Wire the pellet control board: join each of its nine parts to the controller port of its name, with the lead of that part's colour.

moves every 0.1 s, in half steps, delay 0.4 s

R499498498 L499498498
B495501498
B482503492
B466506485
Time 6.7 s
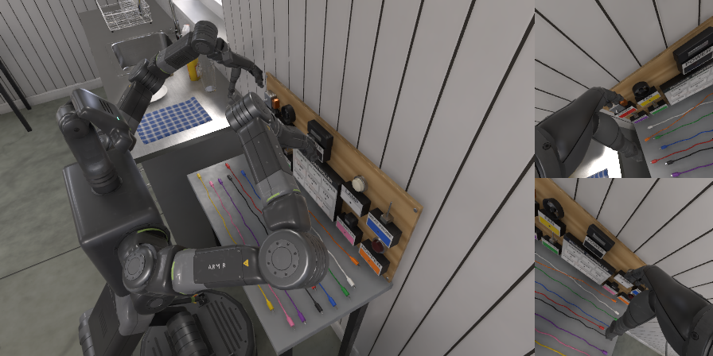C545 R503643407500600500586500551096t515488623i521606624m504606625r487607622l472604602e502619321 L472643499500600500414500449096t515512623i521394624m504394625r487393622l472396602e388634511

B456508481
B455509481
B463507485
B480504491
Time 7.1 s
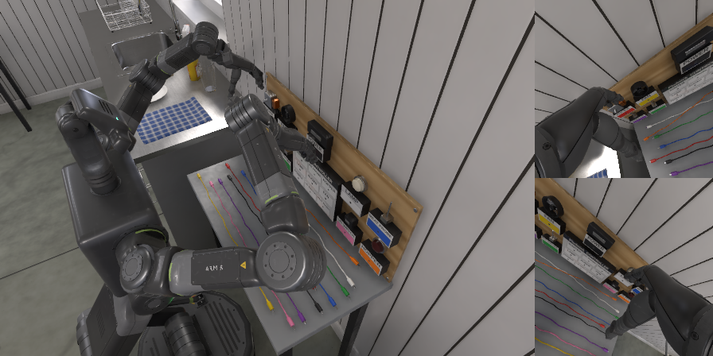C545 R501643405499600499587501550096t515488623i521606624m504606625r487607622l472604602e499619320 L472644497499600499414499450096t515512623i521394624m504394625r487393622l472396602e386634511

hold
hold
hold
hold
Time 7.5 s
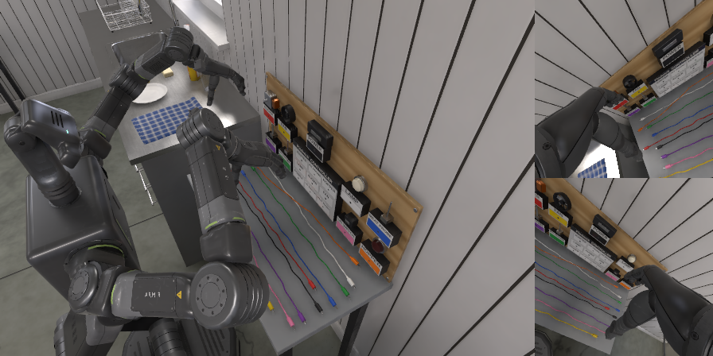C545 R481641392501600500589499546096t515488623i521606624m504606625r487607622l472604602e478619308 L456641486501600500411501454096t515512623i521394624m504394625r487393622l472396602e376634505

hold
hold
L495496497
hold
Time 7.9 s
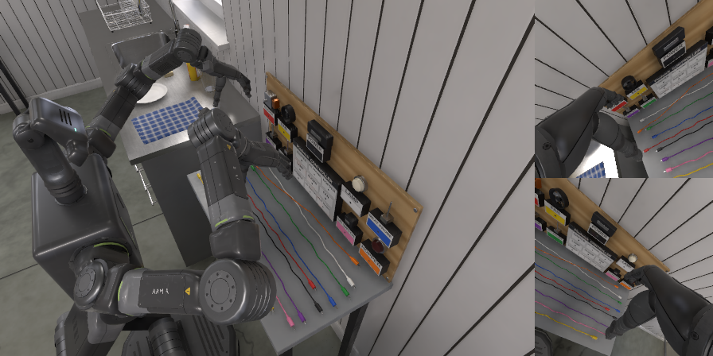C545 R486643394499600500589501545096t515488623i521606624m504606625r487607622l472604602e477620308 L462644488499600499411499454096t515512623i521394624m504394625r487393622l472396602e376634505

R506502500
hold
R497494497e504504505 L497494497
R495482497e518520519 L495482497e523516499
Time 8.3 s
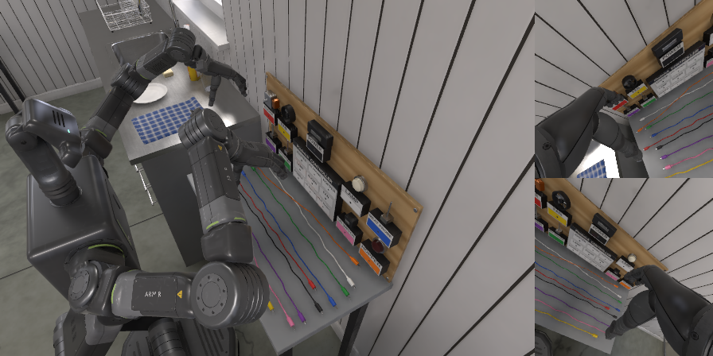C545 R483642393500600500589500546096t515488623i521606624m504606625r487607622l472604602e477619308 L458642486500600500411500454096t515512623i521394624m504394625r487393622l472396602e376634505

R496468498e528528534 L495466497e539524496
R500460500e528526539 L499460498e545520491
R503466500e522522539 L502464499e541514489
R499480498e518528537 L502480499e539522488
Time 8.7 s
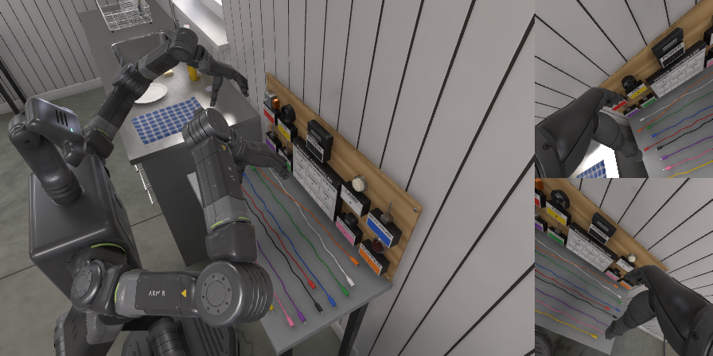C545 R484642393500600500589500546096t515488623i521606624m504606625r487607622l472604602e477620308 L459642487500600500411500454096t515512623i521394624m504394625r487393622l472396602e376634505

Re513528528 L499492498e529522491
R496500498
hold
hold
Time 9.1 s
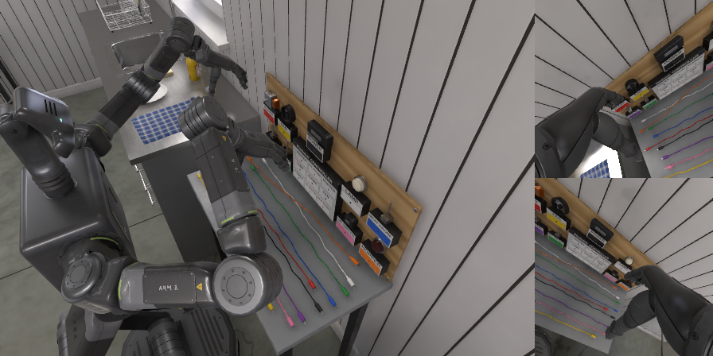C545 R484635393500600500589500546096t515488623i521606624m504606625r487607622l472604602e482625315 L459635487500600499411500454096t515512623i521394624m504394625r487393622l472396602e384637503

hold
hold
Li499500500m500508500r500502501
Li497500500m500530494r500525500l501510505
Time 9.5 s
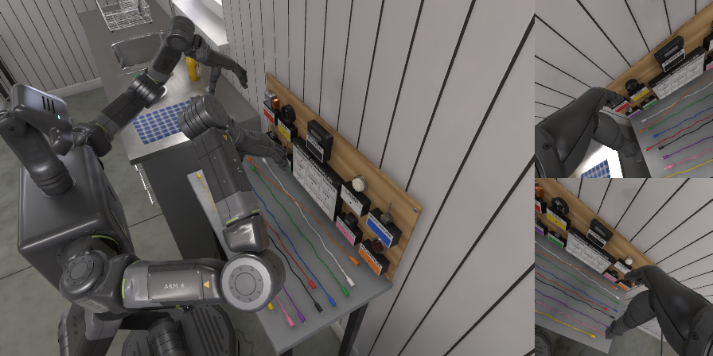C545 R484635393500600500589500545096t515488623i521606624m504606625r487607622l472604602e484628318 L459635487500600500411500454096t515512623i521394624m504394625r487393622l472396602e387640502

Li495500500m501553474r501555484l504540505
Li495500500m502552453r502560458l507562484
Lm502531456r502540446l506553458
Ll503526457
Ll500504472
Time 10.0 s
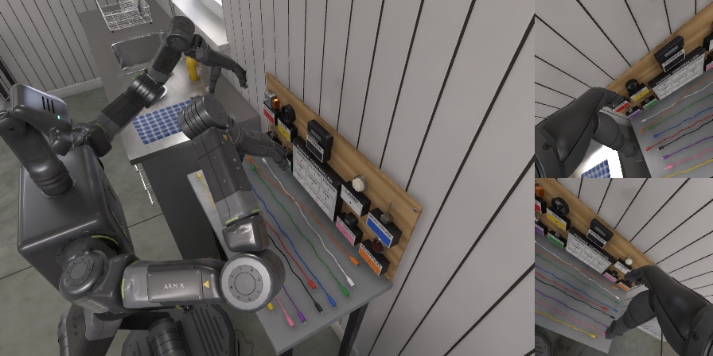C545 R484635393500600500589500546096t515488623i521606624m504606625r487607622l472604602e484628319 L459635487500600500411500454093t515512623i519394624m504414623r487408623l472401605e387640502

Lr500500495l500500492
Ll501500498
L500502500l501500498
L503510503503500500500
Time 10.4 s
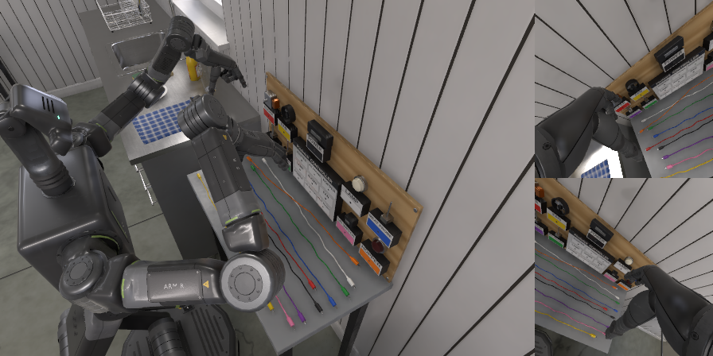C545 R484635393500600500589500546096t515488623i521606624m504606625r487607622l472604602e484628319 L459635487500600500411500454072t515512623i515395624m506456576r490460571l479462571e387640502

L506526510508502501500e498522501
L511544517513504502500l500500499e503538500
L515564521515506503500e500552500
L518580524521506503500l500499499e499562498
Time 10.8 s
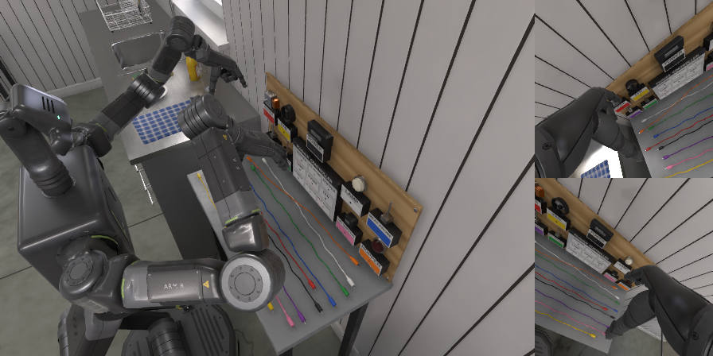C545 R484635393500600500589500546096t515488623i521606624m504606625r487607622l472604602e484628318 L460635487500600500411500454072t515512623i515395624m506456574r490460566l479462562e387640502

L515586527527508504500e489568499
L510602528531510505500e486576496
L505606527533512508500e479582494
L498610525536514509500e475584489
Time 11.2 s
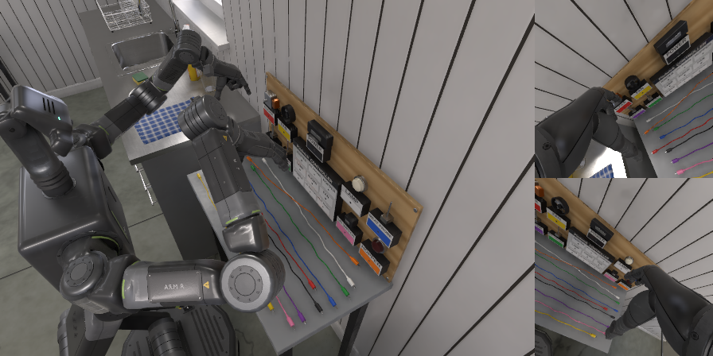C545 R484635393500600500589500546096t515488623i521606624m504606625r487607622l472604602e484629319 L462646491498600509410502457072t515512623i515395624m506456574r490460566l478462560e387647502

L491610523537516510500e466588487
L484606519537518510500e459590482
L479598512539518512500e456582479
L472586508539518512500e454572479
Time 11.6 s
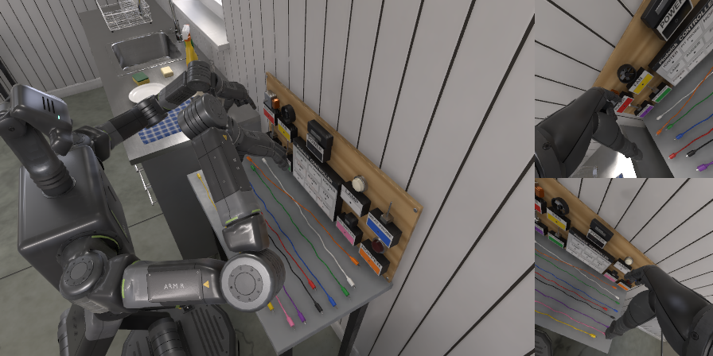C545 R484635393500600500589500546096t515488623i521606624m504606625r487607622l472604602e484628319 L465666498495595530407507465072t515512623i515395624m506456574r490460566l478461560e385662501

L469576503536516512500e451564479
L467568499533516511500e451558479
L469554495530514511500e455548478
L471542493526514509500e459540480
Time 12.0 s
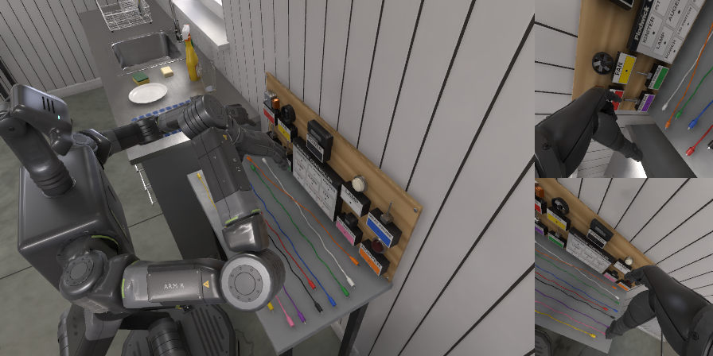C545 R484635393500600500589500546096t515488623i521606624m504606625r487607622l472604602e484628319 L461687503494583555403507478072t515512623i515395624m506456574r490460566l478461560e377679498

L475530492522510508500e466530484
L479522494516508507500e474522488
L488512495511506504500e484512493
L493504498e492506496
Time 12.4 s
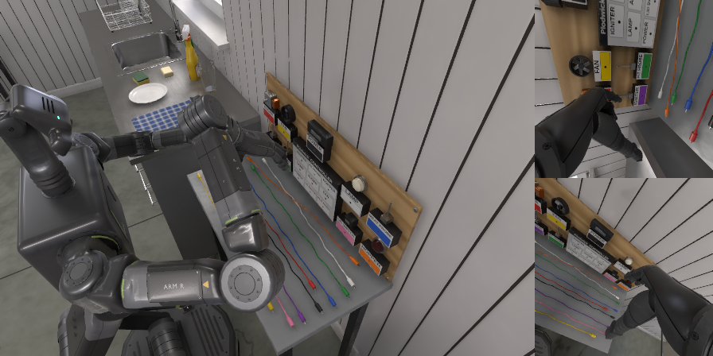C545 R484635393500600500589500546096t515488623i521606624m504606625r487607622l472604602e484628319 L455699503495568573400503491072t515512623i515395624m506456574r490460566l478461560e367691494

hold
hold
hold
hold
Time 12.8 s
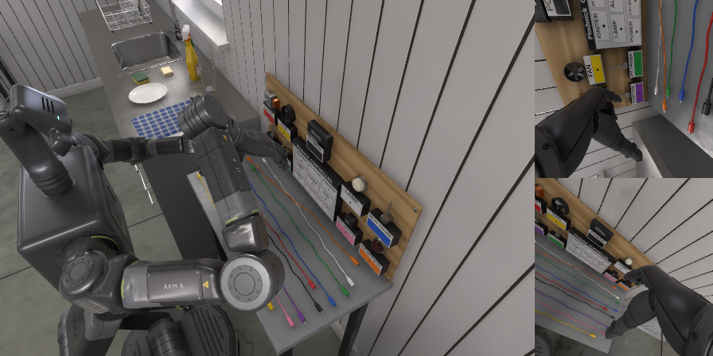C545 R484635393500600500589500546096t515488623i521606624m504606625r487607622l472604602e484628319 L452704503497560580400500496072t515512623i515395624m506456574r490460566l478461560e361696491

hold
L497496497
hold
L497496497
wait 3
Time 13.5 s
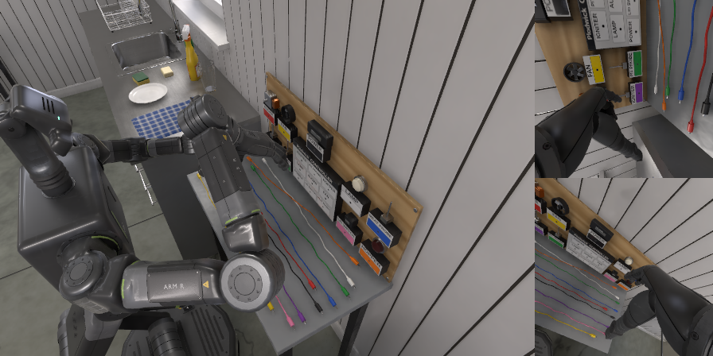C545 R484635393500600500589500546096t515488623i521606624m504606625r487607622l472604602e484628319 L452703503497560580400500496072t515512623i515395624m506456574r490460566l478461560e361696491

Ri499500500m500495500r500499500
Ri497500500m500471496r500482501l500495503
Ri495500500m501446477r501452490l503467506
Ri495500500m502446460r502437461l507440489
Rm502467455r502455449l507442460
Rm501489470r502481459l502469454
Rr501497482l501494468
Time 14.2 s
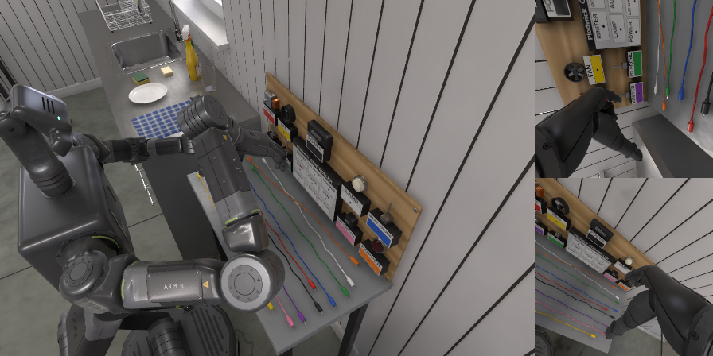C545 R484635393500600500589500546094t515488623i519606624m504588624r487596623l472601604e484628319 L452703503497560580400500496072t515512623i515395624m506456574r490460566l478461560e361696491

Rr500499496l501500491
Rr500500495l501500496
R500498497
R504504499499498498500l500500498
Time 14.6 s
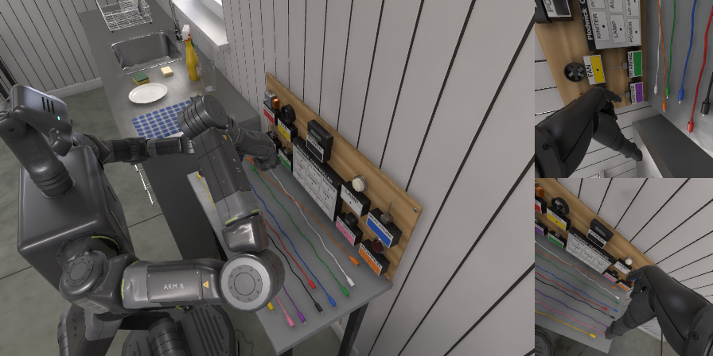C545 R484635393500600500589500546071t515488623i515605624m506544576r490540572l478538567e484628319 L452703503497560580400500496072t515512623i515395624m506456574r490460566l478461560e361696491

R513514502499496496500l500500499e504520502
R522526508498494494500e507532505
R529536510498492491500e508546504
R537546510497490490500e508552504
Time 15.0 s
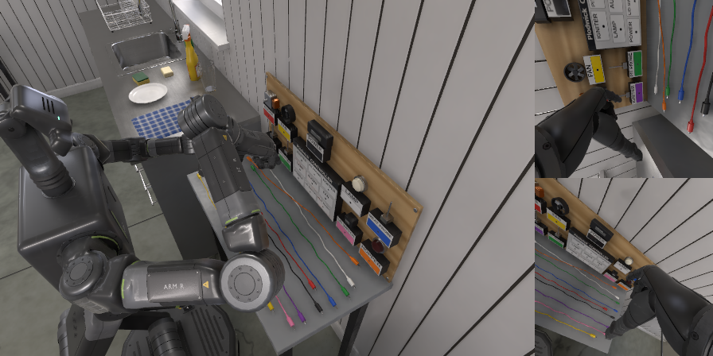C545 R484635393500600500589500546072t515488623i515605624m506544575r490540567l479539560e484628319 L452703503497560580400500496072t515512623i515395624m506456574r490460566l478461560e361696491

R545558509494488487500e506564500
R550566510493488482500e504576502
R552576506492486481500e500588500
R551584501488486479500e495592497
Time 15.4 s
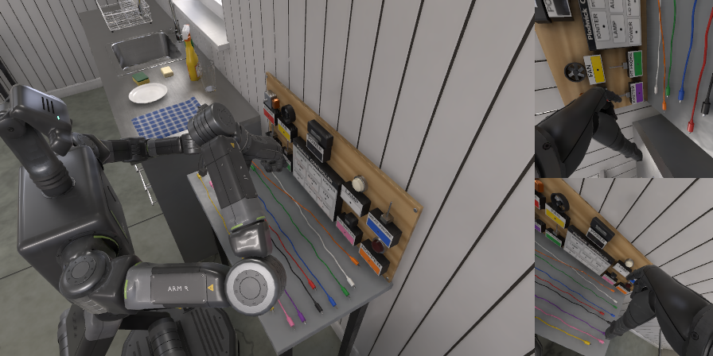C545 R489641395505600498587497550072t515488623i515605624m506544575r490540566l479539559e485634319 L452703503497560580400500496072t515512623i515395624m506456574r490460566l478461560e361696491

R551588496485486476500e488594492
R549592487481486474500e481598490
R546594480478488474500e474600485
R541592474475488474500e467596483
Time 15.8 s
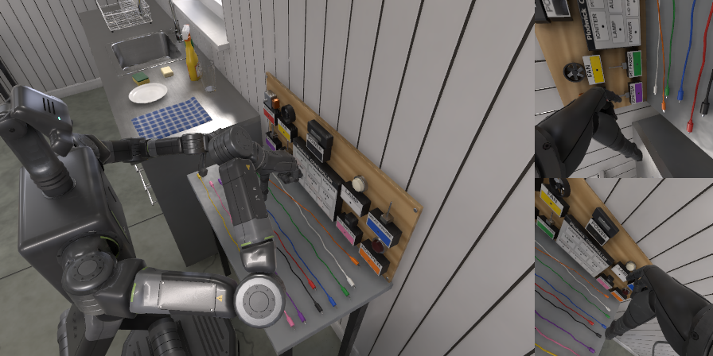C545 R501655396516598493581491558072t515488623i515605624m506544575r490540566l479539559e486649320 L452703503497560580400500496072t515512623i515395624m506456574r490460566l478461560e361697491

R533590467472488474500e462592480
R526586462471490475500e457588476
R519580458468492475500e454580476
R514570457469492476500e452570475
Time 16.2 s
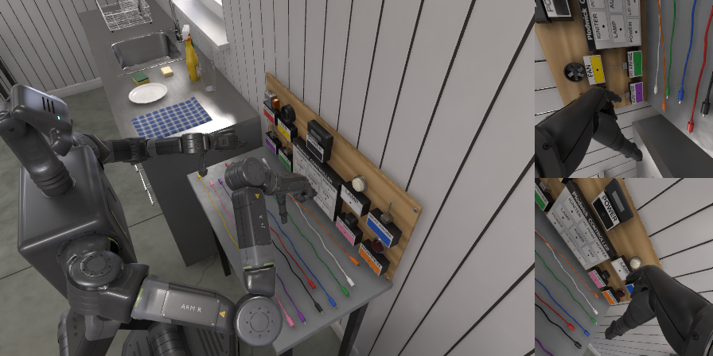C545 R511674393534592482573486567072t515488623i515605624m506544575r490540566l479539559e482668318 L452703503497560580400500496072t515512623i515395624m506456574r490460566l478461560e361696491

R508562457469494479500e454562473
R504554458472496482500e457552476
R499542462474496485500e461542478
R499532467480496488500e466532482
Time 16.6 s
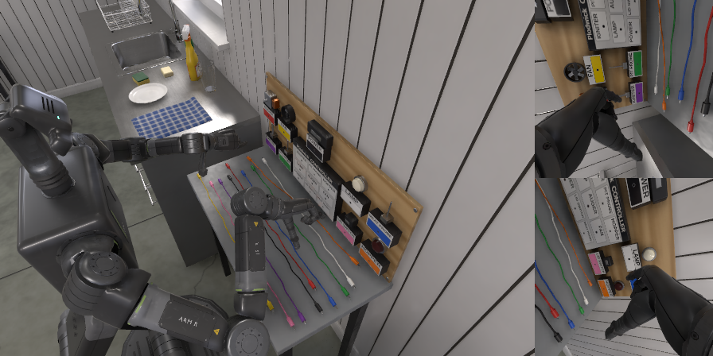C545 R517691385550580467566490575072t515488623i515605624m506544575r490540566l479539559e474686313 L452703503497560580400500496072t515512623i515395624m506456574r490460566l478461560e360696491

R498522476484496490500e476522487
R497514484488498495500e485514492
R498506491e492508496
R499500496499500498500
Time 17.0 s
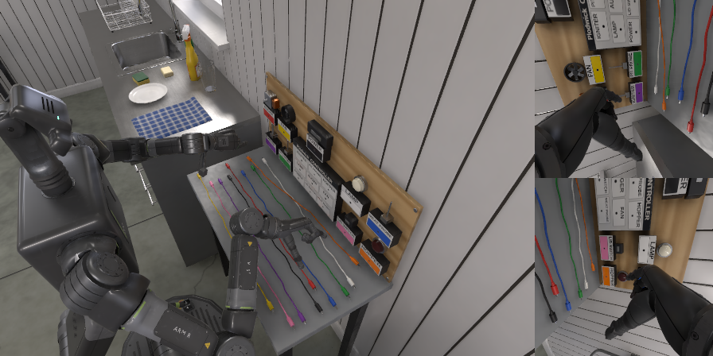C545 R519701377560566455562497578072t515488623i515605624m506544575r490540566l479539559e465697309 L452703503497560580400500496072t515512623i515395624m506456574r490460566l478461560e361696491

hold
hold
hold
hold
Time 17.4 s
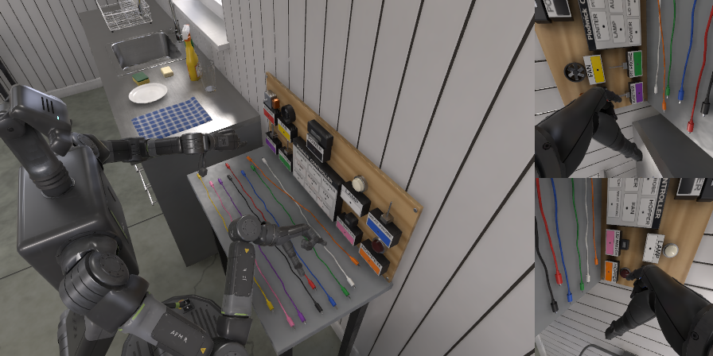C545 R518704374563561451561500579072t515488623i515605624m506544575r490540566l479539559e461700306 L452703502497560580400500496072t515512623i515395624m506456574r490460566l478461560e361696491

hold
hold
R499496498
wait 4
R507510505500492500500t500505502i500489502 L505506506500492500500t500495502i500511502
R517524511500484500500t500511502i500483500 L511516517500486500500t500489502i500517500
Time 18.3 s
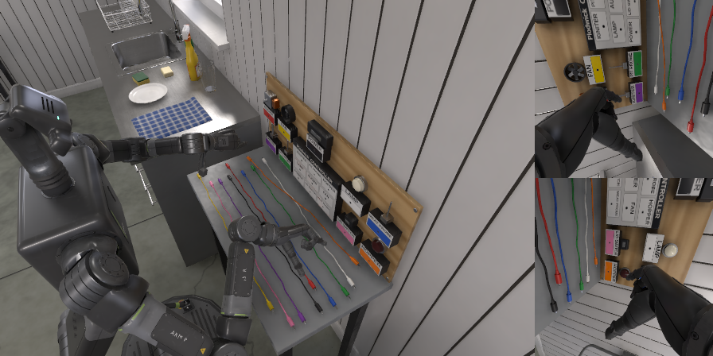C545 R518703374563560451561500579072t515488623i515605624m506544575r490540566l479539559e461700306 L452703502497560580400500496072t515512623i515395624m506456574r490460566l478461560e361696491

R530538517500474500500t500511501i500484497 L520528527500478500500t500489501i500516497
R538546520500466500500t500511500i500488490 L526534533500474500500t500489500i500512490
R543554524500460500500t500509496i501489484 L528540539500470500500t500491496i501511484
R546556524500460500500t500510490i501490486 L529540541501468502500t500490490i501510486
R549558527500458500500t500512483i501490492 L529544544501466502500t500488483i501510492
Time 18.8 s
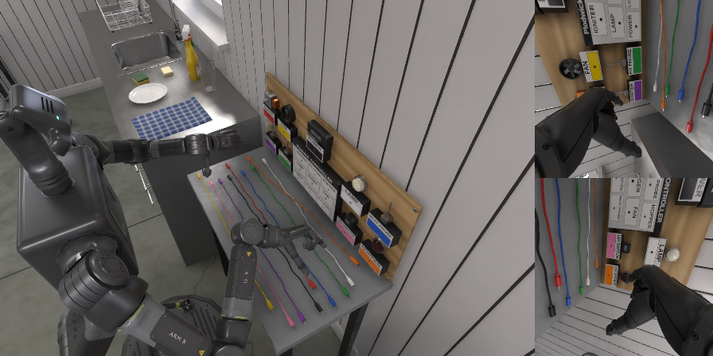C545 R521706375567560456555500583057t515495625i515592625m506544575r490540566l479539559e461700305 L453706505492560579401500490058t515505625i515408625m506456574r490460566l478461560e363697490

R550558528501456502500t500510486i500497498 L529546544502468499500t500490486i501510498
R557564530503456500500t501511491i501496500 L529556546502468499500t501489491i502512500
R563570531503460500500t500503500i501496499m500500499 L529566546502470499500t501490497i500505500
R564570530502464499500t500512499i502485495m500500497r500501498l500501498 L523572543500472500500t501490499i500505500
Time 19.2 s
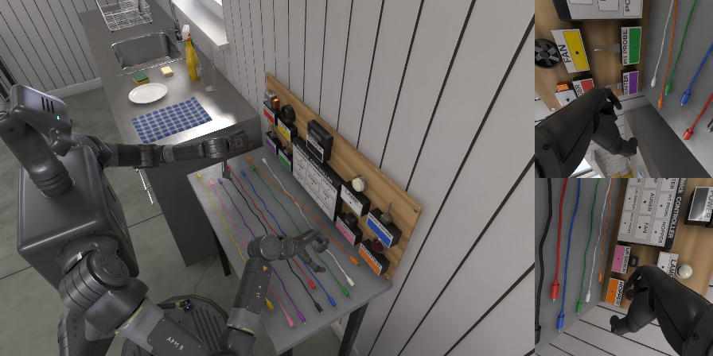C545 R530718381576560474531501595036t516509619i516577608m506544575r490540566l479539559e460698299 L458714513474560576405499468037t516491619i516423608m506456574r490460566l478461560e372700486

R560560528502470499500t501503499i500499500m501500500r500501500l501500500 L518570537499478498500t501491499i500502500
R548546520502478499500t501507496i501495499m500500499r500500499l500500499 L512556527500486497500t500499499i501504499
R534530513500486500500t501498499i499507503m500500502r500500501l500500501 L505540519502490499500t501492496i503513494m500500497r500499498l501500498
R517512504500494500500m500500501l500500501 L501520510t500501500i500501500m500501500r501500500l501500500
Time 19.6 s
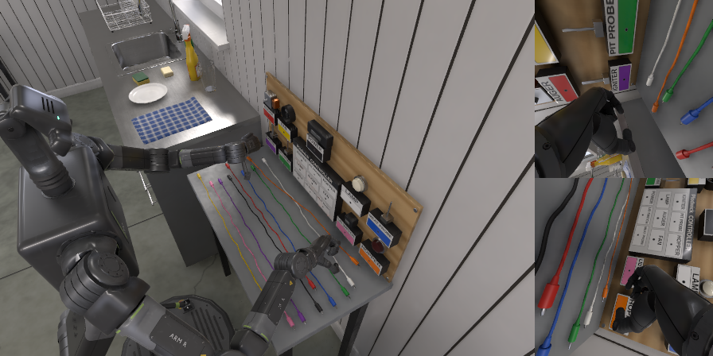C545 R544733389579561499501500600021t516520609i517568606m506544574r490540566l479539559e466692300 L464728523456560567416499446017t517477607i517434608m506456574r490460566l478461560e387701478

R504502502r500500501 Lt501498501i499497502m500500501
Li498493503r500500501
R496498501
Lt500499500
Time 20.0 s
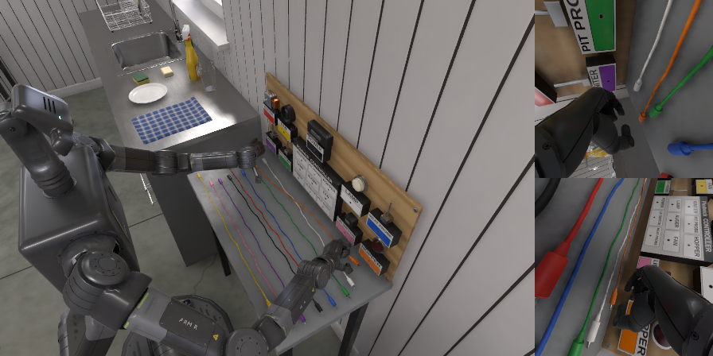C545 R552741392579560508490500599016t517525606i518568607m506544574r490540565l479539559e472686305 L466737527451560563421499439006t517471605i519442605m506456573r490460565l479461559e392701474

hold
L498498501
R497496503 L497498503
hold
L498498501
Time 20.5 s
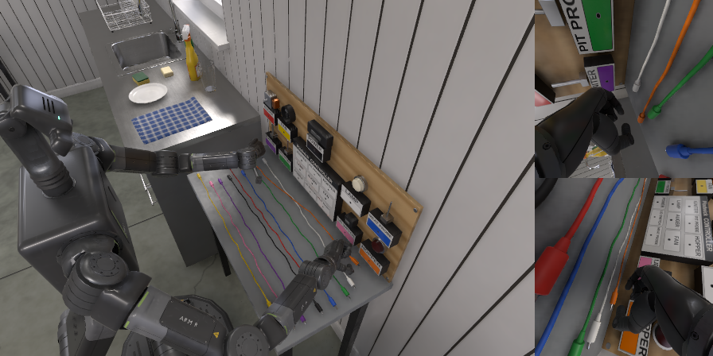C545 R552741392579560508490500599019t517523607i517571608m506544574r490540566l479539560e472685306 L466738527451560564421500439009t518470607i518436608m506456575r490460566l479461560e392701474

hold
R497498500
hold
R500502500 L497500500
R503506500 L494506502499502498500
R510514502 L491514502
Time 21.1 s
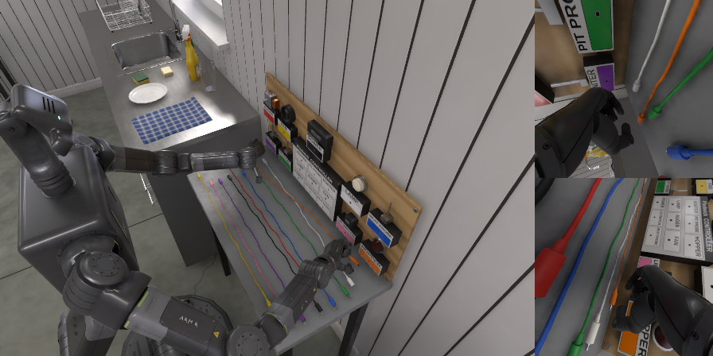C545 R552741393579560508490500599019t517523607i517571608m506544574r490540566l479539560e473685306 L466738527451560564421500439009t518470607i518436608m506456575r490460566l479461560e392700474

R518518506 L490520503500504500500
R523518509500498500500 L490524503500504500500
R523510509 L491526505500504500500
R522504505 L494524502
R514508504 L497520500
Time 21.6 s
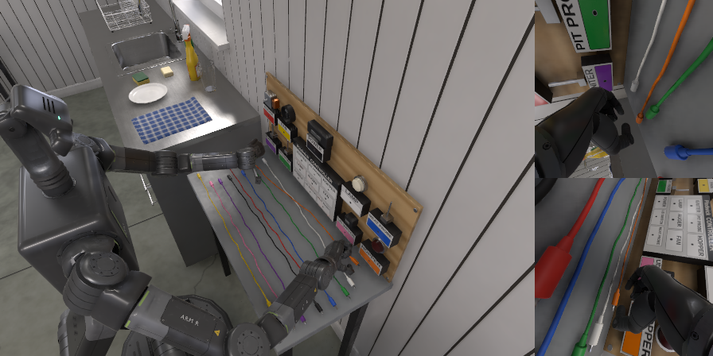C545 R553743393579561508490500599019t517523607i517571608m506544574r490540566l479539560e473685308 L466739528452560564420500440009t518470607i518436608m506456575r490460566l479461560e391701474

R507508502 L499516498
R501508502 L499514498
R498504501 L499508498
R497500500
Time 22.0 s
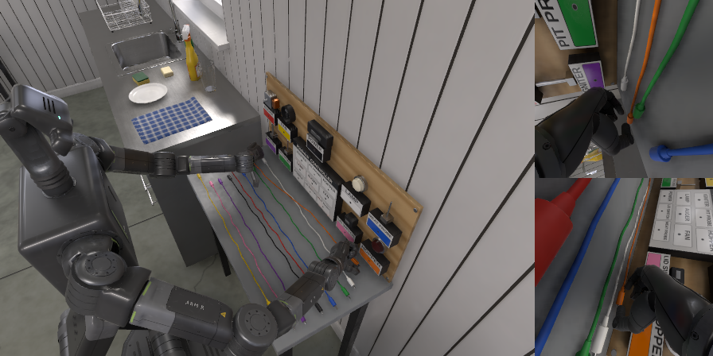C545 R558746394579561509489500599019t517523607i517571608m506544574r490540566l479539560e478679315 L464744529453560565419500442009t518470607i518436608m506456575r490460566l479461560e390702474

hold
hold
Rt500499500 L497500500
R496500501t501503500i500497500
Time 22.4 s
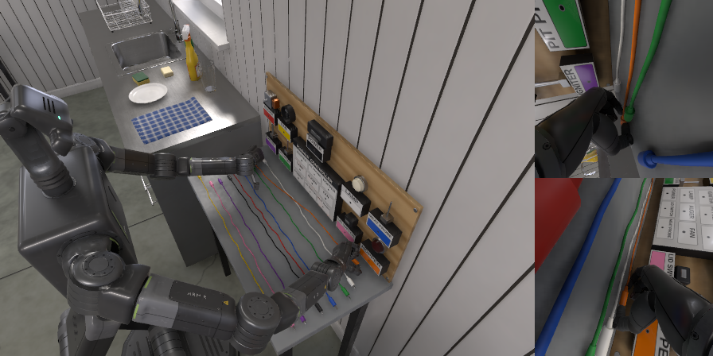C545 R560748395579560509489500599019t517523606i517571608m506544574r490540566l479539560e480676319 L465747528453560565419500442009t517470606i518436608m506456575r490460566l479461560e390703473

R491500505500504500500t501505500i500495500 Lt501501500
R491500502500510500500i501495500
R490500498500512500500i501495500
R489500496499514498500
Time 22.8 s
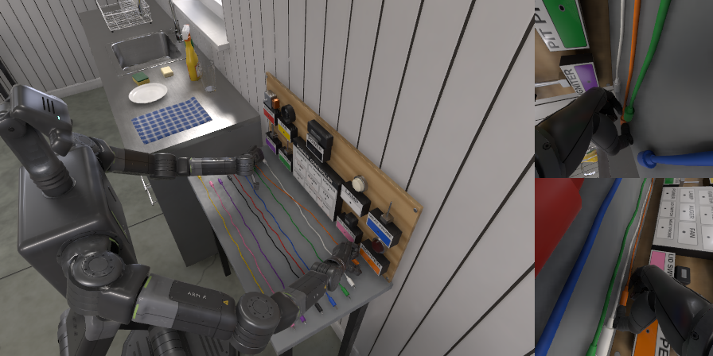C545 R560748395579561509489500599019t516523606i517571608m506544574r490540566l479539560e480676319 L465747528454560565419500442008t517470606i518436608m506456575r490460566l479461560e390703473

R488500495499522498500t501501499i501496498 Lt501500501
R486500493499530498500t502513494i503485492m500500497r500500498l500500498
R487498490499536498500t503524488i505477485r500500497e444570526
R485498492499536498500i504481488m500500497l501500497e450558534 Lt502500501
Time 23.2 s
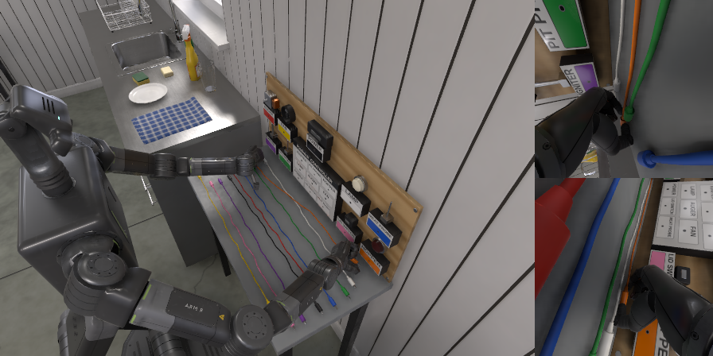C545 R558748395579561505494499600013t517527606i517567608m506544574r490540566l479539560e474687316 L465747528454560565419500442009t517470606i518436608m506456575r490460566l479461560e390703473

R488496495500536497500t502516493i502486494m500500497r500500497l501501497
R489498496500536500500t501512496i502490497m500500497r500500497
R489498496500534500500t500507497i501493498m500500497r500500497l501500498 Lt502501501
R487500498499534498500t500502499i499497499m500500497r500500497l500500498
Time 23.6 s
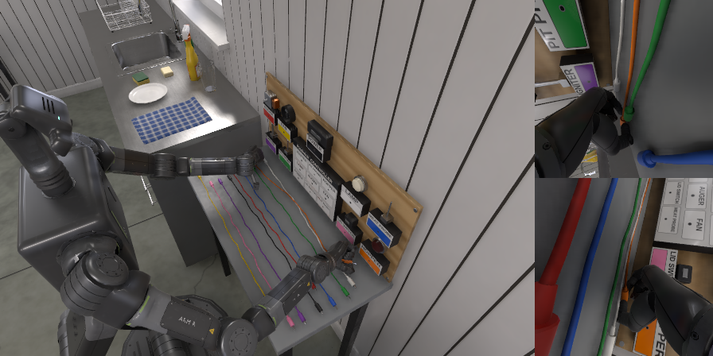C545 R556748393579561490512500599002t518533604i519557603m506544572r490540565l479539558e464701319 L465747528454560565419500442009t517470606i518436608m506456575r490460566l479461560e390703473

R487502498499532498500t500499499i498499499m500500497l500500498
R490498498500530500500t501502500i500496500m500500497r500501497l500500498e487508537
R493498498500522500500t501501500i501496500m500500497l500501498
R496498498499514498500t501501500i500497500m500501499
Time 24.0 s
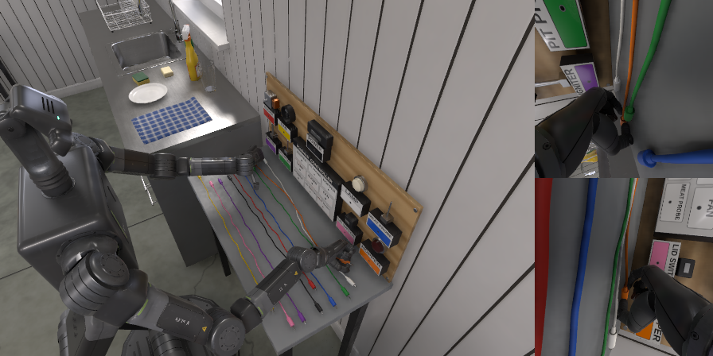C545 R554747392574561472535500594000t517535605i521558606m506544569r490540561l479540555e456709327 L465747528454560565419500442009t517470606i518436608m506456575r490460566l479461560e390703473

Ri500498500m500500501r499501501l500501500
Rm500500503r499501502l500500502
Rm500500504r500500503l500499503
Rt501500500r500500503
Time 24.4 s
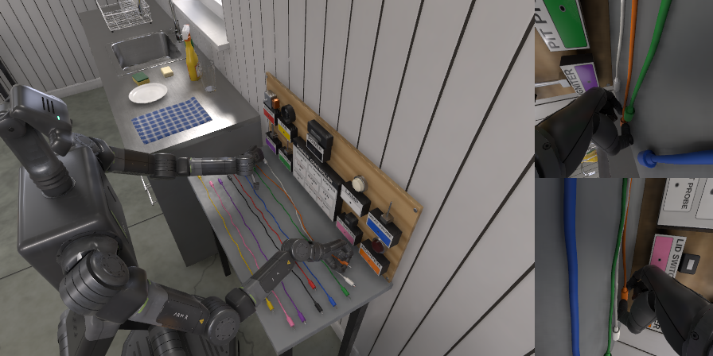C545 R552747391567560457554500584002t517534606i519558607m507544565r491541558l479540552e452711336 L465747528454560565419500442009t517470606i518436608m506456575r490460566l479461560e390703473

Rt501502499i501496499m500500503r500499503l501499502 Lt501498501i500502500
Rt502512494i503488494r500500501 Lt500495500i500505500
Rt503522486i505479485m500500499r500500499l501500500
Rt505530478i505473477m500500497r500500497l500501498 Li501505500
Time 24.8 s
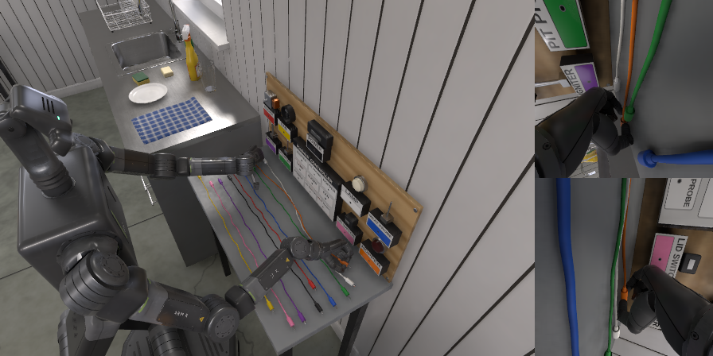C545 R552747390567560456555500583002t517534606i518558608m507544567r490541560l478541554e452711336 L465747528454560565419500442009t517470606i518436608m506456575r490460566l479461560e390703473

Ri502475478r500500497 Li501505500
R499502498t506530478i505473478m500500497l500501498 Lt501499500
Rm500500497r500501497l500501498 Lt500498500i500505500
Ri507472477m500500497l500501498 Lt501492495i502509494m500500498r500500499l500500499
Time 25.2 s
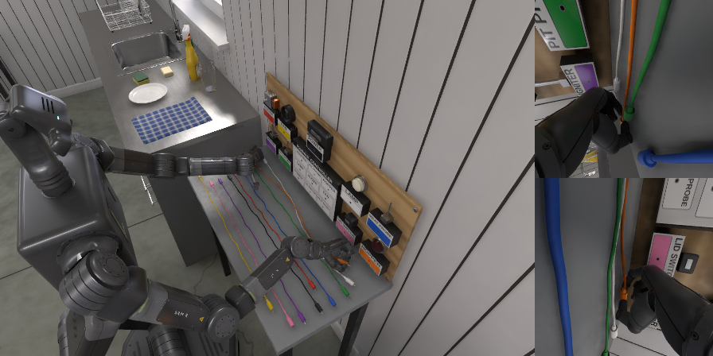C545 R552746391567560456555499583000t517534606i523556607m507544570r490541562l479540556e453711336 L465747528454560565419500442004t517467606i518439608m506456575r490460566l479461560e390703473

Lt503480487i504519486m500500497r500500497l500500497
Rt505529477m500501498r499501499l500501499 Lt505471476i507527475m500500497
Li506526477m500500497r500500497
R496490498500502500500 L495490497t505469475i506528476m500500497r500500497l501500498
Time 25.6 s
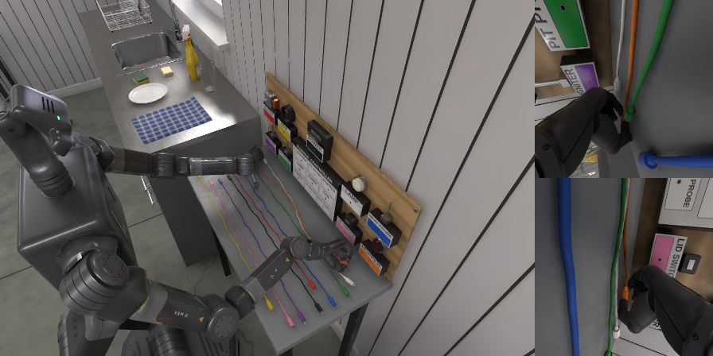C545 R552747390567560456555500583000t517536606i519557607m507544565r490541558l478541553e452711336 L465747529454560565419500442001t517466607i518442608m506456575r490460566l479461560e390703473

R493476498 L492476496m500500497l501499498
R488452495500502500500t504528478i507472477r500501499 L486454493t505471475i506527478m500500497r500500497l501499498e478494521
R481434490500504500500t503525482i506474481m500501499r500501498l500500499 L481436487500502500500t505472478i506526481m500500497r500500497l500500498
R466424482500512500500t503522486i505477485m500501498l500501498 L470424480500504500500t504476482i505523485m500500497l500500498
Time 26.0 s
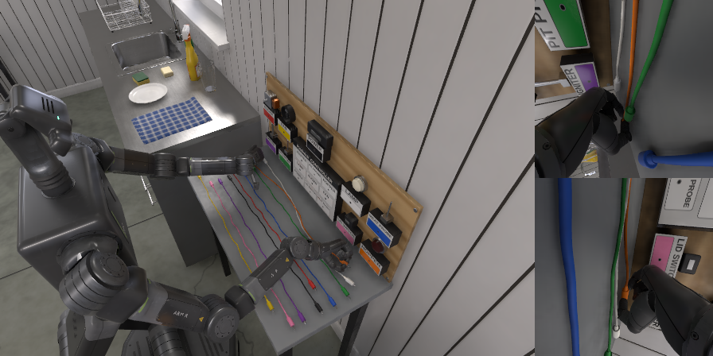C545 R552747390567560456555500583000t518536606i518557608m507545563r490542557l478542551e452711336 L465747528454560565419500442001t517465607i519442608m506456571r490460563l479461557e390703473

R451424473500518500500t502518489i504481488r500501498 L459424477500506500500t503479486i504520489m500500497r500499497l500500498
R437430462500524500500t503516490i504482489l500500499 L447430471500506500500t503475481i505521486m500500497l500499498
R427442454500528500500t503520487i504480486m500500501r500501500l501499500 L439442468500508500500t502471477i505523484m500500497l500499498
R418462446500532500500t503523484i505478483r500500501l501499501 L432460463500508500500t503468474i506525481m500499498r500499499
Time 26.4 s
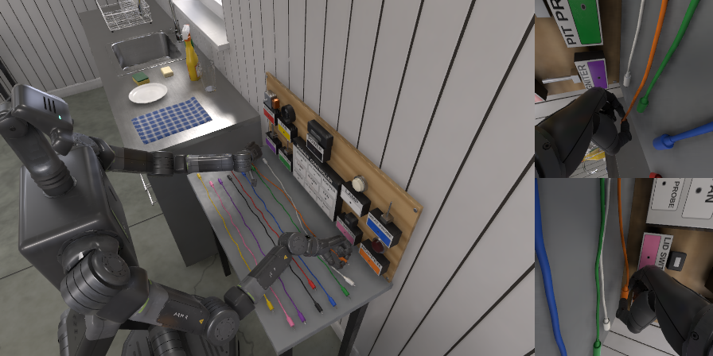C545 R549740390566560454557500582000t518536606i518557608m507545562r490543556l478542551e452712334 L463740527454560565418500443001t517465608i519443607m506456568r490460560l479460554e386702476

R413478443500532500500t504526482i506476481 L425478461500508500500t504466470i507527477l500499499
R407494442498530501500t505528479i507473478m500499501 L421494459501508502500t504465468i507528476r499499499
R408506441497528500500t505530476i507472475 L421506459501506502500r499499499e422500510
R419524448497526500500t505530476 L431524464498506501500t504465468r499498499
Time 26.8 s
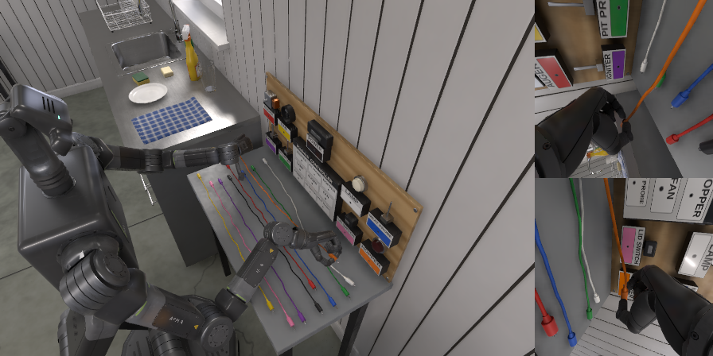C545 R537726383558560446568500573001t518535606i518556608m507546561r490544554l477543549e447715332 L453726522458561567415500447001t519467610i519446607m507456564r490459557l478459552e375703482

R434540456500522500500 L444540471498504501500
R460556471500514500500e462514477 L465556483t504470472i506524480r500499500
R483564483t505528478i507472476 L484562493t504473477
R498562491t504525482i506474480m500501499 L496560498500500500500
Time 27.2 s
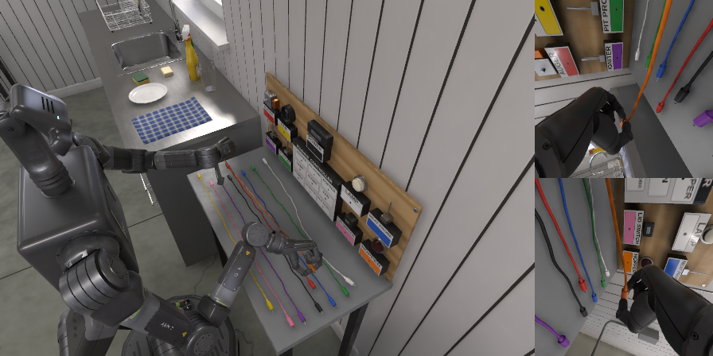C545 R519724371546560435582500558000t518536606i518557608m507545562r490544555l478542550e436721328 L438724514462560570412500452001t519466610i519446607m507455563r490458556l478458551e359704484

R500540497t503521486i505477484m500501498r500501498l500501499 L500536500
Rt503518489i504481487 L500514500i506525478
R500500500t502515491i503484490r500500499l500500499
Rm500500501l500499500 Lt504474476
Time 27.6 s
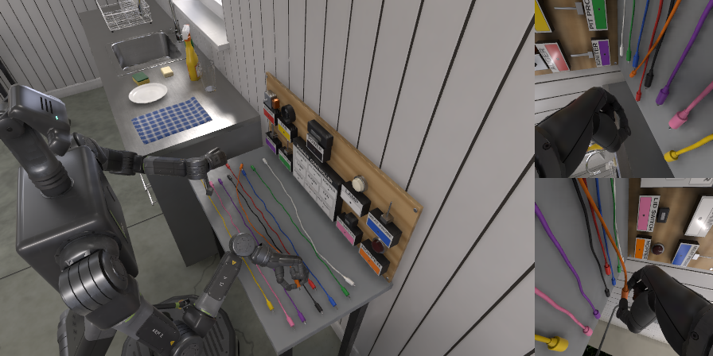C545 R509734364539560430587500549000t517537606i518557608m507545562r490544555l478542550e428724323 L430735510463561570411500454000t519457605i520450605m507455563r490457556l478458551e350706483

Lt503478480i505521482m500499498r500499498l500499498
Rt503516491r500500501l501499501 Lt503482484i505518486m500499497
Lt502486488i504514490r500499498
Lt501491492i503509494m500499498r500499498l500499498
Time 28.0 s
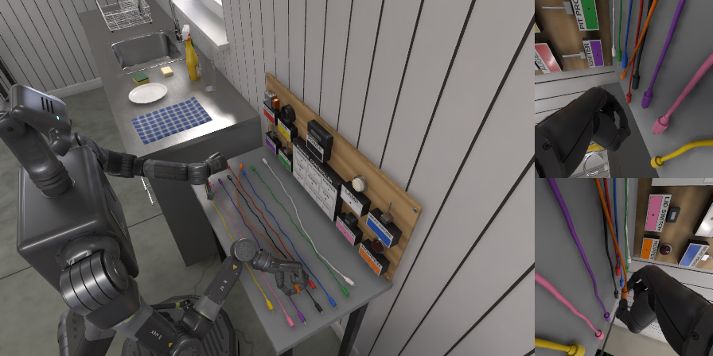C545 R509739364539560430587500549001t517536606i519557608m507546561r490544554l478543549e426724323 L429740511463561571411500454000t519457605i520449606m507455563r490457556l478458551e349707482

Lt500495495i502504497m500499498
Lt500500498i501500500m500499498r500499498
Lt499503500i500496502m500500501r499499500l500500501
L504496499500504500500t499504500i498495503m500501502r499500501l500501501
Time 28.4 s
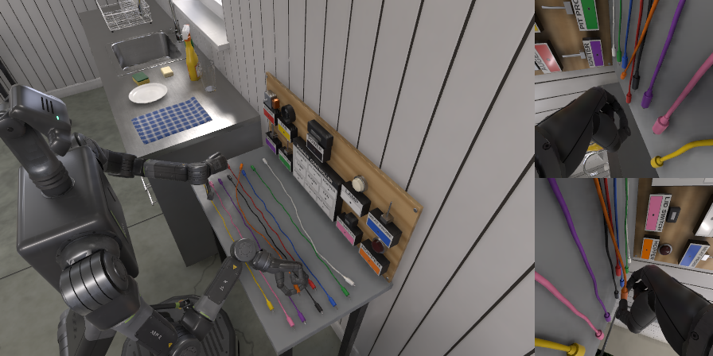C545 R509739364539560430587500549001t517535606i519557608m507546562r490544555l478542550e426724323 L430740511463561571411500454000t519458605i520450605m507454560r490456554l478457549e349707482

R502504499 L514492501500510500500t499507501i498492503m500502506r500501503l501502503
R502510499 L528488502500518500500t499510502i498488502m500502511r500502506l502504508
R500516497 L539486503500526500500t500510502i498488501m500501509r500503510
R500518497 L546486505500532500500t500506501m500500506r500502506l501502506
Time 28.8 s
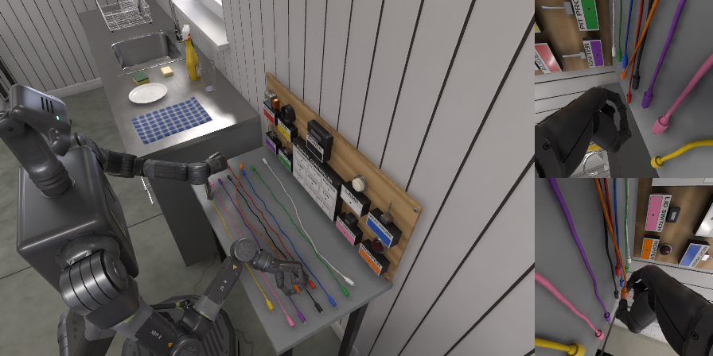C545 R509739364539560430587500549001t517535606i519557608m507546562r490544555l478542550e426724323 L430740511463561571411500454000t518461605i521449605m507454559r490456553l477456548e349707482

R503520497 L553486507500536500500t500502500i499497500m500500505
R503518497 L556490508502536499500t500499500i499500500r500500502l500500502
R502516499 L556496508502538499500
R500514500 L553500507500536500500i500501500r500500502l500500502
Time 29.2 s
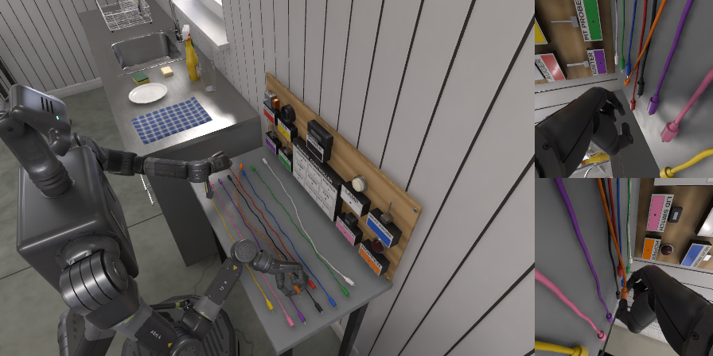C545 R509741364539560430587500549001t517535606i519557608m507546562r490544555l478542550e426724322 L435738511472561574407500464009t517471606i519437608m507456569r490459560l479460555e349705484

R500512500 L546502508500532500500t500499500r500500502
R502508499 L538502505500526500500i500501500
R500506497 L528504502500520500500t500499500l501500501
L520502502499514498500t500499500i500502499
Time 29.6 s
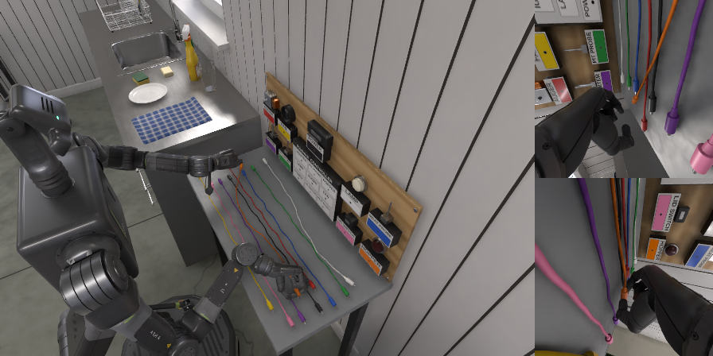C545 R510745364539560430587500549001t517535606i519557608m507546562r490544555l478542550e425724322 L447736513491560579401500489012t517472606i517434608m507456574r490459564l478461558e350701487

L508500501t500499500
Rt503519488i504481487m500499501r500500501
Rt502517490i503482489
hold
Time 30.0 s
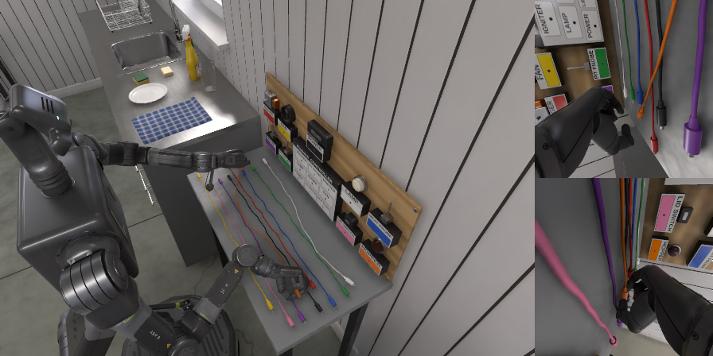C545 R510747364539560430587500549001t517535606i519557608m507546562r490544555l478542550e425724322 L455737514506560580400500508011t517471606i517435608m507456574r490459566l478461559e352699490

R502500499t502516491i503484490
hold
Rt503517490i504483489 L500498497
Rt504520487i504480486 L503498497
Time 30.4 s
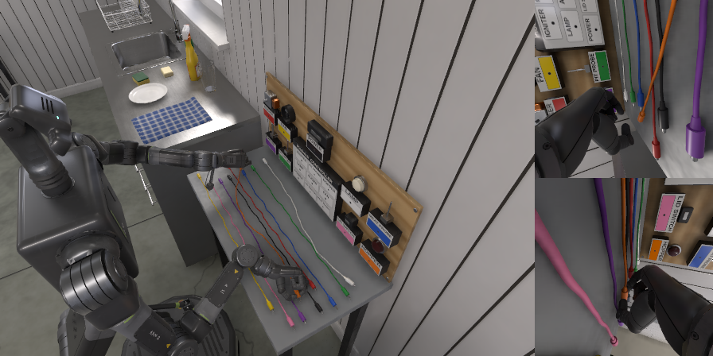C545 R510747364539560430587500549001t517535606i518557608m507545562r490543556l478542550e425724322 L456737515509560579401500511009t517470607i518436608m507456574r490459566l479461560e352698490

Rt504523484i505478483
Rt503520487i504480486r499500499 L503498497
Rt502517490i504483489
Rt503520487i505480486
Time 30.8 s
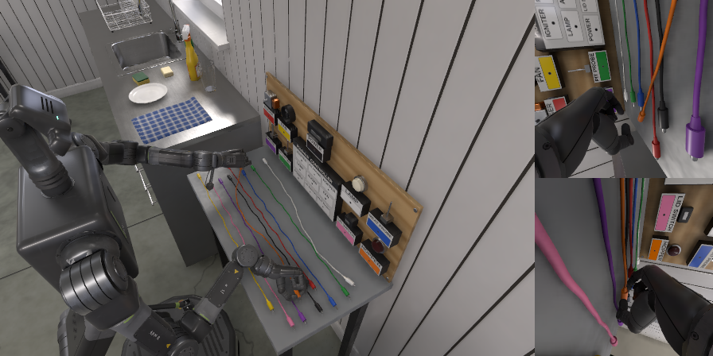C545 R510747364539560430587500549001t517535606i519557608m507545563r490544556l478542550e425724322 L456737515509560579401500511009t517470607i518436608m507456574r490459566l479461560e352698490

Rt504523485i505478484
Rt503521487i505480486m500500499 L500502500
Rt503517490i504483489l500501500 L500514506501498502500
Rt503519488i504481487 L499528508
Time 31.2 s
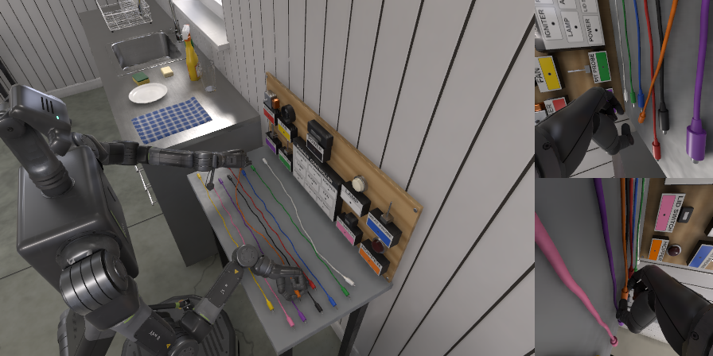C545 R510747364539560430587500549000t517535606i519556608m507545563r490543556l478542550e425724322 L457737514509560579401500511009t517470607i518436608m507456574r490459566l479461560e352698490

Rt503518489i504482488 L501538507501498502500
L501540504500498500500
Rt503521487i505480486m500500501 L498534501
Rt503524484i505477483l501499501 L500522500
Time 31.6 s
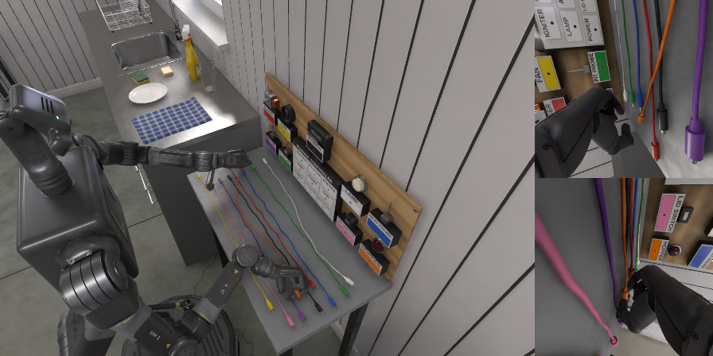C545 R510747364539560430587500549000t517535606i518557608m507545562r489543555l478542550e425724322 L457738515508560579400500510009t517470607i518436608m507456574r490459566l479461560e352699490

Rt504527481i506475480
Rt505528479i507474478
Rt505526481i506475479
Rt505527480i507474478
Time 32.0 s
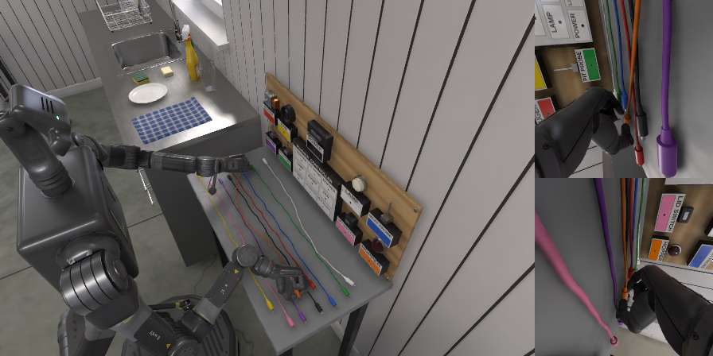C545 R510747364539560430587500549000t517535606i518556608m507545562r489543555l478542550e425724322 L456747516507560580400499509009t517470607i518436608m507456574r490459566l479461560e353702487

Rt504523484i506476482m500501499l500501499
Rt504521487i505478485m500501498r500501499 Lt501499500i500502500
Rt503516490i504484489m500500501r500500501l500500501 Lt501496500i501505500
Rt501504498i501496496m500499506r501496504l501498505
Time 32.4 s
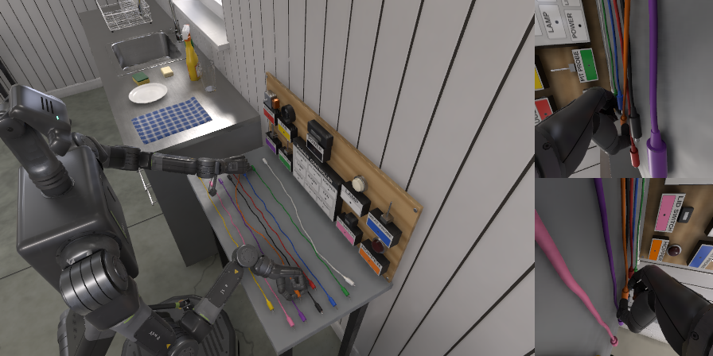C545 R510747364539560430587500549000t517537605i518557608m507545563r489543555l478542551e425724322 L457747516507560580400500509009t517470606i518436608m507456574r490459566l479461560e353702487

Rt500495500i499506499m500498508r501495507l501498506 Lt501496500i501505500
Rt500494501i499507500m500499506r500498506l501498507 Lt500497500i500505500
Rt501494501i499507500r500500504 Li500505500
Rm500500502r500500502l501499503 Lt501492495i501509495m500500499r500500499l500500499
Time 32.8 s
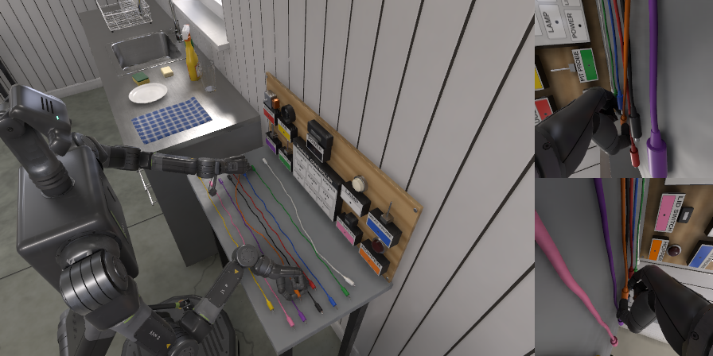C545 R510747364539560430587500549000t517536606i518557608m507546561r489544555l478542550e425724322 L457747516507560580400500509007t517469606i518438608m507456574r490459566l479461560e353702487

Ri500501500m500500505r500500502l500500502 Lt503480487i504518486m500500497r500500497l500500497
Rr500500502 Lt505472478i507526476
R499492498r500500502l500500501 L499488498500498500500t504474482i506524480m500500497r500500497
R499482498r500500502 L497474497t504472479i506526477m500500497r500500497l501499497e499488511
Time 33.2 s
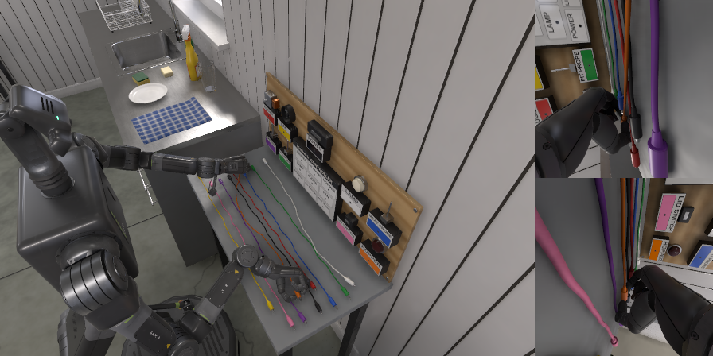C545 R510747364539560430587500549008t517531606i518563608m507544569r490540563l478540558e425724322 L457747516507560580400500509002t517466607i518442608m507456574r490459566l479461560e353702487

R500468497t500501500 L493450495502496499500t503474480i506525478m500500497e496482517
R499458493500502500500 L488434495502492499500t502477483i505522482m500500497r500500497
R490460479 L471440490500480500500t501481486i504519485m500500497r500499497l500500498
R482468466500504500500 L454454486500470500500t500485490i503516489m500500497l500500498
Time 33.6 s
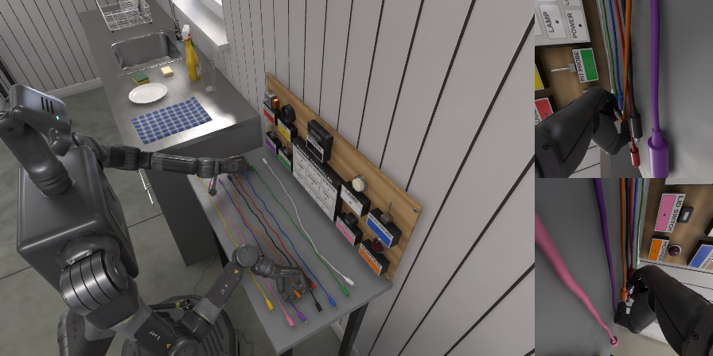C545 R510747364539560430587500549010t518529607i518565608m507544574r490540565l478539560e425724322 L456747516506560579400500508001t518465606i519442608m507456571r490460563l479461557e353702487

R478480456500506500500 L443474482501462502500t501486491i503514490m500500497r500499497l500500498
R476486453500508500500 L440482485501460502500t501483489i503517488m500500497l500499498
R476492453500506500500 L440488485500460500500t501480487i504520485r500499498
R477492454500506500500 L442490487500460500500t502478484i505522482m500499498
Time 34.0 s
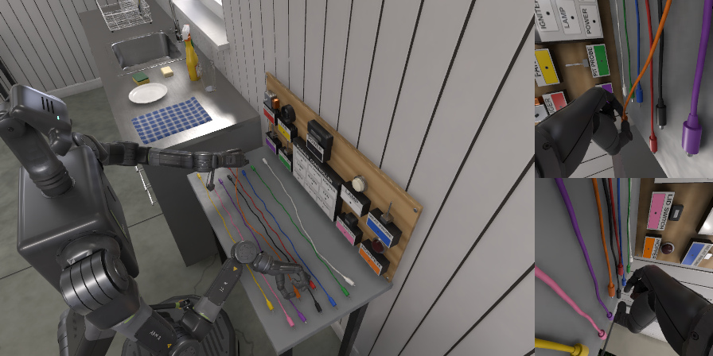C545 R509740362539560430587500549009t518530607i518564608m507544574r490540566l479539560e425724321 L453736516501560580400500502001t519465606i519442608m507456567r490459559l479460554e352699490

R482494460500506500500 L447508487501464502500t503475481i506524479r499499499l500499499
R484498469 L456528488501470502500t503473479i506526477r499499499
R489502481 L471546490501480502500t503474480i506525478e499516483
R496504493500502500500 L486550493500490500500t502477484i505522482m500499499r500499499
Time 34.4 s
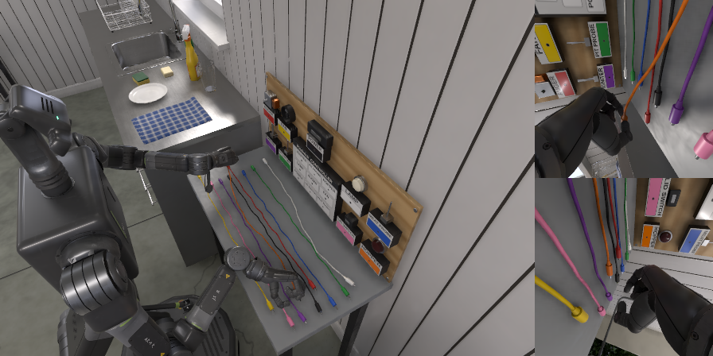C545 R504737353536560429589500545009t518530607i518564608m507544574r490540566l479539560e421725315 L441732513481560577403500476001t518465606i519442608m507456563r490458557l478459552e350702487

R502504499 L496548498t501481487i504519485m500499498r500499498l500499498
L499542498500498500500t500485490i503516488
L499530498t500488492i503513491r500499499l500500499
L502522499m500500501r500500501l500500501
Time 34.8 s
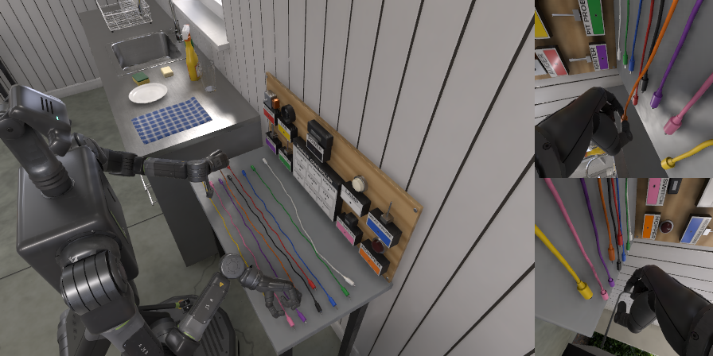C545 R500736347534560428590500543009t518530607i518564608m507544574r490540566l479539560e418724310 L431737510465560572410500456002t519465606i518442608m507455562r490457556l478458551e350706483

L502512499
hold
hold
hold
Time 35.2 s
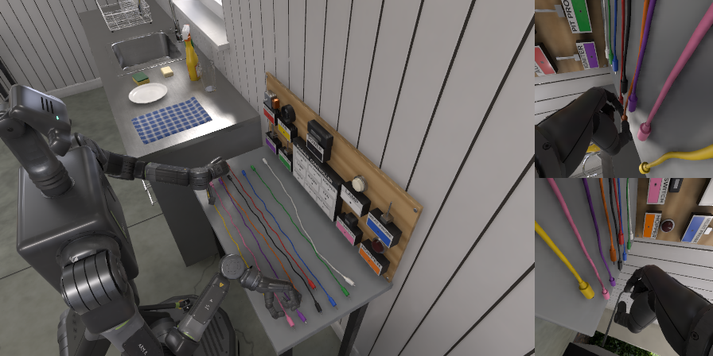C545 R500737347534560428591500542009t518530607i518564608m507544574r490540566l479539560e417724310 L430745510463560571411500454002t518465606i519442608m507454560r490456554l478457549e350708480

Lt500488493m500501501l501501501
R502502499
R504502499
hold
hold
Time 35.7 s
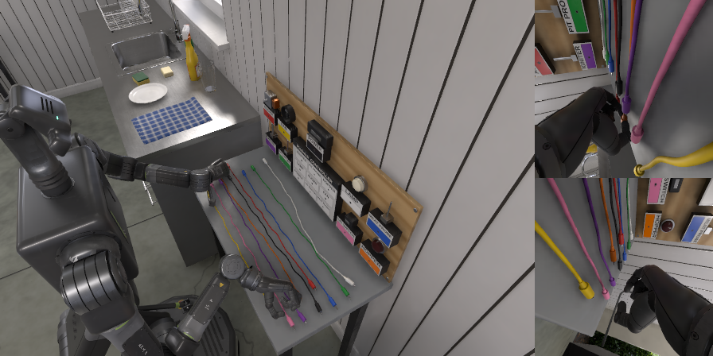C545 R500737347534560428591500542009t518530607i518564608m507544574r490540566l479539560e417724310 L430747510464560571411500454002t518466606i518442608m507454561r490457555l477457550e350708480

hold
Lt500493496i502508495
Lt500499499i500502499
Lt500501500i500499500
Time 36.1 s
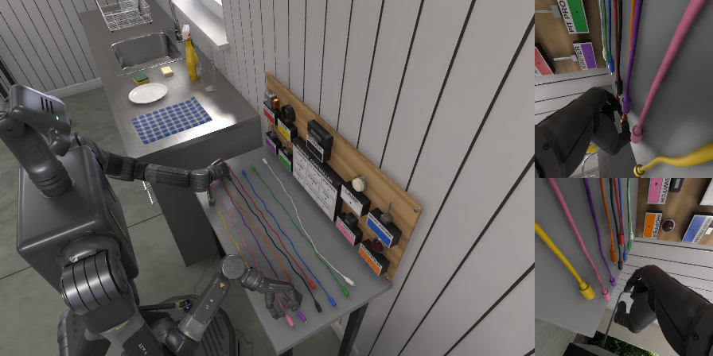C545 R501737347534560428591500542009t518530607i518564608m507544574r490540566l479539560e418724310 L430747510464560571411500454002t518466606i518442608m507455562r490457555l478458551e350708480

Lt500502500i500498500
Lt500503500i500498500
Lt500503500i500497500
Lt500504500i499496500m500500501
Lt500502500i499496500m500501505r500501502l500501501
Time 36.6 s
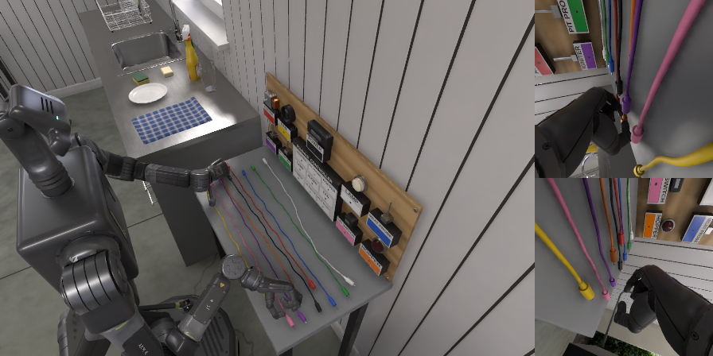C545 R501737347534560428591500542009t518530607i518564608m507544574r490540566l479539560e418724310 L430747510464560571411500454003t518466606i518442608m507455562r490457555l478458551e350708480

Lm500501506r500502506l501502505
Lm500500506r500502504l501501504
L500492500m499500506r500502507l501501506
L500476500m499500505
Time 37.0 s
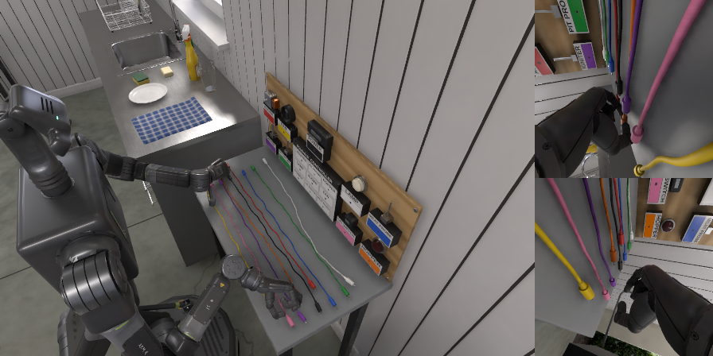C545 R501737347534560428591500542009t518530607i518564608m507544574r490540566l479539560e418724310 L430747510464560571411500454008t518470606i518438608m507455563r490457555l478458551e350708480

L499460493500504500500m500501504r500501505l500501504
L498454476500510500500m500500502r500500502
L494460455500518500500
L490476438500526503500m500500501r500500501
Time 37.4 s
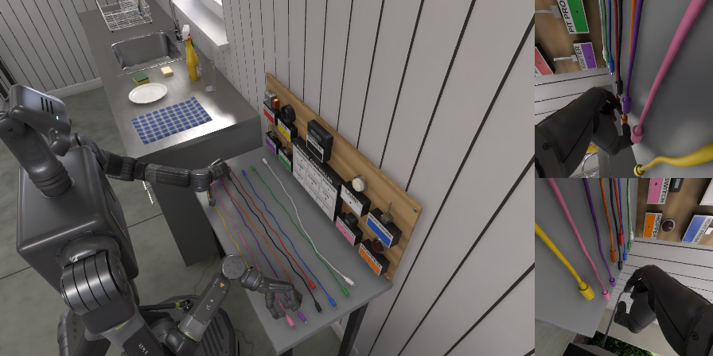C545 R501737347534560428591500542009t518530607i518564608m507544574r490540566l479539560e418724310 L430746510464560571411500454010t518471606i518436608m506456571r490460562l479460556e349708480

L489488434500530503500l501500500
L491494440500526500500
R502500499 L493494451500522500500
R502500499 L495496463500516500500
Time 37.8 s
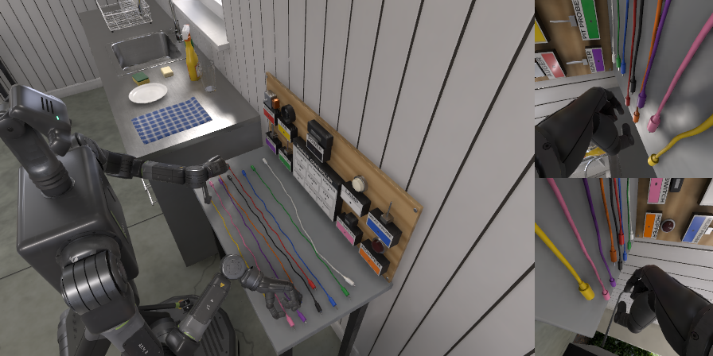C545 R501737347534560428591500542009t518530607i518564608m507544574r490540566l479539560e418724310 L429738504470560574407500463010t518471606i517436608m506456573r490460565l478461559e345706482

L496496477500510500500
L498500488
L500500497500502500500
hold
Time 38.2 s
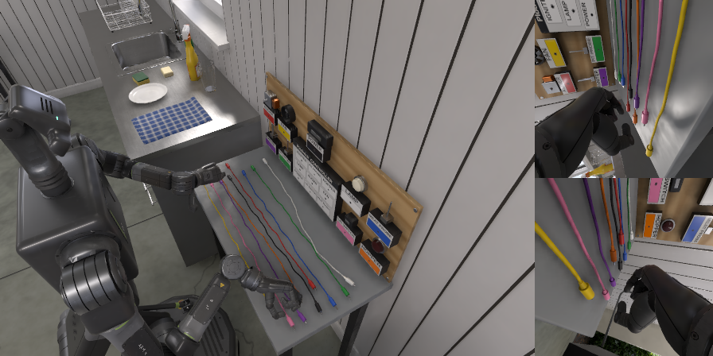C545 R501737347534560428591500542009t518530607i518564608m507544574r490540566l479539560e418724310 L428737493482560578402500478010t518471606i517436608m506457574r490460566l479461559e341705482

hold
hold
hold
L503498500
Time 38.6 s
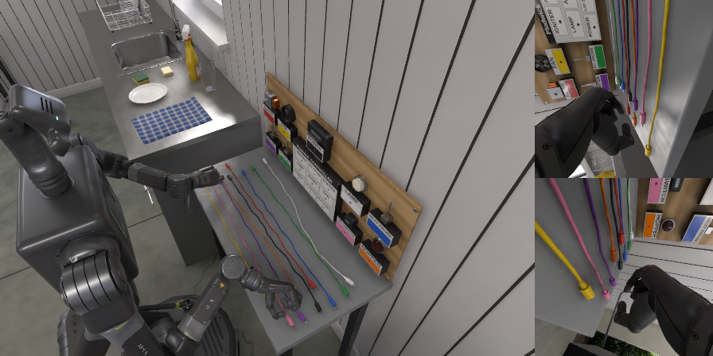C545 R501737347534560428591500542009t518530607i518564608m507544574r490540566l479539560e418724310 L427737490486560579401500483010t518471606i517436608m506457574r490460566l479461559e340705482

hold
hold
L501500502
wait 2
R499510496 L500510503500506500500e493488511
R498522491498498501500 L498522504500512500500
R498536488e493496480 L497536505500514500500
R498542488 L497542505500514500500
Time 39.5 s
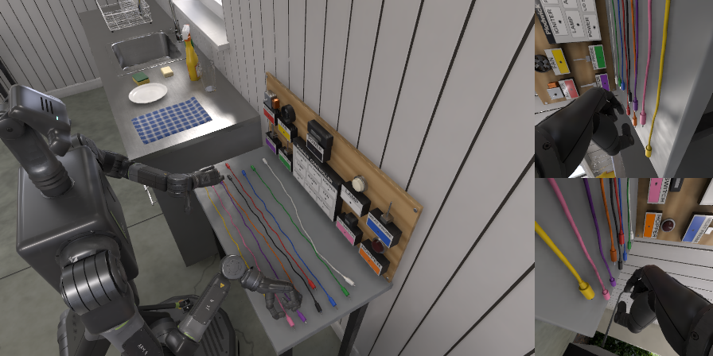C545 R501737347534560428591500542009t518530607i518564608m507544574r490540566l479539560e418724310 L428737491486560579401500483010t518471606i517436608m506457574r490460566l479461559e340705482

R499540493 L498538504
R500530497 L501530502
R501516502 L502516499
hold
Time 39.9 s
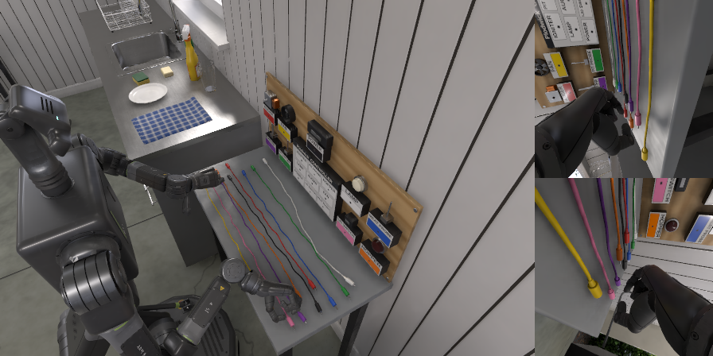C545 R501741345534560428590500543009t518530607i518564608m507544574r490540566l479539560e417724308 L427741491491560580401500489010t518471606i517436608m506457574r490460566l479461559e337703484

hold
R502502499 L503500500t500500501
hold
Ri500499500
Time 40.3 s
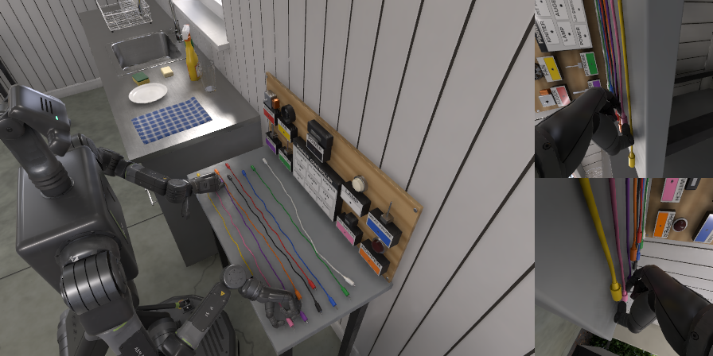C545 R500747344534560428590500543009t517530606i518564608m507544574r490540566l479539560e415724307 L427747492494560580400500493009t517471606i517436608m506457574r490460566l479461559e336703483

hold
hold
Rt502500500
Rt501504500i500496500 Lt501496500i501505500
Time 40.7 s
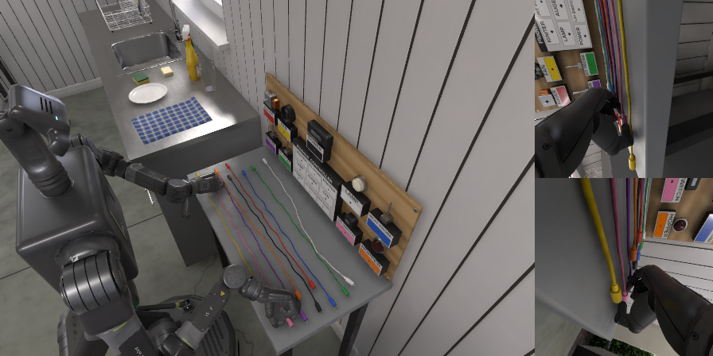C545 R500748344534560428590500543009t517530606i518564608m507544574r490540566l479539560e415724307 L427747492494560580400500493009t517471606i517436608m506457574r490460566l479461559e336703483

Ri501495500 Lt501495500
Rt501504500 Li501505500
Ri501495500 Lt500497500i500506500
Rt500502500i500495500
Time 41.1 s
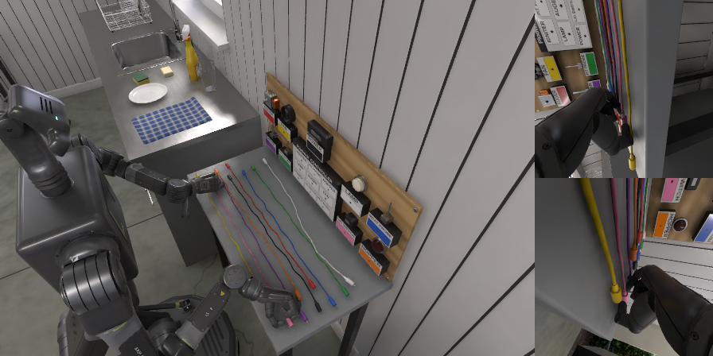C545 R500748344534560428590500543008t517530606i518564608m507544574r490540566l479539560e415724307 L427747492494560580400500493009t517470606i517436608m506457574r490460566l479461559e336703483

Rt500499500i500499500 Lt501493496i502509495m500500499r500500499
Rt501507496i501492495m500500499r500501499l500500499 Lt503480487i505520486m500500497r500500497l500500498
Rt503519488i504482487m500500497r500500497l501500497 Lt504473480i506525479
Rt505528479i507474478 Lt504471478i506526478m500500497r500500497l501500497
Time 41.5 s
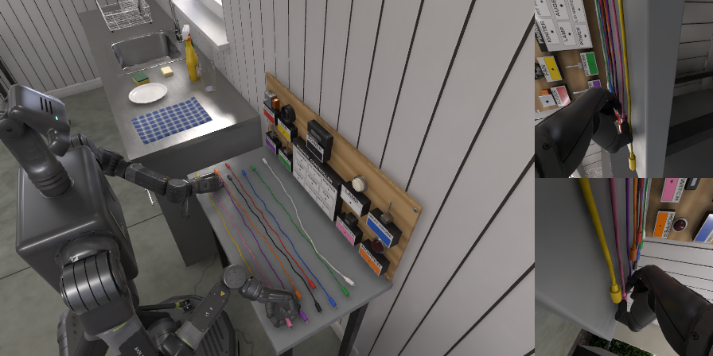C545 R500747344534560428590500543003t517534606i518560608m507544574r490540566l479539560e415724307 L427747492494560580400500493003t517467607i518440608m506457574r490460566l479461559e336703483

Rm500500497r500500497 Lt505470476i507528476m500500497r500500497
R501498502t505529478i507472477m500500497r500500497l501500497 L503496500498502501500t505470476m500500497r500500497l501499497
R504486505498496501500m500500497r500500497 L506484500m500500497r500500497
R508468512498492501500t504528479m500500497r500500497 L513468500500506500500m500500497r500500497l500500498
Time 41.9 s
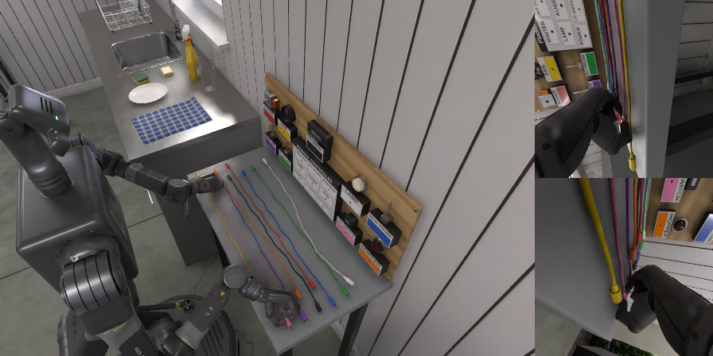C545 R500747344534560428590500543001t517535606i518558607m507544573r490540565l479539559e415724307 L427747492494560580400500493001t517466606i518443608m506457572r490460564l479461558e336703483

R513448518497488500500t502524482i506475481m500500497r500500497l500500498 L520448496501508502500t504474480i506527480m500500497r500499497l500500498
R516436526496482501500t501520486i505478485m500500497l500500498 L529436491501514502500t503477483i505524483m500500497l500500498
R523434533493474504500t501517489i504481488m500500497r500501497l500500498 L544432487503520503500t503481487i504521487m500500497r500499497l500499498
R528438539491466505500t500513491i503485490m500500497l500501498 L557436484501524504500t502485490i503517490m500500497l500499498
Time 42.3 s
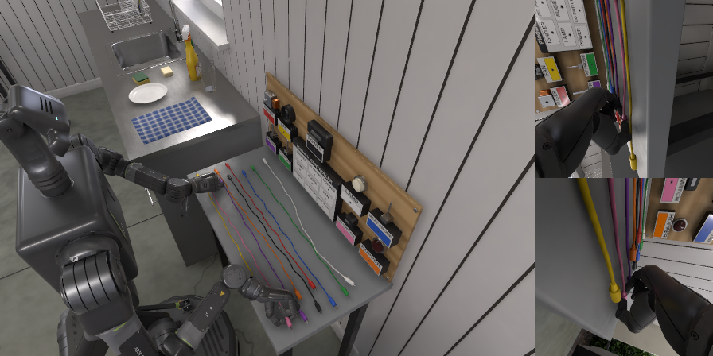C545 R500746345535560428590501544000t519536606i518559608m507544569r490540561l479539555e416724307 L428746492495560580400500494000t517464607i519442608m506457568r490460560l479460554e336702484

R532442541491464505500m500500497 L564440480501528504500t502484490m500499498r500499498
R532444541491462505500t501516489i504482488m500501498r499501499 L564444480501528504500t502483489i503518489l500499499
R532444541493462504500t502520487i504480486l500501499e558478491 L563444481501528504500t503479486i504520486m500498499r499498500
R531446540493462504500t503523485i504477483r499501499 L563444481501528504500t504476483i505523483m500499500r499498500
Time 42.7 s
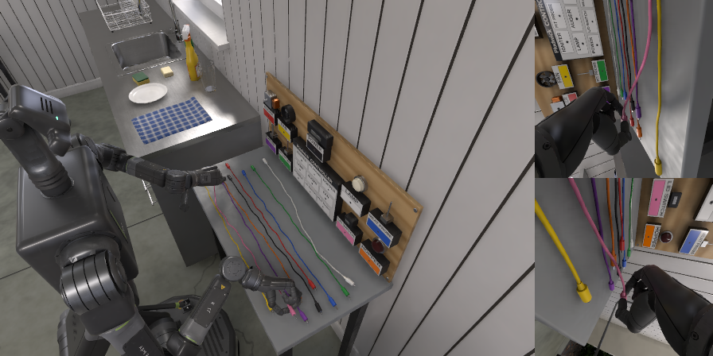C545 R504735350543558431584503554001t519536607i518558608m507544565r491540558l479539553e421723307 L433735490502560580400499503000t517465607i519442609m506457564r490459558l479460552e339700487

R531448540493462504500t503525482i506475480r500502499 L564448480501528504500t504479485i504520485
R529454541491462505500t504528479i507473477l500501500 L563454478501528504500t504476483i505523483
R528464542490462503500t504529477i507472475 L564462477500528503500t504473480i506525480e548480514
R528474542490462503500 L565474474500528503500t505471477i507527477
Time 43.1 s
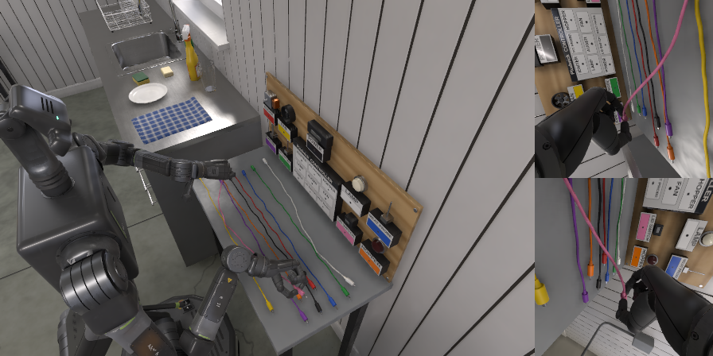C545 R510724359558556440567510574001t518535606i518558608m507545562r490541557l479541551e432719306 L447723486515559579403495522001t517465607i519443609m506455562r490458556l478459551e348697490

R527486545493462504500 L565486471503528503500t505469474i507529474
R526496546493462504500 L564498467503530503500
R523510546493462504500 L564510467501528504500
R522520547491462505500 L564520464500528503500i507529473
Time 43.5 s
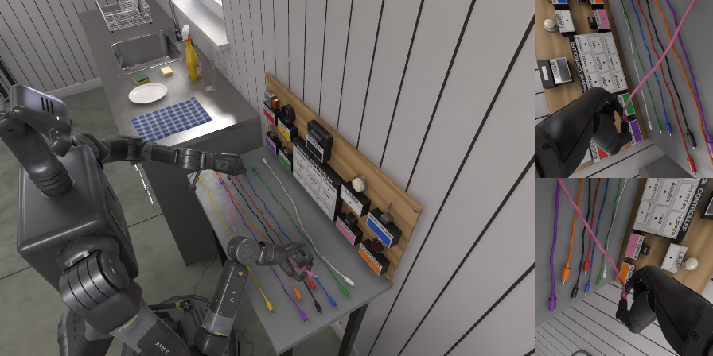C545 R517714368570554454545517588001t518536606i518558608m507545562r490543556l478542551e443714306 L460714482528559576409492540002t517465607i519443609m506455562r490457556l478458551e358694493

R522530547491462505500 L567528462500528503500
R521534550491462505500 L566534460501530504500
R521534550493462504500 L566534460501528504500
R521534550493462504500 L566536460501528502500
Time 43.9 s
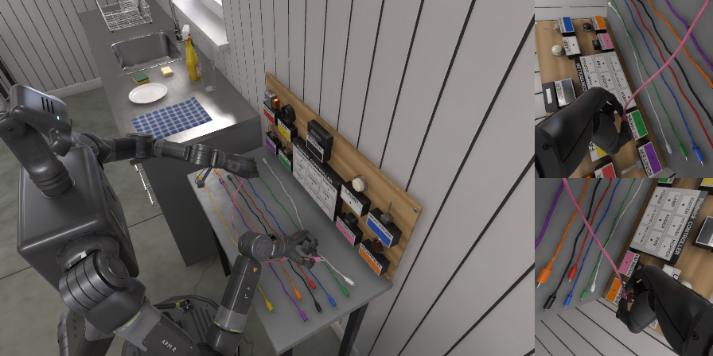C545 R523714378579553470520523595001t518536606i518559608m507545562r490543556l478542551e451709305 L474713475541559570419489557001t517465607i519442609m506455562r490457556l478458551e368693493

R520536549493462504500 L566536460500528503500
R522536547493462504500 L564536461501528504500
R522532547493464504500 L564532464501526504500
R525528545493468504500 L559530471501524502500
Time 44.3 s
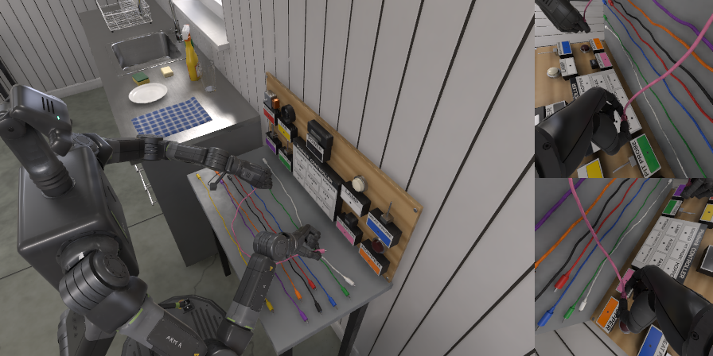C545 R528720389583555488494530595001t518536606i518559608m507545562r490543556l478542551e456705307 L488720467552560561432486572001t517464607i519442609m506455562r490457556l478458551e379693489

R526524541494476502500 L554524480501520502500
R528518534496482501500 L548520491500514500500
R526512528498488501500t504525480i507473477 L541512499500508500500
R521508522498492501500t503522484i506476481m500501498r499501498l500501499 L531508503500504500500t506472478i507528476r500500499
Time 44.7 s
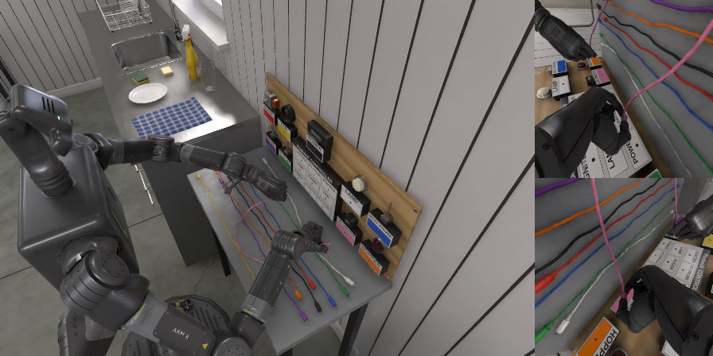C545 R533728399582557506469535588001t518536606i518559608m507545562r490543556l478542551e462701311 L502728459561561551447483583001t517464607i519442609m506455562r490457556l478458551e390691485

R516506516t502518488i504479485l500501498 L521504503t505476482i506526480m500499498r500499498l500499499
R511502509500498500500t501514491i504483489 L514502504500502500500t504479486i505523484
Rt500513492i503484490 Lt503483489i504519488
Rm500500501r500500501l500499501 Lt502484489i504517489
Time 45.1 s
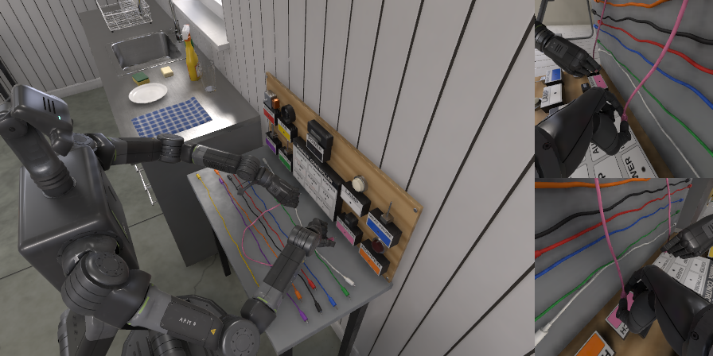C545 R539733407580558516457537582001t518536606i518559608m507545562r490543556l478542551e467697319 L513733457565561544456483588001t517464607i519442609m506455562r490457556l478458551e400687480

Lm500501501r500500501
L497498500
hold
hold
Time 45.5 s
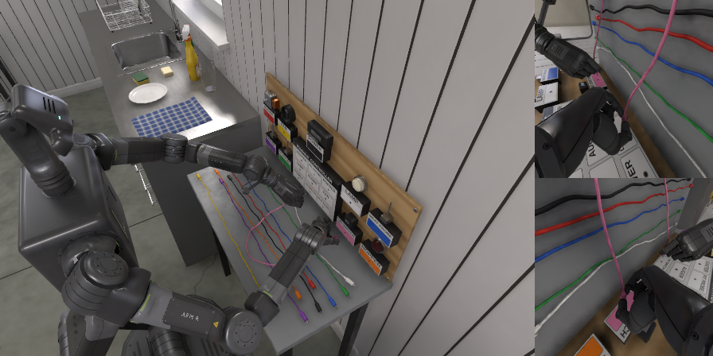C545 R542734409579559517455537581002t518535606i518558608m507546561r489544554l478543549e468696322 L517734457566561544458482589002t518465608i518443609m506454561r490456554l478457550e403686479

L496498498
R497496500
L494498500
hold
R497498500
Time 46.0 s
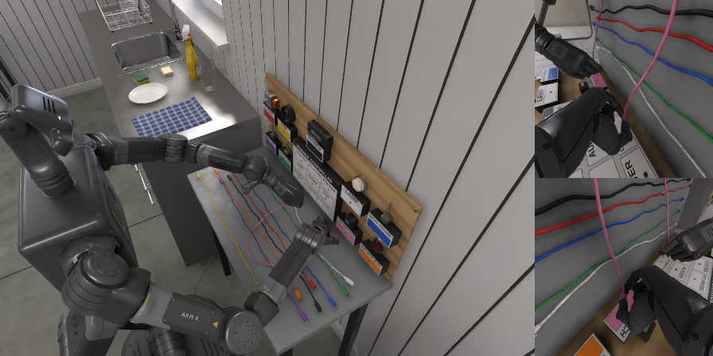C545 R541734409579559517455537581002t517535606i520558608m507546562r490544555l477542550e468696322 L517734457566561544458482589002t518466607i518443609m506455561r490456555l478457550e403686479

Lm500500501l500501501
L499496498
R503496503502498496500t502514493m500499501l501500501 L504496499498506501500
R511496507504496492500 L511494504498510501500
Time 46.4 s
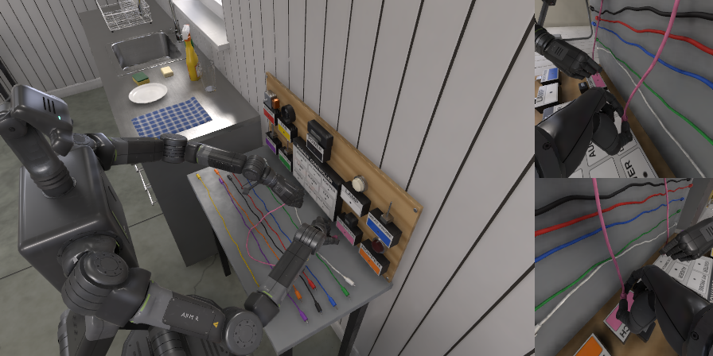C545 R541734409579559517455537581002t517535606i520558608m507546562r490544555l477542550e468696322 L517734457566561544458482589002t518466607i518443609m506455562r490456555l478457550e403686479

R515498508504496492500 L515494508500510500500
R513498510 L514494507
R509498508 L510498505
R505498503 L505496503
R503496500 L503496503
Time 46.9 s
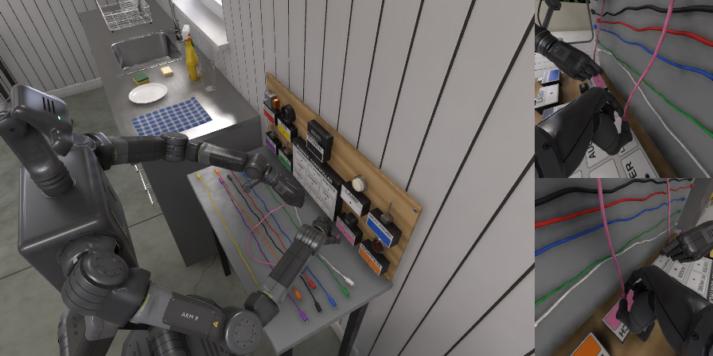C545 R543734410581556519455538581001t517535606i520558608m507545562r490544555l478542551e468696323 L518734457567562540462483591002t518466607i518443609m506455562r490456556l478458550e404684479

R501496502 L501496502
R503496503 L501498502
R503498503 L503498503
R505496503 L505498503
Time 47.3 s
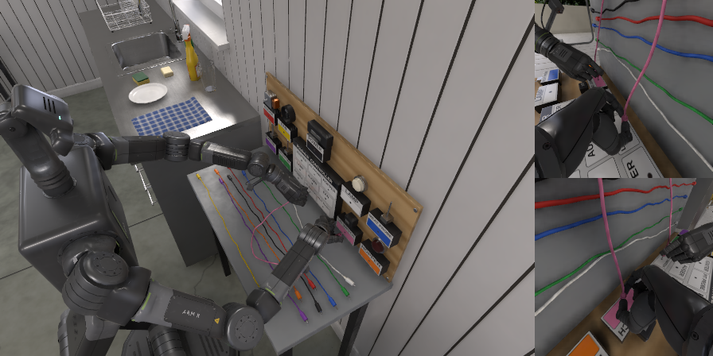C545 R545734411581555520455538581001t517535606i520558608m507545562r490544556l478542551e469696325 L521733458568562540463482591002t518466607i518443609m506455562r490456556l478458551e406683478

R505498503 L507496505
R504496505 L505496503
Rt503515492i502484488 Lt501480488i504518488l501500500
R501498502t503518490i503481486 Lt501477485i505521485
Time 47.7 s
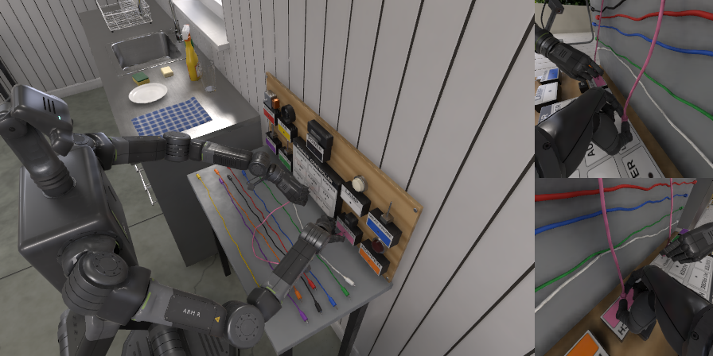C545 R546734412581555520455538581001t517535606i520558608m507545562r490544556l478542551e469695326 L521734459568562540463482591002t518466607i518443609m506455562r490456556l478458551e407683477

Rt504521487i504479483 Lt502474482i506523482
Rt504524484i505477480 Lt502472479i506526479
Rt504526482i506476479 Lt503471477i507527477
R504496502t503529479i507474477 L504498502t503468474i507529474
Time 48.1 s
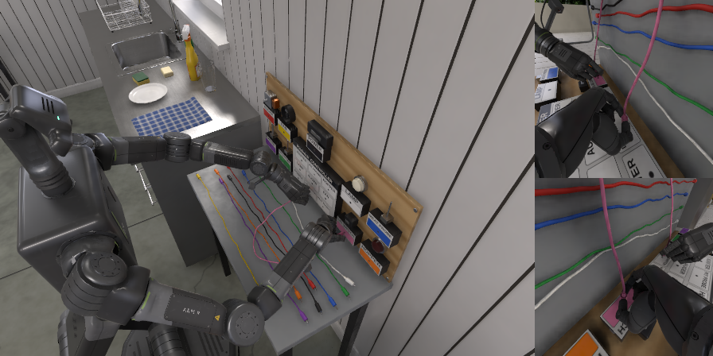C545 R547734412581555520455538581001t518535606i520558608m507545562r490544556l478542551e470695327 L522733459568562540463482591002t519466607i518443609m506455562r490456556l478458550e408683476

R510496505t503530478i507473476 L510498505t503469475
R514496507 L511498507
R512496505 L512498508
R512496505 L512498508
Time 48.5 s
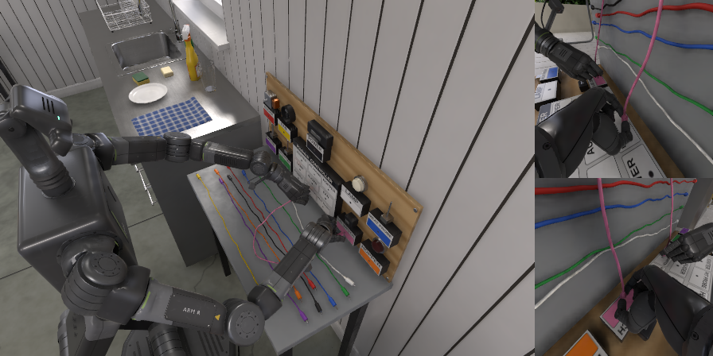C545 R547734412581555520455538581001t519535607i518558608m507545562r490544556l478542551e470695327 L522733460568562540463482591002t519465607i518443609m506455562r490456556l478458550e408683476

R512496505 L512498508
R511496507
R511496507
hold
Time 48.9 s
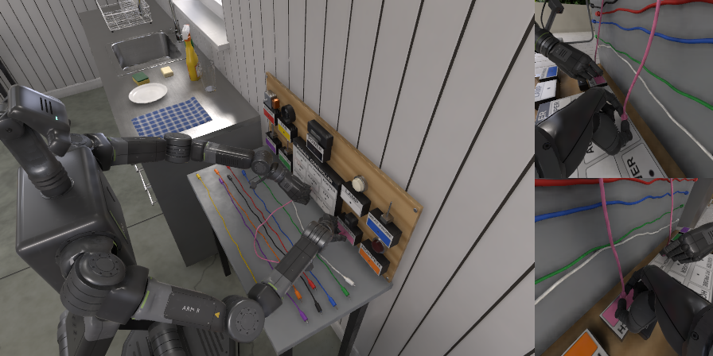C545 R548734413581555520455538581001t519535607i519558608m507545562r490544556l478542551e470694329 L523733460568562539463482591001t519464606i519442609m506455562r490456556l478458550e409682475

hold
hold
hold
R501498502t501516490i504483489 L500496500t501483490i503518489
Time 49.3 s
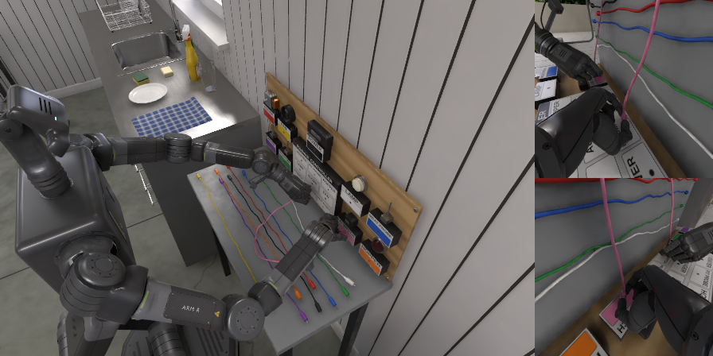C545 R549733413581555520455538581001t519535607i519558608m507545562r490544556l478542551e471694329 L523733460568562539463482591001t519464606i519441608m506455562r490456556l478458550e409682474

R497498500t501500500i500499500 L497496497t500501500i500501500
R495498497t500499500i500501500 L495498497i500499500
R490498495t500498500i500502500 L490498495t500502500i500498500
R481498490500502500500t500498500i500503500 L479498491500494497500t500502500i500497500e486500517
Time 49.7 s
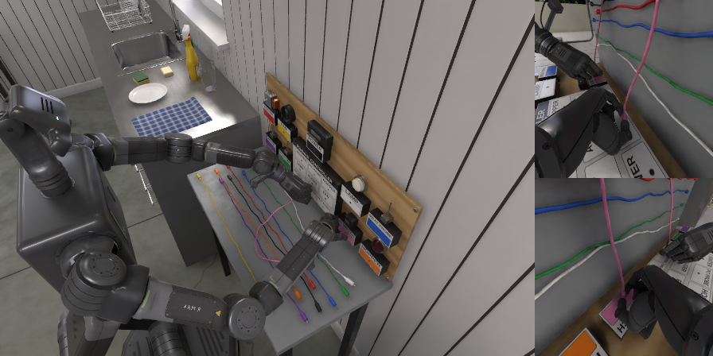C545 R549734413581555520455538581001t520535607i518558608m507545562r490544556l478542551e471693330 L524733461568562540463482591001t519464606i519441608m506455562r490456556l478458550e410682474

R471500485498506501500t500498500 L470500486500490497500t500502500i499497500
R469502485498506501500i500502500 L469502485502488496500t500502500
R474504488500506503500t499499500m500499505r500499502l500500502 L475504489502490496500m500501505r500500503l500501501
R485504492m500498507r501497504l501498505 L486502493i500500499m500501506r500502505l501502505
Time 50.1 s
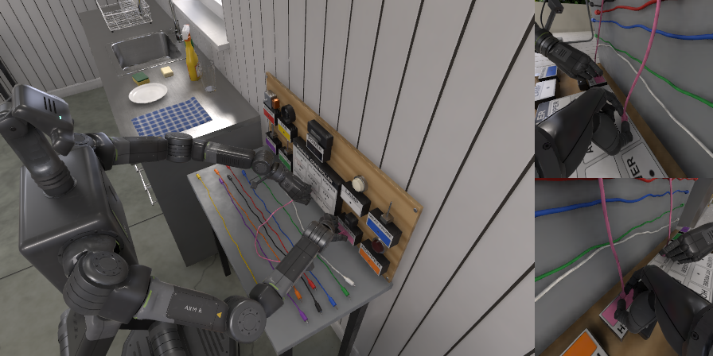C545 R548734413581555520455538581004t520533607i518560608m507545562r490544556l478542551e470694328 L524734460568562540463482591004t518466607i519440609m506455562r490456556l478458550e409682475

R495500497t499500500m500499509r500499505l501497505 Lt499500500m500500506r500503507l500502504
Rt499500500r500497505l501498505 Lm500500506r500501504l501501506
Rm499500504r500499506l500500503 Lm500500505r500500502
Rm499500503l500500502 Lm500501505r500500502l501500504
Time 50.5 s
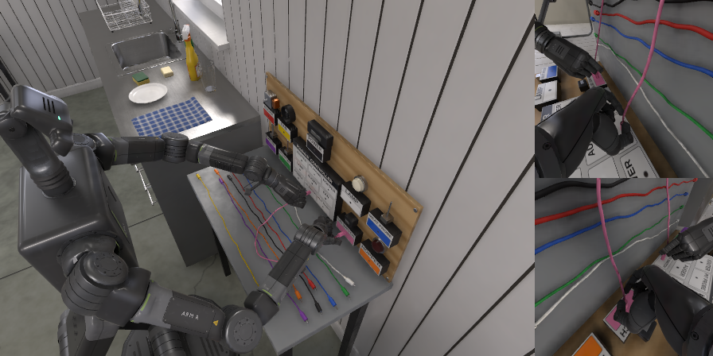C545 R543735410581556516457537582006t519532607i518562608m507544565r490543557l478542552e468697324 L518734458567559545456483588007t518468607i518437609m506456565r490456557l478459551e404685478

Rl500500502 Lm500500502l500500502
Rr500500502 Lm500500501r500500502l500500502
Rr500500501l501500501 L497496500r500500502
Lm500500501
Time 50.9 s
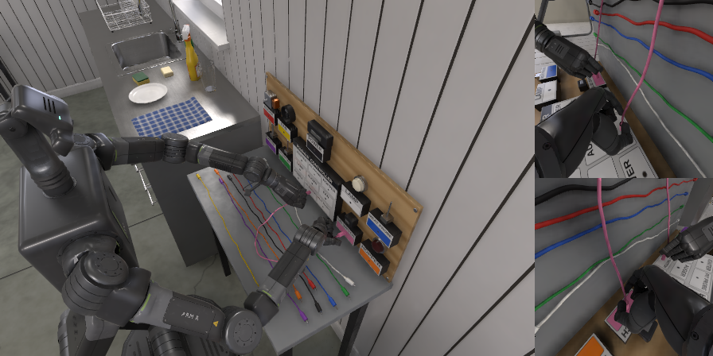C545 R543735410581556516458537582006t518532607i518562608m506543573r490540564l478540558e468697323 L518734458566560545455483588007t517468607i518438608m506456572r490458562l479461557e404685478

Lr500501501
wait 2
R497498503t499505500i500495500 L498496501500498500500t500495500i500505500
L500496500
R497496503500500497500i500495500 Li500505500
R498496501i501494500 Li501505500
Lt500499500i501505500
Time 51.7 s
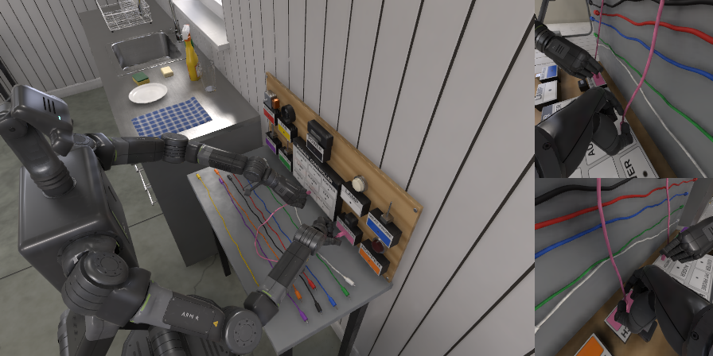C545 R543735410581556516458537582006t518532607i518562608m506543574r490540566l479540559e468697323 L518734458566559545455483588006t517468607i518438608m507456574r490459566l479461560e404685478

Rt500501499i501494499 Lt500499500i501505500
Rt500502500i500494499 L498498501t500498500i500505499
Rt500503500 Lt500497500i500505499
R501496502t500504499i501495498 L503498503t500495499i501505498
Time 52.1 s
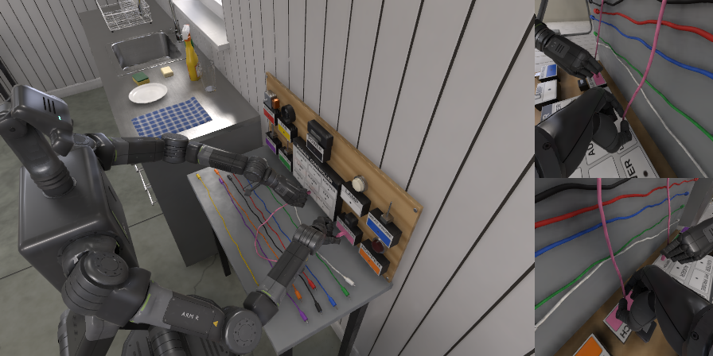C545 R543735410582555516458538583000t517536607i518557609m506543574r490540566l479539559e468697323 L518734458566560546455483587000t517464607i518443608m507456574r490459566l479461560e404686478

R505496503t500501499i500498499 L504498505t500499499i500502499
R510496505t502513492i503487491m500500499r500500498l500500499 L509498508t502487492i503513491m500500498r500500499l500500499
R514496507t503524483i505478481m500500497r500500497l500500497 L512498511t503476483i505522481m500500497r500500497l500500497
R519496507t505531475i507473473 L516496516t505470475i507528473m500500497l501500497
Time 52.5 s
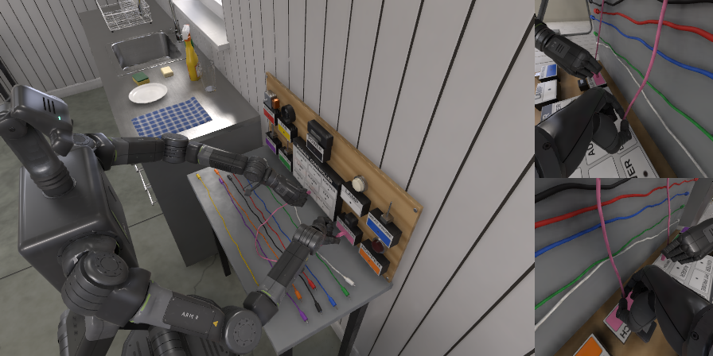C545 R543735410582555516458538583000t517536607i519552609m506543574r490540566l479539559e468697323 L518734458566560546455483587000t517463607i519447609m507456574r490459566l479461560e404685478

R523496509t505529478i507475477m500500497r500500497 L521496519t505471477i507527476m500500497r500500497
R525498511m500500497r500500497l501501498 L522496520t505472479m500500497r500500497l501499498
R526500512i506476479m500500497l501501498 L522498520t504473481i506527479m500500497l501500498
R526500515m500500497r500500497l501501498 L524498516m500500497r500500497l500500498
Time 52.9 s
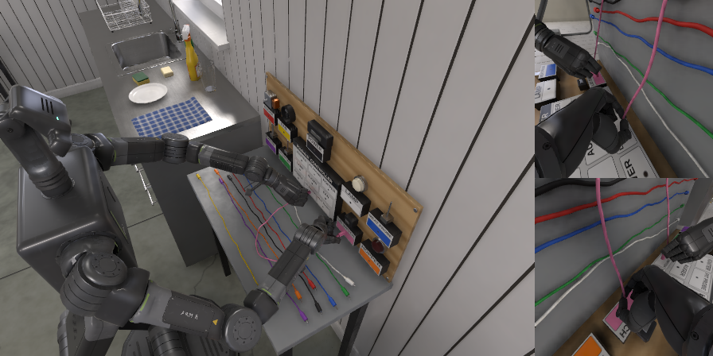C545 R544735411582556516458538583000t518539605i520549606m506543573r490540564l479540558e468696325 L519734458566560546455483588000t518462605i519448607m507456573r490459565l478461559e405685477

R524500516m500500497l500500498 L526498515m500500497r500500497l500500498
R524496516m500500497r500501497l500500498 L526496515m500500497l500500498
R524494516m500500497l500500498 L524494516i506527480m500500497r500499497l500499498
R524496516r500501498l500501498 Lm500500497l500499498
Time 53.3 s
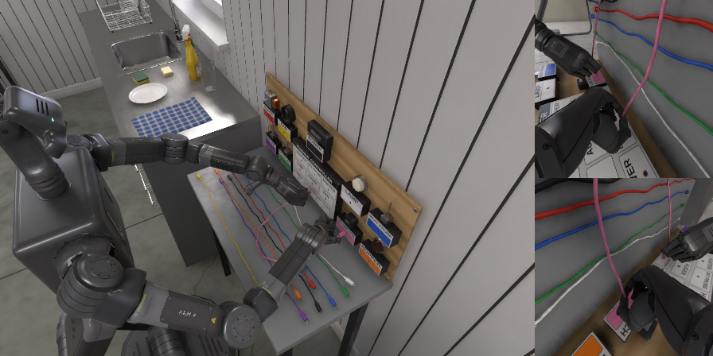C545 R544735410581556516458538582000t519540604i520549605m506543569r490540561l479540555e469696327 L520734459566560546455483588000t519460603i520447605m507456569r490459561l479460556e407684476

R526496515m500501498 L523496518
Rr499501499 Lm500499498r499499499l500499499
R526496515 Ll500499499
Rm500501499 Lr499498499
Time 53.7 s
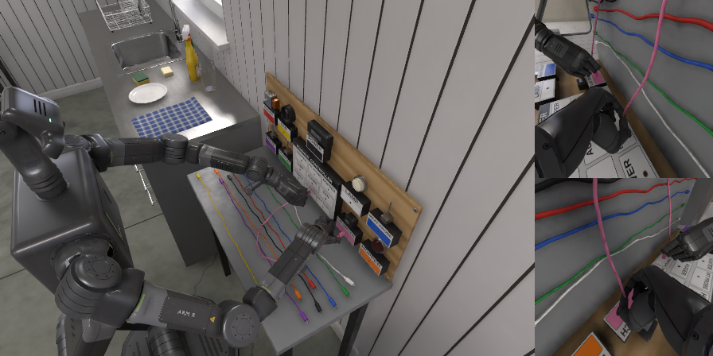C545 R544735410581556516458538582000t519540604i520549605m506543565r490541558l479541553e469696327 L520734459566560546455483588000t519460602i520447605m507456565r490459558l479460553e407684476

Rr500501499
hold
R520496512t503525483i505479483m500500501r500501500 L517494514t503476484i505524483m500500501r500500501
R509496508t501512493i502491494m500500502r500498502l500500502 L508494506t501488495i502512494m500501505l500501501
R501496504t500496501i499509502m500500506r500498507l501497505 L501494502t499504503i499495501m500501509r500502505l500501504
R497496503t499490503i498515503m500499506r500499505l500498505 L496496501t499510504i498488503m499499508r500502509l501502505
R493496501t499488504i497518504m500499505r500500504l500499503 L494496500t499511504i498487503m499499504l501501504
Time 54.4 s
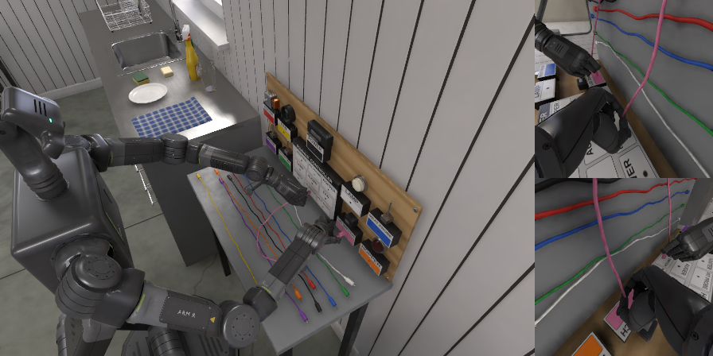C545 R544735410581556516458538582000t519540604i520549605m506545563r490542556l478542551e469696327 L520734459566560546455483588000t519460602i520447605m507455563r489457556l478458551e407684476

R492494499t498488505i497515503m500500503r500500502l500500502 L492496499t498512504i498489503m500500502
R487486498t499493502i499504501m500500505r500500502 L488486492t499504501i499497501l500500502
R479468500t500500499i500498500r500500502l500500502 L484466487t500500499i500501500m500500502
R469450500500504500500t500502499r500500502 L476450487499496498500t500498499m500501502l500500502
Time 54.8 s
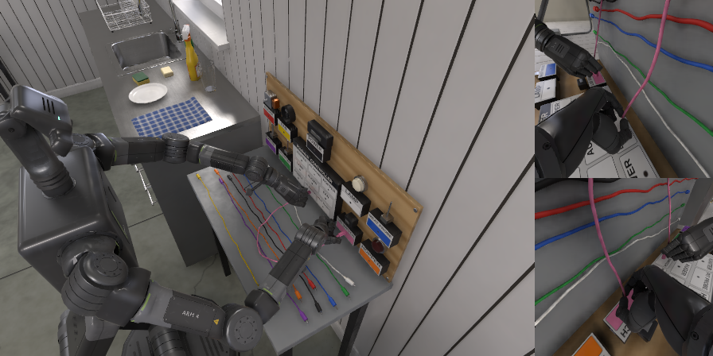C545 R544735411582555517458538583000t519536604i519558607m506544569r490540562l478539556e469696325 L520734459566559546455483587001t518464605i518441607m506455571r490459563l478460555e405685478

R462442498502510499500t500503499r500500502l500500502 L465442493496490495500
R460446489503520497500l501500501 L452448502494482492500r500501501
R461458478503530497500 L441458513491474489500l501500501
R461466473505536496500e474530494 L434468521490468488500
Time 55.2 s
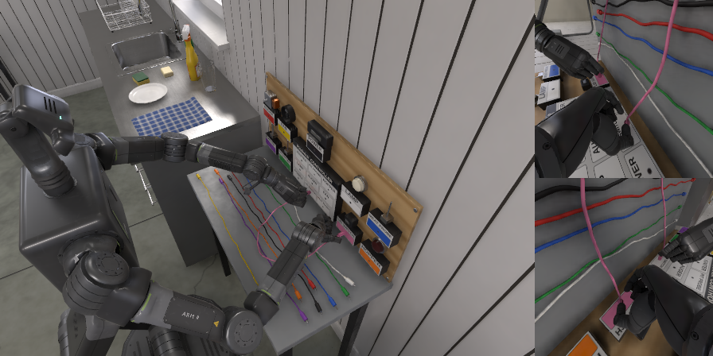C545 R541731411582555516458538583012t517528607i517566608m506544574r490540564l478539558e468697323 L518731457566559546455483587011t517471607i517435608m506456573r490459565l478460557e404685479

R463468471505540496500 L433470526488466486500l501501501
R463470471503540495500 L434470527488466486500
R467472470505540493500 L435472529490464488500
R471478472506538495500 L436478530492466488500
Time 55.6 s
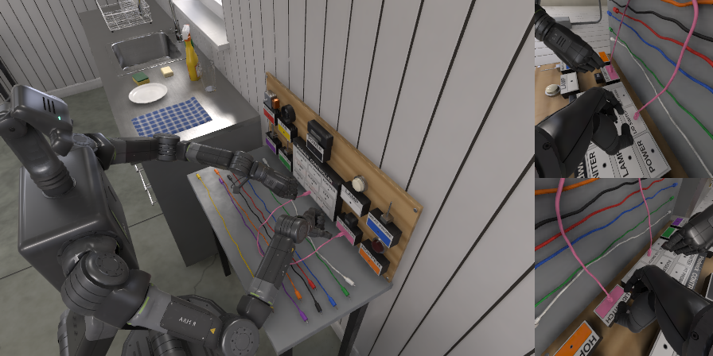C545 R534721407584554504472537589009t517530606i517565608m506544574r490540566l479539559e466698319 L507721458562558552442490581009t517470606i518436608m506457574r490460566l478460559e395688483

R475484474507540496500 L439482533494466490500
R479488476506540495500 L443490538496466493500e459520498
R482496476506538495500 L445494544496464495500
R489500478506538495500 L446500548497466497500
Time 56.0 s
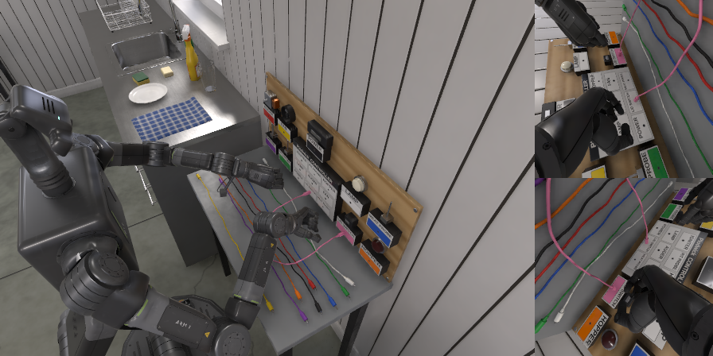C545 R527716401584551483499534594009t517530606i517565608m506544574r490540566l479539559e461704319 L494716464554558561424502565009t517470606i518436608m506457574r490460567l479461560e382697485

R492504478509538495500 L448504549499466498500
R493504480509538495500 L450506553500466500500
R495508478509538495500 L450506553500466500500
R495508478509538495500 L450508553500466500500
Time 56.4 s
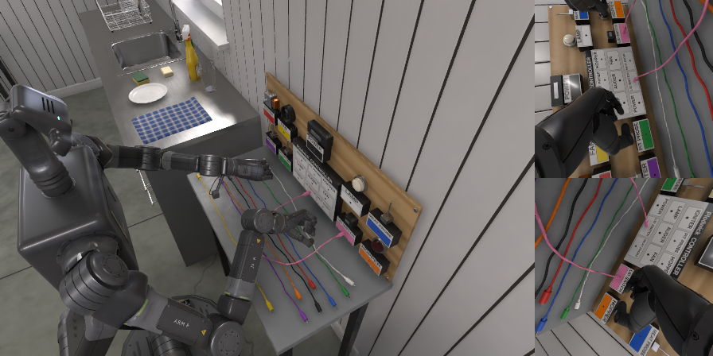C545 R523714395579550463525529593009t517530606i517565608m506544574r490540566l479539559e456709323 L482714473541558571411508545009t517470606i518436608m506457574r490460567l479461560e374701484

R495508478509538495500 L450508553501466502500
R496506477507538496500 L451508554503466500500
R496506477507538496500 L451506554502466499500
R498508476509538495500 L450508553500466500500
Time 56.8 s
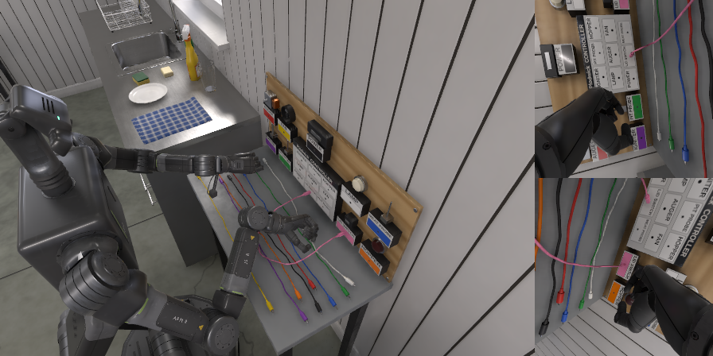C545 R522716390568551447550522584009t517530606i517565608m506544574r490540566l479539559e452712328 L471716484524558578403509523009t517470606i518436608m506457574r490460567l479461560e367704483

R498508476509538495500 L451508554500466500500e486500502
R496514477509538495500 L454514551500466500500e488500502
R498522479509536495500 L456522550498466501500
R498536479509536495500 L458534546497466505500
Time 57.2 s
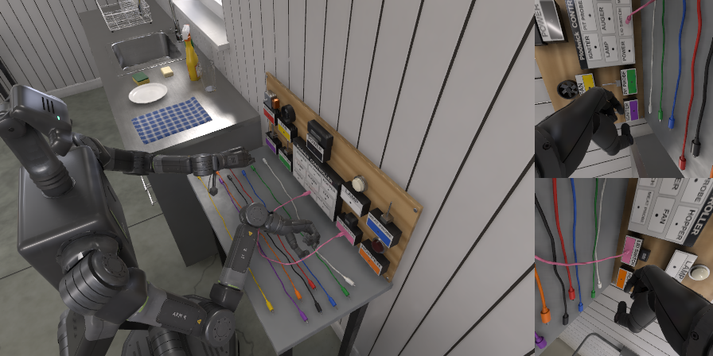C545 R520718385553552433571515569009t517530606i517565608m506544574r490540566l479539559e450714334 L461718496505558581400510499009t517470606i518436608m506457574r490460567l479461560e363705483

R499546477508538494500 L461546544495466507500
R498554479508536494500 L467554538496468508500
R497556481508530494500 L473556533496472508500
R497550484508524494500 L481548527496478508500
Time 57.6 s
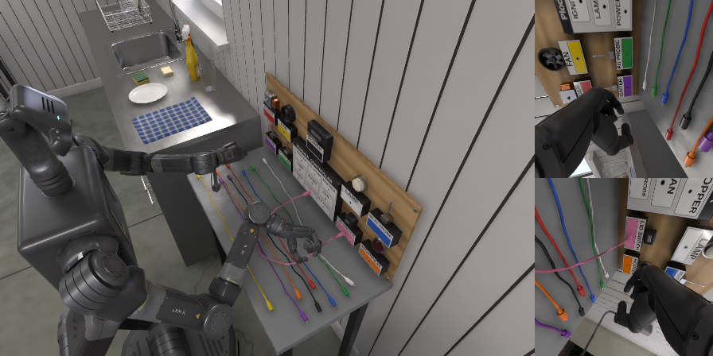C545 R519722380536556425587509549009t517530606i517565608m506544574r490540566l479539559e447715338 L451722507485559579403509476009t517470606i518436608m506457574r490460567l479461560e360706483

R500538487506518495500 L484536519497484505500
R499522493503512497500 L491520511497490503500
L494508502
hold
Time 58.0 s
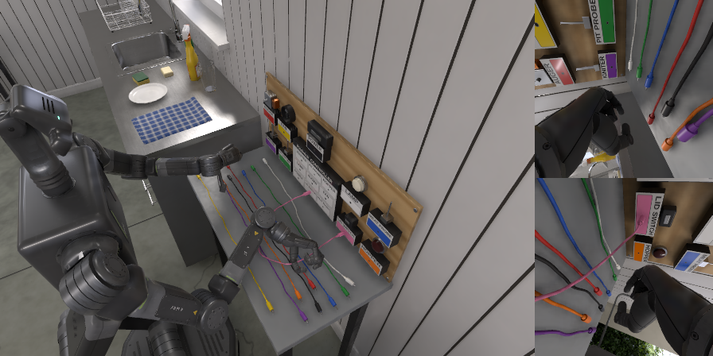C545 R518733376521558422596503527009t517530606i517565608m506544574r490540566l479539559e444716342 L444733515466560572410502456009t517470606i518436608m506457574r490460567l479461560e361708480

hold
R500498497
hold
hold
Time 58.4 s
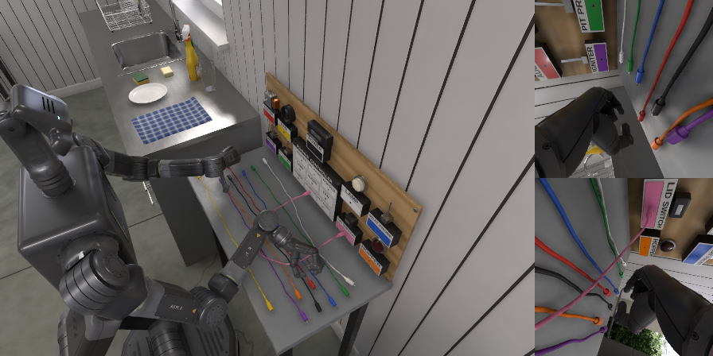C545 R518737375516560421598500520009t517530606i517565608m506544574r490540566l479539559e443716344 L442737517460561569413500450009t517470606i518436608m506457574r490460567l479461560e362709478

R500498497 L500498497
R502498496 L502498496
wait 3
R499502496500494500500 L498500501
R499508496502488499500 L498506501
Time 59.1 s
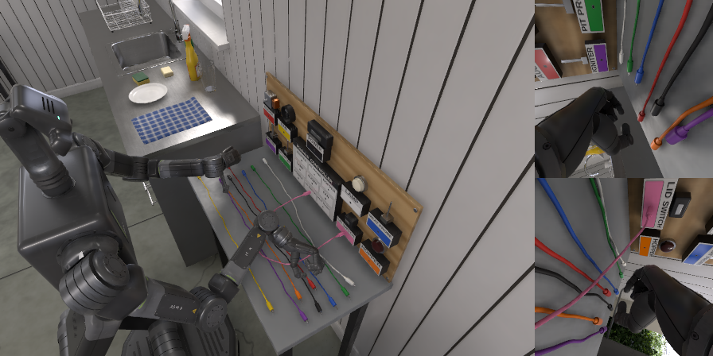C545 R518737375516560421598500520009t517530606i517565608m506544574r490540566l479539559e443716344 L442737516460561569413500450009t517470606i518436608m506457574r490460567l479461560e362709478

R498512491502480499500 L495510504501502502500
R498514491500476500500 L494514502
R498514488500474500500 L494514505502504499500
R498516491501476502500e500504448 L497516503
R498522491501482502500e503500453 L497520503500502500500
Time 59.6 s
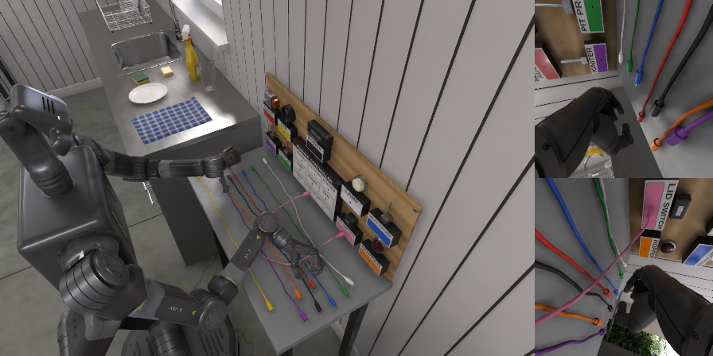C545 R519738375519560422597500524009t517530606i517565608m506544574r490540566l479539559e443717342 L442738517460561569413500450009t517470606i518436608m506457574r490460567l479461560e362709478

R499528493500488500500 L498526501
R496524495 L498522501500502500500
R495514497 L499512498
R495504497 L499504498
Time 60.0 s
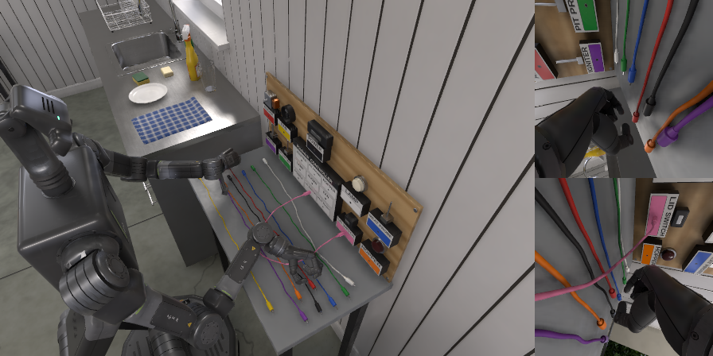C545 R519741374532560427592500540009t517530606i517565608m506544574r490540566l479539559e441719333 L441741518462560570412500452009t517470606i518436608m506457574r490460567l479461560e360710478

R497502497 L499502498
R500506497 L500506497
R500510497 L500508497
hold
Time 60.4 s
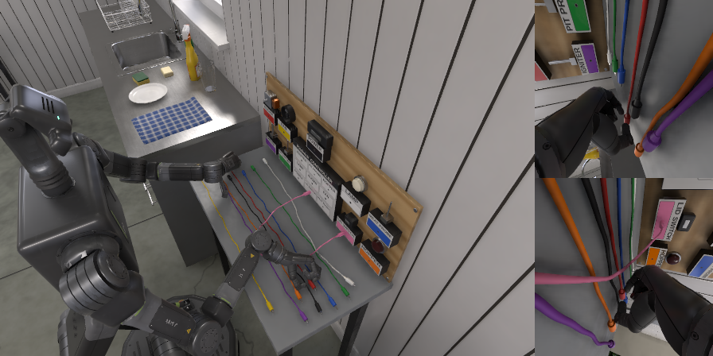C545 R519746373536560428589500545009t517530606i517565608m506544574r490540566l479539559e440719329 L441746518462560571412500453009t517470606i518436608m506457574r490460567l479461560e359710477

R499502498 L500500500
hold
hold
Rt501499500 Lt501500500
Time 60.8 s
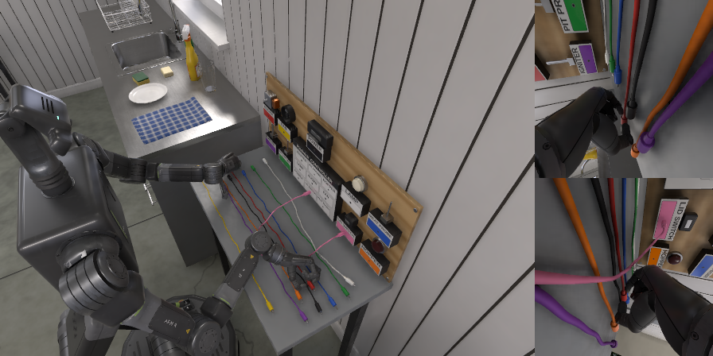C545 R518747373536560428589500545009t517530606i517565608m506544574r490540566l479539559e440719329 L441747518462560571412500453009t517470606i518436608m506457574r490460567l479461560e360710477

Rt501503500i501495499 Lt501496500i501505500
Ri501495500 Lt501495500
Rt500504500 Li500505500
Ri500495500 L499500498i500505500
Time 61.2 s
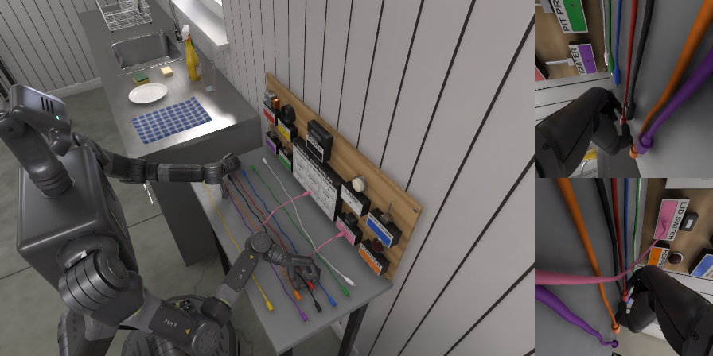C545 R518747373536560428589500545009t517530606i517565608m506544574r490540566l479539559e440719329 L441747518463560571412500453009t517470606i518436608m506457574r490460567l479461560e360711477

Rt500502500i501494500 Lt500499500i500505500
Rt500502500i500499499 Lt501494496i502509495m500500499r500499498l500500499
Rt500503500 Lt502482488i504518486m500500497r500500497l500500498
Rt500504500 Lt504472479i506525477l501500497
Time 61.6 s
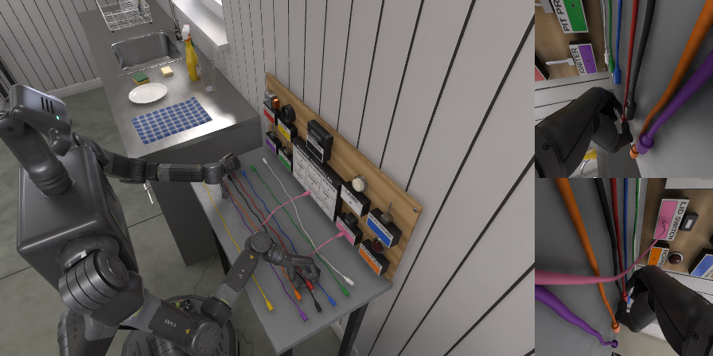C545 R518747373536560428589500545005t517532606i518562608m506544574r490540566l479539559e440719329 L441747518463560571412500453003t518466606i518440608m506457574r490460567l479461560e360710477

Lm500500497r500500497
Rt501503500 Lt505470478i507528476m500500497r500500497l501499497
Rt501501498i501497498 Lm500500497r500500497
Rt502513491i503485492m500500498r500500498l500500499 Lm500500497r500500497l500500498
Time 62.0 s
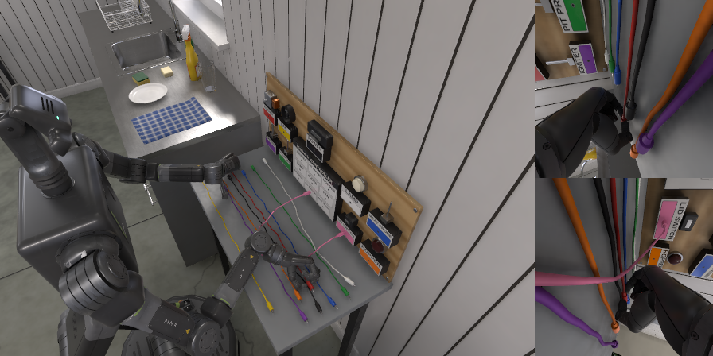C545 R518747373536560428589500545003t517534607i518561608m506544574r490540566l479539559e440719329 L441747518463560571412500453001t518466606i519442608m506457573r490460565l479461559e360710477

Rt504524482i505476483m500500497r500500497l500500497 Lt504471477m500500497r500500497l500500498
Rt505528477i507473478m500500497
R500498500i507473478m500500497r500500497 L502498499m500500497r500499497l500499498
R501490502500498500500m500500497r500500497l501501498 L504490499501502502500
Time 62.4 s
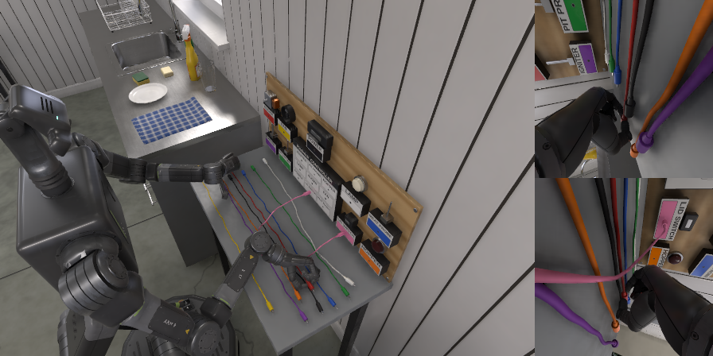C545 R518747372536560428589500545001t517536607i518561608m506544574r490540566l479539559e439719329 L441747518463560571412500453000t518465606i518441608m506457569r490460562l479460555e360710477

R502478506500496500500t504528477i507472478m500500497l501501498 L509476498501504502500t504472477m500499497l500499498
R505462509500492500500t504526479i507473480m500500497r500500497l501501498 L512460498501506502500t503476481i506526479r500499498
R505454512500492500500t503523483i506475484m500500497l500500498 L513454497501506502500t502479485i505523483m500500497r500499497l500499498
R505458509500494500500t503520487i505478487m500500497r500501497l500500498 L513458497501506502500t502483489i505520487m500499497l500499498e507486518
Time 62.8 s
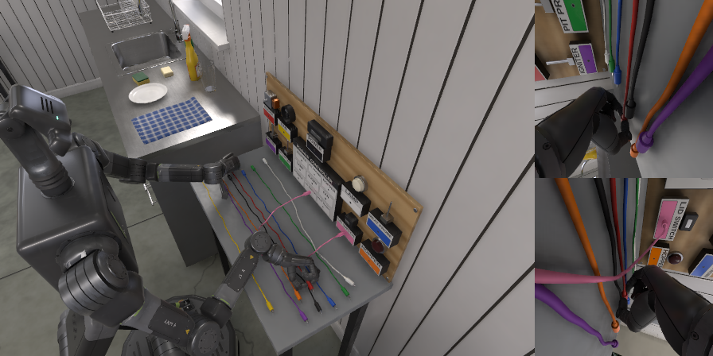C545 R518747372536560428589500545000t518537606i518560607m506544571r490540563l479539557e440719329 L441747518462560571412500453000t518464606i518441608m507457566r490460559l479460553e360710477

R502468506498496501500t502516490i504482490m500500497l500500498 L510468497498506501500t501486491i503516489m500499498r500499499e504488515
R501482502m500500497r500501497l500501498 L504482499m500499500r499498500l500499500
R500492500500498500500 L500492497500500500500
hold
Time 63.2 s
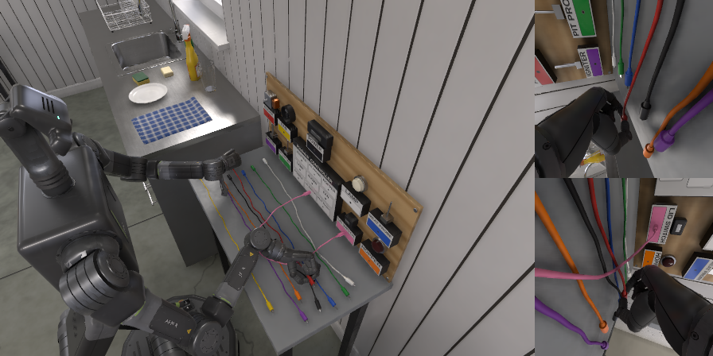C545 R519741374539560430587500549000t518537606i518560608m506544567r490540559l479540554e441719329 L443741518464559572410499456001t518464607i519442609m507456563r490459556l478459551e360709478

Rm500501499r499502499l500501499
hold
Rt501514492i503486492
R500504500t500510494i502489494
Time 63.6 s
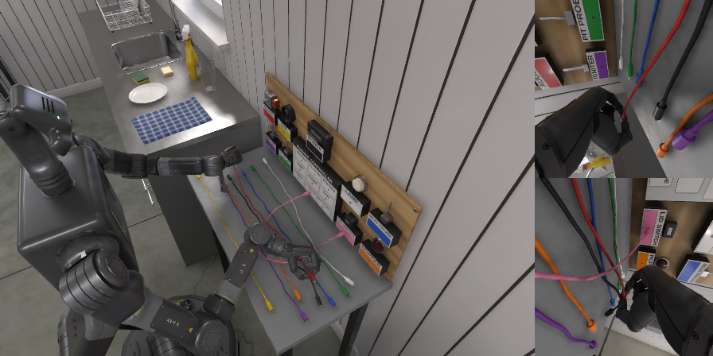C545 R520737376540560431586501550000t518536607i518559609m506544563r490541556l478541551e442718329 L445737518466559573409499458002t518465606i519442608m507455561r490457555l478458550e361708480

R500508500t500508496i502492496
R499510498t500506497i501493497
R499510498t500505497i501494497
R499508498t500505498i501495498m500500501r500500501l501499501
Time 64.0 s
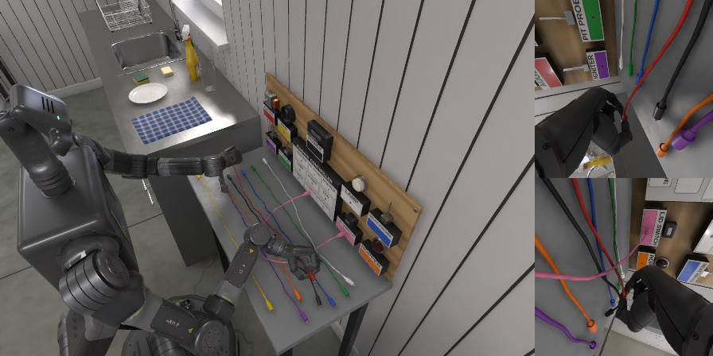C545 R520737376540560431586501551001t518536607i518559609m506545562r490543555l478542551e442718329 L445737518466559573409499458002t518465606i519442608m507455561r489457555l478457550e361708480

R499506498t500504498m500499503r500499502l501499502
Ri501496498m500499504r500499503l501499503
Rr500499503
Rm500500502l500499502
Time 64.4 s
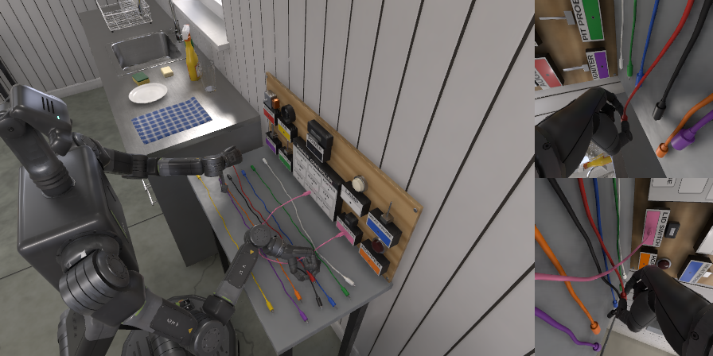C545 R520739376540560431586501551001t518536607i518559609m506545562r490543555l478542551e442718329 L445737518466559573409499458002t518465606i519442608m507455561r489457555l478457550e361708480

hold
hold
R490504495500502500500
R479514491502506499500
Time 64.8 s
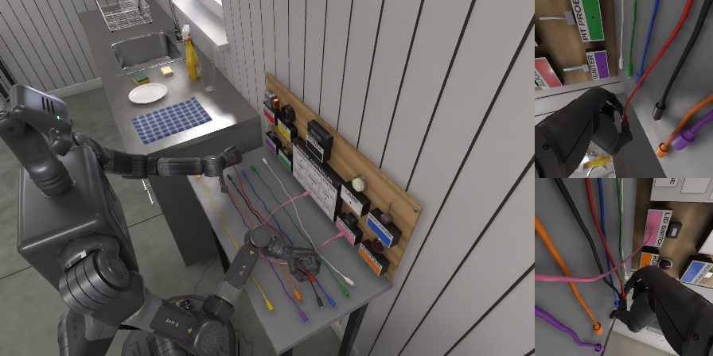C545 R520740376540560431586501551001t518535607i518559609m506544566r490542559l479541554e441718329 L445737518466559573409499458002t518465606i519442608m507455561r489457555l478457550e361708480

R474522491502508499500
R475524489502508499500
R482524491
R490522495500502500500
R497514500
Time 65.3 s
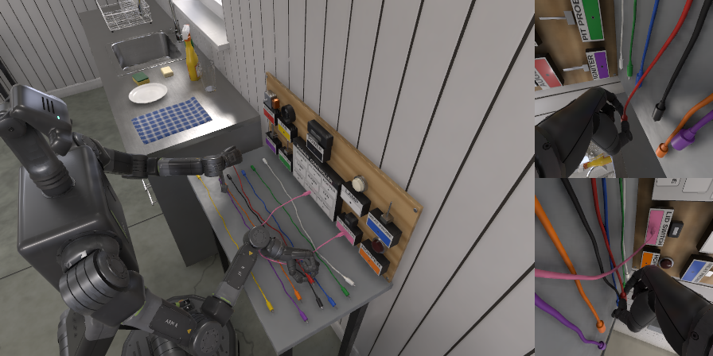C545 R518742375539560430587501549001t518535607i518559609m506544567r490542559l478540554e440719328 L445737518466559573409499458002t518465606i519442608m507455561r489457555l478457550e361708480

hold
R499502498 L500498500
hold
hold
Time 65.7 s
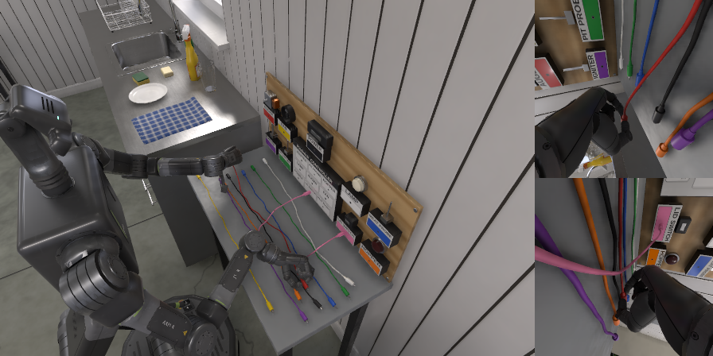C545 R514747373537560429589500546001t518535607i518559609m506544567r490542559l478540554e437721328 L445737518466559573409499458002t518465606i519442608m507455561r489457555l478457550e361708480

Rm500500501r500500501l501500501
Rt500501499i500498499m500499503r500500502l501500502
Rt500497500i499502499m500500505r500499505l500500503
Rt500495500i499504499m500500502r500499505l500500503
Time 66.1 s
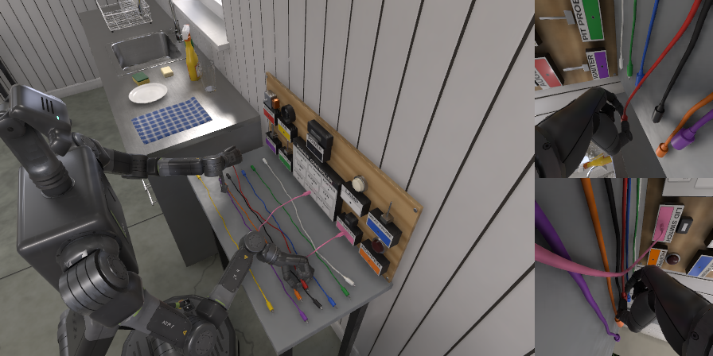C545 R514747374537560429589500546001t517535607i518559609m506544567r490542559l478540554e437721328 L444737518466559573409499458002t518465606i519442608m507455561r489457555l478457550e361708480

Rt501495500i500505499m500500502r500498503
Rt501495500m500500502r500500502
Rt501496500i500502500r500500501l500500501
Rm500500503
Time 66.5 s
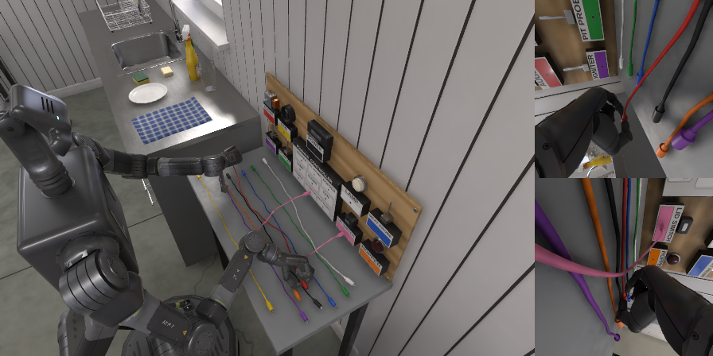C545 R514747374537560429589500546003t517534607i518560608m506544571r490541563l478540557e437721328 L445737518466559573409499458002t518465606i519442608m507455561r489457555l478457550e361708480

R499498498t501498500l500499501
R500492497t501500500i500499500l501499501
R502488499t501504499i501496499m500500498r500500498l501499499
R508490504t501508497i501493497m500500497r500500497l501500497
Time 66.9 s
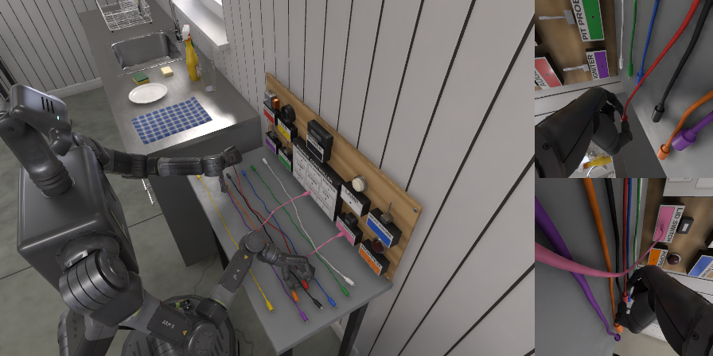C545 R514748374537560429589500546010t517529606i518564607m506544573r490540566l478540558e437721328 L445737518466559573409499458002t518465606i519442608m507455561r489457555l478457550e361708480

R514494507t500501500i500501500m500500499r500500499l501500500
R516496507i499503501m500500502r500500502l500500502
R515498506r500500502l500500502
R511502504
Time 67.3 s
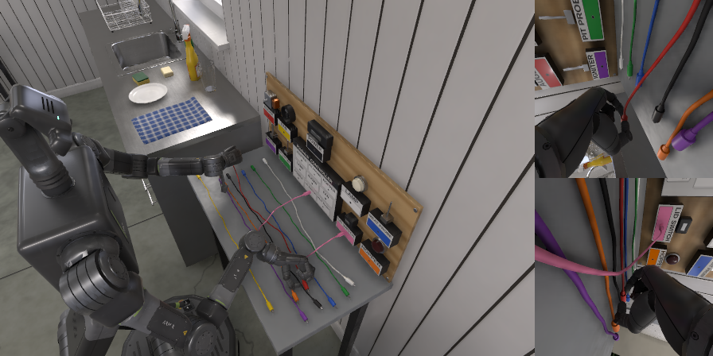C545 R514746374537560429589500546007t518530606i518562607m506544573r490540565l479539559e437721328 L445737518466559573409499458002t518465606i519442608m507455561r489457555l478457550e361708480

R507502502
R503506500
R502508499
hold
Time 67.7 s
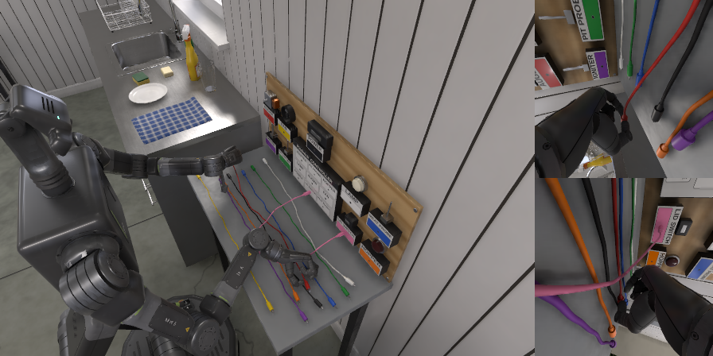C545 R517746375537560429589500546008t518531606i518564607m506543574r490540566l479539559e439720330 L445737518466559573409499458002t518465606i519442608m507455561r489457555l478457550e361708480

R499504498
Rt501499501
hold
Rt502499501
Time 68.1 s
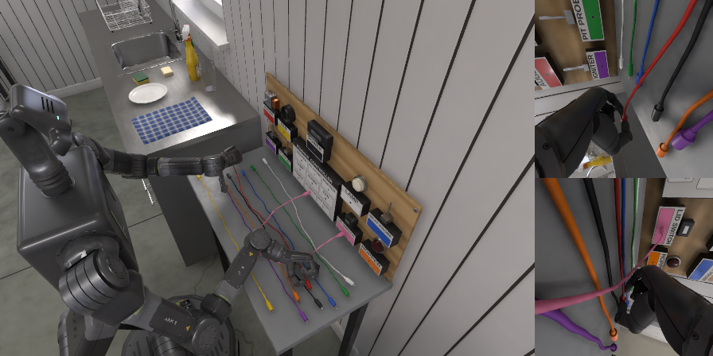C545 R518747376537560429589500546008t517530606i518564608m506543574r490540566l479539559e439720331 L444737518466559573409499458002t518465606i519442608m507455561r489457555l478457550e361708480

Rt502500501i500499500
R502500496t502502500i501498499
R503496495t501500500i500499500
R506496492t501503499i500497499
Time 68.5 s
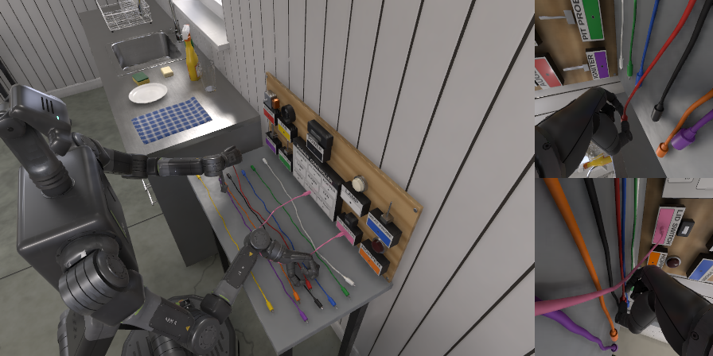C545 R518747376537560429589500546008t516530606i518564608m506543574r490540566l479539559e439720331 L444737518466559573409499458002t518465606i519442608m507455561r489457555l478457550e361708480

R509496492t501508497i501492497m500500497r500501498l500500498
R509500492t501499501i500500501m500500499r500500499l501500500
R505504496t500501500i500499500r500500501l501500500 Lt502486492m500500501l501501501
R500506497t500497502i499503502m500500502l500500501
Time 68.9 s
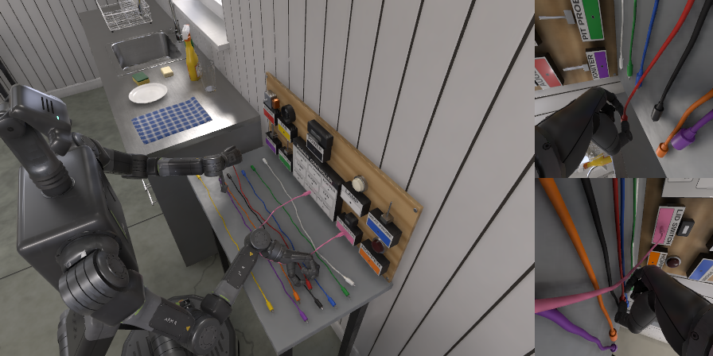C545 R518747375537560429589500546007t517531606i518563607m506543574r490540566l479539559e439719331 L444737518466559573409499458002t518465606i519442608m507455561r489457555l478457550e361708480

Rr500500501
Rt501498502
Rt501498502
Rt501497502i500501500
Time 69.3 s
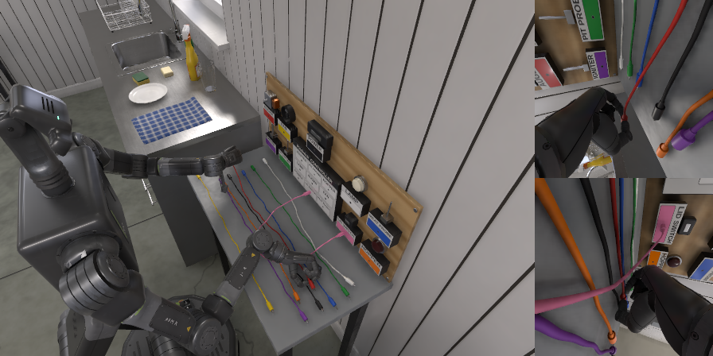C545 R520747375537560429589500546003t517533605i518560607m506543573r490540566l479539559e440719331 L445737518466559573409499458002t518465606i519442608m507455562r489457555l478458550e361708480

hold
R499504496t502495502i500504500
Rt502495502
R499504493t502495502
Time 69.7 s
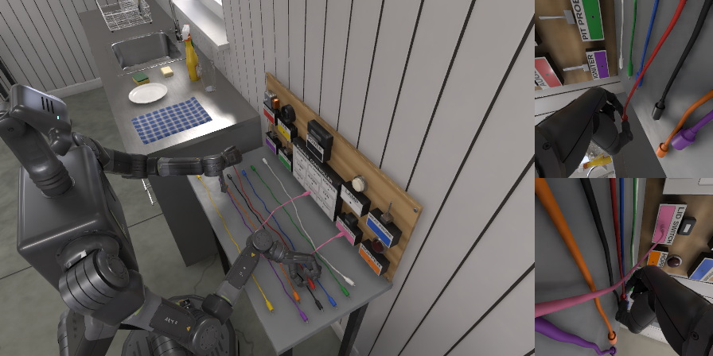C545 R520747375537560429589500546004t517533606i518562608m507543574r490540566l478539559e440719331 L444737518466559573409499458002t519465606i519442608m506455562r489457555l478458551e361708480

R501506489t502495502i499502500e505498490
R501506486
Ri499500500
Ri500498500
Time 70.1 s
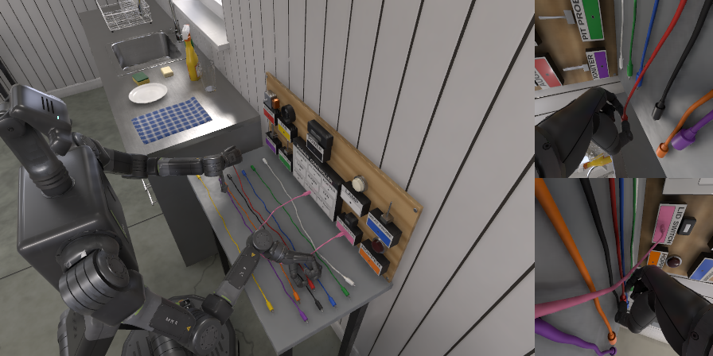C545 R520747375537560429589500546008t517531606i518565608m507543574r490540566l478539559e440719331 L445737518466559573409499458002t519465606i519442608m506455562r489457555l478458551e361708480

hold
Rt503498502
hold
Rt502501501i501497500
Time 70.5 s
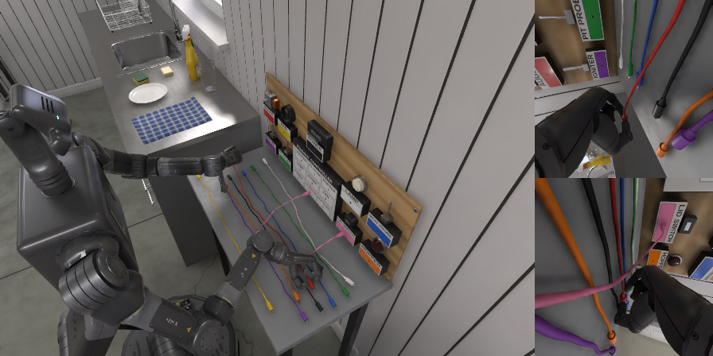C545 R520747374537560429589500546011t517529606i517566608m507543574r490540566l478539559e441719329 L444737518466559573409499458002t519465606i519442608m506455562r489457555l478458551e361708480

R496506493t501504500i501495500
hold
Rt500504500i500495500
Ri500495500
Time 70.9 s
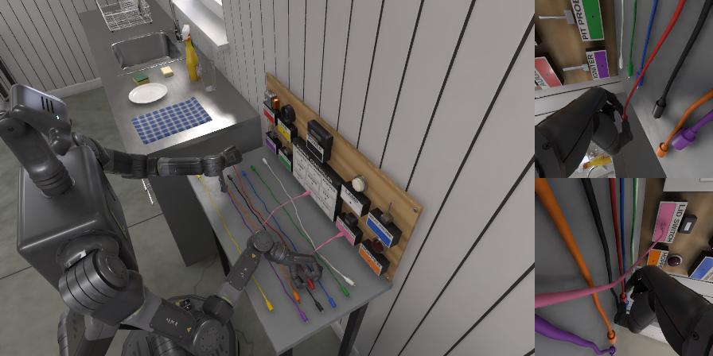C545 R520747374537560429589500546009t517529606i518564608m507543574r490540566l478539559e441719329 L444737518466559573409499458002t519465606i519442608m506455562r489457555l478458551e361708480

R499504496t501502501i500495500
R499504496t501499500i500499499
Rt503512494i503487492m500500498r500500498l500500499
Rt504524486i505477483m500500497r500500497l501500497
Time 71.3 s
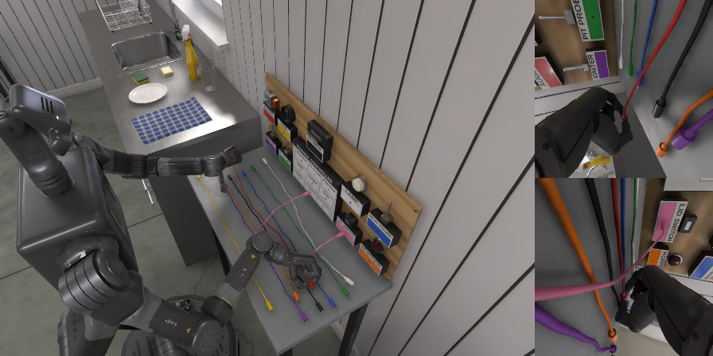C545 R520747373537560429589500546003t516533606i518559608m507543574r490540566l478539559e440719329 L444737518466559573409499458002t519465606i519442608m506455562r489457555l478458551e361708480

Rt506530479i507473477m500500497
R497502497t506530478i507472476m500500497r500500497
R499494498t506530477m500500497r500500497l501501498
R500484500i507471475m500500497l501500498
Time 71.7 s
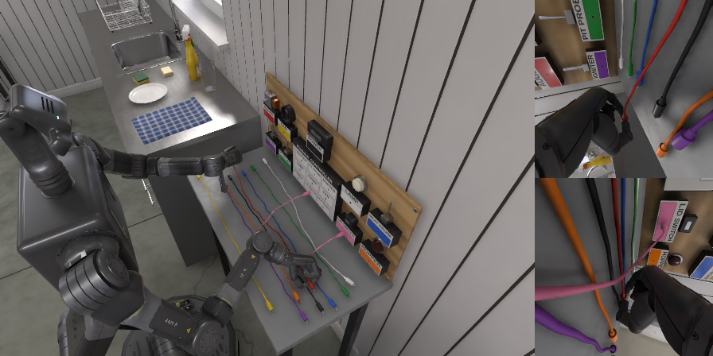C545 R520747373537560429589500546001t516534606i518557607m507543573r490540565l478539559e440719329 L445737518466559573409499458002t519465606i519442608m506455562r489457555l478458551e361708480

R501466504t506530476m500500497r500500497l500500498
R499456508i507470474m500500497l500500498
R498454510
R498464507m500500497r500501497l500501498
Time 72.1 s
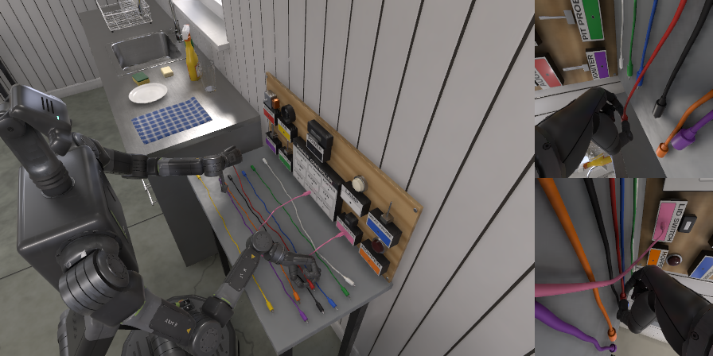C545 R520747373537560429589500546000t516535606i519558609m507544569r490540562l479540556e440719329 L445737518466559573409499458002t519465606i519442608m506455562r489457555l478458551e361708480

R500478503
hold
Ri507470473m500501498r499501499l500501499
hold
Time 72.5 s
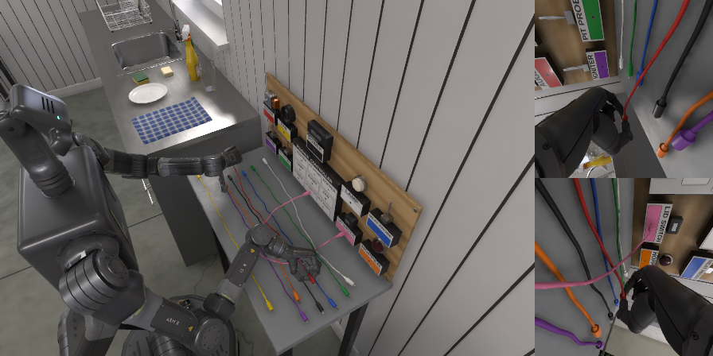C545 R520739375537560429589500546000t516536607i519558609m507544566r490540559l479540553e442718330 L445737518466559573409499458002t519465606i519442608m506455562r489457555l478458551e361708480

R499498498 Lt500486492
R500492506500496500500r500502499l500501499 L502490499501506502500
R499480517498488501500 L508480501501514504500
R499466530498478501500 L515468503502522506500
R498456541497468503500 L519456504501530507500
R499450548496462501500 L521448506502534509500
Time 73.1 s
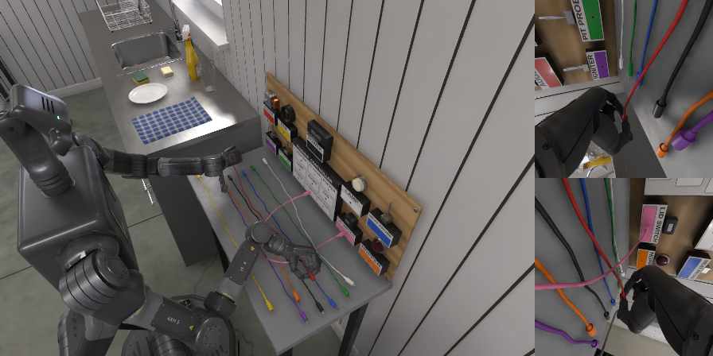C545 R520737375537560429589500546000t516536607i519558609m507545563r490541557l478541551e442718331 L445737518466559573409499458002t519465606i519442608m506455562r489457555l478458551e361708480

R497446552496460501500 L525444508502538509500
R499446551497460503500 L526446506502538509500
R500444552497460503500 L525442508501540510500t501484491i503517488
R500446555497460503500 L525442508502540512500t501481489i504520486
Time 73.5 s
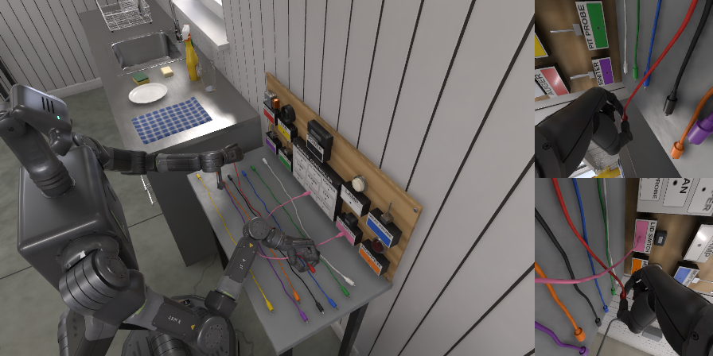C545 R520732381545560434582502558000t516536607i519558609m507545563r490543556l478542551e444717331 L448732519474557578404495471002t518465606i519442608m506455562r489457555l478458551e360705484

R497450555496458501500e535476502 L525444508503540510500t502478486i505522483
R497456555496458501500 L524450506502538509500t503475483i506524480
R495464556497458503500 L524452506501538510500t503473480i507526477
R492476559495460504500 L521458506501538510500t504471477i508528474
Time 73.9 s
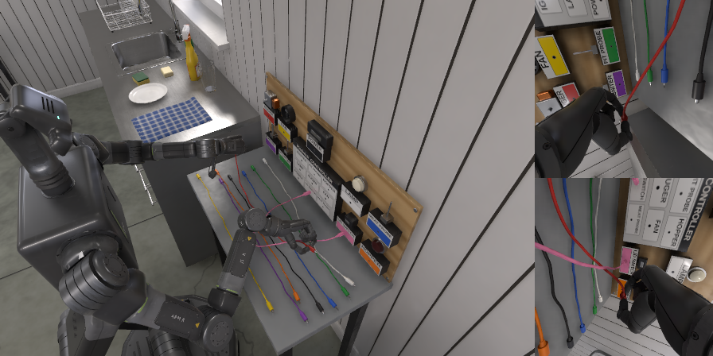C545 R521721393562559447562505578000t516536607i519558609m507545563r490543556l478542551e449714331 L454721521492555583401489498002t518465606i519442608m506455562r489457555l478458551e357697491

R491484560495460504500 L521460506502540509500
R486494564497460503500 L519466504502540509500t504470477i508529474
R483502567497458503500 L518468503503540510500
R483510567497458503500 L518470503502540512500
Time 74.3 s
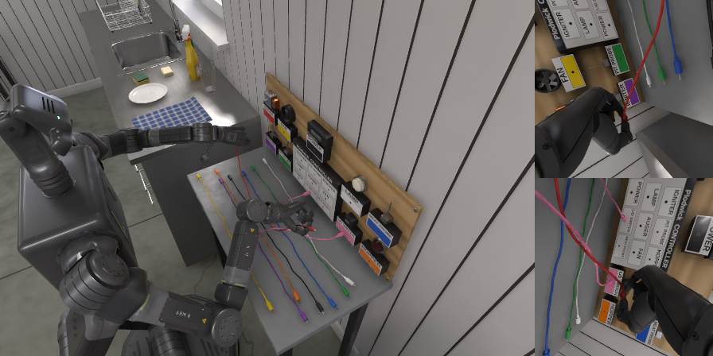C545 R521712406574558465537508592000t516536607i519558609m507545563r490543556l478542551e455710332 L459711523510554584405481524002t518465607i518442608m506455562r489457555l478458551e356688497

R483512567497458503500 L518472503502540512500
R481514568497458503500 L520474502501540510500
R481514568497460503500 L518476503502540509500
R485514565497460503500 L518474503502538509500
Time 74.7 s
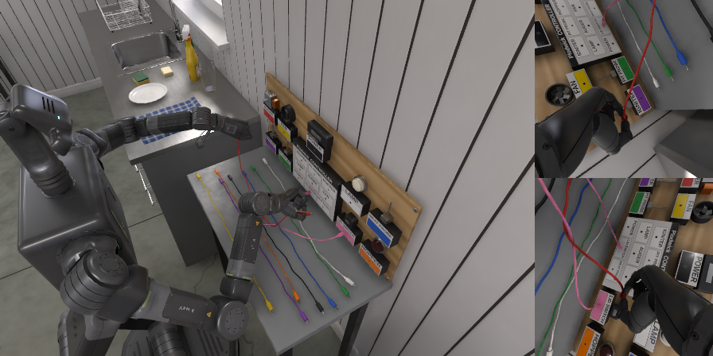C545 R518711420580559485510512599000t516536607i519558609m507545563r490543556l478542551e459706334 L464704524530554579416474549001t519464607i518441608m506455562r489457555l478458551e355679502

R486514564497462503500 L518476503503536510500t502473479i507529475
R493514560497466503500 L524478506502532509500t501476483i506526479m500500499r500499499l500499499
R505514556498472501500 L529482510501528507500t501480486i506523483m500499498r500499498
R516512544498480501500 L533488511500520506500t500484490i504520487
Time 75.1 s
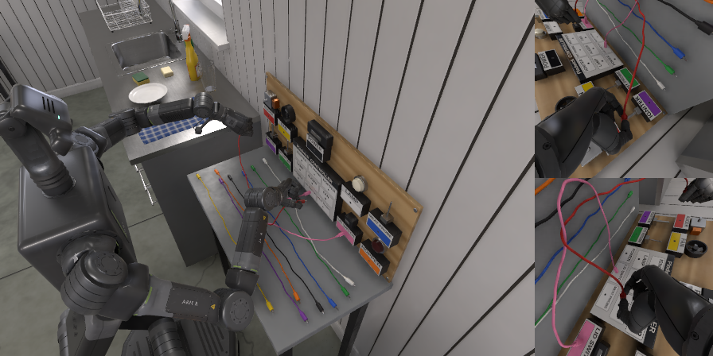C545 R515714435580560506481515597000t516536607i519558609m507545563r490543556l478542551e463702338 L469699525546555569435468569001t519464607i518441609m506455562r489457555l478458551e357673505

R521510534501486502500 L533492511501512504500t500486491i504518488r500500499
R519506523501492502500 L526494509501506502500m500501501r500500501
R514504514 L519494507501504502500
R508500506 L511496504
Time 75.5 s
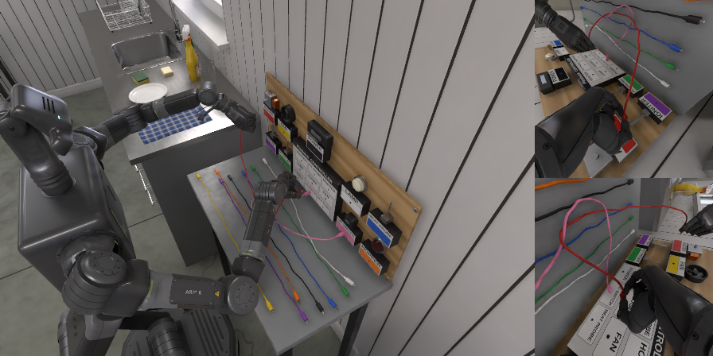C545 R514718449576561523459517589000t516536607i519558609m507545563r490543556l478542551e466697345 L474696526557558558454464581001t518464607i518442609m507455561r490456555l478457550e364671505

hold
L500498497502500499500
hold
R500498497
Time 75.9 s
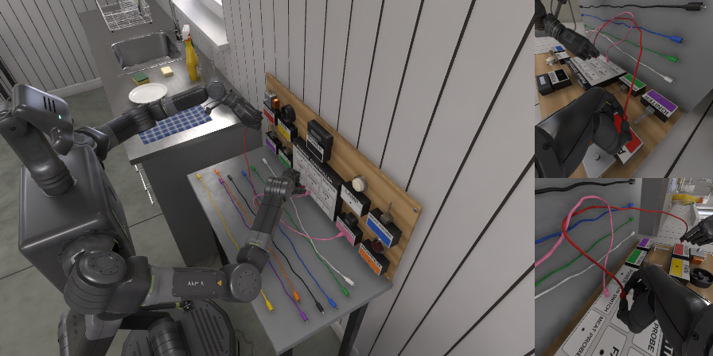C545 R518720455573562528453517586000t516536607i519558609m507545563r490543556l478542551e468693350 L480695529560559554460463584002t518465607i518442609m507455561r490456555l478457550e372670504

Lm500500501l501501501
R502498499
R506496500500500497500 L506496500500502500500
R513496502502500496500 L513496502
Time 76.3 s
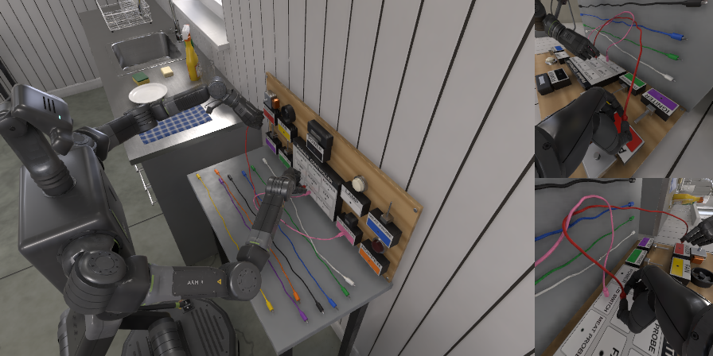C545 R518720455573562528452517586000t516536607i519558609m507545563r490543556l478542551e468692351 L481695529560558555460463584002t518465607i518442609m507455562r490456555l478457550e373670503

R515496503 L517496504
R514498504 L514496504
R510496502 L510496502
R506498500 L506496500
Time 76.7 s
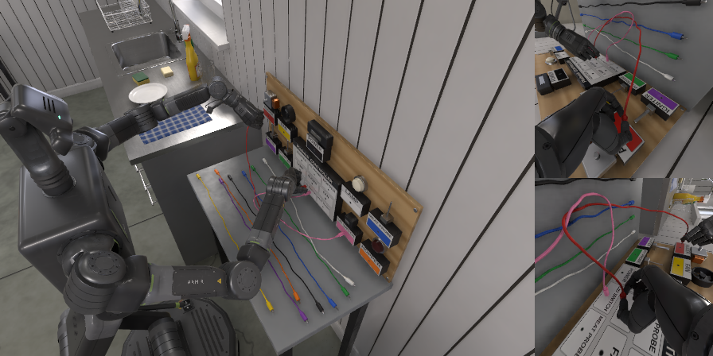C545 R520720456574561528453517586000t516536607i519558609m507545563r490543556l478542551e468692351 L482695529561558554461463584002t518465607i518442609m507455562r490456556l478458550e373670503

R503496500
R503498500 L502496499
R504498499 L503498500
R506498500 L506498500
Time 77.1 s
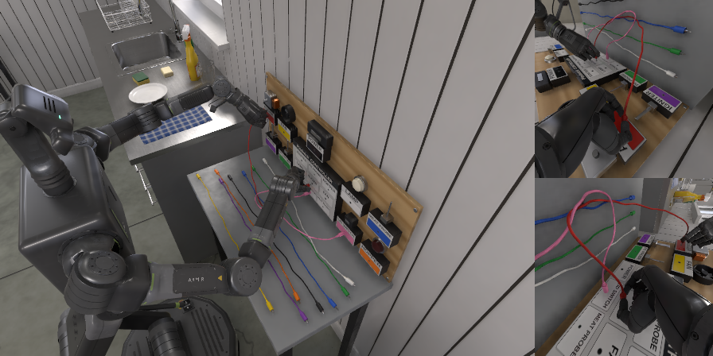C545 R522720457574560529453517587000t516536607i519558609m507545563r490543556l478542551e468691353 L485695531561558554461463584002t518465607i518442609m506455562r490456556l478458550e377670502

R506496500 L507498499
R508496501 L508496501t500483490i504518487
Lt501480488i505521485
Lt502477485i506523482
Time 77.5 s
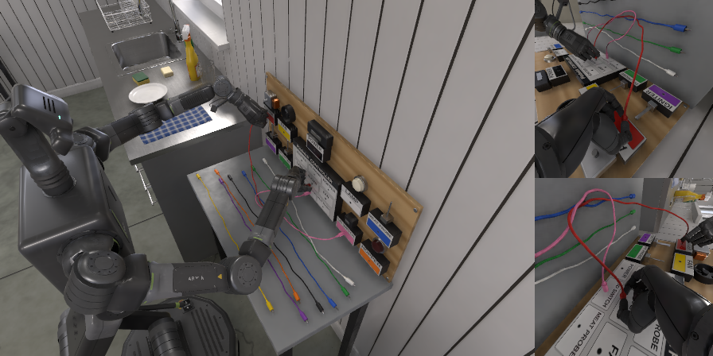C545 R523720457574560529453517586000t516536607i519558609m507545563r490543556l478542551e468690354 L485695531561558554461463584002t518465607i518442609m506455562r490456556l478458550e378669502

Lt502475483i506525479
L503498500t503472480i507527476
Lt504470477i508529473
R504498499 L504498502
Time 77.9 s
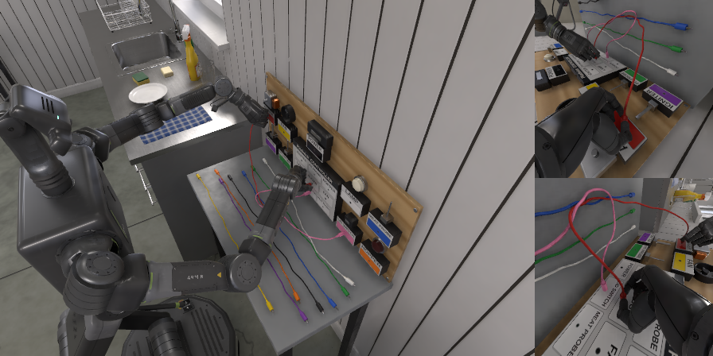C545 R524720458574560529453517586000t516536606i519558609m507545563r490543556l478542551e468689355 L486695531561558554461463584002t518465607i518442609m506455562r490456556l478458550e379669501

R507498499 L506496500
R511498501 L507498502
R514500501 L511500504
R514500501
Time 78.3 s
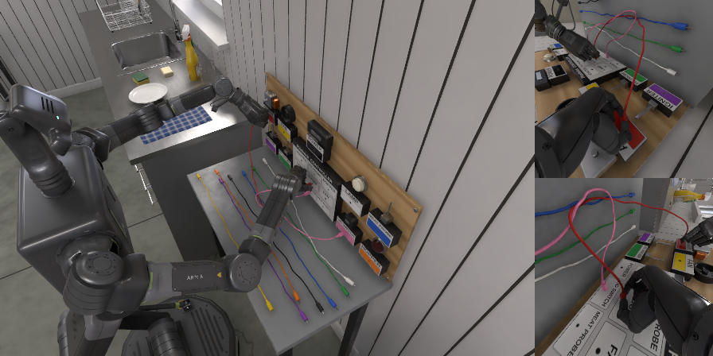C545 R524720458574560529453517586000t516536606i519558609m507545563r490543556l478542551e468689355 L486695531561558554461463584001t518465607i518442609m506455562r490456556l478458550e379669501

R513498500 L511498504
hold
hold
Rt506528479i507470475 Lt503473479i507530475
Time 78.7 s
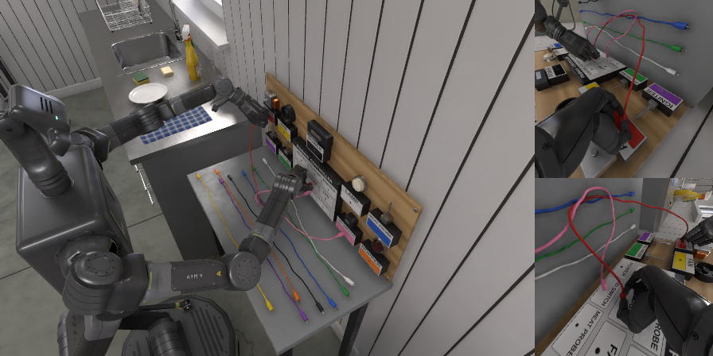C545 R525720458574560529453517586000t516536606i519559609m507545563r490543556l478542551e468689356 L486695532561558554461463584001t518464606i518441608m506455562r490456556l478458550e380669501

R504500499t503515491i503483490 L506498500t501486491i503517490
R500500497t500499500i500499500 L500498500t500501500i500501500
R497500497i500501500 L496498498i499499500
R495500494t500498500i500503500 L493498495t499502500i499497500
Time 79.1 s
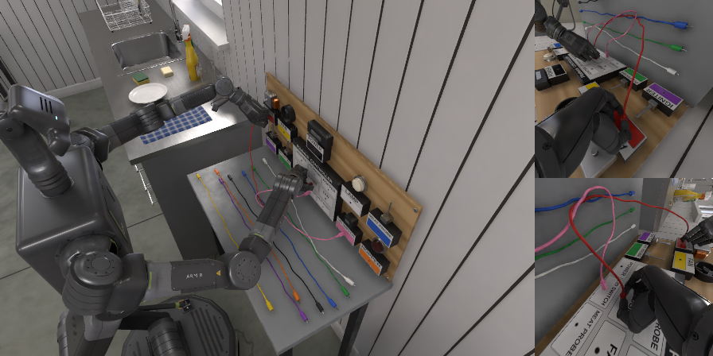C545 R525720458574560529453517586000t517536606i519559609m507545563r490543556l478542551e468688356 L486695532561558554461463584001t518464606i518441608m506455562r490456556l478458550e381669501

R484500487499502498500t500498500i500503500 L483498489502498499500t500502500
R473500484t500497500i500504500 L473498484502496496500t500502500i500497500
R469502482502502499500t500497500 L470502483502496496500t500502500i500499500m500501502r500501502l500501501
R474502485502502499500m500499503r500498502l500499502 L477502485502496496500m500501505
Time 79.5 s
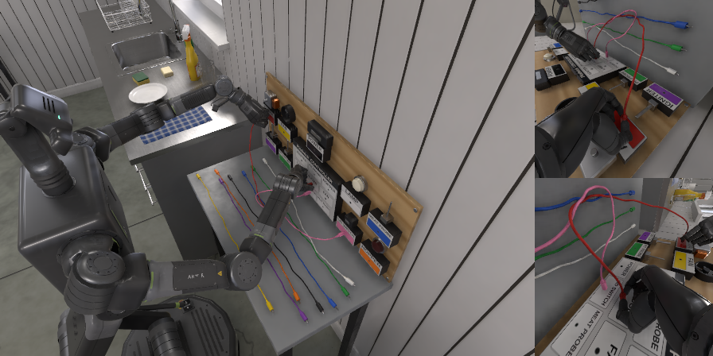C545 R525720458574560529453517587002t517535607i519559609m507545563r490543556l478542551e468689356 L487695532561558554461463584003t518465606i518440608m506455562r490456556l478458550e380669502

R487504490t501499500i500500499m500499507r500499504l500499503 L487502490m500502507r500503504l501502505
Rt501500500m500498507r500497504l500498504 L495500494m500501507r500503504l501501504
Rt501501500i500499499m500500506r500499506l501498505 Lm500500506r500502506l500500505
Rm500500505r500499503l501499503 Lm500499504l500501504
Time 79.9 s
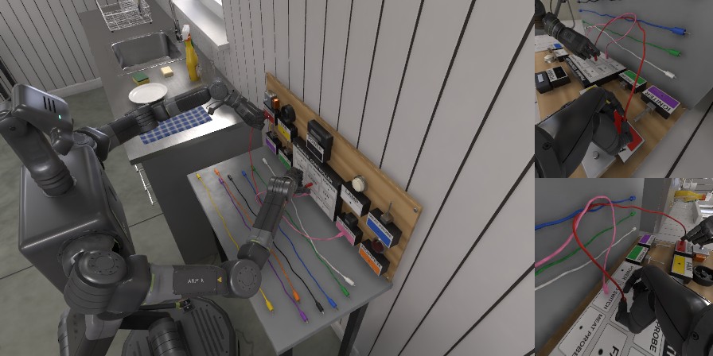C545 R520721456575560528454517587007t517532606i518563609m507545563r490543556l478542551e468692352 L482696530561556556458463583006t518467606i518437608m507456564r490457557l478459551e373671503

Ri499499500r500500502l500501503 Lr500500504l501501504
R497496497r500500502l500500502 Lm500500502
Rm500500501 Lr500500502
R497496497r500500502 L499496496
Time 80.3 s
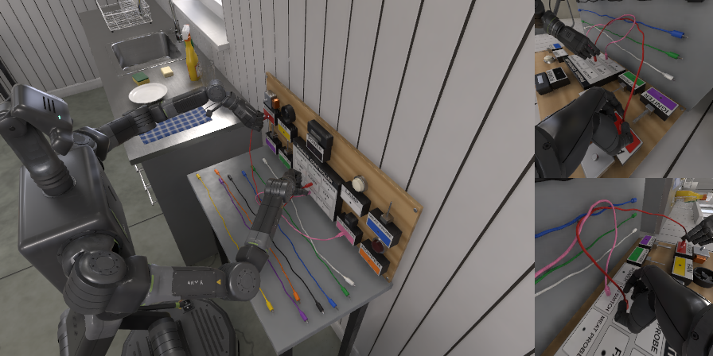C545 R519721456576560527454518587006t517532606i518563608m507543571r490540562l478540556e467693351 L481696529560556557457463582006t518468606i518438608m507457572r490460563l478460557e371671503

R497496497r500500502l501500501
Rl501500501
L497496497
Rl500499501
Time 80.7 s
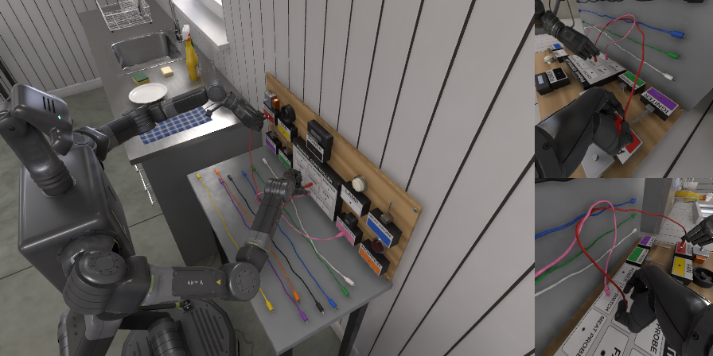C545 R519721456576559527454518587005t518532606i518562608m507543574r490540564l478540558e467693351 L481696529561556557457463582006t518468606i518438608m507457574r490460565l479461559e371671503

hold
Rt500505500i501495500 L500498497t499495500i500505499
R500500497502502499500 L502502496e501494502
Ri501494500 L502504496i501505500
Ri501494500 Li500505500
Ri501495500 Li500505500
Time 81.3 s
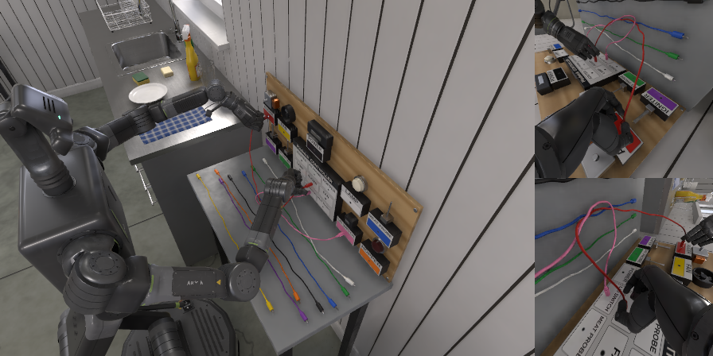C545 R519721455576559527454518587005t518532606i518562608m507543574r490540566l479539560e467693351 L481696529561556557457463582006t518468606i518438608m507457574r490460566l479461559e371671503

Rt500501500i501495499 Lt500499500i500505500
Rt500502500i501495499 Lt501498500i501505499
Rt500504500i500495498 Lt501497500i501505499
Rt500505500i500495498 L500494497t500496500i501505499
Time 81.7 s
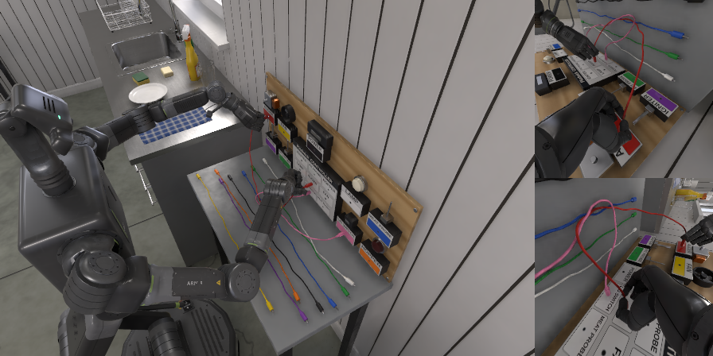C545 R519721455576559527455517588000t518537607i519555609m507543574r490540566l478539560e467694351 L481697529560556557457463582000t517463606i519444608m507457574r490460566l479461559e371671504

R502496499t500501499i500498499 L502492499t500500499i500501499
R503496500t502513492i503487491m500500499r500500499l501501498 L504490502t502487492i503513491m500500498r500500499l500500499
R504494502t504524482i506477480m500500497r500500497l501500497 L505490503t504476482i505522481m500500497r500500497l500500498
R507496502t505530474i507473472 L507492502t505469475i507527474m500500497l501500497
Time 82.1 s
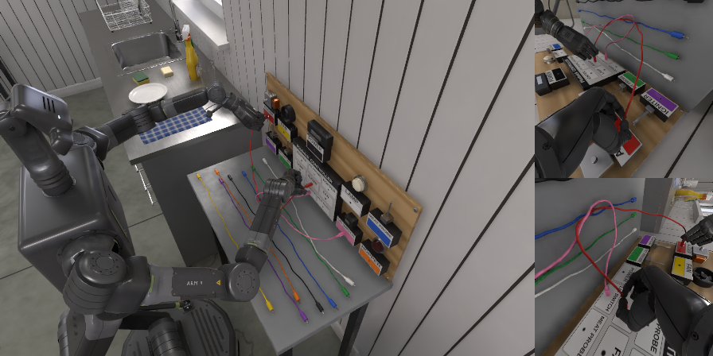C545 R519721455576559527455517588000t518538607i519552609m507543574r490540566l478539560e467694351 L481697529560556557457463582000t517463607i519447609m507457574r490460566l479461559e371671504

R510496502i507474474m500500497r500500497l501500497 L510494502m500500497r500500497
R515498503t505529476m500500497r500500497 L515496506t505471478i507527477m500500497r500500497l501499497
R522498505t504527478m500500497l501500497 L523498509m500500497
R528500505m500500497r500500497l500500498 L525500511t505473480m500500497r500500497l500500498
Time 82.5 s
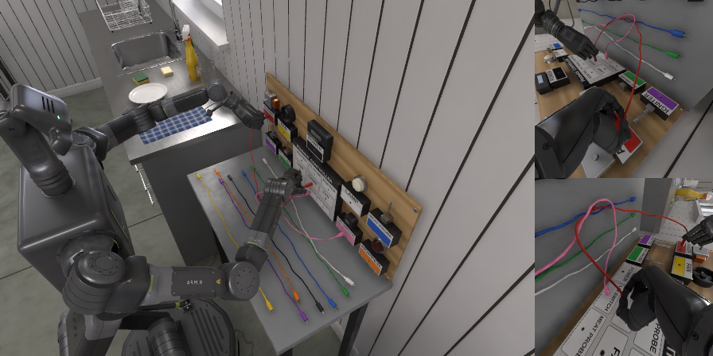C545 R520721456576559527455518588000t519540606i519550607m507543572r490540564l479539558e467693351 L481696529560556557457463582000t518461605i519448607m507457572r490460564l479461558e371670503

R528502505i506474476m500500497l500500498 L523506509m500500497r500499497l500500498
R528504508t504526479m500500497r500501497l500500498 L522504508i507527479m500500497l500500498
R526504509i506474477m500500497l500501498 L522504505m500500497r500499498l500499498
R525500511i506474478 L524500503m500500497r500499498
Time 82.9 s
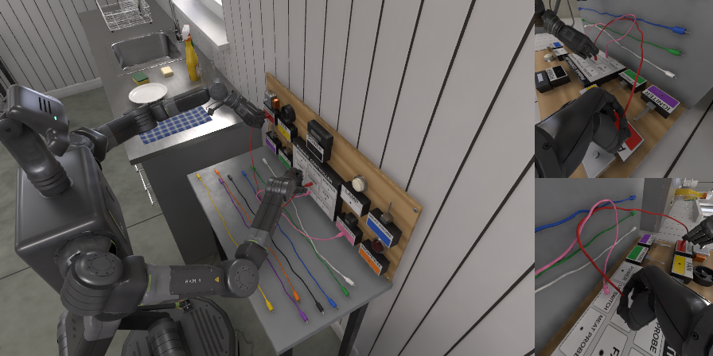C545 R520721456576559527455517588000t519542604i520550606m507543568r490540561l480539555e467692353 L483695530560556557457463582000t518459603i519447605m507456569r490460561l479460555e374670503

R525496511m500501498r499501499l500501499 L524498503m500499498l500499499
Rr499501499l500501499 L522498505r500499499l500499499
R528498508 Lm500499499r499499499
Rm500501499r500501499l500501499 L521498506l500499499
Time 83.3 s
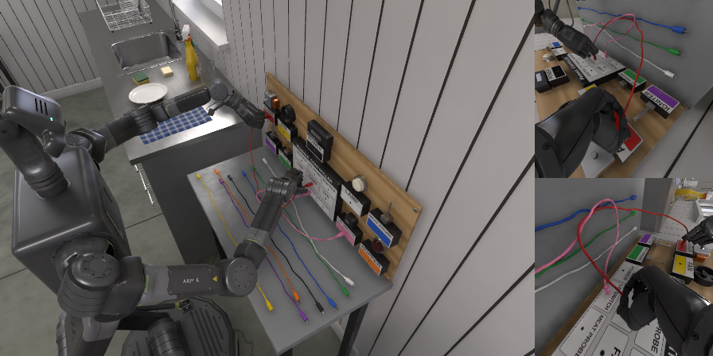C545 R521721456576559527455517588000t519542603i520550605m507543565r491541558l479540552e467692354 L483696530560556557457462582000t518460603i519447605m507456565r490459558l479460552e375670502

Rr500501499 Lr499499499
hold
Rt504526480r500501499
Lr500499500
R526498506t504526481r500501500 Lt504474481i506527480
R517498501t502519488i504482487m500499503r500499502l500499501 L514496501t503481489i504519488m500500502r500501502l500501501
R506496498t500502499i500499498m500498507r500498506l501498505 L506496495t500497499i500503498m500501506r500502506l501501503
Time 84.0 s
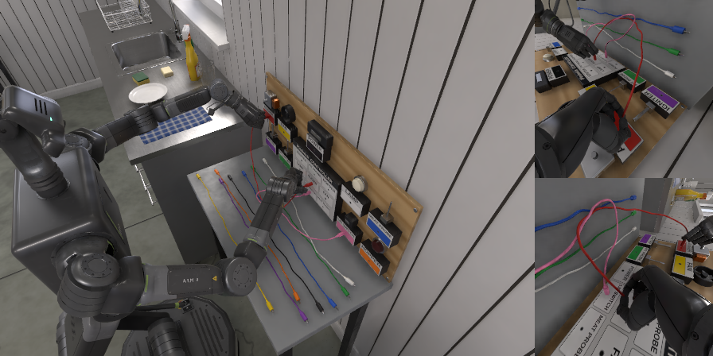C545 R521721457576559527455517587000t519542603i520550605m507545563r490543556l478542551e467691354 L483696530560556557457462582000t518459603i519447605m507455563r489457556l478458551e376670502

R500498497t499490503i498512502m499500508r500498508 L500494494t499509504i498490503m500503509r500501506l501503506
R496496495t499487504i498515503m499500508r500499507l500499504 L498494494t499511505i498487503m499501505r500501504l501502507
R493496495t499486505i498516503 L495494494t499512505i498486504m499500503r500500502
R490494495t499493502i498509502m500499503r500500502l500500502 L493492495t498510503i499494501m500500502r500500502
R484478493t500499500i500501500m500500502r500500502 L490476485t500502499i500499500m500499504r500500502l500500502
R478456490500502500500i500498500 L484456474t500498499i500502500r500500502
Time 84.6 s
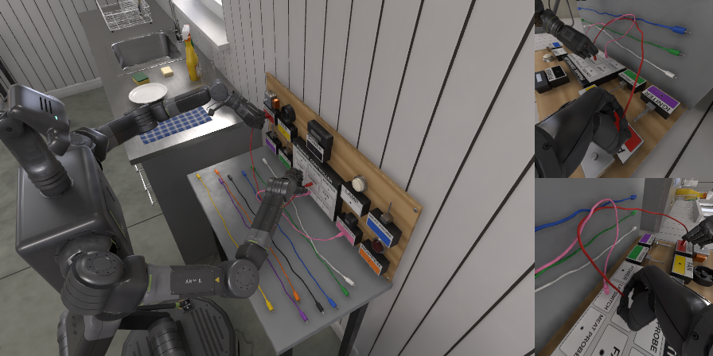C545 R521721456576559527455517588000t518538604i519554605m506544570r490540562l479540555e467693352 L483696530561556557457463582000t519462604i519444606m507457570r490459561l479461555e373670503

R469448476500508500500t500502499i500497500l500500502 L468450459499494496500t500497499m500499502r500500502
R464456460500514500500 L446460451495486491500
R457472440500524500500i500499500 L422480445490476488500r500501501
R458484425500530497500l501500501 L407494442486470483500
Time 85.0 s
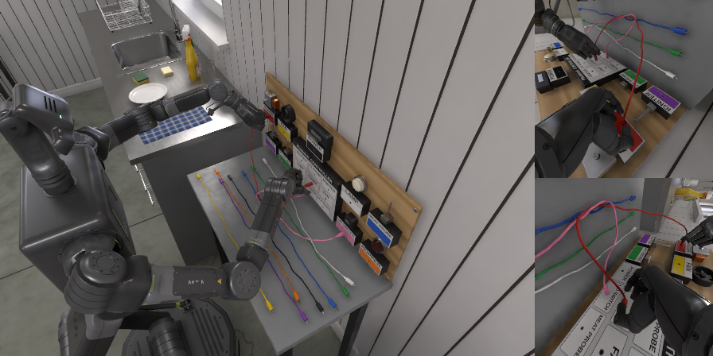C545 R519720456576559527455517588012t517528607i517567608m506543574r490540565l478539557e467693351 L482694529560556557457463582012t518473607i517434608m506457572r490459564l478461559e372670504

R456494417500534497500 L399506439486466480500
R459496414500536497500 L399508439486466480500
R466498416500538497500 L408514441487466482500
R474502417502538499500 L418520446487464485500
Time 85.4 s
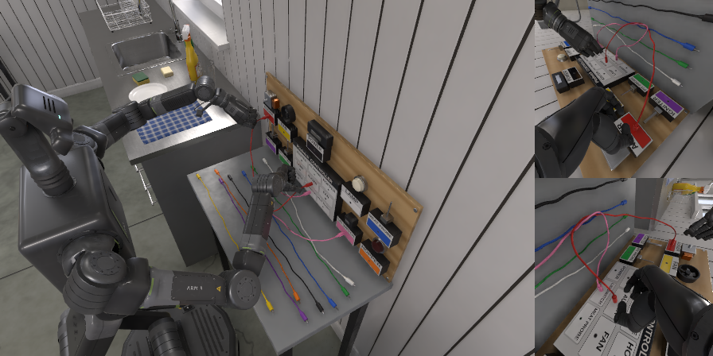C545 R512711449578559520463517591009t517530606i517564608m506544574r490540566l478539559e467696346 L472687521558555560448468579009t518470606i517436608m506456574r490459565l478461560e359668506

R490506420502538499500 L434528453490464485500
R504510421502538499500 L448536463491462486500
R518516422503540497500 L466546472492460488500
R528520424503540497500 L479552481494458490500
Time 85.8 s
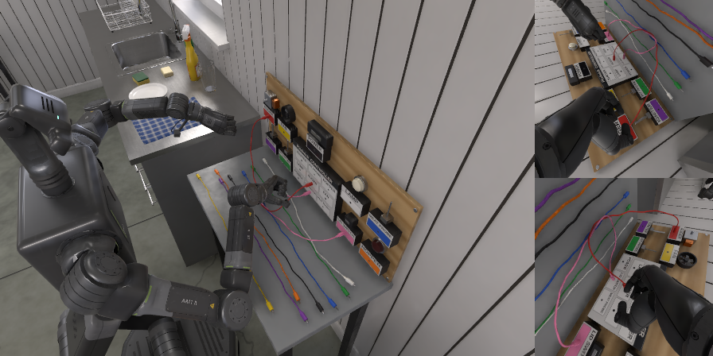C545 R504710431582557501487517598008t517530606i518564608m506544574r490540566l479539560e461704337 L451689510550553568427483567009t517470606i517436608m506456574r490460566l478461560e336663505

R539522428503542497500 L492558488497458490500
R546522427504542499500 L498564491499458493500
R549522427504540499500 L501566492498458494500e543598467
R549522427506540498500 L501564492498460494500
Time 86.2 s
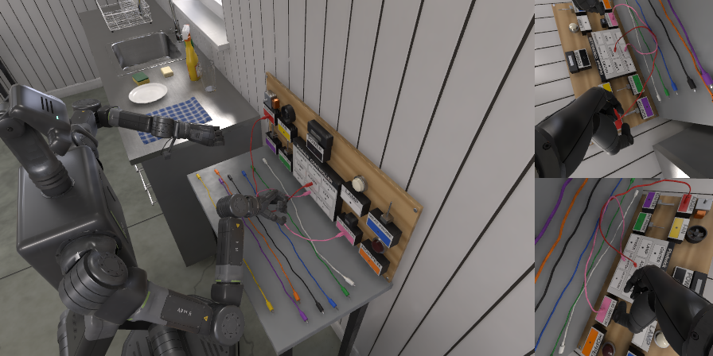C545 R504712415580557480513515598008t517530606i518564608m506544574r490540566l479539560e456709330 L439696502536554576412494546009t517470606i517436608m506456574r490460566l478461560e328664503

R547522426506540498500 L501564492499460493500
R546524427504540499500 L501566492499460493500
R549522427503540497500 L501566492498460494500
R549522427505540496500 L502564493498460494500
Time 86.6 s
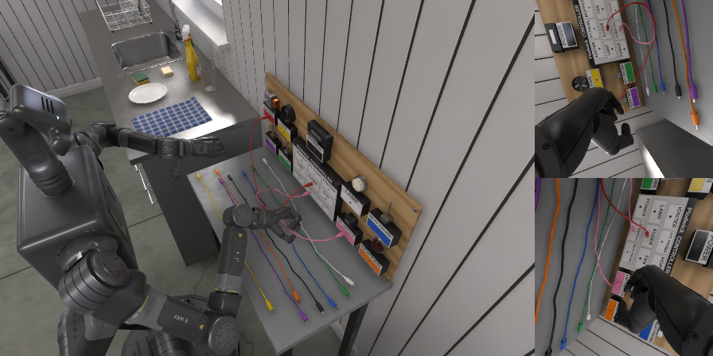C545 R512717399572557460541512591008t517530606i518564608m506544574r490540566l479539560e453712326 L437709501516555582402500519009t517470606i517436608m506456574r490460566l478461560e335683498

R550522429506540498500 L505562496498460494500
R551526431506540498500 L514564501498460494500
R556530445505536496500 L543556516497464497500
R557536459505530496500 L572548533496468501500e602524463
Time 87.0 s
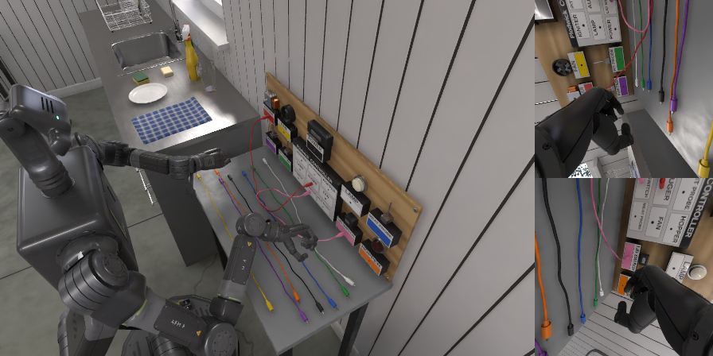C545 R521722384559558443565508576008t517530606i518564608m506544574r490540566l479539560e451712323 L436723499495556583401505491009t517470606i517436608m506456574r490460566l478461560e343700488

R554534480503522497500 L594530546494476505500e614504477
R544532497503514497500 L597516549495486507500
R532524507503508497500 L584506544494492505500
R524518506503506497500 L568502537495496504500
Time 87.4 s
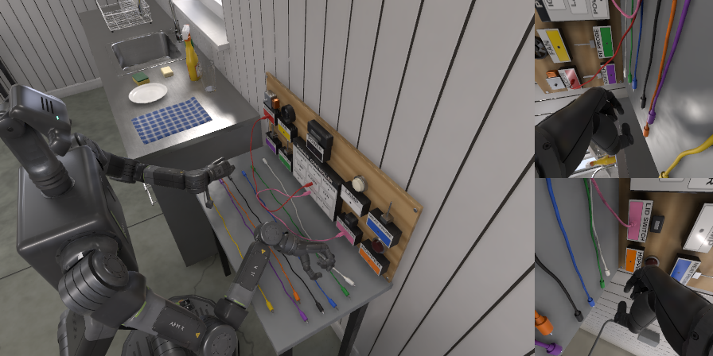C545 R531727370543559432583504556008t517530606i518564608m506544574r490540566l479539560e451712324 L439736500475558578407508464009t517470606i517436608m506456574r490460566l478461560e354711477

R518512503 L553500529497498503500
R513510502500502497500 L542500522497498503500
R510508502500502497500 L531500515
R507504502 L523498512
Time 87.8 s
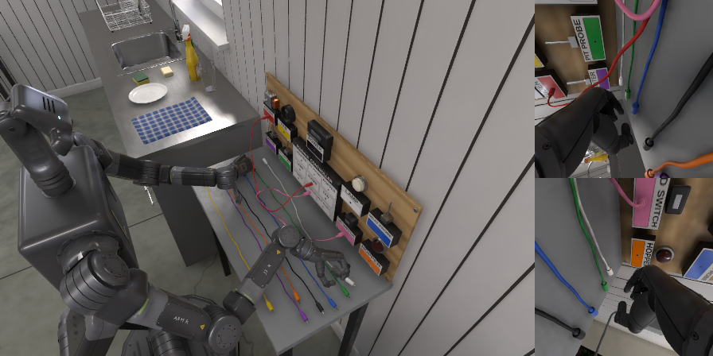C545 R540734368535560428589502545008t517530606i518564608m506544574r490540566l479539560e454710330 L457741509463559571412503452009t517470606i517436608m506456574r490460566l478461560e376710472

L509498508500500500500
R500498500
hold
hold
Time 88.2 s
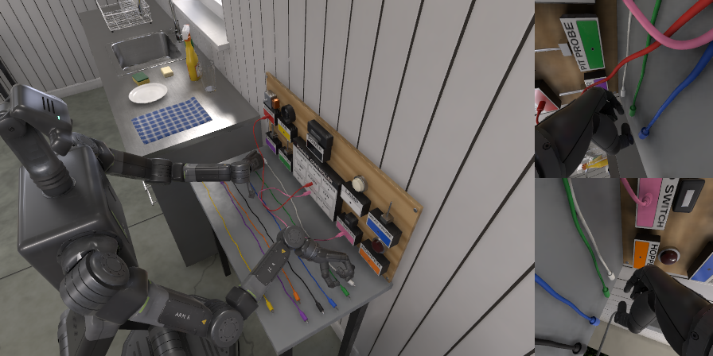C545 R543737369534560428590500543008t517530606i518564608m506544574r490540566l479539560e455709332 L467742514460560569414500450009t517470606i517436608m506456574r490460566l478461560e387707470

L499498498
hold
hold
R498498501 L500500500
hold
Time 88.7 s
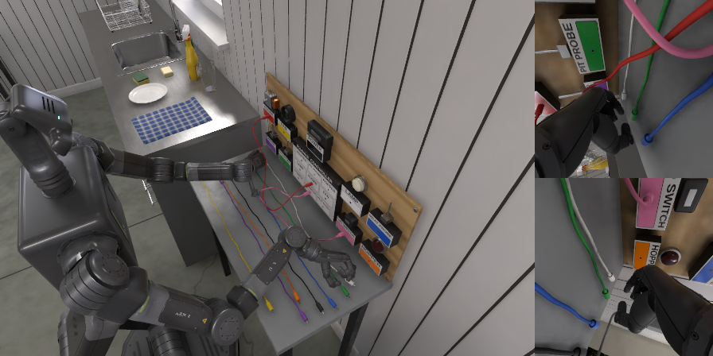C545 R544737369534560428590500543008t517530606i518564608m506544574r490540566l479539560e455709333 L468742515460560569414500450009t517470606i517436608m506456574r490460566l478461560e388706470

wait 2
R498514491 L505498496500504500500
R498530486501498502500 L509502492500508500500
R499538483 L508510491499508498500
R498534488 L502518493
R495524494500498500500 L500518497500502500500
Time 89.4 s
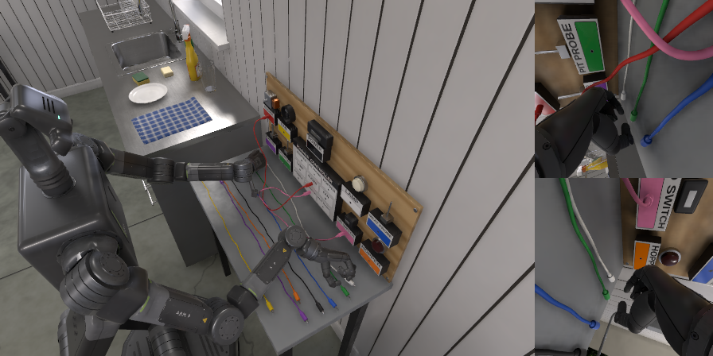C545 R544737369534560428590500543008t517530606i518564608m506544574r490540566l479539560e455709333 L468742515460560569413500450009t517470606i517436608m506456574r490460566l478461560e388706470

R492514496 L499510498
L497504500
R496502498 L497502500
R499506498 L498506501
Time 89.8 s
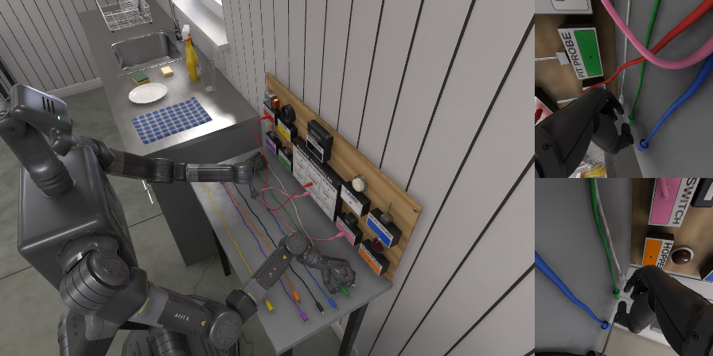C545 R544744366535560428590500544008t517530606i518564608m506544574r490540566l479539560e454710331 L470744513463560571411500454009t517470606i517436608m506456574r490460566l478461560e388707470

R499510498 L500508500
L499506498
hold
hold
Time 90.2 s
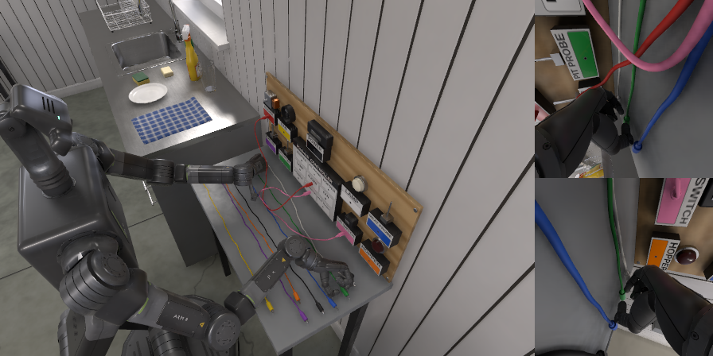C545 R543746366535560428590500544008t517530606i517564608m506544574r490540566l479539560e453711331 L470746513463560571411500454009t517470606i517436608m506456574r490460566l478461560e388707469

hold
R501506502498500501500 Li500501499
R503504503
hold
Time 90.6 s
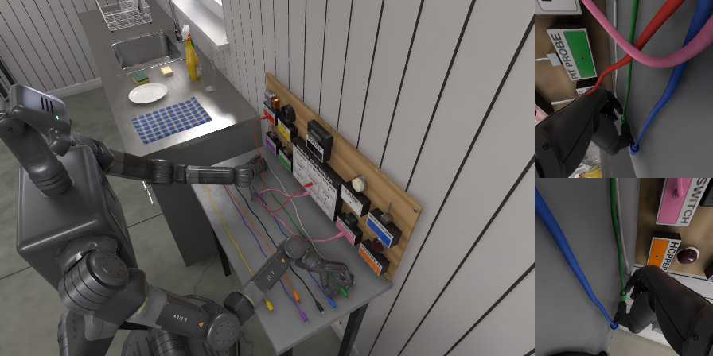C545 R543747366536560429590499544008t517530606i518564608m506544574r490540566l479539560e453711331 L470747513463560571411500454009t517470606i517436608m506456574r490460566l478461560e388707469

Lt501501501
R502502499
hold
hold
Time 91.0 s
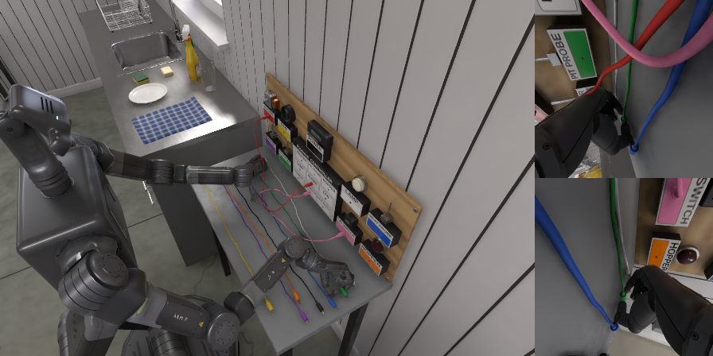C545 R544747366536561429590499544008t517530606i518564608m506544574r490540566l479539560e453711331 L470748513463560571411500454008t517469606i518436607m506456574r490460566l478461560e388707469

Rt501504500i501495500 Lt501496500i500504500
Lt501495500
Ri501495500 Li501504500
Rt500503500i500495500 Li501505500
Ri500495500
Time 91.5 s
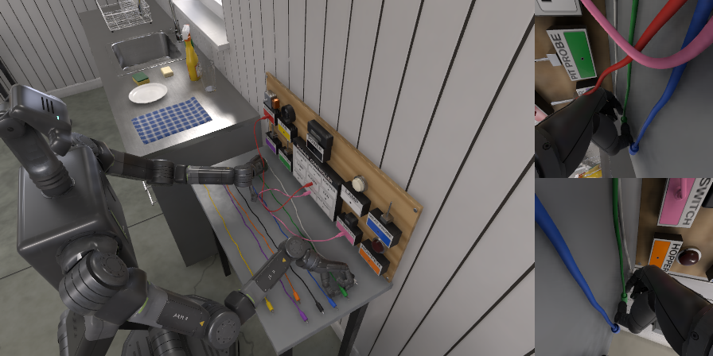C545 R544747367535560429590500544008t517530606i518564608m506544574r490540566l479539560e453711332 L470748513463560571411500454008t517470606i518436607m506456574r490460566l478461560e388707469

Rt500501499i500497498 Lt500500499i500502499
Rt502512492i503486491m500500498r500500498l500500498 Lt502487492i503513492m500500498r500500498l501499498
Rt504523484i506477482m500500497r500500497 Lt504477483i505522483m500500497r500500497
R496494498t505528479i507474478m500500497l500500497 L497498497t505473480i504525479l501500497
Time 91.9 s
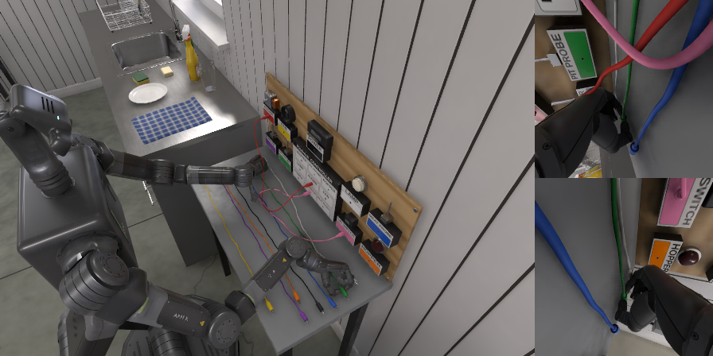C545 R544747367535560429590500544003t517534606i518560608m506544574r490540566l479539560e453711332 L470747513463560571411500454003t517466606i518440608m506456574r490460566l478461560e388707469

R494482502500498500500m500500497r500500497 L495494491498504504500i500524480m500500497r500500497l501500497
R492462506500492500500t504529479i507473478m500500497r500500497l501501498 L498466494500508503500t505472479i504527478m500500497r500500497
R488438513498486501500t502525482i506475482m500500497r500500497l501501498 L498440488501514504500t504476482i505525481m500500497l501500498
R480428522497478500500t501521485i505478485m500500497r500500497l501501498 L499428483502522506500t501479485i504522485m500500497r500500497l500500498e477488532
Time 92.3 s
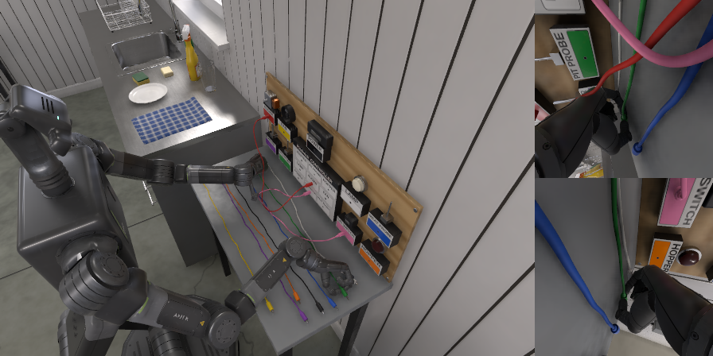C545 R544747367535560429590500544001t518535605i519558607m506544573r490540565l479539558e453711332 L470746514464560571411501454000t517464605i524442607m506456573r490460564l479460559e388707469

R473428536496470501500t501517488i504481488m500500497r500500497l500500498 L499426483502530509500t501483488i504518488m500500497l500500498
R469436547496464501500t500515490i503483490m500500497l500500498e509492477 L501434486502536509500t500485490i503516490m500500497r500499497l500500498
R471438553495460504500t500514491i503485491m500500497r500501497l500500498 L502438487501538510500t501482487i504519487m500500497r500499497l500499498
R471440553495460504500t500517489i503482488m500500497l500500498 L504440489502540512500t501481486m500500497l500499498
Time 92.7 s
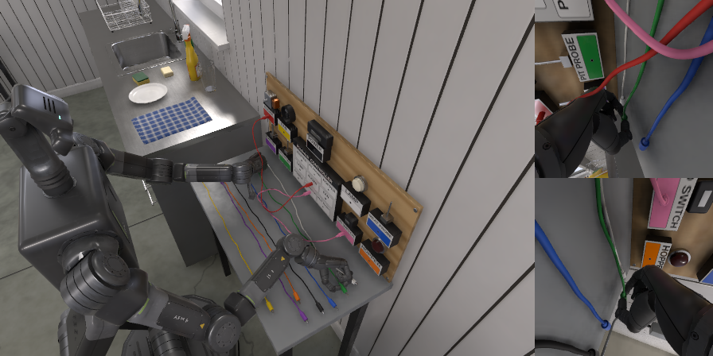C545 R543739369540560431586501550000t519536607i518558608m506544569r490540561l479540555e453711328 L470739512467559574408498461001t519464607i519441608m506456569r490460561l479461555e385706473

R471440553497460503500t501514491i502485490l500501498 L504438489503540510500t500485490i503516490m500500497r500499498l500499498
R470442554496460501500t502515491i503484490m500501498r499501498 L502442487502538509500m500499498
R471442556496460501500t502514492i502485490l500501499 L502448487501538510500t500486491i503515491r500498499l500499499
R470448557497460503500r499501499 L505458488502540512500t500486491
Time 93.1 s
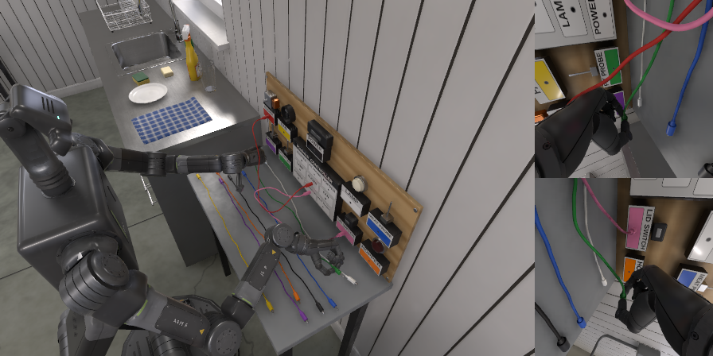C545 R538728377554559440573503568001t518535606i519558609m506544565r490540559l479540553e455710324 L471728509481557580402493481001t518465607i518442608m506456565r490459558l479460553e380703479

R471454561497460503500r500502500 L508470488503540510500t501487492
R470462564495460504500t502515491i503484489 L510482487502540509500
R470470567497460503500t502514492i502485490 L510496487501538510500
R468476571497458503500t502517490i503483488 L511508485502538512500
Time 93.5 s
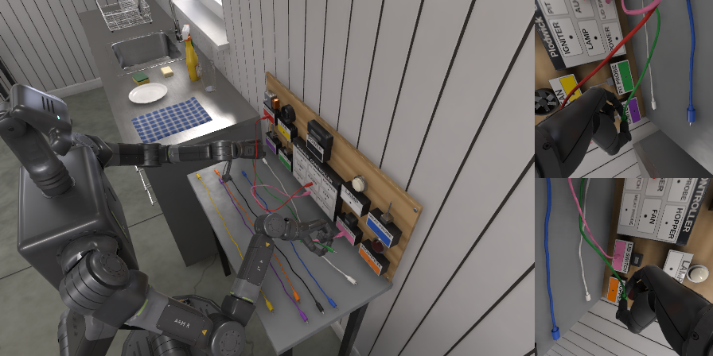C545 R533716389568558455551507586001t517535606i518558609m506545563r490542556l478541551e458707323 L473716507499555584401486508001t516465606i519442608m506455562r490458556l478459551e375698486

R468482574497460503500t503521487i505480485 L514520486503540510500
R468486577497460503500t503524484i505477482 L516530484502540509500
R466490578497460503500t504526481i506475479 L515536487501540510500t501486492i504516489
R469490578496460501500t505528478i507473476 L517538486502540512500
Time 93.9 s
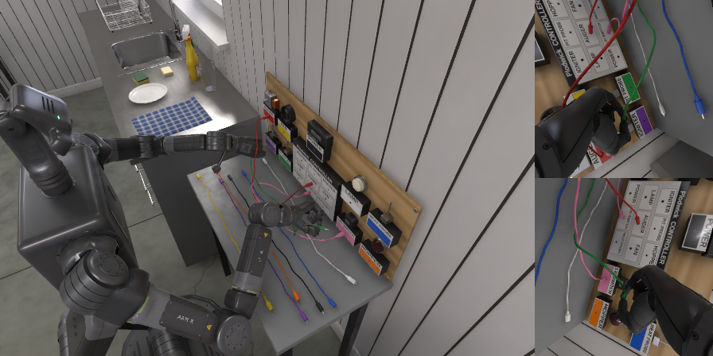C545 R528708403577558474525510596001t517535606i518558608m506545562r490543556l478542551e462703325 L476713505519554582409479535001t516465606i518442608m506455562r490457556l478458551e371693492

R469490578497460503500t505529477i507472475 L517536486503540510500
R469492578497460503500 L518538485503538510500
R472492576497460503500 L518536487502538509500
R478494571497464503500 L522534489501534510500t500487492
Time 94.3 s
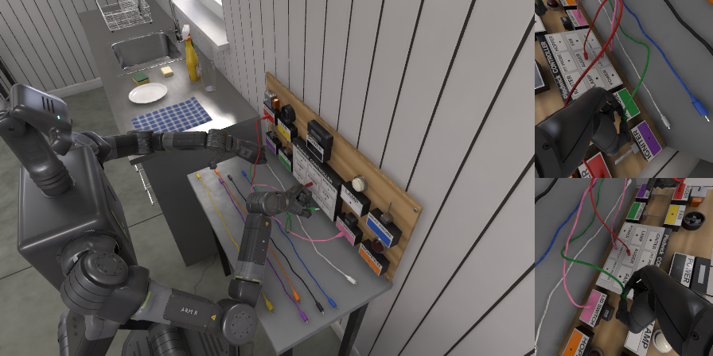C545 R521706420581559495497513599001t517535606i519558609m506545562r490543556l478542551e465700330 L480719502537555575424472558002t516465606i518442608m506455562r490457556l478458551e369689495

R493496563497472503500 L527528498501528507500t501485491i504517488
R505502553498478501500 L533522501501522504500t500487492i503516489
R516504541498486501500 L532516507501514504500t501487493
R517506530500490500500t503528477i507472476 L529510507500508503500
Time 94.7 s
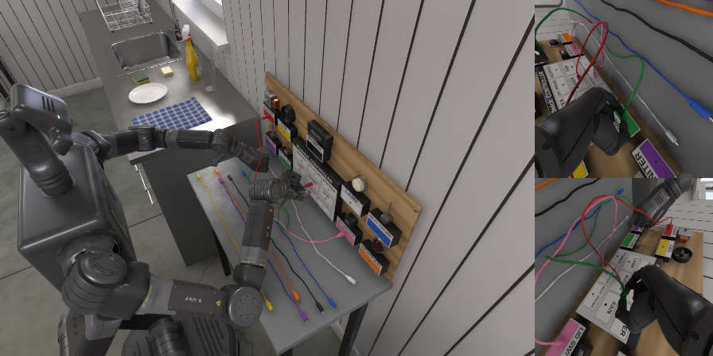C545 R515705439578560517466516593001t519535607i518558608m506545562r490543556l478542551e470693340 L485728499554557563447465577002t515465606i518442608m506455562r490457556l478458551e372685496

R515504518t502525481i506475480m500501499r500500499l500501499 L524504506501504502500i502514490
R511502509t501521485i505478484m500501498r500501498 L514502504
Rt500517488i504482487l500501498
Rt500514491i503485490l500500499 L500498497
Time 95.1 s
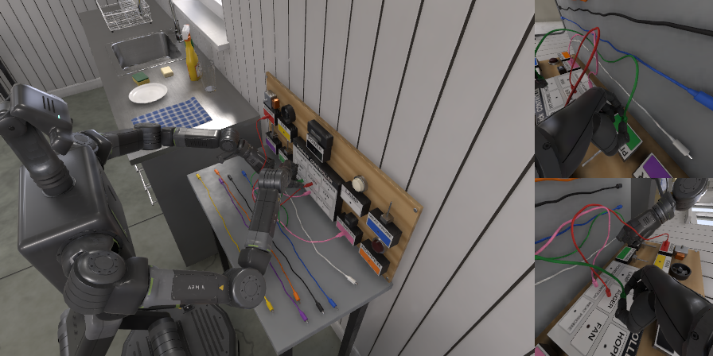C545 R516705450574562526455518587001t519535607i518558608m506545562r490543556l478542551e471690346 L490733499559559556458463583001t513465606i520442608m506455562r490457556l478458551e378684495

Rm500500501
hold
Rr500499501l501499501
hold
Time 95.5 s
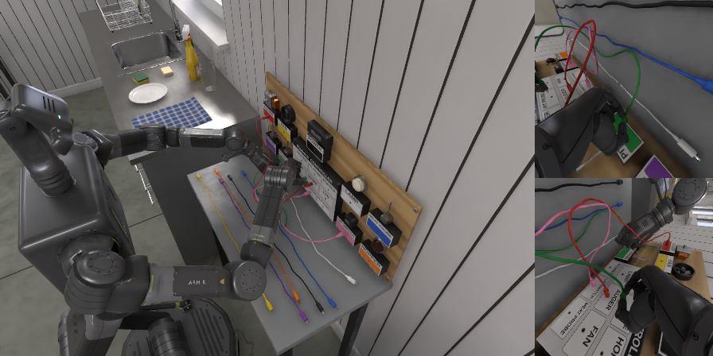C545 R519706453574562528453518586001t519535607i518558609m506546561r490544555l478543550e471688349 L494734501560559555460463584001t512465606i518443608m506455562r490457556l478458551e382684494

hold
R500498494
hold
hold
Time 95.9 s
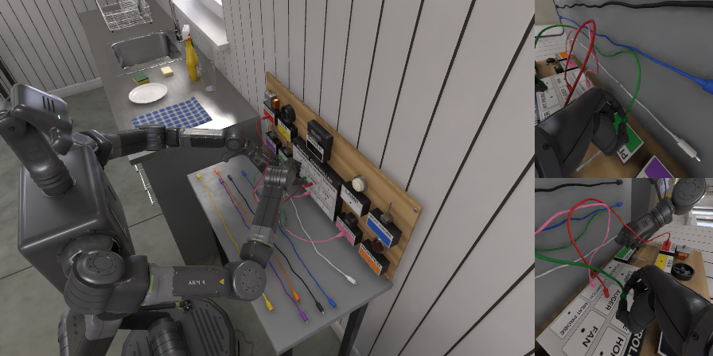C545 R519706453574561528453518586002t517535606i519558609m506546562r490544555l478542549e471688349 L494734501560559555460463584001t512465606i518443608m506455562r490457556l478458551e382684494

R499496498
hold
hold
R503498500 L502496499500494503500
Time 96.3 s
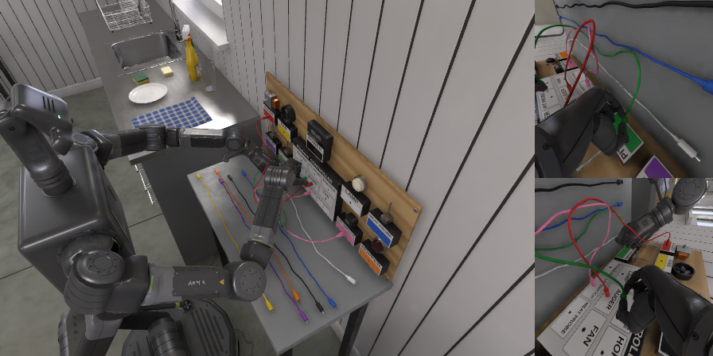C545 R519706452574561528453518586002t517535606i519558609m506546562r490543555l478542550e471688349 L494734501560559555460463584001t512465606i518443608m506455562r490457556l478458551e382684494

R510498505502500499500 L507496499500486506500
R514498507 L513496500498486504500
R514498504502502499500 L513496502
R510496502 L510496502
R506496500 L506496500
R503496500 L504498499
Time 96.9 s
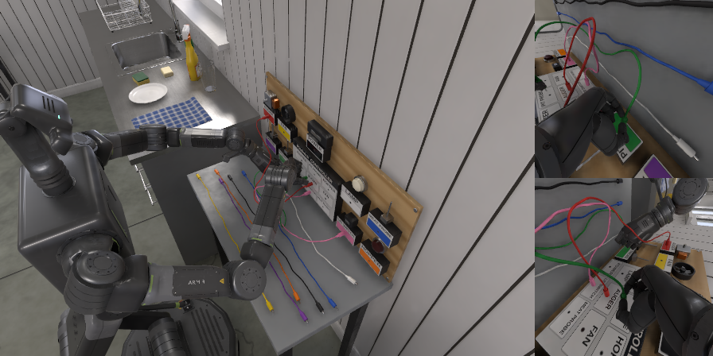C545 R520706453574561528453517586002t517535606i519558609m506546562r490543555l478542550e471688350 L495734501556560557457462582001t512465606i518443608m506455562r490457556l478458551e383684493

R504498499 L503498500
R504498499 L503496500
R504498499 L506496500
R506498500 L507496499t503486491
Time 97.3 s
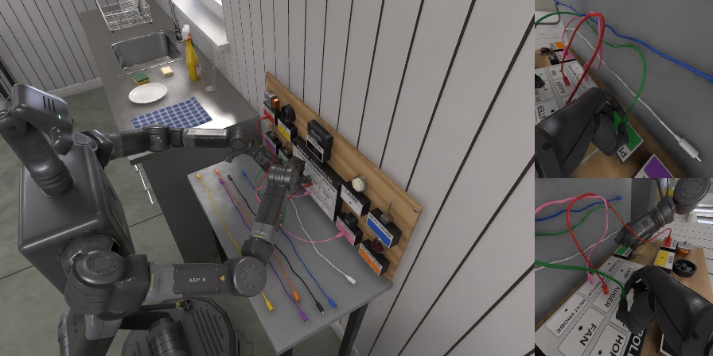C545 R522706454575561528454517587002t517535606i519558609m506546562r490543555l478542550e471687351 L497734502554561558455463581001t512465606i518443608m506455562r490457556l478458551e386684492

R508498501 L507496502
L504496502
hold
Rt503515492i503484489m500499501l500500501
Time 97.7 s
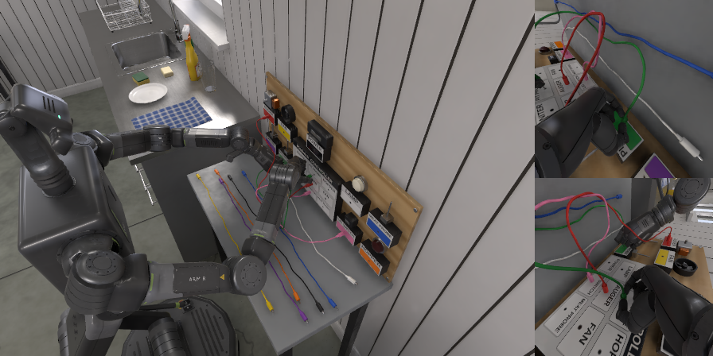C545 R523706455575561528454517587002t517535606i519558609m506546562r490543555l478542550e471686352 L498734502554561558455463581001t512465606i518443608m506455562r490457556l478458551e387684492

Rt503514493i503485490
Rt503515492i503484489 Lt503485491i503515490
Rt502518490i504483488 Lt504483489i504517488
R503498497t503521487i505480485 L502498499t505480487i504519486
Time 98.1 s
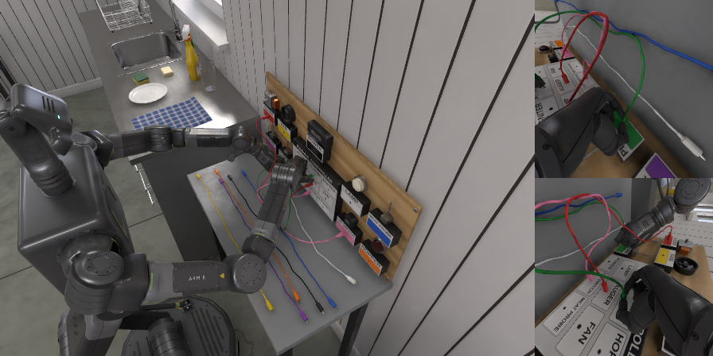C545 R524706455575561528454517587002t517535606i519558608m506546562r490543555l478542550e471686353 L499734503554561558455463581001t512465606i518443607m506455562r490457556l478458551e388684491

R506498500t502518489i504483488 L506498500t504483489i503516489
R508498501t501516490i503484489 L510498502t504484490i503515490
R511498501t501520488i504482487 L511498504t504481488i503518488
R510500499t502523486i505479485 L508498504t504478485i504520485
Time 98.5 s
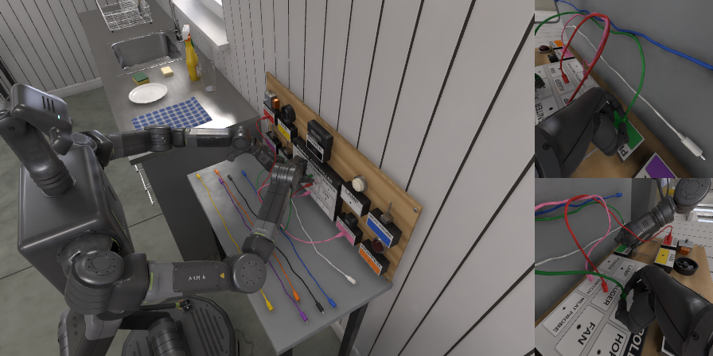C545 R524706455575561528454517587002t518534606i518557608m506545563r490543556l478542551e471686353 L499734503554561558455463581001t512465606i519443608m506455562r490457556l478458551e388684491

R507498499t502525483i504477482 Lt505475482i505522482
Rt503528480i506475479 L504496502t506473479i505524479
Rt503530477i507473476 Lt507471477i506526477
Lt507471476
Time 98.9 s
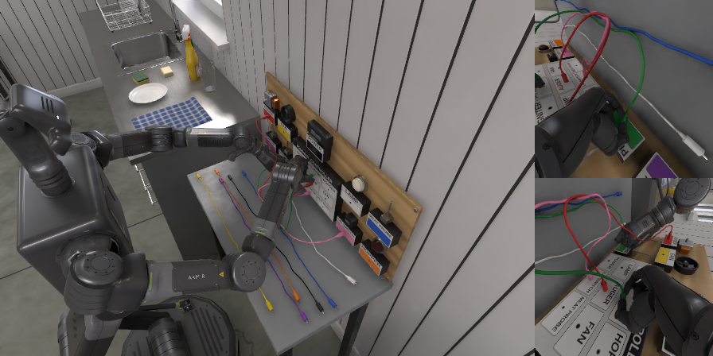C545 R525706456575561528454517587001t519534606i519557608m506545563r490543556l478542551e471685354 L500734503554561558455463581001t513465606i519443607m506455562r490457556l478458551e389683490

Lt506471476
hold
hold
R502498499t501516490i503483490 L503498500t503483489i503516490
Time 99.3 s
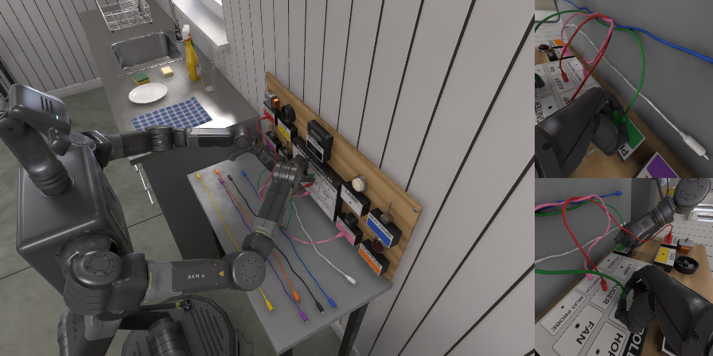C545 R525706456575561528454517587001t519535606i519558608m506545563r490543556l478542551e471685354 L500733504554561558455463581001t513465607i519443607m506455562r490457556l478458551e390683490

R500498497t500499500i500499500 L500498500t500501500i500501500
R497498497i500501500 L497498497i500499500
R492498494t500498500i499502500 L495498497t500502500i500498500
R483500489t500498500i500503500 L485500492503504497500t500503500i500497500
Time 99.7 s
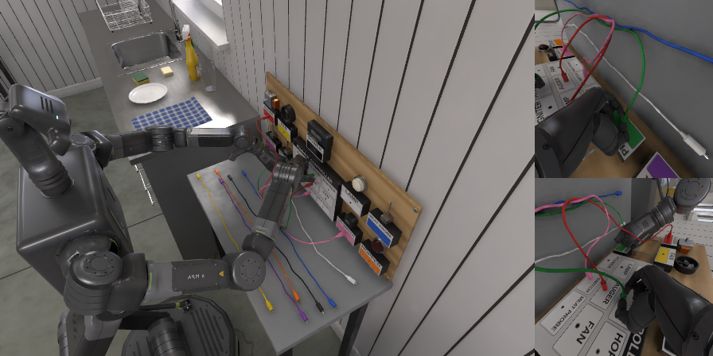C545 R525706456575561528454517587001t519535606i518558608m506545563r490543556l478542551e471685354 L500733504554561558455463581001t514465607i519442607m506455562r490457556l478458551e390683490

R474500485502500499500t500497500 L477502488505508493500t500503500i500497500
R473502486502502499500 L476504487504510492500t500503500
R475504489502502499500t499499500i499501500m500499504r500498504l500499503 L480504488504508492500t501502500m500501502r500501502l500501501
R486502493t499501500m500499506 L489504493t502500500i499499500m500501506r500501504l500501504
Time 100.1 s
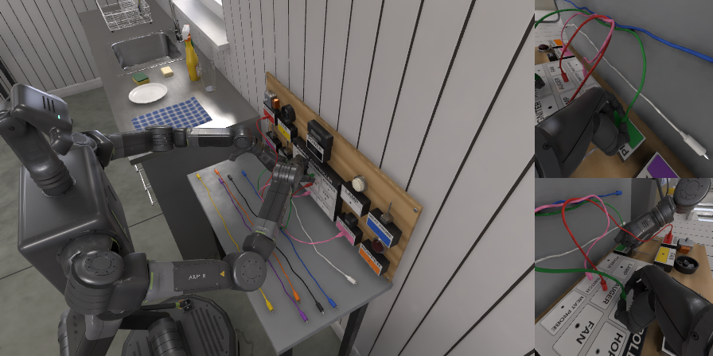C545 R525706456575561528454517587003t519534607i518559608m506545563r490543556l478542551e471685353 L500734504554561558455463581002t514466607i519442608m506455562r490457556l478458551e389683491

Rm500500507r500498507l501498506 Lt503499500m500500507r500502507l500501503
R500498497t499501500m500500506l501500504 Lm500499507l501501505
Rm500500502r500499504 Lm500500506r500501503
Rm500500502r500500502l500500502 Lt501499499m500500502r500500502l500500503
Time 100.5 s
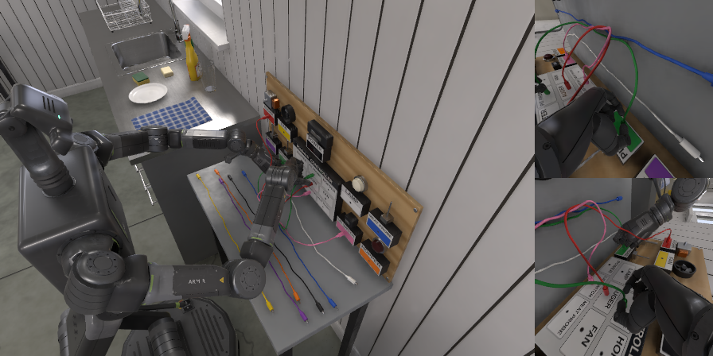C545 R520707454575560528455517588007t519531607i518561608m506544563r490543556l478541551e471688350 L496734502560556557458463582007t514469607i519439608m506455563r490458556l478459551e383685493

Rm500500502r500500502 L497496497m500500502r500500502l500500502
Rt500503500i501497500m500500504r500500502l500499502 Lt501497500i500503500m500500502r500500503l500501503
R499496496499500498500t500505500i501494500m500500503 Lt501495500i501505500l501501502
R499494493
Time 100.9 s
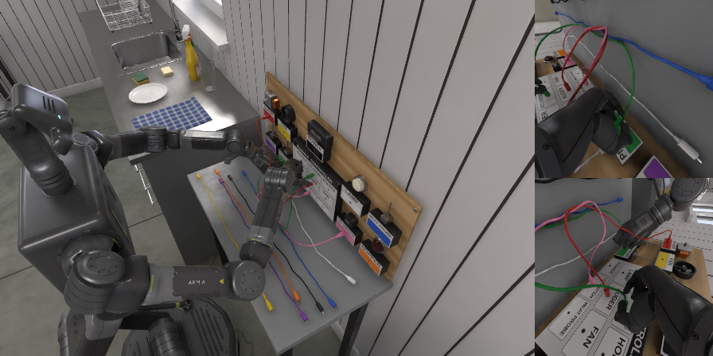C545 R520707454575560527455517588006t518532606i518562608m506544571r490540563l478540557e470689350 L496735502561556556458463583007t516469607i518438608m507456571r490460563l478460556e382686493

Ri500494500 L499496498t500497500i500505500
Ri500494500 Li500505500
R497496497t500501500i501494499 Lt500499500
Rt500502500i501494499 Lt500498500i501505500
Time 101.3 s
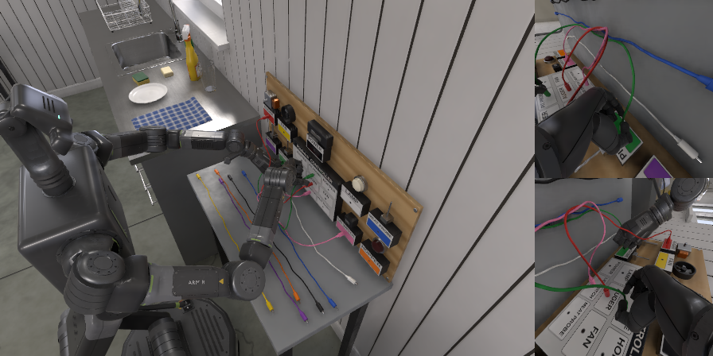C545 R520707454576560527455517587002t518534607i518560608m506544574r490540566l478539559e470689350 L496735501561556556458463583003t517466606i518440608m507456574r490460565l478461559e382685493

Rt500503500i501494498 Lt500497500i501505499
R500498497t500505499 Lt500496500i501505499
R503498500t500502499i501498498 L504496499t500500499i500501499
R507500502t501514491i503487490m500500498r500500499l501500499 L508494501t501487492i502512491m500500499r500500499l500500499
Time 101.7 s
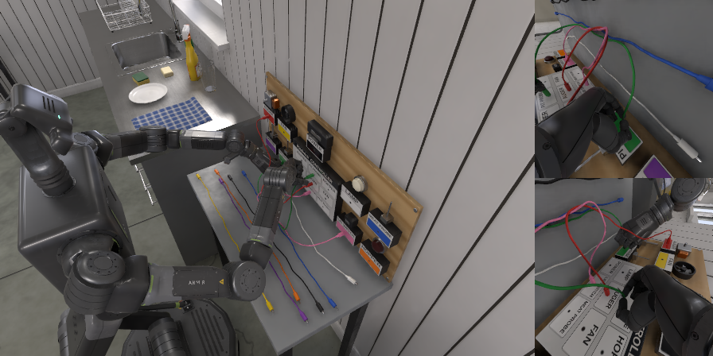C545 R520707453576559527455518587000t518537607i519553609m506544574r490540566l478539559e471689349 L496735502561556556458463583000t518463607i519446608m507456574r490460566l479461559e382685493

R511500504t503524482i505478480m500500497r500500497l501500497 L513494502t503476482i505522481m500500497r500500497l500500497
R517500504t505530474i507473472 L515494506t505469475i507528474l501500497
R524498506t505529476i507474475m500500497r500500497 L521494509m500500497r500500497
R531500505m500500497r500500497l500500498 L524492513t504473480i506526479m500500497r500500497l501499497
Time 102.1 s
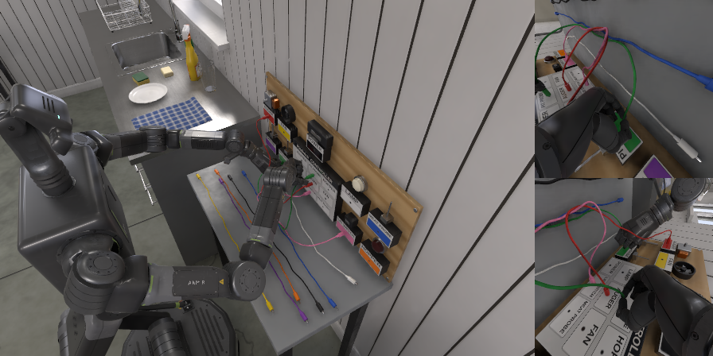C545 R520707453576559527455518587000t518537607i519552609m506544574r490540566l478539559e471689349 L496735502561556557458463583000t518463607i519447609m507456574r490460566l479461559e382685493

R528502505m500500497l500501498 L526494515t503476483i505524482m500500497
R529504507m500500497r500500497l501501498 L523498512t503478486i505522485m500500497r500500497
R528504508t504528478m500500497r500500497l501501498 L523498509t502481488i504520487m500500497l500500498
R525504511m500500497l500501498 L524496506t502483491i504518490m500500497r499499498l500499499
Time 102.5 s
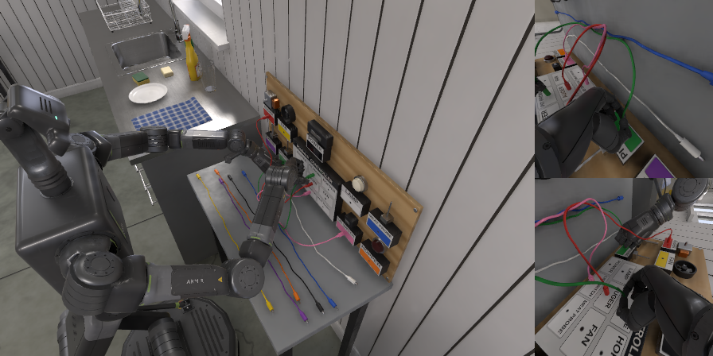C545 R521707454576559527455518587000t518540605i520550606m506544571r490540563l479539556e471687351 L497735502561556556458463583000t519460604i520448606m507456571r491460563l479461557e384685492

R525502511i506474478m500500497r500501498l500500498 L524494506t501485493i503515492l499499499
R525500511m500500497l500500498 L522490508t500488495i502513494m499500500r499499500l500499500
R526500509m500501498r499501499l500501498 L522490510t500491497i502510496m500500502r500499501l500500501
Rm500501498r499501499 L522492510t500493499i501507498r500500502l501501502
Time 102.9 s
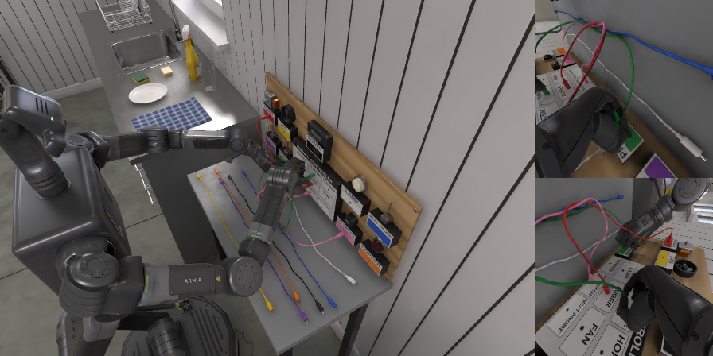C545 R522707454576559527455518587000t519540604i520551606m507544567r491540559l479540554e471687352 L498735503561556556458462583000t519460604i520448606m507456567r491460560l479460554e386685491

R528502508 Lt499495500i500506499m500500503r500500502
Rr500501499 Li501506499r500500502l500501502
Rr500501499 Lt500493499i501507498
Lt500493498m500500501r500500501
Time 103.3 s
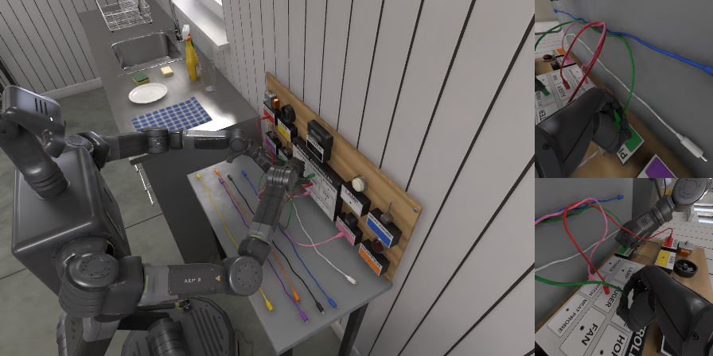C545 R522707454576560527455518587000t519540604i520551605m507544564r490541557l479541551e471687352 L498735503560556556458462583000t519462604i519448606m506456567r490459559l478459554e387685491

Rt504527479r500501499 Lt500492498i502508497
L515494508t500493498i501506498m500500501
L504496502t499498500i500499500m500500502r500500502l501500502
L502496499t499504501i499493501r500501503l501501503
Lt499506502i499491501m500500502r500501503
L504500499t499507502i498491501m500500502r500500502l500500502
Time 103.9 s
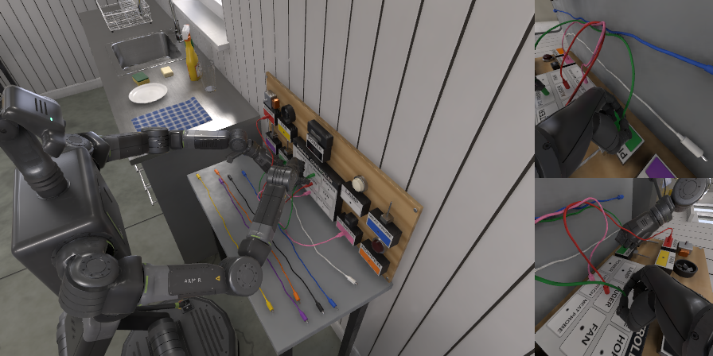C545 R522707454576560527455518587000t519540604i520551605m507545563r490542556l478542551e471687352 L498735503561556556458462583000t519462604i519448606m506456569r490459562l478460556e387685491

L500502500i499495501m500500502
L497504500t500501500i500499500m500500502r500500501
L496504501m500500502
L496506498e489496509
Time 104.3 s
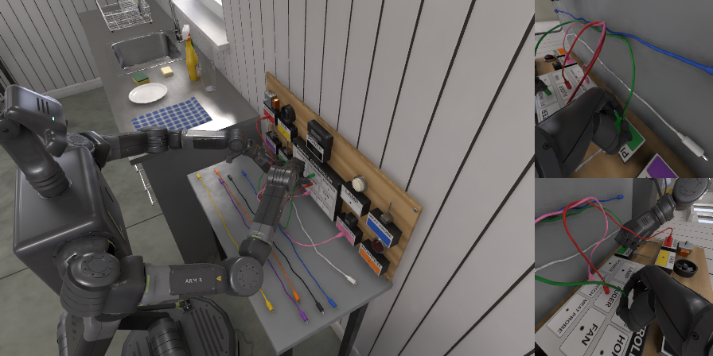C545 R522707454575560527454517587000t519540603i520551605m507545563r490543556l478542551e471687352 L498734502561555557458462582003t518466606i518441607m506456571r490460565l479461559e385685492

L496508498
L497508500
hold
L504502502
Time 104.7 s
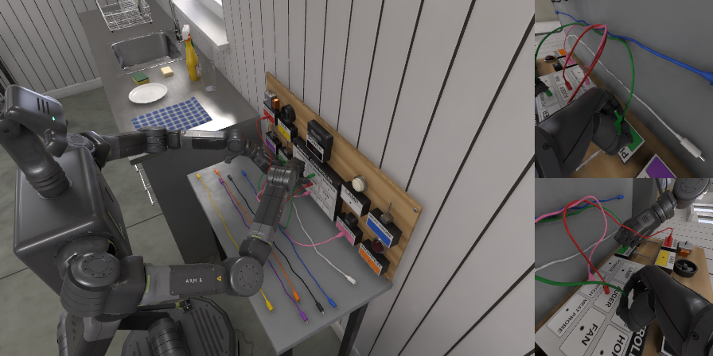C545 R522707454575560527454518587000t519540603i520551605m507545563r490543556l478542551e471687352 L496734502561555557458463582006t517468607i518438608m506456574r490460566l479461560e384685492

hold
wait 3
L508504504
L510506505
L510506505
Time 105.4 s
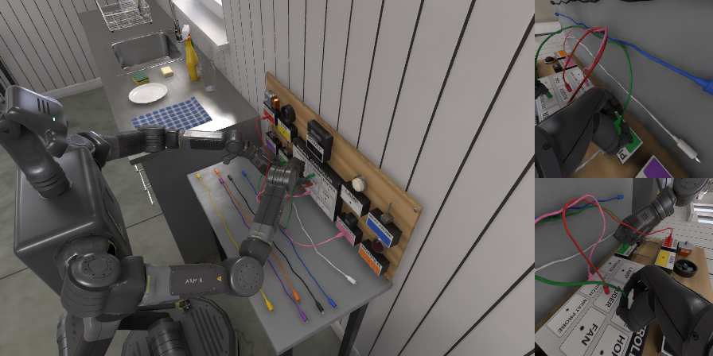C545 R522707454575560527454518587000t519540603i520551605m507545563r490543556l478542551e471687352 L495735501561555557458462582006t518468606i518438608m506456574r490460566l479461560e383685493

hold
hold
hold
L504498502t500495500i500505500
L506496500
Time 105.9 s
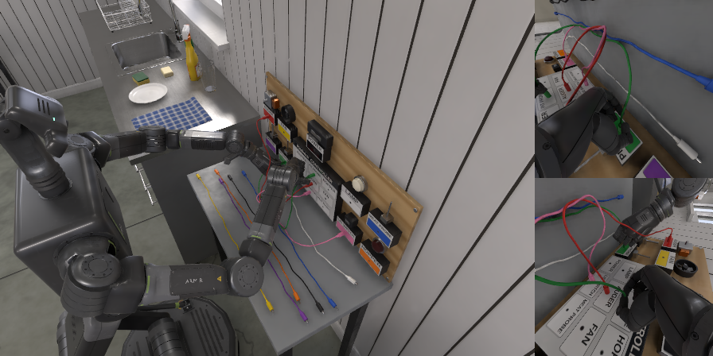C545 R522707454575560527454518587000t519540603i520551605m507545563r490543556l478542551e471687352 L496735502561555557458462582006t518468606i518438608m506456574r490460566l479461560e383685493

L506496500i500505500
Li501505500
Lt500499500i501505500
Lt500499500i501505500
Lt500498500i501505499
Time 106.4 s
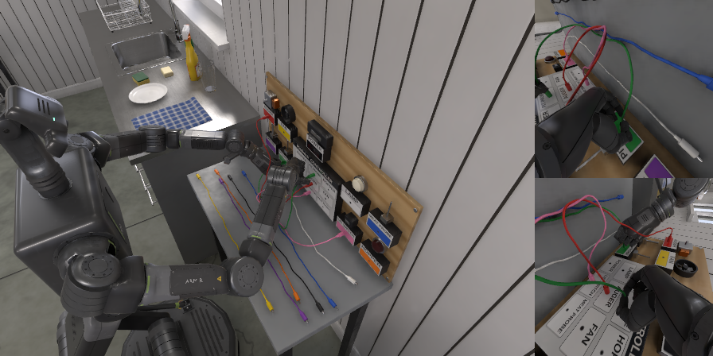C545 R522707454575560527454518587000t519540603i520551605m507545563r490543556l478542551e471687352 L496734501561555557458463582000t518464607i518442608m507456574r490460566l479461560e383685493

Lt500496500i501505499
L510504505i500505498
L514504507t500494496i500506496
L518502509t502482488i503518487m500500497r500500498l500500498
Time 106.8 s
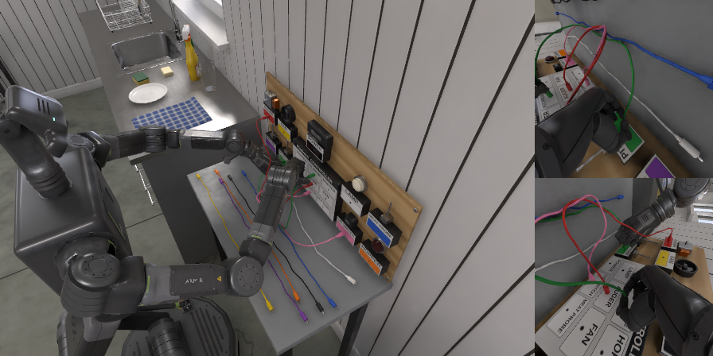C545 R522707454575560527454518587000t519540603i520551605m507545563r490543556l478542551e471687352 L496734501561555557458463582000t518463607i519447608m507456574r490460566l479461560e383685493

L520500512t504472478i506525477r500500497l501500497
L526500515t505470475i508527474m500500497
L528498518t505471477i507527476m500500497r500500497l501499497
L530500517500500500500t504472479i506527478m500500497r500500497
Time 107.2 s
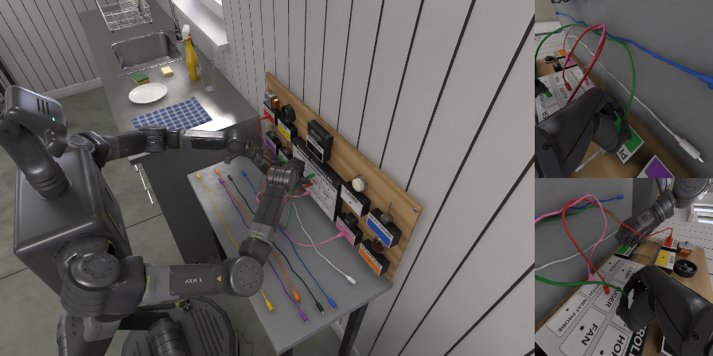C545 R522707454576560527455518587000t519540603i520551605m507545563r490543556l478542551e471687352 L496734501561556557458462582000t518463606i519448608m507456574r490460566l479461560e384685493

L530500517t504473482i506527481m500500497l500500498
L530500514i506527482m500500497r500500497l500500498
L530498511t504474484m500500497l500500498
Li506527483m500500497r500499497l500499498
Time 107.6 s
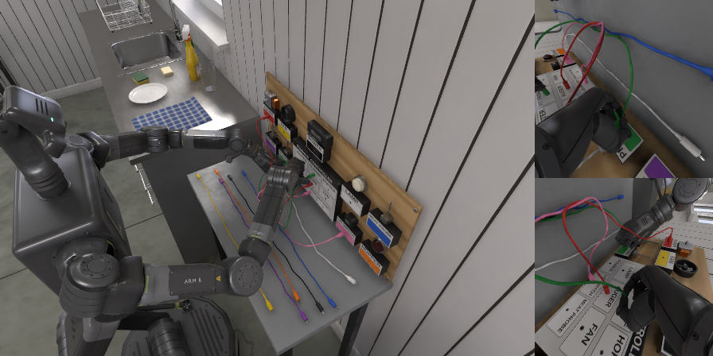C545 R522707454576559527455518587000t519540604i520551605m507545563r490543556l478542551e471687352 L497735503560556556458462583000t519460602i520447604m507456570r490460562l479460556e386685492

L528492508t503475485m500500497l500499498
L527492511t503477487i505525486
L527494511t502479489i504523488m500499498r499499499l500499499
Lt502481491i504521490m500499500r499498499
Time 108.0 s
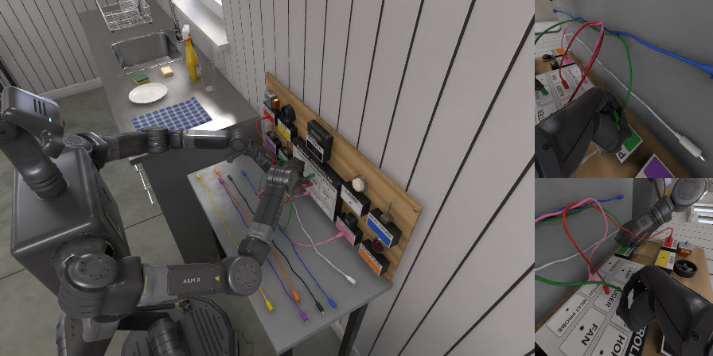C545 R522707454576559527455518587000t519540604i520551605m507545563r490543556l478542551e471687353 L498735503560556556458462583000t519459601i520447603m507456566r490460559l479460553e388685491

Lt501483493i503519492r499499500
L527494514m500500502l500500501
Lr500500501
Lt501484494i503517493l501501501
R525500508t504527480l499500500 L526494512t501485494i503515494m500500501r500500501l501501501
R514500504t502520487i504482487m500500503r500499502l500499501 L516494507t500490498i501509497m500501503r500500502l501500502
R506498500t500504498i500498498m500499506r500498506l501499503 L506492500t499501502i499497502m500500502l500500503
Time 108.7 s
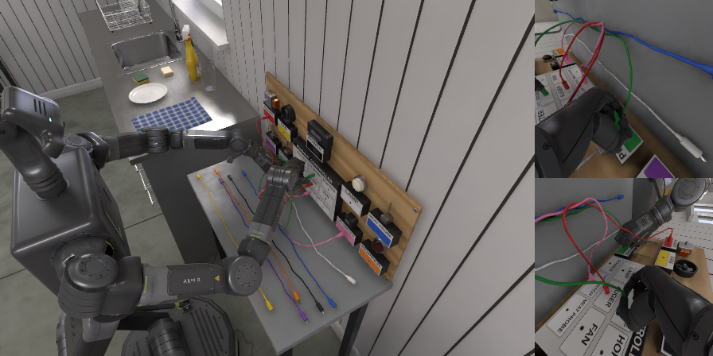C545 R522707454576559527455518587000t519540604i520551605m507545563r490543556l478542551e471687353 L498735503561556556458462583000t519461602i520448604m507455565r490458557l478458552e388685491

R500498497t499492503i498512502m500499510r500497507l501498507 L502494499t498508504i498489504m500502505r500502506l500501503
R497496497t499489504i498514502m500499508r500499507l500498505 L500496497t498509504i497487504m499500506
R495496494t499488505i498514503r500500505l500499503 L497498497t498510504i498489503l500500502
R492492494t498490503i499506501m500500502l500500502 L491494492t499504501i499496500m500500502r500500502l500500502
R482476491t499498499i500501500r500500502 L487474485t500501500m500500502r500500502
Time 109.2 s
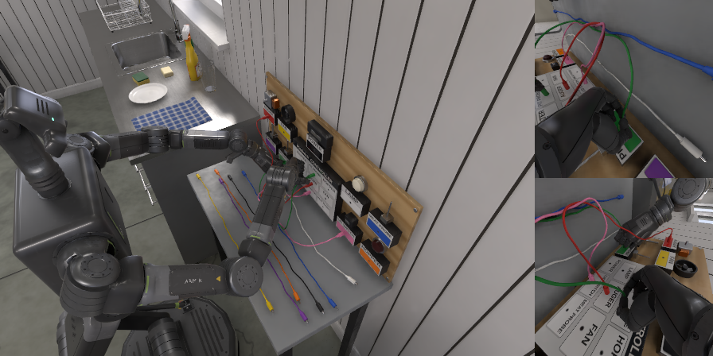C545 R522707454576559527455518587000t519540604i520551606m507544565r490542558l478541552e471687352 L498735502561556556458462583000t519461603i520448604m507456567r490458560l479459554e386685492

R477456491t500502498 L484456474i500501500
R476450481502506499500i500498500l500500502 L470444465499494498500i500501500l501500501
R477458470502514499500i500499500 L451446460497486497500t500499500
R477476454502524499500 L426454455495476491500
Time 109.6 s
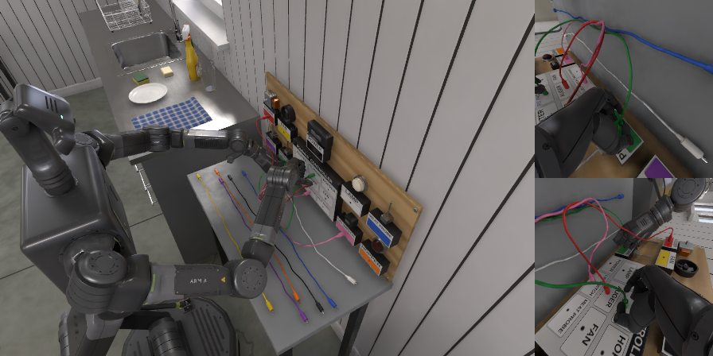C545 R522707454576560527455518587011t518528608i517566608m507543573r490540565l478539557e471688350 L498735502561556556458462583011t517471607i517435608m506456573r490460565l478460557e384685493

R479490441502532499500l501500500 L407464455494468487500l500501501
R480500433502536499500 L396470454494464487500
R482500432503536497500 L396468457494464487500
R484504432503536497500 L400470459494462487500
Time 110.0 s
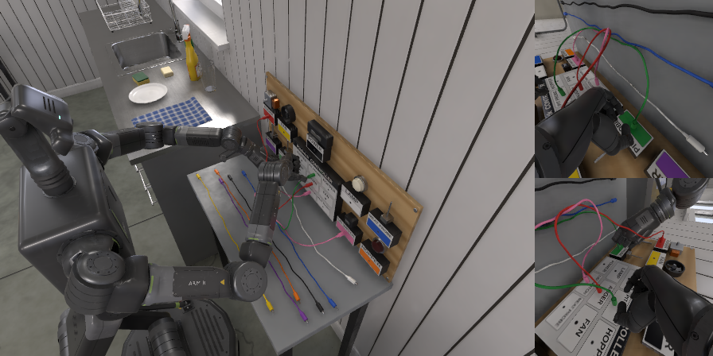C545 R516698450578559523460517590009t518530606i518564608m507543574r490540566l478539559e471689347 L490724496558556559452464580009t517470606i518435608m506457574r490460566l479460559e374684497

R487506432502536499500 L408476462494462487500
R492510431502536499500 L420484471494462487500
R496512430502536499500 L432492479495460488500
R502516431503536497500 L447502490497460490500
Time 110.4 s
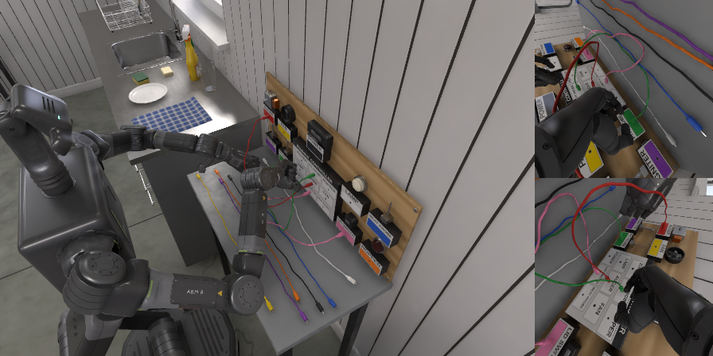C545 R513698438581558507481516597008t518530606i518564608m507543574r490540566l479539559e469694342 L471719489549554568434472570009t517470607i518436608m506457574r490460566l478461559e360687498

R506518430503536497500 L461510494498460491500
R509522430503534497500 L473516502498460491500
R512524430504534499500 L482522507498458491500
R514526430504534499500 L486524512499460493500
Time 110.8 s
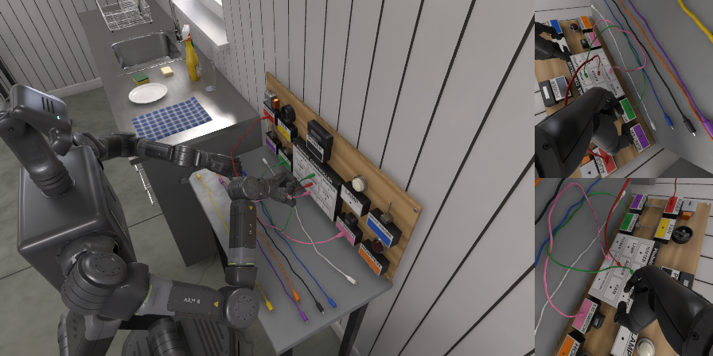C545 R511700424581557487505515599008t518530606i518564608m507543574r490540566l479539559e466699337 L454716483535553577416482551009t517470607i518436608m506457574r490460566l478461559e350692495

R516526432502534499500 L489524512499460493500
R516524432502534499500 L488522513499460493500
R514524430503534497500 L486522512498460491500
R514524430504534499500 L486522512498460491500
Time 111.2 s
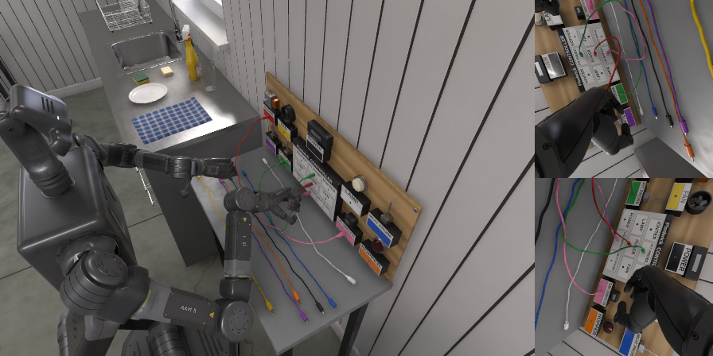C545 R512704409577556470529512595008t518530606i518564608m507543574r490540566l479539559e462704331 L447719484516553583404489525009t517470607i518436608m506457574r490460566l478461559e350701488

R514524430504534499500 L488524513499460493500
R514526430503534497500 L487522516499460493500
R514528430503534497500 L487522516498460491500
R516530429503536497500 L490522516496460493500e528514474
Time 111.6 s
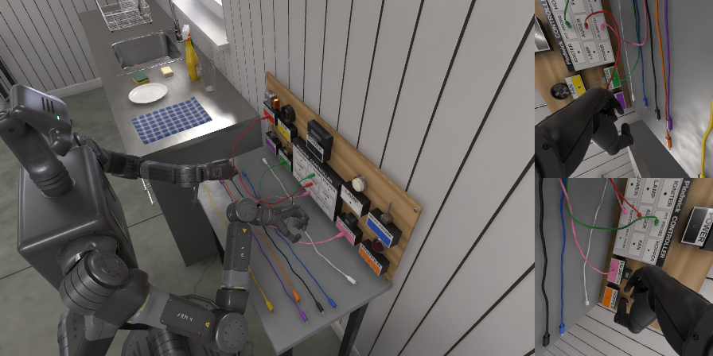C545 R515711393567557452553509584008t518530606i518564608m507543574r490540566l479539559e457708324 L443724487493554584400495494009t517470607i518436608m506457574r490460566l478461559e354710478

R516538429504538499500 L496524517498462494500
R517550430504538499500 L507524523497466497500
R515562435503538497500 L516526526496470498500
R515564443505536496500 L525520526496476498500
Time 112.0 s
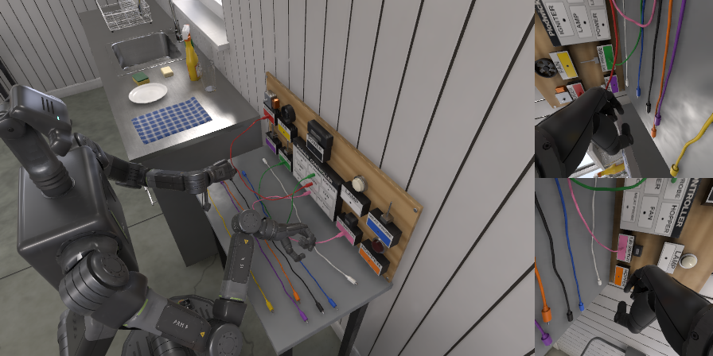C545 R517715380556557441570506572008t518530606i518564608m507543574r490540566l479539559e455710320 L440729490475556579405500470009t517470607i518436608m506457574r490460566l478461559e357713473

R514562454505532496500 L529518522497482500500
R510550465503524497500 L525514518496488501500
R506536476502516499500 L519510513
R502518487502508499500 L509502508499498498500
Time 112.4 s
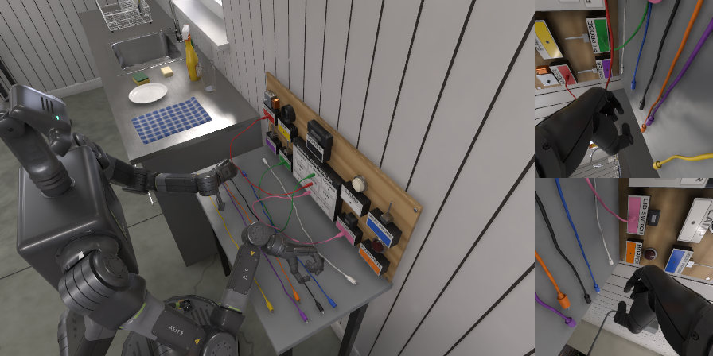C545 R520725365539559429586503551008t518530606i518564608m507543574r490540566l479539559e451712317 L440734494458559569415501447009t517470607i518436608m506457574r490460566l478461559e365715468

hold
hold
L497498500500500500500
hold
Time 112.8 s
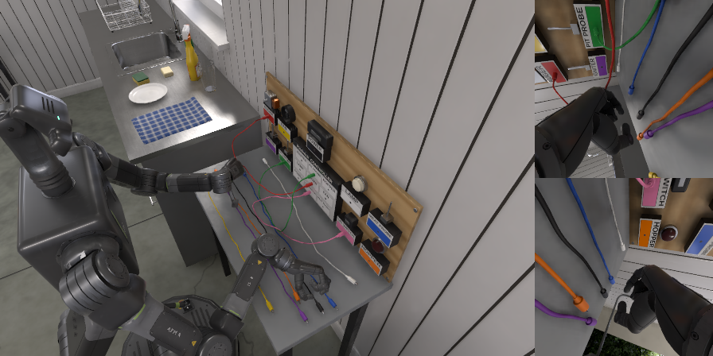C545 R522736357527560425594501534008t518530606i518564608m507543574r490540566l479539559e448714318 L445738498451560563420499439009t517470607i518436608m506457574r490460566l478461559e373715466

hold
hold
L496496498
R498498501 L493494498
L493494498
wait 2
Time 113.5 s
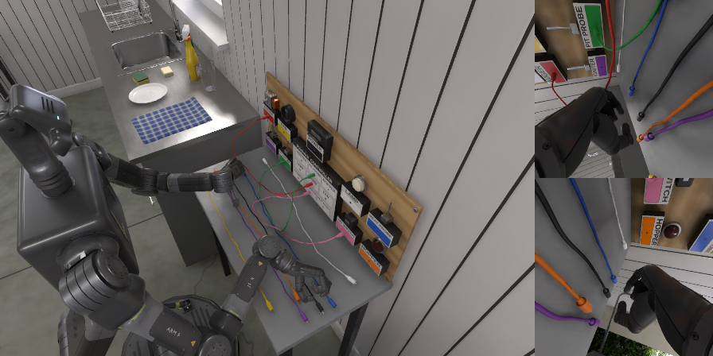C545 R522737357526560425594500533008t518530606i518564608m507543574r490540566l479539559e448714318 L446738498451560563421500439009t517470607i518436608m506457574r490460566l478461559e373715466

hold
R502508496500496500500 L501510504500494500500
R504520492500490500500 L502522509500488500500
R505536490500486500500 L503536510500486500500
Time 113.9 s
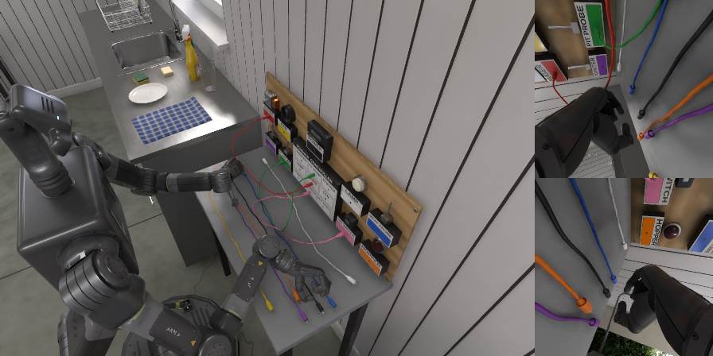C545 R522737357526560425594500533008t518530606i518564608m507543574r490540566l479539559e448714318 L445737498451560563421500439009t517470607i518436608m506457574r490460566l478461559e372715466

R505540493500486500500 L503540510500488500500
R503538495e497500484 L501538507
R500528497 L500528503
L498516501
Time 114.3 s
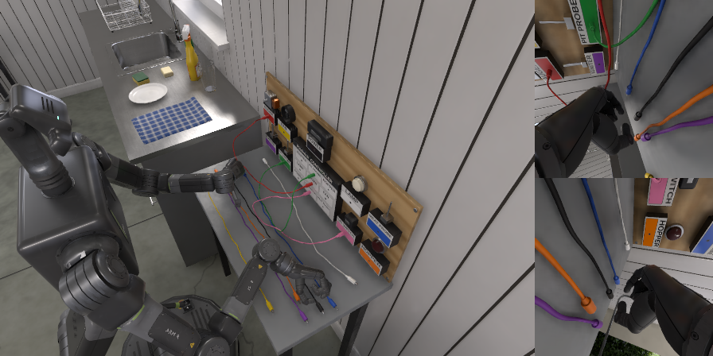C545 R523740356530560426593500537008t518530606i518564608m507543574r490540566l479539559e447714316 L445740499448560560424500435009t517470607i518436608m506457574r490460566l478461559e374715465

R497504500
L497500500500500500500
Lt501500500
hold
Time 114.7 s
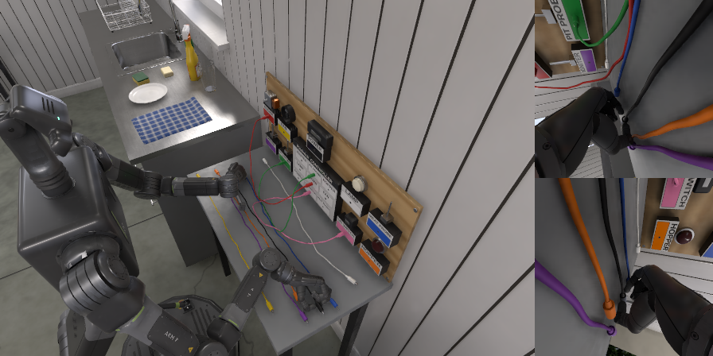C545 R524747355533560427591501542008t518530606i518564608m507543574r490540566l479539559e446714313 L446747500445560558427500432009t517470606i518436608m506457574r490460566l478461559e376716463

Lt501501500
hold
Rt500501501i500498500 Lt501499500i500502500
Rt500504501i500495500 Lt501496500i501505500
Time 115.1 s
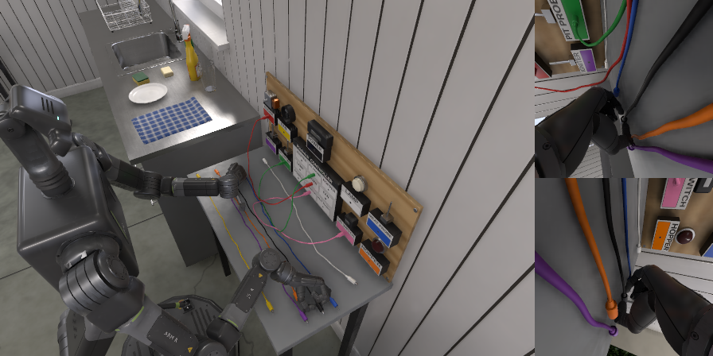C545 R524747355533560427591500542008t517530606i518564608m507543574r490540566l479539559e446715313 L445748500446560558427500432008t517470606i518436608m506457574r490460566l478461559e376716462

hold
Rt501504500i501495500 Lt500496500i500505500
Ri501495500 Li500505500
Ri501495500 Li500503499
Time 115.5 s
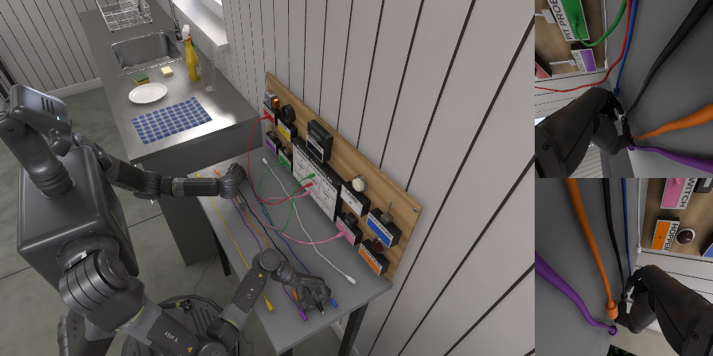C545 R524747355533560427591500542007t517531606i518564608m507543574r490540566l479539559e446715313 L445747500446560558427500432008t517470606i518436608m506457574r490460566l478461559e376716462

Rt501506496i502491495r500500499 Lt502487493i503515492m500500498r500499498l501500498
Rt503518487i504482486m500500497r500500497l500500498 Lt504476484i506524482m500500497r500500497
R498500501t504528478i506475477 Lt505471478i507528476m500500497l501499497
R500490503500498500500i506474478m500500497r500500497l500500497 L503490500500502500500m500500497r500500497
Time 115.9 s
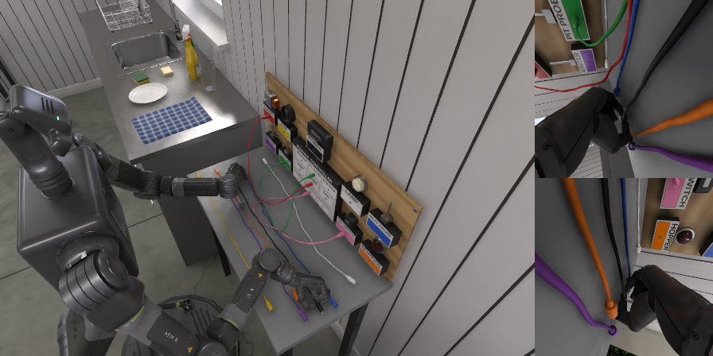C545 R524747355533560427591500542002t517534607i518559609m507543574r490540566l479539559e446715313 L445747500446560558427500432002t517466606i518440608m506457574r490460566l478461559e376716462

R502476509498494501500t504530478i506472477m500500497r500500497 L507478499500506500500m500500497r500500497l501500498
R506452516497490500500t504527480i506474479m500500497r500500497l501501498 L517454499501512502500i507529476m500500497r500500497l500500498
R508434525496486501500t503523483i505476482m500500497r500500497l501501498 L523440496500516503500t503476482i506526480m500500497r500500497l500500498
R504428536494478502500t502519487i504479485m500500497r500500497l501501498 L530434493500524503500t502480486i505523484m500500497l500500498e509482526
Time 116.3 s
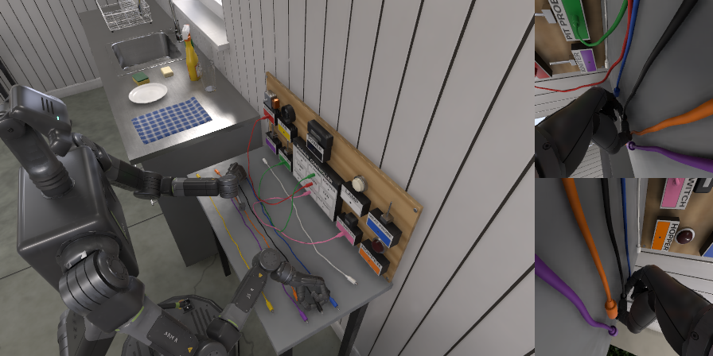C545 R524747356533560427591500542001t518535606i519558608m507543571r490540564l479540558e446715313 L445747500446560558427500432000t518464606i518441608m506457571r490460564l479460557e376716462

R499428548494472502500t501516490i503483489m500500497l500500498 L532438489500532503500t502484489i504520487m500500497r500499497l500499498
R494434555493468504500t501514491i503484490m500500497r500501497l500500498 L532442486501538504500t501487491i503516490m500500497l500499498
R492434559493466504500 L531448484501540504500m500500497r500499497l500499498
R492438559491466502500m500501498l500500498 L532448486501540504500
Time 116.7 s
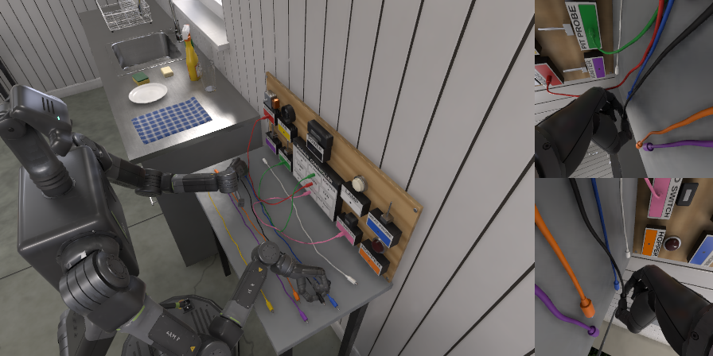C545 R525738360538559429587502549001t519535607i519558608m507544568r490540560l479540555e448713313 L450738500450560563421499439000t518463606i518441609m506457568r490460560l479460554e377715464

R494436558491466502500 L532450486498540504500m500499498r500499498l500499499
R494436558493466504500i503485490r499501499l500501499 L532448486498540504500
R494436558493466504500 L532450486500540503500t502485492i502517489m500498499r500498499
R492440559491466505500e535470520 L532454486500540503500m500499500
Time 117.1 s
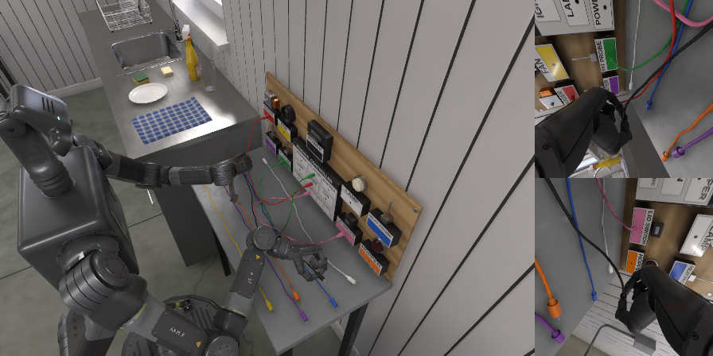C545 R525724371552556436574507567001t518535606i518558608m507544564r491541557l479541552e453710315 L457727497467558575408497462000t518464606i519441609m506457564r490459557l478459552e376712470

R492440559491464505500t500515492m500501499r500502499 L531460484498540504500
R490442563493464504500t501516491i503484489 L531468484500540506500
R489448564493466504500t501519488i503481486 L531480481501540504500t503482488i503519486
R486452567493466504500t502520487i504480485 L533492480500540503500t503479486i504522483
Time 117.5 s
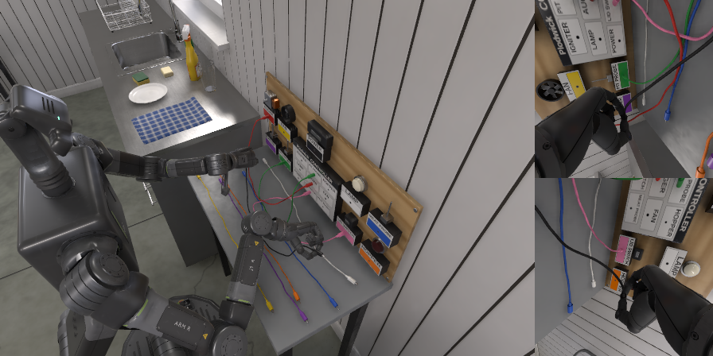C545 R525712383565554447556513582001t518535606i519558608m507545563r490542556l478541551e459706318 L465717495487557581401494489001t517464606i519441609m506455562r490458556l478458551e376708475

R484456568493466504500t501516491i503483489l500501499 L533502477500540503500t504476483i505524480
R481460571493466504500t502519488i504481486 L535512476498538504500t505474481i506527478
R480464572493466504500t502522485i504478483 L535522476498540504500t505471478i507528475
R481466574493464504500t503525483i505476481 L536528475500540503500t505471477
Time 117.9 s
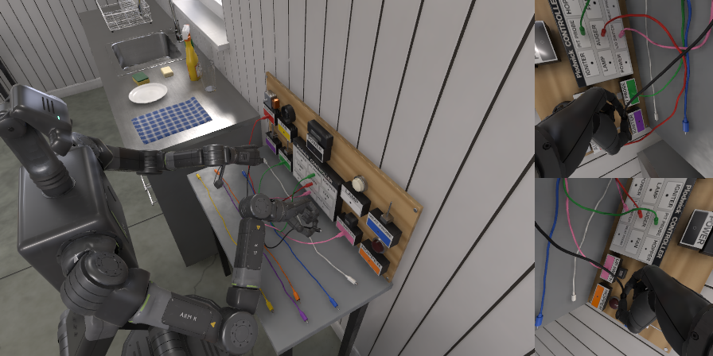C545 R524701397575553461534520592002t518535606i519558608m507546562r490543556l478542551e465700324 L473712491508557582402490517001t518464606i519441609m506455562r490457556l478458551e376704480

R479466575493464504500t504527480i506474478l500499500 L535532473500540503500t504470476i507529474
R479466575493466504500t505530477i507472475 L536532472500540503500i508530474
R479468575493466504500t504530477 L535530473500540503500
R481466574493466504500t504529477i507472474 L535532473500542506500
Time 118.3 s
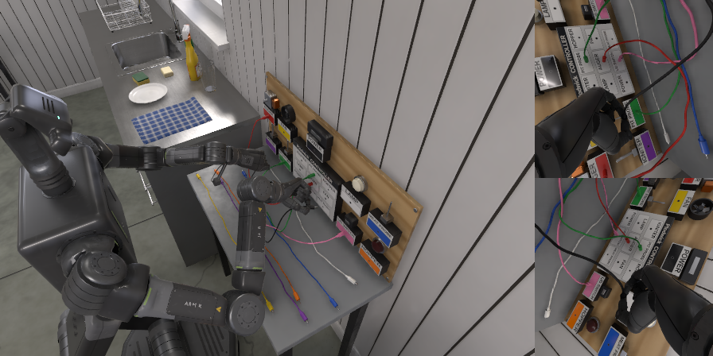C545 R520694412581554477510526596002t518535606i519558608m507546562r490543556l478542550e470694332 L481715487529558576411487543001t519464606i518441609m506455562r490457556l478458551e375701483

R481466574493464504500 L535534473500542506500
R483468572493466504500 L536532477498538504500
R486470570493468504500 L536530477500536503500
R495474562495474504500 L538524483500532503500
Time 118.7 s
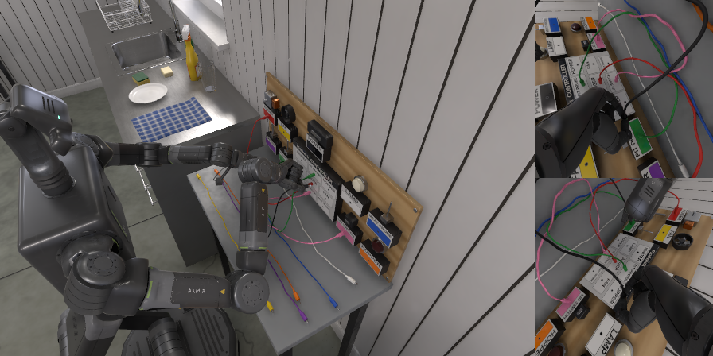C545 R517688429583555494486532594001t518536607i518558609m507546562r490543556l478542550e473688342 L489723481547559566426485566000t519463607i518440609m506455562r490457556l478458551e376698486

R505482553497480503500 L540520492500526503500
R515488545498484501500 L541516499498518501500t504474478i507529476
R518492534498490501500 L537512503500512500500t503476481i506527479l500500499
R518494521498494501500 L528508502t502480485i505524483m500499498r499499498l500499498
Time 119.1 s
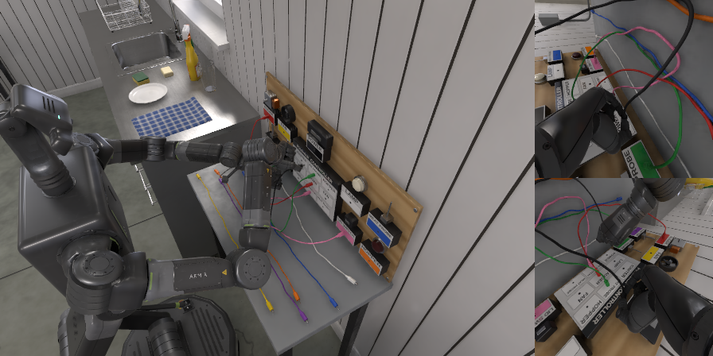C545 R514682445582557509465537586001t518536607i518559609m507546562r490543556l478542550e475680353 L497729476561561551447483583000t518463607i518440609m506455562r490457556l478458551e381693488

R514494514500496500500t503526480i507473476 L520504502500504500500t502484489i504520487
Rt502522484i505475480m500500498r500501499l500501499 L510500499t501486491i503518489m500500499r499499499
R500498500t502519487i505478484r499501498 Lm500501501r500500501l500500501
Rt501515491i504482488
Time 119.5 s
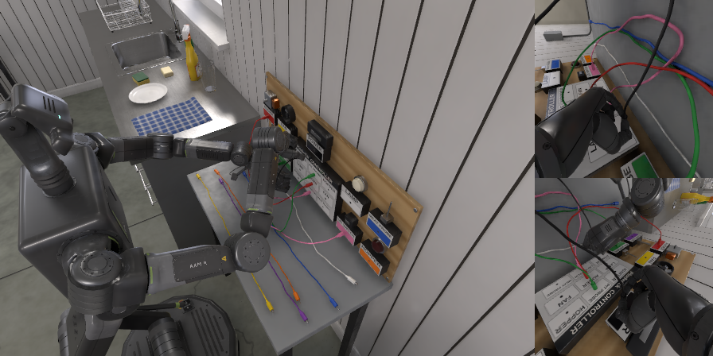C545 R517680454579559516456537582001t518536607i518559609m507546562r490543556l478542550e474674360 L506733476566561544457483589001t519463607i518441609m506455562r490457556l478458551e389689487

R499498498t500513492i503484489
Rm500500501r500500501l501500501
hold
hold
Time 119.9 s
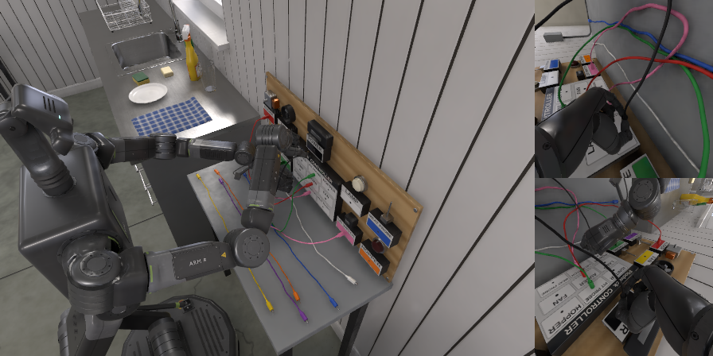C545 R519680456579559517455538581001t518535607i519558609m507546561r490544555l477542550e474672362 L508734477566562543458483589001t518464607i519442609m506455561r490456555l477457550e392689486

hold
R498496494 L499498496
hold
hold
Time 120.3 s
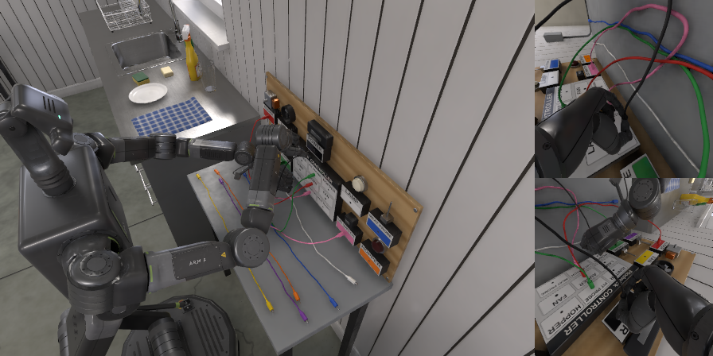C545 R519680456579558517455538581001t517535606i519558609m507546561r490544555l478543550e474672362 L508734477566562543458483589001t518464607i519442609m506455562r490457555l477457550e391689486

hold
R507500499498502501500 L506496500500500503500
R514502504498504504500 L512494505
R515500506 L516494507500500503500
R514498504 L515496506
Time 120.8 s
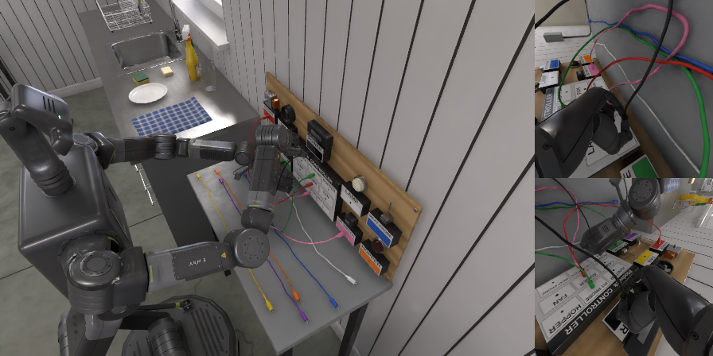C545 R518680455579558517455538581001t517535606i519558609m507546561r490544555l478543550e474672362 L508734476566562543458483589001t518464607i519442609m506455562r490457555l477457550e392689486

R510496502 L510496502
R506496500 L506496500
R503496500 L503496500
R504498499 L503496500
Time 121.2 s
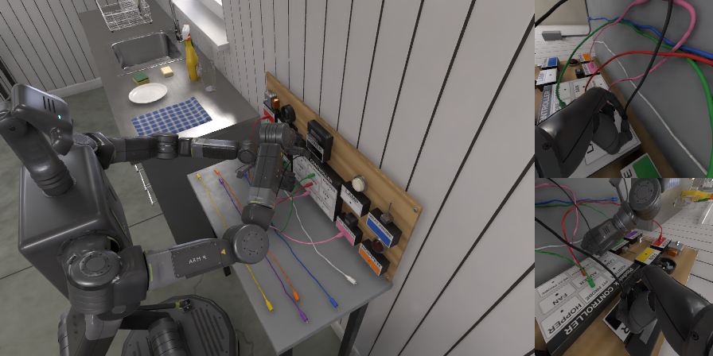C545 R521680457578560515456537581001t517535606i519558609m507546561r490544555l478543550e474670364 L511734478565563543458482589001t518464607i519442609m506455562r490457555l477457550e395687484

R504498499 L504496502
R504498499 L506498500
R506498500 L507498502
R507498502 L508496504
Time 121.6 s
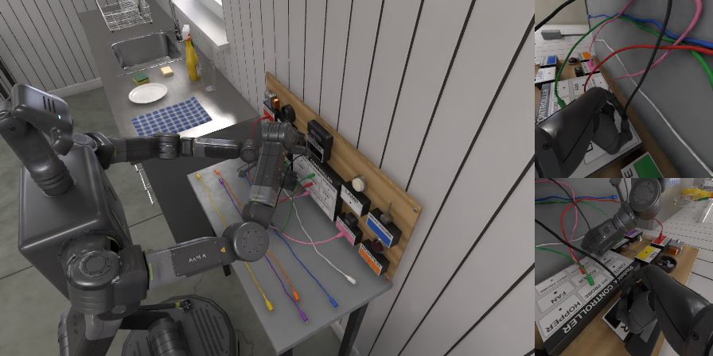C545 R523680457578560515456537581002t517535606i519558609m507546561r490544555l478543550e474669365 L512734478565563543458482589001t518464607i519442609m506455562r490457555l477457550e396687484

Rt502515492i504482488m500500501r500499500 Lt502481488i503519487m500500501l501501500
Rt502519489i504480485 Lt503478486i504522484
R506500498t503522487i505478483 Lt503476483i505524481
Rt503525484i506476480 Lt504473480i506526479
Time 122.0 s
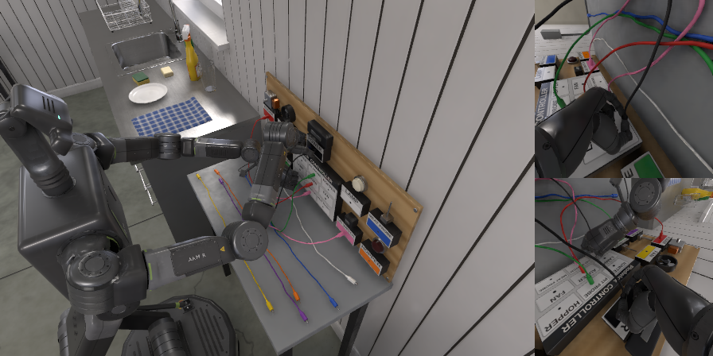C545 R524680458579560515456537581002t517535606i519558608m507546561r490544555l478543550e474668366 L513733479565563543458482589001t519464606i519442609m506455562r490457555l477457550e397687483

Rt503527481i506474477 L504498502t504471477i507528476
Rt504529478i507472474 Lt504470476i507529475
Li508529474
R506500498 L504498502
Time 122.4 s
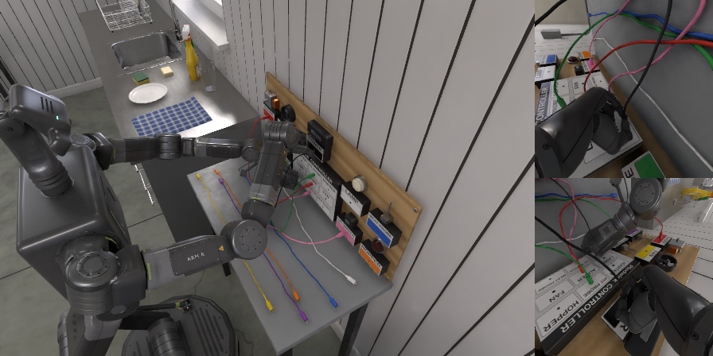C545 R524680458579560515456537581002t518535606i519558608m507546562r490543556l478542550e473668366 L513733479565563543458482589001t519464606i518442609m506455563r490457555l478458550e398687483

R509502498 L505498503
R510502499 L507500505
L508498504
hold
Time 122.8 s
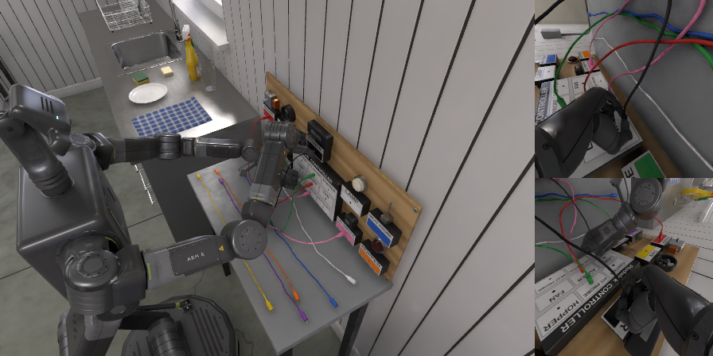C545 R524680458579560515456537581001t518535606i519558608m507546562r490543556l478542550e474668366 L513733479565563543458482589001t519464606i518441609m506455563r490457555l478458550e398687483

R508502501
hold
R507502499
hold
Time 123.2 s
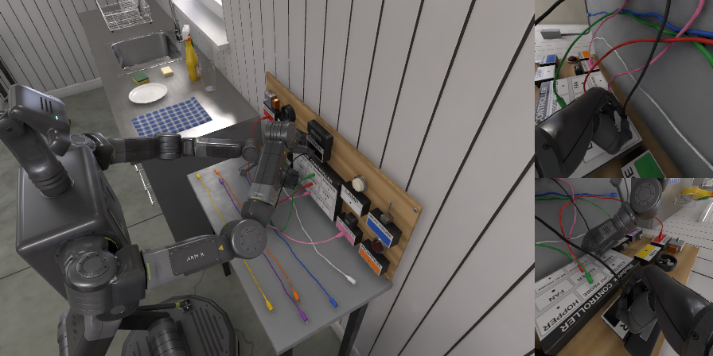C545 R524680458579560515456537581001t518536606i519559608m507546562r490543556l478542550e474668366 L513733479565563543458482589001t519463606i518440609m506455563r490457555l478458550e398687482

Rt503525483i506474478 Lt503475481i507528479
R504500499t501511494i502487493 L503498500t501488493i503513493
R500498497t500499500i500500501 L500498497t500501500i500500501
R499498496t500499500i500501500 L497498497t500501500i499499500
R495498494t500498500i500503500 L494500492t500502500i498497500
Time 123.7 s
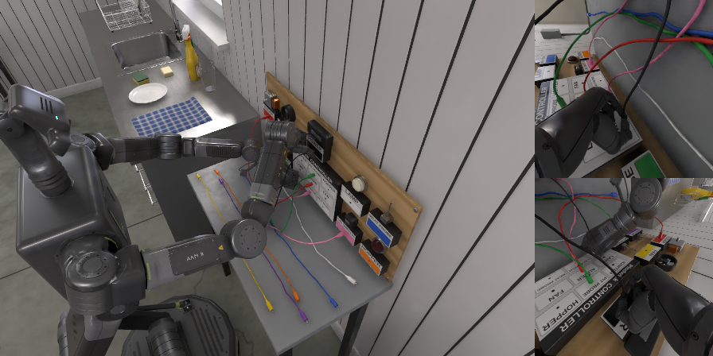C545 R524680458579560515456537581001t518536606i519559608m507546562r490543556l478542550e473668366 L513733479565563543458482589001t519463606i518440609m506455563r490457555l478458550e398687482

R485500489500500497500t500498500i500503500 L485498489502498499500t500502500i499497499
R473500486503500495500t500498500i500503500 L476500481503496495500t500503500i500497499
R470502486505500493500m500499502r500499501l500499501 L473502481i500499500m500500501r500501501l500500501
R474504488503500495500i500501499m500498506r500499502l501498503 L479506481503498495500t499502501m500501505r500502504l500501503
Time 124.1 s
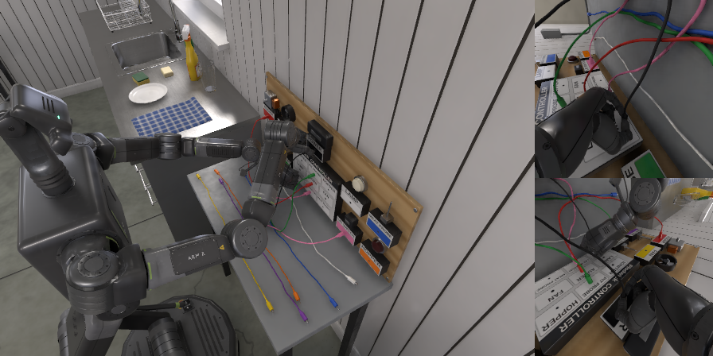C545 R524680458579560515456537581003t518534606i518559609m507546562r490543556l478542550e474668366 L513733479565563543458483589002t519464606i519440609m506455563r490457555l478458550e398687483

R485504492502500496500m500498507r500498506l501498506 L488504489502498496500i500501500m500500506r500503505l501503504
Rt499500500m500499507r500499504l501499504 Li500501499m500500506r500502506l501501504
Rm500500506r500497504l501498503 Lt499500500m500500506r500501503
Rr500499505l501498503 Lm500500502r500500502l500500502
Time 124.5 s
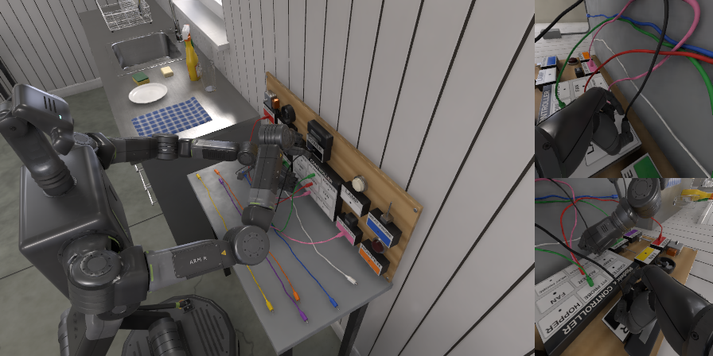C545 R520680456580557516457537582006t518532606i518562609m507545563r490543556l478542551e474672363 L510734477565561545456482588006t519467606i518437608m506455563r490457555l478458551e393689485

R497496497i500499500 Lm500500502r500500502l500500502
R497494497t500504500i500496500m499500502r500501504l500500503 Lt500496500i501505500m500501503r500500504l501501504
R500492494t500505500i500495500l500501502 L497496500t500495500
R502492493i500495500 L496496501t500496500i500505500
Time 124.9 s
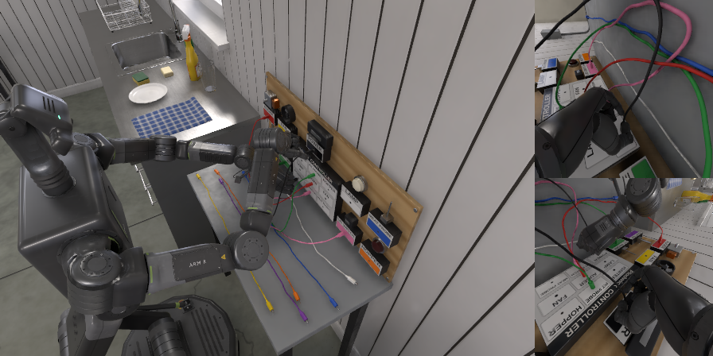C545 R519681456581556517457537582006t518532606i518562608m507543571r490541561l479540556e474674361 L508735476566560546455483588007t518468607i518438608m506456570r490460562l478460555e391690485

Ri500495500 Li500505500l500500501
Ri501495500 Lt500499500i500505500
Rt500501500i501495500 L499498498t500499500i501505500
Rt500502500i501495500 Lt500498500i501505499
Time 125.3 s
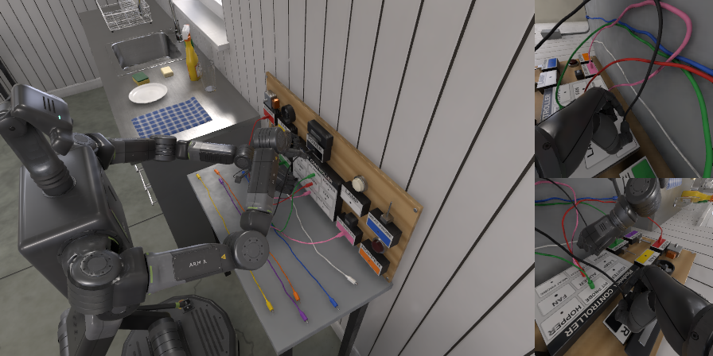C545 R518681456581556517457537582001t517535606i518560608m506543574r490540566l479539559e474673361 L508735476566560546455482588001t518465607i519441608m506457574r490460565l479461559e391690485

Rt500503500i500495499 Lt500497500i501505499
R502498499t500504500i500495499 L500496500t500496499i501505498
R504498499t500505499i501494498 L503494500t500497498i500503498
R507500502t501510494i502490493m500500499r500500499l500500499 L508494504t502486491i503514490m500500498r500500498l500500498e510490502
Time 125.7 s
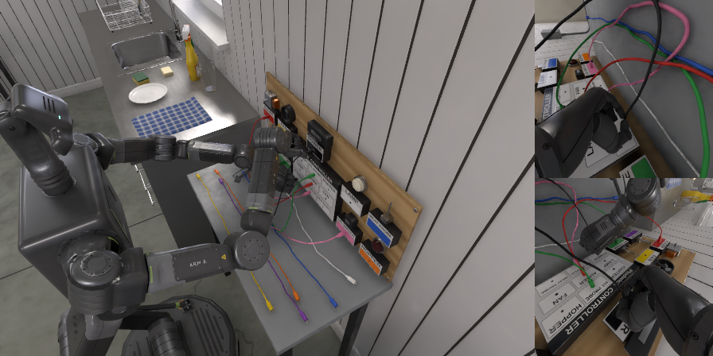C545 R519680455581556517457537582000t517537606i519555608m506543574r490541566l479539560e474673361 L508735476566560546455482588000t518463607i519446608m506457574r490460566l479461560e391690485

R514502504t503522484i505480483m500500497r500500497l500500497 L512494505t503479486i504519485m500500497r500500497l501500497
R519502504t505530474i507473473l501500497 L519494510t503477484i505521483m500500497
R526500506m501500497r500500497 L526494515t504475481i506523480m500500497r500500497l501499497
R532504507m501500497r500500497l501501497 L530494520t504472478i506525477m500500497r500500497
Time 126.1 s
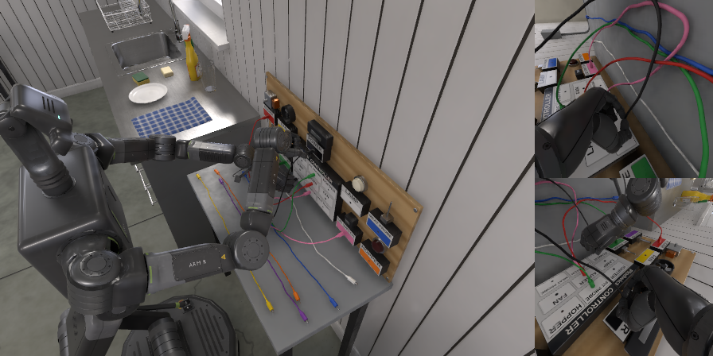C545 R519680455581556517457537582000t518538607i519552609m506543574r490541566l479539560e474673361 L508735476566560546455482588000t518462607i519448609m506457574r490460566l479461560e391690485

R532510507i507473475m500500497 L529500522t505470476i507527475m500500497l500500498
R528512508m500500497r500500497 L525504518m500500497r500500497l500500498
R525512511i507473476m500500497r500500497l500500498 L529504515m500500497l500500498
R526510512m500500497l500500498 L529502512i507527476m500500497r500499497l500499498
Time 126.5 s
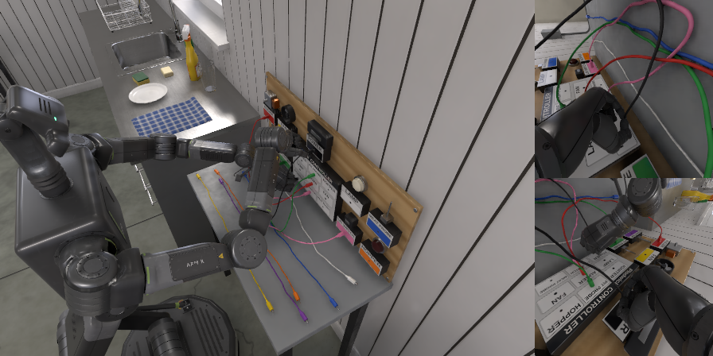C545 R520680456581556517457537582000t518540606i519552607m506543571r490540563l479539557e474672362 L509734477566560545456482588000t518461606i519448607m506457571r490460563l479461557e394688485

R526506512m500500497r500501497l500500498 L529500512m500500497l500499498
R526504509m500500497l500501498 L527498514m500500497r500499498
R528506508 L527500516m500499498r500499498l500499498
Rm500501498r500501499
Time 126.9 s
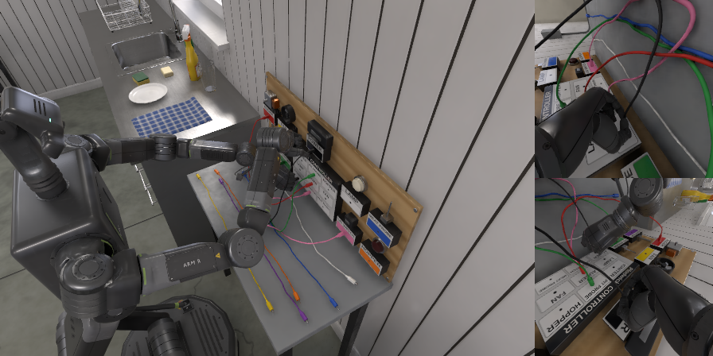C545 R521680456581556517457537582000t518540605i519552607m507543568r490540560l479540554e473672363 L510734477566560545456482588000t518461605i519448607m506457567r490460559l479460554e395688484

Rl500501499
R529508507m500501499r499501499 L527500516m500499499r499498499
Rr499501499
hold
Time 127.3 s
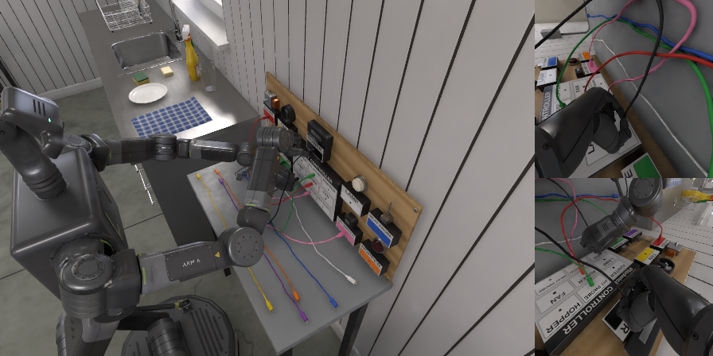C545 R520680456581556517457537582000t518540605i519552606m507543564r490541557l478541552e474671364 L510734477566560545456482588000t519461605i519447606m507456564r490459557l478459552e396688483

hold
L527502516
L527506516
hold
L529502515
hold
L527502516
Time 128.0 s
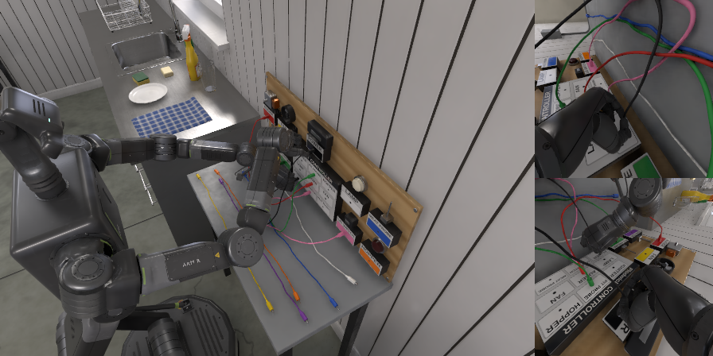C545 R521680456581556517457537582000t518540605i519552606m507545563r490543556l478542551e474672364 L510734477566560545456482588000t519460605i519447606m506455563r490457555l478458551e396688483

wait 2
R517504504t505527479i506474479 L516500510t504473480i506526479m500500501r500500501l500500501
R507502499t502517489i503485489m500499504r500499502l500500502 L505498503t502483490i503516490m500501504r500501504
R502500499t501500498i500502498m500500507r500498507l501497504 L502498499t500500499i500499499m500500507r501504505l501502505
R499498496t500490502i498512501m500499510r500498509l501498506 L499498498t499509502i498489501m500501510r500502508l501502507
R496498495t500489503i498513501l500499504 L496498498t499511503i498487501r500501506
R490494495t500488503i498512502m500500505r500500504l500500502 L493492495t499512503i498487502m500501504r500500504l500501504
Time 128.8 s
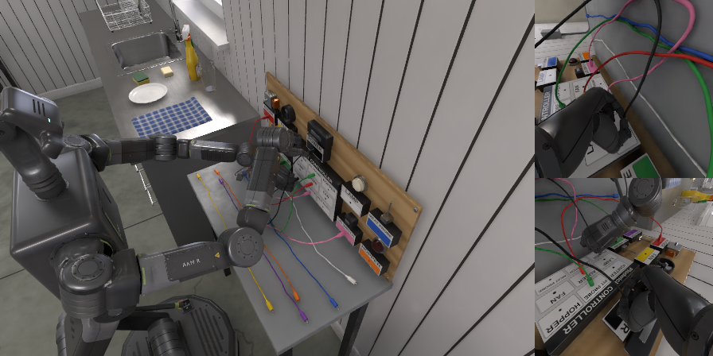C545 R520680456581556517457537582000t518540605i519552606m507545563r490543556l478542551e474672363 L510734477566560545456482588000t518460605i519447606m506455563r490457556l478458551e395688484

R482476497t500496500i499504501l500500502 L487476488t500504500i499496501m500500502r500500502l500500502
R472454498500502500500t500500499i500500501 L479454481t500500499r500500502
R467450489504506499500i500498500 L461444475500494497500t500498499i500502500r500500501
R468462475510512499500l501500501 L441446474499486496500i500502500
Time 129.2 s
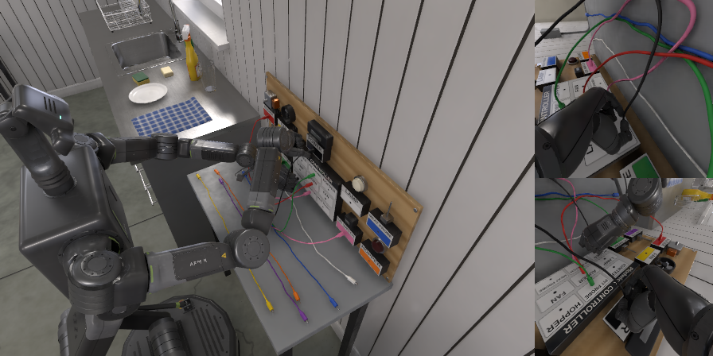C545 R521681456581556517457537582004t518533606i518561607m507543572r490540564l478540556e474673362 L510734478566559546455482588004t518467606i518439607m507456572r490460564l479460557e393689485

R474486454514520501500t500501500 L416456472496478495500
R480502436520526502500l500500501 L400464472496472495500
R482514426523530502500 L390468469496468495500
R484516425523532502500e498548439 L390470469496466493500
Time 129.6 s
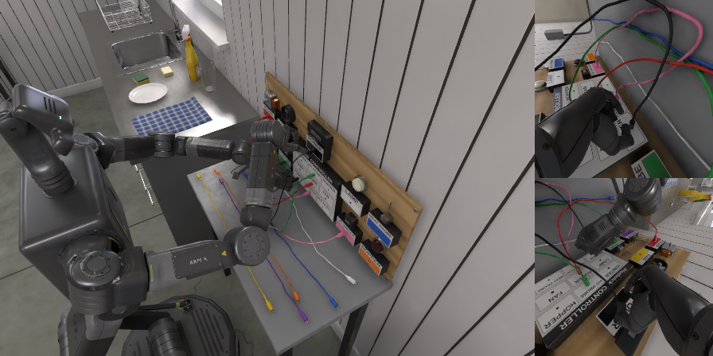C545 R516674456582556516459537583010t518529606i517565608m507544574r490540566l478540558e474671363 L506727475566559546454483587010t517471606i517435608m507456574r490460566l478461559e389688488

R484518422523532502500 L389472474496464493500
R487522419521534500500 L392478481496462493500
R496532417518534500500 L403488490496460495500
R504538418516536500500 L419500500496460495500
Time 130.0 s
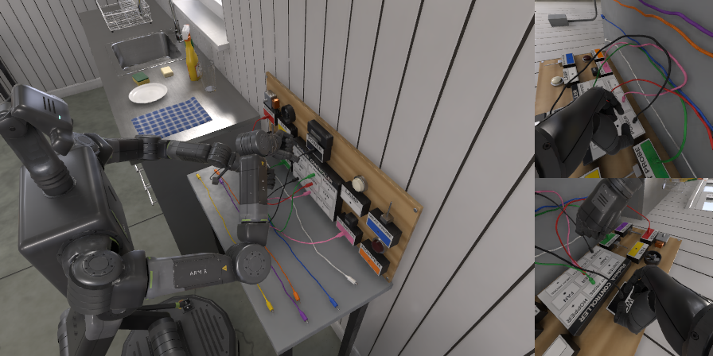C545 R512674444583554509473525593009t518530606i518565608m507544574r490540566l478540559e475679354 L486720470559558556439487578009t517470606i518436608m507456574r490460566l478461559e373694490

R514546417513536500500 L438514513499458496500
R521550419509534498500 L453524522499458496500
R528556419506534498500 L463532531500458497500
R531558422504534499500 L470536536499460498500
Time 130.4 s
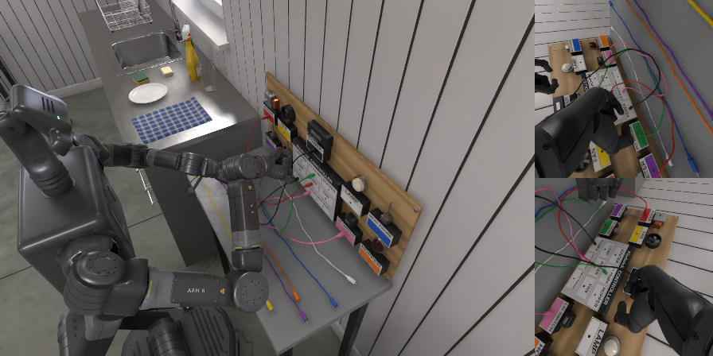C545 R509678428584554498495510599009t518530606i518565608m507544574r490540566l478540559e472689341 L465715466546557568421493560009t517470606i518436608m507456574r490460566l478461559e359701487

R532560423504536499500 L475538539500458497500
R532560423504536499500 L475536539499458496500
R532560420506534498500 L475536539499460496500
R532560420506532498500 L474536540500460497500
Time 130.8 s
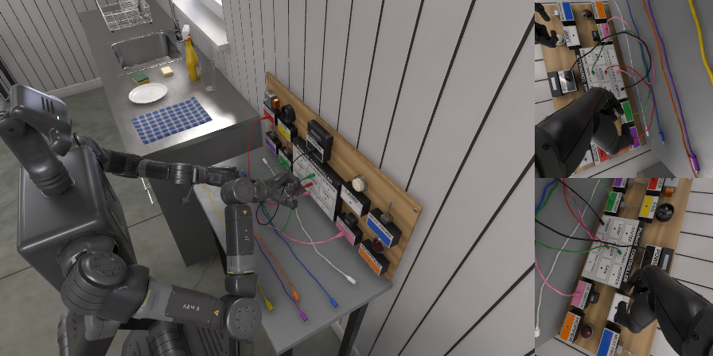C545 R513689411582554482519503598009t518530606i518565608m507544574r490540566l478540559e467698329 L453719471527557577407497535009t517470606i518436608m507456574r490460566l478461559e353707481

R532560420506534498500 L474536540500458497500
R532560423506534500500 L475536542499458498500
R534562422506536500500 L483534545497460497500
R534568422506536500500 L496534551497462497500
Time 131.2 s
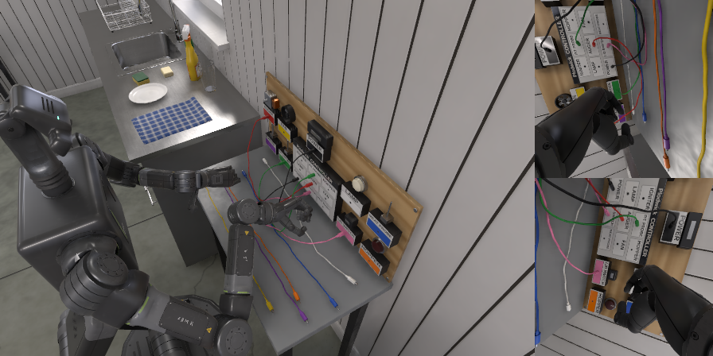C545 R519701395576555465542499591009t518530606i518565608m507544574r490540566l478540559e461704320 L447727480506558581400499508009t517470606i518436608m507456574r490460566l478461559e351712475

R533574428503536503500e481510487 L524530556499466498500
R531576435500536506500e487508498 L547526559500472500500
R524564451500530506500 L561516553498480501500
R516554466500522506500 L559512545498488501500
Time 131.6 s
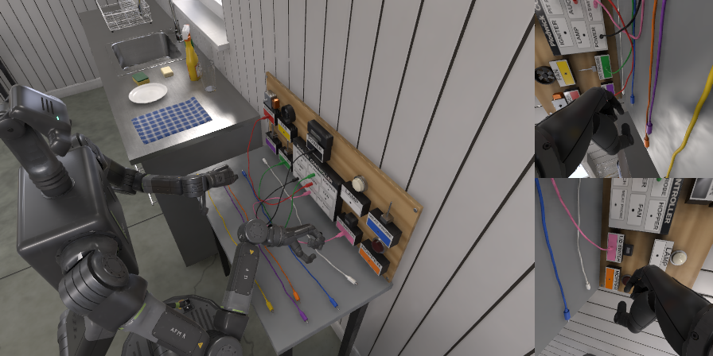C545 R525714378566557450563495578009t518530606i518565608m507544574r490540566l478540559e455708312 L442735489483559579402501479009t517470606i518436608m507456574r490460566l478461559e353716469

R510540478500516506500 L548506532498494501500
R507530484498512504500 L538504526500496500500
R504518489498508504500 L528500518500498500500
R501512492500506503500 L520500512500498500500
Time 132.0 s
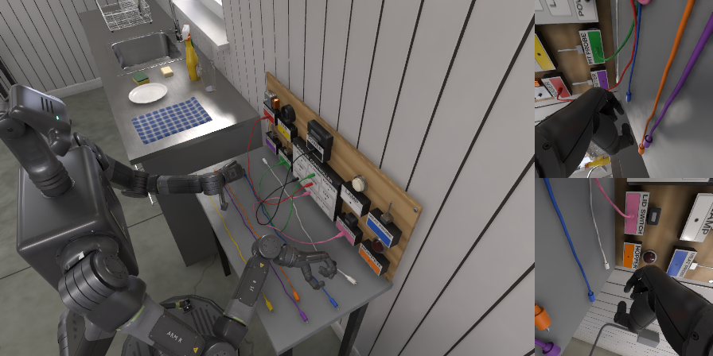C545 R531729364550559437580496560009t518530606i518565608m507544574r490540566l478540559e452710311 L449740500467560573409501459009t517470606i518436608m507456574r490460566l478461559e365717466

R500506494 L509498508
hold
hold
hold
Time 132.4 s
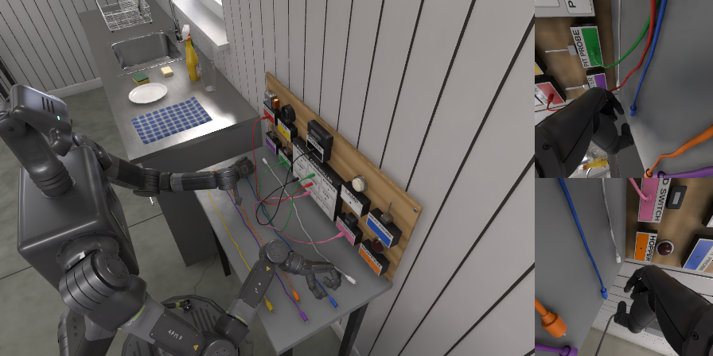C545 R533736360542560432585500553009t518530606i518565608m507544574r490540566l478540559e451711313 L457742505464560572411500455009t517470606i518436608m507456574r490460566l478461559e375715465

hold
hold
hold
R497498503
L498500501
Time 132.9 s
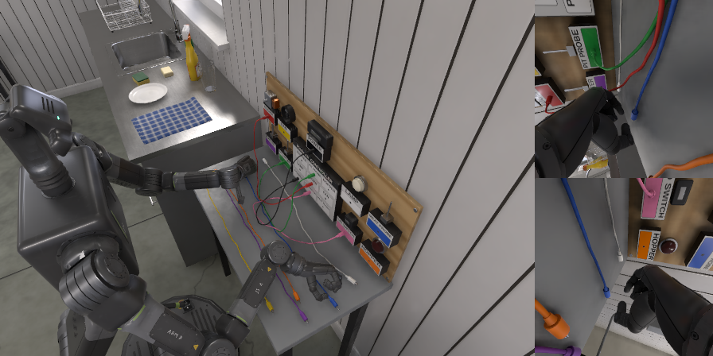C545 R533737360541560432586500551009t518530606i518565608m507544574r490540566l478540559e451711314 L459742506464560571411500455009t517470606i518436608m507456574r490460566l478461559e377714465

hold
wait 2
R505512496500502500500 L500500494499504498500
R510526494500506500500 L504504492499506498500
R510536494 L502512490500506500500
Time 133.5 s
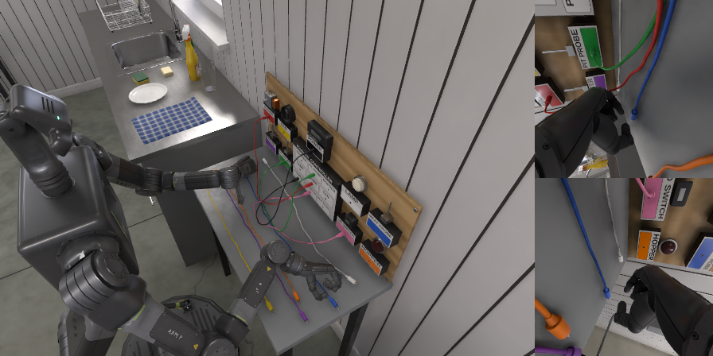C545 R533737360541560432586500551009t518530606i518565608m507544574r490540566l478540559e451711314 L459742507463560571411500455009t517470606i518436608m507456574r490460566l478461559e377714465

R506538495499504498500 L502520493500506500500
R502534496 L500524494
R499526498 L500522497
R499512498 L499512498
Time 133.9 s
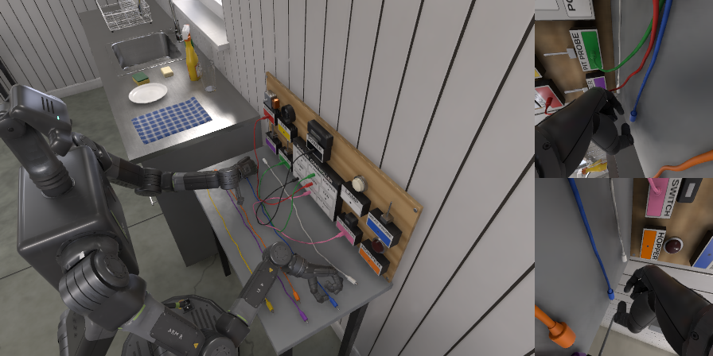C545 R534741359539560431587500549009t518530606i518565608m507544574r490540566l478540559e451711315 L460743506466560572410500457009t517470606i518436608m507456574r490460566l478461559e376715465

hold
hold
hold
hold
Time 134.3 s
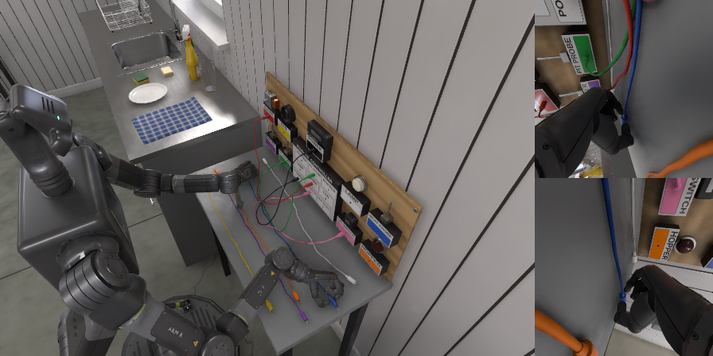C545 R535747359539560430588500548009t518530606i518565608m507544574r490540566l478540559e450712317 L460747505467560573409500459009t517470606i518436608m507456574r490460566l478461559e375715464

Rt500504500i501495500 Lt501496500i501505500
hold
Li501505500
Rt500502500i500495500 Lt500498500i501505500
Ri500495500 Lt500498500i501505500
Rt500498500i500499500 Lt500502500i500501499
Rt502510494i502490493m500500498r500500499l501500499 Lt501489494i502513493m500500498r500500499l501500499
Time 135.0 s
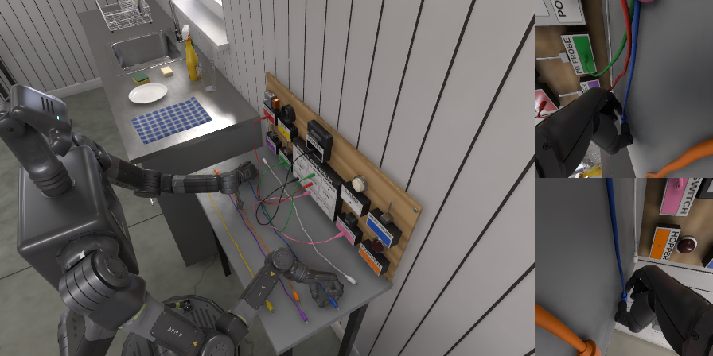C545 R535747358539560430588500548004t517533606i518561608m507544574r490540566l478540559e450712317 L460747505467560573409500459005t518468606i518439608m507456574r490460566l478461559e375715464

Rt504522486i505481485m500500497r500500497l501500498 Lt503477485i505522483m500500497r500500497l501500497
Rt504526482i506478482m500500497 Lt505469478i507527477m500500497
Rt503521486i505481486m500500497r500500497l501500497 Li507528476m500500497r500500497
R497492500t502519489i504482489m500500497r500500497 L497494500t505470477m500500497r500500497l500500498
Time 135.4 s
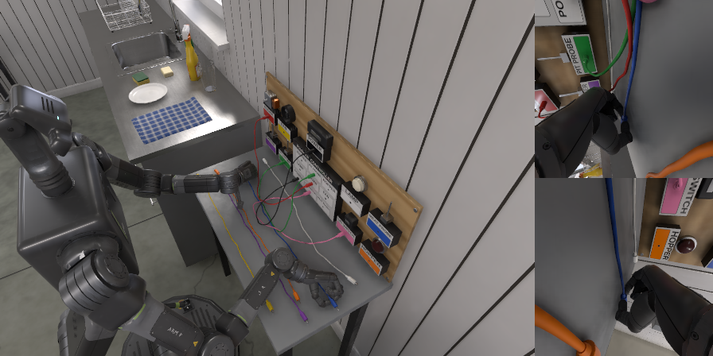C545 R535747359539560430588500548002t517533607i518558608m507544574r490540566l478540559e450712317 L460747505468560573409500459003t518467607i519442609m507456574r490460566l478461559e375715464

R492480499500498500500t502515492i503486492m500500497l501501498 L493482495500502500500t505470476m500500497l500500498e492496512
R482460494498494501500m500500497r500500497l500500498 L484462490500506500500t504471477m500500497r500500497l500499498
R467442489498490501500m500500497l500500498 L470442480501510502500t503474481i506527479m500500497r500500497l501499498
R446434480496486501500 L450434469501514502500t503478485i505524483m500500497l500499498
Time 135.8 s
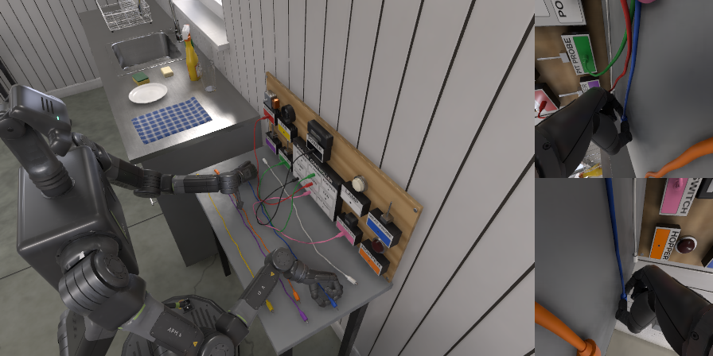C545 R535747358539560430588500548001t518535606i518558607m507544571r490540563l479540557e450712317 L460747505467560573409500459001t517465606i518442608m507456571r490460563l479461557e375715464

R425436469496482501500t502516490i504484490m500500497r500501497l500501498e482488423 L430434457500518503500t502482488i504521486m500500497r500499497l500499498
R411438463494480502500t502519488i504481487m500500497e478482412 L418438449500520503500t503479486i505523484m500500497l500500498
R406440459494478502500t503522485i505479484l500501498e475476408 L411440444500522503500t504476483i506525481m500500497r500499498l500499498
R418442465493474504500t504525483i506477482m500501498r500501498 L426440437501526504500t504474480i506527478m500499498r500499499
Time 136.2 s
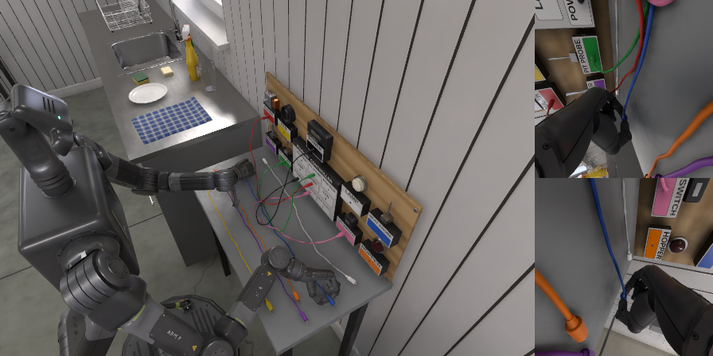C545 R532741358541560431586501552001t518535606i518558608m507544567r490540560l479540554e449712312 L457741503470560574407500463000t517464607i518442609m507456567r490460560l479460554e371715467

R441442477490468503500t504527480i506475479l500501499 L452440428501532504500t505471477i507529475
R476444494490464503500t505529477i507473476r500501499 L491446424502536506500t506469474i508530472r499498499
R509450508490462503500r500502499 L524452423501538507500
R530456517488462505500t505530476i507471475 L548456423501538507500i508531471
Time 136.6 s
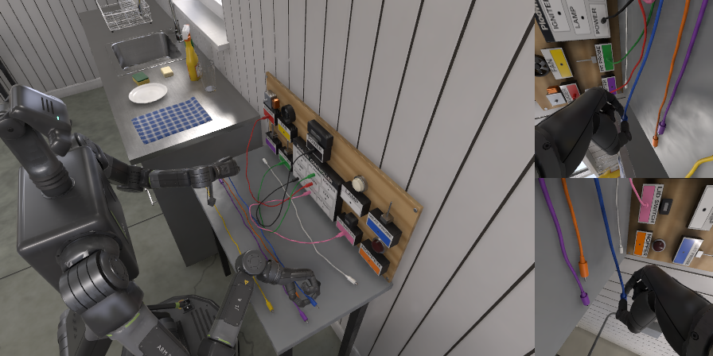C545 R516728351550558435578504563001t518535606i519558608m507544564r490541557l478541552e445709295 L443728493480560578403499476001t517465607i518442610m507456563r490459557l479459551e356715471

R536460522490462506500t504528479i507473478 L556460424500538506500t505472478i507530475
R536460522491462505500t504530476i507471475 L559464421500538506500t504475481i506527478r500499499e567498493
R535462523491462505500t505529476 L561468417501538504500t503479485i505524482m500499498r500499498l500499499e570496490
R536466524490462503500 L564474415501538504500t503483489i504521486
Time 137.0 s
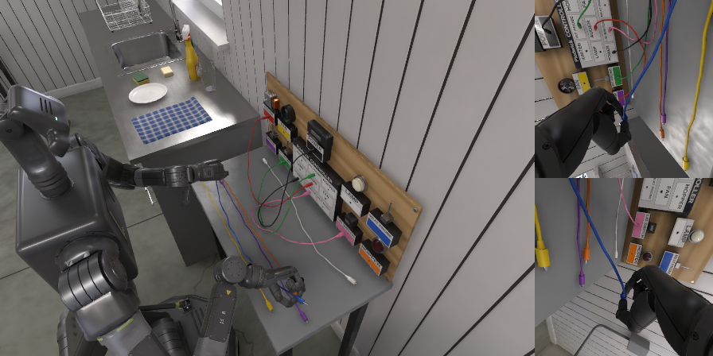C545 R509717349563555446560510580001t518535606i518558608m507545563r490542556l478542551e445700283 L439717478498558581400495501001t517464607i518442610m507455562r490457556l478458551e352713473

R538472526490462503500 L567482412498538504500t503484490i504519488m500500499r500500499
R538476526493462504500 L568490414498536504500t503483489i504520486m500500501r500500501l500501500
R539478527493464504500 L570494412500536503500t504479486i505522484
R539480527493466504500 L571498414500534503500t504476483i506524481l501501501
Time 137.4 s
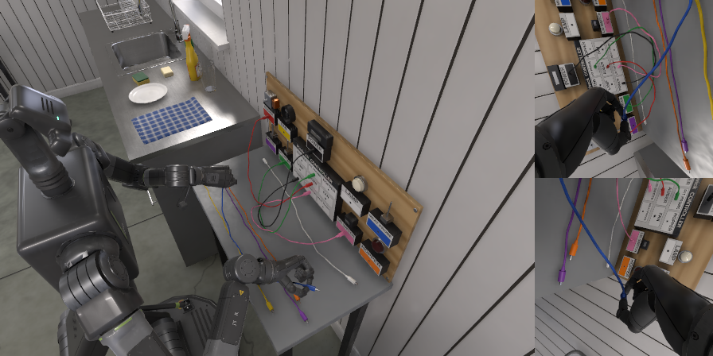C545 R517710354574554460536518591001t517536607i518559609m507545563r490543556l478542551e452690279 L451710462517558580404491527001t517464607i519442610m507455562r490457555l478458550e366713471

R537482529493466504500 L572500415500534503500t505473480i507526478
R537480529493466504500 L579508426498534504500t505471477i507528475m500501501
R540478532490466503500 L587518442498534504500t505469474i508530472
R543478532491466502500 L594534468500534503500i508530471
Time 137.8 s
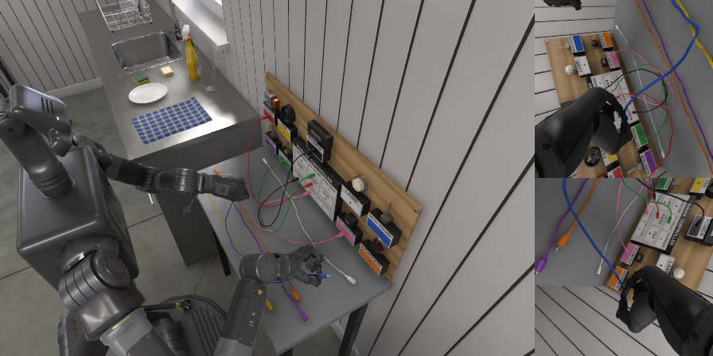C545 R525705360581554477511525596001t517536607i519559609m507545563r490543556l478542551e457683278 L466707443535558573414488550002t517465607i518443610m507454562r490457555l478458550e380713466

R541480533493470504500 L595546495500532503500t506469474
R540480529494474502500 L595556519500528503500t506470475i508531471
R536480530494476502500t505528478i507471476 L592560532500524503500
R535482526494478502500t504524482i506474480m500500499 L588560539498522501500
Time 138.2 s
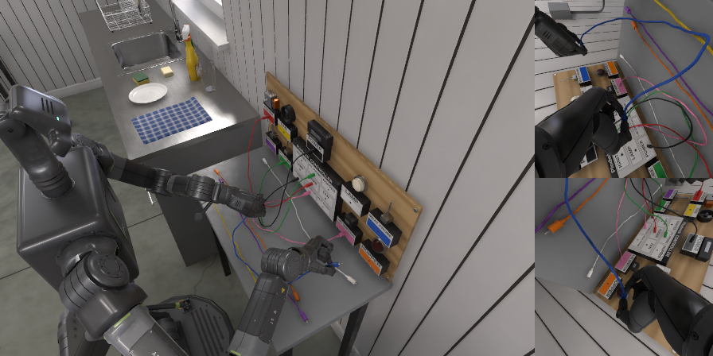C545 R533701366583555493488531594001t517536607i519559609m507545563r490543556l478542551e463678281 L483709427549560564429485569001t517465607i518442610m507455562r490456556l478458551e392710460

R532482525496480501500t503521485i505477483m500501498r499501499l500501499 L582556538498520501500
R533484524496482501500t502517489i504481487 L573548537498516501500
R532488523497486500500t502514491i504483489l500500499 L561536532500514500500
R531492521497490500500m500500501 L547524528499510498500
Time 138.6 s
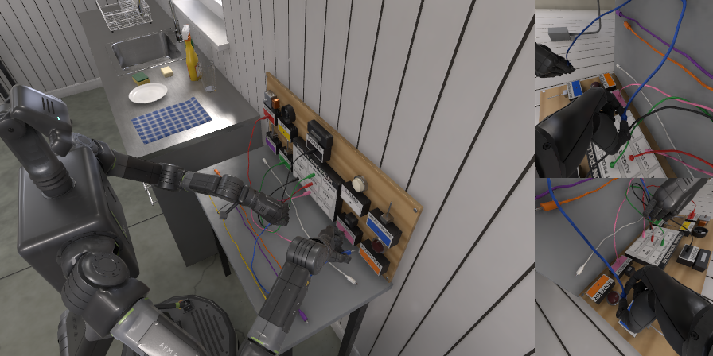C545 R542698372582557506470535589001t517536607i518559609m507545563r490543556l478542551e469676288 L503720428559561553444483581000t516463607i518441610m507455563r490456556l478458551e399704461

R527496519 L538516523499506498500
R521496516498496501500t502515491r500499501l501500501 L527510519500504500500t506471476i508532472
R516496513 L519506513t505474480i507529477m500499499r500500499l500499499
R509496508500498500500 L511502509500502500500t505478484i506526481m500499498r500499498
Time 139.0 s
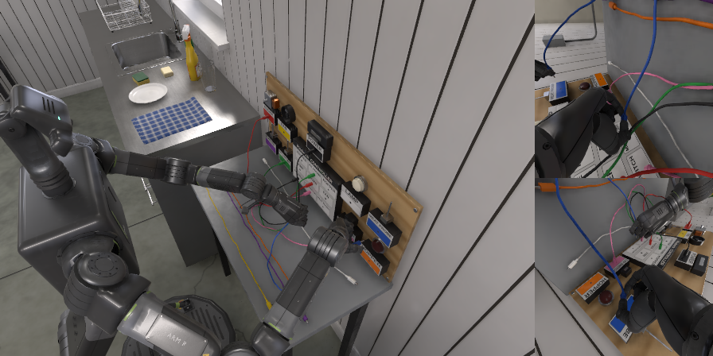C545 R550695378580558515458537583001t517535607i518558609m507546561r489544555l478543550e474675296 L519730434564562546454482587000t516463607i518441610m507455563r490456556l478458551e407698461

R503496503 Lt504482488i505523485
R498496501 Lt503484490i504520487r500500499
Lm500500501r499500500
hold
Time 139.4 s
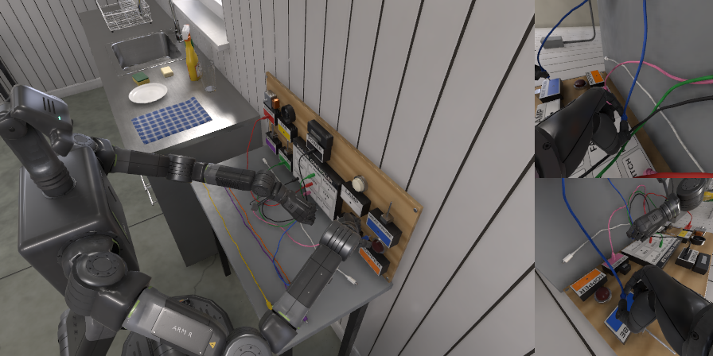C545 R555695381579559517455537581002t518535607i518558609m507546562r490543556l478542550e477674303 L526733437565562544457482589000t516463607i518441610m507455563r490457556l478458550e411693460

hold
Lr500501501l500501501
hold
hold
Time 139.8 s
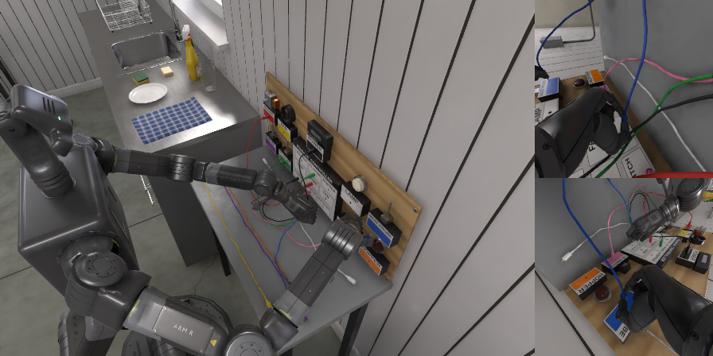C545 R556695381579559517455537581002t518535607i518558609m507546562r490543556l478542551e477674303 L526733438566562544458482589001t517465607i518442610m507454561r490456554l478457549e412693460

hold
hold
R504498505 L505498503
R511498509499500498500 L511498507
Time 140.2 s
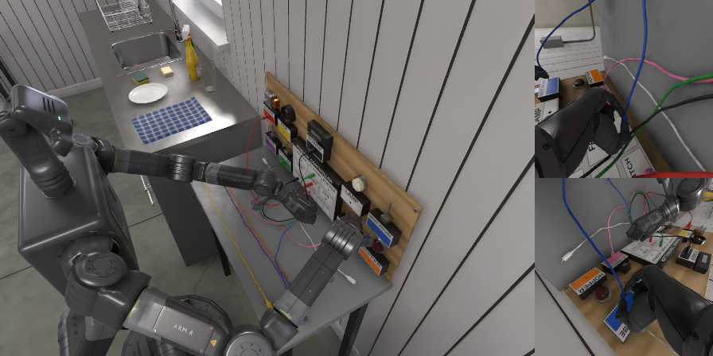C545 R556695381579559517455537581002t518535607i518558609m507546562r490543556l478542551e477674303 L526733438566562544458482589002t517465607i519443610m507454562r490457555l477458550e412693460

R513498512 L514496507
R512496508 L511498507
R508496506 L508498506
R504496505 L504498505
R501496504 L503496503
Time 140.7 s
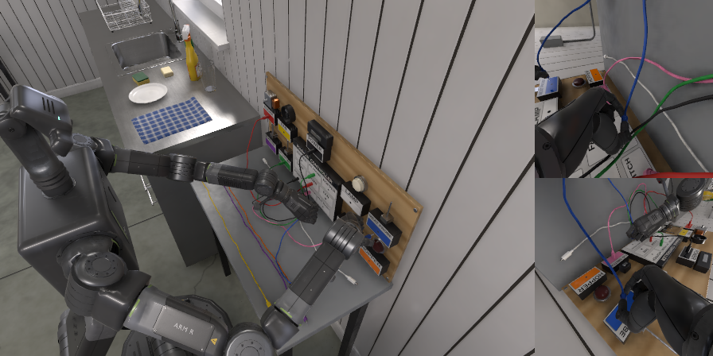C545 R557695382579559517455537581002t518535607i518558609m507546562r490543556l478542551e478674305 L528733438566562544457483589002t517465607i519443610m507454562r490457555l477458550e413692459

R500496503
R501498502 L501496504
R503498503 L504498505
R504498505 L505498506
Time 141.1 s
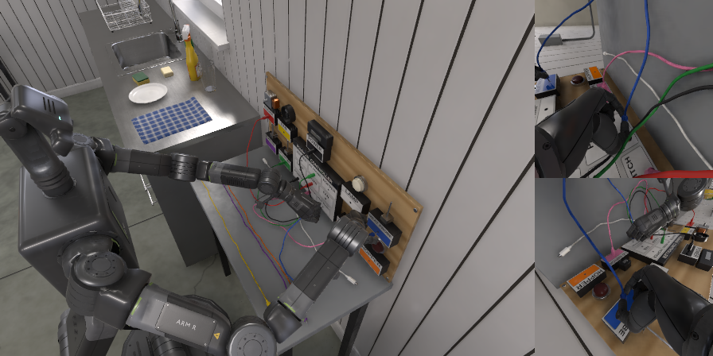C545 R559695383579558517455538581002t518535607i518558609m507546562r490543556l478542551e479673307 L530734440565562544458482589002t517465607i519443610m507454562r490457555l477458550e415691458

R505498506 L504498505
L503496503
Rt501519489i504481487m500499501 Lt503481488i504520486m500501501
Rt502522486i505479484 Lt504478485i505523483
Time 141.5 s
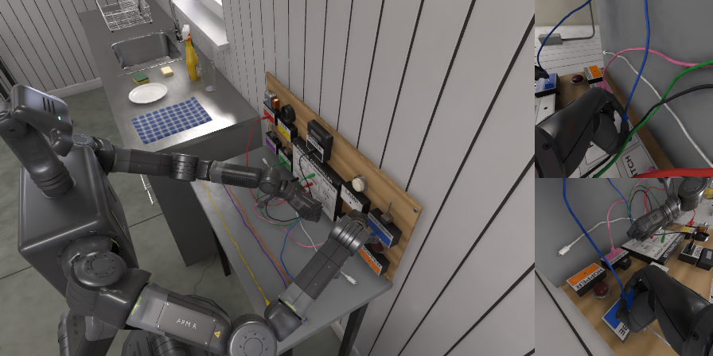C545 R560695384579558517455538581002t518535607i518558609m507546562r490543556l478542551e479673308 L531733440566562544458482589002t517465607i519443610m507454562r490457555l477458550e415690457

Rt503525483i506477481 Lt504475483i506525480
Rt503527480i506474478 Lt504472480i506527477
R501498504t504530476i507472474 L501498504t505469475i508530472
R505496506 L505498506t505468474i508531471
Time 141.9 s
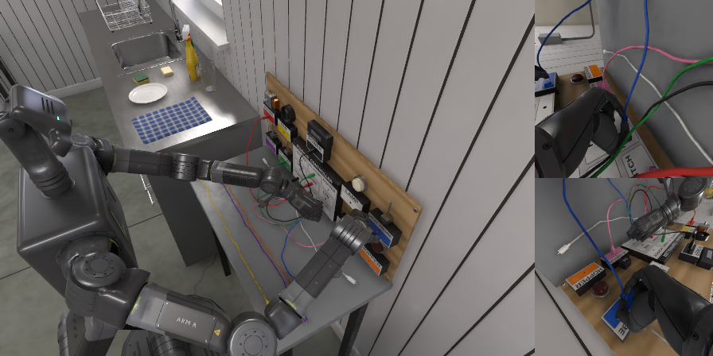C545 R561695384579558517455538581002t518535607i518558608m507546562r490543556l478542551e479673309 L531733441566562544458482589001t517465607i519443610m507454562r490457555l477458550e416689457

R508498509 L509498508
R506498508 L509498508
R505498506 Lt506469474i508532470
R506498508 L507496505
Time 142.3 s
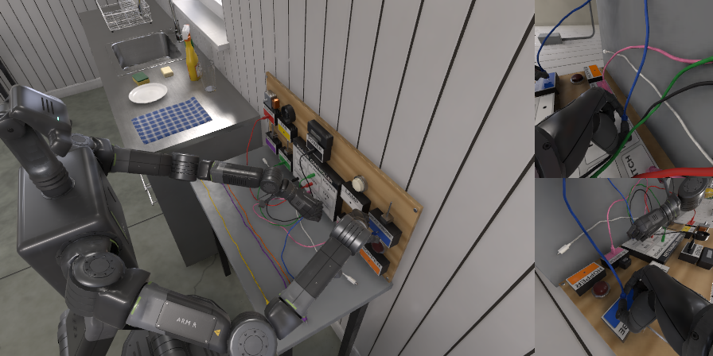C545 R561695384580558517455538581001t518535606i519558608m507545563r490543556l478542551e479673310 L531733441565562544458482589001t517465607i518442610m507455563r490457555l477458550e416689457

hold
Rt504528478i507470473
hold
hold
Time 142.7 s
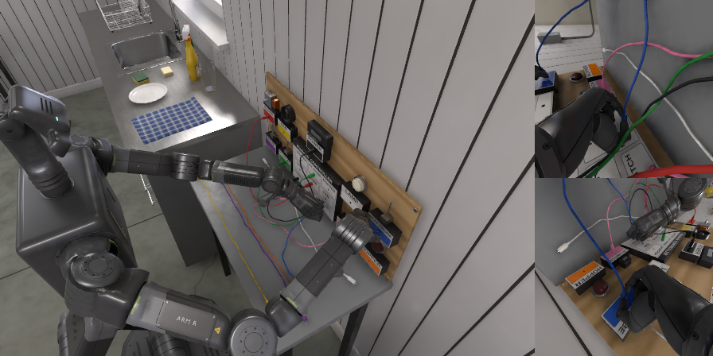C545 R562695384579558517455538581001t518536606i519559609m507545563r490543556l478542551e480673311 L532734441565562544457482589000t517463607i518441610m507455563r490457555l477458550e417688456

R501498504t501516491i503482489 L501498502t505472478i507531474m500500501r500500501l501500501
R498498501t500501500i500499500 L500498500t503484489i504520486m500501505r500501504l502502502
R497498500t500499500i500501500 L496498498t501499498i501504496m500501509r500502508l502503505
R493498498t500498500i499502500 L492498496t500505500i499497498m499499508r500502505l501502508
R481498493502500499500t500498500i499503500 L482500491500498497500i499496498m499500506
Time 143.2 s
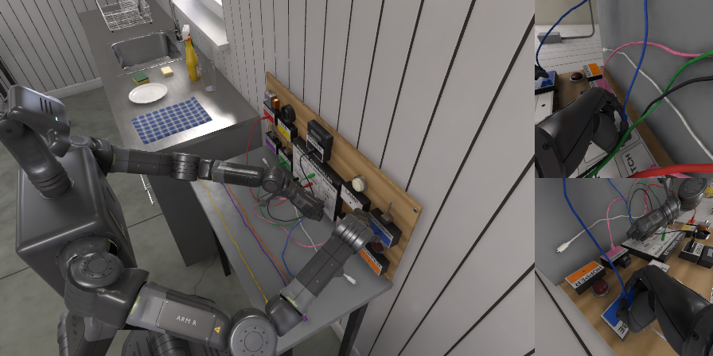C545 R562695384579558517455538581001t518536606i519559608m507545563r490543556l478542551e480672311 L533733441565562544457482589000t517463606i518440610m507455563r490457555l477458550e418688456

R471498488502502496500t500497500i500503500 L474500485t500504500i499496499m500500502r500500502
R468502487502504496500 L471502485502496496500t500503500i500498500m500500501
R474502491502502496500i500501500m500499504r500499502l500499501 L477502485i500500501m500500501r500500502
Ri500500499m500499506r500500504l501497503 L486504493t501500500r500500502
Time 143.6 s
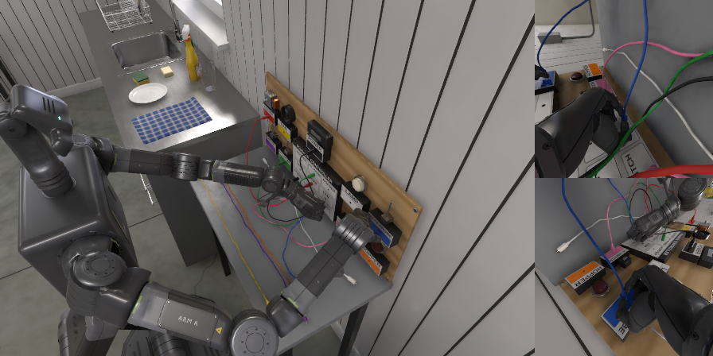C545 R562695385579558517455538581002t518535606i519560609m507545563r490543556l478542551e480673310 L533734441566562544457483589001t517465606i519441608m506456571r490459562l479461555e417688456

R494500500m500500506r500499504l501498506 Lt500499500i500501500
Ri500499499m499500506r500498506l500499504 Lr500500502
Rm499500505r500499504l500500502 Lt500499500
Rm500499504r500500503l500500502
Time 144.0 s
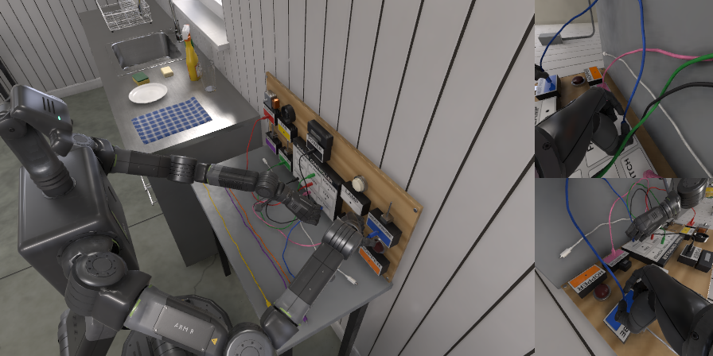C545 R557696382581556516457538582006t518532606i518563609m507545564r490543556l478542551e477675304 L528734438566560545455483588008t517470606i518437608m506456573r490459564l479461559e413693458

Rm500500502r500500502 Lt500499500
Rm500500502r500500502
R496496501l500500502 L496496501
Rr500499501
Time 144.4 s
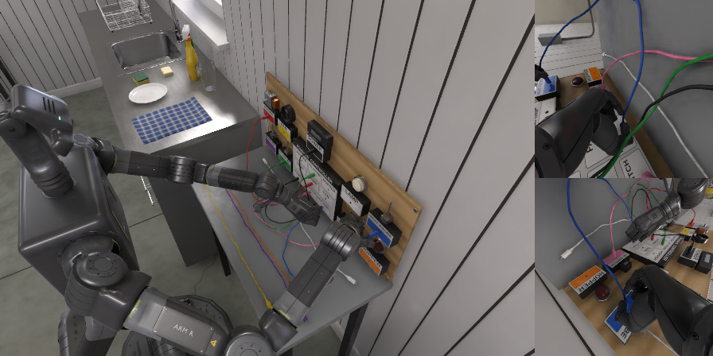C545 R557696382581556517457538582006t518532606i518562608m506544571r490541563l478540556e477675303 L528735438566560545455483588007t517469606i518438608m506456574r490459566l479461559e412693458

Rr500499501l501500501
hold
Rl501499501
hold
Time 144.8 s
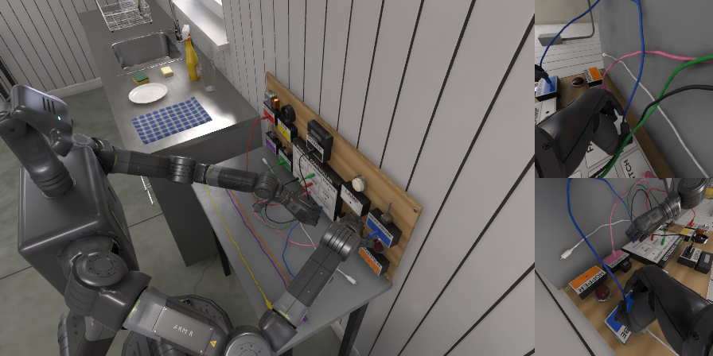C545 R556696382581556517457538582006t518532606i518562608m506543574r490541565l478540558e476675303 L528734438566560545455483588006t517468606i518438608m506456574r490459566l479461559e412693458

R497496500502502499500t500505500i500495500 L496498501500500497500t500496500i500505500
L494498502
R496498501i500495500 Lt500496500i500505500
Ri501495500 Li501505500
Rt500501500i501495500 Li501505500
Rt500501500i501495500 Lt501498500i501505500
Rt500502500i500495499 Lt500498500i500505499
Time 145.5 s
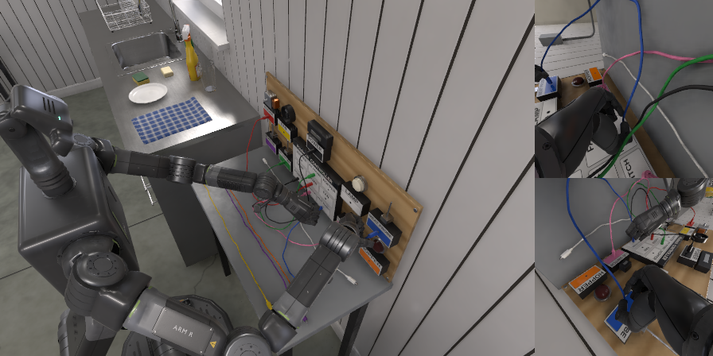C545 R556696382582555516458537583001t518535606i518559608m506543574r490540566l479539560e476675303 L527735438566559546455483588002t517466606i518441608m506456574r490459566l479461559e412694458

Rt500503500i500495499 Lt500497500i500505499
R501496502t500504500i501495499 L498496504t500496500i501505498
R504494502t500505500i500499500 L502496506t500498499i500501499
R507492505t500506496i501493496m500500499l500500499 L506498508t502488492i503512491m500500499r500500499l500500499
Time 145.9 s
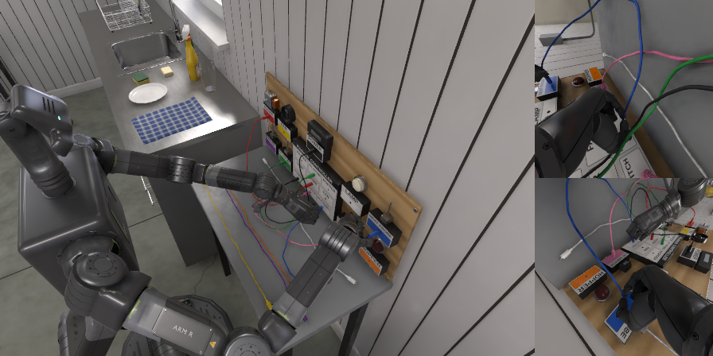C545 R556696382582555516458537583000t518537606i519553608m506543574r490540566l479539560e476675303 L527734438566559546455483588000t517463607i519446609m506456574r490459566l479461559e411694459

R512494508t503518487i504483486m500500497r500501498l500500498 L512498511t503477483i505522481m500500497r500500497l500500497
R517498511t505527477i507474476r500500497l501500497 L517498514t505470475i507528473l501500497
R524500513t505530475i507474475m500500497 L524498519t505471477i507527476m500500497r500500497
R526500515t505529477i507474477m500500497r500500497l501501497 L527498522t504472479i506527478m500500497r500500497l501499498
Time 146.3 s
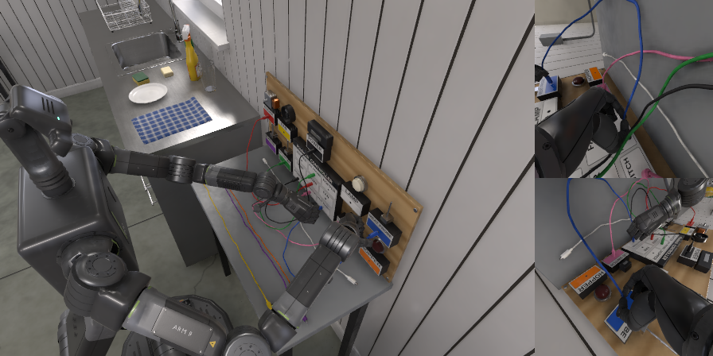C545 R556696382581556516458537583000t518538607i519553609m506543574r490540566l479539560e476675303 L527734439566559546455483588000t517462607i519447609m506456574r490459566l479461559e412694459

R524504513m500500497r500500497 L524502522t504473481i506527479m500500497l501499498
R522504510t504528478m500500497l500500498 L521502519i506527480m500500497r500500497l500500498
R520504514m500500497r500500497l500500498 L523502515m500500497r500500497l500500498
Rm500500497l500500498 Lm500500497l500500498
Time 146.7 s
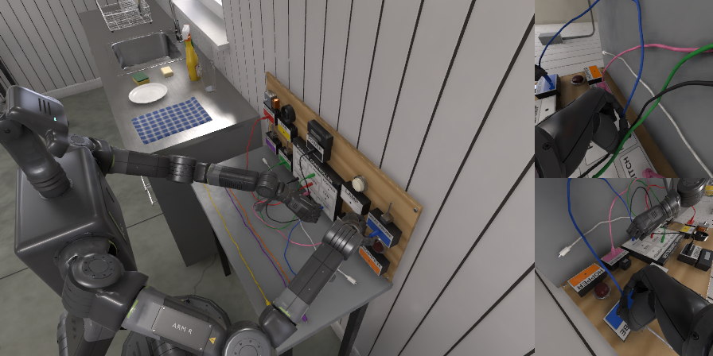C545 R558696383581556516458537583000t519540605i520551606m506543571r490540563l479539557e477675306 L530734440566559545455483588000t518460603i520447605m506456570r490460563l479461556e414692457

R520500514m500500497r500501497l500501498 L522496513m500500497r500499497l500499498
Rm500500497l500501498 L521496516m500500497l500499498
R522500513r500501498 Lm500499498
R522502513m500501498r500501498l500501499 Lr500499499l500499499
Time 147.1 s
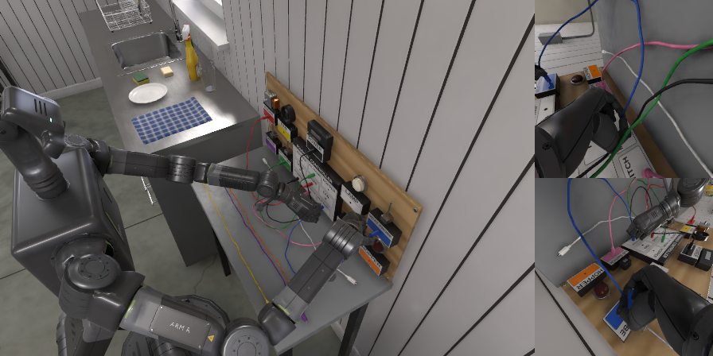C545 R558696383582555516458538583000t519540604i520551606m506544567r490540560l479540554e478675308 L530735440567559545455483588000t519460602i520447604m506456566r490460559l479460554e415691456

Rl500501499 L521498519m500499499
Rm500501499r500501499 Lr500499499
Rr499502499 Li506527481r500499499
hold
R519502513t504527479i506474478 L520498517t504474483
R511500509t502520486i504481486m500500502r500499502l500499501 L511496509t503481490i504519489m500501503r500500502l500501501
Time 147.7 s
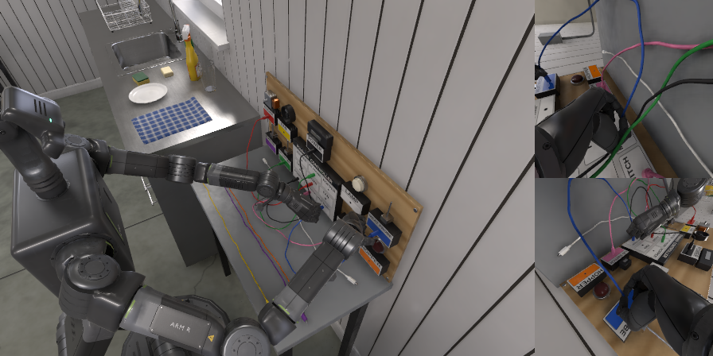C545 R559696383582556516458537583000t519540604i520551606m506545563r490542556l478541551e478675308 L530735440567559545455483588000t519460602i520447604m506455563r490458557l478458551e415691456

R502498506t500504498i501498497m500500504r500499503l500499503 L500496503t500498501i500502499m500502507r500501504l500501503
R497498503t498492502i498511501m500500508r500498508l501497506 L497496500t499510505i498488503r500502508l501503506
R494496500t498489503i497514502m500500508r500499505l501498507 L494496500t499513505i498485503l501502507
R493494501t498488504i497515503l501499505 L493496498t499515505i497484503m500500502
R492492499t498489503i499506501m500499504r500500502 L489494496t499508501i499494501m500500502r500500502
R482476500t500497500i500501500r500500502l500500502 L485476492t500501499m500500505r500500502
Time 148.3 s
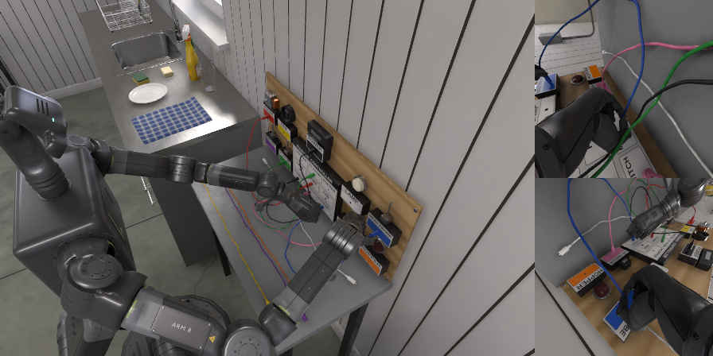C545 R558696383582555516458537583000t519540604i520551606m506545565r490542557l478541552e478675307 L529734440567559546455483588000t518460603i519448605m506456565r490458558l478459552e414692457

R470456502t500501499i500498500 L480456486i500502500l500500501
R457446511504506502500t500503499r500500502 L472442474499500498500t500498499
R442452518508512504500 L464438460495500497500
R430468522515522506500r500499501 L451440448490498495500
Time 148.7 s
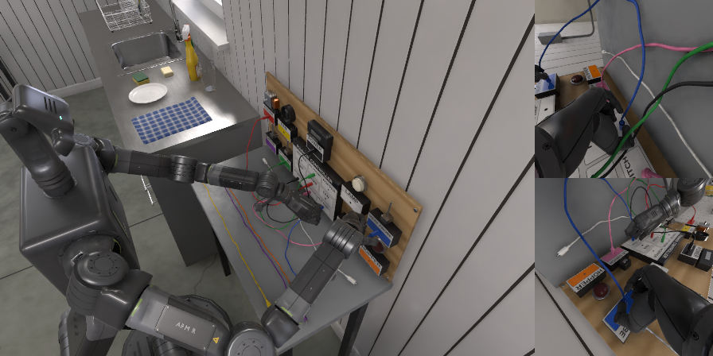C545 R558696383582556516458537583012t517528607i517566608m506544573r490541563l478539559e477675305 L529735440566559546455483588015t517474608i517432608m506457570r490459564l479461559e413693458

R426488524519528507500 L438448442489496493500
R434504524525530508500 L422454454485490492500
R447514527526532506500 L407456471483484489500
R457524526525532505500 L396460488481478487500
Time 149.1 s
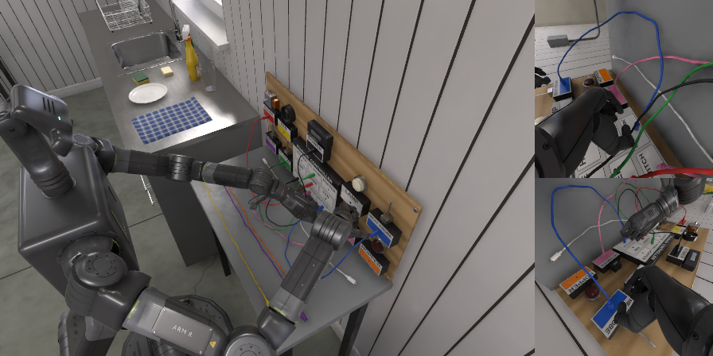C545 R550687385582556515461535585010t517529606i518565608m506543574r490541565l478539560e477673302 L524724434567559545455485588012t517472607i517433608m506457574r490459566l479461560e410694461

R462528527524532503500 L392462499481476487500
R471532522523532502500 L395466518484474487500
R479536518521534500500 L400470537487472490500
R488542513517536501500 L413478561491470492500
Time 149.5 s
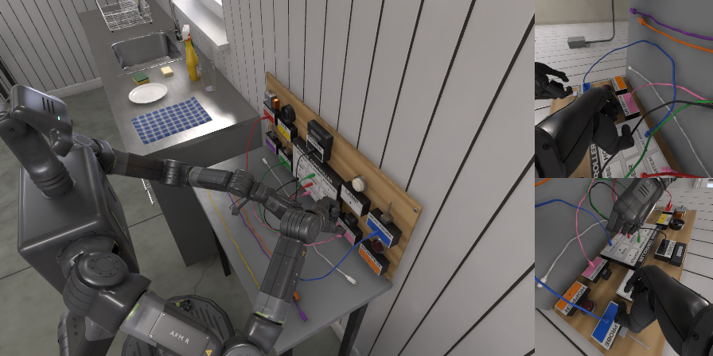C545 R538687389581558507478519596009t517530606i518565608m506543574r490540566l478539560e473679299 L509715424568559543449496586012t517472606i517434608m506457574r490459566l479461560e400703462

R495544510516536500500 L424484580493470495500
R501542504512534498500 L437490595496472495500
R504542502509532498500 L446494603499472498500
R510542499506532498500 L457500607500472500500
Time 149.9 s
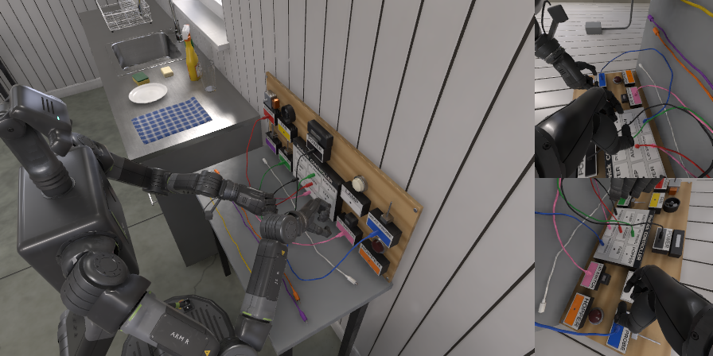C545 R532694393581559498501503600009t517530606i518565608m506543574r490540566l478539560e469689303 L488708427565559548435511575012t517472606i517434608m506457574r490459566l479461560e384713463

R512542498506532498500 L467504609500472500500
R515542493503530497500 L476510612501472502500
R515540490502528499500 L489518611503474503500
R520538486498526501500e494512526 L502526611502474506500
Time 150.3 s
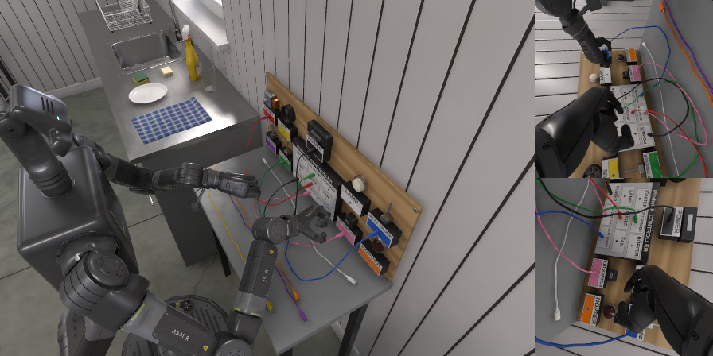C545 R532703394578560484524494597009t517530606i518565608m506543574r490540566l478539560e463699309 L474706446557559557422516561012t517472606i517434608m506457574r490459566l479461560e369715468

R521536485497524503500 L513532609502474506500
R523534483496522501500 L522536607502476506500
R524534482496522501500 L527540606502476506500
R523534481497520503500 L527542603504476507500
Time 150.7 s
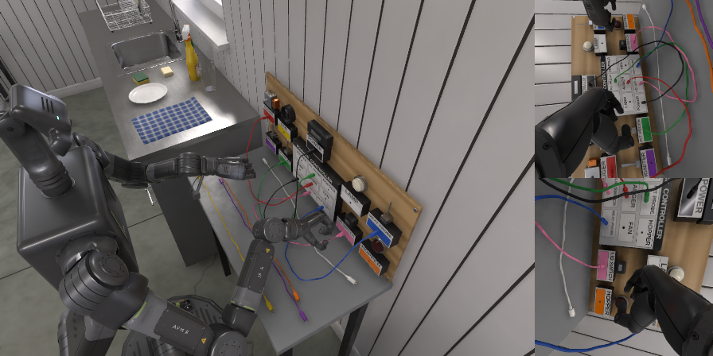C545 R535712392574560470544491589009t517530606i518565608m506543574r490540566l478539560e459705317 L469708469544559567412515545012t517472606i517434608m506457574r490459566l479461560e361712474

R526536478497520503500 L527544600504478507500
R525544474495518504500 L529552596504482507500
R527548470495518504500 L529560588502486506500
R527548470495514504500 L528562576501490507500
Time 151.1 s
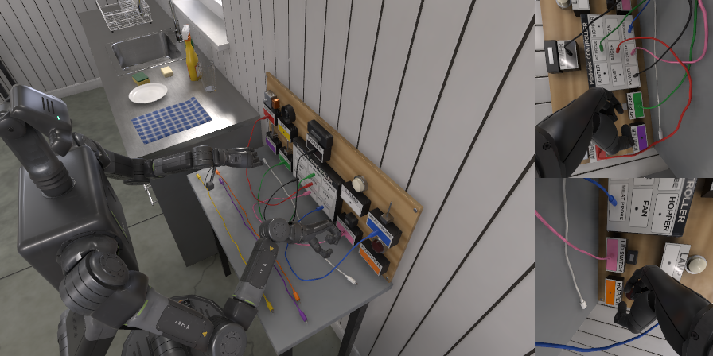C545 R539720388567560457558493581009t517530606i518565608m506543574r490540566l478539560e458707322 L473715491529560574405510529012t517472606i517434608m506457574r490459566l479461560e363711476

R525544471497512503500 L524558563502494506500
R518536475498508501500 L517546545502496506500
R511526483498506501500 L512534529
R505512490 L506514513
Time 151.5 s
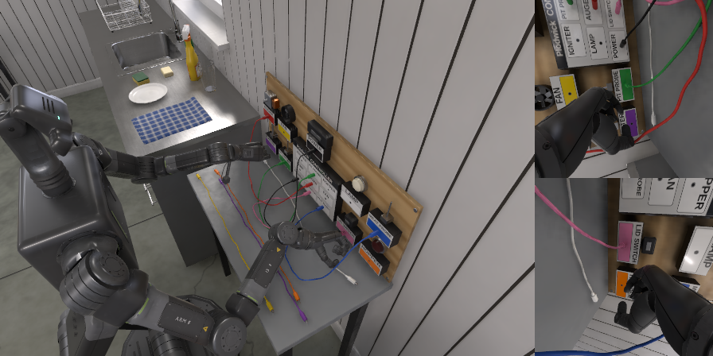C545 R544729383559560446569497573009t517530606i518565608m506543574r490540566l478539560e458708325 L478726511515560578401504516012t517472606i517434608m506457574r490459566l479461560e370709476

L501504504500500500500
hold
L499498498
hold
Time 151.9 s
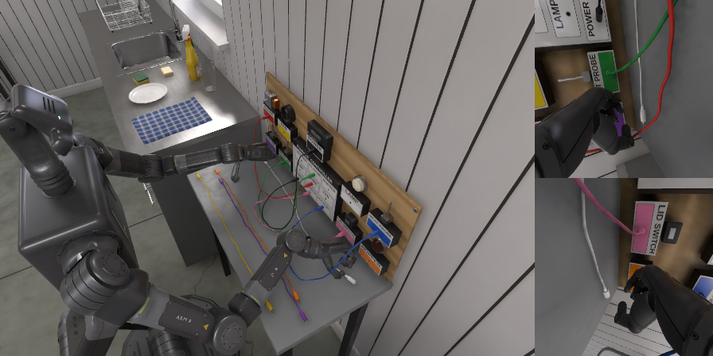C545 R548737378554560441573500568009t517530606i518565608m506543574r490540566l478539560e458708327 L482736522510560580401500512012t517472606i517434608m506457574r490459566l479461560e377707476

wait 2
R500498497 L500498497t501499500
hold
L500498497
R500498500
Lt500501500
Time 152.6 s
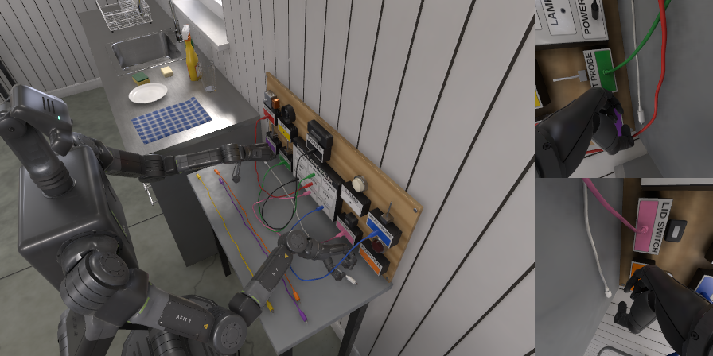C545 R549737377554560441574500568009t517530606i518565608m506543574r490540566l478539560e458708327 L482737523510560580401500512012t517472606i517434608m506457574r490459566l479461560e377707476

hold
R502504499 L500504503
R509518498 L502518509500498500500
R513530497 L503530510
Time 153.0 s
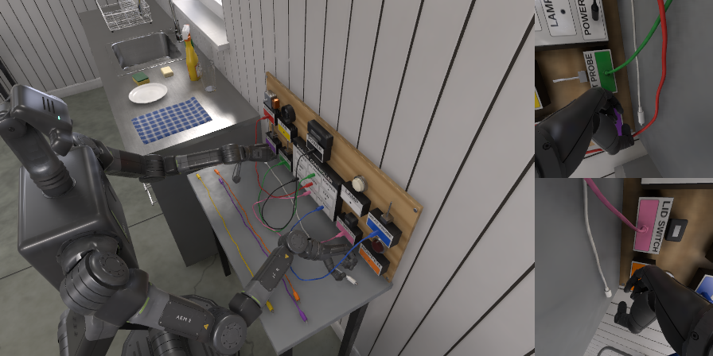C545 R549737377554560441574500568009t517530606i518565608m506543574r490540566l478539560e458707327 L483737522510560579401500512011t518471606i517434608m506457574r490459566l479461560e377707476

R513540497 L503538510500498500500
R509538498 L502538506
R503530497 L500530503
R499518498 L497520500
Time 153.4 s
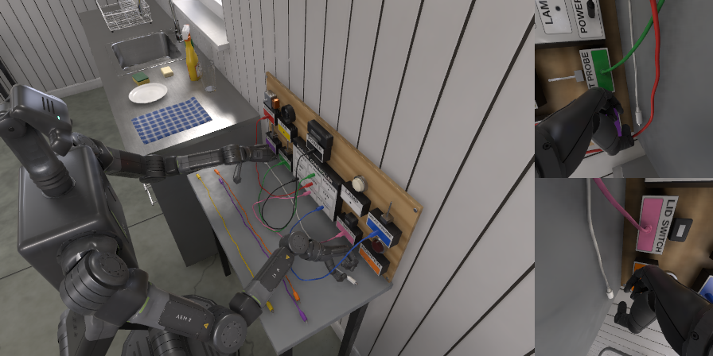C545 R551741377554560441574500568009t517530606i518565608m506543574r490540566l478539560e458707328 L483741524509560580401500511012t517472606i517434608m506457574r490459566l479461560e379707475

hold
hold
hold
Rt501500501i500499500 Lt503501500
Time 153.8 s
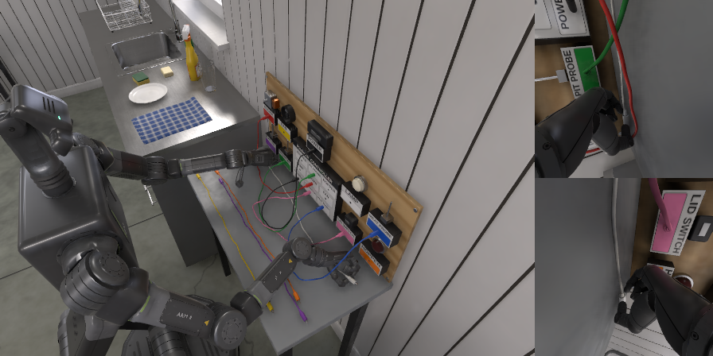C545 R552747377554560441574500568009t517530606i518565608m506543574r490540566l478539560e458708330 L484747525508560580401500511012t516472606i517434608m506457574r490459566l479461560e380708473

hold
L497502500499498498500
L495500497499488498500t503500501
L492500494500478500500
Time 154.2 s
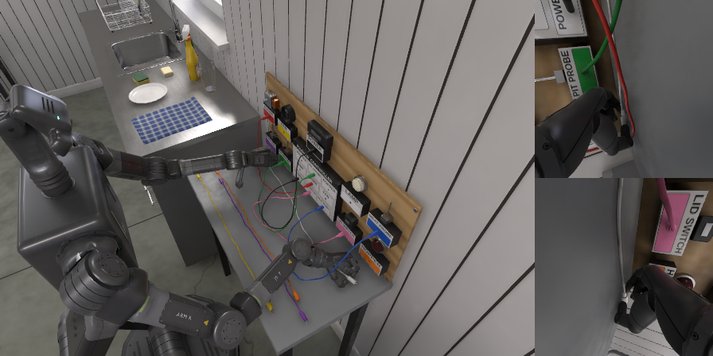C545 R552748377554560441574500568009t517530606i518564608m506543574r490540566l478539560e457708330 L484747525508560580401500511012t516472606i517434608m506457574r490459566l479461560e380708473

L492500491500472500500t503500501
L494500492500470500500t503500500
Rt502501500 L495500494502478499500
Lt503500500
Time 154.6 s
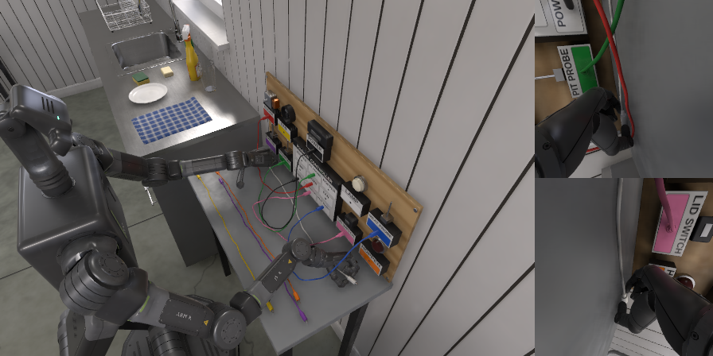C545 R552747377554560441574500568009t517530607i518564608m506543574r490540566l478539560e457708330 L483747525503560580400500504012t517472606i517434608m506457574r490459566l479461560e382709470

hold
Lt503501500
Rt502500500
Rt501502500i500498500 Lt502499500i500503500
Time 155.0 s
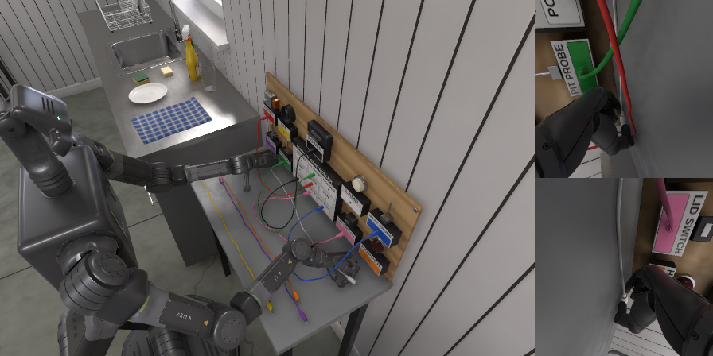C545 R552748377554560441574500568008t517530606i518564608m506543574r490540566l478539560e457708330 L482747524492560580401500490012t517472606i517434608m506457574r490459566l479461560e386710466

Rt501505500i501495500 Lt501495500i501505500
Lt500495501i501505500
Ri501495500 Li501505500
Rt500502500i500495500 Lt500498500i500505500
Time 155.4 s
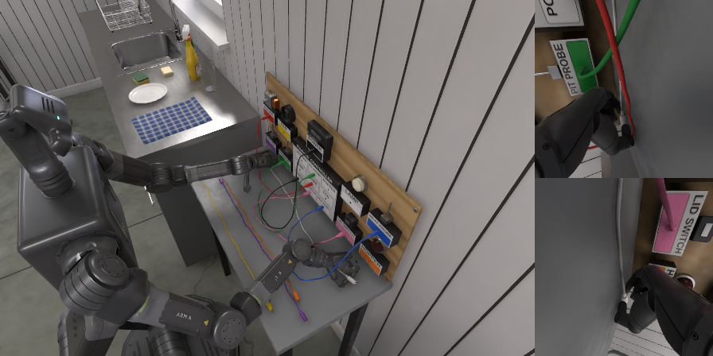C545 R552747377554560441574500568008t517530606i518564608m506543574r490540566l478539560e457708330 L482747524491560580401500489012t518472606i517434608m506457574r490459566l479461560e386710466

Rt500501498i500496498l501500499 Li501505500
Rt502513492i503486491m500500498r500500498l501501498 Lt501498500i501506500
Rt504524483i506477482m500500497r500500497l501501497 Lt502497498i501506497l500500499
Rt505528479i507474478m500500497 Lt503483491i503517489m500500497r500500498l500499498
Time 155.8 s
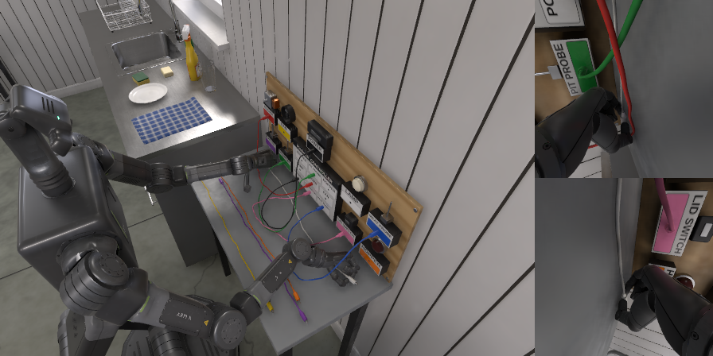C545 R552747377554560441574500568002t517534606i518560608m506543574r490540566l478539560e457708330 L482747524492560580401500489005t517467607i518439608m506457574r490459566l479461560e386710466

Rt505529479i507473477m500500497r500500497l501500497 Lt505472480i506525479r500500497l501500497
Rt504529478i507472477m500500497r500500497 L497500500t506469477i507527477m500500497l501499497
R494490500500498500500m500500497l501500498 L495490497498502501500t506469476m500500497r500500497
R490476501500496500500m500500497r500501497l500500498 L492476491498504501500i507528476m500500497r500500497l501500498
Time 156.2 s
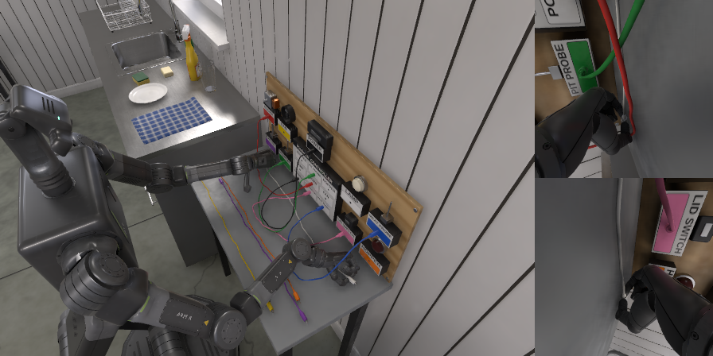C545 R552747377554560441574500568001t518535606i518558607m507544572r490540564l479540558e457708330 L482747524492560580401500489002t517467607i519443608m506457574r490459566l478461559e386710465

R483454501497492500500t504527478m500500497l500500498 L489454483500508500500i507528476m500500497l500500498
R474440503496488501500t503524482i506474480m500500497r500501497l500500498 L484434474501512502500t504473480i506526480m500500497r500500497l500500498
R468436511494480502500t502520486i505477484m500500497r500501497l500501498e507490462 L485422463503522503500t503476483i505523484m500500497l500500498
R466438521494472502500t501516489i504481487m500500497l500501498 L486420452501530504500t502480487i504520488m500500497r500500497l500499498
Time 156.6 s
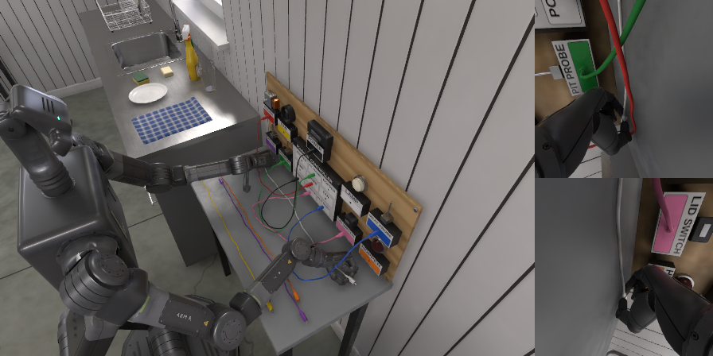C545 R551747377554560442573500568000t518536606i518559608m507544568r490540561l479539555e457708330 L481747523492560579400500490001t517465607i519442608m506457570r490459562l479460556e386710466

R466444531494466505500m500500497r500501498l500501498 L490422445501536504500t503478485i505521486m500500497l500499498
R466448534492464506500m500501498r500501498 L493426443502538506500t503475482i505523483m500500497r500499497l500499498
R469450534491462505500t501515491i503483489l500501499 L495430444502538506500t504473479i506525479m500499498
R469450531491462505500m500501500r499502499 L498434444501538507500t505471477i507527476r499499499l500499499
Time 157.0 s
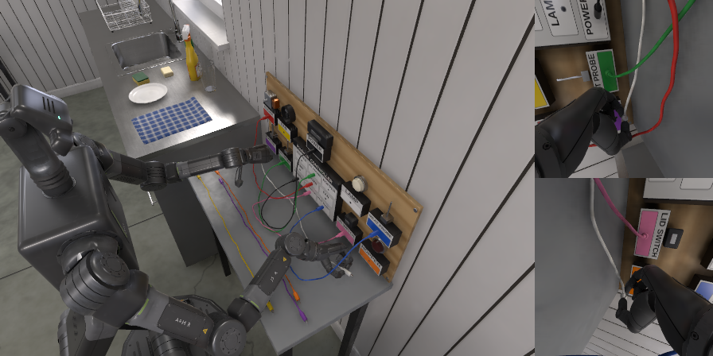C545 R546735379560559446565503576000t518536606i518559609m507544564r490541557l478540552e458708323 L479734517500559581400498502001t517465608i519443608m506457566r491460559l479460554e379711469

R473452530493462504500t501516490m500501500l500501500 L502442446500538506500t506469474i508529473m500498499r499498499
R475450529491462505500t501517489i503482487 L509452445501538504500
R481454527490464503500t502520487i503479485 L514468449501536504500
R487452524488464502500t502517489i503482487 L521480451501536504500t505470475i508529474
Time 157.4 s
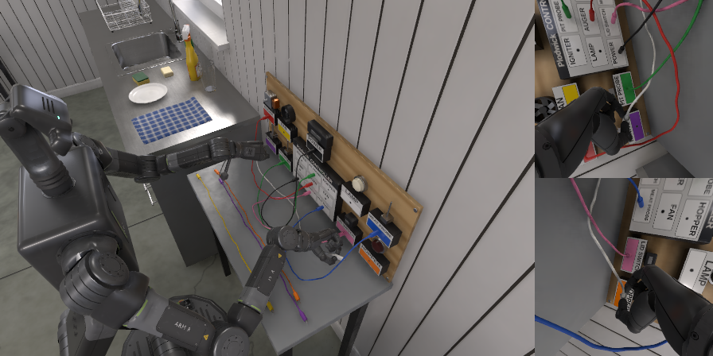C545 R540725387570559460543510590001t518535606i519558609m507544562r490542555l478541551e460704317 L478719506519558579404494527000t517465607i518443609m506456563r491459556l479459551e372708476

R490456522488462502500 L527492454502534506500t504474479i506526478m500500499r500499499l500499499
R493454519488462502500t502516491i503483489 L531502456501532504500t503477483i505523482m500499498r500499498l500499498
R494456518490462501500t502519488i504481486 L535508455501532504500t503481487i505520486m500500498
R497456518490464501500t502516491i504483489 L535512455501532504500t502484489i503517489m500500499r500499499
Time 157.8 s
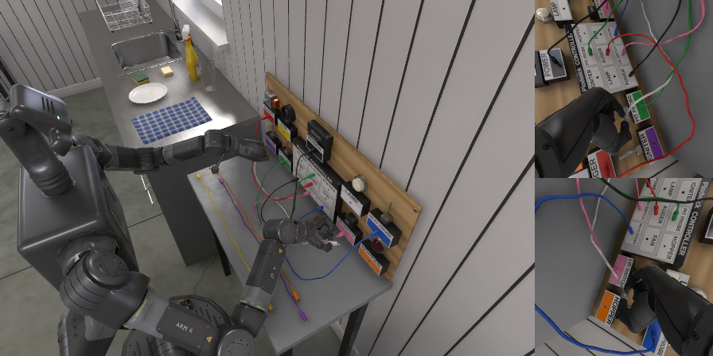C545 R536716393577558475518517597001t518535606i519558609m507545562r489544555l478542551e465699313 L481711495537559572415491551001t517465608i518443609m506454562r490457556l478458551e371703483

R497456518488464502500t502519488i504481486 L537514453501532504500m500501501r500500501l500500501
R498456520487464500500t502516491i504483489 L536514456501532504500t503480487i505519486l500501501
R498458520487464500500t502519488i505481486 L537514461501530504500t502484490i503517489
R500460518490466501500t502516491i504484489 L536514465500528503500t503480487i504519486m500500501
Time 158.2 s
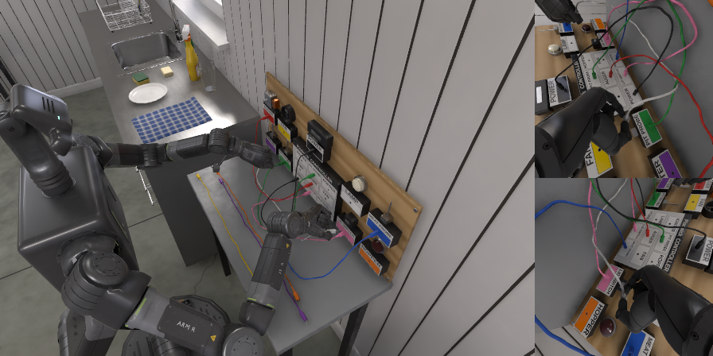C545 R535707398582557492492525596001t518535606i518558609m507545562r489544555l478542551e470691311 L489712485550559563429487569001t517465608i518443609m506454560r490456554l478457549e375700485

R508468519491472502500t501514492i503485490 L538514473500524503500t503483489i504516489
R518478521493478501500 L540512485500518503500t502483489
R523486525496486501500 L539512493501512502500l501500501
R525490521497492500500 L535510502500508500500
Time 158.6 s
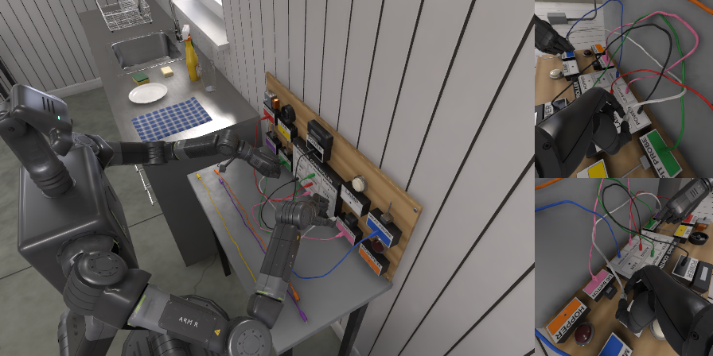C545 R535699403582557507469533589001t518535606i518558608m507545562r489544555l478542551e475683311 L497716476561560552446484583001t517465608i518444609m507455561r490457555l478458550e381697485

R519494516 L527506504500506500500
R512496511500498500500 L517502504
R505496506500498500500 L507500502
hold
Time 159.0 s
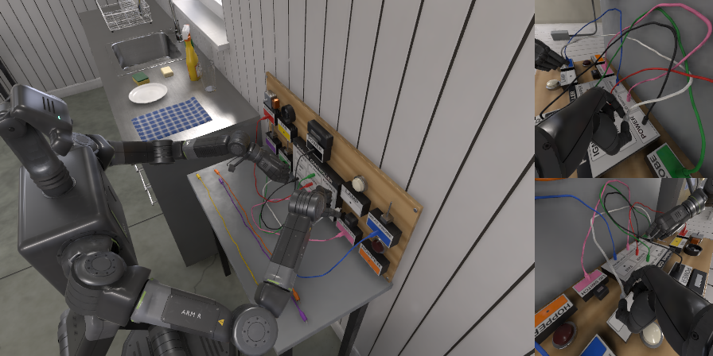C545 R539695408579559516457537582001t518535606i520558609m507545562r489544555l478542551e479678316 L505719473565561545456483588001t517465607i518444609m506455562r490457555l478458550e389694483

hold
hold
hold
R505498503499502498500 L503496500498504501500
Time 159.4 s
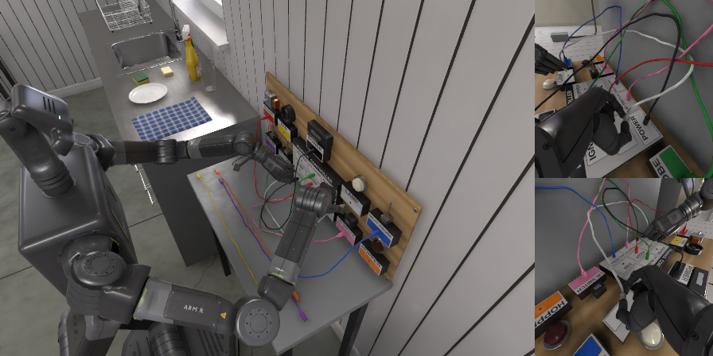C545 R542695410579559517455537581001t517535606i520558609m507545562r489544555l478542551e480676320 L509720474566561543458483589001t517465607i518444609m506455562r490457556l478458551e393693482

R511498507500504497500 L510492502498508501500
R515498508 L514492504
R512498505500502500500 L512494505
R507496505 L508498504
R503496503 L505496503
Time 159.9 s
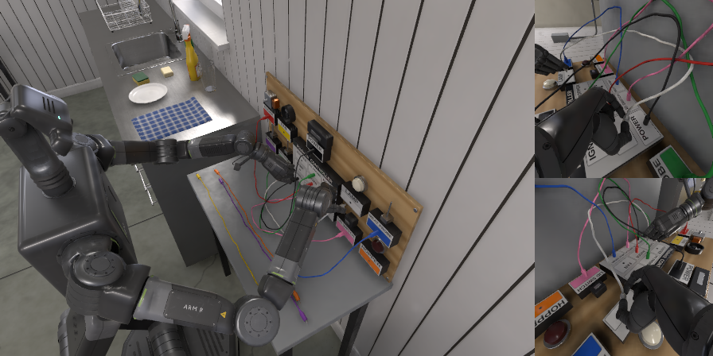C545 R543695410580558516456538581001t517535606i520558609m507545562r489544555l478542551e480676320 L510720474566562542459483590001t517465607i518444609m506455562r490457556l478458551e393692482

R503498503 L503498503
L501496502
R504498502 L501496502
R504498502 L504498502
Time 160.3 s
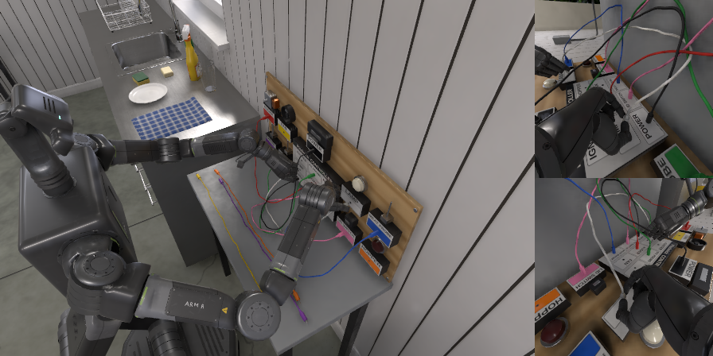C545 R546695411580558515457538582001t517535606i520558609m507545562r489544555l478542551e480676323 L512719475567562540461483591001t517465607i518444609m506455562r490457556l478458551e396690481

R505498503 L505498503
R507498502t504517491i503482487m500500501r500500501 L507498505
R507498502t504520488i503479484 Lt503480487i505519486
Rt504523485i504477481 Lt503477485i505521484
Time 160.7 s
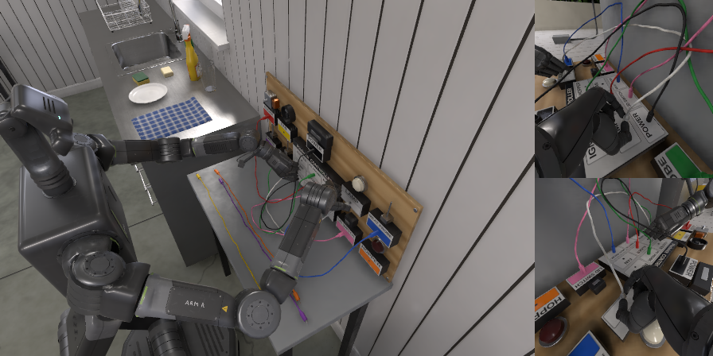C545 R547695412580558515457538582001t517535606i520558609m507545562r489544555l478542551e480675324 L513719476567562540461483591001t517465607i518444609m506455562r490457556l478458551e397690481

R504498502t503526482i506476480 Lt503475482i506524481
Rt504529479i507474477 Lt504472479i507526478
Rt504530477i507473475 Lt504470476i507528475
L503496503498500504500t505469475i508529473
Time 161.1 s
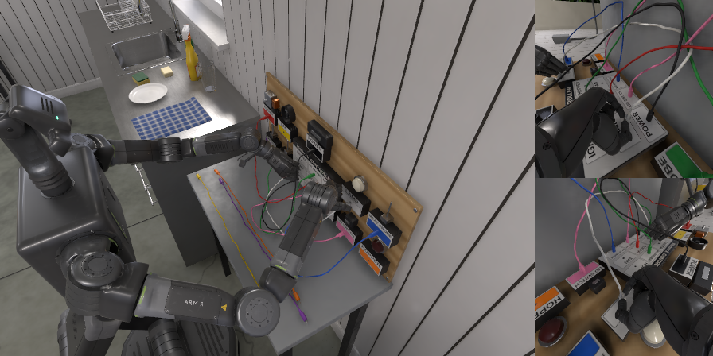C545 R547695412580558515457538582001t519534606i519557608m507545563r490544556l478542551e481675325 L514719476567562540461483591001t518465607i518444609m506455562r490457556l478458551e398690480

L503494503495500512500
R503496503 L503492503491500518500i508530472
R503494503 L501496502490500519500t505474479i507525477
R501492504 L501496502493500514500
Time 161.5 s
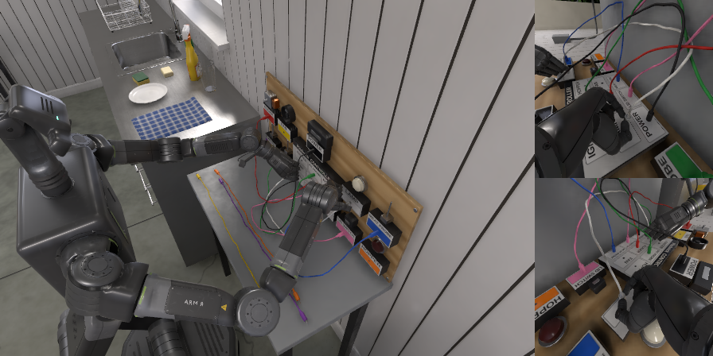C545 R547695412580558515457538582001t519535607i518558608m507545563r490544556l478542551e481675325 L514719476567563540461483591000t518464607i518443609m506455562r490457556l478458551e398689480

L501494502i507526477
R504494505 L500496503498500501500t505474478i507527476
Lt505474477
Li507527475
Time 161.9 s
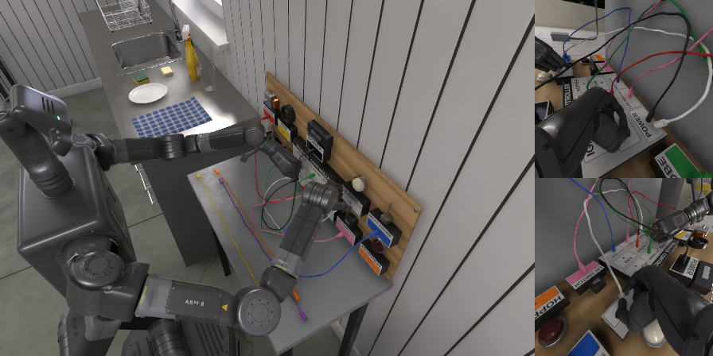C545 R547695412580558515457538582001t519535607i518558608m507545563r490544556l478542551e481675325 L515719476559572536463484592000t518458604i519448607m507455562r490457556l478458551e403686479

Lt504477480i506524479m500499498r500499498l500499499
R498498501500500500500 Lt504481484i506521483l500499498
Lt503485488i505517487m500499497
Lt502489491i504513490r499499498l500499498
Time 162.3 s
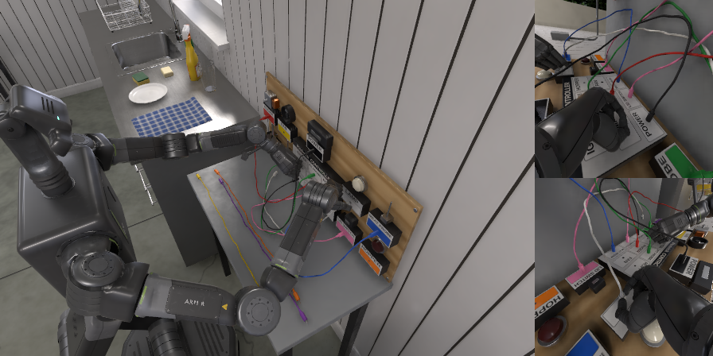C545 R547695412580558515457538582001t519535607i518558608m507545563r490544556l478542551e481675325 L515719477558573536463484592000t518457605i519448607m507455562r490457556l478458551e404684479

Lt501494494i502509494m500499498r499499498
Lt501499497i502504497m500499498
R500496503 Lt500503500i501499500m500499500r500499499
R501494504 Lm500501503r500500502l501502503
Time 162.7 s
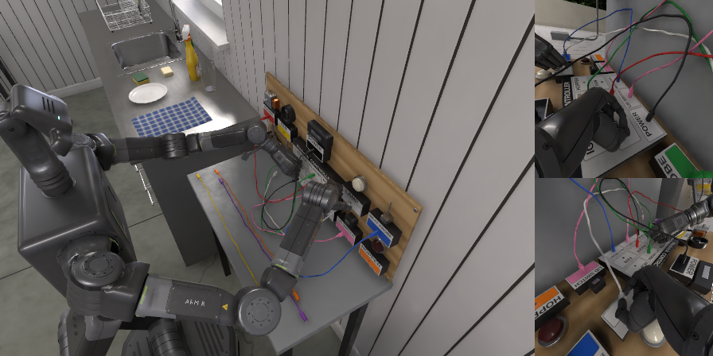C545 R547695412580559515457538582001t519535607i518558608m507545563r490544556l478542551e481675325 L515719477558573536463484592000t518457605i519448607m507454560r490456554l478457549e404684479

R504494505 Lt499502500m500502506r500501504l501502504
R505494503 Lt500496497i500505497m500502507r500502505l501502505
Lt502483489i503516488r500502504l501501504
R507494505 Lt505475480i506523479m500500502r500501502l501501502
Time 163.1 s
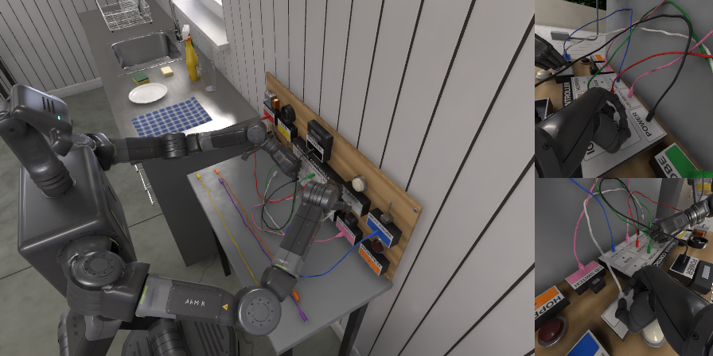C545 R547695412580559515457538582001t519535607i518558608m507545563r490544556l478542551e481675325 L515719477558573536463484592000t518460604i521448607m507454559r490456553l477457548e404684479

Lt504478483i505519482m500500497r500499498l500499498
Lt504482487i505516487m500500497r500499497l500499498
Lt503486490i504513490l500499498
Lt502491494i503509494m500499497r500499498l500499498
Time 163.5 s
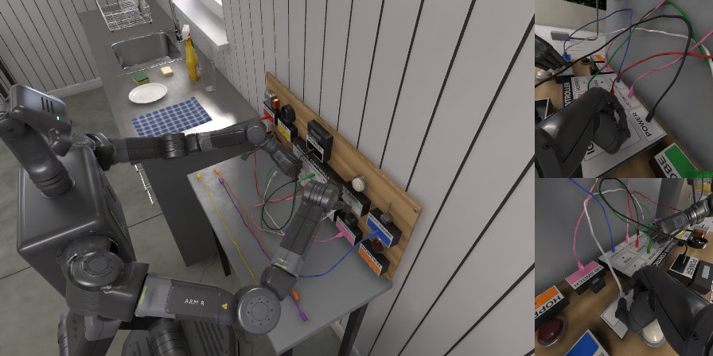C545 R547695412579559515457538582001t519535607i518558608m507545563r490544556l478542551e481675325 L515719477558573536463484592000t517459603i520449606m507456566r490458559l478459553e404684479

Lt501495497i502505497r500499498
Rt501523484i505477483 Lt501500499i501500499m500499497r500499498l500499498
R503496503t500509495i502491495 Lt500504501i500497501m500499499r499499498
R498498501t500499500i500501500 Lm500500502r500500501l501501501
R497498500t500499500 Li499498501m500501505r500501504l501502503
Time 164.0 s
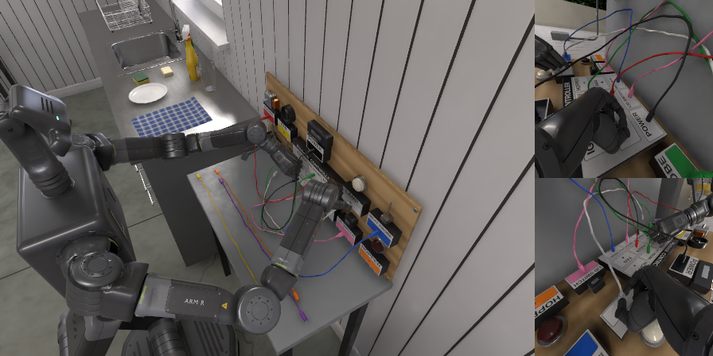C545 R548695412579559515457538582001t519535607i518558608m507545563r490544556l478542551e481674326 L515719477558573536463484592000t517459604i519449606m507455563r490457556l478458551e404684479

R492498496t500498500i499503500 Lt502489494i502510494m500502506r500502505l501502505
R481498490500500497500t500497500i499503500 Lt500502502i499498502m500502512r500503511l501503509
R473502484502498496500i499503500m500499503r500498502l501499502 Lt500501502i500498502
R473506484503498495500t499498500i500502500m500498507r500499503l500499503 Lt500501502r500501506
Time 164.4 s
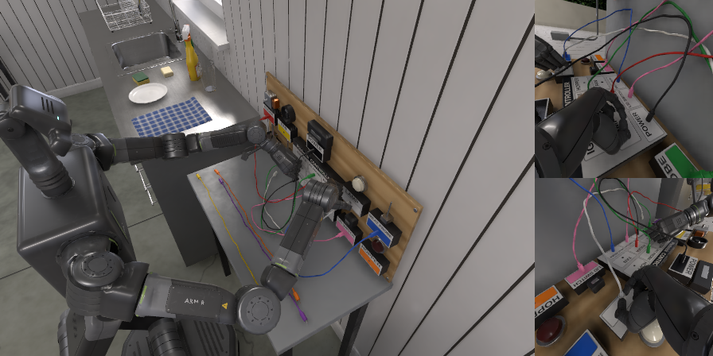C545 R548694413580559515457538582001t519535606i519558608m507545563r490544556l478542551e481674326 L515719477558573536463484592000t517462604i520447607m507454561r490456554l478457549e404684479

R477508485m500498507r500498506l501498506 Lt500499501
R485506494m500499507l500499504 Lt500498500
Rt499500500m500500505 Lt500497500i500501500
Rr500500502l500500502
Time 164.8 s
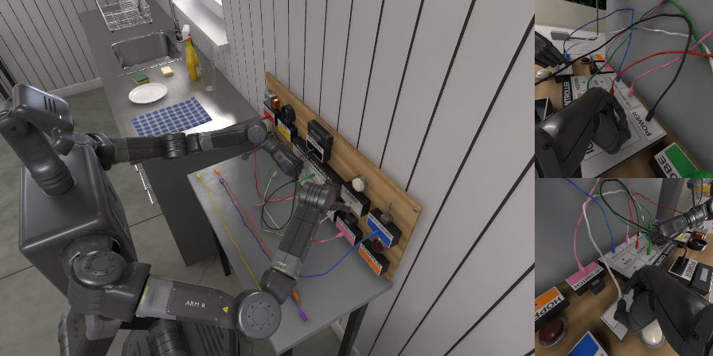C545 R545695411580557516457538582005t519532606i518561608m507545563r490543556l478542551e480676322 L515719477558573536463484592000t517462605i519447608m507457572r490460564l479461558e404684479

Rr500500502 Lt501497498i501504498
Lt502485490i503515489m500500497r500500498l500499498
Rt499505500i500495500r500499503l501499502 Lt505475480i506523479r500500497l501500497
R496500498502500499500 Lt504479484i505519483m500500497r500500497l501499497
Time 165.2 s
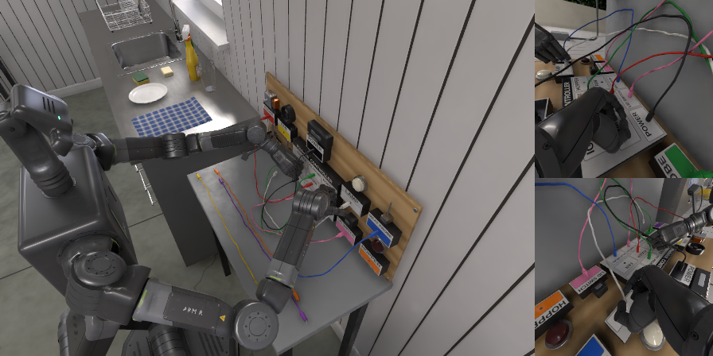C545 R542696410581556517457538582006t518532606i518562608m507543573r490541562l478540556e479678319 L515719477558573536463484592000t517460606i519447608m507457574r490460566l479461559e404684479

Rt500504500 Lt503483488i504516488m500500497r500500497l501499497
Rt500502500i500495500 Lt502488491i503512491m500500497r500500497l501500498
Ri500495500 Lt502492494i502508494m500500497r500500497l500500498
Rt500501500i501495500 Lt501497497i501503497m500500497r500500497l500500498
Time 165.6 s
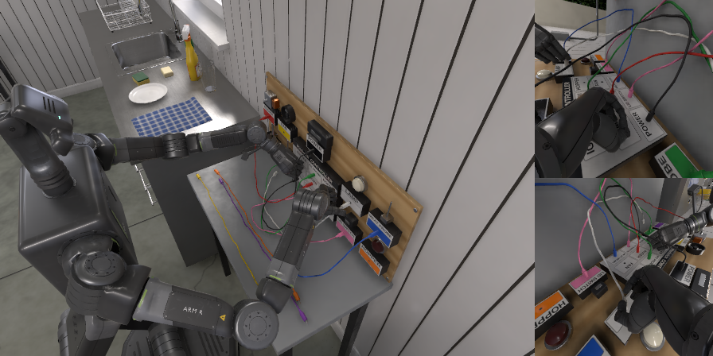C545 R542696410581556517457538582005t518532606i518561608m507543574r490541564l478540558e479678319 L515719477558573536463484592000t517458605i520449607m507457572r490460564l479461558e404684479

Rt500502500i501495499 Lt501502500i501499500m500500497l500500498
R499498498t500503500i501495499 Lt500503501i500498501m500500497r500499497l500499498
R500496500t500504500i500495499 Lt500503501i500498501m500499498r500499499
R501494502t500505499i500499499 Lt500501500i500499500m500499500r499498500l500499500
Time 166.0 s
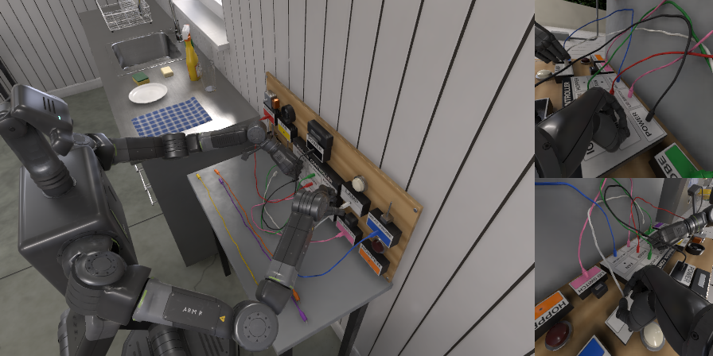C545 R542697410581556517457537582000t517537606i519555608m507543574r490540566l479539559e479678318 L515719477558573536463484592000t517458605i519449607m507457569r490460561l479460555e404684479

R503492503t501507496i501493496r500500499 Lt502489493i502511493m500500502r500499502l500500502
R503490503t503519487i504483487m500500498r500500497l500501498 Lt504477484i505521483r500499501
R505492503t505527477i507474477m500500497l501500497 Lt505473478i506524478m500500499r500499499l501500500
R510494505t505530474i507473474m500500497r500500497l501501497 Lt505477482i506520482m500500497r500499497l500499498
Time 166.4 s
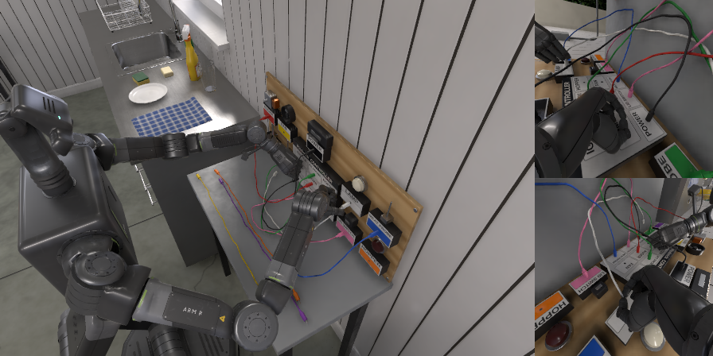C545 R542697410581556517457537582000t517537607i519552609m507543574r490540566l479539559e479678318 L515719477558573536463484592000t517461605i520447607m507456565r490459558l479459552e404684479

R515494506m500500497r500500497l501501497 Lt504482486i505517486
R522494508t505529476i507473476m500500497 Lt503486489i504514489m500500497r500499498l500499498
R526496509t505528477m500500497r500500497l500500498 Lt502490492i503510492m500500497r499499498l500499498
R525500508m500500497r500501497l500500498 Lt501495495i502505495r499499498
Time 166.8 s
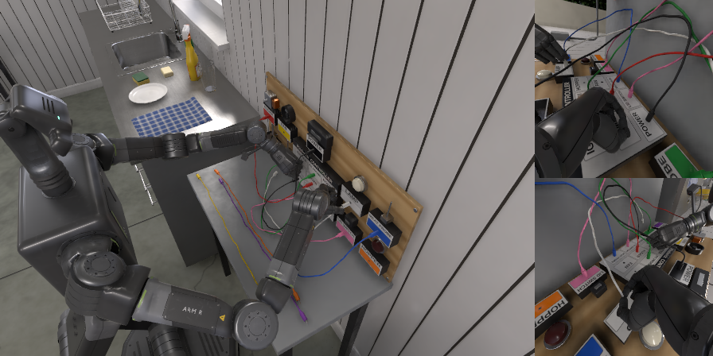C545 R542696410581556517457537582000t518539606i519551607m507543572r490540564l478539558e479678319 L515719477558573536463484592000t517458604i519449606m507456567r490458559l479459554e404684479

R518502509t505527478m500500497l500500498 Lt500500498i501501499m500499497r500499498l500499498
R515500511i507472478m500500497r500501497l500501498 Lt500504501i500497502r500499498l500499498
Rm500500497l500501498 Li498496502m500499501r500500501l500501501
R515496511m500501498r500501498 Li499497501m500500505r500501503l501502503
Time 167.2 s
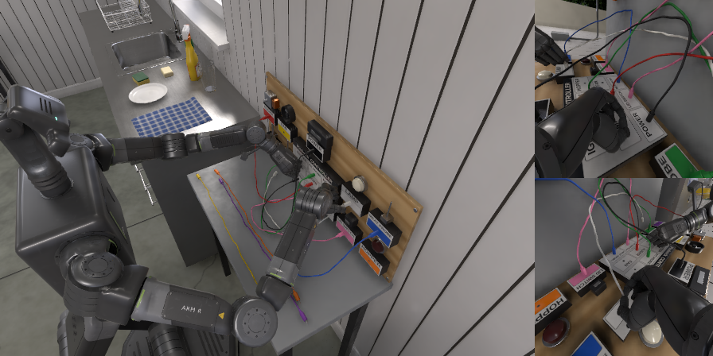C545 R544695410581556517457537582000t518541604i519553606m507543568r490540561l479540555e479677321 L514718477558573536463484592000t517458604i519449606m507456562r490457556l478458551e404684479

Rl500501499 Lt502490494i502510493m500501506r500502505l501502504
R516498510m500501499r500501499 Lt504478484i505521483
Rr500501499 Lt505473478i507524478m500500501r500500501l501500501
Lt504478483i506519484m500500497r500499497l500499498
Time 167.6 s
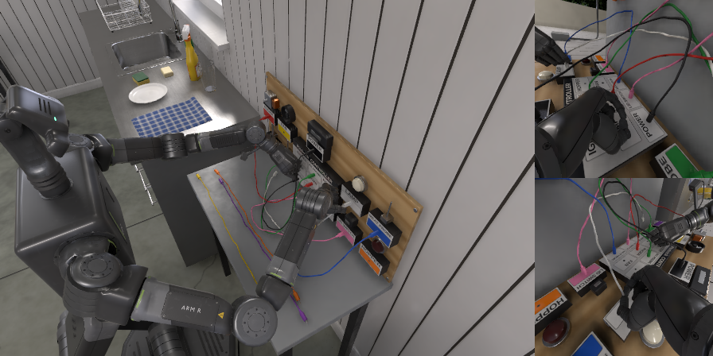C545 R544696410581556517457537582000t518541604i519553606m507543565r490541557l478541552e479677321 L514718476558573536463484592000t517461604i520446607m507455560r490456554l478457549e404684479

Lt499506503i500496503m499501508r500502507l501502506
Li500494503m499501509l500502507
Lt499505501i500496502m499500508r500502506l500502506
R516498510t505527479i507473479 Lt500501500m500499501l500500501
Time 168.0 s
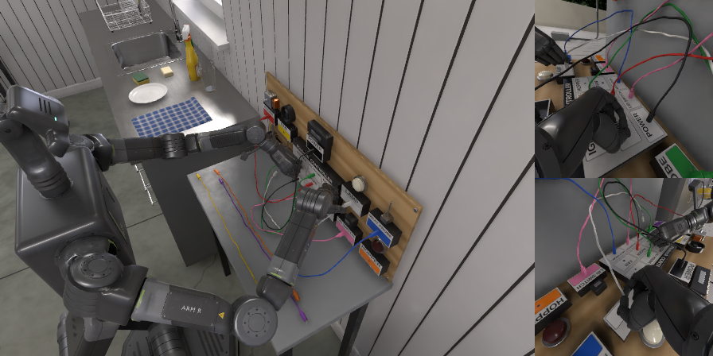C545 R544696410581556517457537582000t518541604i519553606m507545563r490542556l478542551e480677321 L514718476558573536463484592000t518458603i519448605m507456565r490458559l479459553e404684479

R509498508t503520486i504480486m500500502r500499502l501499501 Lt500501500i499498500
R502498506t501504497i501497497m499499507r500498506l501499503 Lt500505501i499494500m500500501r500500501l501500500
R500498503t500491502i499510502m499498508l501498507 Lt500508501i498491500l500500501
R496496501t500489502i498513502m500500506 Li499492500m500500502
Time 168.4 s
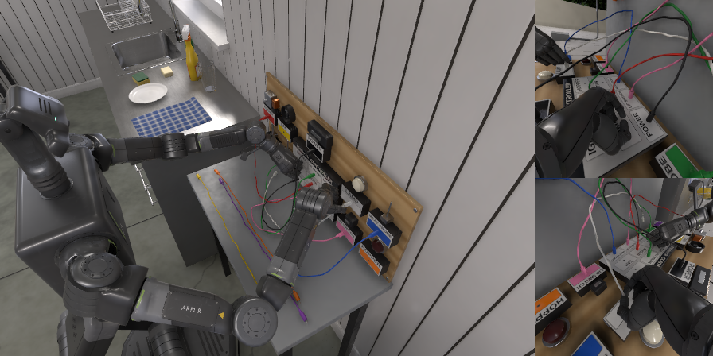C545 R544696410581556517457537582000t518541604i519553606m507545563r490543556l478542551e480677321 L514718476558573536463484592000t517463605i519444608m506457573r490460565l478461559e404684479

R493496498t499488504i497514503m500500502r500500502l500499504 Lt500503501r500500501l500500501
R492494496t499490503i499506501m500500502r500500502l500499502 L494496500
R487486498t500498500i499500500m500500503r500500502 L483494496503494495500
R484476500t500502499i500498500r500500502l500500501 L472492492504488489500i500501500
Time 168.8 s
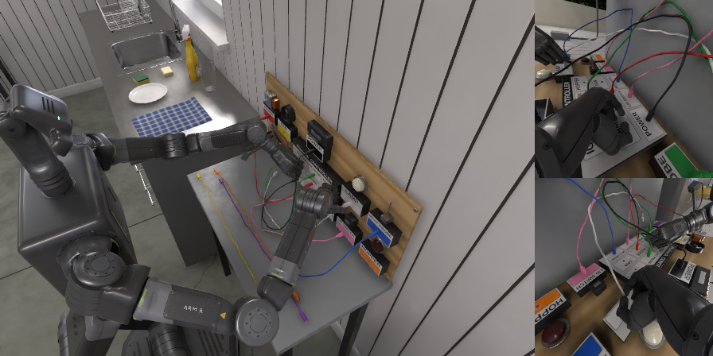C545 R544696411581555517457537582000t519538604i519556606m506543570r490541561l479540556e479677320 L515719477558573536463484592006t517468606i518437608m506457574r490460565l479461559e404684479

R483468504r500500502 L460492489506484485500
R481464505i500499500r500500502 L460490489507484484500
R480466504 L458494491507482484500i500501500
R479468500 L458494494504480483500i500501500
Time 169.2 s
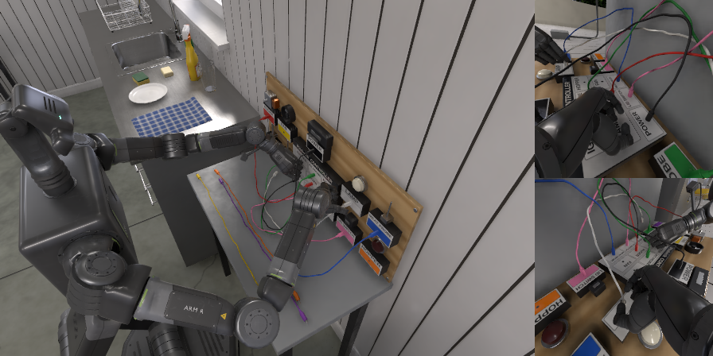C545 R543694410581556517457537582011t518528607i517565608m506543573r490541564l479539559e479677320 L513718477559571538461484591010t517470606i518434608m506456574r490460566l479461560e403685480

R478478492 L458500506501472486500t500499500
R474488485 L459506519497466490500i500501500
R472498479 L459512529494462492500
R472498479 L460514534494460492500
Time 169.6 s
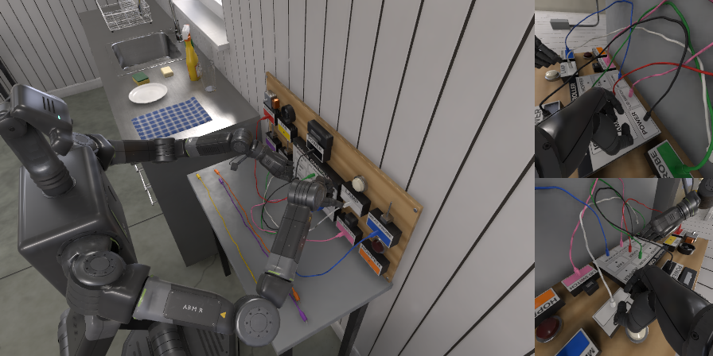C545 R539688411581555517457537582008t518530606i518564608m506543574r490540566l478539559e480675320 L505717475561563548448485584009t517470606i518435608m506456574r490460566l479461560e392692483

R475498479 L462518535495458494500
R477500482 L466526534495460494500
R484500487 L475538532496462493500
R490498495 L482548531498466494500
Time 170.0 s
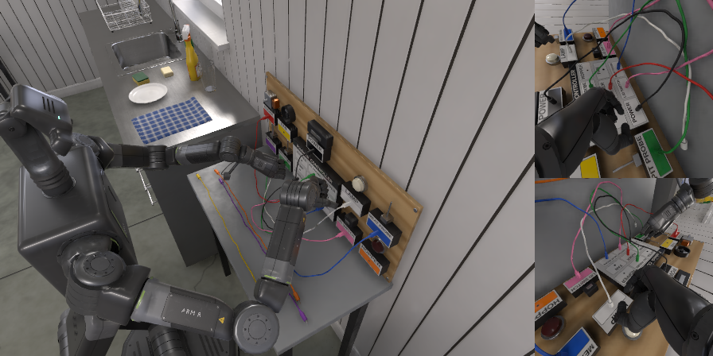C545 R534686408582555517458537582008t518530606i518564608m506543574r490540566l478539559e480675316 L497718480553560560429492570008t517469606i518436608m506456574r490460566l479461560e382699482

L488544523499474496500
L493534516499482496500
L496516508
hold
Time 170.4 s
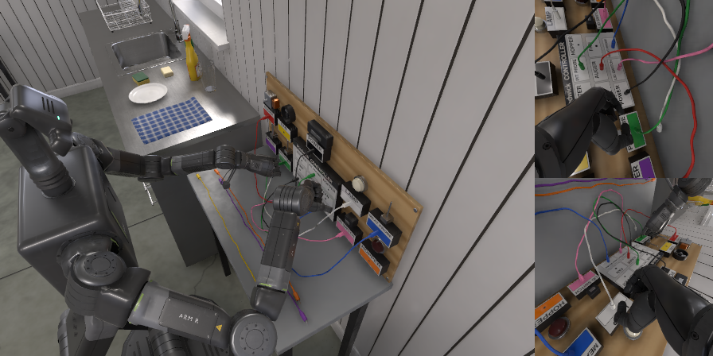C545 R530686405582555517457537582008t518530606i518564608m506543574r490540566l478539559e479676312 L491725487538561570413498549008t517469606i518436608m506456574r490460566l479461560e377707476

hold
L499498498
hold
L508504504t501501500i500499500
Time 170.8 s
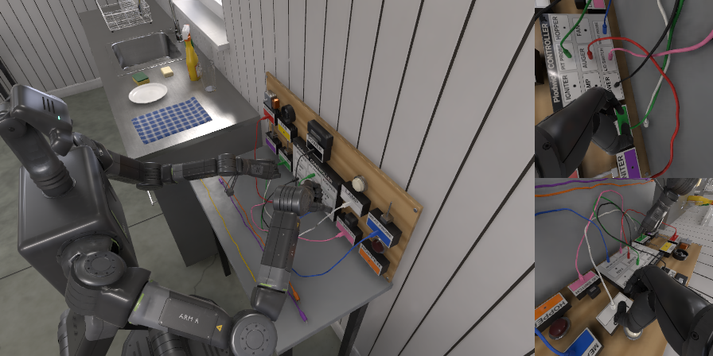C545 R531686405581556517457537582008t518530606i518564608m506543574r490540566l478539559e479676312 L489731490531561573408500539008t517469606i518436608m506456574r490460566l479461560e376712470

L523512512500502500500
L529522515t500501500
L522534513500502500500i500501500
L511540509
L501540510
L491532511
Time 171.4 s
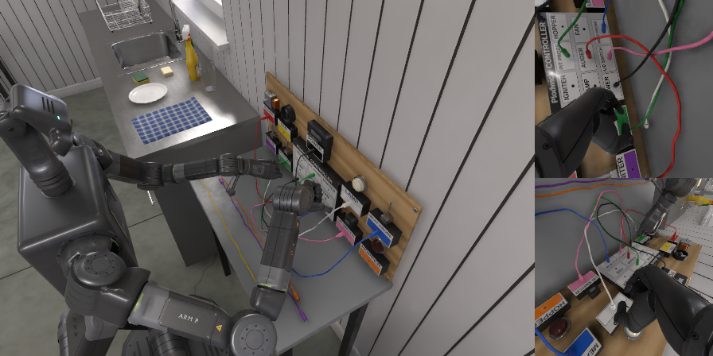C545 R530686405581556517457537582008t518530606i518564608m506543574r490540566l478539559e479676312 L492732491531560573408500539009t518470606i518435608m506456574r490460566l479461560e378711470

L480522514
L477516517
L486520514t501500500
L495520510
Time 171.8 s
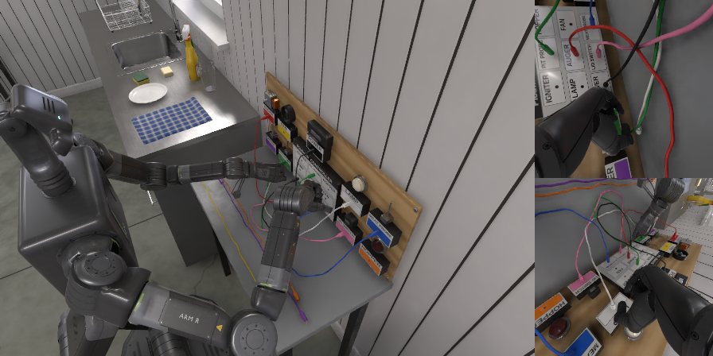C545 R531686405581556517457537582008t518530606i518564608m506543574r490540566l478539559e479676312 L495740494532560573408500540009t517470606i518436608m506456574r490460566l479461560e380711468

hold
hold
hold
L497500500
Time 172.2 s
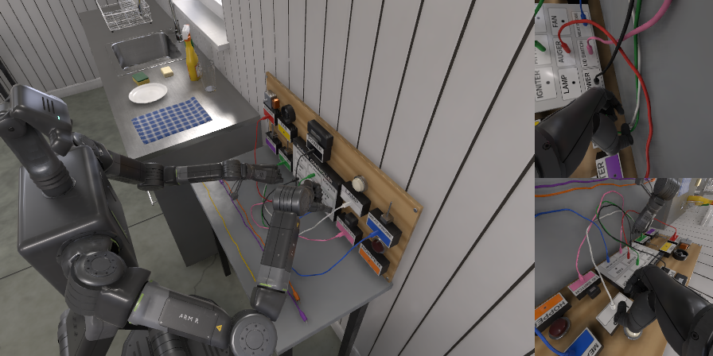C545 R530686405581556517457537582008t518530606i518564608m506543574r490540566l478539559e479676312 L492745497532560573408500540009t517470606i518436608m506456574r490460566l479461560e377712469

L496506501
L494512502t502502501
L488510505
L482506507
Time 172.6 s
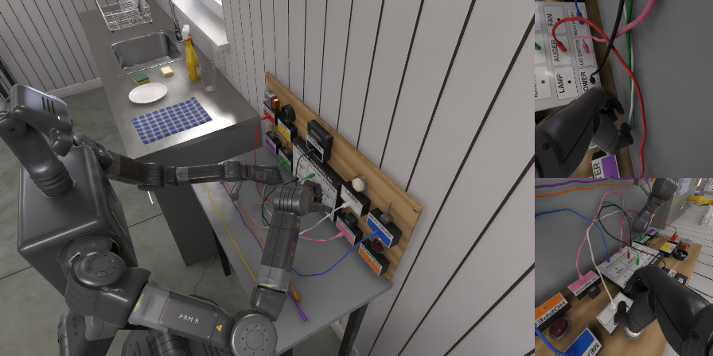C545 R531686405581556517457537582008t518530606i518564608m506543574r490540566l478539559e479676312 L492746497532560573408500540008t517469606i518436608m506456574r490460566l479461560e378712469

L482504507t503503502
hold
Lt504504503
Lt505505503
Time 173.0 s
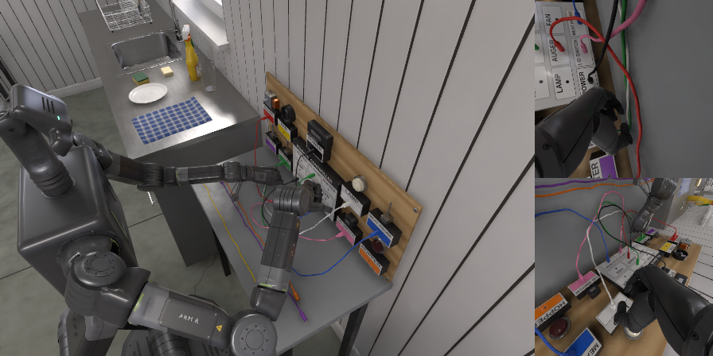C545 R531686405581556517457537582008t518530606i518564608m506543574r490540566l478539559e479676312 L492747497532560573408500540007t516469605i518436608m506456574r490460566l479461560e377712469

Lt505506503
hold
L496500501t506506503
L500490500
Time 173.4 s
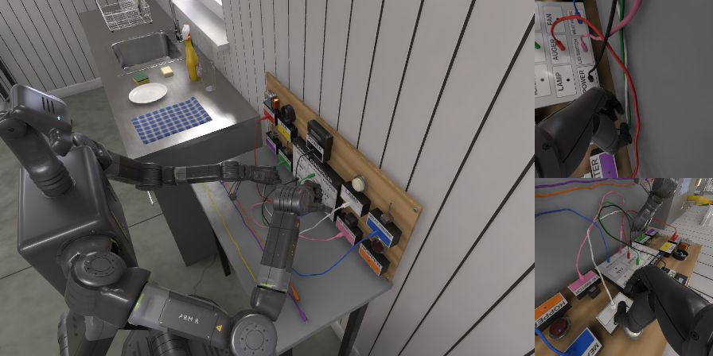C545 R531686405581556517457537582008t518530606i518564608m506543574r490540566l478539559e479676312 L490747498532560573409500540006t516468605i518436608m506456574r490460566l479461560e376712470

L503482497
L503476497t505505502
L500478497t503504501
Lt501502500
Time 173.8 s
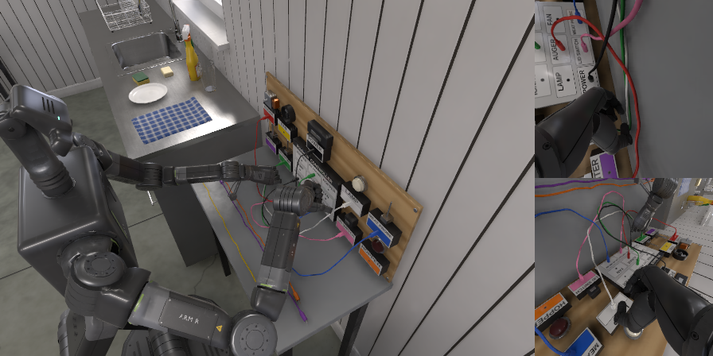C545 R531686405581556517457537582008t518530606i518564608m506543574r490540566l478539559e479676312 L490747498532560573409500540008t516469606i518436608m506456574r490460566l479461560e376712470

Lt499500499
Lt496497499
Lt496496499
L497496500t497497499
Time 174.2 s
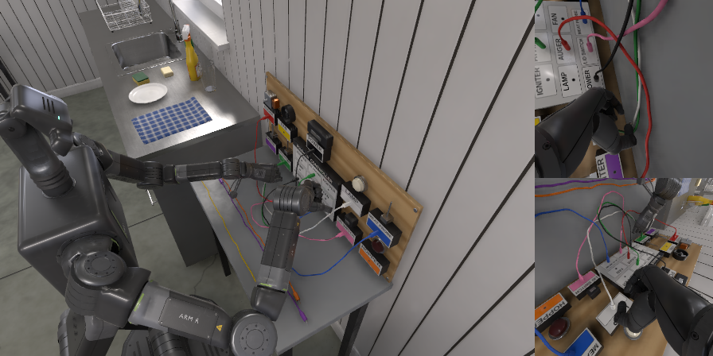C545 R530686405581556517457537582008t518530606i518564608m506543574r490540566l478539559e479676312 L491743498532561573408500540012t522474609i518436608m506456574r490460566l479461560e376711470

L491498505500504500500t498498499
L485502507500508500500
L485512510500508500500
L492518509500508500500
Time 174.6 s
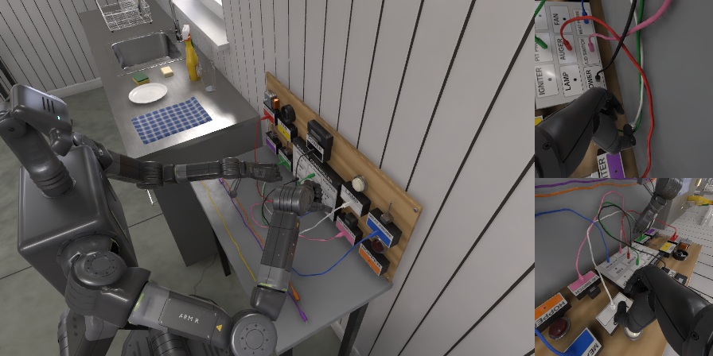C545 R530686405581556517457537582008t518530606i518564608m506543574r490540566l478539559e479676312 L491743498532560573408500540011t519472608i518436608m506456574r490460566l479461560e376711471

L495522510500506500500
L499520508500504500500
L497516505
L497508503t503503502
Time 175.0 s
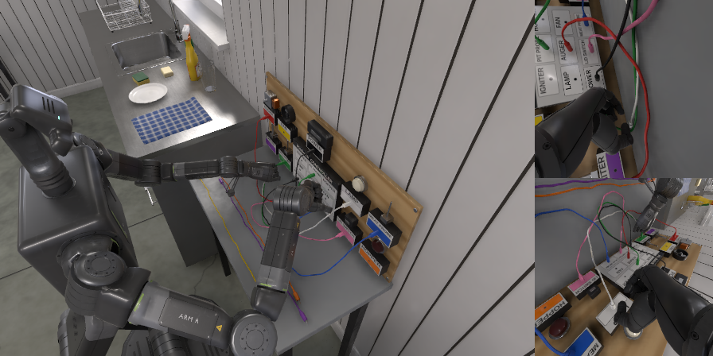C545 R530686405581556517457537582008t518530606i518564608m506543574r490540566l478539559e479676312 L489744499535560572410500544008t517469606i518436608m506456574r490460566l479461560e374710473

hold
Lt504505502
hold
L494506502t504506502
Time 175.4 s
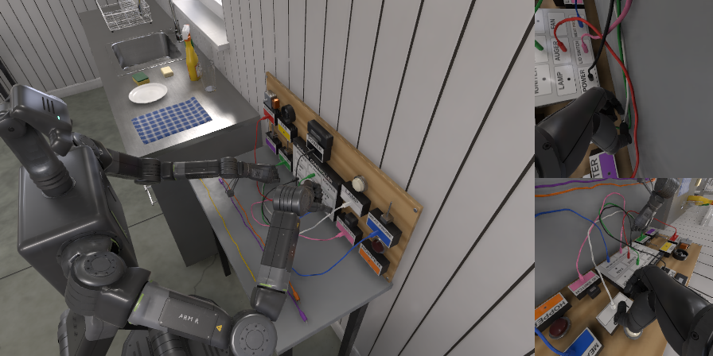C545 R531686405581556517457537582008t518530606i518564608m506543574r490540566l478539559e479676312 L490747500537560571411500547006t515467605i518436608m506456574r490460566l479461560e374709474

L491504508
L492504515t505506503
L496506517500502500500
L500508518t505506503
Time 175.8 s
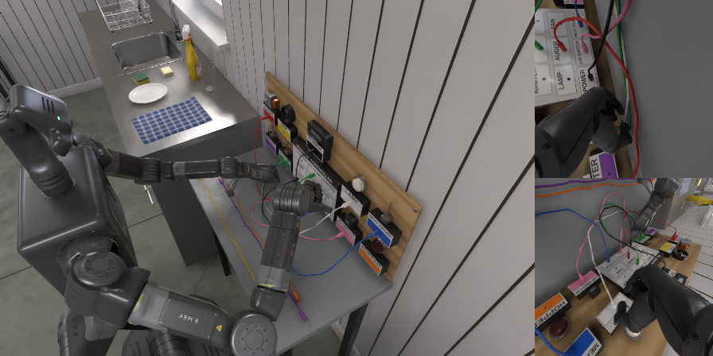C545 R531686405581556517457537582008t518530606i518564608m506543574r490540566l478539559e479676312 L490747500537560571412500547007t516468605i518436608m506456574r490460566l479461560e374709474

L501506520
L500506518498500501500t505506503
hold
Lt504506504
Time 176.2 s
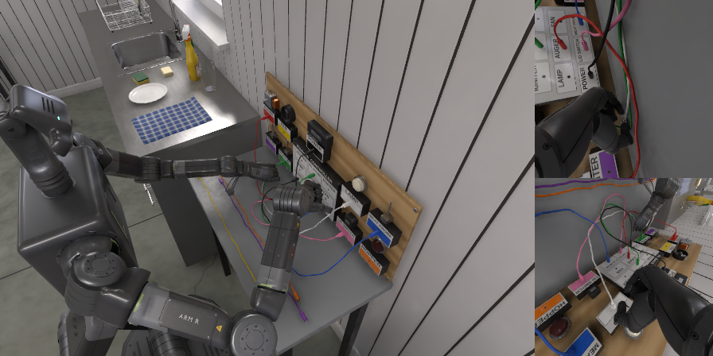C545 R531686405581556517457537582008t518530606i518564608m506543574r490540566l478539559e479676312 L490747502538560571412500547008t517469605i518436608m506456574r490460566l479461560e374708476

L495506507500500500500t504506503
Lr500499501
hold
Lt502504502i500502500
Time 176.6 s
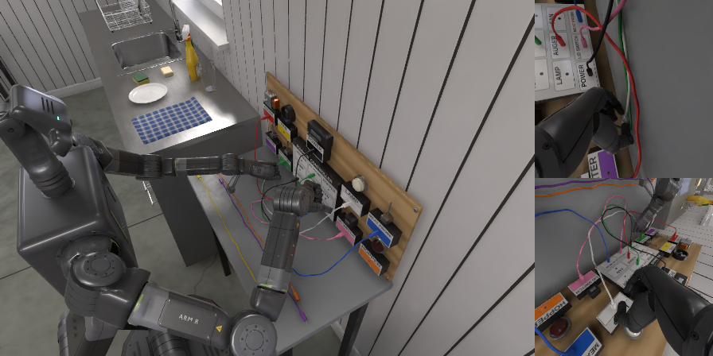C545 R531686405581556517457537582008t518530606i518564608m506543574r490540566l478539559e479676312 L491747504538560570412500548008t518469606i518436608m506456574r490460566l479461560e375707477

L494508505498500501500t500499501i500505500
L494510505498502501500t500498501i500505500
Lt500498501i500505500
Lt501498501i501505500
L497506505498500501500t502499500i501505498r500500499
Lt503486492i503516489m500500498r500500497l500500498
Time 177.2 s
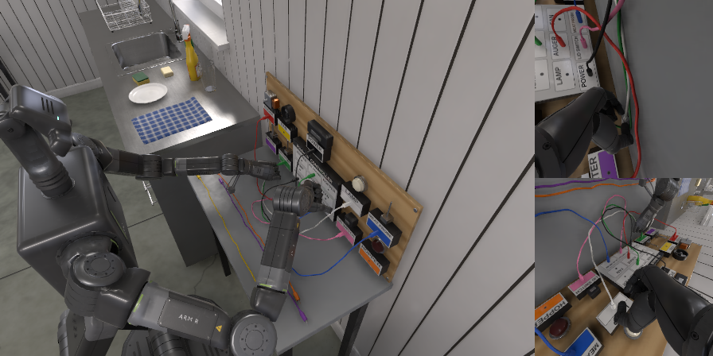C545 R530686405581556517457537582008t518530606i518564608m506543574r490540566l478539559e479676312 L491747504539560570413500549006t517469606i518438608m506456574r490460566l479461560e375707477

Lt505475483i506525479m500500497l501500497
Lt505471479i506528476m500500497r500500497
Lm500500497r500500497l501499497
L494506502m500500497
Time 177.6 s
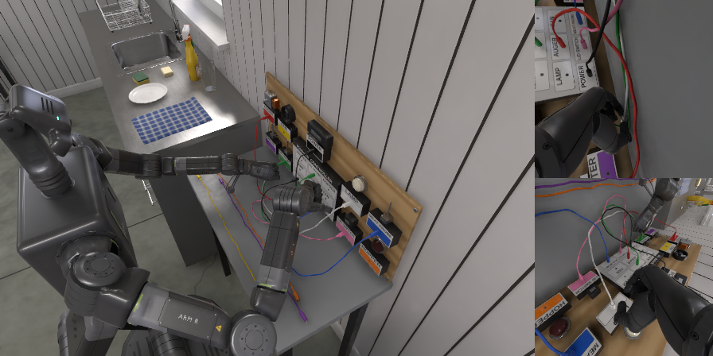C545 R530686405581556517457537582008t518530606i518564608m506543574r490540566l478539559e479676312 L491747504540560569413500550002t516466606i518441609m506456574r490459566l479461560e375706478

L496500501t506471478i507529475m500500497r500500497l500500498
L495494497i507530474m500500497l500500498
L495490491
L494486484t506471476i508531473m500500497r500500497l500499498
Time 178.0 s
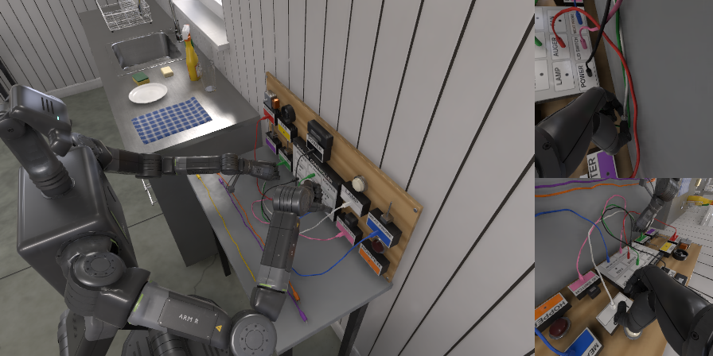C545 R530686405581556517457537582008t518530606i518564608m506543574r490540566l478539559e479676312 L491747504540560569413500550000t516464606i519441608m506456571r490459563l479461557e375706478

L495486481
L496488483t504473479i507529477m500500497r500499497l500499498
L498494488t503477483i506526481m500500497r500499497l500499498
Lt503480486i505523484
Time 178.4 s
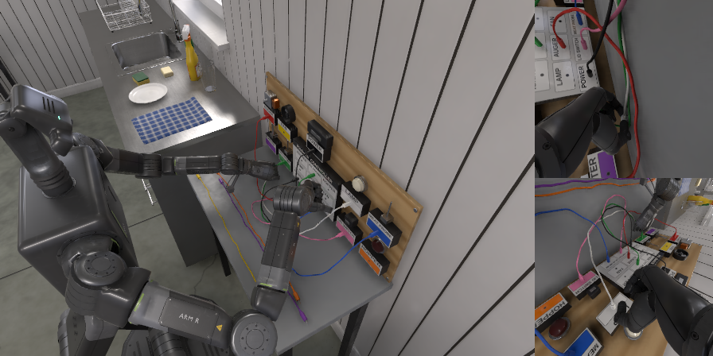C545 R531686405581556517457537582008t518530606i518564608m506543574r490540566l478539559e479676312 L490747504539561569413499550000t517464606i518441609m506456567r490459560l479460554e374706478

Lt502484490i504520488m500499497r499499498l500499498
Lt502485491i504518489m500499499
hold
L502496493
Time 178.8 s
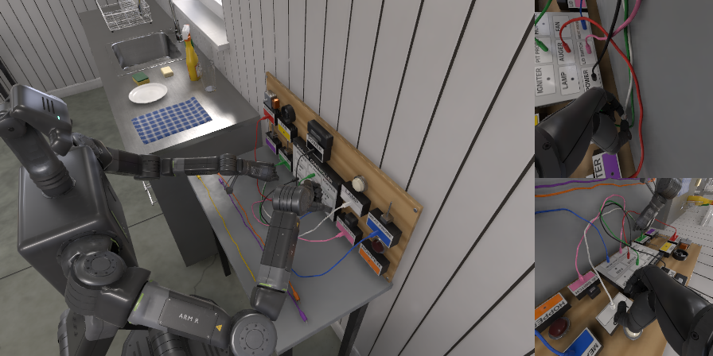C545 R530686405581556517457537582008t518530606i518564608m506543574r490540566l478539559e479676312 L490745501539561569413500549000t518464607i518441609m506456564r490458557l478459552e373707477

L510496478500502500500
L516494463500504500500
L518492456500506500500
L515484459500508500500
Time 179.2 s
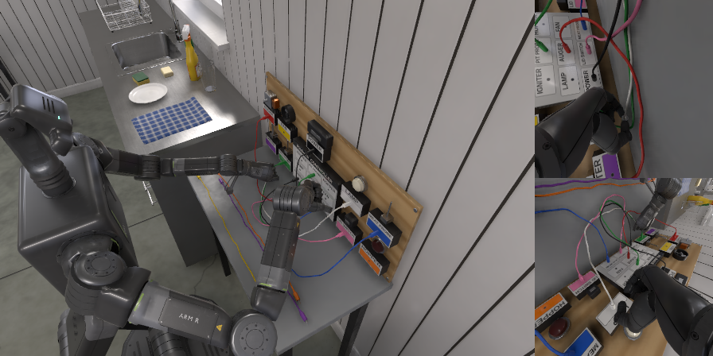C545 R530686405581556517457537582008t518530606i518564608m506543574r490540566l478539559e479676312 L490745500539561569413500549001t518465607i518443609m506455562r490457555l478458550e373707477

L509468461501512502500
L500450466503516503500
L494440471504520505500
L494440474505522506500t502481488i504519487m500500501l500500501
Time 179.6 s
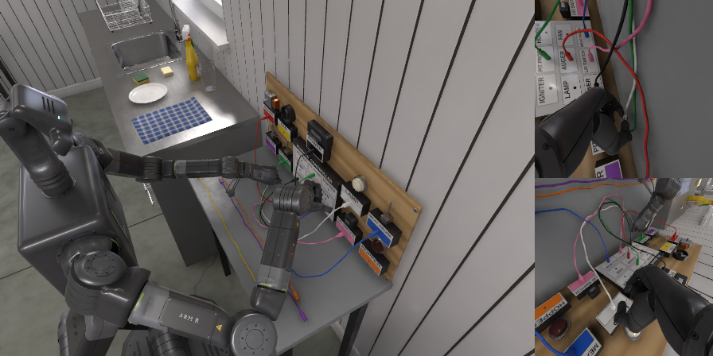C545 R530686405581556517457537582008t518530606i518564608m506543574r490540566l478539559e479676312 L493744494541561568414500551001t518465607i518443609m506455562r490457555l478458550e376708475

L497446474505524506500t502483490i504518489
L504454473505524506500i504518488
L509462477502522506500t502482489i504519487r500499500
L512468477502522506500t502483489i504517488
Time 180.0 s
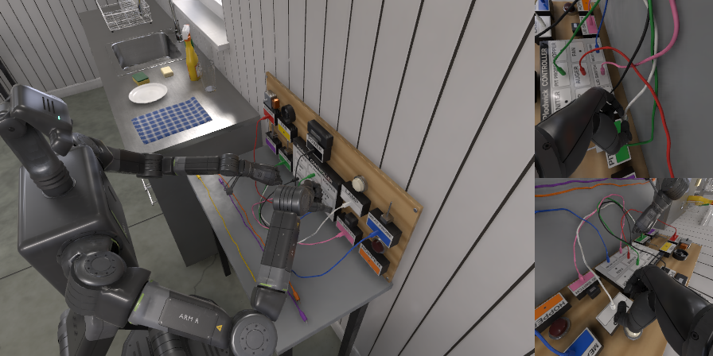C545 R530686405581556517457537582008t518530606i518564608m506543574r490540566l478539559e479676312 L494736487547560565420497560001t518465607i518443609m506455562r490457555l478458550e376705479

L513470476504524505500
L515472474504524505500
L515472477504522505500e525474508
L519474479505522506500e529476504
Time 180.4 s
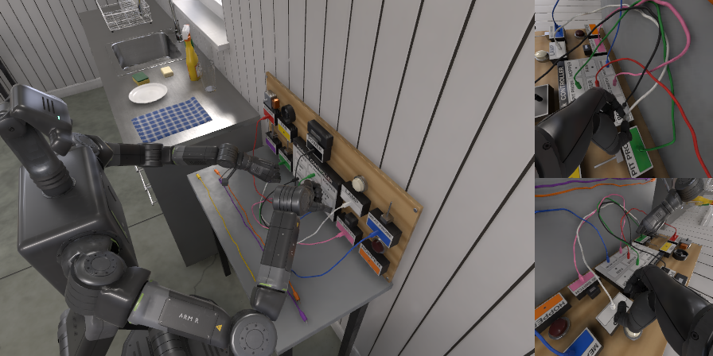C545 R530686405581556517457537582008t518530606i518564608m506543574r490540566l478539559e479676312 L495727482554560559431492572001t518465607i518443610m506455563r490457555l478458551e378698486

L527480482504522505500
L535490489502518506500
L537498495501514504500
L533502499
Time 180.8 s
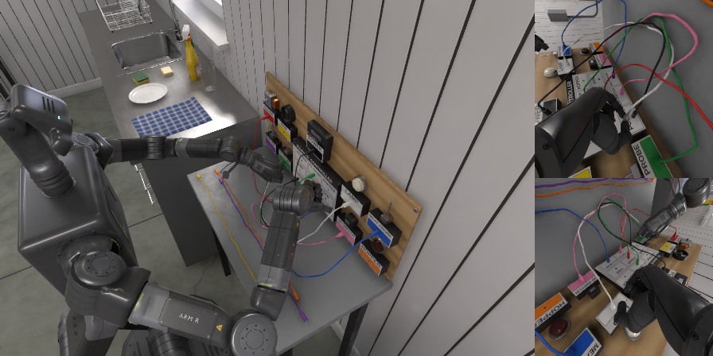C545 R530686405581556517457537582008t518530606i518564608m506543574r490540566l478539559e479676312 L498722477561561551444487582001t518465607i518443610m506455563r490457555l478458551e382692489

L524504501500506500500
L514500501
hold
hold
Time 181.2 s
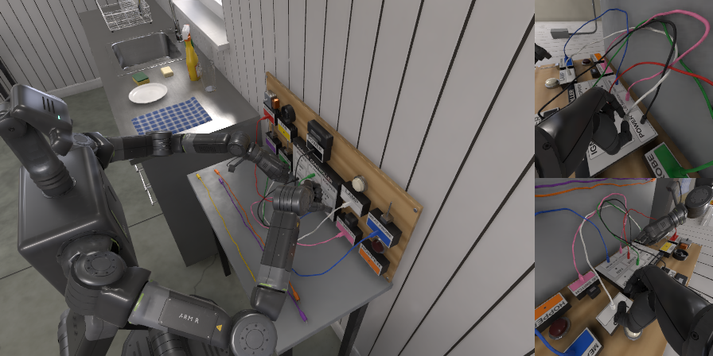C545 R531686405581556517457537582008t518530606i518564608m506543574r490540566l478539559e479676312 L505719474565562545455483588001t518465607i518443610m506455563r490457555l478458551e389687488

hold
hold
R493502504506496500500 L500498500500500503500
R485508510510490502500 Lt501486491i503515490
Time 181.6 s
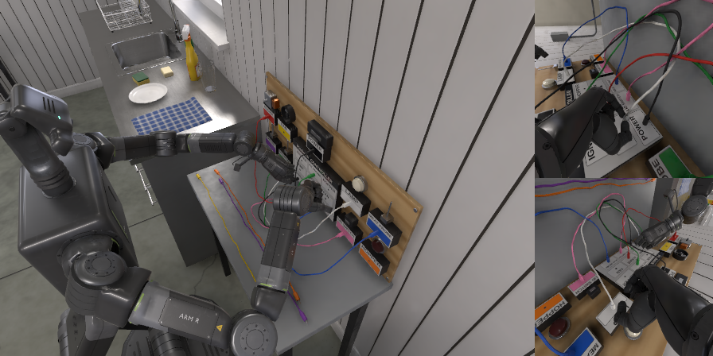C545 R530686405581556517457537582008t518530606i518564608m506543574r490540566l478539559e479676312 L509720474566562543458483589001t518465607i518443610m506455563r490457555l478458551e393686486

R478514514515486503500 L503496500498498504500t501488493i503513492
R474514516520484502500 L501496502497498505500t501489494i502512493
R471518519521482503500 L503494500496498508500t501490494i502511493
R471518522521480503500 L502494499496500508500t501491495i502510494
R471518522522480505500 L503496500496500508500
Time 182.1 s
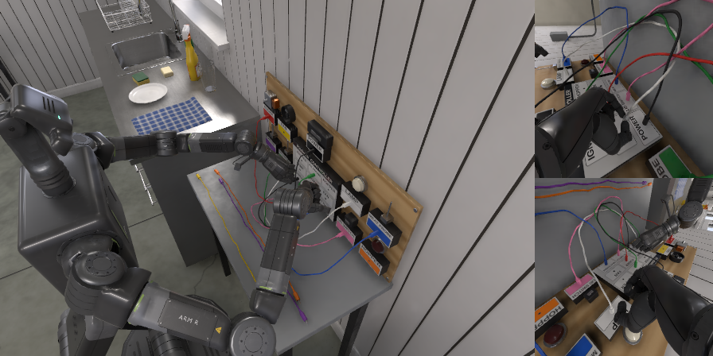C545 R529688407580556523454533582008t518530606i518564608m506543574r490540566l478539559e478677311 L509720474565563543458483589001t518465607i519443610m506455563r490457555l478458551e394686486

R473518520524480503500 L503496503497498505500i502509495
R474518519521482503500 L501496502497498505500t501492496
R474518519520482502500 L500496500497498505500
R477514517517484501500 L500496500497500505500
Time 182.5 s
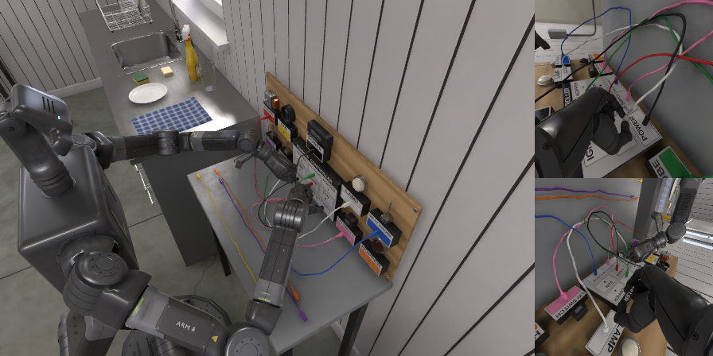C545 R523691412575552541443520579008t518530606i518564608m506543574r490540566l478539559e475682308 L510720474561567542458483589001t518465607i518443609m506455563r490457555l478458551e396684486

R480512514515488503500 L501496502498500504500t500495498i501505498
R485508510513490502500 L500496503498500504500t500494497i501506497
R486506509508492501500 L500496500t500492496i501507496
R490504506506494500500 Lt501490495i501509495
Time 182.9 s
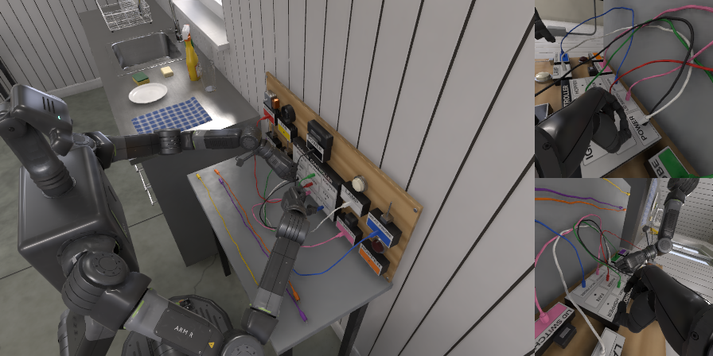C545 R518695416567547557432508573008t518530606i518564608m506543574r490541566l478539559e471687306 L511720475558571541458483589000t518461605i520449606m506455563r490457555l478458551e398683485

R491502505504496502500 Lt501489494i501510494
L497498500500498503500m500499499
Lt501494497i501505497m500499498r500499498l500499498
L498498501500500500500t500499500i500501500
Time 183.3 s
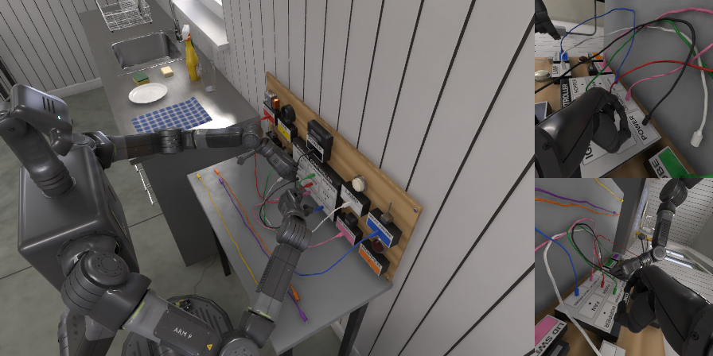C545 R515697419563543565427501569008t518530606i518564608m506543574r490541566l478539559e468692306 L511720475556573540458483589000t518460605i520450607m506455563r490457555l478458551e400682484

Lt500499499i499500500m500501501r500500501l501500501
L497498500t500499499i500500499m500501504r500502504l501502503
Lt500499499i500501499m500501505r500502505l501502504
Lm500501504l501502503
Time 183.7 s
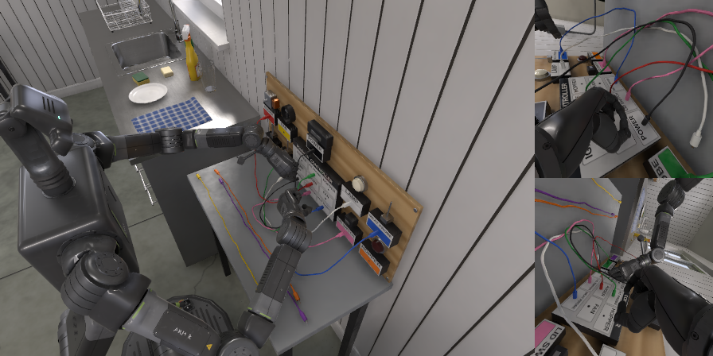C545 R515698419562543566427500568008t518530606i518564608m506543574r490541566l478539559e468692306 L511720475555573540458482589000t518460606i520450607m506454561r490456554l477457549e400682484

L494498502500498497500i500500499m500501503l501500501
L487498506499494493500t500503500i500496500m500501503r500501503l501500502
L476500509500492487500t500508501i499489501m500502504r500501505l500500502
L466500513501488483500t500510501i498487501m500502504r500500504l500501506
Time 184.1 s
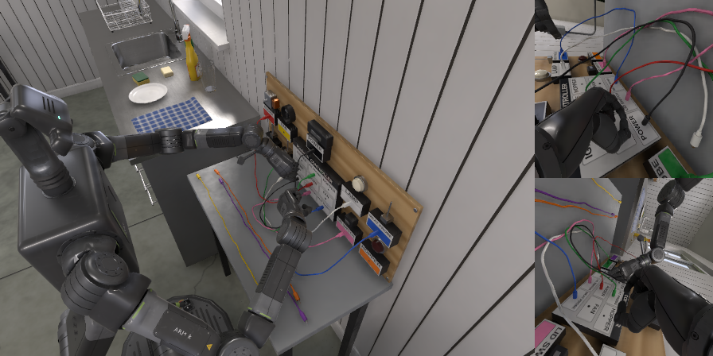C545 R515698419562543566427500568008t518530606i518564608m506543574r490540566l478539559e468692306 L511720475555573540458483589000t517461606i520449607m506456565r490458558l478459553e400682484

L463502515502486480500m500499506r500499503
L465504517502484480500i499496500r500500502l501501503
L467510520500484482500t500501500
L469518526497482484500i500501500l500500501
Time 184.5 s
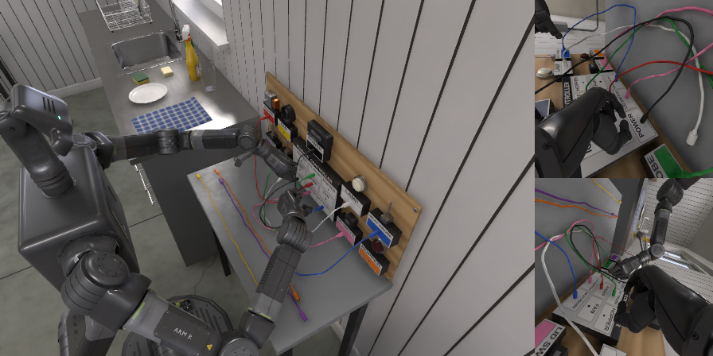C545 R515698419562543566427500568008t518530606i518564608m506543574r490540566l478539559e468692306 L508720476558570542454485587000t517465606i519442608m506458569r490459562l478460555e396684486

L472528532497478487500t500499500r500501501
L477536535495476491500
L481542537495478494500
L484546537496480495500
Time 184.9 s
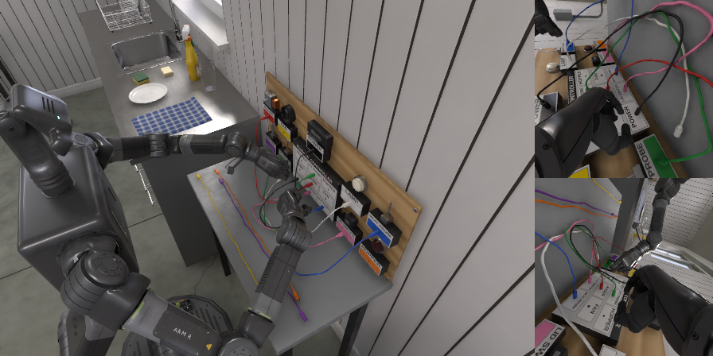C545 R515698419562543566427500568008t518530606i518564608m506543574r490540566l478539559e468692306 L501722481561561550441493580010t517471606i518435608m506456574r490459565l479461559e382691489

L487546532497484497500
L493542519
L496530508
hold
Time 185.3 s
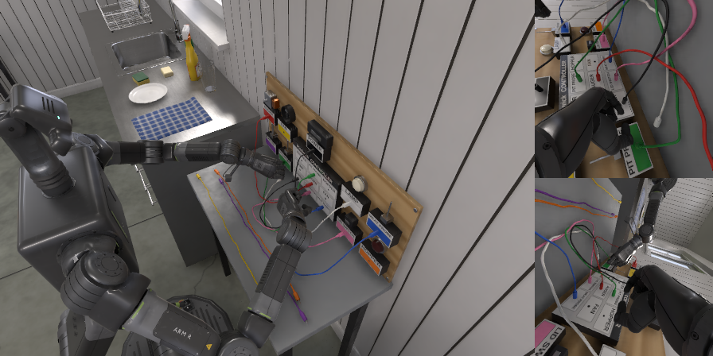C545 R515698419562543566427500568008t518530606i518564608m506543574r490541566l478539559e468692306 L497729488557560556430499572009t517470606i518436608m506456574r490460566l478461560e378696487

L497504500
hold
hold
L507510505500498500500
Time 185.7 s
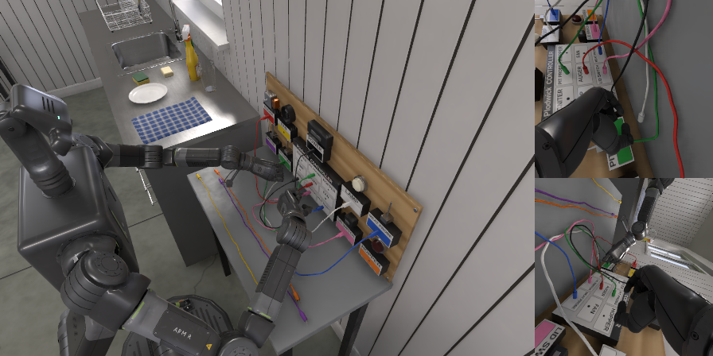C545 R515698419562543566427500568008t518530606i518564608m506543574r490540566l478539559e468692307 L496737492554560559426500568009t517470606i518436608m506456574r490460566l478461560e376700484

L512524511500496500500
L515536511500496500500
L512538508
L507532505502498499500
L501524502
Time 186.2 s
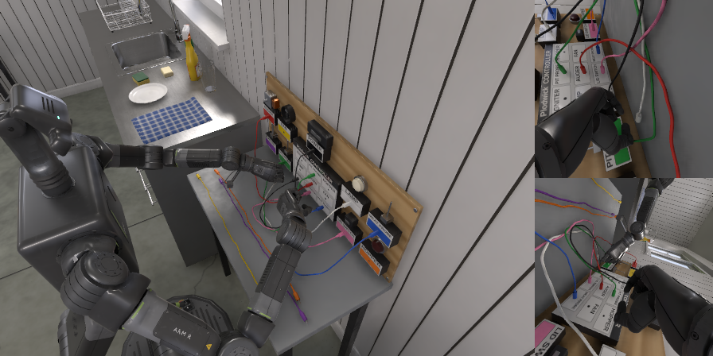C545 R515697419562543566427500568008t518530606i518564608m506543574r490541566l478539559e468692307 L497739493553560559426500567009t517470606i518436608m506456574r490460566l478461560e377700484

L497514500
Lt501501500
hold
hold
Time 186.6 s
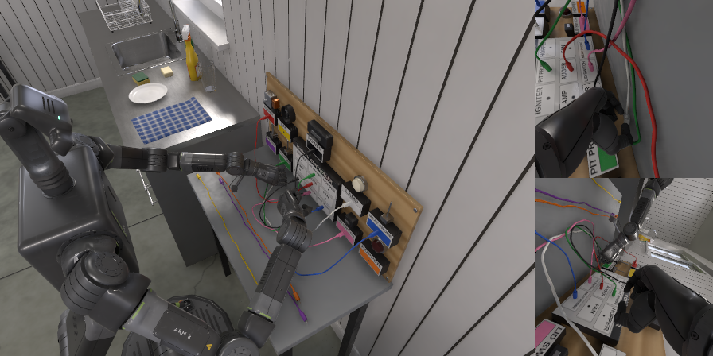C545 R515698419562543566427500568008t518530606i518564608m506543574r490541566l478539559e468692306 L499746494553560560425500566009t517470606i518436608m506456574r490460566l478461560e381701481

Lt501496500i501505500
hold
Lt500496500i500505500
Lt500497500i500505500
Li500505500
Lt501498498i501505497m500500499l501500499
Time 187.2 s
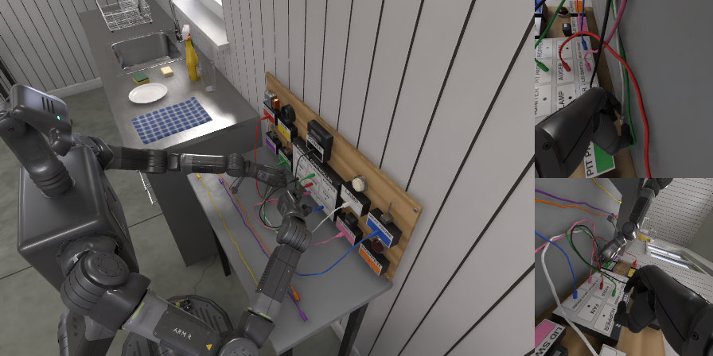C545 R515698419562543566427500568008t518530606i518564608m506543574r490540566l478539559e468692306 L499747494552560561425499566008t517470606i518436608m506456574r490460566l478461560e381702480

Lt502486491i503516489m500500497r500500498l501500498
Lt504475482i506524480r500500497l501500497
L496494498t504472480i506526478m500500497
L493484495500502500500t504471479i506528477m500500497r500500497l501500497
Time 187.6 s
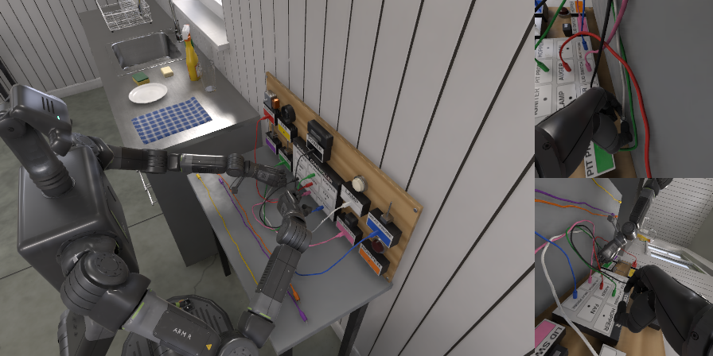C545 R515698419562543566427500568008t518530606i518564608m506543574r490540566l478539559e468692307 L499747494553560560425500566002t517466607i518441609m506456574r490460566l478461560e381702480

L492466491500504500500t504472479i506527478m500500497r500500497
L490448485501506502500t503476483i506525481m500500497l500500498
L491438476503508503500t502480486i505522484m500500497r500500497l500500498
L491436471504512505500t501484489i504519488m500500497l500500498
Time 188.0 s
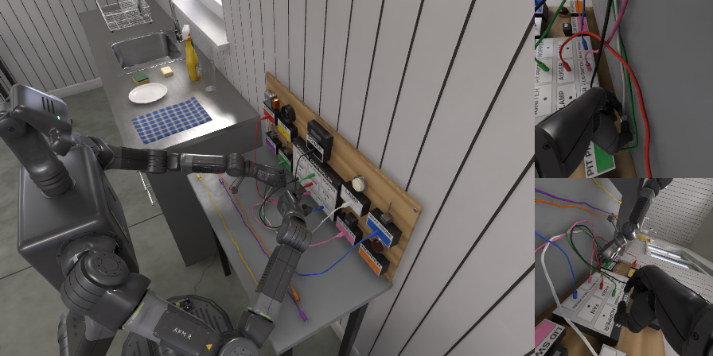C545 R515698419562543566427500568008t518530606i518564608m506543574r490540566l478539559e468692307 L499747494552560561425500566001t518465606i519442608m506456571r490460563l479461557e381702480

L493436467504516505500t500486491i503516490m500500497r500499497l500499498
L495436463505520506500m500500497r500499497l500499498
L499440459506522508500
L502446459506522508500m500499498r499499499l500499498
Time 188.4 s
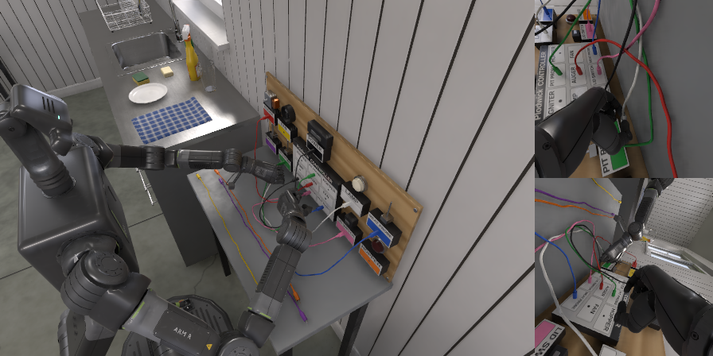C545 R515697419562543566427500568008t518530606i518564608m506543574r490540566l478539559e468692306 L497737491554560559428498569001t519465607i518442608m506456567r490460560l479460554e378699485

L509458461506522508500
L516468463505522506500
L523478468505520506500t502486492r500498499
L528486474505518506500
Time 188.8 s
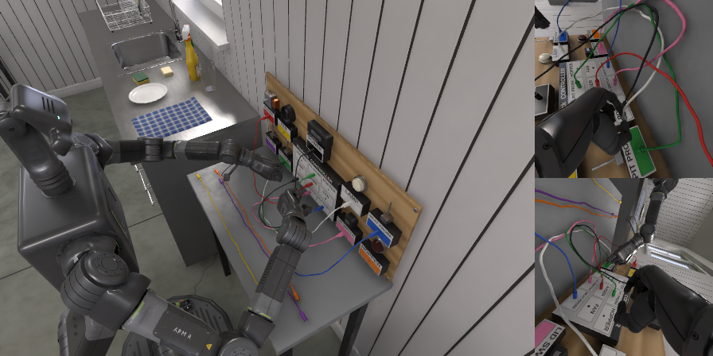C545 R515698419562543566427500568008t518530606i518564608m506543574r490540566l478539559e468692306 L497726484559560554437492577001t517465606i520442609m506456564r490459557l479459552e378693489

L531492481504514505500
L532498491503510503500
L529500497501506502500
L521500500
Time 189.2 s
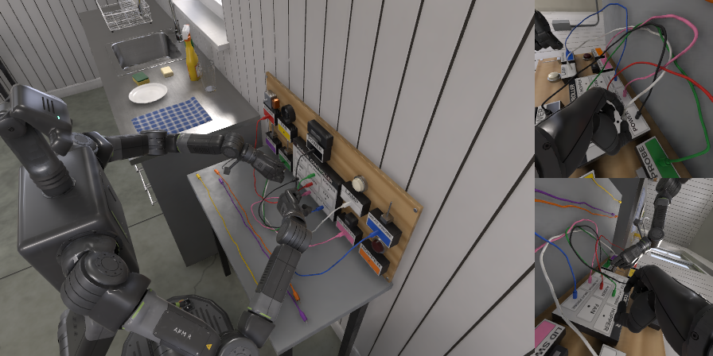C545 R515698419562543566427500568008t518530606i518564608m506543574r490540566l478539559e468692306 L501719476564561547451485586001t517465606i520442609m506455563r490458556l478459551e386686490

L511500501500502500500
hold
hold
hold
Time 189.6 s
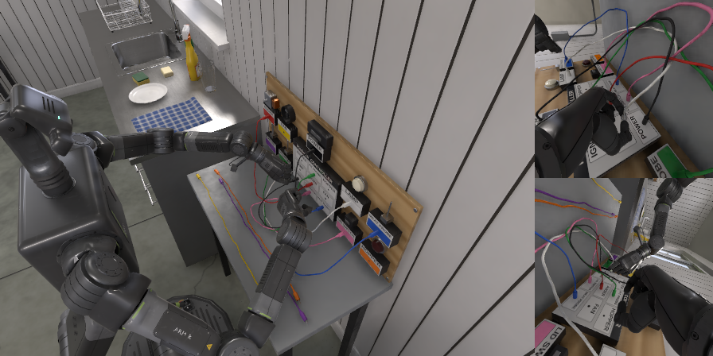C545 R515698419562543566427500568008t518530606i518564608m506543574r490540566l478539559e468692306 L507720474566561544457483589001t517465606i520442609m506455563r490457556l478459551e391685489

hold
hold
hold
hold
L504498505503496497500
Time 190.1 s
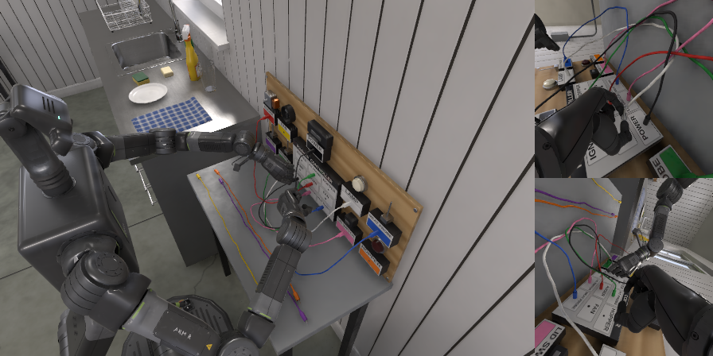C545 R515698419562543566427500568008t518530606i518564608m506543574r490541566l478539559e468692306 L509720474566561543458483589001t517465606i520442609m506455563r490457556l478459551e393684488

L509498508503494495500
L514498507t503486493
L511498507500498497500
L510496505
L505498503
L504496502
L501498502
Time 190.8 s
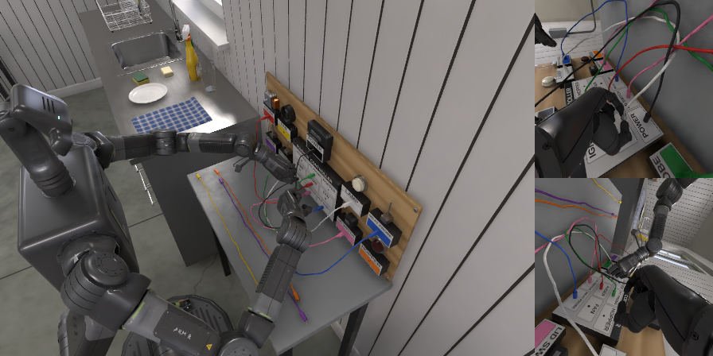C545 R515698419562543566427500568008t518530606i518564608m506543574r490540566l478539559e468692306 L511720475566559546455483588001t518465606i520442609m506455563r490457556l478459551e394685487

L503496503
L503496503
L505496503
L505496503
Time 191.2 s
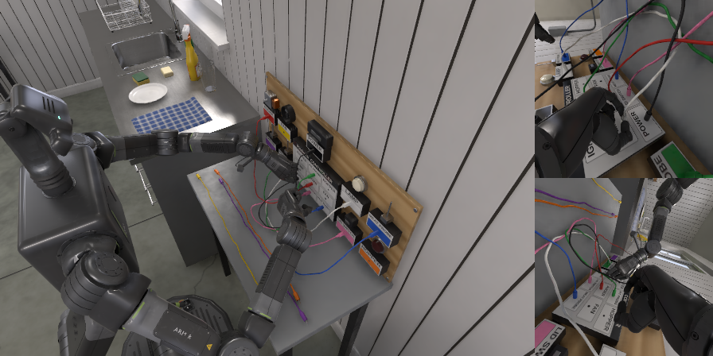C545 R515698419562543566427500568008t518530606i518564608m506543574r490541566l478539559e468692306 L512720476566559546455483587001t518465606i520443609m506455563r490457556l478459551e395685486

Lt502484491i502517489
L502498506t503481489i503519486
Lt503478486i504522483
Lt503475483i505524481
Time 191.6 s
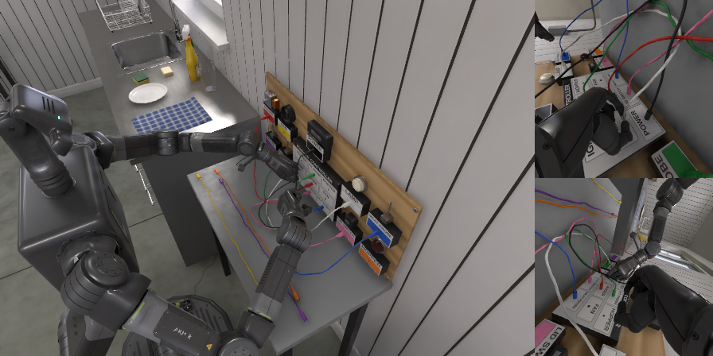C545 R515698419562543566427500568008t518530606i518564608m506543574r490541566l478539559e468692306 L513720477566559546455483587001t519465606i520443608m506455563r490457556l478459551e396684486

Lt503473480i507526478
Lt503470477i507527475
hold
L499496508
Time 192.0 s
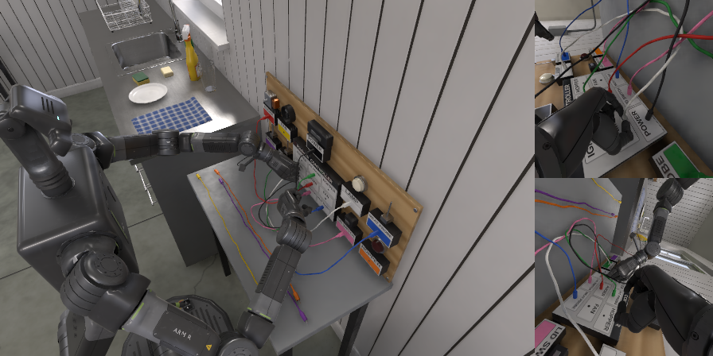C545 R515698419562543566427500568008t518530606i518564608m506543574r490541566l478539559e468692306 L514720476566559546455483588002t520466606i518443608m506455563r490457556l478459551e396684485

L502496509
hold
Lt502473478i507529475
L501496507
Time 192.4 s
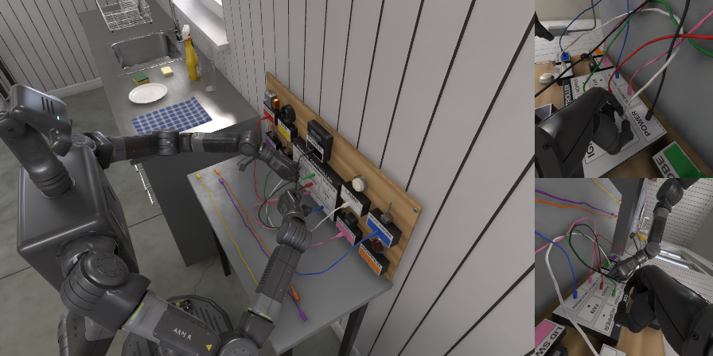C545 R515698419562543566427500568008t518530606i518564608m506543574r490541566l478539559e468692307 L514720477566559546455483588001t520465606i518442608m506455563r490457556l478459551e396684485

hold
hold
L498496504t501478485i505524482
L498498501t500492496i501510496
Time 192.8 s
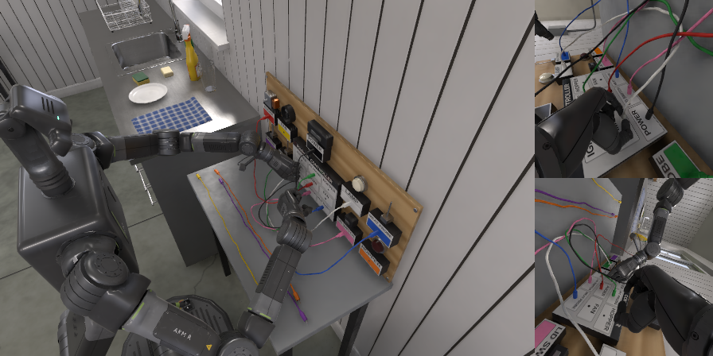C545 R515698419562543566427500568008t518530606i518564608m506543574r490541566l478539559e468692307 L514720477566559546455483588001t520464606i518441608m506455563r490457556l478459551e397684485

L494498500t500501500i500499500
L492498499t500501500
L482498494t500502500i500497500
L476500487t500502500i500498500
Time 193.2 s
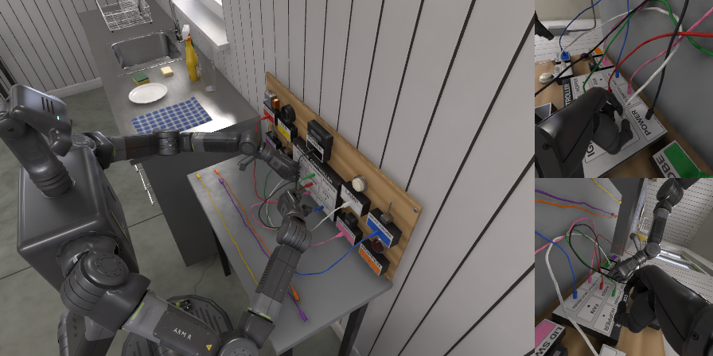C545 R515698419562543566427500568008t518530606i518564608m506543574r490541566l478539559e468692307 L514720477566559546455483588001t520464606i519441608m506455563r490457556l478459551e397684485

L473504484i500498500
L480506486t499502500i500499500m500501505r500502504l500500503
L488506492m500500506r500501504l500501503
Lt498501500m500500506r500502507l501502506
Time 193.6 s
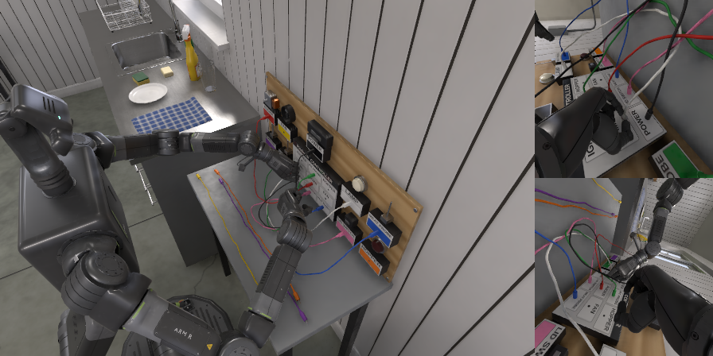C545 R515698419562543566427500568008t518530606i518564608m506543574r490540566l478539559e468692306 L513720477566559546455483587003t520465607i518439608m506455563r490457556l478459551e395684486

Lm500500506l500501504
Lm500501505r500500504l500500503
Lm500501504r500500502l500500502
L497498500t499495500i500506500r500500503l501501503
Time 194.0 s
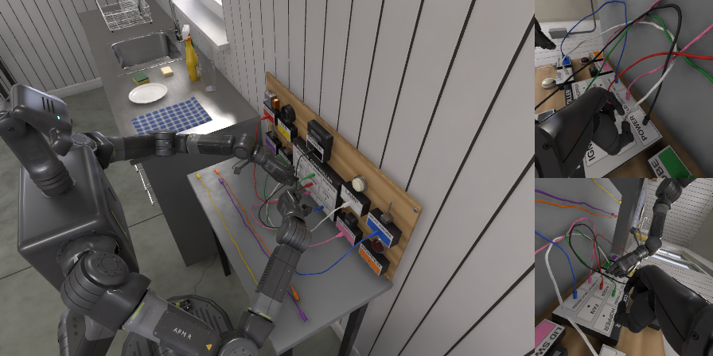C545 R515698419562543566427500568008t518530606i518564608m506543574r490541566l478539559e468692306 L509721474566559546455483587006t519467606i518438608m506456567r490459559l478459553e392686487

L496500501t500495500
L496502501
Li501506499
Li501506499
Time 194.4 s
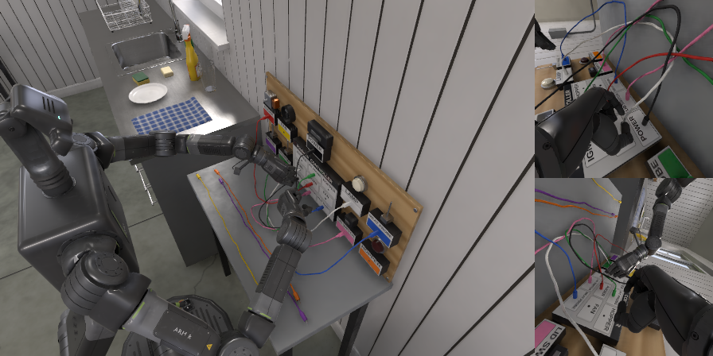C545 R515698419562543566427500568008t518530606i518564608m506543574r490541566l478539559e468692306 L509721474566559546455483587006t518468607i518438608m506457573r490459564l478460558e392686487

hold
Lt500498500i501505499
Lt500496500i501505499
L498496501i501505498
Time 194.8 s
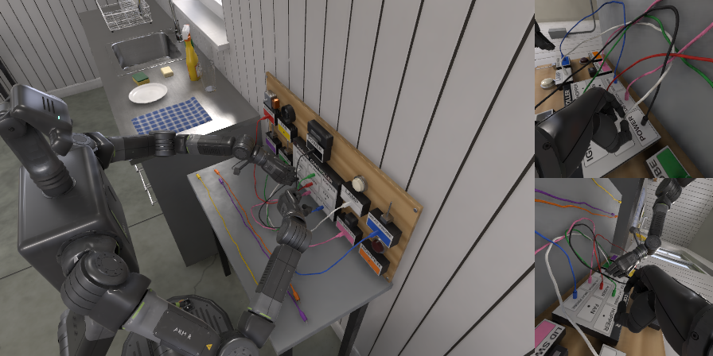C545 R515698419562543566427500568008t518530606i518564608m506543574r490540566l478539559e468692306 L509722474566559546455483587000t518463607i518444608m507457574r490459566l479461560e392686487

L503490503t500498499i500501499
L507488505t501488492i502512491m500500499r500500498l500500499
L511490507t503477483i505522481m500500497r500500497l500500497
L515492511t505470475i507527473l501500497
L519492516m500500497r500500497
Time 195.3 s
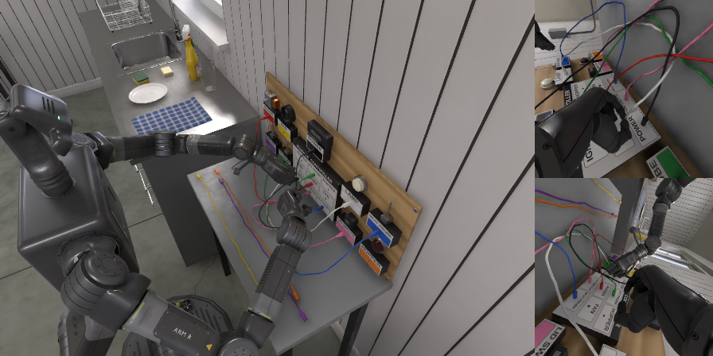C545 R515698419562543566427500568008t518530606i518564608m506543574r490541566l478539559e468692306 L509722474566559546455483587000t518462607i520448609m507457574r490459566l479461560e392686487

L520492517i507526475m500500497r500500497l501499497
L516496516t504472477m500500497
L516496516502500499500t504473478i507527477m500500497r500500497
L517498511m500500497r500500497l500500498
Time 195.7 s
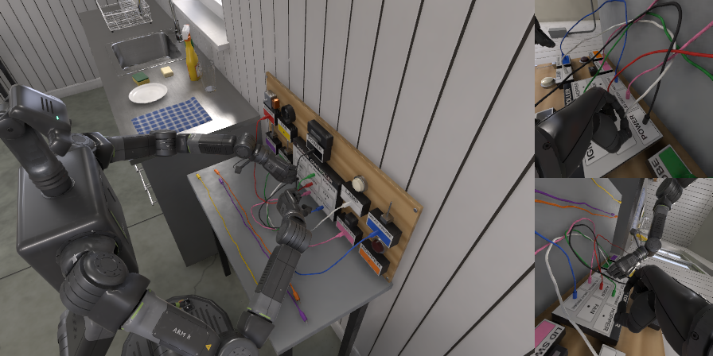C545 R515697419562543566427500568008t518530606i518564608m506543574r490541566l478539559e468692307 L510721475566559546455483588000t519460605i519449607m507457571r490460563l479461557e393686487

L517496511m500500497l500500498
L517492511m500500497r500499497l500500498
Lm500500497l500499498
L516494513m500499498
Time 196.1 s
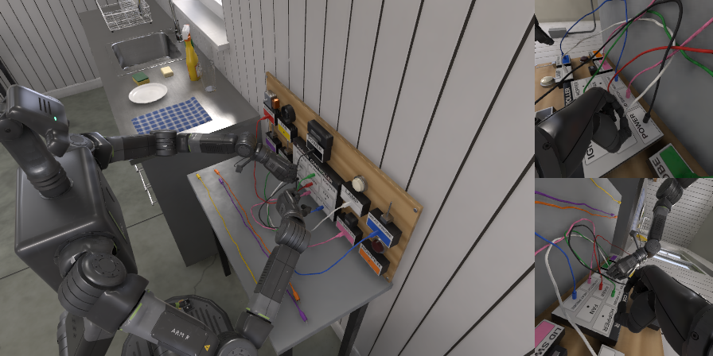C545 R514697419562542566427500568008t518530606i518564608m506543574r490540566l478539559e468692307 L511721475566560545455483588000t519459604i519448606m507456568r490459560l479460554e395685486

Lr499499499
Lm500499499l500499499
Lr500499499
Lr500499499
hold
L516494513t504474479i507527478
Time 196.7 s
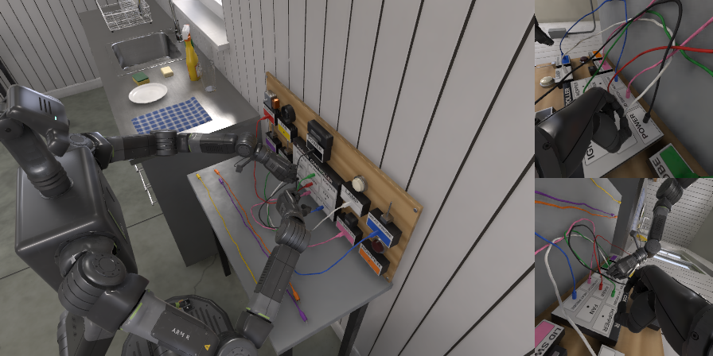C545 R514697419562542566427500568008t518530606i518564608m506543574r490541566l478539559e468692307 L511721475566560545456482588000t519459604i519448606m507455563r490458556l478459551e395685486

L509496508t502481487i505520486m500500503r500501502l500501501
L503496503t500496497i501503497m500501506r500502507l501501503
L497496500t498509502i498490502m499501510r500502506l501502507
L496498498t498511502i498487501l500501505
L493498495t498512503i497486502m500500506r500500502l500501503
L490494495i499494501r500500502l500500502
L487474490t500502500i500499500r500500502
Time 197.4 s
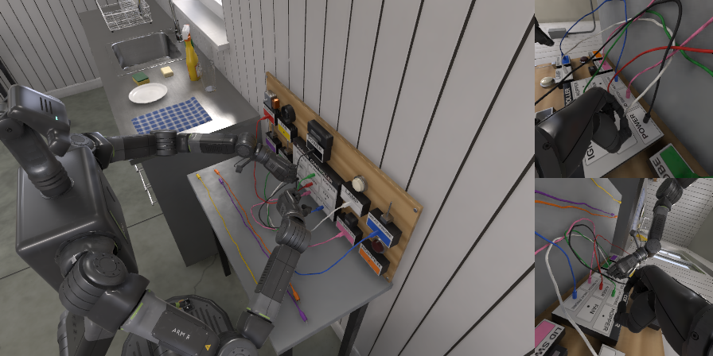C545 R514697419562543566427500568008t518530606i518564608m506543574r490541566l478539559e468692307 L511721475566559546455482588000t519460604i519448606m507456565r490459558l478459552e394685486

R495498497500502500500 L481456487500498500500t500499500i500502500r500500502
R486500493498510501500 L466448487497492497500r500500502l500500502
R474500485498520501500 L447456490494484492500r500500502
R461500478498530501500 L431472496491474489500t500499500
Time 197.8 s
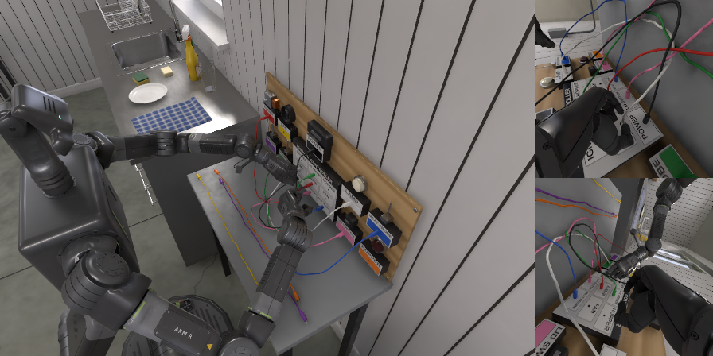C545 R515698419562543566427500568008t518530606i518564608m506543574r490541566l478539559e468692306 L510721475566559546455482588011t517472607i517434608m506456574r490460563l478461557e393686487

R452500475498536501500 L422486500490468488500l501500500
R450500474497540503500 L419494503488466486500
R454500473498542504500 L422496503488466486500
R460500471498542504500e444564521 L423498505490466488500
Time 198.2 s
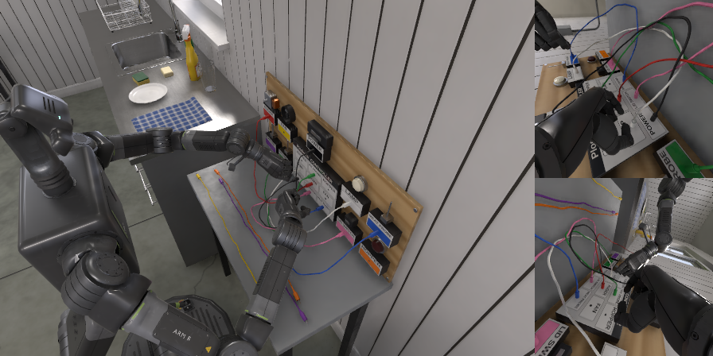C545 R513698417566544562432500573008t518530606i518564608m506543574r490540566l478539559e467692304 L504712473565559548450485585010t517471607i518436608m507456574r490460566l478461559e388685490

R463504468500542503500e441564526 L424498509491464489500
R466508466500542503500 L424500509492464491500
R469512463500542503500 L425502511494464492500
R472514458498542504500 L426504515498464494500
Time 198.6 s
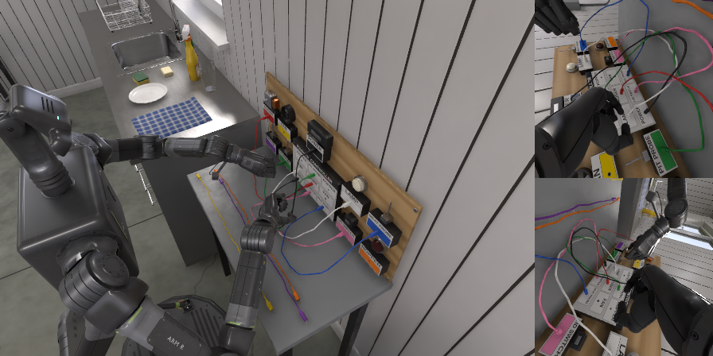C545 R504698412578546542453500588008t518530606i518564608m506543574r490541566l478539559e460699301 L488710473558557558431497573009t517470607i518436608m507456574r490460566l479461559e373694490

R478518456498542504500 L429508518499464496500
R483522455501542504500 L430510520499466498500
R484526453501540504500 L432512521500466500500
R486526452501540504500 L431514524500464500500
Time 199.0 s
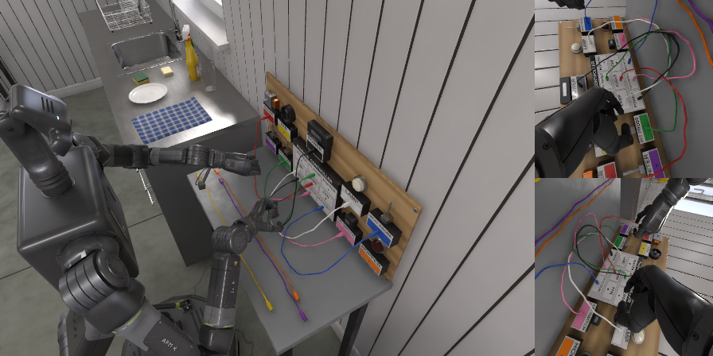C545 R497700404586548518480499598008t518530606i518564608m506543574r490541566l478539559e448711305 L472710476547558567416506554009t517470607i518436608m507456574r490460566l479461559e361702486

R487526451500542503500 L431514524500464500500
R487526451501542504500 L431512524500464500500
R487528451500540506500 L431512524501464502500
R488526452500540506500 L433514523500464500500
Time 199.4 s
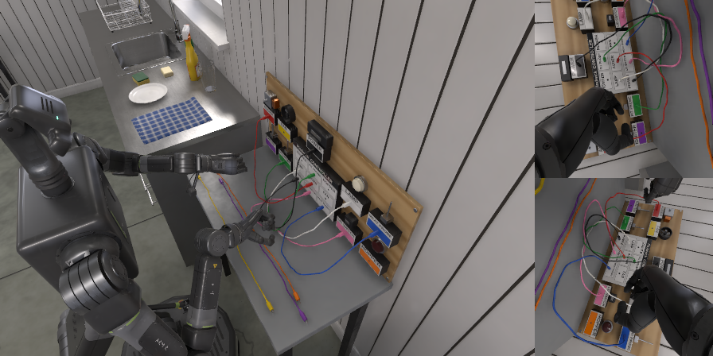C545 R493705394586551494508498600008t518530606i518564608m506543574r490541566l478539559e436718309 L457712480531558576406509532009t517470607i518436608m507456574r490460566l479461559e351706482

R488528452501542504500 L433514526500464500500
R490526454501540504500 L434512524500464500500
R490530451501540504500 L434514527498464501500
R493534454501542504500e471506512 L438522526498464501500
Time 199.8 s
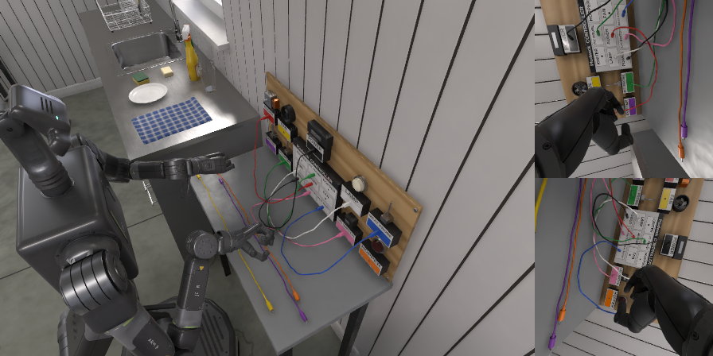C545 R490710383579554471536498593008t518530606i518564608m506543574r490541566l478539559e425723312 L442715486512558581401509508009t517470607i518436608m507456574r490460566l479461559e344710477

R495542457501542504500e491502502 L445530528498464504500
R499550462501540504500e494500502 L453544532498464507500
R503558466500540503500e488502505 L462554535496466508500
R504562471501536502500e500500503 L470558533494468508500
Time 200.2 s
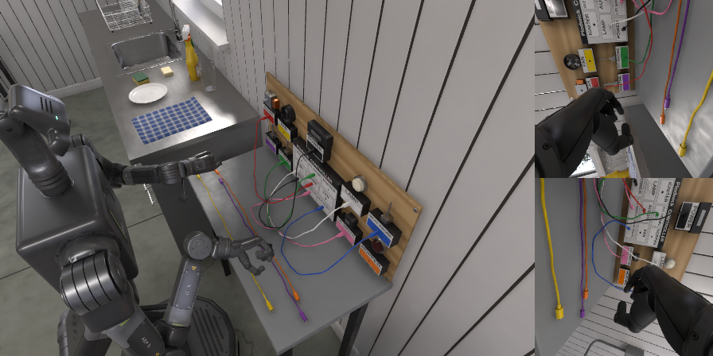C545 R487716372566557450561499579008t518530606i518564608m506543574r490541566l478539559e415725315 L427718491492558581402510483009t517470607i518436608m507456574r490460566l479461559e337711473

R505558478501532502500e508500501 L475558529494472508500
R506546482501524502500 L484546524495478507500
R504534489501518502500 L490532516497486505500
R502518493 L496516508497492503500
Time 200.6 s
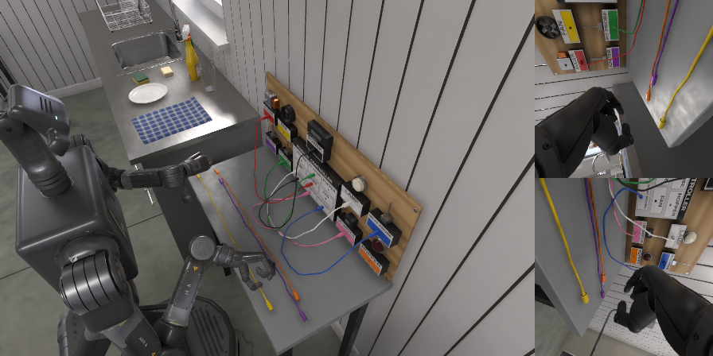C545 R485726364548559435581500559008t518530606i518564608m506543574r490541566l478539559e413726316 L416726497470559575409506459009t517470607i518436608m507456574r490460566l479461559e334713469

hold
L502500499500500500500
L502498499
hold
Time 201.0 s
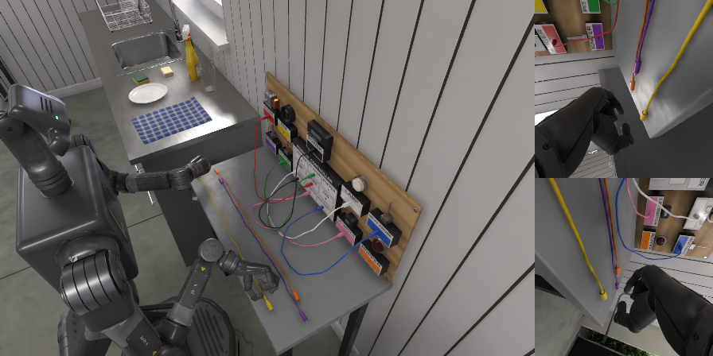C545 R485736360534560427590500543008t518530606i518564608m506543574r490541566l478539559e413726317 L411736502456560567417500445009t517470607i518436608m507456574r490460566l479461559e335715466

hold
R503500500
R506502500 L504498499
hold
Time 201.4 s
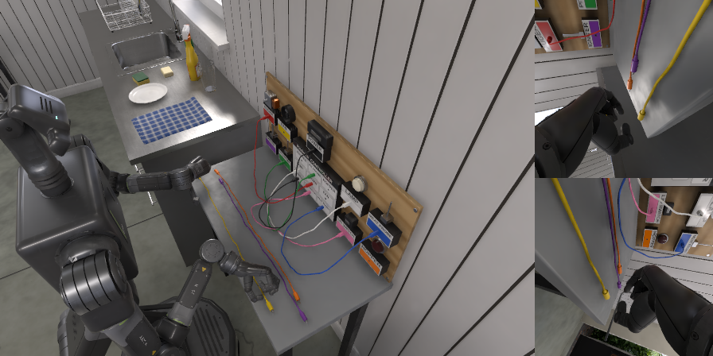C545 R485737359534560427591500542008t518530606i518564608m506543574r490541566l478539559e413726317 L411737502455560566417500444009t517470607i518436608m507456574r490460566l479461559e336715466

L504500499
hold
hold
L503498500
R502506496 L501506502500502500500
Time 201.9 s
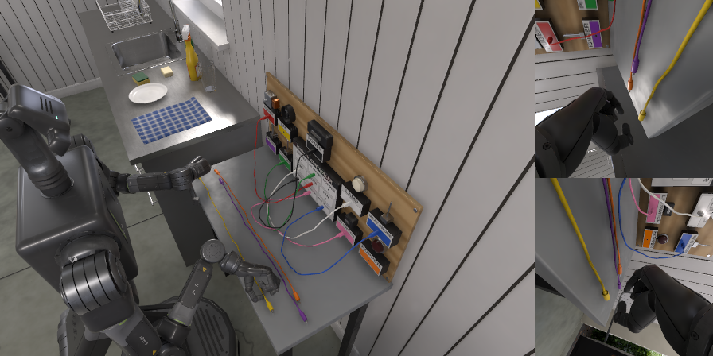C545 R486737359534560427591500542008t518530606i518564608m506543574r490541566l478539559e413726317 L411737502455560566417500444009t517470607i518436608m507456574r490460566l479461559e336715466

R504520492503498500500 L498520504500504500500
R505534488 L495532504500506500500
R505540488500498500500 L498538504500506500500
R504540492500498500500 L500538503500506500500
R502532496 L501532502
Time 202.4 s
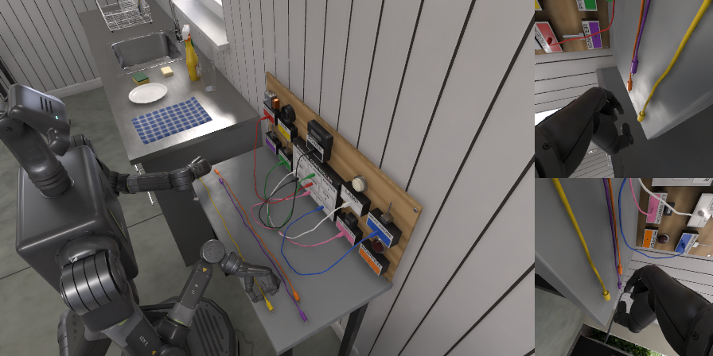C545 R486738359534560427591500542008t518530606i518564608m506543574r490541566l478539559e413726317 L411738503456560566417500445009t517470607i518436608m507456574r490460566l479461559e336715466

R502522499 L500520500
hold
hold
hold
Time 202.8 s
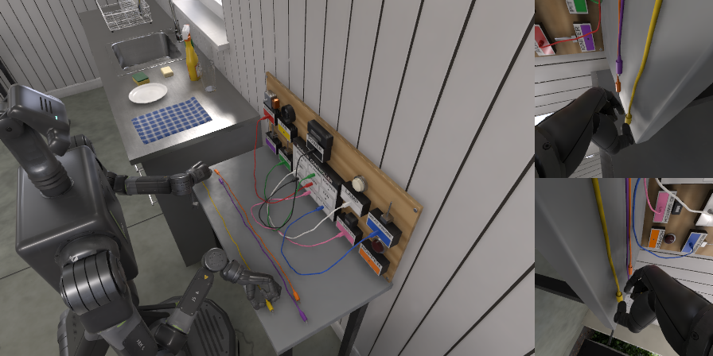C545 R486746357535560428590500544008t518530606i518564608m506543574r490541566l478539559e411725313 L411746503458560568415500448009t517470607i518436608m507456574r490460566l479461559e333715465

Rt501503501i501495500 Lt501496500i501505500
hold
Ri501495500 Li501505500
Rt500503500i500495500 Lt500498500i500505500
Ri500495500 Lt500498500i500505500
Ri500499500 Lt501497497i501505497m500500499r500500499
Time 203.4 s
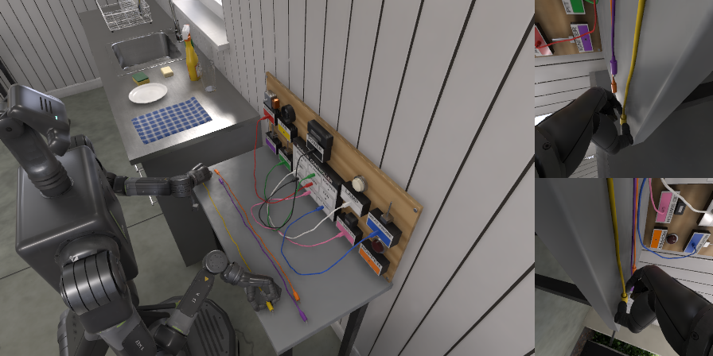C545 R486747357535560428590499544008t517530606i518563608m506543574r490541566l478539559e411725313 L411747503459560568415500448008t517469606i518437608m507456574r490460566l479461559e332715465

Rt502510494i503489493m500500499r500500499l501500499 Lt502484490i503515489m500500497r500500497l500500498
Rt504521486i505480485m500500497r500500497l501500497 Lt504474481i506523480
Rt505528478i506473476 Li505523481m500500497r500500497l501500497
Rm500500497r500500497 Lt504472480i505526478m500500497r500500497
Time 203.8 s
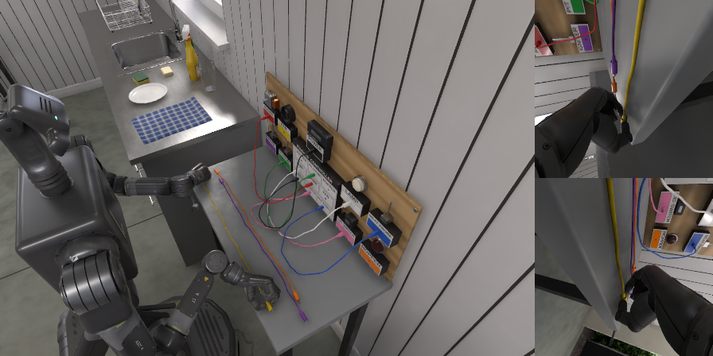C545 R486747357535560429590499544002t517533607i518558608m506543574r490541566l478539559e411725313 L411747503459560568415500448002t517466607i518442608m507456574r490460566l479461559e332715465

R503496500498498501500t504529478i506472476m500500497r500500497l500500498 L506494500t503475482i505524481m500500497l501500498
R505482506498496501500m500500497l500500498 L510480499501504502500t504473479i506526478m500500497r500500497l500500498
R510460512498492501500t504527479i507472477m500500497r500500497l501501498 L518460500501508502500t504474480i506525478m500500497l500500498
R515442521498486501500t503523482i506474480m500500497r500500497l501501498 L528440500501514504500t503478484i505522482m500500497r500500497l500500498
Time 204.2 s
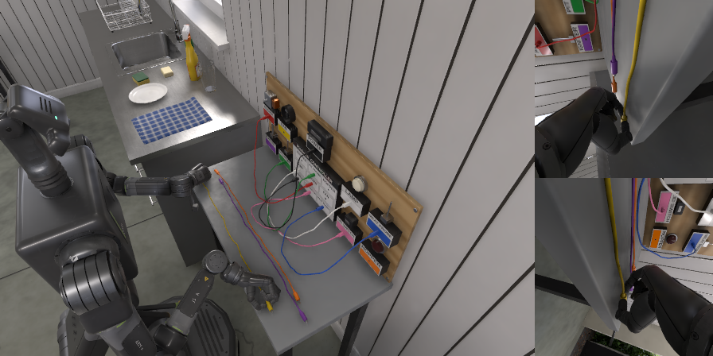C545 R486747357535560429590499544001t518535606i519558608m506544571r490540563l479539557e411725313 L411747503459560568415500448001t518466606i519442608m507456571r490460563l479461557e332715465

R525428529498480501500t502520486i505477484m500500497l500501498e542496509 L544428499501520507500t502482487i504519486m500500497r500499497l500499498e530488535
R534422540497472503500t501516489i504481487m500500497r500501497l500500498e556494510 L562422500502528509500t500485490i503515489m500500497l500499498
R543420548497466503500t501514491i504484490m500500497l500500498 L577422501502536509500t499488492i503513492m500500497r500499497l500499498
R548422551496462501500i503484490l500501498 L583422503502540509500m500499498l500499498
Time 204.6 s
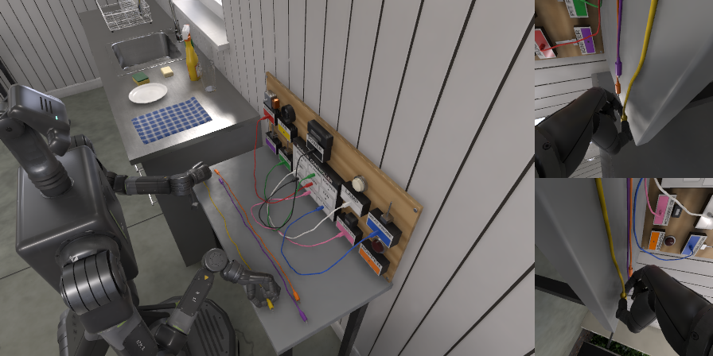C545 R487744358537560429589500546000t518536607i519559608m507544568r490540560l479540555e412725313 L412744503460560569413500450001t518465606i519442608m507456567r490460560l479461555e333715466

R545426551496462501500t501517489i504482488m500501498r499501499 L583424503501540510500t500485490i504515489r499499499
R540432550497462503500t502521486i505479485 L581428503501540510500t500482488i504518487r499498500l500499499
R531440552497460503500t503524484i505477482r499501499l500501500 L575436499501540510500t501479485i505520484
R521448553497460503500t503526481i506475479r500502499 L570444499502540509500t502476483i506523482
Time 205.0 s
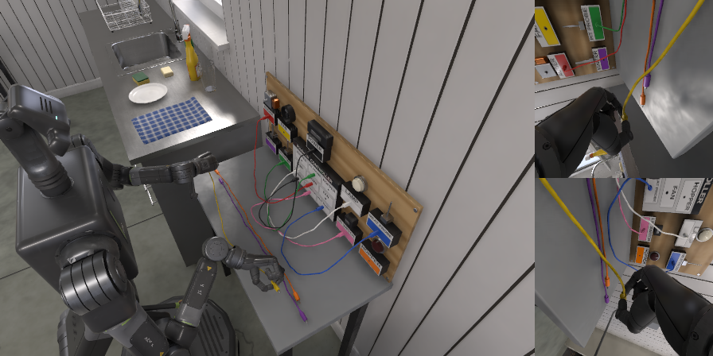C545 R493729366548559436579502562001t518535607i518557608m507544564r491541557l479540552e422724316 L424729504470557577406495467001t519465606i518442608m507456564r490459557l479459552e340712473

R510458555497460503500t504529478i507473476 L566450497502540509500t502474480i506525479
R499468558497462503500t504530476i507472474 L560458497502540509500t502472479i506526478
R489480562496460501500 L556466495501540510500t502470476i507528476
R482490562496460501500t504528478i507473476 L552474493501540510500
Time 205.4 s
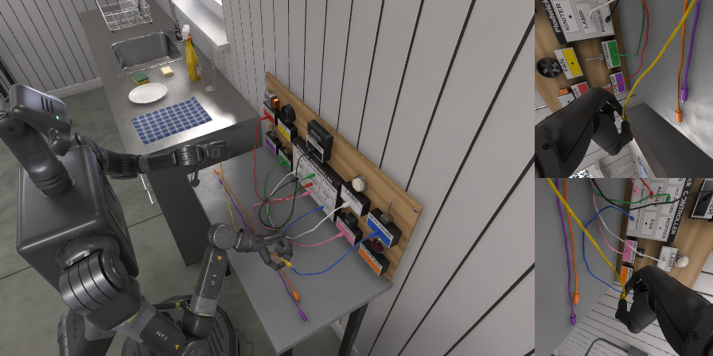C545 R502715377563558449559506580001t518534607i518557608m507545562r490542556l478542551e434721319 L441715504489555583401488494002t519466606i519442608m507455563r490457556l478458551e351707481

R476494562497462503500i507472476 L549478493502540509500
R472496563497462503500 L548480491502540509500
R472500563497460503500t502525481i506474479m500501500 L548482491501540510500
R479502562497460503500t501522485i505477483m500501499l500500499 L548482491502540512500
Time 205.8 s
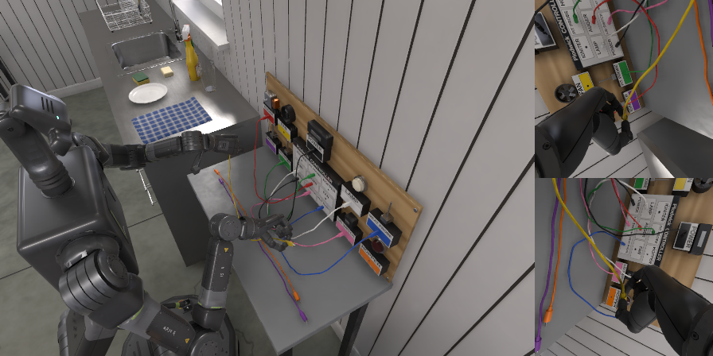C545 R503708392575558469531510594001t518535607i519558609m507545562r490543556l478542551e443717322 L456705503511554584405480525001t519465606i519442608m507455563r490457556l478458551e360699489

R495506562497462503500t502523483i506476481m500501500 L548480491503540510500
R514510564497462503500t503526480i506474478 L548480491502540509500
R541518565497460503500t503528477i507473475m500500501 L550480491501540510500
R567524564497462503500t503529476i507472474l500500501 L552480493501540510500
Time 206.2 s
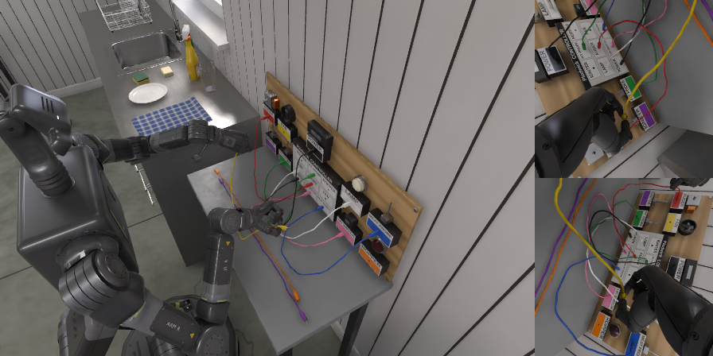C545 R498708404580558486508512599001t518535607i518558609m507545562r490543556l478542551e445716324 L465702502528554580415474547001t519464607i518442608m507455563r490457556l478458551e363695492

R583528558497464503500 L550480491502536509500
R589530553497468503500 L547482494501532507500
R581526544498474501500 L544486497501526507500t502472478i507529476r500499499
R567520535500480503500 L541488502501520504500t501476482i506526480m500499499
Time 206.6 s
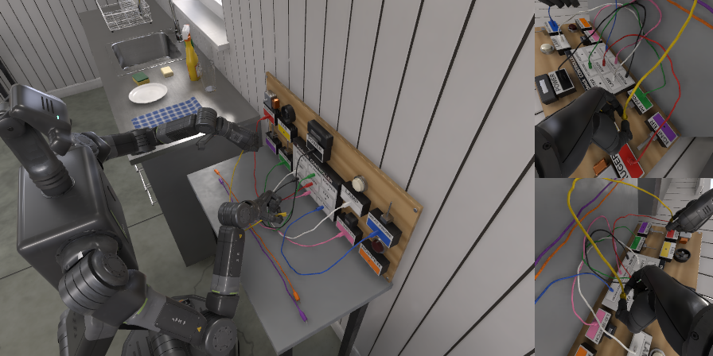C545 R501710419580560506481515597001t518535607i518558609m506546562r490544555l478542550e452712327 L476699500545555570434468567001t519464607i518442608m507455563r490457556l478458551e369688495

R554514527500486500500t505530475i508469473l501500500 L537490503500514503500t501479486i505523484m500499498r500499498l500499499
R542512519500492500500 L532494507501510502500t500483489i504520487
R531508515500494500500t505529477i507470475 L526496506501506502500t500486491i504517489
R522506510t504526481i506472479m500500499r500500499l500500499 L522496505500504500500m500500501l500500501
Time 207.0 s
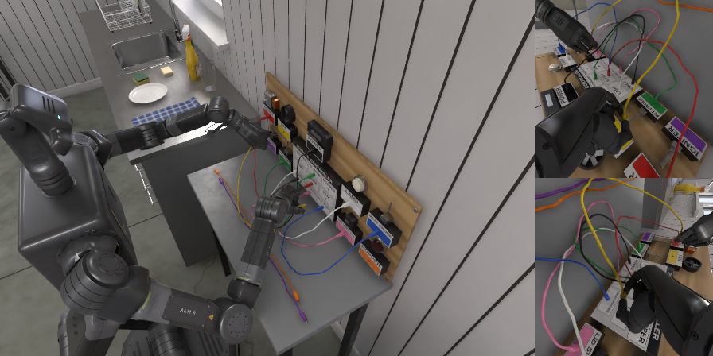C545 R517716431576561522460517590001t517536607i519558609m506546563r490544556l478542551e463703332 L486696499556558559452464580001t519464607i518442608m507455563r490457556l478458551e378683496

R514500504t504522485i506475483m500501497r499501498l500501498 L513496502
Rt503518488i504478486 Lr500500501l501501501
R499498498t504516491i504480488m500500499r500500499
Rt504517490m500499501r500500501l500499501
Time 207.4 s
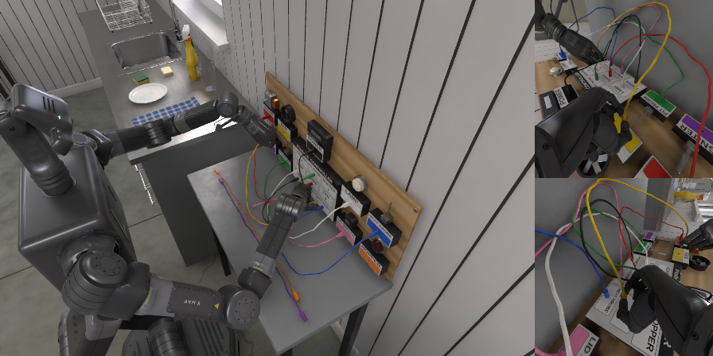C545 R527720436574562527453518587001t517536606i518559609m506546563r490544556l478542551e467697337 L494695501560558555460462583002t517465607i518442609m507454561r490456555l478457550e385681494

hold
L500498497
hold
R497496497
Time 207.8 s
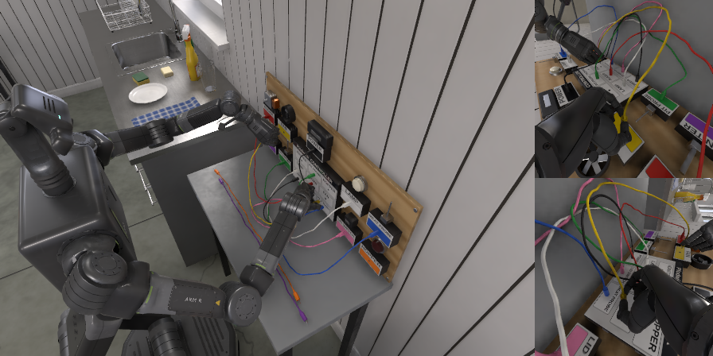C545 R529720437574562528453517586001t516535607i519557610m507546560r490544554l478543549e467697339 L495695501560559554460463584002t517465606i518442609m507454562r490456555l478458551e387680494

R496496495500498500500
Rm500500501r500499500l501500501
hold
R499498498
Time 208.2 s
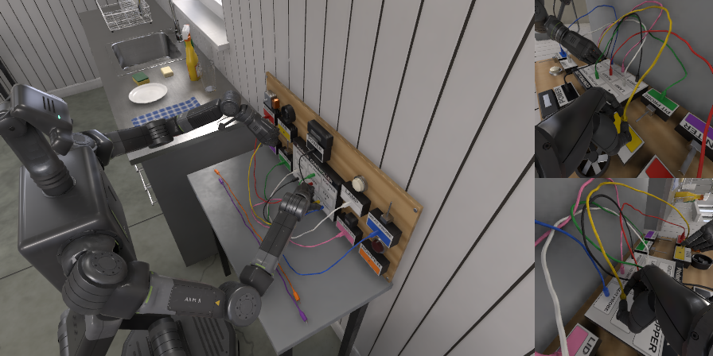C545 R529720437574562527453517587001t516534607i518557610m507545561r490544555l477542550e467697339 L496695501560559554460463584002t517465606i518442609m507454562r490456556l478458551e387680494

hold
R500496500
R505498503500502500500 L504498502
R511498507 L511498504502502499500
R512498508500502500500 L514496504
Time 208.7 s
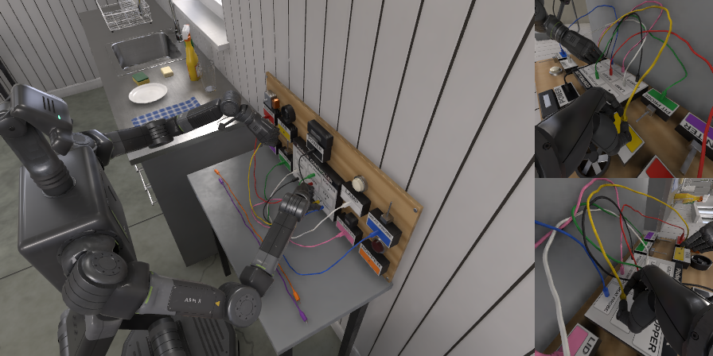C545 R528720436573562528452517586001t516534607i518557610m507546562r490543556l478542551e467697338 L496695501560559554460463584002t517465606i518442609m507454562r490456556l478458551e387680494

R512496505 L512498505
R510498502 L508498504
R507498502 L506498500
L504496499
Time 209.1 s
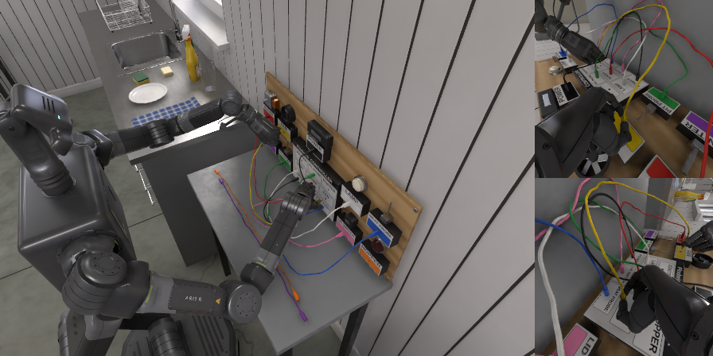C545 R530720438573562527453518587001t516534607i518557610m507546562r490543556l478542551e468696340 L498695502561558554461463584002t517465606i518442609m507454562r490456556l478458551e389680493

R503496500 L503496500
R503498500 L503496500
R506498500 L504498502
R507498502 L507498502
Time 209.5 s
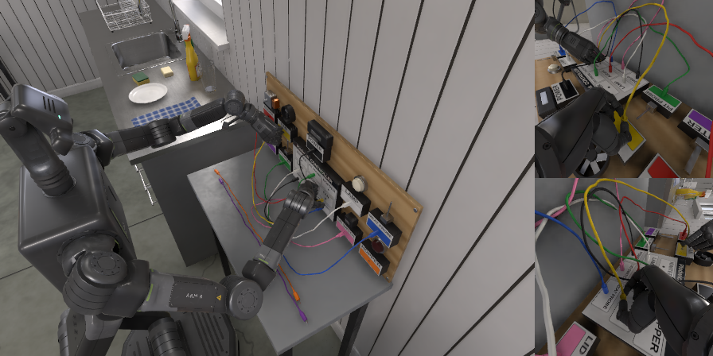C545 R532720439574562527453518587001t516534607i518557610m507546562r490543556l478542551e468695342 L499695503561558554461463584002t517465606i518442609m507454562r490456556l478458551e390679493

R510498502t503520488i504480486 L508498504t502483491i504518487m500501501
Rt503523485i505478483 Lt503480489i505521485
Rt504526483i506475481 Lt503477486i506523482
Rt504528480i506473477 Lt503475483i506525479
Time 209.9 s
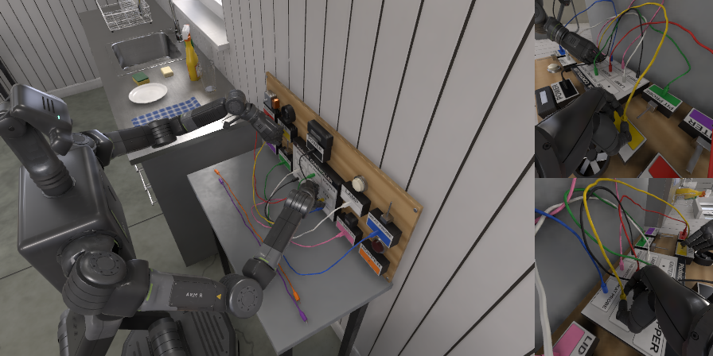C545 R532720439574562527453518587002t517534607i518557610m507546562r490543556l478542551e469694342 L500695503561558554461463584002t517465606i518442609m507454562r490456556l478458551e391679492

Rt505530477i507471474 Lt504472480i507527476
Rt505533474i508470471 Lt505470477i508528473
hold
R507498502t505532474i508469471 L505498503
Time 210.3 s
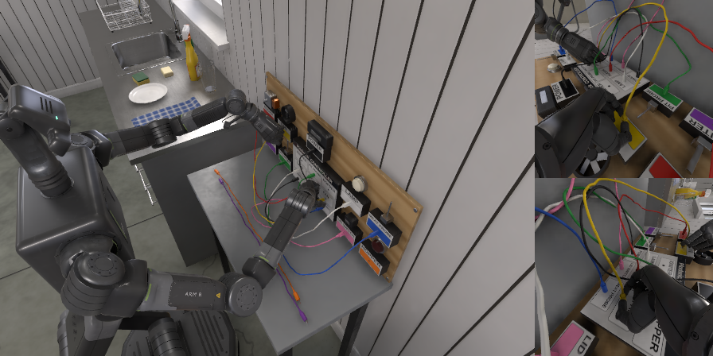C545 R533720439573562527453518587001t518534607i519557610m507546562r490543556l478542551e469694343 L500695503561558554461463584002t517466606i518443608m507455563r490456556l478458551e392678492

R510500502
R511500504 L508500504
hold
R511500504 L508500504
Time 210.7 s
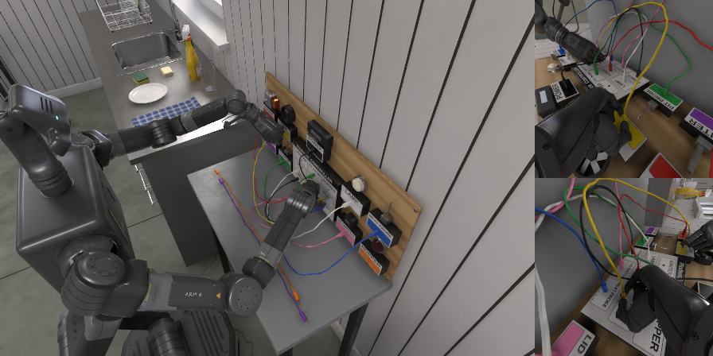C545 R533720439574562527453518587001t518536607i518558610m507546562r490543556l478542551e469694343 L500695503561558554461462584001t518465606i518442608m507455563r490456556l478458551e392678492

hold
L508500504
hold
hold
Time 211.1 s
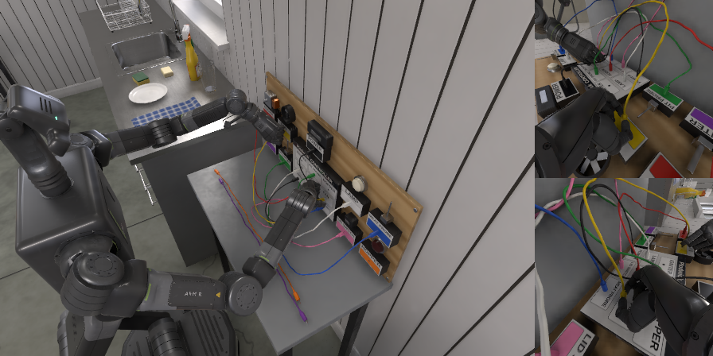C545 R534720439574562527453518587001t519537606i518559609m507546562r490543556l478542551e469693344 L501695503561558554461463584001t520464606i518442607m507455563r490456556l478458551e392678492

hold
R507500502 L508498504
R510500502 L510500505
R513500502 L511500507
R512500505 L511500507t501471478i507530475
R512500505 L512500505
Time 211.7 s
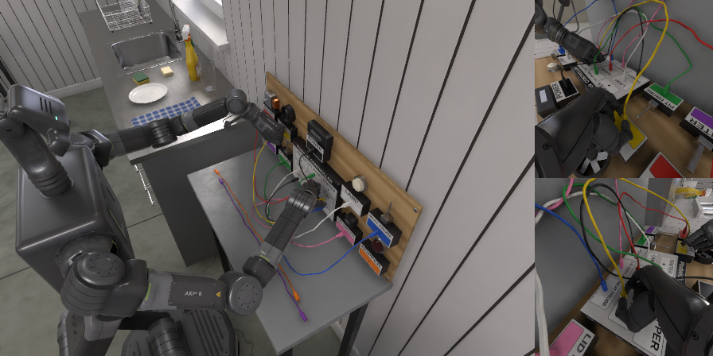C545 R534720439574562527453518587001t519537606i518559609m507546562r490543556l478542551e469693344 L501695504561558554461462584001t520464606i518441607m507455563r490456556l478458551e392678492

hold
hold
R511500504 L511500504
R510500502 L508500504
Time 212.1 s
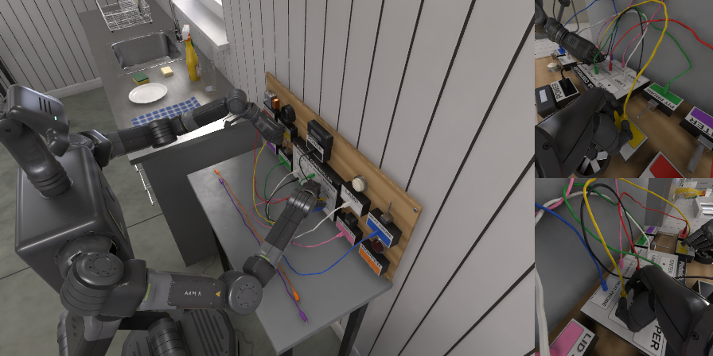C545 R534720439573562527453518587000t519537606i518560609m507546562r490543556l478542551e469693344 L501695504561558554461462584001t519464606i518441607m507455563r490456556l478458551e393678491

R513500502 L510502505
R515502503 L514502507
R517500504
R518500506 L516502507
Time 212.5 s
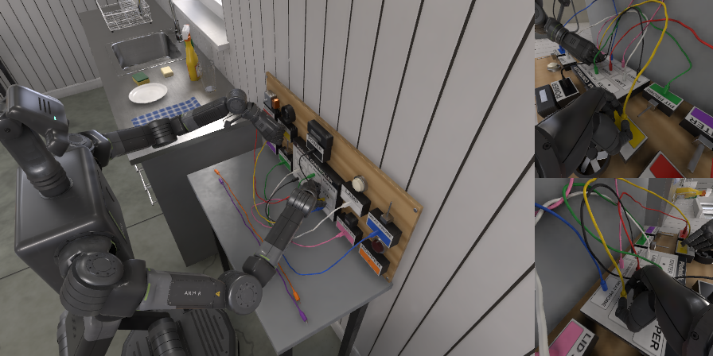C545 R534720439574562527453518587000t519537606i518560609m507546562r490543556l478542551e469693344 L501695504561558554461462584001t519464606i519441607m507455563r490456556l478458551e393678491

hold
hold
R512500505 L508500504t501475482i506527479
R508500504 L503498500t500489494i502513493
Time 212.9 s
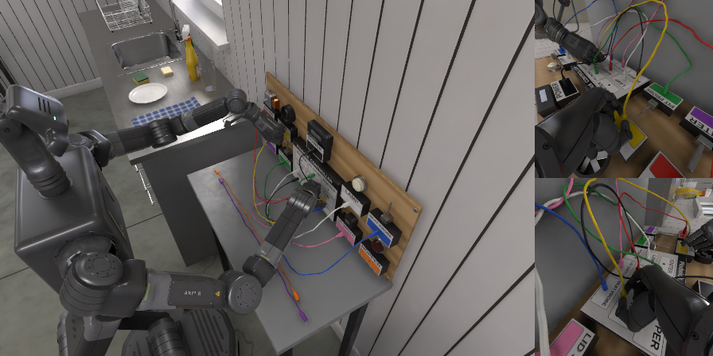C545 R534720439573562527453518587000t519538606i518560609m507546562r490543556l478542551e469692344 L501695504561558554461462584001t519464606i519441608m507455563r490456556l478458551e393678491

L499498498t500501500i500501500
L495498497i500499500
L485500492502498499500t500502500i500497500
L474502485502496499500t500502500i500497500
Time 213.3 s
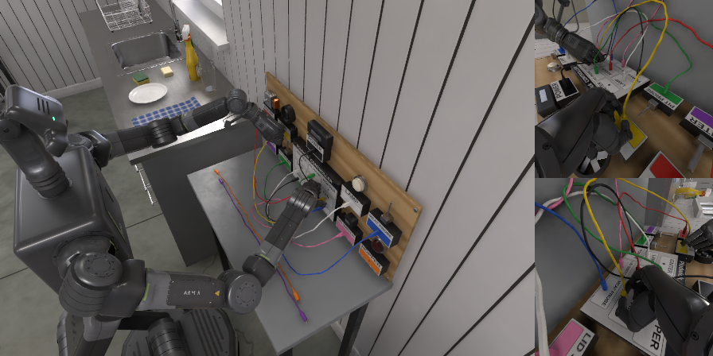C545 R534720439573562527453518587000t520538605i518560609m507546562r490543556l478542551e469692345 L501695504561558554461462584001t519464606i519441608m507455563r490456556l478458551e393678491

L473506484502496496500t500502500
L478506487t499502500m500501505r500502504l500502504
Lm500502507r500503506l500501503
L497500497m500501509r500501504l501502506
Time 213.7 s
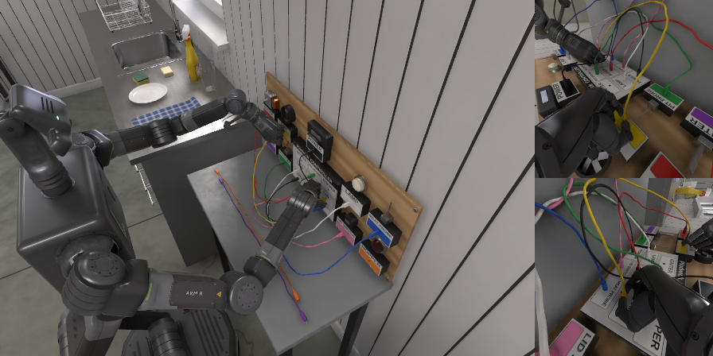C545 R534720439573562527453518587000t520538605i518561609m507546562r490543556l478542551e469693344 L500694503561557555460462584003t519466606i518440608m507455563r490456556l478458551e391679492

R508500504 Lr500501506l500501503
Lt499500500m500499504r500501505l500500503
Ll500500502
L501502502500498500500t499495500i500505500m500500502r500500502l501500503
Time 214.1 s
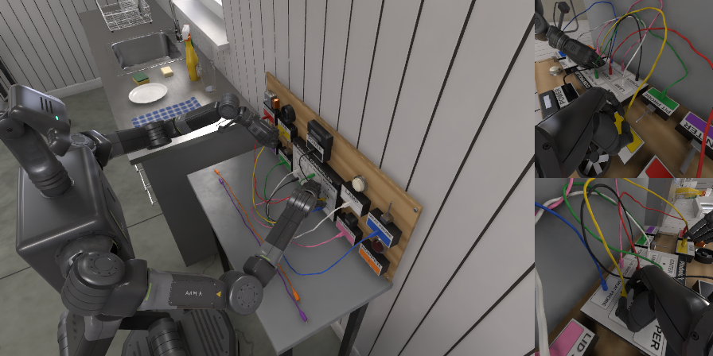C545 R534720439573562527453518587000t520538605i518560609m507546562r490543556l478542551e469693344 L495696501561556556458462583005t518468606i518438608m507457567r490458559l478460553e386681493

L501506502t500495500r500500501
L501508502i500505500
Li500505500
Li501505500
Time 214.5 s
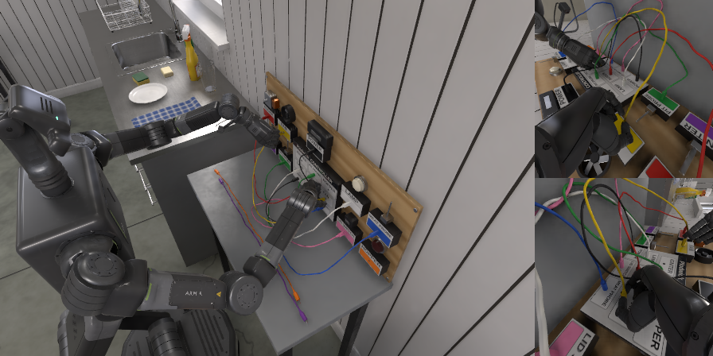C545 R534720439573562527453518587000t520538605i518560609m507546562r490543556l478542551e469693344 L495695500561556556458462583006t518468606i518438608m507456573r490460565l478460557e386681493

Lt500499500i501505499
Lt500498500i501505499
Lt500497500i501505499
L504498502t500496500
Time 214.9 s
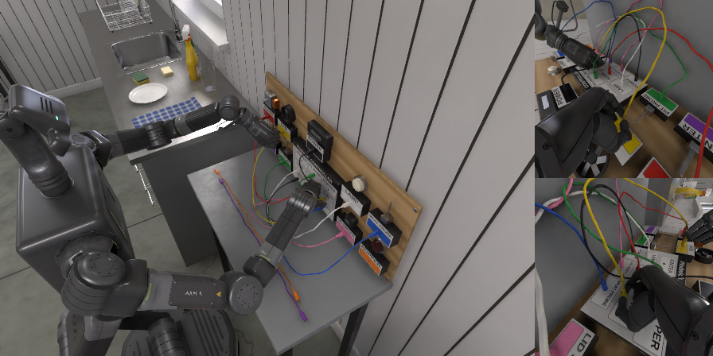C545 R534720439573562527453518587000t520538605i518560609m507546562r490543556l478542551e469693344 L495697501561556557457462582000t518463606i518443608m507457574r490460566l479461559e386682493

L507494505t500495497i501506496m500500499
L509492508t502482488i503518486m500500497r500500498l500500498
L512494508t504473478i506526476r500500497
L516496510t505470475i507528473m500500497l501500497
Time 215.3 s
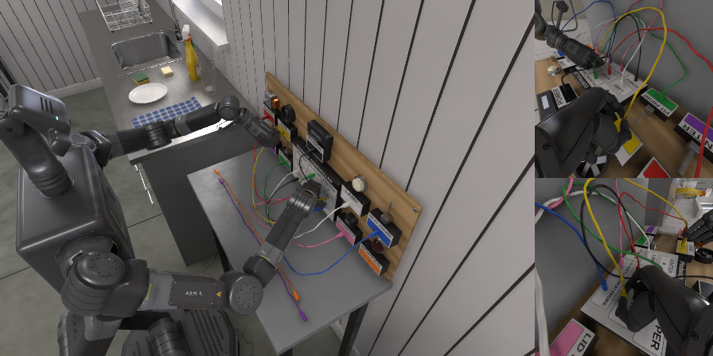C545 R534720439573562527453518587000t520538605i518560609m507546562r490543556l478542551e469693344 L495697501561556557457462582000t518463607i519447609m507457574r490460566l479461559e386682493

L522498513t505471478i507527476m500500497r500500497
L521500516t504472480i506527478m500500497r500500497l501499498
L521502516i506527480m500500497l500500498
L519504513t504474482m500500497r500500497l500500498
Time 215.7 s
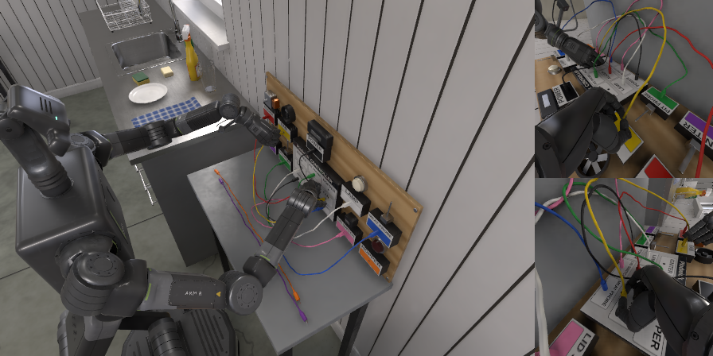C545 R534720439574562527453518587000t520538605i518560609m507546562r490543556l478542551e469693344 L496696501560556557457462582000t518461605i520448607m507457572r490460564l479460558e387681493

L518504509m500500497l500500498
L515498506m500500497r500499497l500499498
L515494506m500500497l500499498
Lr500499498l500499498
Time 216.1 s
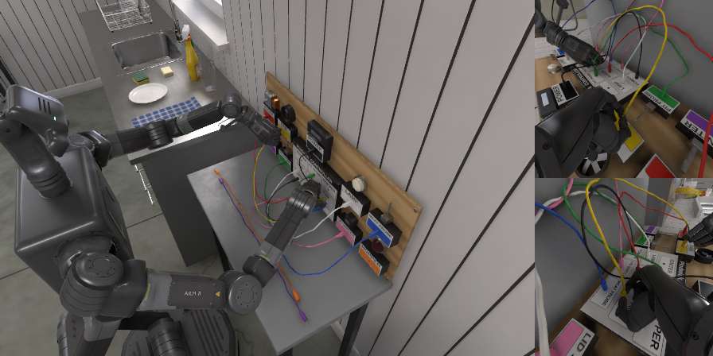C545 R534720439574562527453518587000t520538606i518560609m507546562r490543556l478542551e469693344 L497696503561556557458462582000t519459603i520447605m507456568r490460561l479460555e389681492

L514496507m500499498
Lr499499499l500499499
Lr499499499
hold
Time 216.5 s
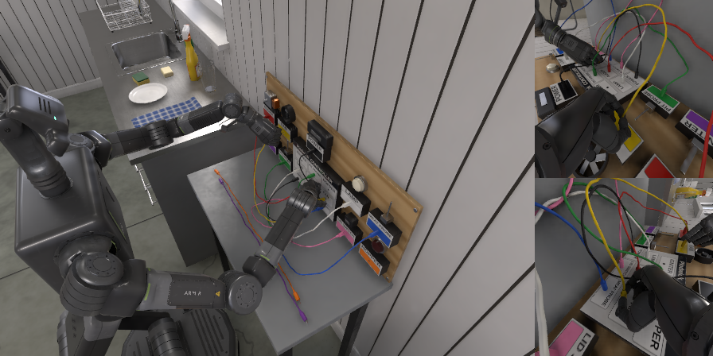C545 R534720439574562527453518587000t520538606i518560609m507546562r490543556l478542551e469693344 L498696503560556557458462582000t519459603i520447605m507456565r490459558l479459553e389681492

Lr500499499
hold
Rt503529476i508468474 Lr500499499
R504500502t502524482i507471478m500499502r500499502l501499501
R500498500t500511494i503484491m500499506r500497503l501498505
R499498498t498497500i500499498m500498510r500498508
R496500498t498495500i499503499m500500508r500497506l501498507
R486502493502500499500t498495500i499504499m500500506r500500503
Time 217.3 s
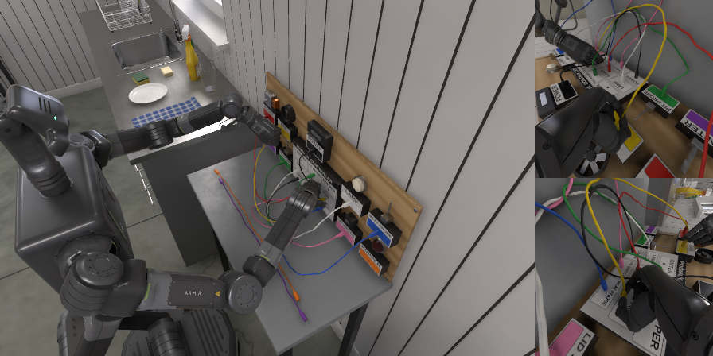C545 R534720439574562527453518587000t519538606i518560609m507545562r490543556l478542551e469693344 L498696503561556557458462582000t519459603i520447605m507455563r490457556l478458551e389681492

R477504488503502497500t499496500i499504499r500500502
R473508486502502496500t500499500i500501500r500500502
R477508491502502496500m500500501r500500502l500500501
R486508493r500500502
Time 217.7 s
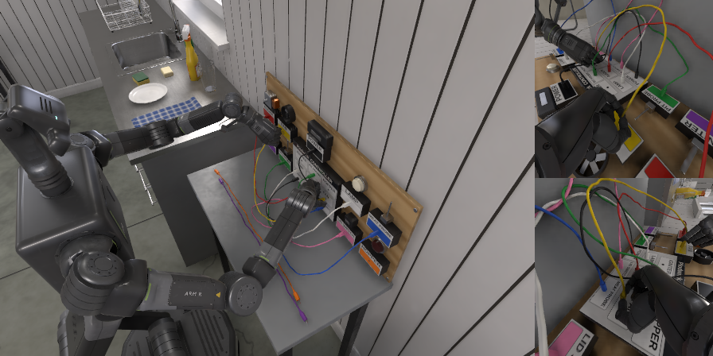C545 R533719439574562527453518587003t518534606i518561608m507544572r490540563l479539557e469693344 L498696503561556557458462582000t519459602i520447605m507455563r490457556l478458551e388681493

Ri500499500
hold
R503500500
hold
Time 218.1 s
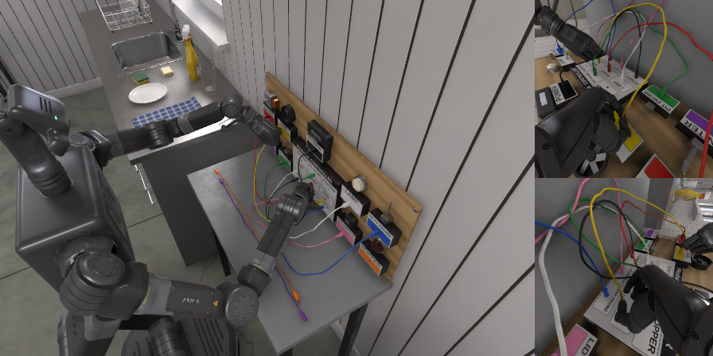C545 R528720437576559527455518588006t517532606i518563608m507544574r490540565l479539560e467697339 L498696503561556557458462582000t519459602i520447605m507455563r490457556l478458551e389681493

Rt500504500i500496500
R504504499t500505500i500495500
R506506500i501495500
Ri501495500
Ri501495500
Rt500501500i500495500
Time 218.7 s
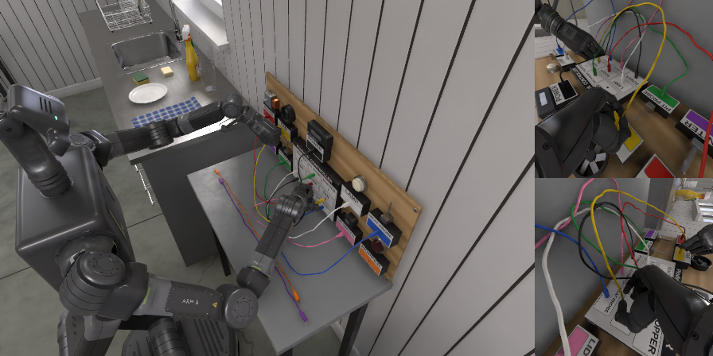C545 R527721437576559527455518588004t517533606i518560608m507544574r490540566l479539560e466698338 L498696503561556557458462582000t519459602i520447605m507455563r490457556l478458551e389681492

Rt500502500i500495499
Rt500503500i501495499
R504500499t500504500i501495499
R510498499t500505499i501495498
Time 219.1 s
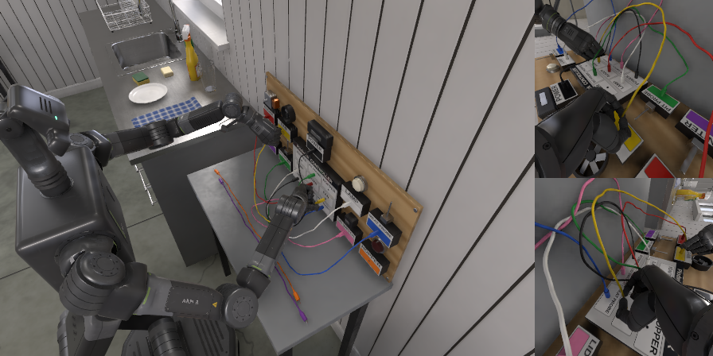C545 R528721437576559527455517588000t517537606i519554608m507544574r490540566l479539560e466698338 L498696503561556557458462582000t519459602i520447605m507455563r490457556l478458551e389681492

R514494501t501510494i502491493m500500499r500501499l500500499
R518494503t503522485i504481484m500500497r500500497l501500497
R524496506t505530475i507474475
R531498508t505530475i507474475m500500497r500500497
R532498510t505529477i507474477m500500497r500500497l501500497
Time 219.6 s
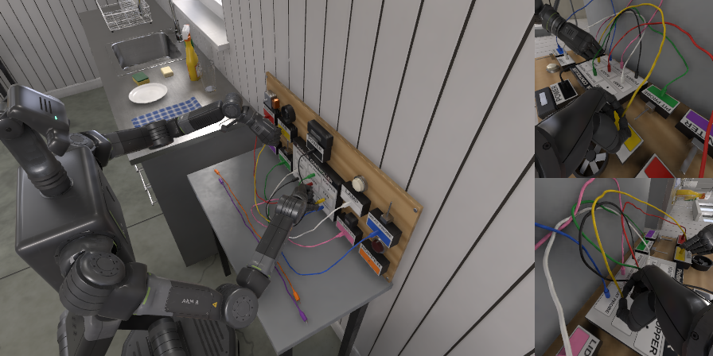C545 R528721437576559527455518588000t518538607i519551608m507544574r490540566l479539560e466698338 L498696503561556557458462582000t519459602i520447605m507455563r490457556l478458551e389681492

R532502507m500500497
R528502508m500500497r500500497
R525500511m500500497r500500497l500500498
Rt505528479m500500497l500500498
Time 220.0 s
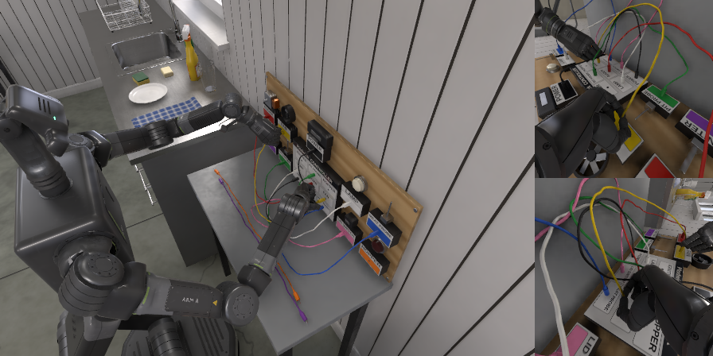C545 R529720437576559527455518587000t518539605i520551606m507544571r490540563l479539557e467697340 L497696503561556557458462582000t519459603i520447605m507455563r490457556l478458551e389681492

R523496512m500500497r500501498l500501498
R525494511m500500497
R525496511r500501499l500501499
R526498509m500501498r499501499l500501499
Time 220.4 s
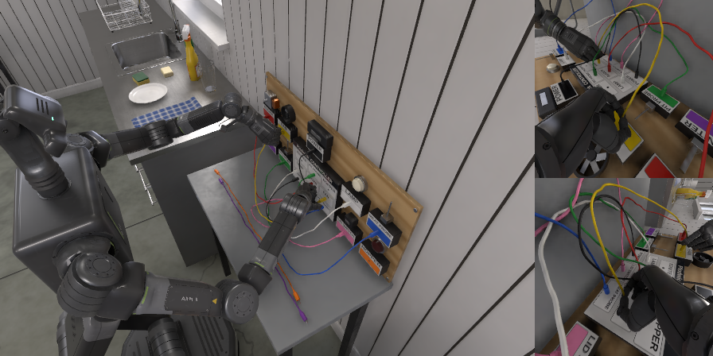C545 R530721437576560527455518587000t518540604i520552605m507544567r490540560l479539554e467696341 L497696503560556557458462582000t519459603i520447605m507455563r490457556l478458551e389680492

hold
Rr499501499l500501499
Rr500501499l500501499
hold
Ri507473479r500501499 Lt504474481
R518498509t504524484i505477484m500500501r500501501l500500501 L511498504t503478485i505523484m500500501r500500501l500501501
R510498505t501509495i501492495m500500502r500500503l501498503 L504496499t501492496i502509495m500501506r500501504l500500503
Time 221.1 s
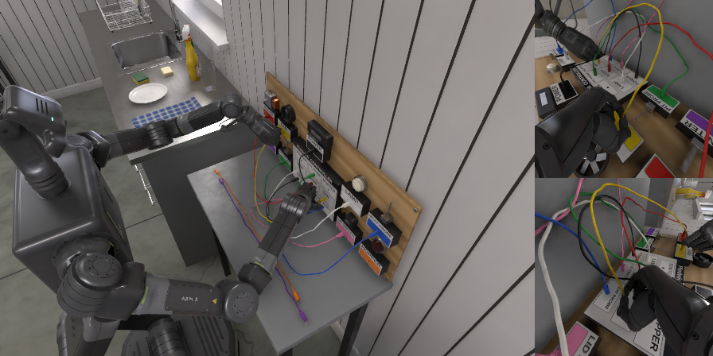C545 R530721437576560527455518587000t518540604i520552605m507545563r490542556l478541551e468696341 L497696503560556557458462582000t519459603i520447605m507455563r490457556l478458551e389680492

R505500503t500494502i499508502m500497508r500498508l501498504 L500496497t499507504i499493502m499499508r500502508l501502507
R501500502t499490503i497513503m499500508r500499506l501498507 L497496497t499511505i498488503m499501510r500501505l501501504
R497500500t499488504i496515504m499500506r500499503 L496498498t498512504i498487503
R496498495t498489504m500500505r500500502 L495498497t499508501r500500502l500500502
R492484494t498492503i499502500r500500502l500500502e497504500 L491484489t500502499i500498500m500500501
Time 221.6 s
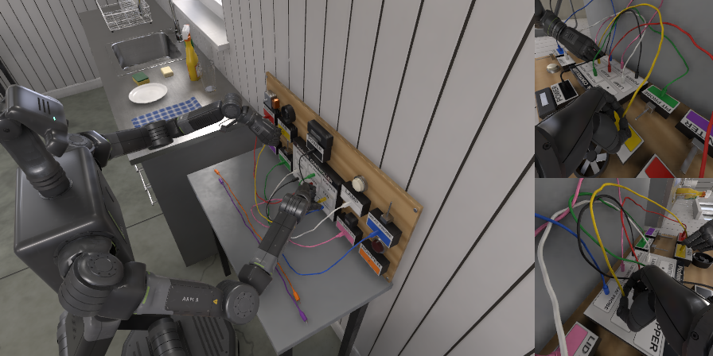C545 R530721437576559527455517588000t518539604i521551605m507545564r490542558l478540553e467696340 L497696502561556557458462582000t519460603i519447605m507456566r490458558l478459553e389681492

R481464493t499500500i500499500m500500502r500500502 L488462479t500499499
R464450488501504502500t500503499r500500502 L474450469499496498500i500502500r500500502
R451448476500512500500i500499500 L456452464497490497500t500499500l500501501
R429458463500520500500 L431472462496480493500i500501500
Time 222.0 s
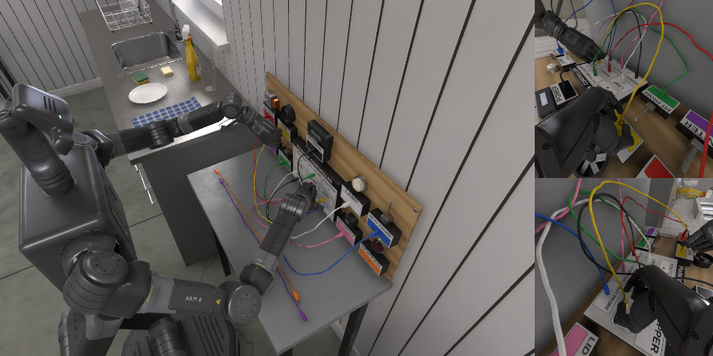C545 R530721438576559527455518588012t517528607i517566608m506544573r490541564l479539559e467697339 L497696502560556557457462582011t517472607i517434608m506457574r490459563l478460557e387681493

R415472449500528497500 L408490465494472490500r500501501
R406482441500532497500m500500501 L394504467491468486500l501500500
R406484441500534497500e448548481 L391506467491466486500
R410486440500536497500e447546490 L394510467493466485500
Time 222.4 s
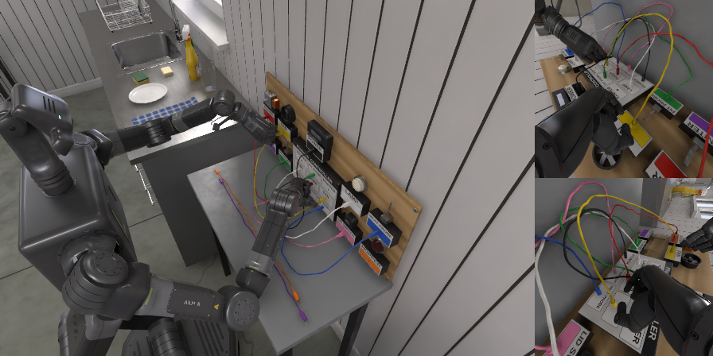C545 R521711433577559522461517591009t517530607i517565608m506544574r490541566l479539560e465700335 L488687495558555560451465580009t518470607i518436608m506457574r490459566l478461559e382681496

R417490439502536499500e446542495 L400512472494464487500
R430496439502536499500 L409518480492462488500
R444502437502538499500 L420522486494462490500
R466510437502540499500 L435530495495462491500e457534476
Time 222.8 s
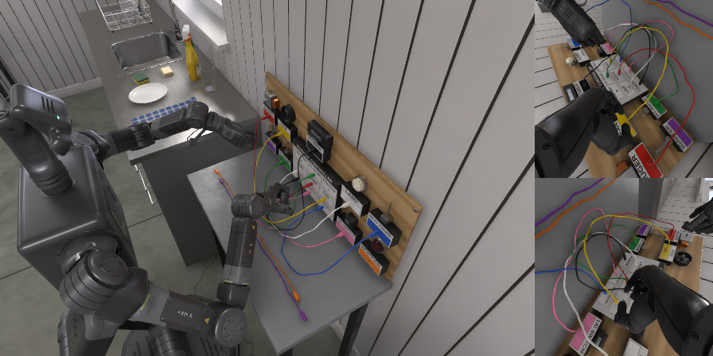C545 R504708422581558506480517596009t517530606i517565608m506544574r490541566l479539560e458707330 L469688490550554568433474570009t518470607i518436608m506457574r490460566l479461559e368685498

R482516442502540499500 L451536504497462490500
R499524443502540499500 L465542514498460491500
R513528444503540497500 L474544519499460493500
R522530442504540499500 L480548522498460494500
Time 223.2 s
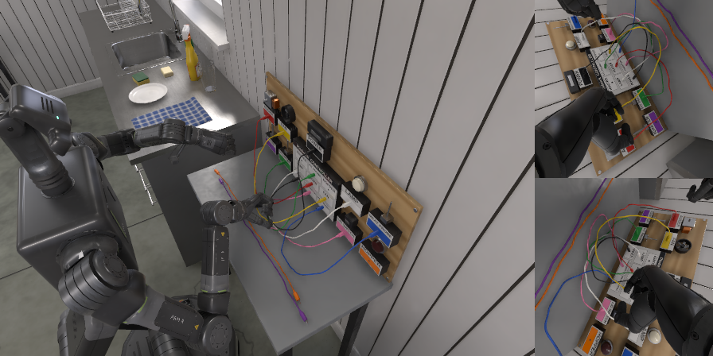C545 R491707409581557487505515599009t517530606i517565608m506544574r490541566l479539560e448715328 L451692487536553576416483552009t518470607i518436608m506457574r490460566l479461559e353690496

R525530442504538499500 L481548524498462494500
R523532444504538499500 L479548525499462493500
R523530444505540496500 L479548525499462493500
R523530444505540496500 L479548525498462491500
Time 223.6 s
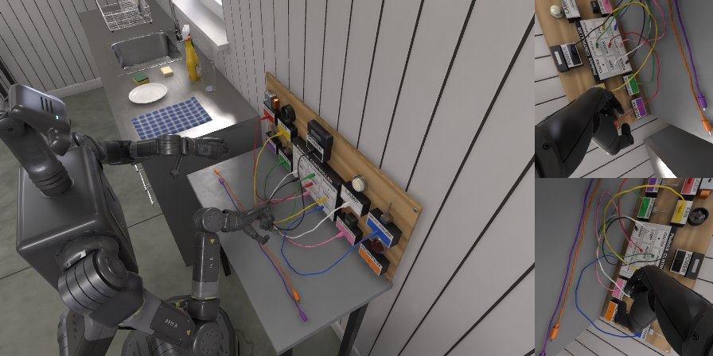C545 R491712397575557466533513594009t517530606i517565608m506544574r490541566l479539560e440719326 L443701491517553583404490527009t518470607i518436608m506457574r490460566l479461559e348698490

R523530444504538499500 L479546525498462491500
R524530445504538499500 L481548527499460493500
R526532447506538498500 L484550527498460494500
R527536451505538496500 L485554529498462494500
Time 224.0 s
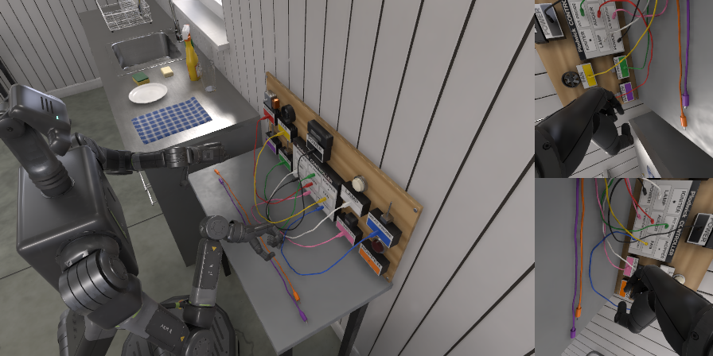C545 R495719385564557449557509582009t517530606i517565608m506544574r490541566l479539560e435721323 L438711496498555584400495501009t518470607i518436608m506457574r490460566l479461559e346705483

R532542457505538496500 L488558529496462495500
R533544467505534496500 L492558528496464498500
R532544476505528496500 L498556525496468498500
R527538485505520496500 L500546521497476500500
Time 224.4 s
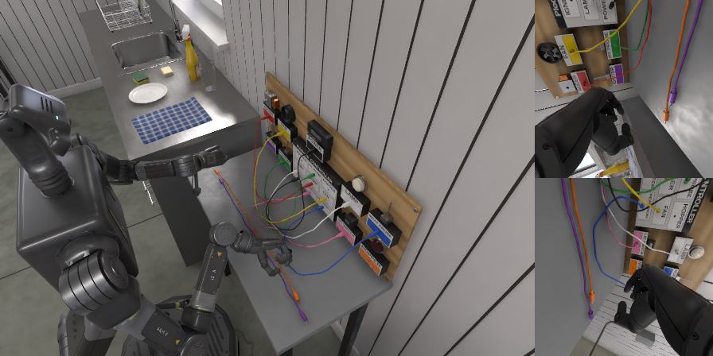C545 R500726372547559434579505561009t517530606i517565608m506544574r490541566l479539560e431722322 L432723502476557578405500470009t518470607i518436608m506457574r490460566l479461559e347712475

R519528492503514497500 L500536516497482500500
R512516495503510497500 L499518508497490500500
L501506502
L502498499500500500500
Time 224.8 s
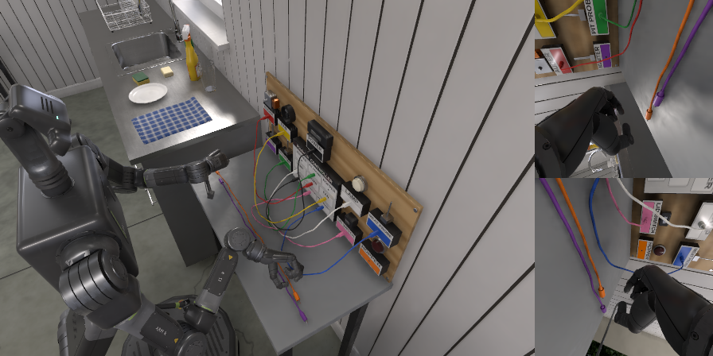C545 R505734367535560428589502545009t517530606i517565608m506544574r490541566l479539560e430723324 L431734507461560570413501451009t518470607i518436608m506457574r490460566l479461559e351715470

hold
hold
hold
hold
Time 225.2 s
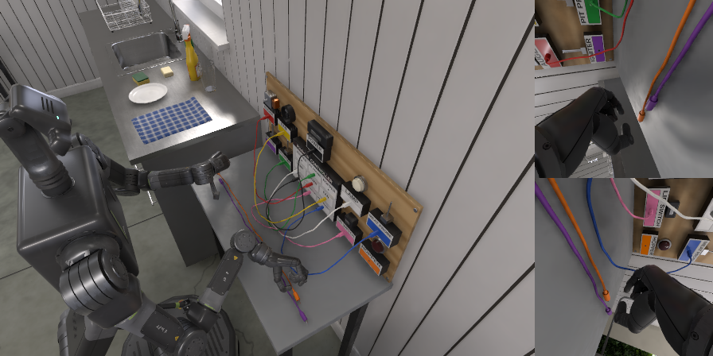C545 R507738366532561427592500540009t517530606i517565608m506544574r490541566l479539560e430723326 L431737509457561567416500445009t518470607i518436608m506457574r490460566l479461559e354716468

hold
R502498499
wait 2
R500500500
hold
R502504499 L498504501
R506518495500504500500 L497518503500498500500
R508532491498508501500e507498499 L497532505
R509538492498508501500e515494496 L497538503500498500500
R510532497e515494496 L498534501
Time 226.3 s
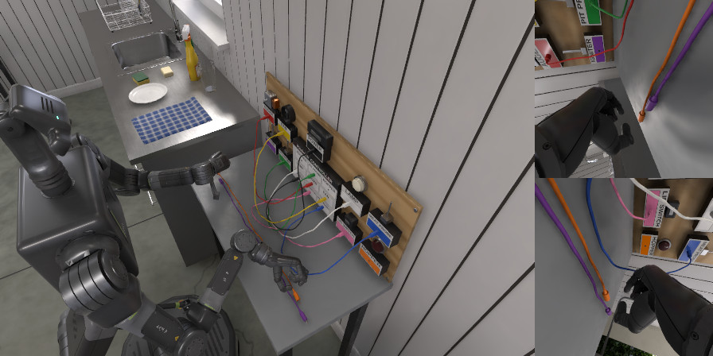C545 R507737366532561427592500540009t517530606i517565608m506544574r490541566l479539560e431723326 L431737509457560567416500446009t518470607i518436608m506457574r490460566l479461559e354716468

R515522503500502500500e517494501 L500522500
R519512507e519494504 L500510500
R515504506e514494504 L500504500
R504504502e506498500 L499504498
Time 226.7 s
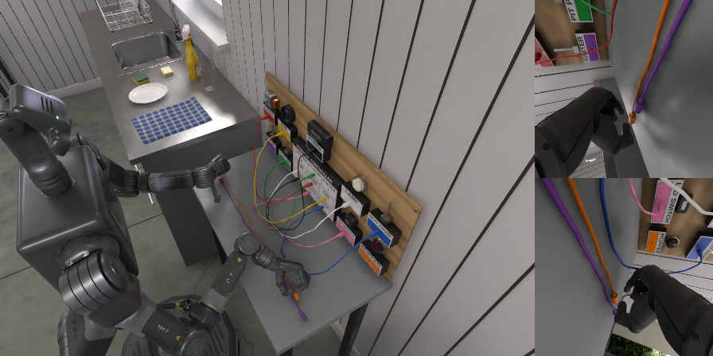C545 R508744365528560425593500536009t517530606i517565608m506544574r490541566l479539560e432722326 L430744509456560566417500445009t518470607i518436608m506457574r490460566l479461559e353717467

R499508498 L499506498
R499510498 L499508498
hold
hold
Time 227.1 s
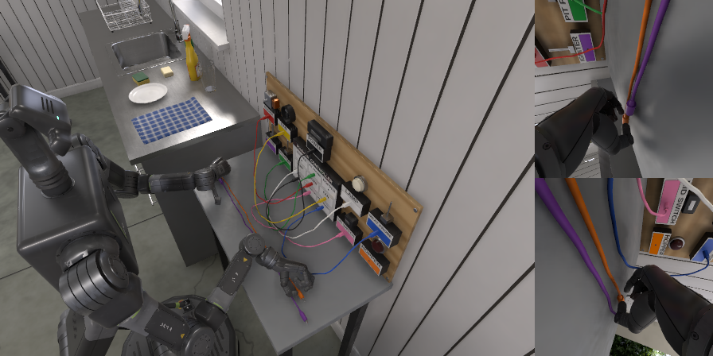C545 R511746366528560425594500535009t517530606i517565608m506544574r490541566l479539560e435721327 L430746510456560566417500445009t518470607i518436608m506457574r490460566l479461559e353717466

Rt501500500i500499499 L502502499
hold
Rt501504500i501495500 Lt500495500i500505500
hold
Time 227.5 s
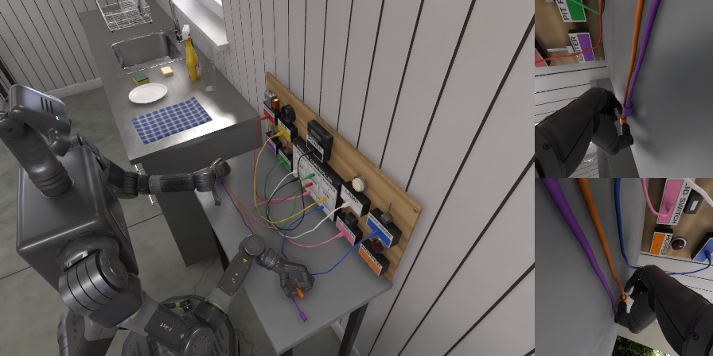C545 R511747366528560425594500535009t517530606i517565608m506544574r490541566l479539560e435721326 L430747510456560566417500445009t517470606i518436608m506457574r490460566l479461559e353718466

Rt501504500i501495500 Li501505500
Ri500495500 Li501506500
Rt500502500i500495500
Rt501501499i501496498 Lt500501500i500501499
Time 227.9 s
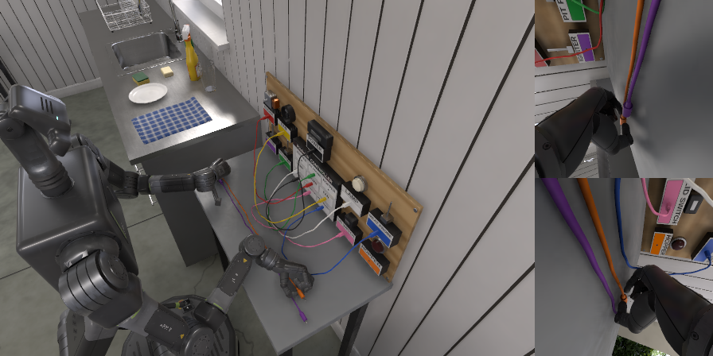C545 R511747366528560425594500535007t517531606i518563608m506544574r490541566l479539560e435721326 L430747510456560566417500444006t517468606i518437608m506457574r490460566l479461559e353718466

Rt502515491i503484490m500500497r500500498l500500498 Lt502492495i502510494m500500498r500500498l500500499
Rt504526482i506475480r500500497l501500497 Lt503480486i504520485m500500497r500500497l500500497
Rt504529479i506473477m500500497 Lt505472479i507527478m500500497
Rm500500497r500500497l501501497 Lm500500497r500500497
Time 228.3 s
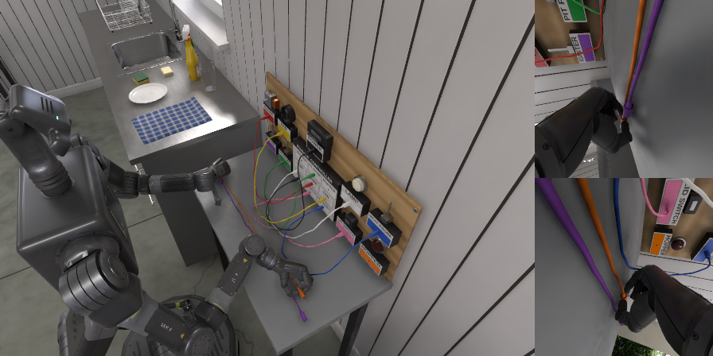C545 R511747366528560425594500535002t517534606i518559609m506544574r490541566l479539560e435721326 L430747510456560566417500445002t517466607i518441609m506457574r490460566l479461559e353718466

R497496500t504529478i506472476m500500497r500500497 L500496497t504472478i506528477m500500497r500500497l501499498
R494484500500496500500i507471476m500500497l500500498 L503484497500502503500m500500497l501499498
R490466501498492501500i507471476m500500497r500500497l500500498 L508464494501508502500t504473479i507528477m500500497r500500497l501499498e500490516
R486446502497488503500t504525482i506473480m500500497l500500498 L514444488501514502500t503477483i505526481m500500497l500500498
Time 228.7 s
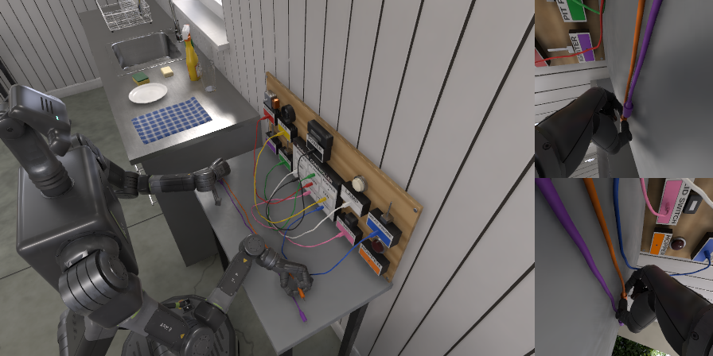C545 R511747366528560425594500535001t518536606i519559608m506544571r490540563l479539557e435721326 L430747510456560566417500444001t518464606i519441608m506457571r490460563l479461557e353718466

R485438504497482503500t503521486i505476484m500500497r500501497l500501498 L519432476500522503500t503481487i505523485m500500497r500499497l500500498
R491448505498476501500t502518489i504479487m500500497r500501497l500501498 L527432461500528503500t502485490i504519488m500500497l500500498
R497460505498472501500t502515491i504482489m500500497l500501498 L533434449500536503500t502487491i503516490m500500497r500499497l500499498
R501468504497472503500m500500497r499501498l500501498 L536438443500538503500t501486491l500499498
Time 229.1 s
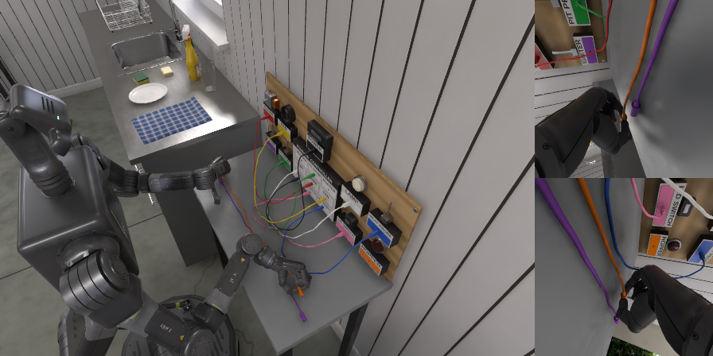C545 R510743366530560426592501539000t517536606i518559609m506544567r490540560l479540554e435721325 L431743509458560568415500447000t518463606i518440608m506457568r490460560l479460554e353717467

R502470506497470503500 L536442443498540504500m500499498r500499498
R504472507500470503500i504483489m500501499r499501499l500501499 L537444445498540504500
R504472507500470503500 L537444445498540504500
R506472508498470504500 L539444441498540504500m500499500r499498500
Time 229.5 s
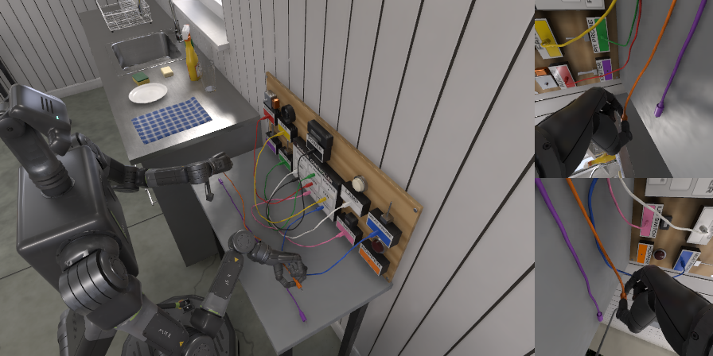C545 R509732368544559432583503556001t517535607i518558609m506544563r490541556l478541551e436720319 L438728500474559576405497470001t518465606i518442608m506457564r490459557l478459551e353714471

R508474509497470503500 L541448440500538503500e531486518
R512478511497468503500 L544454434500540503500
R513482512495468504500 L546458430500540503500
R519484516493468504500 L548464423500540503500
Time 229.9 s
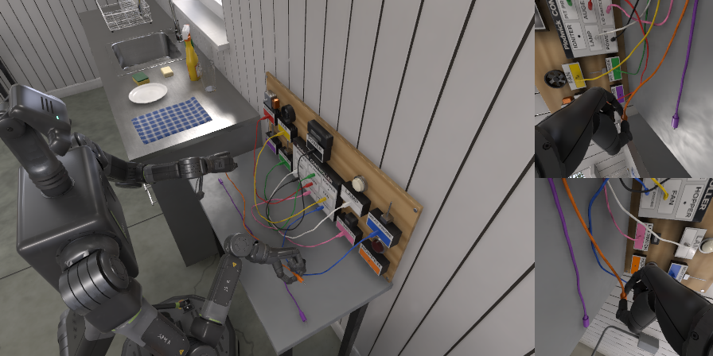C545 R510728370554559441571505570001t517535607i518558609m506545562r490542556l478542551e438718313 L445718490492559580400495494001t518465606i518442608m506456562r490458556l478459551e356713474

R523486518493468504500r500501500 L551470418500538503500
R527492519493466504500 L557474413501540504500
R528494521493466504500t503519488i505480486 L557478410501540504500
R529496522490464503500t503522485i505478483 L559482406501540504500t502483489i504517488
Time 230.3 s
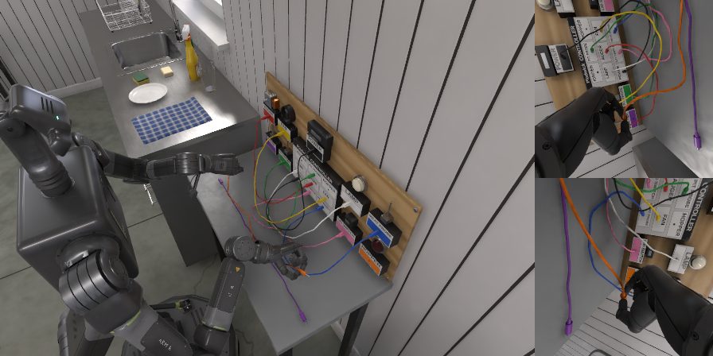C545 R513724373565559452554509584001t517535607i518558609m506545562r490542556l478542551e442715307 L455709476513559579403492522002t518465606i518442608m506455563r490457556l478459551e363710476

R531496524490464503500t504525483i506475481 L558482407500538503500t502480487i505520486
R531496524490464503500t504527480i507473478 L559482408500538503500t502477484i505522483
R533496524490466503500t505529477i507471475 L560484410501540502500t503474481i506524480
R538500526490468503500t505530475i508470472 L563486413501540502500t504472478i507527477
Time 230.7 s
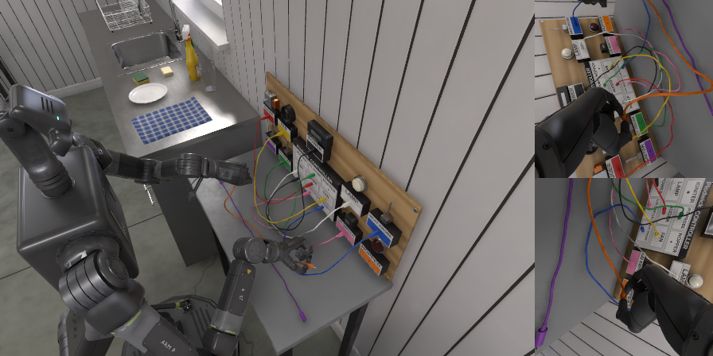C545 R518722378573558465532515593001t517535607i518558609m506545562r490543556l478542551e448710303 L467705458533559574413489548002t518465606i518442608m506455563r490457556l478459551e375709474

R546506527488470502500i508470473 L568490422503536503500t504471477i507528476
R553514529488474502500 L577496433503534503500
R562522527489476499500 L583502443503532503500
R565528521489478499500 L586506459501528502500
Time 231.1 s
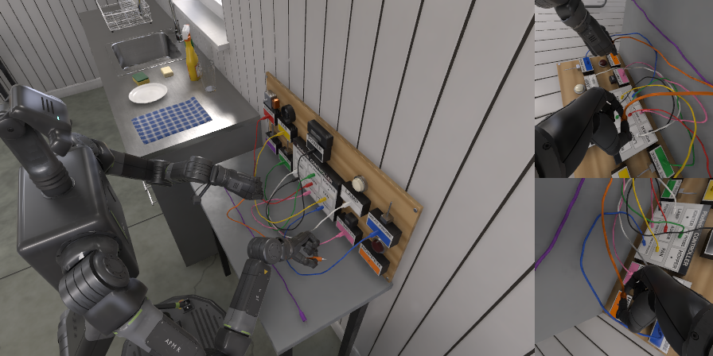C545 R526722383579558479509524597001t517536607i518558609m506545562r490543556l478542551e456703301 L480702438550559563429487569001t518465606i518442608m506455563r490457556l478459551e388707469

R560530507489476499500 L584508479501522502500
R552526487492472499500 L581510503500514500500
R542522470496470498500 L572510520499508498500
R536518459499470498500 L564510532
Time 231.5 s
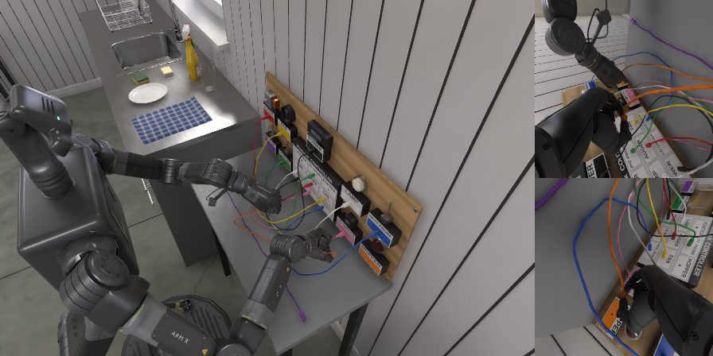C545 R538726388581557489491532594000t517537606i518559610m506545562r490543556l478542551e463698305 L497701424562559552447483583001t518464606i518441609m506455563r490457556l478459551e401701464

R530514461497472500500t504526479i507471475 L559508536
R526508472498476501500t503523483i506474479m500501498r500501498l500501499 L554506536498502501500
R521504488498480501500t503521486i505476483l500501498 L546506532
R516502497498484504500t503517490i504480488 L537504529498502501500
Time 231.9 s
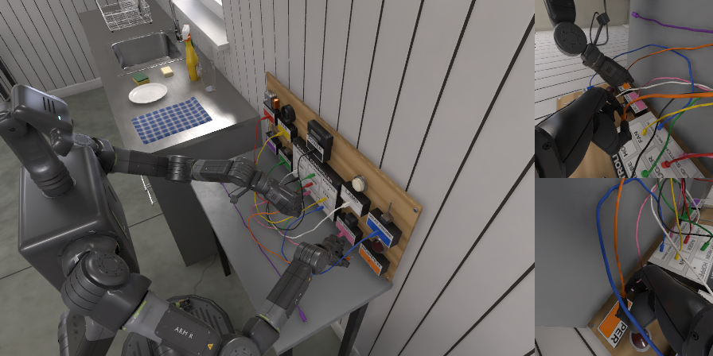C545 R548732386583556501474537589000t517537606i518559610m506545562r490543556l478542551e468692306 L514704424566560546455482587001t518464606i518441609m506455563r490457556l478459551e409695461

R510498502498488504500t503516490i504481488m500500501l500499500 L528502521498502501500t503475480i506526478r500500499l500499500
R507496502500492503500 L519500516498504501500t503478484i506523482m500499498r500499498l500499499
R504496502t502517490r500500501l501499502 L511498509t502482488i504520486l500499498
R498498501500498500500 Lt501486491i503516489
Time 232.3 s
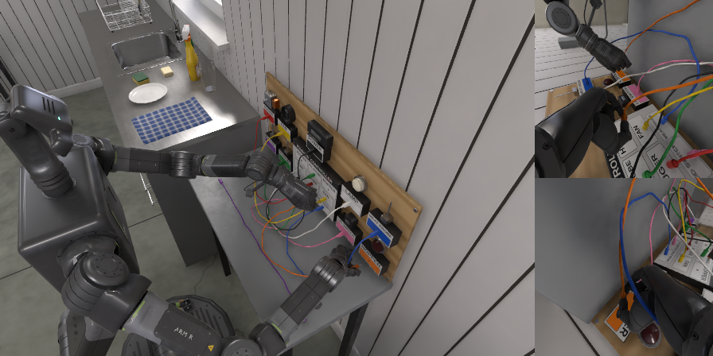C545 R554734381581557513460537584001t517536607i518559610m506546560r490544554l478543549e470688304 L525706431566561545456482588001t518464606i518441609m506455563r490457556l478459551e414690460

Li503515490l501500500
R497496500 Lt501487492m500501501r500500501l500500501
hold
hold
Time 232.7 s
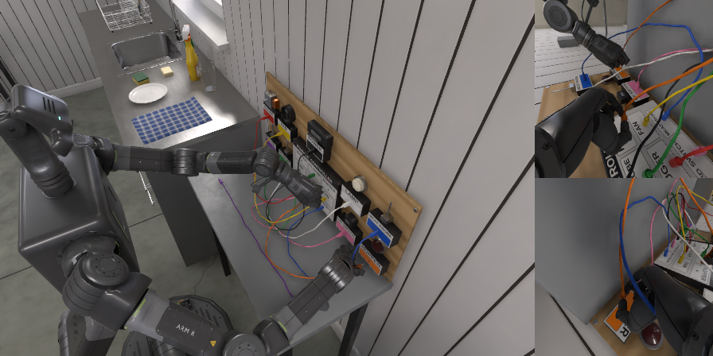C545 R556734381579559517455537581001t518535607i518558610m506546562r490544555l478542550e471687306 L529706433566562543458483589002t518464606i518442609m506454561r490456555l478457549e417686459

hold
R496496501 L496498501
R494496502 L494498502
hold
hold
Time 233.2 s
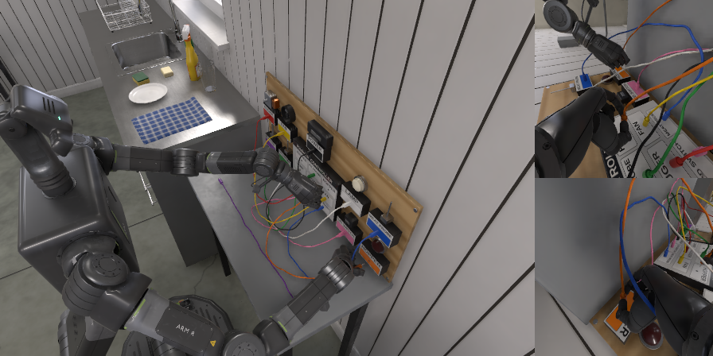C545 R556734381579559517455537581001t517535607i518558610m506546562r490544555l478542551e471687306 L529706433566561543458483589001t517465606i520442609m506455562r490456555l478457550e417686459

L496496501
hold
hold
R503496503499498498500 L503498503502500499500
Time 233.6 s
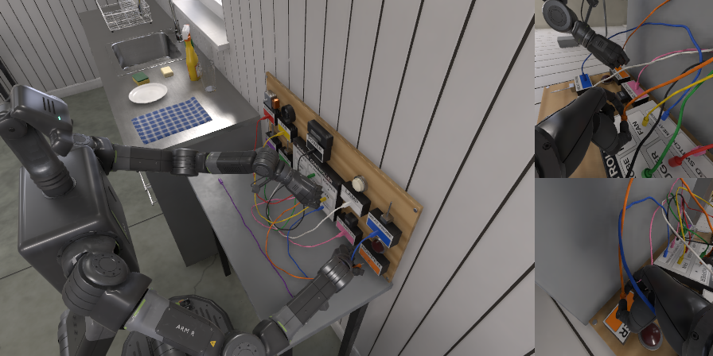C545 R555734382579559517455537581001t517535607i518558610m506546562r490544555l478542551e471687306 L528706434566562543458483589001t517465606i520442609m506455562r490456555l478457550e417686459

R511496507 L510498505503498495500
R515496511500496497500 L514496507503498495500
R512496511 L512496508
R509496508500500500500 L509496508
R507496505 L505496506
L503496503
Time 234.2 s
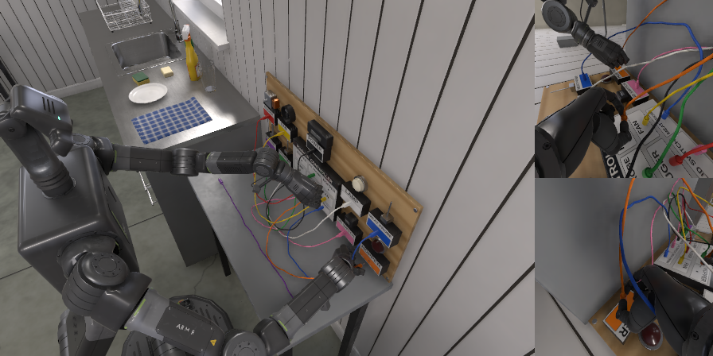C545 R557734382579558518454538581001t517535607i518558610m506546562r490544555l478542551e472687307 L529706434567560544457482589001t517465606i520442609m506455562r490456555l478457550e417686459

R500496503 L501496504t503487493m500500501l501501501
R503496503 L501498504
R504496505 L503498503
R505496503 L504498505
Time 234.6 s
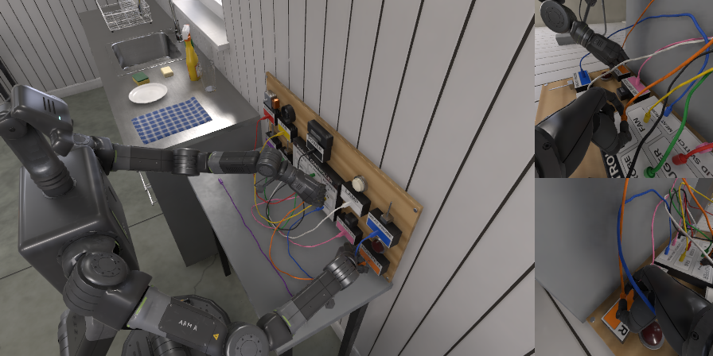C545 R559734383579558518454537580001t517535607i518558610m506546562r490544555l478542551e473687311 L532706435567559545457482588001t517465606i520442609m506455562r490456555l478457550e418685458

R507496505 L505498506
hold
R501496504t503520488i505480486m500500501r500500501 Lt503486492
Rt503523485i505477483 L500498503t503484491i502517488
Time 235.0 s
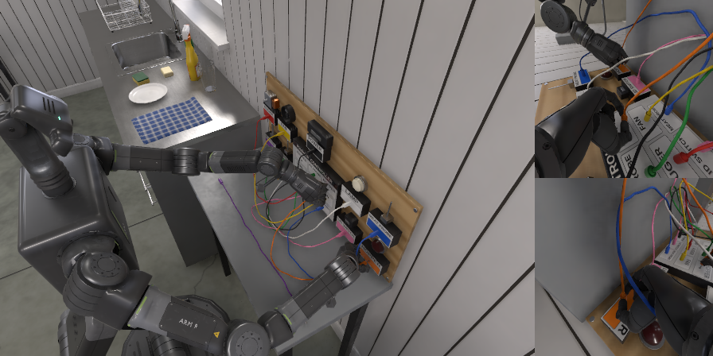C545 R560734384579558518454538580001t517535607i518558610m506546562r490544555l478542551e473686312 L533706436567559545456482588001t518465606i520442608m506455563r490456556l478458551e419684457

Rt503526482i506475480 Lt503486492i502515489
Rt504528479i507473477 Lt503482490i503518487
Rt504530478i507471475 Lt503480487i504520486
R501496504t505532474i508470471 L500496506t502476484i505522484
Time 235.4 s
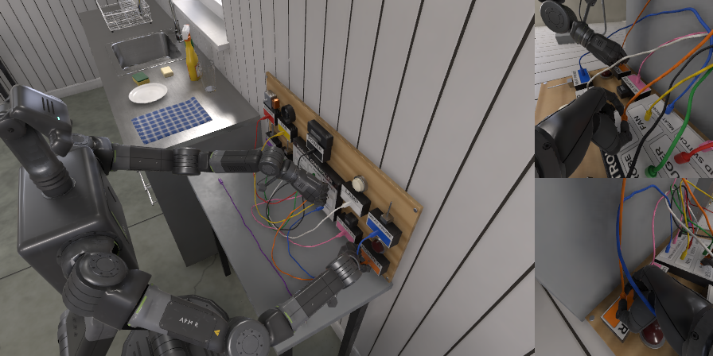C545 R561734384579558518454538580001t518535607i518558610m506546562r490544555l478542551e474686313 L534706436567559545457482588001t518465606i520442608m506455563r490456556l478458551e419684457

R502496506 L504496507t503474481i506524481
R506496508 L508496509t504471478i507526478
R506498508 L509498511t504470477i507527477
R506498508 L509498511
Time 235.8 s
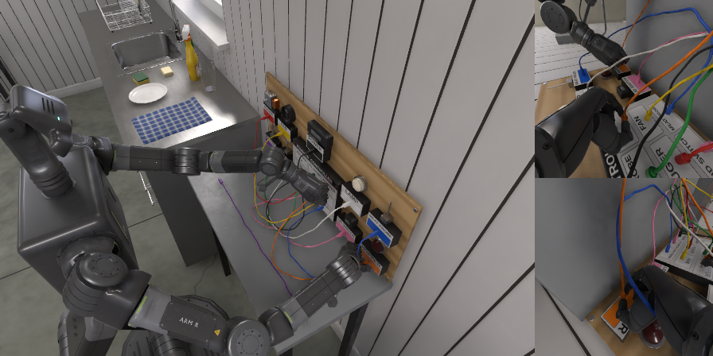C545 R561734384579558518454538581001t518535607i518558610m506546563r490544556l478542551e474686313 L534706436567559545457482588002t519466606i518442608m506455563r490456556l478458551e420684457

R505496509
hold
hold
R501498504t505529476i508467472 L501498504t503473480i507526480
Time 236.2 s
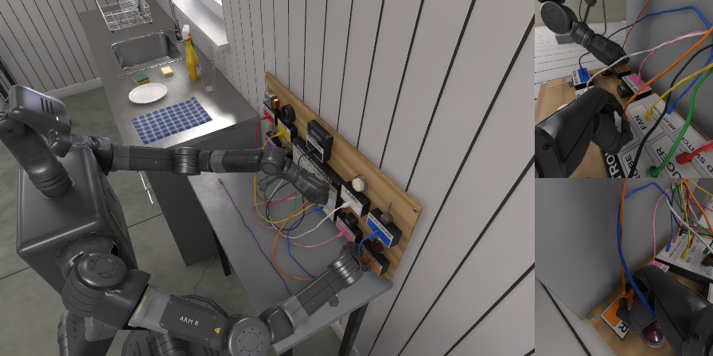C545 R562734384579558518454538581000t518538606i518560609m506546563r490544556l478542551e474686315 L535706437567559545457482588002t519465607i518442608m506455563r490456556l478458551e420683456

R498498501t504525481i507470478m500499502r500499501l500499501 L497498503t501486492i503513492
R496498501t501512492i503483489m500498506r500499502 L494498500t500501500i500501500
R492498499t500498500i501497497m500499507r500496506l501497505 L490498498i500499500
R481500496500502497500t499495501i499502499m500498508r500498505l501498505 L479500494500498500500t500502500i500498500
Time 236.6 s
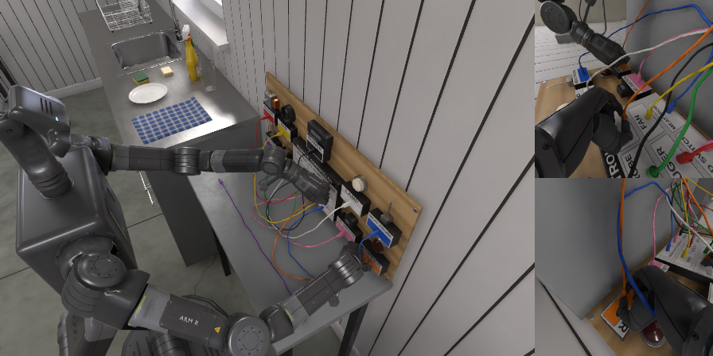C545 R562734384579558518454538581000t518538606i518561609m506546563r490544556l478542551e474686315 L535706437567559545457482588001t519465606i518442608m506455563r490456556l478458551e421682456

R468502490500504497500t499495501i498504499m500500506r500499504 L471500488t501502500i500497500
R464504488500504497500t499496500m500500504r500500502l500500502 L469502485500498500500t501502500
R472502492503504497500r500500502l500500502 L473502486500498500500t500502500i500498500m500501502r500501502l500501501
R485504497502502499500t500500499i500499500m500500501r500500502 Lt499501500m500501506r500501503l500501504
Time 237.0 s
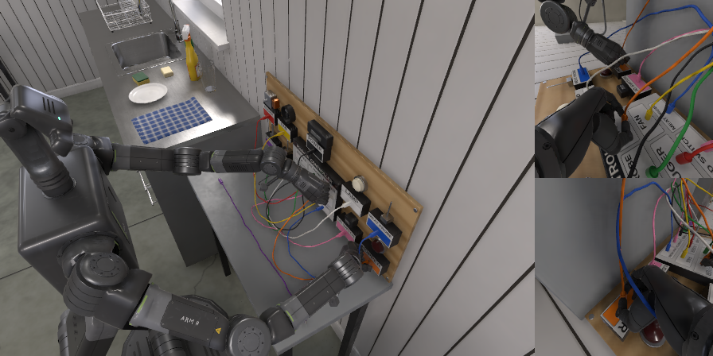C545 R562734385580558518454538581001t518535606i519559608m506544569r490541560l478539554e474686313 L534706437567559545456482588003t519466607i518441608m506455563r490456556l478458551e419684457

R494500500i500499500r500500502l501500502 L494502500t498500500m500502507r500502506l500501503
Rr500500502 Lm500501507r500501503l501501505
Lm500500506r500503504
Rr500500501l500500501 Lr500501504l500500503
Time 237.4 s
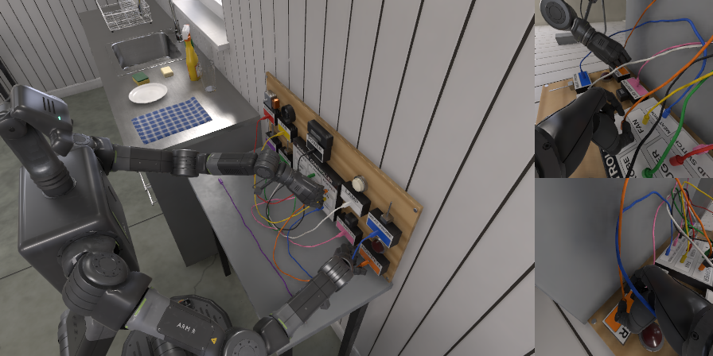C545 R557735383581556517457538582007t517531607i518563608m506544574r490540563l478539557e471688307 L530707434566559546455482588006t520468607i518439608m506455563r490457556l478459551e417687458

Lr500501505l500500502
Lm500500501r500500502l500500502
L497496500r500500502
R497496500
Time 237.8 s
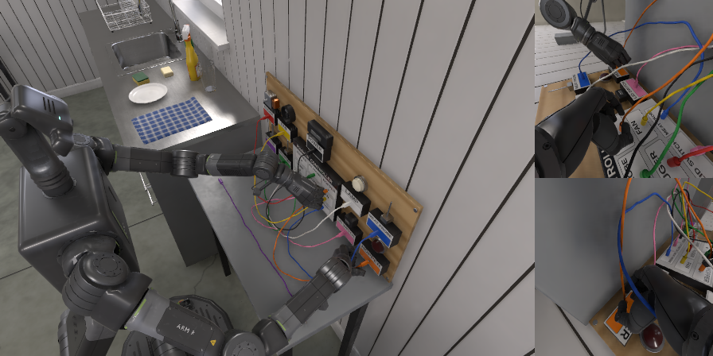C545 R556735383581556516457538582006t517531606i518562608m506543574r490540565l479539559e471688307 L529708434566559546455482588006t518468607i518438608m506457572r490459561l478460556e417687458

hold
Ll501501501
hold
hold
Rt500505500i501495500 L497498503t499495500i500505500
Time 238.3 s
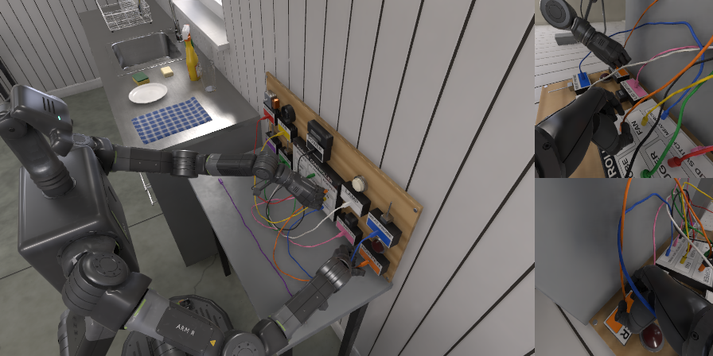C545 R556735382581556517457538582006t517532606i518562608m506543574r490540566l479539560e471688307 L529707434566559546455482588006t518468607i518438608m506457574r490460566l478460559e417687458

R499496498 L495500504
Ri500495500 Lt500496500i501506500
Ri500495500 Li501506500
Ri500495500 Li501506500
Rt500501500i501495499 Lt500499500i500506499
Rt500502500i501495499 Lt500497499i501506498
Rt500503501i501495499 L497496503i501506498
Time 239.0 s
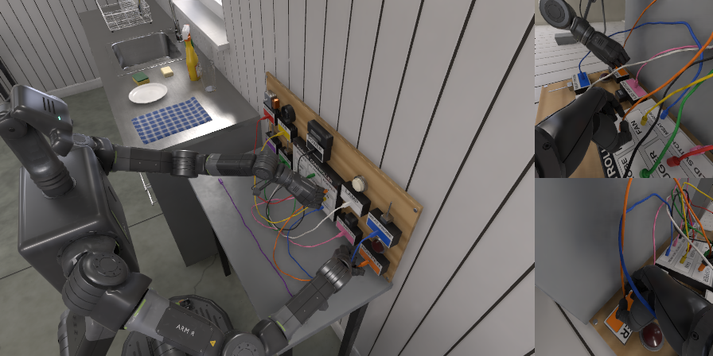C545 R556735382581556516457538582000t517536606i519558608m506543574r490540566l479539560e471688307 L529708434566559546455482588000t517464607i518442608m506457574r490460566l479461560e416687458

R500496503t500504500 L501494502t500495499i500502499
R505494503t500504500i500497499 L505492503t501488493i502512492m500500499r500500498l500500499
R510494505t500506496i501493495 L511494507t503477483i505522481m500500497r500500497l500500497
R516494510t502518488i504482486m500500497r500500498l500501498 L516498513t505470474i508528472l501500497
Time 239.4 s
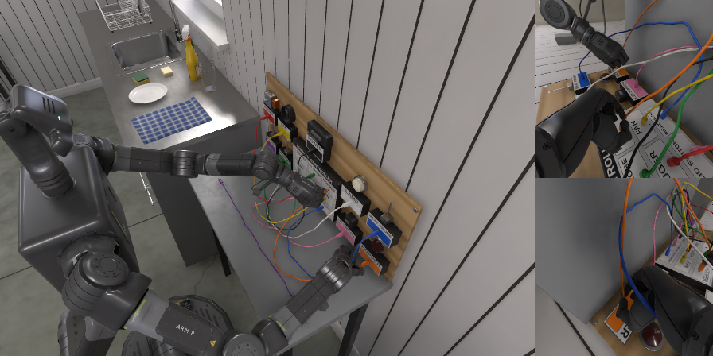C545 R556735382581556516457538582000t518537606i519553608m506543574r490540566l479539560e471688307 L529708434566559546455482588000t518463607i519447609m506457574r490460566l479461560e416687458

R523494515t505527478i507475476r500500497l501500497 L520500517t505471476m500500497r500500497
R529494515t505529476i507473475m500500497 L525500523t505472478i507527476m500500497r500500497l501499497
R524498513t505528477i507474476m500500497r500500497l501501497 L523502525t504473481i506527479m500500497
R524500513t504528478m500500497r500500497l501500497 L523504525t504474483i506528481m500500497r500500497
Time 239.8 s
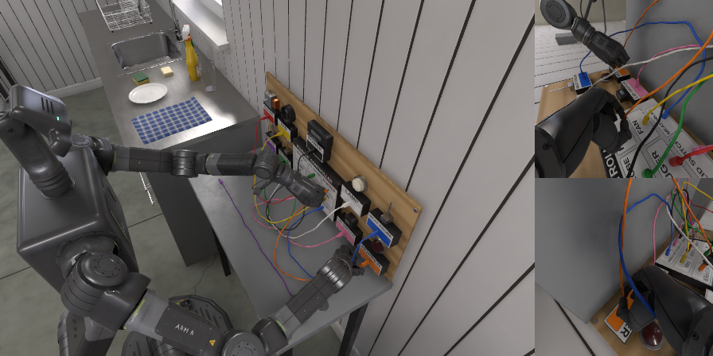C545 R557735382581556516457538582000t518539606i519552608m506543574r490540566l479539560e471688307 L530707434566559546455482588000t518462606i519448608m506457573r490460565l479461559e417686458

R523500515m500500497 L524506522m500500497r500500497l500500498
R521500519t504527479m500500497r500500497l500500498 L524504519m500500497l500500498
R521498519m500500497l500500498 L523500518t504476484i506527482m500500497r500499497l500500498
R521494516i506474478m500500497r500501497 L521498519t503478487i505525485l500499498
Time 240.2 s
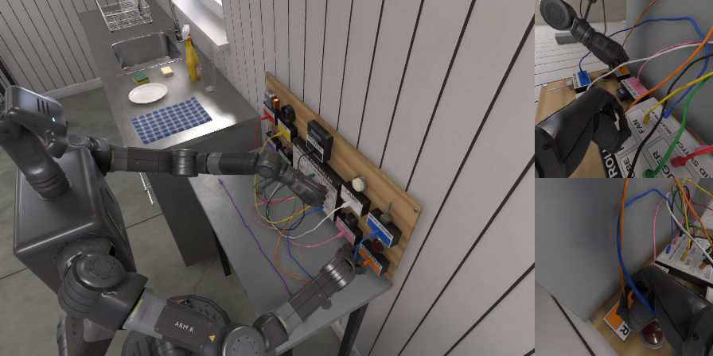C545 R559734383581556516457538582000t519540604i520551606m506543570r490540563l479539556e472688311 L531707435566560545456482588000t519459602i520447604m506457569r490460561l479460555e419685457

R521496516502500499500m500500497l500501498 Lt502480489i504523487m500499498l500499499
Rm500501498 L520500520t502482491i504521490m500499500r499498500l500499500
Rm500501498r499501498 L519500523t501484493i503518492
R524498516m500501499l500501499 Lt501485493i503516492m500500502r500499501l500500501
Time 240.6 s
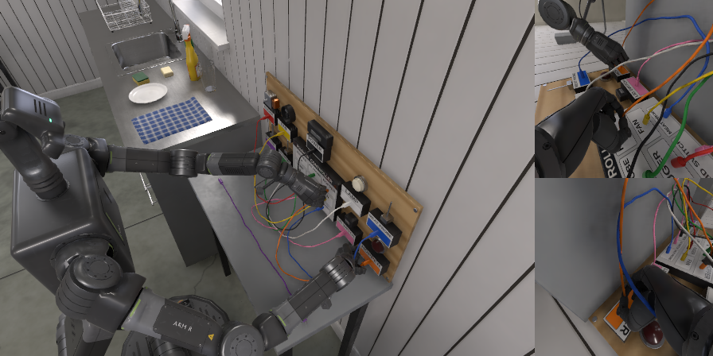C545 R559734383581556516457538582000t519540604i520552606m507544567r490540559l479540553e472688312 L532707435566559546456482588000t519459602i520447604m506456565r490460558l479460553e420684456

Rr499501499 Lt501487495i503514494m500500502r500500501l500500501
Rr500502499 Lt500490497i502511496m500500502r500501502l500501502
Lt500493499i502509498m500500502
R517496514t503524483i505476482m500500501r500501500l500500501 L512498514t499494499i501507498m500500502r500500502
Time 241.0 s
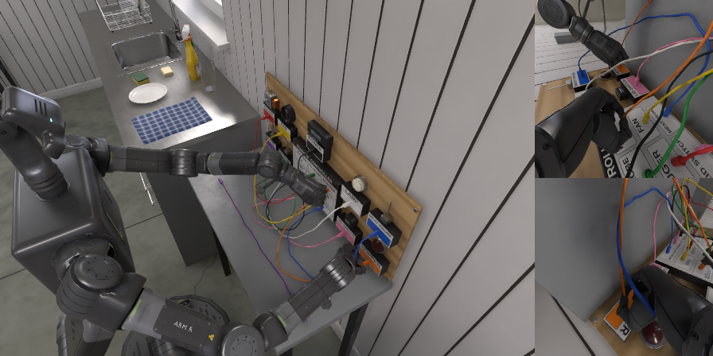C545 R559734383581556516457538582000t519540604i520552606m507544563r490541557l479541552e472688312 L532707435566559546456482588000t519461603i520448605m506456564r490458557l478459552e420684456

R505496509t501512493i502489493m500499505r500499504l500500503 L502496506t499500501i500499501m500500502r500501503l501500502
R498496504t499496501i499506501m500501507r500498507l501498507e499494480 L496494501t499506502i499490502m500500502r500501505l500500503
R495496504t499490503i498512502m500499509r500498508l500498505 L493494501t498508503i498488502m500502505r500501505l500500503
R493496501t499489504i498514502m500499507 L492496499t499509502i498486503r500500504l500500503
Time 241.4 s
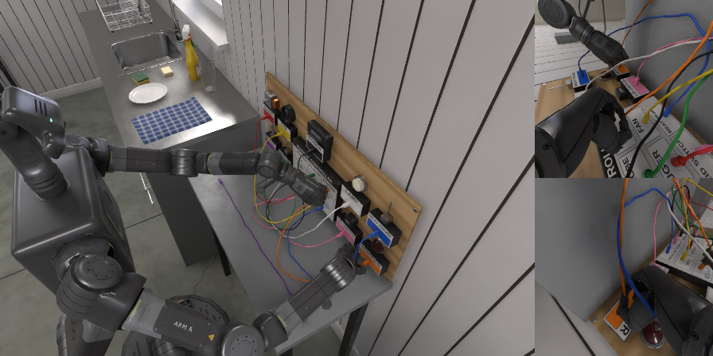C545 R559734383581556516457538582000t519540604i520552606m507545563r490543556l478541551e472688312 L532707435566559546455482588000t519462604i519449606m507456567r490459560l478460554e419684456

R492496499t498488504r500499503l500500502 L489498496t500505501i499493501m500501504r500500502
R489484499t497491503i499503500r500500502 L486486493t500501500i500498500m500499503
R479466502t499499500 L484466490i500501500
R468452511t500502499r500500501l501500501 L480452486l501501501
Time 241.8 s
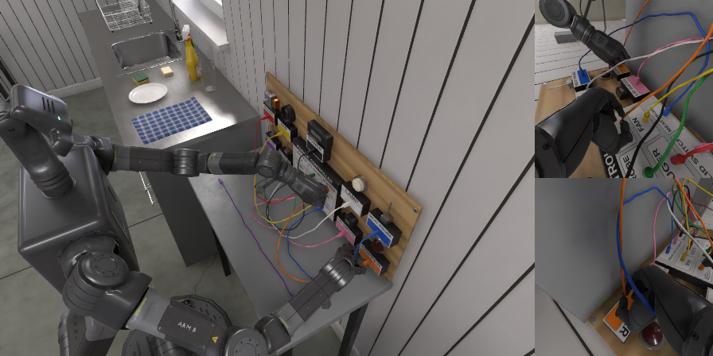C545 R558735383581556517457538582000t519536604i519559607m507544571r490541563l478539557e472687309 L532707436566559546455482587005t518468606i518439608m507457571r490460565l478460557e418685458

R459448526t501503499i500499500 L478446480
R451458544 L475456479
R448470559l500500501 L472470479
R437482553501504502500t500501500 L456484479497494500500
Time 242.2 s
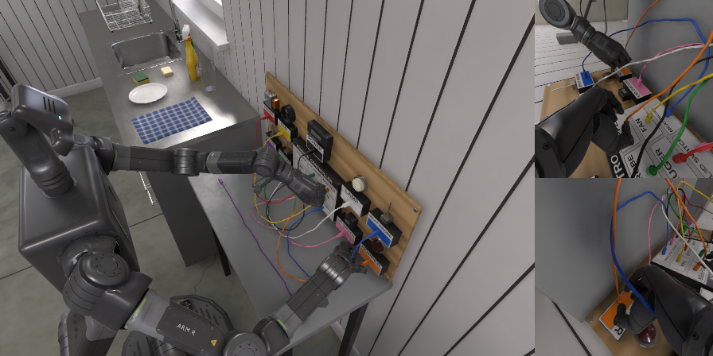C545 R556731383581556517458538582011t517527607i517565608m507543574r490541566l478540558e472687306 L530703434566559546455482588009t518470607i518435608m507457574r490460566l478460559e418686458

R418484530504510502500 L430488473496488498500
R404484492507518502500 L405490471495482497500
R398484463511522504500 L390492469493480495500
R401484448511524504500 L384494475493476495500
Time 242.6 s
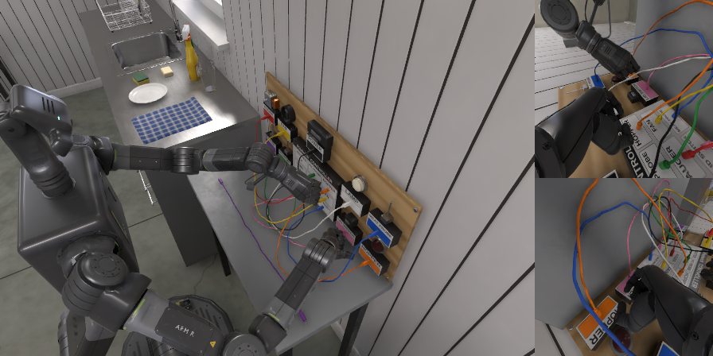C545 R545723394581556516458537583009t518530606i518564608m507543574r490540566l479539559e472686305 L523696429566560546454483587009t518470607i518436608m507457574r490460566l479461559e417686460

R404486445511526504500 L383500486493472495500e451556492
R419490451511530504500 L391508508496466495500
R440494457510534502500 L402516533496462495500
R463498466510536499500 L417520557497460497500
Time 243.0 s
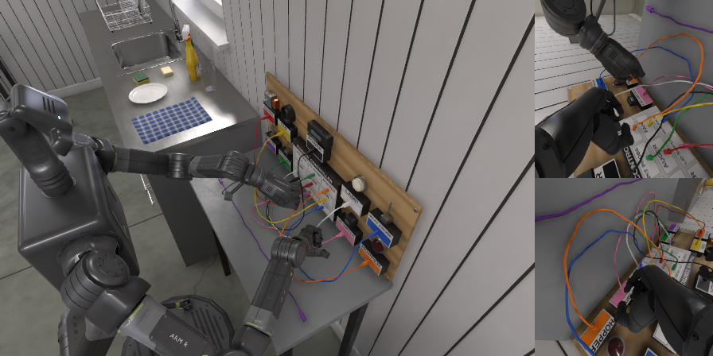C545 R528721389582557509468532589008t518530606i518564608m507543574r490540566l479539560e466689297 L505694424562560551444488582009t518470607i518436608m507457574r490460566l479461559e410693461

R478500471509538498500 L428526573497458497500
R487502475507538499500 L436528583499458498500
R491500476506538498500 L440528584500458497500
R491500476506536498500 L443528585500458497500
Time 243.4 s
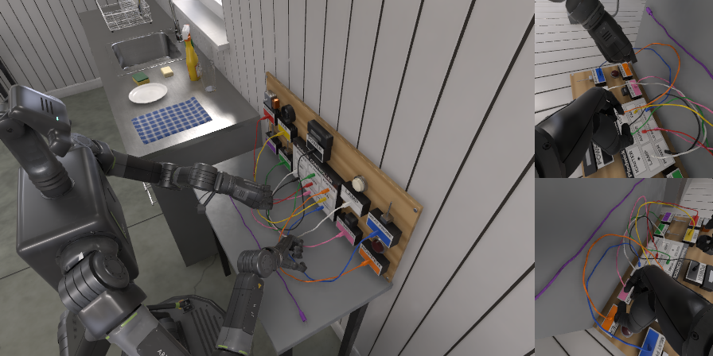C545 R513719379582558496487525596008t518530606i518564608m507543574r490540566l479539560e457692286 L484696427551560562426493567009t518470607i518436608m507457574r490460566l479461559e400704461

R488502476506536498500 L440528584500458497500
R489502475507536499500 L440528584500460497500
R491502476507536499500 L440528584500460497500
R491502476506536498500 L442528583500460497500
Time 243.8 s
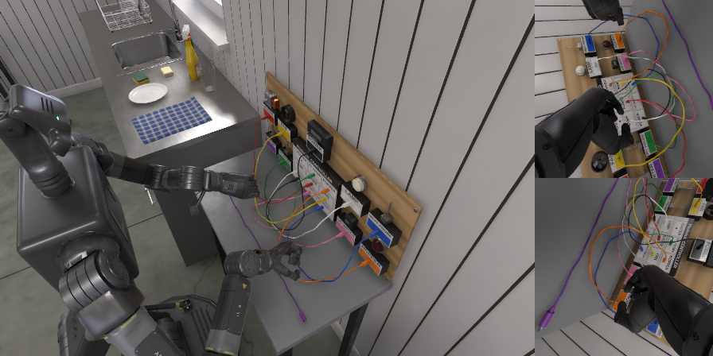C545 R510720373579557478513519597008t518530606i518564608m507543574r490540566l479539560e451698287 L471702443533559573410496544009t518470607i518436608m507457574r490460566l479461559e388709465

R491502476507538496500 L440528584497458497500
R494506474507538496500 L443532582499458498500
R498512473506538498500 L448538578500458497500e453502513
R501520473506538498500 L456546571502462499500
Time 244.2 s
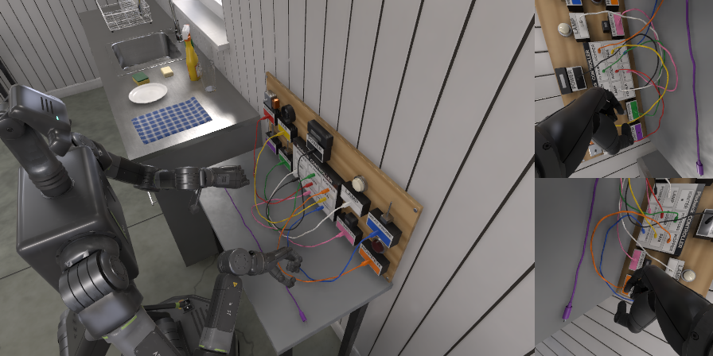C545 R508721367572559462537514592008t518530606i518564608m507543574r490540566l479539560e446704290 L458708461512559579401498517009t518470607i518436608m507457574r490460566l479461559e376713468

R505528475505540496500 L462552563499464498500
R509536474503540495500 L468558556500464500500
R514542473503540495500 L475562548500466500500
R514544473503538495500 L480564541500470500500
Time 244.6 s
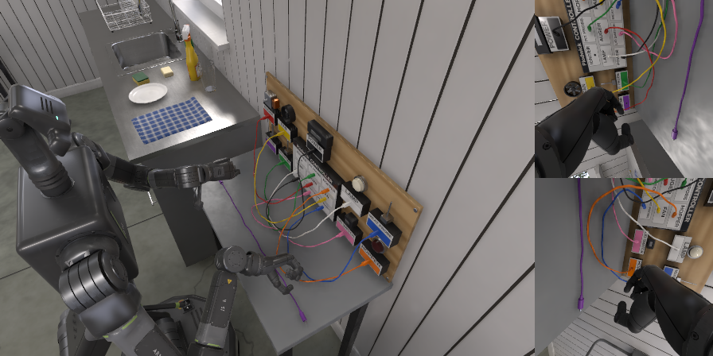C545 R507722361561560448560508579008t518530606i518564608m507543574r490540566l479539560e442710295 L446715477490560579401500488009t518470607i518436608m507457574r490460566l479461559e366714471

R513540476503534495500 L484558534500474500500
R510532481505528496500 L488548529500478500500
R508524485503520497500 L490536522500484500500
R506514492502512499500 L493522514500490500500
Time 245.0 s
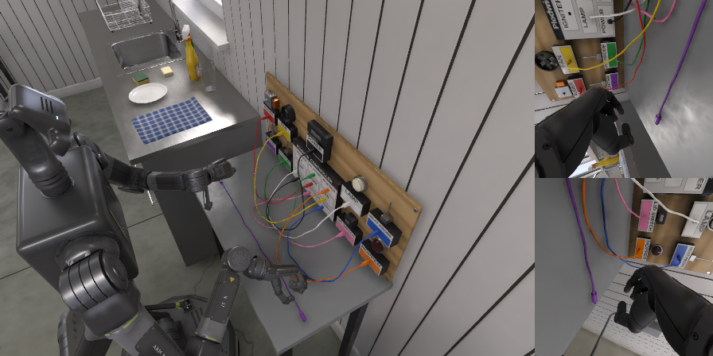C545 R508730355546560434580504560008t518530606i518564608m507543574r490540566l479539560e438715301 L439727488472561574407500464009t518470607i518436608m507457574r490460566l479461559e360715470

R503506497
L500500500500498500500
hold
hold
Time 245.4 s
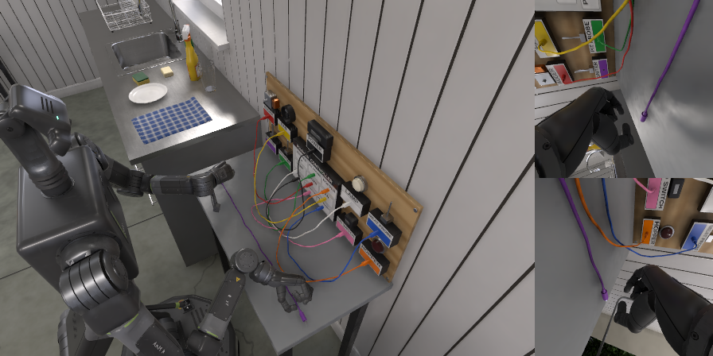C545 R510737351535560428590500544008t518530606i518564608m507543574r490540566l479539560e436718306 L436737493461560570413500452009t518470607i518436608m507457574r490460566l479461559e359717467

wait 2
L503500500
R503500500
L503500500
hold
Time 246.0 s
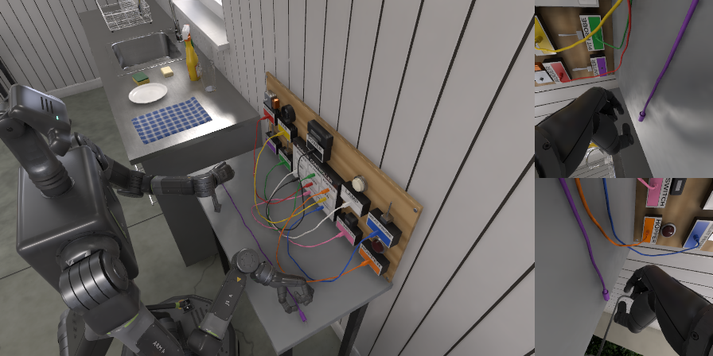C545 R510737351535560428590500543008t518530606i518564608m507543574r490540566l479539560e435718306 L436737493460560569413500450009t518470607i518436608m507457574r490460566l479461559e359717466

hold
hold
R500512494500506500500 L497510503500504500500
R502524490500512500500 L494524505500506500500
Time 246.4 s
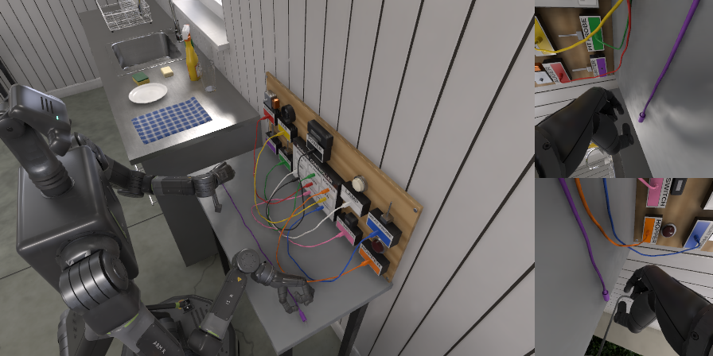C545 R510737351535560428590500544008t518530606i518564608m507543574r490540566l479539560e436718306 L437737493460560569413500450009t518470607i518436608m507457574r490460566l479461559e360717466

R502536490500512500500 L491538508500506500500
R502540493499510498500 L492542506500506500500
R502538496 L495536504e487498503
R500528497500502500500 L498528501e494500502
R500514500 L500514500
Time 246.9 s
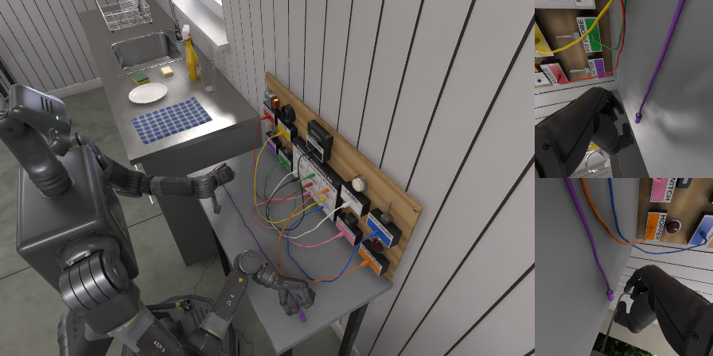C545 R511741349531560426592500539008t518530606i518564608m507543574r490540566l479539560e435718307 L436741494462560570412500452009t518470607i518436608m507457574r490460566l479461559e358717467

hold
hold
hold
Rt501504500i501495500 Lt501496500i501505500
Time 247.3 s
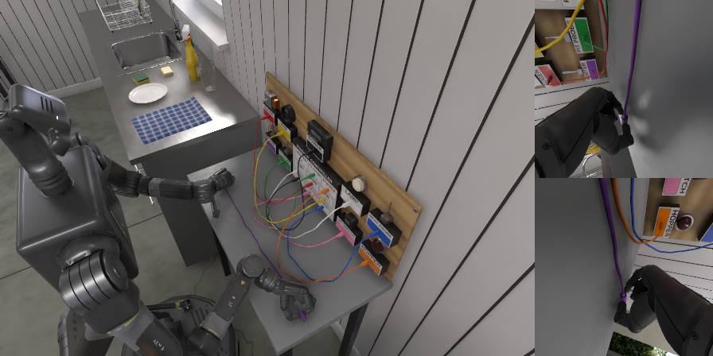C545 R511748348529560425593500536008t517530606i518564608m507543574r490540566l479539560e433719309 L436747495464560571411500454009t517470606i518436608m507457574r490460566l479461559e355717467

hold
Li501505500
Rt500502500i500495500 Lt500498500i500505500
Rt500502500i500495500 Lt500498500i500505500
Rt500498500i500499500 Lt500501500i500501500
Rt502509495i502490494m500500499r500500498l500500499 Lt501491494i502511493m500500498r500500499l500500499
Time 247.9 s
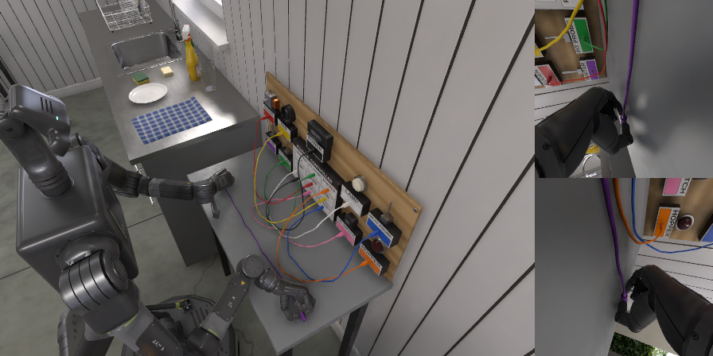C545 R511747348529560425593500536004t517533606i518561608m507543574r490540566l479539560e433719309 L436747495464560571411500454005t517468606i518438608m507457574r490460566l479461559e355717467

Rt504521486i505480485m500500497r500500497l500500497 Lt503479486i505521484m500500497r500500497l500500497
Rt505529479i507474478l501500497 Lt505472479i507526477m500500497
Rm500500497r500500497 Li507526478m500500497r500500497
R501494502t504529478i507472477m500500497r500500497l501501498 L502494499501502502500t505471478i507528477m500500497r500500497l501499498
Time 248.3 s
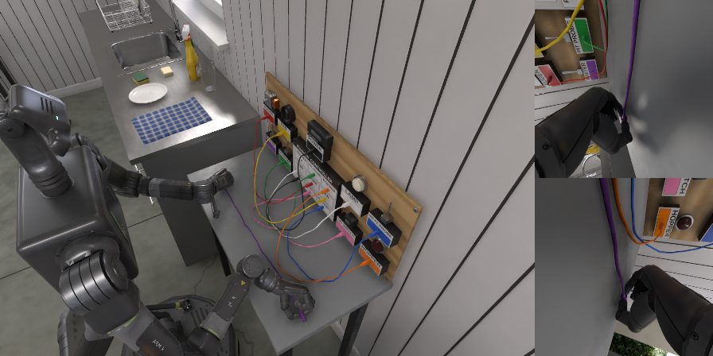C545 R511747349529560425593500536002t517534607i518559608m507543574r490540566l479539560e434719309 L436747495464560571411500454002t517466607i518441609m507457574r490460566l479461559e355717467

R501482504500498500500m500500497l501501498 L507482499501504502500m500500497l501499498
R502460512500492500500t504527479i507473478m500500497r500500497l500500498 L513464500500508503500t504473479i507528478m500500497r500500497l501499498
R498440520498484501500t503524482i506475481m500500497l500500498 L517446499500510503500t503476482i506525481m500500497r500500497l500500498
R493430532497476503500t502520486i505478485m500500497r500501497l500500498 L517442501500514506500t502480486i505522485m500500497l500500498
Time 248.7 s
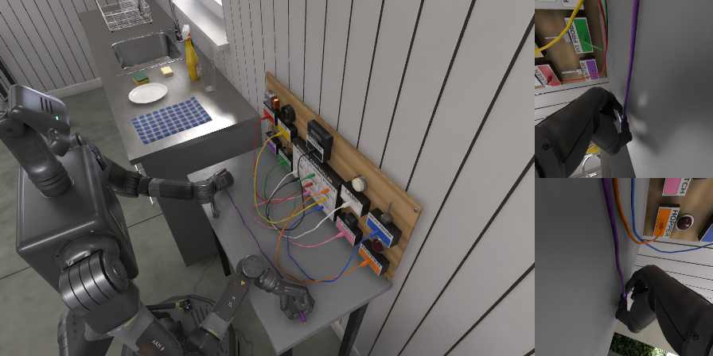C545 R511747348529560425593500536001t518535606i518559608m507543571r490540563l479539557e433719309 L435747495464560571411500454001t518465606i518441608m507457571r490460563l479461557e355717467

R485432547497470503500t501516489i504482488m500500497l500501498e522488492 L514454507498518507500t501484489i504518488m500500497r500499497l500500498
R480436556497464503500t501514491i503484490m500500497r500501497l500501498 L509468514496520508500t500486491i503516490m500500497l500499498
R478438561498460501500l500501498 L507476515496520508500r500499498l500499498
R478442561497460503500 L506478513499520508500
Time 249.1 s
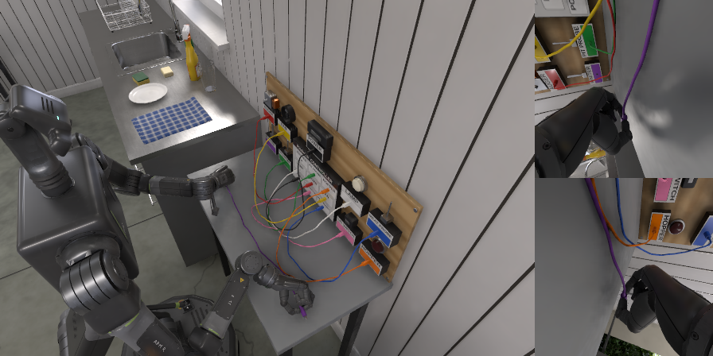C545 R511741351532560427591500541000t518536606i518559608m507543567r490540560l479540554e435719308 L438741495466560573409499459000t519464606i518441608m507457567r490460560l479460554e356716469

R476440562497460503500t501514492m500501499r499501499l500501499 L506478513499520508500m500499499r499499499l500499499
R476444562497460503500 L506478513496520508500
R476446565500460503500 L507480515496520508500
R474450569498460504500 L509482516496522508500m500499500r500498499
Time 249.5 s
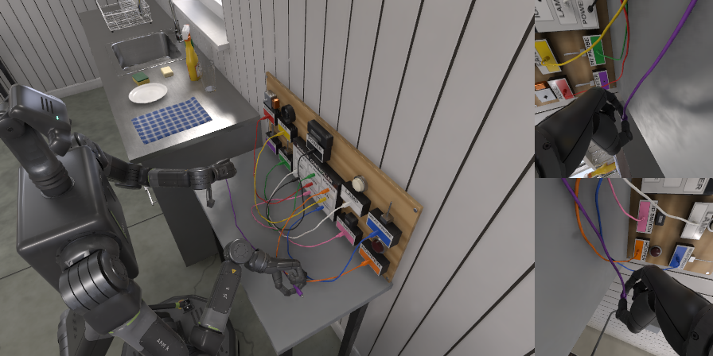C545 R508728362548559435579503561000t518535606i519558608m507543564r490541557l478541552e439716308 L440734497473559576405493471001t518465606i519442608m507456564r490459557l478459552e356713474

R471454574497460503500 L510486518498522510500
R469458581497460503500 L511488519499522508500
R466466587498462501500m500501500r500501500 L514490520499522508500
R464472593498462501500t502517489i503482487 L515492521499522508500
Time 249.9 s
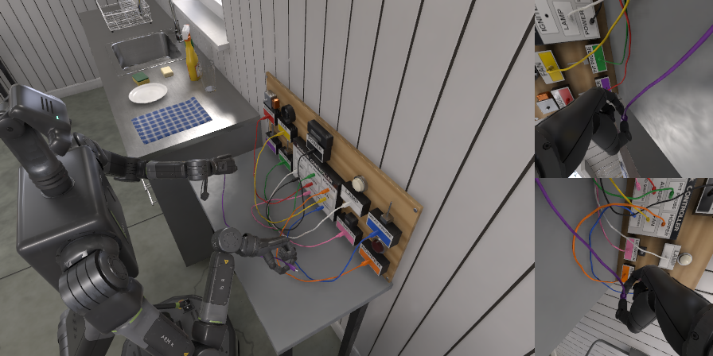C545 R504716375564559450558505581001t518535606i520558608m507544563r490542556l478542551e444715310 L442730500480559578402487485001t517465606i520442609m507456563r490458556l478458551e354709479

R462478598497460500500 L517496523501524510500
R459480600496460501500t501514492i502485490 L518498524502524509500
R459482600496460501500t502518489i504482488 L518498524502524509500
R459482603498460501500t502521486i505480485 L519500523502524509500
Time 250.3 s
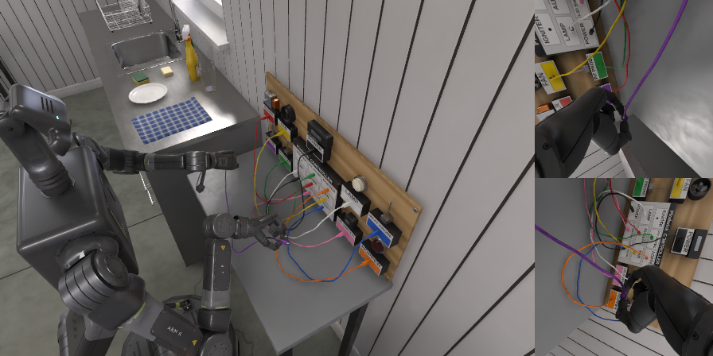C545 R498708392574559468534508594001t518535606i520558608m507544563r490542556l478542551e449713318 L445728504489559580402481500001t517465606i520442609m507455563r490457555l478458550e353704484

R460484602498462501500t503523484i505477482 L519498523502524509500
R463486602498462501500t503526481i506475479 L521500524501524507500t503487493
R467486601497462500500t504528479i507473477 L522500529502526509500
R477490600497462500500t504529477i507472475 L526502531502530509500t503485491i502517488
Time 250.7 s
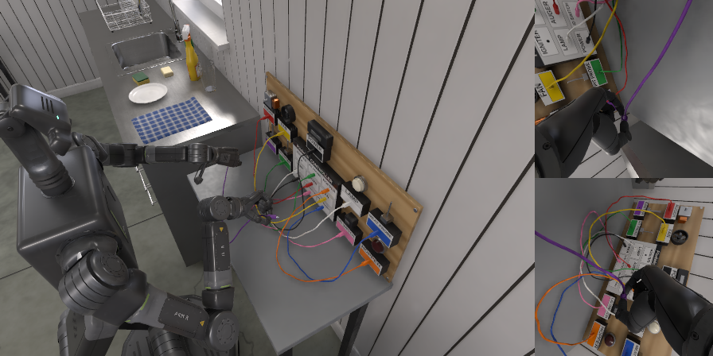C545 R490704414580559488507511599001t518535606i519558608m507545563r490543556l478542551e453711331 L449727509498557582405474516001t517465606i520442609m507455563r490457555l478458550e352699489

R493494597497464500500t504530476i507471474 L534504534502534509500t504481488i503519486
R511500588497470500500 L539508537501534507500t504478486i504522484
R525506579497476500500 L541510539502536506500t504476483i505524481
R537510566497482500500 L541512536503534503500t504473480i506525479
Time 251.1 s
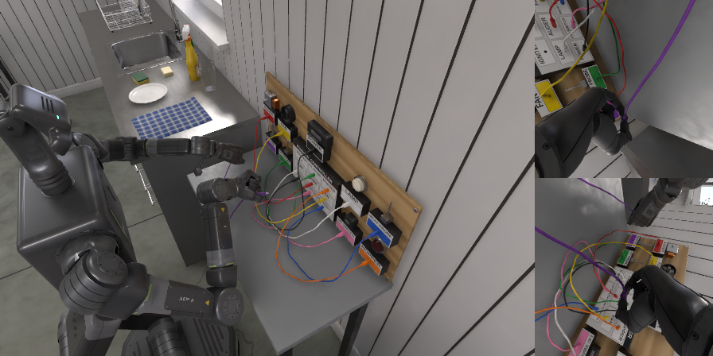C545 R483701436580559508481513597001t518535606i518558608m507545563r490543556l478542551e456707344 L453728514509556582411468532001t517465606i520442608m507455563r490457555l478458550e352695493

R549510552499488498500 L541510530501534502500t504471476i507527476
R559510542500492500500 L542508525500532500500t504472478i507526478
R567510533 L541506520499532498500t504470477i507528477
R566508528 L538508517499532498500i507528476
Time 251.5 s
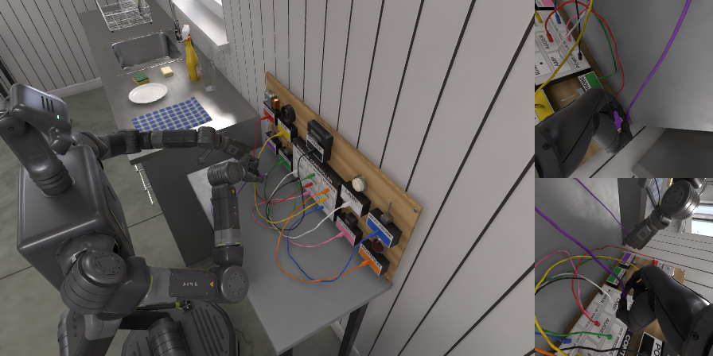C545 R484701455577559523461517590001t518536607i519559609m507545563r490543556l478542551e459700354 L462730522525556579423463551001t519465607i518443608m507455563r490457555l478458550e356689497

R560508525 L536506512498532501500t503474480i506526479m500500499r500499499
R551506520501498502500 L531502503498530501500t503477483i506524482m500499497r500499498l500499499
R539502515500496503500 L524498498498526501500t502481487i505521486
R529500510t504528478i507471475 L517498496498522501500t501483489i504519488m500500499r500500499
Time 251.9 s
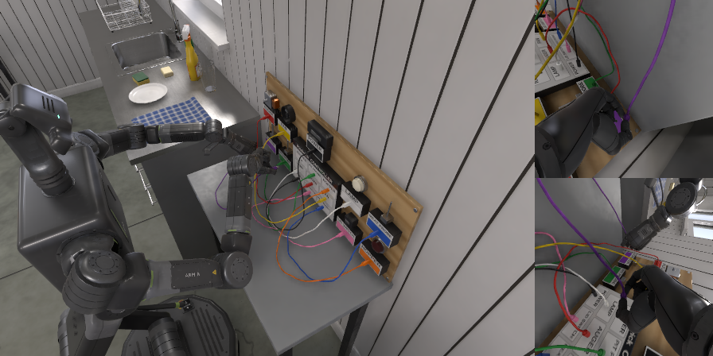C545 R497704466576559527455518588001t518536607i519559609m507545563r490543556l478542551e463692361 L472733528544556570438462569000t518464607i518442609m507455563r490457555l478458550e364684499

R522500508498498501500t503524482i506473479m500500499r500501499l500500499e509476514 L513498497500516503500m500501501r500500501
R517500504t502521486i505476483m500501498r500501498l500501498e512476508 L510496497500512503500
R513498502t501517489i504480487e511478504 L507496496498510501500m500500502l501501501
R507498499t501514491i504483489l500500499e507486502
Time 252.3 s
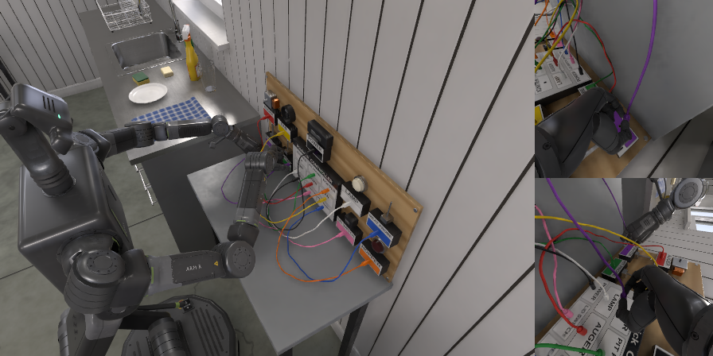C545 R506706471574561528453517587001t518536607i519559609m507545563r490543556l478542551e464687365 L479734529556557560453463580001t518464607i518443610m507454560r490456554l478457549e370684498

Rt501515491m500500501l500499501 L502496496
L500496497
Ri504483489m500499501r500500501
hold
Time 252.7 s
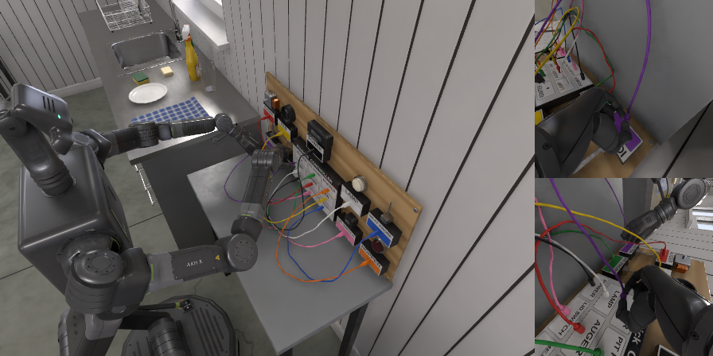C545 R510706472574561528453518586001t518536607i518558609m507546561r490543554l478543549e466684366 L481734529560559555460463584001t518465608i518443610m507455561r490456555l478457550e373683497

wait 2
L499496496
R498496494
L496496495
L497496497
hold
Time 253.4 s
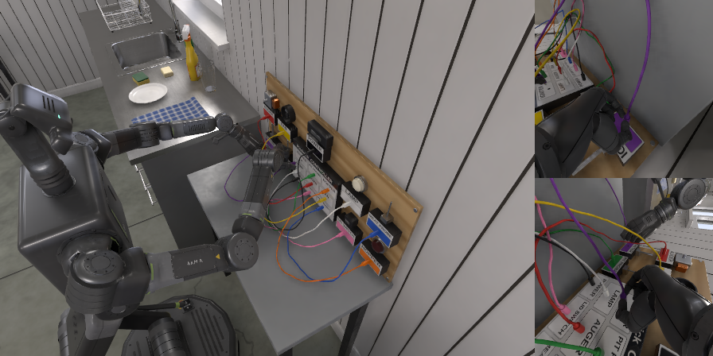C545 R510706472574561528453518586001t518535607i518558609m507545562r490543555l477542550e466683366 L481734529560559554460463584001t518465608i518443610m507454562r490456555l478458550e373683497

hold
R507498502 L507492499498500507500
R512498505502498499500 L516486500496498514500
R515498506 L518486500495498512500
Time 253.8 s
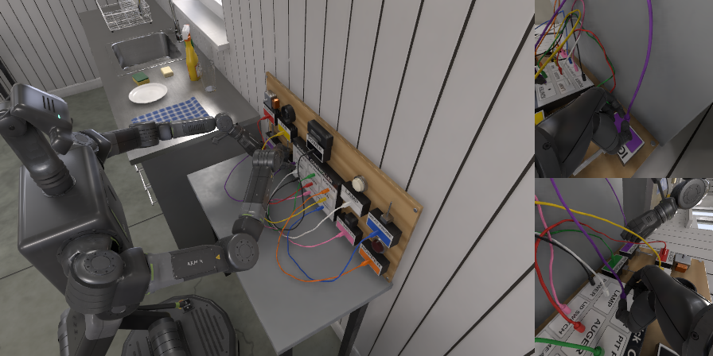C545 R510706472574561528453518586001t518535607i518558609m507545562r490543555l477542550e466683366 L481734529560559554460463584001t518465608i518443610m507454562r490456555l478458550e373683497

R514498504502500499500e505486506 L514494501
R510496502e508482506 L510498502
R506496500e508482504 L506496500
R503496500 L503494500
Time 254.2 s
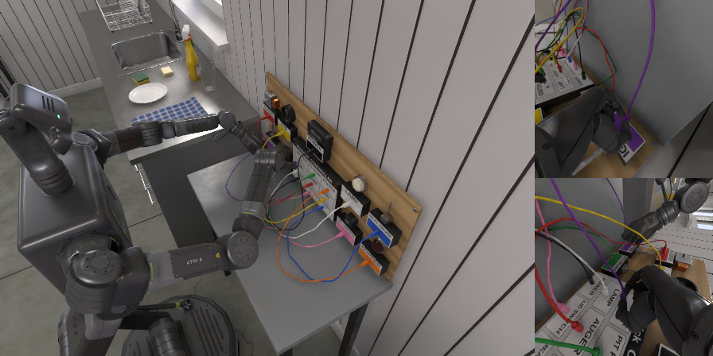C545 R512706473574561529452517586001t518535607i518558609m507545562r490543555l477542550e466683366 L483733529556563554462462584001t518465608i518443610m507454562r490456555l478458550e377682497

R504500499 L503496500
R503498500 L504498499
R504496499e504488505 L506498500
R507496499e507482505 L507498502
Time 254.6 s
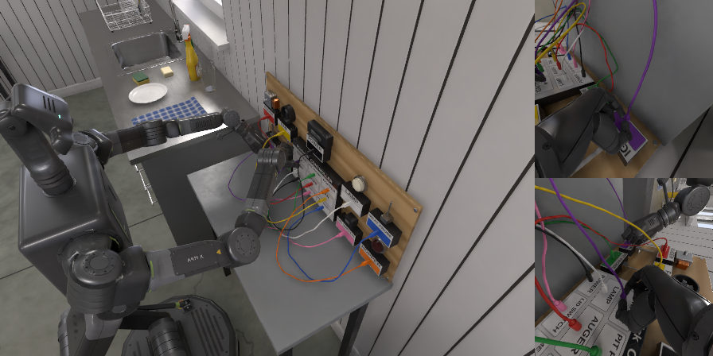C545 R514706474575560529453517586001t518535607i518558609m507545562r490543555l477542550e468680367 L485733530555564553462463585001t518465608i518443610m507454562r490456555l478458550e381681496

R510498499t501517490i504482487m500500501l501500501e507482505 L508496501
Rt501520487i505479484r500500501 L507496502t502479486i505521485r500501500
Rt502523485i506477482 Lt503476484i506523483
Rt502526482i506475479 Lt503474481i506526480
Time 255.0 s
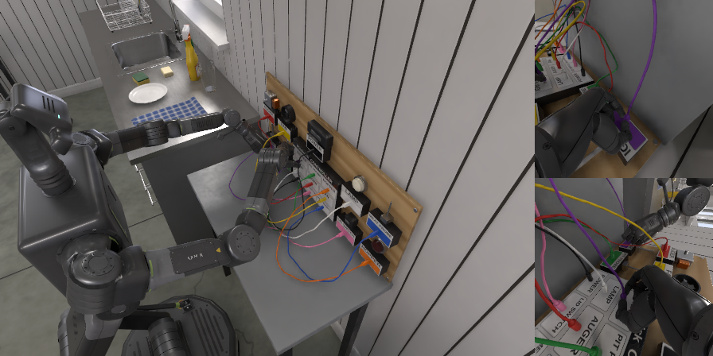C545 R514706475574560529453517586001t518535607i518558609m507545562r490543555l477542550e468679368 L486733530555564553462463585001t518465607i518443610m507454562r490456555l478458550e382681495

Rt503528479i507473476 Lt504471478i507528476
Rt504531476i508471473 Lt504469475i508529473
Lt504468473i508530471
R506498500
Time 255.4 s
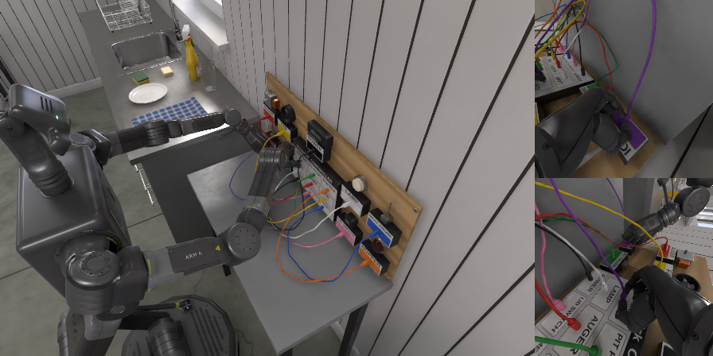C545 R515706475574560529453517586001t518535607i518558609m507545563r490543556l478542551e469677368 L486733531555564553462463585001t518465607i518443610m507454562r490457556l478458550e384680495

R508498501t503530477 L506498500
R511500501 L508498501t505472476i509533470
Lt505480484i507529475
R508498501 L504496499i507529476
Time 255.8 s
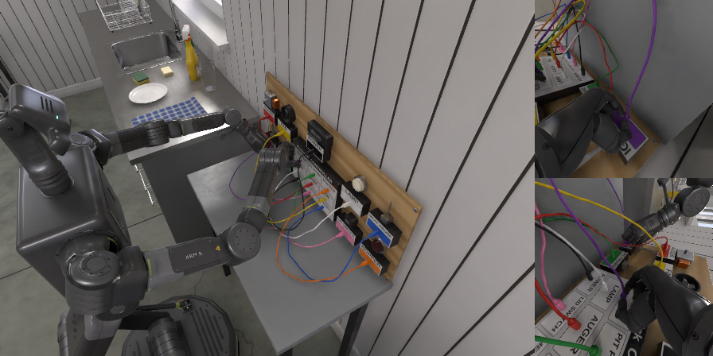C545 R515706475575560529453517586001t519536607i518558609m507545563r490543556l478542551e469677368 L486733531555564553462463585000t518462607i518441610m507454562r490457556l478458550e384680495

hold
Lt505479483
Lt505478482i507529476
Lt505478481
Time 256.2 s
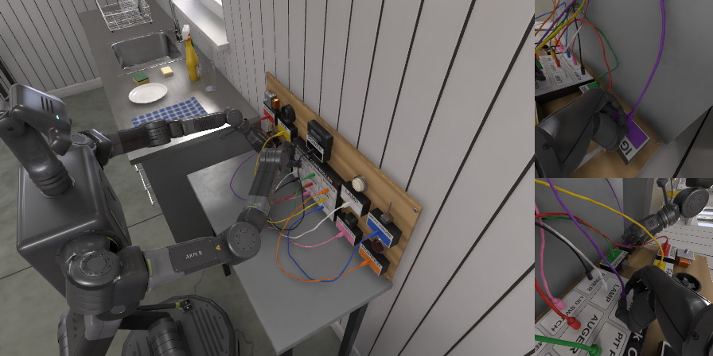C545 R515706475574560529453517586001t519536607i518559608m507545563r490543556l478542551e469676368 L487733531555564553462463585000t518454602i519445607m507454562r490457556l478458550e386680494

Lt505477480
hold
hold
R502498499
hold
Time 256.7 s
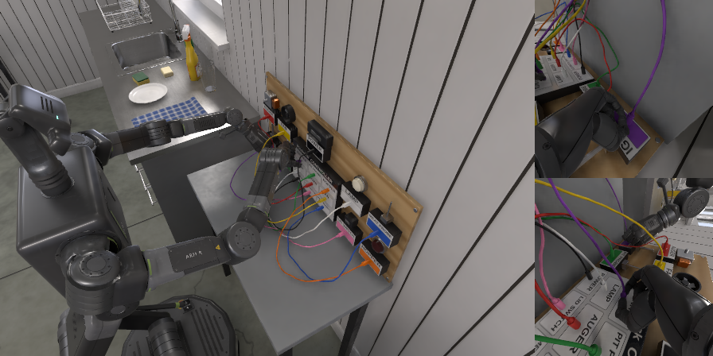C545 R515706475574560529453517586001t519536607i518559608m507545563r490543556l478542551e469676368 L488732531555564553462463585000t518455603i519447607m507454562r490457556l478458550e386680494

hold
hold
hold
Rt500518489i504480487 L500496497t505479482i506526479m500501501r499500501l500500501
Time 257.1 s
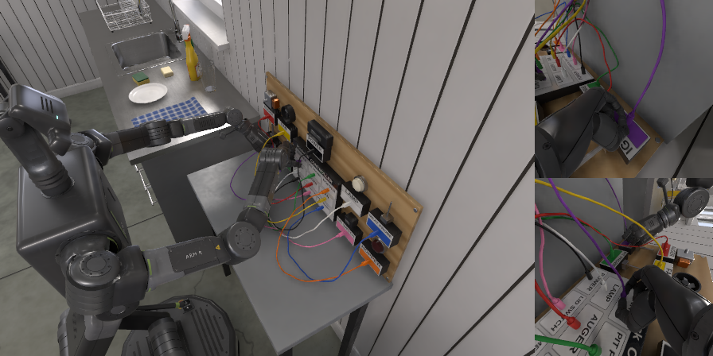C545 R515706475575560529453517586001t519536607i518559608m507545563r490543556l478542551e469676368 L487732531555564553462463585000t518455603i519447607m507454562r490457556l478458550e386680494

Rt500502499i500498499 Lt502490492i503515489m500501505r500501502l501502502
Rt500499500i500501500 Lt501506502i500499499m500501506r500502506l501502505
Rt500498500i500502500 Lt500512503i499490501m500502508r500502509l501502507
Rt500498500i500503500 Lm499501508l500501507
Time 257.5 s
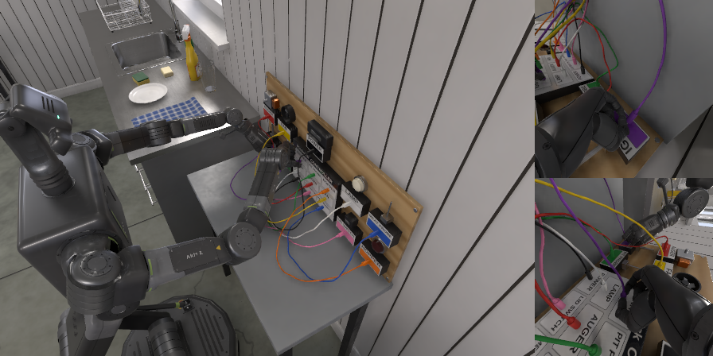C545 R515706475575560529453517586001t519536607i518559608m507545563r490543556l478542551e469676368 L488733531555564553462463585000t518455604i519447607m507454562r490457556l478458550e386680494

Rt500497500i500503500 Li499493501
Ri499503500 Lr500500502
Rt499498500i499501500m500499504r500499502l500499501
R496498495m500498507r500498506l501498505 L490502495502500496500
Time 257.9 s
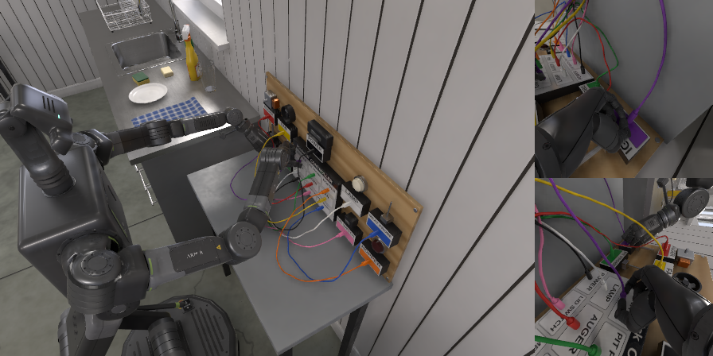C545 R516706475575560529453517586003t519534607i518560609m507545563r490543556l478542551e469676368 L488733531555564553462463585000t518462605i519443607m507457570r490459563l479461556e386680494

R495498494m500498508r500499504l500499503 L478512492504500492500
R488500492t499500500m500500506r500498506l501498505 L468522490507498489500
R478500490500502500500m499500504r500499505l501499504 L465528490507498486500
R471502488502504499500i500499499m499501503r500498503l501499504 L474532491507498489500
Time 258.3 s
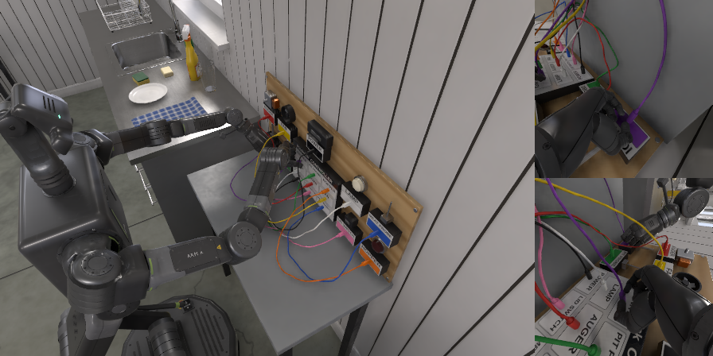C545 R516706475575560529453517586007t519532607i518563609m507544565r490543557l478541552e469676368 L488732531556564553462463585005t518467607i518438608m506457574r490459566l479461559e386680494

R473504489r500500502 L485530494
R481506493502502499500r500500501 L497522497
R492500494m500500501l500500501
Rr500500501 L500502497
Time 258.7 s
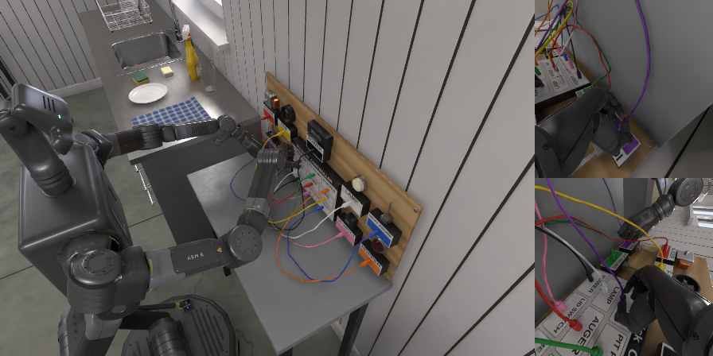C545 R513707474575560528453517587006t518531607i518563608m506543572r490541564l479539558e469678366 L482737530560558556458463583005t518467607i518438608m506457574r490459566l479461559e376685496

hold
R499498498
hold
hold
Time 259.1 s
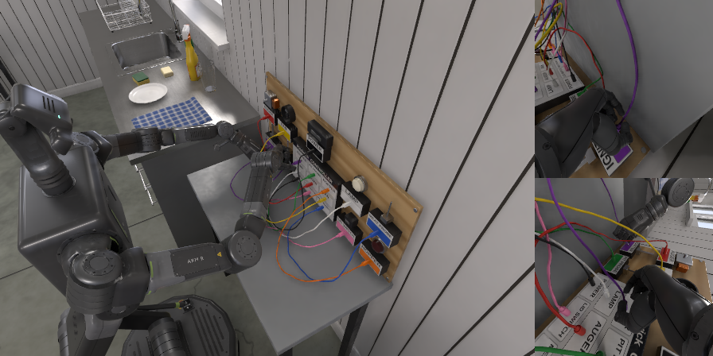C545 R510707473576559528455517588006t518532607i518562608m506543574r490540566l479539559e469681364 L481742530560556557458462582005t518467607i518438608m506457574r490459566l479461559e375687494

R499498496t500502500i500498500 L502494499500502497500t500497500i500502500
R499498493t500505500i501495500 L502492499t500495500i500505500
hold
Ri501495500 Li501505500
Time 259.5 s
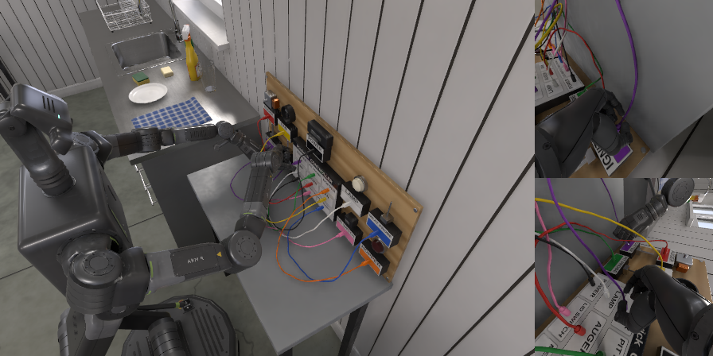C545 R510708473576559528455517588006t518532607i518562608m506543574r490540566l479539560e469681364 L481742530560556557458462582005t518467607i518438608m506457574r490459566l479461559e374687495

Ri500495500 Li501505500
Ri500495500 Li501505500
Rt500501500i501495500 Lt500498499i500505499
Rt500503499i501495499 L499494498t500497499i500505499
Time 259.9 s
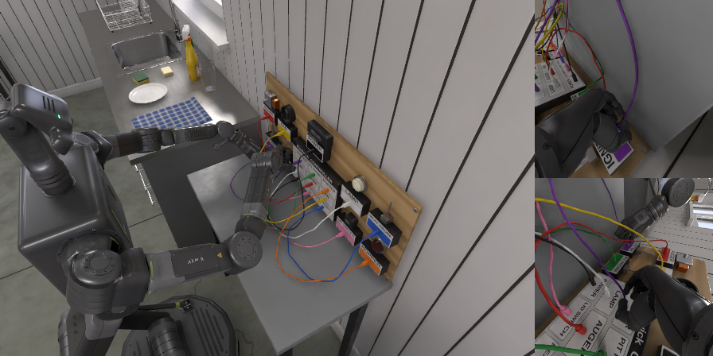C545 R510708472576559528455517588000t518536607i519558608m506543574r490540566l479539560e469681364 L482741530561556556458463583000t518463607i518442608m506457574r490459566l479461559e374688494

Rt500504500i501495499 L500490497t500495499i501505498
R500496497t499505499i500495498 L502484496t500500499i500501499
R502494496t500501499i500499499 L505480496t501487492i502512492m500500499r500500498l500500499
R503494497t501513492i502488492m500500499r500500499l500500499 L505478496t504476482i505522482m500500497r500500497l501500497
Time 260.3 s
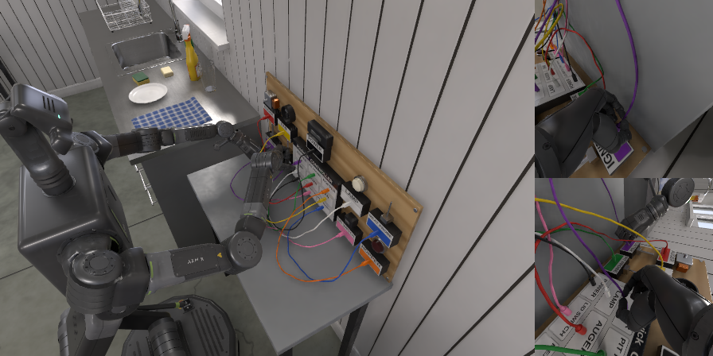C545 R510708472576559528455517588000t518537607i519553608m506543574r490540566l479539560e469681364 L481741530561556556458463583000t518463607i519447608m506457574r490459566l479461559e374688494

Rt503522484i505480484m500500497r500500497l501500497 L506476498t505470475i507527475
R504496499t502518488i504483488 L506476498m500500497r500500497
Rt502515490i503486490m500500497r500500497 L506478498t505472478i506526478m500500497r500500497l501499498
R504496499t501517489i503485489m500500497r500500497l501500497 L509478498t505475480i506524480m500500497l501500498
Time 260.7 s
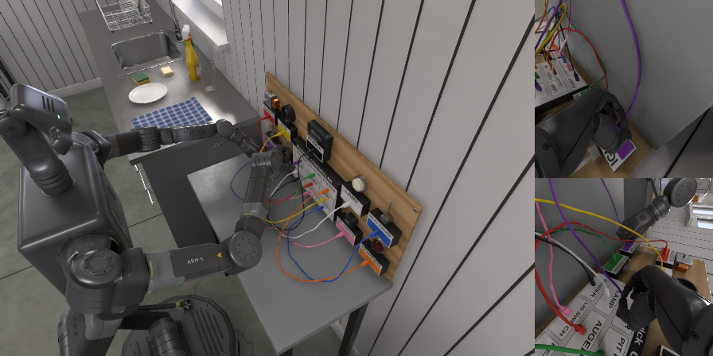C545 R510707472576559528455517587000t518538607i519552608m506543574r490540566l479539559e469681364 L482739530561556556458463583000t518461606i520448607m506457573r490459565l478461558e374687495

R511498501t502520487i504482487m500500497 L513484502i506524479m500500497r500500497l500500498
R518498503t503523484i505480484m500500497r500500497 L517488504t505474479m500500497l500500498
R528498505t503525481i505478481m500500497r500500497l500500498 L523492509m500500497r500499497l500500498
R535500507t504527478i506476478m500500497l500500498 L529494512m500500497l500499498
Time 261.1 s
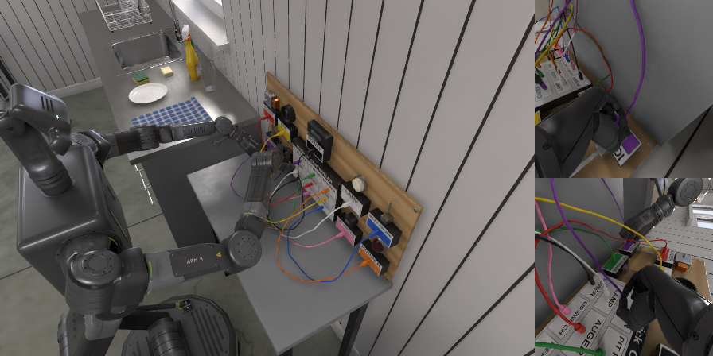C545 R510707472576559528455517587000t518539606i519551607m506544571r490540563l479539557e469680364 L482736529561556556458463583000t518458604i520450605m506457570r490459562l479460556e374686496

R538504507t504529476i506474476m500500497r500501497 L530498514m500500497r500499498l500499498
R532508507t504529477m500500497l500501499 L530500511m500499498r500499498
R531506508t504528478i506474478m500501498l500501499 L529500507l500499499
R527506511i506474478m500501498r499501499 L531498505m500499499
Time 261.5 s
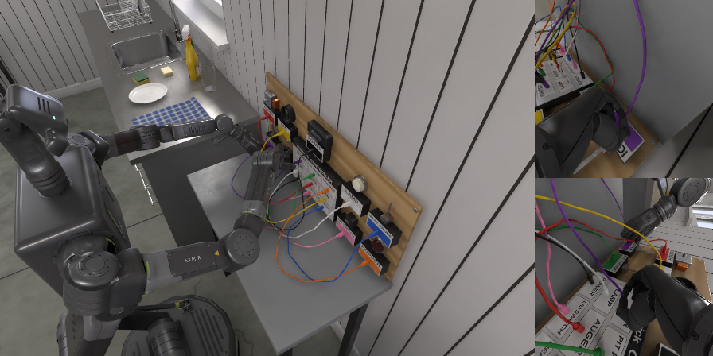C545 R511706473576559528455517587000t519539605i520551607m506544567r491540559l479539554e469679365 L482734530561556556458463583000t518458603i520449605m506457566r490459559l479460553e375685496

R527504511m500501499l500501499 L528496505m500499499r499499499l500499499
R527502511r499501499 L529492507
R529502510r500501499l500501499 L528492508t504474480
R529502507t504528479r500502499 L528494508
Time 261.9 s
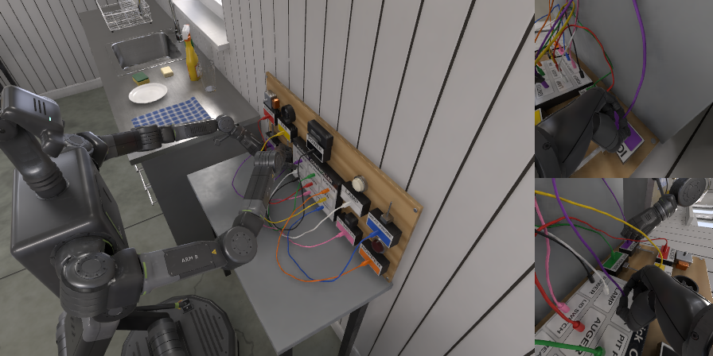C545 R512707473576559528454517587000t519540604i520551606m506544564r491541557l479540552e468678367 L483734530561556556458463583000t518458603i520450605m506456564r490458557l478459551e378685494

Rl500501500
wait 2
R518500503t503525482i505477482m500500501r500500501 L518494503t504478484i505522483m500500501r500500501l500500501
R507500499t500510494i501492494m500499505r500499502l500500502 L507494496t501491496i501507494m500500502r500501502l500500503
R502498499t498492502i498512501m500499509r500499505l501497505 L502494496t499510502i498488501m500500506r500502505l501502507
R499498496t498485503i497519502m500501508r500498505l501496506 L498494494t499518503i498480502m500501507r500502508l501502504
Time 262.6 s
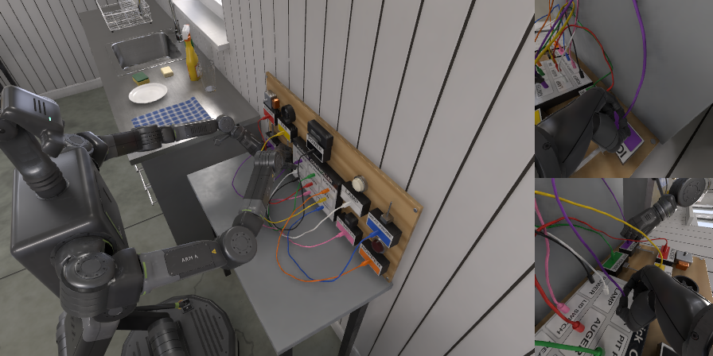C545 R512707473575559528454517587000t519540604i520551605m506545563r490543556l478542551e469678367 L483735530561556556458463583000t518458603i520449605m506455563r490457556l478458551e378685494

R496496495t497483503i496521502m500500506r500499504l501498506 L496494493t498521504i495478503m500500506l500501503
R494492492t497482504i497513501m500500504 L494492492t498518503i497488501m500500505r500500504l500500502
R484476493t499494500i499503500r500500502l500501503 L490476482t499505500i499497500m500501504r500500502
R477456491t500500499r500500502 L484456474500498500500t500499500i500502500m500501503
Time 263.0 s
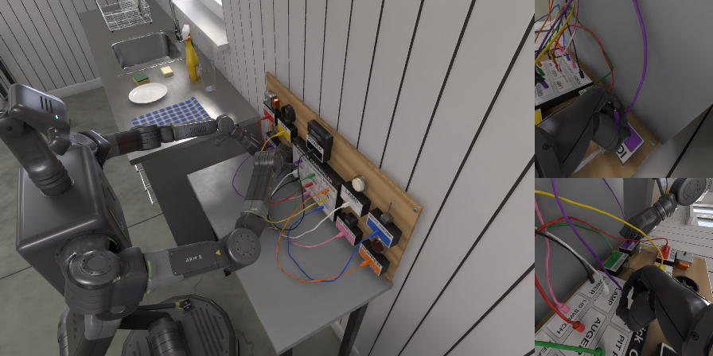C545 R512707473576559527455517588000t519538603i520555605m506544569r490542559l478540554e469679365 L483735530561555556458463583000t519460603i520445605m506455567r490459560l478460555e376685496

R466442482500502500500r500500502 L473444465500494500500r500500501l501500501e457474523
R456444466r500500502 L458446460501486502500
R444454446500504500500t500501500 L439454452501478502500
R439462428501506502500r500499501 L423464450500470500500l500501501
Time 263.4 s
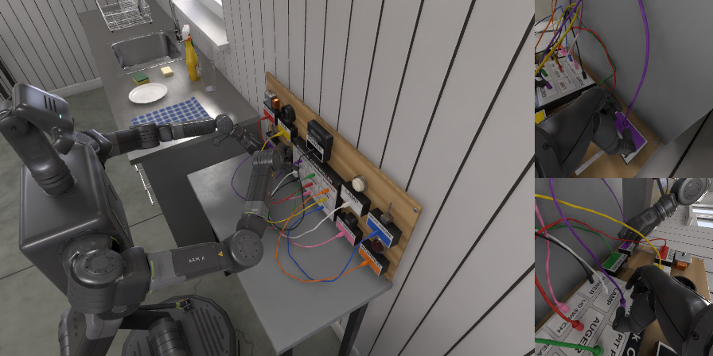C545 R510705473576559528455517588021t516521607i517572607m506544574r490541563l479539559e470680364 L482732528561555556458463583022t517479606i517429607m506456573r490460565l478460558e373685497

R443464414501508502500r500499501 L420462445497468497500
R454464405501508502500 L431450443496472495500
R480464399501508502500 L457434442493482495500
R509464393501508502500 L479422444493490495500
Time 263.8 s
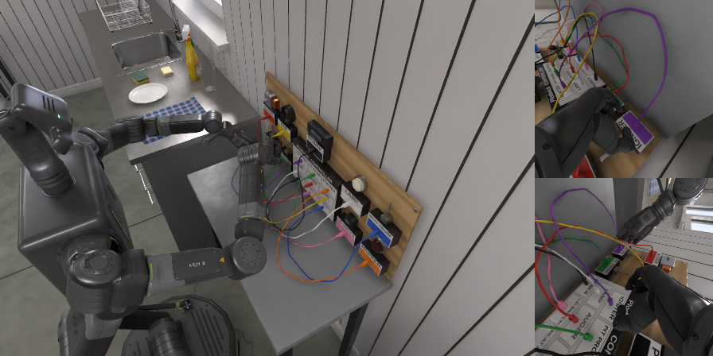C545 R501695465576559526456517588018t517524606i517570607m506544575r490541565l478539560e472680359 L472722520554555563449462577018t517477607i517430608m506457574r490460566l479460558e361680501

R533466394501508502500 L502412446492498494500
R544468394501506502500 L514408449491504492500
R553470395501506502500 L523410449489506491500
R555472398500506500500 L527416454489508491500
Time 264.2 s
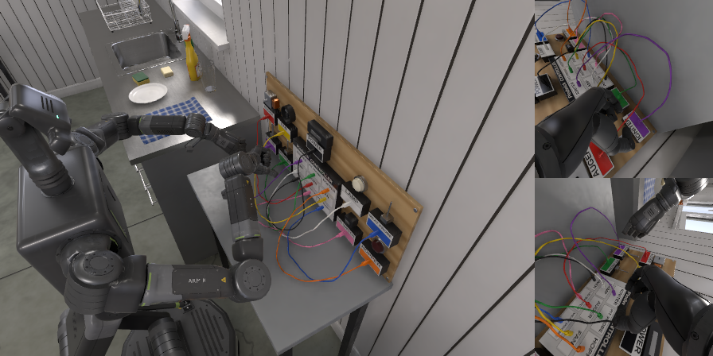C545 R493687446577559523461515591018t517524606i517570607m506544575r490540566l478539560e475683346 L459712510545556570436466569018t517476607i517430608m506457574r490460566l478461559e348677503

R558476398500508500500 L532424457489508491500
R562480400500508500500 L536430459491508492500
R560484410500506500500 L537440463491508492500
R552488422500506500500 L534450469492508494500
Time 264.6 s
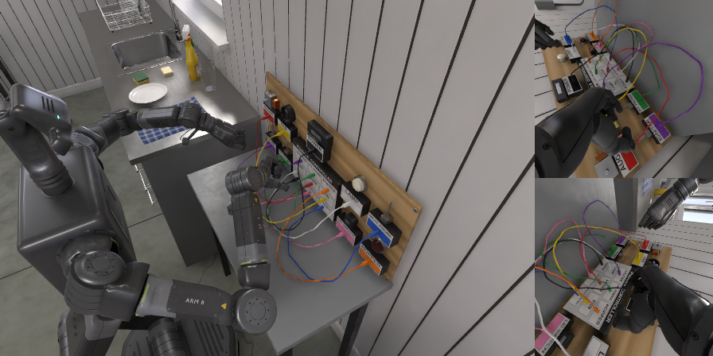C545 R502681425578559521465514593018t517524606i517570607m506544575r490540566l478539560e478681327 L462694499550558565436474572018t517476607i517430608m506457574r490460566l478461559e351674504

R541490440 L526462478493506495500
R528492458 L517472483
R515494477 L508484491
L502494496499500498500
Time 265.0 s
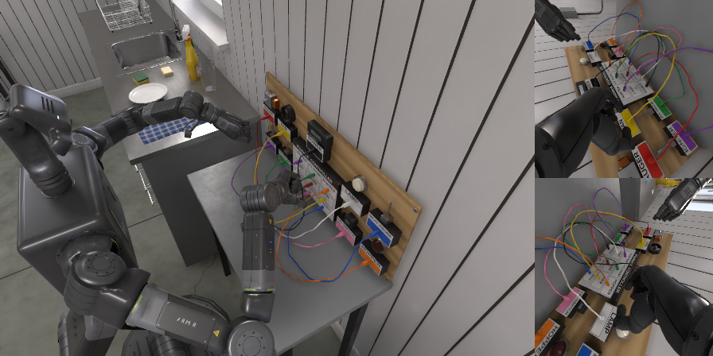C545 R515678406579559517469514594018t517524606i517570607m506544575r490540566l478539560e477677309 L470681492557559558439483577018t517476607i517430608m506457574r490460566l478461559e360673504

R497498500500502500500
hold
R497498500
hold
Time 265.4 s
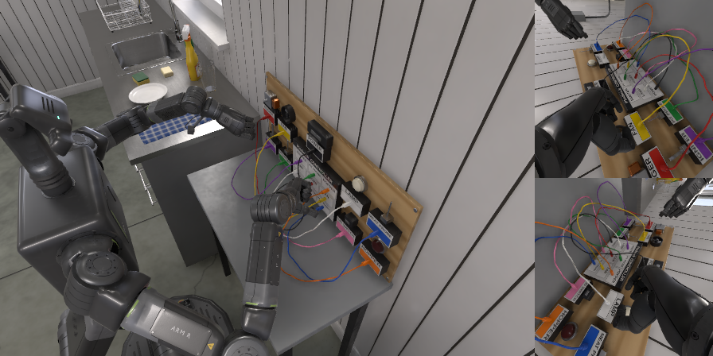C545 R520677398579560516470514594018t517524606i517570607m506544575r490540566l478539560e476675301 L474677489558559555440486579018t517476607i517430608m506457574r490460566l478461559e365672504

hold
hold
hold
hold
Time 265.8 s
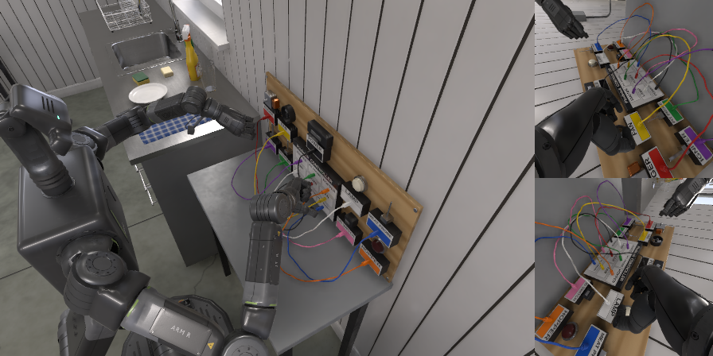C545 R520677399579560516471514595018t517524606i517570607m506544575r490540566l478539560e476675301 L474677489559559555440486579018t517476607i517430608m506457574r490460566l478461559e365672504

hold
hold
hold
hold
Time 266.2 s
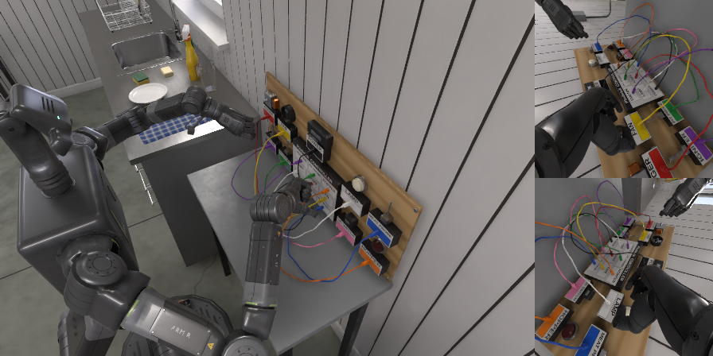C545 R520677399579560516471514595018t517524606i517570607m506544575r490540566l478539560e476675301 L474677489559559555440486579018t517476607i517430608m506457574r490460566l478461559e365672504

hold
hold
hold
hold
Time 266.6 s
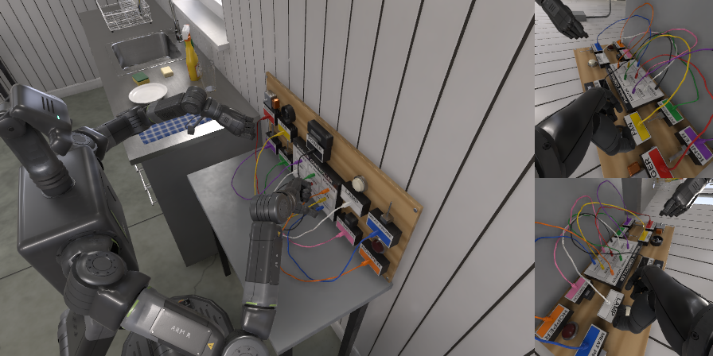C545 R520677399579560515471514595018t517524606i517570607m506544575r490540566l478539560e476675301 L474677489559559555440486579018t517476607i517430608m506457574r490460566l478461559e365672504

done
